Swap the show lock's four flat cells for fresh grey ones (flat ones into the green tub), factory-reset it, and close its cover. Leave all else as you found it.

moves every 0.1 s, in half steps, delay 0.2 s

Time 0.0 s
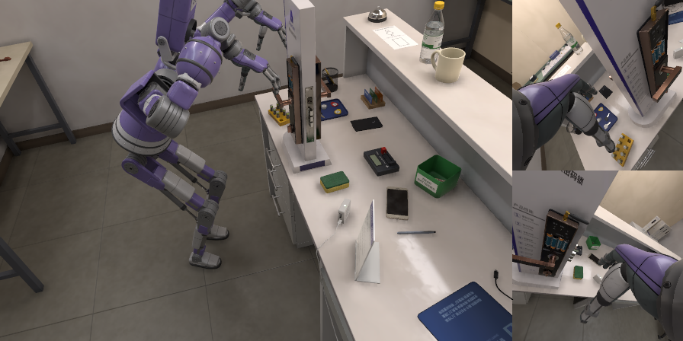C542 R484660527500600500599500484096t515488623i521606624m504606625r487607622e422646475 L498667611500600500401500516096t515512623i521394624m504394625r487393622e463645685

hold
Lt507496501i500497499m500499500
Lt537473501i501491496m500491499r500496499
Lt558443487i503475486m500478495r498487495
Lt550418467i505470479m500461483r496472485
Lt511412453i505470475m500464479r496469480
Lt486438464i503484485r497479484
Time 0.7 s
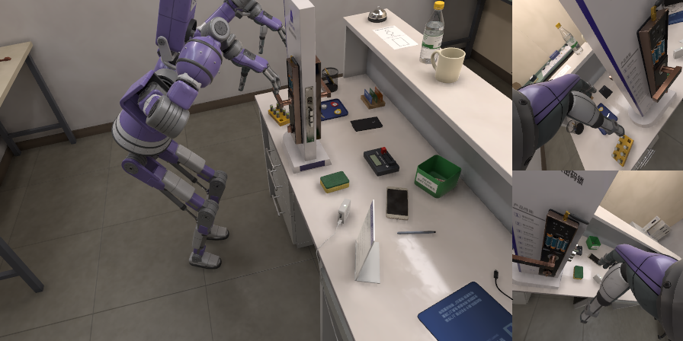C542 R484660527500600500599500484096t515488623i521606624m504606625r487607622e422646475 L498667611500600500401500516082t564475619i523379617m504378623r486384619e463645685

Li501495495m500492492
Lt487490496i500503502
Lt497498499i499520512m501511508r500504504
Lt502502501i497541511m501536517r502523513
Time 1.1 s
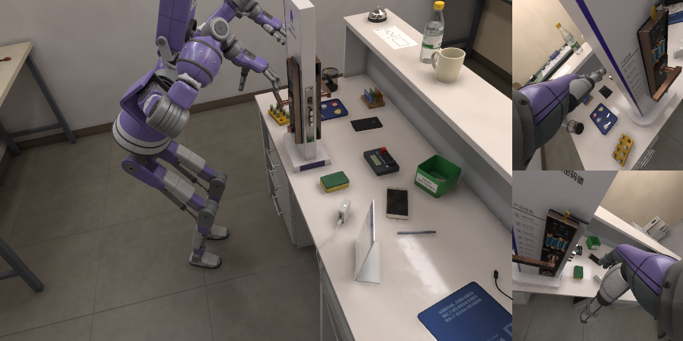C542 R484660527500600500599500484096t515488623i521606624m504606625r487607622e422646475 L498667611500600500401500516031t562400576i526360601m504348603r483358601e463645685

Lt501503503i497551500m501557511r503545512
Lt503503502i498538492m500550498r503549503
Lt504503501m500531492r502537494
Li500505496
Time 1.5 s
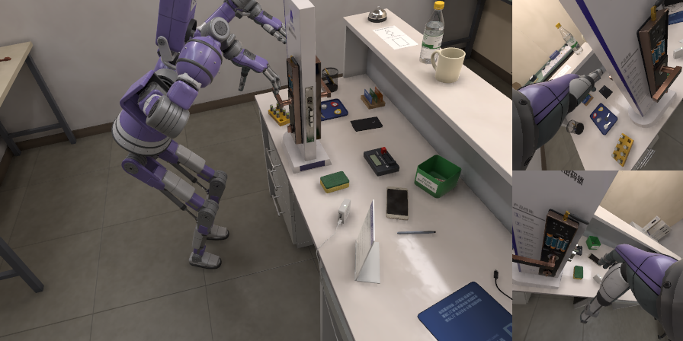C542 R484660527500600500599500484096t515488623i521606624m504606625r487607622e422646475 L498667611500600500401500516000t561401578i523409611m505395619r485393614e463645685

Lt502502501m500505498r500508497
Lr500504498
Rm500498500
Ri498500500m500481499r500489501
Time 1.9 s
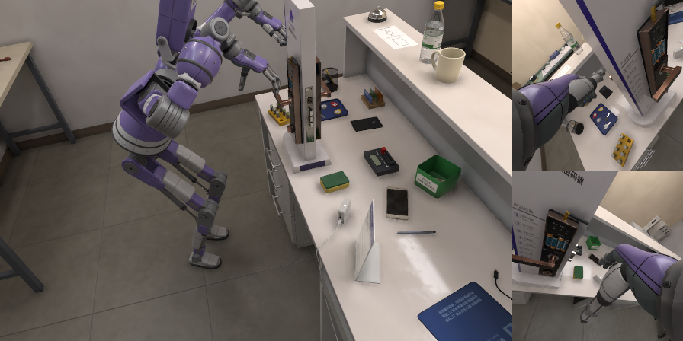C542 R484660527500600500599500484096t515488623i521606624m504606625r487607622e422646475 L498667611500600500401500516000t565404579i523419605m505416611r487420607e463645685

Ri496500500m500456485r500458494
Ri495500500m502445462r502437467
Rm502458456r503449447
Ri498500500m502482469r502477457
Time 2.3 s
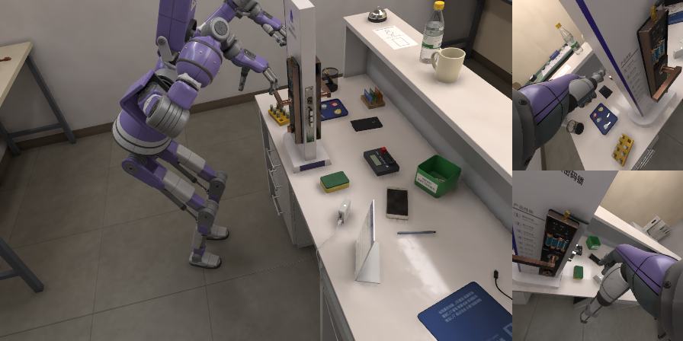C542 R484660527500600500599500484081t515488623i517606624m504562610r488563614e422646475 L498667611500600500401500516000t565404579i523419605m505416611r487422606e463645685

Rr501496479
Rm500499494r500499493
Rm500500495r500500495
B500499501
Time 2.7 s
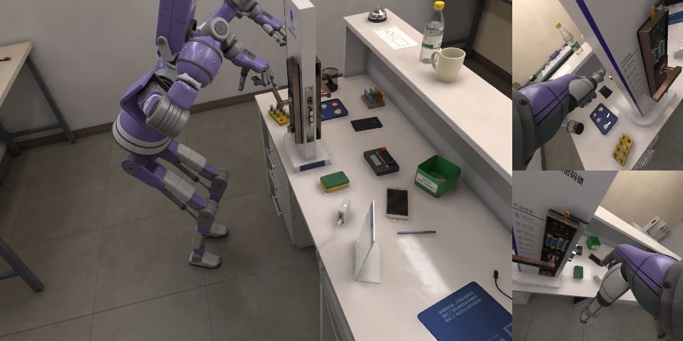C542 R484660527500600500599500484072t515488623i516605624m506544578r490540570e422646475 L498667611500600500401500516000t565404579i523419605m505416611r487422606e463645685

B499497502
B497493504
B496489506
B495486508
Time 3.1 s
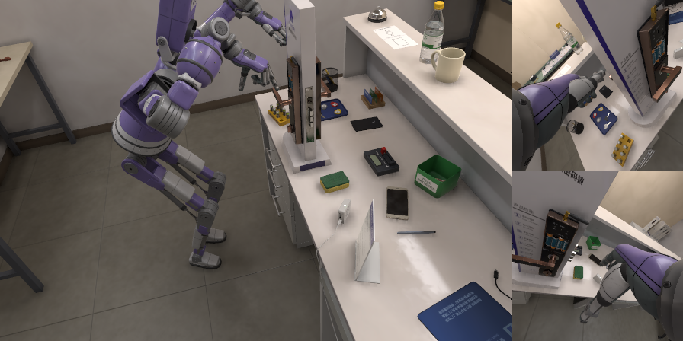C542 R484660526500600500599500484072t515488623i516605624m506544574r490540566e422646474 L497667611500600500401500516000t565404579i523419605m505416611r487422606e462645685

B494482510
B493479512
B492476514
B491474515
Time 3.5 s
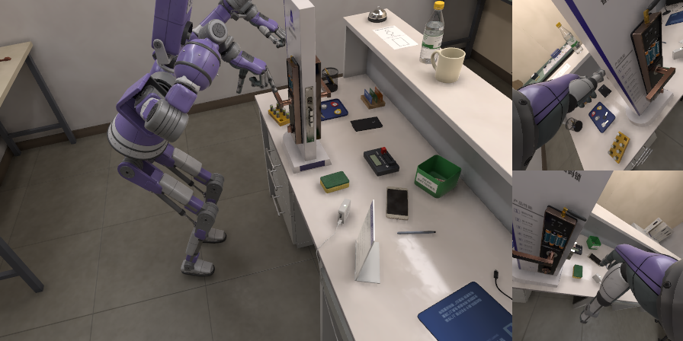C542 R482660522500600500599500487072t515488623i516605624m506544574r490540566e422646468 L493667607500600500401500513000t565404579i523419605m505416611r487422606e455645680

B490472516
B489469518
B488467519
B488464521
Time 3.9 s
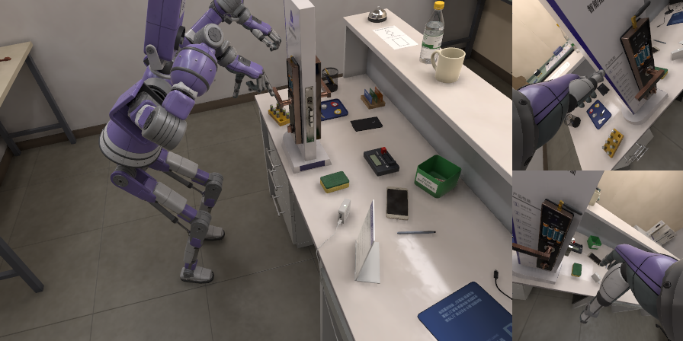C542 R479660516500600500600500492072t515488623i516605624m506544574r490540566e422646459 L486667601500600500400500508000t565404579i523419605m505416611r487422606e445645672

B488463521
B487462522
B486461522
B486460523
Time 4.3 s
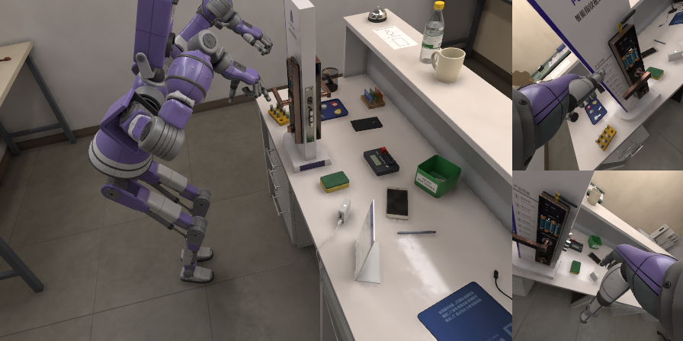C542 R476660507500600500600500498072t515488623i516605624m506544574r490540566e422646447 L477667593500600500400500502000t565404579i523419605m505416611r487422606e432645661

B487461522
B487461522
B487461522
B487462523
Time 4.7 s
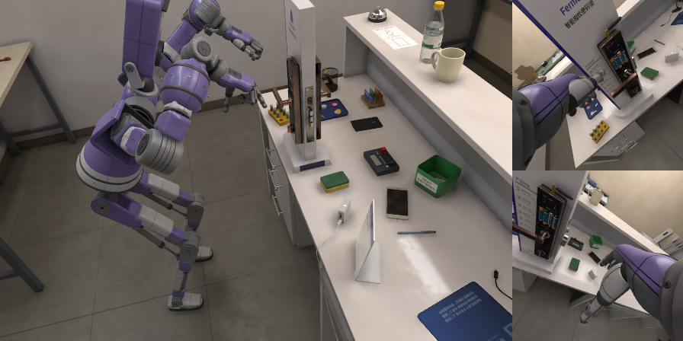C542 R473660498500600500600500505072t515488623i516605624m506544574r490540566e424646434 L469667583500600500400500495000t565404579i523419605m505416611r487422606e419645648

B488463522
B488464520
B488467519
B489469518
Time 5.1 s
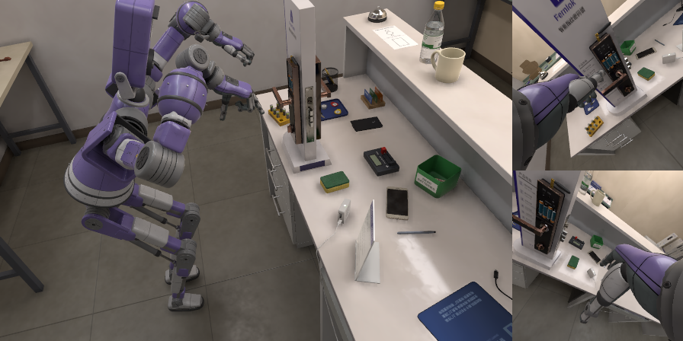C542 R471660489500600500599500512072t515488623i516605624m506544574r490540566e426646422 L461667574500600500401500488000t565404579i523419605m505416611r487422606e407645635

B490470517
B491473516
B492476514
B492479512
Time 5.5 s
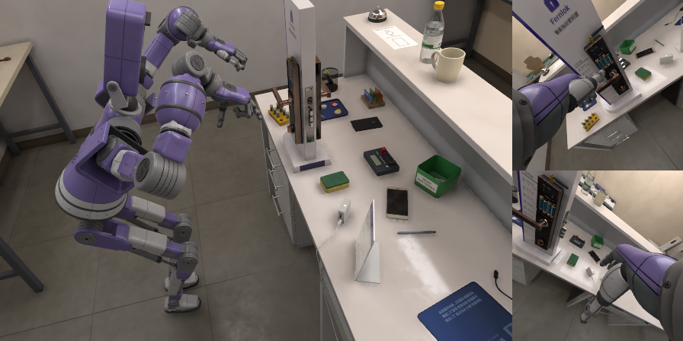C542 R470660481500600500599500517072t515488623i516605624m506544574r490540566e429646412 L455667566500600500401500483000t565404579i523419605m505416611r487422606e398645625

B493482510
B495485509
B496488507
B497492505
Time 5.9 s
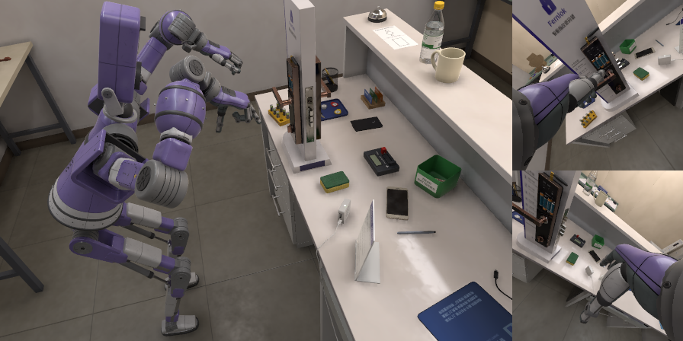C542 R469660477500600500598500520072t515488623i516605624m506544574r490540566e430646406 L452667560500600500402500480000t565404579i523419605m505416611r487422606e393645618

B498496502
hold
hold
hold
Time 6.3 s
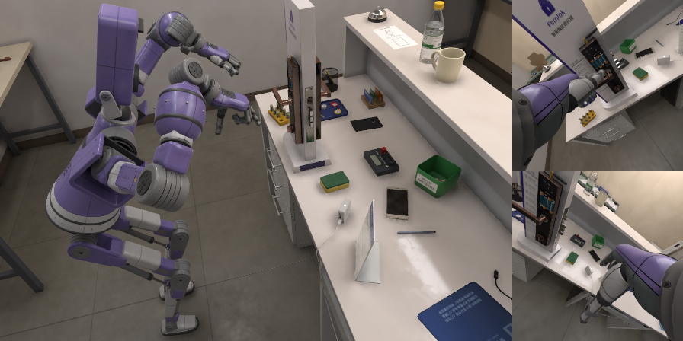C542 R469660476500600500598500521072t515488623i516605624m506544574r490540566e431646404 L451667559500600500402500479000t565404579i523419605m505416611r487422606e391645616

hold
hold
R500508503507502507500t500504501i500496501 L524492498501500487500
R503516508514504514500t500510501i500491501 L549484498502500474500
R504524510522506518500t500511501i500489501 L564478497501502467500
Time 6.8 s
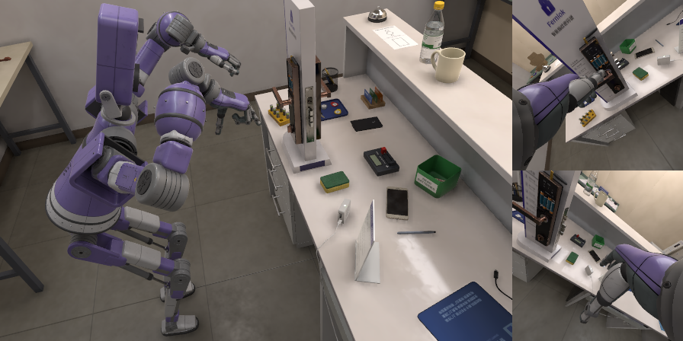C542 R469660476499600501598500521072t515488623i516605624m506544574r490540566e431646404 L452666559501600500402501479000t565404579i523419605m505416611r487422606e392646615

R504528513526508522500t500512500i500487497 L569476497502502463500
R503528514527510524500t500511495i500487489 L568474496502502460500
R503526514526510525500t500512488i500486483 L566474495501502462500e510508498
R503524514526510525500t501512483i501489486 L562474493501502462500i500501500e510510498
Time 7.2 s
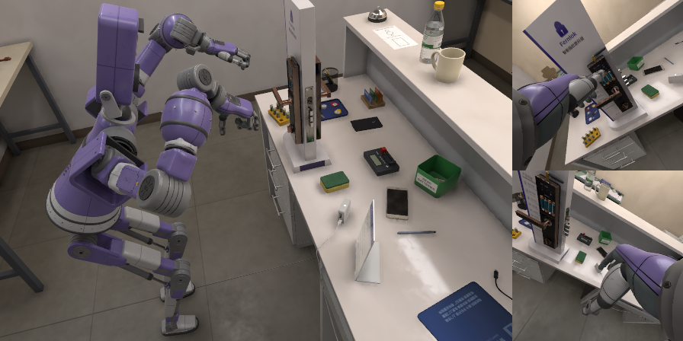C542 R469665479485597517598512517050t515502624i516589624m506544574r490540566e431651402 L467661559526597502405526480000t565404579i523419605m505416611r487422606e395647615

R502522516526510525500t501509487i501490493 L558476492501502462500e511516500
R502522516526512525500t501510492i501490498 L555478489499504460500e511518500
R502520516526512525500t500510498i501490500 L551476488499504460500
R502518516526512525500t501511499i501495500 L544480487501506462500
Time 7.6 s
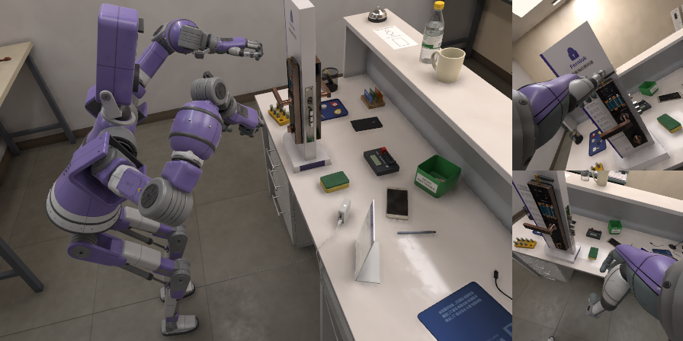C542 R469670483470588537595527513027t517516608i517574608m506544574r490540566e431656400 L481655557552586501416551482000t565404579i523420605m505416611r487422606e397650614

R502516516526512525500t500504500i500499500 L541482484501506462500
R502514516526512525500t500502498i501494497m500500499r500500498 L535484484501504462500
R505514515523512525500t500496500i500498500m501500500r500500499 L531488485499504460500
R505512515523514525500t500502500m500500501 L525492485499506460500
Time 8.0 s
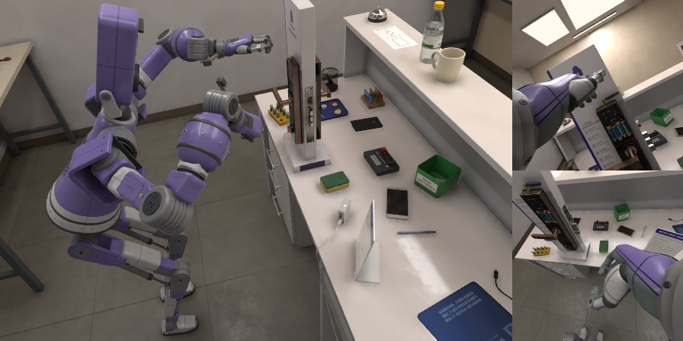C542 R469673487459572556590543511014t517526606i517567608m506544574r490540566e430661398 L491650554574568499433573485000t565404579i523420605m505416611r487422606e401655613

R503512517523514525500t500502500i500498500m500500501 L520494483501506462500e516538498
R503510514523514528500t501512496i502489495m500500498r500501498e496508496 L512500481501504462500e515538495
R506510514523514528500t501502500i500501500m500500499r500500501e497504497 L508508483502502460500e517544494
R506510514522514527500m500500501e497518494 L501518487504500462500e515550493
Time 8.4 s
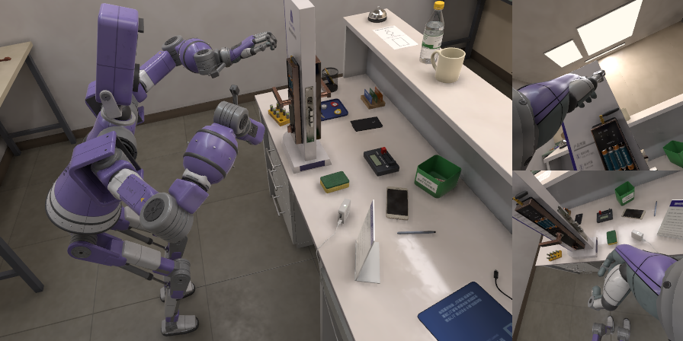C542 R470675492453552572581557512011t517528606i518564607m506543574r490540565e429664397 L497647550590544495456589487000t565404579i523420605m505416611r487422606e404664613

R506506514522514527500t500496502m500500501 L496524490504498462500
R507506515522514527500m500500501 L490540493505494463500
R507506515522514527500 L487556499508490466500
R509506514523514528500 L483572509511482469500e507562487
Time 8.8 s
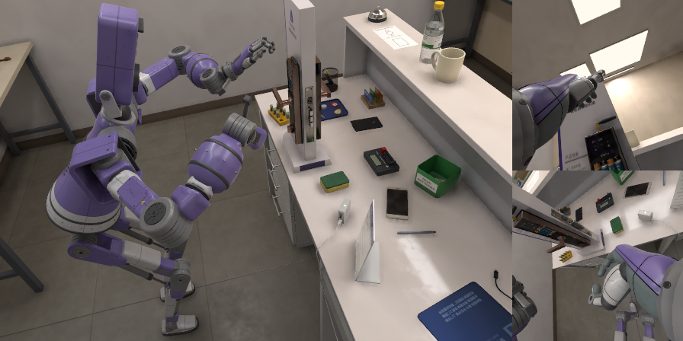C542 R471676495453529583569571514010t518529606i518565607m506543574r490540566e429668396 L497651547598517497482598489000t565404579i523420605m505416611r487422606e407676611

R509504514522514529500 L485584513512476476500e510558481
R510504513520514528500 L497584509512476484500e514552477
R513504513520516528500 L516578504510478490500e521544470
R513502513520516528500 L535554495507484496500
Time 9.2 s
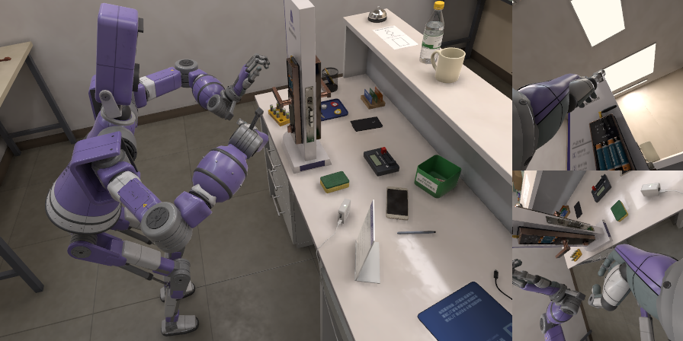C542 R473676499459505591555581520011t518529606i518565607m506543574r490540566e428671396 L494666549599497511503600496000t565404579i523420605m505416611r487422606e409688608

R512504511519514529500 L546530489504492499500
R512504511519514529500 L531512491
R514502511520514528500 L511504497
R514500511519514527500
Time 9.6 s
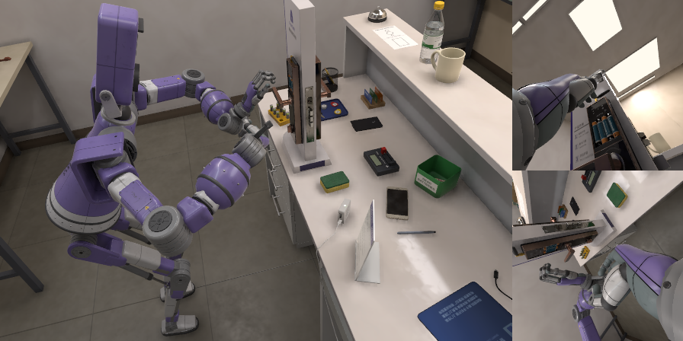C542 R476676501470484594539588528011t518529606i518565607m506543574r490540566e428674396 L501676548598493520507600501000t565404579i523420605m505416611r487422606e414693601

R516500510517514528500
R517502511519514529500
R519502510519514529500
R517502508519514529500
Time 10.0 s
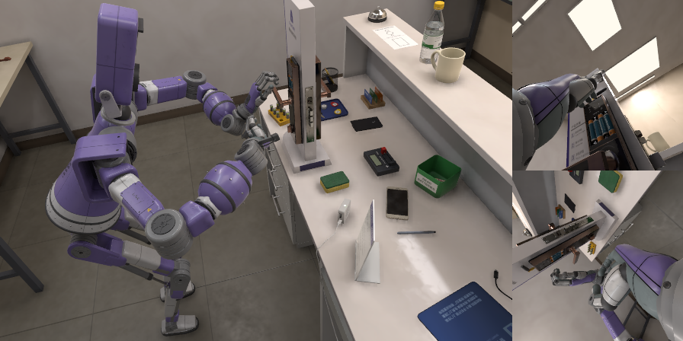C542 R480675504486465593523590537011t518529606i518565607m506543574r490540566e428677396 L502676548598493520507600501000t565404579i523420605m505416611r487422606e414693601

R517502508519514529500
R517502508519514529500
R519502507519514529500
R520500505519514529500
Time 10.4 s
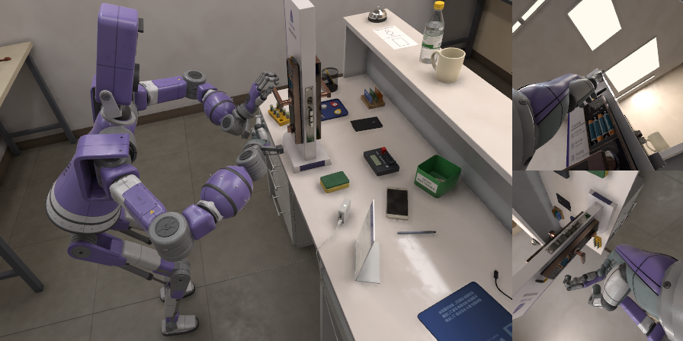C542 R485675505505451587508587548011t518529606i518565607m506543574r490540566e429681397 L502676548598493520507600501000t565404579i523420605m505416611r487422606e414693601

R520502505519514529500
R520502505517514531500
R520502505517514531500
R520502505517514531500
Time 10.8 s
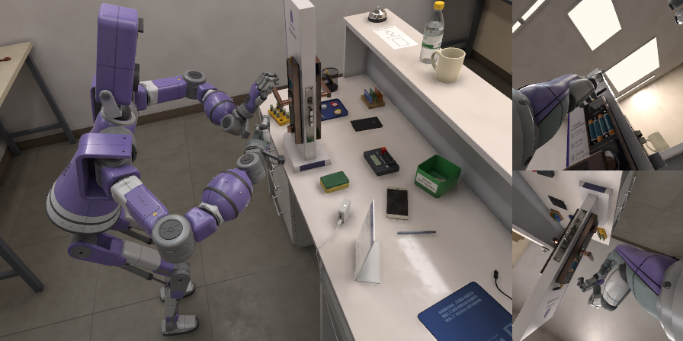C542 R490675506526443578495580560011t518529606i518566607m506543574r490540566e429684398 L502676548598493520507600501000t565404579i523420605m505416611r487422606e414693601

R518502504517514528500
R518500504519514529500
R518502504517512531500
R518502501516512529500
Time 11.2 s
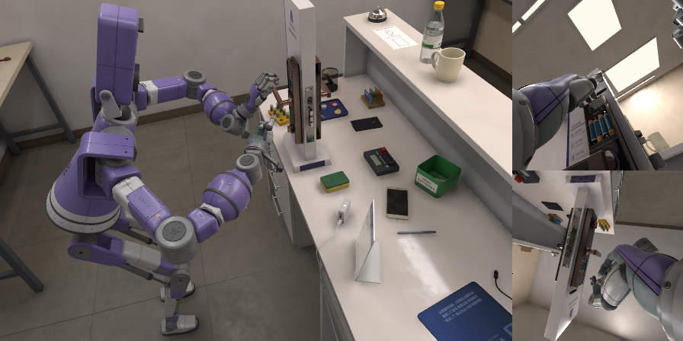C542 R495675507547441566485568571011t518529606i518566607m506543574r490540566e430688399 L502676548598493520507600501000t565404579i523420605m505416611r487422606e414693601

R518500501517514531500
R517500503517514531500
R516500501516512529500
R516500501517512531500
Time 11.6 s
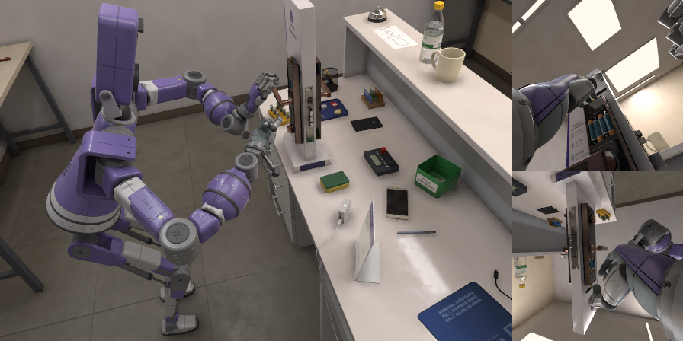C542 R500676507566446553478554581011t518529606i518566607m506543574r490540566e431690401 L502676548598493520507600501000t565404579i523420605m505416611r487422606e414693601

R514498500519512532500
R511498500517512531500
R510496501516512532500
R508494500516512532500e507508510
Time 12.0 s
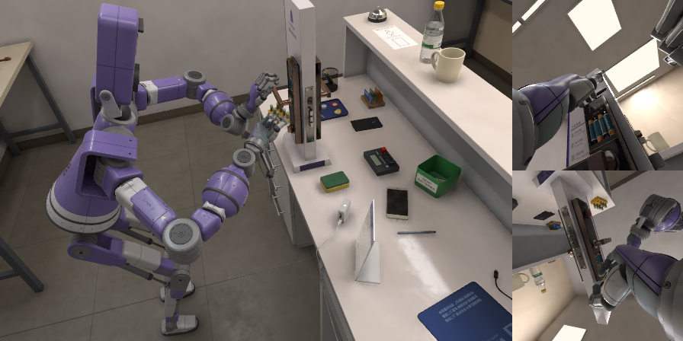C542 R504676506581457540475537589011t518529606i518566607m506543574r490540566e432693403 L502676548598493520507600501000t565404579i523420605m505416611r487422606e414693601

R507494498516510532500
R504494499516510532500
R501488499516510532500
R497486500515508534500
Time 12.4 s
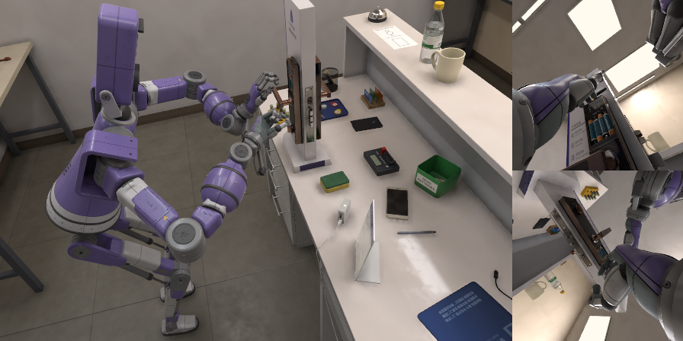C542 R506676506592475529476520595011t518529606i518566607m506543574r490540566e434694405 L502676548598493520507600501000t565404579i523420605m505416611r487422606e414693601

R496484499513506532500
R494488497512506525500
R493492499507504518500
hold
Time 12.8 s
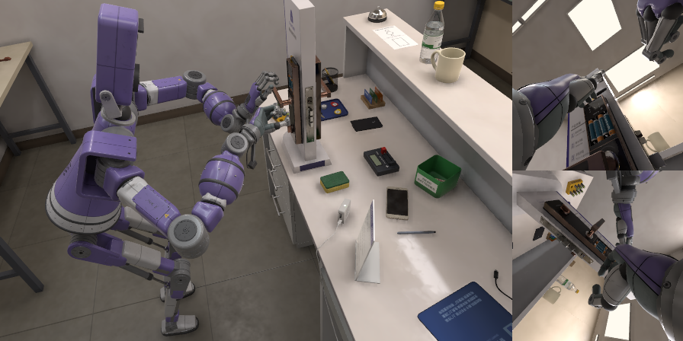C542 R506674505598495521479504598011t518529606i518566607m506543574r490540566e436691406 L502676548598493520507600501000t565404579i523420605m505416611r487422606e414693601

hold
hold
hold
hold
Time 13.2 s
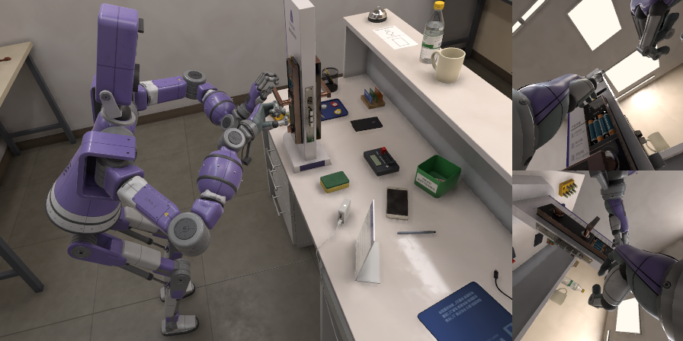C542 R505673505598500520480500598011t518529606i518566607m506543574r490540566e436690406 L502676548598493520507600501000t565404579i523420605m505416611r487422606e414693601

L514502508500498500500
L529504516500496500500
L533506515e508496491
L531506514e508496491
L527504509e508496491
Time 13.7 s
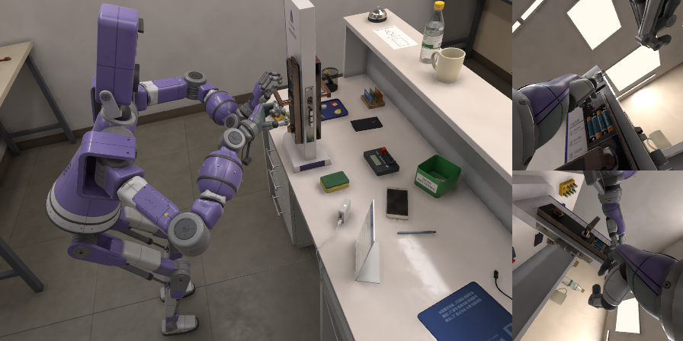C542 R505673505598500520480500598011t518529606i518566607m506543574r490540566e436690406 L507677551597493521507600501000t565404579i523420605m505416611r487422606e416693600

R500500500 L523504508
L513500504
hold
hold
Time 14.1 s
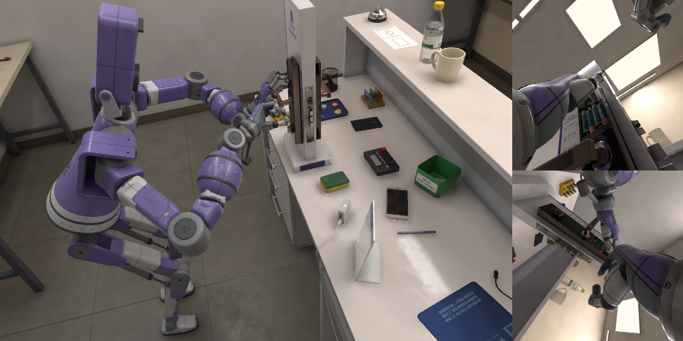C542 R505673505598500520480500598011t518529606i518566607m506543574r490540566e436690406 L511678552597493521507600501000t565404579i523420605m505416611r487422606e417692598

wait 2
L503500500
L504502501
L506502500
L506500500
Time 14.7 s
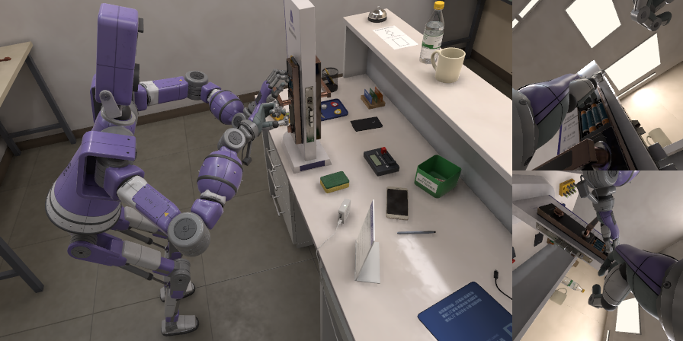C542 R505673505598500520480500598011t518529606i518566607m506543574r490540566e436690406 L512678552597493521507600501000t565404579i523420605m505416611r487422606e417692598

L507500501
L507500501
L500500500
Lm500500501
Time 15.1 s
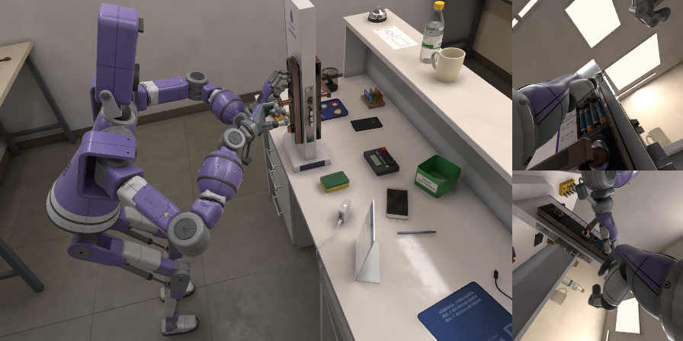C542 R505673505598500520480500598011t518529606i518566607m506543574r490540566e436690406 L513678553597493521507600502000t565404579i523420605m505416610r487422606e418693598

hold
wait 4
L501502501
L501506501
L501508501
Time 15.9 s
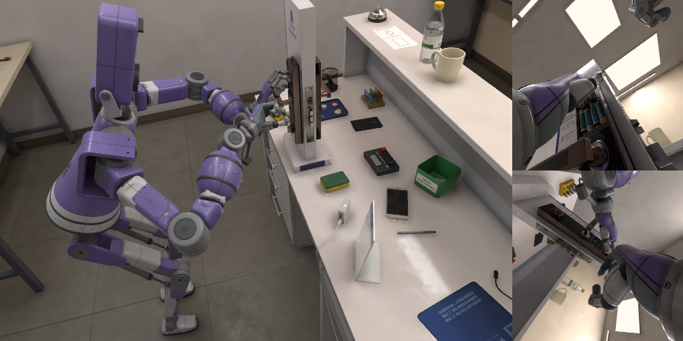C542 R505673505598500520480500598011t518529606i518566607m506543574r490540566e436690406 L513678553597493521507600502000t565404579i523420605m505416611r487422606e417693598

L501510501
L503508500
L503510500
L503510500
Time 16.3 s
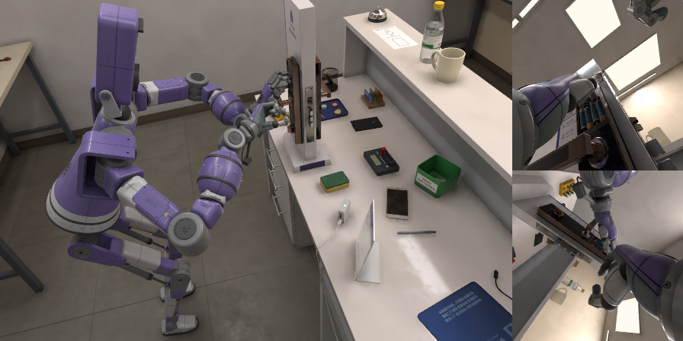C542 R505673505598500520480500598011t518529606i518566607m506543574r490540566e436690406 L513679553597493521507600502000t565404579i523420605m505414611r487422606e417694597

L503512500
L503512500m500505500
L504512501m500507500
L504514501m500509499
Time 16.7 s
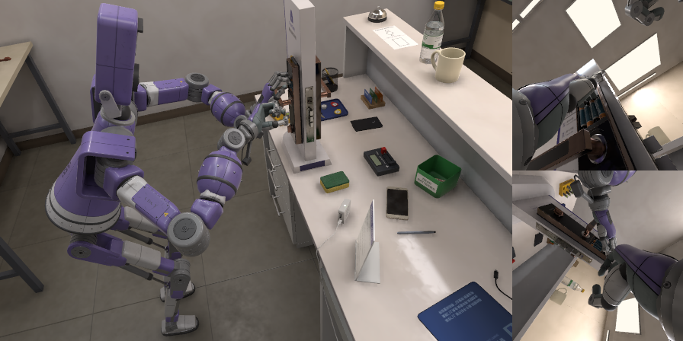C542 R505673505598500520480500598011t518529606i518566607m506543574r490540566e436690406 L512681553597492522508600502000t565404579i523420605m505410612r487422606e417694597

L504516501m500510499
L503498500m501512498
Lm501513498
Lm500512497
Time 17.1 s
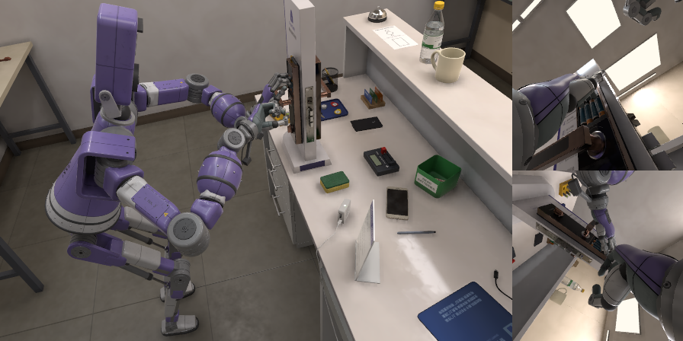C542 R505673505598500520480500598011t518529606i518566607m506543574r490540566e436690406 L512681553597492522508600502000t565404579i523420605m505412612r487422606e417695597

hold
Lm500510497
Lm500510497
Lm500511497
L501508499
L499508499
hold
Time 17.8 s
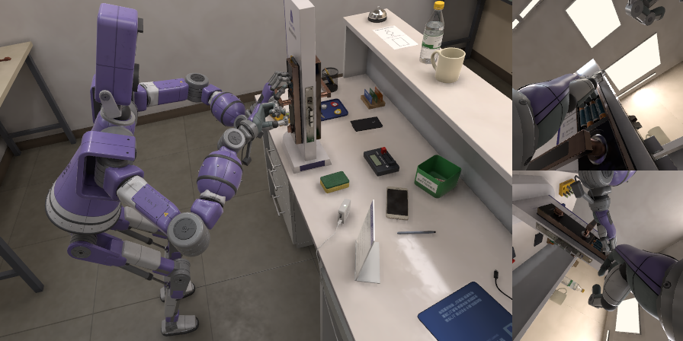C542 R505673505598500520480500598011t518529606i518566607m506543574r490540566e436690406 L513680553597492522507600502000t565404579i523420605m505415611r487422606e417694597

L496508499
L493508499m500511497
L493508499m500512496
L494506497
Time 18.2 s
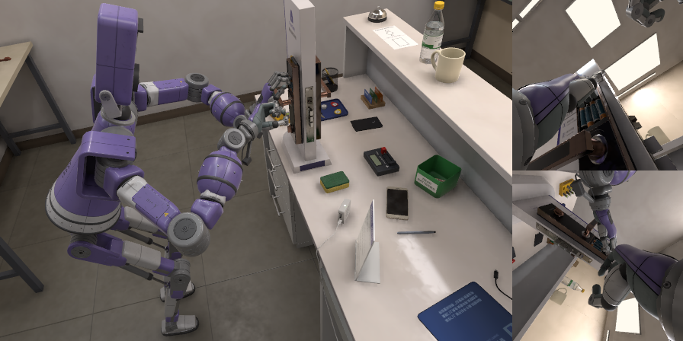C542 R505673505598500520480500598011t518529606i518566607m506543574r490540566e436690406 L512680553597493521507600502000t565404579i523420605m505415612r487422606e417694598

L496506499
hold
hold
hold
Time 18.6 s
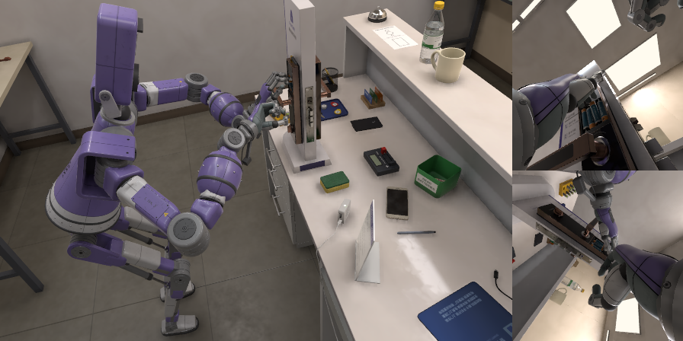C542 R505673505598500520480500598011t518529606i518566607m506543574r490540566e436690406 L510680552597492521508600502000t565404579i523420605m505416610r487422606e416695598

hold
L503510500
L500510500
Lm501510498
hold
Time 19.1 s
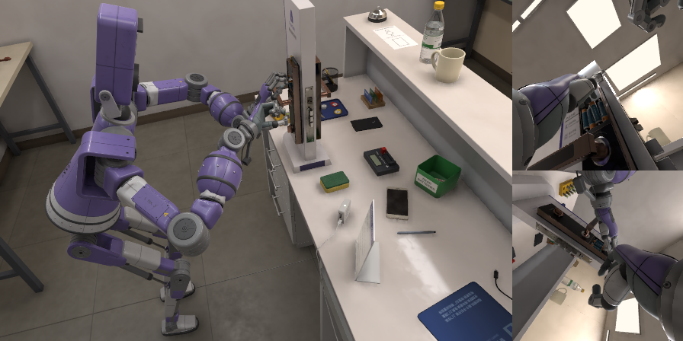C542 R505673505598500520480500598011t518529606i518566607m506543574r490540566e436690406 L510680552597492521508600502000t565404579i523420605m505416610r487422606e416695598

hold
hold
L506502500
L504494501
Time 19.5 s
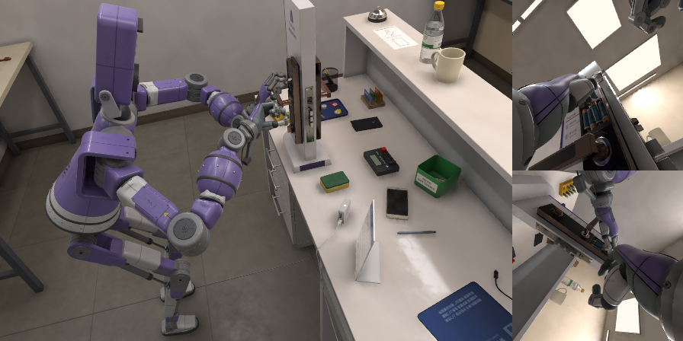C542 R505673505598500520480500598011t518529606i518566607m506543574r490540566e436690406 L510680552597492521508600502000t565404579i523420605m506416610r487422606e416695598

L493488504m499509499
L480482512500498503500
L464482532m499503500e471482539
R499500507 L450486555m500493501e453480555
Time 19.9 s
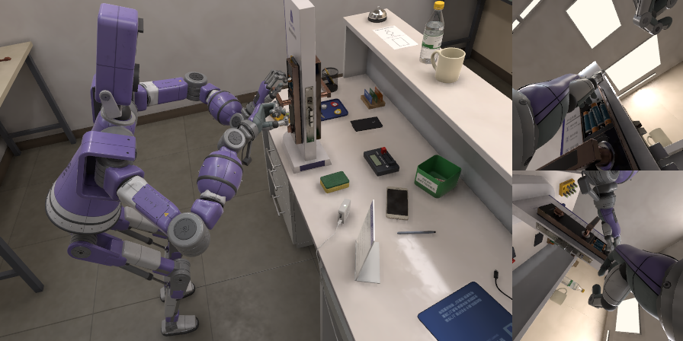C542 R505673505598500520480500598011t518529606i518566607m506543574r490540566e436690406 L508677553597494522506600502000t565404579i523420605m505425609r487422606e415694600

R495498537 L452496579m500491502e435486562
R491498572 L459500597e427486561
R489498595500498500500 L465504600e425486555
R488498605 L465506602e423482551
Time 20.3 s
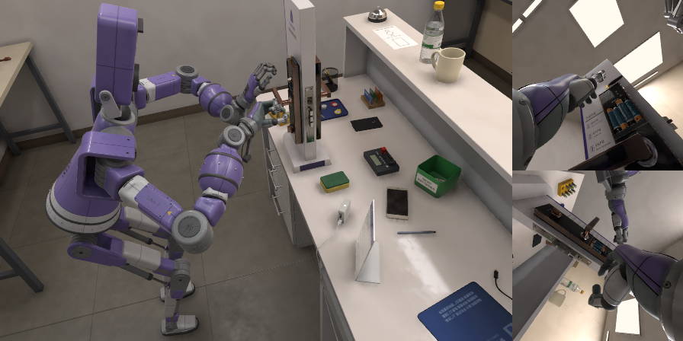C542 R504673512598500520480500598011t518529606i518566607m506543574r490540566e440692412 L498675569597494522506600502000t565404579i523420605m505417611r487422606e402690613

R489494603 L465504600e426480542
R490498599 L466504595e431482534
R497498586500498500500 L472504575
R507498573 L481502551
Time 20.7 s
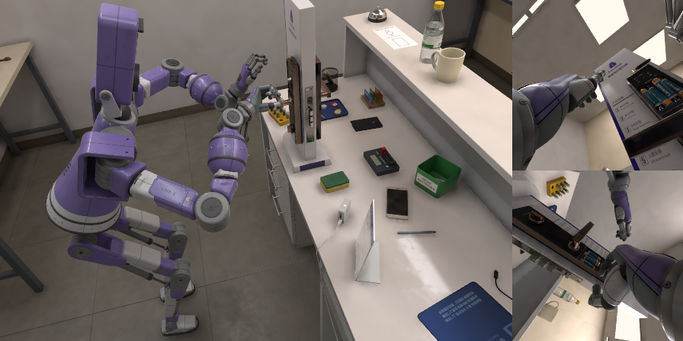C542 R502672535598500521479500598011t518529606i518566607m506543574r490540566e450696434 L491676591597494522506600502000t565404579i523420605m505416611r487422606e386686622

R517500561 L491500527
R522502552
R522500543
R515500534
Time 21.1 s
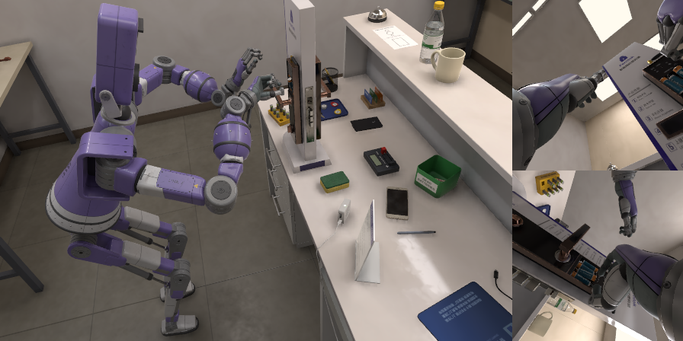C542 R506672549598500522478500598011t518529606i518566607m506543574r490540566e453696447 L488677598597494522506600502000t565404579i523420605m505416611r487422606e381685624

R507500518
R503500506
hold
hold
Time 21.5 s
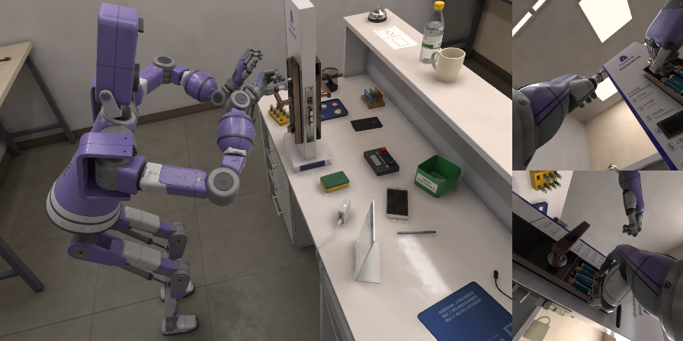C542 R508672554598500522478500598011t518529606i518566607m506543574r490540566e453695452 L488677598597494522506600502000t565404579i523420605m505416611r487422606e381685624

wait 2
R504500501
R509498503
R510498504
R509500503
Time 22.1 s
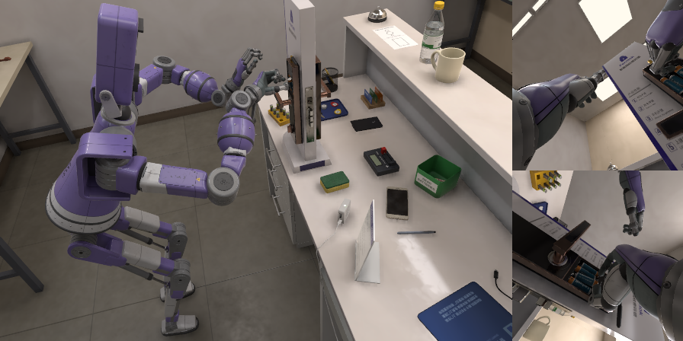C542 R509672554598500522478500598011t518529606i518566607m506543574r490540566e453695452 L488677598597494522506600502000t565404579i523420605m505416611r487422606e381685624

R510500501501502501500
R510500501
R509500503500500500500
R509500503
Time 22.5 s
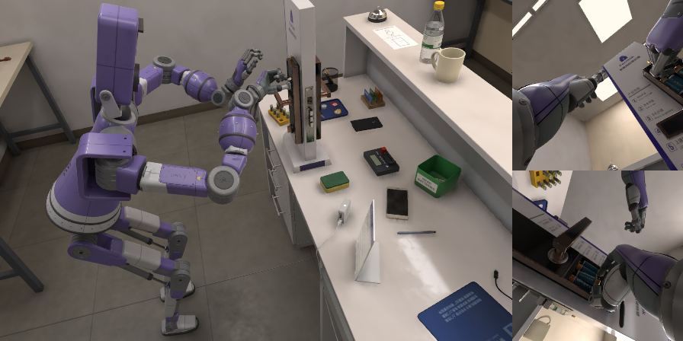C542 R511672555598500521479500598011t518529606i518566607m506543574r490540566e453695453 L488677598597494522506600502000t565404579i523420605m505416611r487422606e381685624

R509500503
R509500503
R500500500
Ri500500501
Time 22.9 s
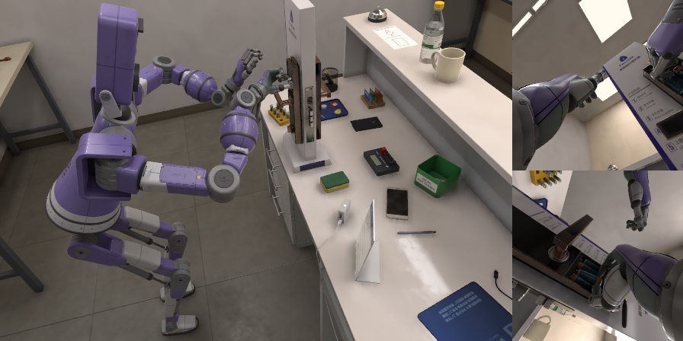C542 R512672555598500521479500598010t518529606i518565607m506543574r490540566e454694454 L488677598597493522506600502000t565404579i523420605m505416611r487422606e381685624

hold
hold
hold
hold
Rt500502501i500497500
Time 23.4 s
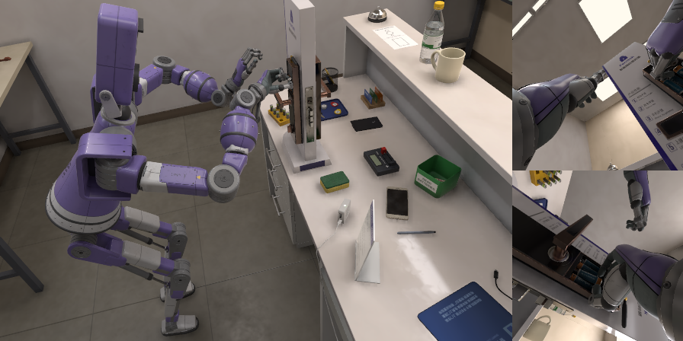C542 R512672555598500521479500598011t518529606i518565608m506543574r490540566e454694454 L488677598597494522506600502000t565404579i523420605m505416611r487422606e381685624

Rt500505501i500495500
Ri501495500
Rt500503500i501495500
Ri501495500
Rt500497500i500495500
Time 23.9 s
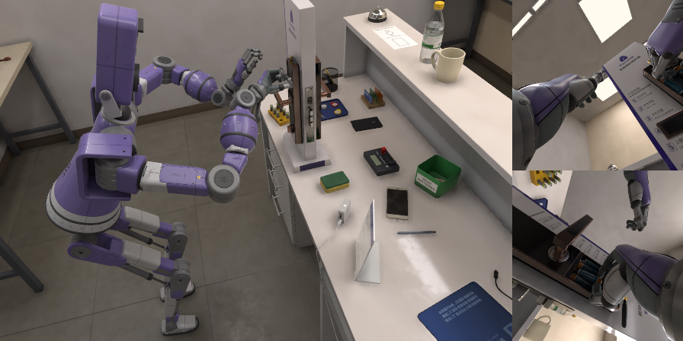C542 R512672555598500521479500598004t518533607i519560608m506543574r490540566e454694454 L488677598597494522506600502000t565404579i523420605m505416611r487422606e381685624

Rt500501498i500497498m500500499r500500499
Rt501509494i502491494m500500497r500500497
Rt502516491i503486490
Rt502516492i503485490m500500497r500500497
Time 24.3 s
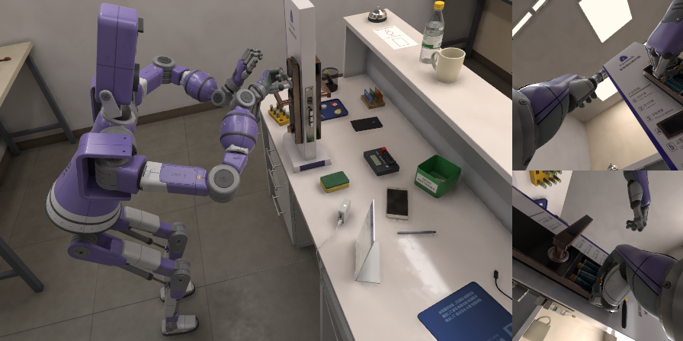C542 R512672555598500521479500598002t518533605i519557608m506543573r490540565e454694454 L488677598597494522506600502000t565404579i523420605m505416611r487422606e381685624

Rt502517491i503482489m500500497r500500497
Rm500500497
Rt502517491m500500497r500500497
Rm500500497r500501497
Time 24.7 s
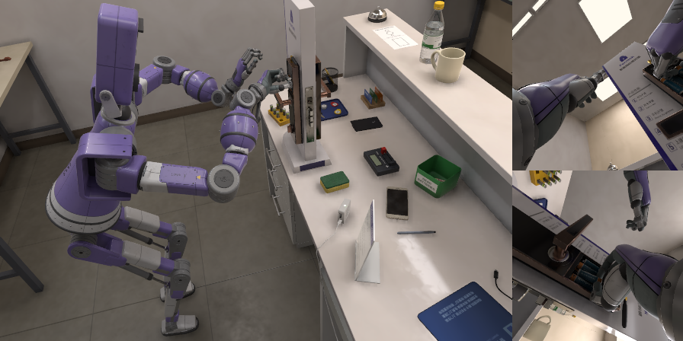C542 R512672555598500521479500598001t518534606i519557608m506544569r490540561e454694454 L488677598597494522506600502000t565404579i523420605m505416611r487422606e381685624

hold
Rt502517490m500500497r500501497
hold
hold
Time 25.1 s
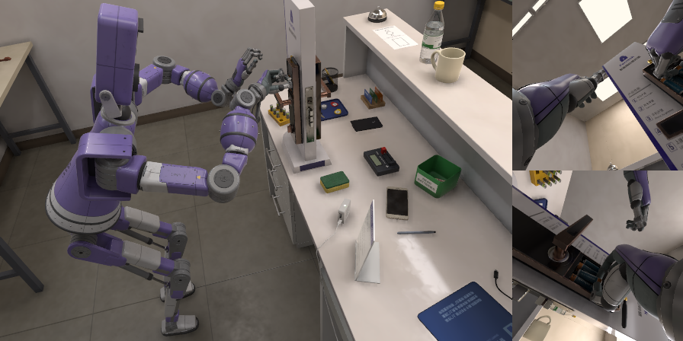C542 R512672555598500521479500598001t518534606i519557608m507544566r490541558e454694454 L488677598597494522506600502000t565404579i523420605m505416611r487422606e381685624

R499498499m500501498r500501499
R494498497
R487496496
R483496495
R476492493
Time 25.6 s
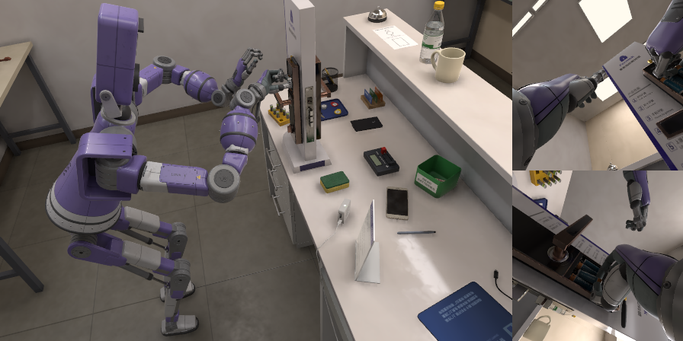C542 R511671555598500521479500598001t518534606i518557609m507545563r490542556e454694453 L488677598597494522506600502000t565404579i523420605m505416611r487422606e381685624

R470492488
R464494477
R464496462500504503500
R478504445500508508500
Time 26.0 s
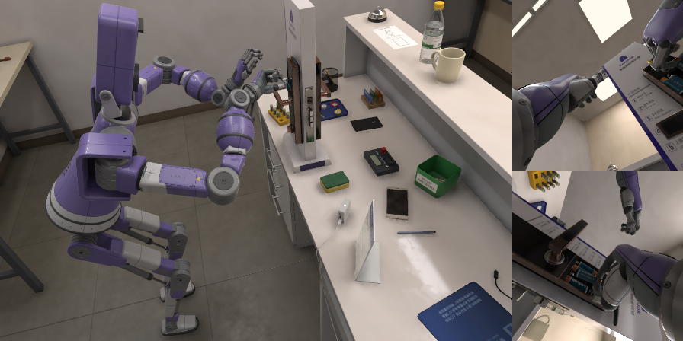C542 R506670553598500521479500598001t518534606i518557609m507545563r490542556e453695450 L488677598597494522506600502000t565404579i523420605m505416611r487422606e381685624

R497514431500512514500
R523524422502516518500
R538530414502518521500
R540532413500518523500
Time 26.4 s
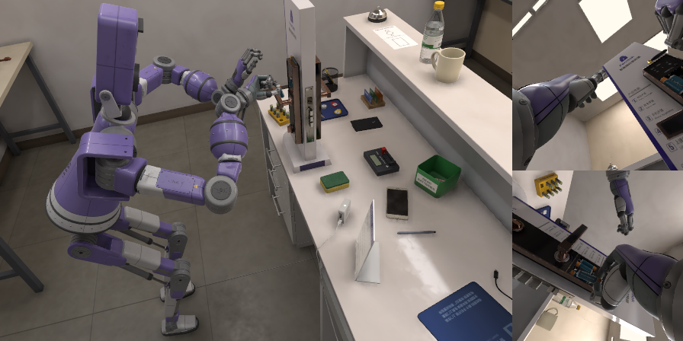C542 R503672540599507515485498599001t518534606i518557609m507545563r490542556e451697440 L488677598597494522506600502000t565404579i523420605m505416611r487422606e381685624

R535534409500518523500
R528536408500518523500
R524538406500518523500
R515540409500514523500
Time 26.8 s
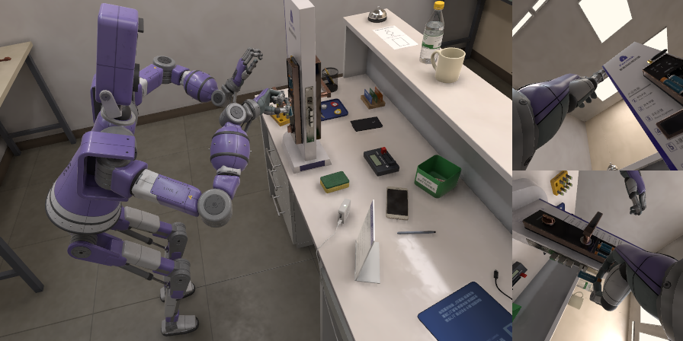C542 R510680520597524502499496600001t518534606i518557609m507545563r490542556e447697428 L488677598597494522506600502000t565404579i523420605m505416611r487422606e381685624

R511546408500512523500e468490433
R503548411499510521500
R497556417500506520500
R496564421502500518500
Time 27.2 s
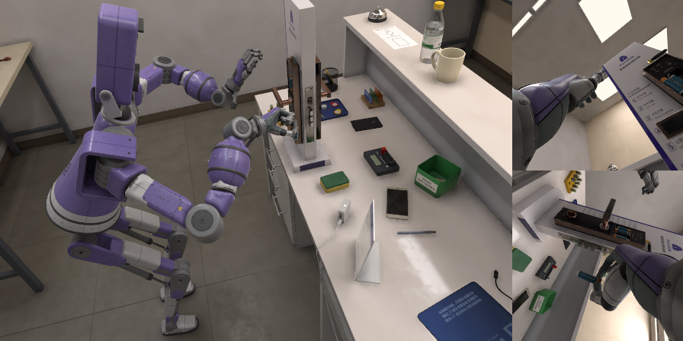C542 R513690499592539492510497599001t518534606i518557609m507545563r490542556e440696413 L488677598597494522506600502000t565404579i523420605m505416611r487422606e381685624

R499568429502496516500
R505556446503498511500
R508540463503498506500
R505520483
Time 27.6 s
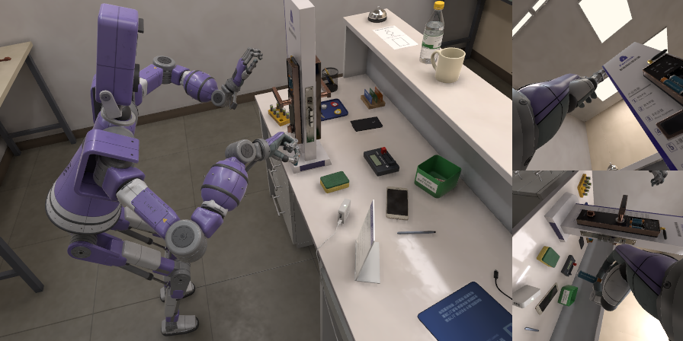C542 R512704483586551493510497599001t518534606i518557609m507545563r490542556e430695401 L488677598597493522506600502000t565404579i523420605m505416611r487422606e381685624

hold
Ri504482487r500501500
hold
hold
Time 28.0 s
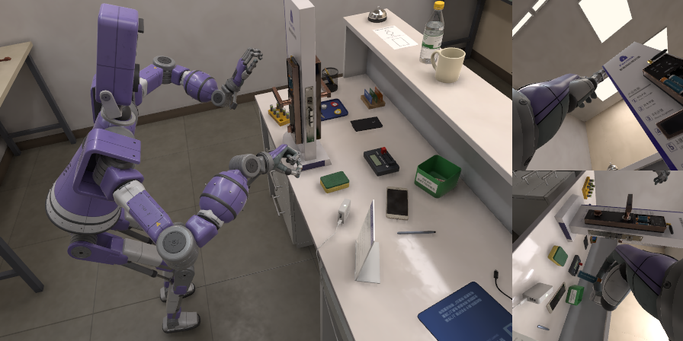C542 R513708480585552494509496599001t518534606i518557608m507545563r490542556e428695400 L488677598597494522506600502000t565404579i523420605m505416611r487422606e381685624

B506500503
B516500510
B528500517
R507506501500500503500 B540500523
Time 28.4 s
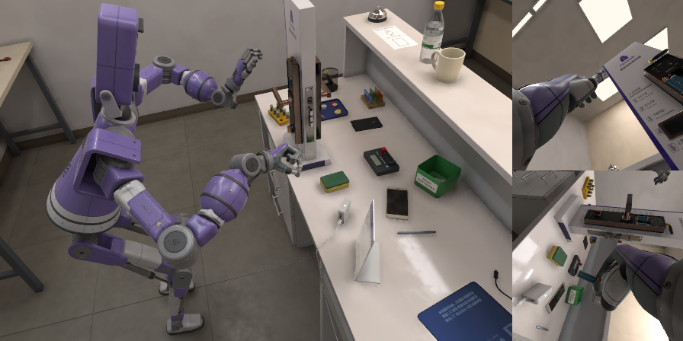C542 R515707482586552495508496600001t518534606i519557608m507545563r490543556e432695401 L489676600597493524507600502000t565404579i523420605m505416611r487422606e382685625

R504504501 B549500528
B556500533
B561500535
B565500537
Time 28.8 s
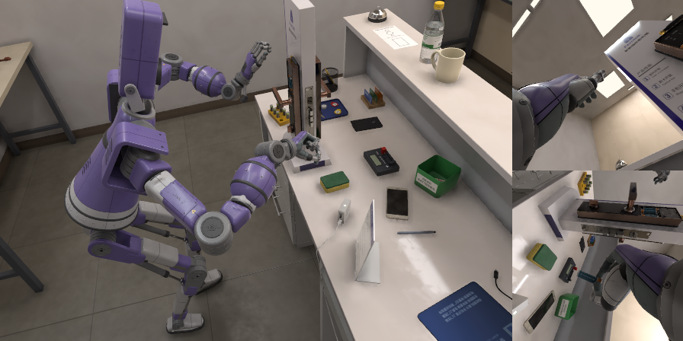C542 R536708500585553502500496600001t518534606i519557608m507545563r490543556e459695413 L500677616595494531506600502000t565404579i523420605m505416611r487422606e391685632

B567500539
B564501538
B562501537
B559501535
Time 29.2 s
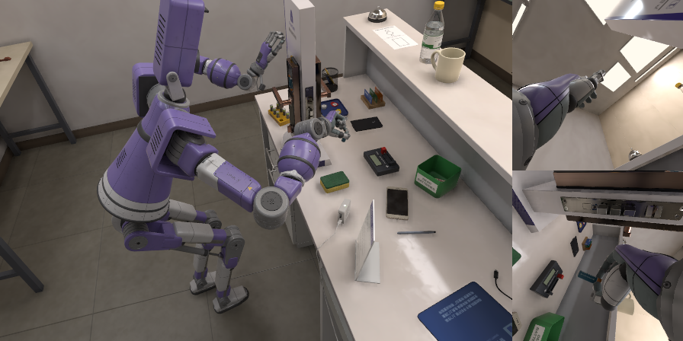C542 R563708528584553512489496599001t518534606i519557608m507545563r490543556e496695433 L514677639591494542505600503000t565404579i523420605m505416611r487422606e403685643

B551500530
B541500524
B531500518
B521500513
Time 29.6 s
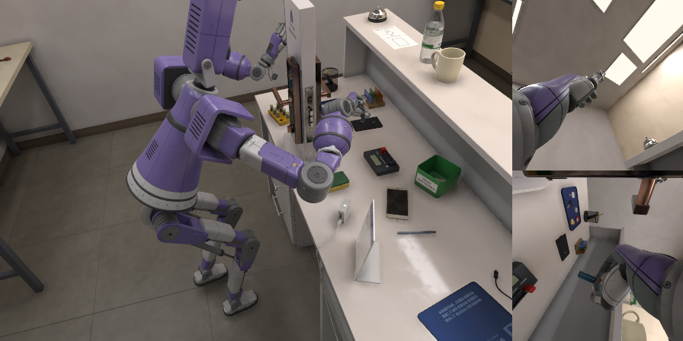C542 R582709553583553519480496598001t518534606i519557608m507545563r490543556e524695452 L523677659586494550505600503000t565404579i523420605m505416611r487422606e412685652

B510499506
hold
hold
hold
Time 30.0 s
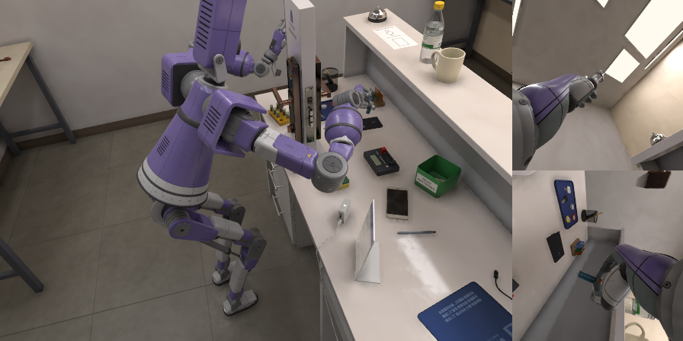C542 R586708560582553521477496597001t518534606i519557608m507545563r490543556e530695457 L524677664585494552505600504000t565404579i523420605m505416611r487422606e414685655

hold
hold
hold
Rt501517491i504482486
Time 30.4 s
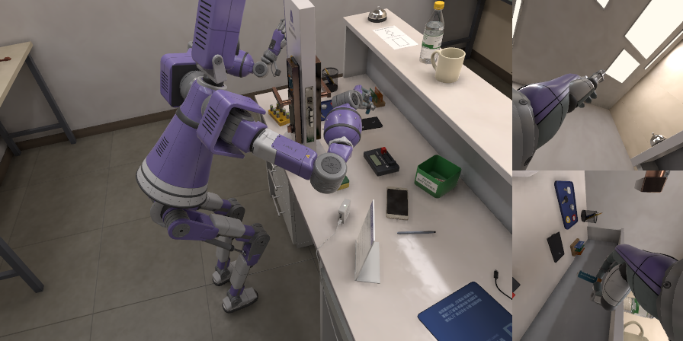C542 R585708559582553521477496597001t518534606i519557608m507545563r490543556e530695457 L524677664585494552505600504000t565404579i523420605m505416611r487422606e414685655

hold
hold
R518512484500504503500
R536526465500506503500
R551536447500510506500
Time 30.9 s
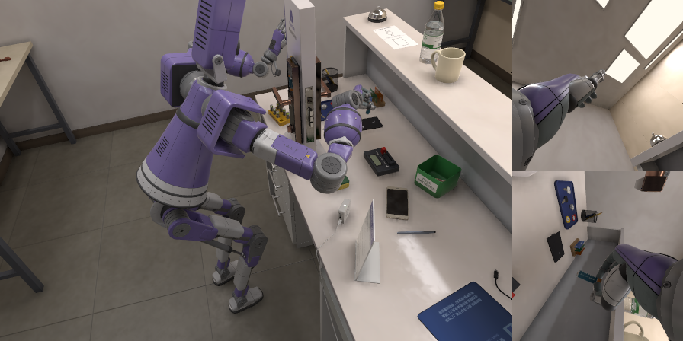C542 R586708559582553521478496597001t518534606i519557608m507545563r490543556e530695456 L524677664585494552505600504000t565404579i523420605m505416611r487422606e414685655

R562538432499516507500
R567536425497520509500
R565530421497522509500
R559526418497522509500
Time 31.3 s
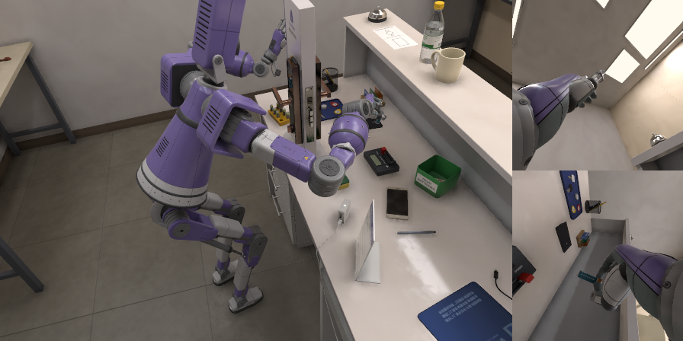C542 R597716547581557513487495599001t518534606i519557608m507545563r490543556e527694451 L524677664585494552505600504000t565404579i523420605m505416611r487422606e414685655

R558522414496522510500
R554520410496522510500
R549516411496522510500
R552518414497522509500
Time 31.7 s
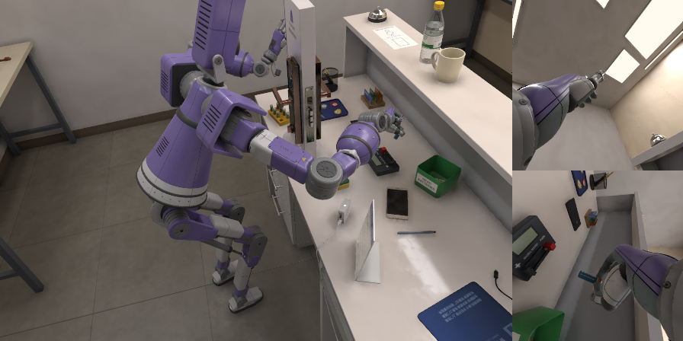C542 R610722528578563499504497600001t518534606i519557608m507545563r490543556e525691448 L524677664585494552505600504000t565404579i523420605m505416611r487422606e414685655

R557518427499518507500
R570524445499512507500
R580528460499508504500
R567526476
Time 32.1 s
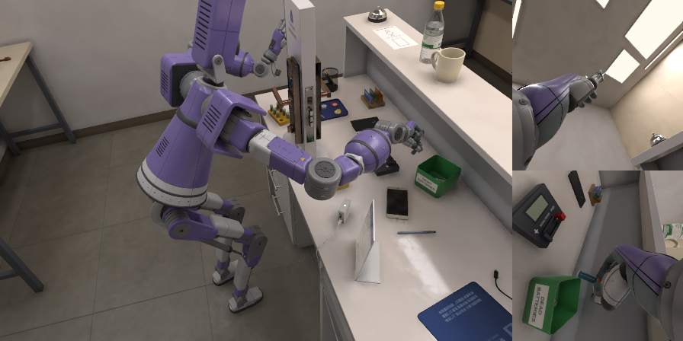C542 R622726510573568487518500598001t518534606i519557608m507545563r490543556e526691449 L524677664585494552505600504000t565404579i523420605m505416611r487422606e414685655

R548518488
R525508497
R508502500
hold
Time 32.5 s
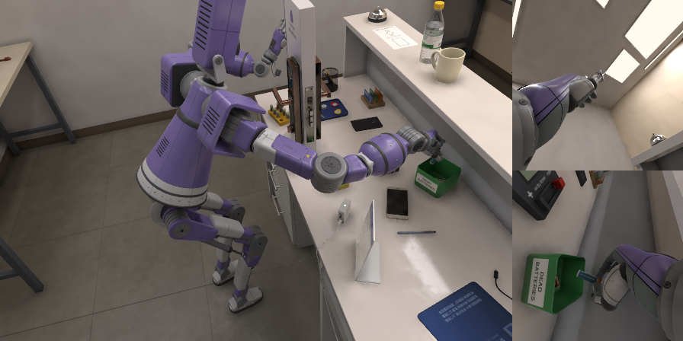C542 R635731505571569485520500598001t518534606i519557608m507545563r490543556e531694458 L524677664585494552505600504000t565404579i523420605m505416611r487422606e414685655

hold
hold
R507528498
R513556496e505514518
R513562498e503520523
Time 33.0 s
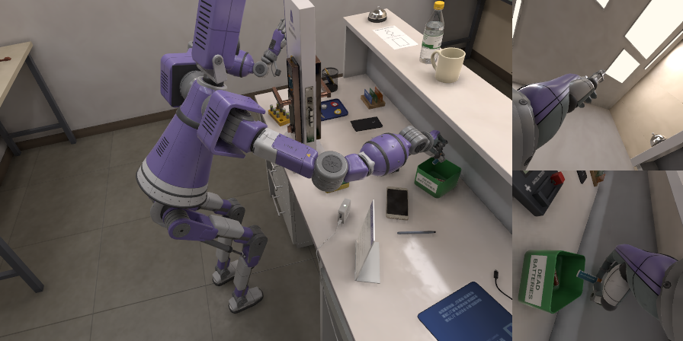C542 R636732505572568485520500598001t518534606i519557608m507545563r490543556e531695459 L524677664585494552505600504000t565404579i523420605m505416611r487422606e414685655

R508552497e502522521
R504548501e500522520
R504542499
R503526500
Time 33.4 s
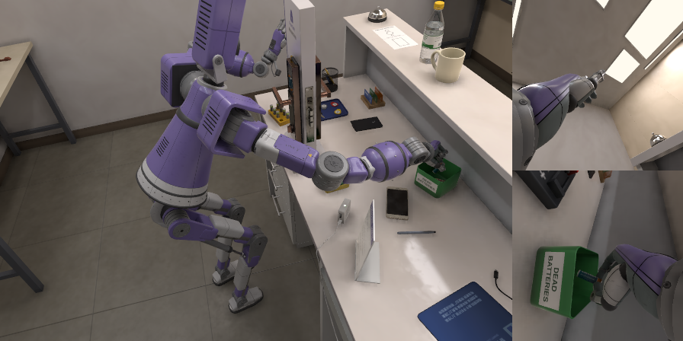C542 R638744504572568485520500598001t518534606i519557608m507545563r490543556e532700464 L524677664585494552505600504000t565404579i523420605m505416611r487422606e414685655

R500508500
hold
hold
Rt501513494i503486490
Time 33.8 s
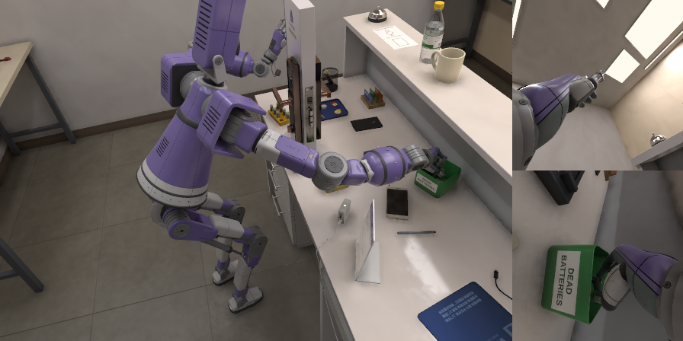C542 R638749504572568485520500598001t518534606i519557608m507545563r490543556e532701465 L524677664585494552505600504000t565404579i523420605m505416611r487422606e414685655

Rt500504498i501495497
Rt500499500i500501500
Rt500499500
Rt500498500i500502500
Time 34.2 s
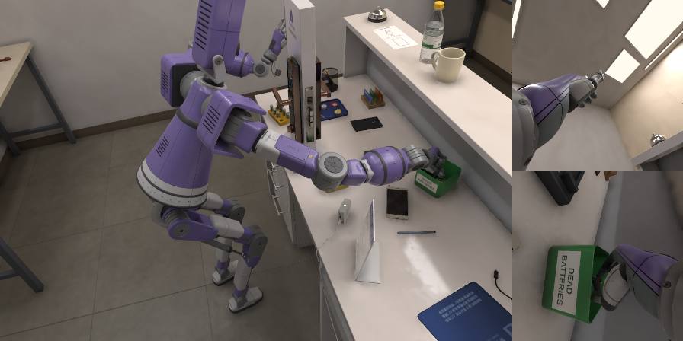C542 R638749504572568485520500598002t518534607i519557609m507545563r490543556e532701465 L524677664585494552505600504000t565404579i523420605m505416611r487422606e414685655

Rt500497500i500502500
Rt500494500i499507500m500499505r500498504
Rt500497500i499506499m500500506r500499505
Rm500500506r500499505
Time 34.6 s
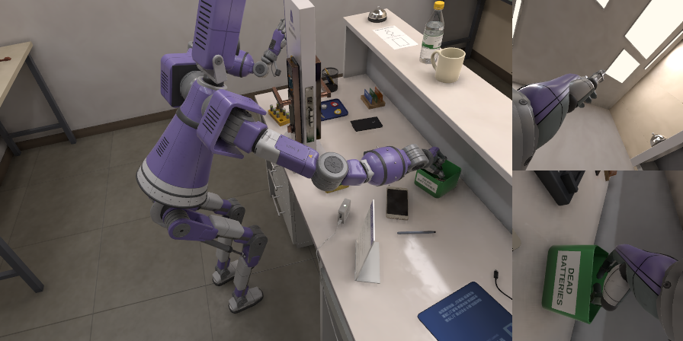C542 R638749504572568485520500598007t518530607i518561609m507544564r490543557e532701465 L524677664585494552505600504000t565404579i523420605m505416611r487422606e414685655

Rm500500506r500499505
Rm500499505r500499505
Rr500499504
R500496500
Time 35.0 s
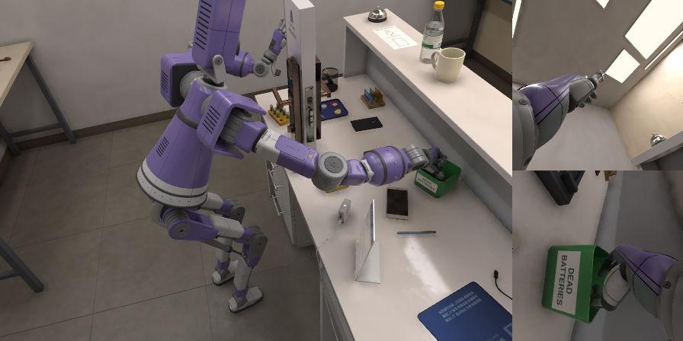C542 R638749504572568485520500598010t518529607i518565608m507544572r490541564e532701465 L524677664585494552505600504000t565404579i523420605m505416611r487422606e414685655

R493476502
R483452503
R465434508
R449428512501500499500
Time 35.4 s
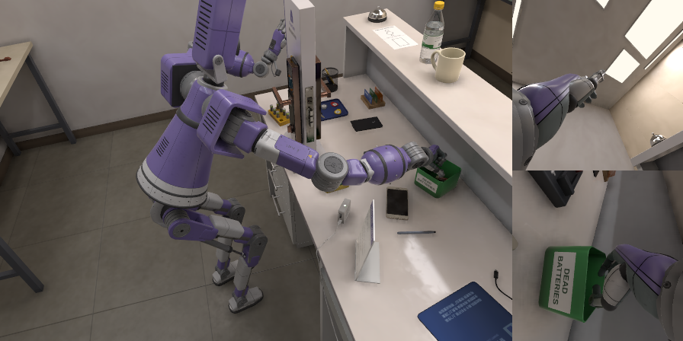C542 R636743505572568485520500598010t518529607i518565608m507543574r490540566e531699461 L524677664585494552505600504000t565404579i523420605m505416611r487422606e414685655

R442434525500498497500
R443442542501492496500
R452452562500486492500
R462460574500484489500
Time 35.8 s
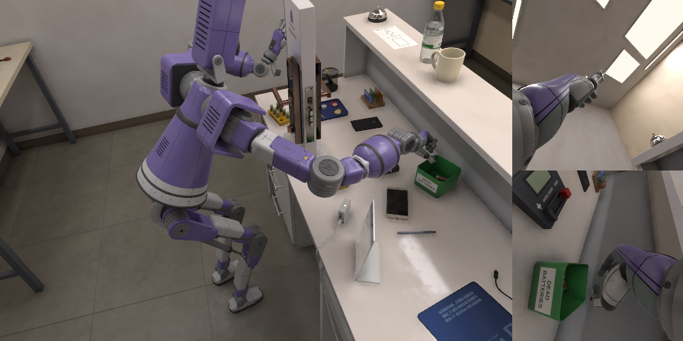C542 R625729510574566487518500598010t518529607i518565608m507543574r490540566e527692450 L524677664585493552505600504000t565404579i523420605m505416611r487422606e414685655

R468458585500480486500
R469458587501478484500
R466458587501478482500
R465458580503480483500e512502520
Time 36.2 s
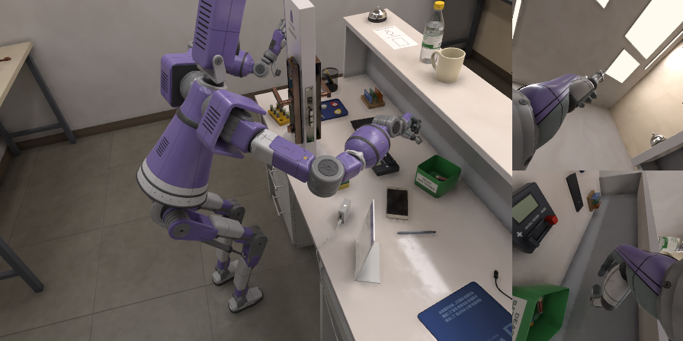C542 R618720528581558497504499600010t518529607i518565608m507543574r490540566e528693452 L524677664585494552505600504000t565404579i523420605m505416611r487422606e414685655

R471466561501484487500e509498514
R479478541501490490500e504498507
R489490523e503502506
R497496506501498499500
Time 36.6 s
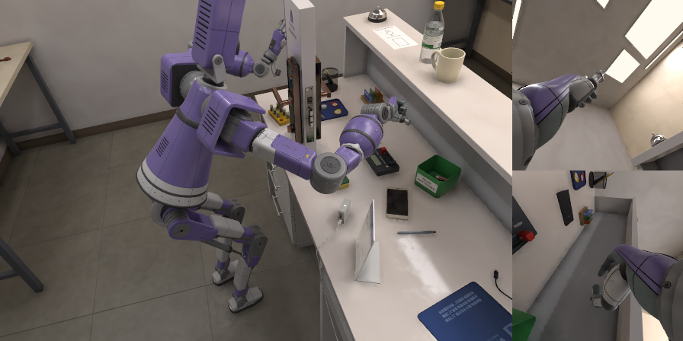C542 R611712542587549507492498600010t518529607i518565608m507543574r490540566e530693455 L524677664585494552505600504000t565404579i523420605m505416611r487422606e414685655

R500500500
hold
B499500500
B494500497
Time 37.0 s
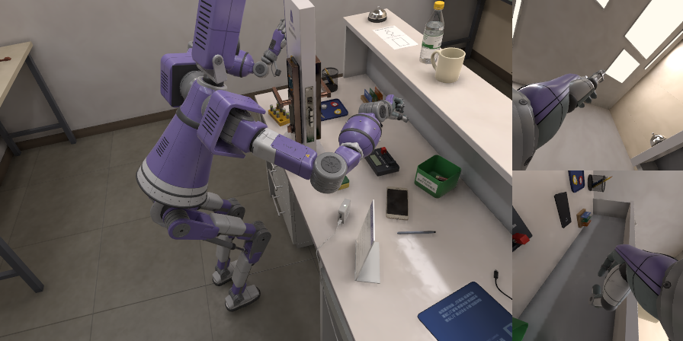C542 R611712543587549509491498600010t518529607i518565608m507543574r490540566e530693455 L524677664585494552505600504000t565404579i523420605m505416611r487422606e414685655

B484500491
B473500484
B462501478
B452501473
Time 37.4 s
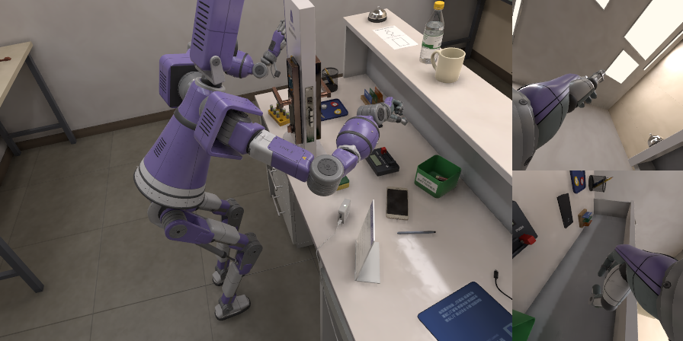C542 R607712536587549506494498600010t518529607i518565608m507543574r490540566e523693450 L523677658586494550505600503000t565404579i523420605m505416611r487422606e412685652

B445502469
B439502465
B436502463
B434502462
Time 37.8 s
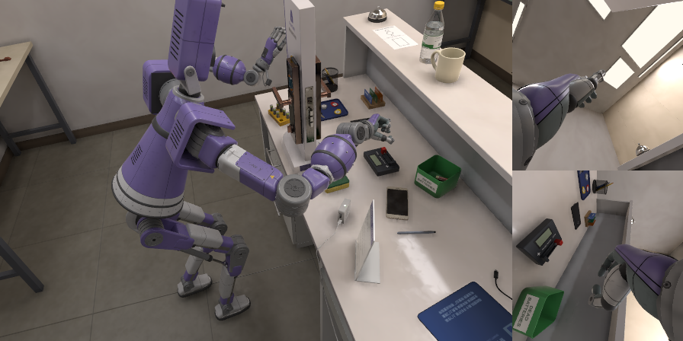C542 R586712507587549498503498600010t518529607i518565608m507543574r490540566e495693430 L513677637591493542506600503000t565404579i523420605m505416611r487422606e403685641

B434503462
B437503464
B442502467
B448501470
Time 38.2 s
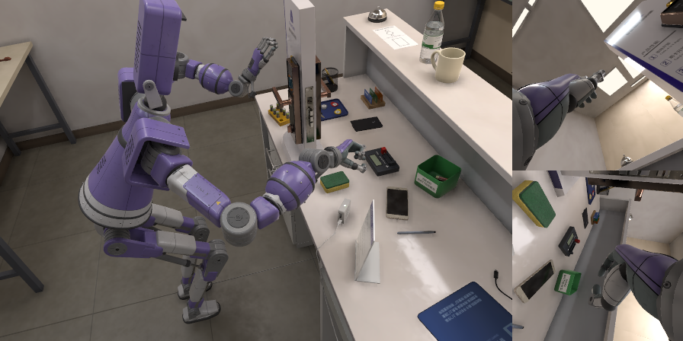C542 R557711476587549489514498599010t518529607i518565608m507543574r490540566e458693409 L500676613595493531506600502000t565404579i523420605m505416611r487422606e391685630

B456501475
B466501480
B476501486
B488500493
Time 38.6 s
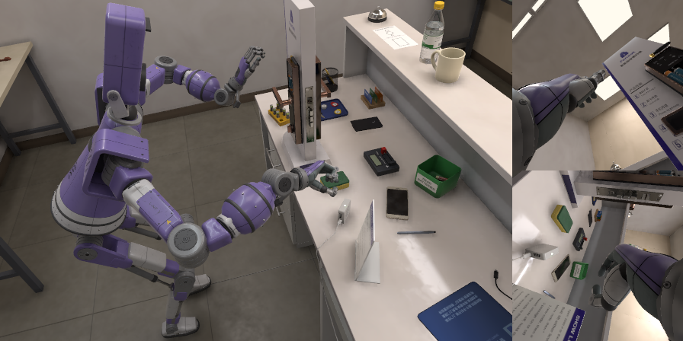C542 R535711456586549482522498598010t518529607i518565608m507543574r490540566e431693398 L489676598597493524506600502000t565404579i523420605m505416611r487422606e382685623

hold
hold
hold
hold
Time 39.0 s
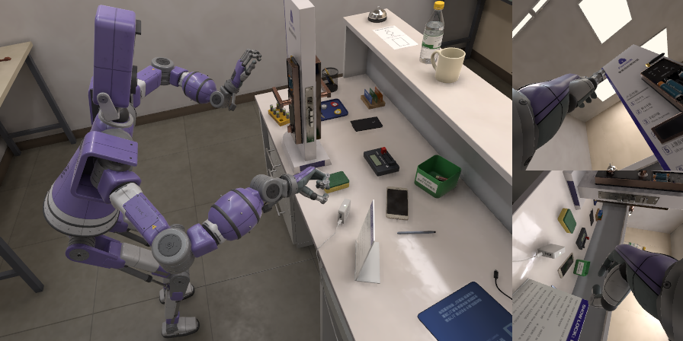C542 R532712453585549481523498597010t518529607i518565608m507543574r490540566e427693396 L488677595597494522506600502000t565404579i523420605m505416611r487422606e380685622

hold
hold
hold
R495488523499494496500 L503480486503500497500
R488472547498490490500 L505460466504502493500
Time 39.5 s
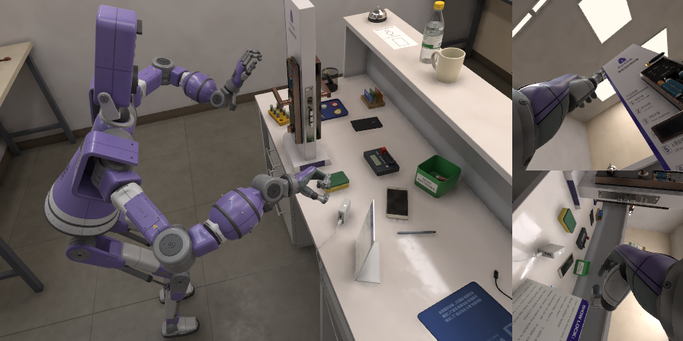C542 R532712453585549481523498597010t518529607i518565608m507543574r490540566e427693396 L488677595597494522506600502000t565404579i523420605m505416611r487422606e380685622

R481458568498484484500 L505456441504504493500
R476450580497482480500 L506462422504506496500
R470448583498480479500 L503482411504508499500e541500484
R466446584498480479500 L501502407503508503500e545506479
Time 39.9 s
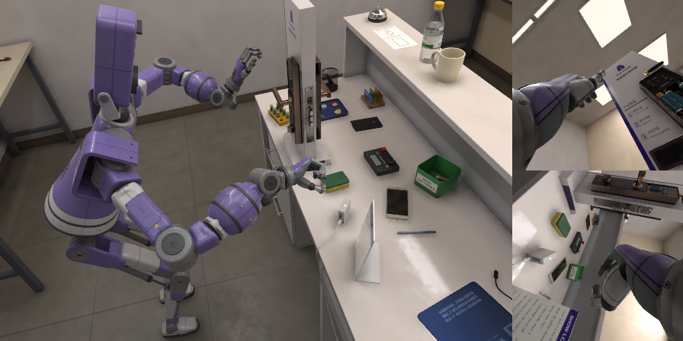C542 R529704465590541488514498599010t518529607i518565608m507543574r490540566e429694399 L488669586597489520510599504000t565404579i523420605m505416611r487422606e385685620

R462444580498480479500 L503520411499504504500e550516474
R457442579500480477500 L508530416496500504500
R455442576501482476500 L527532432494496503500
R452442573501482476500 L543530450494492503500
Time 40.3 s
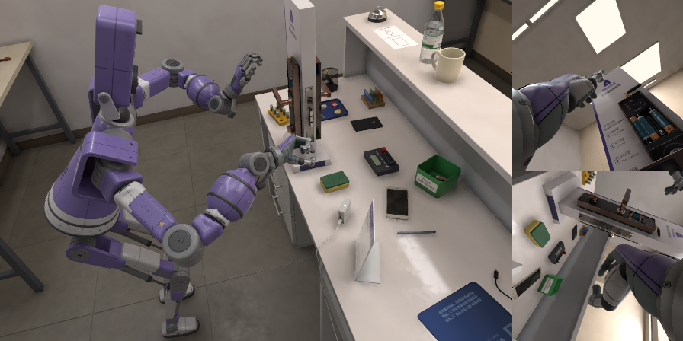C542 R522692483597526501499498600010t518529607i518565608m507543574r490540566e433695402 L489670567598491517509600504000t565404579i523420605m505416611r487422606e396688614

R447444569501480476500 L548522468
R446446562500482477500 L542510482
R453454549501486482500 L525504491e520496486
R468468533501490487500
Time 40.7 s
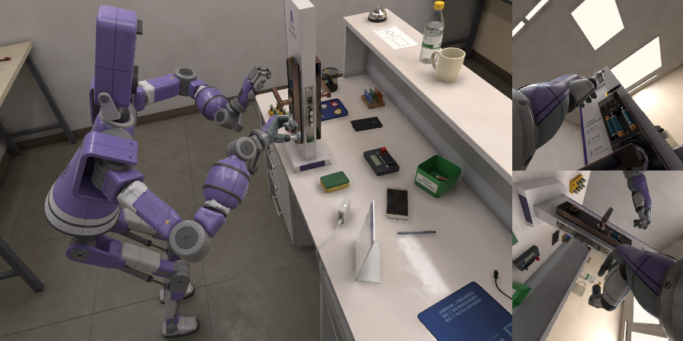C542 R511679499599508515485499599010t518529607i518565608m507543574r490540566e436697407 L498676557598493521507600502000t565404579i523420605m505416611r487422606e407693606

R482484516501494493500
hold
R500500500
hold
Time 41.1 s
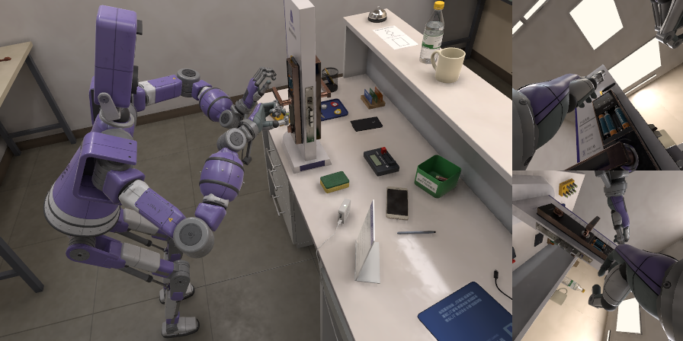C542 R505673505598500520480500598010t518529607i518565608m507543574r490540566e437697408 L500676556598493520507600502000t565404579i523420605m505416611r487422606e408692605

hold
hold
L517504508
L533506515499498501500
L536506515
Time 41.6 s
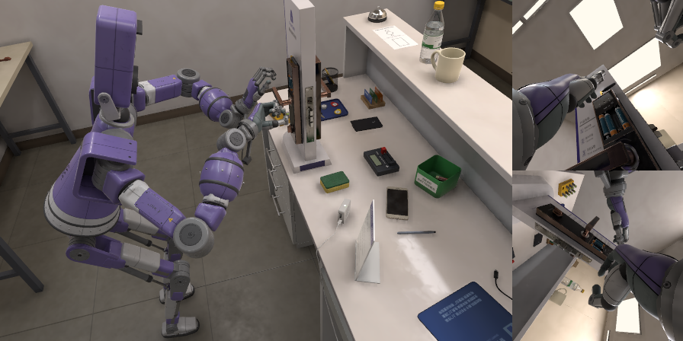C542 R505673505598500521479500598010t518529607i518565608m507543574r490540566e437697408 L501676557598493520507600502000t565404579i523420605m505416611r487422606e408692605

L530506512
L526506508
L523504508
L513502504
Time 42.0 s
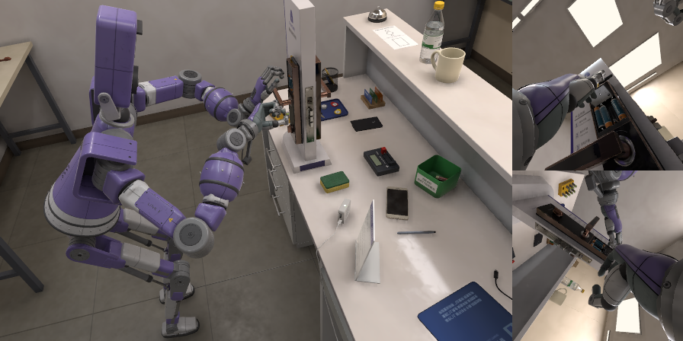C542 R505673505598500521479500598010t518529607i518565608m507543574r490540566e437697408 L508678560598493521506600501000t565404579i523420605m505416611r487422606e410693603

hold
hold
L500498500
hold
hold
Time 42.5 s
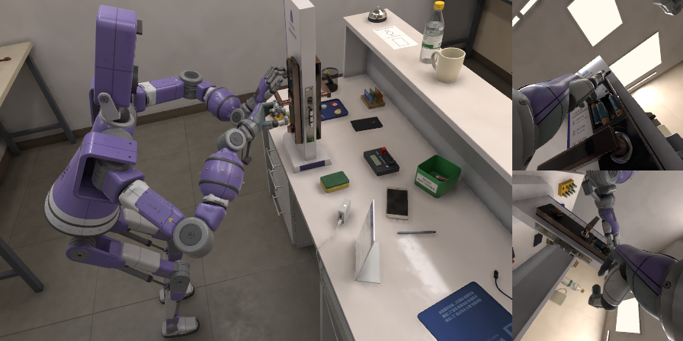C542 R505673505598500521479500598010t518529607i518565608m507543574r490540566e437697408 L510678560598494521506600501000t565404579i523420605m505416611r487422606e411693602

hold
L501500499
L504500499501498499500
L507500501
L507500501
L507500501
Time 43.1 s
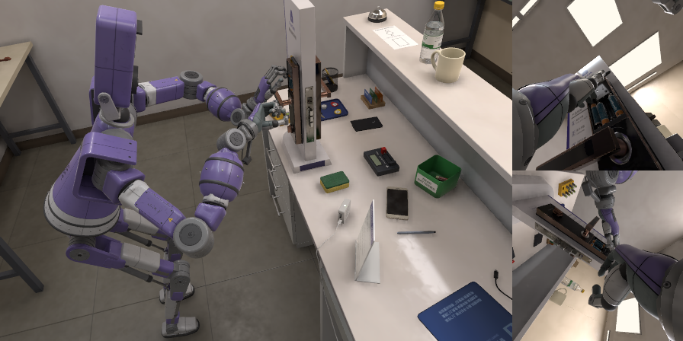C542 R505673505598500521479500598010t518529607i518565608m507543574r490540566e437697408 L510678560597493522507600502000t565404579i523420605m505416611r487422606e411693601

L507500501
L500500500m500499500
hold
hold
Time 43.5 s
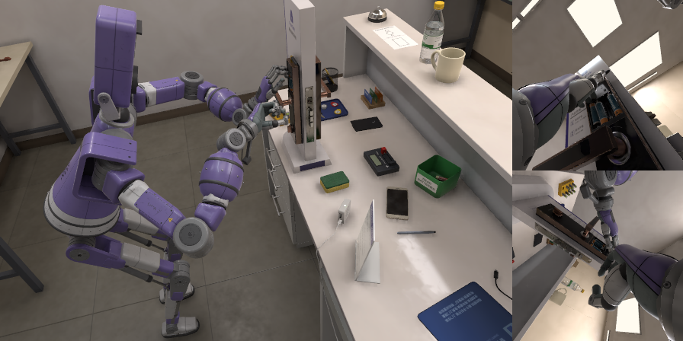C542 R505673505598500521479500598010t518529607i518565608m507543574r490540566e437697408 L511678560597492522507600502000t565404579i523420605m505417610r487422606e412693601

hold
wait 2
L500502500
L500504500
L500506500
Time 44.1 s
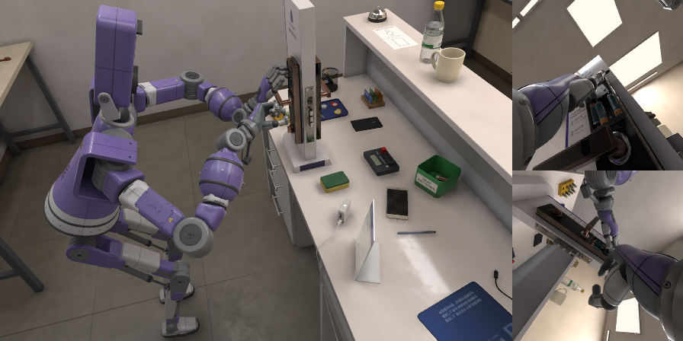C542 R505673505598500521479500598010t518529607i518565608m507543574r490540566e437697408 L511678560597493522507600502000t565404579i523420605m505416611r487422606e412693601

L500508500
L500508500
L501508501
L503510500
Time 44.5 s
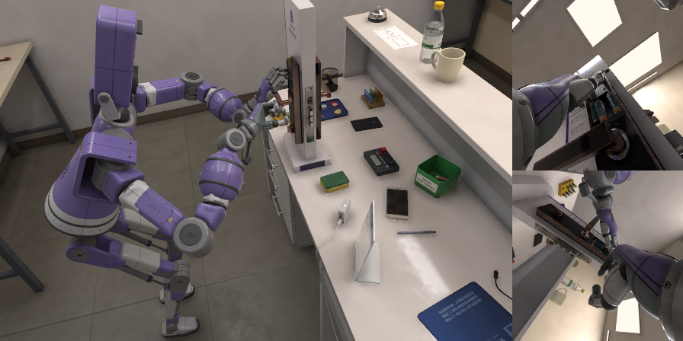C542 R505673505598500521479500598010t518529607i518565608m507543574r490540566e437697408 L511679560597493522507600502000t565404579i523420605m505415611r487422606e412694601

L503510500m500502500
L503512500m500504500
L503512500m500505500
L503514500m500507499
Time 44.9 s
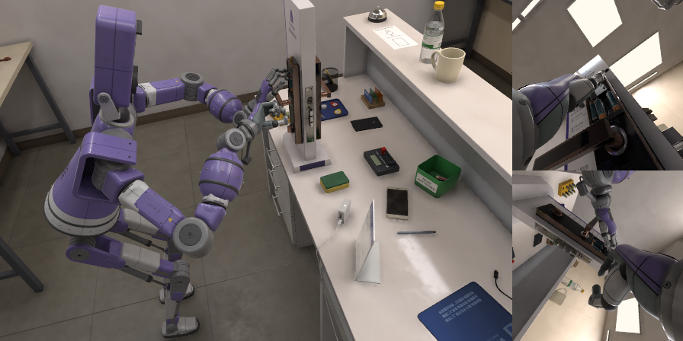C542 R505673505598500521479500598010t518529607i518565608m507543574r490540566e437697408 L511680560597492522508600502000t565404579i523420605m505411612r487422606e412695600

L504514501m501509499
L504514501m501510498
L503500500m501511498
L501498499m500513498
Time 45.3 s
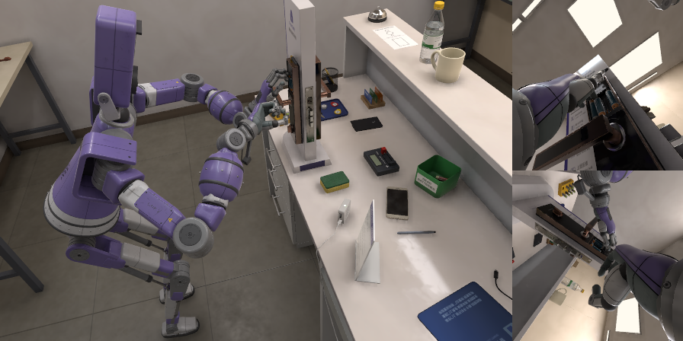C542 R505673505598500521479500598010t518529607i518565608m507543574r490540566e437697408 L511681560597492522508600502000t565404579i523420605m505410612r487422606e412695600

Lm500512498
L501506499500500500500m500511497
L503506500
hold
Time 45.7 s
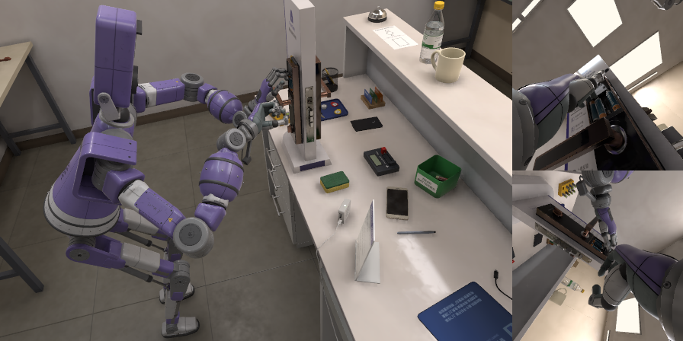C542 R505673505598500521479500598010t518529607i518565608m507543574r490540566e437697408 L511680560597492522508600502000t565404579i523420605m505415612r487422606e412695600

Lm500510497
L501510499m500510497
L499510499
L497510497
L496508499
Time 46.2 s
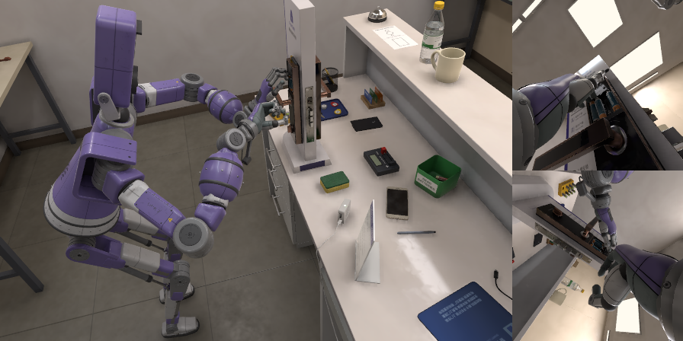C542 R505673505598500521479500598010t518529607i518565608m507543574r490540566e437697408 L511680560597492522508600502000t565404579i523420605m505415611r487422606e412695600

L496508499m500511496
L496508499
L496508499
L497508500
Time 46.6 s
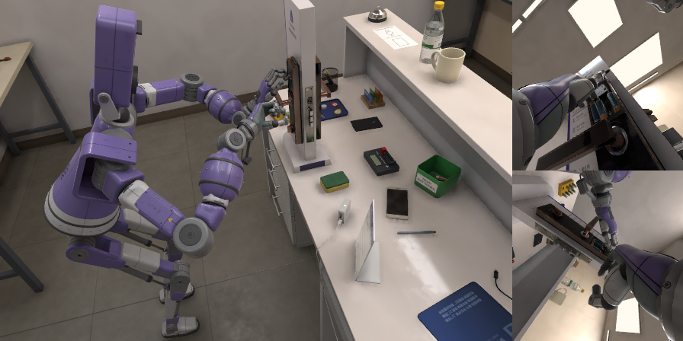C542 R505673505598500521479500598010t518529607i518565608m507543574r490540566e437697408 L509680560597492522508600502000t565404579i523420605m505416611r487422606e411695601

hold
hold
Lm500509498
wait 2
L501510499m500509499
L500510500
hold
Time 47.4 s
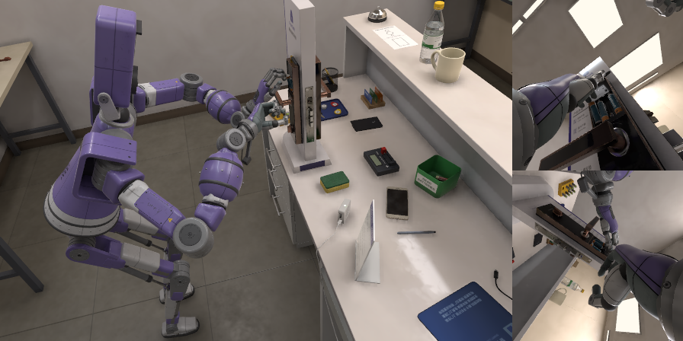C542 R505673505598500521479500598010t518529607i518565608m507543574r490540566e437697408 L509680560597491522508600502000t565404579i523420605m505416610r487422606e411695601

Lm500509498
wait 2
L500508500
Lm500508498
L500508500
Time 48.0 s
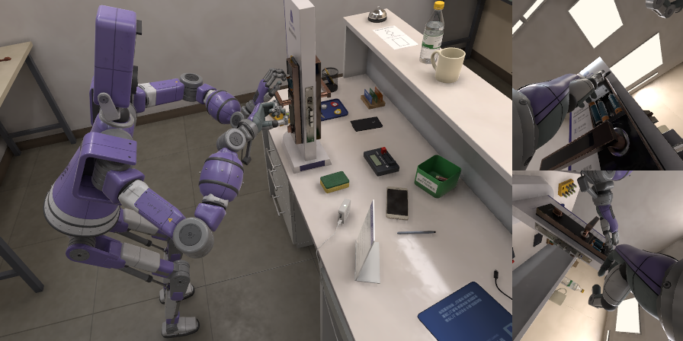C542 R505673505598500521479500598010t518529607i518565608m507543574r490540566e437697408 L508680560597491522508600502000t565404579i523420605m505416611r487422606e410695601

hold
hold
L503500500
L501490501
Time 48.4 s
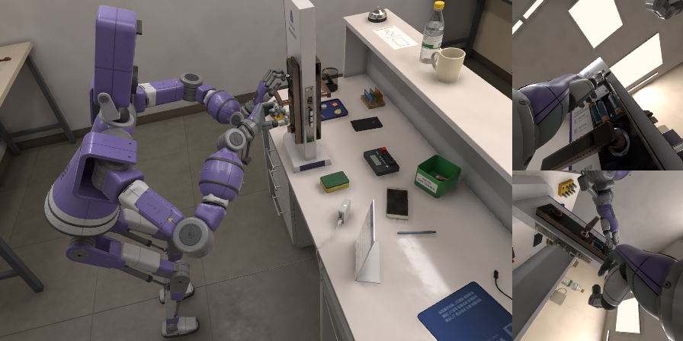C542 R505673505598500521479500598010t518529607i518565608m507543574r490540566e437697408 L508680560597492522508600502000t565404579i523420605m505417611r487422606e410696601

L489484509500500503500m500506498
L473480519
L458480543499502501500m500498500e460478542
R499500504 L452488567m500494502
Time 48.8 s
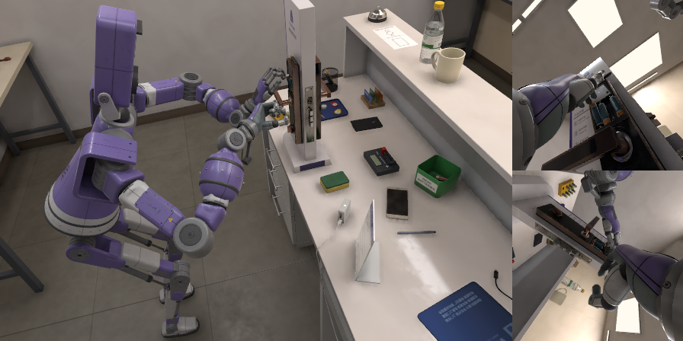C542 R505673505598500521479500598010t518529607i518565608m507543574r490540566e437697408 L507678561597493522507600502000t565404579i523420605m505423609r487422606e408694604

R496500530500498500500 L453498588m500494502
R493500560500496500500 L459504597m500496501
R490498585500494500500 L462506600m500498500e427480541
R489498598500494500500 L465504597e428476537
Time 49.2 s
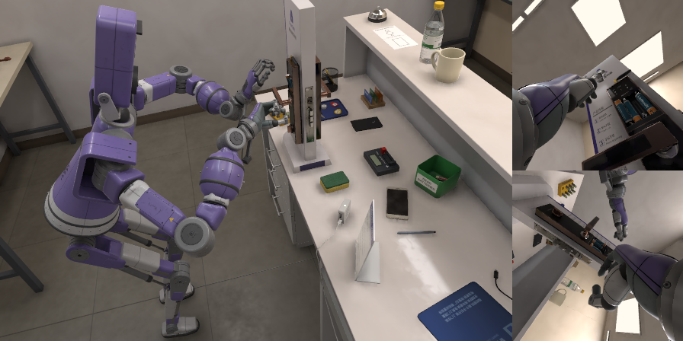C542 R505673510598500522478500598010t518529607i518565608m507543574r490540566e440699413 L497676576597494521506600501000t565404579i523420605m505417611r487422606e393690616

R485498605500494500500 L469504584e441482526
R486500606500492500500 L476506563e459488516
R490496602500492500500 L488502533
R492498595500494500500
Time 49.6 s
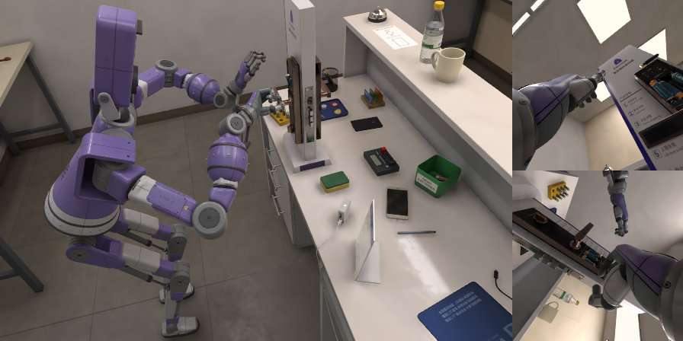C542 R502672531596500526474500596010t518529607i518565608m507543574r490540566e448702433 L490677595598494521506600501000t565404579i523420605m505416611r487422606e380686622

R500498581
R511500569500498500500 L500500500
R519500558
R522500549
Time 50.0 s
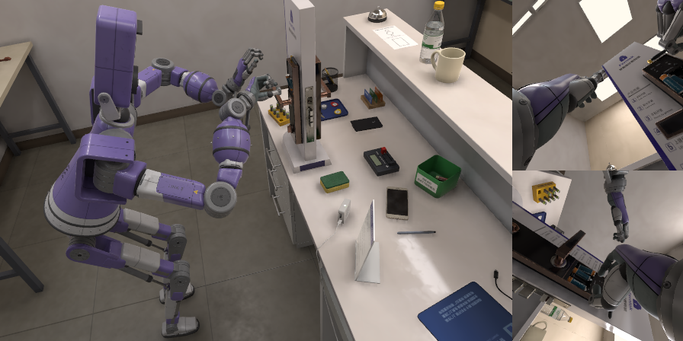C542 R502672551595500530470500595010t518529607i518565608m507543574r490540566e451701450 L489677598597494521506600501000t565404579i523420605m505416611r487422606e380686622

R519502538
R513500527
R506500511
R503500503
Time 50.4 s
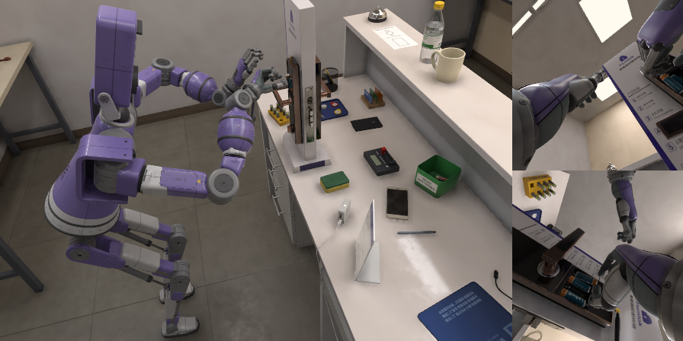C542 R506672561595500530470500595010t518529607i518565608m507543574r490540566e452699458 L489677598597494522506600501000t565404579i523420605m505416611r487422606e380686622

hold
hold
hold
hold
hold
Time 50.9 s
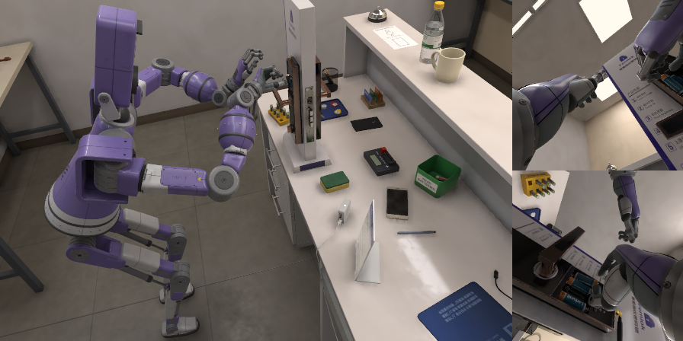C542 R506672562595500530470500595010t518529607i518565608m507543574r490540566e452699458 L489677598597494521506600501000t565404579i523420605m505416611r487422606e380686622

R501500501
R506498503
R507498504500500497500
R509500503
R509500503500500500500
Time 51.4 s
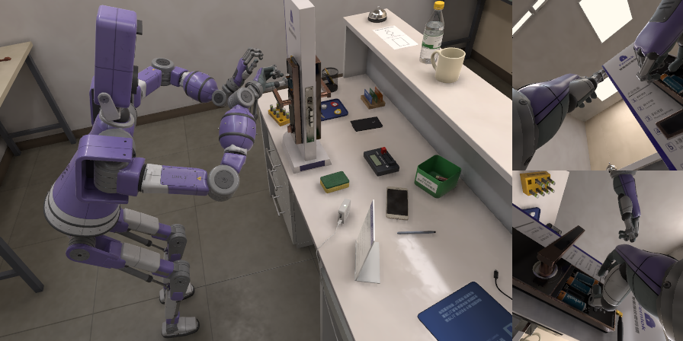C542 R507671562595499530470500595010t518529607i518565608m507543574r490540566e452698459 L489677598597494521506600501000t565404579i523420605m505416611r487422606e380686622

R509498503
R509500503
R509500503
R509500503
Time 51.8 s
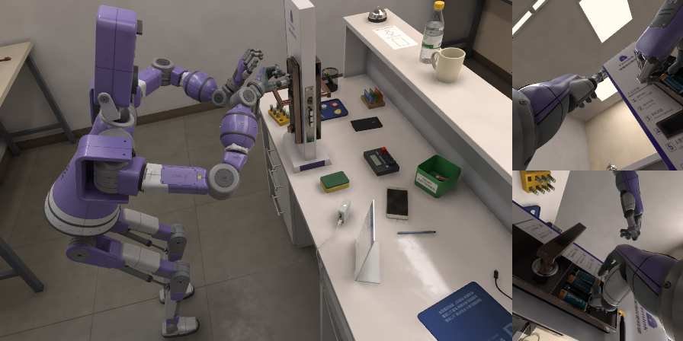C542 R509671563595500530470500595010t518529607i518565608m507543574r490540566e452697460 L489677598597494521506600501000t565404579i523420605m505416611r487422606e380686622

R509500503
R509500503
R500500500
hold
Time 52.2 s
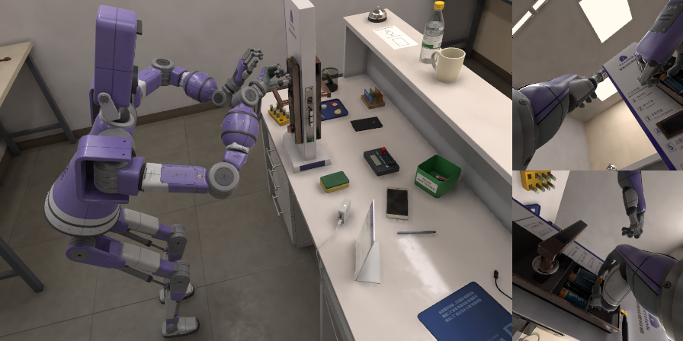C542 R511671563595499530470500595010t518529606i518565608m507543574r490540566e452697460 L489677598597494521506600501000t565404579i523420605m505416611r487422606e380686622

R500502500
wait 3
Rt500504500i500496500
Rt500505500i500495500
Ri500499500
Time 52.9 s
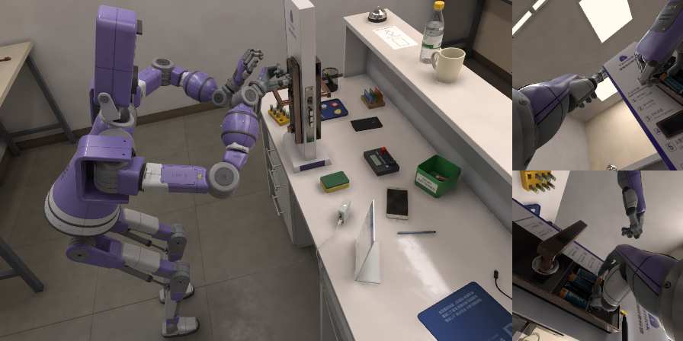C542 R510671563595499530470500595010t517529606i518565608m507543574r490540566e452697460 L489677598597494521506600501000t565404579i523420605m505416611r487422606e380686622

Rt500501500i500501499
Rt501501499i501496498
Rt500501498i501494498m500500499r500500498
Rm500500498
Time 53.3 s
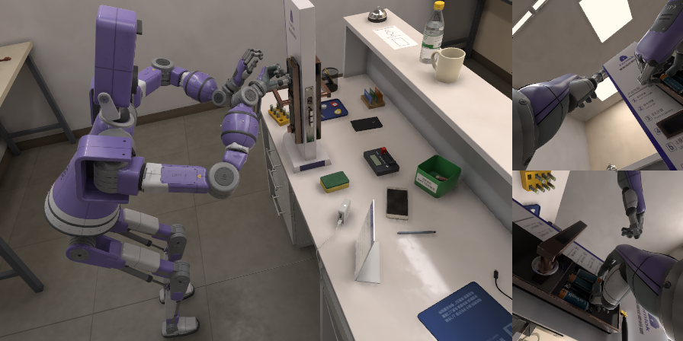C542 R510671563595499530470500595006t517533606i518565608m507543574r490540566e452697460 L489677598597494521506600501000t565404579i523420605m505416611r487422606e380686622

Rt500502499r500500498
Rt500503499i500497499m500500498r500500498
Rt500504499i500496499m500501498
Rt501504499i501496499r500501498
Rt501505498i501495498m500500498
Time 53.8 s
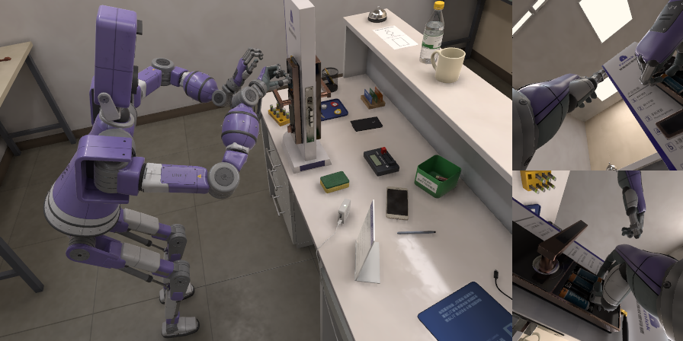C542 R510671563595500530470500595002t517534605i518559607m507544570r490541563e452697460 L489677598597494521506600501000t565404579i523420605m505416611r487422606e380686622

Rt501506498i501494498
Rt501507497i501493497r500500499
Rt500508497i501492497m500500499
Rt501509496i502492496r500500499
Rt501510496i502491496m500501499r500500499
Rt501511495i502490495r500500499
hold
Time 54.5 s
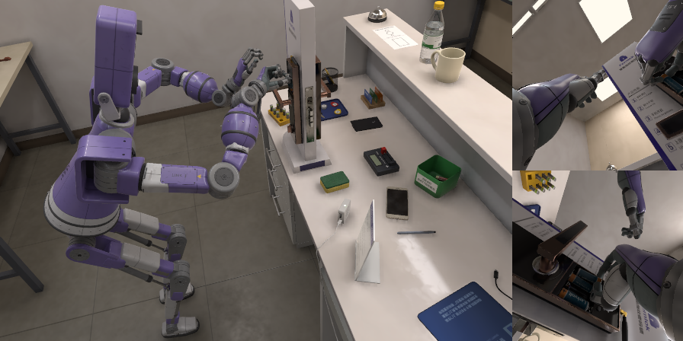C542 R510671563595499530470500595001t518535606i519558608m507544568r490541560e452697460 L489677598597494521506600501000t565404579i523420605m505416611r487422606e380686622

Ri501489494m500500499r500500499
Rt501512494m500500498
Rt501513493i502488493r500501499
hold
Rt501514493i502487492m500500499r500501499
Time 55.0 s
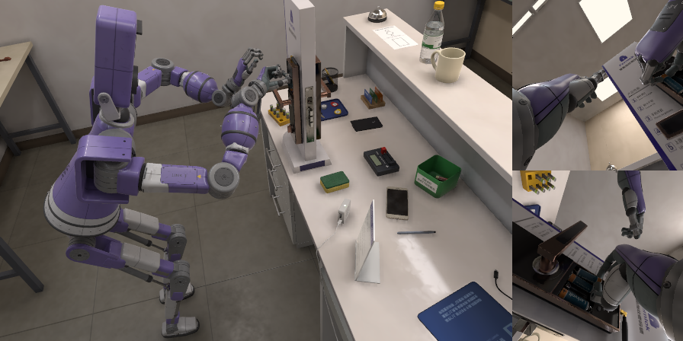C542 R510671563595500530470500595001t518535606i519558608m507544566r490542559e452697460 L489677598597494521506600501000t565404579i523420605m505416611r487422606e380686622

hold
Rt501515492i499485491r500500499
hold
Rt503516490i497484489m500500499r500500499
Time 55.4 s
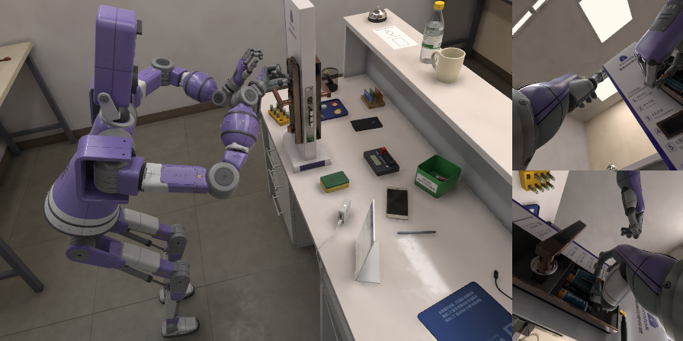C542 R510671563595499530470500595001t517535606i525558608m507544565r490542558e452697460 L489677598597494521506600501000t565404579i523420605m505416611r487422606e380686622

hold
Rt504517490m500501499r500501499
hold
R499500499
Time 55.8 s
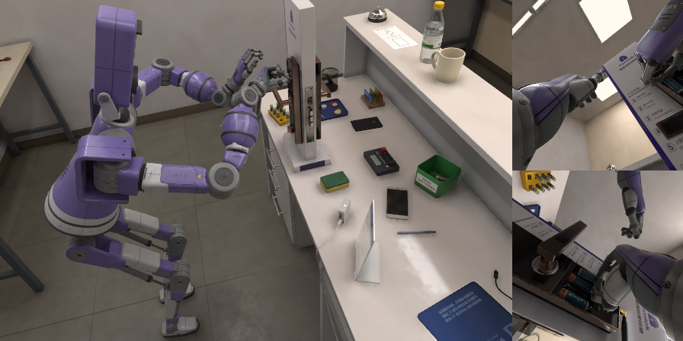C542 R510671563595500530470500595001t517535606i519558608m507545564r490543557e452697460 L489677598597494521506600501000t565404579i523420605m505416611r487422606e380686622

R494498497
R489496497
R482494496t504517490i503483489m500500499r500500499
R476492493
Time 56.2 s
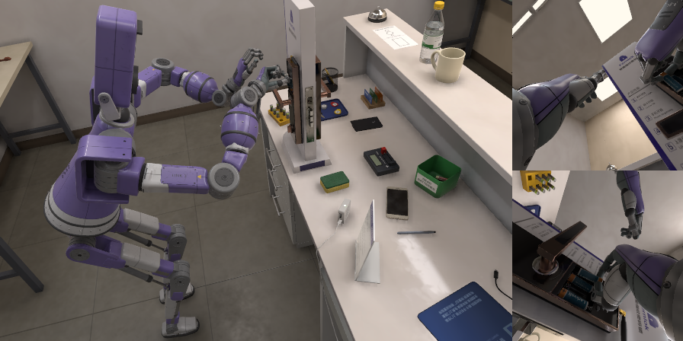C542 R509671562595500530470500595001t517535606i519558608m507545564r490543557e452697459 L489677598597494521506600501000t565404579i523420605m505416611r487422606e380686622

R469490486
R460490475501498501500
R456494463503498506500
R462498450506496514500
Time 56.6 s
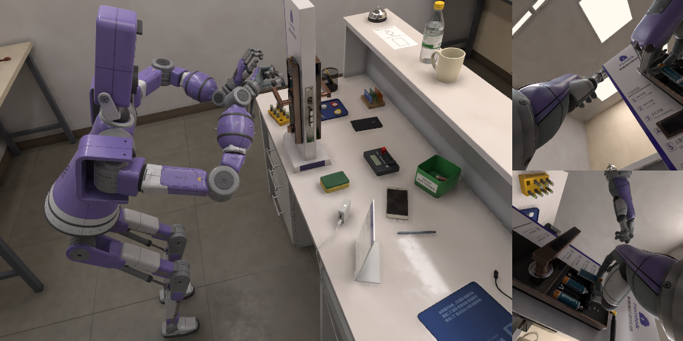C542 R502669559595500531469500595001t517535606i519558608m507545563r490543556e452699456 L489677598597494521506600501000t565404579i523420605m505416611r487422606e380686622

R473502438510492521500
R492510431513492527500
R506516422513494529500
R517524416512496531500
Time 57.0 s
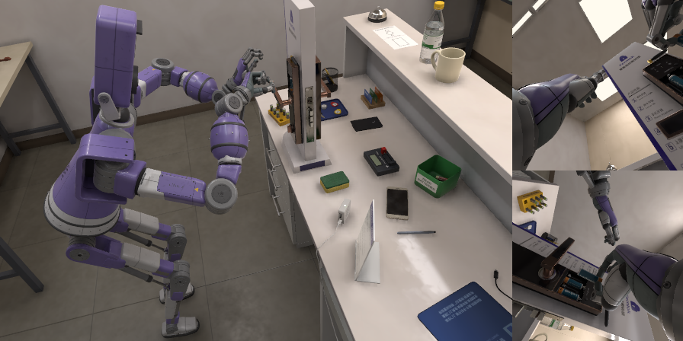C542 R496670547593511535466488593001t517535606i519558608m507545563r490543556e450701443 L489677598597494521506600501000t565404579i523420605m505416611r487422606e380686622

R524530409512500531500
R528534408509504528500
R532540406505508527500
R535544409502510524500
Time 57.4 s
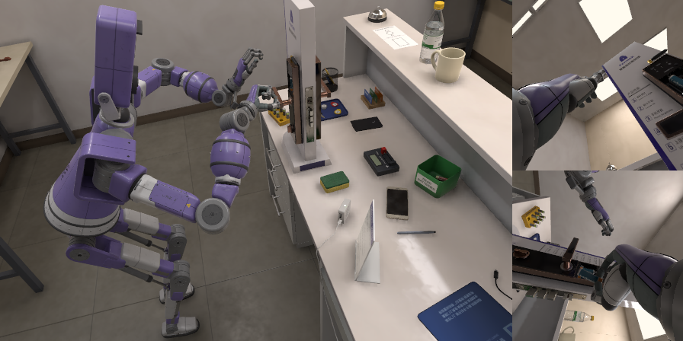C542 R500677528589528537470473592001t517535606i519558608m507545563r490543556e445702425 L489677598597494521506600501000t565404579i523420605m505416611r487422606e380686622

R535544415500512520500
R537546416497514517500
R537548416497514517500
R535548415496516516500
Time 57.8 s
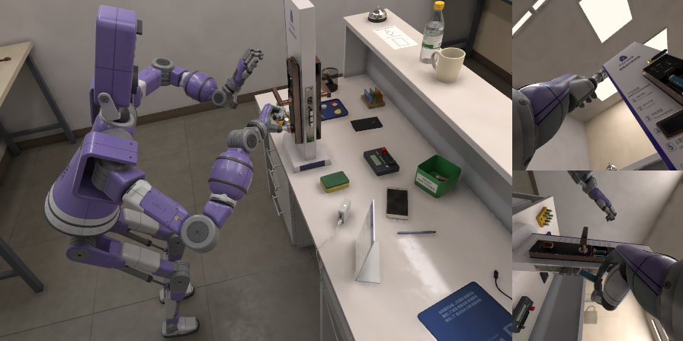C542 R508687508586542530482469593001t517535606i519558608m507545563r490543556e438701411 L489677598597494521506600501000t565404579i523420605m505416611r487422606e380686622

R534546416493516516500
R534546416492518514500t505517491i503483488
R532548415492518514500
R532548412493518513500
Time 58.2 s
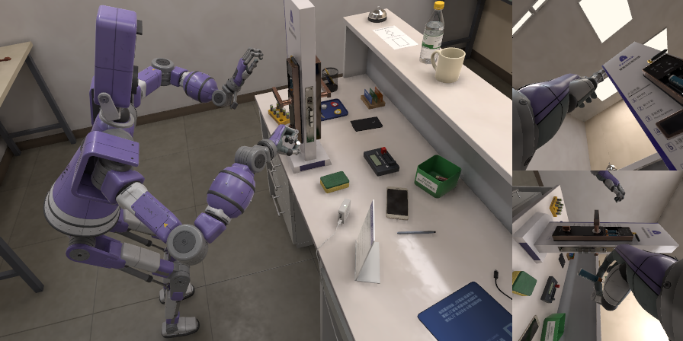C542 R515698489583552518497472596001t517535606i519558608m507545563r490543556e432698403 L489677598597494521506600501000t565404579i523420605m505416611r487422606e380686622

R530544412492518511500
R527542412490520510500
R524538418490518510500
R520530433492514509500
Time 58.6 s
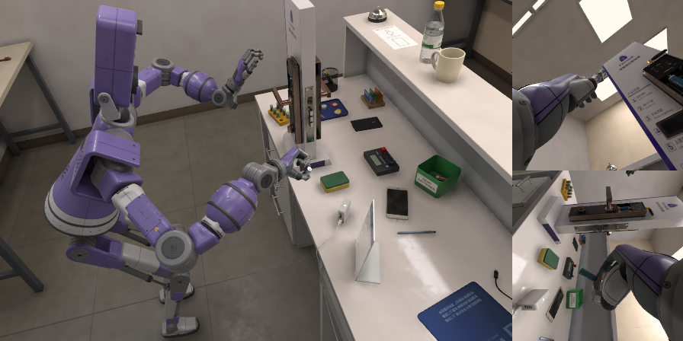C542 R521708469580560503513478597001t519535606i518558608m507545563r490543556e426696397 L489677598597494521506600501000t565404579i523420605m505416611r487422606e380686622

R513520457494510506500
R505508480
hold
hold
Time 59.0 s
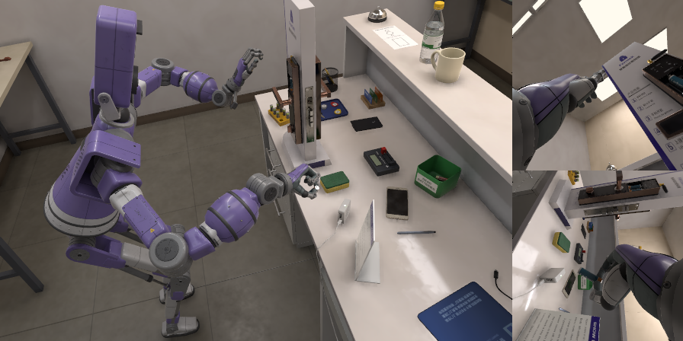C542 R524713459577564495521482596001t519535606i518558608m507545563r490543556e424695395 L489677598597494521506600501000t565404579i523420605m505416611r487422606e380686622

hold
B501500501
B508500504
B518500510
B530500517
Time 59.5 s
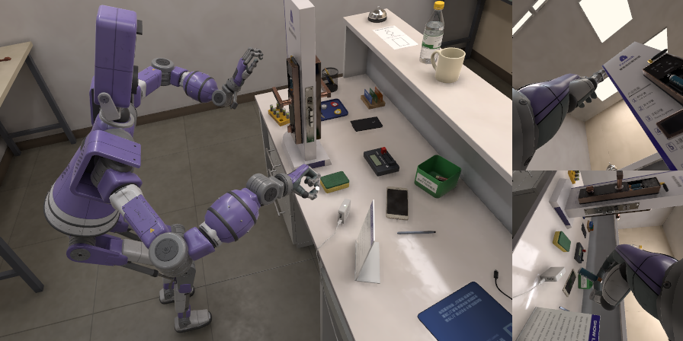C542 R525713459577563495521482596001t519535606i518558608m507545563r490543556e426695395 L489676599597493522506600501000t565404579i523420605m505416611r487422606e380686622

B541501524
B550502529
B557502532
B563502536
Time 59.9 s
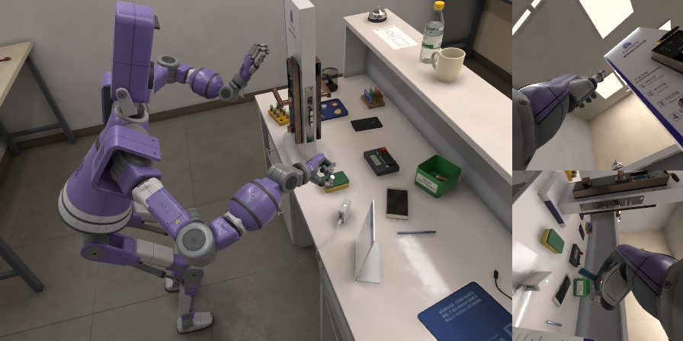C542 R543713475577564500514482597001t519535606i518558608m507545563r490543556e448695404 L498677612596494528506600502000t565404579i523420605m505416611r487422606e388686628

B565502537
B565502537
B564502537
B561502536
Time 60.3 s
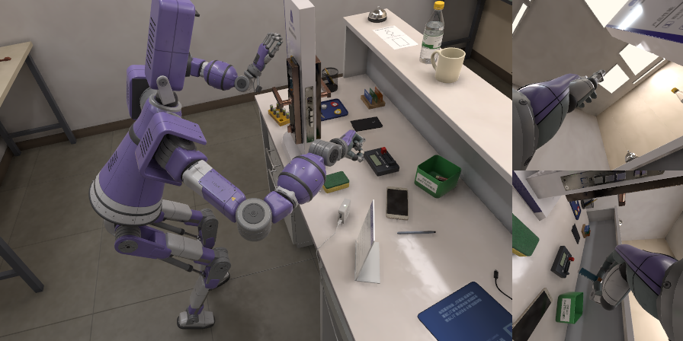C542 R572713504577564509504483598001t519535606i518558608m507545563r490543556e485695423 L512677635592494539506600502000t565404579i523420605m505416611r487422606e400686639

B556502532
B549502528
B541501524
B530501518
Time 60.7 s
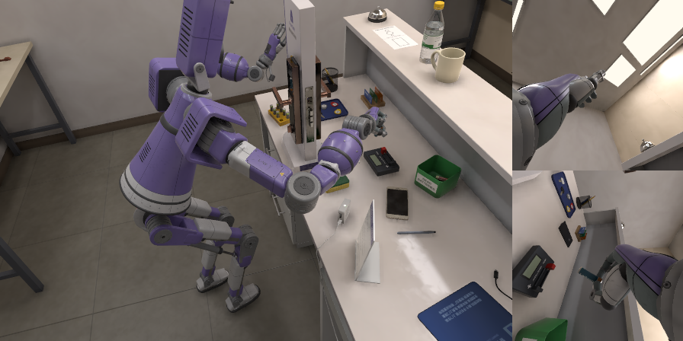C542 R594713533575564516494483598001t519535606i518558608m507545563r490543556e516695444 L521677657588494548505600503000t565404579i523420605m505416611r487422606e409686650

Rt502517491 B520500512
hold
hold
hold
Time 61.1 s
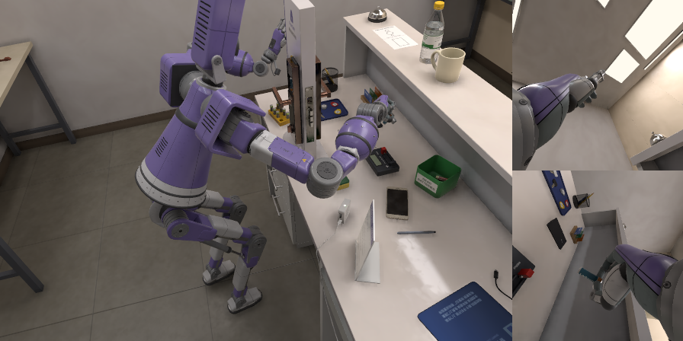C542 R602713545575564519490483598001t519535606i518558608m507545563r490543556e527695453 L524677666586494551505600503000t565404579i523420605m505416611r487422606e413686654

hold
hold
R501502501
hold
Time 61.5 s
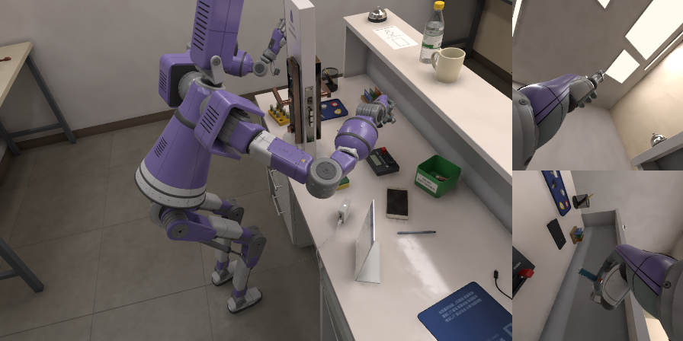C542 R601713544575564519490483598001t519535606i518558608m507545563r490543556e526695452 L524677666586494551505600503000t565404579i523420605m505416611r487422606e412686654

hold
hold
R512510479496506501500
R528520454494512503500
R540526433490516504500
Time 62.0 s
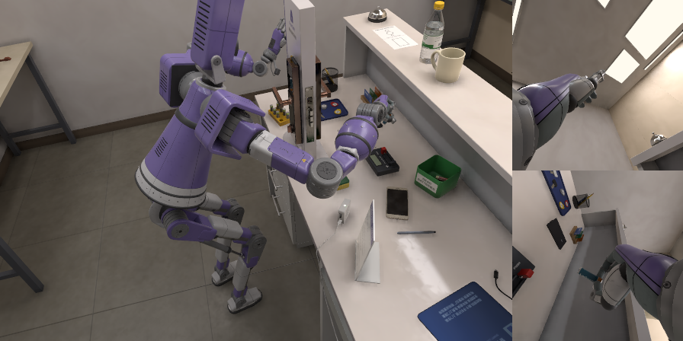C542 R602714543575564517492484598001t519535606i518558608m507545563r490543556e526695452 L524677666586494551506600503000t565404579i523420605m505416611r487422606e413686654

R544530420487520504500
R545532413486522503500
R545530413487522504500
R551528419489520503500
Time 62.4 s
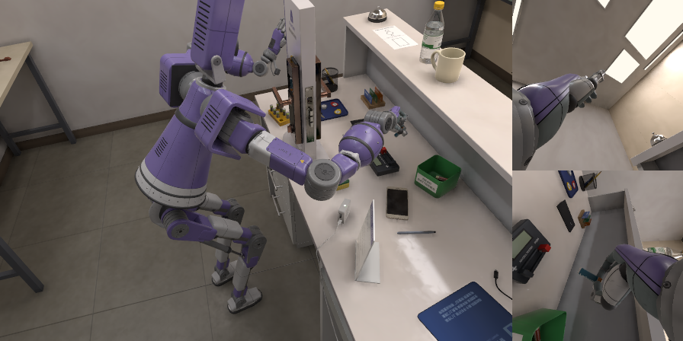C542 R611720526574567501506492599001t519535606i518558608m507545563r490543556e524693448 L524677666586494551506600503000t565404579i523420605m505416611r487422606e413686654

R557526427490518502500
R570530445493512502500
R580532460496506501500
R569528478497502500500
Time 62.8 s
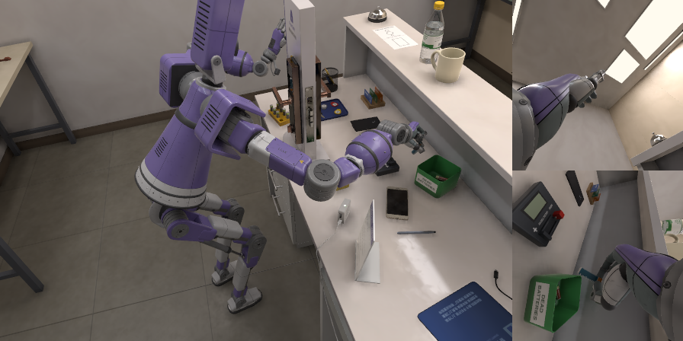C542 R624727509572568487519499598001t519535606i518558608m507545563r490543556e526694450 L524677665586494551506600503000t565404579i523420605m505416611r487422606e413686654

R551518488499502499500
R527508495
R508502500
hold
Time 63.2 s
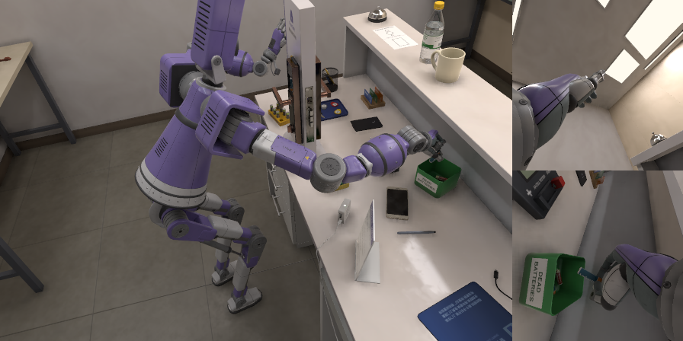C542 R635731505572568486520500598001t519535606i518558608m507545563r490543556e530696459 L524677666586494551505600503000t565404579i523420605m505416611r487422606e413686654

Rt501516492i504483487
hold
hold
R506528497
R511554494
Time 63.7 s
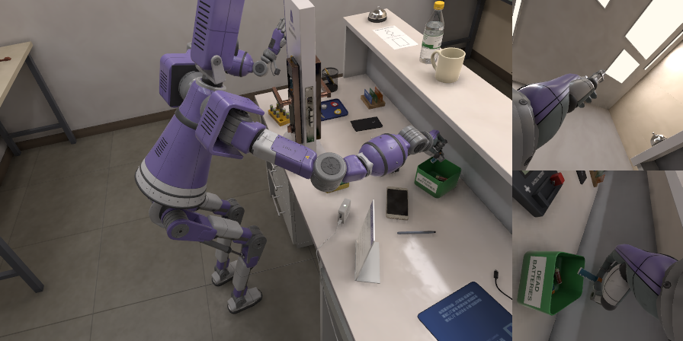C542 R635731506572568485520500598001t518535606i518558608m507545563r490543556e530697460 L524677666586494551506600503000t565404579i523420605m505416611r487422606e413686654

R511562494
R508554497
R506548497
R504542499
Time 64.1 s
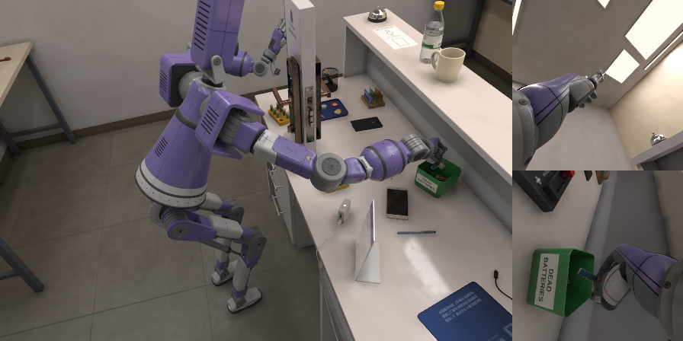C542 R637742504572568485520500598001t518535606i518558608m507545563r490543556e531701464 L524677666586494551505600503000t565404579i523420605m505416611r487422606e413686654

R501526499
R500508500
hold
hold
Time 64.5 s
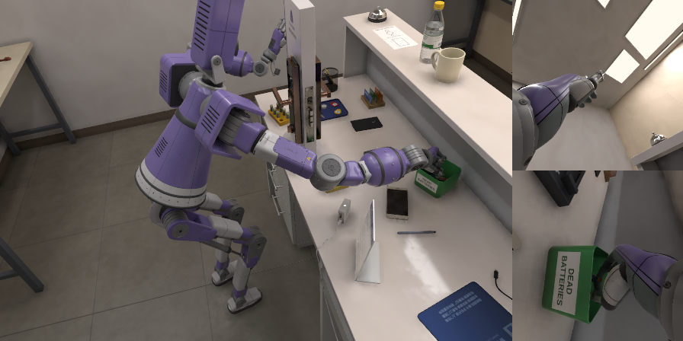C542 R638749504572568485520500598001t518535606i518558608m507545563r490543556e531704467 L524677666586494551505600503000t565404579i523420605m505416611r487422606e413686654

hold
Rt502512494i503486490
Rt501504498i501495497
Rt500499500i500501500
Rt500499500
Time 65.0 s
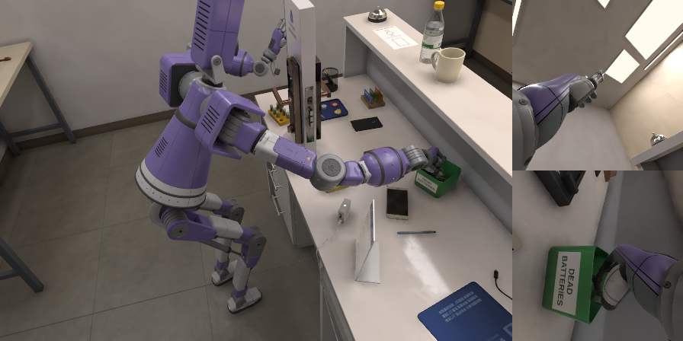C542 R638749504572568485520500598001t518535606i519558608m507545563r490543556e531704467 L524677666586494551506600503000t565404579i523420605m505416611r487422606e413686654

Rt500498500i500502500
Rt500497500i500502500
Rt500495500i499506499m500499502r500499501
Ri499505500m500499505r500499505
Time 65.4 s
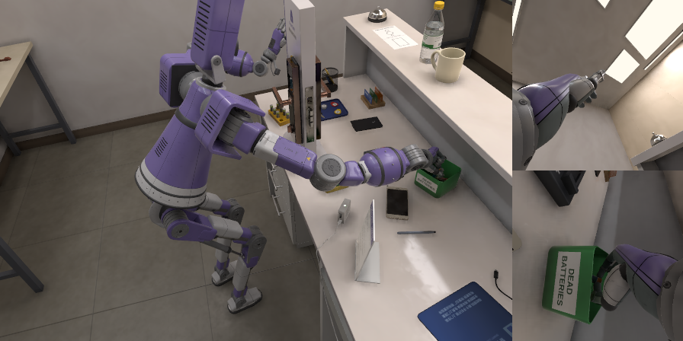C542 R638749504572568485520500598005t518532606i518560608m507545563r490543556e531704467 L524677666586494551506600503000t565404579i523420605m505416611r487422606e413686654

Rt500498500m500498507r500497507
Rm500499507r500498507
Rm500500506r500499505
Rr500500503
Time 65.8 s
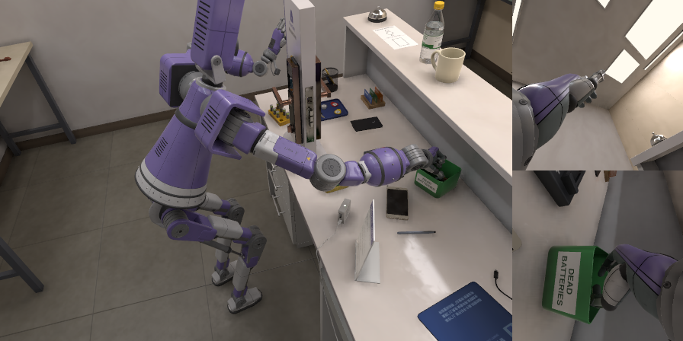C542 R638749504572568485520500598010t518529606i518565608m507543570r490540563e531704467 L524677666586494551506600503000t565404579i523420605m505416611r487422606e413686654

R499496501
R493476502r500500501
R483452503e495474462
R465434505m499500501
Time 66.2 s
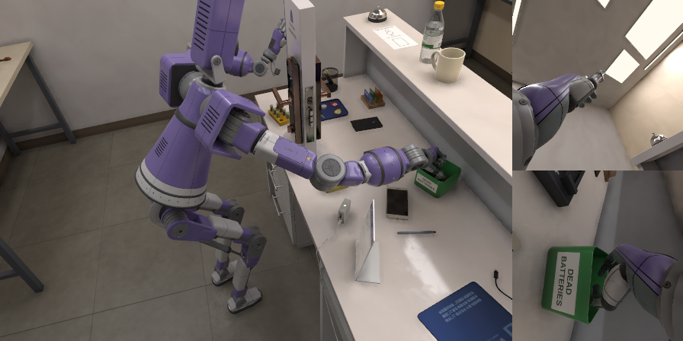C542 R637746505572568485520500598010t518529606i518565608m507544573r490540566e530703465 L524677666586494551505600503000t565404579i523420605m505416611r487422606e413686654

R448426511
R440434525499496499500
R438446541497490497500
R446460559497486494500
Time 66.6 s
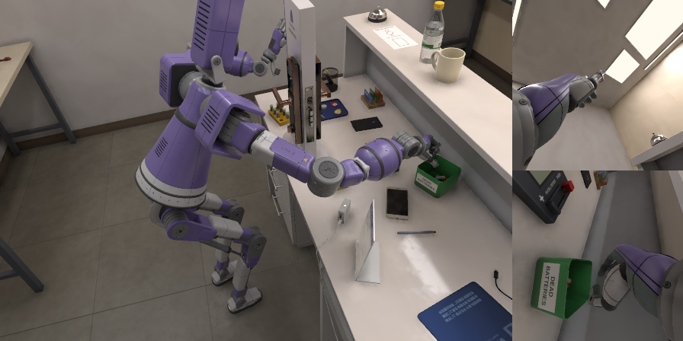C542 R627732508573567486519500598010t518529606i518565608m506544574r490540566e527696453 L524677665586493551506600503000t565404579i523420605m505416611r487422606e413686654

R453464574497482492500
R458466584498478490500
R459466586500476486500
R459464586500476483500
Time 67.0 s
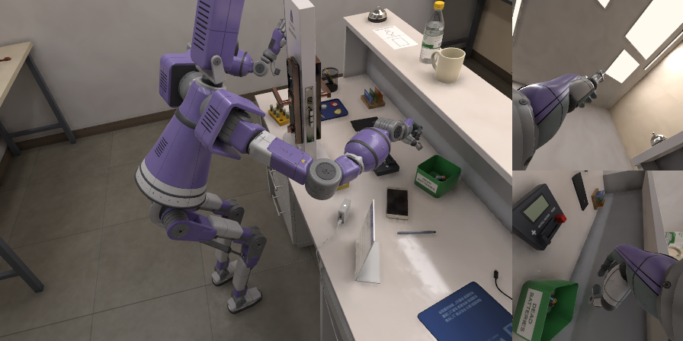C542 R617723523578563494506502600010t518529606i518565608m506544574r490540566e526695451 L524677666586494551506600503000t565404579i523420605m505416611r487422606e413686654

R460462578501478484500
R467468563501484487500
R478478543501490490500
R489488523501494496500
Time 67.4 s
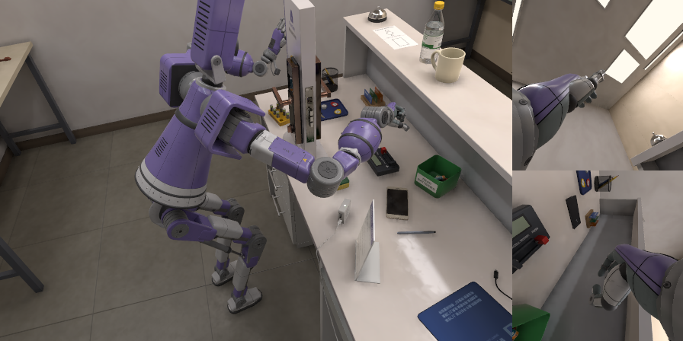C542 R609715540584553506491502600010t518529606i518565608m506544574r490540566e528696455 L524677666586494551506600503000t565404579i523420605m505416611r487422606e413686654

hold
hold
hold
B499500500
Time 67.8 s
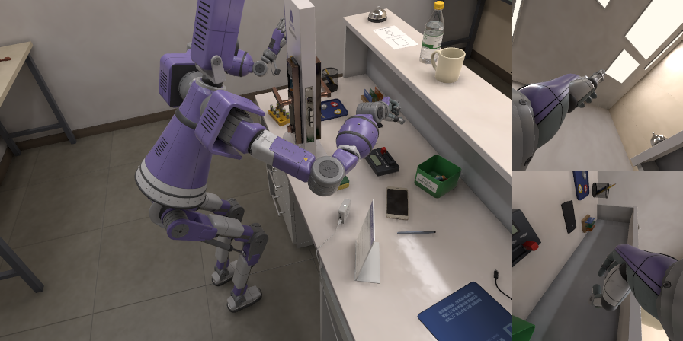C542 R608714543585552509489502599010t518529606i518565608m506544574r490540566e528697456 L524677666586494551506600503000t565404579i523420605m505416611r487422606e413686654

B494500497
B484500491
B473500485
B462500479
B452500474
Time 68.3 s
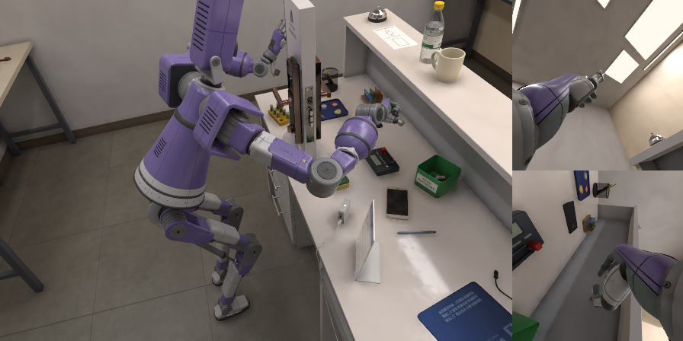C542 R605714538585552507491502600010t518529606i518565608m506544574r490540566e521697450 L523677662587494550505600503000t565404579i523420605m505416611r487422606e410686651

B445501470
B439501466
B435501464
B434501464
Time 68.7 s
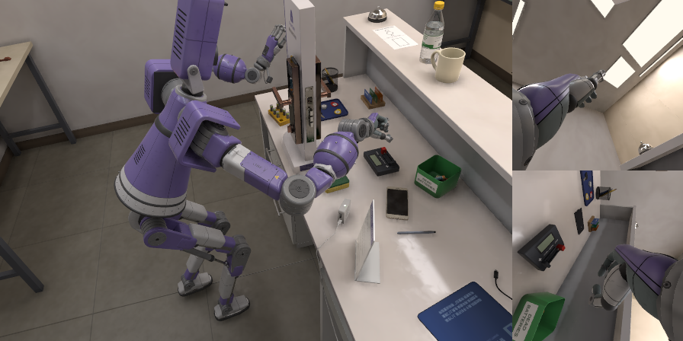C542 R586714512586552500499502600010t518529606i518565608m506544574r490540566e494697430 L515677643590494542506600503000t565404579i523420605m505416611r487422606e401686641

B433501464
B436501465
B442501468
B449501471
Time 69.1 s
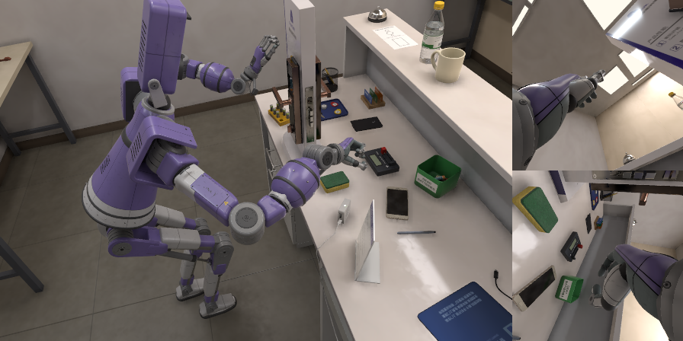C542 R558714481585552491510501600010t518529606i518565608m506544574r490540566e458697410 L501677618594493532506600502000t565404579i523420605m505416611r487422606e389686629

B457501476
B466501481
B476500487
B488500493
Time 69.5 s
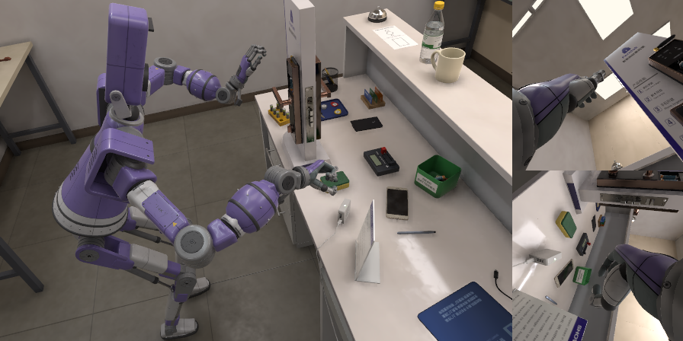C542 R535714459584552484518501598010t518529606i518565608m506544574r490540566e432697398 L490677601597493524506600502000t565404579i523420605m505416611r487422606e379686621

hold
hold
hold
hold
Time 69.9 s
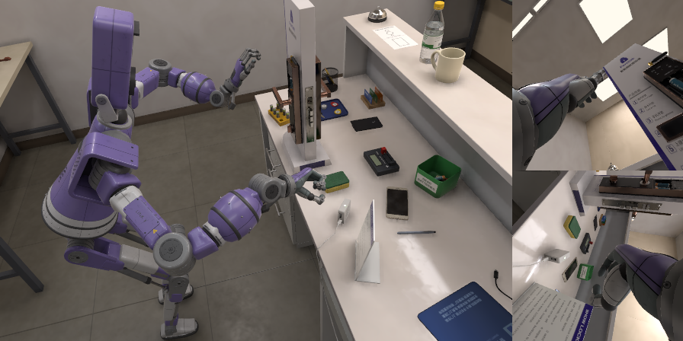C542 R530714455584552482520501598010t518529606i518565608m506544574r490540566e427697396 L487677597597494522506600501000t565404579i523420605m505416611r487422606e378686620

hold
hold
hold
R495486523500494494500 L497482483499500496500
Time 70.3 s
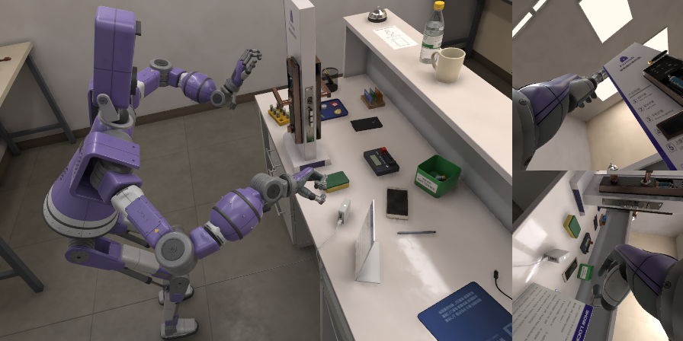C542 R530714455584552482520502598010t518529606i518565608m506544574r490540566e428697396 L487677598597494522506600501000t565404579i523420605m505416611r487422606e378686620

R488472544500490489500 L495466462498502493500
R483458564500486483500 L496464438500504494500
R477448578500482477500 L499472415503506494500
R475444581501480476500 L501490404506506494500e546512481
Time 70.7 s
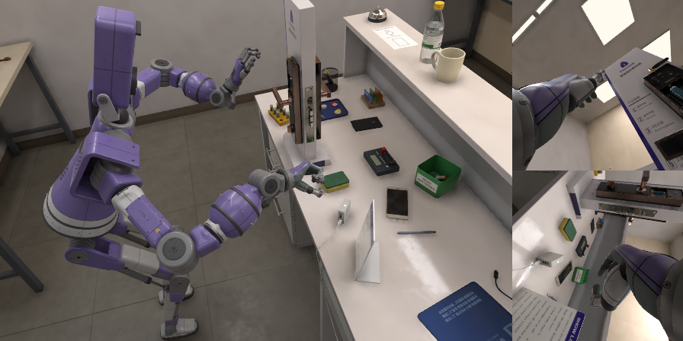C542 R528708464588545488513501599010t518529606i518565608m506544574r490540566e429697398 L487671590597490521510600501000t565404579i523420605m505416611r487422606e380686620

R470440580502480474500 L504508398506504497500e555514475
R467440577504480476500 L510520401503500503500e560524466
R463438576504480476500 L520528402500498506500e569528458
R460440570502482474500 L537530416497496506500e573530448
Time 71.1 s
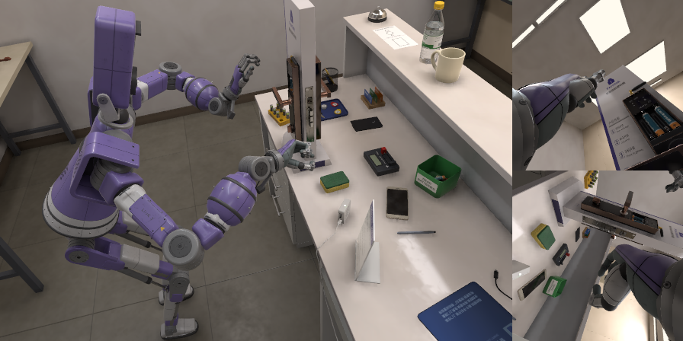C542 R522695482596528502498498600010t518529606i518565608m506544574r490540566e432699402 L487672568598488519511599504000t565404579i523420605m505416611r487422606e392690614

R456438569502484474500 L551526430496496507500e571524444
R450436569501484476500 L554518452
R449440562502484477500 L546510475
R458454546501488482500 L525504491
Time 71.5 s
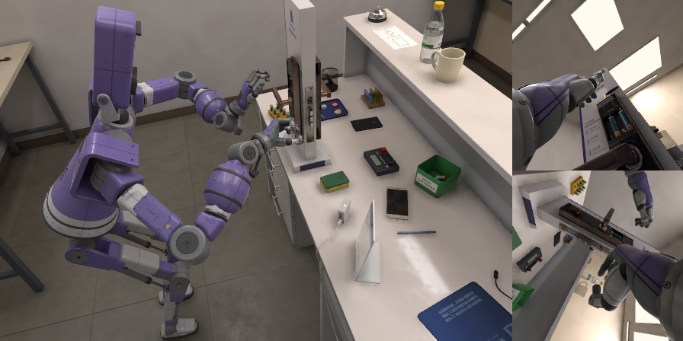C542 R512681497598510515486498599010t518529606i518565608m506544574r490540566e435701407 L497677553597493521507600502000t565404579i523420605m505416611r487422606e406695603

R469468529498492487500
R483484514500496494500
R496496504
hold
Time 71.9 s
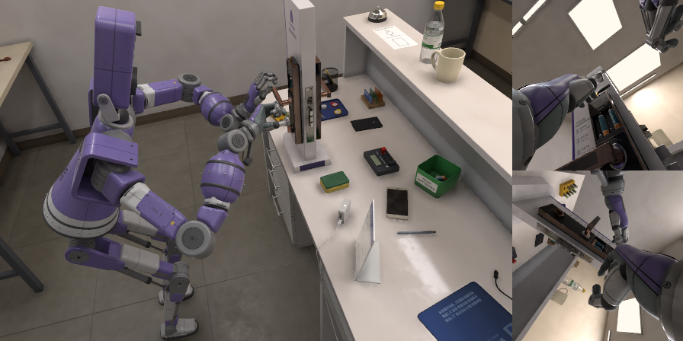C542 R505673505598500521479500598010t518529606i518565608m506544574r490540566e438701410 L500678552597493521507600502000t565404579i523420605m505416611r487422606e408695601

hold
hold
L516502510
R500500500 L531506516
L537506516
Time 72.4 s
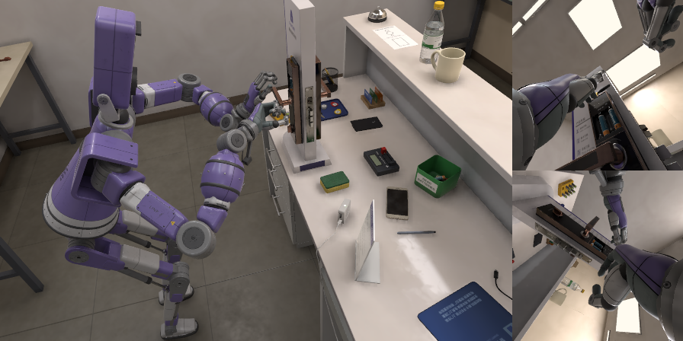C542 R505673505598500521479500598010t518529606i518565608m506544574r490540566e438701410 L501678552598493521507600502000t565404579i523420605m505416611r487422606e408695601

L533506515
L527504512e513494490
L521504507
L514502503
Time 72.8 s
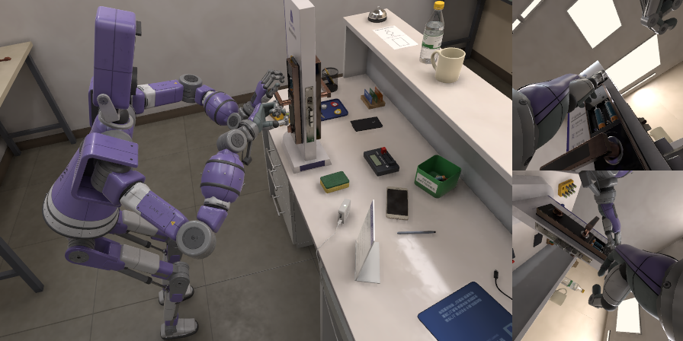C542 R505673505598500521479500598010t518529606i518565608m506544574r490540566e438701410 L508679556598493521507600502000t565404579i523420605m505416611r487422606e411695599

hold
hold
hold
hold
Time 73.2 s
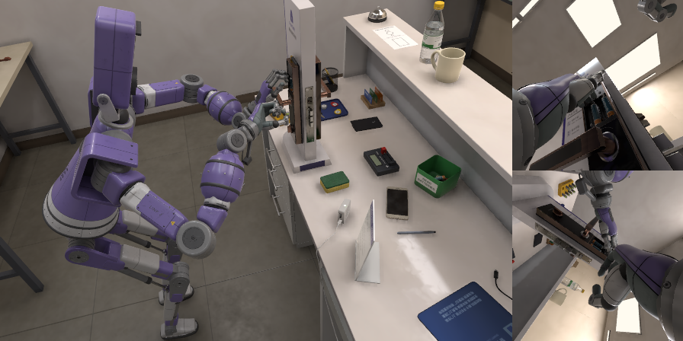C542 R505673505598500521479500598010t518529606i518565608m506544574r490540566e438701410 L511680556598493521507600502000t565404579i523420605m505416611r487422606e412695598

hold
L503500500500498500500
L504500501
L507500501
L507500501
L507500501
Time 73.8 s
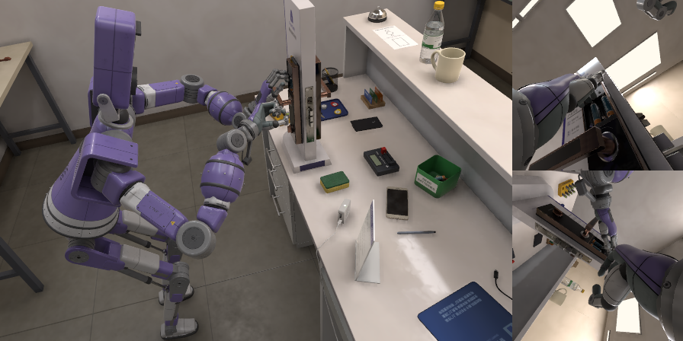C542 R505673505598500521479500598010t518529606i518565608m506544574r490540566e438701410 L511680556597493522507600502000t565404579i523420605m505416611r487422606e412695597

L507500501
L500500500
hold
Lm500499501
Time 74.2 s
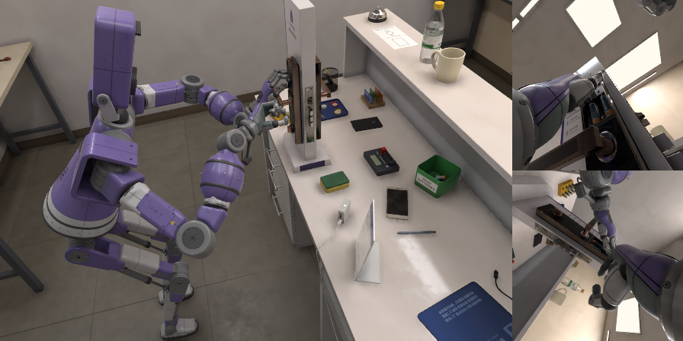C542 R505673505598500521479500598010t518529606i518565608m506544574r490540566e438701410 L512679556597493522507600502000t565404579i523420605m505416610r487422606e412695597

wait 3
L500502500
L500506500
L501510501
L501512501
L500512500
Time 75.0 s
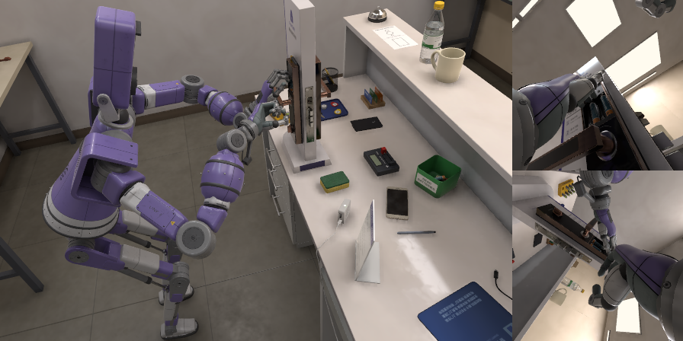C542 R505673505598500521479500598010t518529606i518565608m506544574r490540566e438701410 L512680557597493522507600502000t565404579i523420605m505416611r487422606e412696597

L500514500m500502500
L503516500
L503518500m500506499
L503518500m500508499
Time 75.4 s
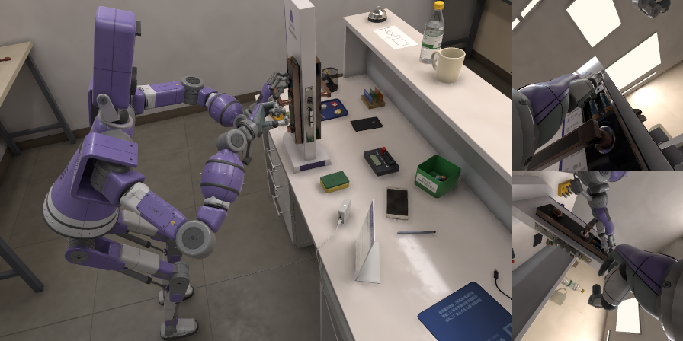C542 R505673505598500521479500598010t518529606i518565608m506544574r490540566e438701410 L512682557597492522507600502000t565404579i523420605m505411612r487422606e412697596

L503520500m500511498
L503522500m501513497
L504524501m501515497
L504524501
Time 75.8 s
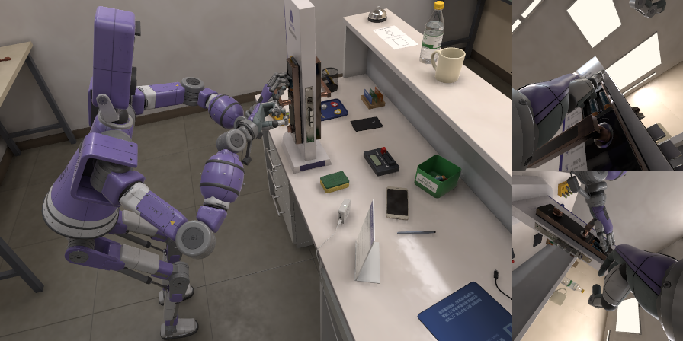C542 R505673505598500521479500598010t518529606i518565608m506544574r490540566e438701410 L512684556597492522508600502000t565404579i523420605m504405613r487422606e412698596

Lm500519496
L504520499m500521496
Lm500523495
Lm500525494
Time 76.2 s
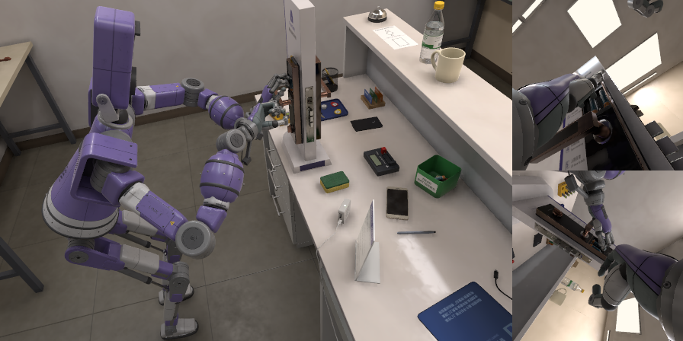C542 R505672505598500521479500598010t518529606i518565608m506544574r490540566e438701410 L512684557597491522508600502000t565404579i523420605m505403613r487422606e412698596

Lm500527493
L503520500m500528492
L500520500m500530491
Lm500531490
L500522500m500532490
Lm501532490
Lm501532489
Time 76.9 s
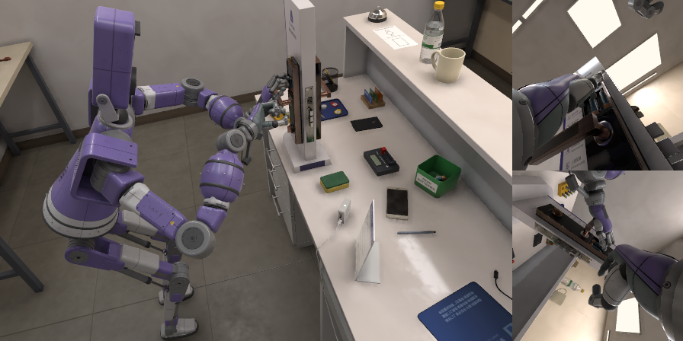C542 R505672505598500521479500598010t518529606i518565608m506544574r490540566e438701410 L511684556597491522508600502000t565404579i523420605m504405613r487422606e412698596

hold
Lm500532489
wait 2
L503528500499500504500
hold
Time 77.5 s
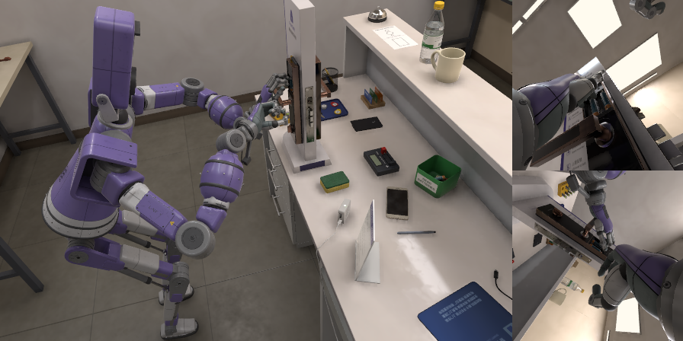C542 R505672505598500521479500598010t518529606i518565608m506544574r490540566e438701410 L511683556597491522509600502000t565404579i523420605m505407614r487422606e412698596

L503528500
hold
L503528500
hold
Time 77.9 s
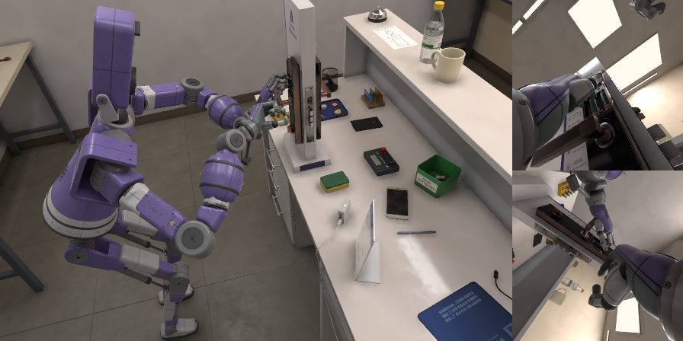C542 R505672505598500521479500598010t518529606i518565608m506544574r490540566e438701410 L511683556597491522509600502000t565404579i523420605m505407614r487422606e412698596

hold
L503528500
L501528499
hold
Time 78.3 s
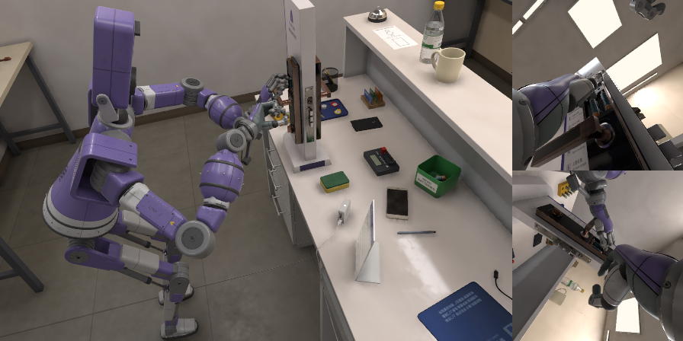C542 R505672505598500521479500598010t518529606i518565608m506544574r490540566e438701410 L510683556597491522509600502000t565404579i523420605m505407614r487422606e412698596

hold
hold
hold
L504528501
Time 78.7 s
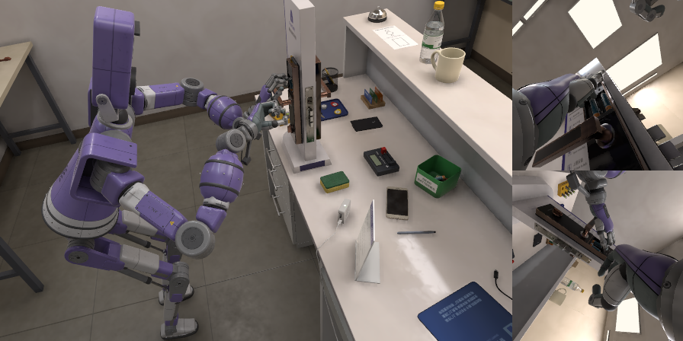C542 R505672505598500521479500598010t518529606i518565608m506544574r490540566e438701410 L510683556597491522509600502000t565404579i523420605m505407614r487422606e412698596

hold
L504528501
hold
hold
L504528501
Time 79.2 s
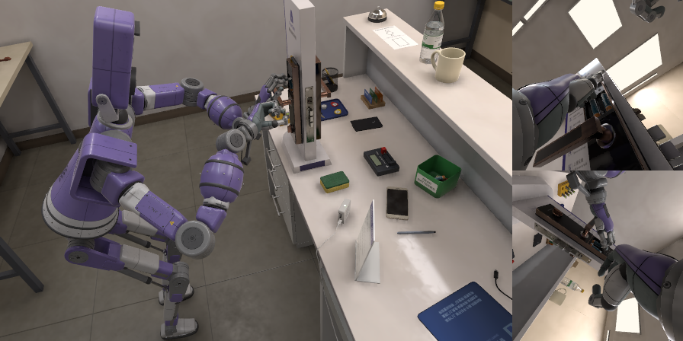C542 R505672505598500521479500598010t518529606i518565608m506544574r490540566e438701410 L510683556597491522509600502000t565404579i523420605m505407614r487422606e411698596

L503528500
hold
hold
hold
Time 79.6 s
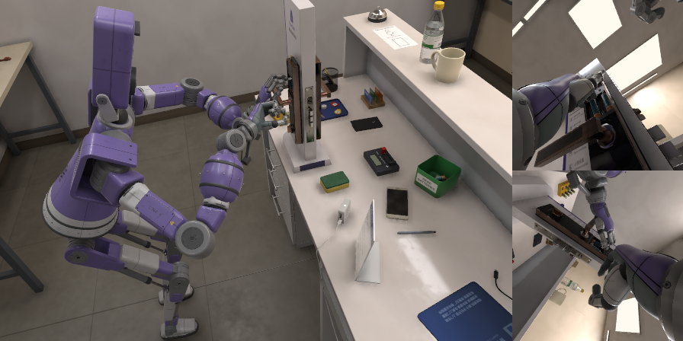C542 R505672505598500521479500598010t518529606i518565608m506544574r490540566e438701410 L509684556597491522509600502000t565404579i523420605m505408614r487422606e411698597

L507522501
L507514501
L507506501m499529488e501492501
L507500501m499527488
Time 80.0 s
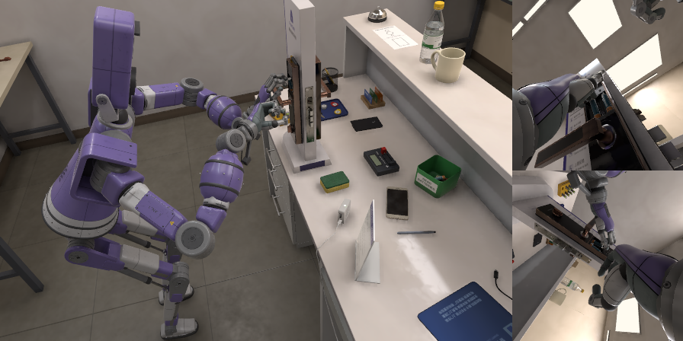C542 R505672505598500521479500598010t518529606i518565608m506544574r490540566e438701410 L509683556597491522509600502000t565404579i523420605m505411613r487422606e411698597

L509496503
L507494501
L497490503
L485486507m502512496
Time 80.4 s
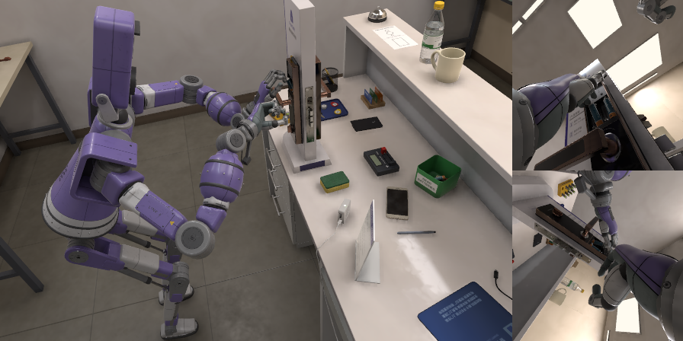C542 R505672505598500521479500598010t518529606i518565608m506544574r490540566e437701410 L509678556597492522508600502000t565404579i523420605m503426606r487422606e411695598

L468484525m501504500
R500500506 L453482543m501494505e457484545
R496500527500498500500 L450490569m500483508e443480553
R492502551500496500500 L458498587m500483506e436480552
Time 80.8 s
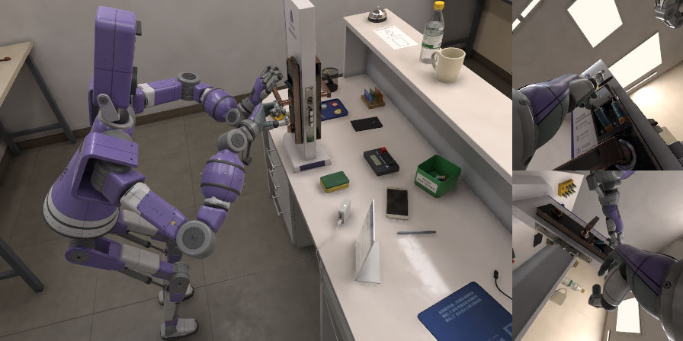C542 R505673505598500521479500598010t518529606i518565608m506544574r490540566e438701410 L503675561597493522506600501000t565404579i523420605m505434604r487422606e405693604

R490504579500496500500 L463504595m500488504
R489504595500494500500 L463506595m500494501
R486502603500494500500 L463506598
R486504601499494499500 L466504593e434480531
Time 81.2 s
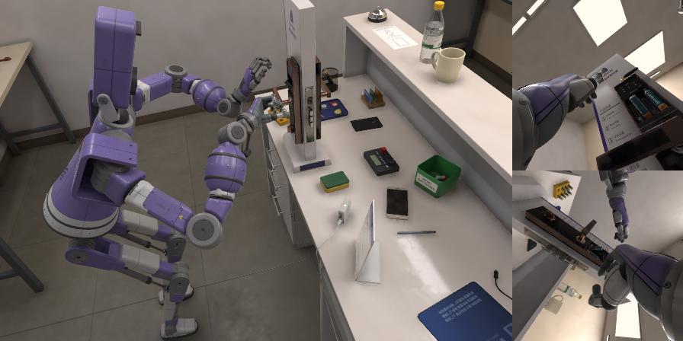C542 R503673521597500525475499597010t518529606i518565608m506544574r490540566e444705423 L494676581597493522507600502000t565404579i523420605m505417611r487422606e390690615

R489504598500492500500 L472506575e452482521
R496504591500494500500 L481504551
R504502576500496500500 L492502526
R512500562
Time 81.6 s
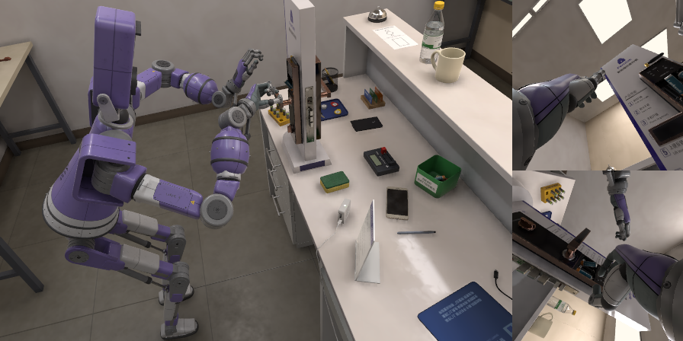C542 R501674542596500529471500596010t518529606i518565608m506544574r490540566e448706442 L488676597597493522507600501000t565404579i523420605m505416611r487422606e379686620

R519502552
R522500546
R519500535
R512500525
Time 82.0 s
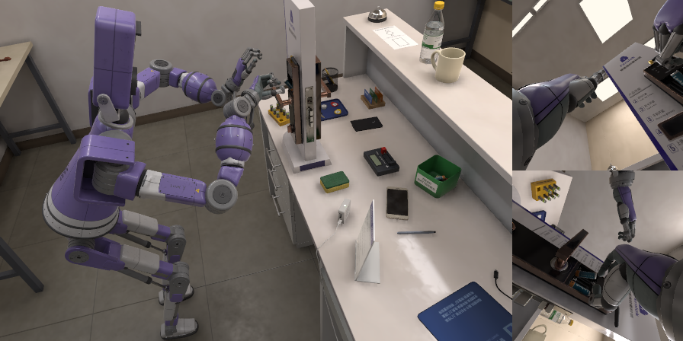C542 R505674554596500530470500596010t518529606i518565608m506544574r490540566e450704453 L488676598597493522507600501000t565404579i523420605m505416611r487422606e378686620

R506500511
hold
hold
hold
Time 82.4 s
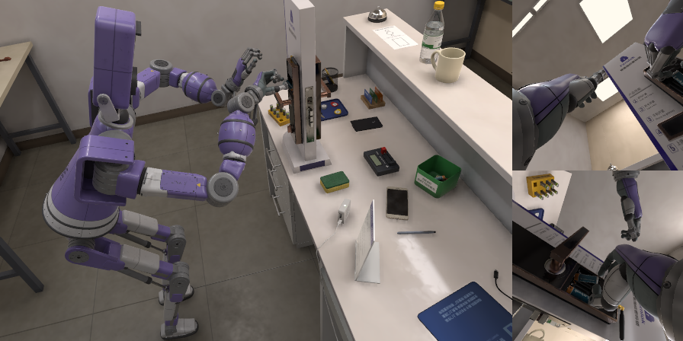C542 R507673558595500530470500595010t518529606i518565608m506544574r490540566e450703457 L488676598597493522507600501000t565404579i523420605m505416611r487422606e378686620

hold
R500506503
R500512506
R502512507
R504508507500502497500
R509504506
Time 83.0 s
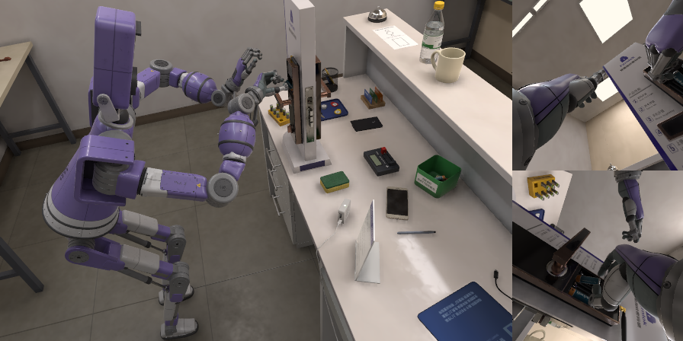C542 R507675559595500530470500595010t518529606i518565608m506544574r490540566e450704457 L488676598597493522507600501000t565404579i523420605m505416611r487422606e378686620

R511502503500500500500
R511500503
R510500501
hold
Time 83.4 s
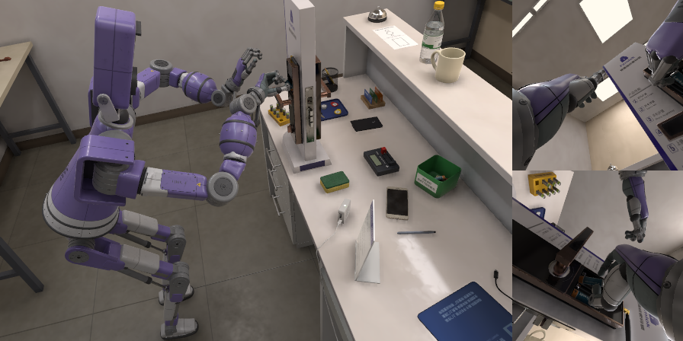C542 R509676559596500529471500596010t518529606i518565608m506544574r490540566e450704458 L488676598597493522507600501000t565404579i523420605m505416611r487422606e378686620

hold
R500500500
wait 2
Rt500505500i501495500
hold
Ri500495500
Ri500495500
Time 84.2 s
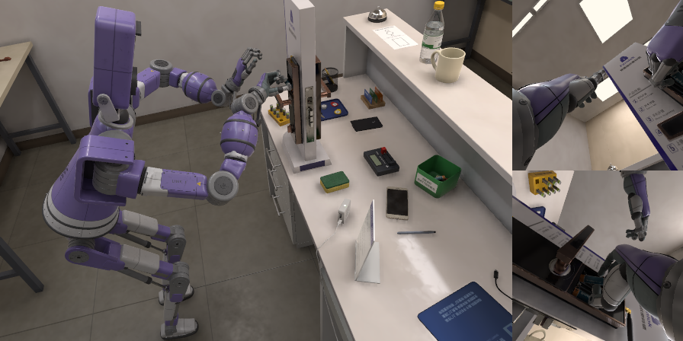C542 R510676560596500529471500596007t518531606i518563608m506544574r490540566e450703458 L488676598597493522507600501000t565404579i523420605m505416611r487422606e378686620

Rt500498500i500495500
Rt500500499i500497498
Rt501508495i502491494m500500497r500500498
Rt502516491i503487490r500500497
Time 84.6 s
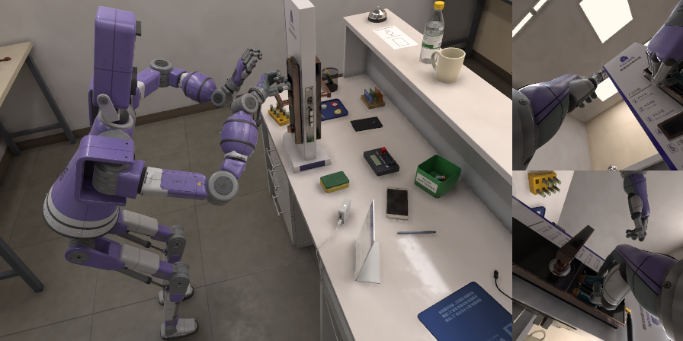C542 R510676560596500529471500596004t518532607i518558609m506543574r490540566e450703458 L488676598597493522507600501000t565404579i523420605m505416611r487422606e378686620

Rt502517491i503486491m500500497
Rt502518491i503484491m500500497r500500497
Rm501500497r500500497
Rm501500497
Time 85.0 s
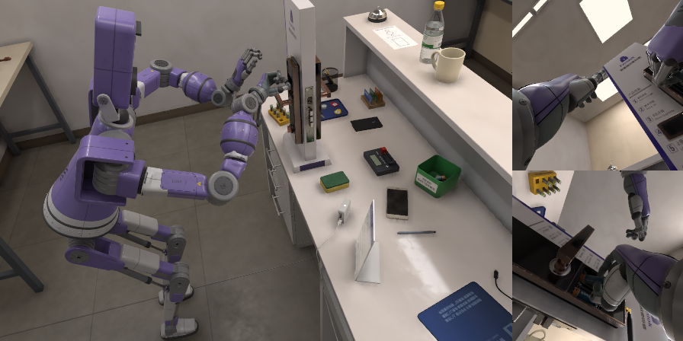C542 R510676559596500529471500596001t518534605i519557607m506544571r490540563e450703458 L488676598597493522507600501000t565404579i523420605m505416611r487422606e378686620

Rt502518490m500500497r500500497
hold
Rm500500497r500501497
hold
Rt503518489m500500497r500501498
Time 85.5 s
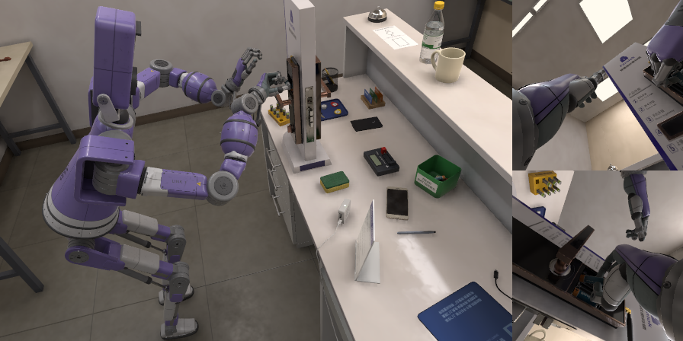C542 R510676560596500529471500596001t517534606i519557607m506544566r490541558e450703458 L488676598597493522507600501000t565404579i523420605m505416611r487422606e378686620

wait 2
R497498500m500501499r500501499
R494494500
R492490500
R487486499
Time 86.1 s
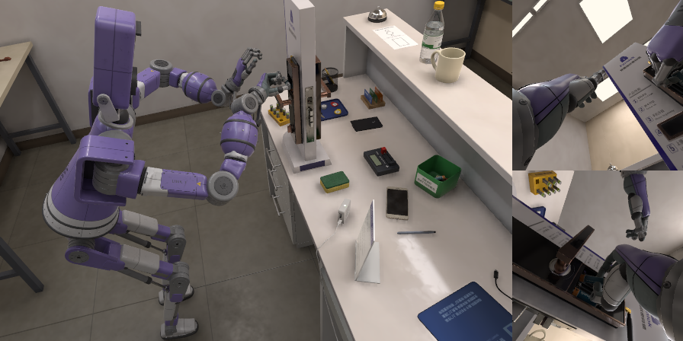C542 R510676559596500529471500596001t518534606i519557607m506544563r490542556e450703458 L488676598597493522507600501000t565404579i523420605m505416611r487422606e378686620

R479486496
R476490491
R464488482
R454486470501502499500
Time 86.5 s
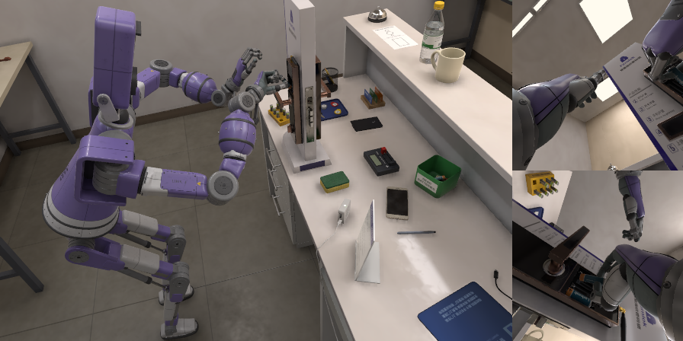C542 R506673559596499529471500596001t518534606i519557607m506545563r490543556e450703458 L488676598597493522507600501000t565404579i523420605m505416611r487422606e378686620

R458478454501504496500
R473474438501506496500
R500482425503510497500 L500500500
R524498420503512503500
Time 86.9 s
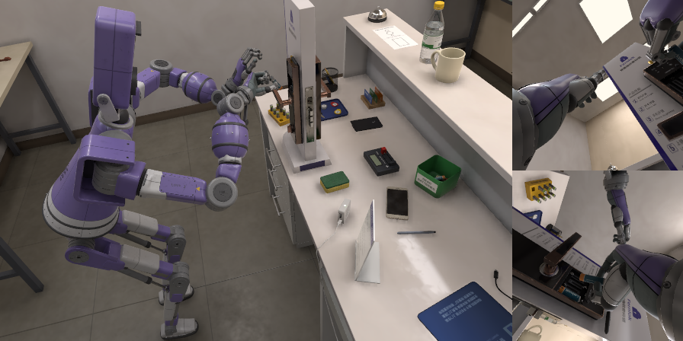C542 R498669551596497527473500596001t518534606i519557607m506545563r490543556e449706450 L488676598597493522507600501000t565404579i523420605m505416611r487422606e378686620

R541516417502514507500
R545532416500516511500
R547542414500516517500
R545548416500514517500
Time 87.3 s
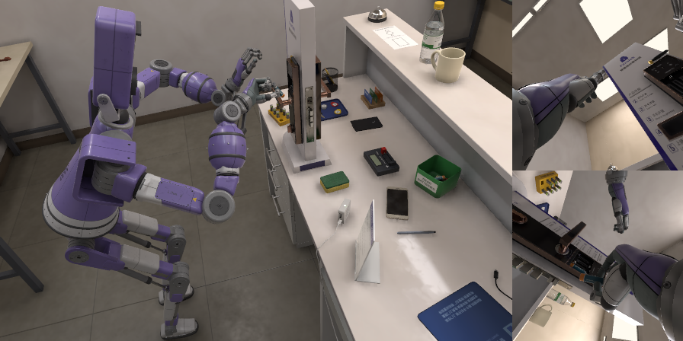C542 R503670533598500518482498598001t518534606i519557607m506545563r490543556e447707438 L488676598597493522507600501000t565404579i523420605m505416611r487422606e378686620

R542552419500514517500
R540554416499516518500
R538556414499516518500
R535554415499514518500
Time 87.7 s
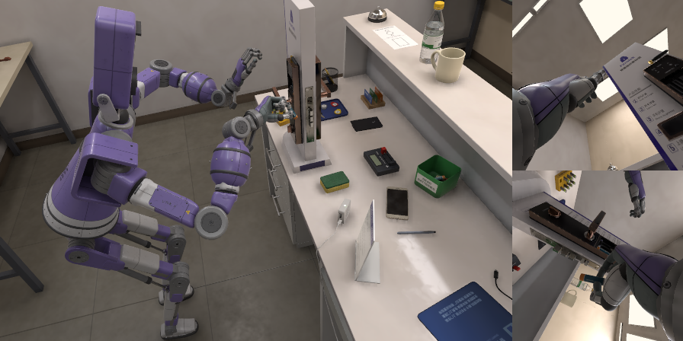C542 R513681514599513508493496600001t518534606i519557607m506545563r490543556e442709425 L488676598597493522507600501000t565404579i523420605m505416611r487422606e378686620

R531556413500514520500
R525554413500514520500
R523554413499514518500
R521552409500516517500
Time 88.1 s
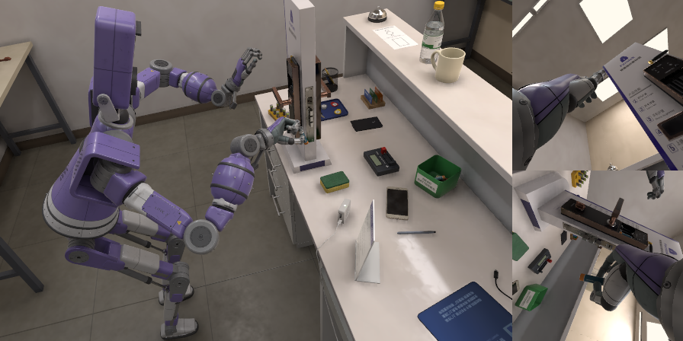C542 R520694495596527497504496600001t518534606i519557607m506545563r490543556e436709414 L488676598597493522507600501000t565404579i523420605m505416611r487422606e378686620

R518552406502516518500
R515548409500516520500
R514546405499516518500
R513544406500516517500
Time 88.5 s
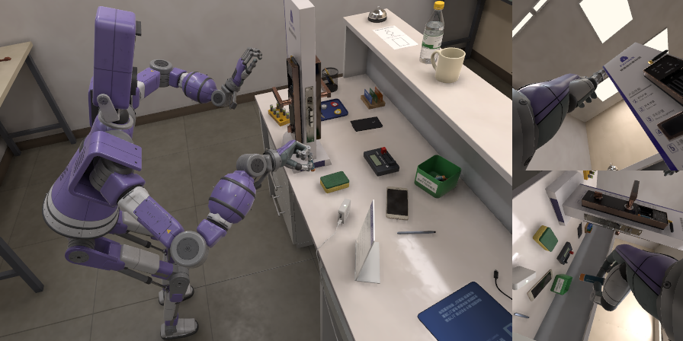C542 R524706475591539487516497599001t518534606i519557607m506545563r490543556e430707404 L488676598597493522507600501000t565404579i523420605m505416611r487422606e378686620

R509532428502512513500
R505520449502508510500
R502510474500506506500
hold
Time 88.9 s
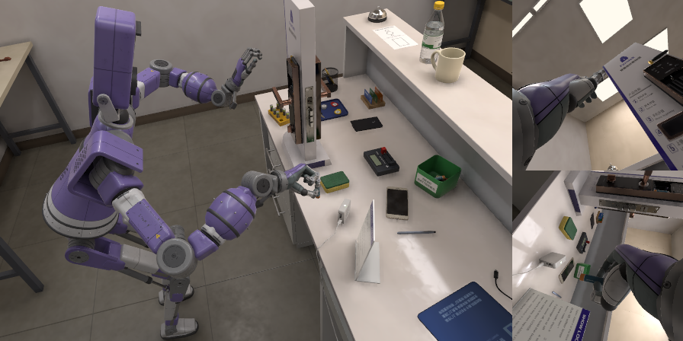C542 R525714457584549478526499597001t518534606i519557607m506545563r490543556e424703397 L488676598597493522507600502000t565404579i523420605m505416611r487422606e378686620

R500500500
hold
hold
B506500503
B516500509
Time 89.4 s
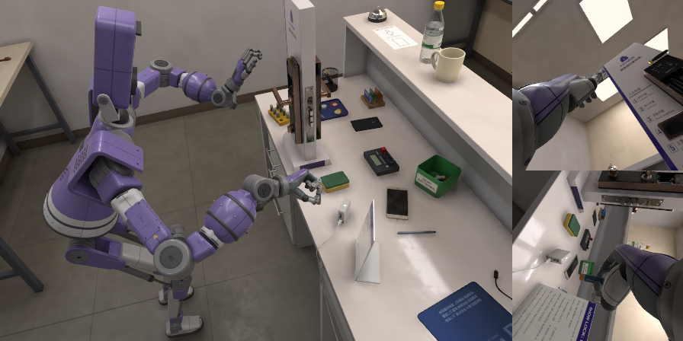C542 R526715455583551477528499596001t518534606i519557607m506545563r490543556e424703397 L488676598597493522507600501000t565404579i523420605m505416611r487422606e378686620

B528501516
B539502523
B548502527
B555502531
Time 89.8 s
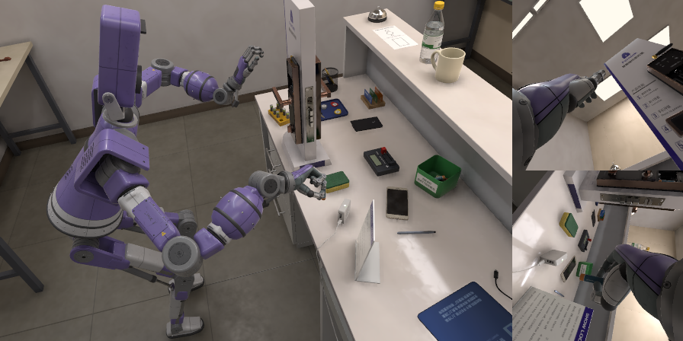C542 R535715462584551480524499597001t518534606i519557607m506545563r490543556e439703403 L492676604596493525507600502000t565404579i523420605m505416611r487422606e383686624

B561503535
B565503538
B566503538
R499500501500498500500 B566503537
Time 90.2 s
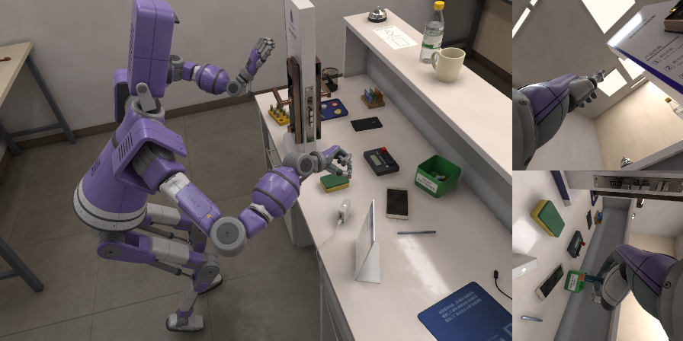C542 R561715488585551488515499599001t518534606i519557607m506545563r490543556e472703420 L504676625594493535506600502000t565404579i523420605m505416611r487422606e394686634

Rt502518489i503485492 B563504536
B558503534
B550502529
B542502524
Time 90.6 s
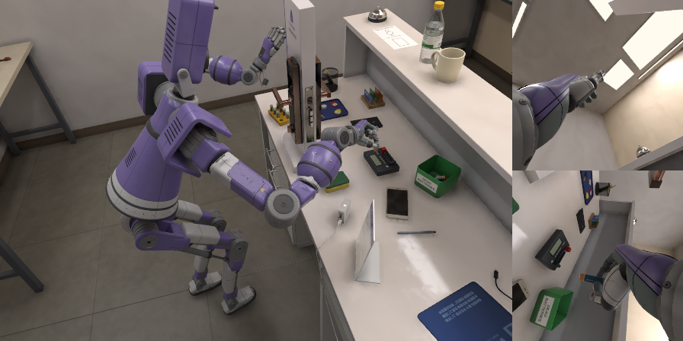C542 R587716520586551498503499600001t518535606i519557608m506545563r490543556e506703442 L516677650589493545506600503000t565404579i523420605m505416611r487422606e405686647

B532501518
B522501513
B511500507
hold
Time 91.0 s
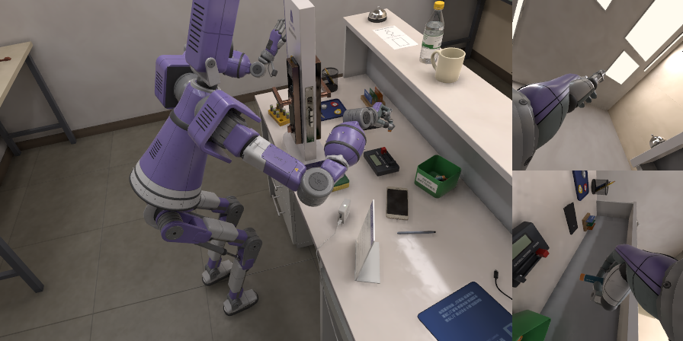C542 R601716541586551504496499600001t518535606i518557608m506545563r490543556e524703455 L522677666586493551506600503000t565404579i523420605m505416611r487422606e410686654

hold
hold
hold
hold
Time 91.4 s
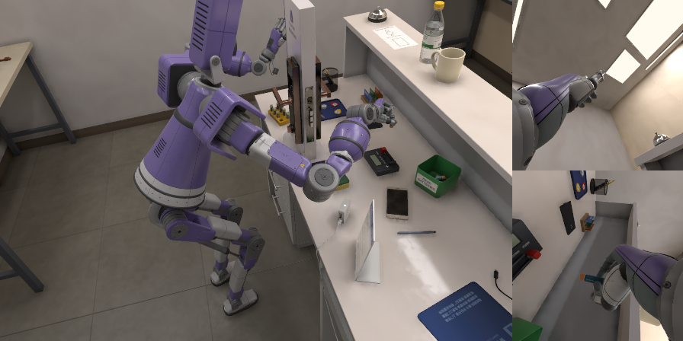C542 R602715542586551505495499600001t518535606i518557608m506545563r490543556e524703456 L521676667586493551506600504000t565404579i523420605m505416611r487422606e410686654

hold
hold
R508508477499504504500
R519518452499510510500
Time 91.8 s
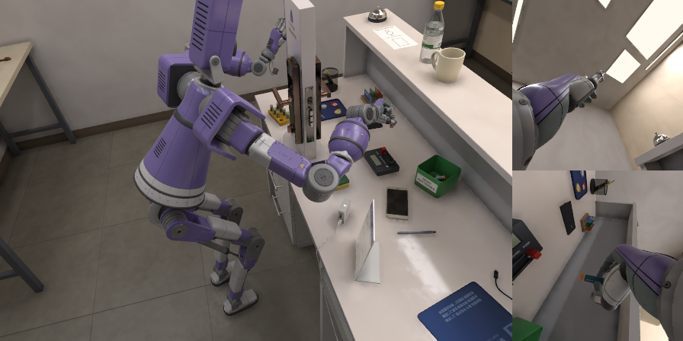C542 R602715543586551505495499600001t518535606i518557608m506545563r490543556e524703456 L522676667586493551506600504000t565404579i523420605m505416611r487422606e410686654

R530522429499514513500
R535524415499516516500
R539526407500518517500
R542522413500518514500
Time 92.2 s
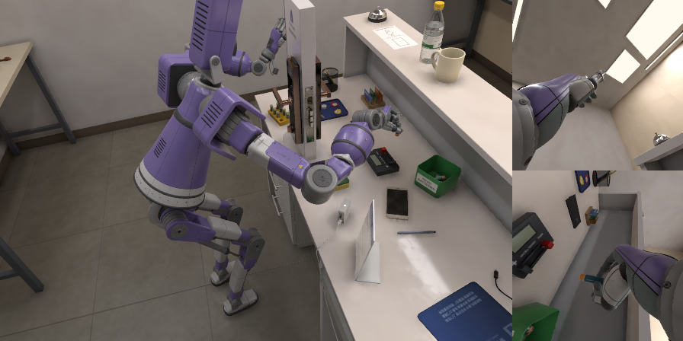C542 R608720528581559496505500600001t518535606i518557608m506545563r490543556e522699450 L522676667586493551506600504000t565404579i523420605m505416611r487422606e410686654

R552520423500518514500
R564522431502516513500
R577528449502510507500
R583528466500506503500
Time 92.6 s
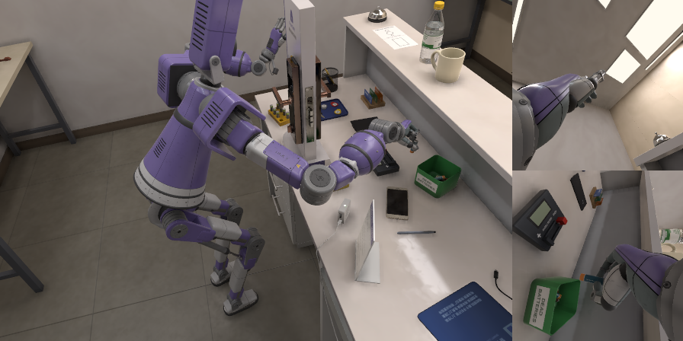C542 R619725511573567487517500598001t518535606i518557608m506545563r490543556e522697449 L522676667586493551506600504000t565404579i523420605m505416611r487422606e410686654

R569524480
R546518489
R524508495
hold
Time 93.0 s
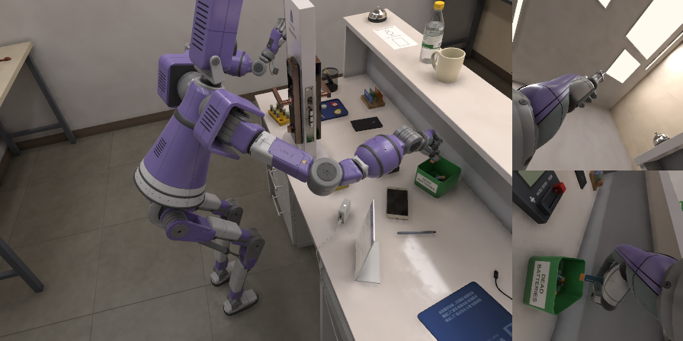C542 R633731505572568485520500598001t518535606i518557608m506545563r490543556e528700460 L522676667585493551506600503000t565404579i523420605m505416611r487422606e410686654

R500500500500500500500
hold
R500500500
hold
hold
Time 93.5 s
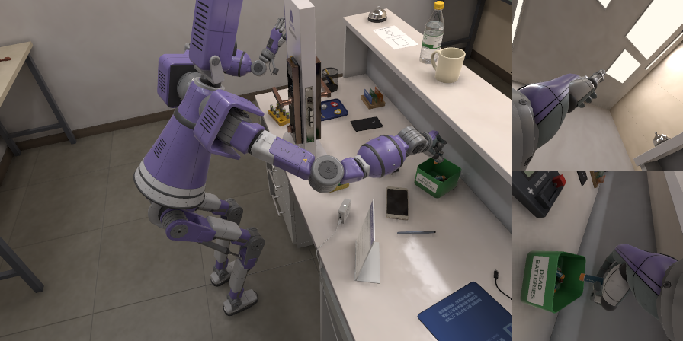C542 R634731505572568485520500598001t518535606i518557608m506545563r490543556e529700461 L522676667586493551506600504000t565404579i523420605m505416611r487422606e410686654

hold
R508528500
R517556500
R517562500
R510552498
R506548497
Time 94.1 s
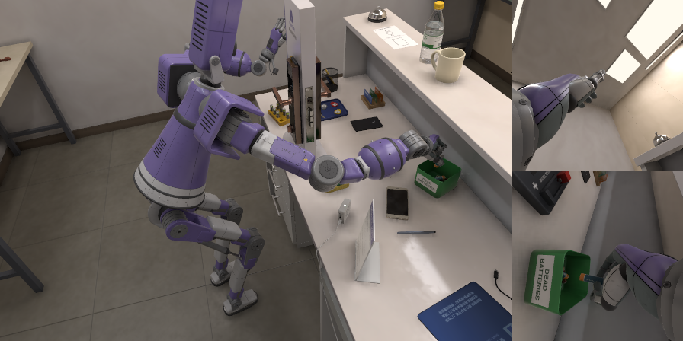C542 R636739505572568485520500598001t518535606i518557608m506545563r490543556e530703466 L522676667586493551506600503000t565404579i523420605m505416611r487422606e410686654

R504542499
R501526501
hold
R499500499
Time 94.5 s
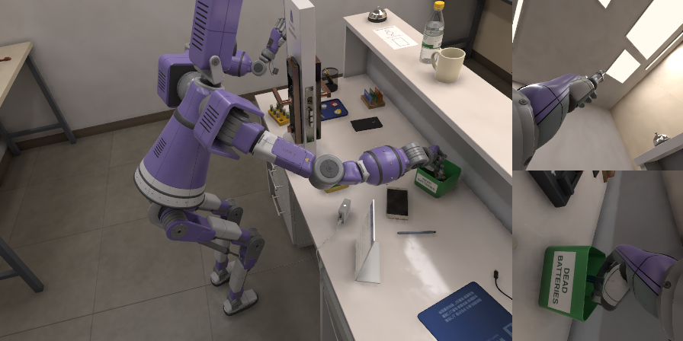C542 R638748504572568486520500598001t518535606i518557608m506545563r490543556e530706470 L522676667586493551506600503000t565404579i523420605m505416611r487422606e410686654

hold
R501500499
hold
Rt501509495i502492496
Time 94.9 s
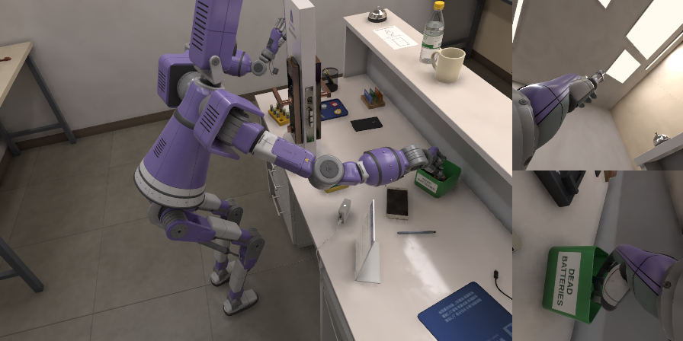C542 R638749504572568485520500598001t518535606i518557608m506545563r490543556e530706470 L522676667586493551506600504000t565404579i523420605m505416611r487422606e410686654

Rt500499500i500499500
Ri500501500
Rt500498500i499501500
Rt500498500i500501499
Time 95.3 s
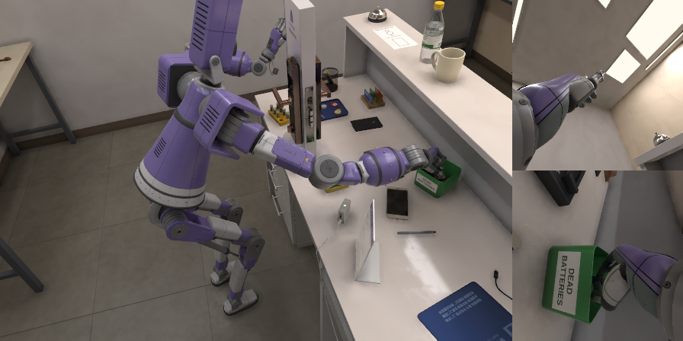C542 R638749504572568485520500598003t518534606i519558609m506545563r490543556e530706470 L522676667586493551506600504000t565404579i523420605m505416611r487422606e410686654

Rt500497499i500502499
Rt499494500i499507499m500499504r500499504
Rt499496500i499506500m500498507r500498506
Rt499499500i499503500m500499509r500498508
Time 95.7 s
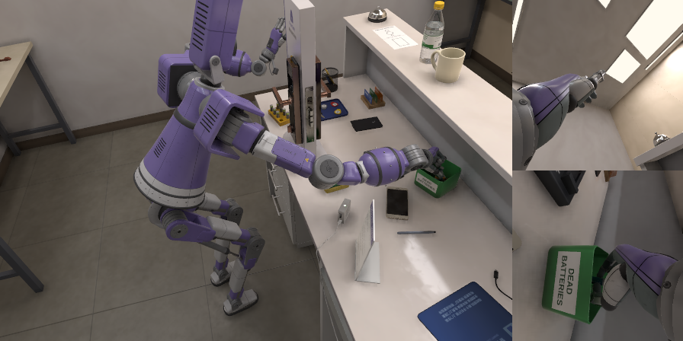C542 R638749504572568485520500598007t518531606i518560608m506545563r490543556e530706470 L522676667586493551506600504000t565404579i523420605m505416611r487422606e410686654

Rt500501500
Rm500501504r500500504
Rm500501503r500500502
R494484500m500500502
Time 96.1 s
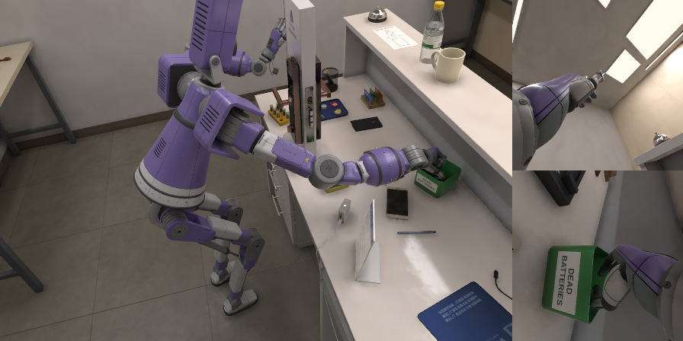C542 R638749504572568485520500598011t517528606i517565608m506543572r490540564e530706470 L522676667586493551506600504000t565404579i523420605m505416611r487422606e410686654

R486458503r500500501
R469434506
R449422512
R438430524500496500500
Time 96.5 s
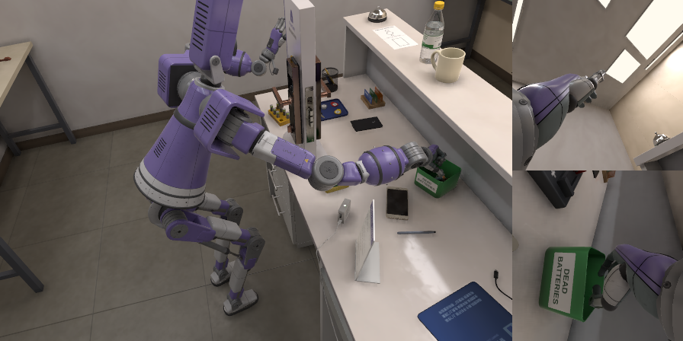C542 R636742505572568485520500598011t517528606i517565608m506543574r490540566e528704463 L522676667586493551506600504000t565404579i523420605m505416611r487422606e410686654

R433440541500492497500e481474448
R437454559500486494500e487482468
R443464576500478494500e496494490
R446468587500474492500e503502506
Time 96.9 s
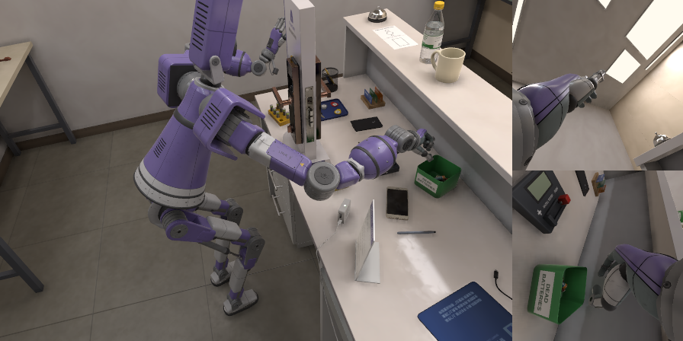C542 R623728511574567488516500599011t517528606i517565608m506543574r490540566e524699452 L522676667586493551506600504000t565404579i523420605m505416611r487422606e410686654

R449468590500474489500e506506511
R456472580501478490500e506506514
R466478561501482493500
R477486539501488496500
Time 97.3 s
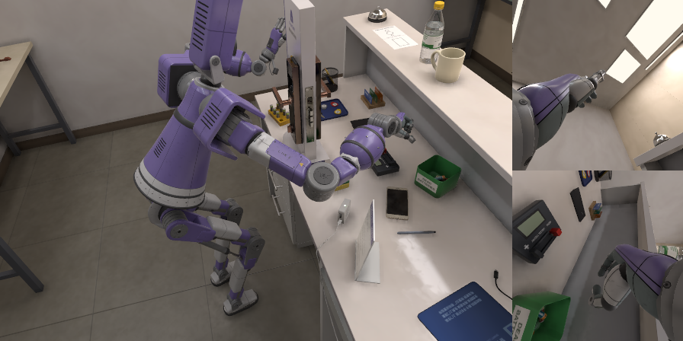C542 R611721530579561501498500600011t517528606i517565608m506543574r490540566e525700454 L522677667586493551506600503000t565404579i523420605m505416611r487422606e410686654

R490494516
hold
hold
hold
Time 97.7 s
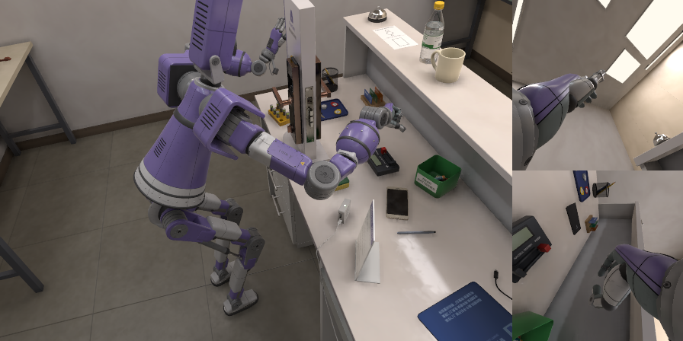C542 R607718538581559507492500600011t517528606i517565608m506543574r490540566e525700455 L522676667585493551506600504000t565404579i523420605m505416611r487422606e410686654

B497500498
B489500494
B478500488
B466500481
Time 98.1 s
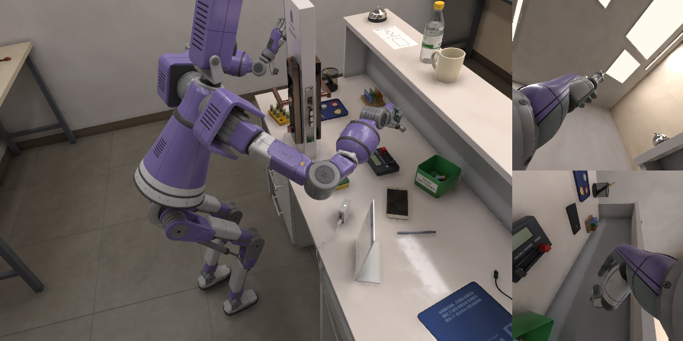C542 R607719536580559506492500600011t517528606i517565608m506543574r490540566e523700454 L522677666586493551506600503000t565404579i523420605m505416611r487422606e410686653

R494496497 B456500475
B448501470
B442501467
B437501464
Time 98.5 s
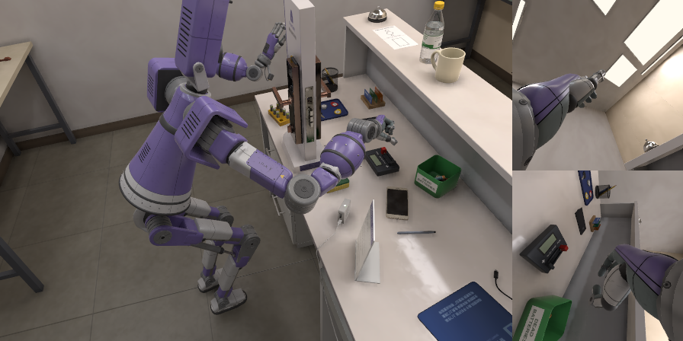C542 R591718513581559501499500600011t517528606i517565608m506543574r490540566e503700438 L516676649589493545506600503000t565404579i523420605m505416611r487422606e404686645

B433502462
B433502462
B436501464
B439501465
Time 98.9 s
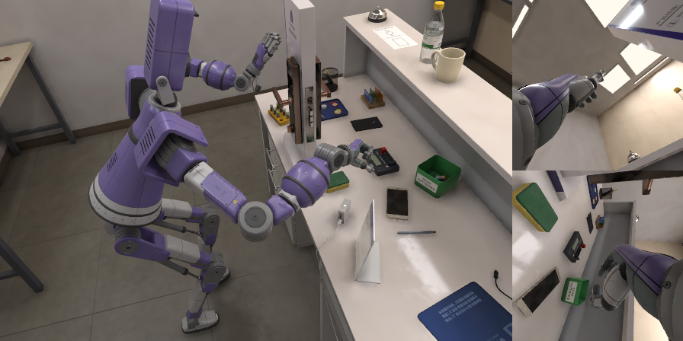C542 R563718481581559492510499599011t517528606i517565608m506543574r490540566e468700416 L503676624594493534507600503000t565404579i523420605m505416611r487422606e392686633

B445501468
B454501473
B463501478
B473500484
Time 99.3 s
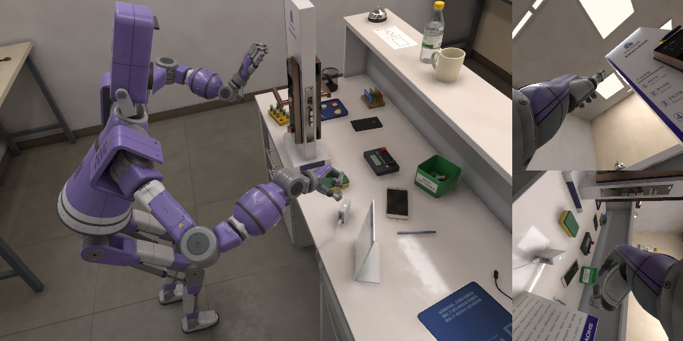C542 R537718456579559484520499598011t517528606i517565608m506543574r490540566e435700400 L491676604597493525507600502000t565404579i523420605m505416611r487422606e381686623

B483500490
hold
hold
hold
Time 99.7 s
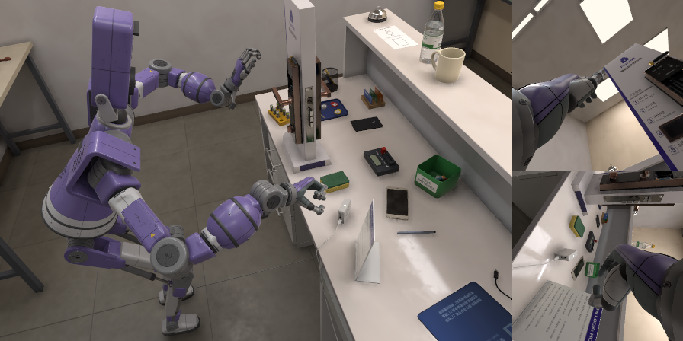C542 R527718448579559482523499597011t517528606i517565608m506543574r490540566e424700396 L487676597597493522507600502000t565404579i523420605m505416611r487422606e378686620

hold
hold
hold
hold
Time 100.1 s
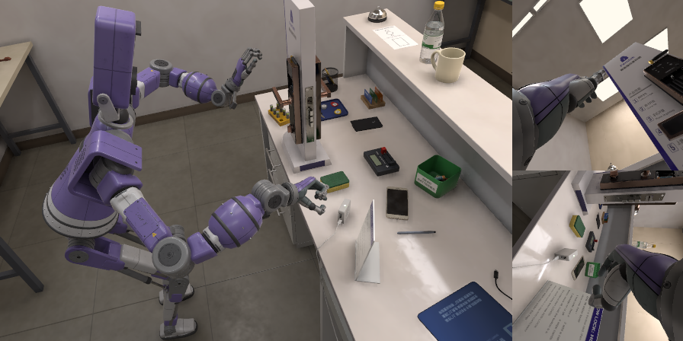C542 R528718448579559481523500597011t517528606i517565608m506543574r490540566e425700396 L487676598597493522507600502000t565404579i523420605m505416611r487422606e378686620

hold
hold
R495490523500494497500 L502486469501502499500
R488480547500488492500 L506474433503506494500
R483470567500486486500 L506470411503508491500
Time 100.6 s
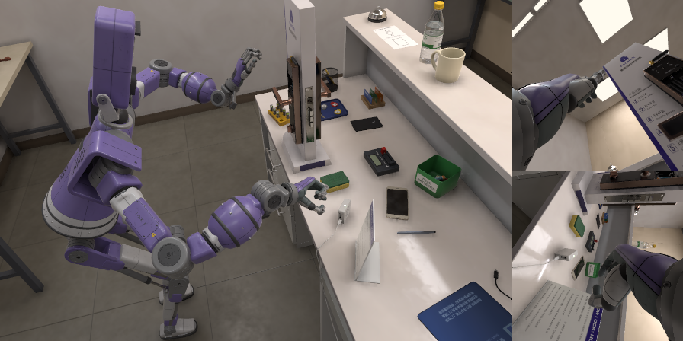C542 R528718449579559482523500597011t517528606i517565608m506543574r490540566e425700396 L488676597597493522507600502000t565404579i523420605m505416611r487422606e379686620

R480460581501482484500 L503472400503508491500e545506482
R480452587501480482500 L498478395503508494500e549508478
R479450585501482479500 L497486391501506496500e555512472
R477448578502484477500 L504504395499500499500e564522462
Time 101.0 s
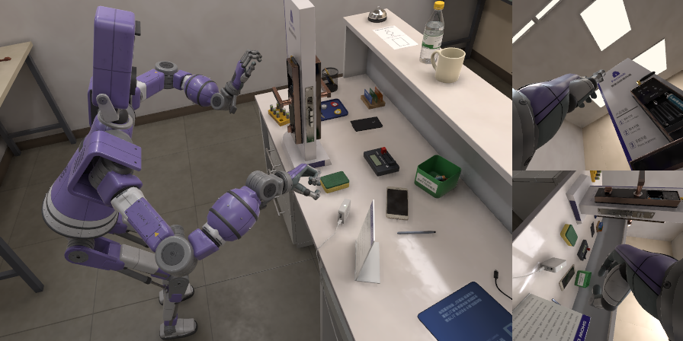C542 R525710464586550492511498599011t517528606i517565608m506543574r490540566e428702400 L488670577598487516512599503000t565404579i523420605m505416611r487422606e388688616

R477442575504484476500 L514520399497496503500e571530449
R476438574502484474500 L534536410497492509500e573534439
R473434571502484474500 L551538427499492510500e570530434
R467438566502486474500 L557530450499494507500e554520444
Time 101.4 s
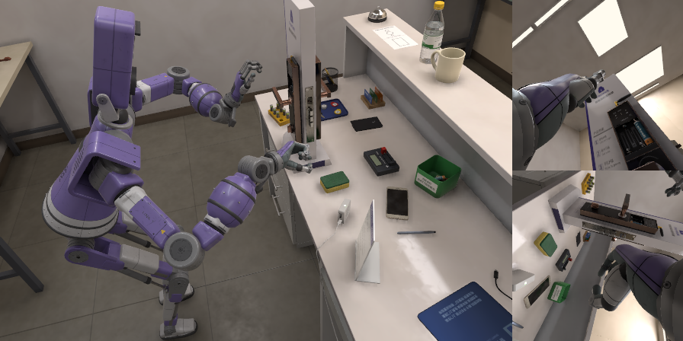C542 R520697482594534503498496600011t517528606i517565608m506543574r490540566e432704405 L490672555598488517512599502000t565404579i523420605m505416611r487422606e403694606

R462436566501486473500 L555520467499498504500e543508455
R457434562501486470500 L534510485e522502477
R453438557500486472500
R457450545498490476500 L500500500
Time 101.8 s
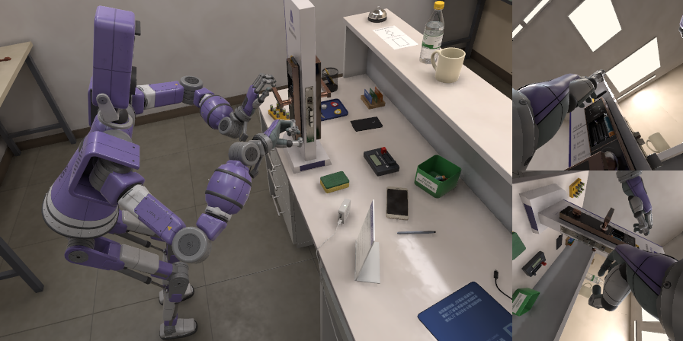C542 R513683497598516514487496599011t517528606i517565608m506543574r490540566e435706411 L502678545598493521507600502000t565404579i523420605m505416611r487422606e412697596

R468468527498494484500
R486484512500496492500
R497494503
R500500500
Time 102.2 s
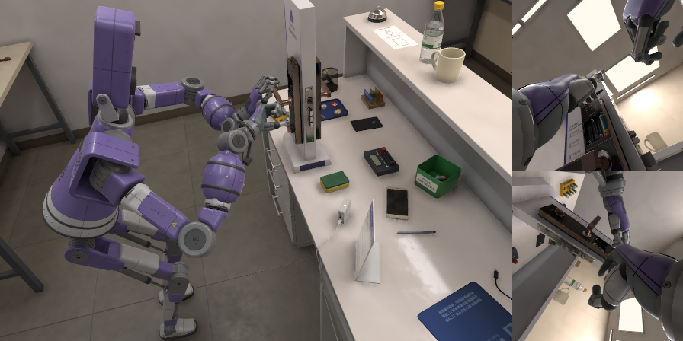C542 R505673505598501520480500598011t517528606i517565608m506543574r490540566e437706413 L502678545598493521507600501000t565404579i523420605m505416611r487422606e412697596

hold
hold
hold
L516502507
L530506515
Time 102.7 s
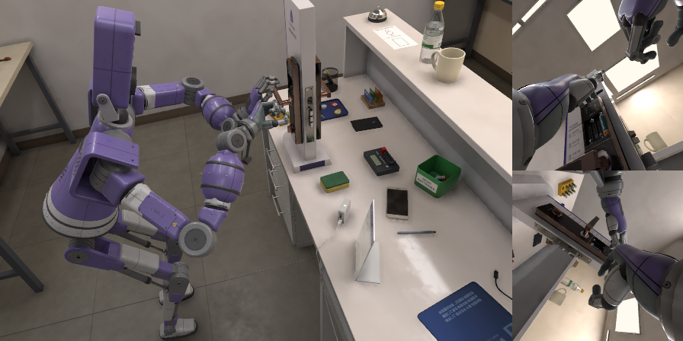C542 R505673506598500521479500598011t517528606i517565608m506543574r490540566e437706413 L502678545598493521507600501000t565404579i523420605m505416611r487422606e412697596

L536506515
L533506512
L527504509
L521502507500498500500
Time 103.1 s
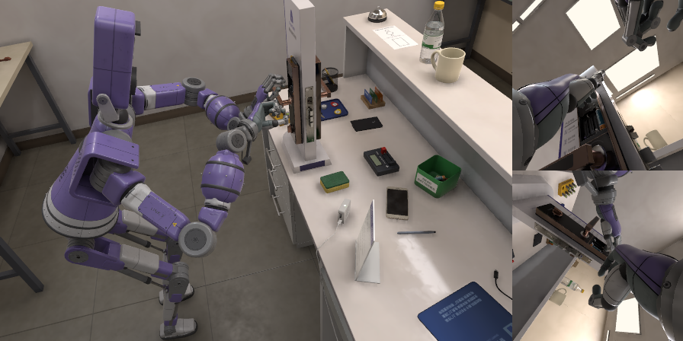C542 R505673505598500521479500598011t517528606i517565608m506543574r490540566e437706413 L509679548598493521507600502000t565404579i523420605m505416611r487422606e414697594

L513502504
hold
L500500500
hold
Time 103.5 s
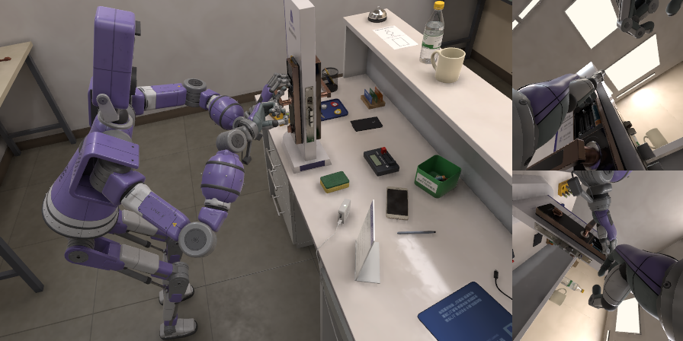C542 R505673506598500521479500598011t517528606i517565608m506543574r490540566e437706413 L512679549597493521507600502000t565404579i523420605m505416611r487422606e415697593

hold
L503500500
L504502501
L507502501
L507500501
L507500501
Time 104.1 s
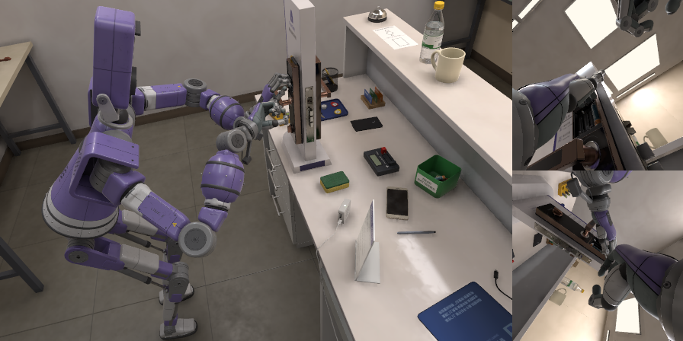C542 R505673505598500521479500598011t517528606i517565608m506543574r490540566e437706413 L513680549597493521507600502000t565404579i523420605m505416611r487422606e415697592

L507500501
L500500500
hold
hold
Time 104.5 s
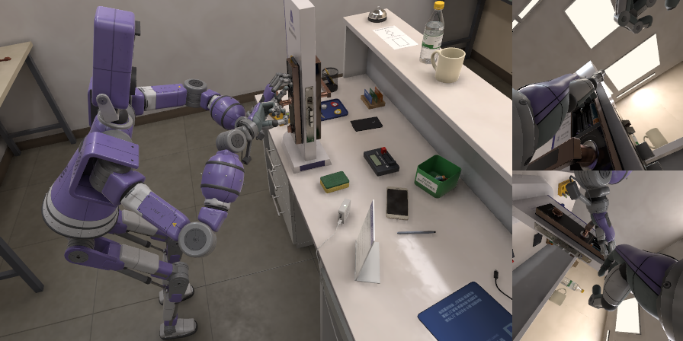C542 R505673505598500521479500598011t517528606i517565608m506543574r490540566e437706413 L513679549597493521507600502000t565404579i523420605m505416611r487422606e415697592

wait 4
L500504500
L500508500
L501512499
L501512499
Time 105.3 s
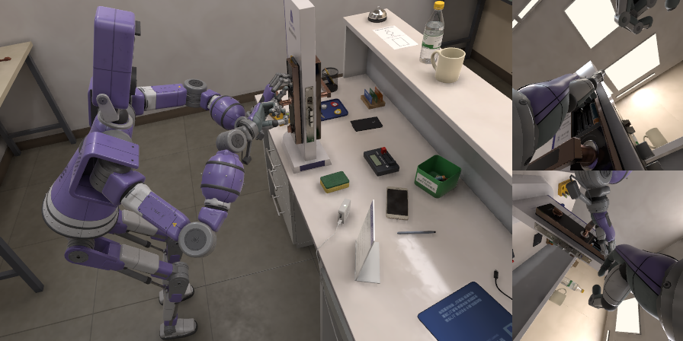C542 R505673505598500521479500598011t517528606i517565608m506543574r490540566e437706413 L513680549597493521507600502000t565404579i523420605m505416611r487422606e415698592

L500512500
L501514501
L503516500m500504500
L503518500499502501500m500507499
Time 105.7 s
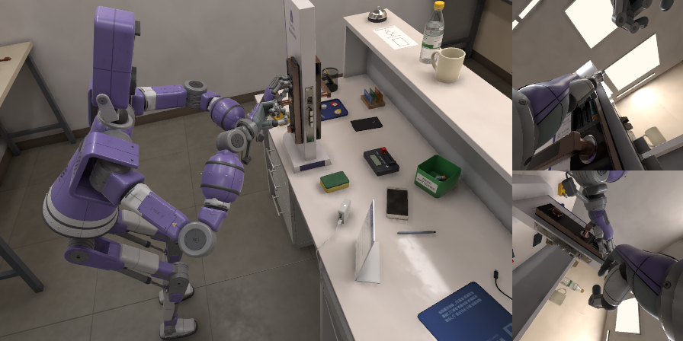C542 R505672505598500521479500598011t517528606i517565608m506543574r490540566e437706413 L513682549597492521507600502000t565404579i523420605m505412612r487422606e415699591

L503518500m500509499
L504520501500500503500m500512498
L504524501m500514498
L504526501m500516497
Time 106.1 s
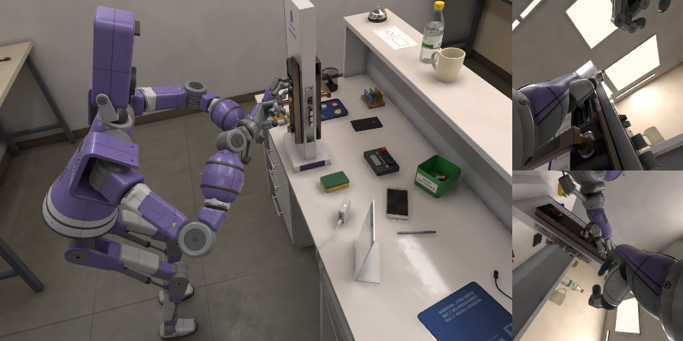C542 R505672505598500521479500598011t517528606i517565608m506543574r490540566e437706413 L513683549597492521508600501000t565404579i523420605m505407612r487422606e415700591

L504524501
Lm500523495
Lm501525494
Lm501527493
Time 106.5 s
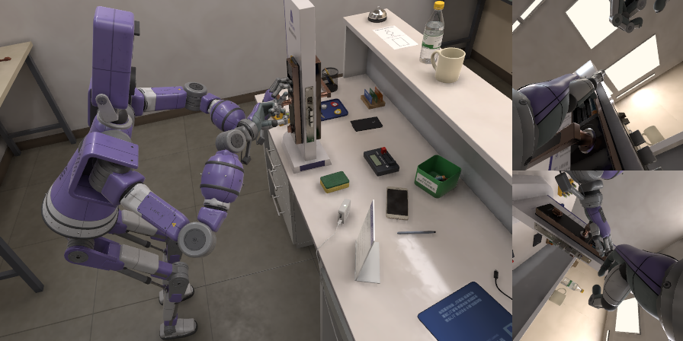C542 R505672505598500521479500598011t517528606i517565608m506543574r490540566e437706413 L513684549597492521508600502000t565404579i523420605m505403613r487422606e415700591

Lm501529492
Lm500530491
L503522500m500531490
L501524499m500530489
L500524500m500531488
Lm500532488
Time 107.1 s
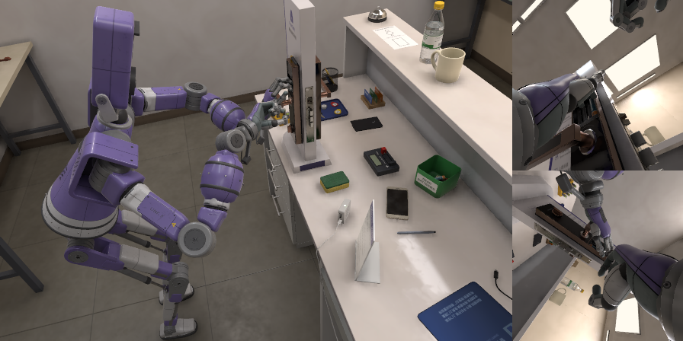C542 R505672505598500521479500598011t517528606i517565608m506543574r490540566e437706413 L513684549597492521508600502000t565404579i523420605m505405613r487422606e415700591

Lm500532489
hold
hold
L503528500
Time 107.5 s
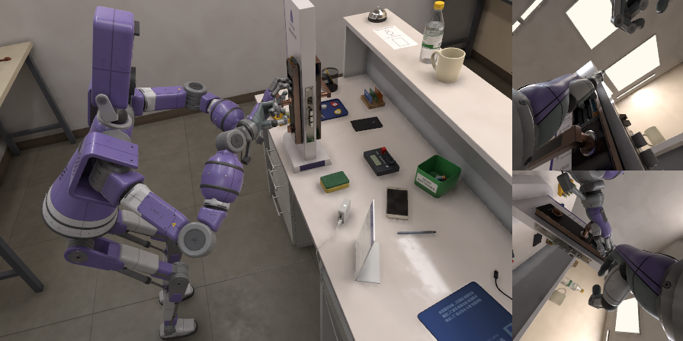C542 R505672505598500521479500598011t517528606i517565608m506543574r490540566e437706413 L513683549597492521508600502000t565404579i523420605m505406613r487422606e415700591

L501528499
hold
hold
L503528500m500531489
hold
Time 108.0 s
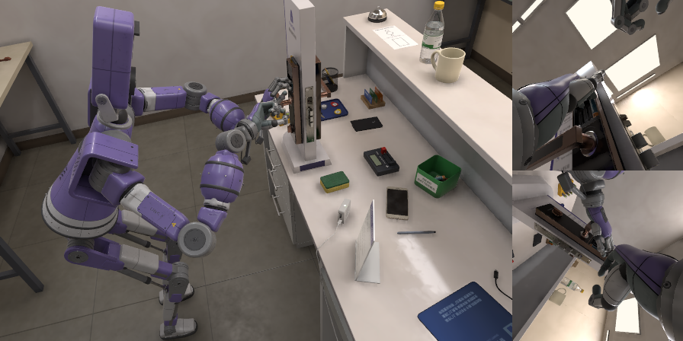C542 R505672505598500521479500598011t517528606i517565608m506543574r490540566e437706413 L512683549597492521508600502000t565404579i523420605m505407613r487422606e415700591

hold
L503528500
L503528500
L503528500
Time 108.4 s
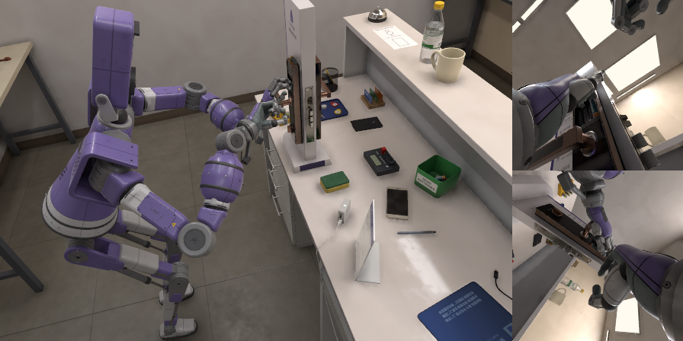C542 R505672505598500521479500598011t517528606i517565608m506543574r490540566e437706413 L512683549597491521508600502000t565404579i523420605m505407613r487422606e415700591

hold
hold
Lm499531489
hold
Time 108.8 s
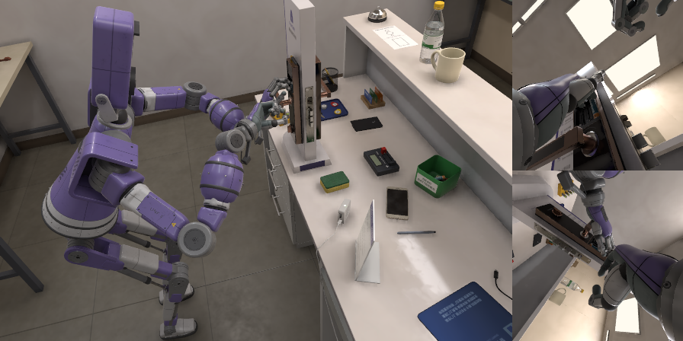C542 R505672505598500521479500598011t517528606i517565608m506543574r490540566e437706413 L512683549597491521509600502000t565404579i523420605m505407613r487422606e414700591

hold
hold
hold
L506528503
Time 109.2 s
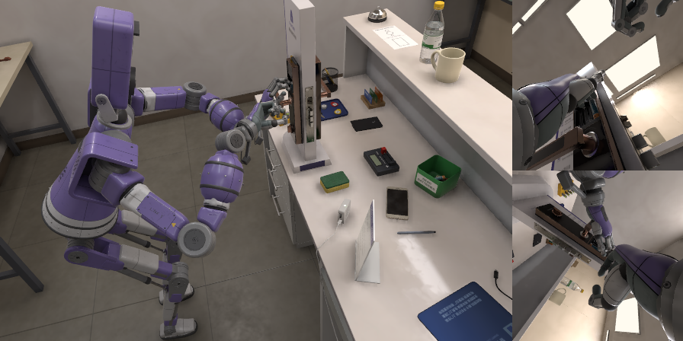C542 R504672505598500521479500598011t517528606i517565608m506543574r490540566e437706413 L511683548597491521509600502000t565404579i523420605m503407613r487422606e414700591

hold
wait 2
L506520503
L507510501m502530489
L509502503m502529488
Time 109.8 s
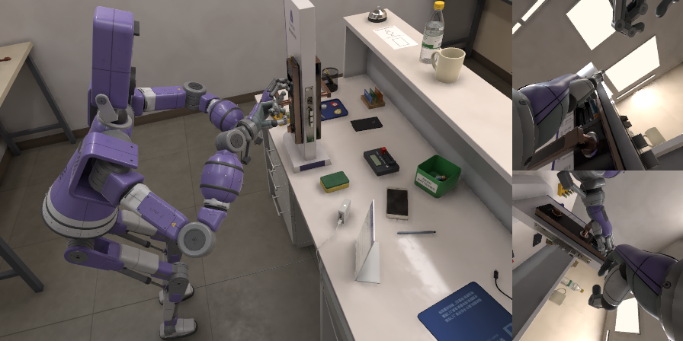C542 R505672505598500521479500598011t517528606i517565608m506543574r490540566e437706413 L511683548597491521508600502000t565404579i523420605m503409613r487422606e414700592

L507498501e503490503
L506492500
L501488501
L486486506
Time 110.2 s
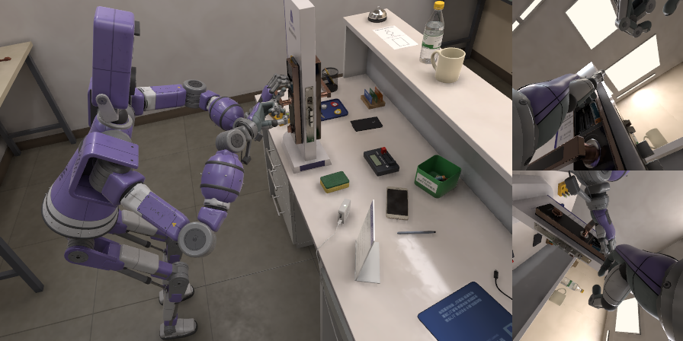C542 R505672505598500521479500598011t517528606i517565608m506543574r490540566e437706413 L512679549597492521508600502000t565404579i523420605m506423609r487422606e415698593

L468484513m499509496
L457484536m499502500
R500500506 L449486562m500487507e447482557
R496502533500506500500 L452496584m500484506e436480563
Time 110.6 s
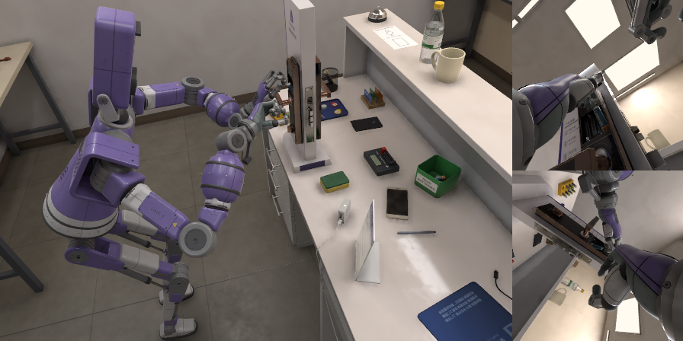C542 R505673505598500521479500598011t517528606i517565608m506543574r490540566e437706413 L506675552598494521506600501000t565404579i523420605m505436602r487422606e410696598

R493506565500514500500 L462502597m500484506e430482561
R490506594500520500500 L466506604m500490503e429484554
R491504608500524500500 L466504604m500495502e426480548
R491504608500524500500 L465504602e426480542
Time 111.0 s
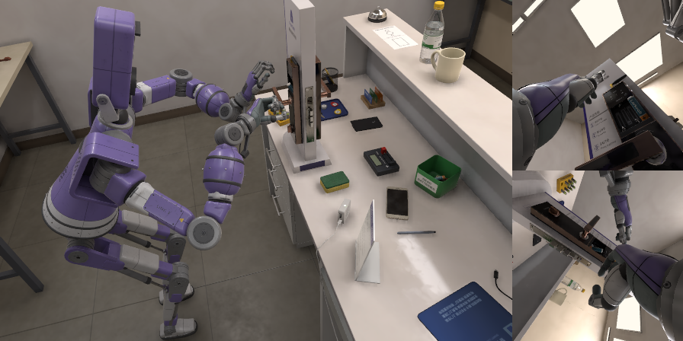C542 R504673517599500512488500599011t517528606i517565608m506543574r490540566e442712429 L497675572598493521506600501000t565404579i523420605m505418610r487422606e396692611

R492504603500522500500 L465504602e430480535
R501504585500514500500e513482587 L472506587
R510502568e515468551 L479504568
R519500555 L488502538
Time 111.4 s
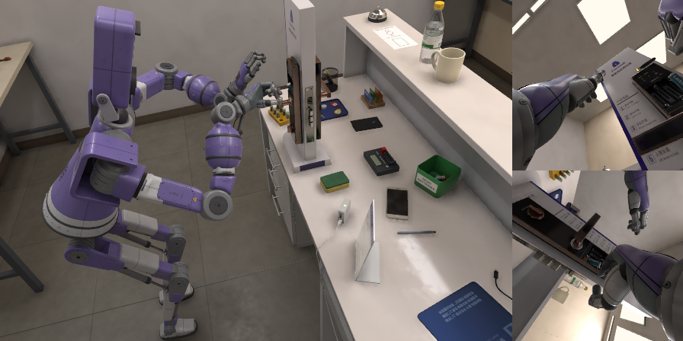C542 R503674538600500497503500600011t517528606i517565608m506543574r490540566e445713456 L490676593598493521507600501000t565404579i523420605m505416611r487422606e381688619

R522500549
R519502541
R513502529
R509500517
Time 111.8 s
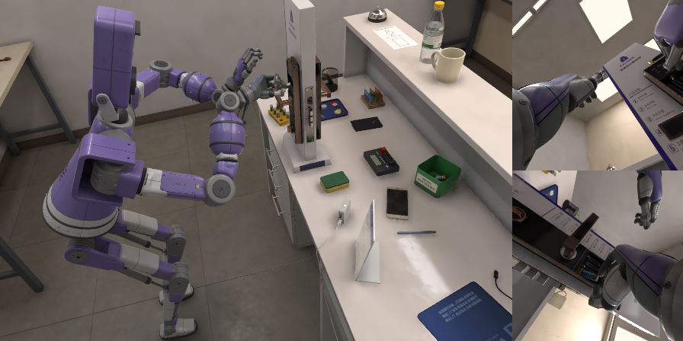C542 R508674549600500497503500600011t517528606i517565608m506543574r490540566e446709464 L488676598598493521507600501000t565404579i523420605m505416611r487422606e378687620

R503500506
hold
hold
hold
R503504500
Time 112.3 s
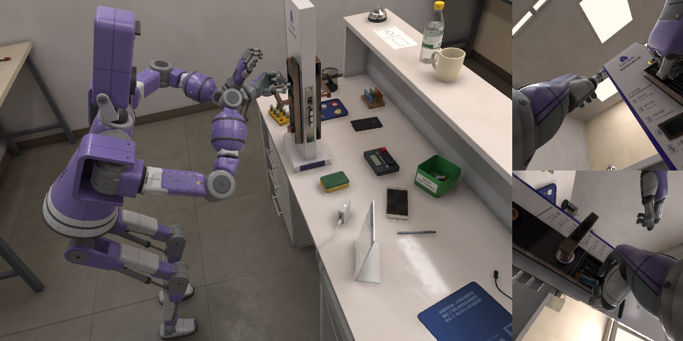C542 R509674551600500497503500600011t517528606i517565608m506543574r490540566e446708466 L488676598598493521507600501000t565404579i523420605m505416611r487422606e378687620

R503508500
R506506500
R510504501
R514502500
R514500500
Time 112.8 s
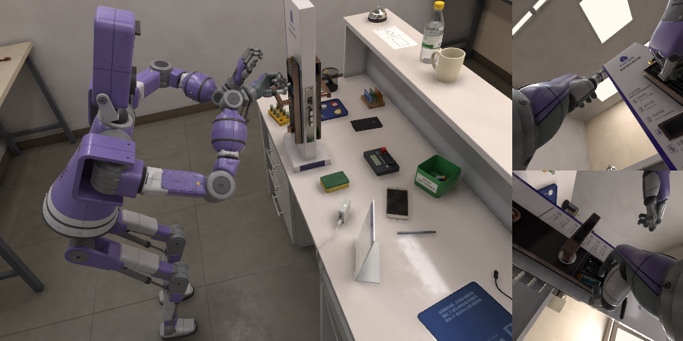C542 R510675551600500497503500600011t517528606i517565608m506543574r490540566e446709466 L488676598598493521507600501000t565404579i523420605m505416611r487422606e378687620

R511500500
R506500500
hold
hold
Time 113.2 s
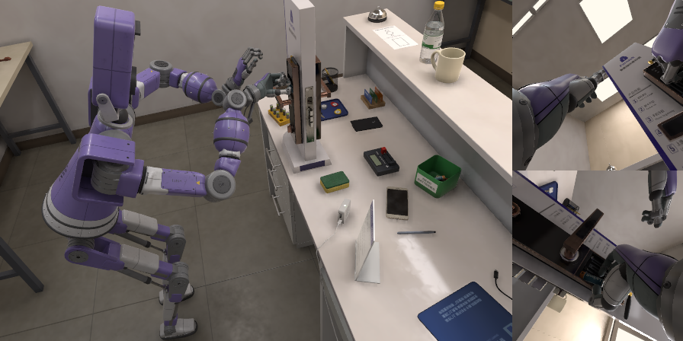C542 R512675551600500497503500600011t517528606i517565608m506543574r490540566e446708466 L488676598598493521507600501000t565404579i523420605m505416611r487422606e378687620

hold
Rt500505500i500495500
hold
Ri500495500
Rt500502500i500495500
Rt500497500i500495500
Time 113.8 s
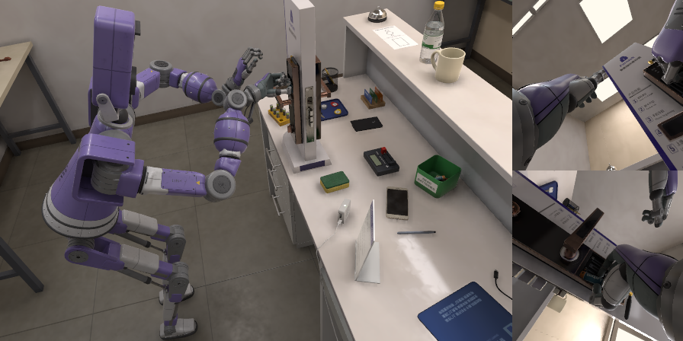C542 R512675551600500497503500600005t517532606i518561608m506543574r490540566e446708466 L488676598598493521507600501000t565404579i523420605m505416611r487422606e378687620

Rt501500499i501497498
Rt501508496i502492495m500500498r500500498
Rt502517492i503487491m500500497r500500497
Rt502517491i503486491m500500497
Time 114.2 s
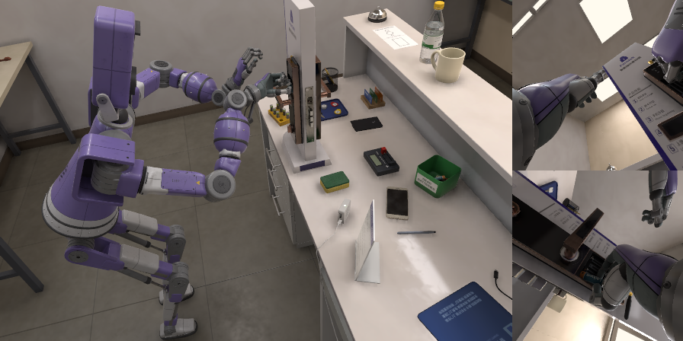C542 R512675551600500497503500600004t518531606i519558607m506543574r490540566e446708466 L488676598598493521507600501000t565404579i523420605m505416611r487422606e378687620

Rt502517491i503484490m500500497r500500497
R501500499i504483490m500500497r500500497
Rm500500497
Rm500500497r500500497
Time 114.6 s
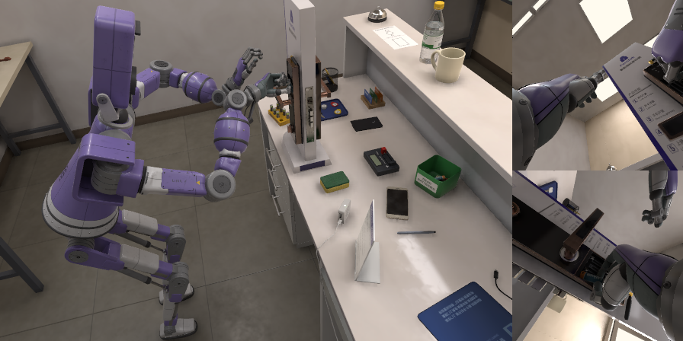C542 R512675551600500497503500600001t518535605i518558608m507543570r490541562e446708466 L488676598598493521507600501000t565404579i523420605m505416611r487422606e378687620

hold
Rm500500497r500501497
hold
hold
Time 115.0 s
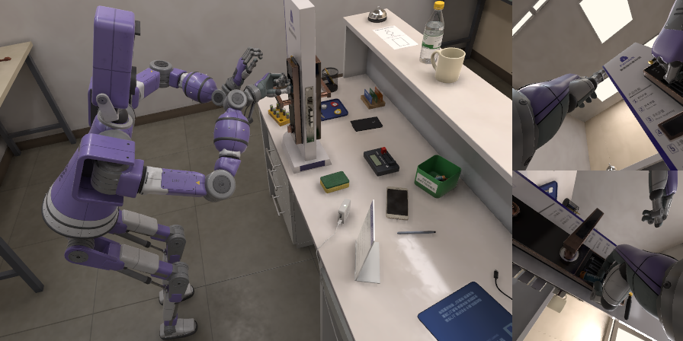C542 R512675551600500497503500600001t518535605i518558608m507543567r490541559e446708466 L488676598598493521507600501000t565404579i523420605m505416611r487422606e378687620

R500496500i504482488m500501498r500501498
R499494499
R494488497
R487486496
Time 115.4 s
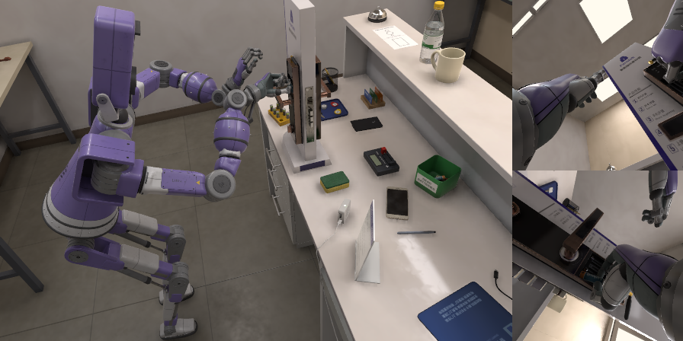C542 R512675551600500497503500600001t518535605i518558608m507544564r490542556e446708466 L489676598598493521507600501000t565404579i523420605m505416611r487422606e378687620

R480486495
R473488491
R464492479
R460496467499502501500
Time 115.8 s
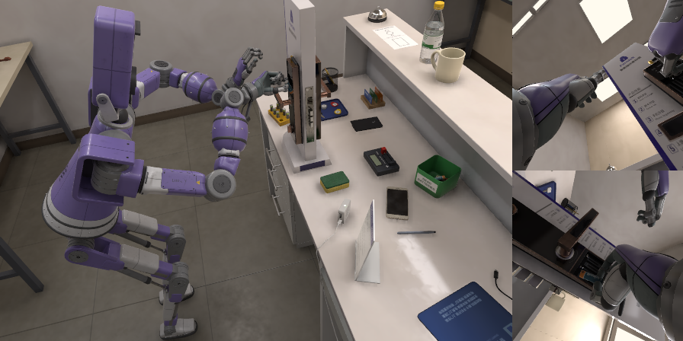C542 R508672550600500497503500600001t518535605i518557608m507544563r490542556e447708465 L488676598598493521507600501000t565404579i523420605m505416611r487422606e378687620

R472504445499504504500
R492512428499506507500
R517522413496508510500
R534526410496510513500
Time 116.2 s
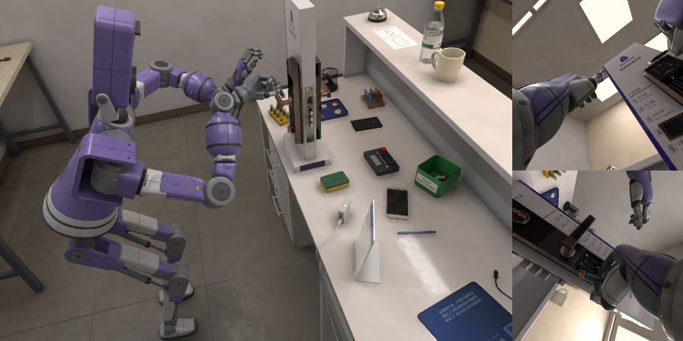C542 R503673538600503495505501600001t518535605i518557608m507544563r490542556e446711457 L488676598598493521507600501000t565404579i523420605m505416611r487422606e378687620

R541532406495512514500
R538532403496512516500
R532534403496512516500
R531534402497512514500
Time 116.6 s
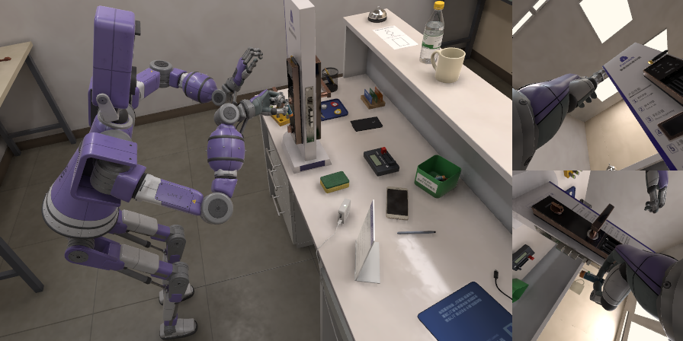C542 R510680518598513487513505599001t518535605i518557608m507544563r490542556e445712442 L488676598598493521507600501000t565404579i523420605m505416611r487422606e378687620

R529536403497510514500
R527538403496510516500
R525542405497510517500
R525544405499510518500
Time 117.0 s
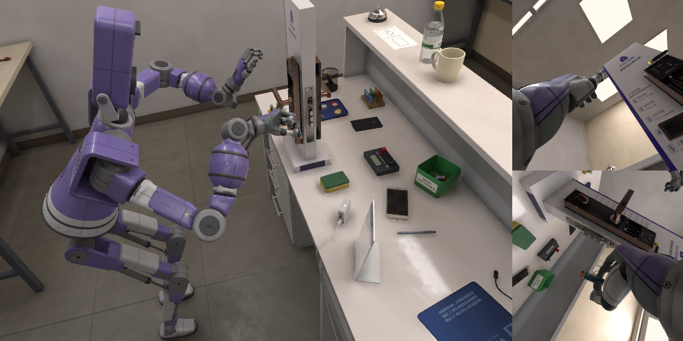C542 R516688496595523479519509598001t518535605i518557608m507544563r490542556e441712427 L488676598598493521507600501000t565404579i523420605m505416611r487422606e378687620

R522548408500510520500
R524550406503512520500
R525552410505512521500
R524554412506512520500
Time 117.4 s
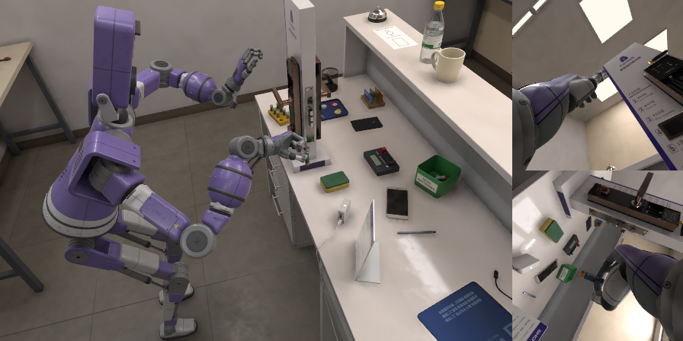C542 R521699475589536472525512596001t518535605i518557608m507544563r490542556e434711414 L488676598598493521507600501000t565404579i523420605m505416611r487422606e378687620

R523554411507512518500
R521554412510512518500
R517542428509510514500
R512530450506506511500
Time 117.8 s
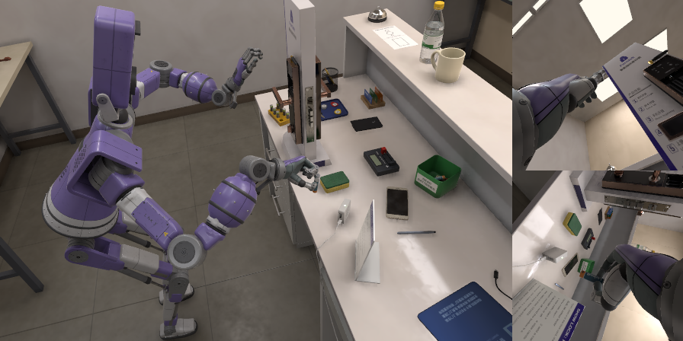C542 R526711456580550467532510594001t518535605i518557608m507544563r490542556e428709405 L488676598598493521507600501000t565404579i523420605m505416611r487422606e378687620

R505514474503504506500t501515492m500501499r500501500
hold
R500500500
hold
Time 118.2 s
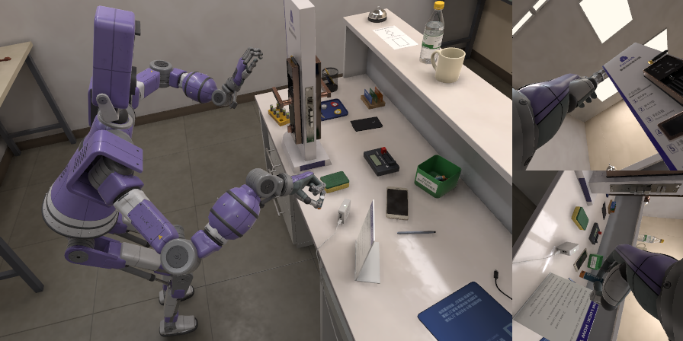C542 R527715449576555466535509593001t518535605i518557608m507545563r490543556e427709403 L488676598598493521507600501000t565404579i523420605m505416611r487422606e378687620

hold
B506500503
B516500509
B528501516
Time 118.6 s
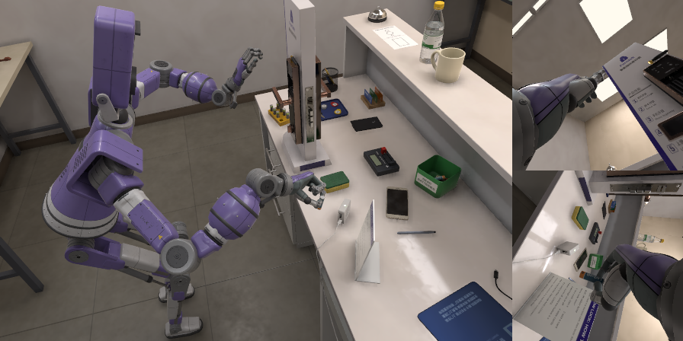C542 R527715450577555466535509593001t518535606i518557608m507545562r490543556e428709403 L488676598597493521507600501000t565404579i523420605m505416611r487422606e378687620

B538502522
B548502527
B555502531
B562503535
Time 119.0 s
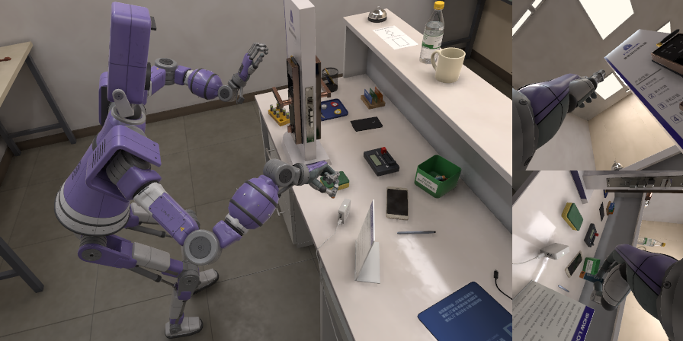C542 R545715465578555471529509595001t518535606i518557608m507545562r490543556e448709412 L497676611596493527506600502000t565404579i523420605m505416611r487422606e385687626

B565503537
B565503537
B564503537
B563503536
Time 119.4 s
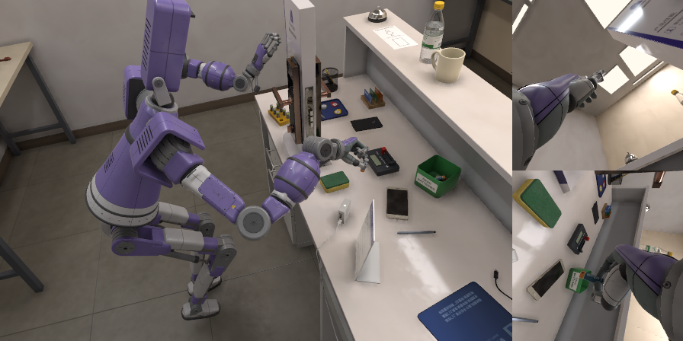C542 R574716495581555480518509598001t518535606i518557608m507545562r490543556e483709432 L511677635592494537506600502000t565404579i523420605m505416611r487422606e397687637

B557503533
B550503529
B543502525
B533501519
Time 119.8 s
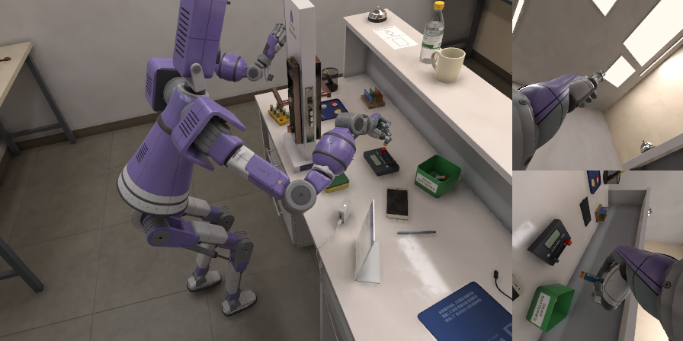C542 R597716525583555488508509599001t518535606i518557608m507545562r490543556e513709453 L520676658588493547506600503000t565404579i523420605m505416611r487422606e407687649

B523500513
B511500506
hold
hold
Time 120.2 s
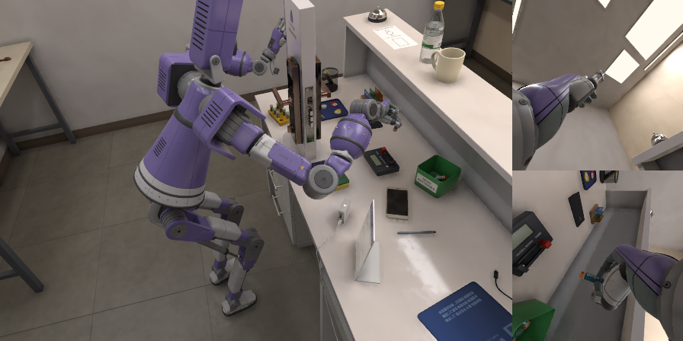C542 R606716538583555492504509599001t518535606i518557608m507545562r490543556e525709463 L523677668586494550506600503000t565404579i523420605m505416611r487422606e411687654

hold
hold
hold
hold
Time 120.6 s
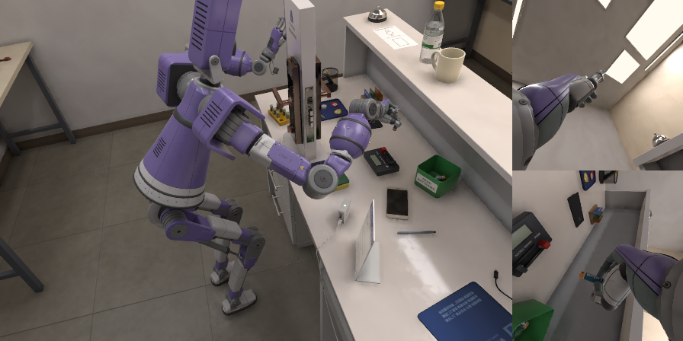C542 R606715538583555492504509600001t518535606i518557608m507545562r490543556e525709462 L523676667586493550506600503000t565404579i523420605m505416611r487422606e411687654

R501502496
R514512474503504506500
R527524446506510511500
R537530422509514514500
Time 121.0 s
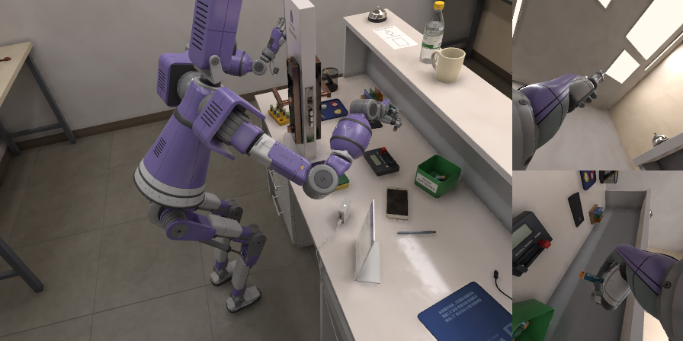C542 R607717536582556491505508600001t518535606i518557608m507545562r490543556e524708461 L523676667586493550506600503000t565404579i523420605m505416611r487422606e411687654

R542532410509514514500
R547528409510514513500
R552526414509514511500
R567526434507510507500
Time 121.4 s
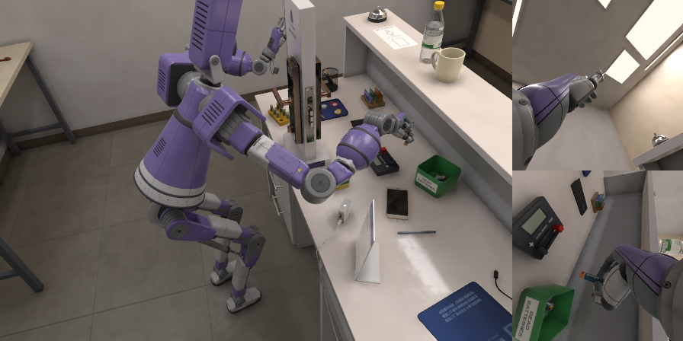C542 R615724517575565487515503599001t518535606i518557608m507545562r490543556e522706455 L523676667586493550506600503000t565404579i523420605m505416611r487422606e411687654

R577528455503506503500
R572528472
R558522486500502500500
R532512495
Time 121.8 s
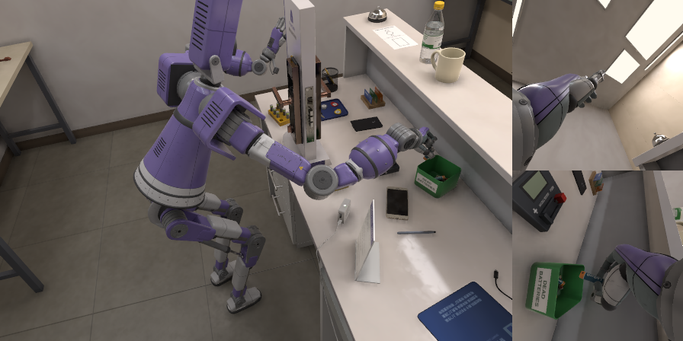C542 R630729506572568486520500598001t518535606i518557608m507545562r490543556e526705461 L523676667586493550506600503000t565404579i523420605m505416611r487422606e411687654

R510502501
hold
hold
hold
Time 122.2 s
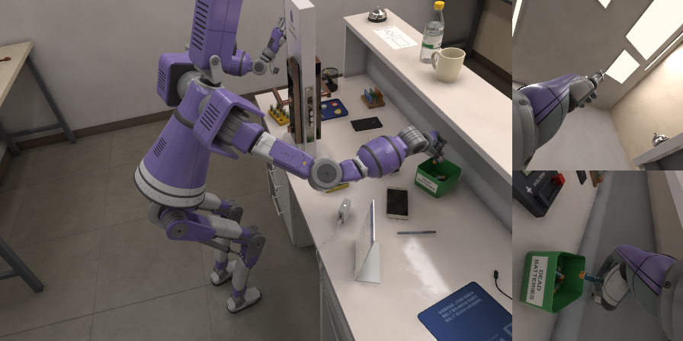C542 R635731505572568485520500598001t518535606i518557608m507545562r490543556e528704465 L523676667586493550506600503000t565404579i523420605m505416611r487422606e411687654

R500500500
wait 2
R507528498
R514556497
R514564497
R510554498
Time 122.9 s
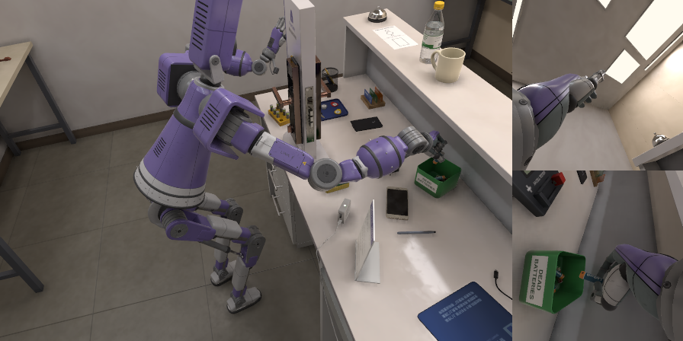C542 R636735505572568485520500598001t518535606i518557608m507545562r490543556e529706468 L523676667586493550506600503000t565404579i523420605m505416611r487422606e411687654

R504546499t502515493i504482487
R503542500
R501526499
R500508500
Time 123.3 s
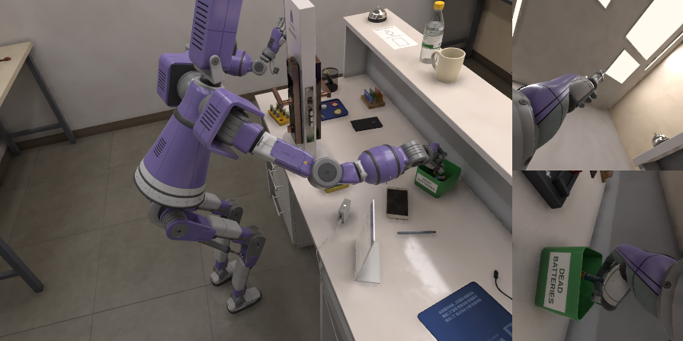C542 R638747504572568485520500598001t518535606i519557608m507545562r490543556e529709472 L523676667586493550506600503000t565404579i523420605m505416611r487422606e411687654

hold
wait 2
Lt507509506i499497507m500504499r500501499
Lt511537524i497489516m500518493r501511496
Lt495568540i494480518m500532481r501525486
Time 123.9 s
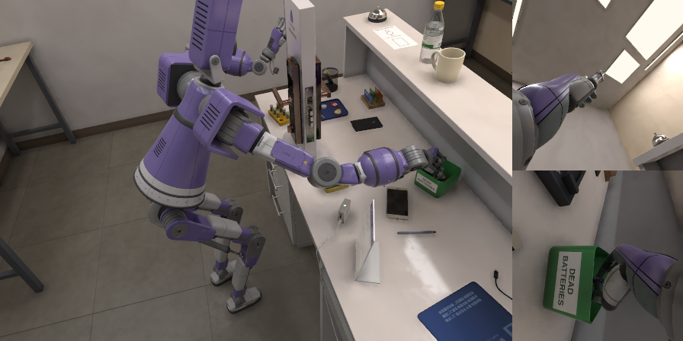C542 R638749504572568485520500598001t517535606i519557608m507545562r490543556e529709472 L523676667586493550506600503000t565404579i523420605m505416611r487422606e411687654

Lt458588538i494480511m501534470r503534469
Lt447573522i495488503m501522473r503526467
Lt457540506m500509483r502513476
Lt481521497i499499500m501503492r501504490
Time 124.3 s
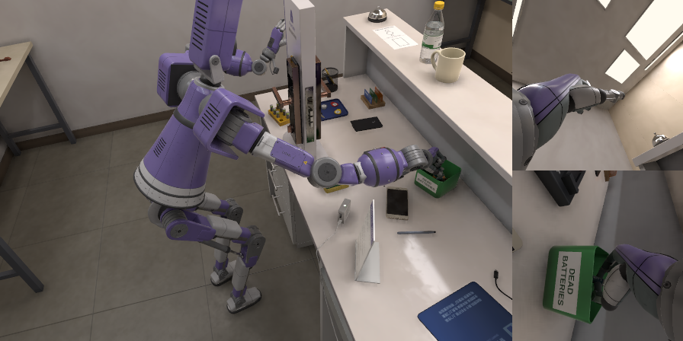C542 R638749504572568485520500598001t517535606i519557608m507545562r490543556e529709472 L523676667586493550506600503042t551481624i517396624m505451587r489453584e411687654

Lt489509497r500501496
Rt502512495i503486491 Lm501500499
Rt501504498i501495497
Rt500499500i500501500
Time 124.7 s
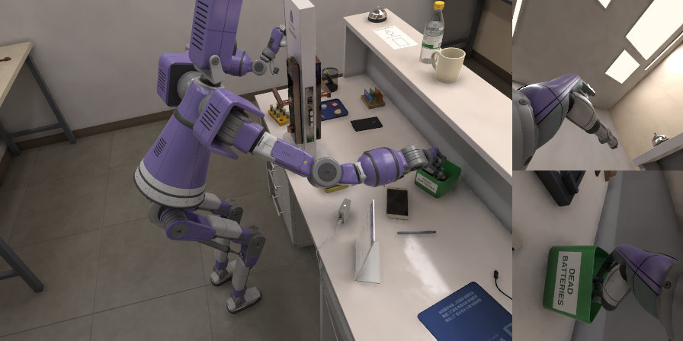C542 R638749504572568485520500598001t517535606i519557608m507545562r490543556e529709472 L523676667586493550506600503071t518512623i515396624m506457574r490460567e411687654

Rt500499500
Rt500498500i500501500
Rt500497499i500502499
Rt500494499i500506499m500499502r500499502
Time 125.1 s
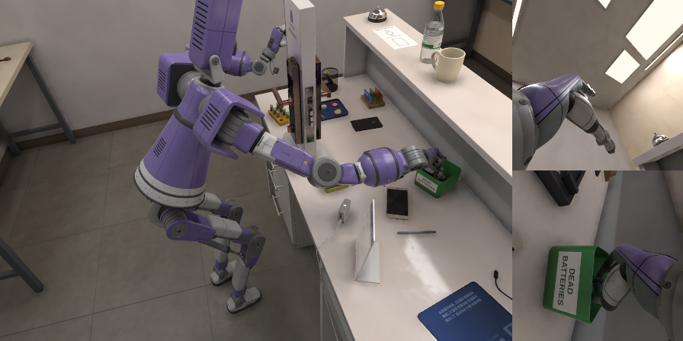C542 R638749504572568485520500598004t517533606i518559608m507545562r490543556e529709472 L523676667586493550506600503072t515513623i515396624m507456575r490460566e411687654

Rt500495500i499506499m500499505r500499505
Rt500499501i499504500m500499506r500497507
Rm500500506r500498507
Rm500500506r500499505
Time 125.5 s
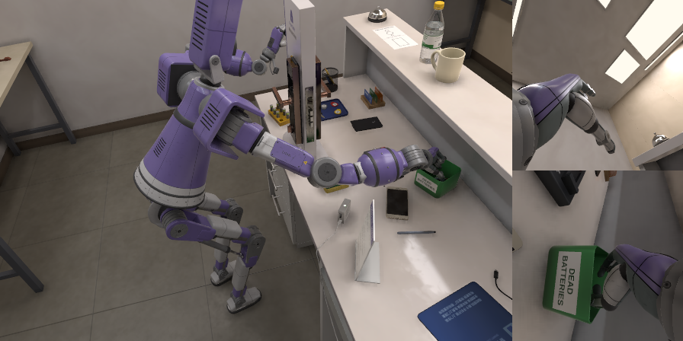C542 R638749504572568485520500598012t517527606i518565607m507544566r490542559e529709472 L523676667586493550506600503072t515513623i515396624m507456575r490460566e411687654

Rm500499505r500500503
R499494501
R490468502
R477442503m500500501
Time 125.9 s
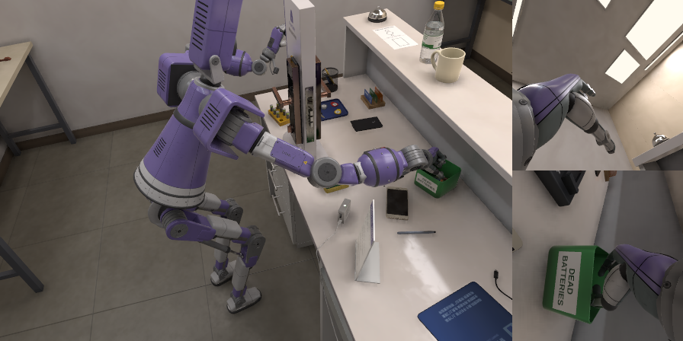C542 R638749504572568485520500598010t517529607i517565607m507543573r490540565e529709472 L523676667586493550506600503072t515513623i515396624m507456575r490460566e411687654

R463434506
R455440509
R448444511
R448452511
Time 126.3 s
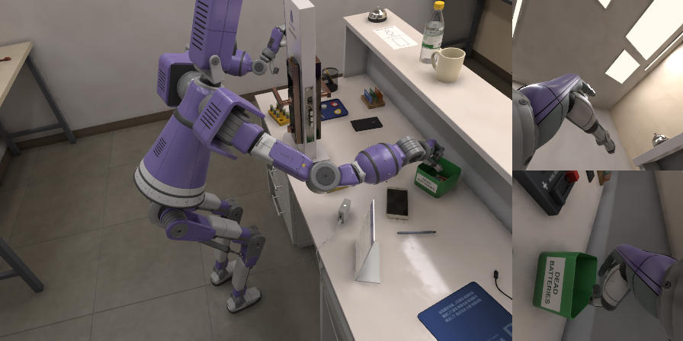C542 R632737505572568485520500598010t517529607i517565607m507543574r490540566e525707462 L523676667586493550506600503072t515513623i515396624m507456575r490460566e411687654

R465472508
hold
hold
hold
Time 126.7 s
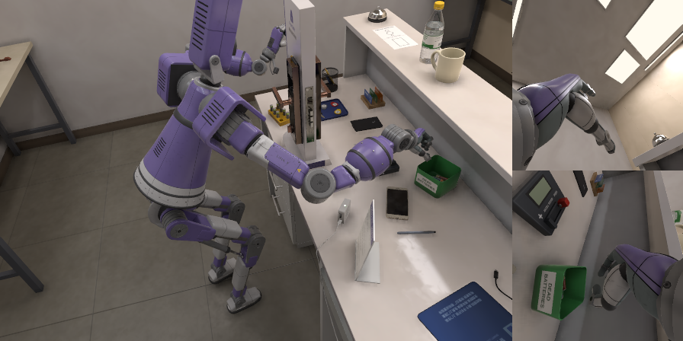C542 R623729507572568485520500598010t517529607i517565607m507543574r490540566e522706455 L523676667586493550506600503072t515513623i515396624m507456575r490460566e411687654

B499500500
B492503505
B480508514
B466513524
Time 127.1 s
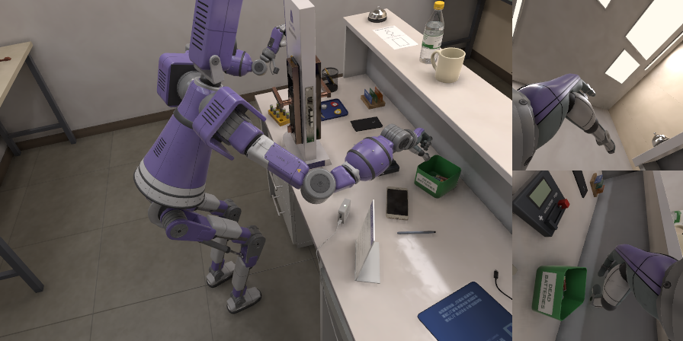C542 R623729507572568485520500598010t517529607i517565607m507543574r490540566e521706455 L522676667586493551506600503072t515513623i515396624m507456575r490460566e409687654

B455517531
B447519536
B445520538
B447519537
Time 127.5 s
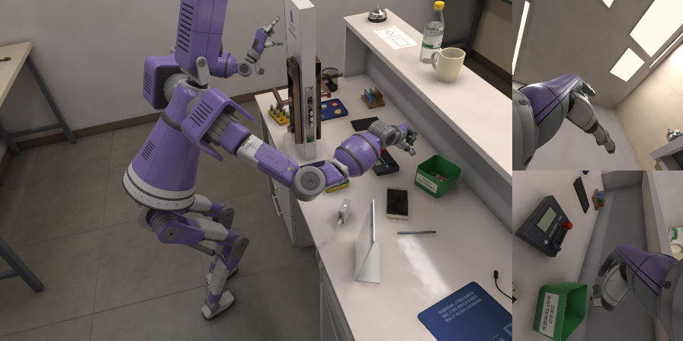C542 R607729520573568491513500599010t517529607i517565607m507543574r490540566e509706461 L495676672582493557506600504072t515513623i515396624m507456575r490460566e379687648

B454517533
B465513525
B478508515
hold
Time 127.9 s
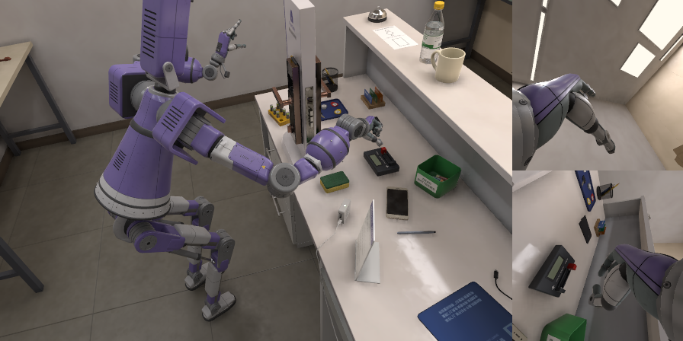C542 R583728534573568499502500600010t517529607i517565607m507543574r490540566e493706465 L455676674576493565505600505072t515513623i515396624m507456575r490460566e346687639

hold
hold
hold
hold
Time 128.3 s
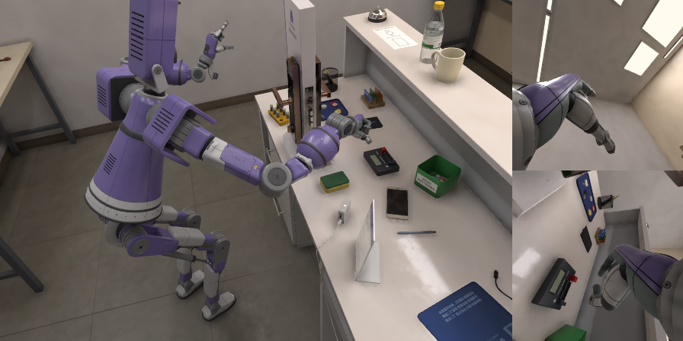C542 R580729536573568500501500600010t517529607i517565607m507543574r490540566e492706465 L451676673575493566505600504072t515513623i515396624m507456575r490460566e343687638

hold
hold
hold
hold
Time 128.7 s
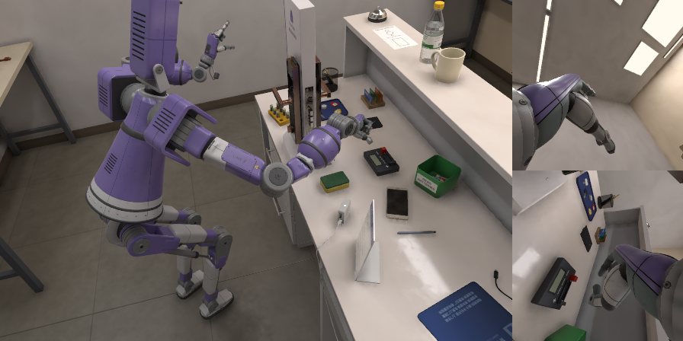C542 R580729536573568500500500600010t517529607i517565607m507543574r490540566e492706465 L450676673574493566505600504072t515513623i515396624m507456575r490460566e343687638

L514514494500498508500t500493502i500503501
L529530487502494518500t500487502i500509501
L542546479502490527500t500485501i500512501
L548552474502490532500i500510500
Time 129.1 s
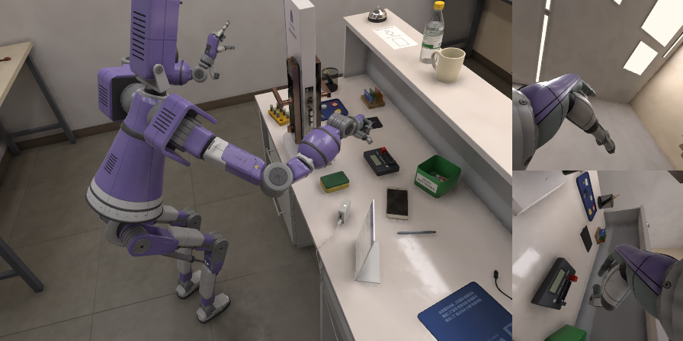C542 R580729536573568500500500600010t517529607i517565607m507543574r490540566e492706465 L452678673574496567501600505067t515510624i515398625m507456575r490460566e345688638

L552554464502492535500i500505498
L553554459505494535500i500506490e537504505
L552552455505494535500t500501497i500511483e540502505
L550548451506496537500t500496494i501510484e542504502
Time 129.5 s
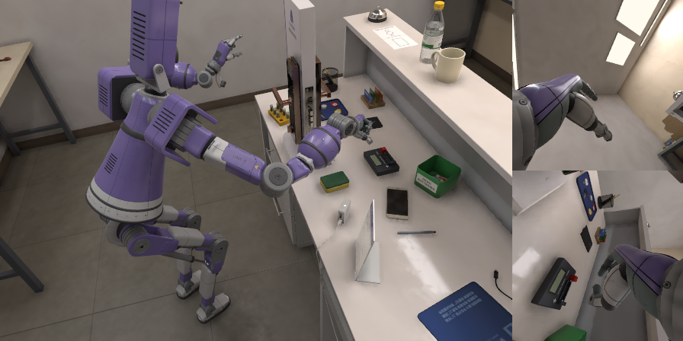C542 R580729536573568500501500600010t517529607i517565607m507543574r490540566e492706465 L463690666568512572477597506047t515495625i515411625m507456575r490460566e352690639

L549544447508498535500t501490486i501510490e541504501
L547542445511500535500t500489484i501510497e547500501
L546542441511502535500t500490488i501511500e547498501
L543538438511502535500t501490494i501505500e548496499
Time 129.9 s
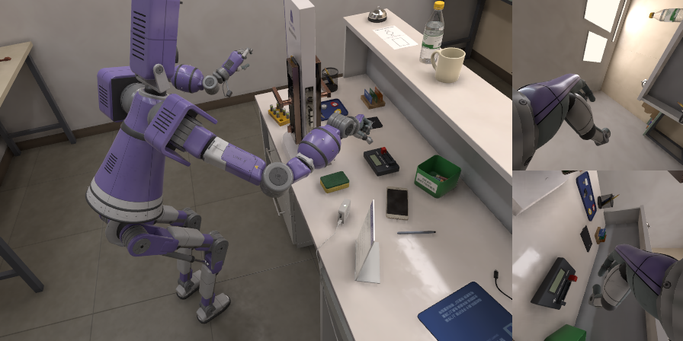C542 R580729536573568500501500600010t517529607i517565607m507543574r490540566e492706465 L473701656561525575452587510032t516488615i516425608m507456575r490460566e362691639

L539536440511504535500t501490498i500504500
L536536443513506535500t501494499
L532534447515506534500t500494498i502510496m500500497r500500498
L526534450513506532500t500502500i500501500m499500500r501500500e544486495
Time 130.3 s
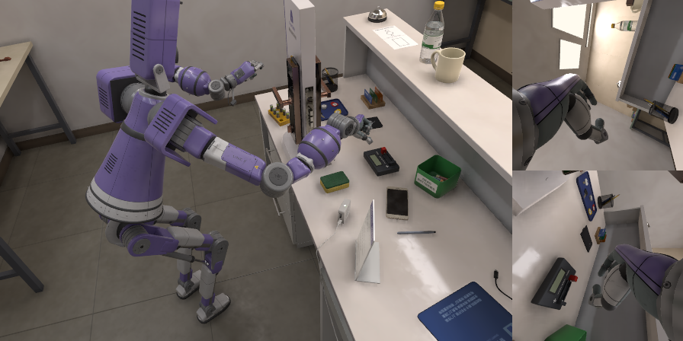C542 R580729536573568500501500600010t517529607i517565607m507543574r490540566e492706465 L482710643555533577431570519016t517476607i517433608m507456575r490460566e372690639

L523536453513508532500t501498501r500500501e541482495
L521538459515510534500t501496499i500501500m500500501r500499500e539484494
L516544463515510534500t501488496i502511495m500500497r500500497e538486492
L514548466513510532500t500499500i500499500m501500500r500500499
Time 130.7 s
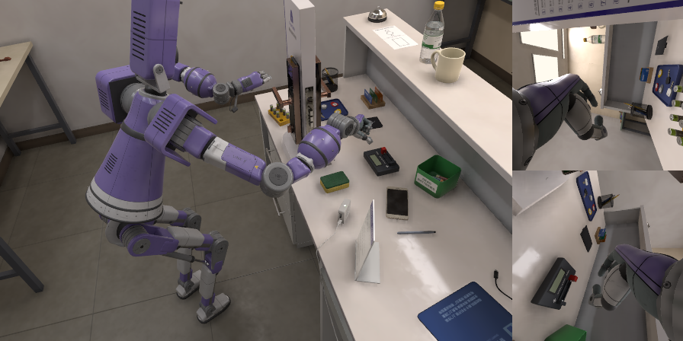C542 R580729536573568500501500600010t517529607i517565607m507543574r490540566e492706465 L487718632551538578418549530012t517474607i518436607m506456574r490460566e381687638

L511550472515510531500i499494502m500500501r500500501
L508554474515512531500r500500502
L505558477515512531500i499497501e528492491
L504558479513512529500t500501500e534488488
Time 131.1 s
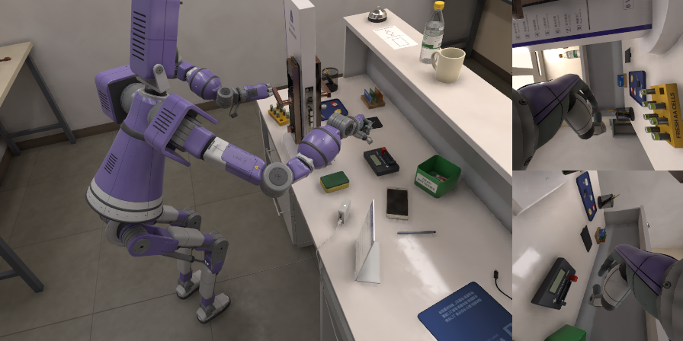C542 R580729536573568500501500600010t517529607i517565607m507543574r490540566e492706465 L490729625547540579412524540009t518470606i518436607m506456574r490460565e388686636

L503548483510510524500e525492491
L500534489506508517500
L498518493503504508500
hold
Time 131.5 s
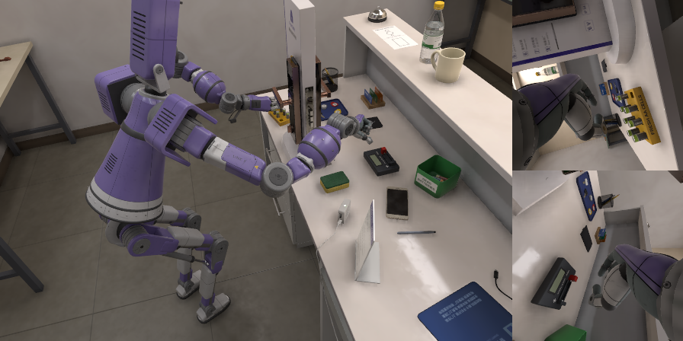C542 R580729536573568500500500600010t517529607i517565607m507543574r490540566e492706465 L491740621545542579413503549011t518471606i517434608m506456574r490460566e393685634

hold
hold
hold
L506518511
L512534520499500501500
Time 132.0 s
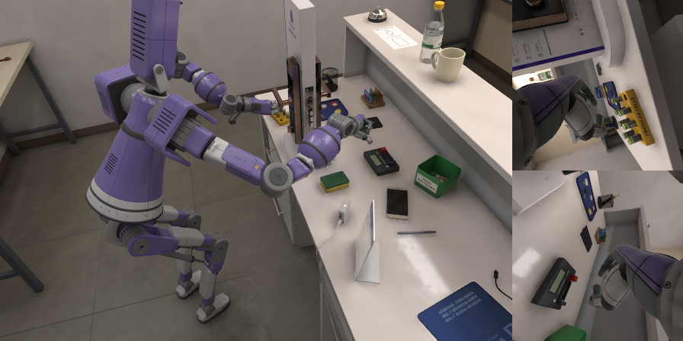C542 R580729536573568500500500600010t517529607i517565607m507543574r490540566e492706465 L491741621545542579413500550011t518471606i517434608m506456574r490460566e394685634

L514538520
L512532517
L509526514
L506522514
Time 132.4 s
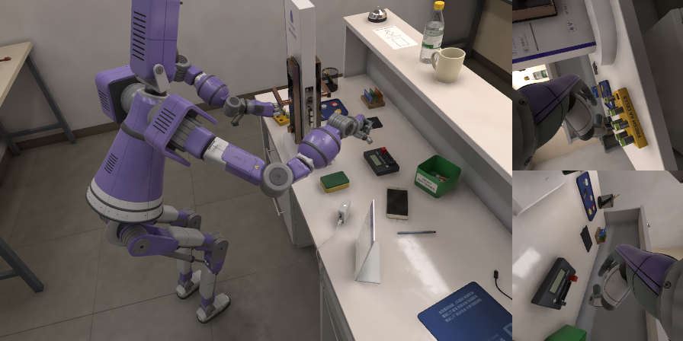C542 R580729536573568500500500600010t517529607i517565607m507543574r490540566e492706465 L493748625545543578413500550011t518471606i517434608m506456574r490460566e394689632

L503514508
hold
hold
hold
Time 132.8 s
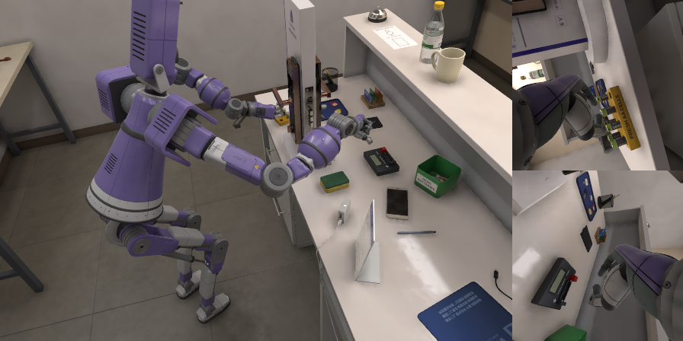C542 R580729536573568500500500600010t517529607i517565607m507543574r490540566e492706465 L494752626545543578413500550011t518471606i517434608m506456574r490460566e394691632

hold
L506504508e508494497
L512510514503500500500e511498494
L512510514e504506496
L509512511e501510496
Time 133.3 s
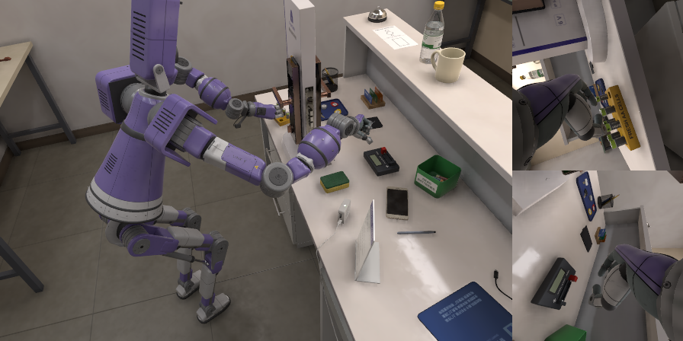C542 R580729536573568500500500600010t517529607i517565607m507543574r490540566e492706465 L495752628545542579413500550011t518471606i517434608m506456574r490460566e396691631

L506508511e503506497
L504508510
L503506506
hold
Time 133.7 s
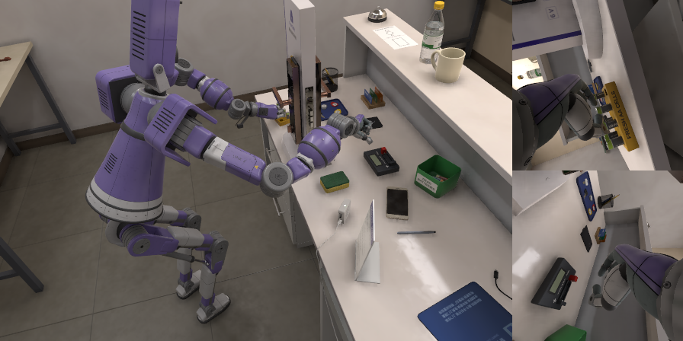C542 R580729536573568500500500600010t517529607i517565607m507543574r490540566e492706465 L497755630545542579413499550011t518471606i517434608m506456574r490460566e396693630

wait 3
Lt500495500i501505500
hold
Li501505500
Li500505500
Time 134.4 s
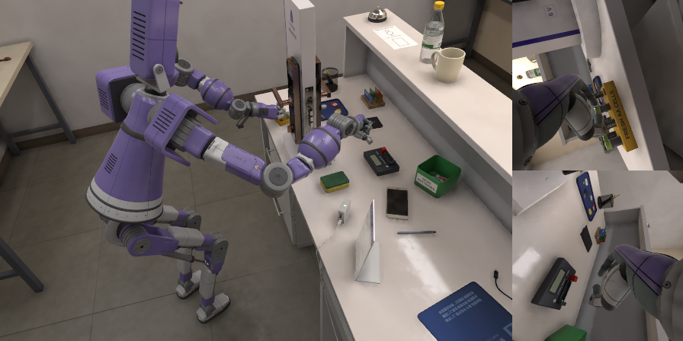C542 R580729536573568500500500600010t517529607i517565607m507543574r490540566e492706465 L497755631545542579413500550008t518469606i518437608m506456574r490460566e396693630

Lt500499500i500505500
Lt500499500i500505500
Lt501498498i501503498
Lt501490494i502510493m500500497r500500497
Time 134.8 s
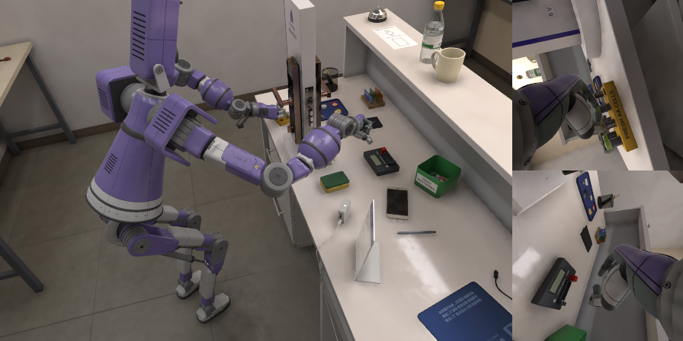C542 R580729536573568500500500600010t517529607i517565607m507543574r490540566e492706465 L497755631545542579413500550002t518467606i518442608m506456574r490460566e396693630

Lt502483490i504515489
Lt502482489i504517488m500500497r500500497
Lt501484491i503516490m500500497r500500497
Lt501488494i503512494m500500497r500500497
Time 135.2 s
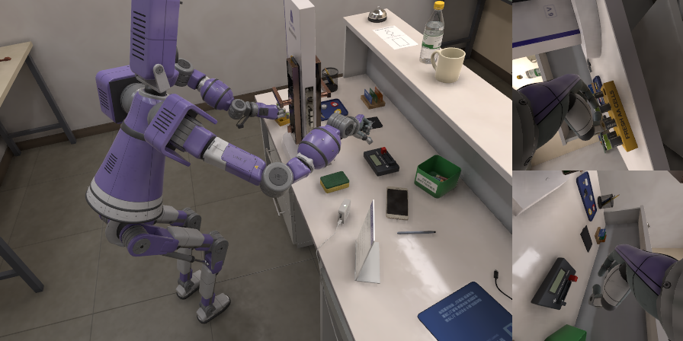C542 R580729536573568500500500600010t517529607i517565607m507543574r490540566e492706465 L497755631545542579413500550002t518466606i518442608m506456572r490460563e396693630

Lt501490495i502511495m500500497r500500497
Lm500500497r500500497
Lt502487493i497513492m500500497
L500500500t502489495i500511493m500500497r500499497
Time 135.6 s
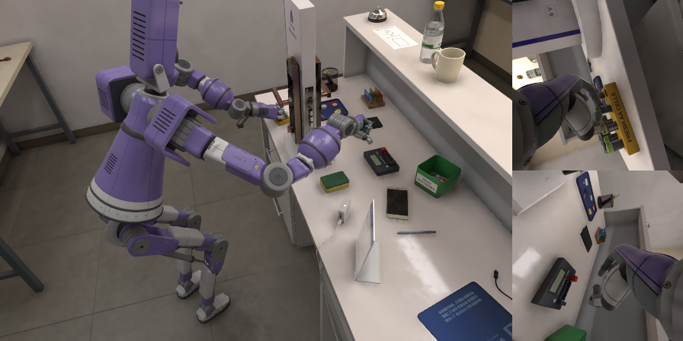C542 R580729536573568500500500600010t517529607i517565607m507543574r490540566e492706465 L497755630545542579413500550001t517466606i522443609m506456568r490460560e396693630

Lm500500497
hold
Lm500499498r500499499
hold
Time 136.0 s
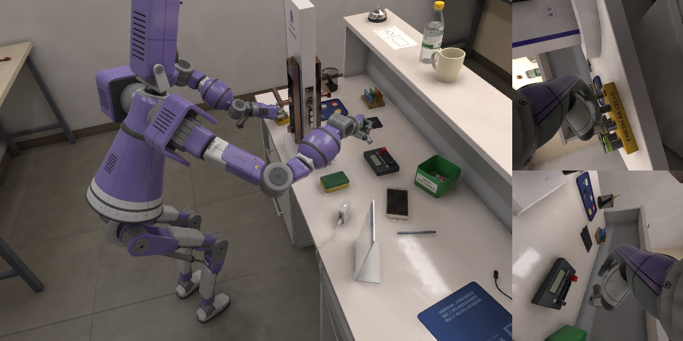C542 R580729536573568500500500600010t517529607i517565607m507543574r490540566e492706465 L497755631545542579413500550001t517466607i520443609m506456564r490459557e396693630

hold
Lt501495498i500506497
L501500501t500500499i500501500m500501501
Lt500501500i500499500
Lt500502500i500498500
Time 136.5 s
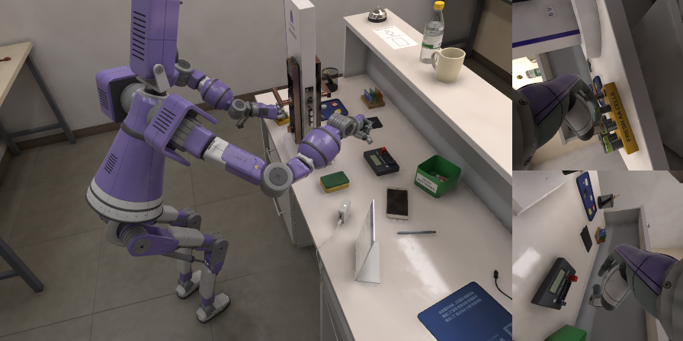C542 R580729536573568500500500600010t517529607i517565607m507543574r490540566e492706465 L497755631545542579413500550002t517466607i519443609m506455563r490458556e396693630

Lt500503500i500497500r500501500
Lt500503500i500497500
Lt500504500i499494499m500500504r500501504
Lt500501500i499496499m500500506r500501505
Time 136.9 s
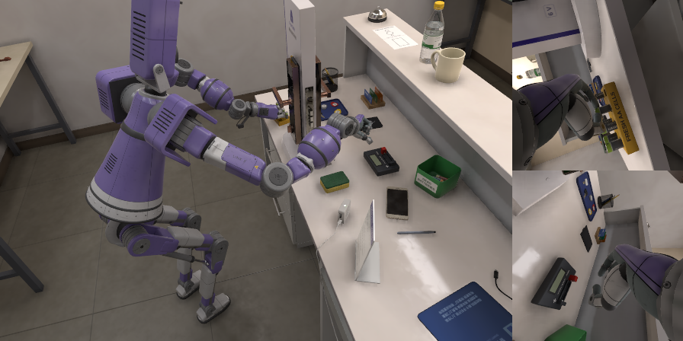C542 R580729536573568500500500600010t517529607i517565607m507543574r490540566e492706465 L497755631545542579413500550006t517469606i519440609m506456564r490459556e396693630

Lm500500506r500501506
Lm500500506r500501506
Li499500500r500500505
Lt501497500i500504500m500500504
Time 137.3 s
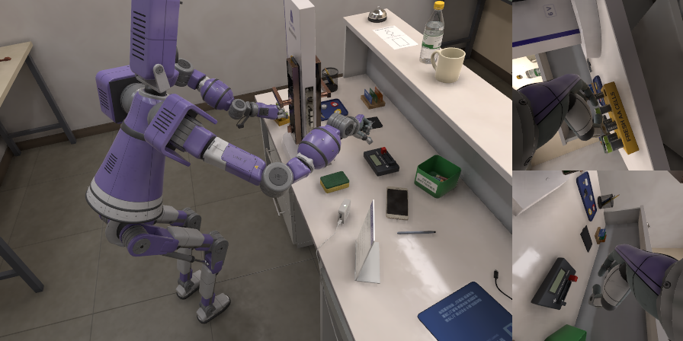C542 R580729536573568500500500600010t517529607i517565607m507543574r490540566e492706465 L497755631545542579413500550009t517471606i518436608m506456571r490460563e396693630

Lt500495500i500505500m500500502
Li500505500
Lt500497500i500506500
Lt501499500i501506500
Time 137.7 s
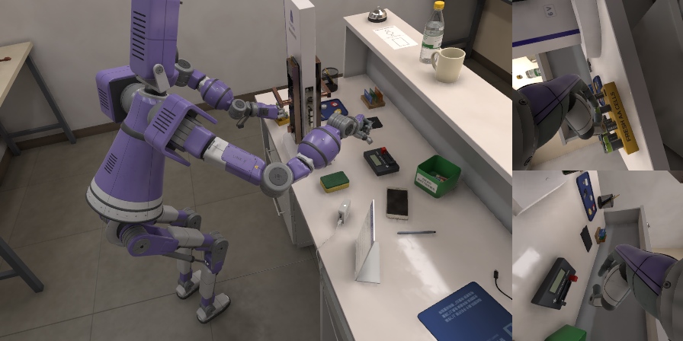C542 R580729536573568500500500600010t517529607i517565607m507543574r490540566e492706465 L497755631545542579413500550003t517467607i518440608m506457574r490460566e396693630

Lt501498498i501505497
Lt502489493i503511492m500500497r500500498
Lt502480487i504517486r500500497
Lt502479487i503518486m500500497
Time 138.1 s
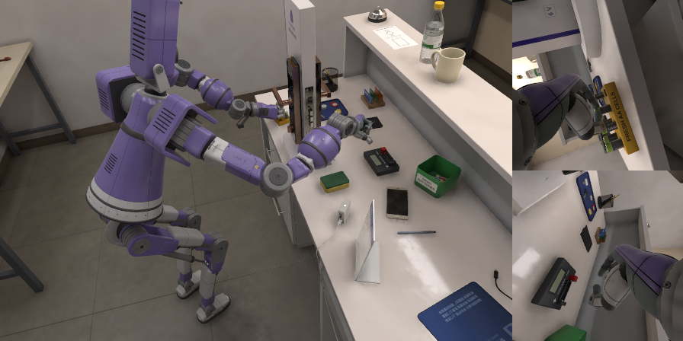C542 R580729536573568500500500600010t517529607i517565607m507543574r490540566e492706465 L497755631545542579413500550002t518467606i519443608m506457574r490460565e396693630

Lt502481490i502518489m500500497r500500497
Lt502486493i502514492m500500497r500500497
Lt502490495i502511494m500500497
Lm500500497r500500497
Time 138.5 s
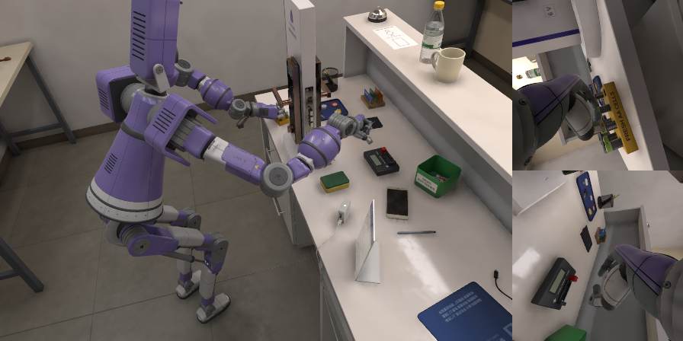C542 R580729536573568500500500600010t517529607i517565607m507543574r490540566e492706465 L497755631545542579413500550001t518466607i518443609m506457569r490460561e396693630

Lt501489494m500500497
hold
Lm500500497r500499498
hold
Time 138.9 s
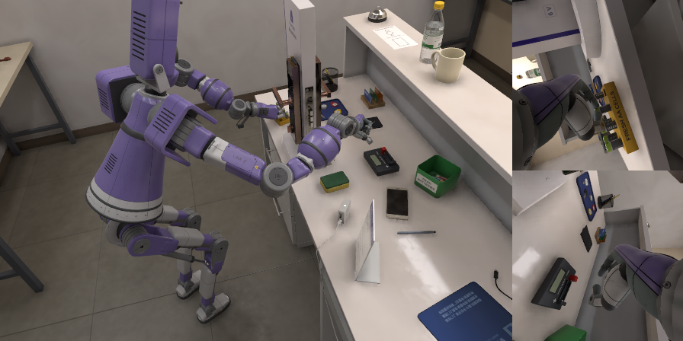C542 R580729536573568500500500600010t517529607i517565607m507543574r490540566e492706465 L497755631545542579413500550001t518466607i519443609m506456566r490460559e396693630

hold
L500492500m500499499r500499499
L500480500
L500470500
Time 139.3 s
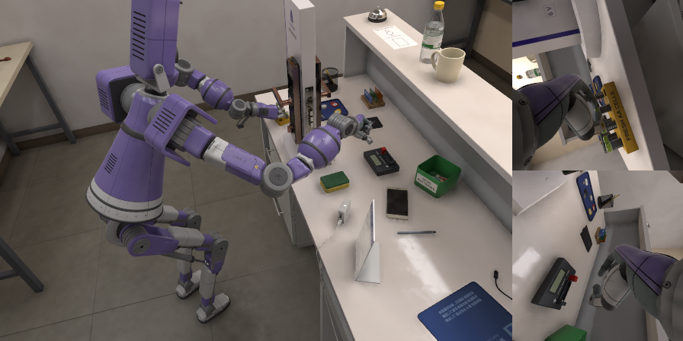C542 R580729536573568500500500600010t517529607i517565607m507543574r490540566e492706465 L497754631545542579413500550001t518466607i519443609m506456564r490458557e396692630

L499462499
L496450493
L493438487499500499500e495456511
L491422480499500496500e490446513
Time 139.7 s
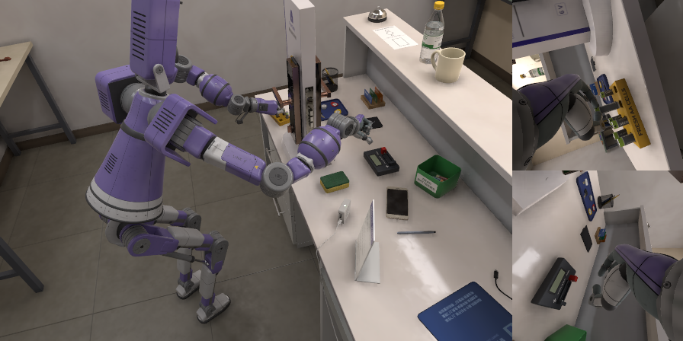C542 R580729536573568500500500600010t517529607i517565607m507543574r490540566e492706465 L497746630545542579413500550002t518466607i519443609m506456563r490458556e395687632

L491410475500502494500e490448510
L494400469498502490500e489448509
L494398469498502487500e483454509
L494400466500504486500e486458506
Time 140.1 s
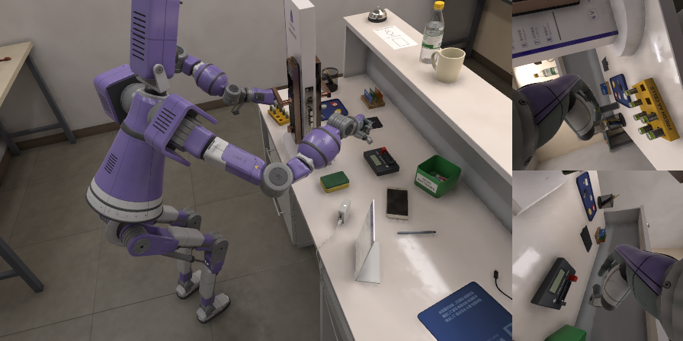C542 R580729536573568500500500600010t517529607i517565607m507543574r490540566e492706465 L495727625548540578414504551002t518466607i519443609m506456563r490458556e393676635

L492402462500506483500r499499499e483460506
L491408458500508483500t501488494i502512493e485468505
L491406452501510482500t501489494i502511493m500499499e486466503
L489408448504510482500e490468502
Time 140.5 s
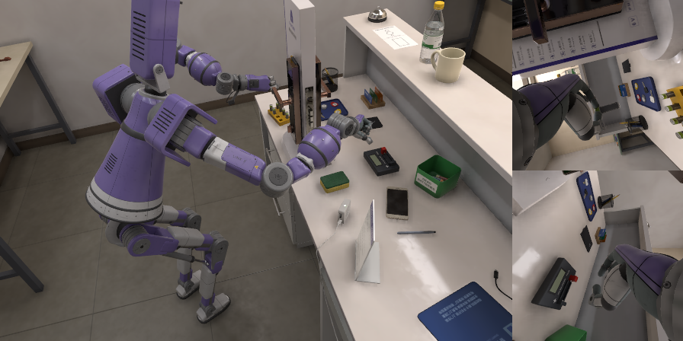C542 R580729536573568500500500600010t517529607i517565607m507543574r490540566e492706465 L493705616556535575417515554002t518466607i520443609m506456563r489457556e389667636

L489408445504512479500e496474499
L488418444504512479500t502488494i499512492e499484499
L486418439505514477500t502489494i499511492e501482496
L486424434507514476500e507482496
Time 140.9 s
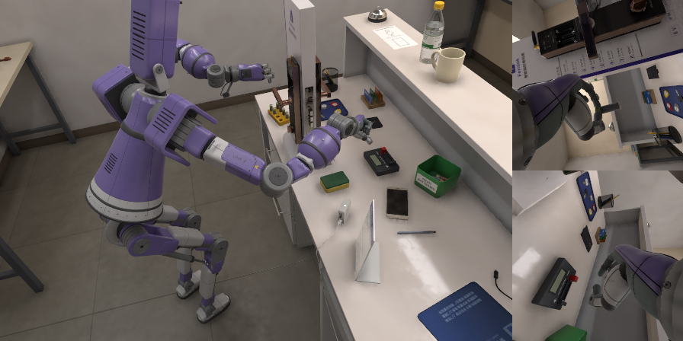C542 R580729536573568500500500600010t517529607i517565607m507543574r490540566e492706466 L491686604567524571425525562002t518466607i522443609m506455562r489457555e388662636

L487430427508516477500e515482490
L489440420511518480500
L491454414514518483500
L496470410518520487500
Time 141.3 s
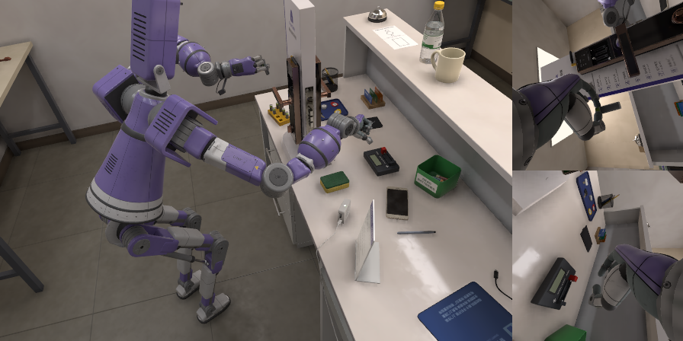C542 R580729536573568500500500600010t517529607i517565607m507543574r490540566e492707465 L489670588577508563438532572002t518466607i522443609m506455562r489457555e391658634

L498490407524522493500e543482475
L500506411528520500500e545472468
L504518424528518505500
L519526443524516507500
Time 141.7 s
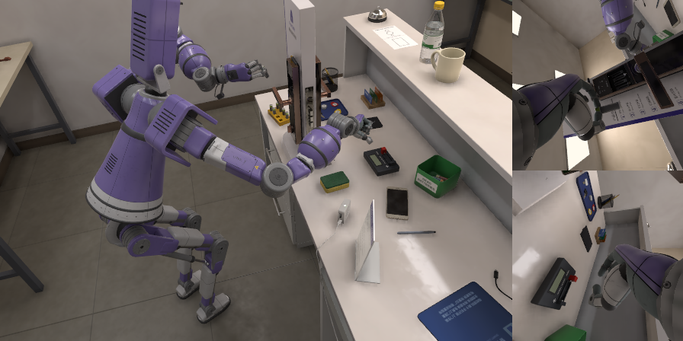C542 R580728536573568500501500600010t517529607i517565607m507543574r490540566e492706465 L488666568586493551452522585002t518466607i522443609m506455562r489457555e400654628

L533520463520512505500t503488494i499512492
L542512485511506503500t503489494
L542504502504502501500t503488493e514496488
L527502507t502489494i502510494
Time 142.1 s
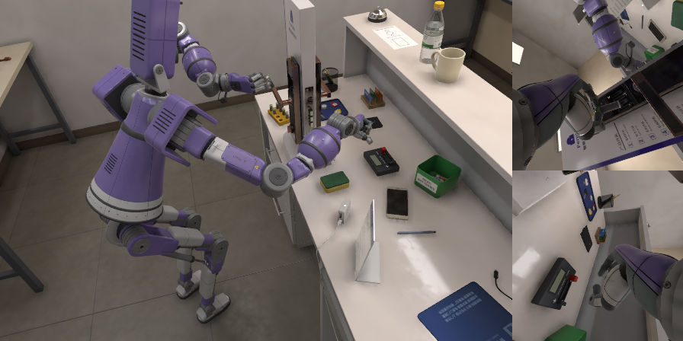C542 R580729536573568500500500600010t517529607i517565607m507543574r490540566e492706465 L494670559590490542459508591002t519466607i518443608m506455562r489457555e407653623

L509500503
hold
hold
hold
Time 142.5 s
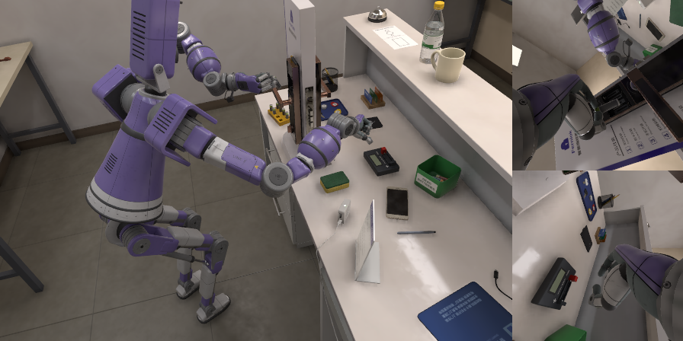C542 R580729536573568500500500600010t517529607i517565607m507543574r490540566e492706465 L498670559590490542459507591002t519466607i518443608m506455562r489457555e408652623

L517498505
L533498509499500501500
L538500509
L534502508
L527500507
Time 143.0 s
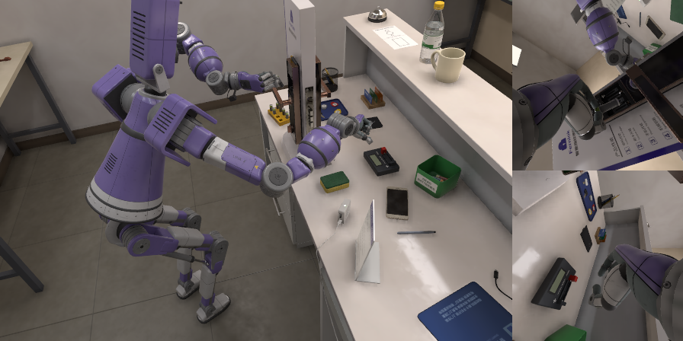C542 R580729536573568500500500600010t517529607i517565607m507543574r490540566e492706465 L503670561590491542459508591002t519466607i518443608m506455562r489457555e409653622

L520498505501500499500
L513500501504500490500
L507502501507500484500e510518496
L506504500511498483500t501488494i502511493
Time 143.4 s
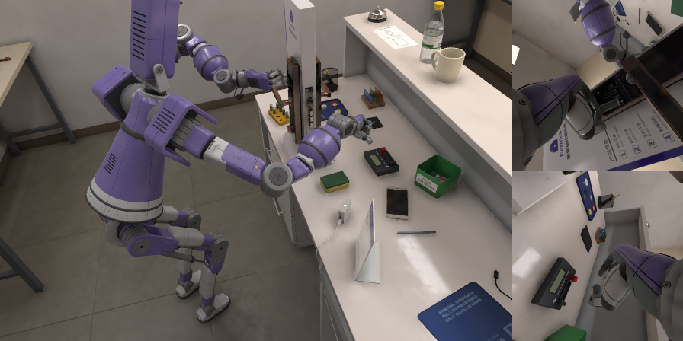C542 R580729536573568500500500600010t517529607i517565607m507543574r490540566e492706465 L508670562590489542459508591002t519466607i518443608m506455562r489457555e411656621

L504504499512498484500t501489494
L503504497513500493500i502510494
L503508497516500501500t501487493i503512492
L504508496516500507500i503512493
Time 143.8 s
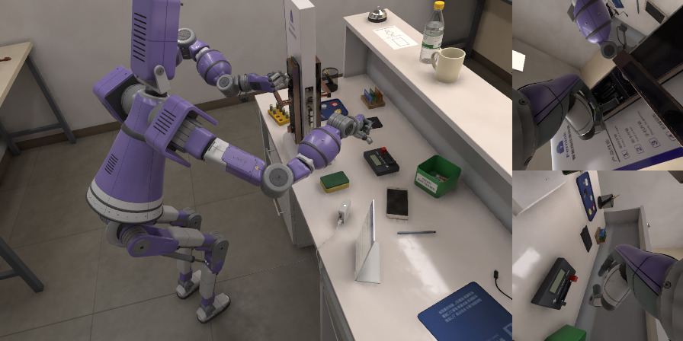C542 R580729536573568500500500600010t517529607i517565607m507543574r490540566e492707465 L509670562588476541459505591002t519466606i518443608m506455562r489457555e412658620

L506510494513500510500t500489495i502510494
L506510497511500508500t501487493i503512492
L504510499510500507500t502485492i503514491
Lt503483490i504516489
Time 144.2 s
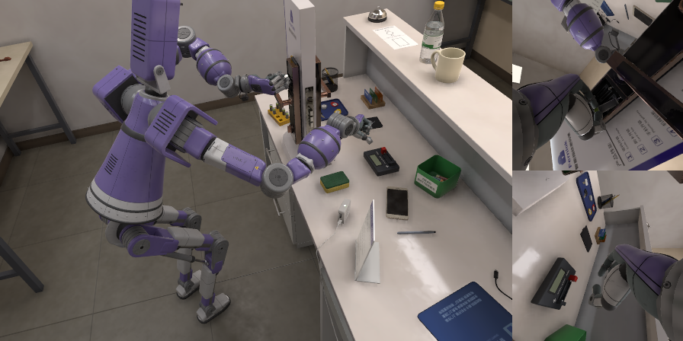C542 R580729536573568500500500600010t517529607i517565607m507543574r490540566e492707465 L509671560589476538459493591002t518466606i518443608m506455562r489457555e413654619

Lt503481489i504518487
Lt503479487i505520485
Lt503478486i505521484
hold
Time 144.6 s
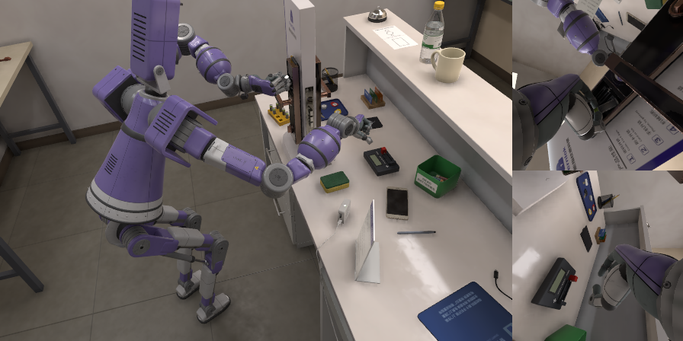C542 R580729536573568500500500600010t517529607i517565607m507543574r490540566e492707465 L510672560590476538459489591002t518466606i518443608m506455562r489457555e412652618

hold
L503504503499500501500
L504504501499500504500
L506504503497498506500
L507504501496498507500
L507504501496500507500
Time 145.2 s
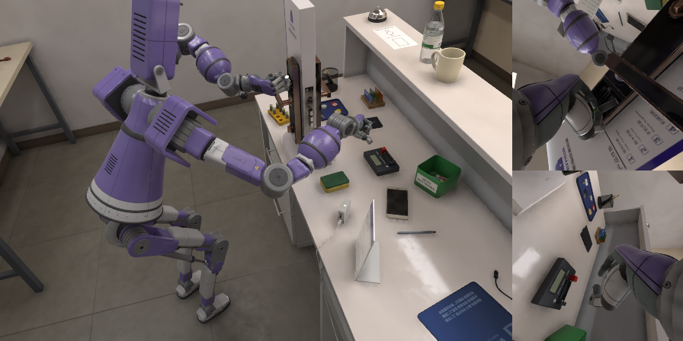C542 R580729536573568500500500600010t517529607i517565607m507543574r490540566e492707465 L510672560590478538459489591002t518466606i518443608m506455562r489457555e412651618

L507504501497500506500
L506504503497500506500
L506504503
hold
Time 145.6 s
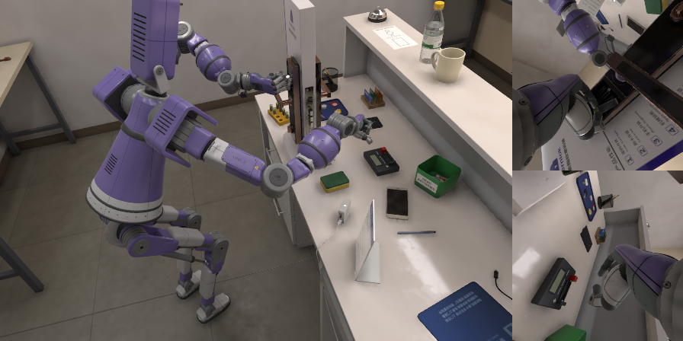C542 R580729536573568500500500600010t517529607i517565607m507543574r490540566e492707465 L511672560590483539459489591002t518466606i518443608m506455562r489457555e412649617

hold
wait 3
L503502500
L503500500
L503500500
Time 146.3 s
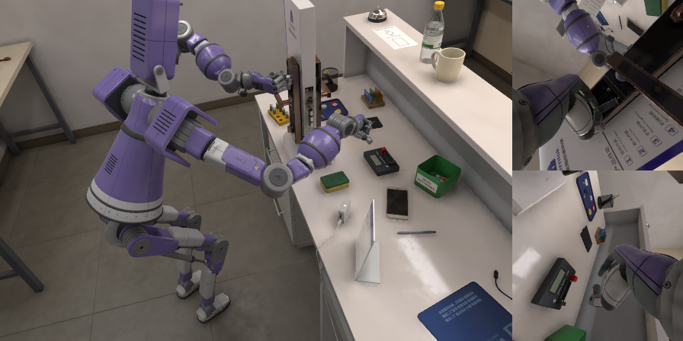C542 R580729536573568500500500600010t517529607i517565607m507543574r490540566e492707465 L511672561591484539459489591002t518466606i518443608m506455562r489457555e412649617

L501500501
L501500501
hold
hold
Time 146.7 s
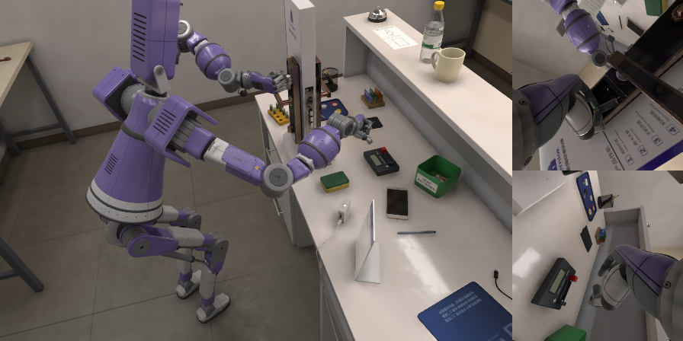C542 R580729536573568500500500600010t517529607i517565607m507543574r490540566e492707465 L511671561591484539459489591002t518466606i519443608m506455562r489457555e412649617

Lt501488494i502512493
Lt499500500i500501500
Lt500501500i500499500
Lt500502500i500498500
Lt501503500i500498499
Lt501503500i500497500
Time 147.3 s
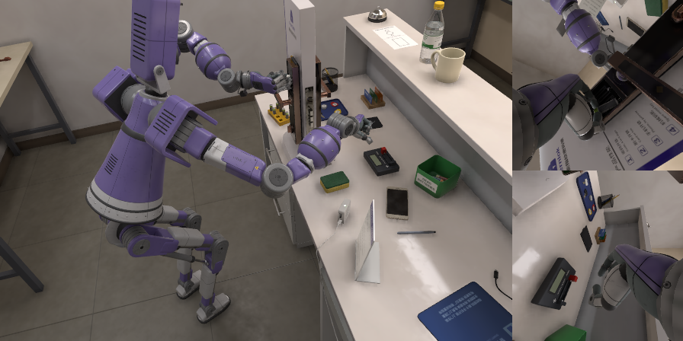C542 R580729536573568500500500600010t517529607i517565607m507543574r490540566e492707465 L511671561591484539459489591004t517467607i518442609m506455562r489457555e412649617

Lt500506500i499492500m500501504r500502504
Lt500505501i499492500m500501506r501503506
Lt500503500r501503507
Lt500499500i499496500m500500506r500501506
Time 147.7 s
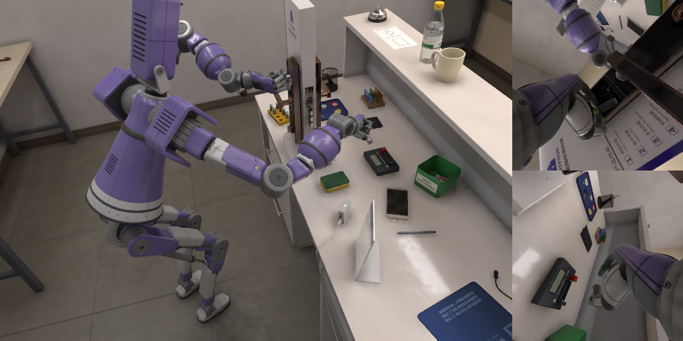C542 R580729536573568500500500600010t517529607i517565607m507543574r490540566e492707465 L511671561591484539459489591011t518473606i518437608m506456566r490459559e412649617

Li499498500m500501507r500500505
Lt500496498i500503499m500501505r500500502
Lt500492496i501508497m500500499r500499498
Lt501488495i502512495m500500497r500500497
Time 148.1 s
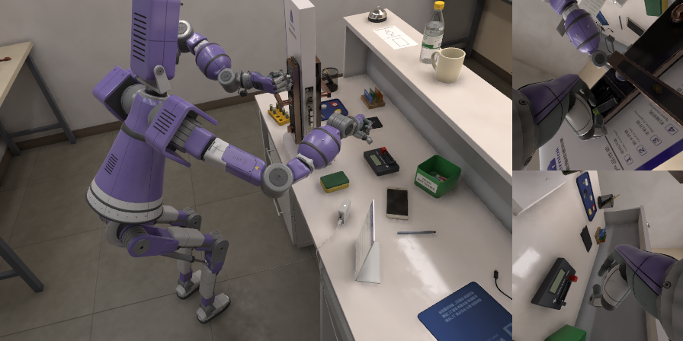C542 R580729536573568500500500600010t517529607i517565607m507543574r490540566e492707465 L511672561591484539460489591010t518471606i518435607m506457573r490460565e412649617

L499500499t500502502i500498502m500500502r500500502
Li499495503m500500502
L496500499t500505503i499494503m500500502r500500503
L490498499t499502501i499497501m500500501
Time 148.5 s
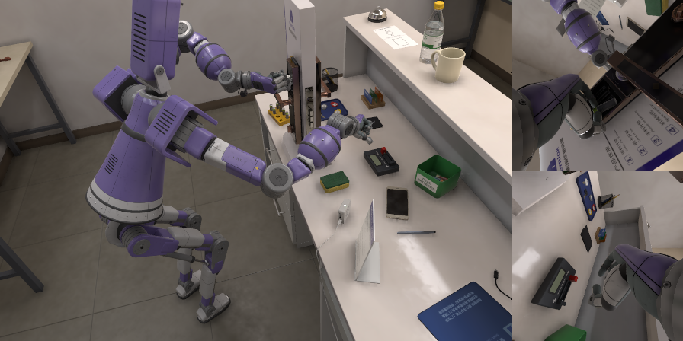C542 R580729536573568500500500600010t517529607i517565607m507543574r490540566e492707465 L511671561591484539459489591006t518469606i518438607m507457573r490460566e412649617

L487496499497502503500
L487496502493508507500t500500499i500501499
L489494506490514510500
L490492510487520513500i500501500
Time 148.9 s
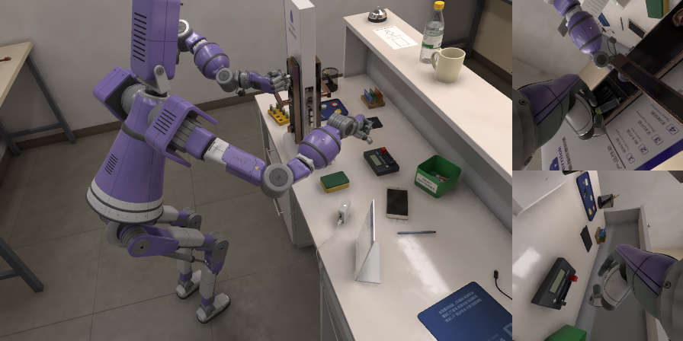C542 R580729536573568500500500600010t517529607i517565607m507543574r490540566e492707465 L509671560592487537462490592010t517471607i517435608m507457574r490460566e410648619

L492490511486522514500
L495490511486522514500
L499490513487520513500
L502488516490514510500
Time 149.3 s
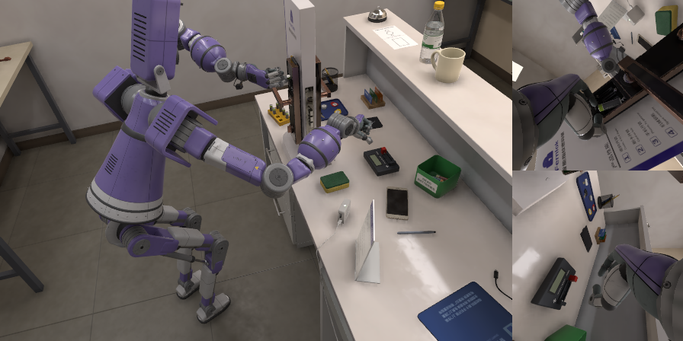C542 R580729536573568500500500600010t517529607i517565607m507543574r490540566e492707465 L507669562597500523477496597009t518471606i517436608m507457574r490460566e403649625

L503490514494508506500
L504494507
L507498504
hold
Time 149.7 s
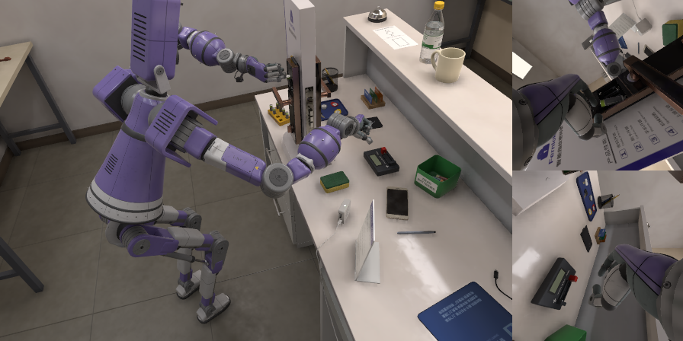C542 R580729536573568500500500600010t517529607i517565607m507543574r490540566e492707465 L508668564599506516484500599009t518471606i517436608m507457574r490460566e400650627

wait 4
L501502501
L503506503
L506506503
L504506501
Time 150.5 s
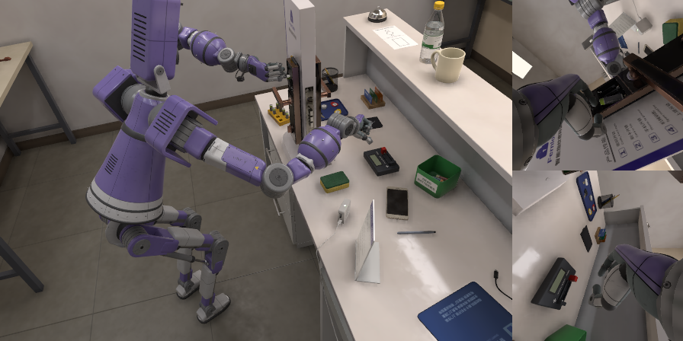C542 R580729536573568500500500600010t517529607i517565607m507543574r490540566e492707465 L508668565599505516484500599009t518471606i517436608m507457574r490460566e400651627

L503506500
L503508500
L504508501
L504508501
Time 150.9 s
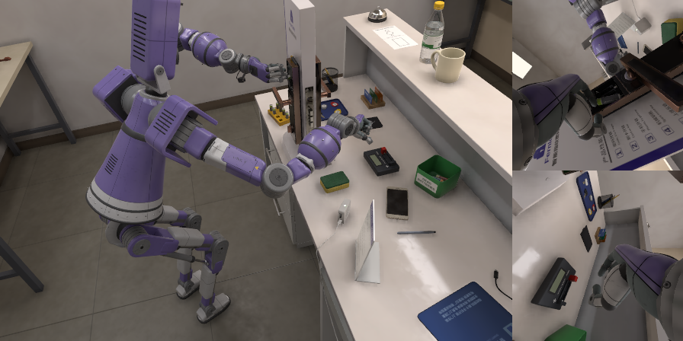C542 R580729536573568500500500600010t517529607i517565607m507543574r490540566e492707465 L509669565599505516484500599009t518471606i518436608m507457574r490460566e401652627

hold
L504508501i500499500
hold
L506506503
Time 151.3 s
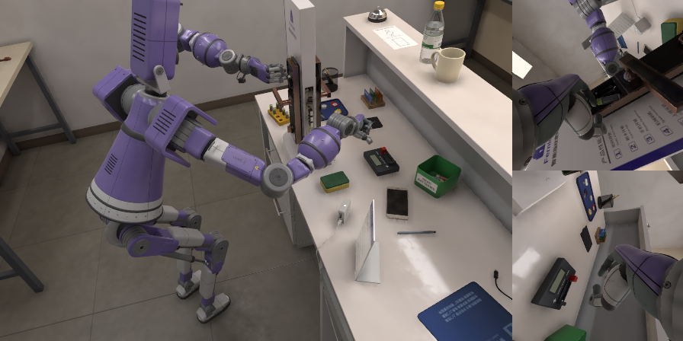C542 R580729536573568500500500600010t517529607i517565607m507543574r490540566e492707465 L509670565599505516484500599009t518471606i518436608m507457574r490460566e401653627

L507506501
L509506503
hold
L507506501i500499502
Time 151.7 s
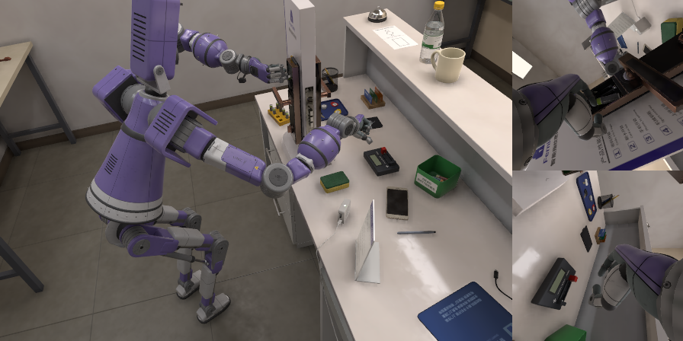C542 R580729536573568500500500600010t517529607i517565607m507543574r490540566e492707465 L510670565599505516484500599009t518471606i518436607m507457574r490460566e401653627

hold
hold
L504502499
L501500499i499497502
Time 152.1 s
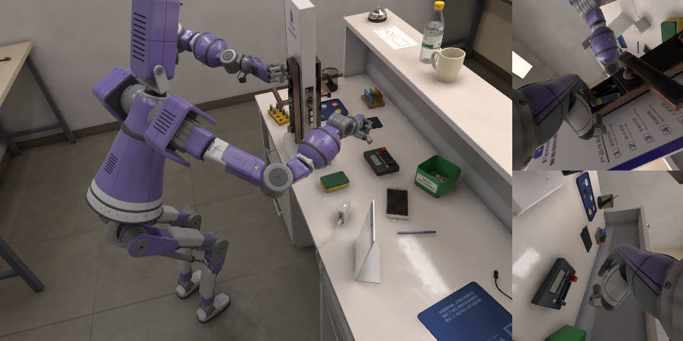C542 R580729536573568500500500600010t517529607i517565607m507543574r490540566e492707465 L510670565599505516484500599009t518471606i518437607m507457574r490460566e401653627

L499496499
L497494497i499496502
L493498496i499497502
L490500496i500500501
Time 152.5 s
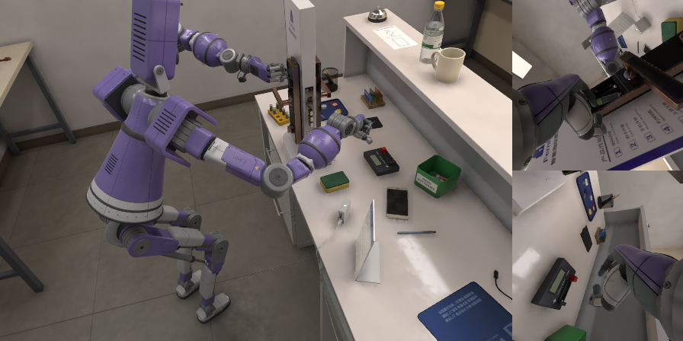C542 R580729536573568500500500600010t517529607i517565607m507543574r490540566e492707465 L510669565599506516484500599010t518471606i517435608m507457574r490460566e401652627

L491504494i500502499
L496510490
L503514489e511504494
L510514493e513502493
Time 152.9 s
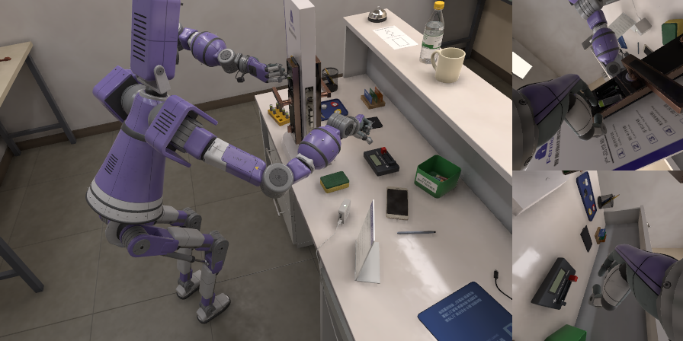C542 R580729536573568500500500600010t517529607i517565607m507543574r490540566e492707465 L508669564599505516484500599010t518471606i517435609m507457574r490460566e401652627

L513508498e513504493
L516506504
L513502510
L509500511
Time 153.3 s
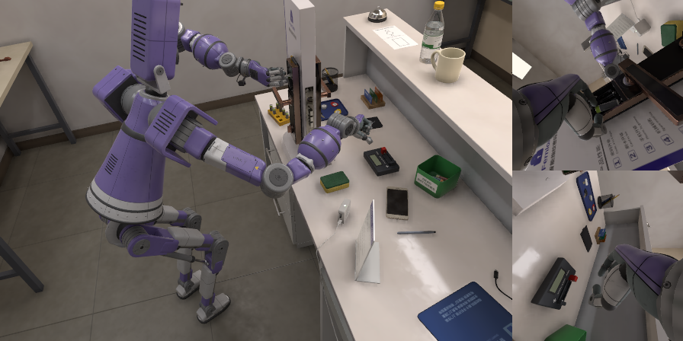C542 R580729536573568500500500600010t517529607i517565607m507543574r490540566e492707465 L510671562599505516484500599010t518471606i517435608m507457574r490460566e403653626

L504500510i500501499
L502500510
L502500510i500502499
L502500510i500503500
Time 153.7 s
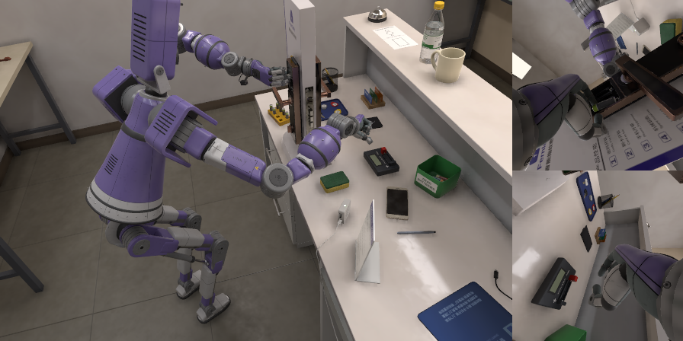C542 R580729536573568500500500600010t517529607i517565607m507543574r490540566e492707465 L511672564599506516484500599010t518471606i517434608m507457574r490460566e403654626

hold
hold
L496500501
L489500497i501504499
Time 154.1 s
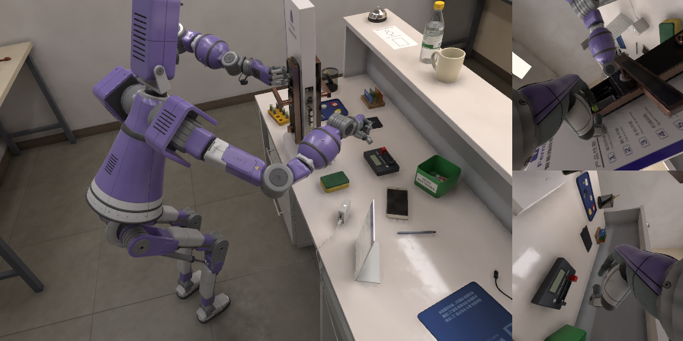C542 R580729536573568500500500600010t517529607i517565607m507543574r490540566e492707465 L511672565599506516484500599010t518471606i517434608m507457574r490460566e403654627

L484500496
L484500499
L487500507
L495500511i500499500
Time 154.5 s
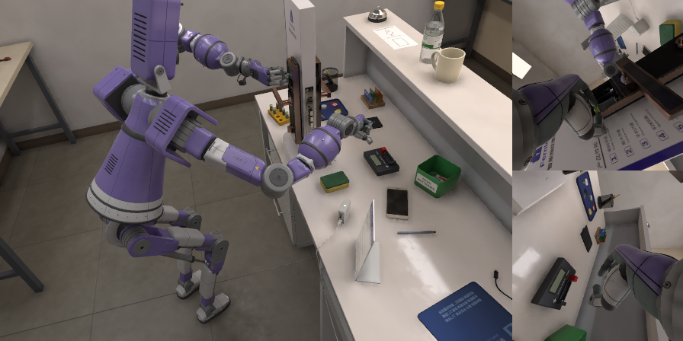C542 R580729536573568500500500600010t517529607i517565607m507543574r490540566e492707465 L509672564599505516484500599009t518471606i518437607m507457574r490460566e401653627

L500500511
L504500507i499498501
L507500504
L509500503
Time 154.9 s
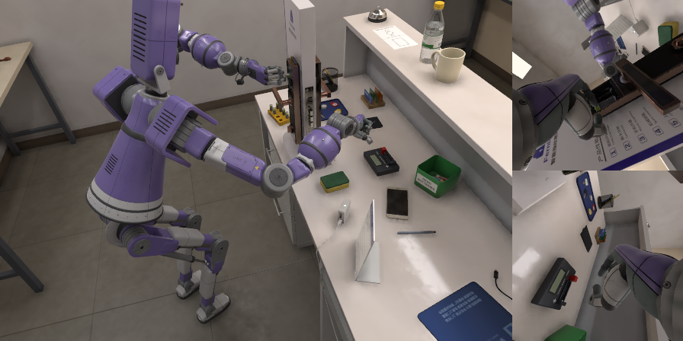C542 R580729536573568500500500600010t517529607i517565607m507543574r490540566e492707465 L508672566599505516484500599009t518471606i518437607m507457574r490460566e400654628

L509498503
L513498504
L514500505i500498501
L514500505
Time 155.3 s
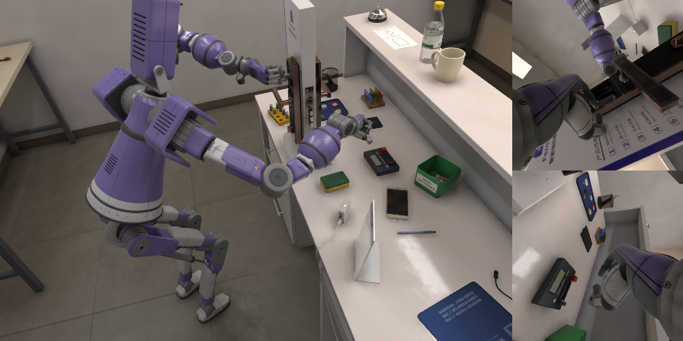C542 R580729536573568500500500600010t517529607i517565607m507543574r490540566e492707465 L508672566599506515485500599009t518471606i518437606m507457574r490460566e400654628

Li499497503
L513500507i499496504
Li499496505
hold
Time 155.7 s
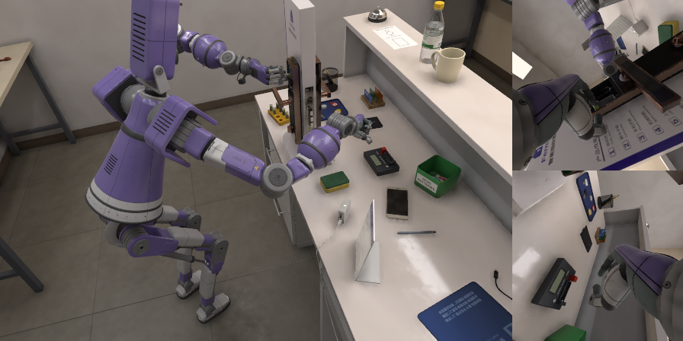C542 R580729536573568500500500600010t517529607i517565607m507543574r490540566e492707465 L509672566599506515485500599009t518471606i518437605m507457574r490460566e401655628

Li498495505
Li498495505
Li498494505
L504500504i498494505
L496504501i498494505
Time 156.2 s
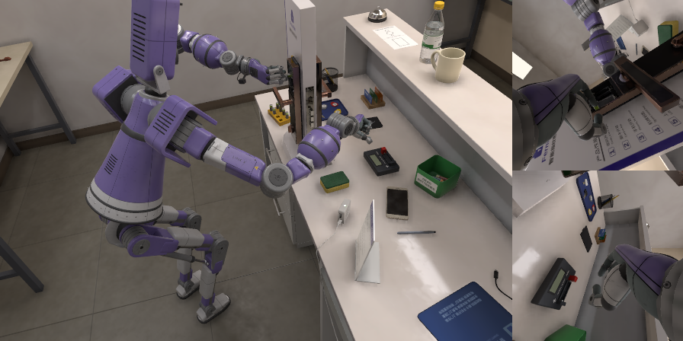C542 R580729536573568500500500600010t517529607i517565607m507543574r490540566e492707465 L509672566599506515485500599009t518471606i518437607m507457574r490460566e400655628

L496516499
L499530499
L501538499
L503538500i500501499
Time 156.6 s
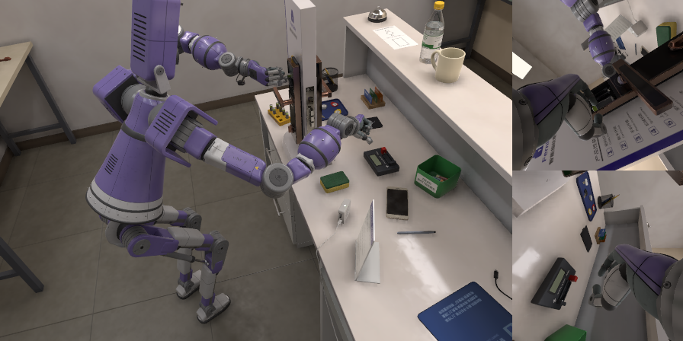C542 R580729536573568500500500600010t517529607i517565607m507543574r490540566e492707465 L508675566599505516484500599012t518471606i517431611m507457574r490460566e400657629

L507526501i501504497
L511512503i501504497
L510504501
L507502501i500501499
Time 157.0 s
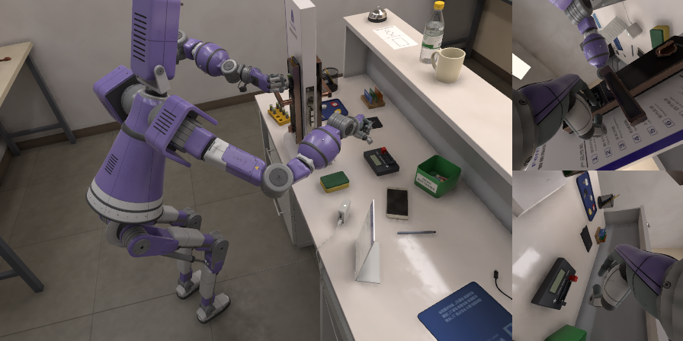C542 R580729536573568500500500600010t517529607i517565607m507543574r490540566e492707465 L510681567599505516484500599010t518471606i517434609m507457574r490460566e402663629

hold
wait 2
L494496500
L486492497
L483484497
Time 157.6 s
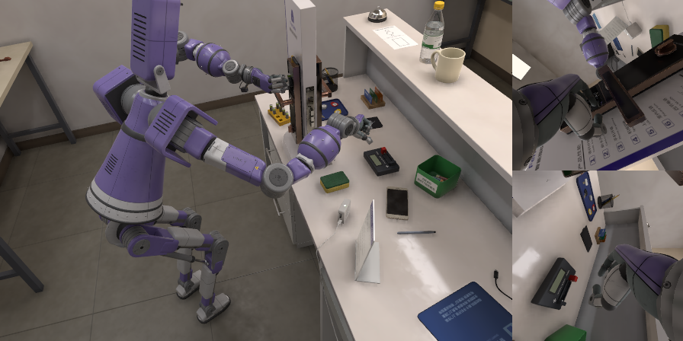C542 R580729536573568500500500600010t517529607i517565607m507543574r490540566e492707465 L510681567599505516484500599010t518471606i518435608m507457574r490460566e402663629

L484476496
L490468499
L496464499
L500464500
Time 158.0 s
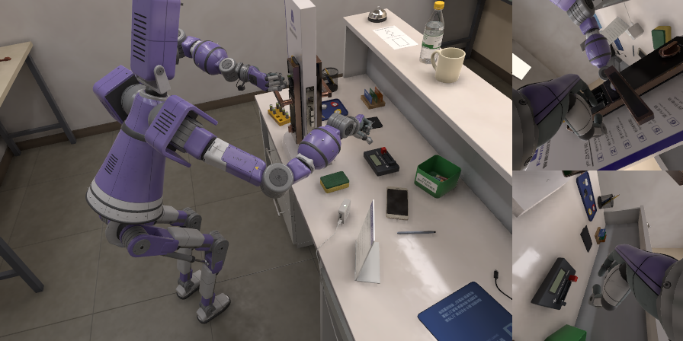C542 R580729536573568500500500600010t517529607i517565607m507543574r490540566e492707465 L507677566599505516484500599010t518471606i517435608m507457574r490460566e399658629

L503466500
L504474501
L507482501
hold
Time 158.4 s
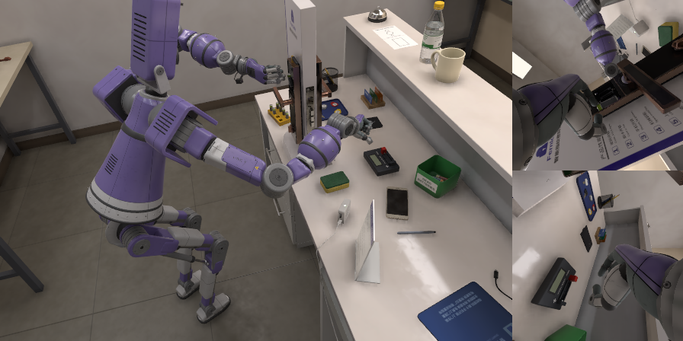C542 R580729536573568500500500600010t517529607i517565607m507543574r490540566e492707465 L507669566599506516484500599010t518471606i517435608m507457574r490460566e399652628

hold
hold
hold
L500500500
hold
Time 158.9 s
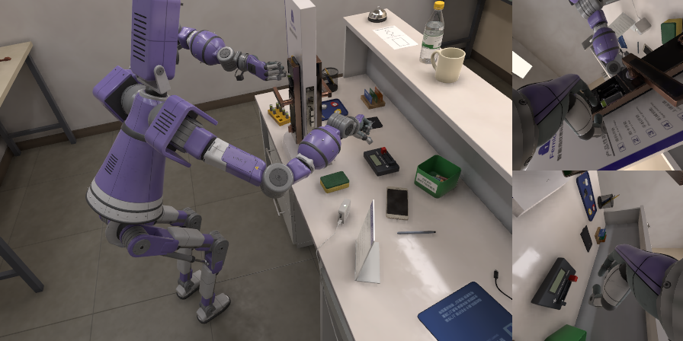C542 R580729536573568500500500600010t517529607i517565607m507543574r490540566e492707465 L508668566599505516484500599010t518471606i517435608m507457574r490460566e399651628

hold
L506504503
L511506503499498501500
L510508501
L507506501
L504506501
L501508501
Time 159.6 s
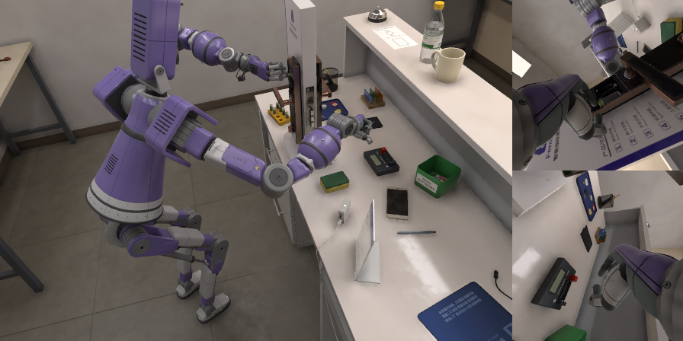C542 R580729536573568500500500600010t517529607i517565607m507543574r490540566e492707465 L509669567598506517483500599010t518471606i517435608m507457574r490460566e400652627

L501510501
L503512500500500500500i500501500
hold
hold
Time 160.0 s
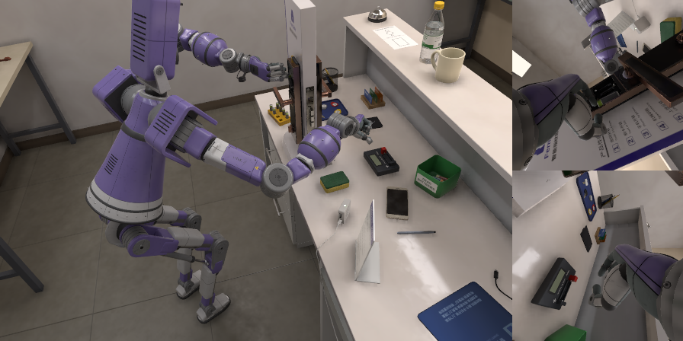C542 R580729536573568500500500600010t517529607i517565607m507543574r490540566e492707465 L510670567598506517483501599010t518471606i517435608m507457574r490460566e401653628

L504508501
hold
L504506501i500501499
L506506503
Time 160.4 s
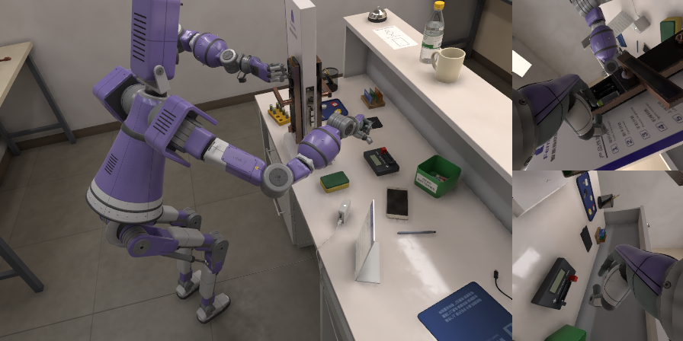C542 R580729536573568500500500600010t517529607i517565607m507543574r490540566e492707465 L510670567598505517483501599010t518471606i517435608m507457574r490460566e401654628

hold
L504508501
hold
hold
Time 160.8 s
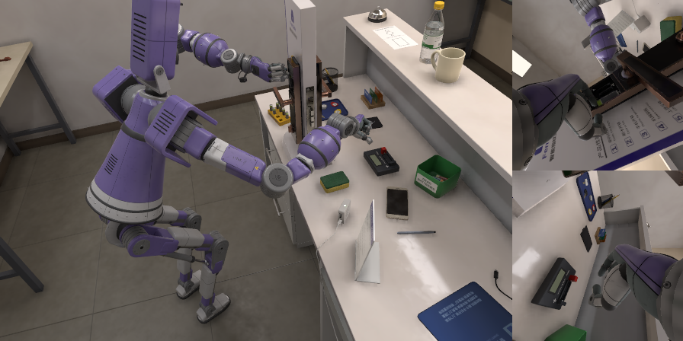C542 R580729536573568500500500600010t517529607i517565607m507543574r490540566e492707465 L511670567598506517483501599010t518471606i518435607m507457574r490460566e401654628

L501504501
L501500501
L497496500i500501500
L494496500i500501501
L492498500
L490502499
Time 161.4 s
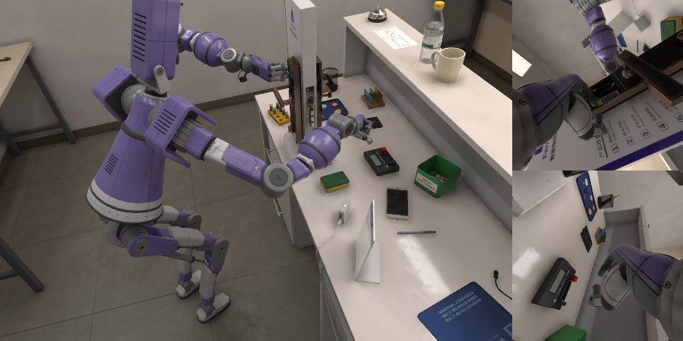C542 R580729536573568500500500600010t517529607i517565607m507543574r490540566e492707465 L510669567598506517483501599010t518471606i518436607m507457574r490460566e401653627

L491508497
L496514499i500500499
L503512500
L507508501i500499500
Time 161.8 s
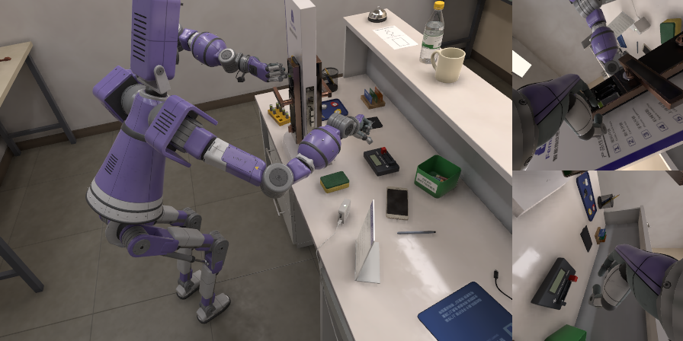C542 R580729536573568500500500600010t517529607i517565607m507543574r490540566e492707465 L508670567598506517483501599009t518471606i518436608m507457574r490460566e400654628

L510504501
L509502503
L509500503
L510502504
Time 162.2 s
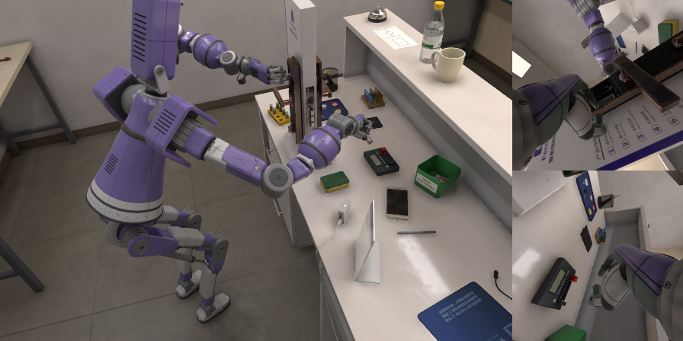C542 R580729536573568500500500600010t517529607i517565607m507543574r490540566e492707465 L510672567598506516483500599009t518471606i518436607m507457574r490460566e401655628

hold
hold
hold
L490498499t500501500i500498501e493490502
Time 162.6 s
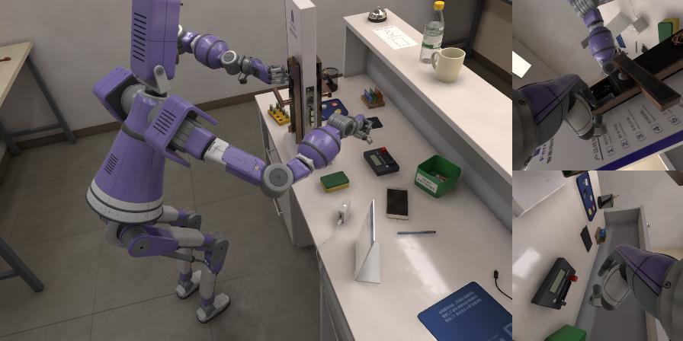C542 R580729536573568500500500600010t517529607i517565607m507543574r490540566e492707465 L510672567598506516484500599009t518471606i518436607m507457574r490460566e401655628

L474496495i499498501e486484503
L450492491e469474509
L432486487497500500500
L433482494493498502500
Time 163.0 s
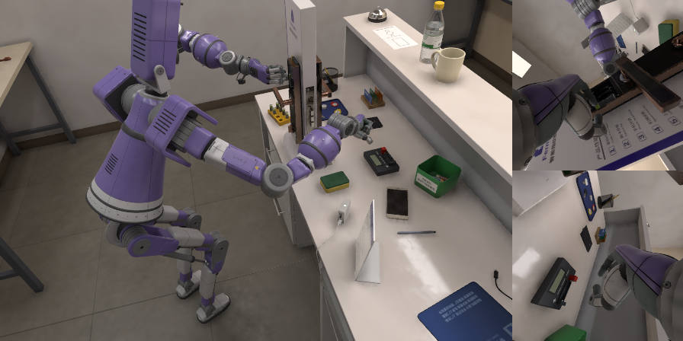C542 R580729536573568500500500600010t517529607i517565607m507543574r490540566e492707465 L507671566598506517483501599011t518472606i517434608m507457574r490460566e398652629

L449486507485496505500i500501500
L474492524476494507500
L494496538469492509500
L504500545466492509500
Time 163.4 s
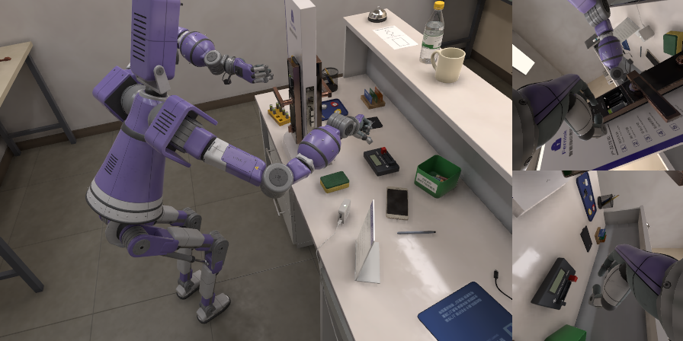C542 R580729536573568500500500600010t517529607i517565607m507543574r490540566e492707465 L494668566598509518481508598011t518472606i517434608m507457574r490460566e389651633

L505502547465492508500
L504504548463490509500
L505506547463490509500
L505508547465492508500
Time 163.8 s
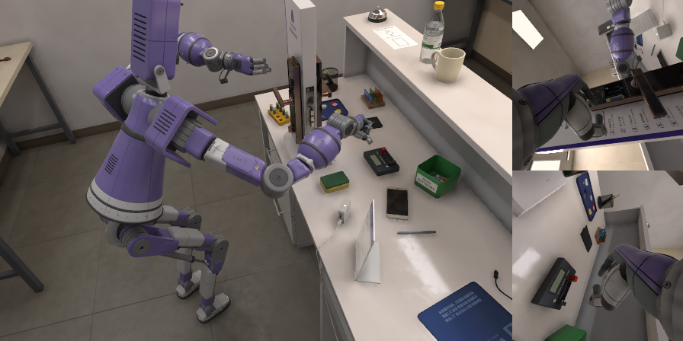C542 R580729536573568500500500600010t517529607i517565607m507543574r490540566e492707465 L494669576596521520474531591011t518472606i517435608m507457574r490460566e384659637

L504510545465492508500
L502512547465490508500
L501514545465490508500
L501516545465492508500
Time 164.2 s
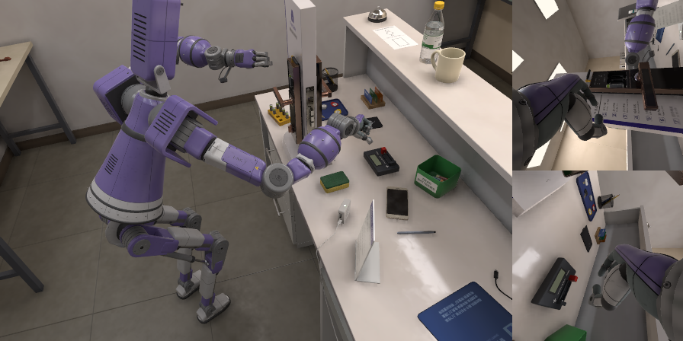C542 R580729536573568500500500600010t517529607i517565607m507543574r490540566e492707465 L495671586592533519465552578011t518472606i517435608m507457574r490460566e380668639

L501516545463492506500
L499518544463492506500e483532503
L499520544465492508500
L499522541465490508500
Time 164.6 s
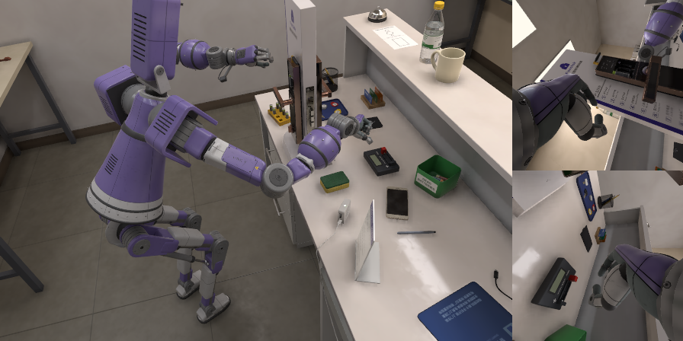C542 R580729536573568500500500600010t517529607i517565607m507543574r490540566e492707465 L495675596589543514457569558011t518472606i517435608m507457574r490460566e376676640

L499526541463490506500
L496526541465492505500
L496528541465492505500
L498528540465490505500
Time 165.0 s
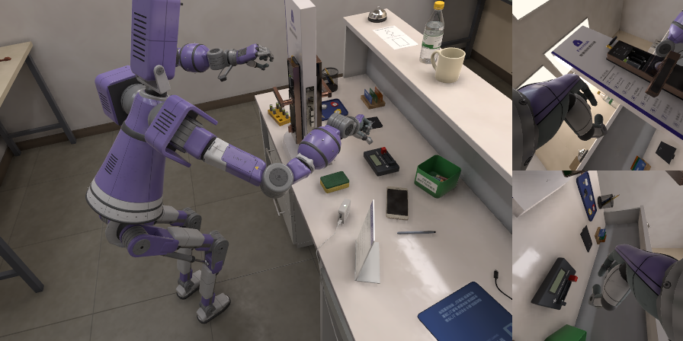C542 R580729536573568500500500600010t517529607i517565607m507543574r490540566e492707465 L495680605586551507450579535011t518472606i517435608m507457574r490460566e373683640

L496532541463490506500
L495534540463490506500
L495536540463490506500
L494536538465490505500
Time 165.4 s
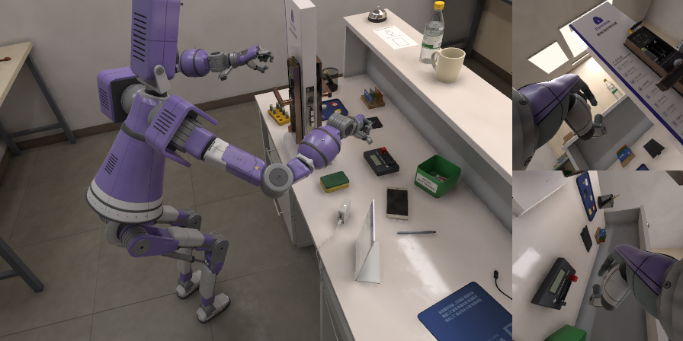C542 R580729536573568500500500600010t517529607i517565607m507543574r490540566e492707465 L494687613583556498445583509011t518472606i517435608m507457574r490460566e370691639

L494540538463490506500
L491542538466490506500
L491544538463488506500
L489546537465488505500
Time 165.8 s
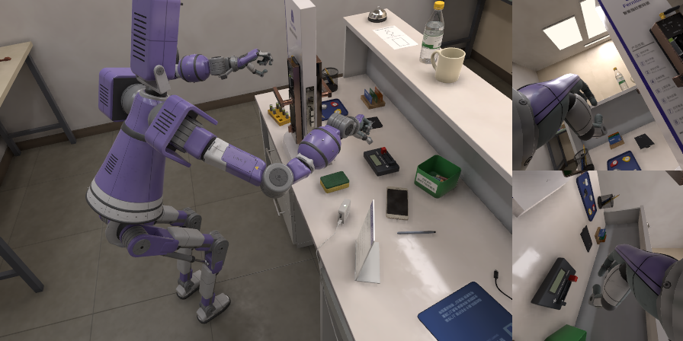C542 R580729536573568500500500600010t517529607i517565607m507543574r490540566e492707465 L492695621581558489441579482011t518472606i517435608m507457574r490460566e366698638

L488548536465490505500
L486550537466488506500
L486552537463488506500
L484554534465488505500e483520492
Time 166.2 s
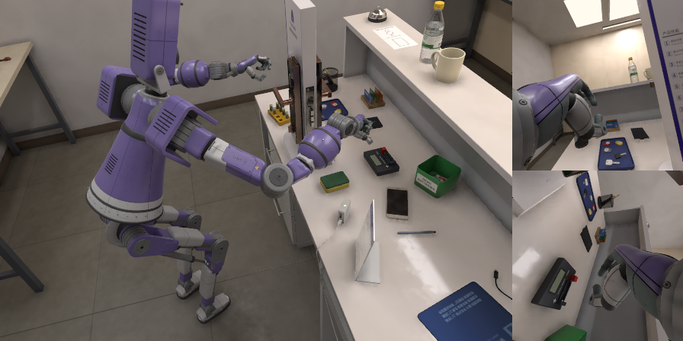C542 R580729536573568500500500600010t517529607i517565607m507543574r490540566e492707465 L490705629580557480441568457011t518472606i517435608m507457574r490460566e363704636

L482556533466488506500
L481558534466486506500
L478560534465486505500
L475564532465486505500
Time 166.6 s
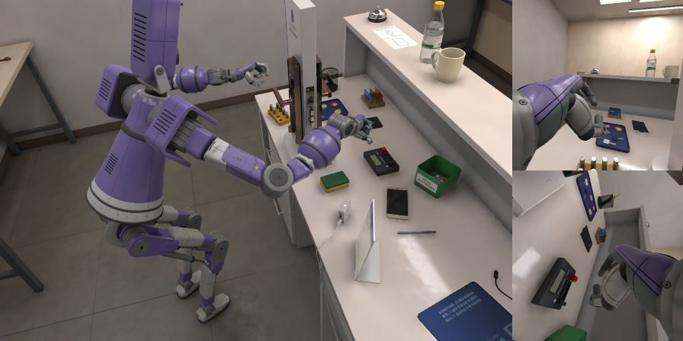C542 R580729536573568500500500600010t517529607i517565607m507543574r490540566e492707465 L486717636579554472443551436011t518472606i517435608m507457574r490460566e359709634

L474564530466486506500
L472564529466486506500
L469566529465484505500
L466568526466484506500
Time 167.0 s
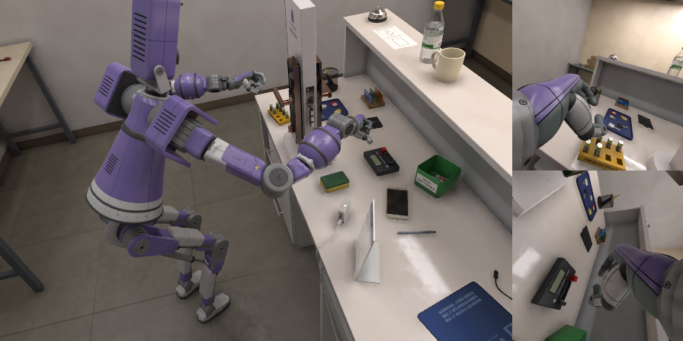C542 R580729536573568500500500600010t517529607i517565607m507543574r490540566e492707465 L481731643580549467449529419011t518472606i517435608m507457574r490460566e355714631

L466568523468486505500
L473554519473488505500
L480540512480490503500
L489520506
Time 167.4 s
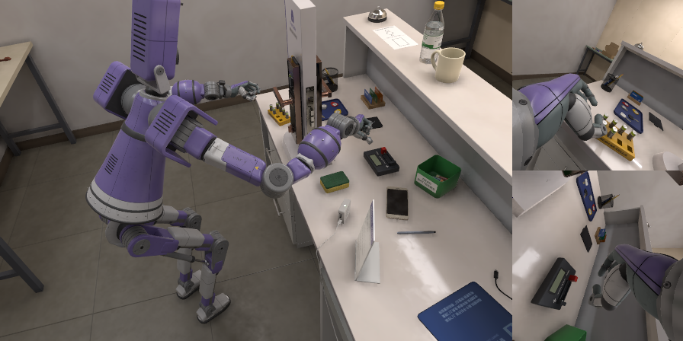C542 R580729536573568500500500600010t517529607i517565607m507543574r490540566e492707465 L474745648582544464457506410011t518472606i517435608m507457574r490460566e351717628

hold
hold
hold
hold
L515500495
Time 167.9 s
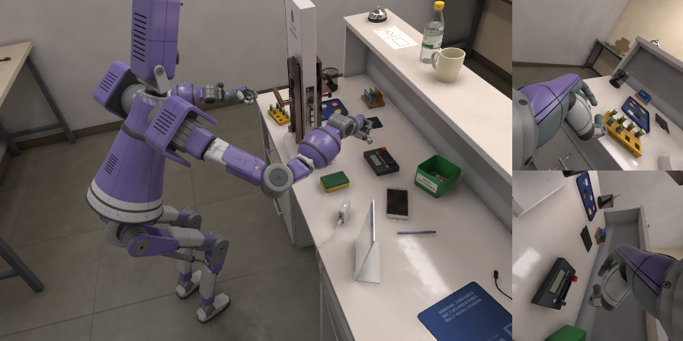C542 R580729536573568500500500600010t517529607i517565607m507543574r490540566e492707465 L472749650583542464460500408011t518472606i517435608m507457574r490460566e350718627

L532500492
L545500488
L549502486e545508499
L542510488e540508496
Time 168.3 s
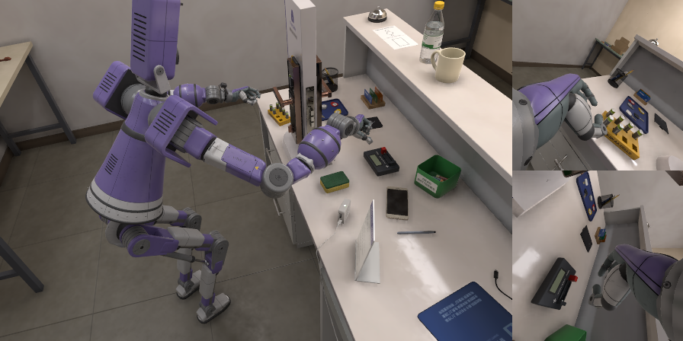C542 R580729536573568500500500600010t517529607i517565607m507543574r490540566e492707465 L478749648583542464460500408011t518472606i517435608m507457574r490460566e356720627

L532514490e534512491
L521514493e521512490
L511512497e513508493
L506508497e507506496
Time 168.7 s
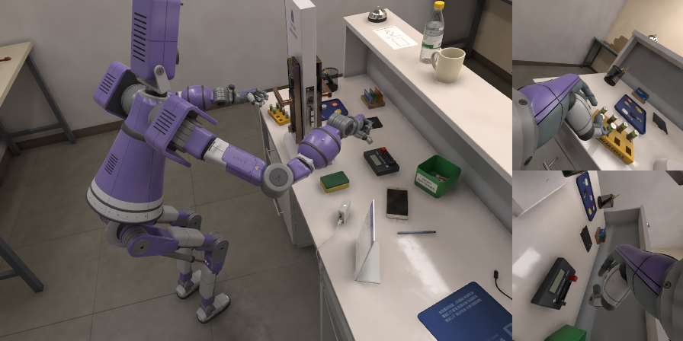C542 R580729536573568500501500600010t517529607i517565607m507543574r490540566e492707465 L485751646583542464460500408011t518472606i517435608m507457574r490460566e363722625

Le501502499
hold
hold
hold
L507506498
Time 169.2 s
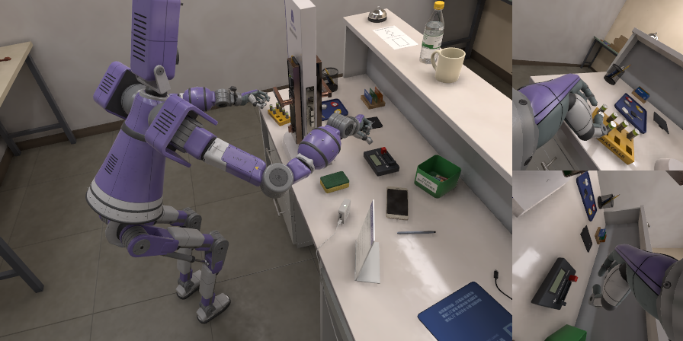C542 R580729536573568500500500600010t517529607i517565607m507543574r490540566e492707465 L486752645583542464460500408011t518472606i517435608m507457574r490460566e364723625

L514514494
L517514491
L514512494
L513510496
L510510496
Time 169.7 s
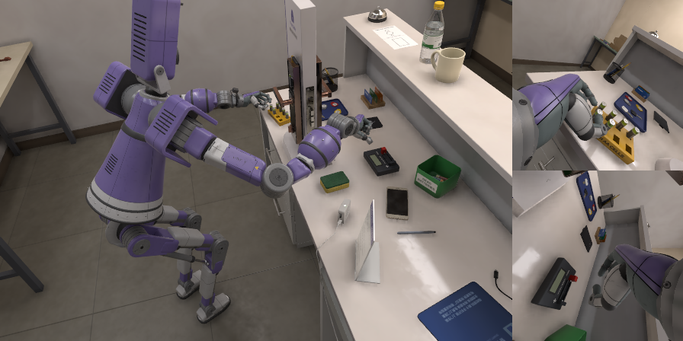C542 R580729536573568500500500600010t517529607i517565607m507543574r490540566e492707465 L489755644583542464460500408011t518472606i517435608m507457574r490460566e367725623

hold
hold
hold
hold
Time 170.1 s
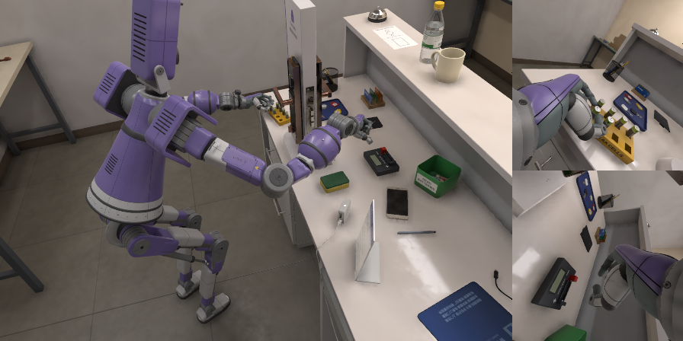C542 R580729536573568500500500600010t517529607i517565607m507543574r490540566e492707465 L490756643583542464460500408011t518472606i517435608m507457574r490460566e369725622

hold
L500502500t500495501i501505500
hold
Lt500496500i501506499
Lt500498500i501506500
Li500505500
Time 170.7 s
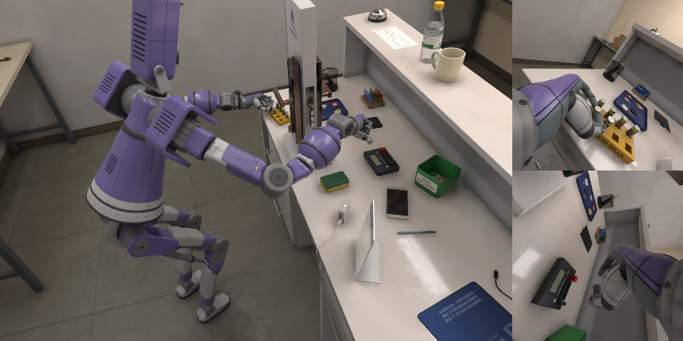C542 R580729536573568500500500600010t517529607i517565607m507543574r490540566e492707465 L490756643583542464460500408004t518467607i518439608m507457574r490460566e369725622

Lt500499498i500503498r500500499
Lt501490493i502510492m500500497r500500497
Lt502481488i504516487
Lt503480488i504518487m500500497r500500497
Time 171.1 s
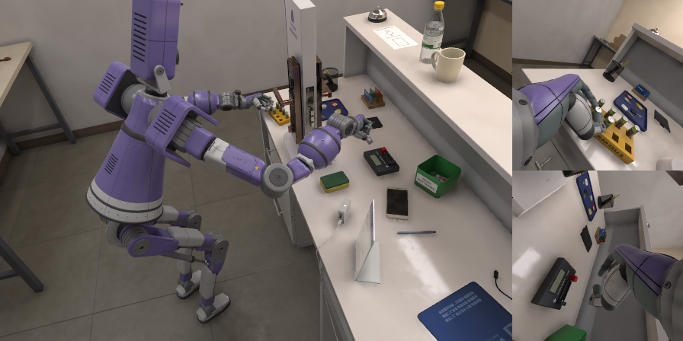C542 R580729536573568500500500600010t517529607i517565607m507543574r490540566e492707465 L490756643583542464460500408002t518467606i518442607m507457574r490460565e369725622

Lt503479487i505521486m500500497r500500497
Lt502482490i504518489m500500497
Lt501487493i503514492m500500497r500500497
Lt500491495i502511494m500500497r500499497
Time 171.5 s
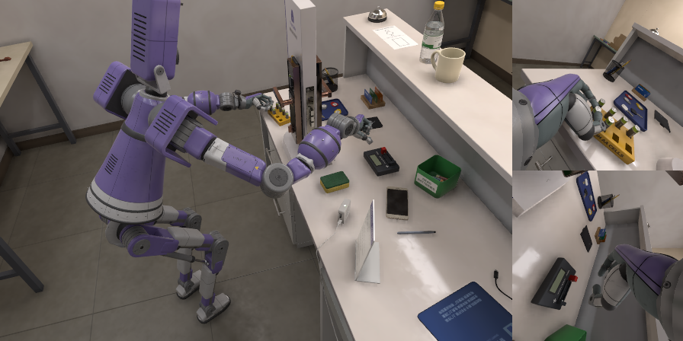C542 R580729536573568500500500600010t517529607i517565607m507543574r490540566e492707465 L490756643583542464460500408002t518466606i518442608m507457569r490460561e369725622

Lm500500497
L500492500m500500497r500499497
L500480500
L500470500m500499498r500499498
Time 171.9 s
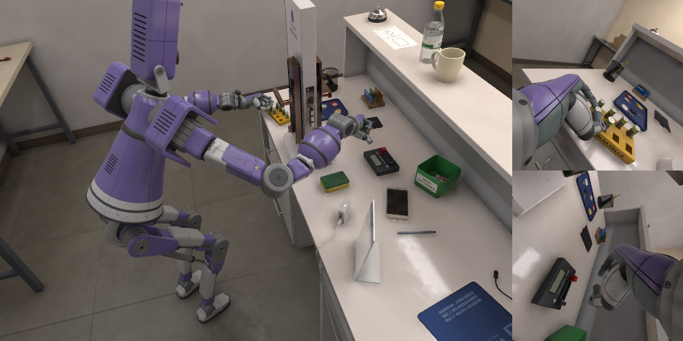C542 R580729536573568500500500600010t517529607i517565607m507543574r490540566e492707465 L490756643583542464460500408002t518466606i518442608m507457566r490459558e369725622

L500462500
L494450503
L486438506503502500500
L486426506510504498500
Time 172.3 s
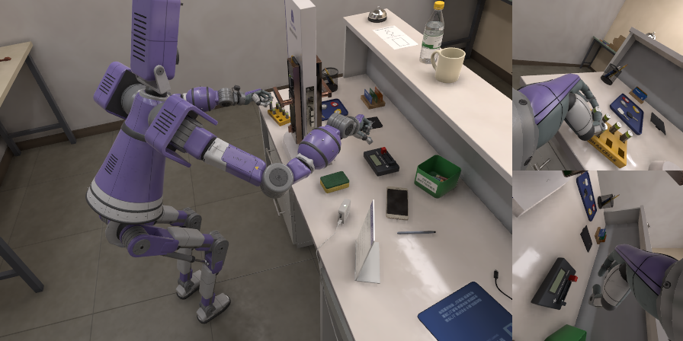C542 R580729536573568500500500600010t517529607i517565607m507543574r490540566e492707465 L490747644583542464460500408002t518466606i518442608m507456564r490458556e367722625

L486416506515508495500
L492418503524510495500
L496422499530512495500
L497424494534512494500
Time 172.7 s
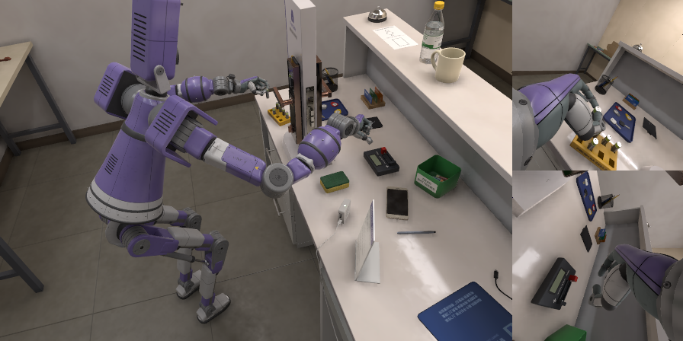C542 R580729536573568500500500600010t517529607i517565607m507543574r490540566e492707465 L487731645582545465456511411002t518466606i518442608m507456564r490458556e362715630

L498426490535514492500e490464519
L500430486535514492500e493462519
L498434482534512494500
L500434477534512494500
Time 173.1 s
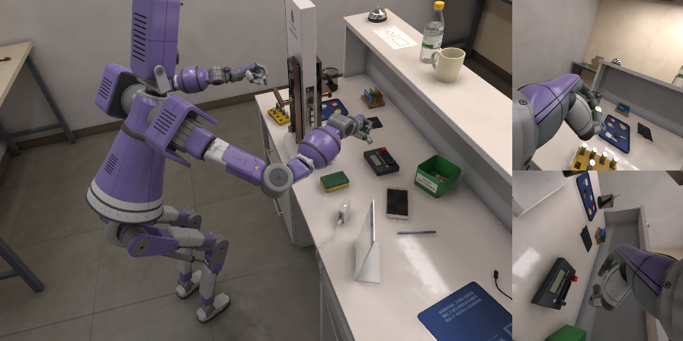C542 R580729536573568500500500600010t517529607i517565607m507543574r490540566e492707465 L487715643582549470449536422002t518466606i518442608m507456564r490458556e360707634

L500436475534512491500
L501440470534514491500
L499440466534514491500
L498446465534512491500
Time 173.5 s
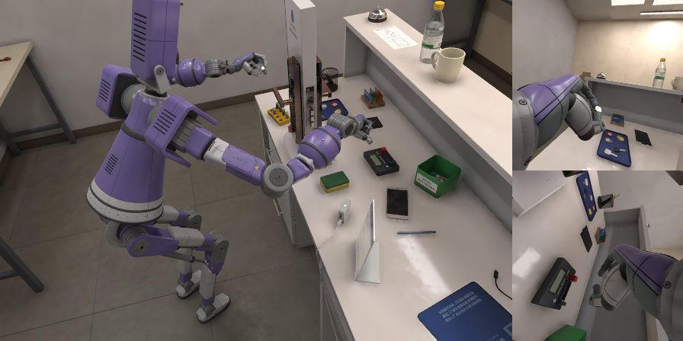C542 R580729536573568500500500600010t517529607i517565607m507543574r490540566e492707465 L487701637582551475446557439002t518466606i518442608m507456564r490458556e360702637

L499446460534512491500
L502448458534512491500
L502452455532514490500
L502456452532514490500
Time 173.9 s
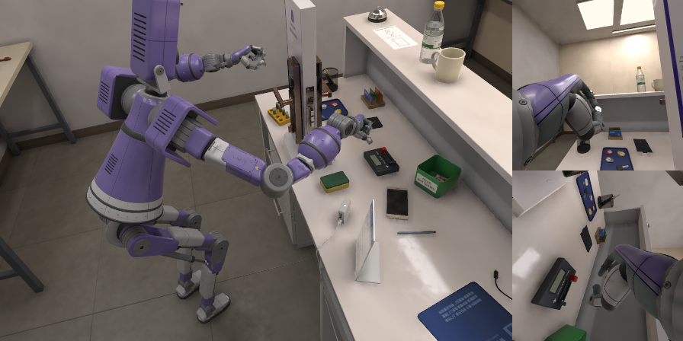C542 R580729536573568500500500600010t517529607i517565607m507543574r490540566e492707465 L486689629584552481445574461002t518466606i518442608m507456564r490458556e360697638

L501458450534512488500
L500458445532512487500
L500460442532514487500
L502464441532514487500
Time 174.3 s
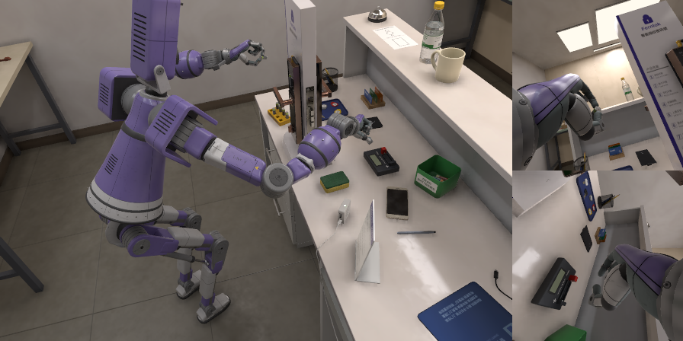C542 R580729536573568500500500600010t517529607i517565607m507543574r490540566e492707465 L487680618586548486450586486002t518466606i518442608m507456564r490458556e362695639

L503466439534512485500
L502470435532512484500
L502474435531512485500
L503474431532514484500
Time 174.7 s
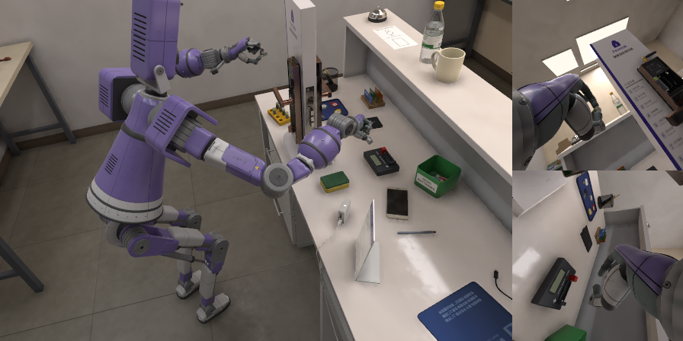C542 R580729536573568500500500600010t517529607i517565607m507543574r490540566e492707465 L487672605590542489460591512002t518466606i518442608m507456564r490458556e367694639

L503476428532514484500
L503482428531512483500e534492497
L502484426531512483500e534494497
L502488426529510484500e535496495
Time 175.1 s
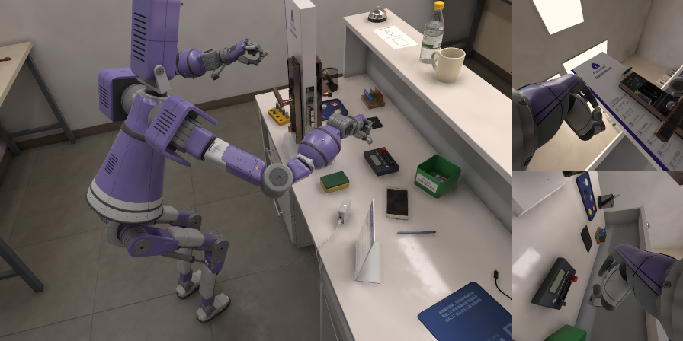C542 R580729536573568500501500600010t517529607i517565607m507543574r490540566e492707465 L488667590594533489473589538002t518466606i518442608m507456564r490458556e373692638

L500492425531510483500
L500498422532510484500
L500500425532510484500t500491496i502512493m500499499r500499500
L502506429534508485500
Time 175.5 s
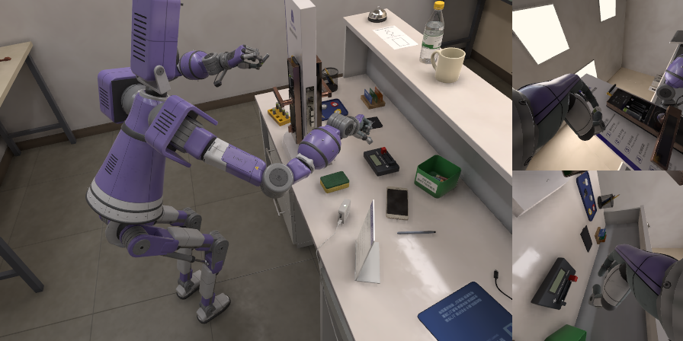C542 R580729536573568500501500600010t517529607i517565607m507543574r490540566e492707465 L488665573597523488488580559002t518466606i518442608m507456564r490458556e381691637

L502512432535506487500
L502518435535504487500
L502524441537504488500
L503528450537502491500
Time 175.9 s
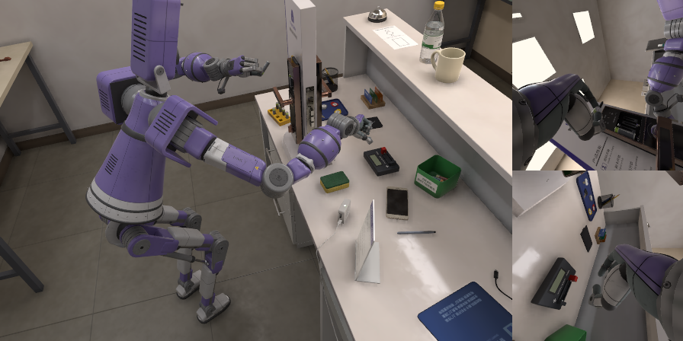C542 R580729536573568500501500600010t517529607i517565607m507543574r490540566e492707465 L488667558598515489499563578003t518467607i518442608m507455563r490457556e390687635

L502532458535500492500
L502536466537498494500t500488494i503513491
L502540472538498495500
L505540480537498497500t501487493i503514490
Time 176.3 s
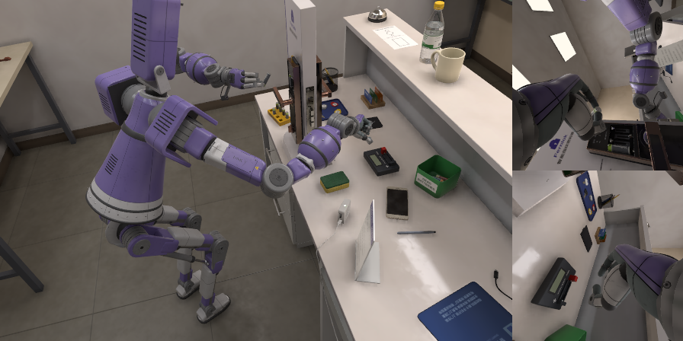C542 R580729536573568500501500600010t517529607i517565607m507543574r490540566e492707465 L489673549599511493502539592003t518467607i518442608m507455563r490457556e396678634

L508540489535496498500t501486493i503515490e521440484
L523536497530496498500t502484491i504517488e524446484
L537530505523496500500t501483491i503518487e524466484
L544518509513498501500t502482490i504519486e522490485
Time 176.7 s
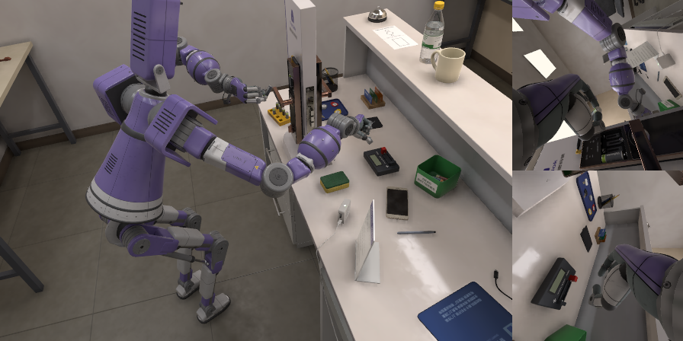C542 R580729536573568500501500600010t517529607i517565607m507543574r490540566e492706465 L492682546600509498501514599003t517466606i519443608m507455563r490457556e400667631

L541500509506500500500t502480488i504520484
L526504505t503479487i505521483
hold
Lt502483490i504518487m500500499r500500499
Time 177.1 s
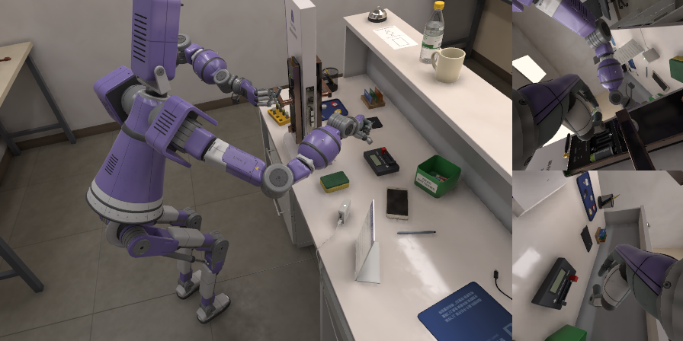C542 R580729536573568500500500600010t517529607i517565607m507543574r490540566e492707465 L500684548600510499500508600003t518466606i519443608m507455563r490457556e404666628

Lt501487493i503514490m500500498r500499498
Lt500491496i502511493m500500499
hold
Lm500500501r500500501
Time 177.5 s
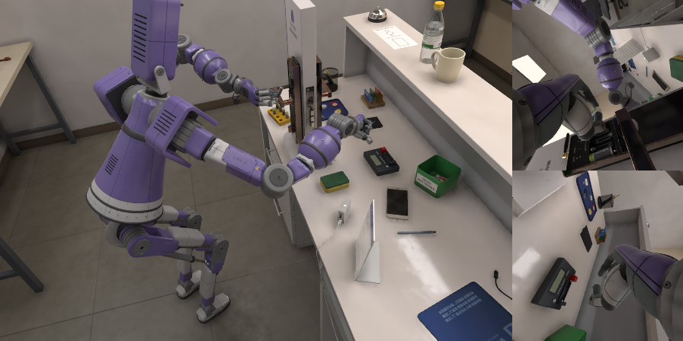C542 R580729536573568500500500600010t517529607i517565607m507543574r490540566e492707465 L500684548600510499500508600003t518467607i518443608m507455561r490456555e404666628

hold
Re497492500 L504500501
L518500504500498500500
L533502507
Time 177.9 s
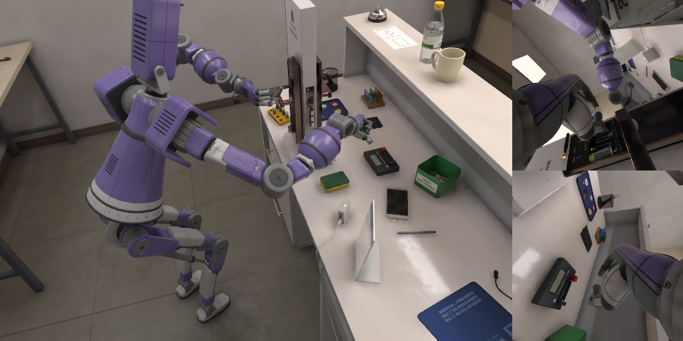C542 R580729536573568500500500600010t517529607i517565607m507543574r490540566e492706465 L500684548600510499500508600003t518467607i518443608m507455562r490456555e404666628

L540504508
L540500508
L533500507
L524500504501500501500
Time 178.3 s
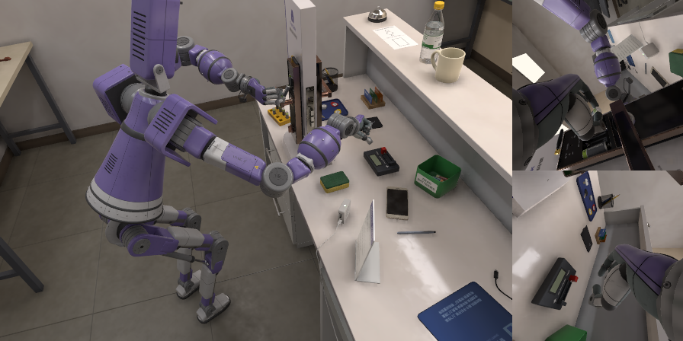C542 R580729536573568500500500600010t517529607i517565607m507543574r490540566e492706465 L508684550600510500499508600003t518467607i518443608m507455562r490456555e408668626

L516500504502500507500
L509500503500500514500
L506498500499500521500
L504498501499502524500
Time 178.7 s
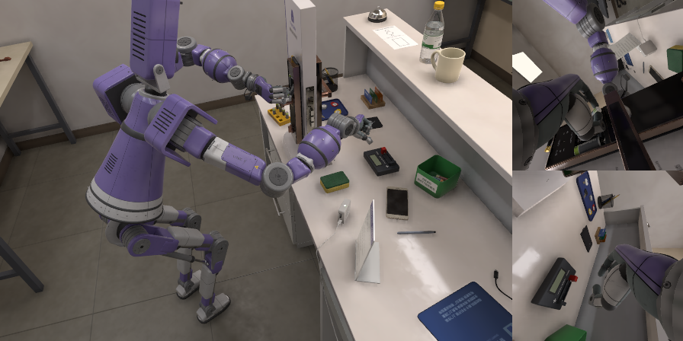C542 R580729536573568500500500600010t517529607i517565607m507543574r490540566e492706465 L512685550599515500499507600003t518467607i518443608m507455562r490456555e410665624

L503496503500502525500t500490495i502512492r500501500
L503496503503502523500
L501492501509500514500t501487494i501513491
L501492501514500505500t501485492i495512491
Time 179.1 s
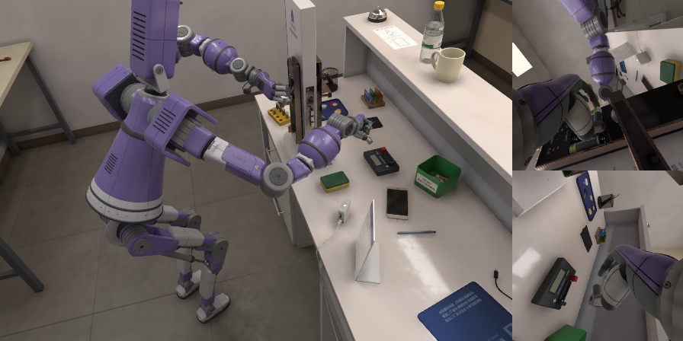C542 R580729536573568500500500600010t517529607i517565607m507543574r490540566e492706465 L512685551595532499499507600002t518467606i526445607m507455562r490457556e410652620

L501490504518500501500i498507495
L503486506520500497500i501507496
L503484506515498495500t502489494i502509494
L503482506511498497500t503488492i503511492
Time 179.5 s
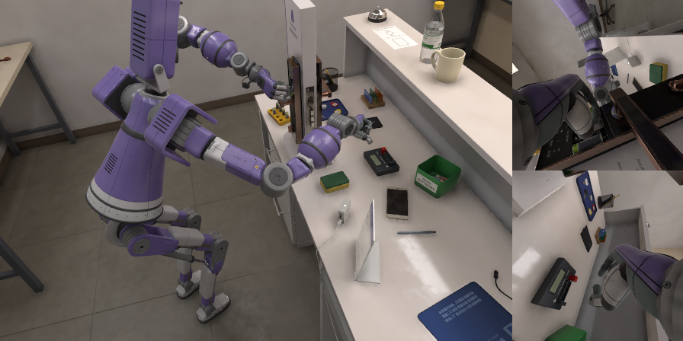C542 R580729536573568500500500600010t517529607i517565607m507543574r490540566e492706465 L512685551594534502500494600000t517460603i520449605m507455562r490457555e410642615

Lt503486490i503513490
hold
Lt503482489i503517489
hold
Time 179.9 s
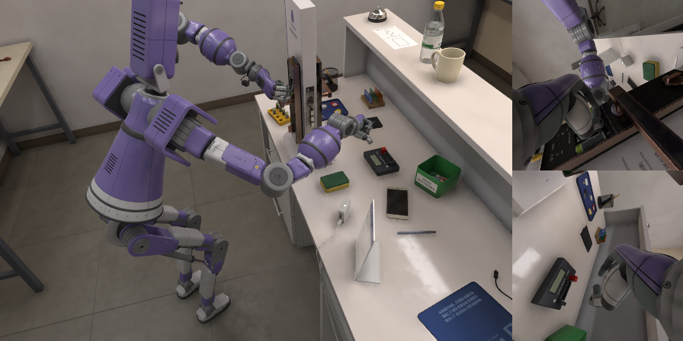C542 R580729536573568500500500600010t517529607i517565607m507543574r490540566e492706465 L512684552594534504500489599000t518460604i520449605m507455562r490457555e410639614

Li503517489
Lt504480487i504518487
Li504518486
Li504519486
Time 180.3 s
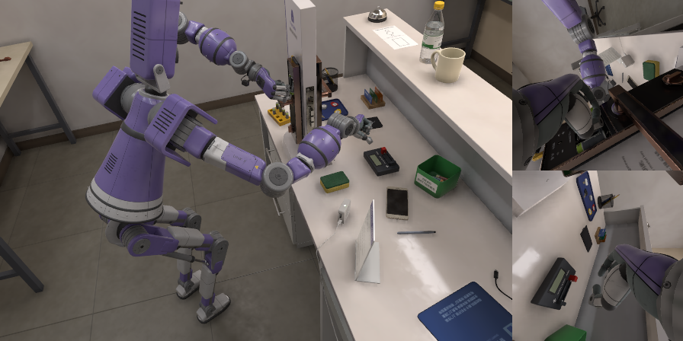C542 R580729536573568500500500600010t517529607i517565607m507543574r490540566e492706465 L512684552594533504499489599000t517460605i520450606m507455562r490457555e410639614

Lt504479486
L500500500500500500500t504479485
Lt504478485
Lt504480486i504516486
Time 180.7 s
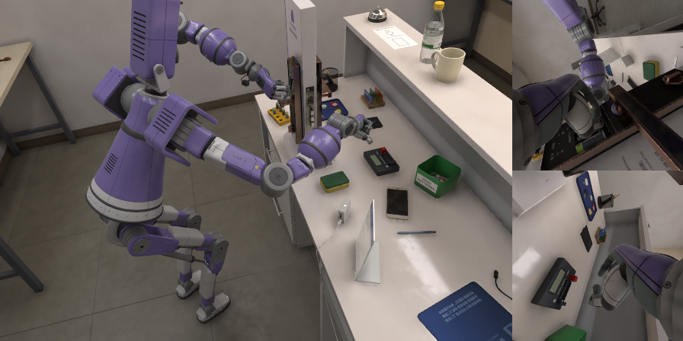C542 R580729536573568500500500600010t517529607i517565607m507543574r490540566e492706465 L512684552594533504499489599000t517460606i520450607m507455562r490457555e410639614

Lt503481486m500500501
Lt503482486i504515487r500500501
Lt503484487i504513488m500500499r500499499
Lt502488490i503510491m500499497r500499498
Lt502493494i502506495
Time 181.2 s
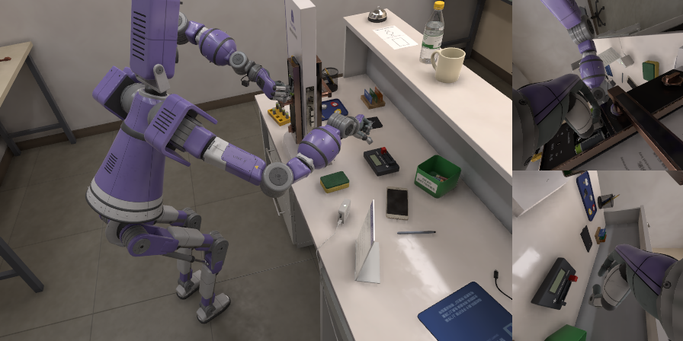C542 R580729536573568500500500600010t517529607i517565607m507543574r490540566e492706465 L512685552594533504500489599000t517459606i520450607m507455563r490457556e410639614

Lt501498497i502501498m500499498r500499498
L503498500t500502500i500497501
Li501497501m500501503r500501502
L503500500m500502505r500502504
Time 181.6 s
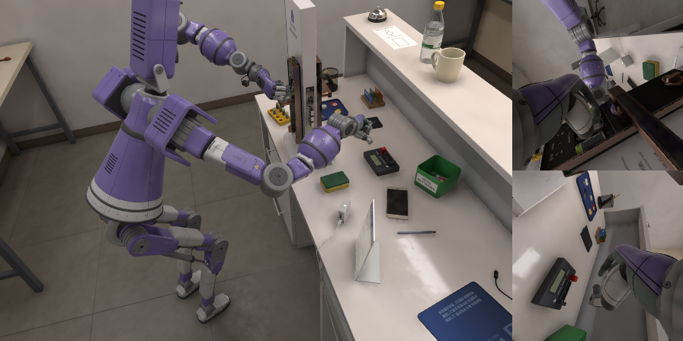C542 R580729536573568500500500600010t517529607i517565607m507543574r490540566e492706465 L512684552594533504499489599000t517460604i520449605m507453560r490456554e410639614

L504500499t500499500i500499501m500502506r500502505
Lt502490494i501507495m500501505r500501504
Lt503483488i503514490m500500502r500500502
Lt503482486i504515488m500500499r500499499
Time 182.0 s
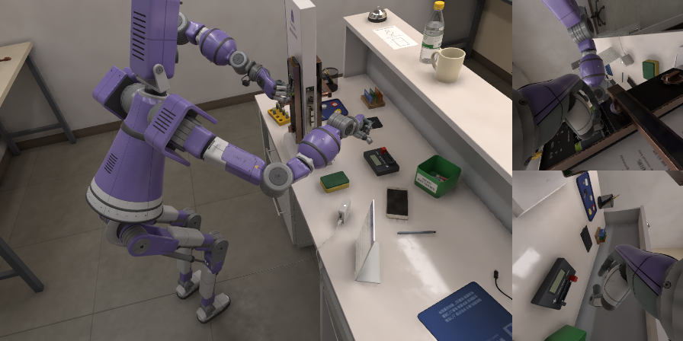C542 R580729536573568500500500600010t517529607i517565607m507543574r490540566e492706465 L512685552594533504499489599000t517461605i520449605m507456565r490458558e410639614

Lt503486491i504511492m500500497r500499497
Lt502491494i503507495
L501498499t501496497i502503498m500500497r500499498
Lt500501500i501499501m500500497r500499498
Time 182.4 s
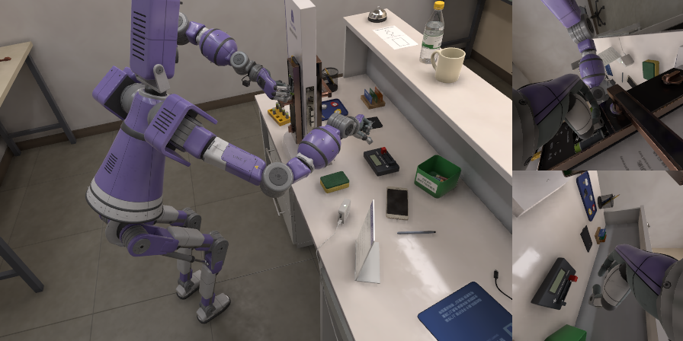C542 R580729536573568500500500600010t517529607i517565607m507543574r490540566e492706465 L512685552594533504499489599000t517460604i520449605m507456565r490457557e410640614

Lt500502501i501497502m500499498
L501498499m500500501r500501501
Li499497502m500500504r500502503
L504500499t501495497i501502499m500501505r500502504
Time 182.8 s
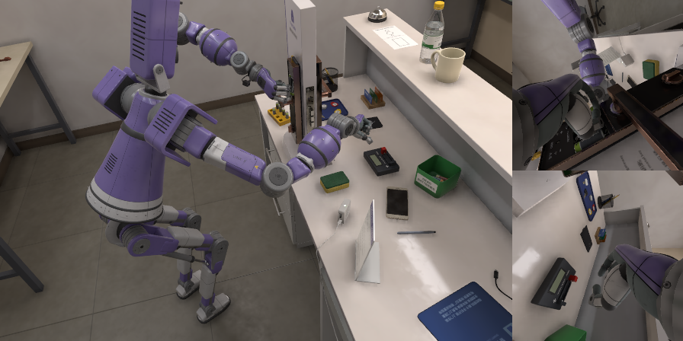C542 R580729536573568500500500600010t517529607i517565607m507543574r490540566e492706465 L513685552594533504499489599000t517462604i521449605m507455562r490456555e410640614

Lt502487491i502510493r500501503
Lt503481486i503515488m499500500r500500501
L503500497t503485490i503512491m500500497r500499498
L501498499t502490493i503509494
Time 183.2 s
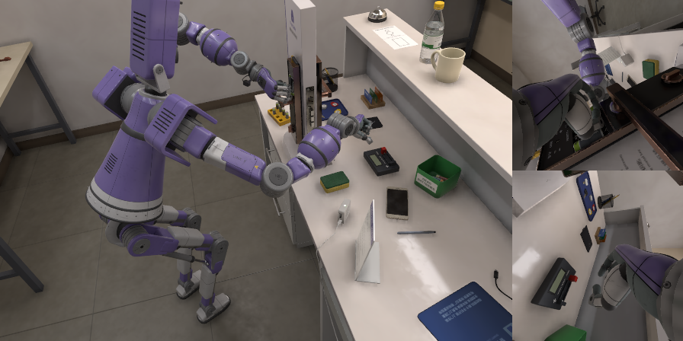C542 R580729536573568500500500600010t517529607i517565607m507543574r490540566e492706465 L513685552594533504499489599000t517460603i520449604m507456566r490458559e411640614

Lt500505503i500494504m500501509r500502508
Lt500503503i500495504
Lt500503502
Lt500500501i500497503
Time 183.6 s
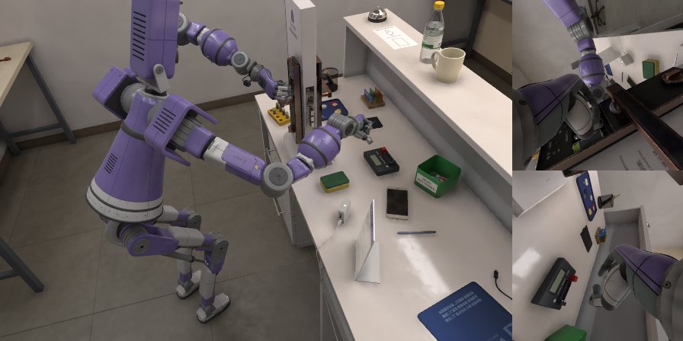C542 R580729536573568500500500600010t517529607i517565607m507543574r490540566e492706465 L513685552594533504499489599000t517461604i520449605m507457569r490460562e411640614

Lt500499500
Lt500498500i499500501
L504498499t500501499i499498500
Lt502492495i501507495m500500498r500499498
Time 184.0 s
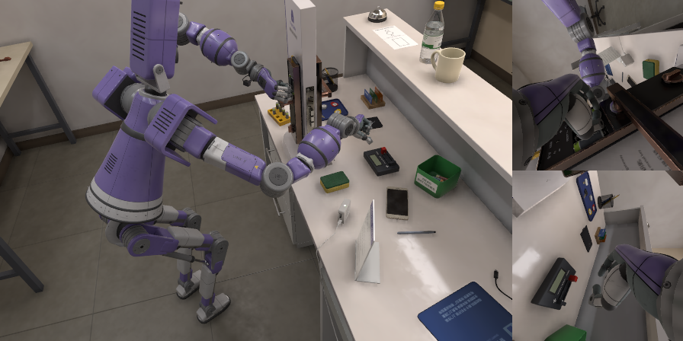C542 R580729536573568500500500600010t517529607i517565607m507543574r490540566e492706465 L513685552594533504499489599000t517462606i520447607m506457574r490460566e411640614

Lt503484490i503514490m500500497r500500497
Lt503481487i503517487m500500497r500500497
L499500501t502486490i502514490m500500497r500500497
L499502501t504483489i504516488m500500497r500500497
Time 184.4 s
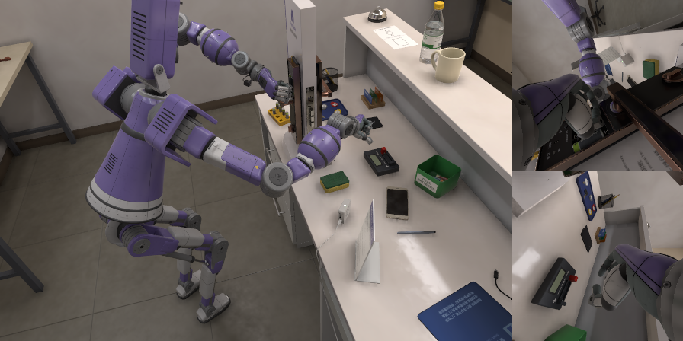C542 R580729536573568500500500600010t517529607i517565607m507543574r490540566e492706465 L514685552594533504500489599000t518458603i520448606m506457572r490460564e411640613

L497504500m500500497r500500497
L494508500t504483488i504517487m500500497r500500497
L491508497t504482488i504518487m500500497r500499497
L489508497t504481488m500500497r500499497
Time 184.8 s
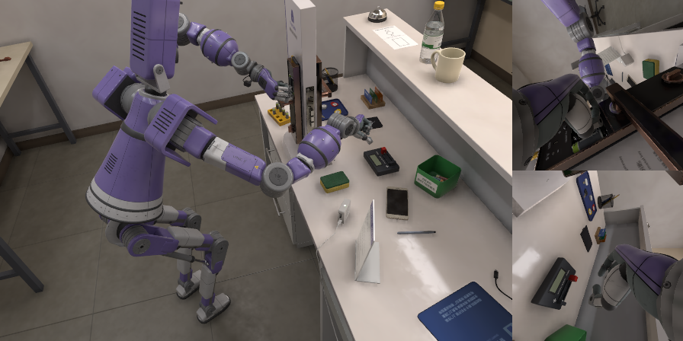C542 R580729536573568500500500600010t517529607i517565607m507543574r490540566e492706465 L513685552594533504499489599000t517458604i519448606m506457568r490460560e411640614

L487506496i504518487m500500497
L489504497t504480487i504519486r500499498
L493502499t504480486i504519485m500499498
L497502500r500499499
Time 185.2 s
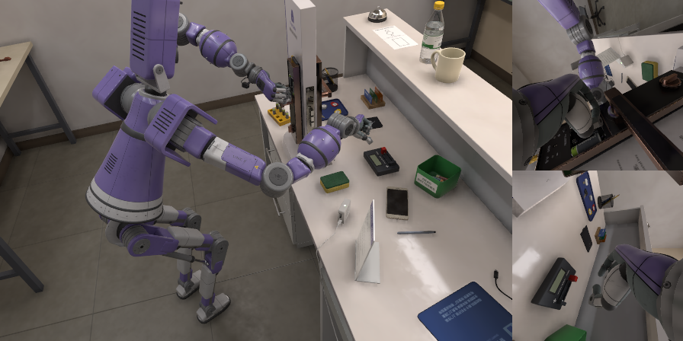C542 R580729536573568500500500600010t517529607i517565607m507543574r490540566e492706465 L511687552594533504499489599000t517458605i519449607m507457565r490459557e410640614

Lt504483487i504517486m500499498r500499498
Lt503487491i503513490m500499497r500499498
L501500499500498497500t503490492i503511492m500500498
L501500493497490492500t501497496i501503496m500501503r500501503
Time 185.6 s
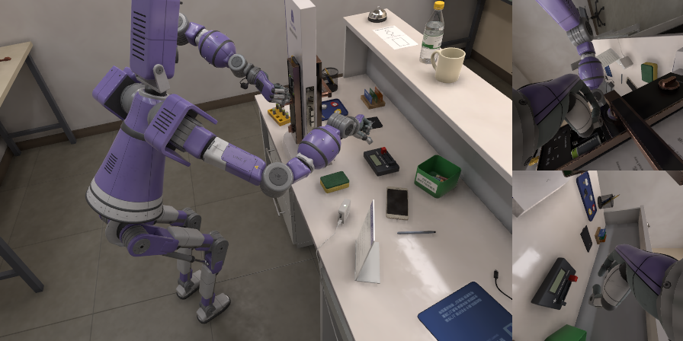C542 R580729536573568500500500600010t517529607i517565607m507543574r490540566e492706465 L510687552594533504499489599000t517458605i519449607m507455562r490457555e410640615

L503502486495484485500t501508501i500491500m500501509r500502508
L503504483494480480500t500515502i498484501m500502509r500504508
L503502483493478479500i498485502m500500509r500501508
L504502482493476479500t500509501i499492501r500500505
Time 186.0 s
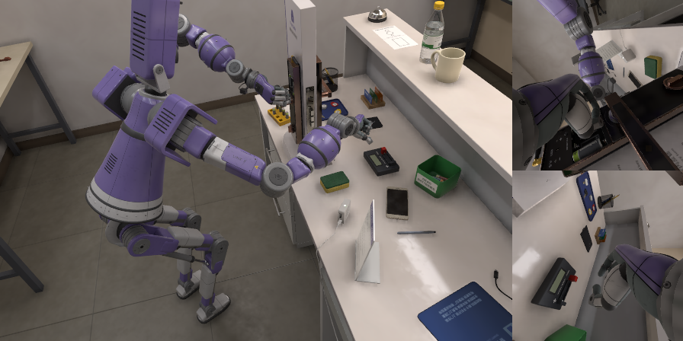C542 R580729536573568500500500600010t517529607i517565607m507543574r490540566e492706465 L511687550596524513488493599001t517465606i519441607m507457569r490459561e412643614

L505502486494480480500t500502500
L508502491497488489500
L510500498499494496500t500499500i500501500
hold
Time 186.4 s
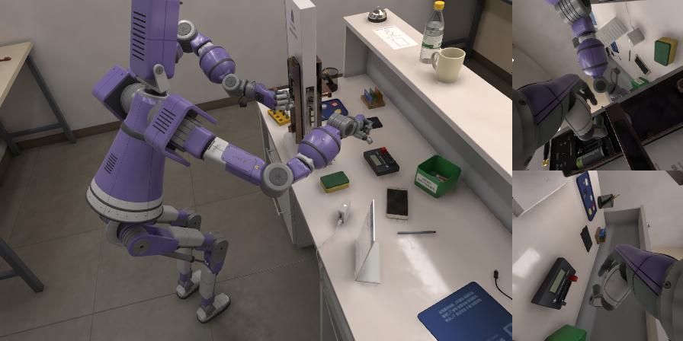C542 R580729536573568500500500600010t517529607i517565607m507543574r490540566e492706465 L512687547596513526474500596013t517473606i518433608m507456574r490460566e417648611

Lt500499500
Li500501500
Lt500499500
hold
Lt500499500
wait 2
L503498500
L504498501
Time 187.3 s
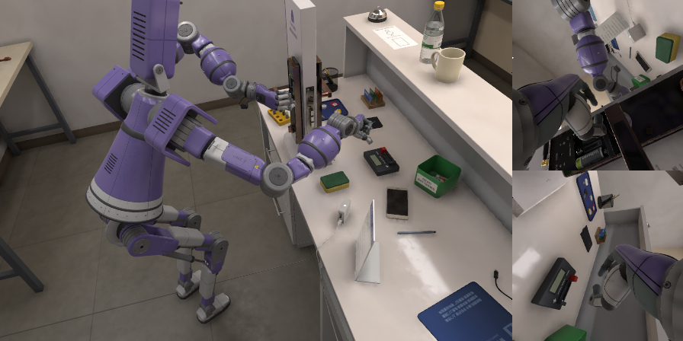C542 R580729536573568500500500600010t517529607i517565607m507543574r490540566e492706465 L513687547596513527473500596010t517471607i518435608m507456574r490459566e418648611

L504496501
L504494501
L504492501
L503492500e500490494
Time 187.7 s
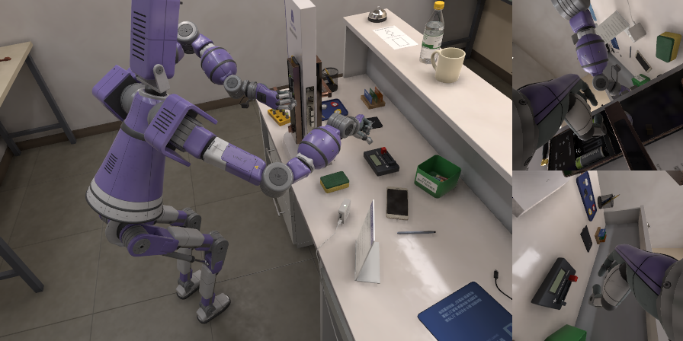C542 R580729536573568500500500600010t517529607i517565607m507543574r490540566e492706465 L514686547596512527473500596010t517471606i518435608m507456574r490459566e418648611

L501494499e500490494
L503494500e499494499
Le500500500
hold
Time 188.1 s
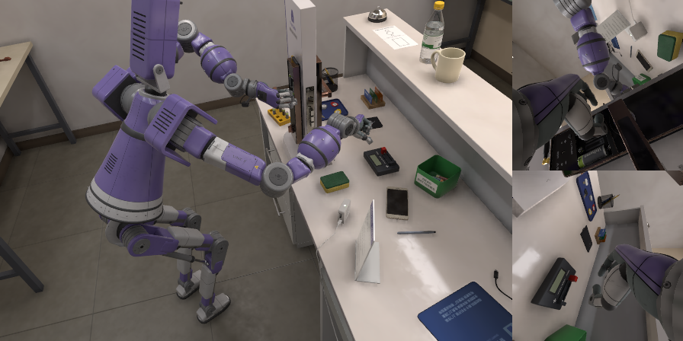C542 R580729536573568500500500600010t517529607i517565607m507543574r490540566e492706465 L514685547596513527473500596010t519471606i518435608m507456574r490459566e418646610

L503496500t497500500
L504496501
Lt496499500
L506496503
hold
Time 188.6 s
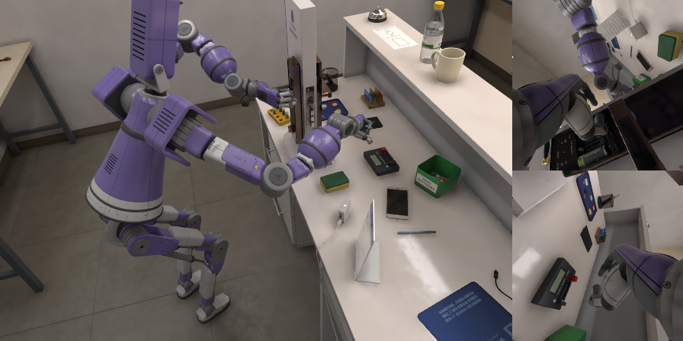C542 R580729536573568500500500600010t517529607i517565607m507543574r490540566e492706465 L514685547595513527473500596010t519471606i518435608m507456574r490459566e418647610

Lt496499500
Lt495500500
hold
L503498500
L503502500t494500501
L500504500
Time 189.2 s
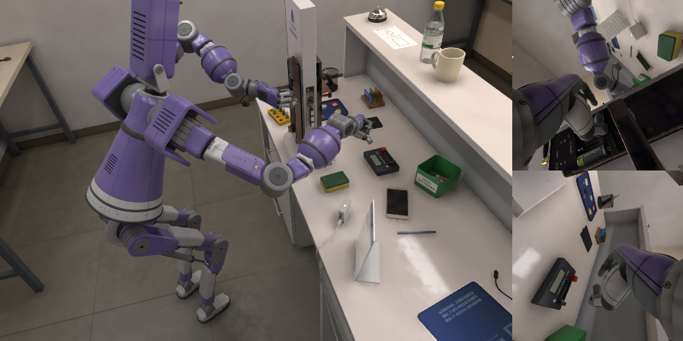C542 R580729536573568500500500600010t517529607i517565607m507543574r490540566e492706465 L515685548595513527473500596010t519471606i518435608m507456574r490459566e418647610

L499506499
L496502499
L491498497
L490490499t499499500
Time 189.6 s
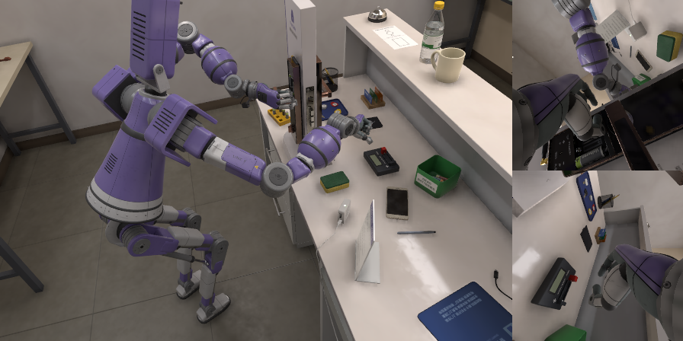C542 R580729536573568500500500600010t517529607i517565607m507543574r490540566e492706465 L514686547596512527473500596010t515471607i518435608m507456574r490459566e418648611

L493486499t502500500
L503488500t504500500
L508492500e500490494
L510496501e501496496
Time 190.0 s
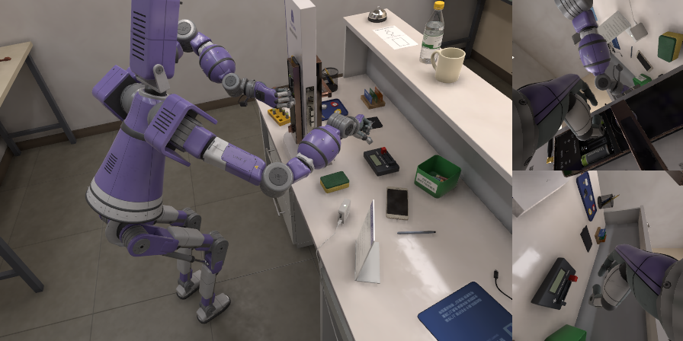C542 R580729536573568500500500600010t517529607i517565607m507543574r490540566e492706465 L513684547596512527473500596010t515470607i518435608m507456574r490459566e417646611

L507500501e501500499
L507500501e501504501
L509500503e501504501
Le501500499
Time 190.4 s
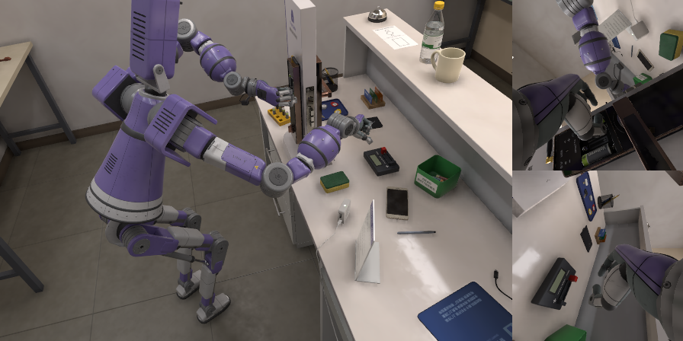C542 R580729536573568500500500600010t517529607i517565607m507543574r490540566e492706465 L514683547596513527473500596010t517470606i518435608m507456574r490459566e417645610

hold
hold
L497500500
L491496497
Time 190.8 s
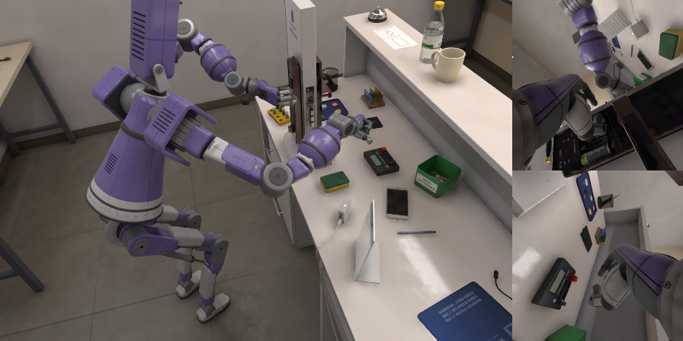C542 R580729536573568500500500600010t517529607i517565607m507543574r490540566e492706465 L515683548596513527473500596010t517470606i518435608m507456574r490459566e417645610

L491484497
L493470499
L497462500
L503462500
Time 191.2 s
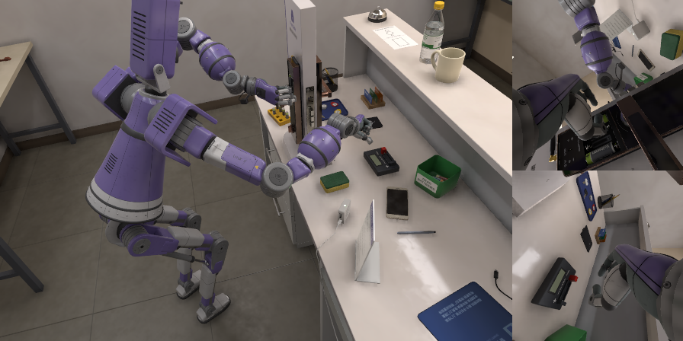C542 R580729536573568500500500600010t517529607i517565607m507543574r490540566e492706465 L513680547596512527473500596010t517471607i518435608m507456574r490459566e416642610

L507474501e494480492
L510488501e497488494
L510496501e501500499
L507498501e503504500
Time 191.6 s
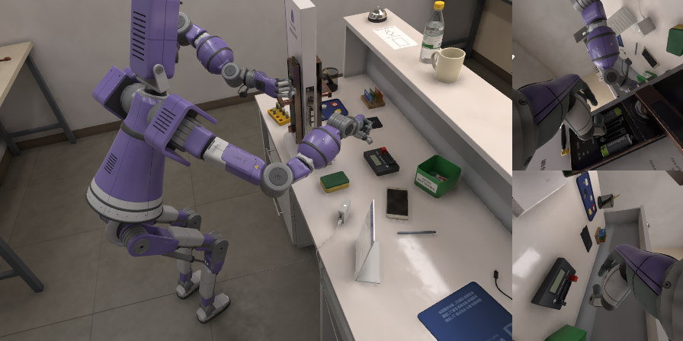C542 R580729536573568500500500600010t517529607i517565607m507543574r490540566e492706465 L514674547596513527473500596010t517471607i518435608m507456574r490459566e414638608

L506500503e501504501
hold
hold
hold
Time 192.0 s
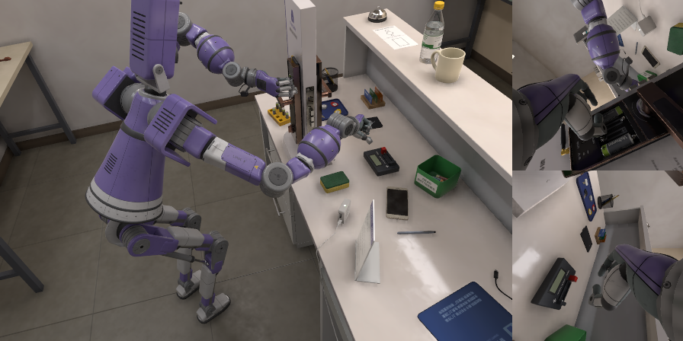C542 R580729536573568500500500600010t517529607i517565607m507543574r490540566e492706465 L515674547596513527473500596009t518470606i518435608m507456574r490459566e415639608

L490500499t500502501
L474496495
L452490490t500501500
L433484486499500499500e474498527
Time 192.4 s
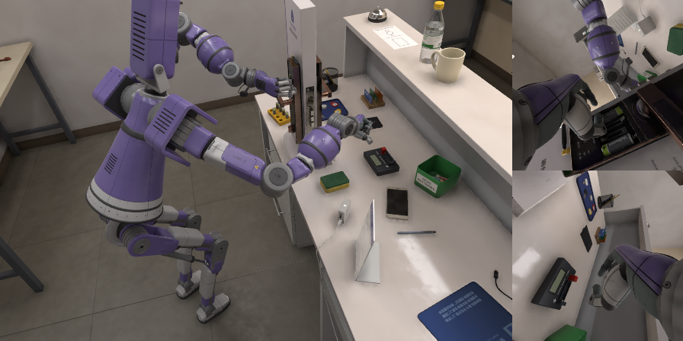C542 R580729536573568500500500600010t517529607i517565607m507543574r490540566e492706465 L513674547596512527473500596011t517472607i518435608m507456574r490459566e414638609

L433472488491500497500e474514536
L448462494484500496500
L470450502476498493500
L490446510469498492500
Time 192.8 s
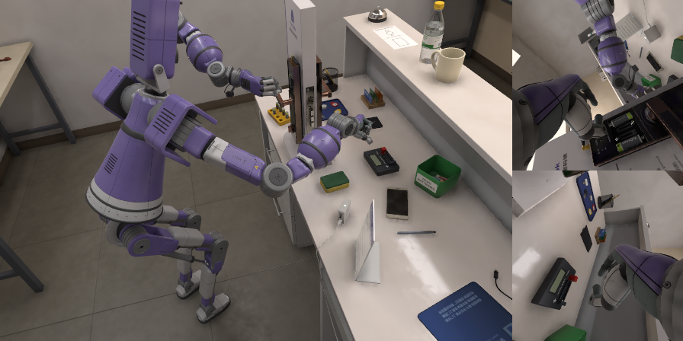C542 R580729536573568500500500600010t517529607i517565607m507543574r490540566e492706465 L499668545596512526473506596011t517472607i518435608m507456574r490459566e408638615

L502448516464498491500
L505450521463500492500
L503454523463500492500e491538527
L500458523463500492500
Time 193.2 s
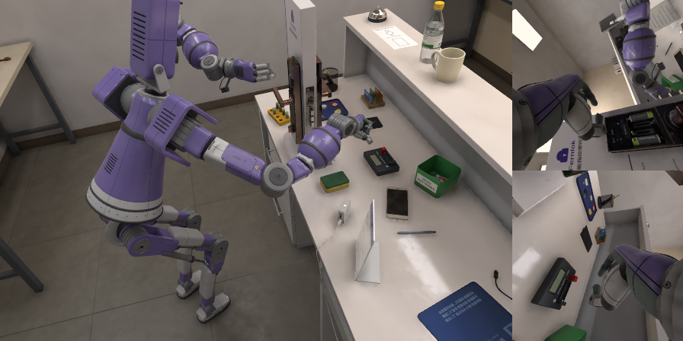C542 R580729536573568500500500600010t517529607i517565607m507543574r490540566e492706465 L498656548596514524473532591011t517472607i518435608m507456574r490459566e405645621

L500462525462502494500
L500466528463502495500
L501470531463502495500
L498476531463502495500
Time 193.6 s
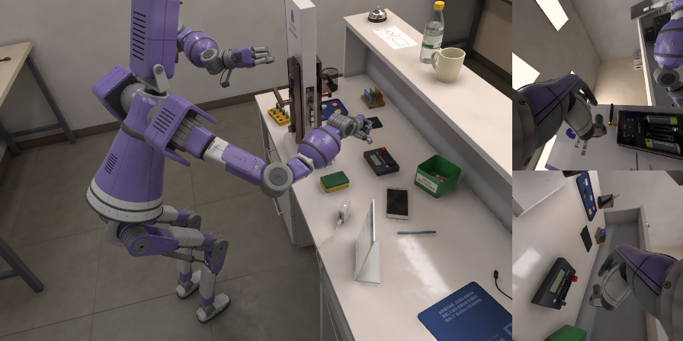C542 R580729536573568500500500600010t517529607i517565607m507543574r490540566e492706465 L498648553597516519475557578011t517472607i518435608m507456574r490459566e404654626

L498482534462502496500e493550513
L498486537462502496500e490554516
L498490540462500496500e492554511
L498496545462500496500
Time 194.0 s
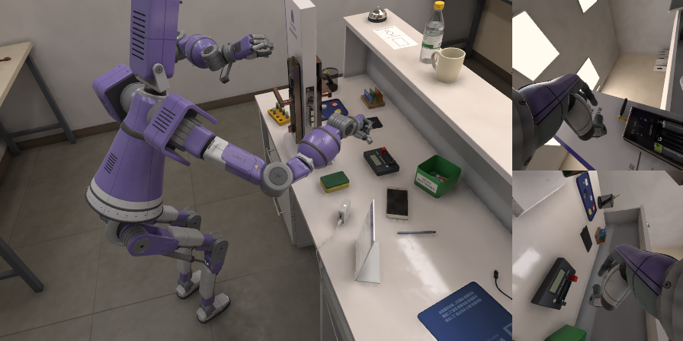C542 R580729536573568500501500600010t517529607i517565607m507543574r490540566e492706465 L498643560598518513478577559011t517472607i518435608m507456574r490459566e402665629

L498494545463500495500
L499508550462500499500
L499510550462500499500
L498516551462500499500
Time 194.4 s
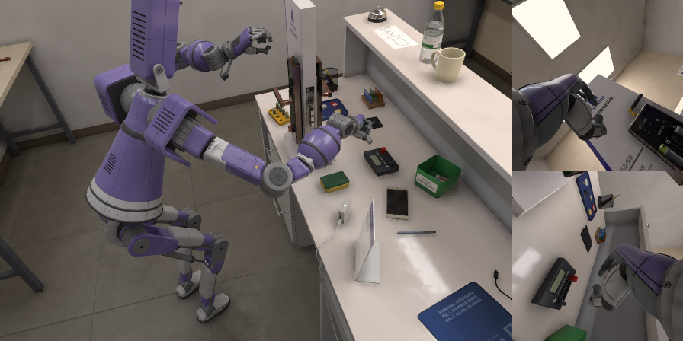C542 R580729536573568500500500600010t517529607i517565607m507543574r490540566e492706465 L498643570598519507479592535011t517472607i518435608m507456574r490459566e399678631

L498522554463498498500e480556500
L498524557463498498500e479554499
L497530558463498501500
L498538559462496502500
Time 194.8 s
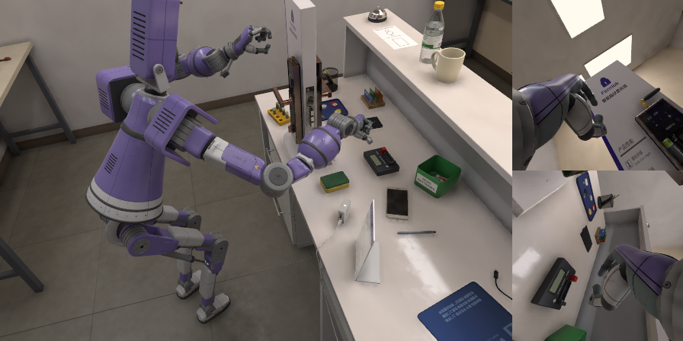C542 R580729536573568500500500600010t517529607i517565607m507543574r490540566e492706465 L497647582598520502480598507011t517472607i518435608m507456574r490459566e395690632

L497542558463494501500
L497546558463494501500
L494554561462494502500
L494558558463494503500e469550486
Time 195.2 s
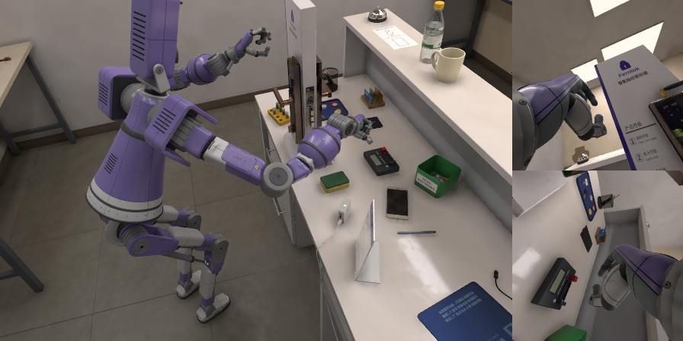C542 R580729536573568500500500600010t517529607i517565607m507543574r490540566e492706465 L497656594598521499479595479011t517472607i518435608m507456574r490459566e389704630

L492562557463492503500e469546486
L491566555463490503500e469548484
L490574554463490503500e467548479
L488580555463490503500
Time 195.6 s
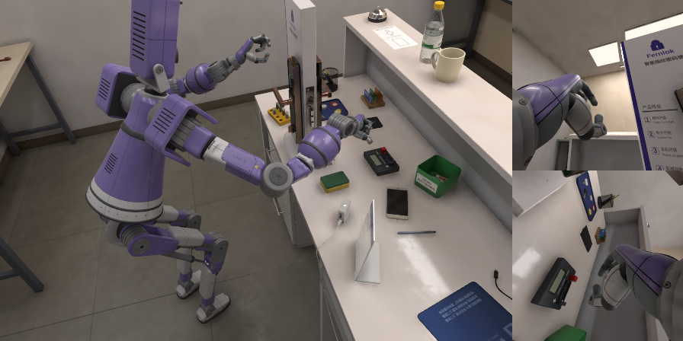C542 R580729536573568500500500600010t517529607i517565607m507543574r490540566e492706465 L495670607597524498478585452011t517472607i518435608m507456574r490459566e383714626

L487582551465490505500
L485584547465490508500
L482588544465490508500e467536477
L481592543465488505500e467532477
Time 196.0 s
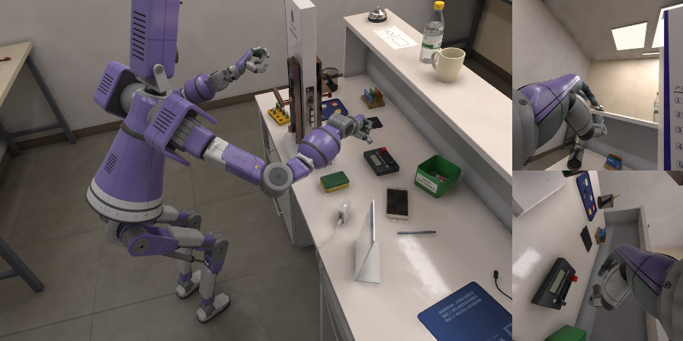C542 R580729536573568500500500600010t517529607i517565607m507543574r490540566e492706465 L492688618596527498480567429011t517472607i518435608m507456574r490459566e375724621

L479596541465486505500
L478596537465486508500
L477596533466488509500e471526475
L476602530466486509500e471524475
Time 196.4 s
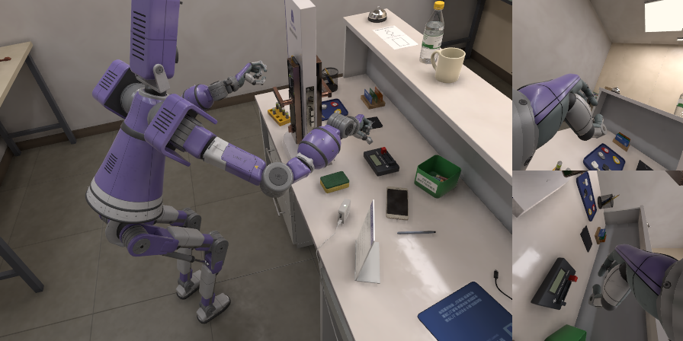C542 R580729536573568500500500600010t517529607i517565607m507543574r490540566e492706465 L487708627595531499484545412011t517472607i518435608m507456574r490459566e368731615

L474602527466486509500e476524474
L472602523466486509500e477522472
L471604519466484509500e480520472
L472598517469484509500e484518473
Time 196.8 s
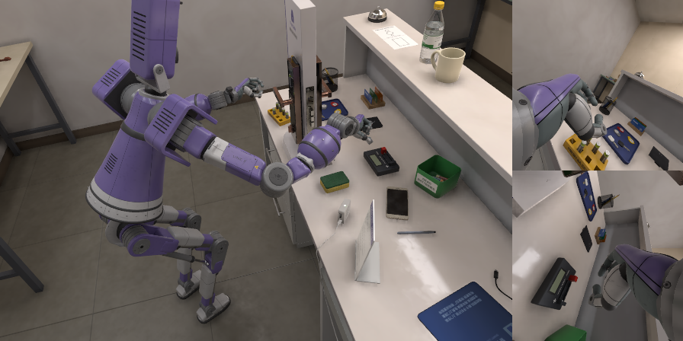C542 R580729536573568500500500600010t517529607i517565607m507543574r490540566e492706465 L482731633593537499491520403011t517472607i518435608m507456574r490459566e362737609

L476580513473486508500e488514480
L485554507482490505500
L492528503492496503500
hold
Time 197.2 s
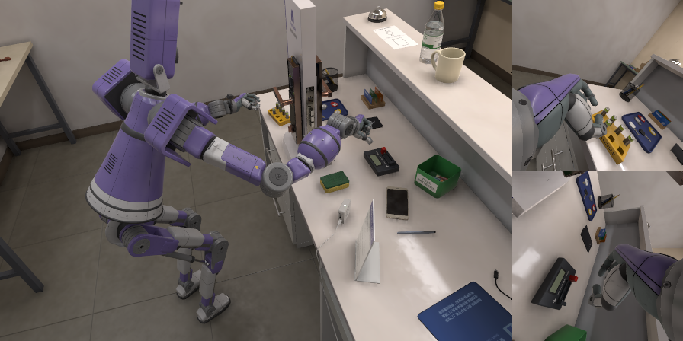C542 R580729536573568500500500600010t517529607i517565607m507543574r490540566e492706465 L476748636591541501501501400011t517472607i518435608m507456574r490459566e359740605

hold
hold
L500500500
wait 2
L521504501
L544510501
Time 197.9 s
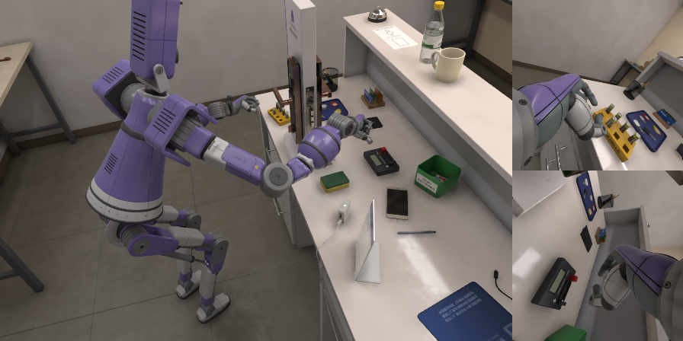C542 R580729536573568500500500600010t517529607i517565607m507543574r490540566e492706465 L476749636591542501501500400011t517472607i518435608m507456574r490459566e359740605

L555514500499500501500
L552516501
L544518501
L535518501
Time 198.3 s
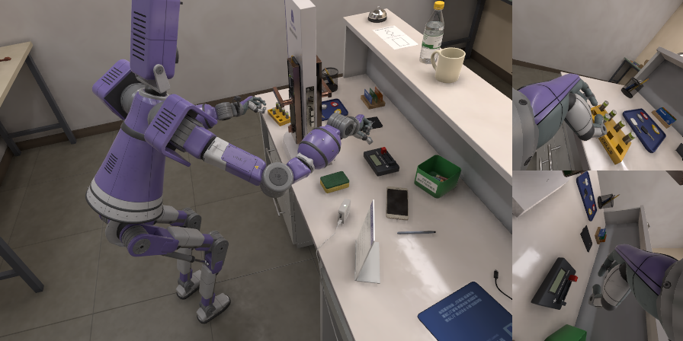C542 R580729536573568500501500600010t517529607i517565607m507543574r490540566e492706465 L486752637591542500501500400011t517472607i518435608m507456574r490459566e369741603

L527516501e527498495
L517514500e518498498
L511510500e513498496
L508506500e510500496
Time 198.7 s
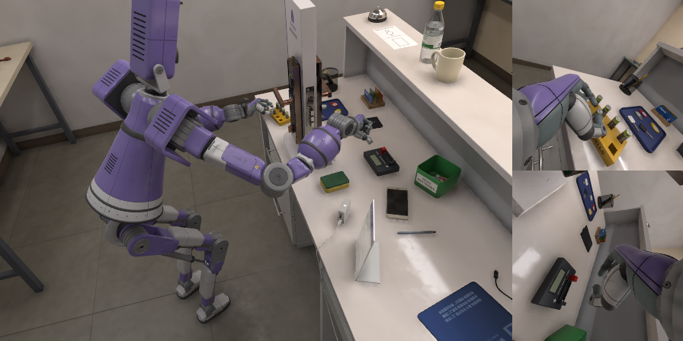C542 R580729536573568500500500600010t517529607i517565607m507543574r490540566e492706465 L493756637591543500501500400011t517472607i518435608m507456574r490459566e375740601

L506504500e507500498
Le503500500
hold
hold
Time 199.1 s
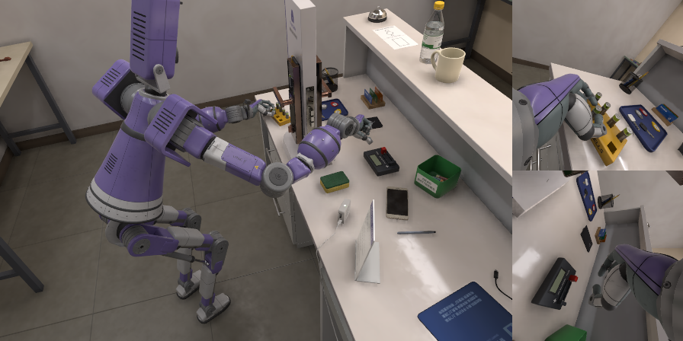C542 R580729536573568500500500600010t517529607i517565607m507543574r490540566e492706465 L494757637591543501501500400011t517472607i518435608m507456574r490459566e377740601

hold
Lt500495500i500505500
hold
Li500505500
Lt500498500i501505500
Li501505500
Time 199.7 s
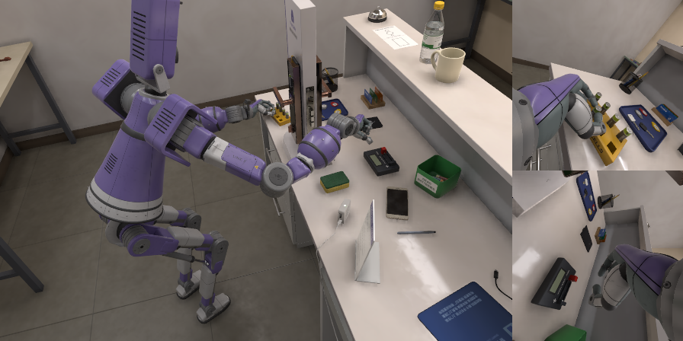C542 R580729536573568500500500600010t517529607i517565607m507543574r490540566e492706465 L494757637591543501501500400004t517467607i518439608m507456574r490459566e377740601

Lt501500498i501504498
Lt501491494i502510493m500500498r500500498
Lt502482489i503515488m500500497r500500497
Lt502480489i503517488m500500497
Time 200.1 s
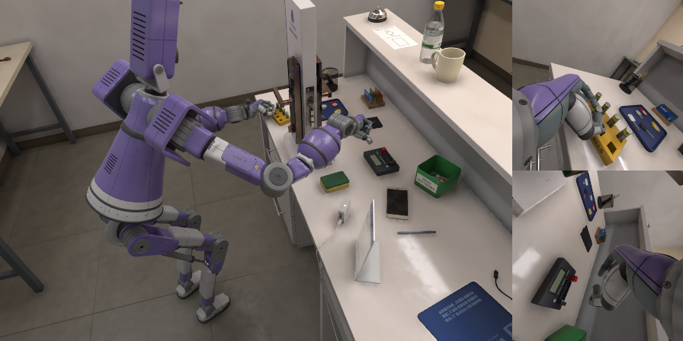C542 R580729536573568500500500600010t517529607i517565607m507543574r490540566e492706465 L494757637590543501501500400003t518467606i519443608m507456573r490460566e377740601

Lt502479488i504520487m500500497r500500497
Lt502481489i503519488m500500497r500500497
Lt501485492i502515491m500500497
Lt501490494i502511493m500500497r500500497
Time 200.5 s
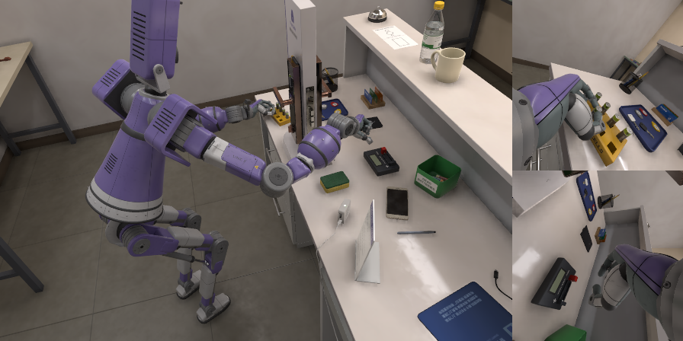C542 R580729536573568500500500600010t517529607i517565607m507543574r490540566e492706465 L494757637591543501501500400002t518466606i519442609m507456569r490459562e377740601

Lt501490495i501510494m500500497
Lm500500497r500499497
Lm500500497
hold
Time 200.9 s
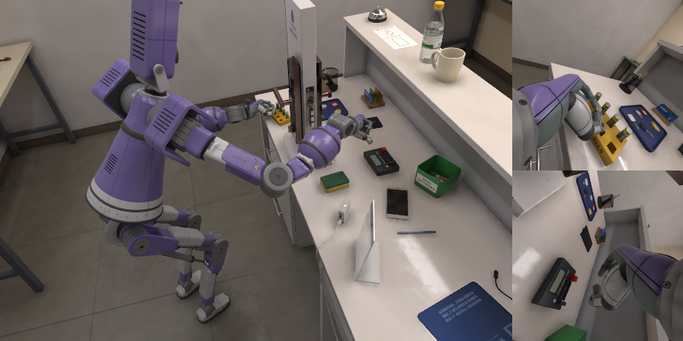C542 R580729536573568500500500600010t517529607i517565607m507543574r490540566e492706465 L494757637591542501501500400002t518466606i518442609m507456566r490459559e377740601

Lm500499498r500499498
hold
L500496500
L500488500
L500476500
L497466500
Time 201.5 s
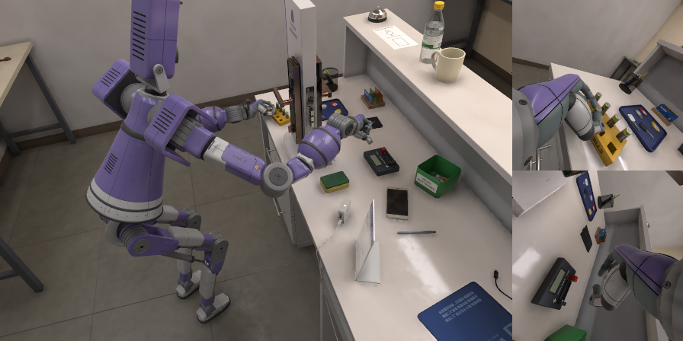C542 R580729536573568500500500600010t517529607i517565607m507543574r490540566e492706465 L494756637590543500501500400002t518466606i518442609m507455563r490458556e377740601

L494456500
L490444502e492488523
L486432503506502500500e488484530
L483426503513506501500e486480534
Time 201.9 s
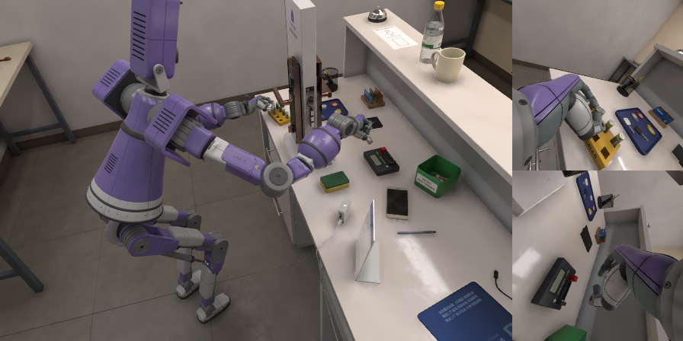C542 R580729536573568500500500600010t517529607i517565607m507543574r490540566e492706465 L493748637591542501501500400002t518466607i518442609m507455563r490458556e376738604

L486424503520510502500e485476538
L492428506526514502500e487472540
L496430504530516504500e488470538
L500432500533516504500e491470536
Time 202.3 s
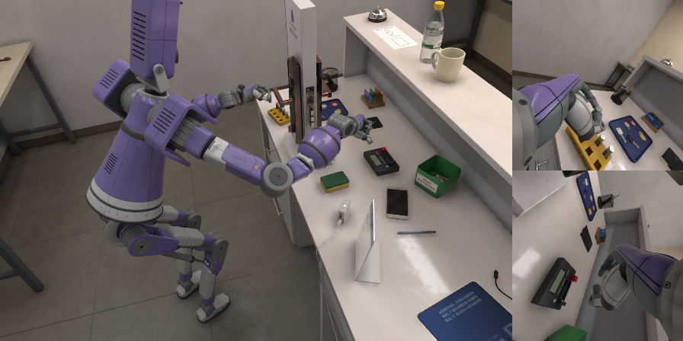C542 R580729536573568500500500600010t517529607i517565607m507543574r490540566e492706465 L490732637590543501496511401002t518466607i518442609m507455563r490458556e373734612

L501432496535516504500e494468535
L500434492534514502500e493468533
L501434487534514502500e496468530
L501434484534514502500e499468530
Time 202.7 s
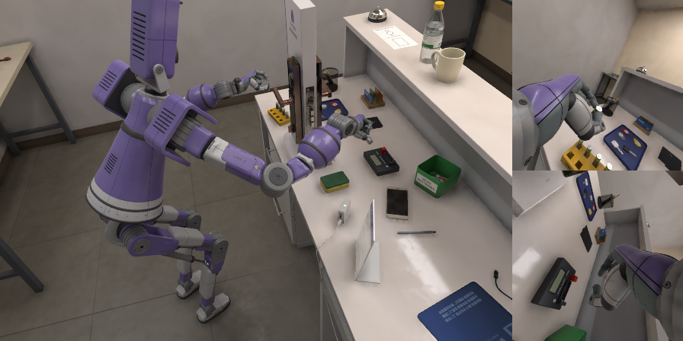C542 R580729536573568500500500600010t517529607i517565607m507543574r490540566e492706465 L490717637589546502484535408002t518466607i518442609m507455563r490458556e371727620

L504434479534514502500e502468527
L504436476534512502500e505468524
L504436473535512501500e506468523
L504438470537512502500e507468521
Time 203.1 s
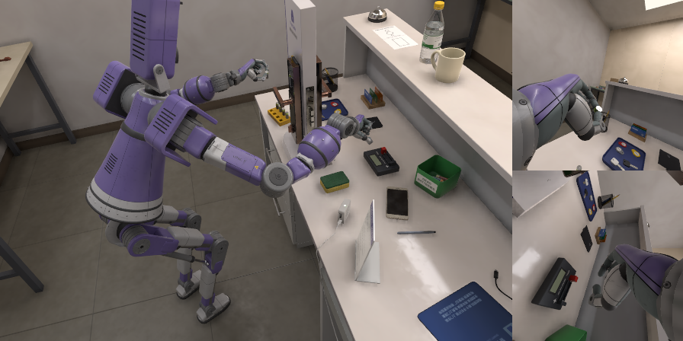C542 R580729536573568500500500600010t517529607i517565607m507543574r490540566e492706465 L490703633588547505474557422002t518466607i518442609m507455563r490458556e371720625

L502440466537510502500e509468520
L502440463535510501500e510468518
L504444462535510501500e513468515
L505444457535510501500e516466515
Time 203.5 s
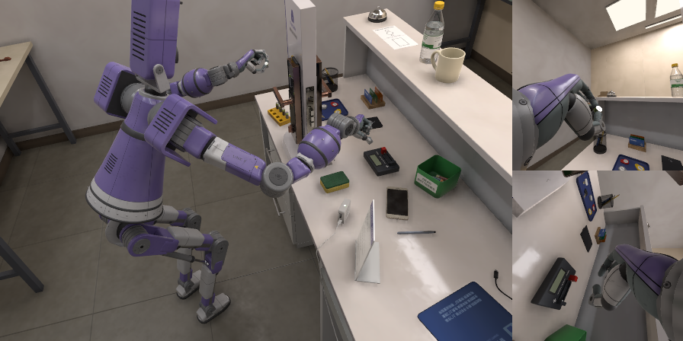C542 R580729536573568500500500600010t517529607i517565607m507543574r490540566e492706465 L491690627588546511468575442002t518466607i518442609m507455563r490458556e373713630

L503446456535508501500e517468514
L503448453537508499500e519468512
L502450452537508499500e520466511
L502452449537506499500e521464510
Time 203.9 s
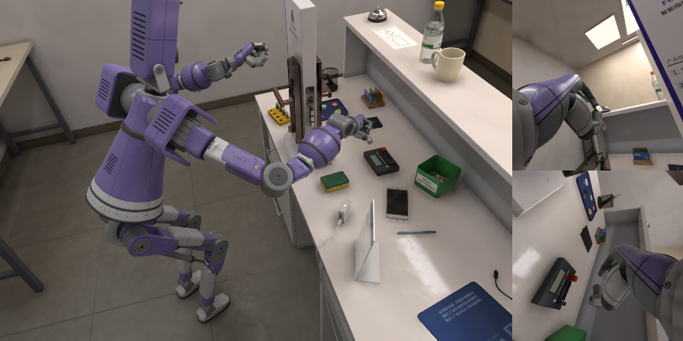C542 R580729536573568500500500600010t517529607i517565607m507543574r490540566e492706465 L491678618589542517465587467002t518466607i518442609m507455563r490458556e377706633

L501456448537506499500
L502460446538506501500
L502466446537506502500
L500466445535506501500
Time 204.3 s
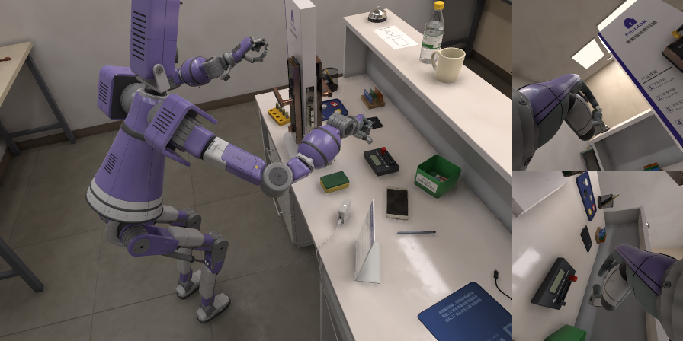C542 R580729536573568500500500600010t517529607i517565607m507543574r490540566e492706465 L492667607590536524464593494002t518466607i518442609m507455563r490458556e382698634

L499470443535506501500
L499474443538504501500
L499480443538504501500
L499484443537504502500e524458501
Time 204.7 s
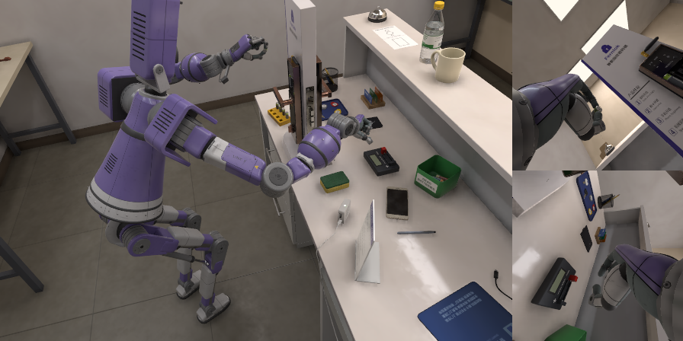C542 R580729536573568500500500600010t517529607i517565607m507543574r490540566e492706465 L492660595591530530464591521002t518466607i518442609m507455563r490458556e387691635

L499490443535504504500e523456500
L499494443537504502500e523458497
L499500446535504504500t501491496i502511493r500499500
L499506449537504505500
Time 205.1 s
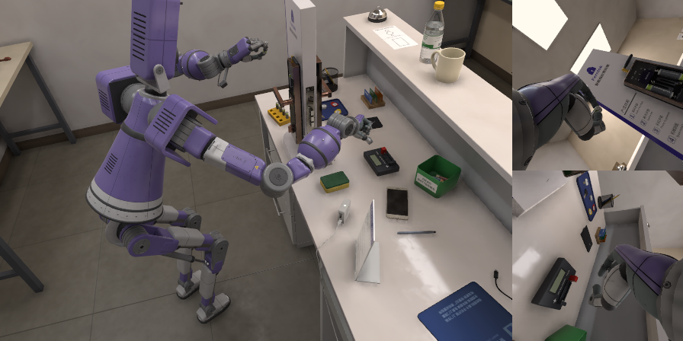C542 R580729536573568500500500600010t517529607i517565607m507543574r490540566e492706465 L492657583591521535463581547002t518466607i518442609m507455563r490458556e392682634

L498510451537506505500
L498516453535506506500
L498522453536504509500
L498528456536504509500
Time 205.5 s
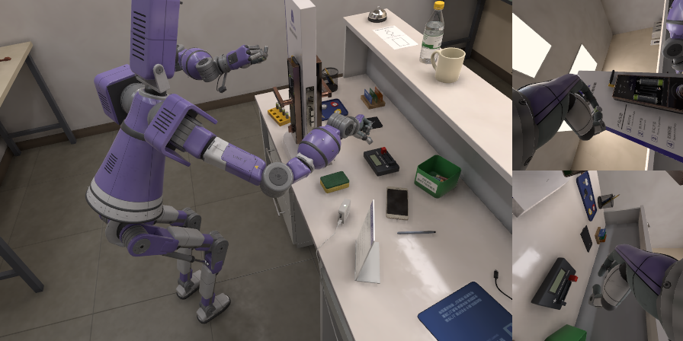C542 R580729536573568500500500600010t517529607i517565607m507543574r490540566e492706465 L491658572592514537463563568003t518467607i518443608m507455563r490457556e397675633

L496534460536506509500e514462491
L497538466536506509500e513460490
L498542468534506511500t501489495i503511493
L497548469534506514500
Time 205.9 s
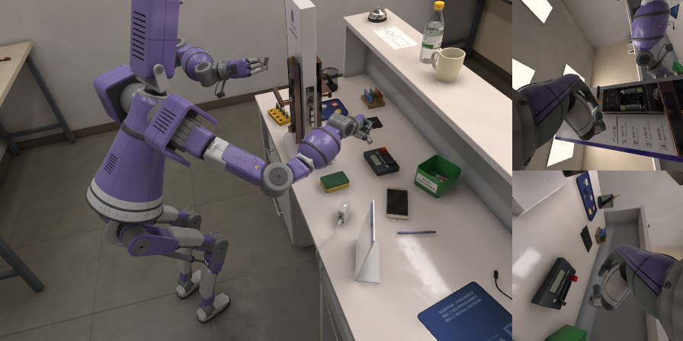C542 R580729536573568500500500600010t517529607i517565607m507543574r490540566e492706465 L491665563592510537462540584003t518467607i518443608m507455563r490457556e400667631

L494554475534506514500t501488494i502512492
L495556479533506515500t501487493i498514490
L505554486530506515500t502486493i497515490e514468486
L521546493524506512500t503484492i499517488
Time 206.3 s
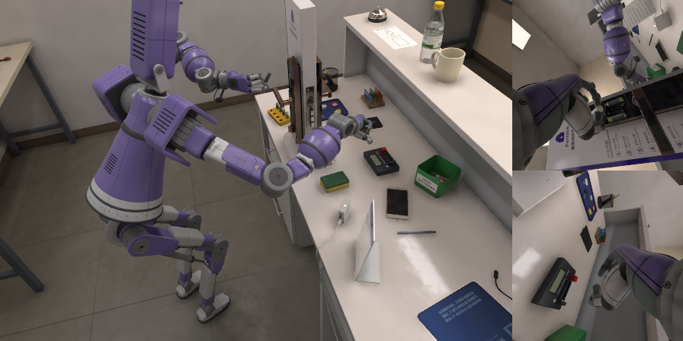C542 R580729536573568500500500600010t517529607i517565607m507543574r490540566e492706465 L490676557593508535464514592001t517466606i524443608m507455563r490457556e403662628

L533532501517504508500t504482490i502519486
L541514506t503480488i503520485
L536504509i504519486
L516500504
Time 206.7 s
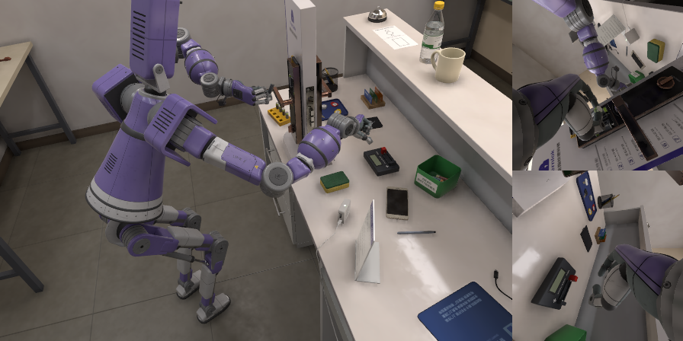C542 R580729536573568500500500600010t517529607i517565607m507543574r490540566e492706465 L495684555594510534467496594002t519466607i518443608m507455563r490457556e407658625

Lt500484490i503515489
L500498500t500489493i502512492m500499499r500499499
Lt500491495i502510494r500500499
hold
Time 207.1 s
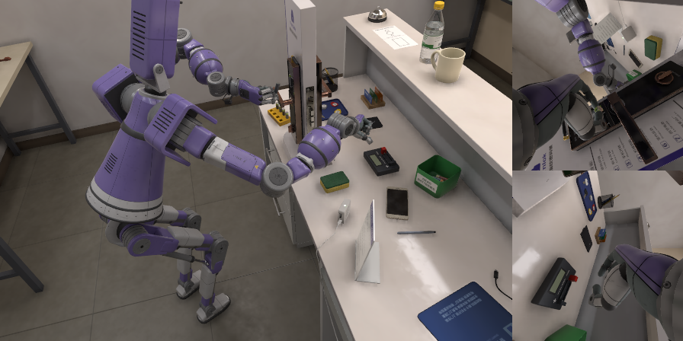C542 R580729536573568500500500600010t517529607i517565607m507543574r490540566e492706465 L498684556594510533467496594002t519466607i519443608m507455563r490457556e407659625

Li498510493r500500501
hold
hold
L518498504500502500500
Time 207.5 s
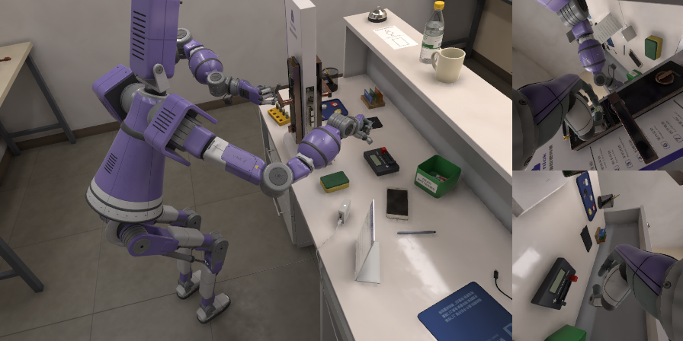C542 R580729536573568500500500600010t517529607i517565607m507543574r490540566e492706465 L498684556594510533467496594003t519467607i518443608m507454562r490456555e407659625

L538498506499504501500
L544498506499504501500
L538498506
L530498507500502500500
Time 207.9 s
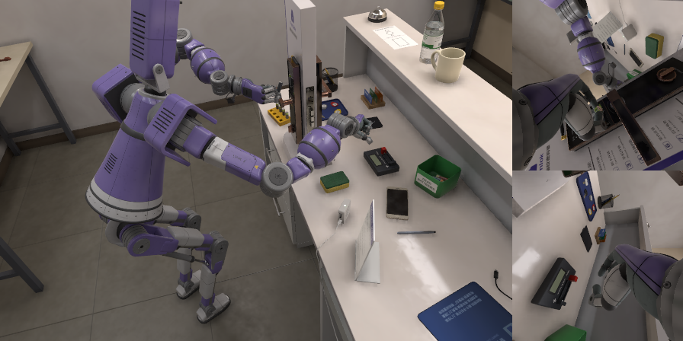C542 R580729536573568500500500600010t517529607i517565607m507543574r490540566e492706465 L504684557594511532468496595003t519467607i518443608m507454562r490456556e409659624

L523500505
L516500504497500506500
L510500504495500514500e501458487
L506498503493500521500e498444484
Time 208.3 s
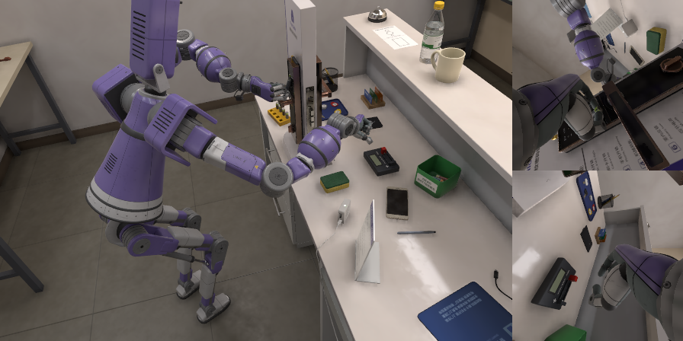C542 R580729536573568500500500600010t517529607i517565607m507543574r490540566e492706465 L510684558594512531469496595003t519467607i518443608m507454562r490456556e411659622

L503496500493498524500t500490495m500501501r500501500
L503494500495498517500t500487494i503512492
L503492503t500486493i503513491
L503492503500500500500
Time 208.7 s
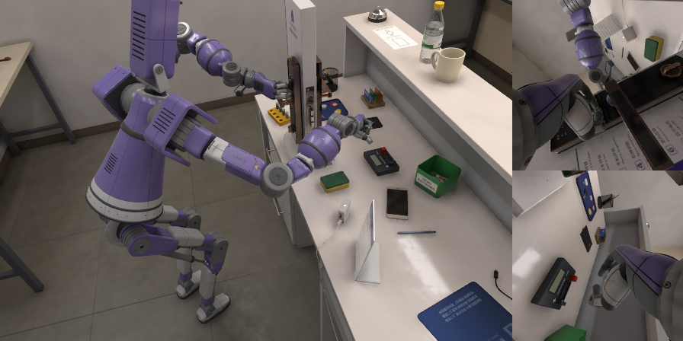C542 R580729536573568500500500600010t517529607i517565607m507543574r490540566e492706465 L511684558591526531469496595002t519466606i518443608m507455562r490457556e410648619

L501490501501500496500
L503490500500500494500i503514490
L501492501500500494500t501483491i504516489
L501494501501500496500t501481489i504518487
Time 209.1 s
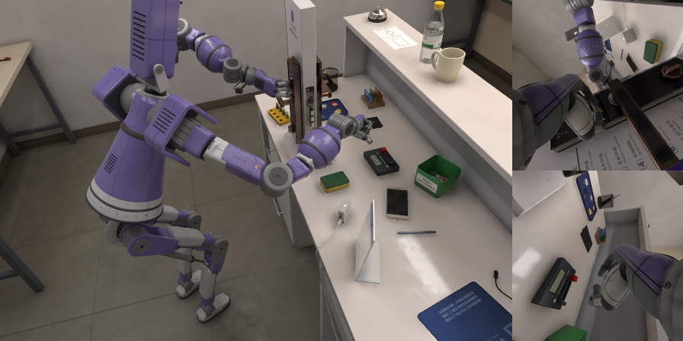C542 R580729536573568500500500600010t517529607i517565607m507543574r490540566e492706465 L511682558591526531469496595002t519466606i518443608m507455563r490457556e410648619

Lt501480488i504519486
Lt502480488
hold
hold
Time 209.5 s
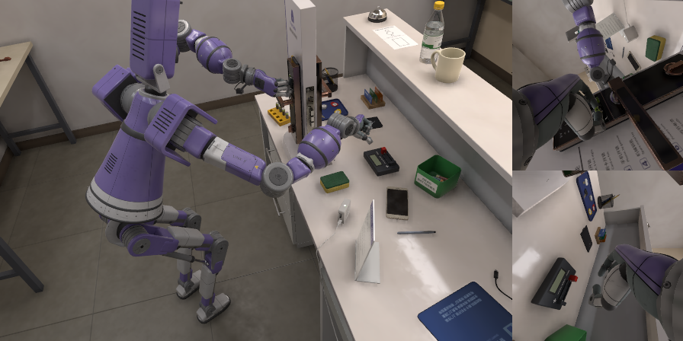C542 R580729536573568500500500600010t517529607i517565607m507543574r490540566e492706465 L511682558592524531469496595002t519466606i519443608m507455563r490457556e410649619

L501498501501500496500
L501498501503500491500
L503498503504500487500
L503500503505502483500
L504500501505502480500
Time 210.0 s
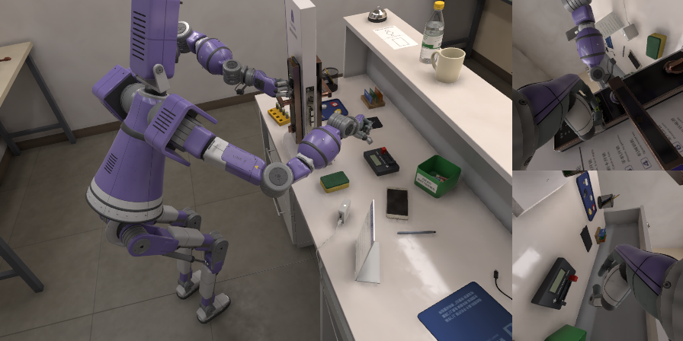C542 R580729536573568500500500600010t517529607i517565607m507543574r490540566e492706465 L512681559593520531469496595002t519466606i519443608m507455563r490457556e411653620

L506500503505500483500
L506500503504500487500
L506500503503500491500
L506500503503498494500
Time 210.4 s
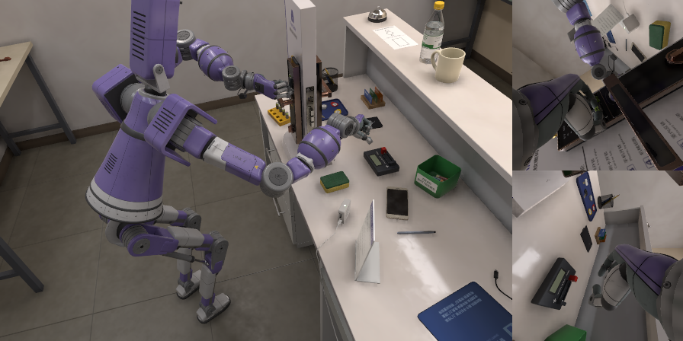C542 R580729536573568500500500600010t517529607i517565607m507543574r490540566e492706465 L512681559595506530470496595002t520466606i519443608m507455563r490457556e411662622

L506500503500498497500
hold
hold
hold
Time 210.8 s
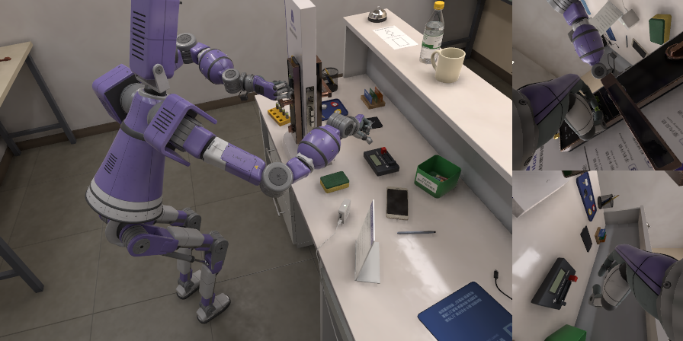C542 R580729536573568500500500600010t517529607i517565607m507543574r490540566e492706465 L512681559595503530470497595002t520466606i519443608m507455563r490457556e411664623

hold
hold
hold
hold
hold
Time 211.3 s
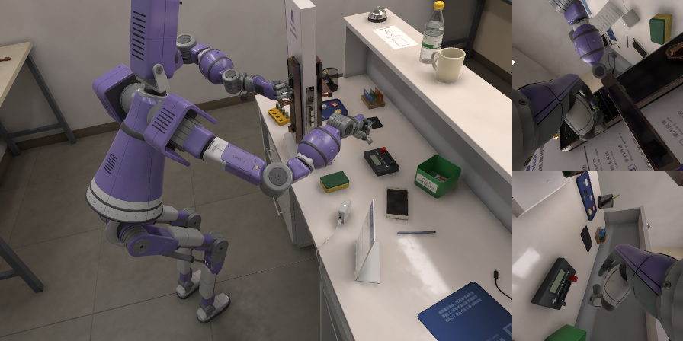C542 R580729536573568500500500600010t517529607i517565607m507543574r490540566e492706465 L512681559595503530470497595001t520466606i519443608m507455563r490457556e411664623

hold
Lt499480488i504519485
hold
hold
hold
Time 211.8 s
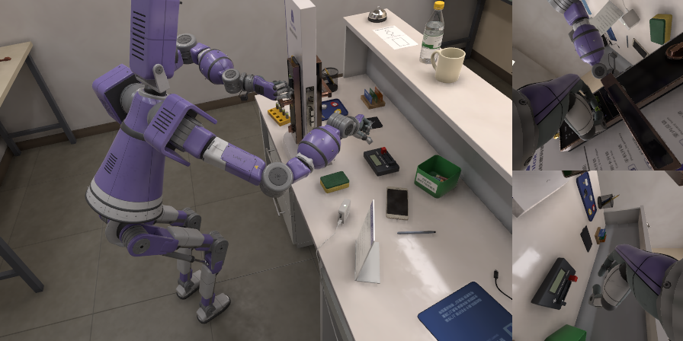C542 R580729536573568500500500600010t517529607i517565607m507543574r490540566e492706465 L512681559595503530470497595001t520466606i519443608m507455563r490457556e411664623

hold
hold
hold
hold
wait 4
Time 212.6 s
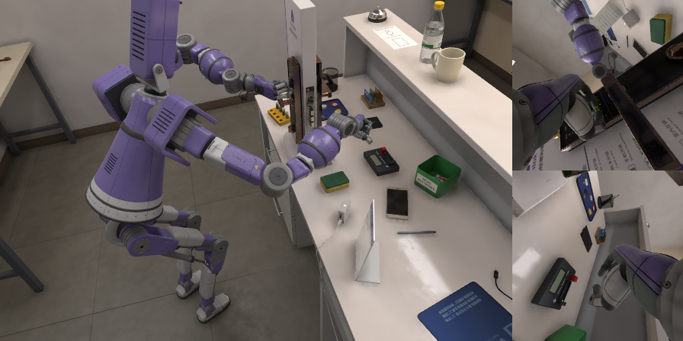C542 R580729536573568500500500600010t517529607i517565607m507543574r490540566e492706465 L512681559595503530470497595001t519466606i519443608m507455563r490457556e411664623

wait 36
Lt498480489i504520485
hold
hold
hold
hold
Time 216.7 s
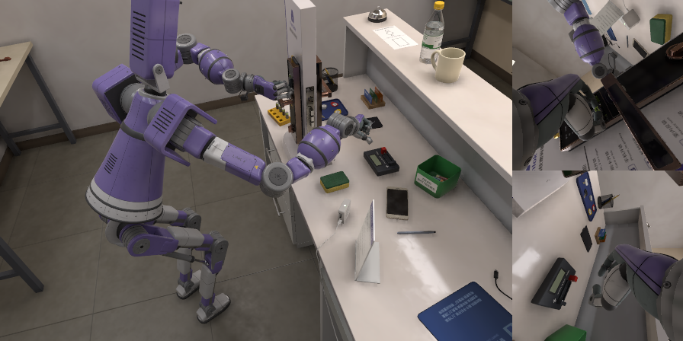C542 R580729536573568500500500600010t517529607i517565607m507543574r490540566e492706465 L512681559595503530470497595001t518466606i519443608m507455563r490457556e411664623

hold
hold
hold
hold
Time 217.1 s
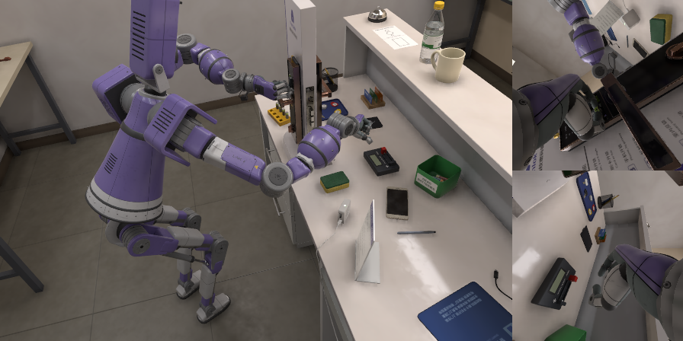C542 R580729536573568500500500600010t517529607i517565607m507543574r490540566e492706465 L512681559595503530470497595002t518466606i519443608m507455563r490457556e411664623

hold
hold
hold
hold
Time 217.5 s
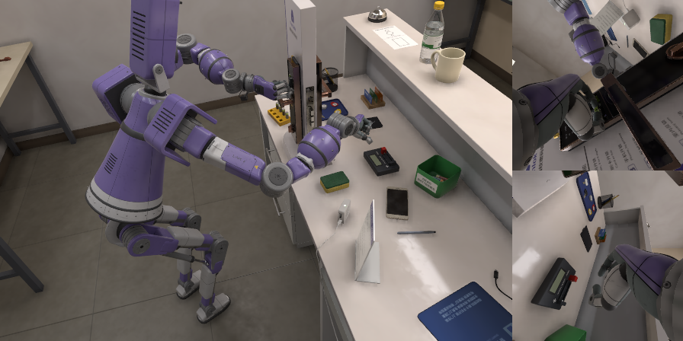C542 R580729536573568500500500600010t517529607i517565607m507543574r490540566e492706465 L512681559595503530470497595001t517466606i519443608m507455563r490457556e411664623

L506500503501500496500
L504500501503500491500
L504500501504500487500
L504500501505502483500t501481489i504520484
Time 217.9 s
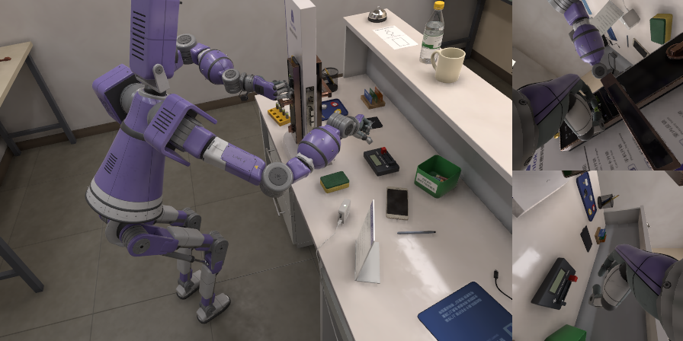C542 R580729536573568500500500600010t517529607i517565607m507543574r490540566e492706465 L512681559596500529471497596001t517466606i519443608m507455563r490457556e411667623

L504500501504504482500
L504500501504502484500e499536501
L504500501504502487500
L504500501504502490500
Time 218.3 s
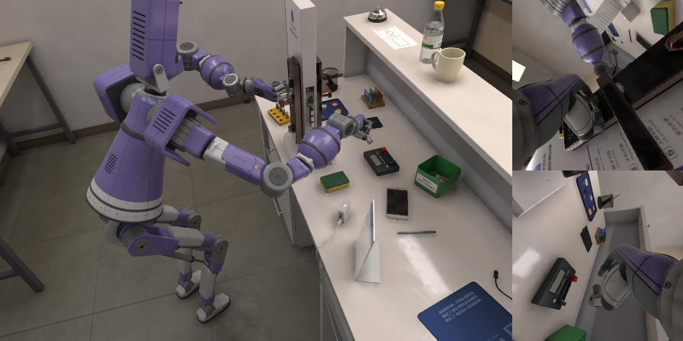C542 R580729536573568500500500600010t517529607i517565607m507543574r490540566e492706465 L512681559596488527472498596002t517466606i519443608m507455563r490457556e410675624

hold
L504498499500500497500
L504500499
hold
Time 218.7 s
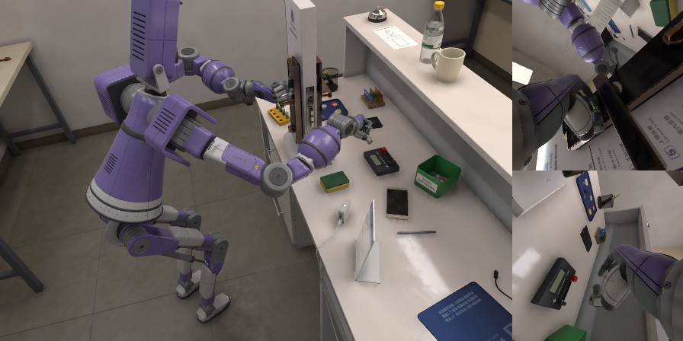C542 R580729536573568500500500600010t517529607i517565607m507543574r490540566e492706465 L512681559595482526473498596001t516465606i519443608m507455563r490457556e410679624

hold
L500502497
L496504496
L486504495t504482490
L474502492
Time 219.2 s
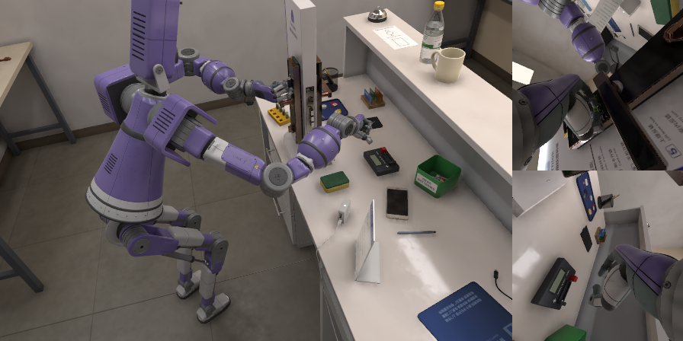C542 R580729536573568500500500600010t517529607i517565607m507543574r490540566e492706465 L512681559595481526473498596001t516465605i519443608m507455563r490457556e410679624

L464498491
L459496491e487482510
L466496492e490484507
L476496493
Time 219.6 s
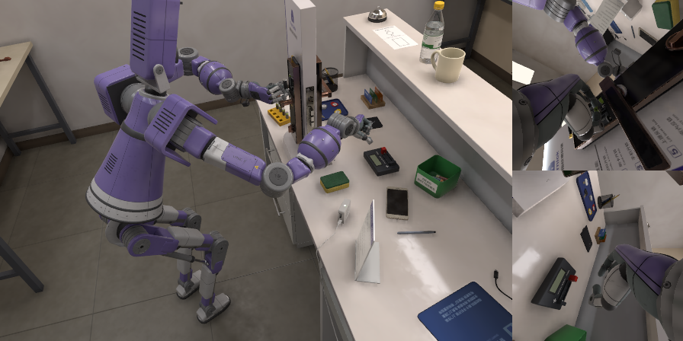C542 R580729536573568500500500600010t517529607i517565607m507543574r490540566e492706465 L506681557595482526473498596001t516465605i519443608m507455563r490457556e407677626

L487498496
hold
hold
hold
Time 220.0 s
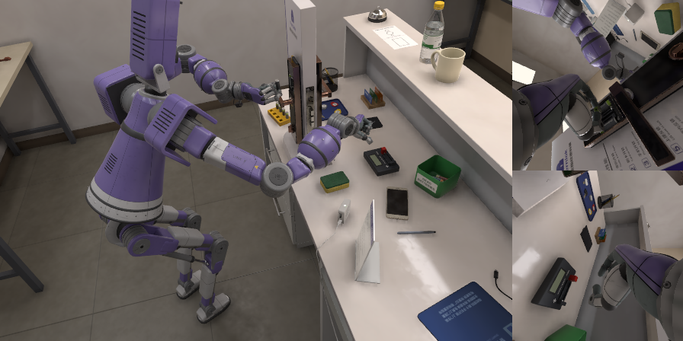C542 R580729536573568500500500600010t517529607i517565607m507543574r490540566e492706465 L502680556595482526473498596001t516465605i519443608m507455563r490457556e406676627

hold
L483494506497498500500t504484492i504519485
L469486515493496502500t503485493i503517486
L472474532484492502500t503486494i503517487
L484466548476486502500t502487494i503516488
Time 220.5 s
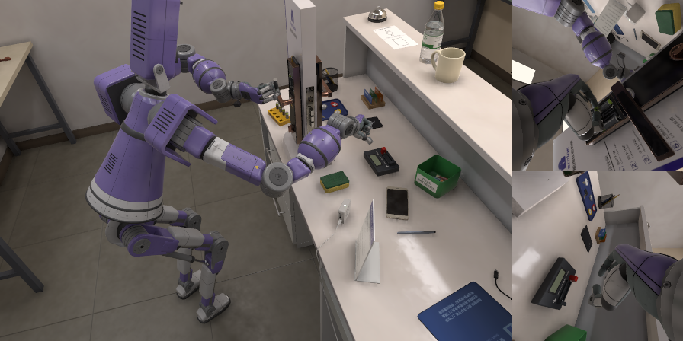C542 R580729536573568500500500600010t517529607i517565607m507543574r490540566e492706465 L498679558595483528472500596001t517465606i519443608m507455563r490457556e404676629

L495466559472484503500t502488495
L500468564469484503500i503515489e473498513
L501470565466484503500e475498515
L500472564465484502500e476502513
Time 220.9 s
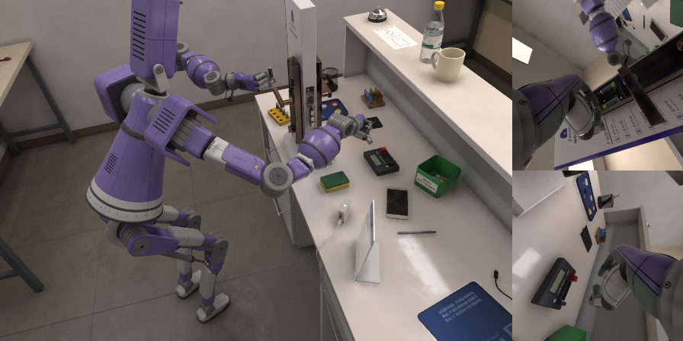C542 R580729536573568500500500600010t517529607i517565607m507543574r490540566e492706465 L496672570591492540461518590001t517466606i519443608m507455563r490457556e398676632

L497476561465486502500t502488495
L495476557465486502500
L494484555465488502500
L494486552463490501500i503514490
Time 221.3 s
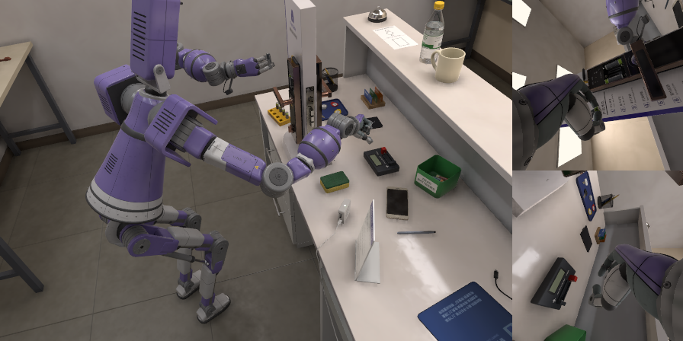C542 R580729536573568500500500600010t517529607i517565607m507543574r490540566e492706465 L496667584586507550452540578001t518466606i518443608m507455563r490457556e392676635

L494492550463490501500
L494494547463492501500
L494496544465494499500e477512506
L495498543463494498500e483514503
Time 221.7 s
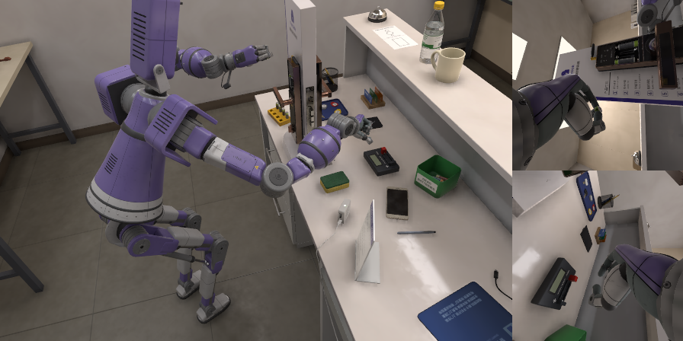C542 R580729536573568500500500600010t517529607i517565607m507543574r490540566e492706465 L494665595583522552446559561001t518466606i519443608m507455563r490457556e388680637

L495502540463494498500e483518503
L495506534463496498500
L496506533463496498500
L498510531463496498500
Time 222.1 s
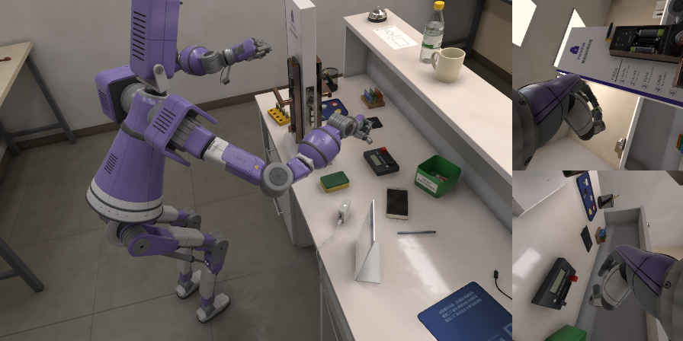C542 R580729536573568500500500600010t517529607i517565607m507543574r490540566e492706465 L493666603581535547445574540001t518466606i519443608m507455563r490457556e383684637

L499514530463498498500
L500516528463498498500
L500518528463498498500
L500518525465498496500e489522497
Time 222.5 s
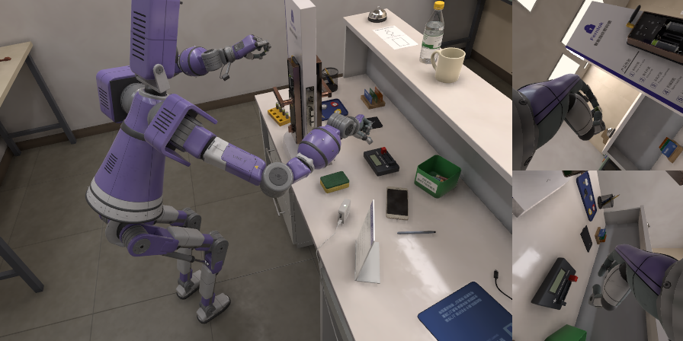C542 R580729536573568500500500600010t517529607i517565607m507543574r490540566e492706465 L493669609581546537446582516001t518466606i519443608m507455563r490457556e381689637

L502520524463498495500e489522497
L502524524463500495500e487528496
L505526524463500498500
L505528524463498498500
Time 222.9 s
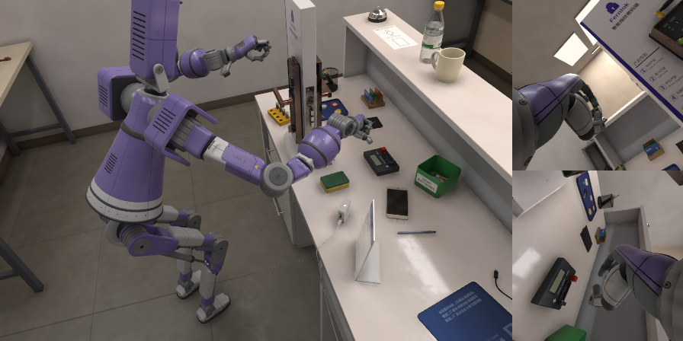C542 R580729536573568500500500600010t517529607i517565607m507543574r490540566e492706465 L493674614582552524448585492001t518466606i519443608m507455563r490457556e378695636

L505530524463498495500
L506532525463498495500
L506532525463496495500
L505536527462496496500
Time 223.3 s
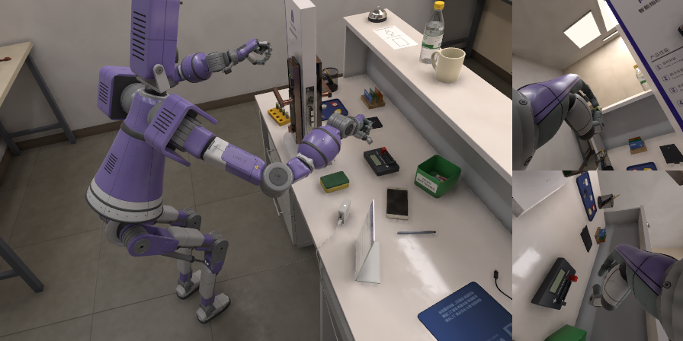C542 R580729536573568500500500600010t517529607i517565607m507543574r490540566e492706465 L494681619583555509450581469001t518466606i519443608m507455563r490457556e377702634

L505540527465496496500
L506542528463496495500
L505542527463496495500e493528487
L503546531465494496500
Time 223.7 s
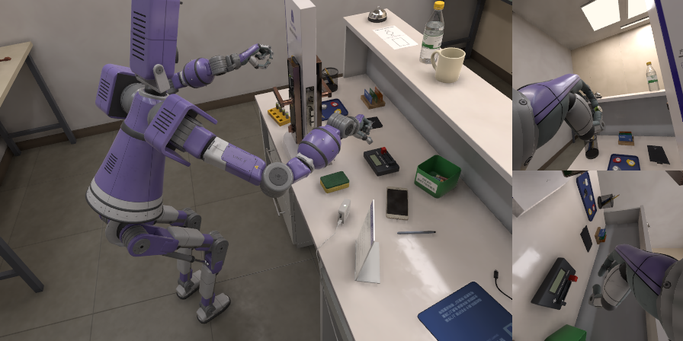C542 R580729536573568500500500600010t517529607i517565607m507543574r490540566e492706465 L496689625585553496454570445001t518466606i519443608m507455563r490457556e376709631

L501548534465492496500
L501552534463492498500
L501554534463492498500
L501558537463492498500
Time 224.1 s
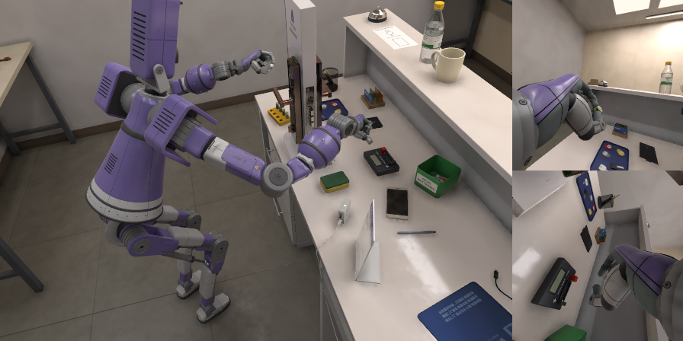C542 R580729536573568500500500600010t517529607i517565607m507543574r490540566e492706465 L496700631586549486458553426001t518466606i519443608m507455563r490457556e374716628

L498560540466490498500
L494562541465488499500e491520486
L492564543465488499500
L491564544465488499500
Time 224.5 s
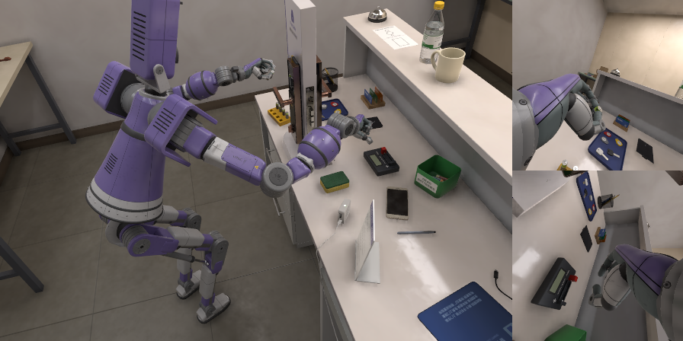C542 R580729536573568500500500600010t517529607i517565607m507543574r490540566e492706465 L496712639588543480465531412001t518466606i519443608m507455563r490457556e373721624

L487570545465486499500
L484568546466486501500
L484574543470486502500
L485574536475488500500
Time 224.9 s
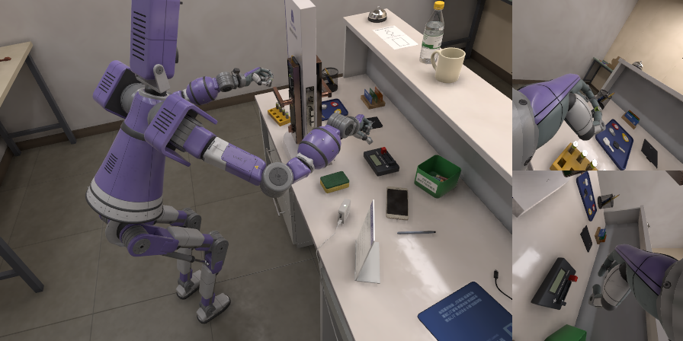C542 R580729536573568500500500600010t517529607i517565607m507543574r490540566e492706465 L493727649590537478474506404001t518466606i519443608m507455563r490457556e371725621

L489568523483492500500e497510492
L493550510e497506494
L497526503e500504494
L500510500e501504496
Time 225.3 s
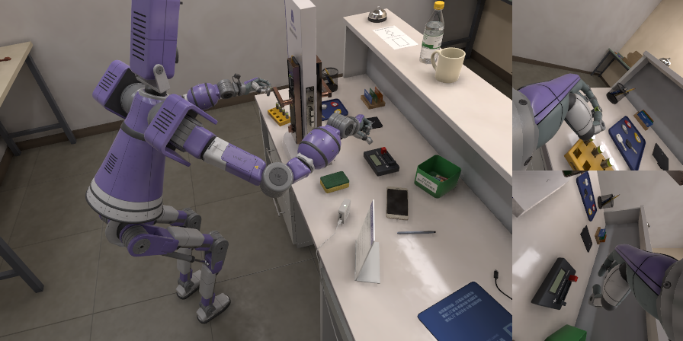C542 R580729536573568500500500600010t517529607i517565607m507543574r490540566e492706465 L491741654591534478479494402001t518466606i519443608m507455563r490457556e370728619

hold
L500500500499500501500
hold
hold
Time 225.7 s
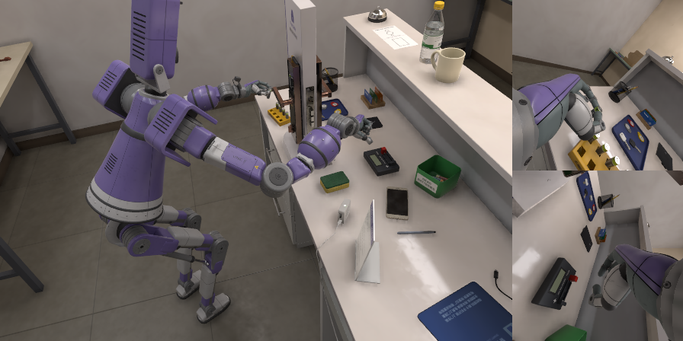C542 R580729536573568500500500600010t517529607i517565607m507543574r490540566e492706465 L491742655591534478479493402001t518466606i519443608m507455563r490457556e371728618

hold
L501506490503502500500
L505512480t502489495i502514489
L507518470506502500500
L508520466508502500500
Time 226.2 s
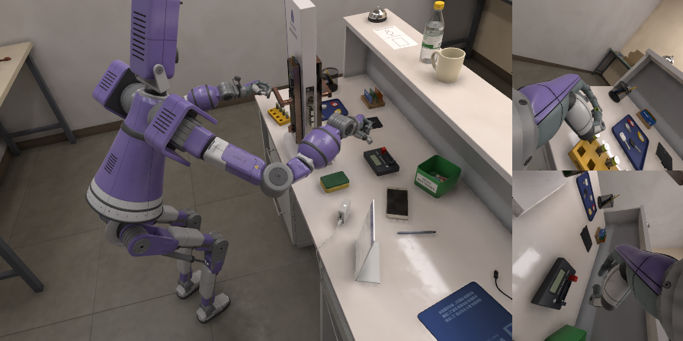C542 R580729536573568500500500600010t517529607i517565607m507543574r490540566e492706465 L491743653591535478479494402001t518466606i519443608m507455563r490457556e371729617

L508524466507502501500
L509522470506502500500
L507522476
L504522482
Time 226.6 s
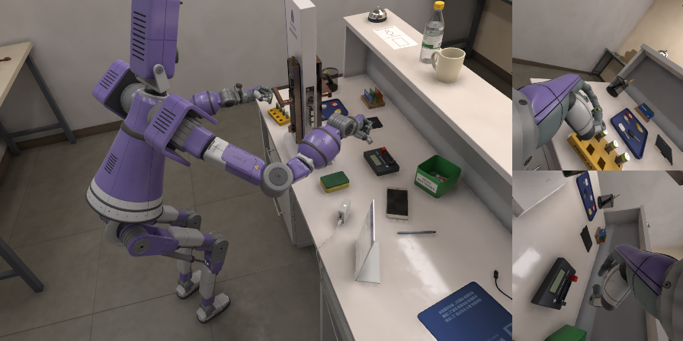C542 R580729536573568500500500600010t517529607i517565607m507543574r490540566e492706465 L493747646591536478477499403002t519466606i520443608m507455563r490457556e372734611

L501516490
L501510496
hold
hold
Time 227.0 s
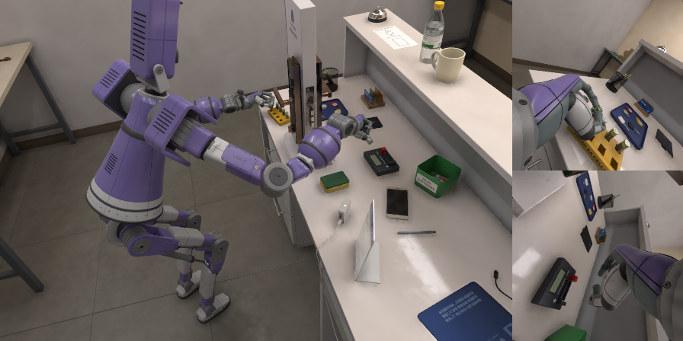C542 R580729536573568500500500600010t517529607i517565607m507543574r490540566e492706465 L493751643591536478477500403002t519466606i520443608m507455563r490457556e372736608

hold
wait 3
L500502500
L500504500
L500504500
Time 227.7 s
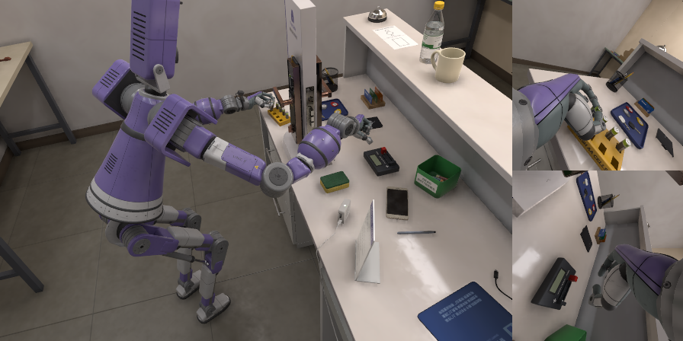C542 R580729536573568500500500600010t517529607i517565607m507543574r490540566e492706465 L494752643591536478477500403002t519466606i520443608m507455563r490457556e373736608

L500504500
hold
L500502500
L500502500500502497500
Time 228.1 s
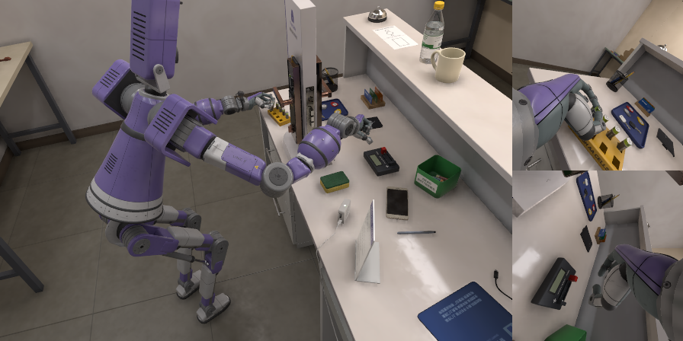C542 R580729536573568500500500600010t517529607i517565607m507543574r490540566e492706465 L494752643591536478477500403002t519466606i520443607m507455563r490457556e373737608

hold
L500502500499500496500
L500502500498500493500
L500502500498500493500
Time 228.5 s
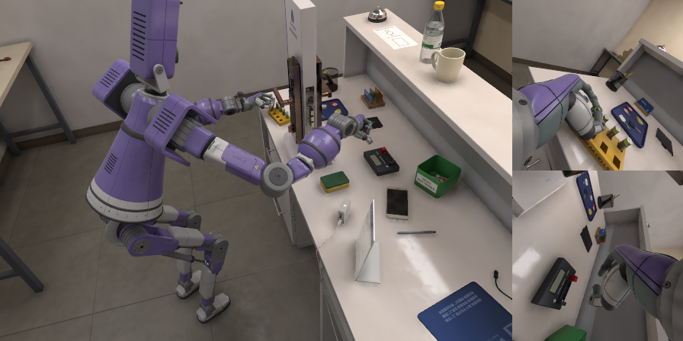C542 R580729536573568500500500600010t517529607i517565607m507543574r490540566e492706465 L494753643591534478476500403002t519466606i520443607m507455563r490457556e373737607

L499502501500500494500
L497502500500500494500
L497502500498500493500
L499502501497500494500
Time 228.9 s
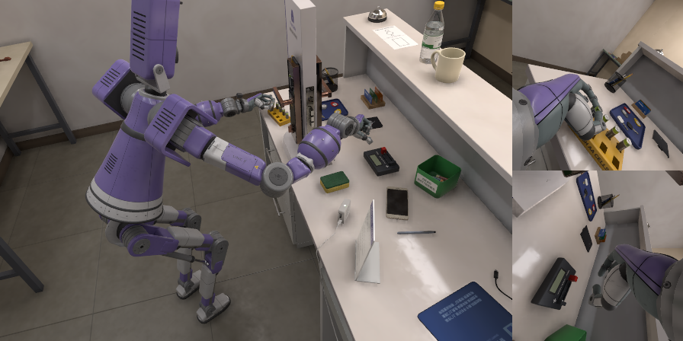C542 R580729536573568500500500600010t517529607i517565607m507543574r490540566e492706465 L493753643593529477476501403002t519466606i520443607m507455563r490457556e372738606

L500502500499500496500
hold
hold
hold
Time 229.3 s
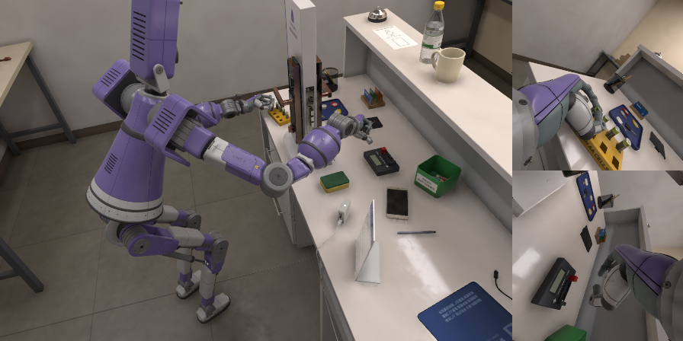C542 R580729536573568500500500600010t517529607i517565607m507543574r490540566e492706465 L493753643594526477476500403002t519466606i520443607m507455563r490457556e372739604

L500500500499500499500
L497502500499500496500
L497504500498500493500
L497504500497500492500
L497504500497500492500
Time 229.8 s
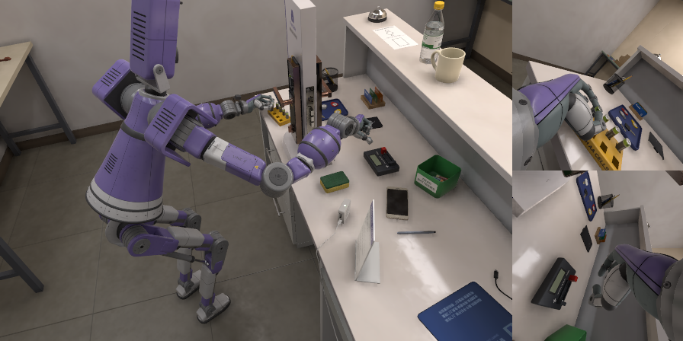C542 R580729536573568500500500600010t517529607i517565607m507543574r490540566e492706465 L493754643594523477476500403002t519466606i520443607m507455563r490457556e372740603

L497504500498500493500
L499504501500498494500t502488495
L499502501500498494500
L500502500499500496500
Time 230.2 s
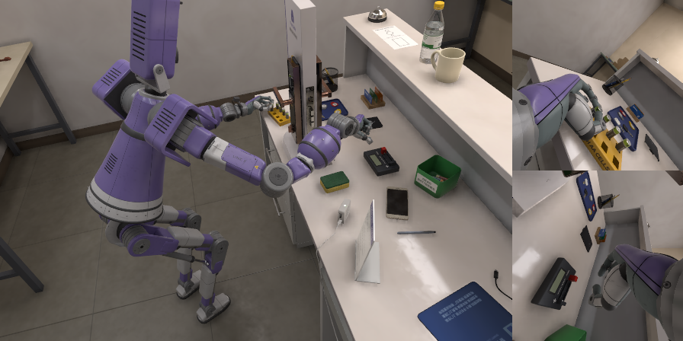C542 R580729536573568500500500600010t517529607i517565607m507543574r490540566e492706465 L492754643596518477477500403002t519466606i520444607m507455563r490457556e373741601

L500504500
hold
hold
hold
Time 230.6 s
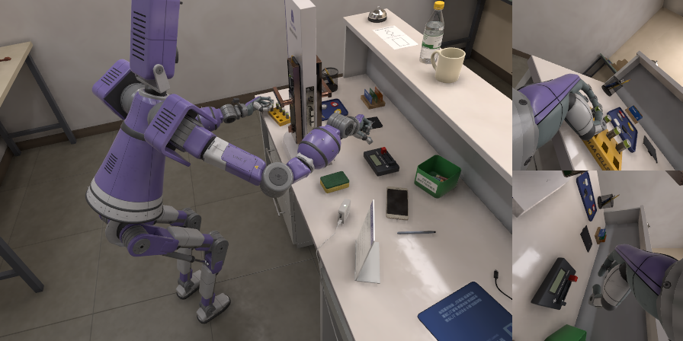C542 R580729536573568500500500600010t517529607i517565607m507543574r490540566e492706465 L492755643596516477476500403002t520466606i520444607m507455563r490457556e373741600

hold
L500502500501500501500t501491497i501512492
L500504500501500504500t501493498i501510494
L499504501502500507500t500494498i500508495
L497504500503500511500t500495498i500507496
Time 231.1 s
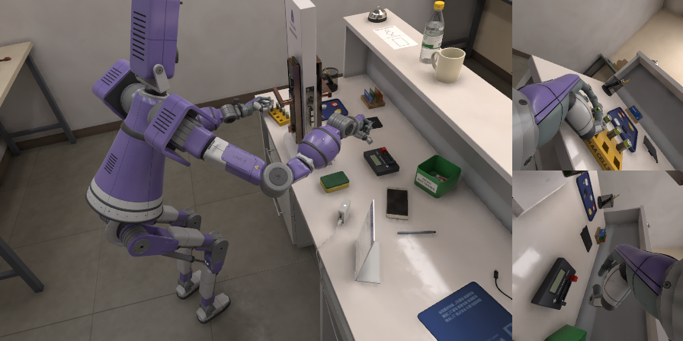C542 R580729536573568500500500600010t517529607i517565607m507543574r490540566e492706465 L492755643596517477477500403002t520467607i520444607m507455563r490457556e373741601

L497502500505500518500t499495498i498506496
L499502499505500521500i500505497
L500504500505500521500t500496498
L500504500505500521500t500496498i501505497
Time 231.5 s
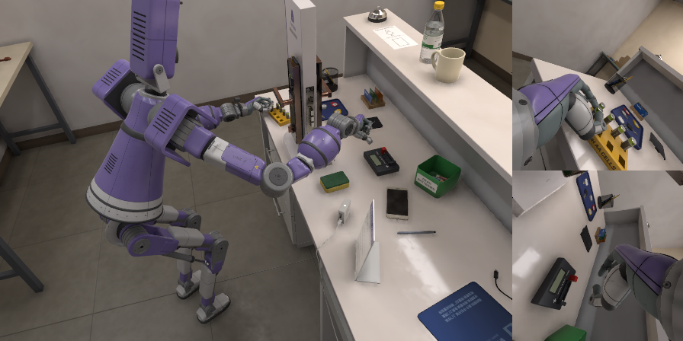C542 R580729536573568500500500600010t517529607i517565607m507543574r490540566e492706465 L492756643594527478477500403003t519467607i518443608m507455563r490457556e372739604

L500502500503500517500i501504498
L500502500503500511500e498486520
L500502500502502507500
Lm500500501r500500501
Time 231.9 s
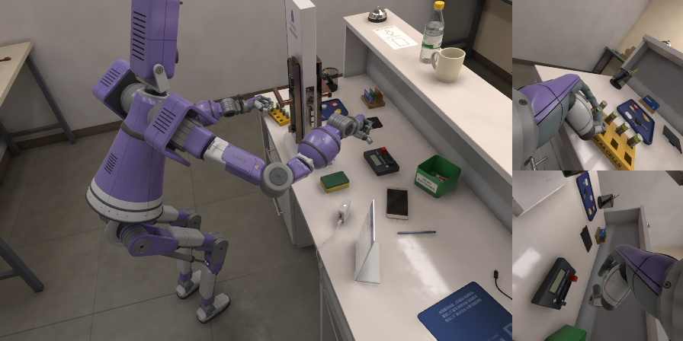C542 R580729536573568500500500600010t517529607i517565607m507543574r490540566e492706465 L491757643589540479477500403003t519467607i519443608m507455563r490457556e371737608

L500500500
hold
hold
Lt499498499i500502499
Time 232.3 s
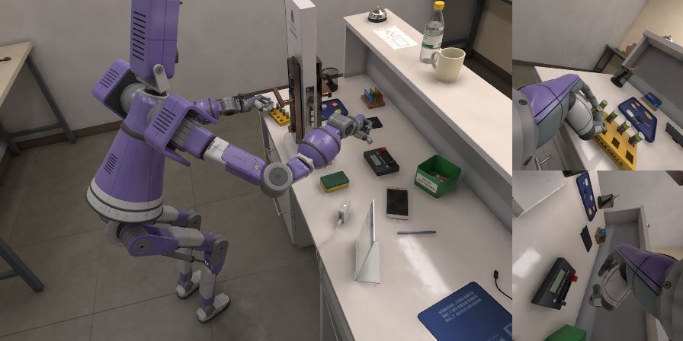C542 R580729536573568500500500600010t517529607i517565607m507543574r490540566e492706465 L491757643588542478476500403003t519467607i519443608m507455563r490457557e371735610

Lt501500500i500501500
Lt500501500i500499500
Lt500502500i500498500
Lt500503500i500497500
Lt500503500i500497500
L500500500t500503500i500496500m500500501r500500501
Lt499500500i499496500m500501505r500502504
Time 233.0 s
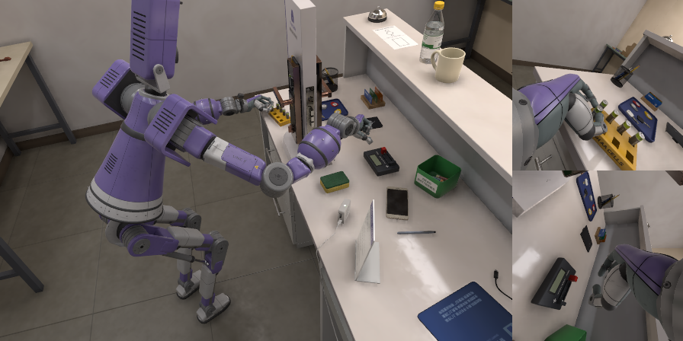C542 R580729536573568500500500600010t517529607i517565607m507543574r490540566e492706465 L491757643588542478476500403008t520470607i519440608m507455563r490457557e371735610

Lt498499499m500500506r500501505
Lm500500506r500501505
Lm500500506r500501505
Lr500501504
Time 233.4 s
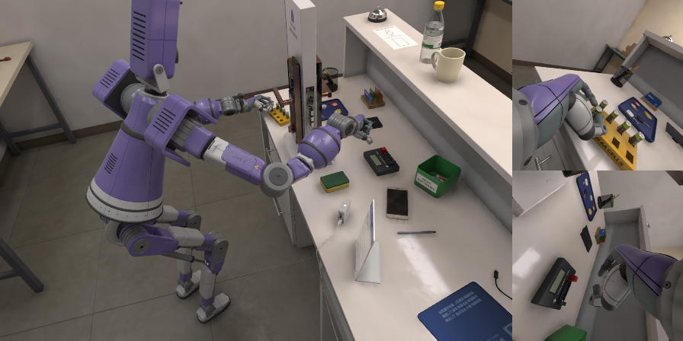C542 R580729536573568500500500600010t517529607i517565607m507543574r490540566e492706465 L491757643588542478476500403010t518471607i518436608m507456569r490458562e371735610

Lr500501503
L497500500
hold
L494500500
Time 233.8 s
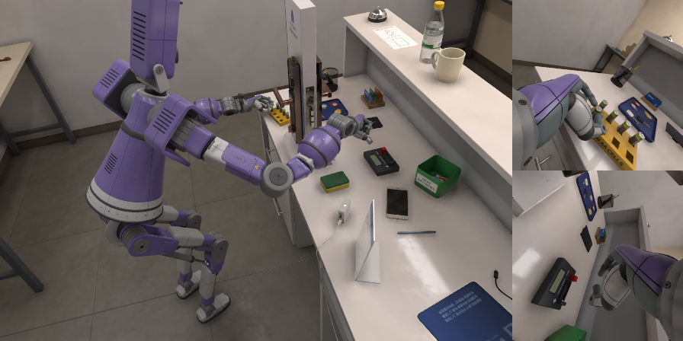C542 R580729536573568500500500600010t517529607i517565607m507543574r490540566e492706465 L491757643588542478476500403009t518470606i518436608m507456573r490460566e371735610

hold
hold
hold
hold
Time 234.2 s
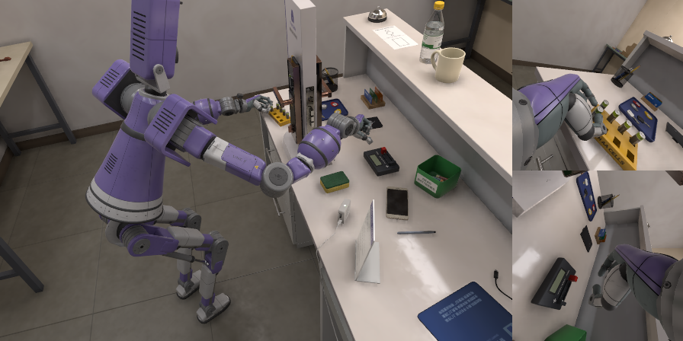C542 R580729536573568500500500600010t517529607i517565607m507543574r490540566e492706465 L490757643588542478476500403009t518470606i518436608m507456574r490460566e370736610

hold
hold
L501496499
L500494497
L500496497
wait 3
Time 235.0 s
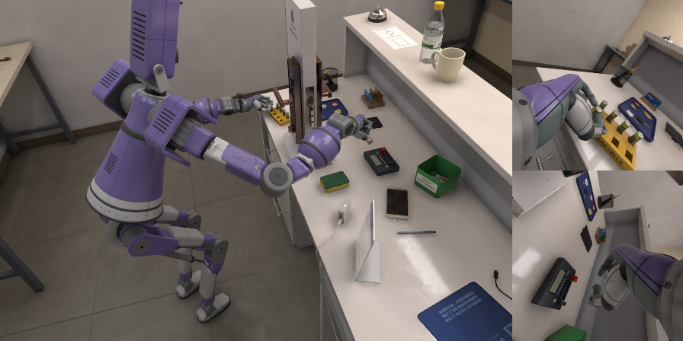C542 R580729536573568500500500600010t517529607i517565607m507543574r490540566e492706465 L490757643588542478476500403009t518470606i518436608m507456574r490460566e370736610

hold
Lt500495500i501505500
hold
Li501505500
Lt500498500i500505500
Lt500500499i500503498
Lt501493495i502509494m500500498r500500498
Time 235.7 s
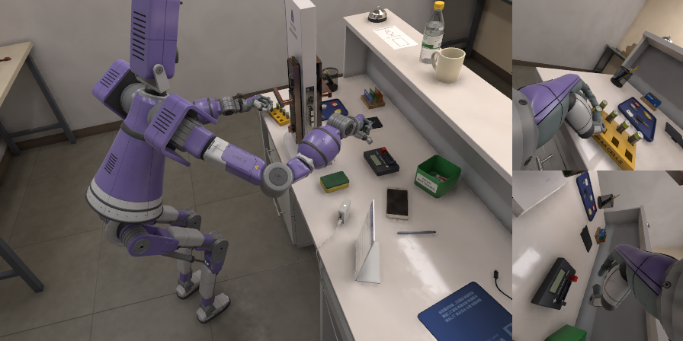C542 R580729536573568500500500600010t517529607i517565607m507543574r490540566e492706465 L490757643588542478476500403003t518466607i519440608m507456574r490460566e370736610

Lt502485491i503515490m500500497r500500497
Lt502482489i503516489m500500497
Lt502481489i503518488m500500497r500500497
Lt502481489m500500497r500500497
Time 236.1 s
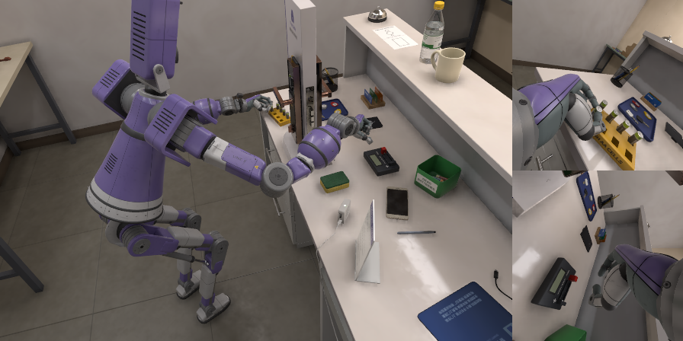C542 R580729536573568500500500600010t517529607i517565607m507543574r490540566e492706465 L490757643588542478476500403002t518466606i520442608m507456571r490460564e370736610

Lt502482490i503517490m500500497
Lt501486493i502513493m500500497r500500497
Lt501491495i502509496m500500497
Lm500500497r500499497
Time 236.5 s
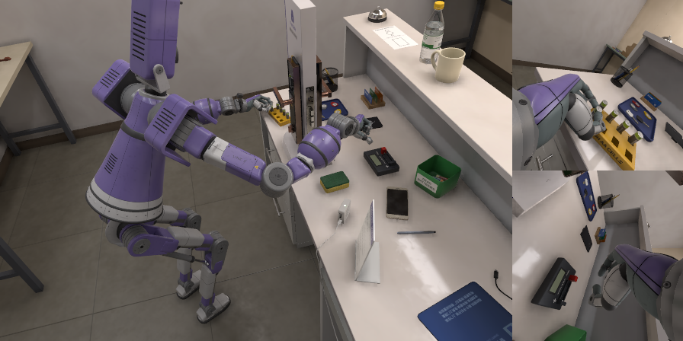C542 R580729536573568500500500600010t517529607i517565607m507543574r490540566e492706465 L490757643588542478476500403002t518466607i518442608m507456568r490460561e370736610

Li500509495m500500497
Lr500499498
hold
Lm500499499r500499499
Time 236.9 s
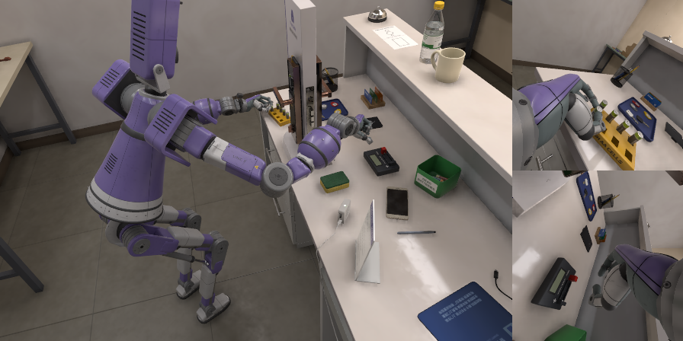C542 R580729536573568500500500600010t517529607i517565607m507543574r490540566e492706465 L490757643588542478476500403002t518466607i519442608m507456564r490459557e370736610

hold
L500498500
L500494500
L500490500
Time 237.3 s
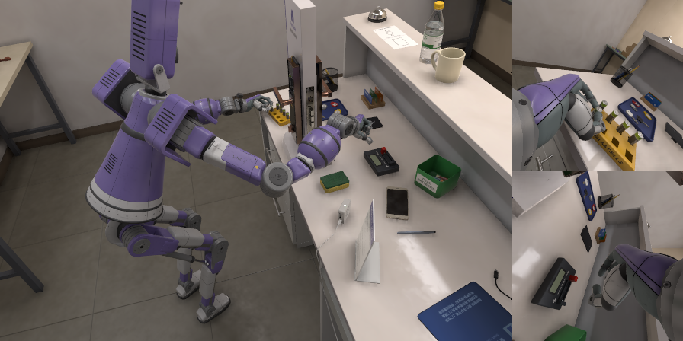C542 R580729536573568500500500600010t517529607i517565607m507543574r490540566e492706465 L490756643588542478476500403003t518467607i518442608m507455563r490458556e370736610

L500490500
L500494500
L500496500
hold
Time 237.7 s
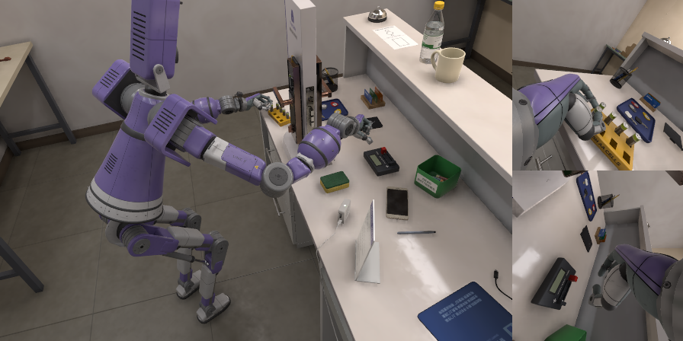C542 R580729536573568500500500600010t517529607i517565607m507543574r490540566e492706465 L490755643588542478476500403003t518467607i518442608m507455563r490458556e370735610

hold
hold
L500504500
L500508500
L500510500
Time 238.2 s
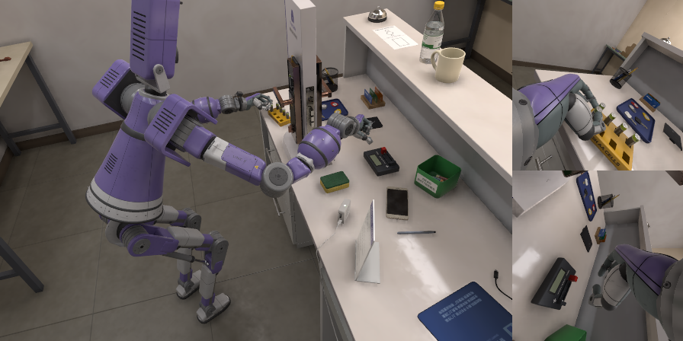C542 R580729536573568500500500600010t517529607i517565607m507543574r490540566e492706465 L490755643588542478476500403003t518467607i518442608m507455563r490458556e370735610

L500508500
hold
hold
hold
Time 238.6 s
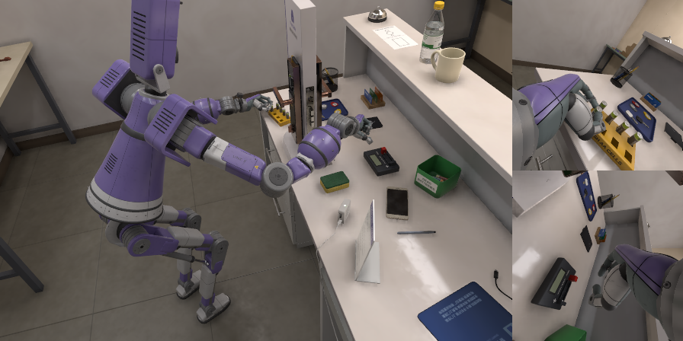C542 R580729536573568500500500600010t517529607i517565607m507543574r490540566e492706465 L491756643588542478476500403003t518467607i518442608m507455563r490458556e370736610

Lt500496498i501505498
Lt501500500i500501500
Lt500501500i500499500
Lt500502500i500498500
Lt500503500i500497499
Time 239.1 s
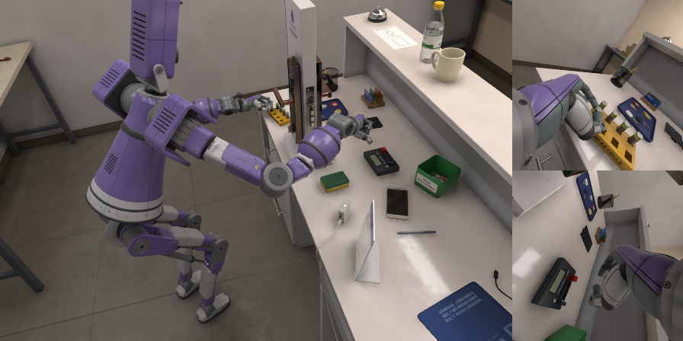C542 R580729536573568500500500600010t517529607i517565607m507543574r490540566e492706465 L491756643588542478476500403004t518467607i518442609m507455563r490458556e370736610

Lt500503500i500497500
Li499496500m500501505r500501504
Lt499500500m500502507r500502506
Lm500502507r500502506
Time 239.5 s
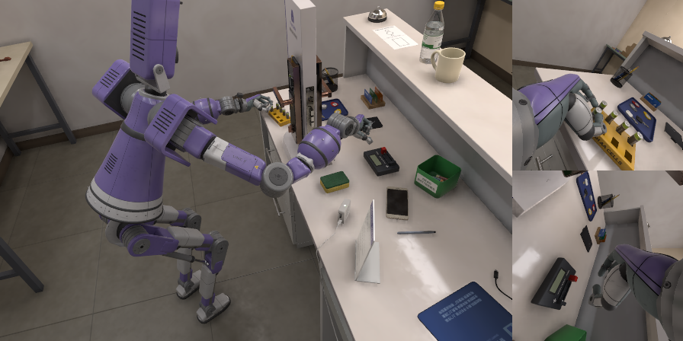C542 R580729536573568500500500600010t517529607i517565607m507543574r490540566e492706465 L491756643588542478476500403009t518470607i518438608m507455564r490458557e370736610

L503500500m499500506r500501506
Li500500499m499499505
hold
Lm500500502
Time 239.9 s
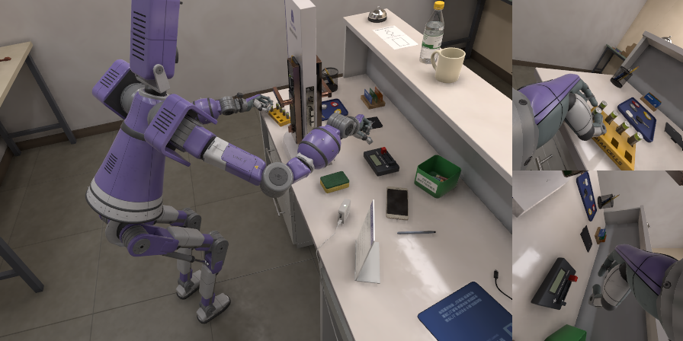C542 R580729536573568500500500600010t517529607i517565607m507543574r490540566e492706465 L491756643588542478476500403008t517470607i518436608m506457572r490460565e370736610

hold
hold
hold
hold
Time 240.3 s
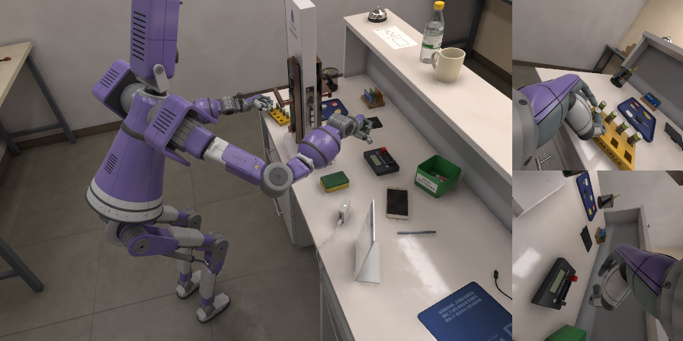C542 R580729536573568500500500600010t517529607i517565607m507543574r490540566e492706465 L491756643588542478476500403008t517470607i518436608m506457574r490460565e370736610

hold
hold
hold
hold
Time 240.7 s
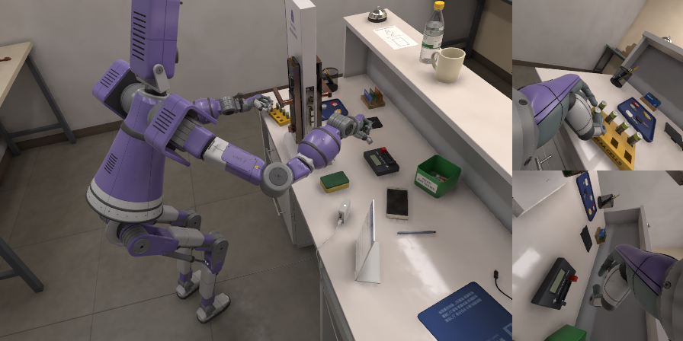C542 R580729536573568500500500600010t517529607i517565607m507543574r490540566e492706465 L491756643588542478476500403008t517470607i518436608m506457574r490460565e370736610

Lt500498500i500502500
Lt500495500i500505500
hold
Li501505500
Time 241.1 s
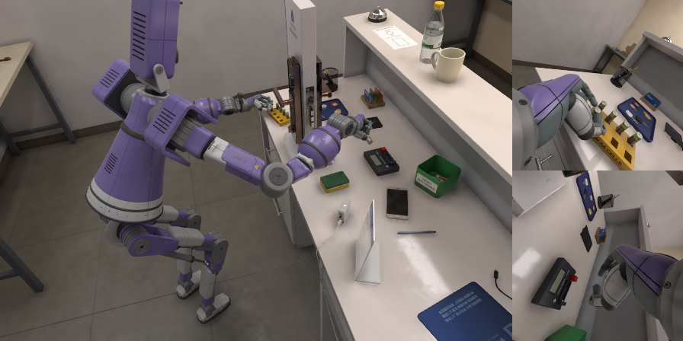C542 R580729536573568500500500600010t517529607i517565607m507543574r490540566e492706465 L491756643588542478476500403006t517468607i518437608m506457574r490460565e370736610

Lt500502500i500501500
Lt501497497i501506497m500500499r500500499
Lt501489493i502512493m500500497r500500497
Lt502483490i503516490
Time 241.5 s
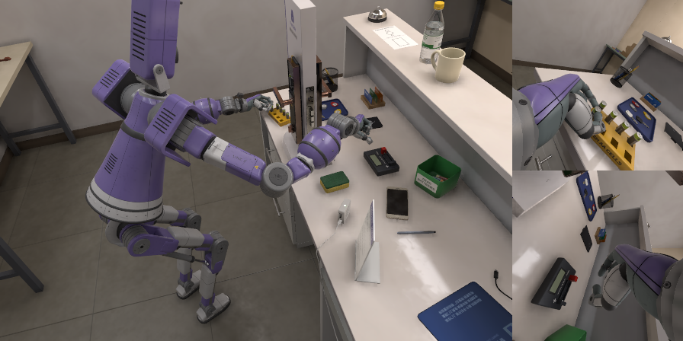C542 R580729536573568500500500600010t517529607i517565607m507543574r490540566e492706465 L491756643588542478476500403003t517467607i518441608m506457574r490460565e370736610

Lm500500497r500500497
Lt502482490i503517490m500500497r500500497
Lt501486492i501514492m500500497
Lt501491495i500510495m500500497r500500497
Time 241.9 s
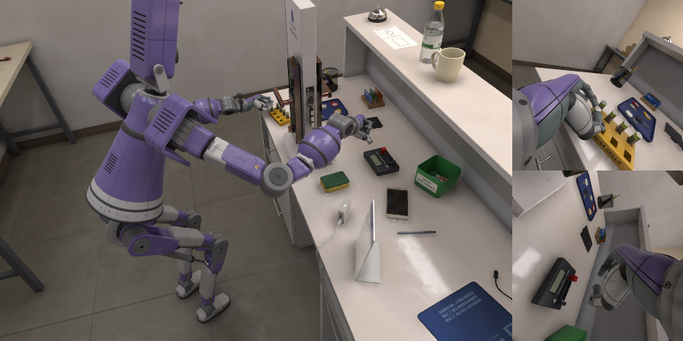C542 R580729536573568500500500600010t517529607i517565607m507543574r490540566e492706465 L491756643588542478476500403001t518466606i520442608m506457570r490460561e370736610

Lt501493496i499508495m500500497r500499497
Lm500500497
Li501507496m500500497r500499498
hold
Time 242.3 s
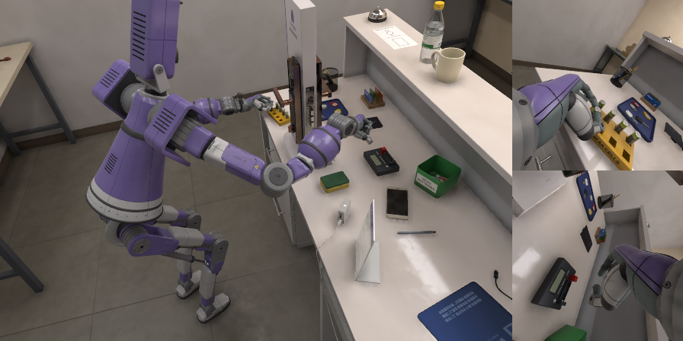C542 R580729536573568500500500600010t517529607i517565607m507543574r490540566e492706465 L491756643588542478476500403001t517466606i518442608m506457566r490459558e370736610

Lm500499498r500499499
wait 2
Lt501496498i501504498
Lt500499500i500501500
Lt500501500i500499500m500501501
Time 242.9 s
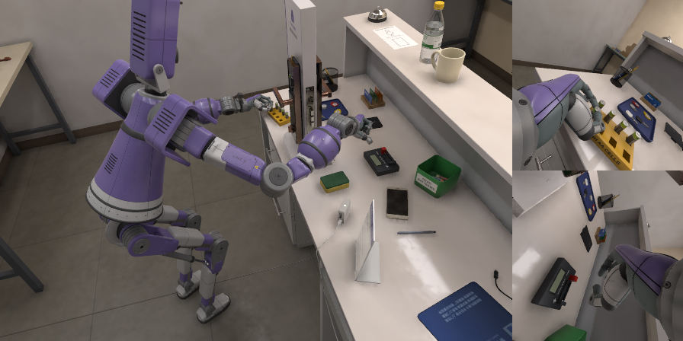C542 R580729536573568500500500600010t517529607i517565607m507543574r490540566e492706465 L491756643588542478476500403002t518466606i519442608m506456563r490458556e370736610

Lt500502500i500498500
Lt500503500i500498500
Lt500503500i500497500
Lt500503500
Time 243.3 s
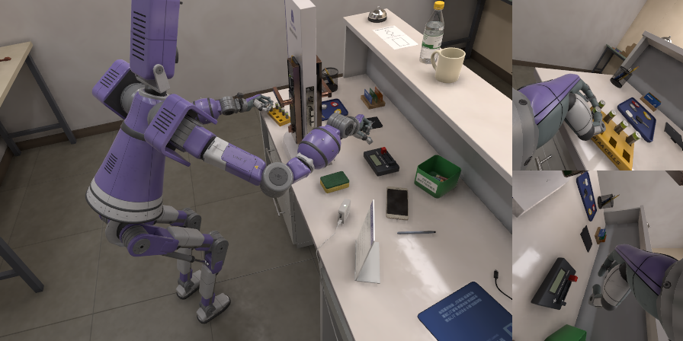C542 R580729536573568500500500600010t517529607i517565607m507543574r490540566e492706465 L491756643588542478476500403005t518468606i519440608m506457564r490458556e370736610

Lt500501500i499497500m500500504r500501504
Lm500500506r500501505
Lt500499500m500500506r500501505
L500502500m500500506r500501505
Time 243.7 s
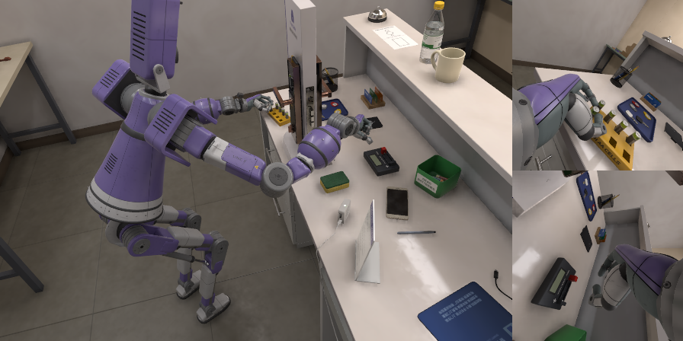C542 R580729536573568500500500600010t517529607i517565607m507543574r490540566e492706465 L491756643588542478476500403008t518470606i518436608m506457568r490459560e370736610

Lr500501504
L497502500r500500503
L497502500r500500502
Lm500499501
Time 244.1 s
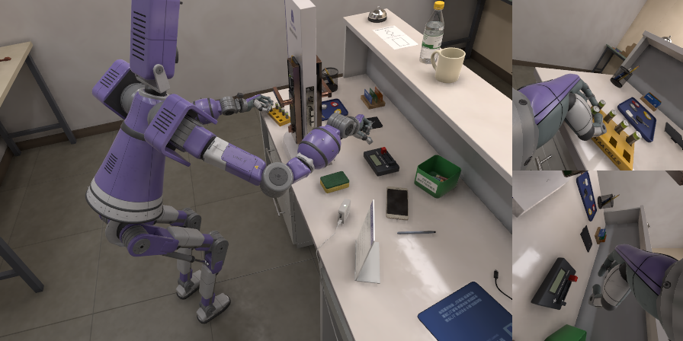C542 R580729536573568500500500600010t517529607i517565607m507543574r490540566e492706465 L491756643588542478476500403008t518470606i518436608m506457573r490460565e370736610

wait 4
L497500500
hold
hold
hold
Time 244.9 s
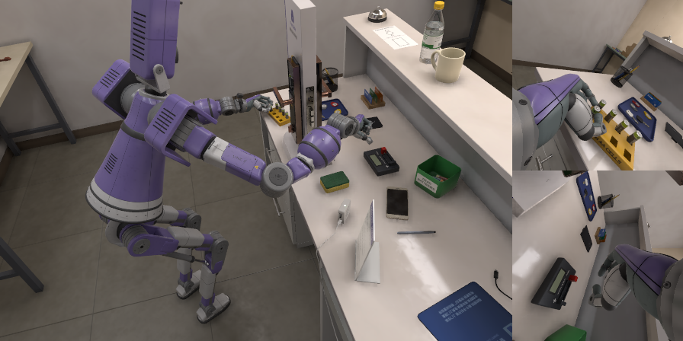C542 R580729536573568500500500600010t517529607i517565607m507543574r490540566e492706465 L490757643588542478476500403008t518470606i518436608m506456574r490460566e370736610

Lt500495500i501506499
hold
hold
Lt500502500i500501500
Lt501495496i501507496m500500498r500500499
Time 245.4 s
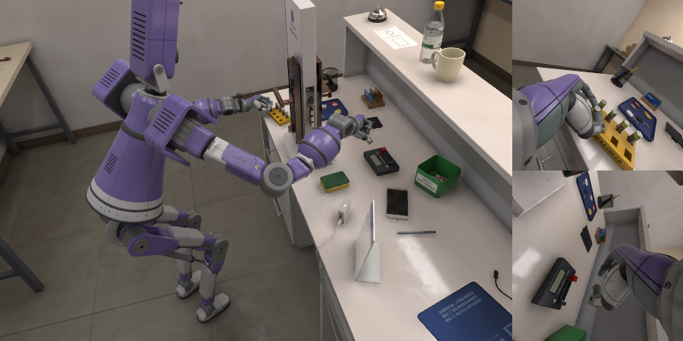C542 R580729536573568500500500600010t517529607i517565607m507543574r490540566e492706465 L490757643588542478476500403003t518466606i519440608m506456574r490460566e370736610

Lt501487493i502513492m500500497r500500497
Lt502482490i503517489m500500497
Lm500500497r500500497
Lt502482490i504518489m500500497r500500497
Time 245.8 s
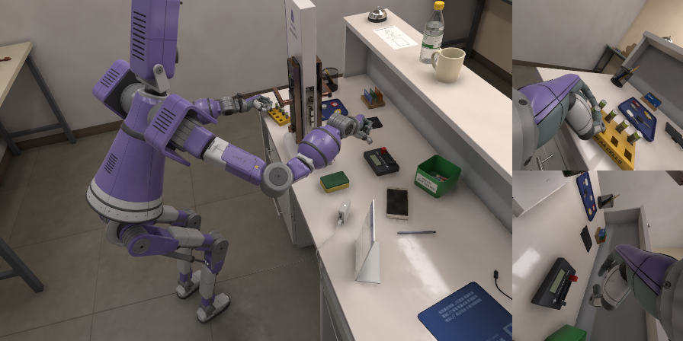C542 R580729536573568500500500600010t517529607i517565607m507543574r490540566e492706465 L490757643588542478476500403001t518465605i518442607m506456572r490460564e370736610

L499500501m500500497
Lm500500497r500500497
Lm500500497r500499497
hold
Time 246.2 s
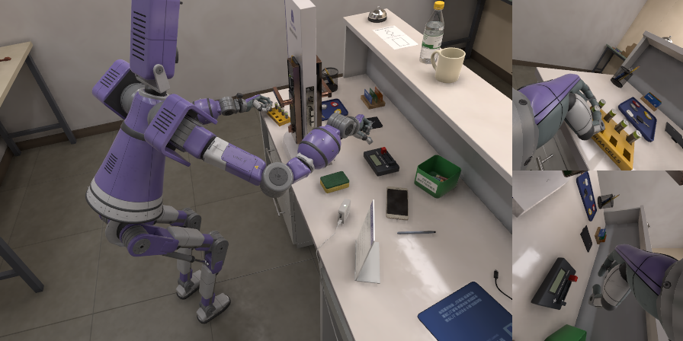C542 R580729536573568500500500600010t517529607i517565607m507543574r490540566e492706465 L490757643588542478476500403001t517465605i518442608m506456568r490460560e370736610

Lm500500497r500499498
hold
Li504518488m500499497r500499498
hold
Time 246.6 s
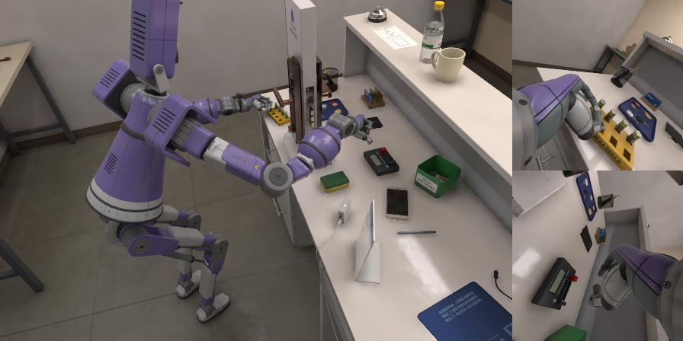C542 R580729536573568500500500600010t517529607i517565607m507543574r490540566e492706465 L490757643588542478476500403001t517465605i518442608m506456564r490459558e370736610

hold
Lt501491496i502510495
Lt499500500i500501500m500501501r500500501
Lt500501500i500499500
Lt500502500i499498500
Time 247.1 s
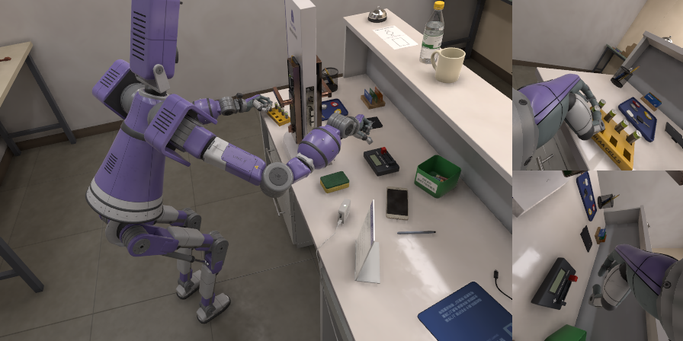C542 R580729536573568500500500600010t517529607i517565607m507543574r490540566e492706465 L490757643588542478476500403002t517465605i519441608m506455563r490458556e370736610

Lt500503501
Lt500503501i500498499
Lt500503500i500497499
Lm500500502r500501501
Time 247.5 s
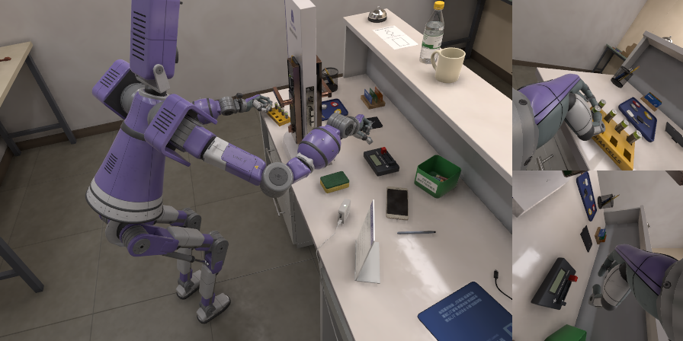C542 R580729536573568500500500600010t517529607i517565607m507543574r490540566e492706465 L490757643588542478476500403005t517468606i518439608m506456564r490458557e370736610

Lm500500506r500502505
Lm500501507r500502506
Lm500500506r500501506
Lm500500505r500500504
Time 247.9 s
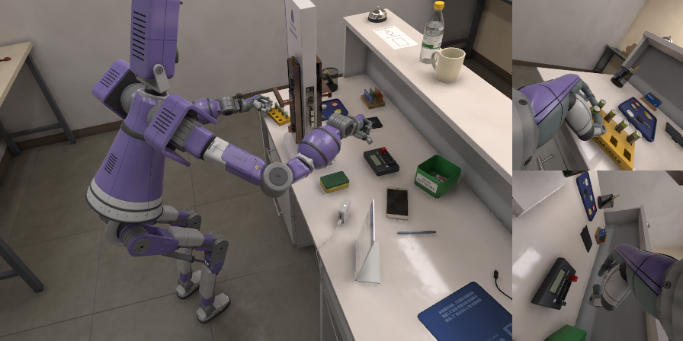C542 R580729536573568500500500600010t517529607i517565607m507543574r490540566e492706465 L490757643588542478476500403008t517470606i518436607m506457569r490460561e370736610

Lr500500503
hold
Lm500500501
L496500501
hold
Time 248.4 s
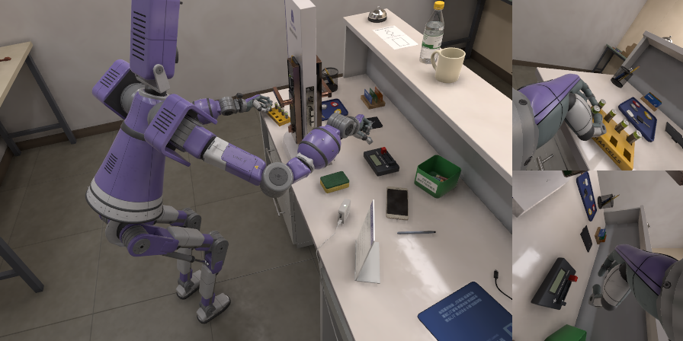C542 R580729536573568500500500600010t517529607i517565607m507543574r490540566e492706465 L490757643588542478476500403008t517470606i518436607m506457574r490460566e370736610

hold
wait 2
L499500501
hold
hold
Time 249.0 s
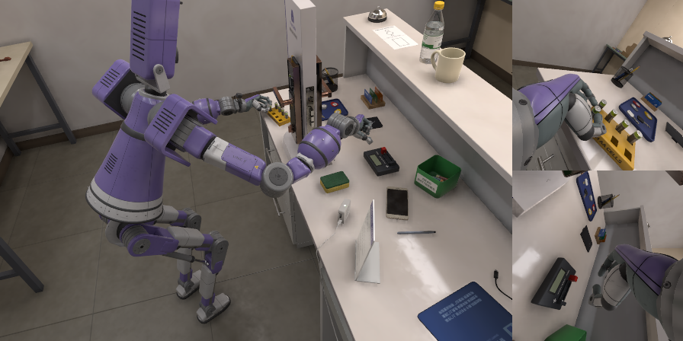C542 R580729536573568500500500600010t517529607i517565607m507543574r490540566e492706465 L489757643588542478476500403008t517470606i518436607m506457574r490460566e369736610

hold
L499502501
hold
hold
L499500501
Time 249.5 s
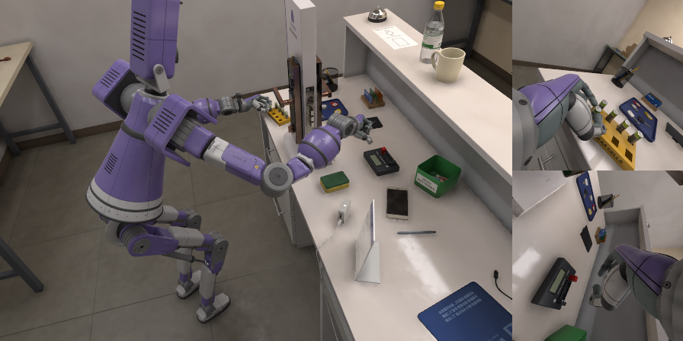C542 R580729536573568500500500600010t517529607i517565607m507543574r490540566e492706465 L489757644588542478476500403008t517470606i518436607m506457574r490460566e369736610

hold
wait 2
Lt500496501i500505501
hold
Li500505500
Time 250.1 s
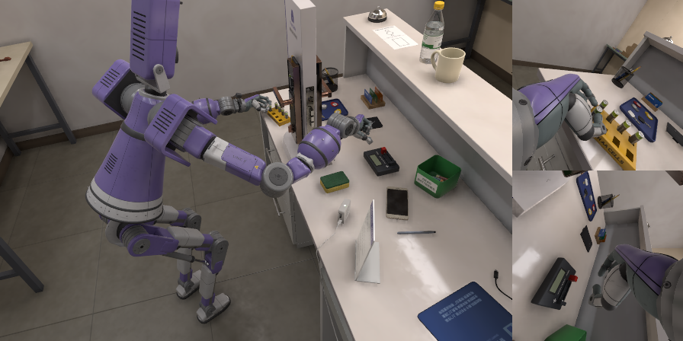C542 R580729536573568500500500600010t517529607i517565607m507543574r490540566e492706465 L489757644588542478476500403007t517469606i518437608m506457574r490460566e369735610

Lt501497500i501506500
Lt500502500i500504500
Lt501495496i502507496m500500499r500500499
Lt502487492i503512491m500500497r500500497
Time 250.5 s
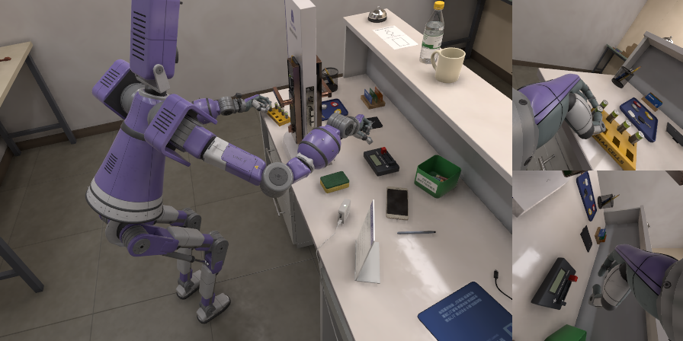C542 R580729536573568500500500600010t517529607i517565607m507543574r490540566e492706465 L489757644588542478476500403002t517467607i518442609m506457574r490460566e369735610

Lt503480488i504516487
Lt502481489m500500497r500500497
Lt502479488i504519487m500500497r500500497
Lt502479487m500500497
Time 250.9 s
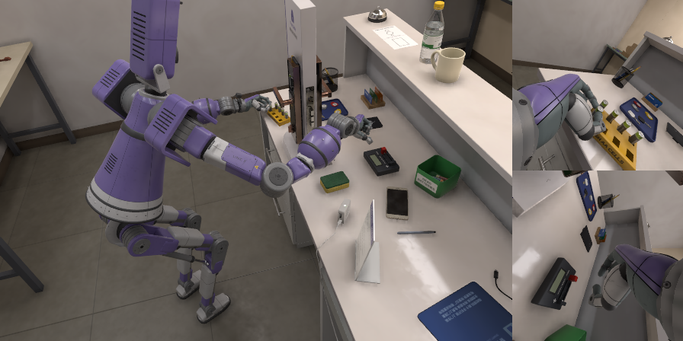C542 R580729536573568500500500600010t517529607i517565607m507543574r490540566e492706465 L489757644588542478476500403002t518467607i518443608m506457571r490460563e369735610

Lm500500497r500500497
hold
Lm500500497r500499497
hold
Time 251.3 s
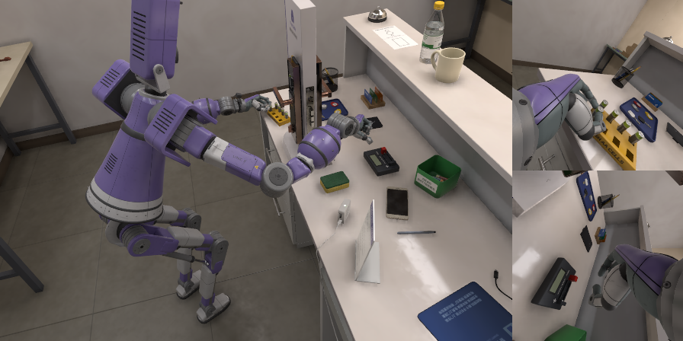C542 R580729536573568500500500600010t517529607i517565607m507543574r490540566e492706465 L489757644588542478476500403002t518467607i518443608m507457567r490460559e369735610

Lm500500497r500499498
hold
hold
Lm500499499r500499499
hold
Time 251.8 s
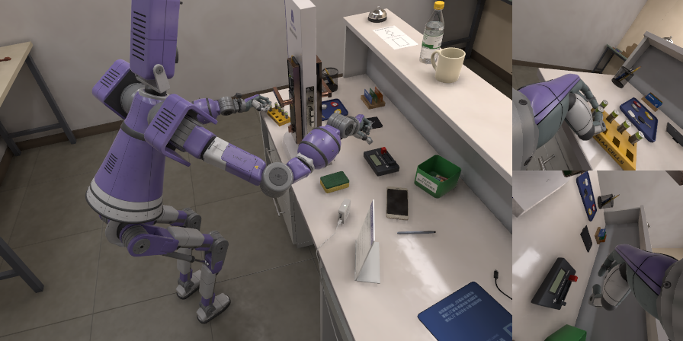C542 R580729536573568500500500600010t517529607i517565607m507543574r490540566e492706465 L489757644588542478476500403003t518467607i518443608m507456563r490458556e369735610

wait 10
Lt500488494i502510495
Lt499500500i500501500
Lt500501500i500499500
Lt501502500i500498499
Lt501503500i500497499
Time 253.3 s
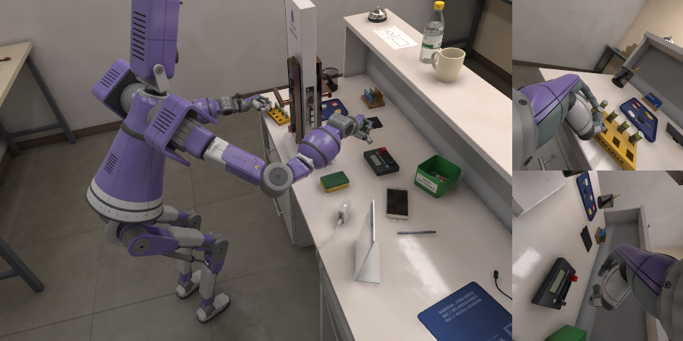C542 R580729536573568500500500600010t517529607i517565607m507543574r490540566e492706465 L489757644588542478476500403003t518467607i518443609m507456563r490458556e369735610

Lt500503500i499497500
Lt499503499i499495500m500501504r500501504
Lt499501499m500500506r500501505
Lm500500506r500501505
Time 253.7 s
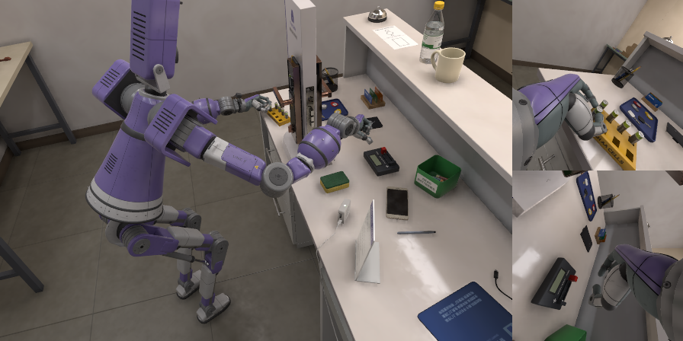C542 R580729536573568500500500600010t517529607i517565607m507543574r490540566e492706465 L489757644588542478476500403008t518470607i518439608m507456563r490458556e369735610

Lt500499500m500500506r500501506
Lm500501505r500501505
hold
Lm500500502
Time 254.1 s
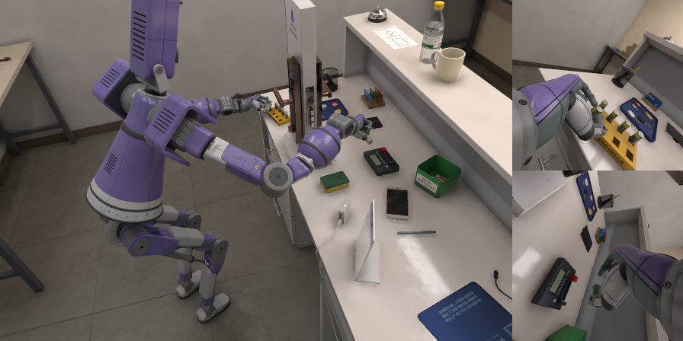C542 R580729536573568500500500600010t517529607i517565607m507543574r490540566e492706465 L489757644588542478476500403010t518471607i518436608m507456571r490460563e369735610

Lr500500501
L501500499
L503498497
L503498497
hold
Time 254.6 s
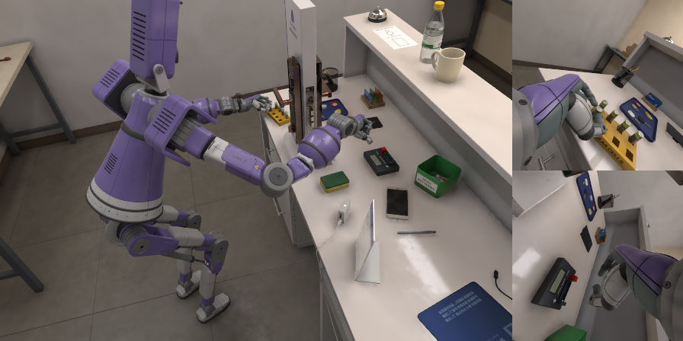C542 R580729536573568500500500600010t517529607i517565607m507543574r490540566e492706465 L489757643588542478476500403009t518470607i518436608m507457574r490460566e369736610

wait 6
Lt500495500i501505500
hold
Li501505500
Lt500498500i501505500
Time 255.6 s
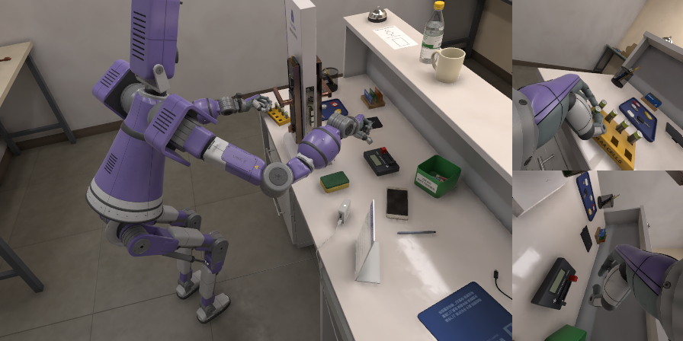C542 R580729536573568500500500600010t517529607i517565607m507543574r490540566e492706465 L489757643588542478476500403004t518467607i518439608m507457574r490460566e369736610

Lt500501499i500502499
Lt500498497i500504497m500500498r500500497
Lt500496497i500504497m500500497
Lm500500497r500500497
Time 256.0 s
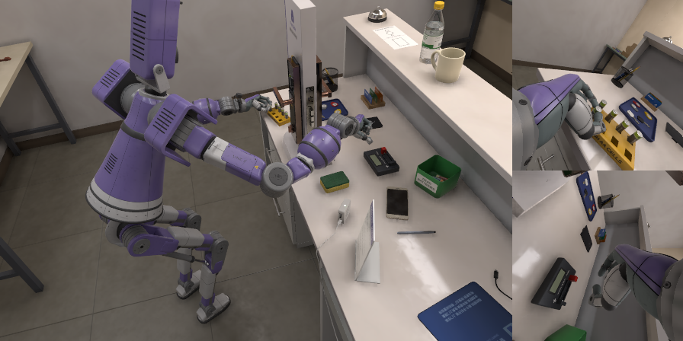C542 R580729536573568500500500600010t517529607i517565607m507543574r490540566e492706465 L489757643588542478476500403003t518468606i518442608m507457573r490460566e369736610

Lt501495498i501505498m500500497r500500497
Lm500500497r500500497
Li501506498m500500497r500500497
Lm500500497r500500497
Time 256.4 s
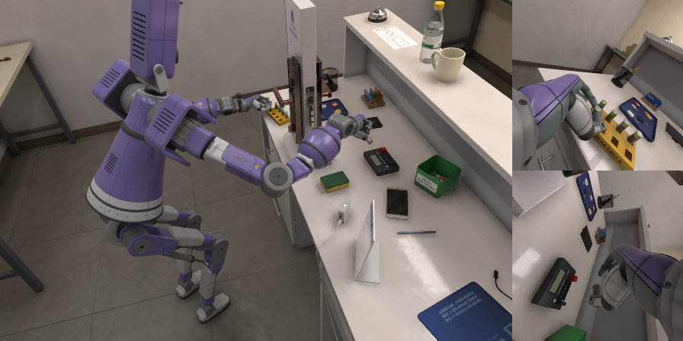C542 R580729536573568500500500600010t517529607i517565607m507543574r490540566e492706465 L489757643588542478476500403002t518466606i518442608m507456569r490460561e369736610

hold
Lt500495498m500500497r500499497
hold
hold
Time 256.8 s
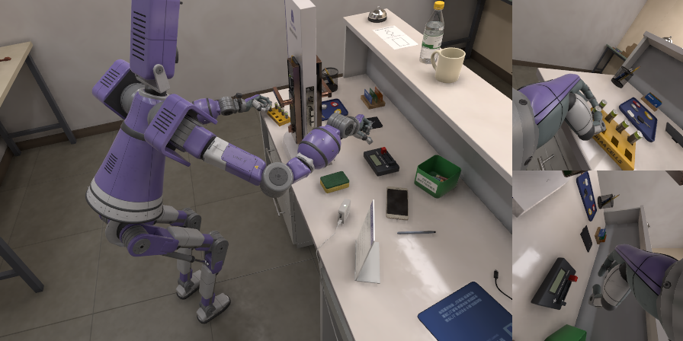C542 R580729536573568500500500600010t517529607i517565607m507543574r490540566e492706465 L489757643588542478476500403002t518466606i518442608m507456566r490460558e369736610

Lm500499498r500499499
hold
hold
Li501506497m500499499r500498499
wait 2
Lt500498499i500503498r500501500
Lt500499500i500501500
Lt500501500i500499500
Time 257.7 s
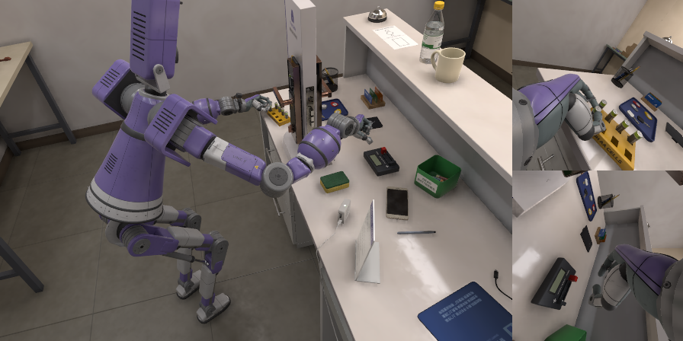C542 R580729536573568500500500600010t517529607i517565607m507543574r490540566e492706465 L489757643588542478476500403003t518466606i518442608m507455562r490457555e369736610

Lt500502500i500498500
Lt500503500i500498499
Lt500503500i500498499
Li500498500m500501501r500500501
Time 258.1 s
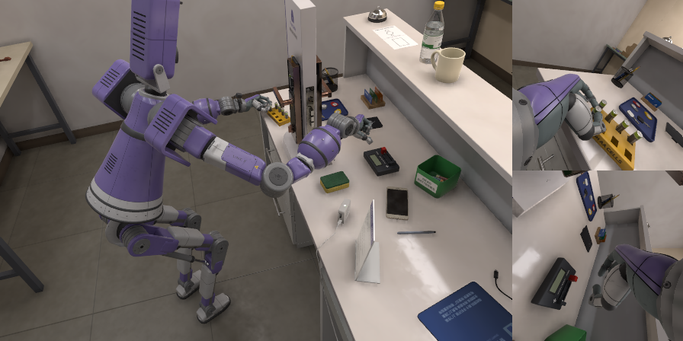C542 R580729536573568500500500600010t517529607i517565607m507543574r490540566e492706465 L489757643588542478476500403006t518468606i518440608m507455562r490458555e369736610

Lt500499500i500498500m500501505r500501505
Lm500501506
Lm500500506r500501505
L499500501m499500506r500501505
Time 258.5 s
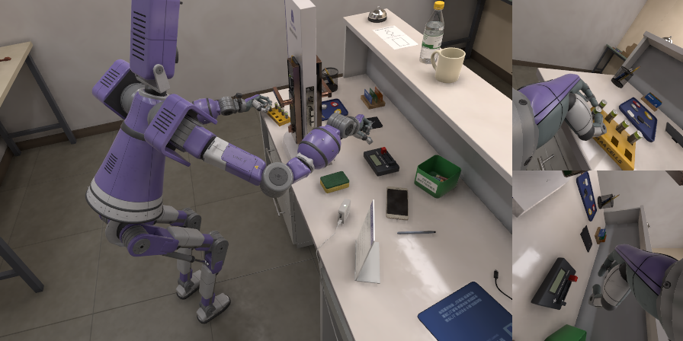C542 R580729536573568500500500600010t517529607i517565607m507543574r490540566e492706465 L489757643588542478476500403007t518469606i518438608m507456567r490459559e369736610

Lm499500505r500501505
L497500500m500501504
Lm500500502r500500502
Lm500500501
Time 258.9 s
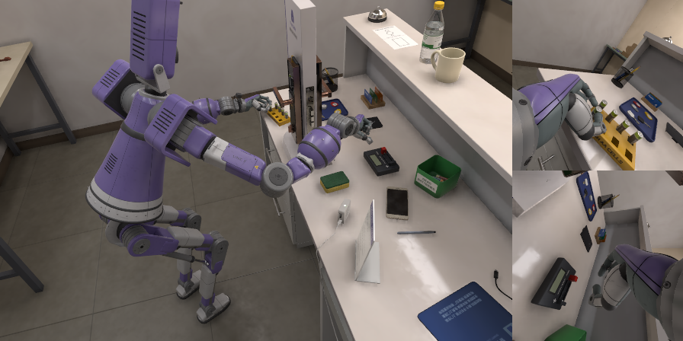C542 R580729536573568500500500600010t517529607i517565607m507543574r490540566e492706465 L489757643588542478476500403007t518469606i518437608m506456573r490460565e369736610

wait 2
Lt500495500i500505500
hold
Li500505500
Lt500502499i500501499
Lt500499498i501503498m500500499r500500499
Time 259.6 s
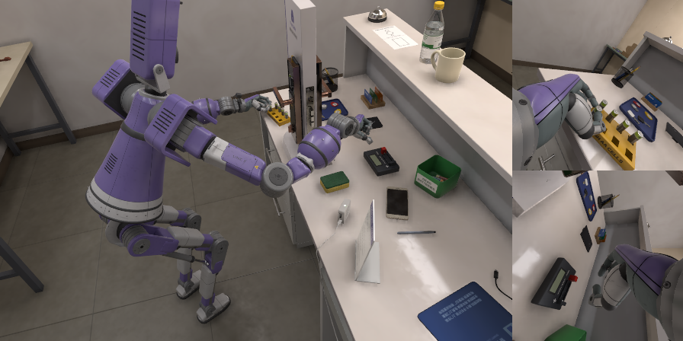C542 R580729536573568500500500600010t517529607i517565607m507543574r490540566e492706465 L489757643588542478476500403002t518465607i518440608m506456574r490460566e369736610

Lt500496497i501505497m500500497r500500497
hold
Lt501495498i501505498m500500497r500500497
Lm500500497r500500497
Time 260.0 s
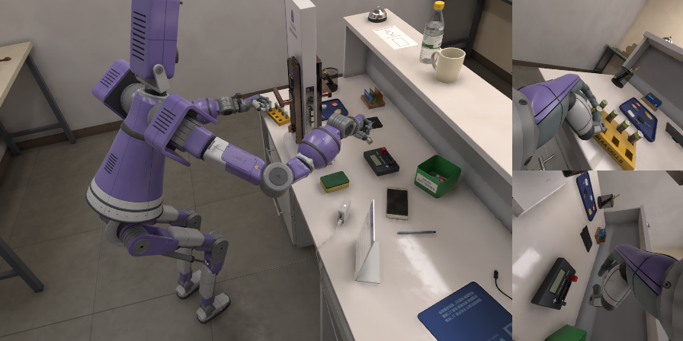C542 R580729536573568500500500600010t517529607i517565607m507543574r490540566e492706465 L489757643588542478476500403002t518466606i518441608m506456572r490459564e369736610

Lm500500497
Lm500500497r500500497
hold
Lt500494498i500506498m500500497r500499497
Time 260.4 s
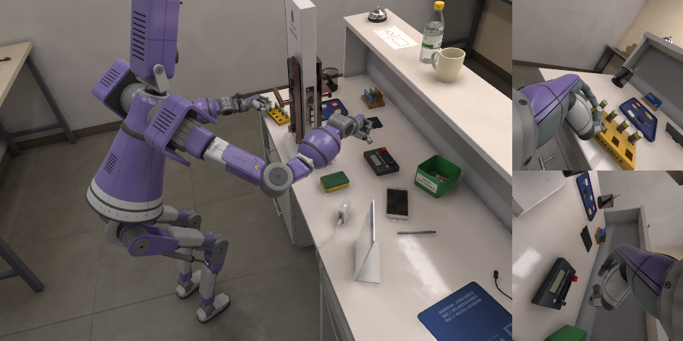C542 R580729536573568500500500600010t517529607i517565607m507543574r490540566e492706465 L489757643588542478476500403002t518466606i519441608m506456568r490459561e369736610

hold
Li501506497m500500497r500499498
hold
Lt501494497m500499498r500499499
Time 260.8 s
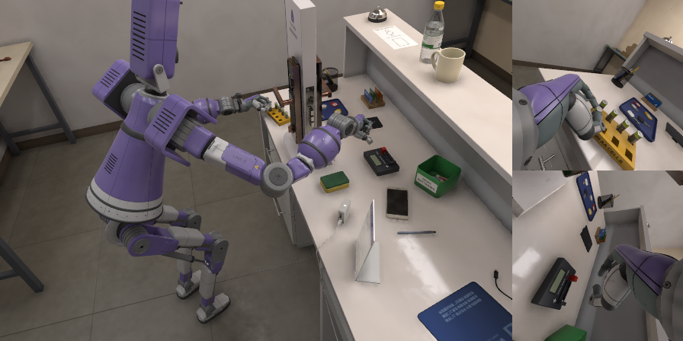C542 R580729536573568500500500600010t517529607i517565607m507543574r490540566e492706465 L489757643588542478476500403002t518466607i518442608m506456565r490459557e369736610

hold
hold
Lt501490495i502509495m500500501
Lt502485492i503514492
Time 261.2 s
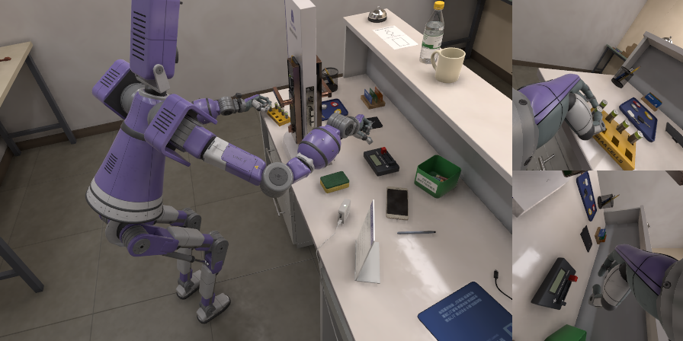C542 R580729536573568500500500600010t517529607i517565607m507543574r490540566e492706465 L489757643588542478476500403002t518466607i518442608m506455563r490458556e369736610

Lt502484491i503514491
Lt502483491i503515491m500500499
L500498500
L500494500
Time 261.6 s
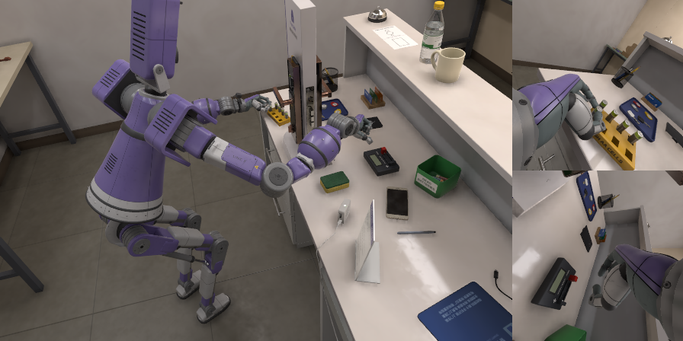C542 R580729536573568500500500600010t517529607i517565607m507543574r490540566e492706465 L489757643588542478476500403002t518466607i518442608m506455564r490457556e369736610

L500492500
L500492500
L500492500
L500494500
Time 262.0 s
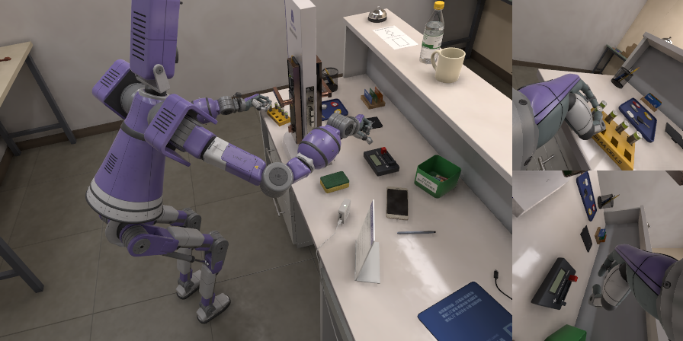C542 R580729536573568500500500600010t517529607i517565607m507543574r490540566e492706465 L489756643588542478476500403002t518466607i519441609m506455563r490457556e368735610

L500496500
hold
hold
hold
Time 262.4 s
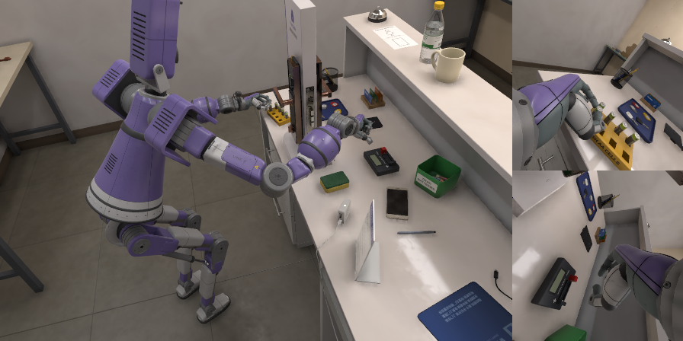C542 R580729536573568500500500600010t517529607i517565607m507543574r490540566e492706465 L489754643588542478476500403002t518466607i519441609m506455563r490457556e368735611

L500492500
L500480500
L497466500
L493452502
L490436504504500499500
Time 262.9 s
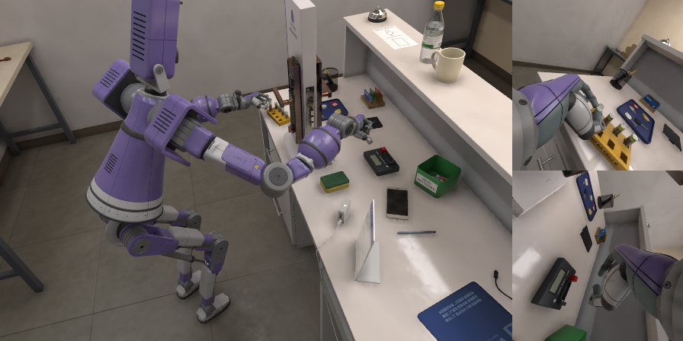C542 R580729536573568500500500600010t517529607i517565607m507543574r490540566e492706465 L489751643588542478476500403002t518466607i519441609m506455563r490457556e368734612

L487424504510502498500e484474531
L486424503518506501500
L486428506526510502500
L489432503531510499500
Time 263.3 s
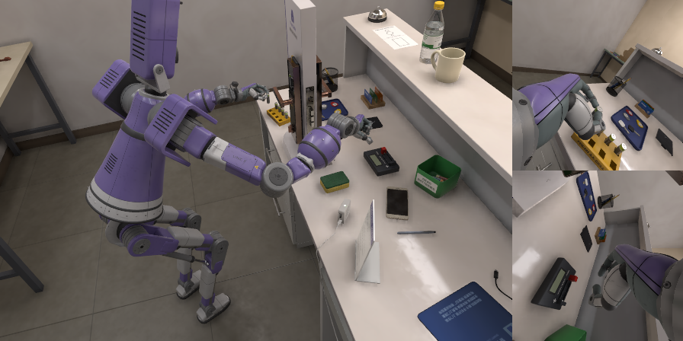C542 R580729536573568500500500600010t517529607i517565607m507543574r490540566e492706465 L486737644588543480475505403002t518466607i519441609m506455563r490457556e364729618

L490434499534510499500
L491434494535512501500
L494436492535512501500
L497438486537512499500e491468524
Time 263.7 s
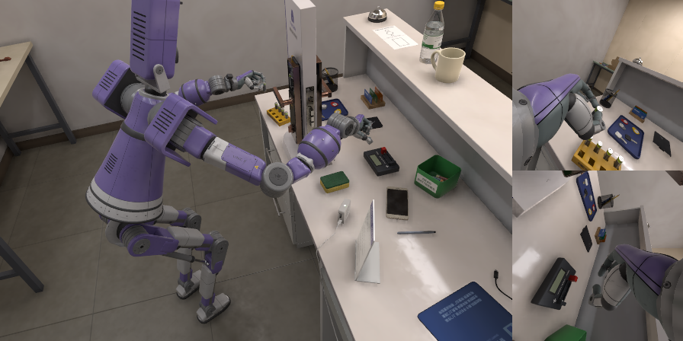C542 R580729536573568500500500600010t517529607i517565607m507543574r490540566e492706465 L484723645586548484468527409002t518466607i519441609m506455563r490457556e361723624

L497436483537510499500e492468523
L497438480535510498500e495470520
L500440477535510498500
L501442473535510501500
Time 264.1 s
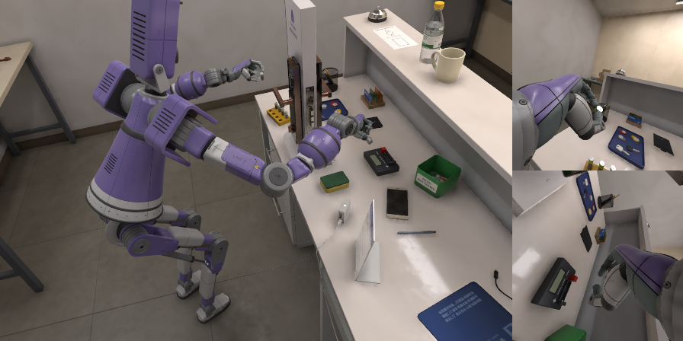C542 R580729536573568500500500600010t517529607i517565607m507543574r490540566e492706465 L483709642585551491461551423002t518466607i519441609m506455563r490457556e360716628

L502442472537510499500
L502444469535510498500
L502444466535510498500
L502446463535508498500
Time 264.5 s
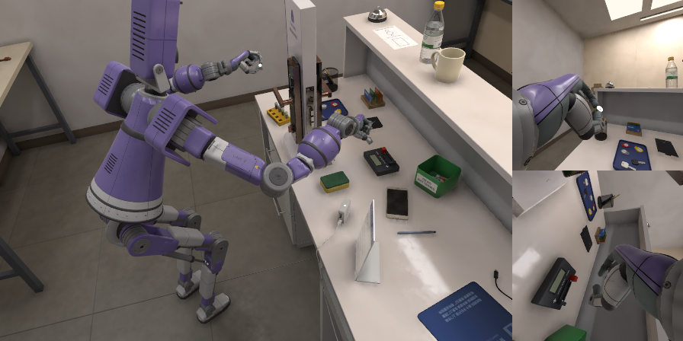C542 R580729536573568500500500600010t517529607i517565607m507543574r490540566e492706465 L483697636585552499457569443002t518466607i519441609m506455563r490457556e360711632

L505448460537508497500
L505448457537508497500
L505450457535508498500e514468514
L505450455537508497500e514468514
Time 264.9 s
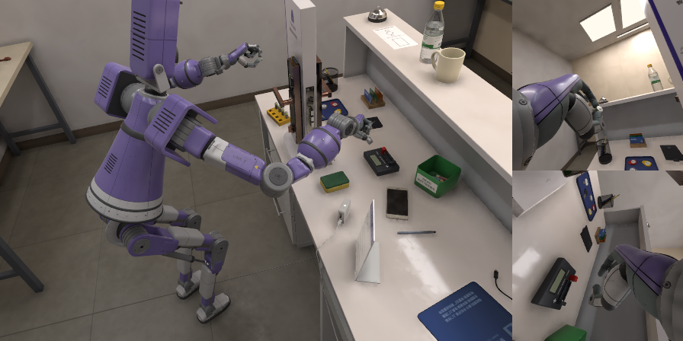C542 R580729536573568500500500600010t517529607i517565607m507543574r490540566e492706465 L484685628587549508456583466002t518466607i519441609m506455563r490457556e363706634

L506454453537508497500
L506458450537506497500
L505458449537506497500
L505460446537506497500
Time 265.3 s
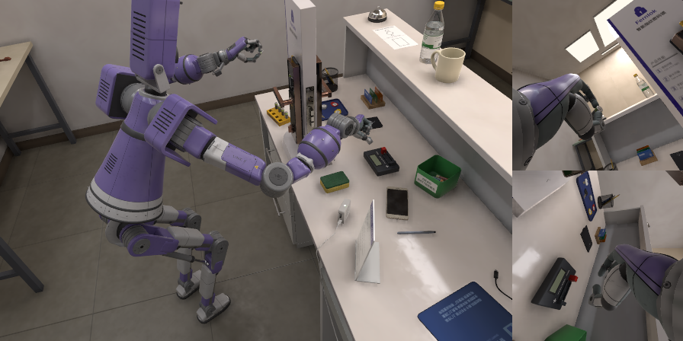C542 R580729536573568500500500600010t517529607i517565607m507543574r490540566e492706465 L485674619588544516456590493002t518466607i519441609m506455563r490457556e367700636

L505464446535506495500
L506466442535506495500
L506468442537506497500
L506472442537506497500e528462505
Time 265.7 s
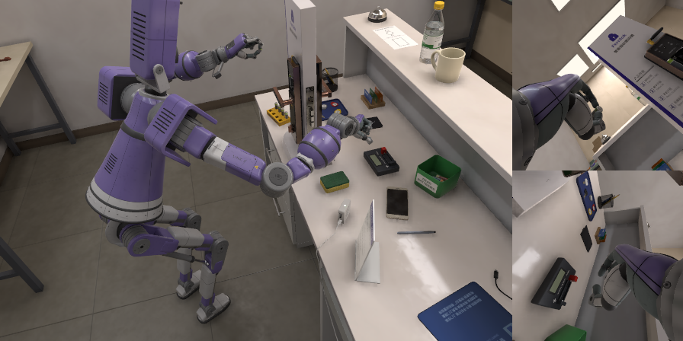C542 R580729536573568500500500600010t517529607i517565607m507543574r490540566e492706465 L486665607590536524460589519002t518466607i519441609m506455563r490457556e373695637

L505476441535504498500
L505482438535504498500
L506486436537506497500
L506492439537506499500
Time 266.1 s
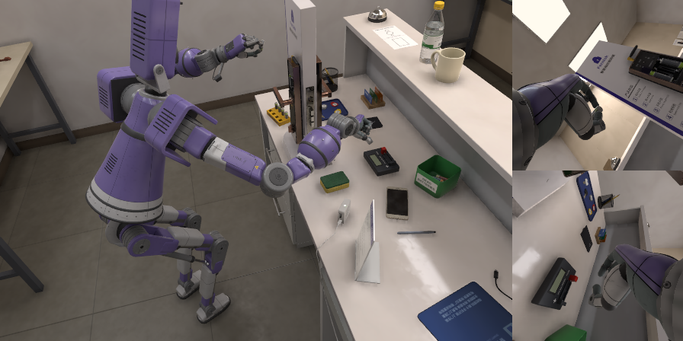C542 R580729536573568500500500600010t517529607i517565607m507543574r490540566e492706465 L487659594592526529463581545002t518466607i519441609m506455563r490457556e380687638

L505496438537506499500
L505504438537504499500
L506510439537504502500e534458491
L503516442535504504500e531456491
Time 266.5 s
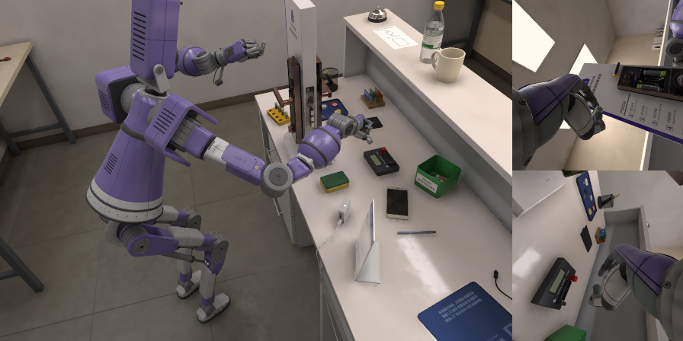C542 R580729536573568500501500600010t517529607i517565607m507543574r490540566e492706465 L489658581593516532466566567002t518466607i519441609m506455563r490457556e387681637

L502524443537506505500
L502534446535506506500
L502538452534504508500
L502546455536504509500
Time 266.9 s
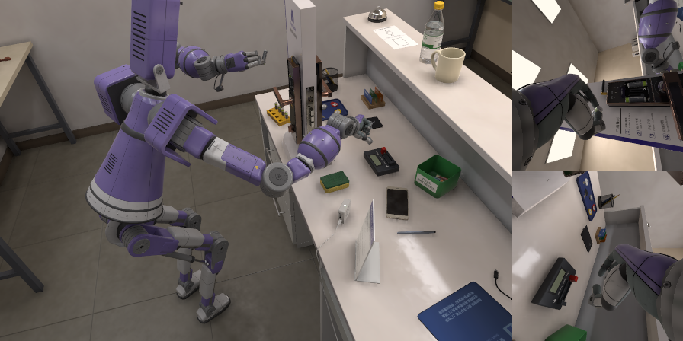C542 R580729536573568500500500600010t517529607i517565607m507543574r490540566e492706465 L489662568594510532467544583002t518466607i519441609m506455563r490457556e394673634

L501552459536506512500
L499562463534506514500e527466481
L501566470533504512500
L514558480527504512500
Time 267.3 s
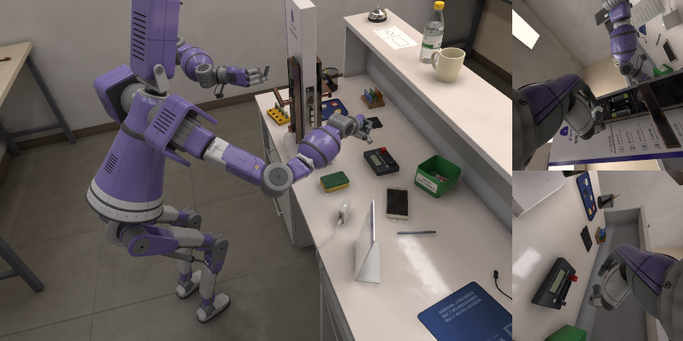C542 R580729536573568500501500600010t517529607i517565607m507543574r490540566e492706465 L490672559595508531468518593002t518466607i519441609m506455563r490457556e400666631

L528546491521502512500
L541528501513502507500
L541510506
L527500507
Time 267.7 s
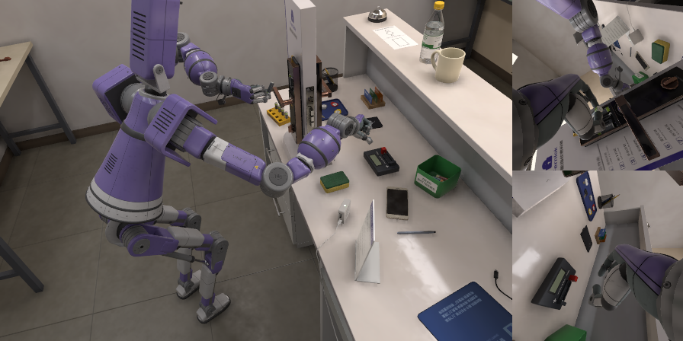C542 R580729536573568500501500600010t517529607i517565607m507543574r490540566e492706465 L494684555595509531469498595002t518465607i519441609m506455563r490457556e405664627

L509498503
hold
hold
hold
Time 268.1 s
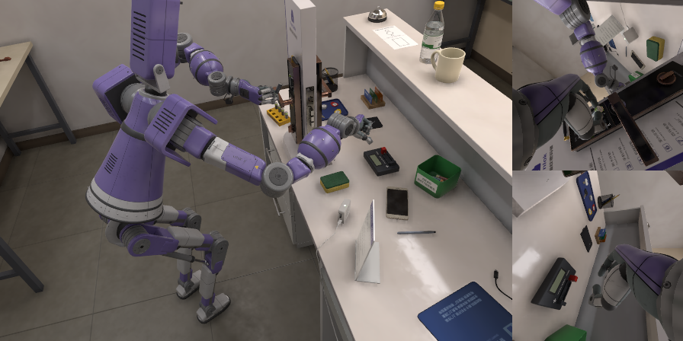C542 R580729536573568500500500600010t517529607i517565607m507543574r490540566e492706465 L498684556595509530470497595002t518465607i519441609m506455563r490457556e406664626

L516500504
L531500508500502497500
L537500508501504496500
L537500508501504496500e510504493
L530498507
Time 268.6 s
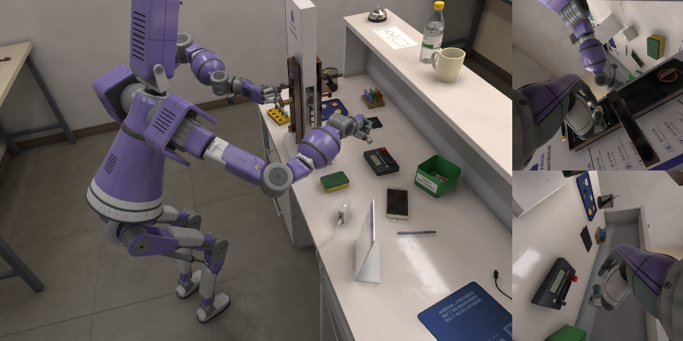C542 R580729536573568500500500600010t517529607i517565607m507543574r490540566e492706465 L503684557595508529471497596002t518465607i519441609m506455563r490457556e408666626

L526498505
L518496504
L511492503499500504500
L504490501
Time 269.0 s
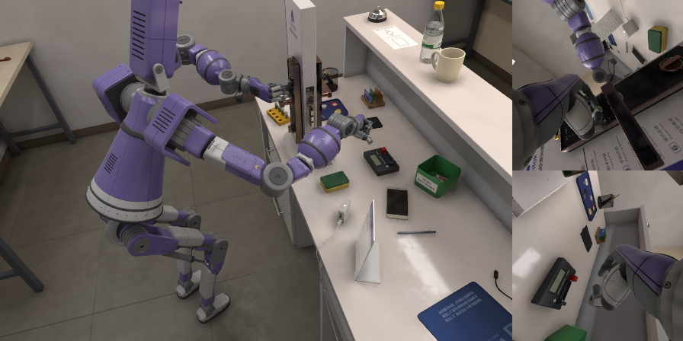C542 R580729536573568500500500600010t517529607i517565607m507543574r490540566e492706465 L509684558596507528472497596002t518465607i519441609m506455563r490457556e409666624

L503490500499500504500
L503490500
L501490501
L501494501
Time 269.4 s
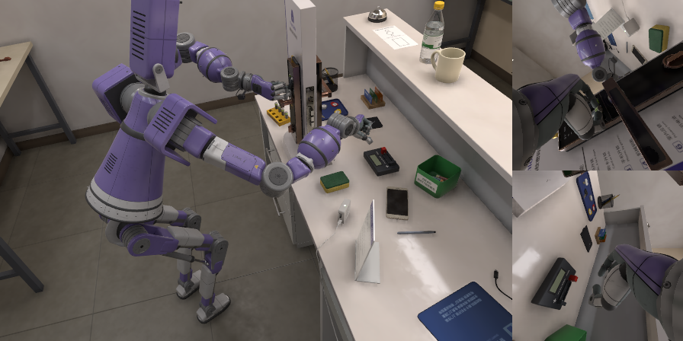C542 R580729536573568500500500600010t517529607i517565607m507543574r490540566e492706465 L510682558595510528472497596002t518465607i519441609m506455563r490457556e410662624

hold
hold
hold
hold
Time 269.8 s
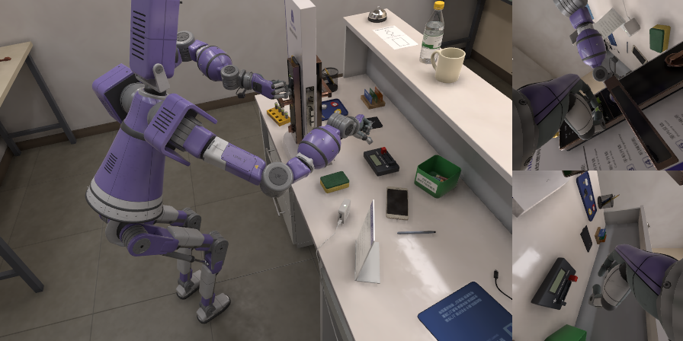C542 R580729536573568500500500600010t517529607i517565607m507543574r490540566e492706465 L511681559595510528472497596002t519465607i519441609m506455563r490457556e410662624

L501498501500500497500
L501496501500500494500
L503496503501500493500
L504498501503500491500
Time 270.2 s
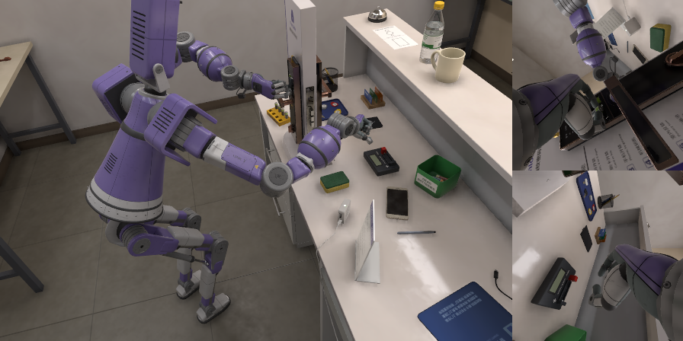C542 R580729536573568500500500600010t517529607i517565607m507543574r490540566e492706465 L511681559596508528472498596002t519465607i519441609m506455563r490457556e410663624

L504500501503500491500
L503500500503500491500
L503502500503500491500
L503502500501500493500
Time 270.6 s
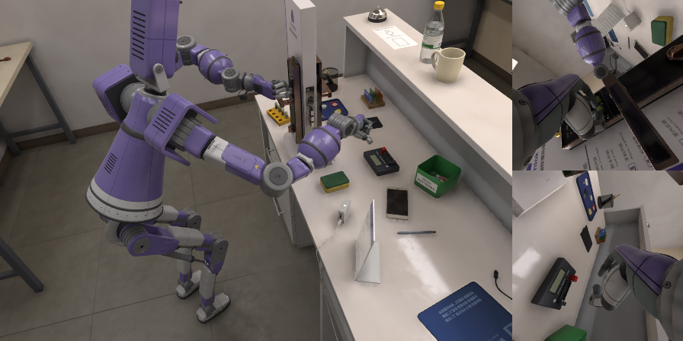C542 R580729536573568500500500600010t517529607i517565607m507543574r490540566e492706465 L511681559596501528472498596002t519465607i519441609m506455563r490457556e410668624

hold
hold
hold
hold
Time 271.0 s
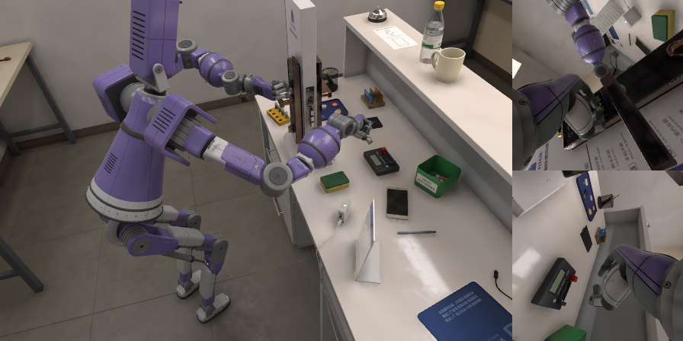C542 R580729536573568500500500600010t517529607i517565607m507543574r490540566e492706465 L511681559596498528472498596002t519465607i519441609m506455563r490457556e410670624

hold
Lt502478485i504521485
Lt502476483i504522484
L500500500i505523483
Lt502475482
L501498501i505522484
L501496501i505521485m500499500r499499499
L501496501t502479485i504517489
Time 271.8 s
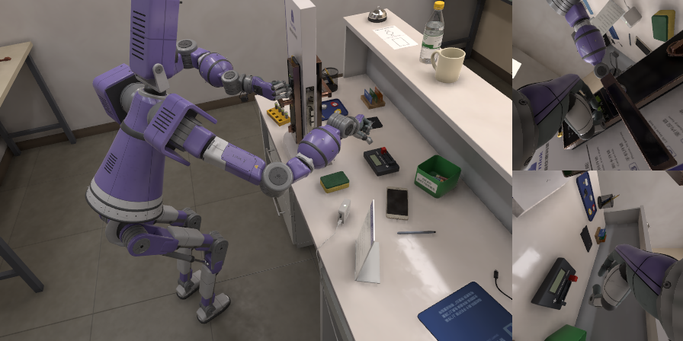C542 R580729536573568500500500600010t517529607i517565607m507543574r490540566e492706465 L511681559596498528472498596001t519466608i518443608m506455563r490457556e410670624

L500498497t502481487
L499498499t498502502i499499503m500502512r501503511
Lt499501501i500499502
L500500500t500491495i501508496m500501507r500502507
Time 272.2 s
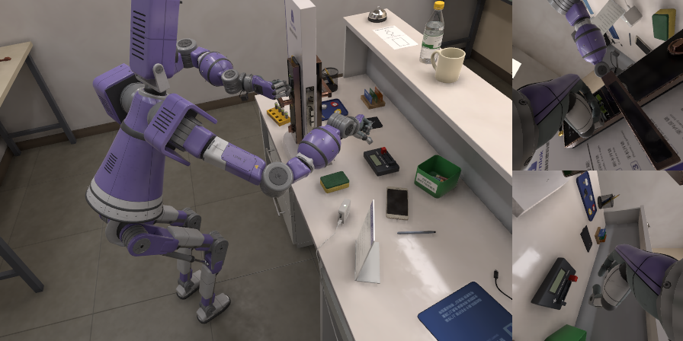C542 R580729536573568500500500600010t517529607i517565607m507543574r490540566e492706465 L511680559596498528472498596000t519458605i519449606m506455563r489457556e410669624

L500500500t502483489i503515490m500499499r500499499
L496500501t502487492i502511492
L490500502t501499497i499500497m500500501r500500499
L487502504497504506500t501510502i499488501m500500503r500501503
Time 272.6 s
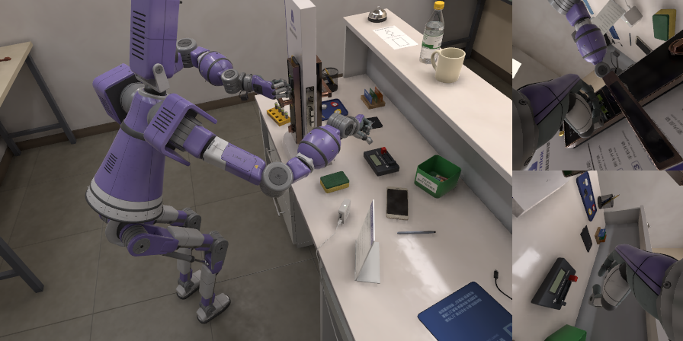C542 R580729536573568500500500600010t517529607i517565607m507543574r490540566e492706465 L511680559596498528472498596000t517458605i521449607m506456571r490459564e409669624

L490506507495508514500t500514501i498485501m500500502
L495508511492508517500t500512502m500500502
L499506513492508517500t500506500i499495501
L500506514495506511500t500501500
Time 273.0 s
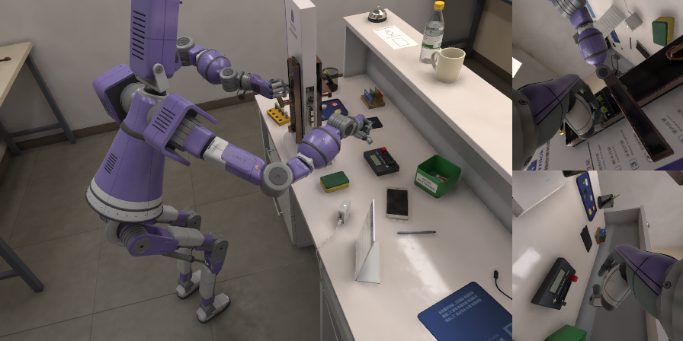C542 R580729536573568500500500600010t517529607i517565607m507543574r490540566e492706465 L509681560597505525475499597007t517469606i518437607m506456573r490460566e407666626

L502504513
L502504510
Lt500499500i499501500
hold
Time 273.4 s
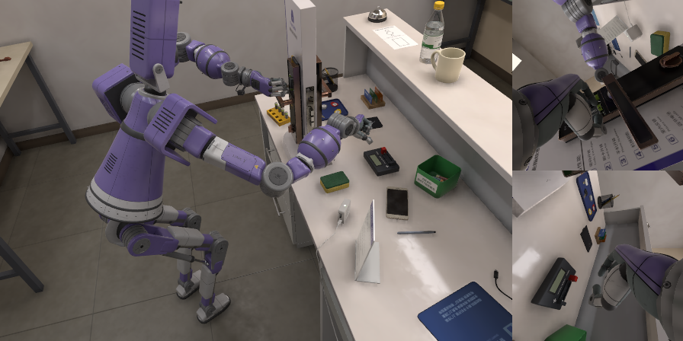C542 R580729536573568500500500600010t517529607i517565607m507543574r490540566e492706465 L509682563597512521479501598010t517471606i518435608m506457574r490460566e405664628

Li500501500
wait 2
L504500499501500501500
L508502500
L508502500
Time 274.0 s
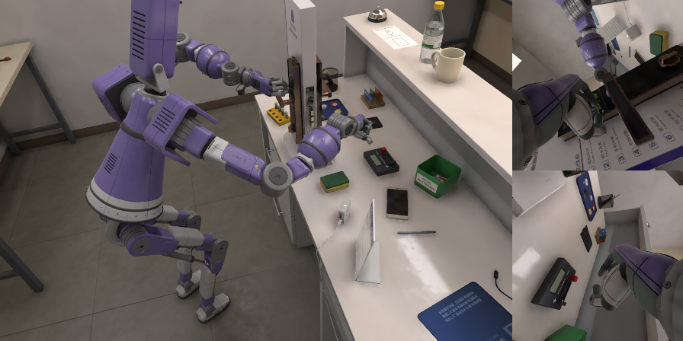C542 R580729536573568500500500600010t517529607i517565607m507543574r490540566e492706465 L510682563597512521479500598009t517470606i518435608m506457574r490460566e405664627

L507502501
L509502503
L509502503
L507502504500500500500i499499501
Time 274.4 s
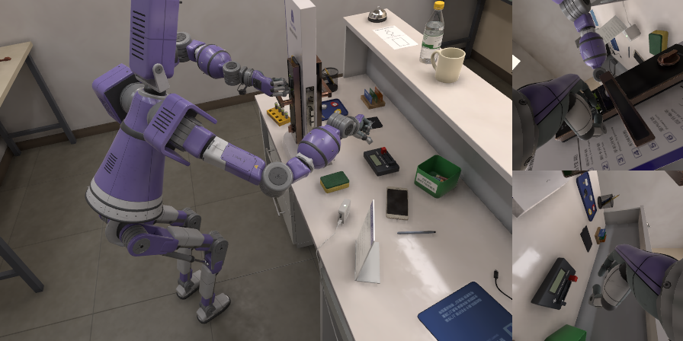C542 R580729536573568500500500600010t517529607i517565607m507543574r490540566e492706465 L511683563597513521479500598009t517470606i518436607m506457574r490460566e406664627

Li499498501
hold
Lt500501501i499498502
hold
hold
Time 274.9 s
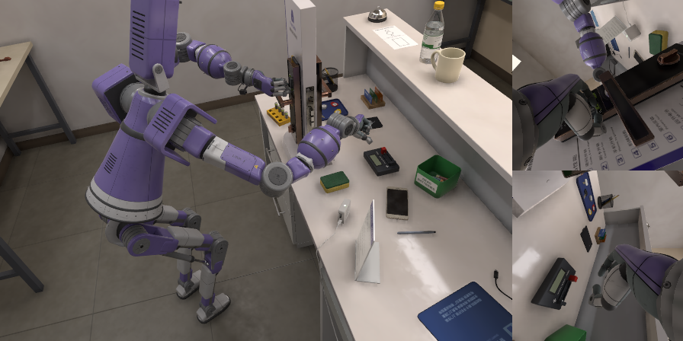C542 R580729536573568500500500600010t517529607i517565607m507543574r490540566e492706465 L511683563597513520479500598008t517470606i518436607m506457574r490460566e406664627

Li499498502
L503500503t500502501
L494498500
L491490497
L491476497t501500500
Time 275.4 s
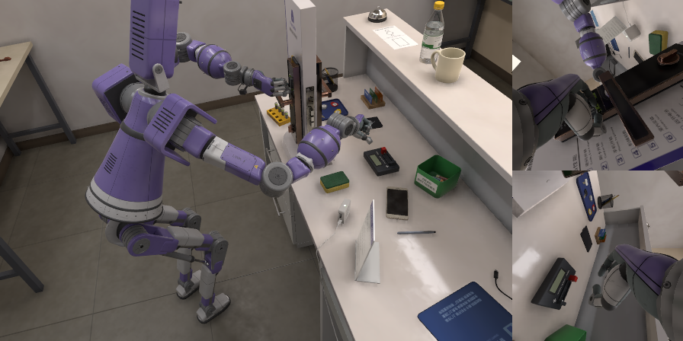C542 R580729536573568500500500600010t517529607i517565607m507543574r490540566e492706465 L511683563597513521479500598010t517471606i517435608m506457574r490460566e405664627

L496464499t500499500i500501499
L501462501
L507468501
L510482501
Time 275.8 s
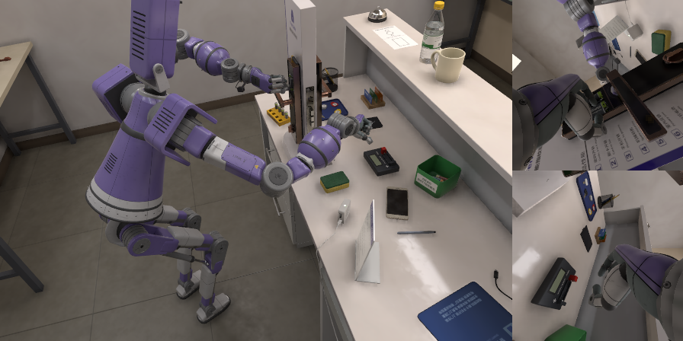C542 R580729536573568500500500600010t517529607i517565607m507543574r490540566e492706465 L509677563597513521479500598010t517471607i517434609m506457574r490460566e404658627

L510492501
L509498503
hold
hold
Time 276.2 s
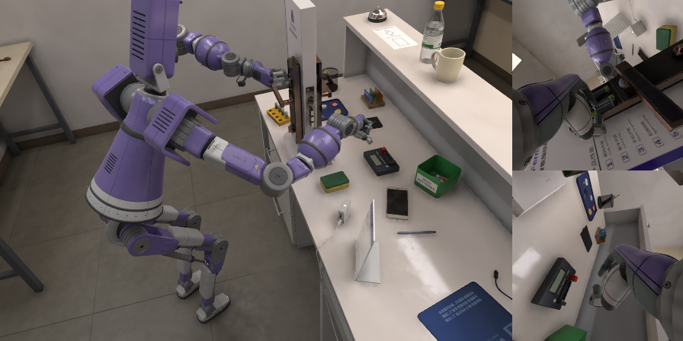C542 R580729536573568500500500600010t517529607i517565607m507543574r490540566e492706465 L511674563597513521479500598010t517471607i518435608m506457574r490460566e405655626

hold
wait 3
L487498499t500501500i500499501
L467496493
L443490490i500499500
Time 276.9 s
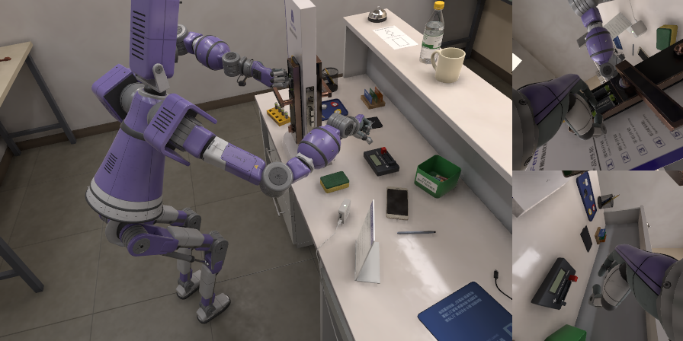C542 R580729536573568500500500600010t517529607i517565607m507543574r490540566e492706465 L510674563597513521479500598010t517471607i517435608m506457574r490460566e404655626

L429484493499498499500
L438484512494490500500e456482519
L455492538492482503500
L479502568487476504500
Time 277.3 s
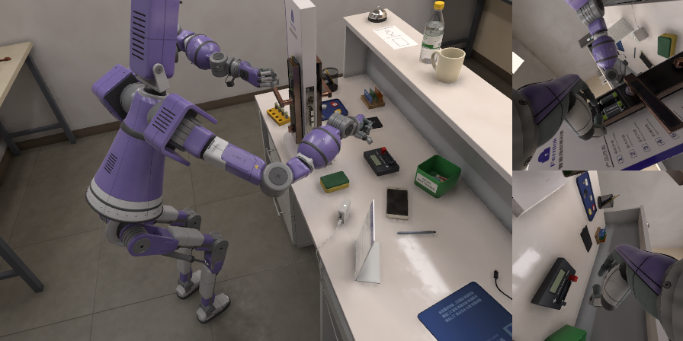C542 R580729536573568500500500600010t517529607i517565607m507543574r490540566e492706465 L497671563596513524476502597011t517472607i518434608m506457574r490460566e396652630

L496510591485470505500
L500520600485468505500
L497530600485466505500
L497542595485468507500e475530515
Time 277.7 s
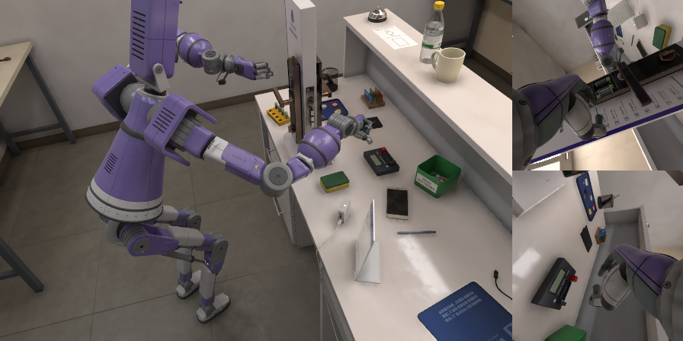C542 R580729536573568500500500600010t517529607i517565607m507543574r490540566e492706465 L494673581589519541457510589011t517472607i517434608m506457574r490460566e388656635

L496554591486468509500e476526513
Re501504501 L496564579489472509500e486534509
L497576569489474509500e493544507
L502586555490476510500e506548503
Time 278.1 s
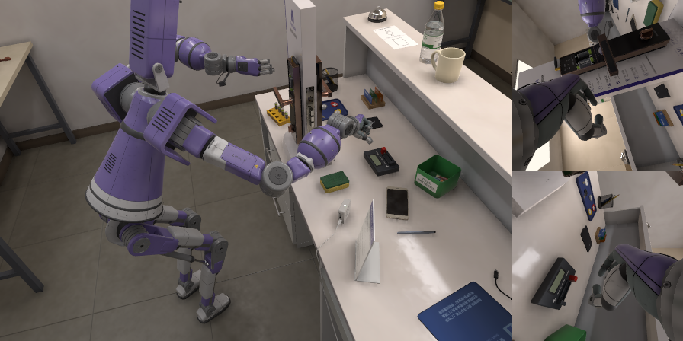C542 R580729536573568500500500600010t517529607i517565607m507543574r490540566e492706466 L493685601576529558437516576011t517472607i517434608m506457574r490460566e383663638

L506594539493480510500e516552498
L515602522496482507500e531556491
L520608511499482507500
L521604507502482507500
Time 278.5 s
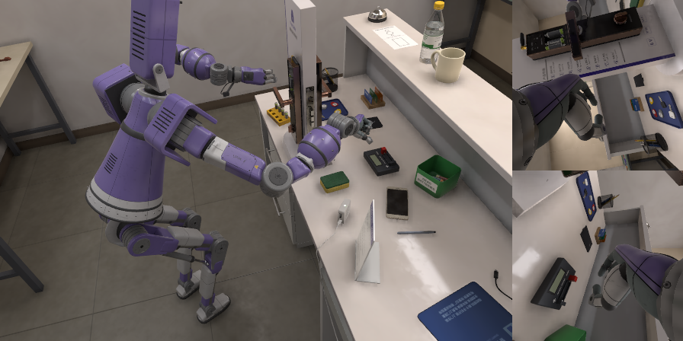C542 R580729536573568500500500600010t517529607i517565607m507543574r490540566e492706466 L494705611564538567424515564011t517472607i517434608m506457574r490460566e386674637

L520606508503480508500
L513602518504476513500e545552471
L505596530505472515500e542538471
L496580535503472514500
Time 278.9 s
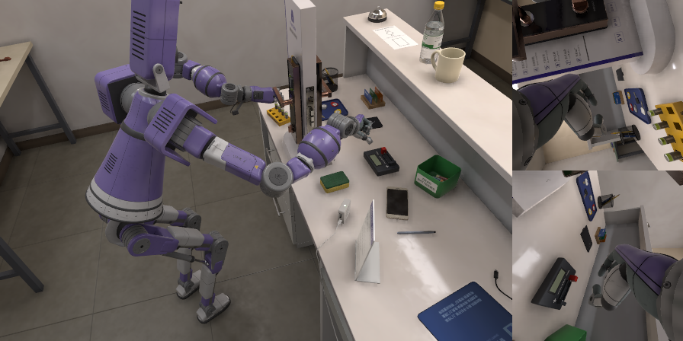C542 R580729536573568500501500600010t517529607i517565607m507543574r490540566e492706466 L498728614550540577415509551011t517472607i517434608m506457574r490460566e395687632

L489560531502478513500
L492532520502488507500
hold
hold
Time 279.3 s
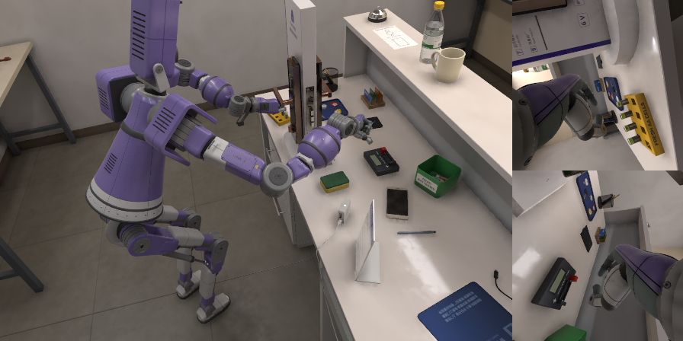C542 R580729536573568500500500600010t517529607i517565607m507543574r490540566e492706466 L496741621533542584407500537011t517472607i517434608m506457574r490460566e399693629

hold
hold
L510510501
L521520504
L531530508
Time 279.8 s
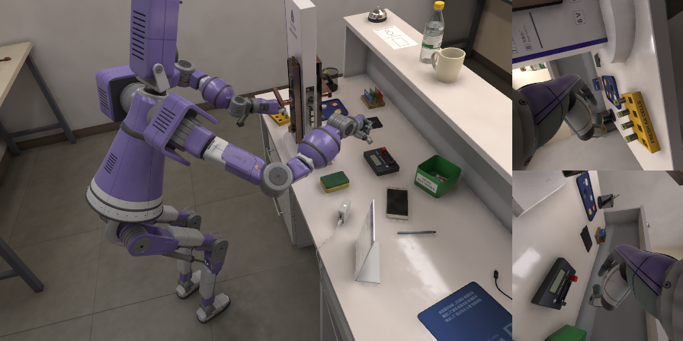C542 R580729536573568500500500600010t517529607i517565607m507543574r490540566e492706466 L496742621533542584407500537011t517472607i517434608m506457574r490460566e399694628

L536534509
L533534509
L527532512e521510481
L516524515500500500500
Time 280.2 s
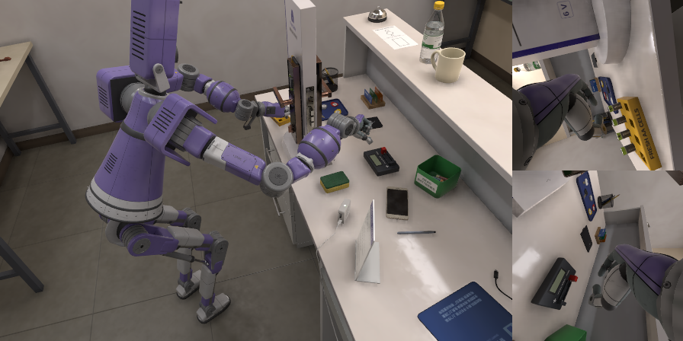C542 R580729536573568500501500600010t517529607i517565607m507543574r490540566e492706466 L504749623533542584407500537011t517472607i517434608m506457574r490460566e404698623

L510520515
L506518514
L504514513
L503508508
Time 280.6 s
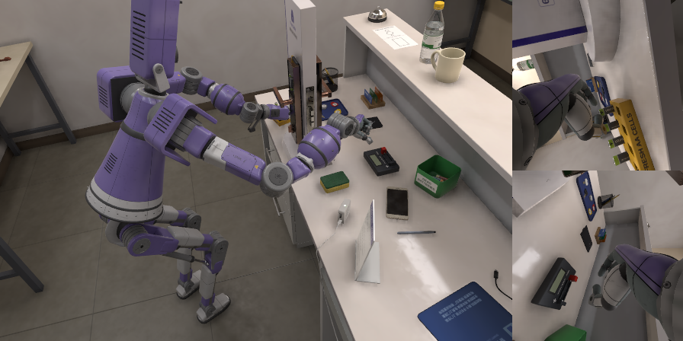C542 R580729536573568500500500600010t517529607i517565607m507543574r490540566e492706466 L506754626533542584407500536011t517472607i517434608m506457574r490460566e406699621

L503504506
L503502503
hold
hold
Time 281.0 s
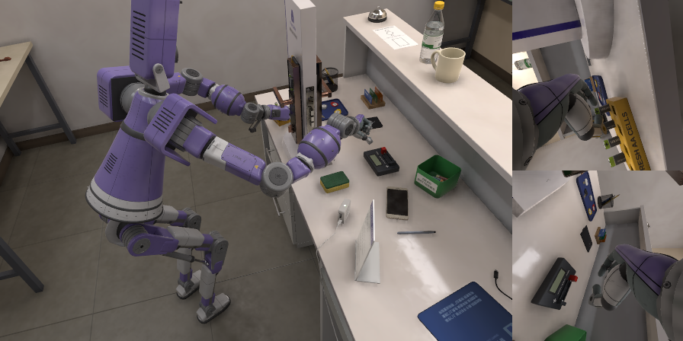C542 R580729536573568500500500600010t517529607i517565607m507543574r490540566e492706466 L507755628533542584407500537011t517472607i517434608m506457574r490460566e406700621

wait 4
Lt500495500i500505500
hold
Li500505500
Li501506500
Li501506500
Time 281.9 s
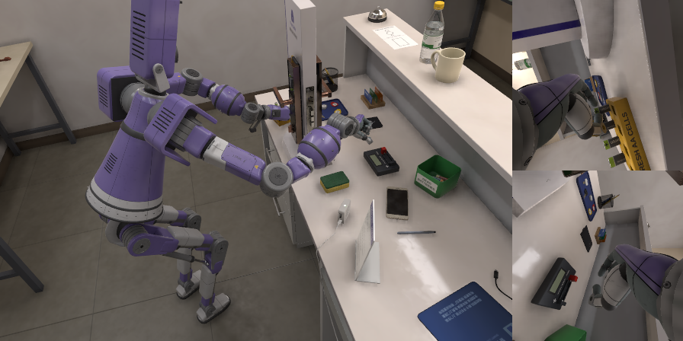C542 R580729536573568500500500600010t517529607i517565607m507543574r490540566e492706466 L507755628533542584407500537005t517468607i518438608m506457574r490460566e406700621

Lt500498500i501506500
Lt500500498i500501498m500500499
Lt501497497i501502497m500500497r500500497
Li501503497
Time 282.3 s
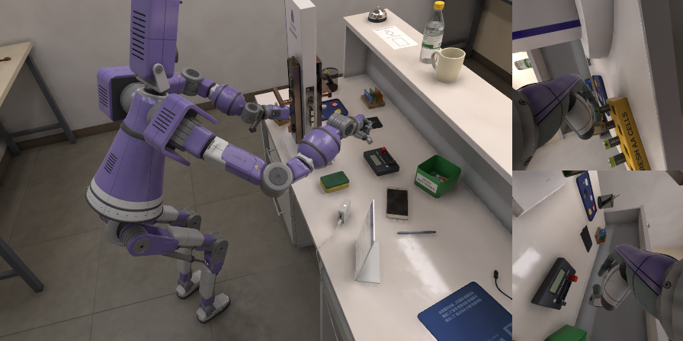C542 R580729536573568500500500600010t517529607i517565607m507543574r490540566e492706466 L507755628533542584407500537002t517467607i519443609m506457574r490460566e406700621

Lt501495498i501505498m500500497r500500497
Lm500500497r500500497
Lm500500497r500500497
Lm500500497r500500497
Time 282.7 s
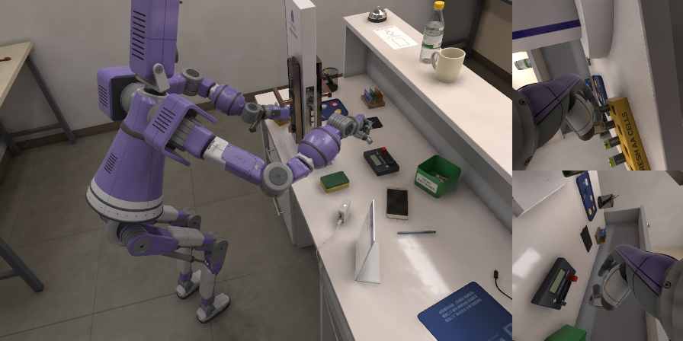C542 R580729536573568500500500600010t517529607i517565607m507543574r490540566e492706466 L507755628533542584407500537002t518466606i519442608m506457571r490460563e406700621

Lm500500497r500500497
hold
Lt500496498m500500497r500499497
hold
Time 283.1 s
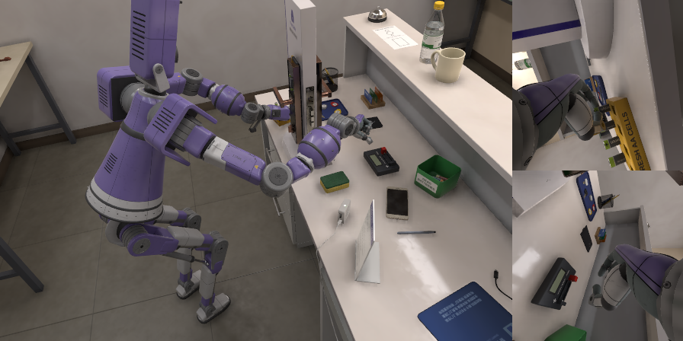C542 R580729536573568500500500600010t517529607i517565607m507543574r490540566e492706466 L507755628533542584407500537002t518466606i519442608m506456567r490460559e406700621

hold
Lm500499498r500499499
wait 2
Lm500499499r500499500
hold
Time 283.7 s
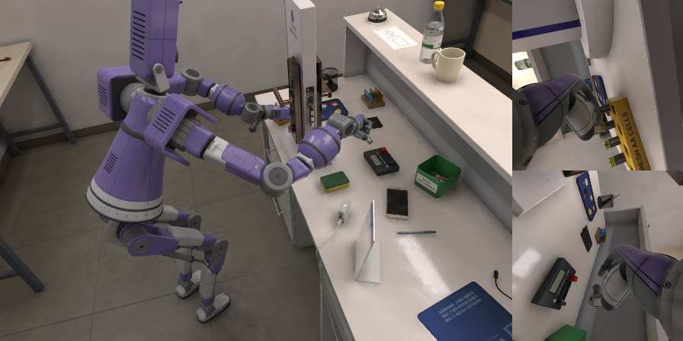C542 R580729536573568500500500600010t517529607i517565607m507543574r490540566e492706466 L507755628533542584407500537002t518466606i519442608m506455563r490457556e406700621

hold
Lt500498499i500503499
Lt501500500i500501500r500501500
Lt500501500i500499500
Lt500502500i500498500
Lt500503500i500497500
hold
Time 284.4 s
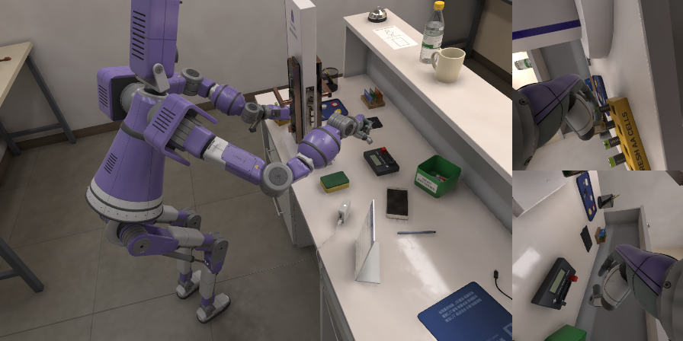C542 R580729536573568500500500600010t517529607i517565607m507543574r490540566e492706466 L507755628533542584407500537004t518467606i519441608m506455563r490458556e406700621

Lt500501500i500498500m500501503r500500502
Lt500499500m500501506r500501505
Lr500501506
L499500499i499499499m500500506r500501506
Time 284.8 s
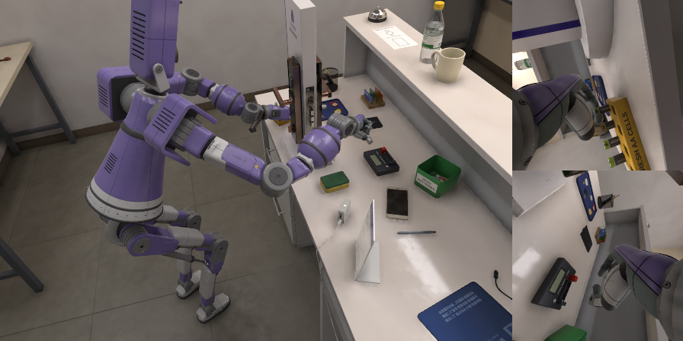C542 R580729536573568500500500600010t517529607i517565607m507543574r490540566e492706466 L507755628533542584407500537007t518469606i519439608m506455564r490458557e406700621

Lm500500505r500501505
Lm500501505
Lr500500502
hold
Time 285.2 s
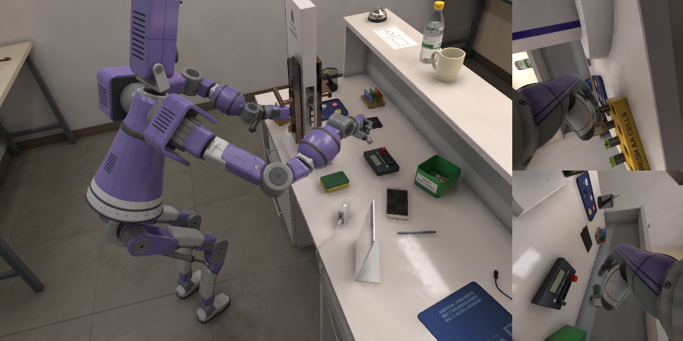C542 R580729536573568500500500600010t517529607i517565607m507543574r490540566e492706466 L507755627533542584407500537006t518468606i518437608m506456572r490460565e406700621

hold
Lt500495500i501505500
hold
hold
Lt500502500i500501500
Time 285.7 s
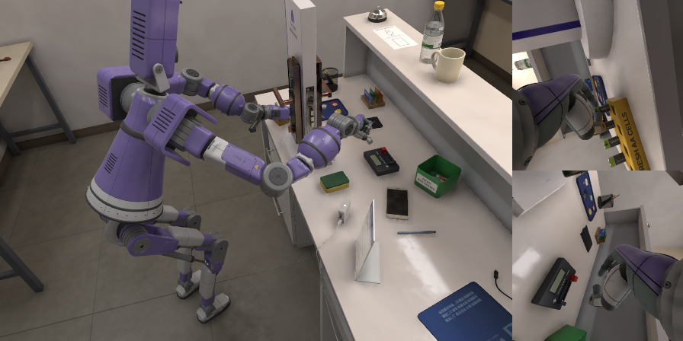C542 R580729536573568500500500600010t517529607i517565607m507543574r490540566e492706466 L507755627533542584407500537002t518465606i518440608m506457574r490460566e406700621

Lt500500498i500503498r500500499
Lt500497497i500505497m500500497r500500497
hold
Lt500495498i501505498m500500497r500500497
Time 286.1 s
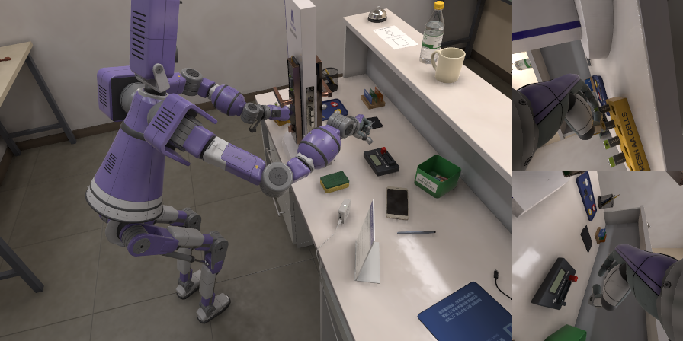C542 R580729536573568500500500600010t517529607i517565607m507543574r490540566e492706466 L507755627533542584407500537002t518466606i518441607m506457573r490460565e406700621

Lm500500497r500500497
Lm500500497
Lm500500497r500500497
hold
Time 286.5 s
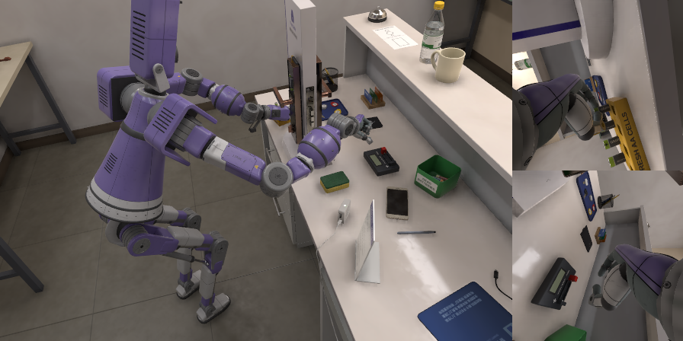C542 R580729536573568500500500600010t517529607i517565607m507543574r490540566e492706466 L507755627533542584407500537002t518466606i518442608m507457569r490460561e406700621

Lt500494498i501506498m500500497r500499497
hold
hold
L500500500m500499498r500499498
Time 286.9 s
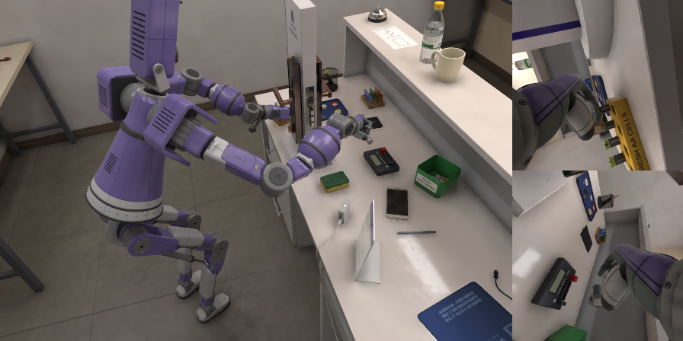C542 R580729536573568500500500600010t517529607i517565607m507543574r490540566e492706466 L507755627533542584407500537002t518466607i518442608m507457566r490459558e406700621

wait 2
Lt501490494i502510494r500499501
Lt502484491i503515490
L500498500t502481489i504517488
Li504518488r500500499
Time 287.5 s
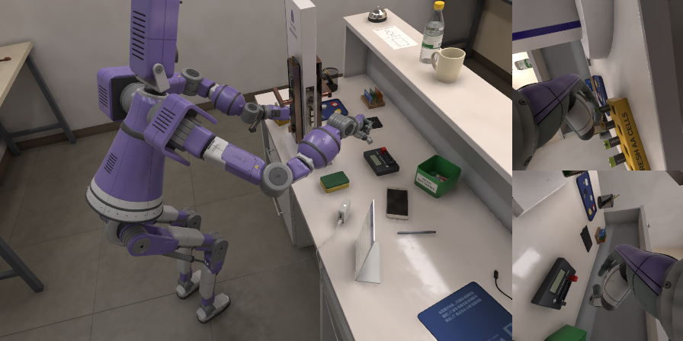C542 R580729536573568500500500600010t517529607i517565607m507543574r490540566e492706466 L507755627533542584407500537002t518466607i519442608m507456564r490458556e406700621

L500496500i504518488m500499499
L500494500t501481488
L500492500
L500492500
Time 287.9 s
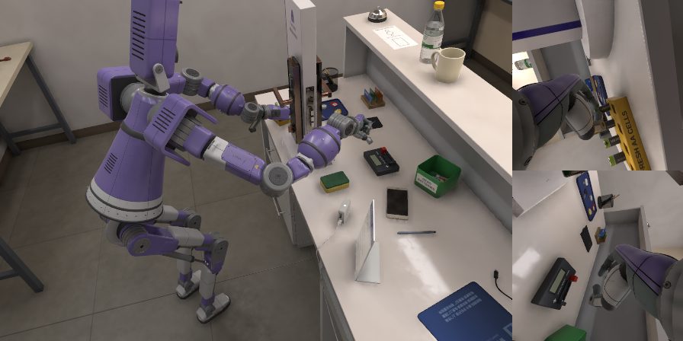C542 R580729536573568500500500600010t517529607i517565607m507543574r490540566e492706466 L507755627533542584407500537002t519466607i518442608m507455563r490457556e406700621

L500492500
L500494500
L500496500
hold
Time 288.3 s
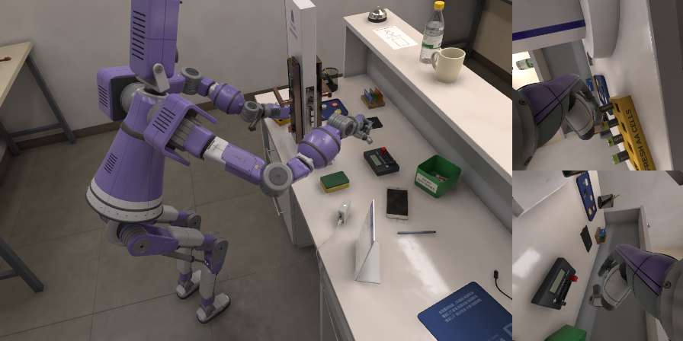C542 R580729536573568500500500600010t517529607i517565607m507543574r490540566e492706466 L507753627533542584407500537002t518466607i518442608m507455563r490457556e406699622

hold
hold
L500490500
L500478500
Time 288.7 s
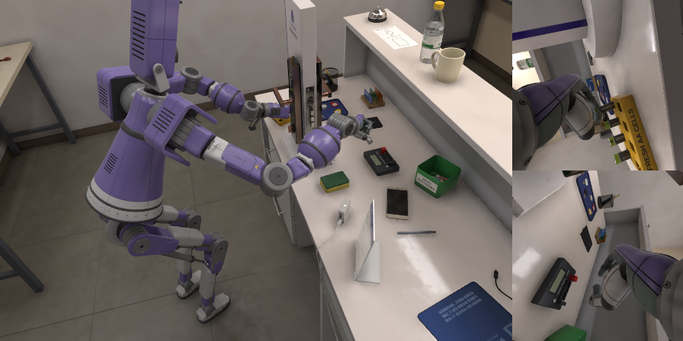C542 R580729536573568500500500600010t517529607i517565607m507543574r490540566e492706466 L507752627533542584407500537002t518466607i518442608m507455563r490457556e406699622

L500462497
L498446493e497464514
L496424487499500499500e495452520
L491410483496502496500e489448523
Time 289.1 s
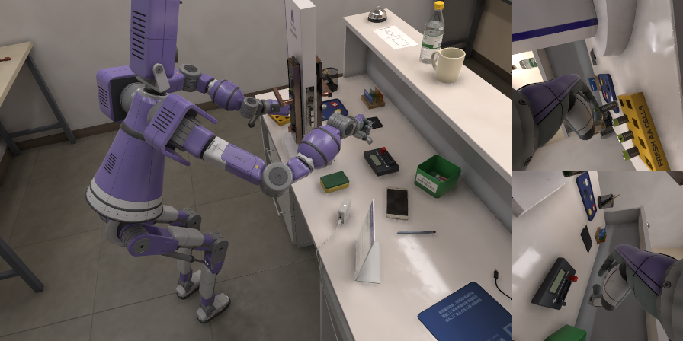C542 R580729536573568500500500600010t517529607i517565607m507543574r490540566e492706466 L507745627533542584407500537002t518466607i518442608m507455563r490457556e405694624

L488398483496504493500e481448526
L486394483496506490500e476450524
L483396480496508487500e472452523
L481394479498510484500e472454520
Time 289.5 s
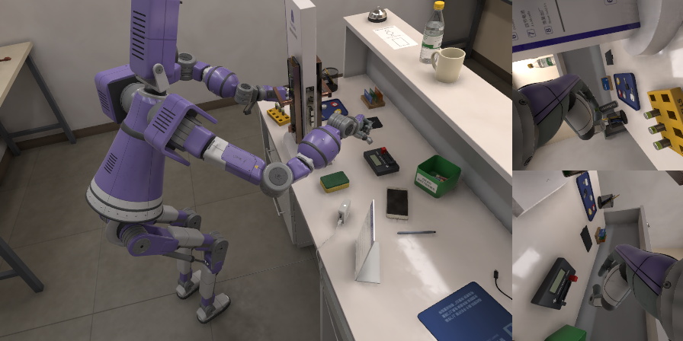C542 R580729536573568500500500600010t517529607i517565607m507543574r490540566e492706466 L504723623538543582408506539002t518466607i518442608m507455563r490457556e401683629

L478396476500510483500e471456519
L478396473503512483500
L477400469505514483500
L475400465507516481500
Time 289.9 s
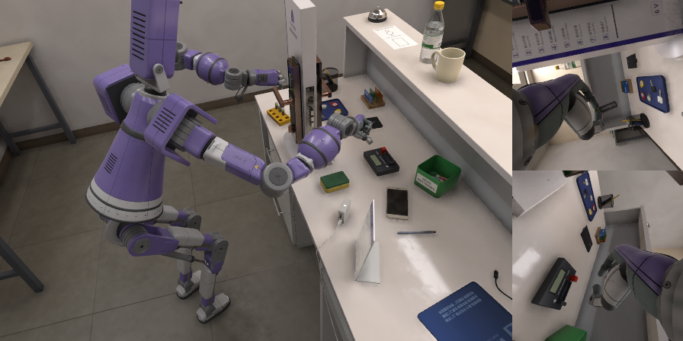C542 R580729536573568500500500600010t517529607i517565607m507543574r490540566e492706466 L500701617549538578413517547002t518466607i518442608m507455563r490457556e395673634

L472406459508516480500e470468510
L472410454512518479500e477470506
L476416444515520479500e485474505
Re501502499 L478426437517522480500e489482503
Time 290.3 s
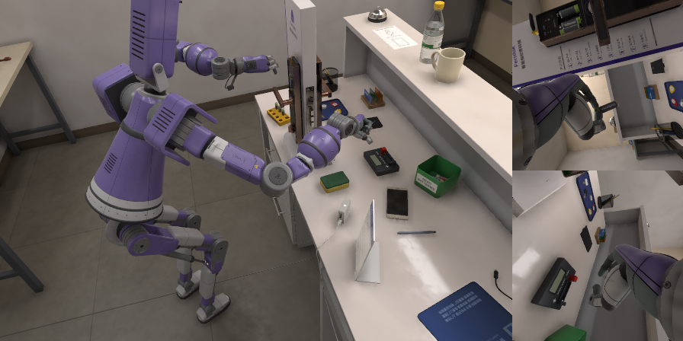C542 R580729536573568500500500600010t517529607i517565607m507543574r490540566e492705466 L495679608564524573423525559002t518466607i518442608m507455563r490457556e388667636

L480434425518526481500e494482500
L484448418520528483500e503484497
L491474414521528487500
L496486407522530491500
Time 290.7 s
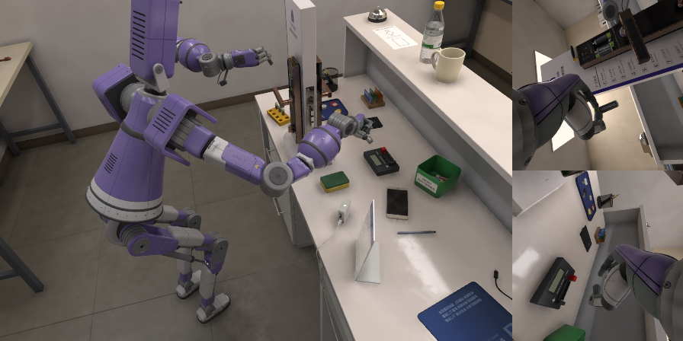C542 R580729536573568500500500600010t517529607i517565607m507543574r490540566e492705465 L491664592578506562439526575002t518466607i518442608m507455563r490457556e388663636

L497502402523530494500
L497512400523530497500
L498522401521530501500e539490482
L500528405520530502500e541488478
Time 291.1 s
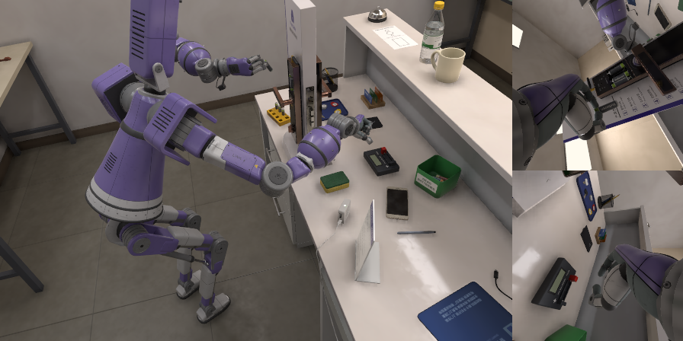C542 R580729536573568500500500600010t517529607i517565607m507543574r490540566e492705465 L490663570590493543459515590002t518466607i518442608m507455563r490457556e394663633

L511528422518526504500
L527524443514520503500
L539516474509512503500
L542506496
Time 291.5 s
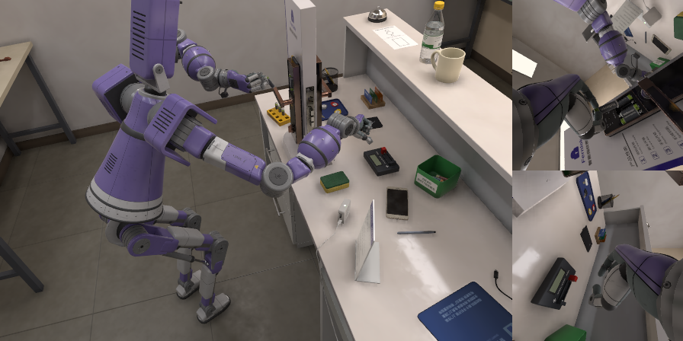C542 R580729536573568500501500600010t517529607i517565607m507543574r490540566e492706465 L493669552597490524476501597002t518466607i518442608m507455563r490457556e403661628

L528500505500502500500
L510500501
hold
hold
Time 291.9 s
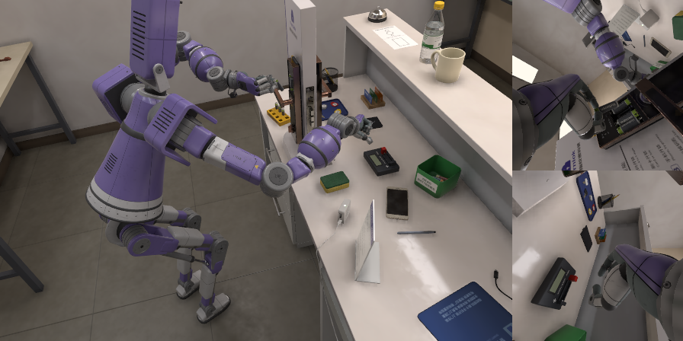C542 R580729536573568500500500600010t517529607i517565607m507543574r490540566e492706465 L499670552597490521479500598002t518466607i518442608m507455563r490457556e406663627

hold
L514500505504500504500
L528498508509502508500
L536498509507504510500
L537500511506502508500
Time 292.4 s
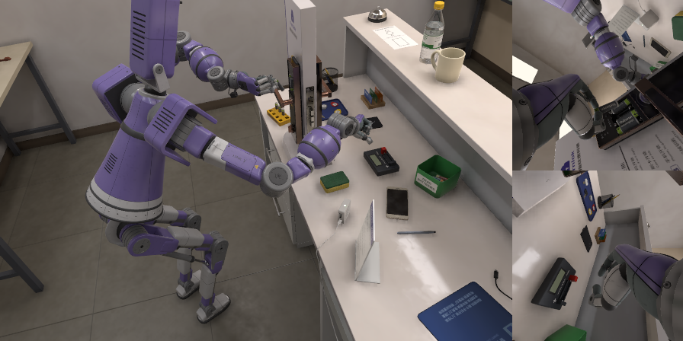C542 R580729536573568500500500600010t517529607i517565607m507543574r490540566e492706465 L501670552597491521479497598002t518466607i518442608m507455563r490457556e406659626

L533500509503502508500
L524500504
L518502504
L511506503499500501500
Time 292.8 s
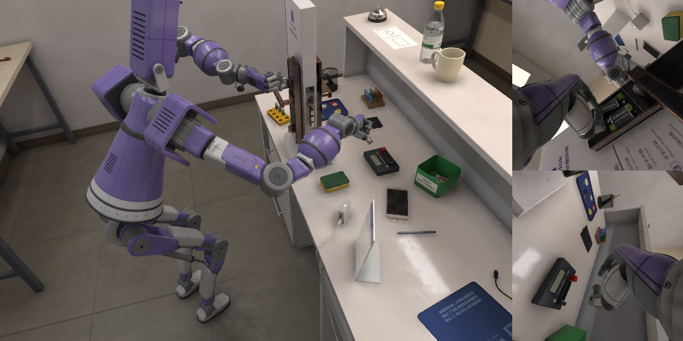C542 R580729536573568500500500600010t517529607i517565607m507543574r490540566e492706465 L509670554598497518481493598002t518466607i518442608m507455563r490457556e408656623

L507508501499500504500
L504510501500500506500
L503508500499500504500
L501508501499500504500
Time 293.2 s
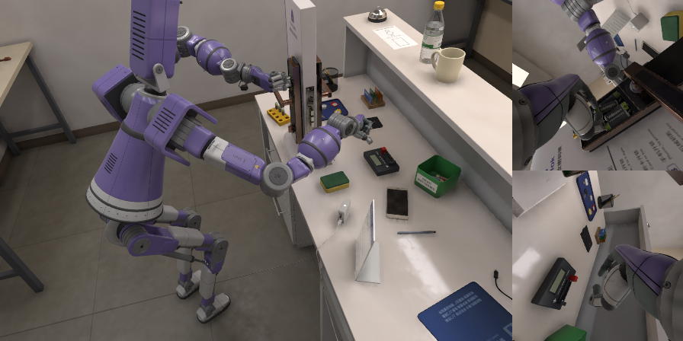C542 R580729536573568500500500600010t517529607i517565607m507543574r490540566e492706465 L511671555598499518482493598002t518466607i518442608m507455563r490457556e409656623

Le500490497
hold
hold
hold
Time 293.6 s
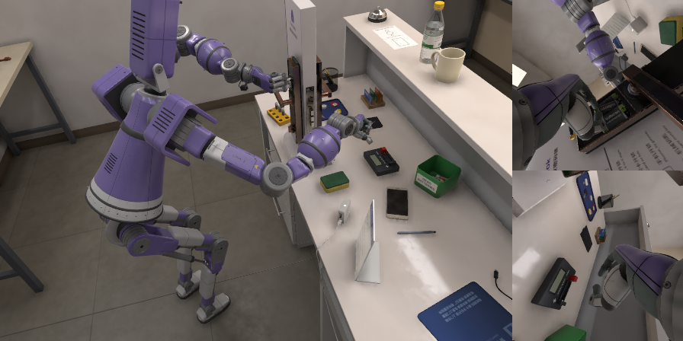C542 R580729536573568500500500600010t517529607i517565607m507543574r490540566e492705465 L511672555598501518482493598002t518466607i518442608m507455563r490457556e409654622

hold
L504502501499500504500
L504502501499500507500
L504502501497500509500
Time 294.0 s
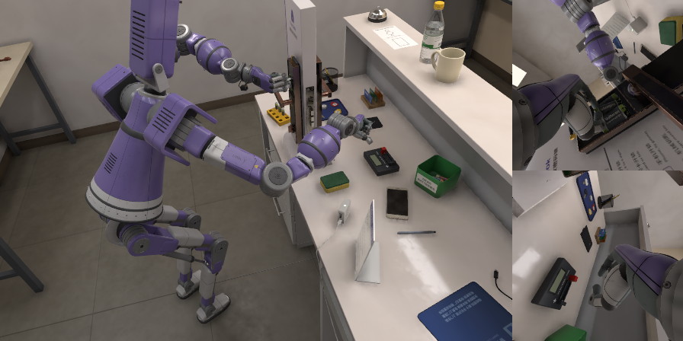C542 R580729536573568500500500600010t517529607i517565607m507543574r490540566e492705465 L511672555598502518482493598002t518466607i518442608m507455563r490457556e409654622

L504504501497500509500t500480487
L504504501497500509500
L504502501499500507500
L504502501499500507500
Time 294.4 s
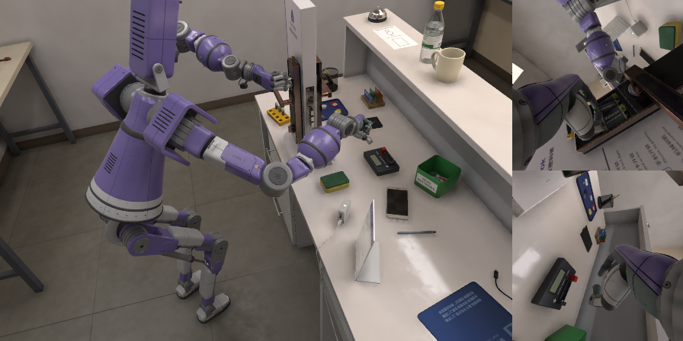C542 R580729536573568500500500600010t517529607i517565607m507543574r490540566e492705465 L512672555598508518483494598002t517466607i518442608m507455563r490457556e409650621

L503502503499500507500
hold
hold
hold
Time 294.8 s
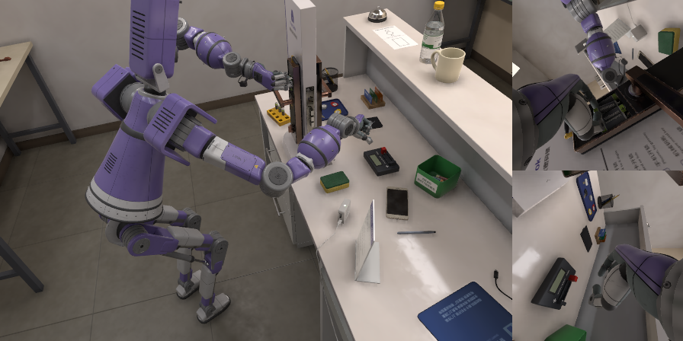C542 R580729536573568500500500600010t517529607i517565607m507543574r490540566e492705465 L512672555598512518483494598002t517466607i518442608m507455563r490457556e409647620

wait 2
L501504501
L501506501
hold
L504504501500500503500
L504504501500500506500
hold
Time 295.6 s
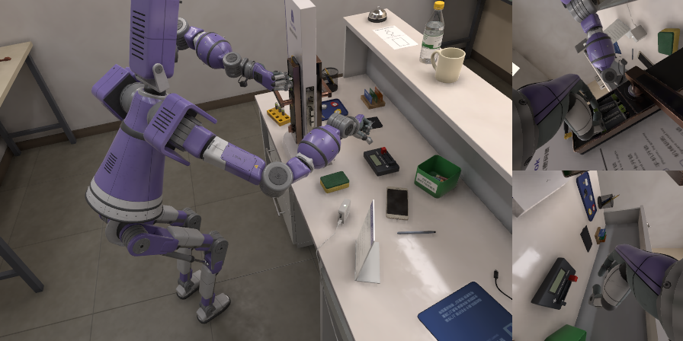C542 R580729536573568500500500600010t517529607i517565607m507543574r490540566e492705465 L513672555598513518483494598002t517466607i518442608m507455563r490457556e409646619

L503504503499498504500
L503502503
L503502503500500503500
hold
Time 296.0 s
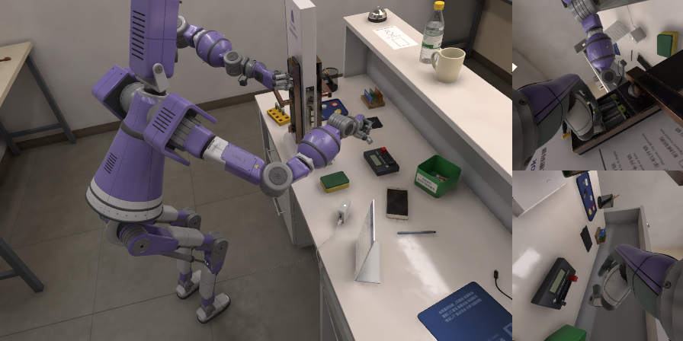C542 R580729536573568500500500600010t517529607i517565607m507543574r490540566e492705465 L513672555597516518482494598002t517466607i518442608m507455563r490457556e409644618

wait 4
L501502501
L501500501
hold
L501498501
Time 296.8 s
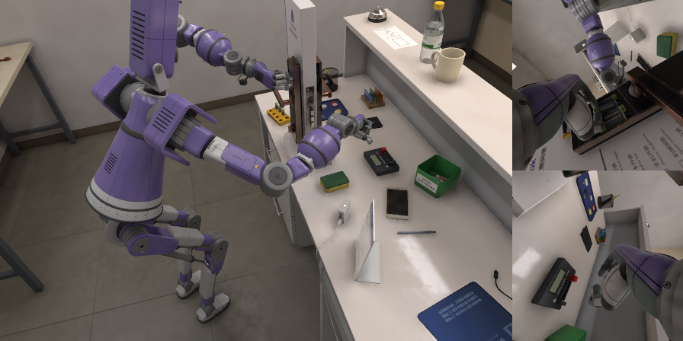C542 R580729536573568500500500600010t517529607i517565607m507543574r490540566e492705465 L513672555597517518483494598002t517466607i518442608m507455563r490457556e409643618

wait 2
Lt501490494i502510495
Lt499500500i500501500
Lt500501500i500499500
L501500501t500502500i500498500
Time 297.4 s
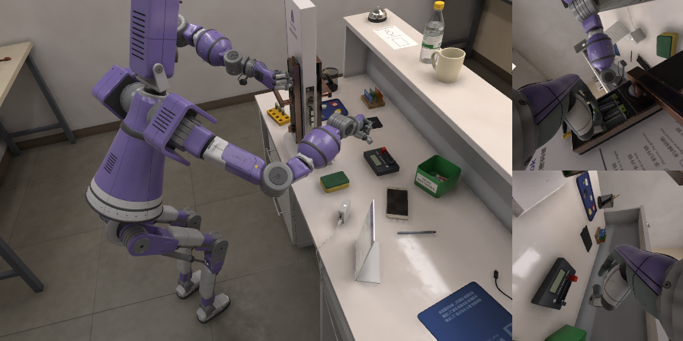C542 R580729536573568500500500600010t517529607i517565607m507543574r490540566e492705465 L513672555597517518483494598002t517466607i518442609m507455563r490457556e409643618

Lt500503500i500497499
Lt500504501i500497500
Lt500507502i499495500m500501504r500501504
Li499496500m500502507r500501505
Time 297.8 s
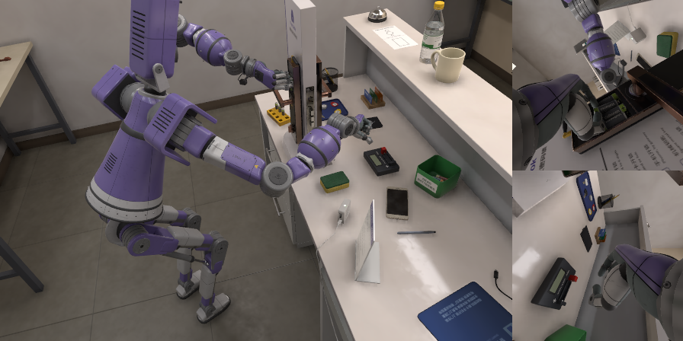C542 R580729536573568500500500600010t517529607i517565607m507543574r490540566e492705465 L513672555597517518483494598006t517468606i518439608m507455563r490457556e409643618

Lt500505500m500502507r500501505
Lm500500506r500501505
Lm500500505r500501505
Lt501499500r500501504
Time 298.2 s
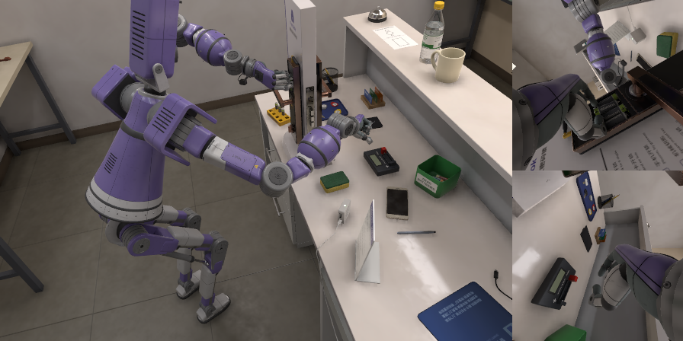C542 R580729536573568500500500600010t517529607i517565607m507543574r490540566e492705465 L513672555597517518483494598012t517473607i517435608m507457570r490459561e408643618

Lt500497499i500503499
L500500500t500493497i501507497m500500498r500500498
Lt501490496i502509496m500500497r500500497
L499500499t500500501i499497501m500500501r500500501
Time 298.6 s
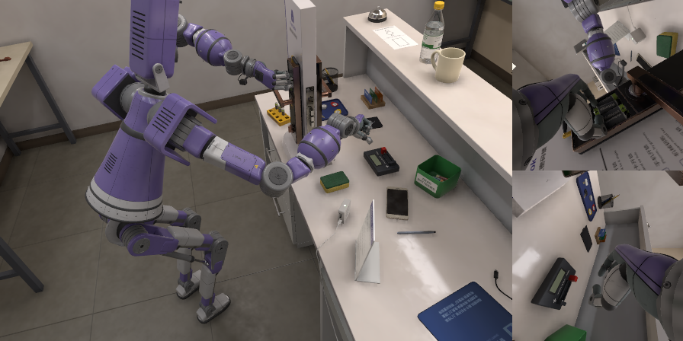C542 R580729536573568500500500600010t517529607i517565607m507543574r490540566e492705465 L513672555597517518483494598008t517471606i518438607m507457573r490460565e408643618

L496500499
L489498497t500504502i499494502
L486494495497498494500
L489490492495496485500
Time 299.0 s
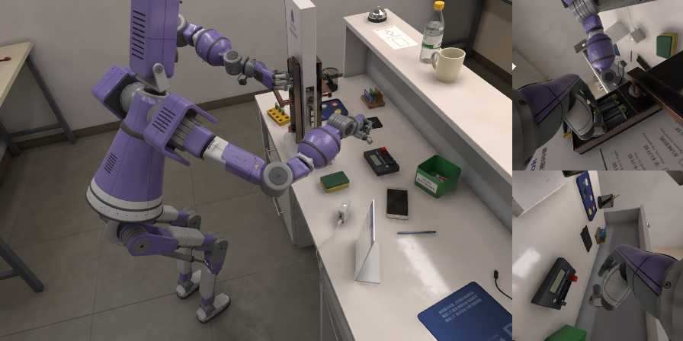C542 R580729536573568500500500600010t517529607i517565607m507543574r490540566e492705465 L512672555597517518483494598009t517470606i518436608m507457574r490460566e408643618

L494488489495494482500
L501486484495496485500
L507488484497498492500i500501500
L511494488
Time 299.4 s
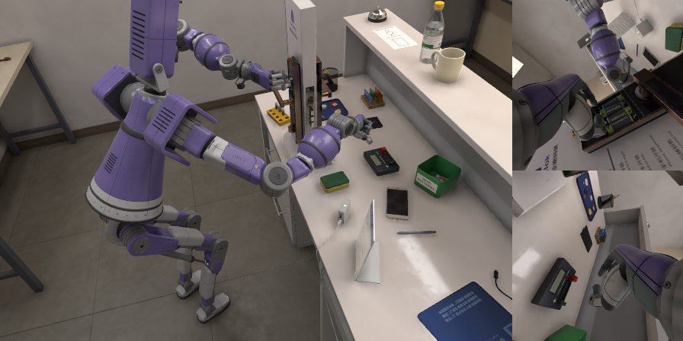C542 R580729536573568500500500600010t517529607i517565607m507543574r490540566e492705465 L510669552598507521479499598010t518471606i518435608m507457574r490460566e409650620

L508496494
hold
L501500499
hold
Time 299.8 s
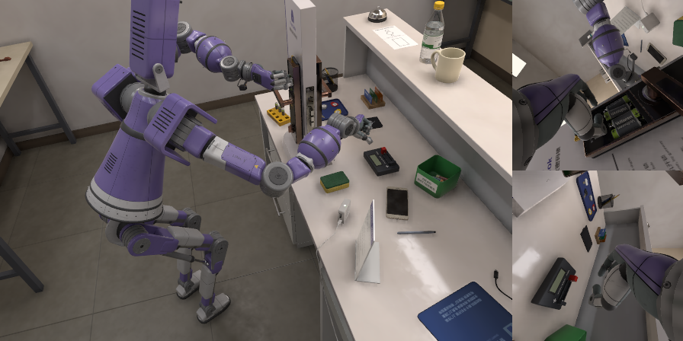C542 R580729536573568500500500600010t517529607i517565607m507543574r490540566e492705465 L512668551598506521479500598009t518471606i518436608m507457574r490460566e411651619

L500500500
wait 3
L503502500
L506506500
L506508500
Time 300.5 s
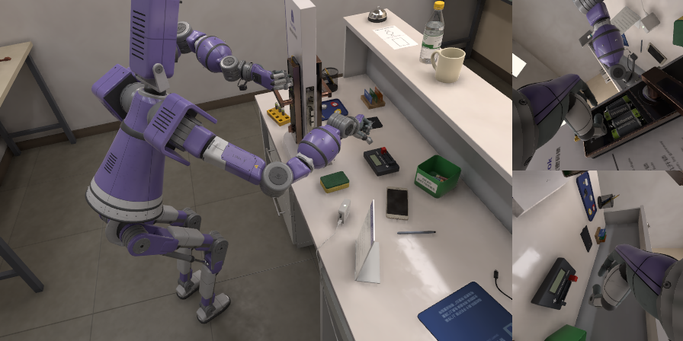C542 R580729536573568500500500600010t517529607i517565607m507543574r490540566e492705465 L512668551598506521479500598009t518471606i518436608m507457574r490460566e411651619

L504506501
L504508501
L504510501t501500500
L504510501
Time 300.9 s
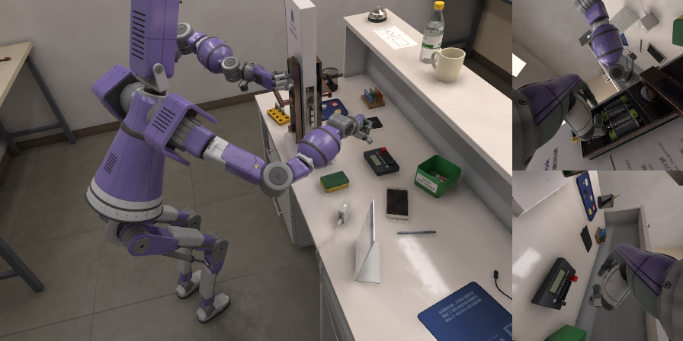C542 R580729536573568500500500600010t517529607i517565607m507543574r490540566e492705465 L513669551598505521479500598009t517471606i518436608m507457574r490460566e412652619

L503510500
Lt503500501
Lt504500501
L504506501
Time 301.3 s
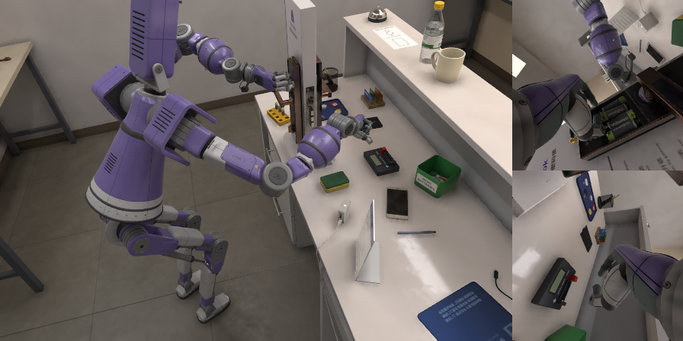C542 R580729536573568500500500600010t517529607i517565607m507543574r490540566e492705465 L513670551598505521479500598009t515470606i518436608m507457574r490460566e412653619

L506506503t505500501
L506506503
L506506503t506501500
hold
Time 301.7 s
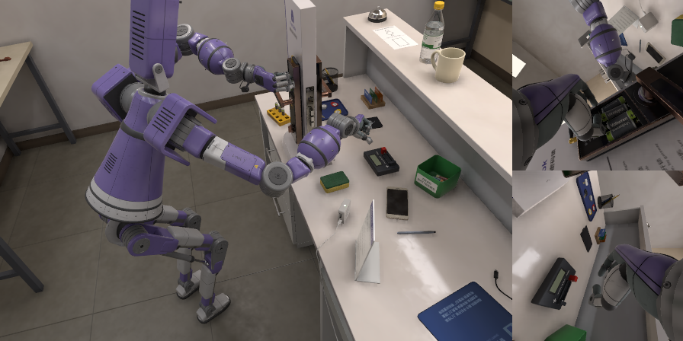C542 R580729536573568500500500600010t517529607i517565607m507543574r490540566e492705465 L514670551598505521479500598009t516470606i518436608m507457574r490460566e412653619

L506506503499500499500
Lt506501501
hold
L504504501
L501502501
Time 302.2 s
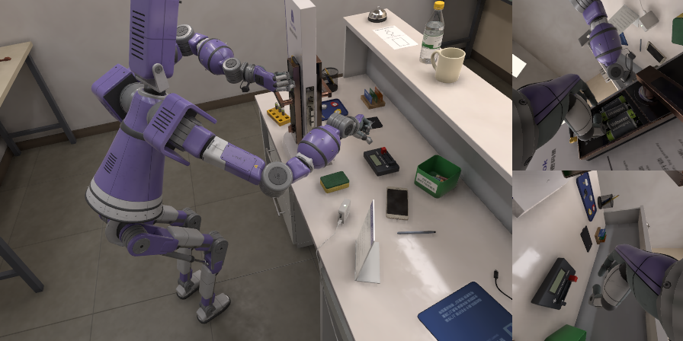C542 R580729536573568500500500600010t517529607i517565607m507543574r490540566e492705465 L514670551598505521479500598009t517470606i518436608m507457574r490460566e413653619

L499498501t506501501
L497496500
L493498499
L490504499t502500501
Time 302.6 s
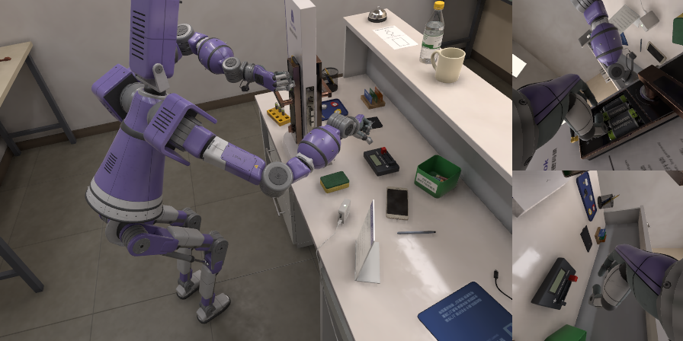C542 R580729536573568500500500600010t517529607i517565607m507543574r490540566e492705465 L514669551598505521479500598010t520471607i518436608m507457574r490460566e412652619

L490512499t501500500
L494516500t498499500
L501512501t496499499
L507508501
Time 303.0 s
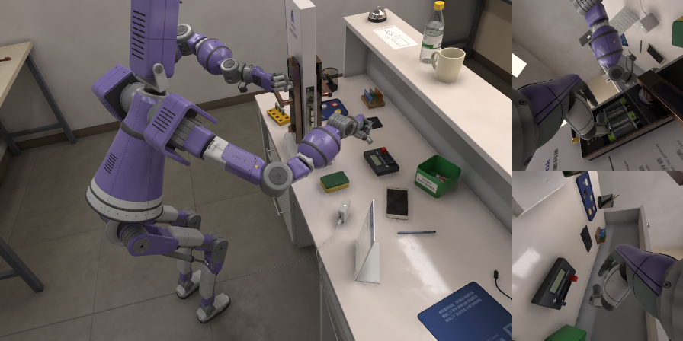C542 R580729536573568500500500600010t517529607i517565607m507543574r490540566e492705465 L512671551598505521479500598010t521471607i518436608m507457574r490460566e412654620

L510504501
L510502501t499500500
L510500501
L511500503
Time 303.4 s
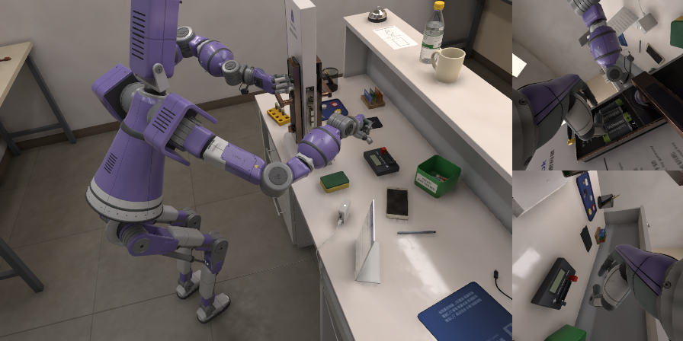C542 R580729536573568500500500600010t517529607i517565607m507543574r490540566e492705465 L513672551598505521479500598009t518470606i518436608m507457574r490460566e412656620

Lt499501501
hold
hold
L497500500
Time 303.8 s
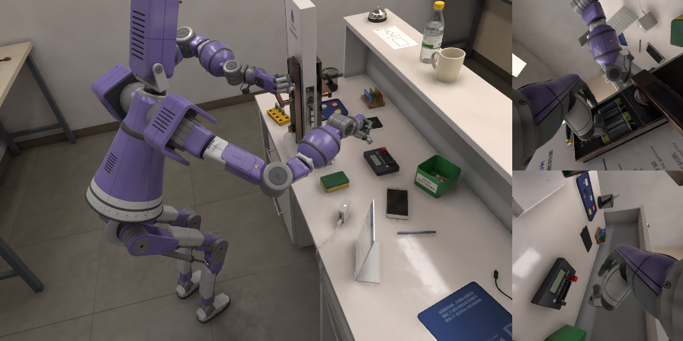C542 R580729536573568500500500600010t517529607i517565607m507543574r490540566e492705465 L514672551598505521479500598009t517470606i518436608m507457574r490460566e413656619

L490504499
L490516499e499502501
L493530499e500518506
L499536499
L504538501
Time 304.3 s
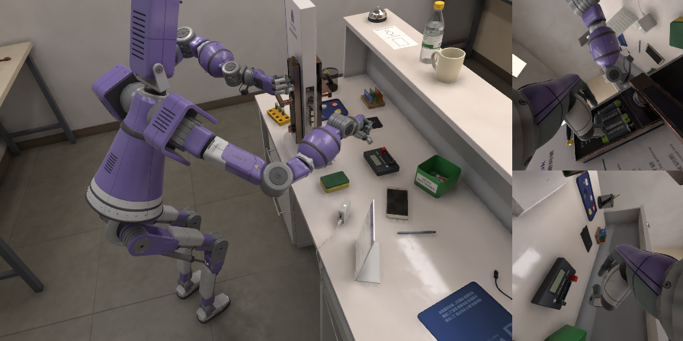C542 R580729536573568500500500600010t517529607i517565607m507543574r490540566e492705465 L512674551598505521479500598010t517471607i518436608m507457574r490460566e413657620

L509530503t501500500
L510514501
L507504501
L506500503
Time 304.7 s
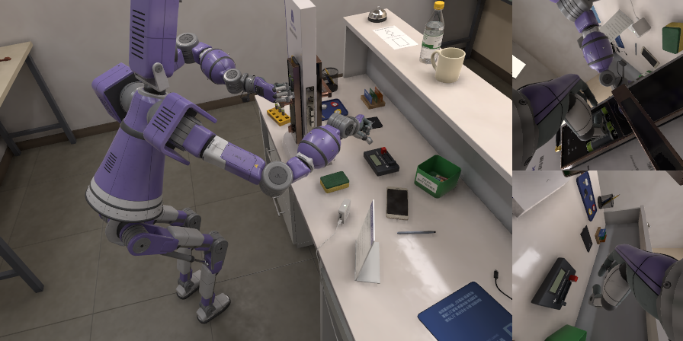C542 R580729536573568500500500600010t517529607i517565607m507543574r490540566e492705465 L513681551598505521479500598010t517471607i518436608m507457574r490460566e414663620

L506500503
hold
hold
L496500501
L486500503t500500501
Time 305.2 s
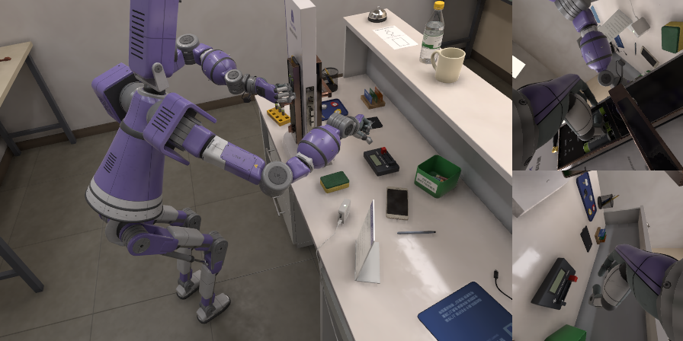C542 R580729536573568500500500600010t517529607i517565607m507543574r490540566e492705465 L514681551598505521479500598009t518471606i518436608m507457574r490460566e414664620

L476502507500502500500
L468502513500506500500
L466504520500510500500
L468504525500514500500
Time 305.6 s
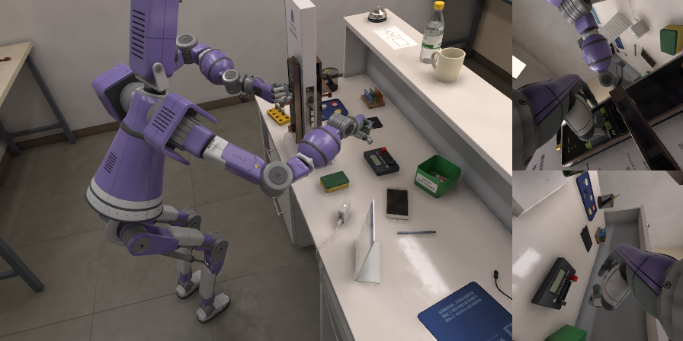C542 R580729536573568500500500600010t517529607i517565607m507543574r490540566e492705465 L509681553598505520480500598009t518471607i518436608m507457574r490460566e410664623

L475504523500512500500
L483504517500508500500
hold
L499500501
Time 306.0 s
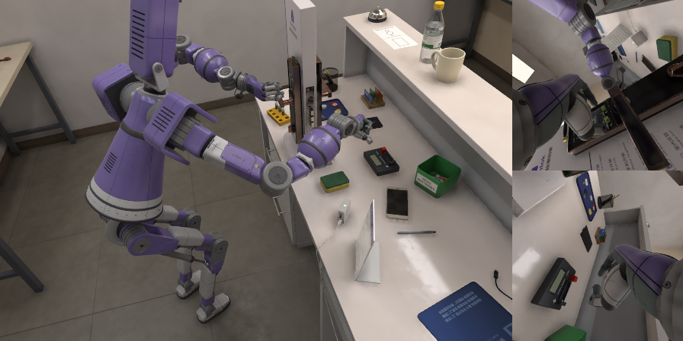C542 R580729536573568500500500600010t517529607i517565607m507543574r490540566e492705465 L504682557599505511489500599009t518471607i518436608m507457574r490460566e403667629

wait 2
Lt503498500i500497501m500500501
Lt523487502i498480509m499499514r500501507
Lt541469495i500449506m497470546r498492533
Lt543453482i506434493m497418544r495451553
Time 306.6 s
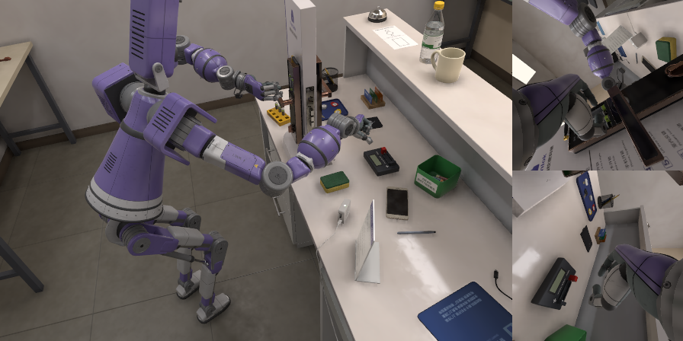C542 R580729536573568500500500600010t517529607i517565607m507543574r490540566e492705465 L504682557599505511489500599009t520470607i518434609m507457575r490460566e402667629

Lt524445470i507444481m499399515r492406531
Lt503450465i509471482m501423486r493405497
Lt494466471r498441477
Lt488485487i502502502m500493494
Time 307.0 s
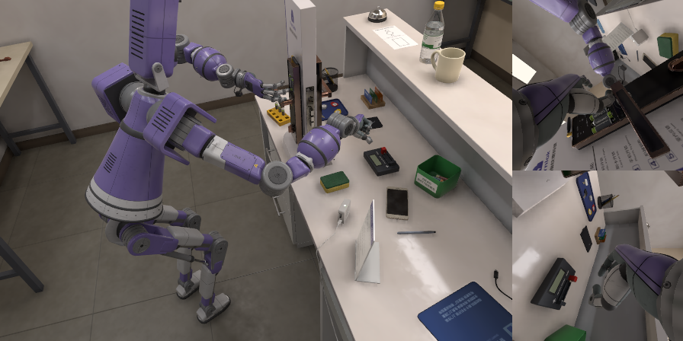C542 R580729537573568500500500600010t517529607i517565607m507543574r490540566e492705466 L503681558599505511489500599037t564418592i522362603m504369620r483392620e402667629

Lt498505503i494523519m499521512r501504503
Lt498523513i491557530m499569515r502544521
Lt488538515i492580522m501596482r505589505
Lt474546505i498570507m503577455r507590466
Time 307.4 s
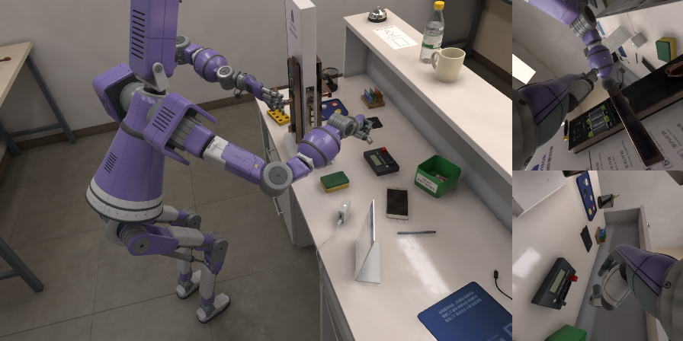C542 R580729536573568500500500600010t517529607i517565607m507543574r490540566e492705465 L503682557599505511489500599015t554399576i522371611m504365617r483361603e402667629

Lt473537495i501540497m502536454r506557450
Lt481524496i501514497
Lt489511496i500504499m500501492
Lt494503497r500500494
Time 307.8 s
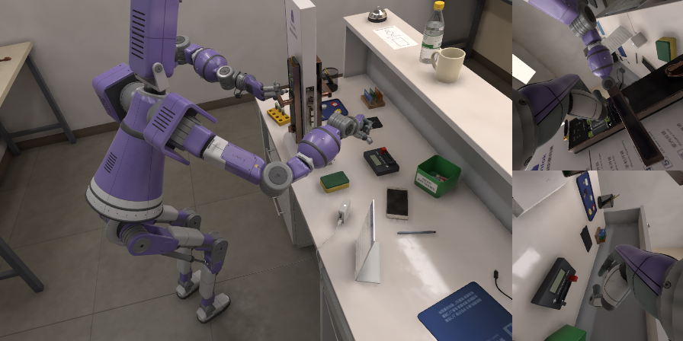C542 R580729536573568500500500600010t517529607i517565607m507543574r490540566e492705465 L504682557599505511489500599000t530448584i517450625m506456579r490460576e402667629

L504500501t498501498i500502499
L511500505501500501500t499501498r500499497
L514500505i500501500
L513500504t499501499i500501500
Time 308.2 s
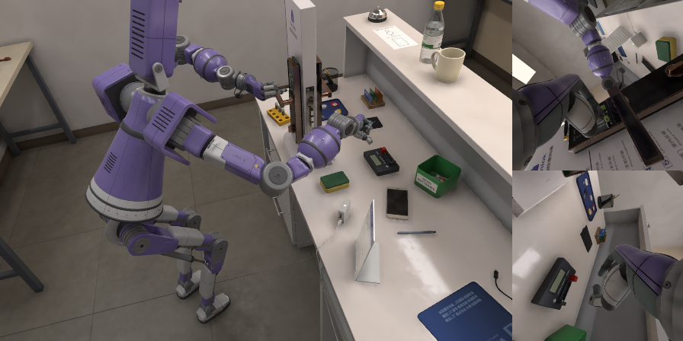C542 R580729536573568500500500600010t517529607i517565607m507543574r490540566e492705465 L504682557599505511489500599000t523455582i517452624m506456574r490460567e403667629

L511500503i500500501
L510500501
L507500501
L506500503
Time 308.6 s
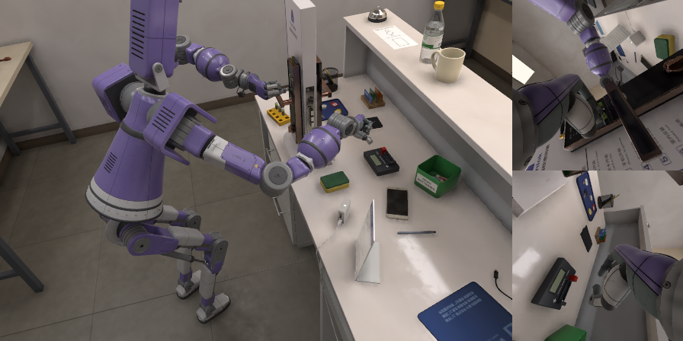C542 R580729536573568500500500600010t517529607i517565607m507543574r490540566e492705465 L507682558599505511489500599000t522456580i517452624m506457574r490460566e404667628

hold
L504500501
hold
hold
hold
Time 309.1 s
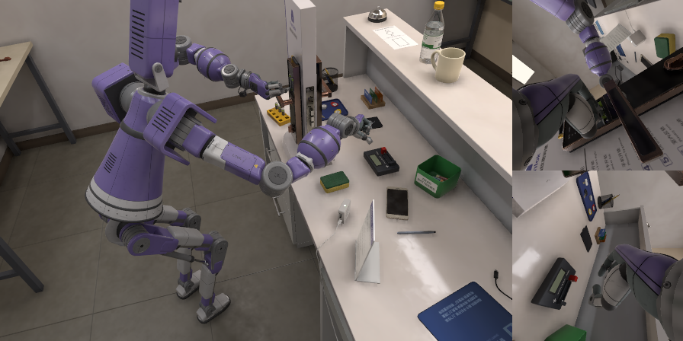C542 R580729536573568500500500600010t517529607i517565607m507543574r490540566e492705465 L508682558599505511489500599000t521456581i517453624m506457574r490460566e404667628

hold
L497500500
L491496497i499498501
L489482492
L491466486i500499500
L498458482
L505460483i500501500
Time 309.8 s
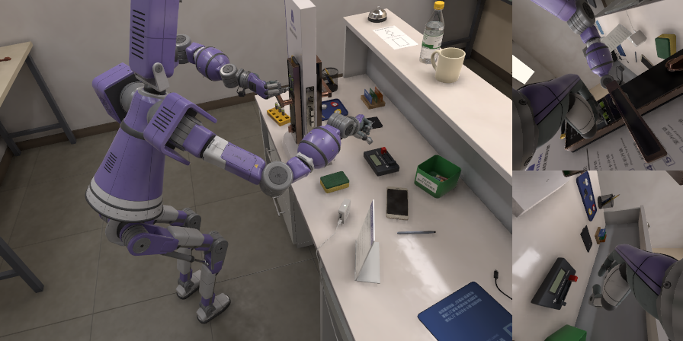C542 R580729536573568500500500600010t517529607i517565607m507543574r490540566e492705465 L506680557599505511489500599000t521456581i517451625m506456574r490460566e404663628

L510470490i500502500
L510484496i500501500
L508494500
L509498503
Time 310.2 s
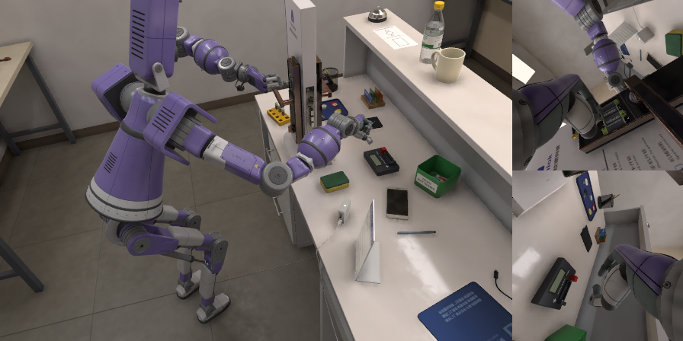C542 R580729536573568500500500600010t517529607i517565607m507543574r490540566e492705465 L507672554599505511489499599000t521456581i517453624m506457574r490460566e406657625

L506500503
L504500501
hold
Li500499500
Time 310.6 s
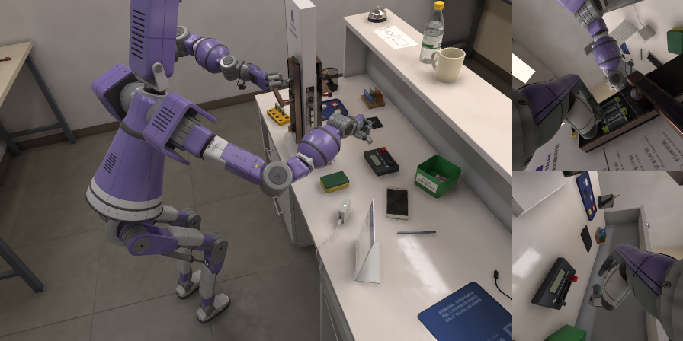C542 R580729536573568500500500600010t517529607i517565607m507543574r490540566e492705465 L509672555599505511489500599000t521456581i517453624m506456574r490460566e406657625

hold
hold
Li500498501
hold
Li499497501
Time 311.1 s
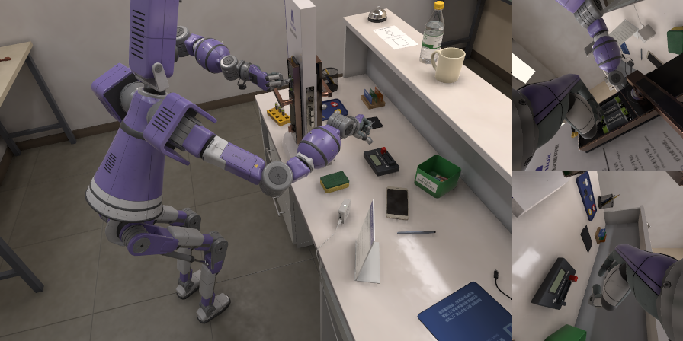C542 R580729536573568500500500600010t517529607i517565607m507543574r490540566e492705465 L509672555599505511489500599000t521456580i518453624m506456574r490460566e406657625

hold
hold
L496500499
L490498496
L488490489i500501500e497482497
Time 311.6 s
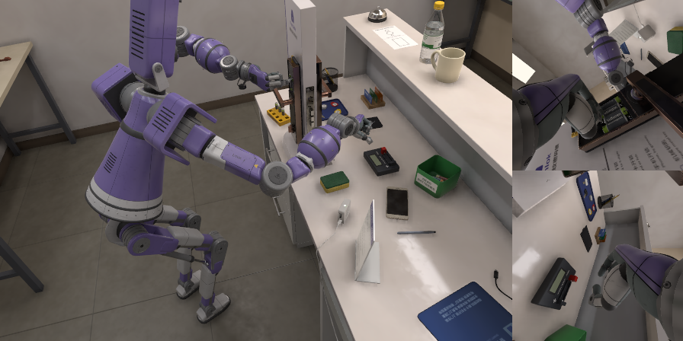C542 R580729536573568500500500600010t517529607i517565607m507543574r490540566e492705465 L508672555599505511489500599000t521456580i517451625m506456574r490460566e406657625

L491482486e498472493
L495480485
L500482486
L501490493
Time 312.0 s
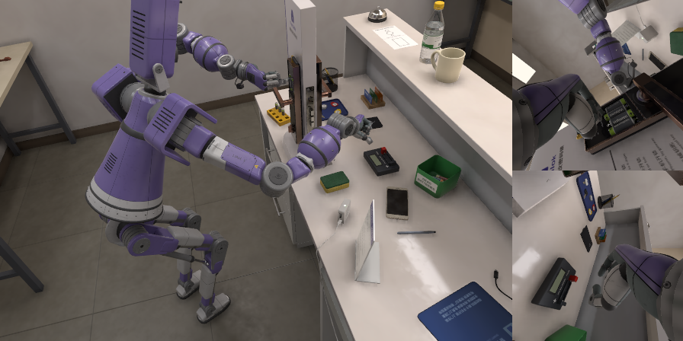C542 R580729536573568500500500600010t517529607i517565607m507543574r490540566e492706465 L507669552599505511489500599000t521456580i517452625m506456574r490460566e406652624

L501496499
hold
hold
hold
L504500501
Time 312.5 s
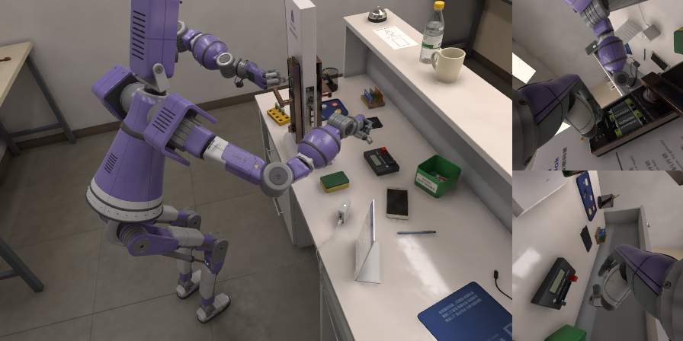C542 R580729536573568500500500600010t517529607i517565607m507543574r490540566e492705465 L507667551599505511489500599000t521456580i517452625m506456574r490460566e406651623

L507500504
L509500503499500501500
L509500503
L506500503
hold
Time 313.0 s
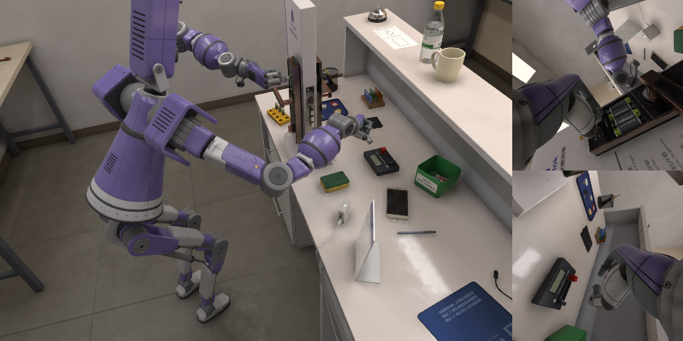C542 R580729536573568500500500600010t517529607i517565607m507543574r490540566e492705465 L508667552599506511489500599000t521456580i517452625m506456574r490460566e407651623

hold
L501500501
L504500501i500501500
hold
L506500503
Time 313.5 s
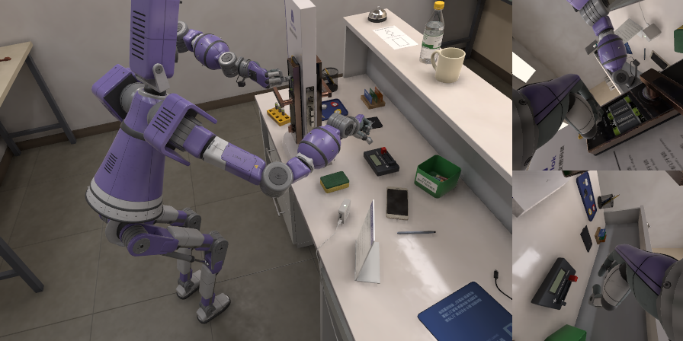C542 R580729536573568500500500600010t517529607i517565607m507543574r490540566e492705465 L509667552599506511489500599000t521456580i517452625m506457574r490460566e407651623

hold
Li500499500
hold
hold
hold
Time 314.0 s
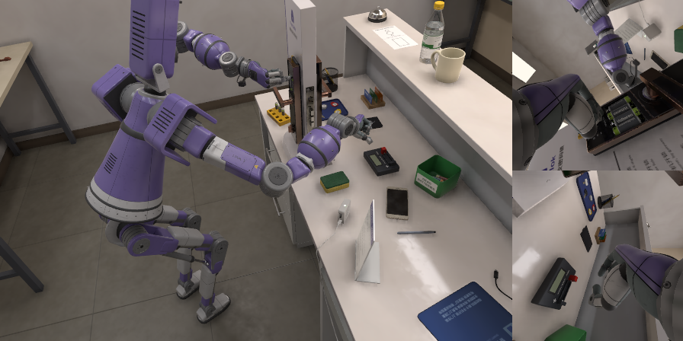C542 R580729536573568500500500600010t517529607i517565607m507543574r490540566e492705465 L509667552599506511489500599000t521456580i517453624m506457574r490460566e407652623

hold
L504500504i499497501
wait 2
L506500503
hold
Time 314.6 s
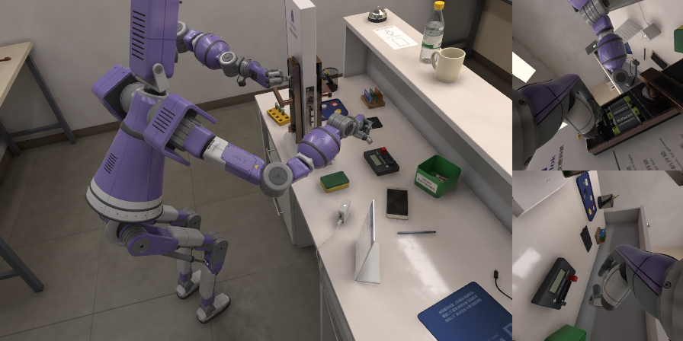C542 R580729536573568500500500600010t517529607i517565607m507543574r490540566e492705465 L509667552599506511489500599000t521456580i517453624m506457574r490460566e407652623

Li499497501
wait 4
L506500503i499497501
hold
L504500501i499496501
hold
hold
L506500503
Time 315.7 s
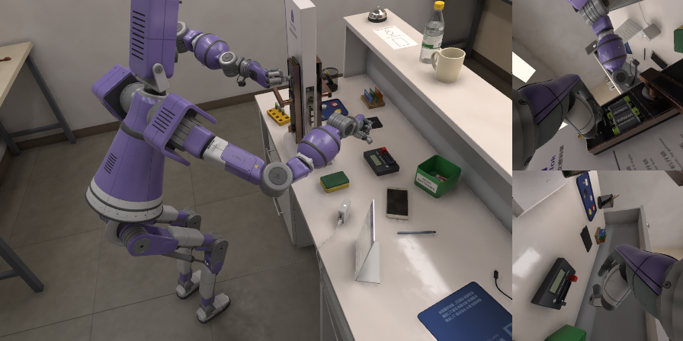C542 R580729536573568500500500600010t517529607i517565607m507543574r490540566e492705465 L509667552599506511489500599000t521456580i517453624m506457574r490460566e407652623

Li499495501
hold
L504500501i499494502
hold
L506500503
Li499495501
hold
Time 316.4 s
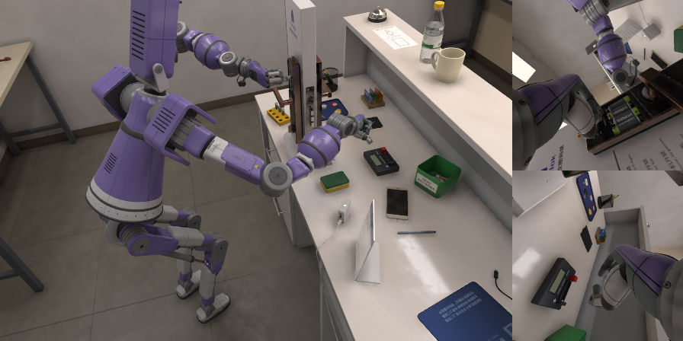C542 R580729536573568500500500600010t517529607i517565607m507543574r490540566e492705465 L509667552599506511489500599000t521456580i517452625m506456574r490460566e407652623

Li499497501
L504500501i499492502
hold
L507500501i500497501
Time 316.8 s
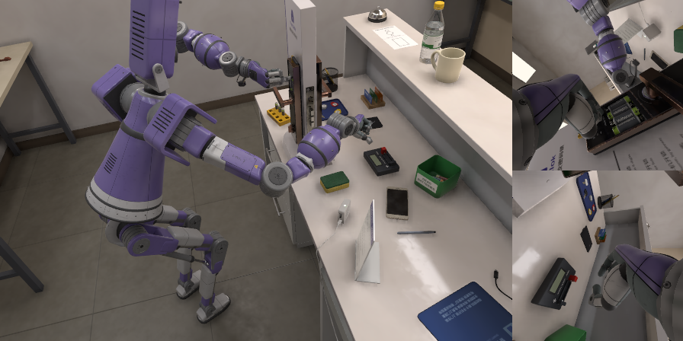C542 R580729536573568500500500600010t517529607i517565607m507543574r490540566e492705465 L509667552599506511489500599000t521456580i517452625m506457574r490460566e407652623

Li500499500
L504500501i500499500
hold
hold
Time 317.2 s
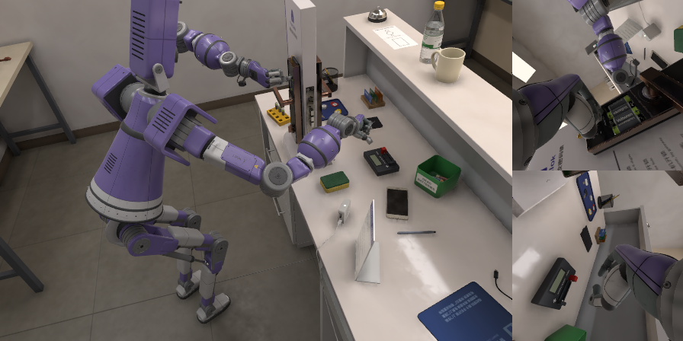C542 R580729536573568500500500600010t517529607i517565607m507543574r490540566e492705465 L509667552599506511489500599000t521456580i517449625m506457574r490460566e407652623

Li500501500
hold
hold
Li500501500
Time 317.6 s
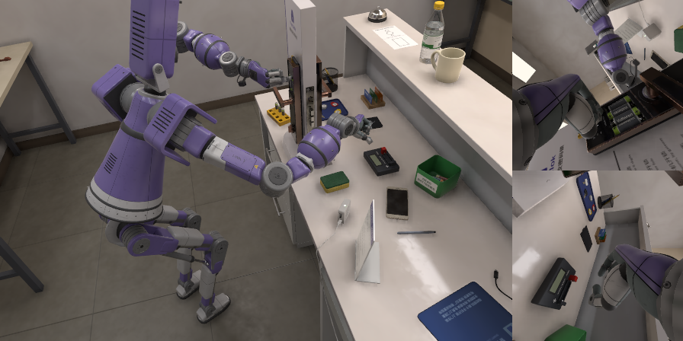C542 R580729536573568500500500600010t517529607i517565607m507543574r490540566e492705465 L509667552599506511489500599000t521456580i517450625m506457574r490460566e407652623

Li500501500
L506500503i500502499
Li500503499
hold
Li500501500
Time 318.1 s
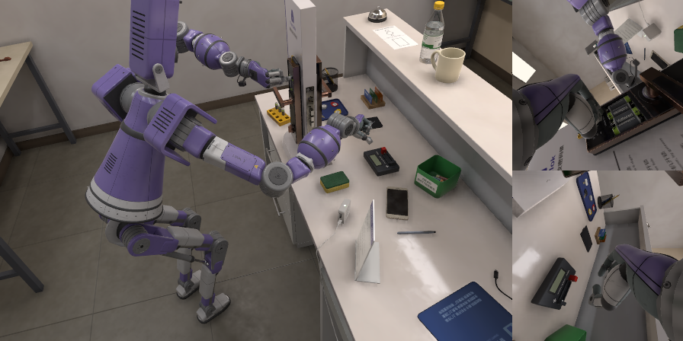C542 R580729536573568500500500600010t517529607i517565607m507543574r490540566e492705465 L509667552599506511489500599000t521456580i517450625m506457574r490460566e407652623

Li500503499
L504500504
hold
Li500503499
Li500503499
hold
Li500504499
L506500506
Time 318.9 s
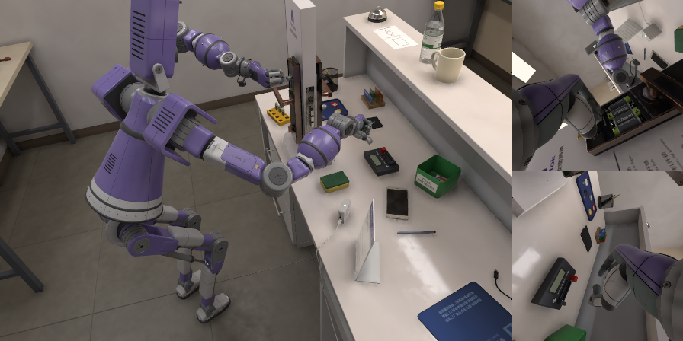C542 R580729536573568500500500600010t517529607i517565607m507543574r490540566e492705465 L509667552599506511489500599000t521456580i517451625m506457574r490460566e407652623

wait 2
L503500506
Li501504498
L506500506i501505498
hold
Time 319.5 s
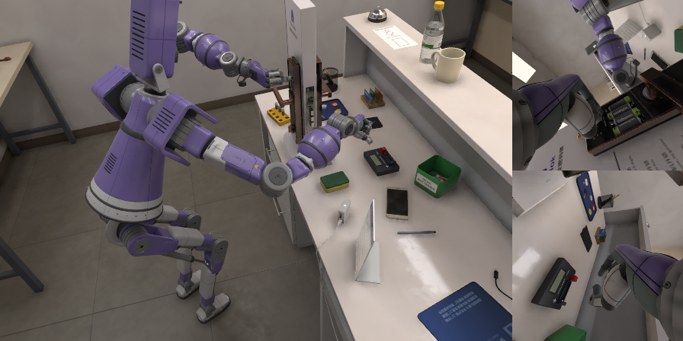C542 R580729536573568500500500600010t517529607i517565607m507543574r490540566e492705465 L509667552599506511489500599000t521456580i517451625m506457574r490460566e407652623

Li500502500
Li500503499
Li500504499
L500500503i501505498
L499502504500498497500i501506498
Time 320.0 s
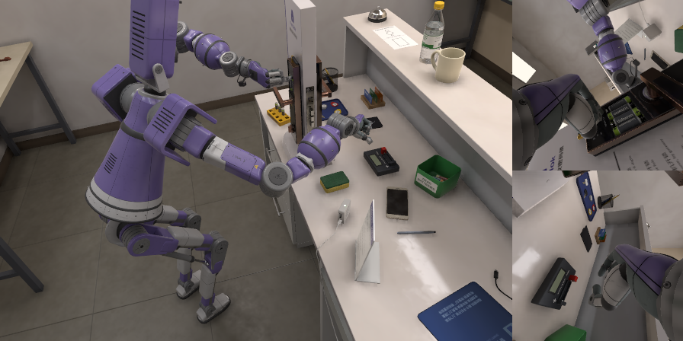C542 R580729536573568500500500600010t517529607i517565607m507543574r490540566e492705465 L509667552599506510490500599000t521456580i517451625m506457574r490460566e407652623

L497500506i501507498
L494498509
hold
L500498506
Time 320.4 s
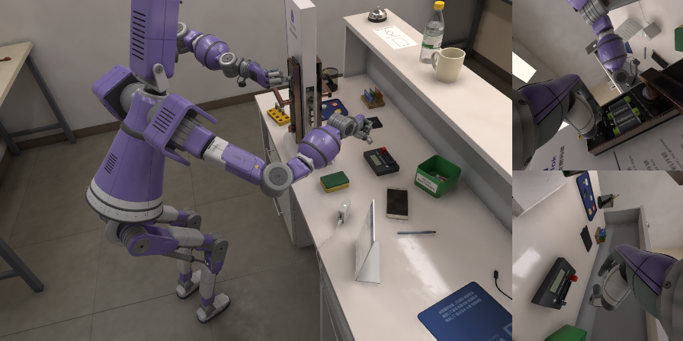C542 R580729536573568500500500600010t517529607i517565607m507543574r490540566e492705465 L509667552599505511489500599000t521456580i517450625m506457574r490460566e406652624

Li499497501
Li499495502
hold
hold
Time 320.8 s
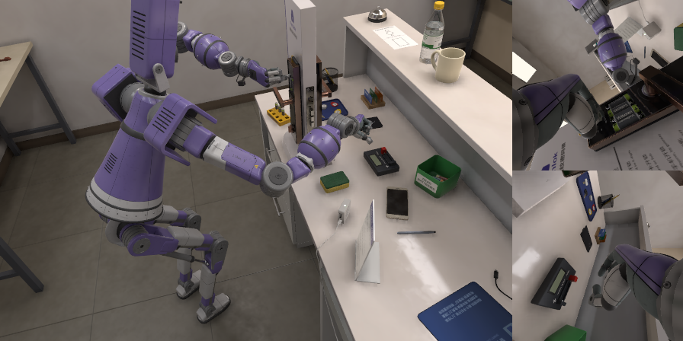C542 R580729536573568500500500600010t517529607i517565607m507543574r490540566e492705465 L509667553599505511489500599000t521456580i518456623m506457574r490460566e406652624

L501500501
L504500501
L506500500
L506500500
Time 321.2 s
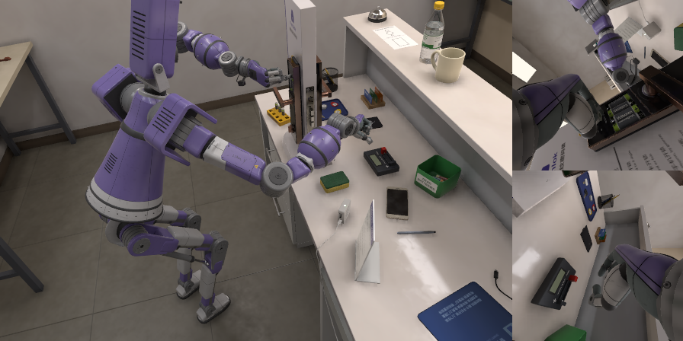C542 R580729536573568500500500600010t517529607i517565607m507543574r490540566e492705465 L509667553599505511489500599000t521456580i517453624m506457574r490460566e406652624

hold
L506500503i500497501
hold
hold
Li499496501
L506502503
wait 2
L500500500
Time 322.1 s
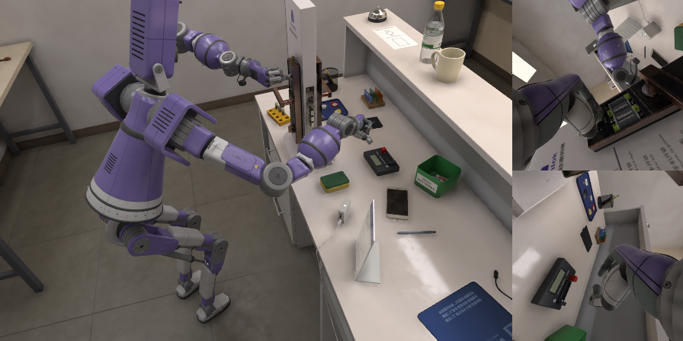C542 R580729536573568500500500600010t517529607i517565607m507543574r490540566e492705465 L509667553599505511489500599000t521456580i518454624m506457574r490460566e407652623

L496502499i499495502
L493502493i499495502
L493504490i499494502
L496502490
Li500501500
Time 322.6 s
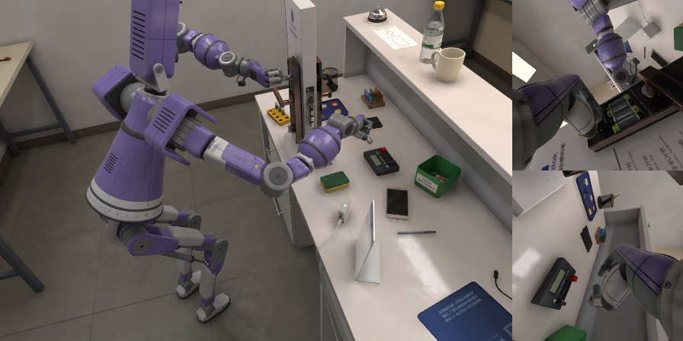C542 R580729536573568500500500600010t517529607i517565607m507543574r490540566e492705465 L508667552599505511489500599000t521456580i517451625m506457574r490460566e406652623

hold
Li501503499
hold
Li500501500
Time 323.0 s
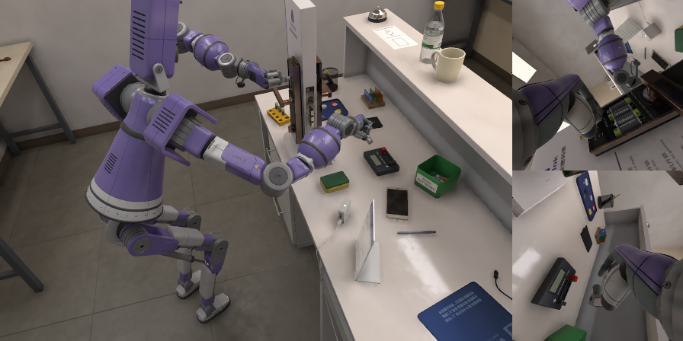C542 R580729536573568500500500600010t517529607i517565607m507543574r490540566e492705465 L508667552599505511489500599000t521456580i517451625m506457574r490460566e407652623

hold
hold
L504500501
L506502503
L506502500
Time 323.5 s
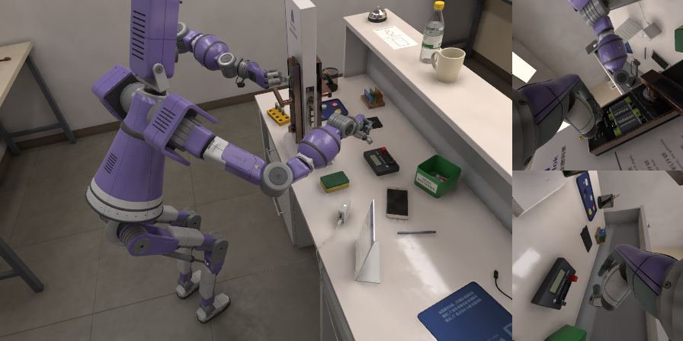C542 R580729536573568500500500600010t517529607i517565607m507543574r490540566e492705465 L508667552599505511489500599000t521456580i517453624m506457574r490460566e407652623

L506500500
hold
L506500503
Li500498501
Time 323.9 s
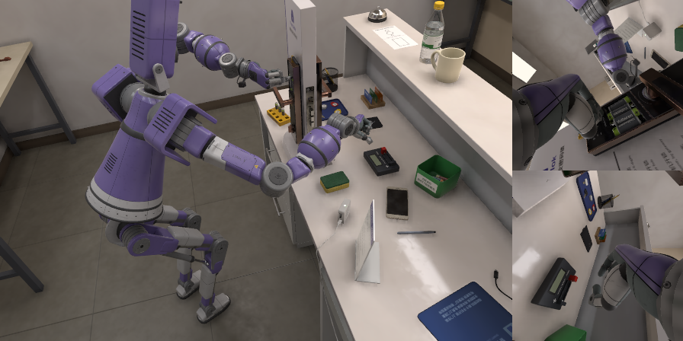C542 R580729536573568500500500600010t517529607i517565607m507543574r490540566e492705465 L509668552599505511489500599000t521456580i517454624m506457574r490460566e407653623

Li500497501
hold
Li499497501
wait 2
Li499497501
hold
Li499496501
hold
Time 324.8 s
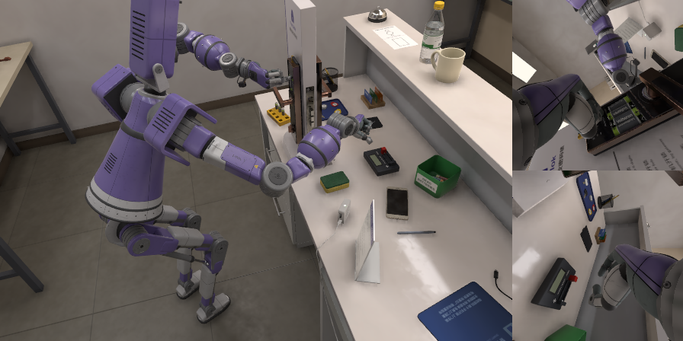C542 R580729536573568500500500600010t517529607i517565607m507543574r490540566e492705465 L509668552599505511489500599000t521456580i517453624m506457574r490460566e407653623

hold
Li499495502
hold
hold
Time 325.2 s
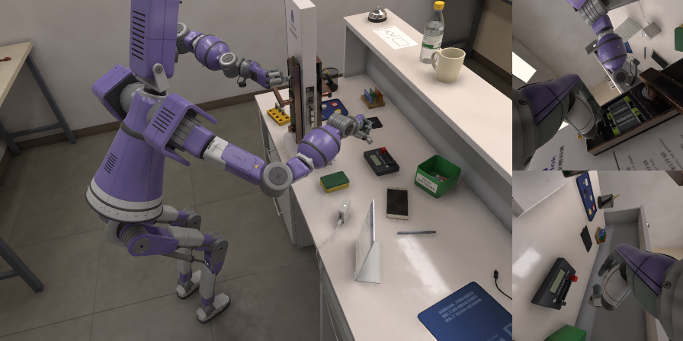C542 R580729536573568500500500600010t517529607i517565607m507543574r490540566e492705465 L509668552599505511489500599000t521456580i517453624m506457574r490460566e407653623

Li499496501
Li499495501
Li499495502
Li498493502
Li499496502
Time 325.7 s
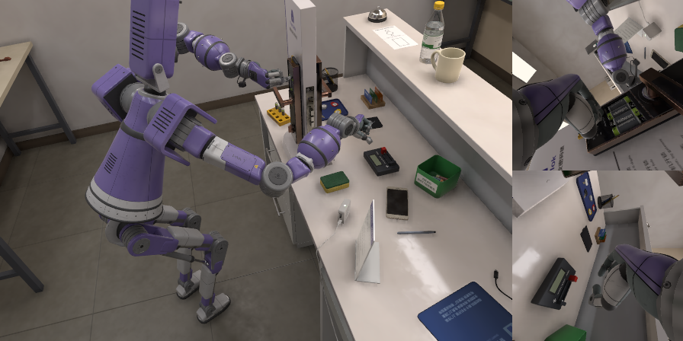C542 R580729536573568500500500600010t517529607i517565607m507543574r490540566e492705465 L509668552599505511489500599000t521456580i517452624m506457574r490460566e407653623

Li499494502
hold
Li499496501
Li500498500
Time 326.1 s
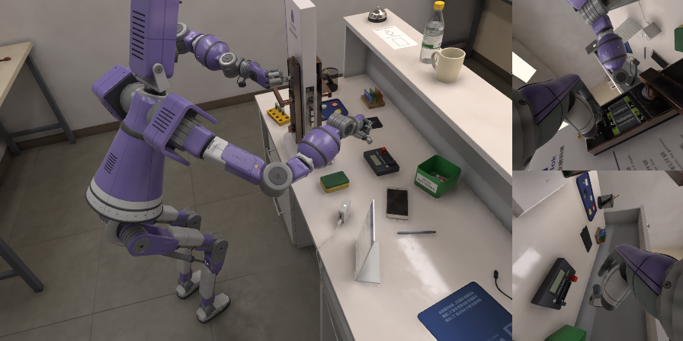C542 R580729536573568500500500600010t517529607i517565607m507543574r490540566e492705465 L509668552599505511489500599000t521456580i517451625m506457574r490460566e407653623

Li500499500
L504500501
Li500500501
hold
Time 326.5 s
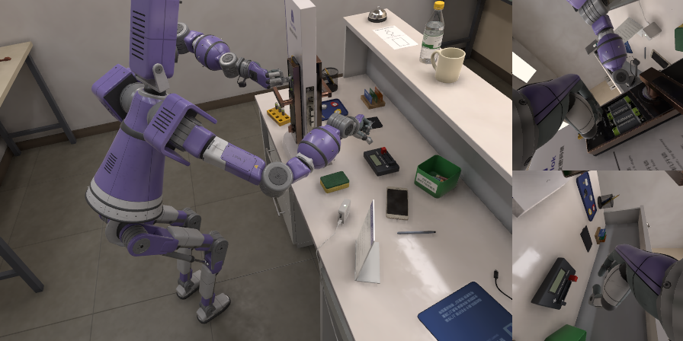C542 R580729536573568500500500600010t517529607i517565607m507543574r490540566e492705465 L509668552599505511489500599000t521456580i517450625m506457574r490460566e407653623

hold
Li500500499
hold
hold
hold
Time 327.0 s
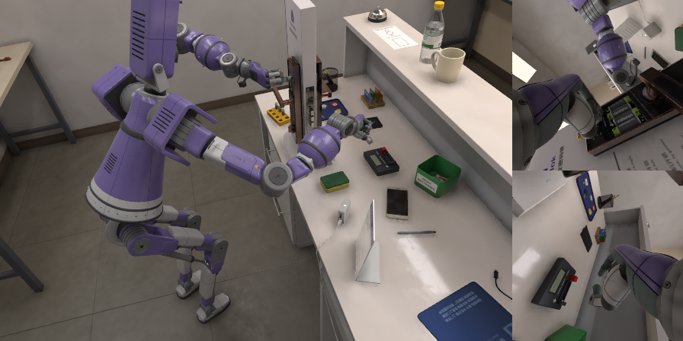C542 R580729536573568500500500600010t517529607i517565607m507543574r490540566e492705465 L509668552599505511489500599000t521456580i517452624m506457574r490460566e407653623

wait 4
Li499498501
hold
Li499497501
hold
hold
Li499499500
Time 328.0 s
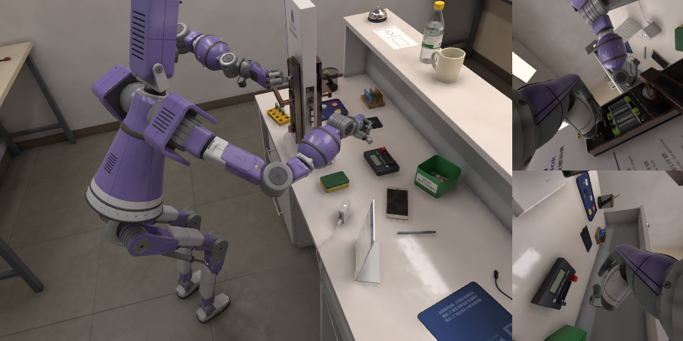C542 R580729536573568500500500600010t517529607i517565607m507543574r490540566e492705465 L509668552599505511489500599000t521456580i517451625m506457574r490460566e407653623

hold
hold
Li499498501
Li499497501
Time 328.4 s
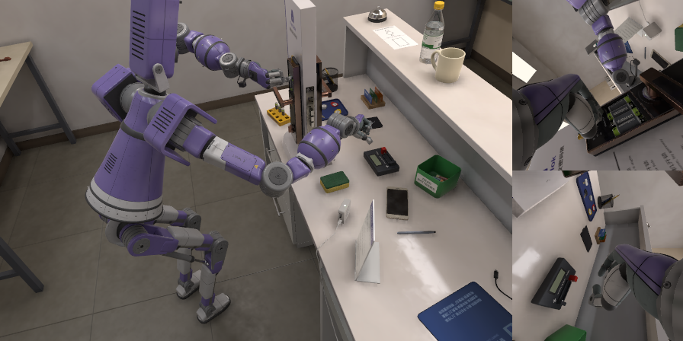C542 R580729536573568500500500600010t517529607i517565607m507543574r490540566e492705465 L509668552599505511489500599000t521456580i517451625m506457574r490460566e407653623

Li499499500
Li500501499
hold
hold
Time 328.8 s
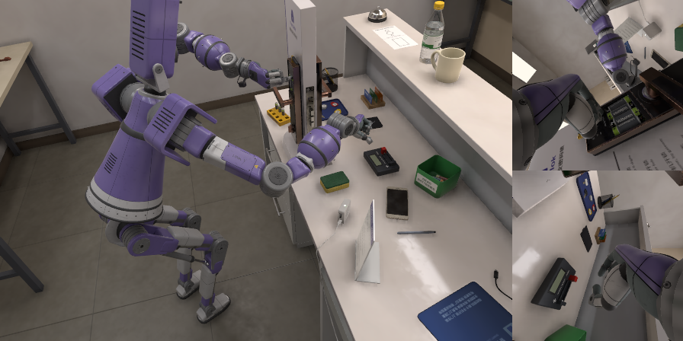C542 R580729536573568500500500600010t517529607i517565607m507543574r490540566e492705465 L509668552599505511489500599000t521456580i517452625m506457574r490460566e407653623

Li499498500
hold
hold
hold
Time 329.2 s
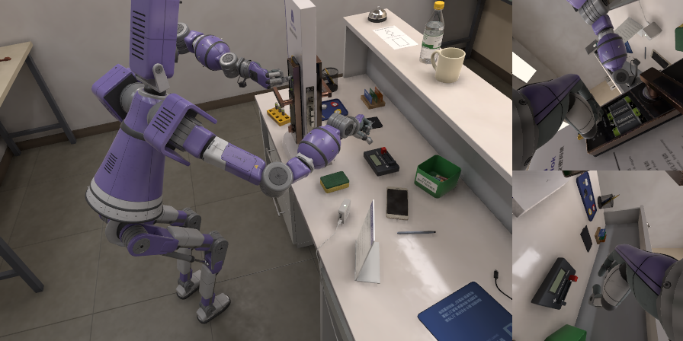C542 R580729536573568500500500600010t517529607i517565607m507543574r490540566e492705465 L509668552599505511489500599000t521456580i517453624m506457574r490460566e407653623

Li499497501
hold
Li499498501
Li500499500
hold
Li500501500
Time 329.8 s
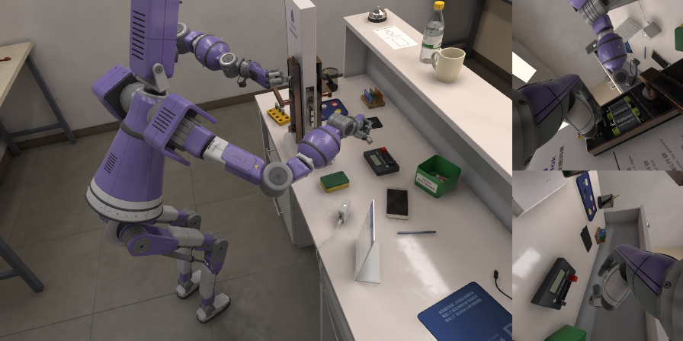C542 R580729536573568500500500600010t517529607i517565607m507543574r490540566e492705465 L509668552599505511489500599000t521456580i517451625m506457574r490460566e407653623

Li500502499
Li500503499
Li500502500
Li500502499
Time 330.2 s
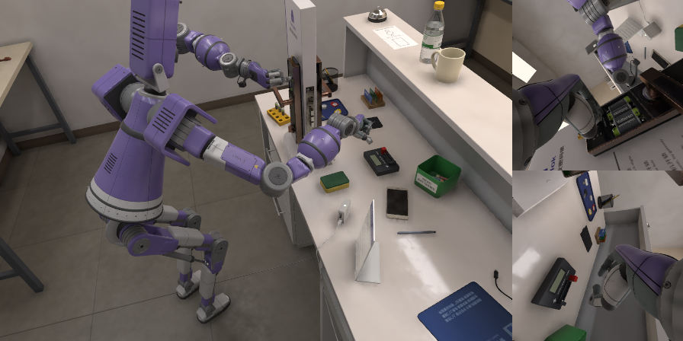C542 R580729536573568500500500600010t517529607i517565607m507543574r490540566e492705465 L509668552599505511489500599000t521456580i517451625m506457574r490460566e407653623

hold
L503500506i499500500
L503500508i499498500
hold
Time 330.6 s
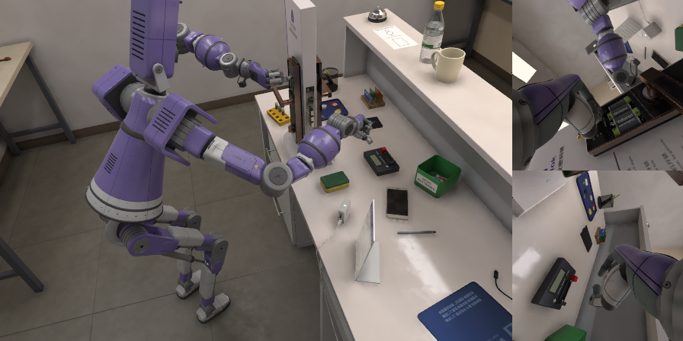C542 R580729536573568500500500600010t517529607i517565607m507543574r490540566e492705465 L509668551599505511489500599000t521456580i517453624m506457574r490460566e407653623

Li500501500
hold
Li500501500
Li500502499
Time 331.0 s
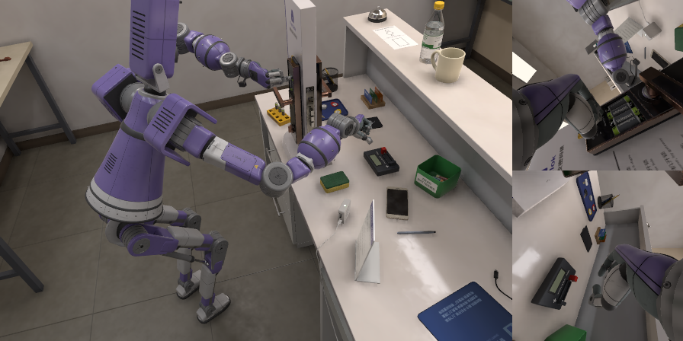C542 R580729536573568500500500600010t517529607i517565607m507543574r490540566e492705465 L509668552599505511489500599000t521456580i517451625m506457574r490460566e407653623

hold
hold
Li500502499
hold
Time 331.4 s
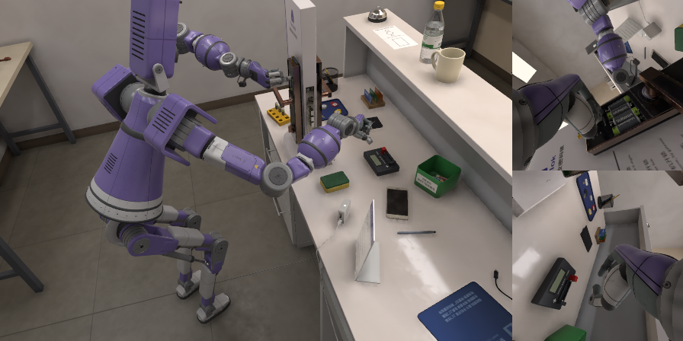C542 R580729536573568500500500600010t517529607i517565607m507543574r490540566e492705465 L509668552599505511489500599000t521456580i517452625m506457574r490460566e407653623

hold
L506500506
hold
Li500501500
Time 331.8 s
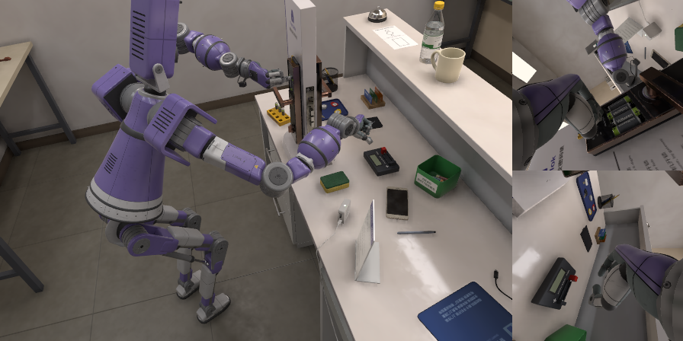C542 R580729536573568500500500600010t517529607i517565607m507543574r490540566e492705465 L510667552599505511489500599000t521456580i517452624m506457574r490460566e407653623

hold
hold
Li500501500
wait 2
Li500502499
hold
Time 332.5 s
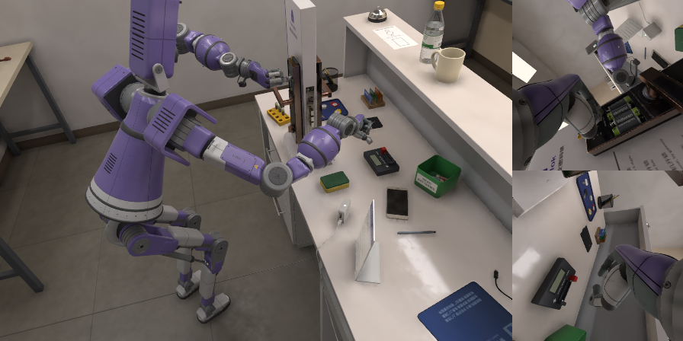C542 R580729536573568500500500600010t517529607i517565607m507543574r490540566e492705465 L509668552599505511489500599000t521456580i517451625m506457574r490460566e407653623

Li500503499
Li500501500
hold
Li500503499
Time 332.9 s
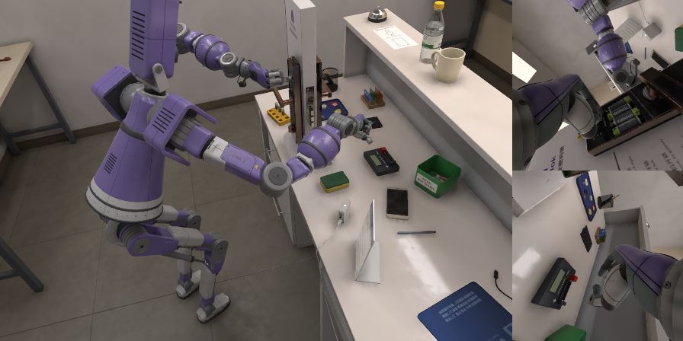C542 R580729536573568500500500600010t517529607i517565607m507543574r490540566e492705465 L509668552599505511489500599000t521456580i517451625m506457574r490460566e407653623

hold
Li500504499
hold
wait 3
Li501504499
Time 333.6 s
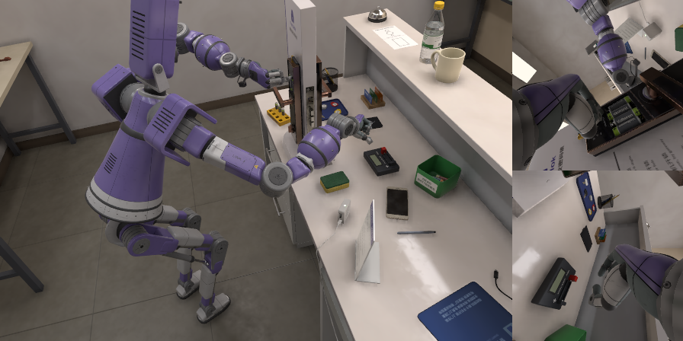C542 R580729536573568500500500600010t517529607i517565607m507543574r490540566e492705465 L509667552599505511489500599000t521456580i517451625m506457574r490460566e407653623

hold
hold
hold
hold
hold
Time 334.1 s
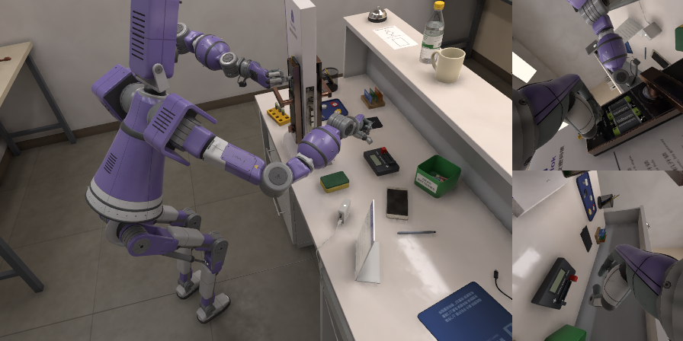C542 R580729536573568500500500600010t517529607i517565607m507543574r490540566e492705465 L510667552599505511489500599000t521456580i518452625m506457574r490460566e407653623

hold
Li500503499
hold
hold
Li500504499
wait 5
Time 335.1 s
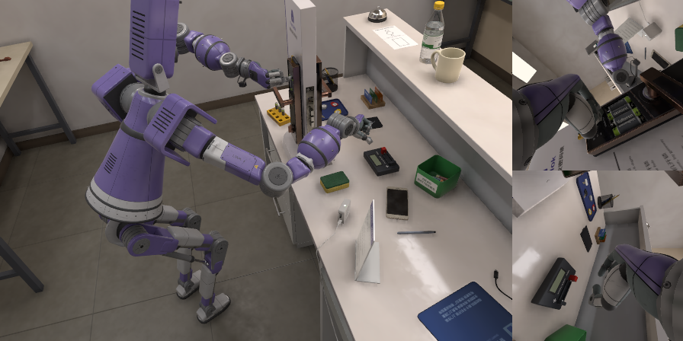C542 R580729536573568500500500600010t517529607i517565607m507543574r490540566e492705465 L509667552599505511489500599000t521456580i517452625m506457574r490460566e407653623

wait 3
Li500505498
hold
hold
Li501506498
hold
hold
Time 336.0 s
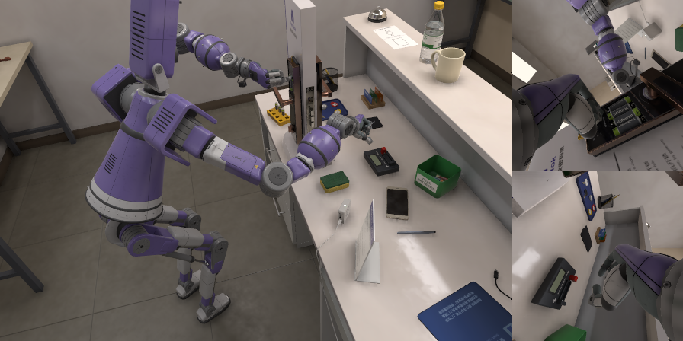C542 R580729536573568500500500600010t517529607i517565607m507543574r490540566e492705465 L509667552599505511489500599000t521456580i517452625m506457574r490460566e407653623

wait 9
L506500508
L506500511
hold
hold
hold
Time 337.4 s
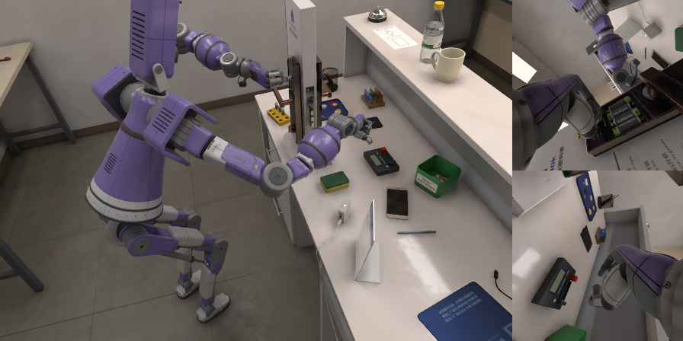C542 R580729536573568500500500600010t517529607i517565607m507543574r490540566e492705465 L509667552599505510490500599000t521456580i517452625m506457574r490460566e407653623

R493488490 L492500506
R485474478 L475498500
R480460466 L449494495
R475454462 L432486490497498500500i500499500
R472450457 L434476503492494500500i500498501
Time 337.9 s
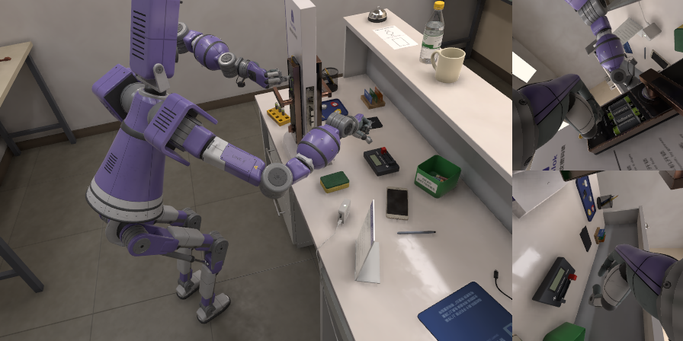C542 R578725533573568500500500600010t517529607i517565607m507543574r490540566e491703460 L506667552599505511489500599000t521456580i518456623m506457574r490460566e404652625

R474454458 L447470521486492503500
R471456461 L467464549477488503500e447486524
R465458461 L486460570472484503500i499498501e448500525
R461466468 L494466572472484506500i499498501
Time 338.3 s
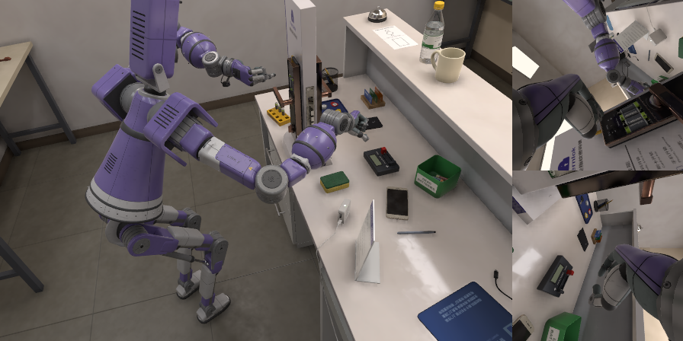C542 R572715524573568500500500600010t517529607i517565607m507543574r490540566e487693448 L493662554599507515484508598000t521456580i518454624m506457574r490460566e394648630

R460472478e477460461 L496474568475486506500
R459474482e477512478 L494480569475486506500
R454474475 L490488579470484508500
R450470471 L484494585468484508500
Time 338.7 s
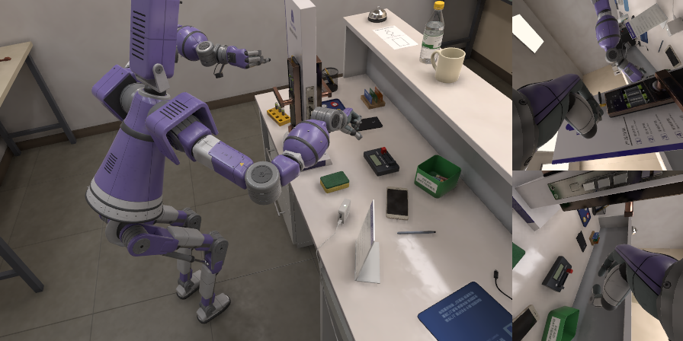C542 R564707518573568500500500600010t517529607i517565607m507543574r490540566e482686439 L491655570596515524472527592000t521456580i517453624m506457574r490460566e384650634

R446470467 L479502594466482509500
R447470468 L476510594468484510500
R449470470 L472520592469484512500
R447470471 L468528591469484512500
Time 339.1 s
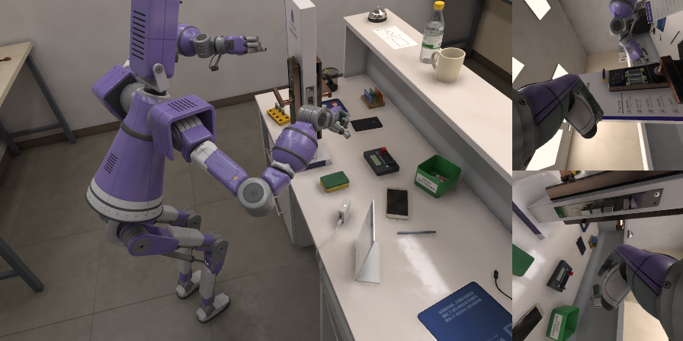C542 R552701512573568500500500600010t517529607i517565608m507543574r490540566e476698437 L487655590591528531459545579000t521456580i517453624m506457574r490460566e371655639

R446470470 L462536591471484513500e428514505
R449472473 L458544590469484515500e431510500
R461478479 L453550583471486516500e431512497
R476486488 L452556576473486516500e433510494
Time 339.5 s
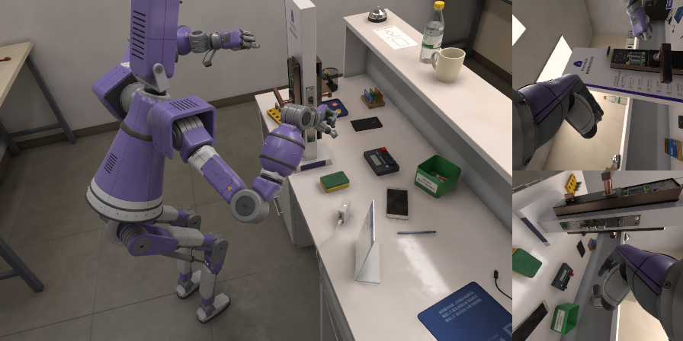C542 R541694506574568500500500600010t517529607i517565607m507543574r490540566e471704436 L480663610584544532446557562000t521456580i517453624m506457574r490460566e356659640

R490494493 L449556573475486515500
L446560567475488515500
L442564563476488516500
L437564556478488517500
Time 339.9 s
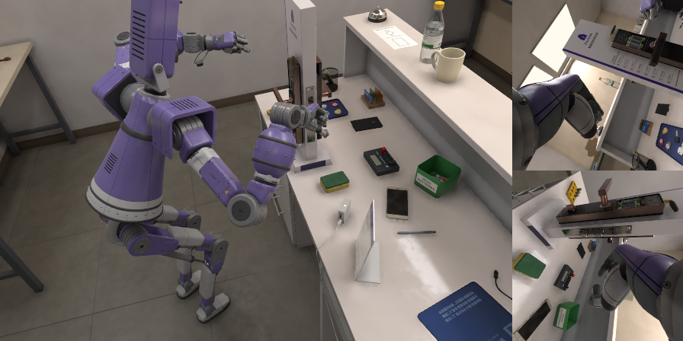C542 R536691503573568500500500600010t517529607i517565608m507543574r490540566e470705436 L468675626575560530434562543000t521456580i517453624m506457574r490460566e342662638

L436566549480490517500
L434564545480490517500e449492478
L437560539482490516500e456498480
L436560535483490517500e453516480
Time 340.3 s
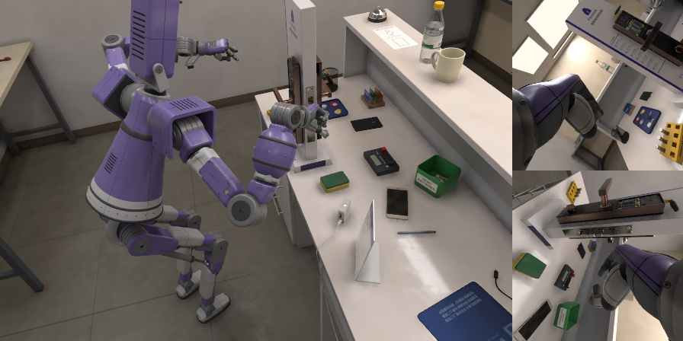C542 R536691503573568500500500600010t517529607i517565608m507543574r490540566e470705436 L454690638565572525424559528000t521456580i517453624m506457574r490460566e330661634

L433560532485492519500e449548481
L424562530485492519500
L416562527485492519500
L414558523485492519500
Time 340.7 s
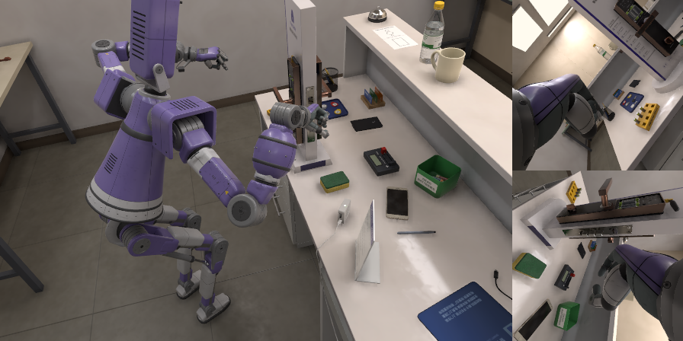C542 R536691503573568500500500600010t517529607i517565608m507543574r490540566e470705436 L439703646553582519416551515000t521456580i517453624m506457574r490460566e319669629

Re501500501 L410556521485492521500e451534461
L407552519485492521500
L404550516488492521500
L405542514489494520500
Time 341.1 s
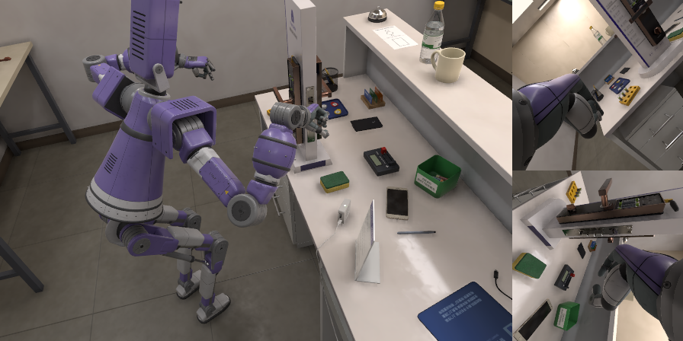C542 R536691503573568500500500600010t517529607i517565608m507543574r490540566e470705436 L419716650540591512408540504000t521456580i517453624m506457574r490460566e308677621

L400538512489494523500
L401532510490494521500
L398526507492494523500e468518455
L398520507492496523500e472520457
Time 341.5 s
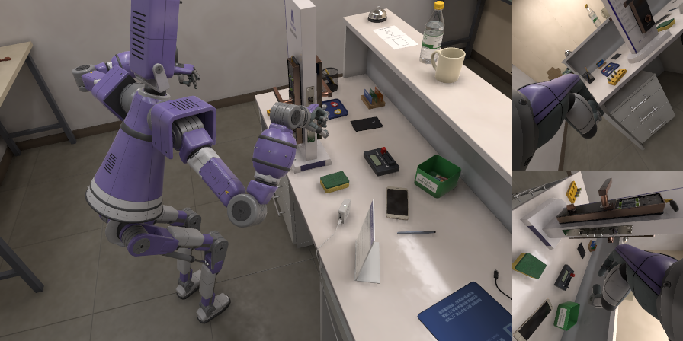C542 R536691503573568500500500600010t517529607i517565608m507543574r490540566e470705436 L397725653525597506403525497000t521456580i517453624m506457574r490460566e299681611

L396512510493496521500
L397506509495496523500
L407500507496498521500
L427496507497498517500
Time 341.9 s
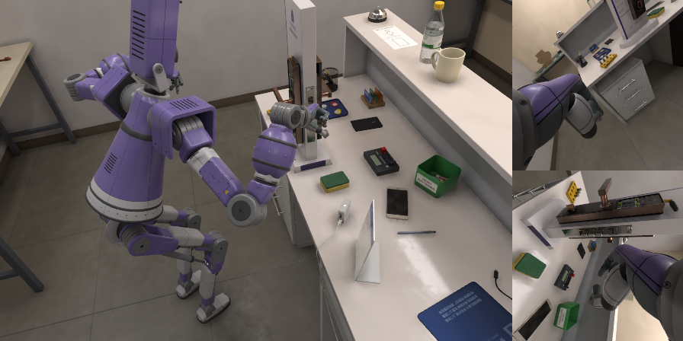C542 R536691503573568500500500600010t517529607i517565608m507543574r490540566e470705436 L374729655510599501401510492000t521456580i517453624m506457574r490460566e294684601

L459496505
hold
hold
hold
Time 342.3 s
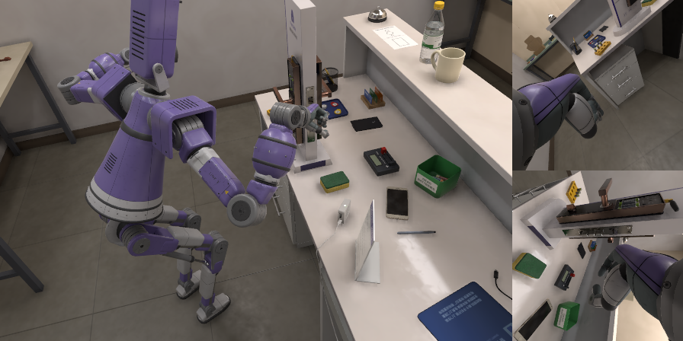C542 R536691503573568500500500600010t517529607i517565608m507543574r490540566e470705436 L361729655501600500400501491000t521456580i517453624m506457574r490460566e292684598

hold
hold
B500501499
B501502494
B502505487
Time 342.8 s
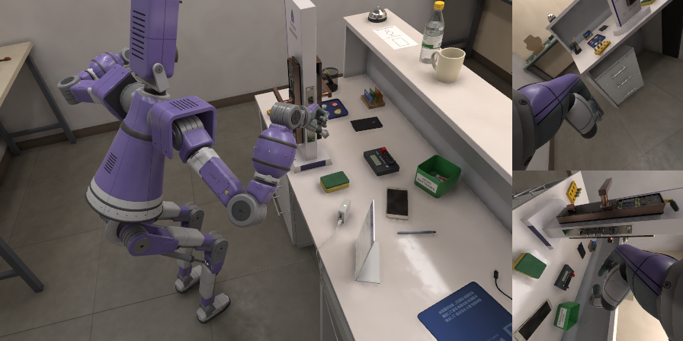C542 R536691503573568500501500600010t517529607i517565608m507543574r490540566e470705436 L361729656500600500400500491000t521456580i517453624m506457574r490460566e292684599

B503508480
B505510473
B506513466
B507516460
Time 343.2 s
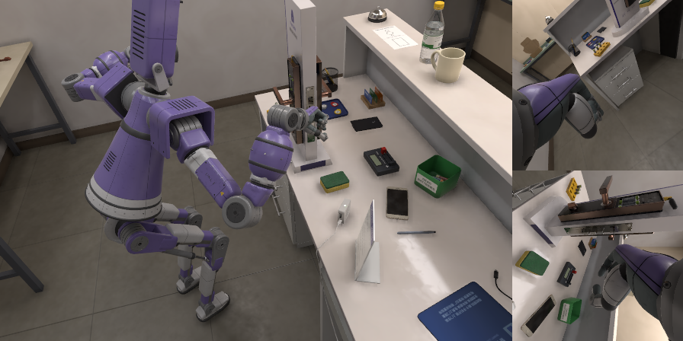C542 R534691498573568496506500600010t517529607i517565608m507543574r490540566e465705434 L368729659500600500400500497000t521456580i517453624m506457574r490460566e296684606

B508518455
B510520448
B511522442
B511523437
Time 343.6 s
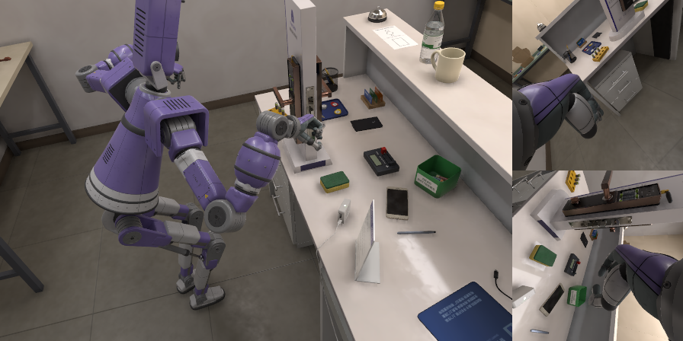C542 R528691485572568486520500598010t517529607i517565608m507543574r490540566e451705431 L385729668500600500401500510000t521456580i517453624m506457574r490460566e307684625

B512525433
B513527429
B514528426
B515530422
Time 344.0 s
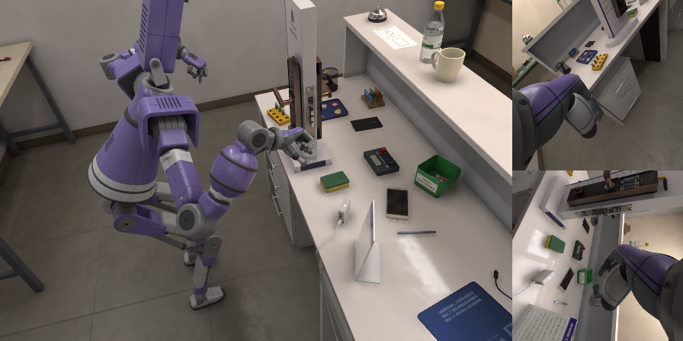C542 R516691467568568472539500592010t517529607i517565608m507543574r490540566e430705430 L413729675500600500405500530000t521456580i517453624m506457574r490460566e327684649

B515531420
B516531417
B516531415
B516531416
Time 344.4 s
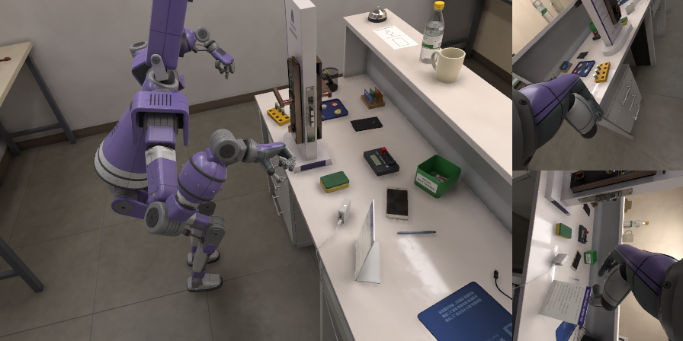C542 R498691450559568456560500580010t517529607i517565608m507543574r490540566e405705435 L447729676500600500415500552000t521456580i517453624m506457574r490460566e358684672

B516532415
B516532417
B516532416
B516530420
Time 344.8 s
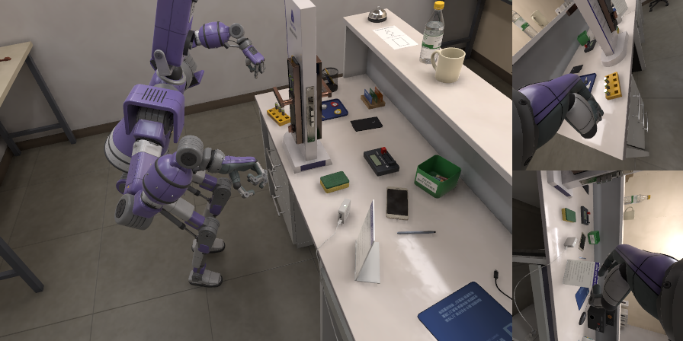C542 R474691437546568443578500562010t517529607i517565608m507543574r490540566e380705446 L483729669500600500431500572000t521456580i517453624m506457574r490460566e395684687

B515530421
B514529423
B513527428
B513526430
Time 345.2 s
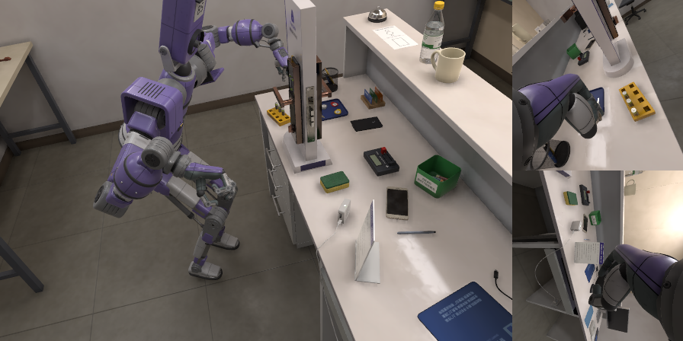C542 R450691431531568434591500542010t517529607i517565608m507543574r490540566e361705462 L514729654500600500450500586000t521456580i517453624m506457574r490460566e433684692

B512525435
B511523440
B510520447
B509518452
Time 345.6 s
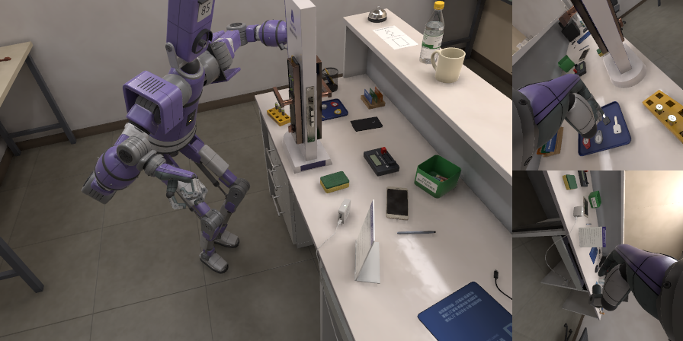C542 R429691430517568429597500523010t517529607i517565608m507543574r490540566e348705478 L536729636500600500468500595000t521456580i517453624m506457574r490460566e464684690

B508517457
B506514464
B505511470
B503508478
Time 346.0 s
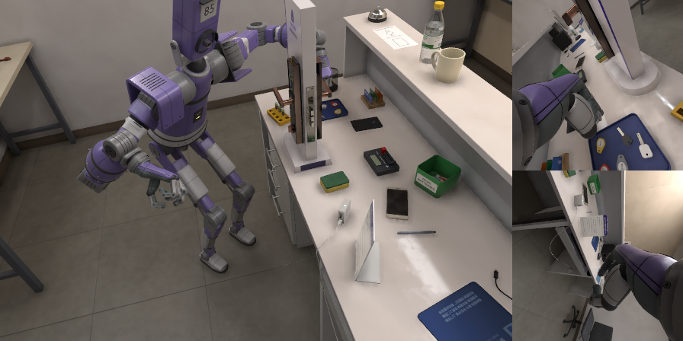C542 R415691432508568427599500510010t517529607i517565608m507543574r490540566e341705490 L548729622500600500481500598000t521456580i517453624m506457574r490460566e484684685

B502506485
B501504491
hold
hold
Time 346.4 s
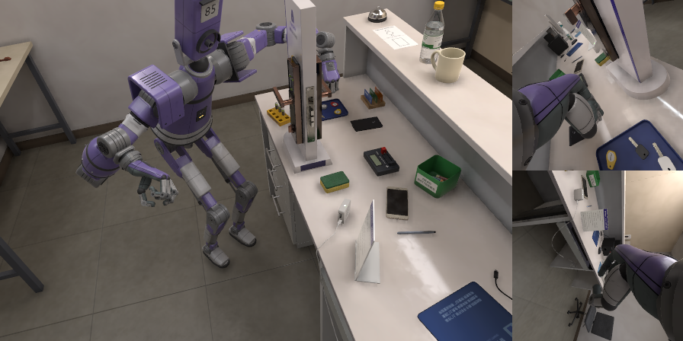C542 R410691433504568427600500505010t517529607i517565608m507543574r490540566e339705495 L552729616500600500486500599000t521456580i517453624m506457574r490460566e492684682

hold
hold
hold
hold
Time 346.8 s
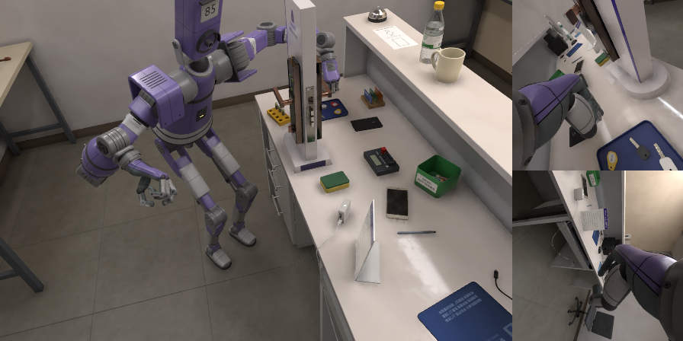C542 R410691433504568427600500505010t517529607i517565608m507543574r490540566e339705495 L552729616500600500486500599000t521456580i517453624m506457574r490460566e492684682

Lt500499506i499491503
Lt498506526i497473505
Lt495529542i496457503
Lt494553535i499451497
Li500466495
Lt498530501i501481496
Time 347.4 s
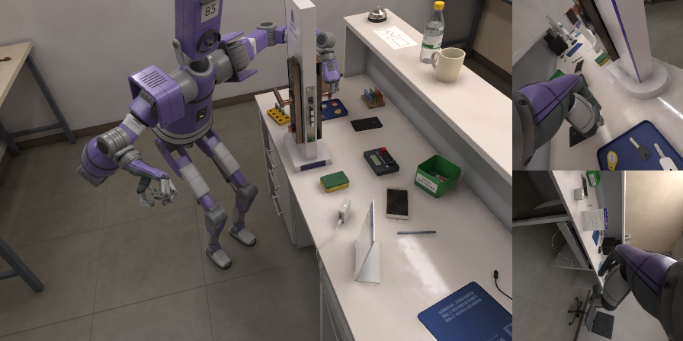C542 R410691433504568427600500505010t517529607i517565608m507543574r490540566e339705495 L552729616500600500486500599016t518470616i514421629m506456574r490460566e492684682

Lt500511497
hold
Lt500502499
hold
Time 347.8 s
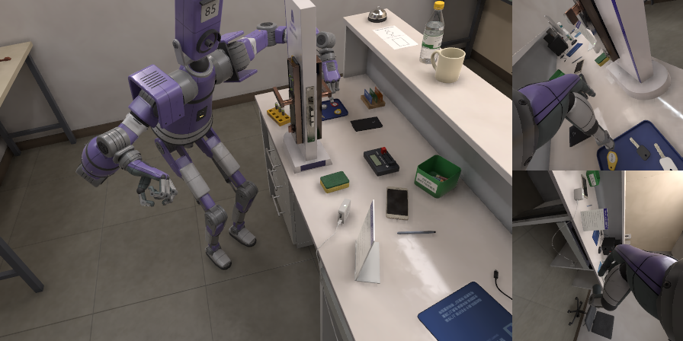C542 R410691433504568427600500505010t517529607i517565608m507543574r490540566e339705495 L552729616500600500486500599069t515510623i515395624m506456574r490460566e492684682

hold
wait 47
L514518488t500492502i500508502
L529538475t500488503i500512503r500500499
L542554465500502500500t500494501i500506501r500500499
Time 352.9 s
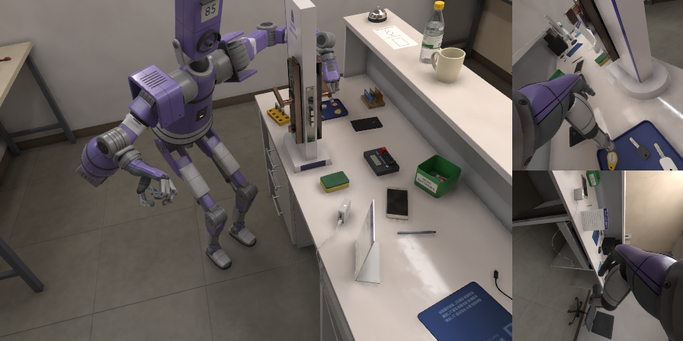C542 R410691433504568427600500505010t517529607i517565608m507543574r490540566e339705495 L553730615500600500486500599069t515511623i515396624m506456574r490460566e493683682

L549560461t500491502i500508502m500500499
L552560464501502499500t500502499i500498499m500500501r500500501
L552554467m500500501r500500501
L553546471t500504499i500496499
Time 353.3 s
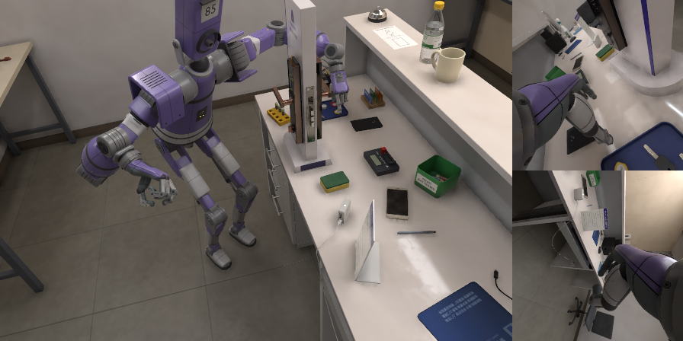C542 R410691433504568427600500505010t517529607i517565608m507543574r490540566e339705495 L563742607500600500487500599054t515500625i515406627m506456574r490460566e505680675

L551538477
L544530481
L532522487
L515512493
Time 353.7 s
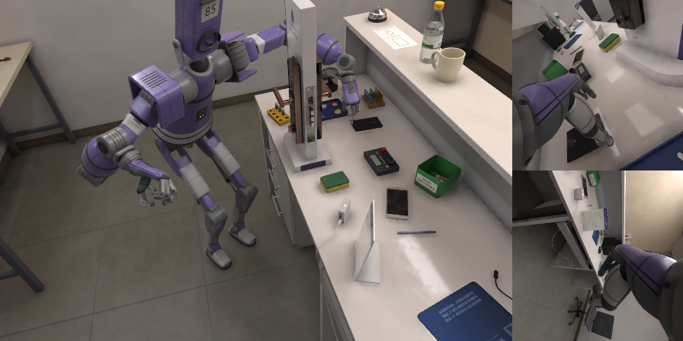C542 R410691433504568427600500505010t517529607i517565608m507543574r490540566e339705495 L574751602500600500487500599060t515504624i515402625m506456575r490460566e517676664

hold
hold
hold
hold
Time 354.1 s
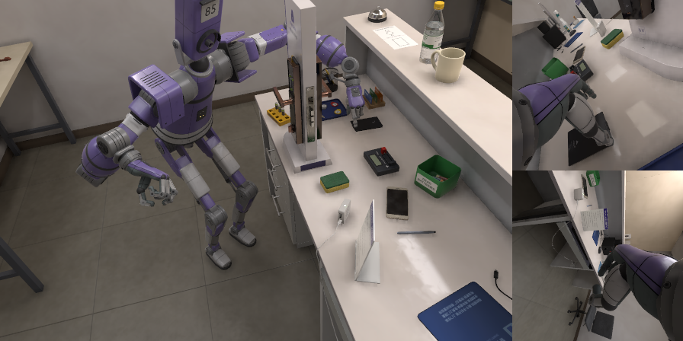C542 R410691433504568427600500505010t517529607i517565608m507543574r490540566e339705495 L576752601500600500487500599060t515504624i515402625m506456575r490460566e519675662

L516508504
L531516508
L540522511e528502463
L544524512e528510460
L543522511500500500500e525514460
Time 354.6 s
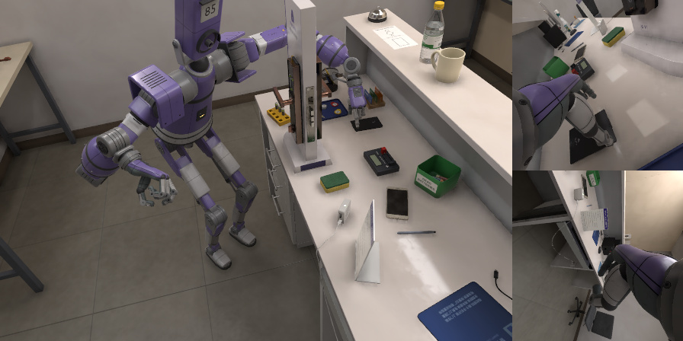C542 R410691433504568427600500505010t517529607i517565608m507543574r490540566e339705495 L580755602500600500487500599060t515504624i515402625m506456575r490460566e523675657

L538518509e522516463
L534514508e522520466
L531512508500500500500e515524470
L524512507
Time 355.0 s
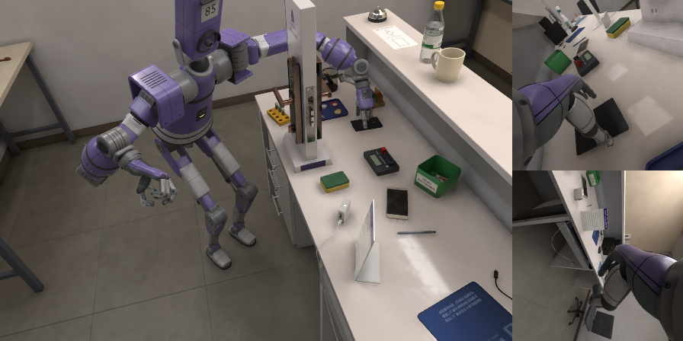C542 R410691433504568427600500505010t517529607i517565608m507543574r490540566e339705495 L589759604500600500487500599060t515504624i515402625m506456575r490460566e528679649

L516514504
L510512501
L504510501
L500506500
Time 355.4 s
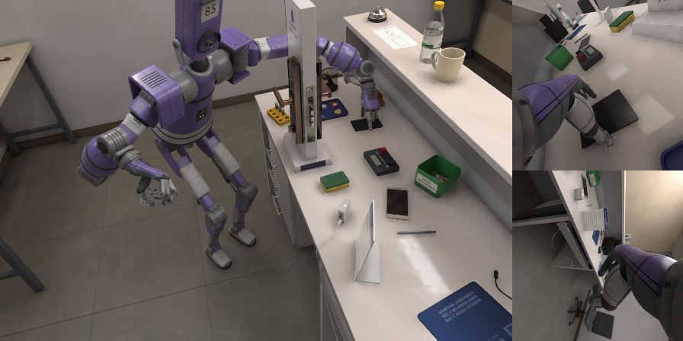C542 R410691433504568427600500505010t517529607i517565608m507543574r490540566e339705495 L593762605499600500488500599060t515504624i515402625m506456575r490460566e530682644

hold
hold
hold
hold
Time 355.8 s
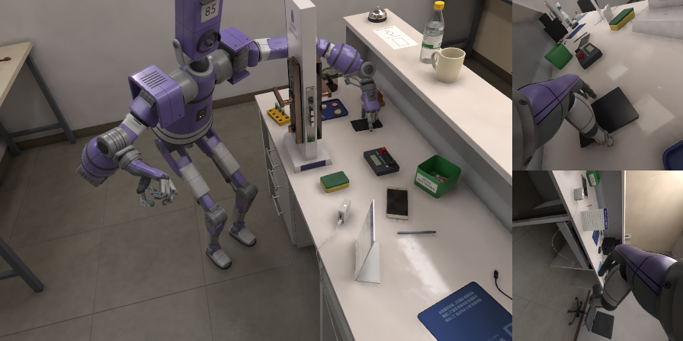C542 R410691433504568427600500505010t517529607i517565608m507543574r490540566e339705495 L594763605500600500487500599060t515504624i515402625m506456575r490460566e530683644

L500502500
L500504500
L500504500
L500504500
L500504500
hold
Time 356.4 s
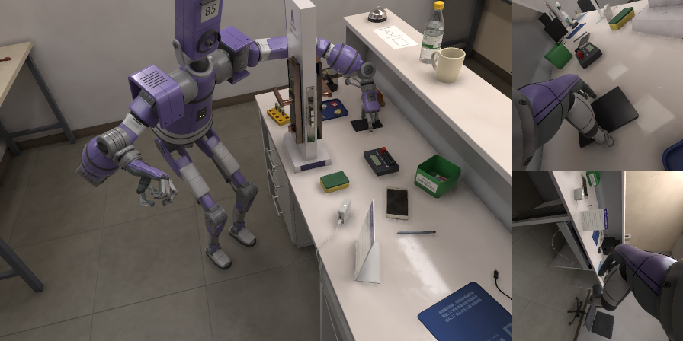C542 R410691433504568427600500505010t517529607i517565608m507543574r490540566e339705495 L594763605500600500487500599060t515505624i515402625m506456575r490460566e530683644

L500504500
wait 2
Lt500495500i500505500
hold
Lt500494500
Lt500494500i500506500
Lt500494499i500506499
Lt500493497i500506498
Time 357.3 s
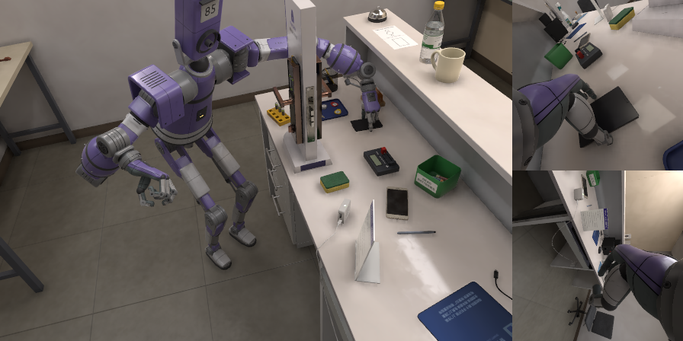C542 R410691433504568427600500505010t517529607i517565608m507543574r490540566e339705495 L594763605500600500487500599055t515501624i515405625m506456575r490460566e530683644

Lt500492494i500508493
Lt500494498i500505500
Lt500494503i501509503m500500498r500500498
L500502500t500494505i501510505m500500497r500500497
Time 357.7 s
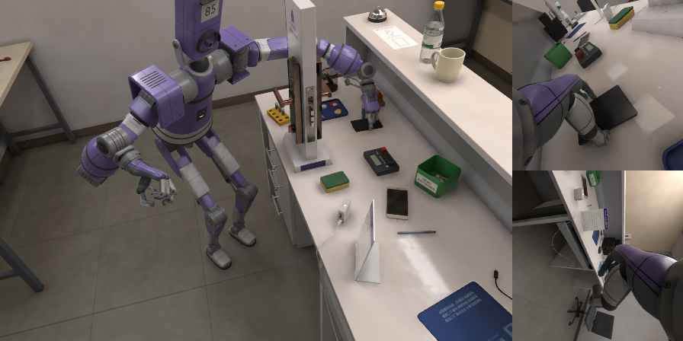C542 R410691433504568427600500505010t517529607i517565608m507543574r490540566e339705495 L594764605500600500488500599048t515496620i515408620m506456575r490460566e530683644

hold
Lt500492501m501500497r500500497
Lm501500497r500500497
L500506503
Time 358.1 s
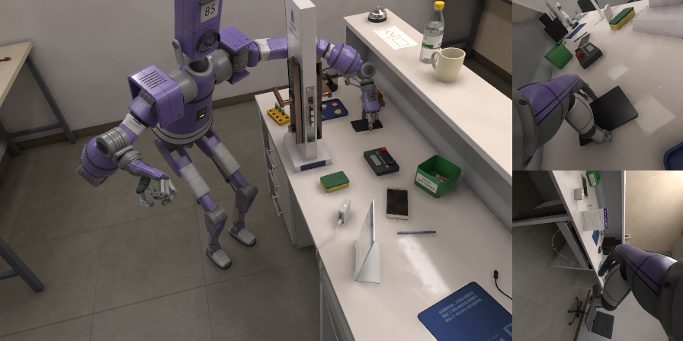C542 R410691433504568427600500505010t517529607i517565608m507543574r490540566e339705495 L594763605500600500487500599049t515497624i515410625m506456571r490460563e530683644

Lm500500497r500500497
hold
L499504501i500509500m500500497r500499498
hold
Lm500499498r500499499
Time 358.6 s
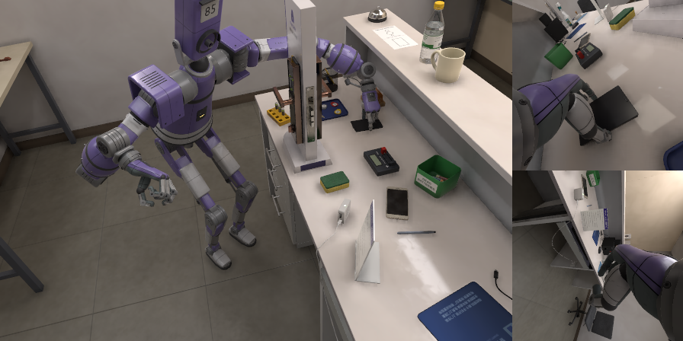C542 R410691433504568427600500505010t517529607i517565608m507543574r490540566e339705495 L594763605500600500487500599049t515497624i515409625m507456568r490460559e530683644

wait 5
L500502500
hold
L500500503
L500498503
L499498501e496506507
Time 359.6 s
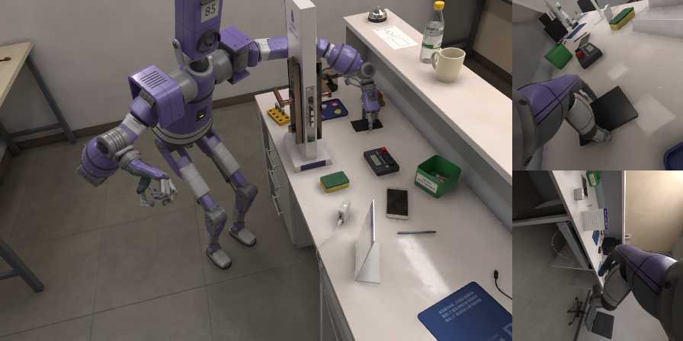C542 R410691433504568427600500505010t517529607i517565608m507543574r490540566e339705495 L594763605500600500487500599049t515497624i515410625m507455565r490458558e530683644

L500498500
hold
L500500500m500500499r500499499
hold
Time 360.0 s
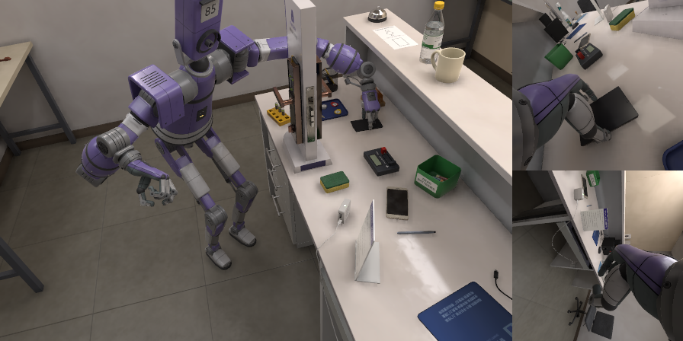C542 R410691433504568427600500505010t517529607i517565608m507543574r490540566e339705495 L594762605500600500487500599047t515495624i515411625m507455565r490458558e530684645

hold
hold
Lt501492500i501506500m500500501r500500501
Lt501492500i501507500m500500502
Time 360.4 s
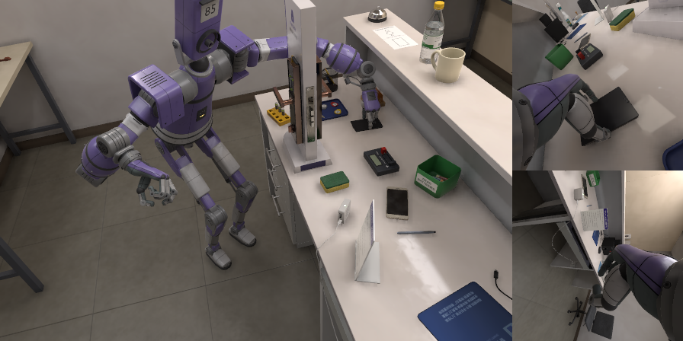C542 R410691433504568427600500505010t517529607i517565608m507543574r490540566e339705495 L594762605500600500487500599043t515493624i515415625m507455564r490457557e530683645

Lt501491500i501508500r500501502
Lt500491500i500508500
Lt500491500i500509500
Lt501490499i501510499
Lt501489499i501512499r500500499
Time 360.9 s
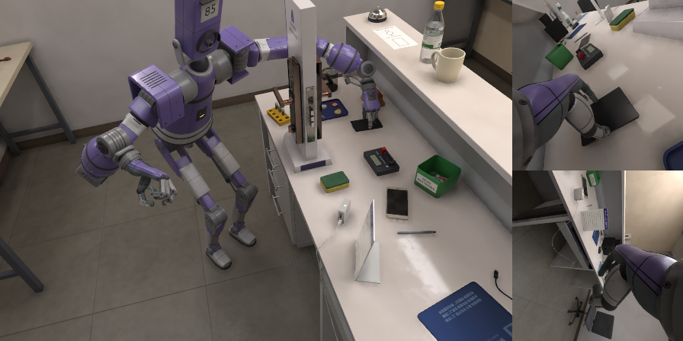C542 R410691433504568427600500505010t517529607i517565608m507543574r490540566e339705495 L594762605500600500487500599038t515489624i515417625m507455566r490458559e530683645

L500500500t501488499i501513499m500500499
L499496501t500487499i501514498r500499499
L500494500t500485499i501515498m500500498r500499499
L500492500t500484498i501516498r500499499
L500494500t501482498i501516498r500500499
Lt501481498i501517498m500500499r500500499
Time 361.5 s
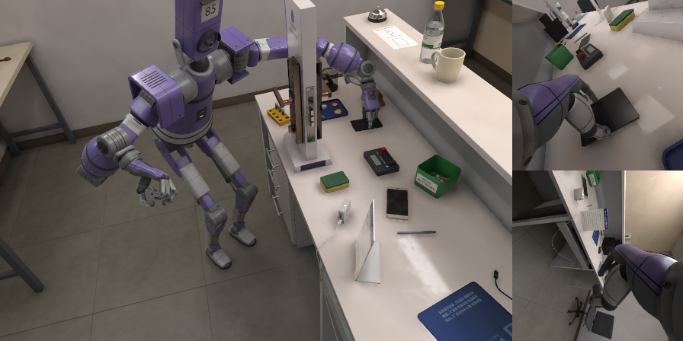C542 R410691433504568427600500505010t517529607i517565608m507543574r490540566e339705495 L594761605500600500487500599038t515490624i515417625m507455565r490458558e530683646

hold
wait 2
L499494499
L496490499
L489486497
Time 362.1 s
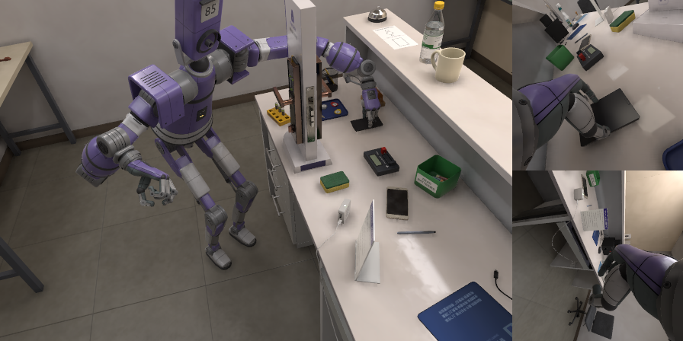C542 R410691433504568427600500505010t517529607i517565608m507543574r490540566e339705495 L594760605500600500487500599038t515490624i515417625m507455564r490457557e529682646

L482484496
L472484495
L465482494
L455476495
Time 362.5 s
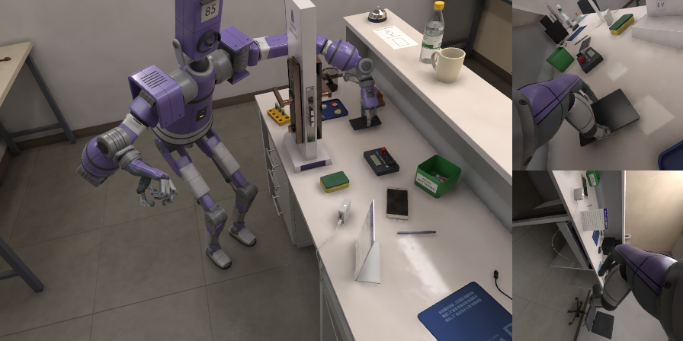C542 R410691433504568427600500505010t517529607i517565608m507543574r490540566e339705495 L591757605500600500487500599038t515490624i515417625m507455564r490457557e527680651

L449472498
L445468502
L442464508
L441460515
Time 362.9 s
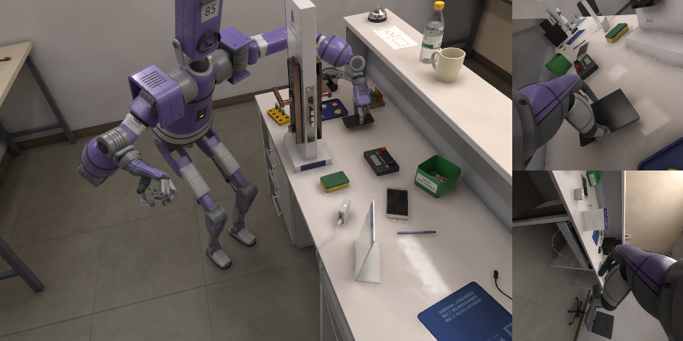C542 R410691433504568427600500505010t517529607i517565608m507543574r490540566e339705495 L581752604500600500487500599038t515490625i515417625m507455564r490457557e520675662

L444456521
L444452529
L447452532e443488545
L458462526
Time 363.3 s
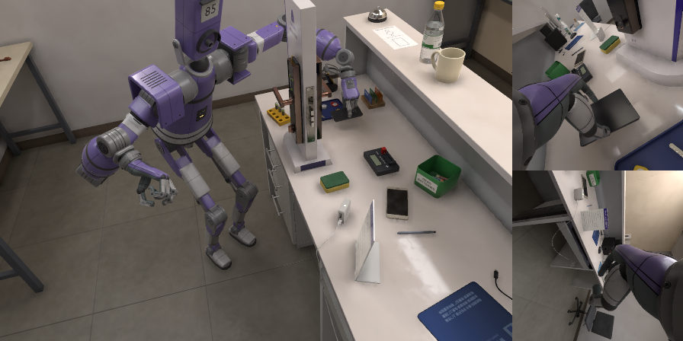C542 R410691433504568427600500505010t517529607i517565608m507543574r490540566e339705495 L568743608500600500487500599038t515490625i515417625m507455564r490457557e509671673

L472474517
L486488509
hold
L500500500
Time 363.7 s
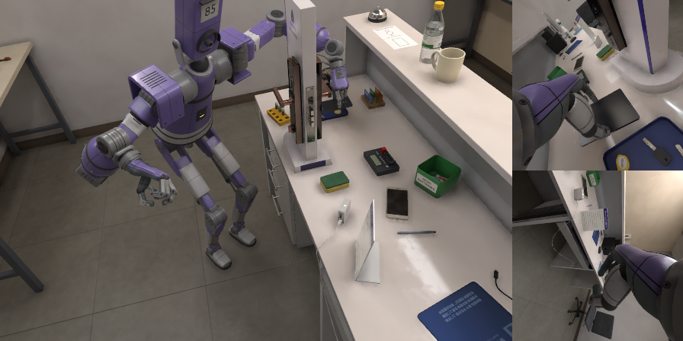C542 R410691433504568427600500505010t517529607i517565608m507543574r490540566e339705495 L560735613500600500487500599038t515490625i515417625m507455564r490457557e501670678

hold
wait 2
B499498502
B499495504
B498492505
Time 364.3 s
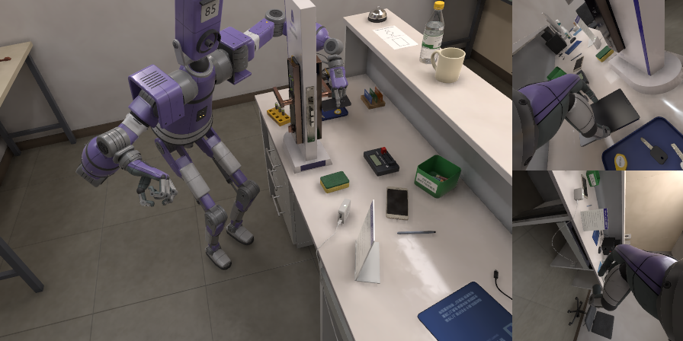C542 R410691433504568427600500505010t517529607i517565608m507543574r490540566e339705495 L560735613500600500487500599038t515490625i515417625m507455564r490457557e501670678

B497489507
B496486509
B496484510
B495482512
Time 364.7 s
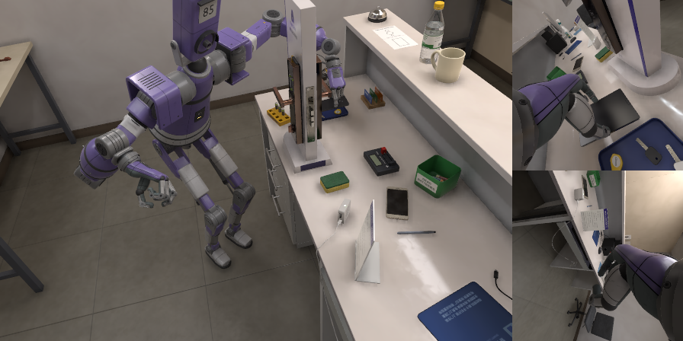C542 R409691431505568427600500507010t517529607i517565608m507543574r490540566e337705491 L556736614500600500486500599038t515490625i515417625m507455564r490457557e495670677

B494479514
B494477516
B493475517
B493473518
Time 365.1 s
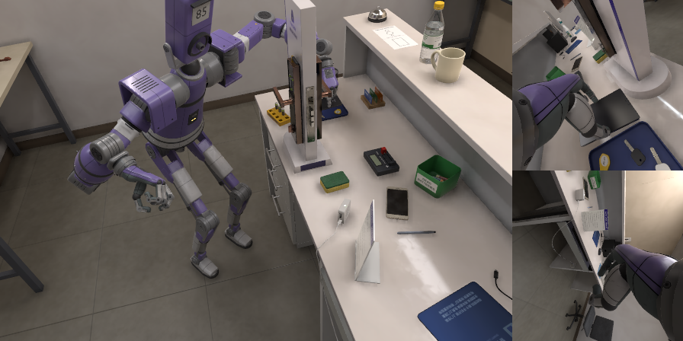C542 R408691427508568427599500511010t517529607i517565608m507543574r490540566e333705483 L548736615500600500482500598038t515490625i515417625m507455564r490457557e484670676

B492470519
B492469520
B491467522
B491466523
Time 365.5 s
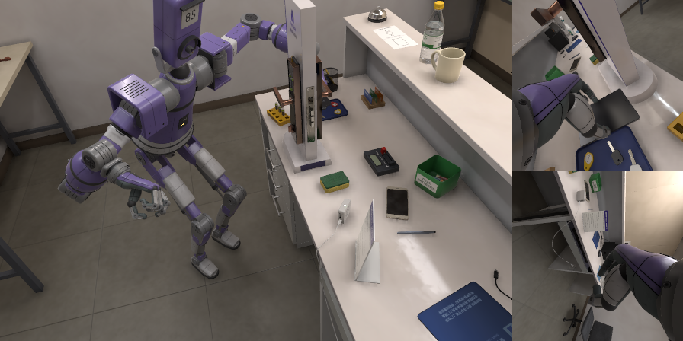C542 R407691420512568428599500516010t517529607i517565608m507543574r490540566e328705472 L535736616500600500476500597038t515490625i515417625m507455564r490457557e467670673

B491465523
B491464524
B490463525
B490462526
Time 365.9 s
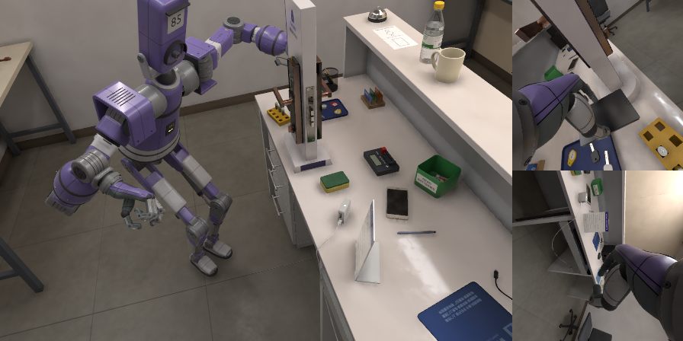C542 R405691412517568429597500523010t517529607i517565608m507543574r490540566e324705458 L520735617500600500470500595038t515490625i515417625m507455564r490457557e448670669

B490460527
B490459527
B490459527
B489459527
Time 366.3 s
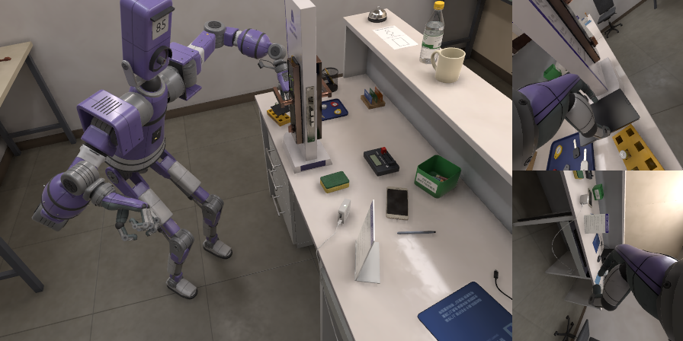C542 R405691403522568430595500531010t517529607i517565608m507543574r490540566e319705442 L503735616500600500462500593038t515490625i515417625m507455564r490457557e427670662

B489460527
B490461526
B490461526
B490460526
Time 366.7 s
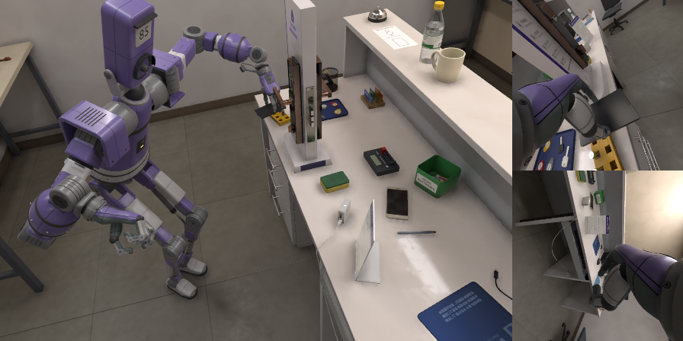C542 R404691393528568432592500538010t517529607i517565608m507543574r490540566e316705426 L485735613500600500455500589038t515490625i515417625m507455564r490457557e405670653

B490461526
B490462525
B491464524
B491466523
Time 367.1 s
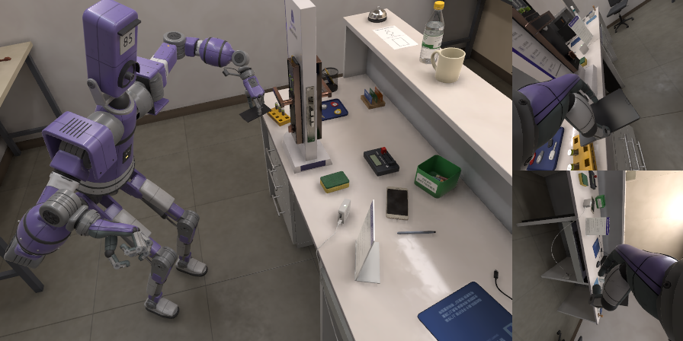C542 R405691384533568435589500545010t517529607i517565608m507543574r490540566e315705410 L468735610500600500448500585038t515490625i515417625m507455564r490457557e386670643

B491467522
B492468521
B492470520
B493472519
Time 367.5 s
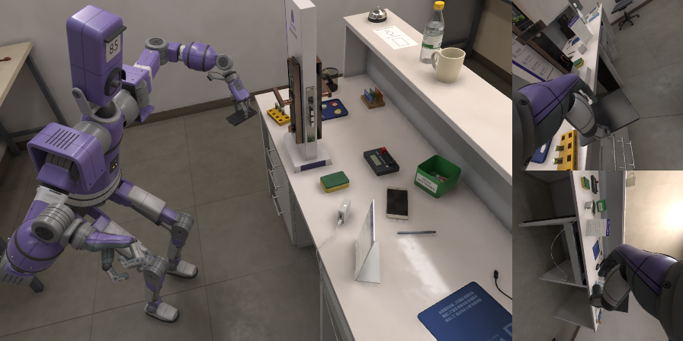C542 R406691376538568437586500551010t517529607i517565608m507543574r490540566e314705396 L453735606500600500442500582038t515490625i515417625m507455564r490457557e370670634

B493474518
B494477516
B494479514
B495482512
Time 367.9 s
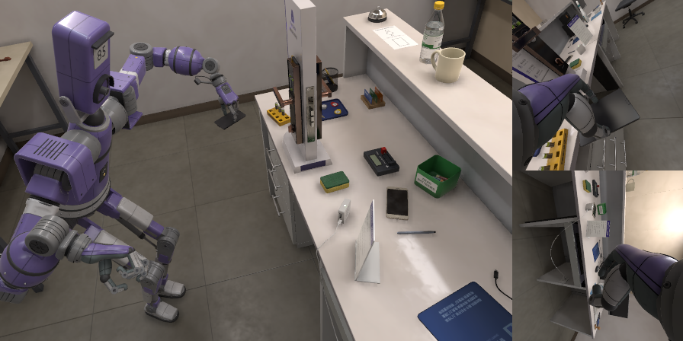C542 R408691370541568439583500556010t517529607i517565608m507543574r490540566e315705385 L442735602500600500438500578038t515490625i515417625m507455564r490457557e357670625

B495484511
B496486509
B497488507
B498492506
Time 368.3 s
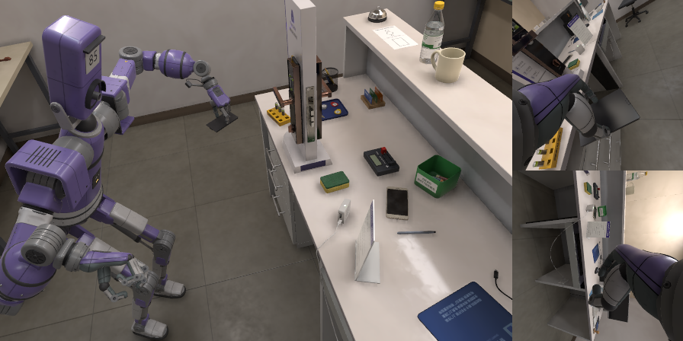C542 R409691366543568441581500559010t517529607i517565608m507543574r490540566e315705378 L435735599500600500435500576038t515490625i515417625m507455564r490457557e350670620

B499495504
B499497502
hold
hold
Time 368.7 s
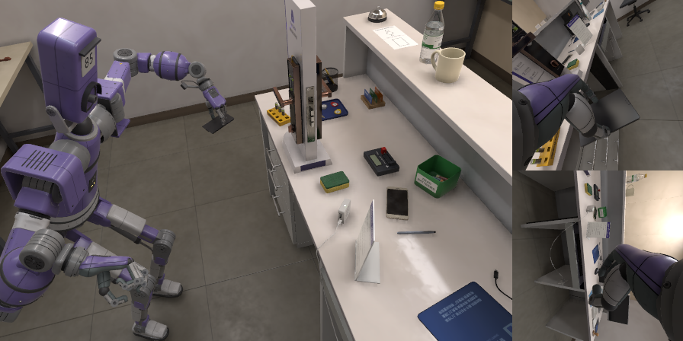C542 R409691364544568442580500560010t517529607i517565608m507543574r490540566e316705375 L432735597500600500434500575038t515490625i515417625m507455564r490457557e347670618

hold
hold
hold
hold
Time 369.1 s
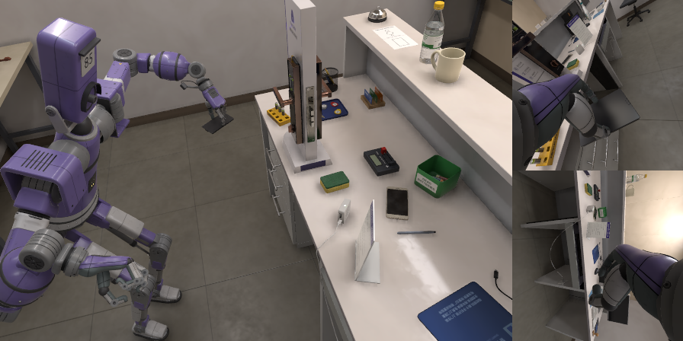C542 R409691364544568442580500560010t517529607i517565608m507543574r490540566e316705375 L432735597500600500434500575038t515490625i515417625m507455564r490457557e347670618

L517480483503494503500
L535460464506486506500
L551450447510478507500
L564450437514474505500
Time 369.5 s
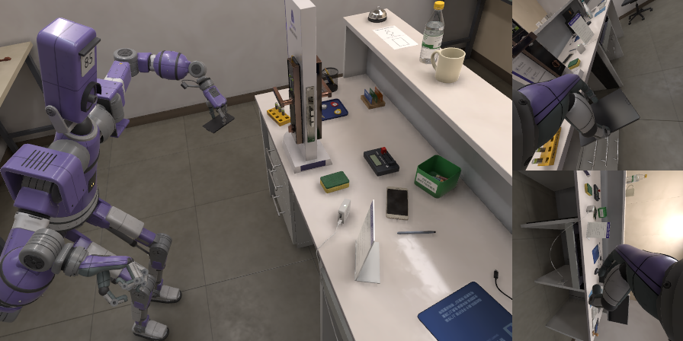C542 R409691364544568442580500560010t517529607i517565608m507543574r490540566e316705375 L435731594498600502430497572038t515490625i515417625m507455564r490457557e349669618

L571458429514472500500
L575468425514470494500
L575478425510470490500
L575484425505472483500
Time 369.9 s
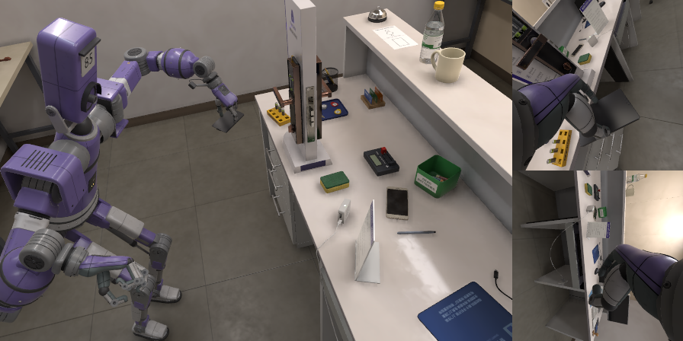C542 R409691364544568442580500560010t517529607i517565608m507543574r490540566e316705375 L450722579496599512417490555038t515490625i515417625m507455564r490457557e364671616

L572486422501472479500
L568486421495474476500
L564484423491474475500
L558484425488476472500e558508472
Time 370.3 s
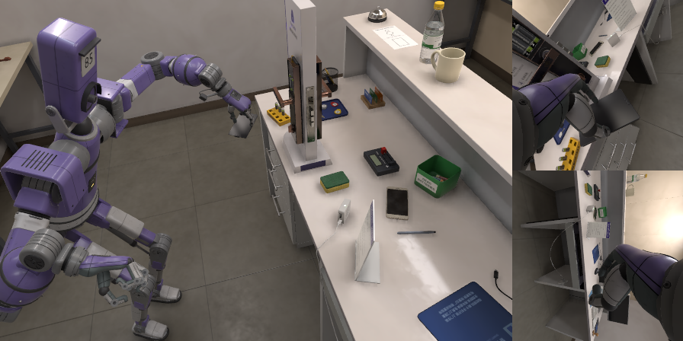C542 R409691364544568442580500560010t517529607i517565608m507543574r490540566e316705375 L466719562507599513407502537038t515489625i515417625m507455564r490457557e381675611

L552482426485478472500e553506471
L547478428483478472500e546514472
L540478436478480473500
L537476439477482475500
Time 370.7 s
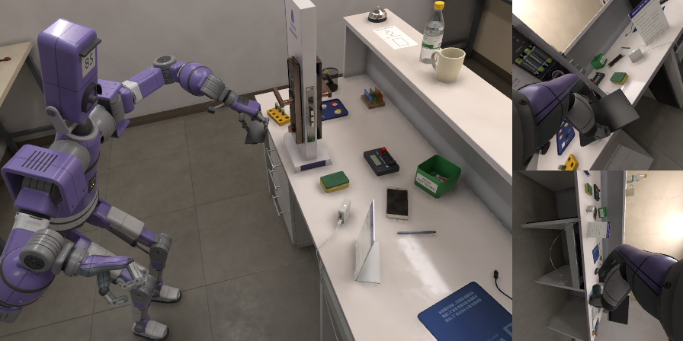C542 R409691364544568442580500560010t517529607i517565608m507543574r490540566e316705375 L478715546525597505405523519038t515489625i515417625m507455564r490457557e392677605

L532472444477482475500
L527470449476482476500
L522470454474482478500
L522468457473482476500
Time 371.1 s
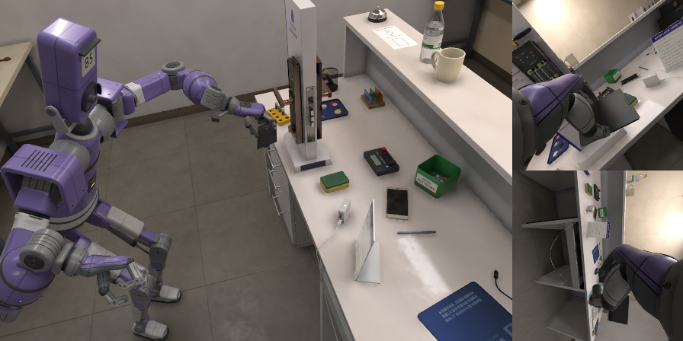C542 R409691364544568442580500560010t517529607i517565608m507543574r490540566e316705375 L486709533542591493409542501038t515490625i515417625m507455564r490457557e400681599

L519468463474484478500
L515466467474484478500
L512466473473484479500
L509466476473484479500e518512478
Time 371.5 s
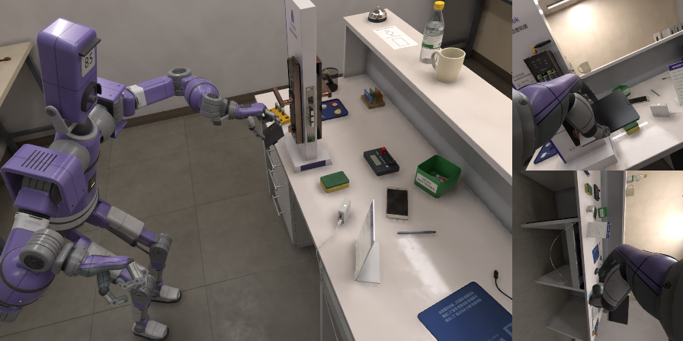C542 R409691364544568442580500560010t517529607i517565608m507543574r490540566e316705375 L490701524558580482419554480038t515490625i515417625m507455564r490457557e405686594

L508464480473482479500
L505462486471482481500
L504464490471484481500
L503466494471484481500
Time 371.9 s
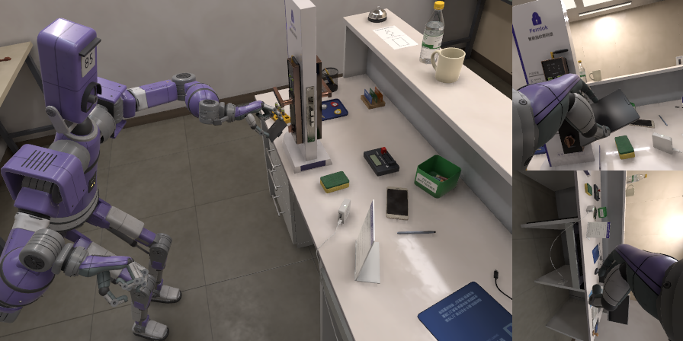C542 R409691364544568442580500560010t517529607i517565608m507543574r490540566e316705375 L493693520571566475431559458038t515490625i515417625m507455564r490457557e409689589

L500466500471482481500
L499464504471482481500
L497468509473482482500
L497468511471482481500e508508483
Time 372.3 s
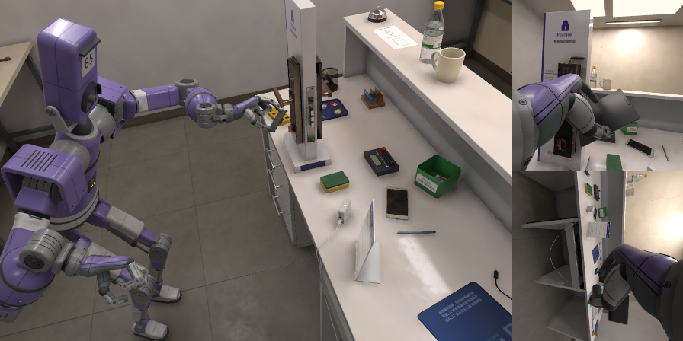C542 R409691364544568442580500560010t517529607i517565608m507543574r490540566e316705375 L493684519583549472446556438038t515490625i515417625m507455564r490457557e411693585

L493470516471482481500
L492470520473482482500
L489474523474480483500
L489474526473480482500
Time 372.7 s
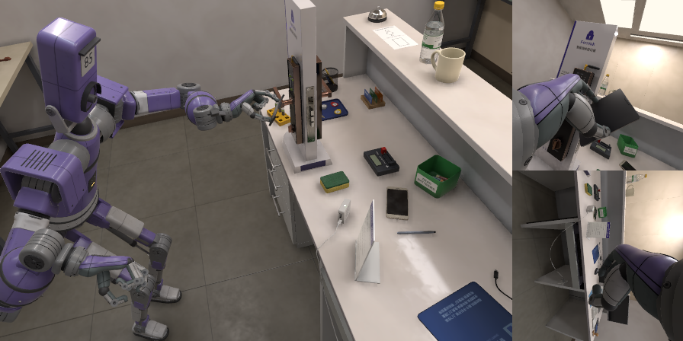C542 R409691364544568442580500560010t517529607i517565608m507543574r490540566e316705375 L492677523592531476463547420038t515490625i515417625m507455564r490457557e412695582

L488478530473480482500
L484480534474478483500
L481480537474478483500e503506494
L479484539474478483500e501514490
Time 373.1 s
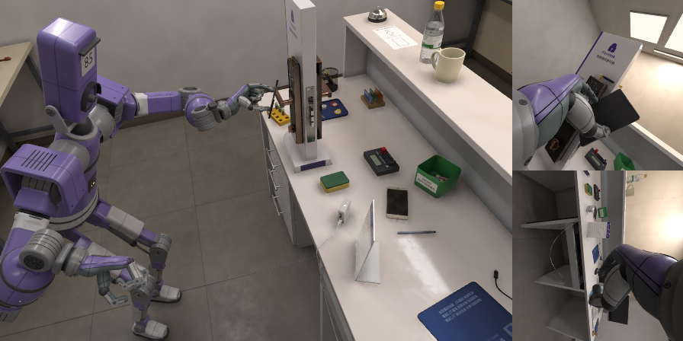C542 R409691364544568442580500560010t517529607i517565608m507543574r490540566e316705375 L489671530598515486482533407038t515490625i515417625m507455564r490457557e413698579

L477484541476476482500e497532480
L475488543476474482500e495546473
L472492546477474483500e492548473
L474496547479474485500e491546472
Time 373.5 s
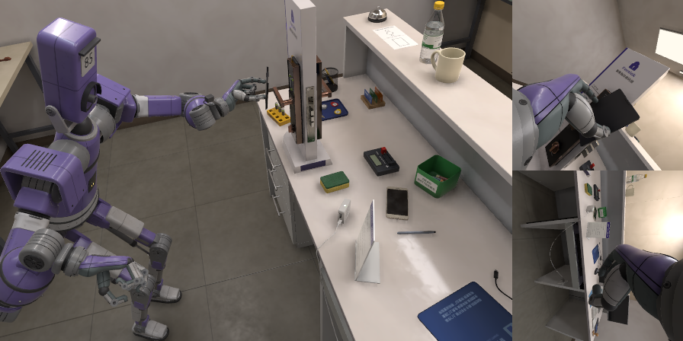C542 R409691364544568442580500560010t517529607i517565608m507543574r490540566e316705375 L484667540600501501501516401038t515489625i515417625m507455564r490457557e412704575

L491500547480478486500e492538470
L513504538484482490500e497528472
L534506528491488494500e500522472
L543508516497496497500e501518473
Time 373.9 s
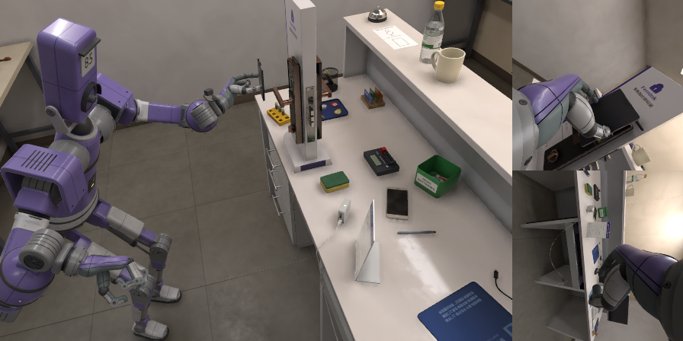C542 R409691364544568442580500560010t517529607i517565608m507543574r490540566e316705375 L483667550598493518518500402038t515489625i515417625m507455564r490457557e411712570

L528506508e500510483
L510502501
hold
hold
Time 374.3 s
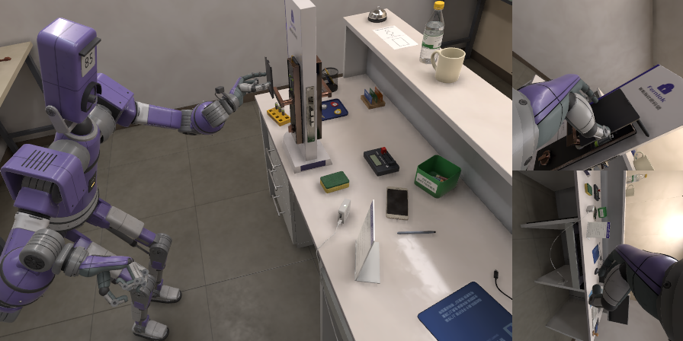C542 R409691364544568442580500560010t517529607i517565608m507543574r490540566e316705375 L489668552598492520520499402038t515489625i515417625m507455564r490457557e411714566

hold
L516500504e503506489
L531502508e505508477
L544506509e508502477
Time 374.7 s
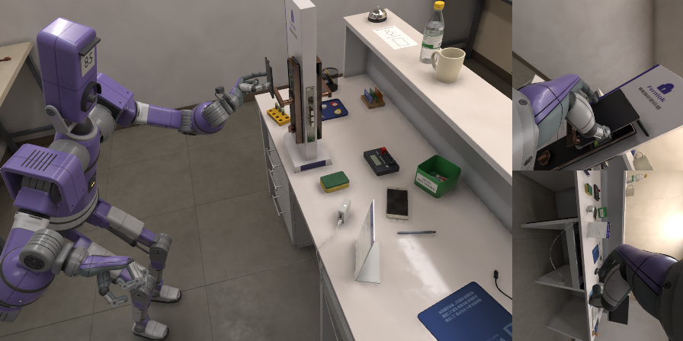C542 R409691364544568442580500560010t517529607i517565608m507543574r490540566e316705375 L490668553598492520520499402038t515489625i515417625m507455564r490457557e411715565

L550506509e511492486
L548504510
L540502508
L527500507500500500500
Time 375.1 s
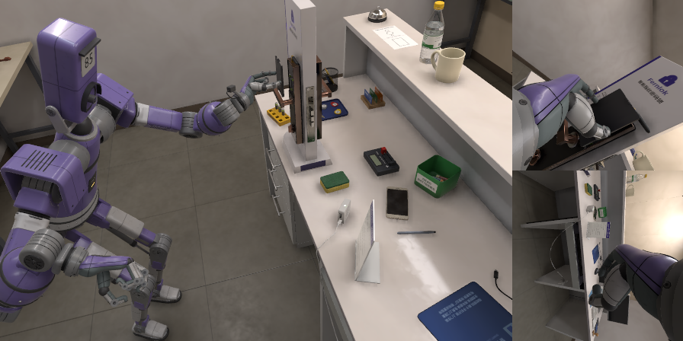C542 R409691364544568442580500560010t517529607i517565608m507543574r490540566e316705375 L500669555598492520520499402038t515489625i515417625m507455564r490457557e413714561

L517500505
L507500501
hold
L500500500
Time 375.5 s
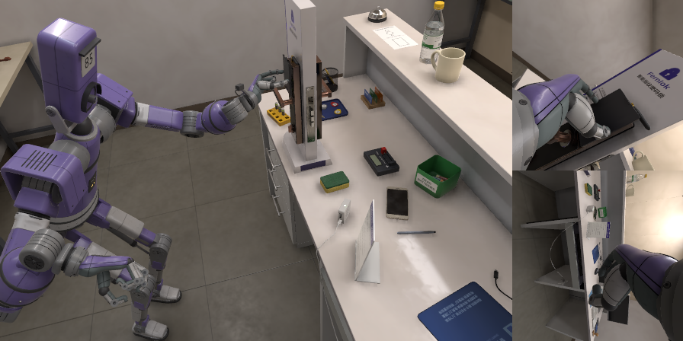C542 R409691364544568442580500560010t517529607i517565608m507543574r490540566e316705375 L504669555598492520520499402038t515489625i515417625m507455564r490457557e414713560

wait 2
L501500501
L504502501
L507502501500498497500
L508502500
L510500501500500500500
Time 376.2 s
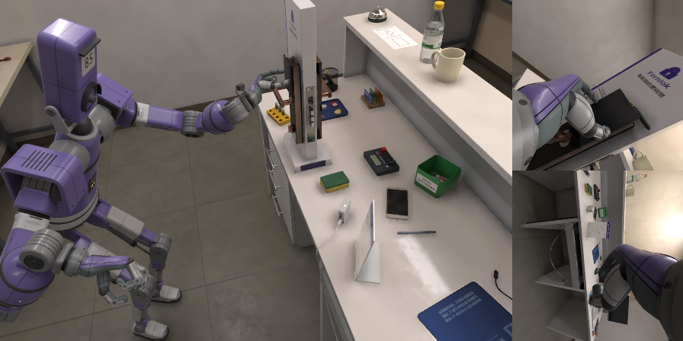C542 R409691364544568442580500560010t517529607i517565608m507543574r490540566e316705375 L505669556598492520520499402038t515489625i515417625m507455564r490457557e414713560

L509498503
L500500500
hold
hold
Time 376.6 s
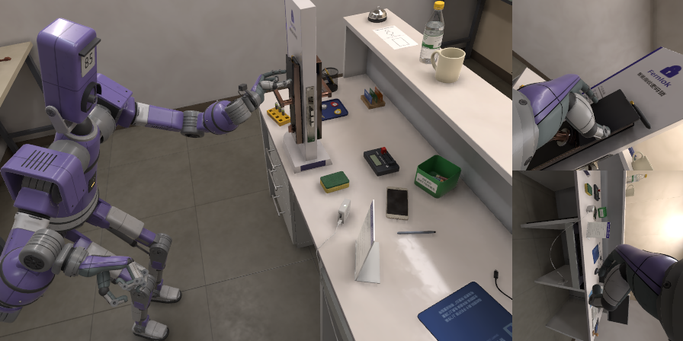C542 R409691364544568442580500560010t517529607i517565608m507543574r490540566e316705375 L507669556597491521521499402038t515490625i515417625m507455564r490457557e415712559

hold
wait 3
L501498501t501472495i503526495m500500499r500499499
Lt501470494i503529494
L501500501
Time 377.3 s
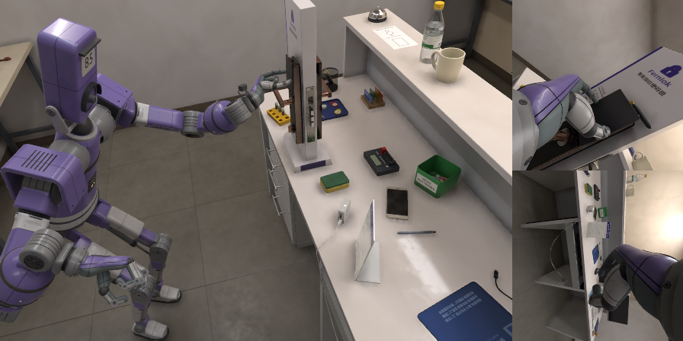C542 R409691364544568442580500560010t517529607i517565608m507543574r490540566e316705375 L506669556597491521521499402038t515489625i515417625m507455564r490457557e415712559

hold
hold
L501500499500500497500
L504500499497500494500
hold
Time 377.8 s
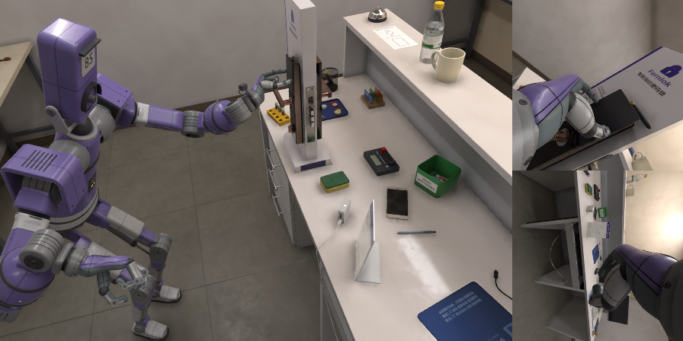C542 R409691364544568442580500560010t517529607i517565608m507543574r490540566e316705375 L507669556597491521521499402038t515489625i516417625m507455563r490456556e415712559

L504500501
hold
L503500500
hold
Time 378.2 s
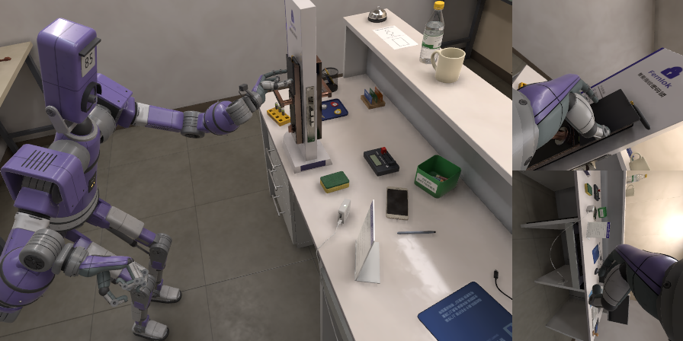C542 R409691364544568442580500560010t517529607i517565608m507543574r490540566e316705375 L507669556597489521520497402038t515489625i516417625m507455563r490456556e415712558

hold
Lt503470494
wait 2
L503504500t504461490i503538490
L504508501t505458488i504540488
L504512501i504541488
L506514500
L506512500
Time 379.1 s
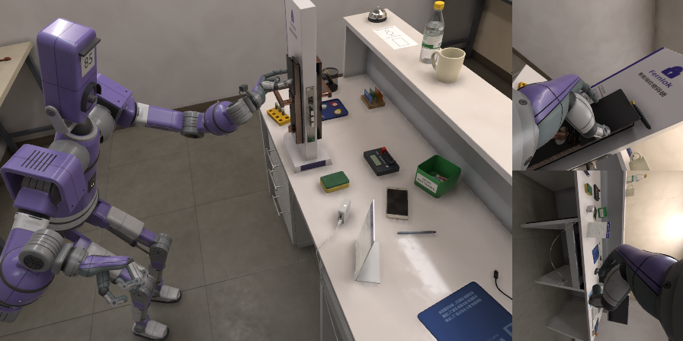C542 R409691364544568442580500560010t517529607i517565608m507543574r490540566e316705375 L507670556597489521520497402037t517489625i519417625m507455563r490456556e415713559

L506512500
L506514500
L506514500
L506514500
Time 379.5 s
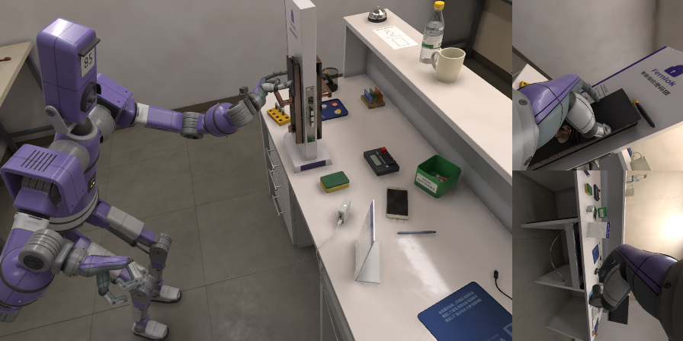C542 R409691364544568442580500560010t517529607i517565608m507543574r490540566e316705375 L507672556597489521520497402037t517488625i519417625m507455563r490456556e414714558

L506514500
hold
hold
hold
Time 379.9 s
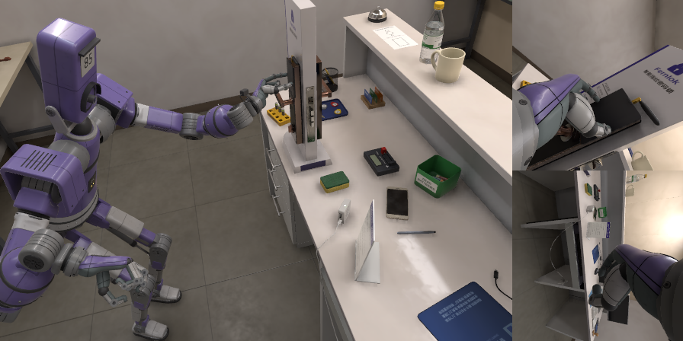C542 R409691364544568442580500560010t517529607i517565608m507543574r490540566e316705375 L507673556597488521520497402037t518488625i520417625m507455563r490456556e414714558

L506510500
L507512501
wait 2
Lt503459488
hold
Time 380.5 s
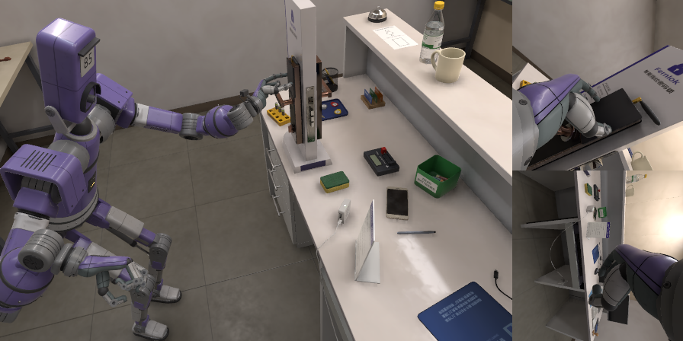C542 R409691364544568442580500560010t517529607i517565608m507543574r490540566e316705375 L507674556597488521520497402037t519488625i520417625m507455563r490456556e413715558

hold
L507514501
L507516501
hold
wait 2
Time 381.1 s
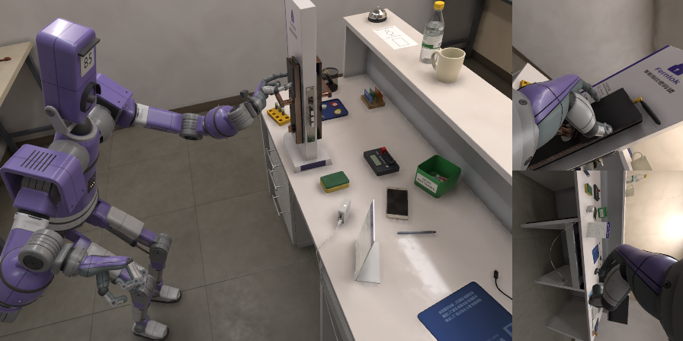C542 R409691364544568442580500560010t517529607i517565608m507543574r490540566e316705375 L507674556597488521520497402037t520488625i521417625m507455563r490456556e413715559

L507516501
L507520501
hold
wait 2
L508520500
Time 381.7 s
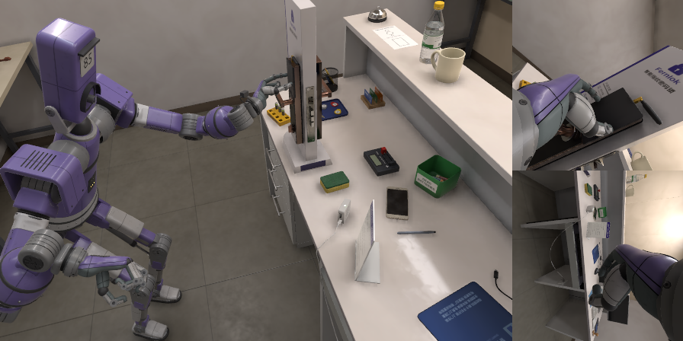C542 R409691364544568442580500560010t517529607i517565608m507543574r490540566e316705375 L507674556597487521520497402037t521488625i521417625m507455563r490456556e413715559

L508522500
hold
L507522501
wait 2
L508524500
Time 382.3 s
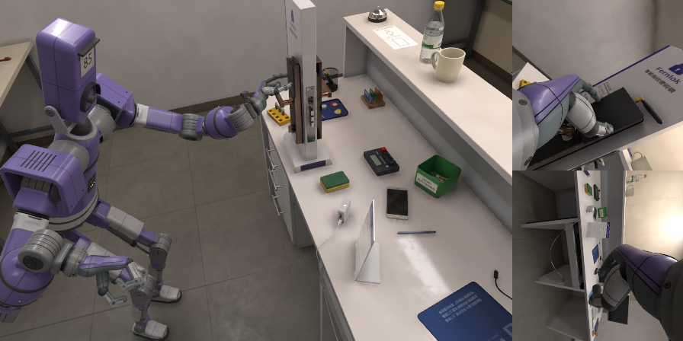C542 R409691364544568442580500560010t517529607i517565608m507543574r490540566e316705375 L507675556597487521520497402037t522488625i521417625m507455563r490456556e413715559

L510526501
L510526501
Lt497458488i498541487
hold
hold
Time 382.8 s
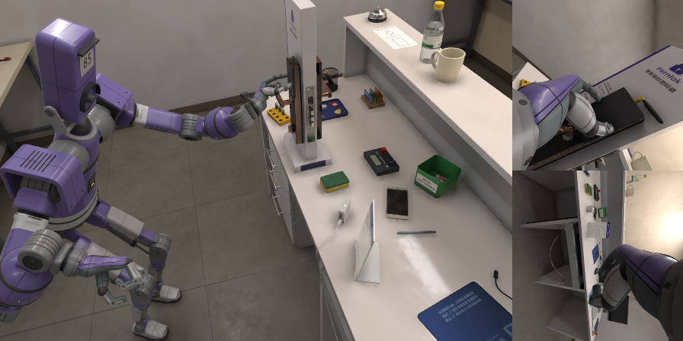C542 R409691364544568442580500560010t517529607i517565608m507543574r490540566e316705375 L507675556597486521520497402037t523488625i521417625m507455563r490456556e413715558

L510518501
L507510501
L506504500
L506500500
hold
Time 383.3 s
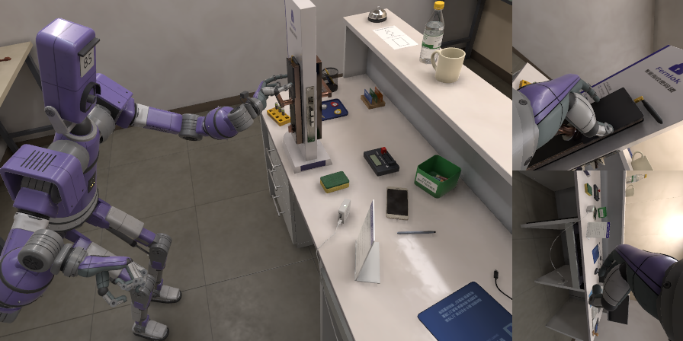C542 R409691364544568442580500560010t517529607i517565608m507543574r490540566e316705375 L507675556597488521520498402037t521488625i519417625m507455563r490456556e413715558

hold
L506504500
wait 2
L504502501
L503500500t502459488
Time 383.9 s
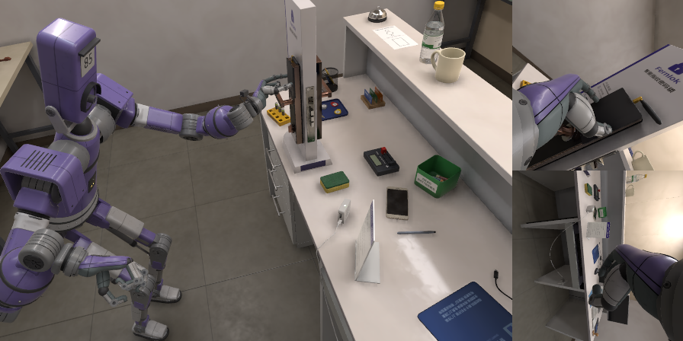C542 R409691364544568442580500560010t517529607i517565608m507543574r490540566e316705375 L507674556597489520520497402037t519488625i517417625m507455563r490456556e413715558

L503498500
L503498500
L503496500500500500500
Le503494506
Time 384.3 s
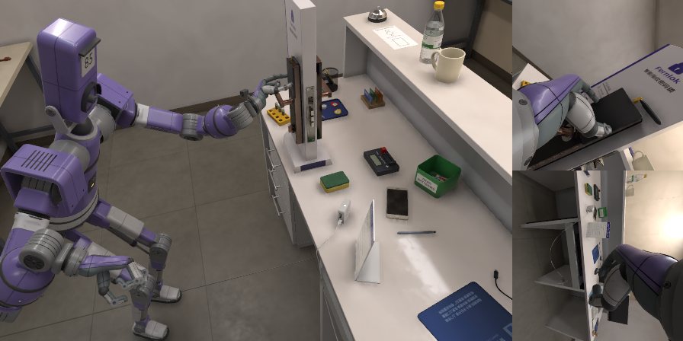C542 R409691364544568442580500560010t517529607i517565608m507543574r490540566e316705375 L507674556597489520520497402037t519488625i517417625m507455563r490456556e413715558

hold
hold
hold
hold
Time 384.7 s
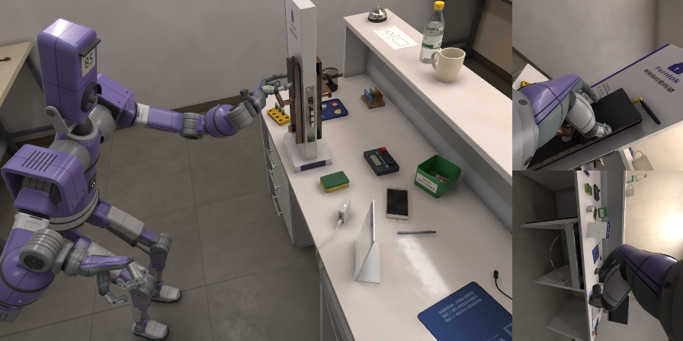C542 R409691364544568442580500560010t517529607i517565608m507543574r490540566e316705375 L507674556597489520520497402037t518488625i516417625m507455563r490456556e413714559

L500502500t501478497i501522497
L499504499t501500500i500499500
Lt500501500i500499501
Lt500502500i500498501
Lt499503500i499497501
Lt500504501i500496501
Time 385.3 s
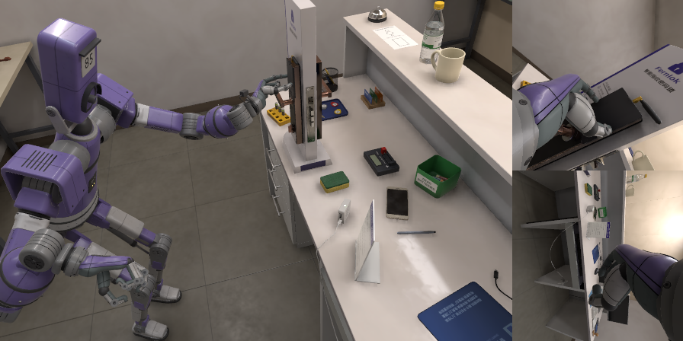C542 R409691364544568442580500560010t517529607i517565608m507543574r490540566e316705375 L507674556597489520520497402038t519489625i517416626m507455563r490456556e413715559

Lt498512501i499487500m500501504r500502504
L499500501t498516499i499480497m500502507r500503506
L493500499t497514498i499481495m500501509r500503507
L482500496t498509498i499492498r500501505
L465498494i500499500m499499504r500500504
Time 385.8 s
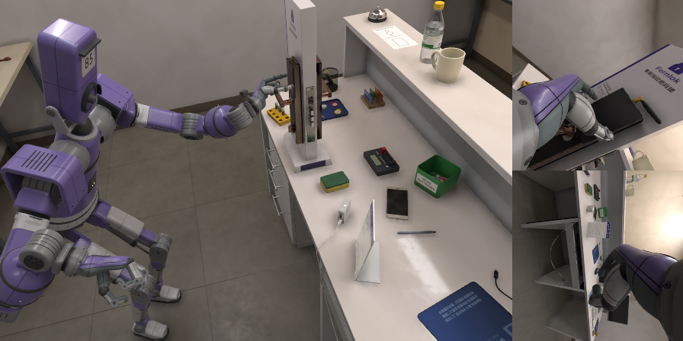C542 R409691364544568442580500560010t517529607i517565608m507543574r490540566e316705375 L507674556597489520520497402060t517503625i515399625m507457568r490459560e413715559

L449496490i500503501m499499503
L428492483t500501500m500500502r500500502
L415492479e472538495
L423492482e470540482
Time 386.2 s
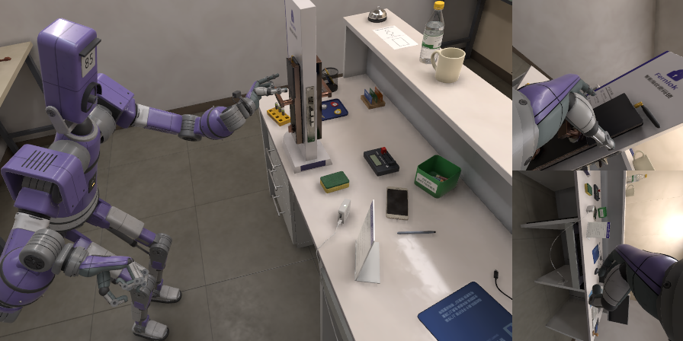C542 R409691364544568442580500560010t517529607i517565608m507543574r490540566e316705375 L498674554597489520520497402068t515510624i515396624m506456574r490460565e409719561

L442494488e477534478
L470496493e488518486
Le496508493
hold
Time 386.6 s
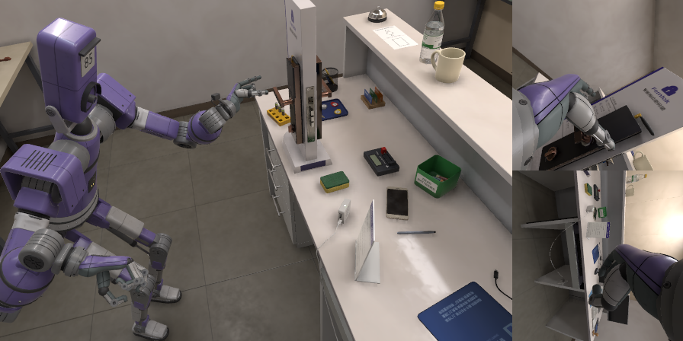C542 R409691364544568442580500560010t517529607i517565608m507543574r490540566e316705375 L483672551597489520520497402069t515510624i515396624m506457574r490460566e404726558

hold
hold
hold
hold
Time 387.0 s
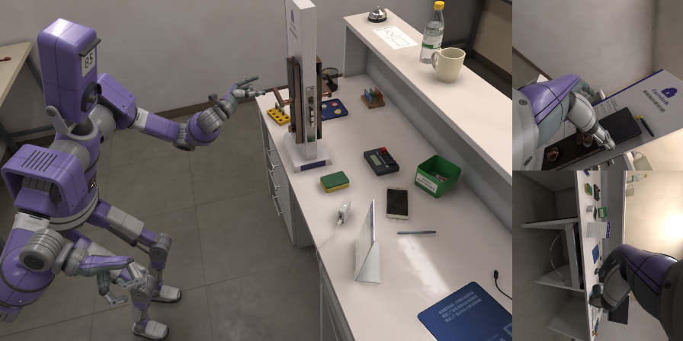C542 R409691364544568442580500560010t517529607i517565608m507543574r490540566e316705375 L483672551597489520520497402069t515510624i515396624m506457574r490460566e404726558

hold
hold
hold
hold
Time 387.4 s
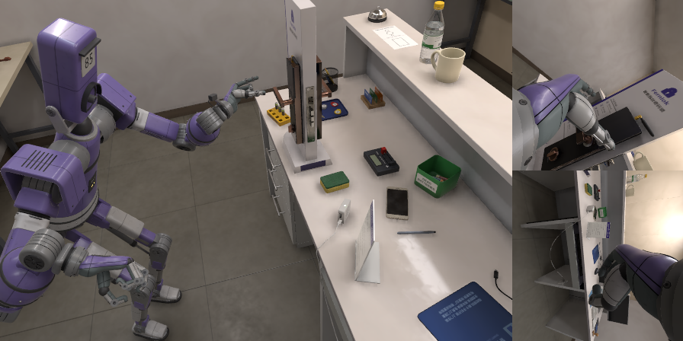C542 R409691364544568442580500560010t517529607i517565608m507543574r490540566e316705375 L483672550597489520520497402069t515510624i515396624m506457574r490460566e404726558

hold
hold
hold
hold
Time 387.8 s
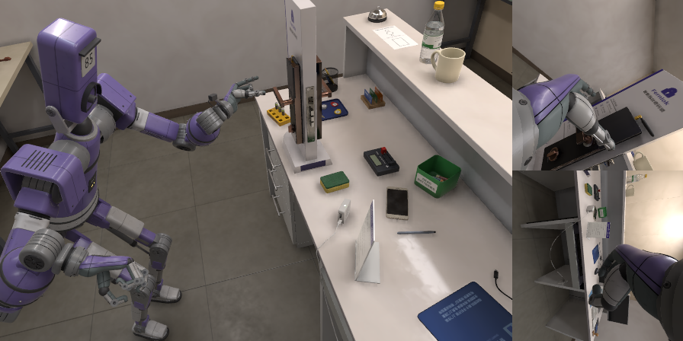C542 R409691364544568442580500560010t517529607i517565608m507543574r490540566e316705375 L483672550597489520520497402069t515510624i515396624m506457574r490460566e404726558

done
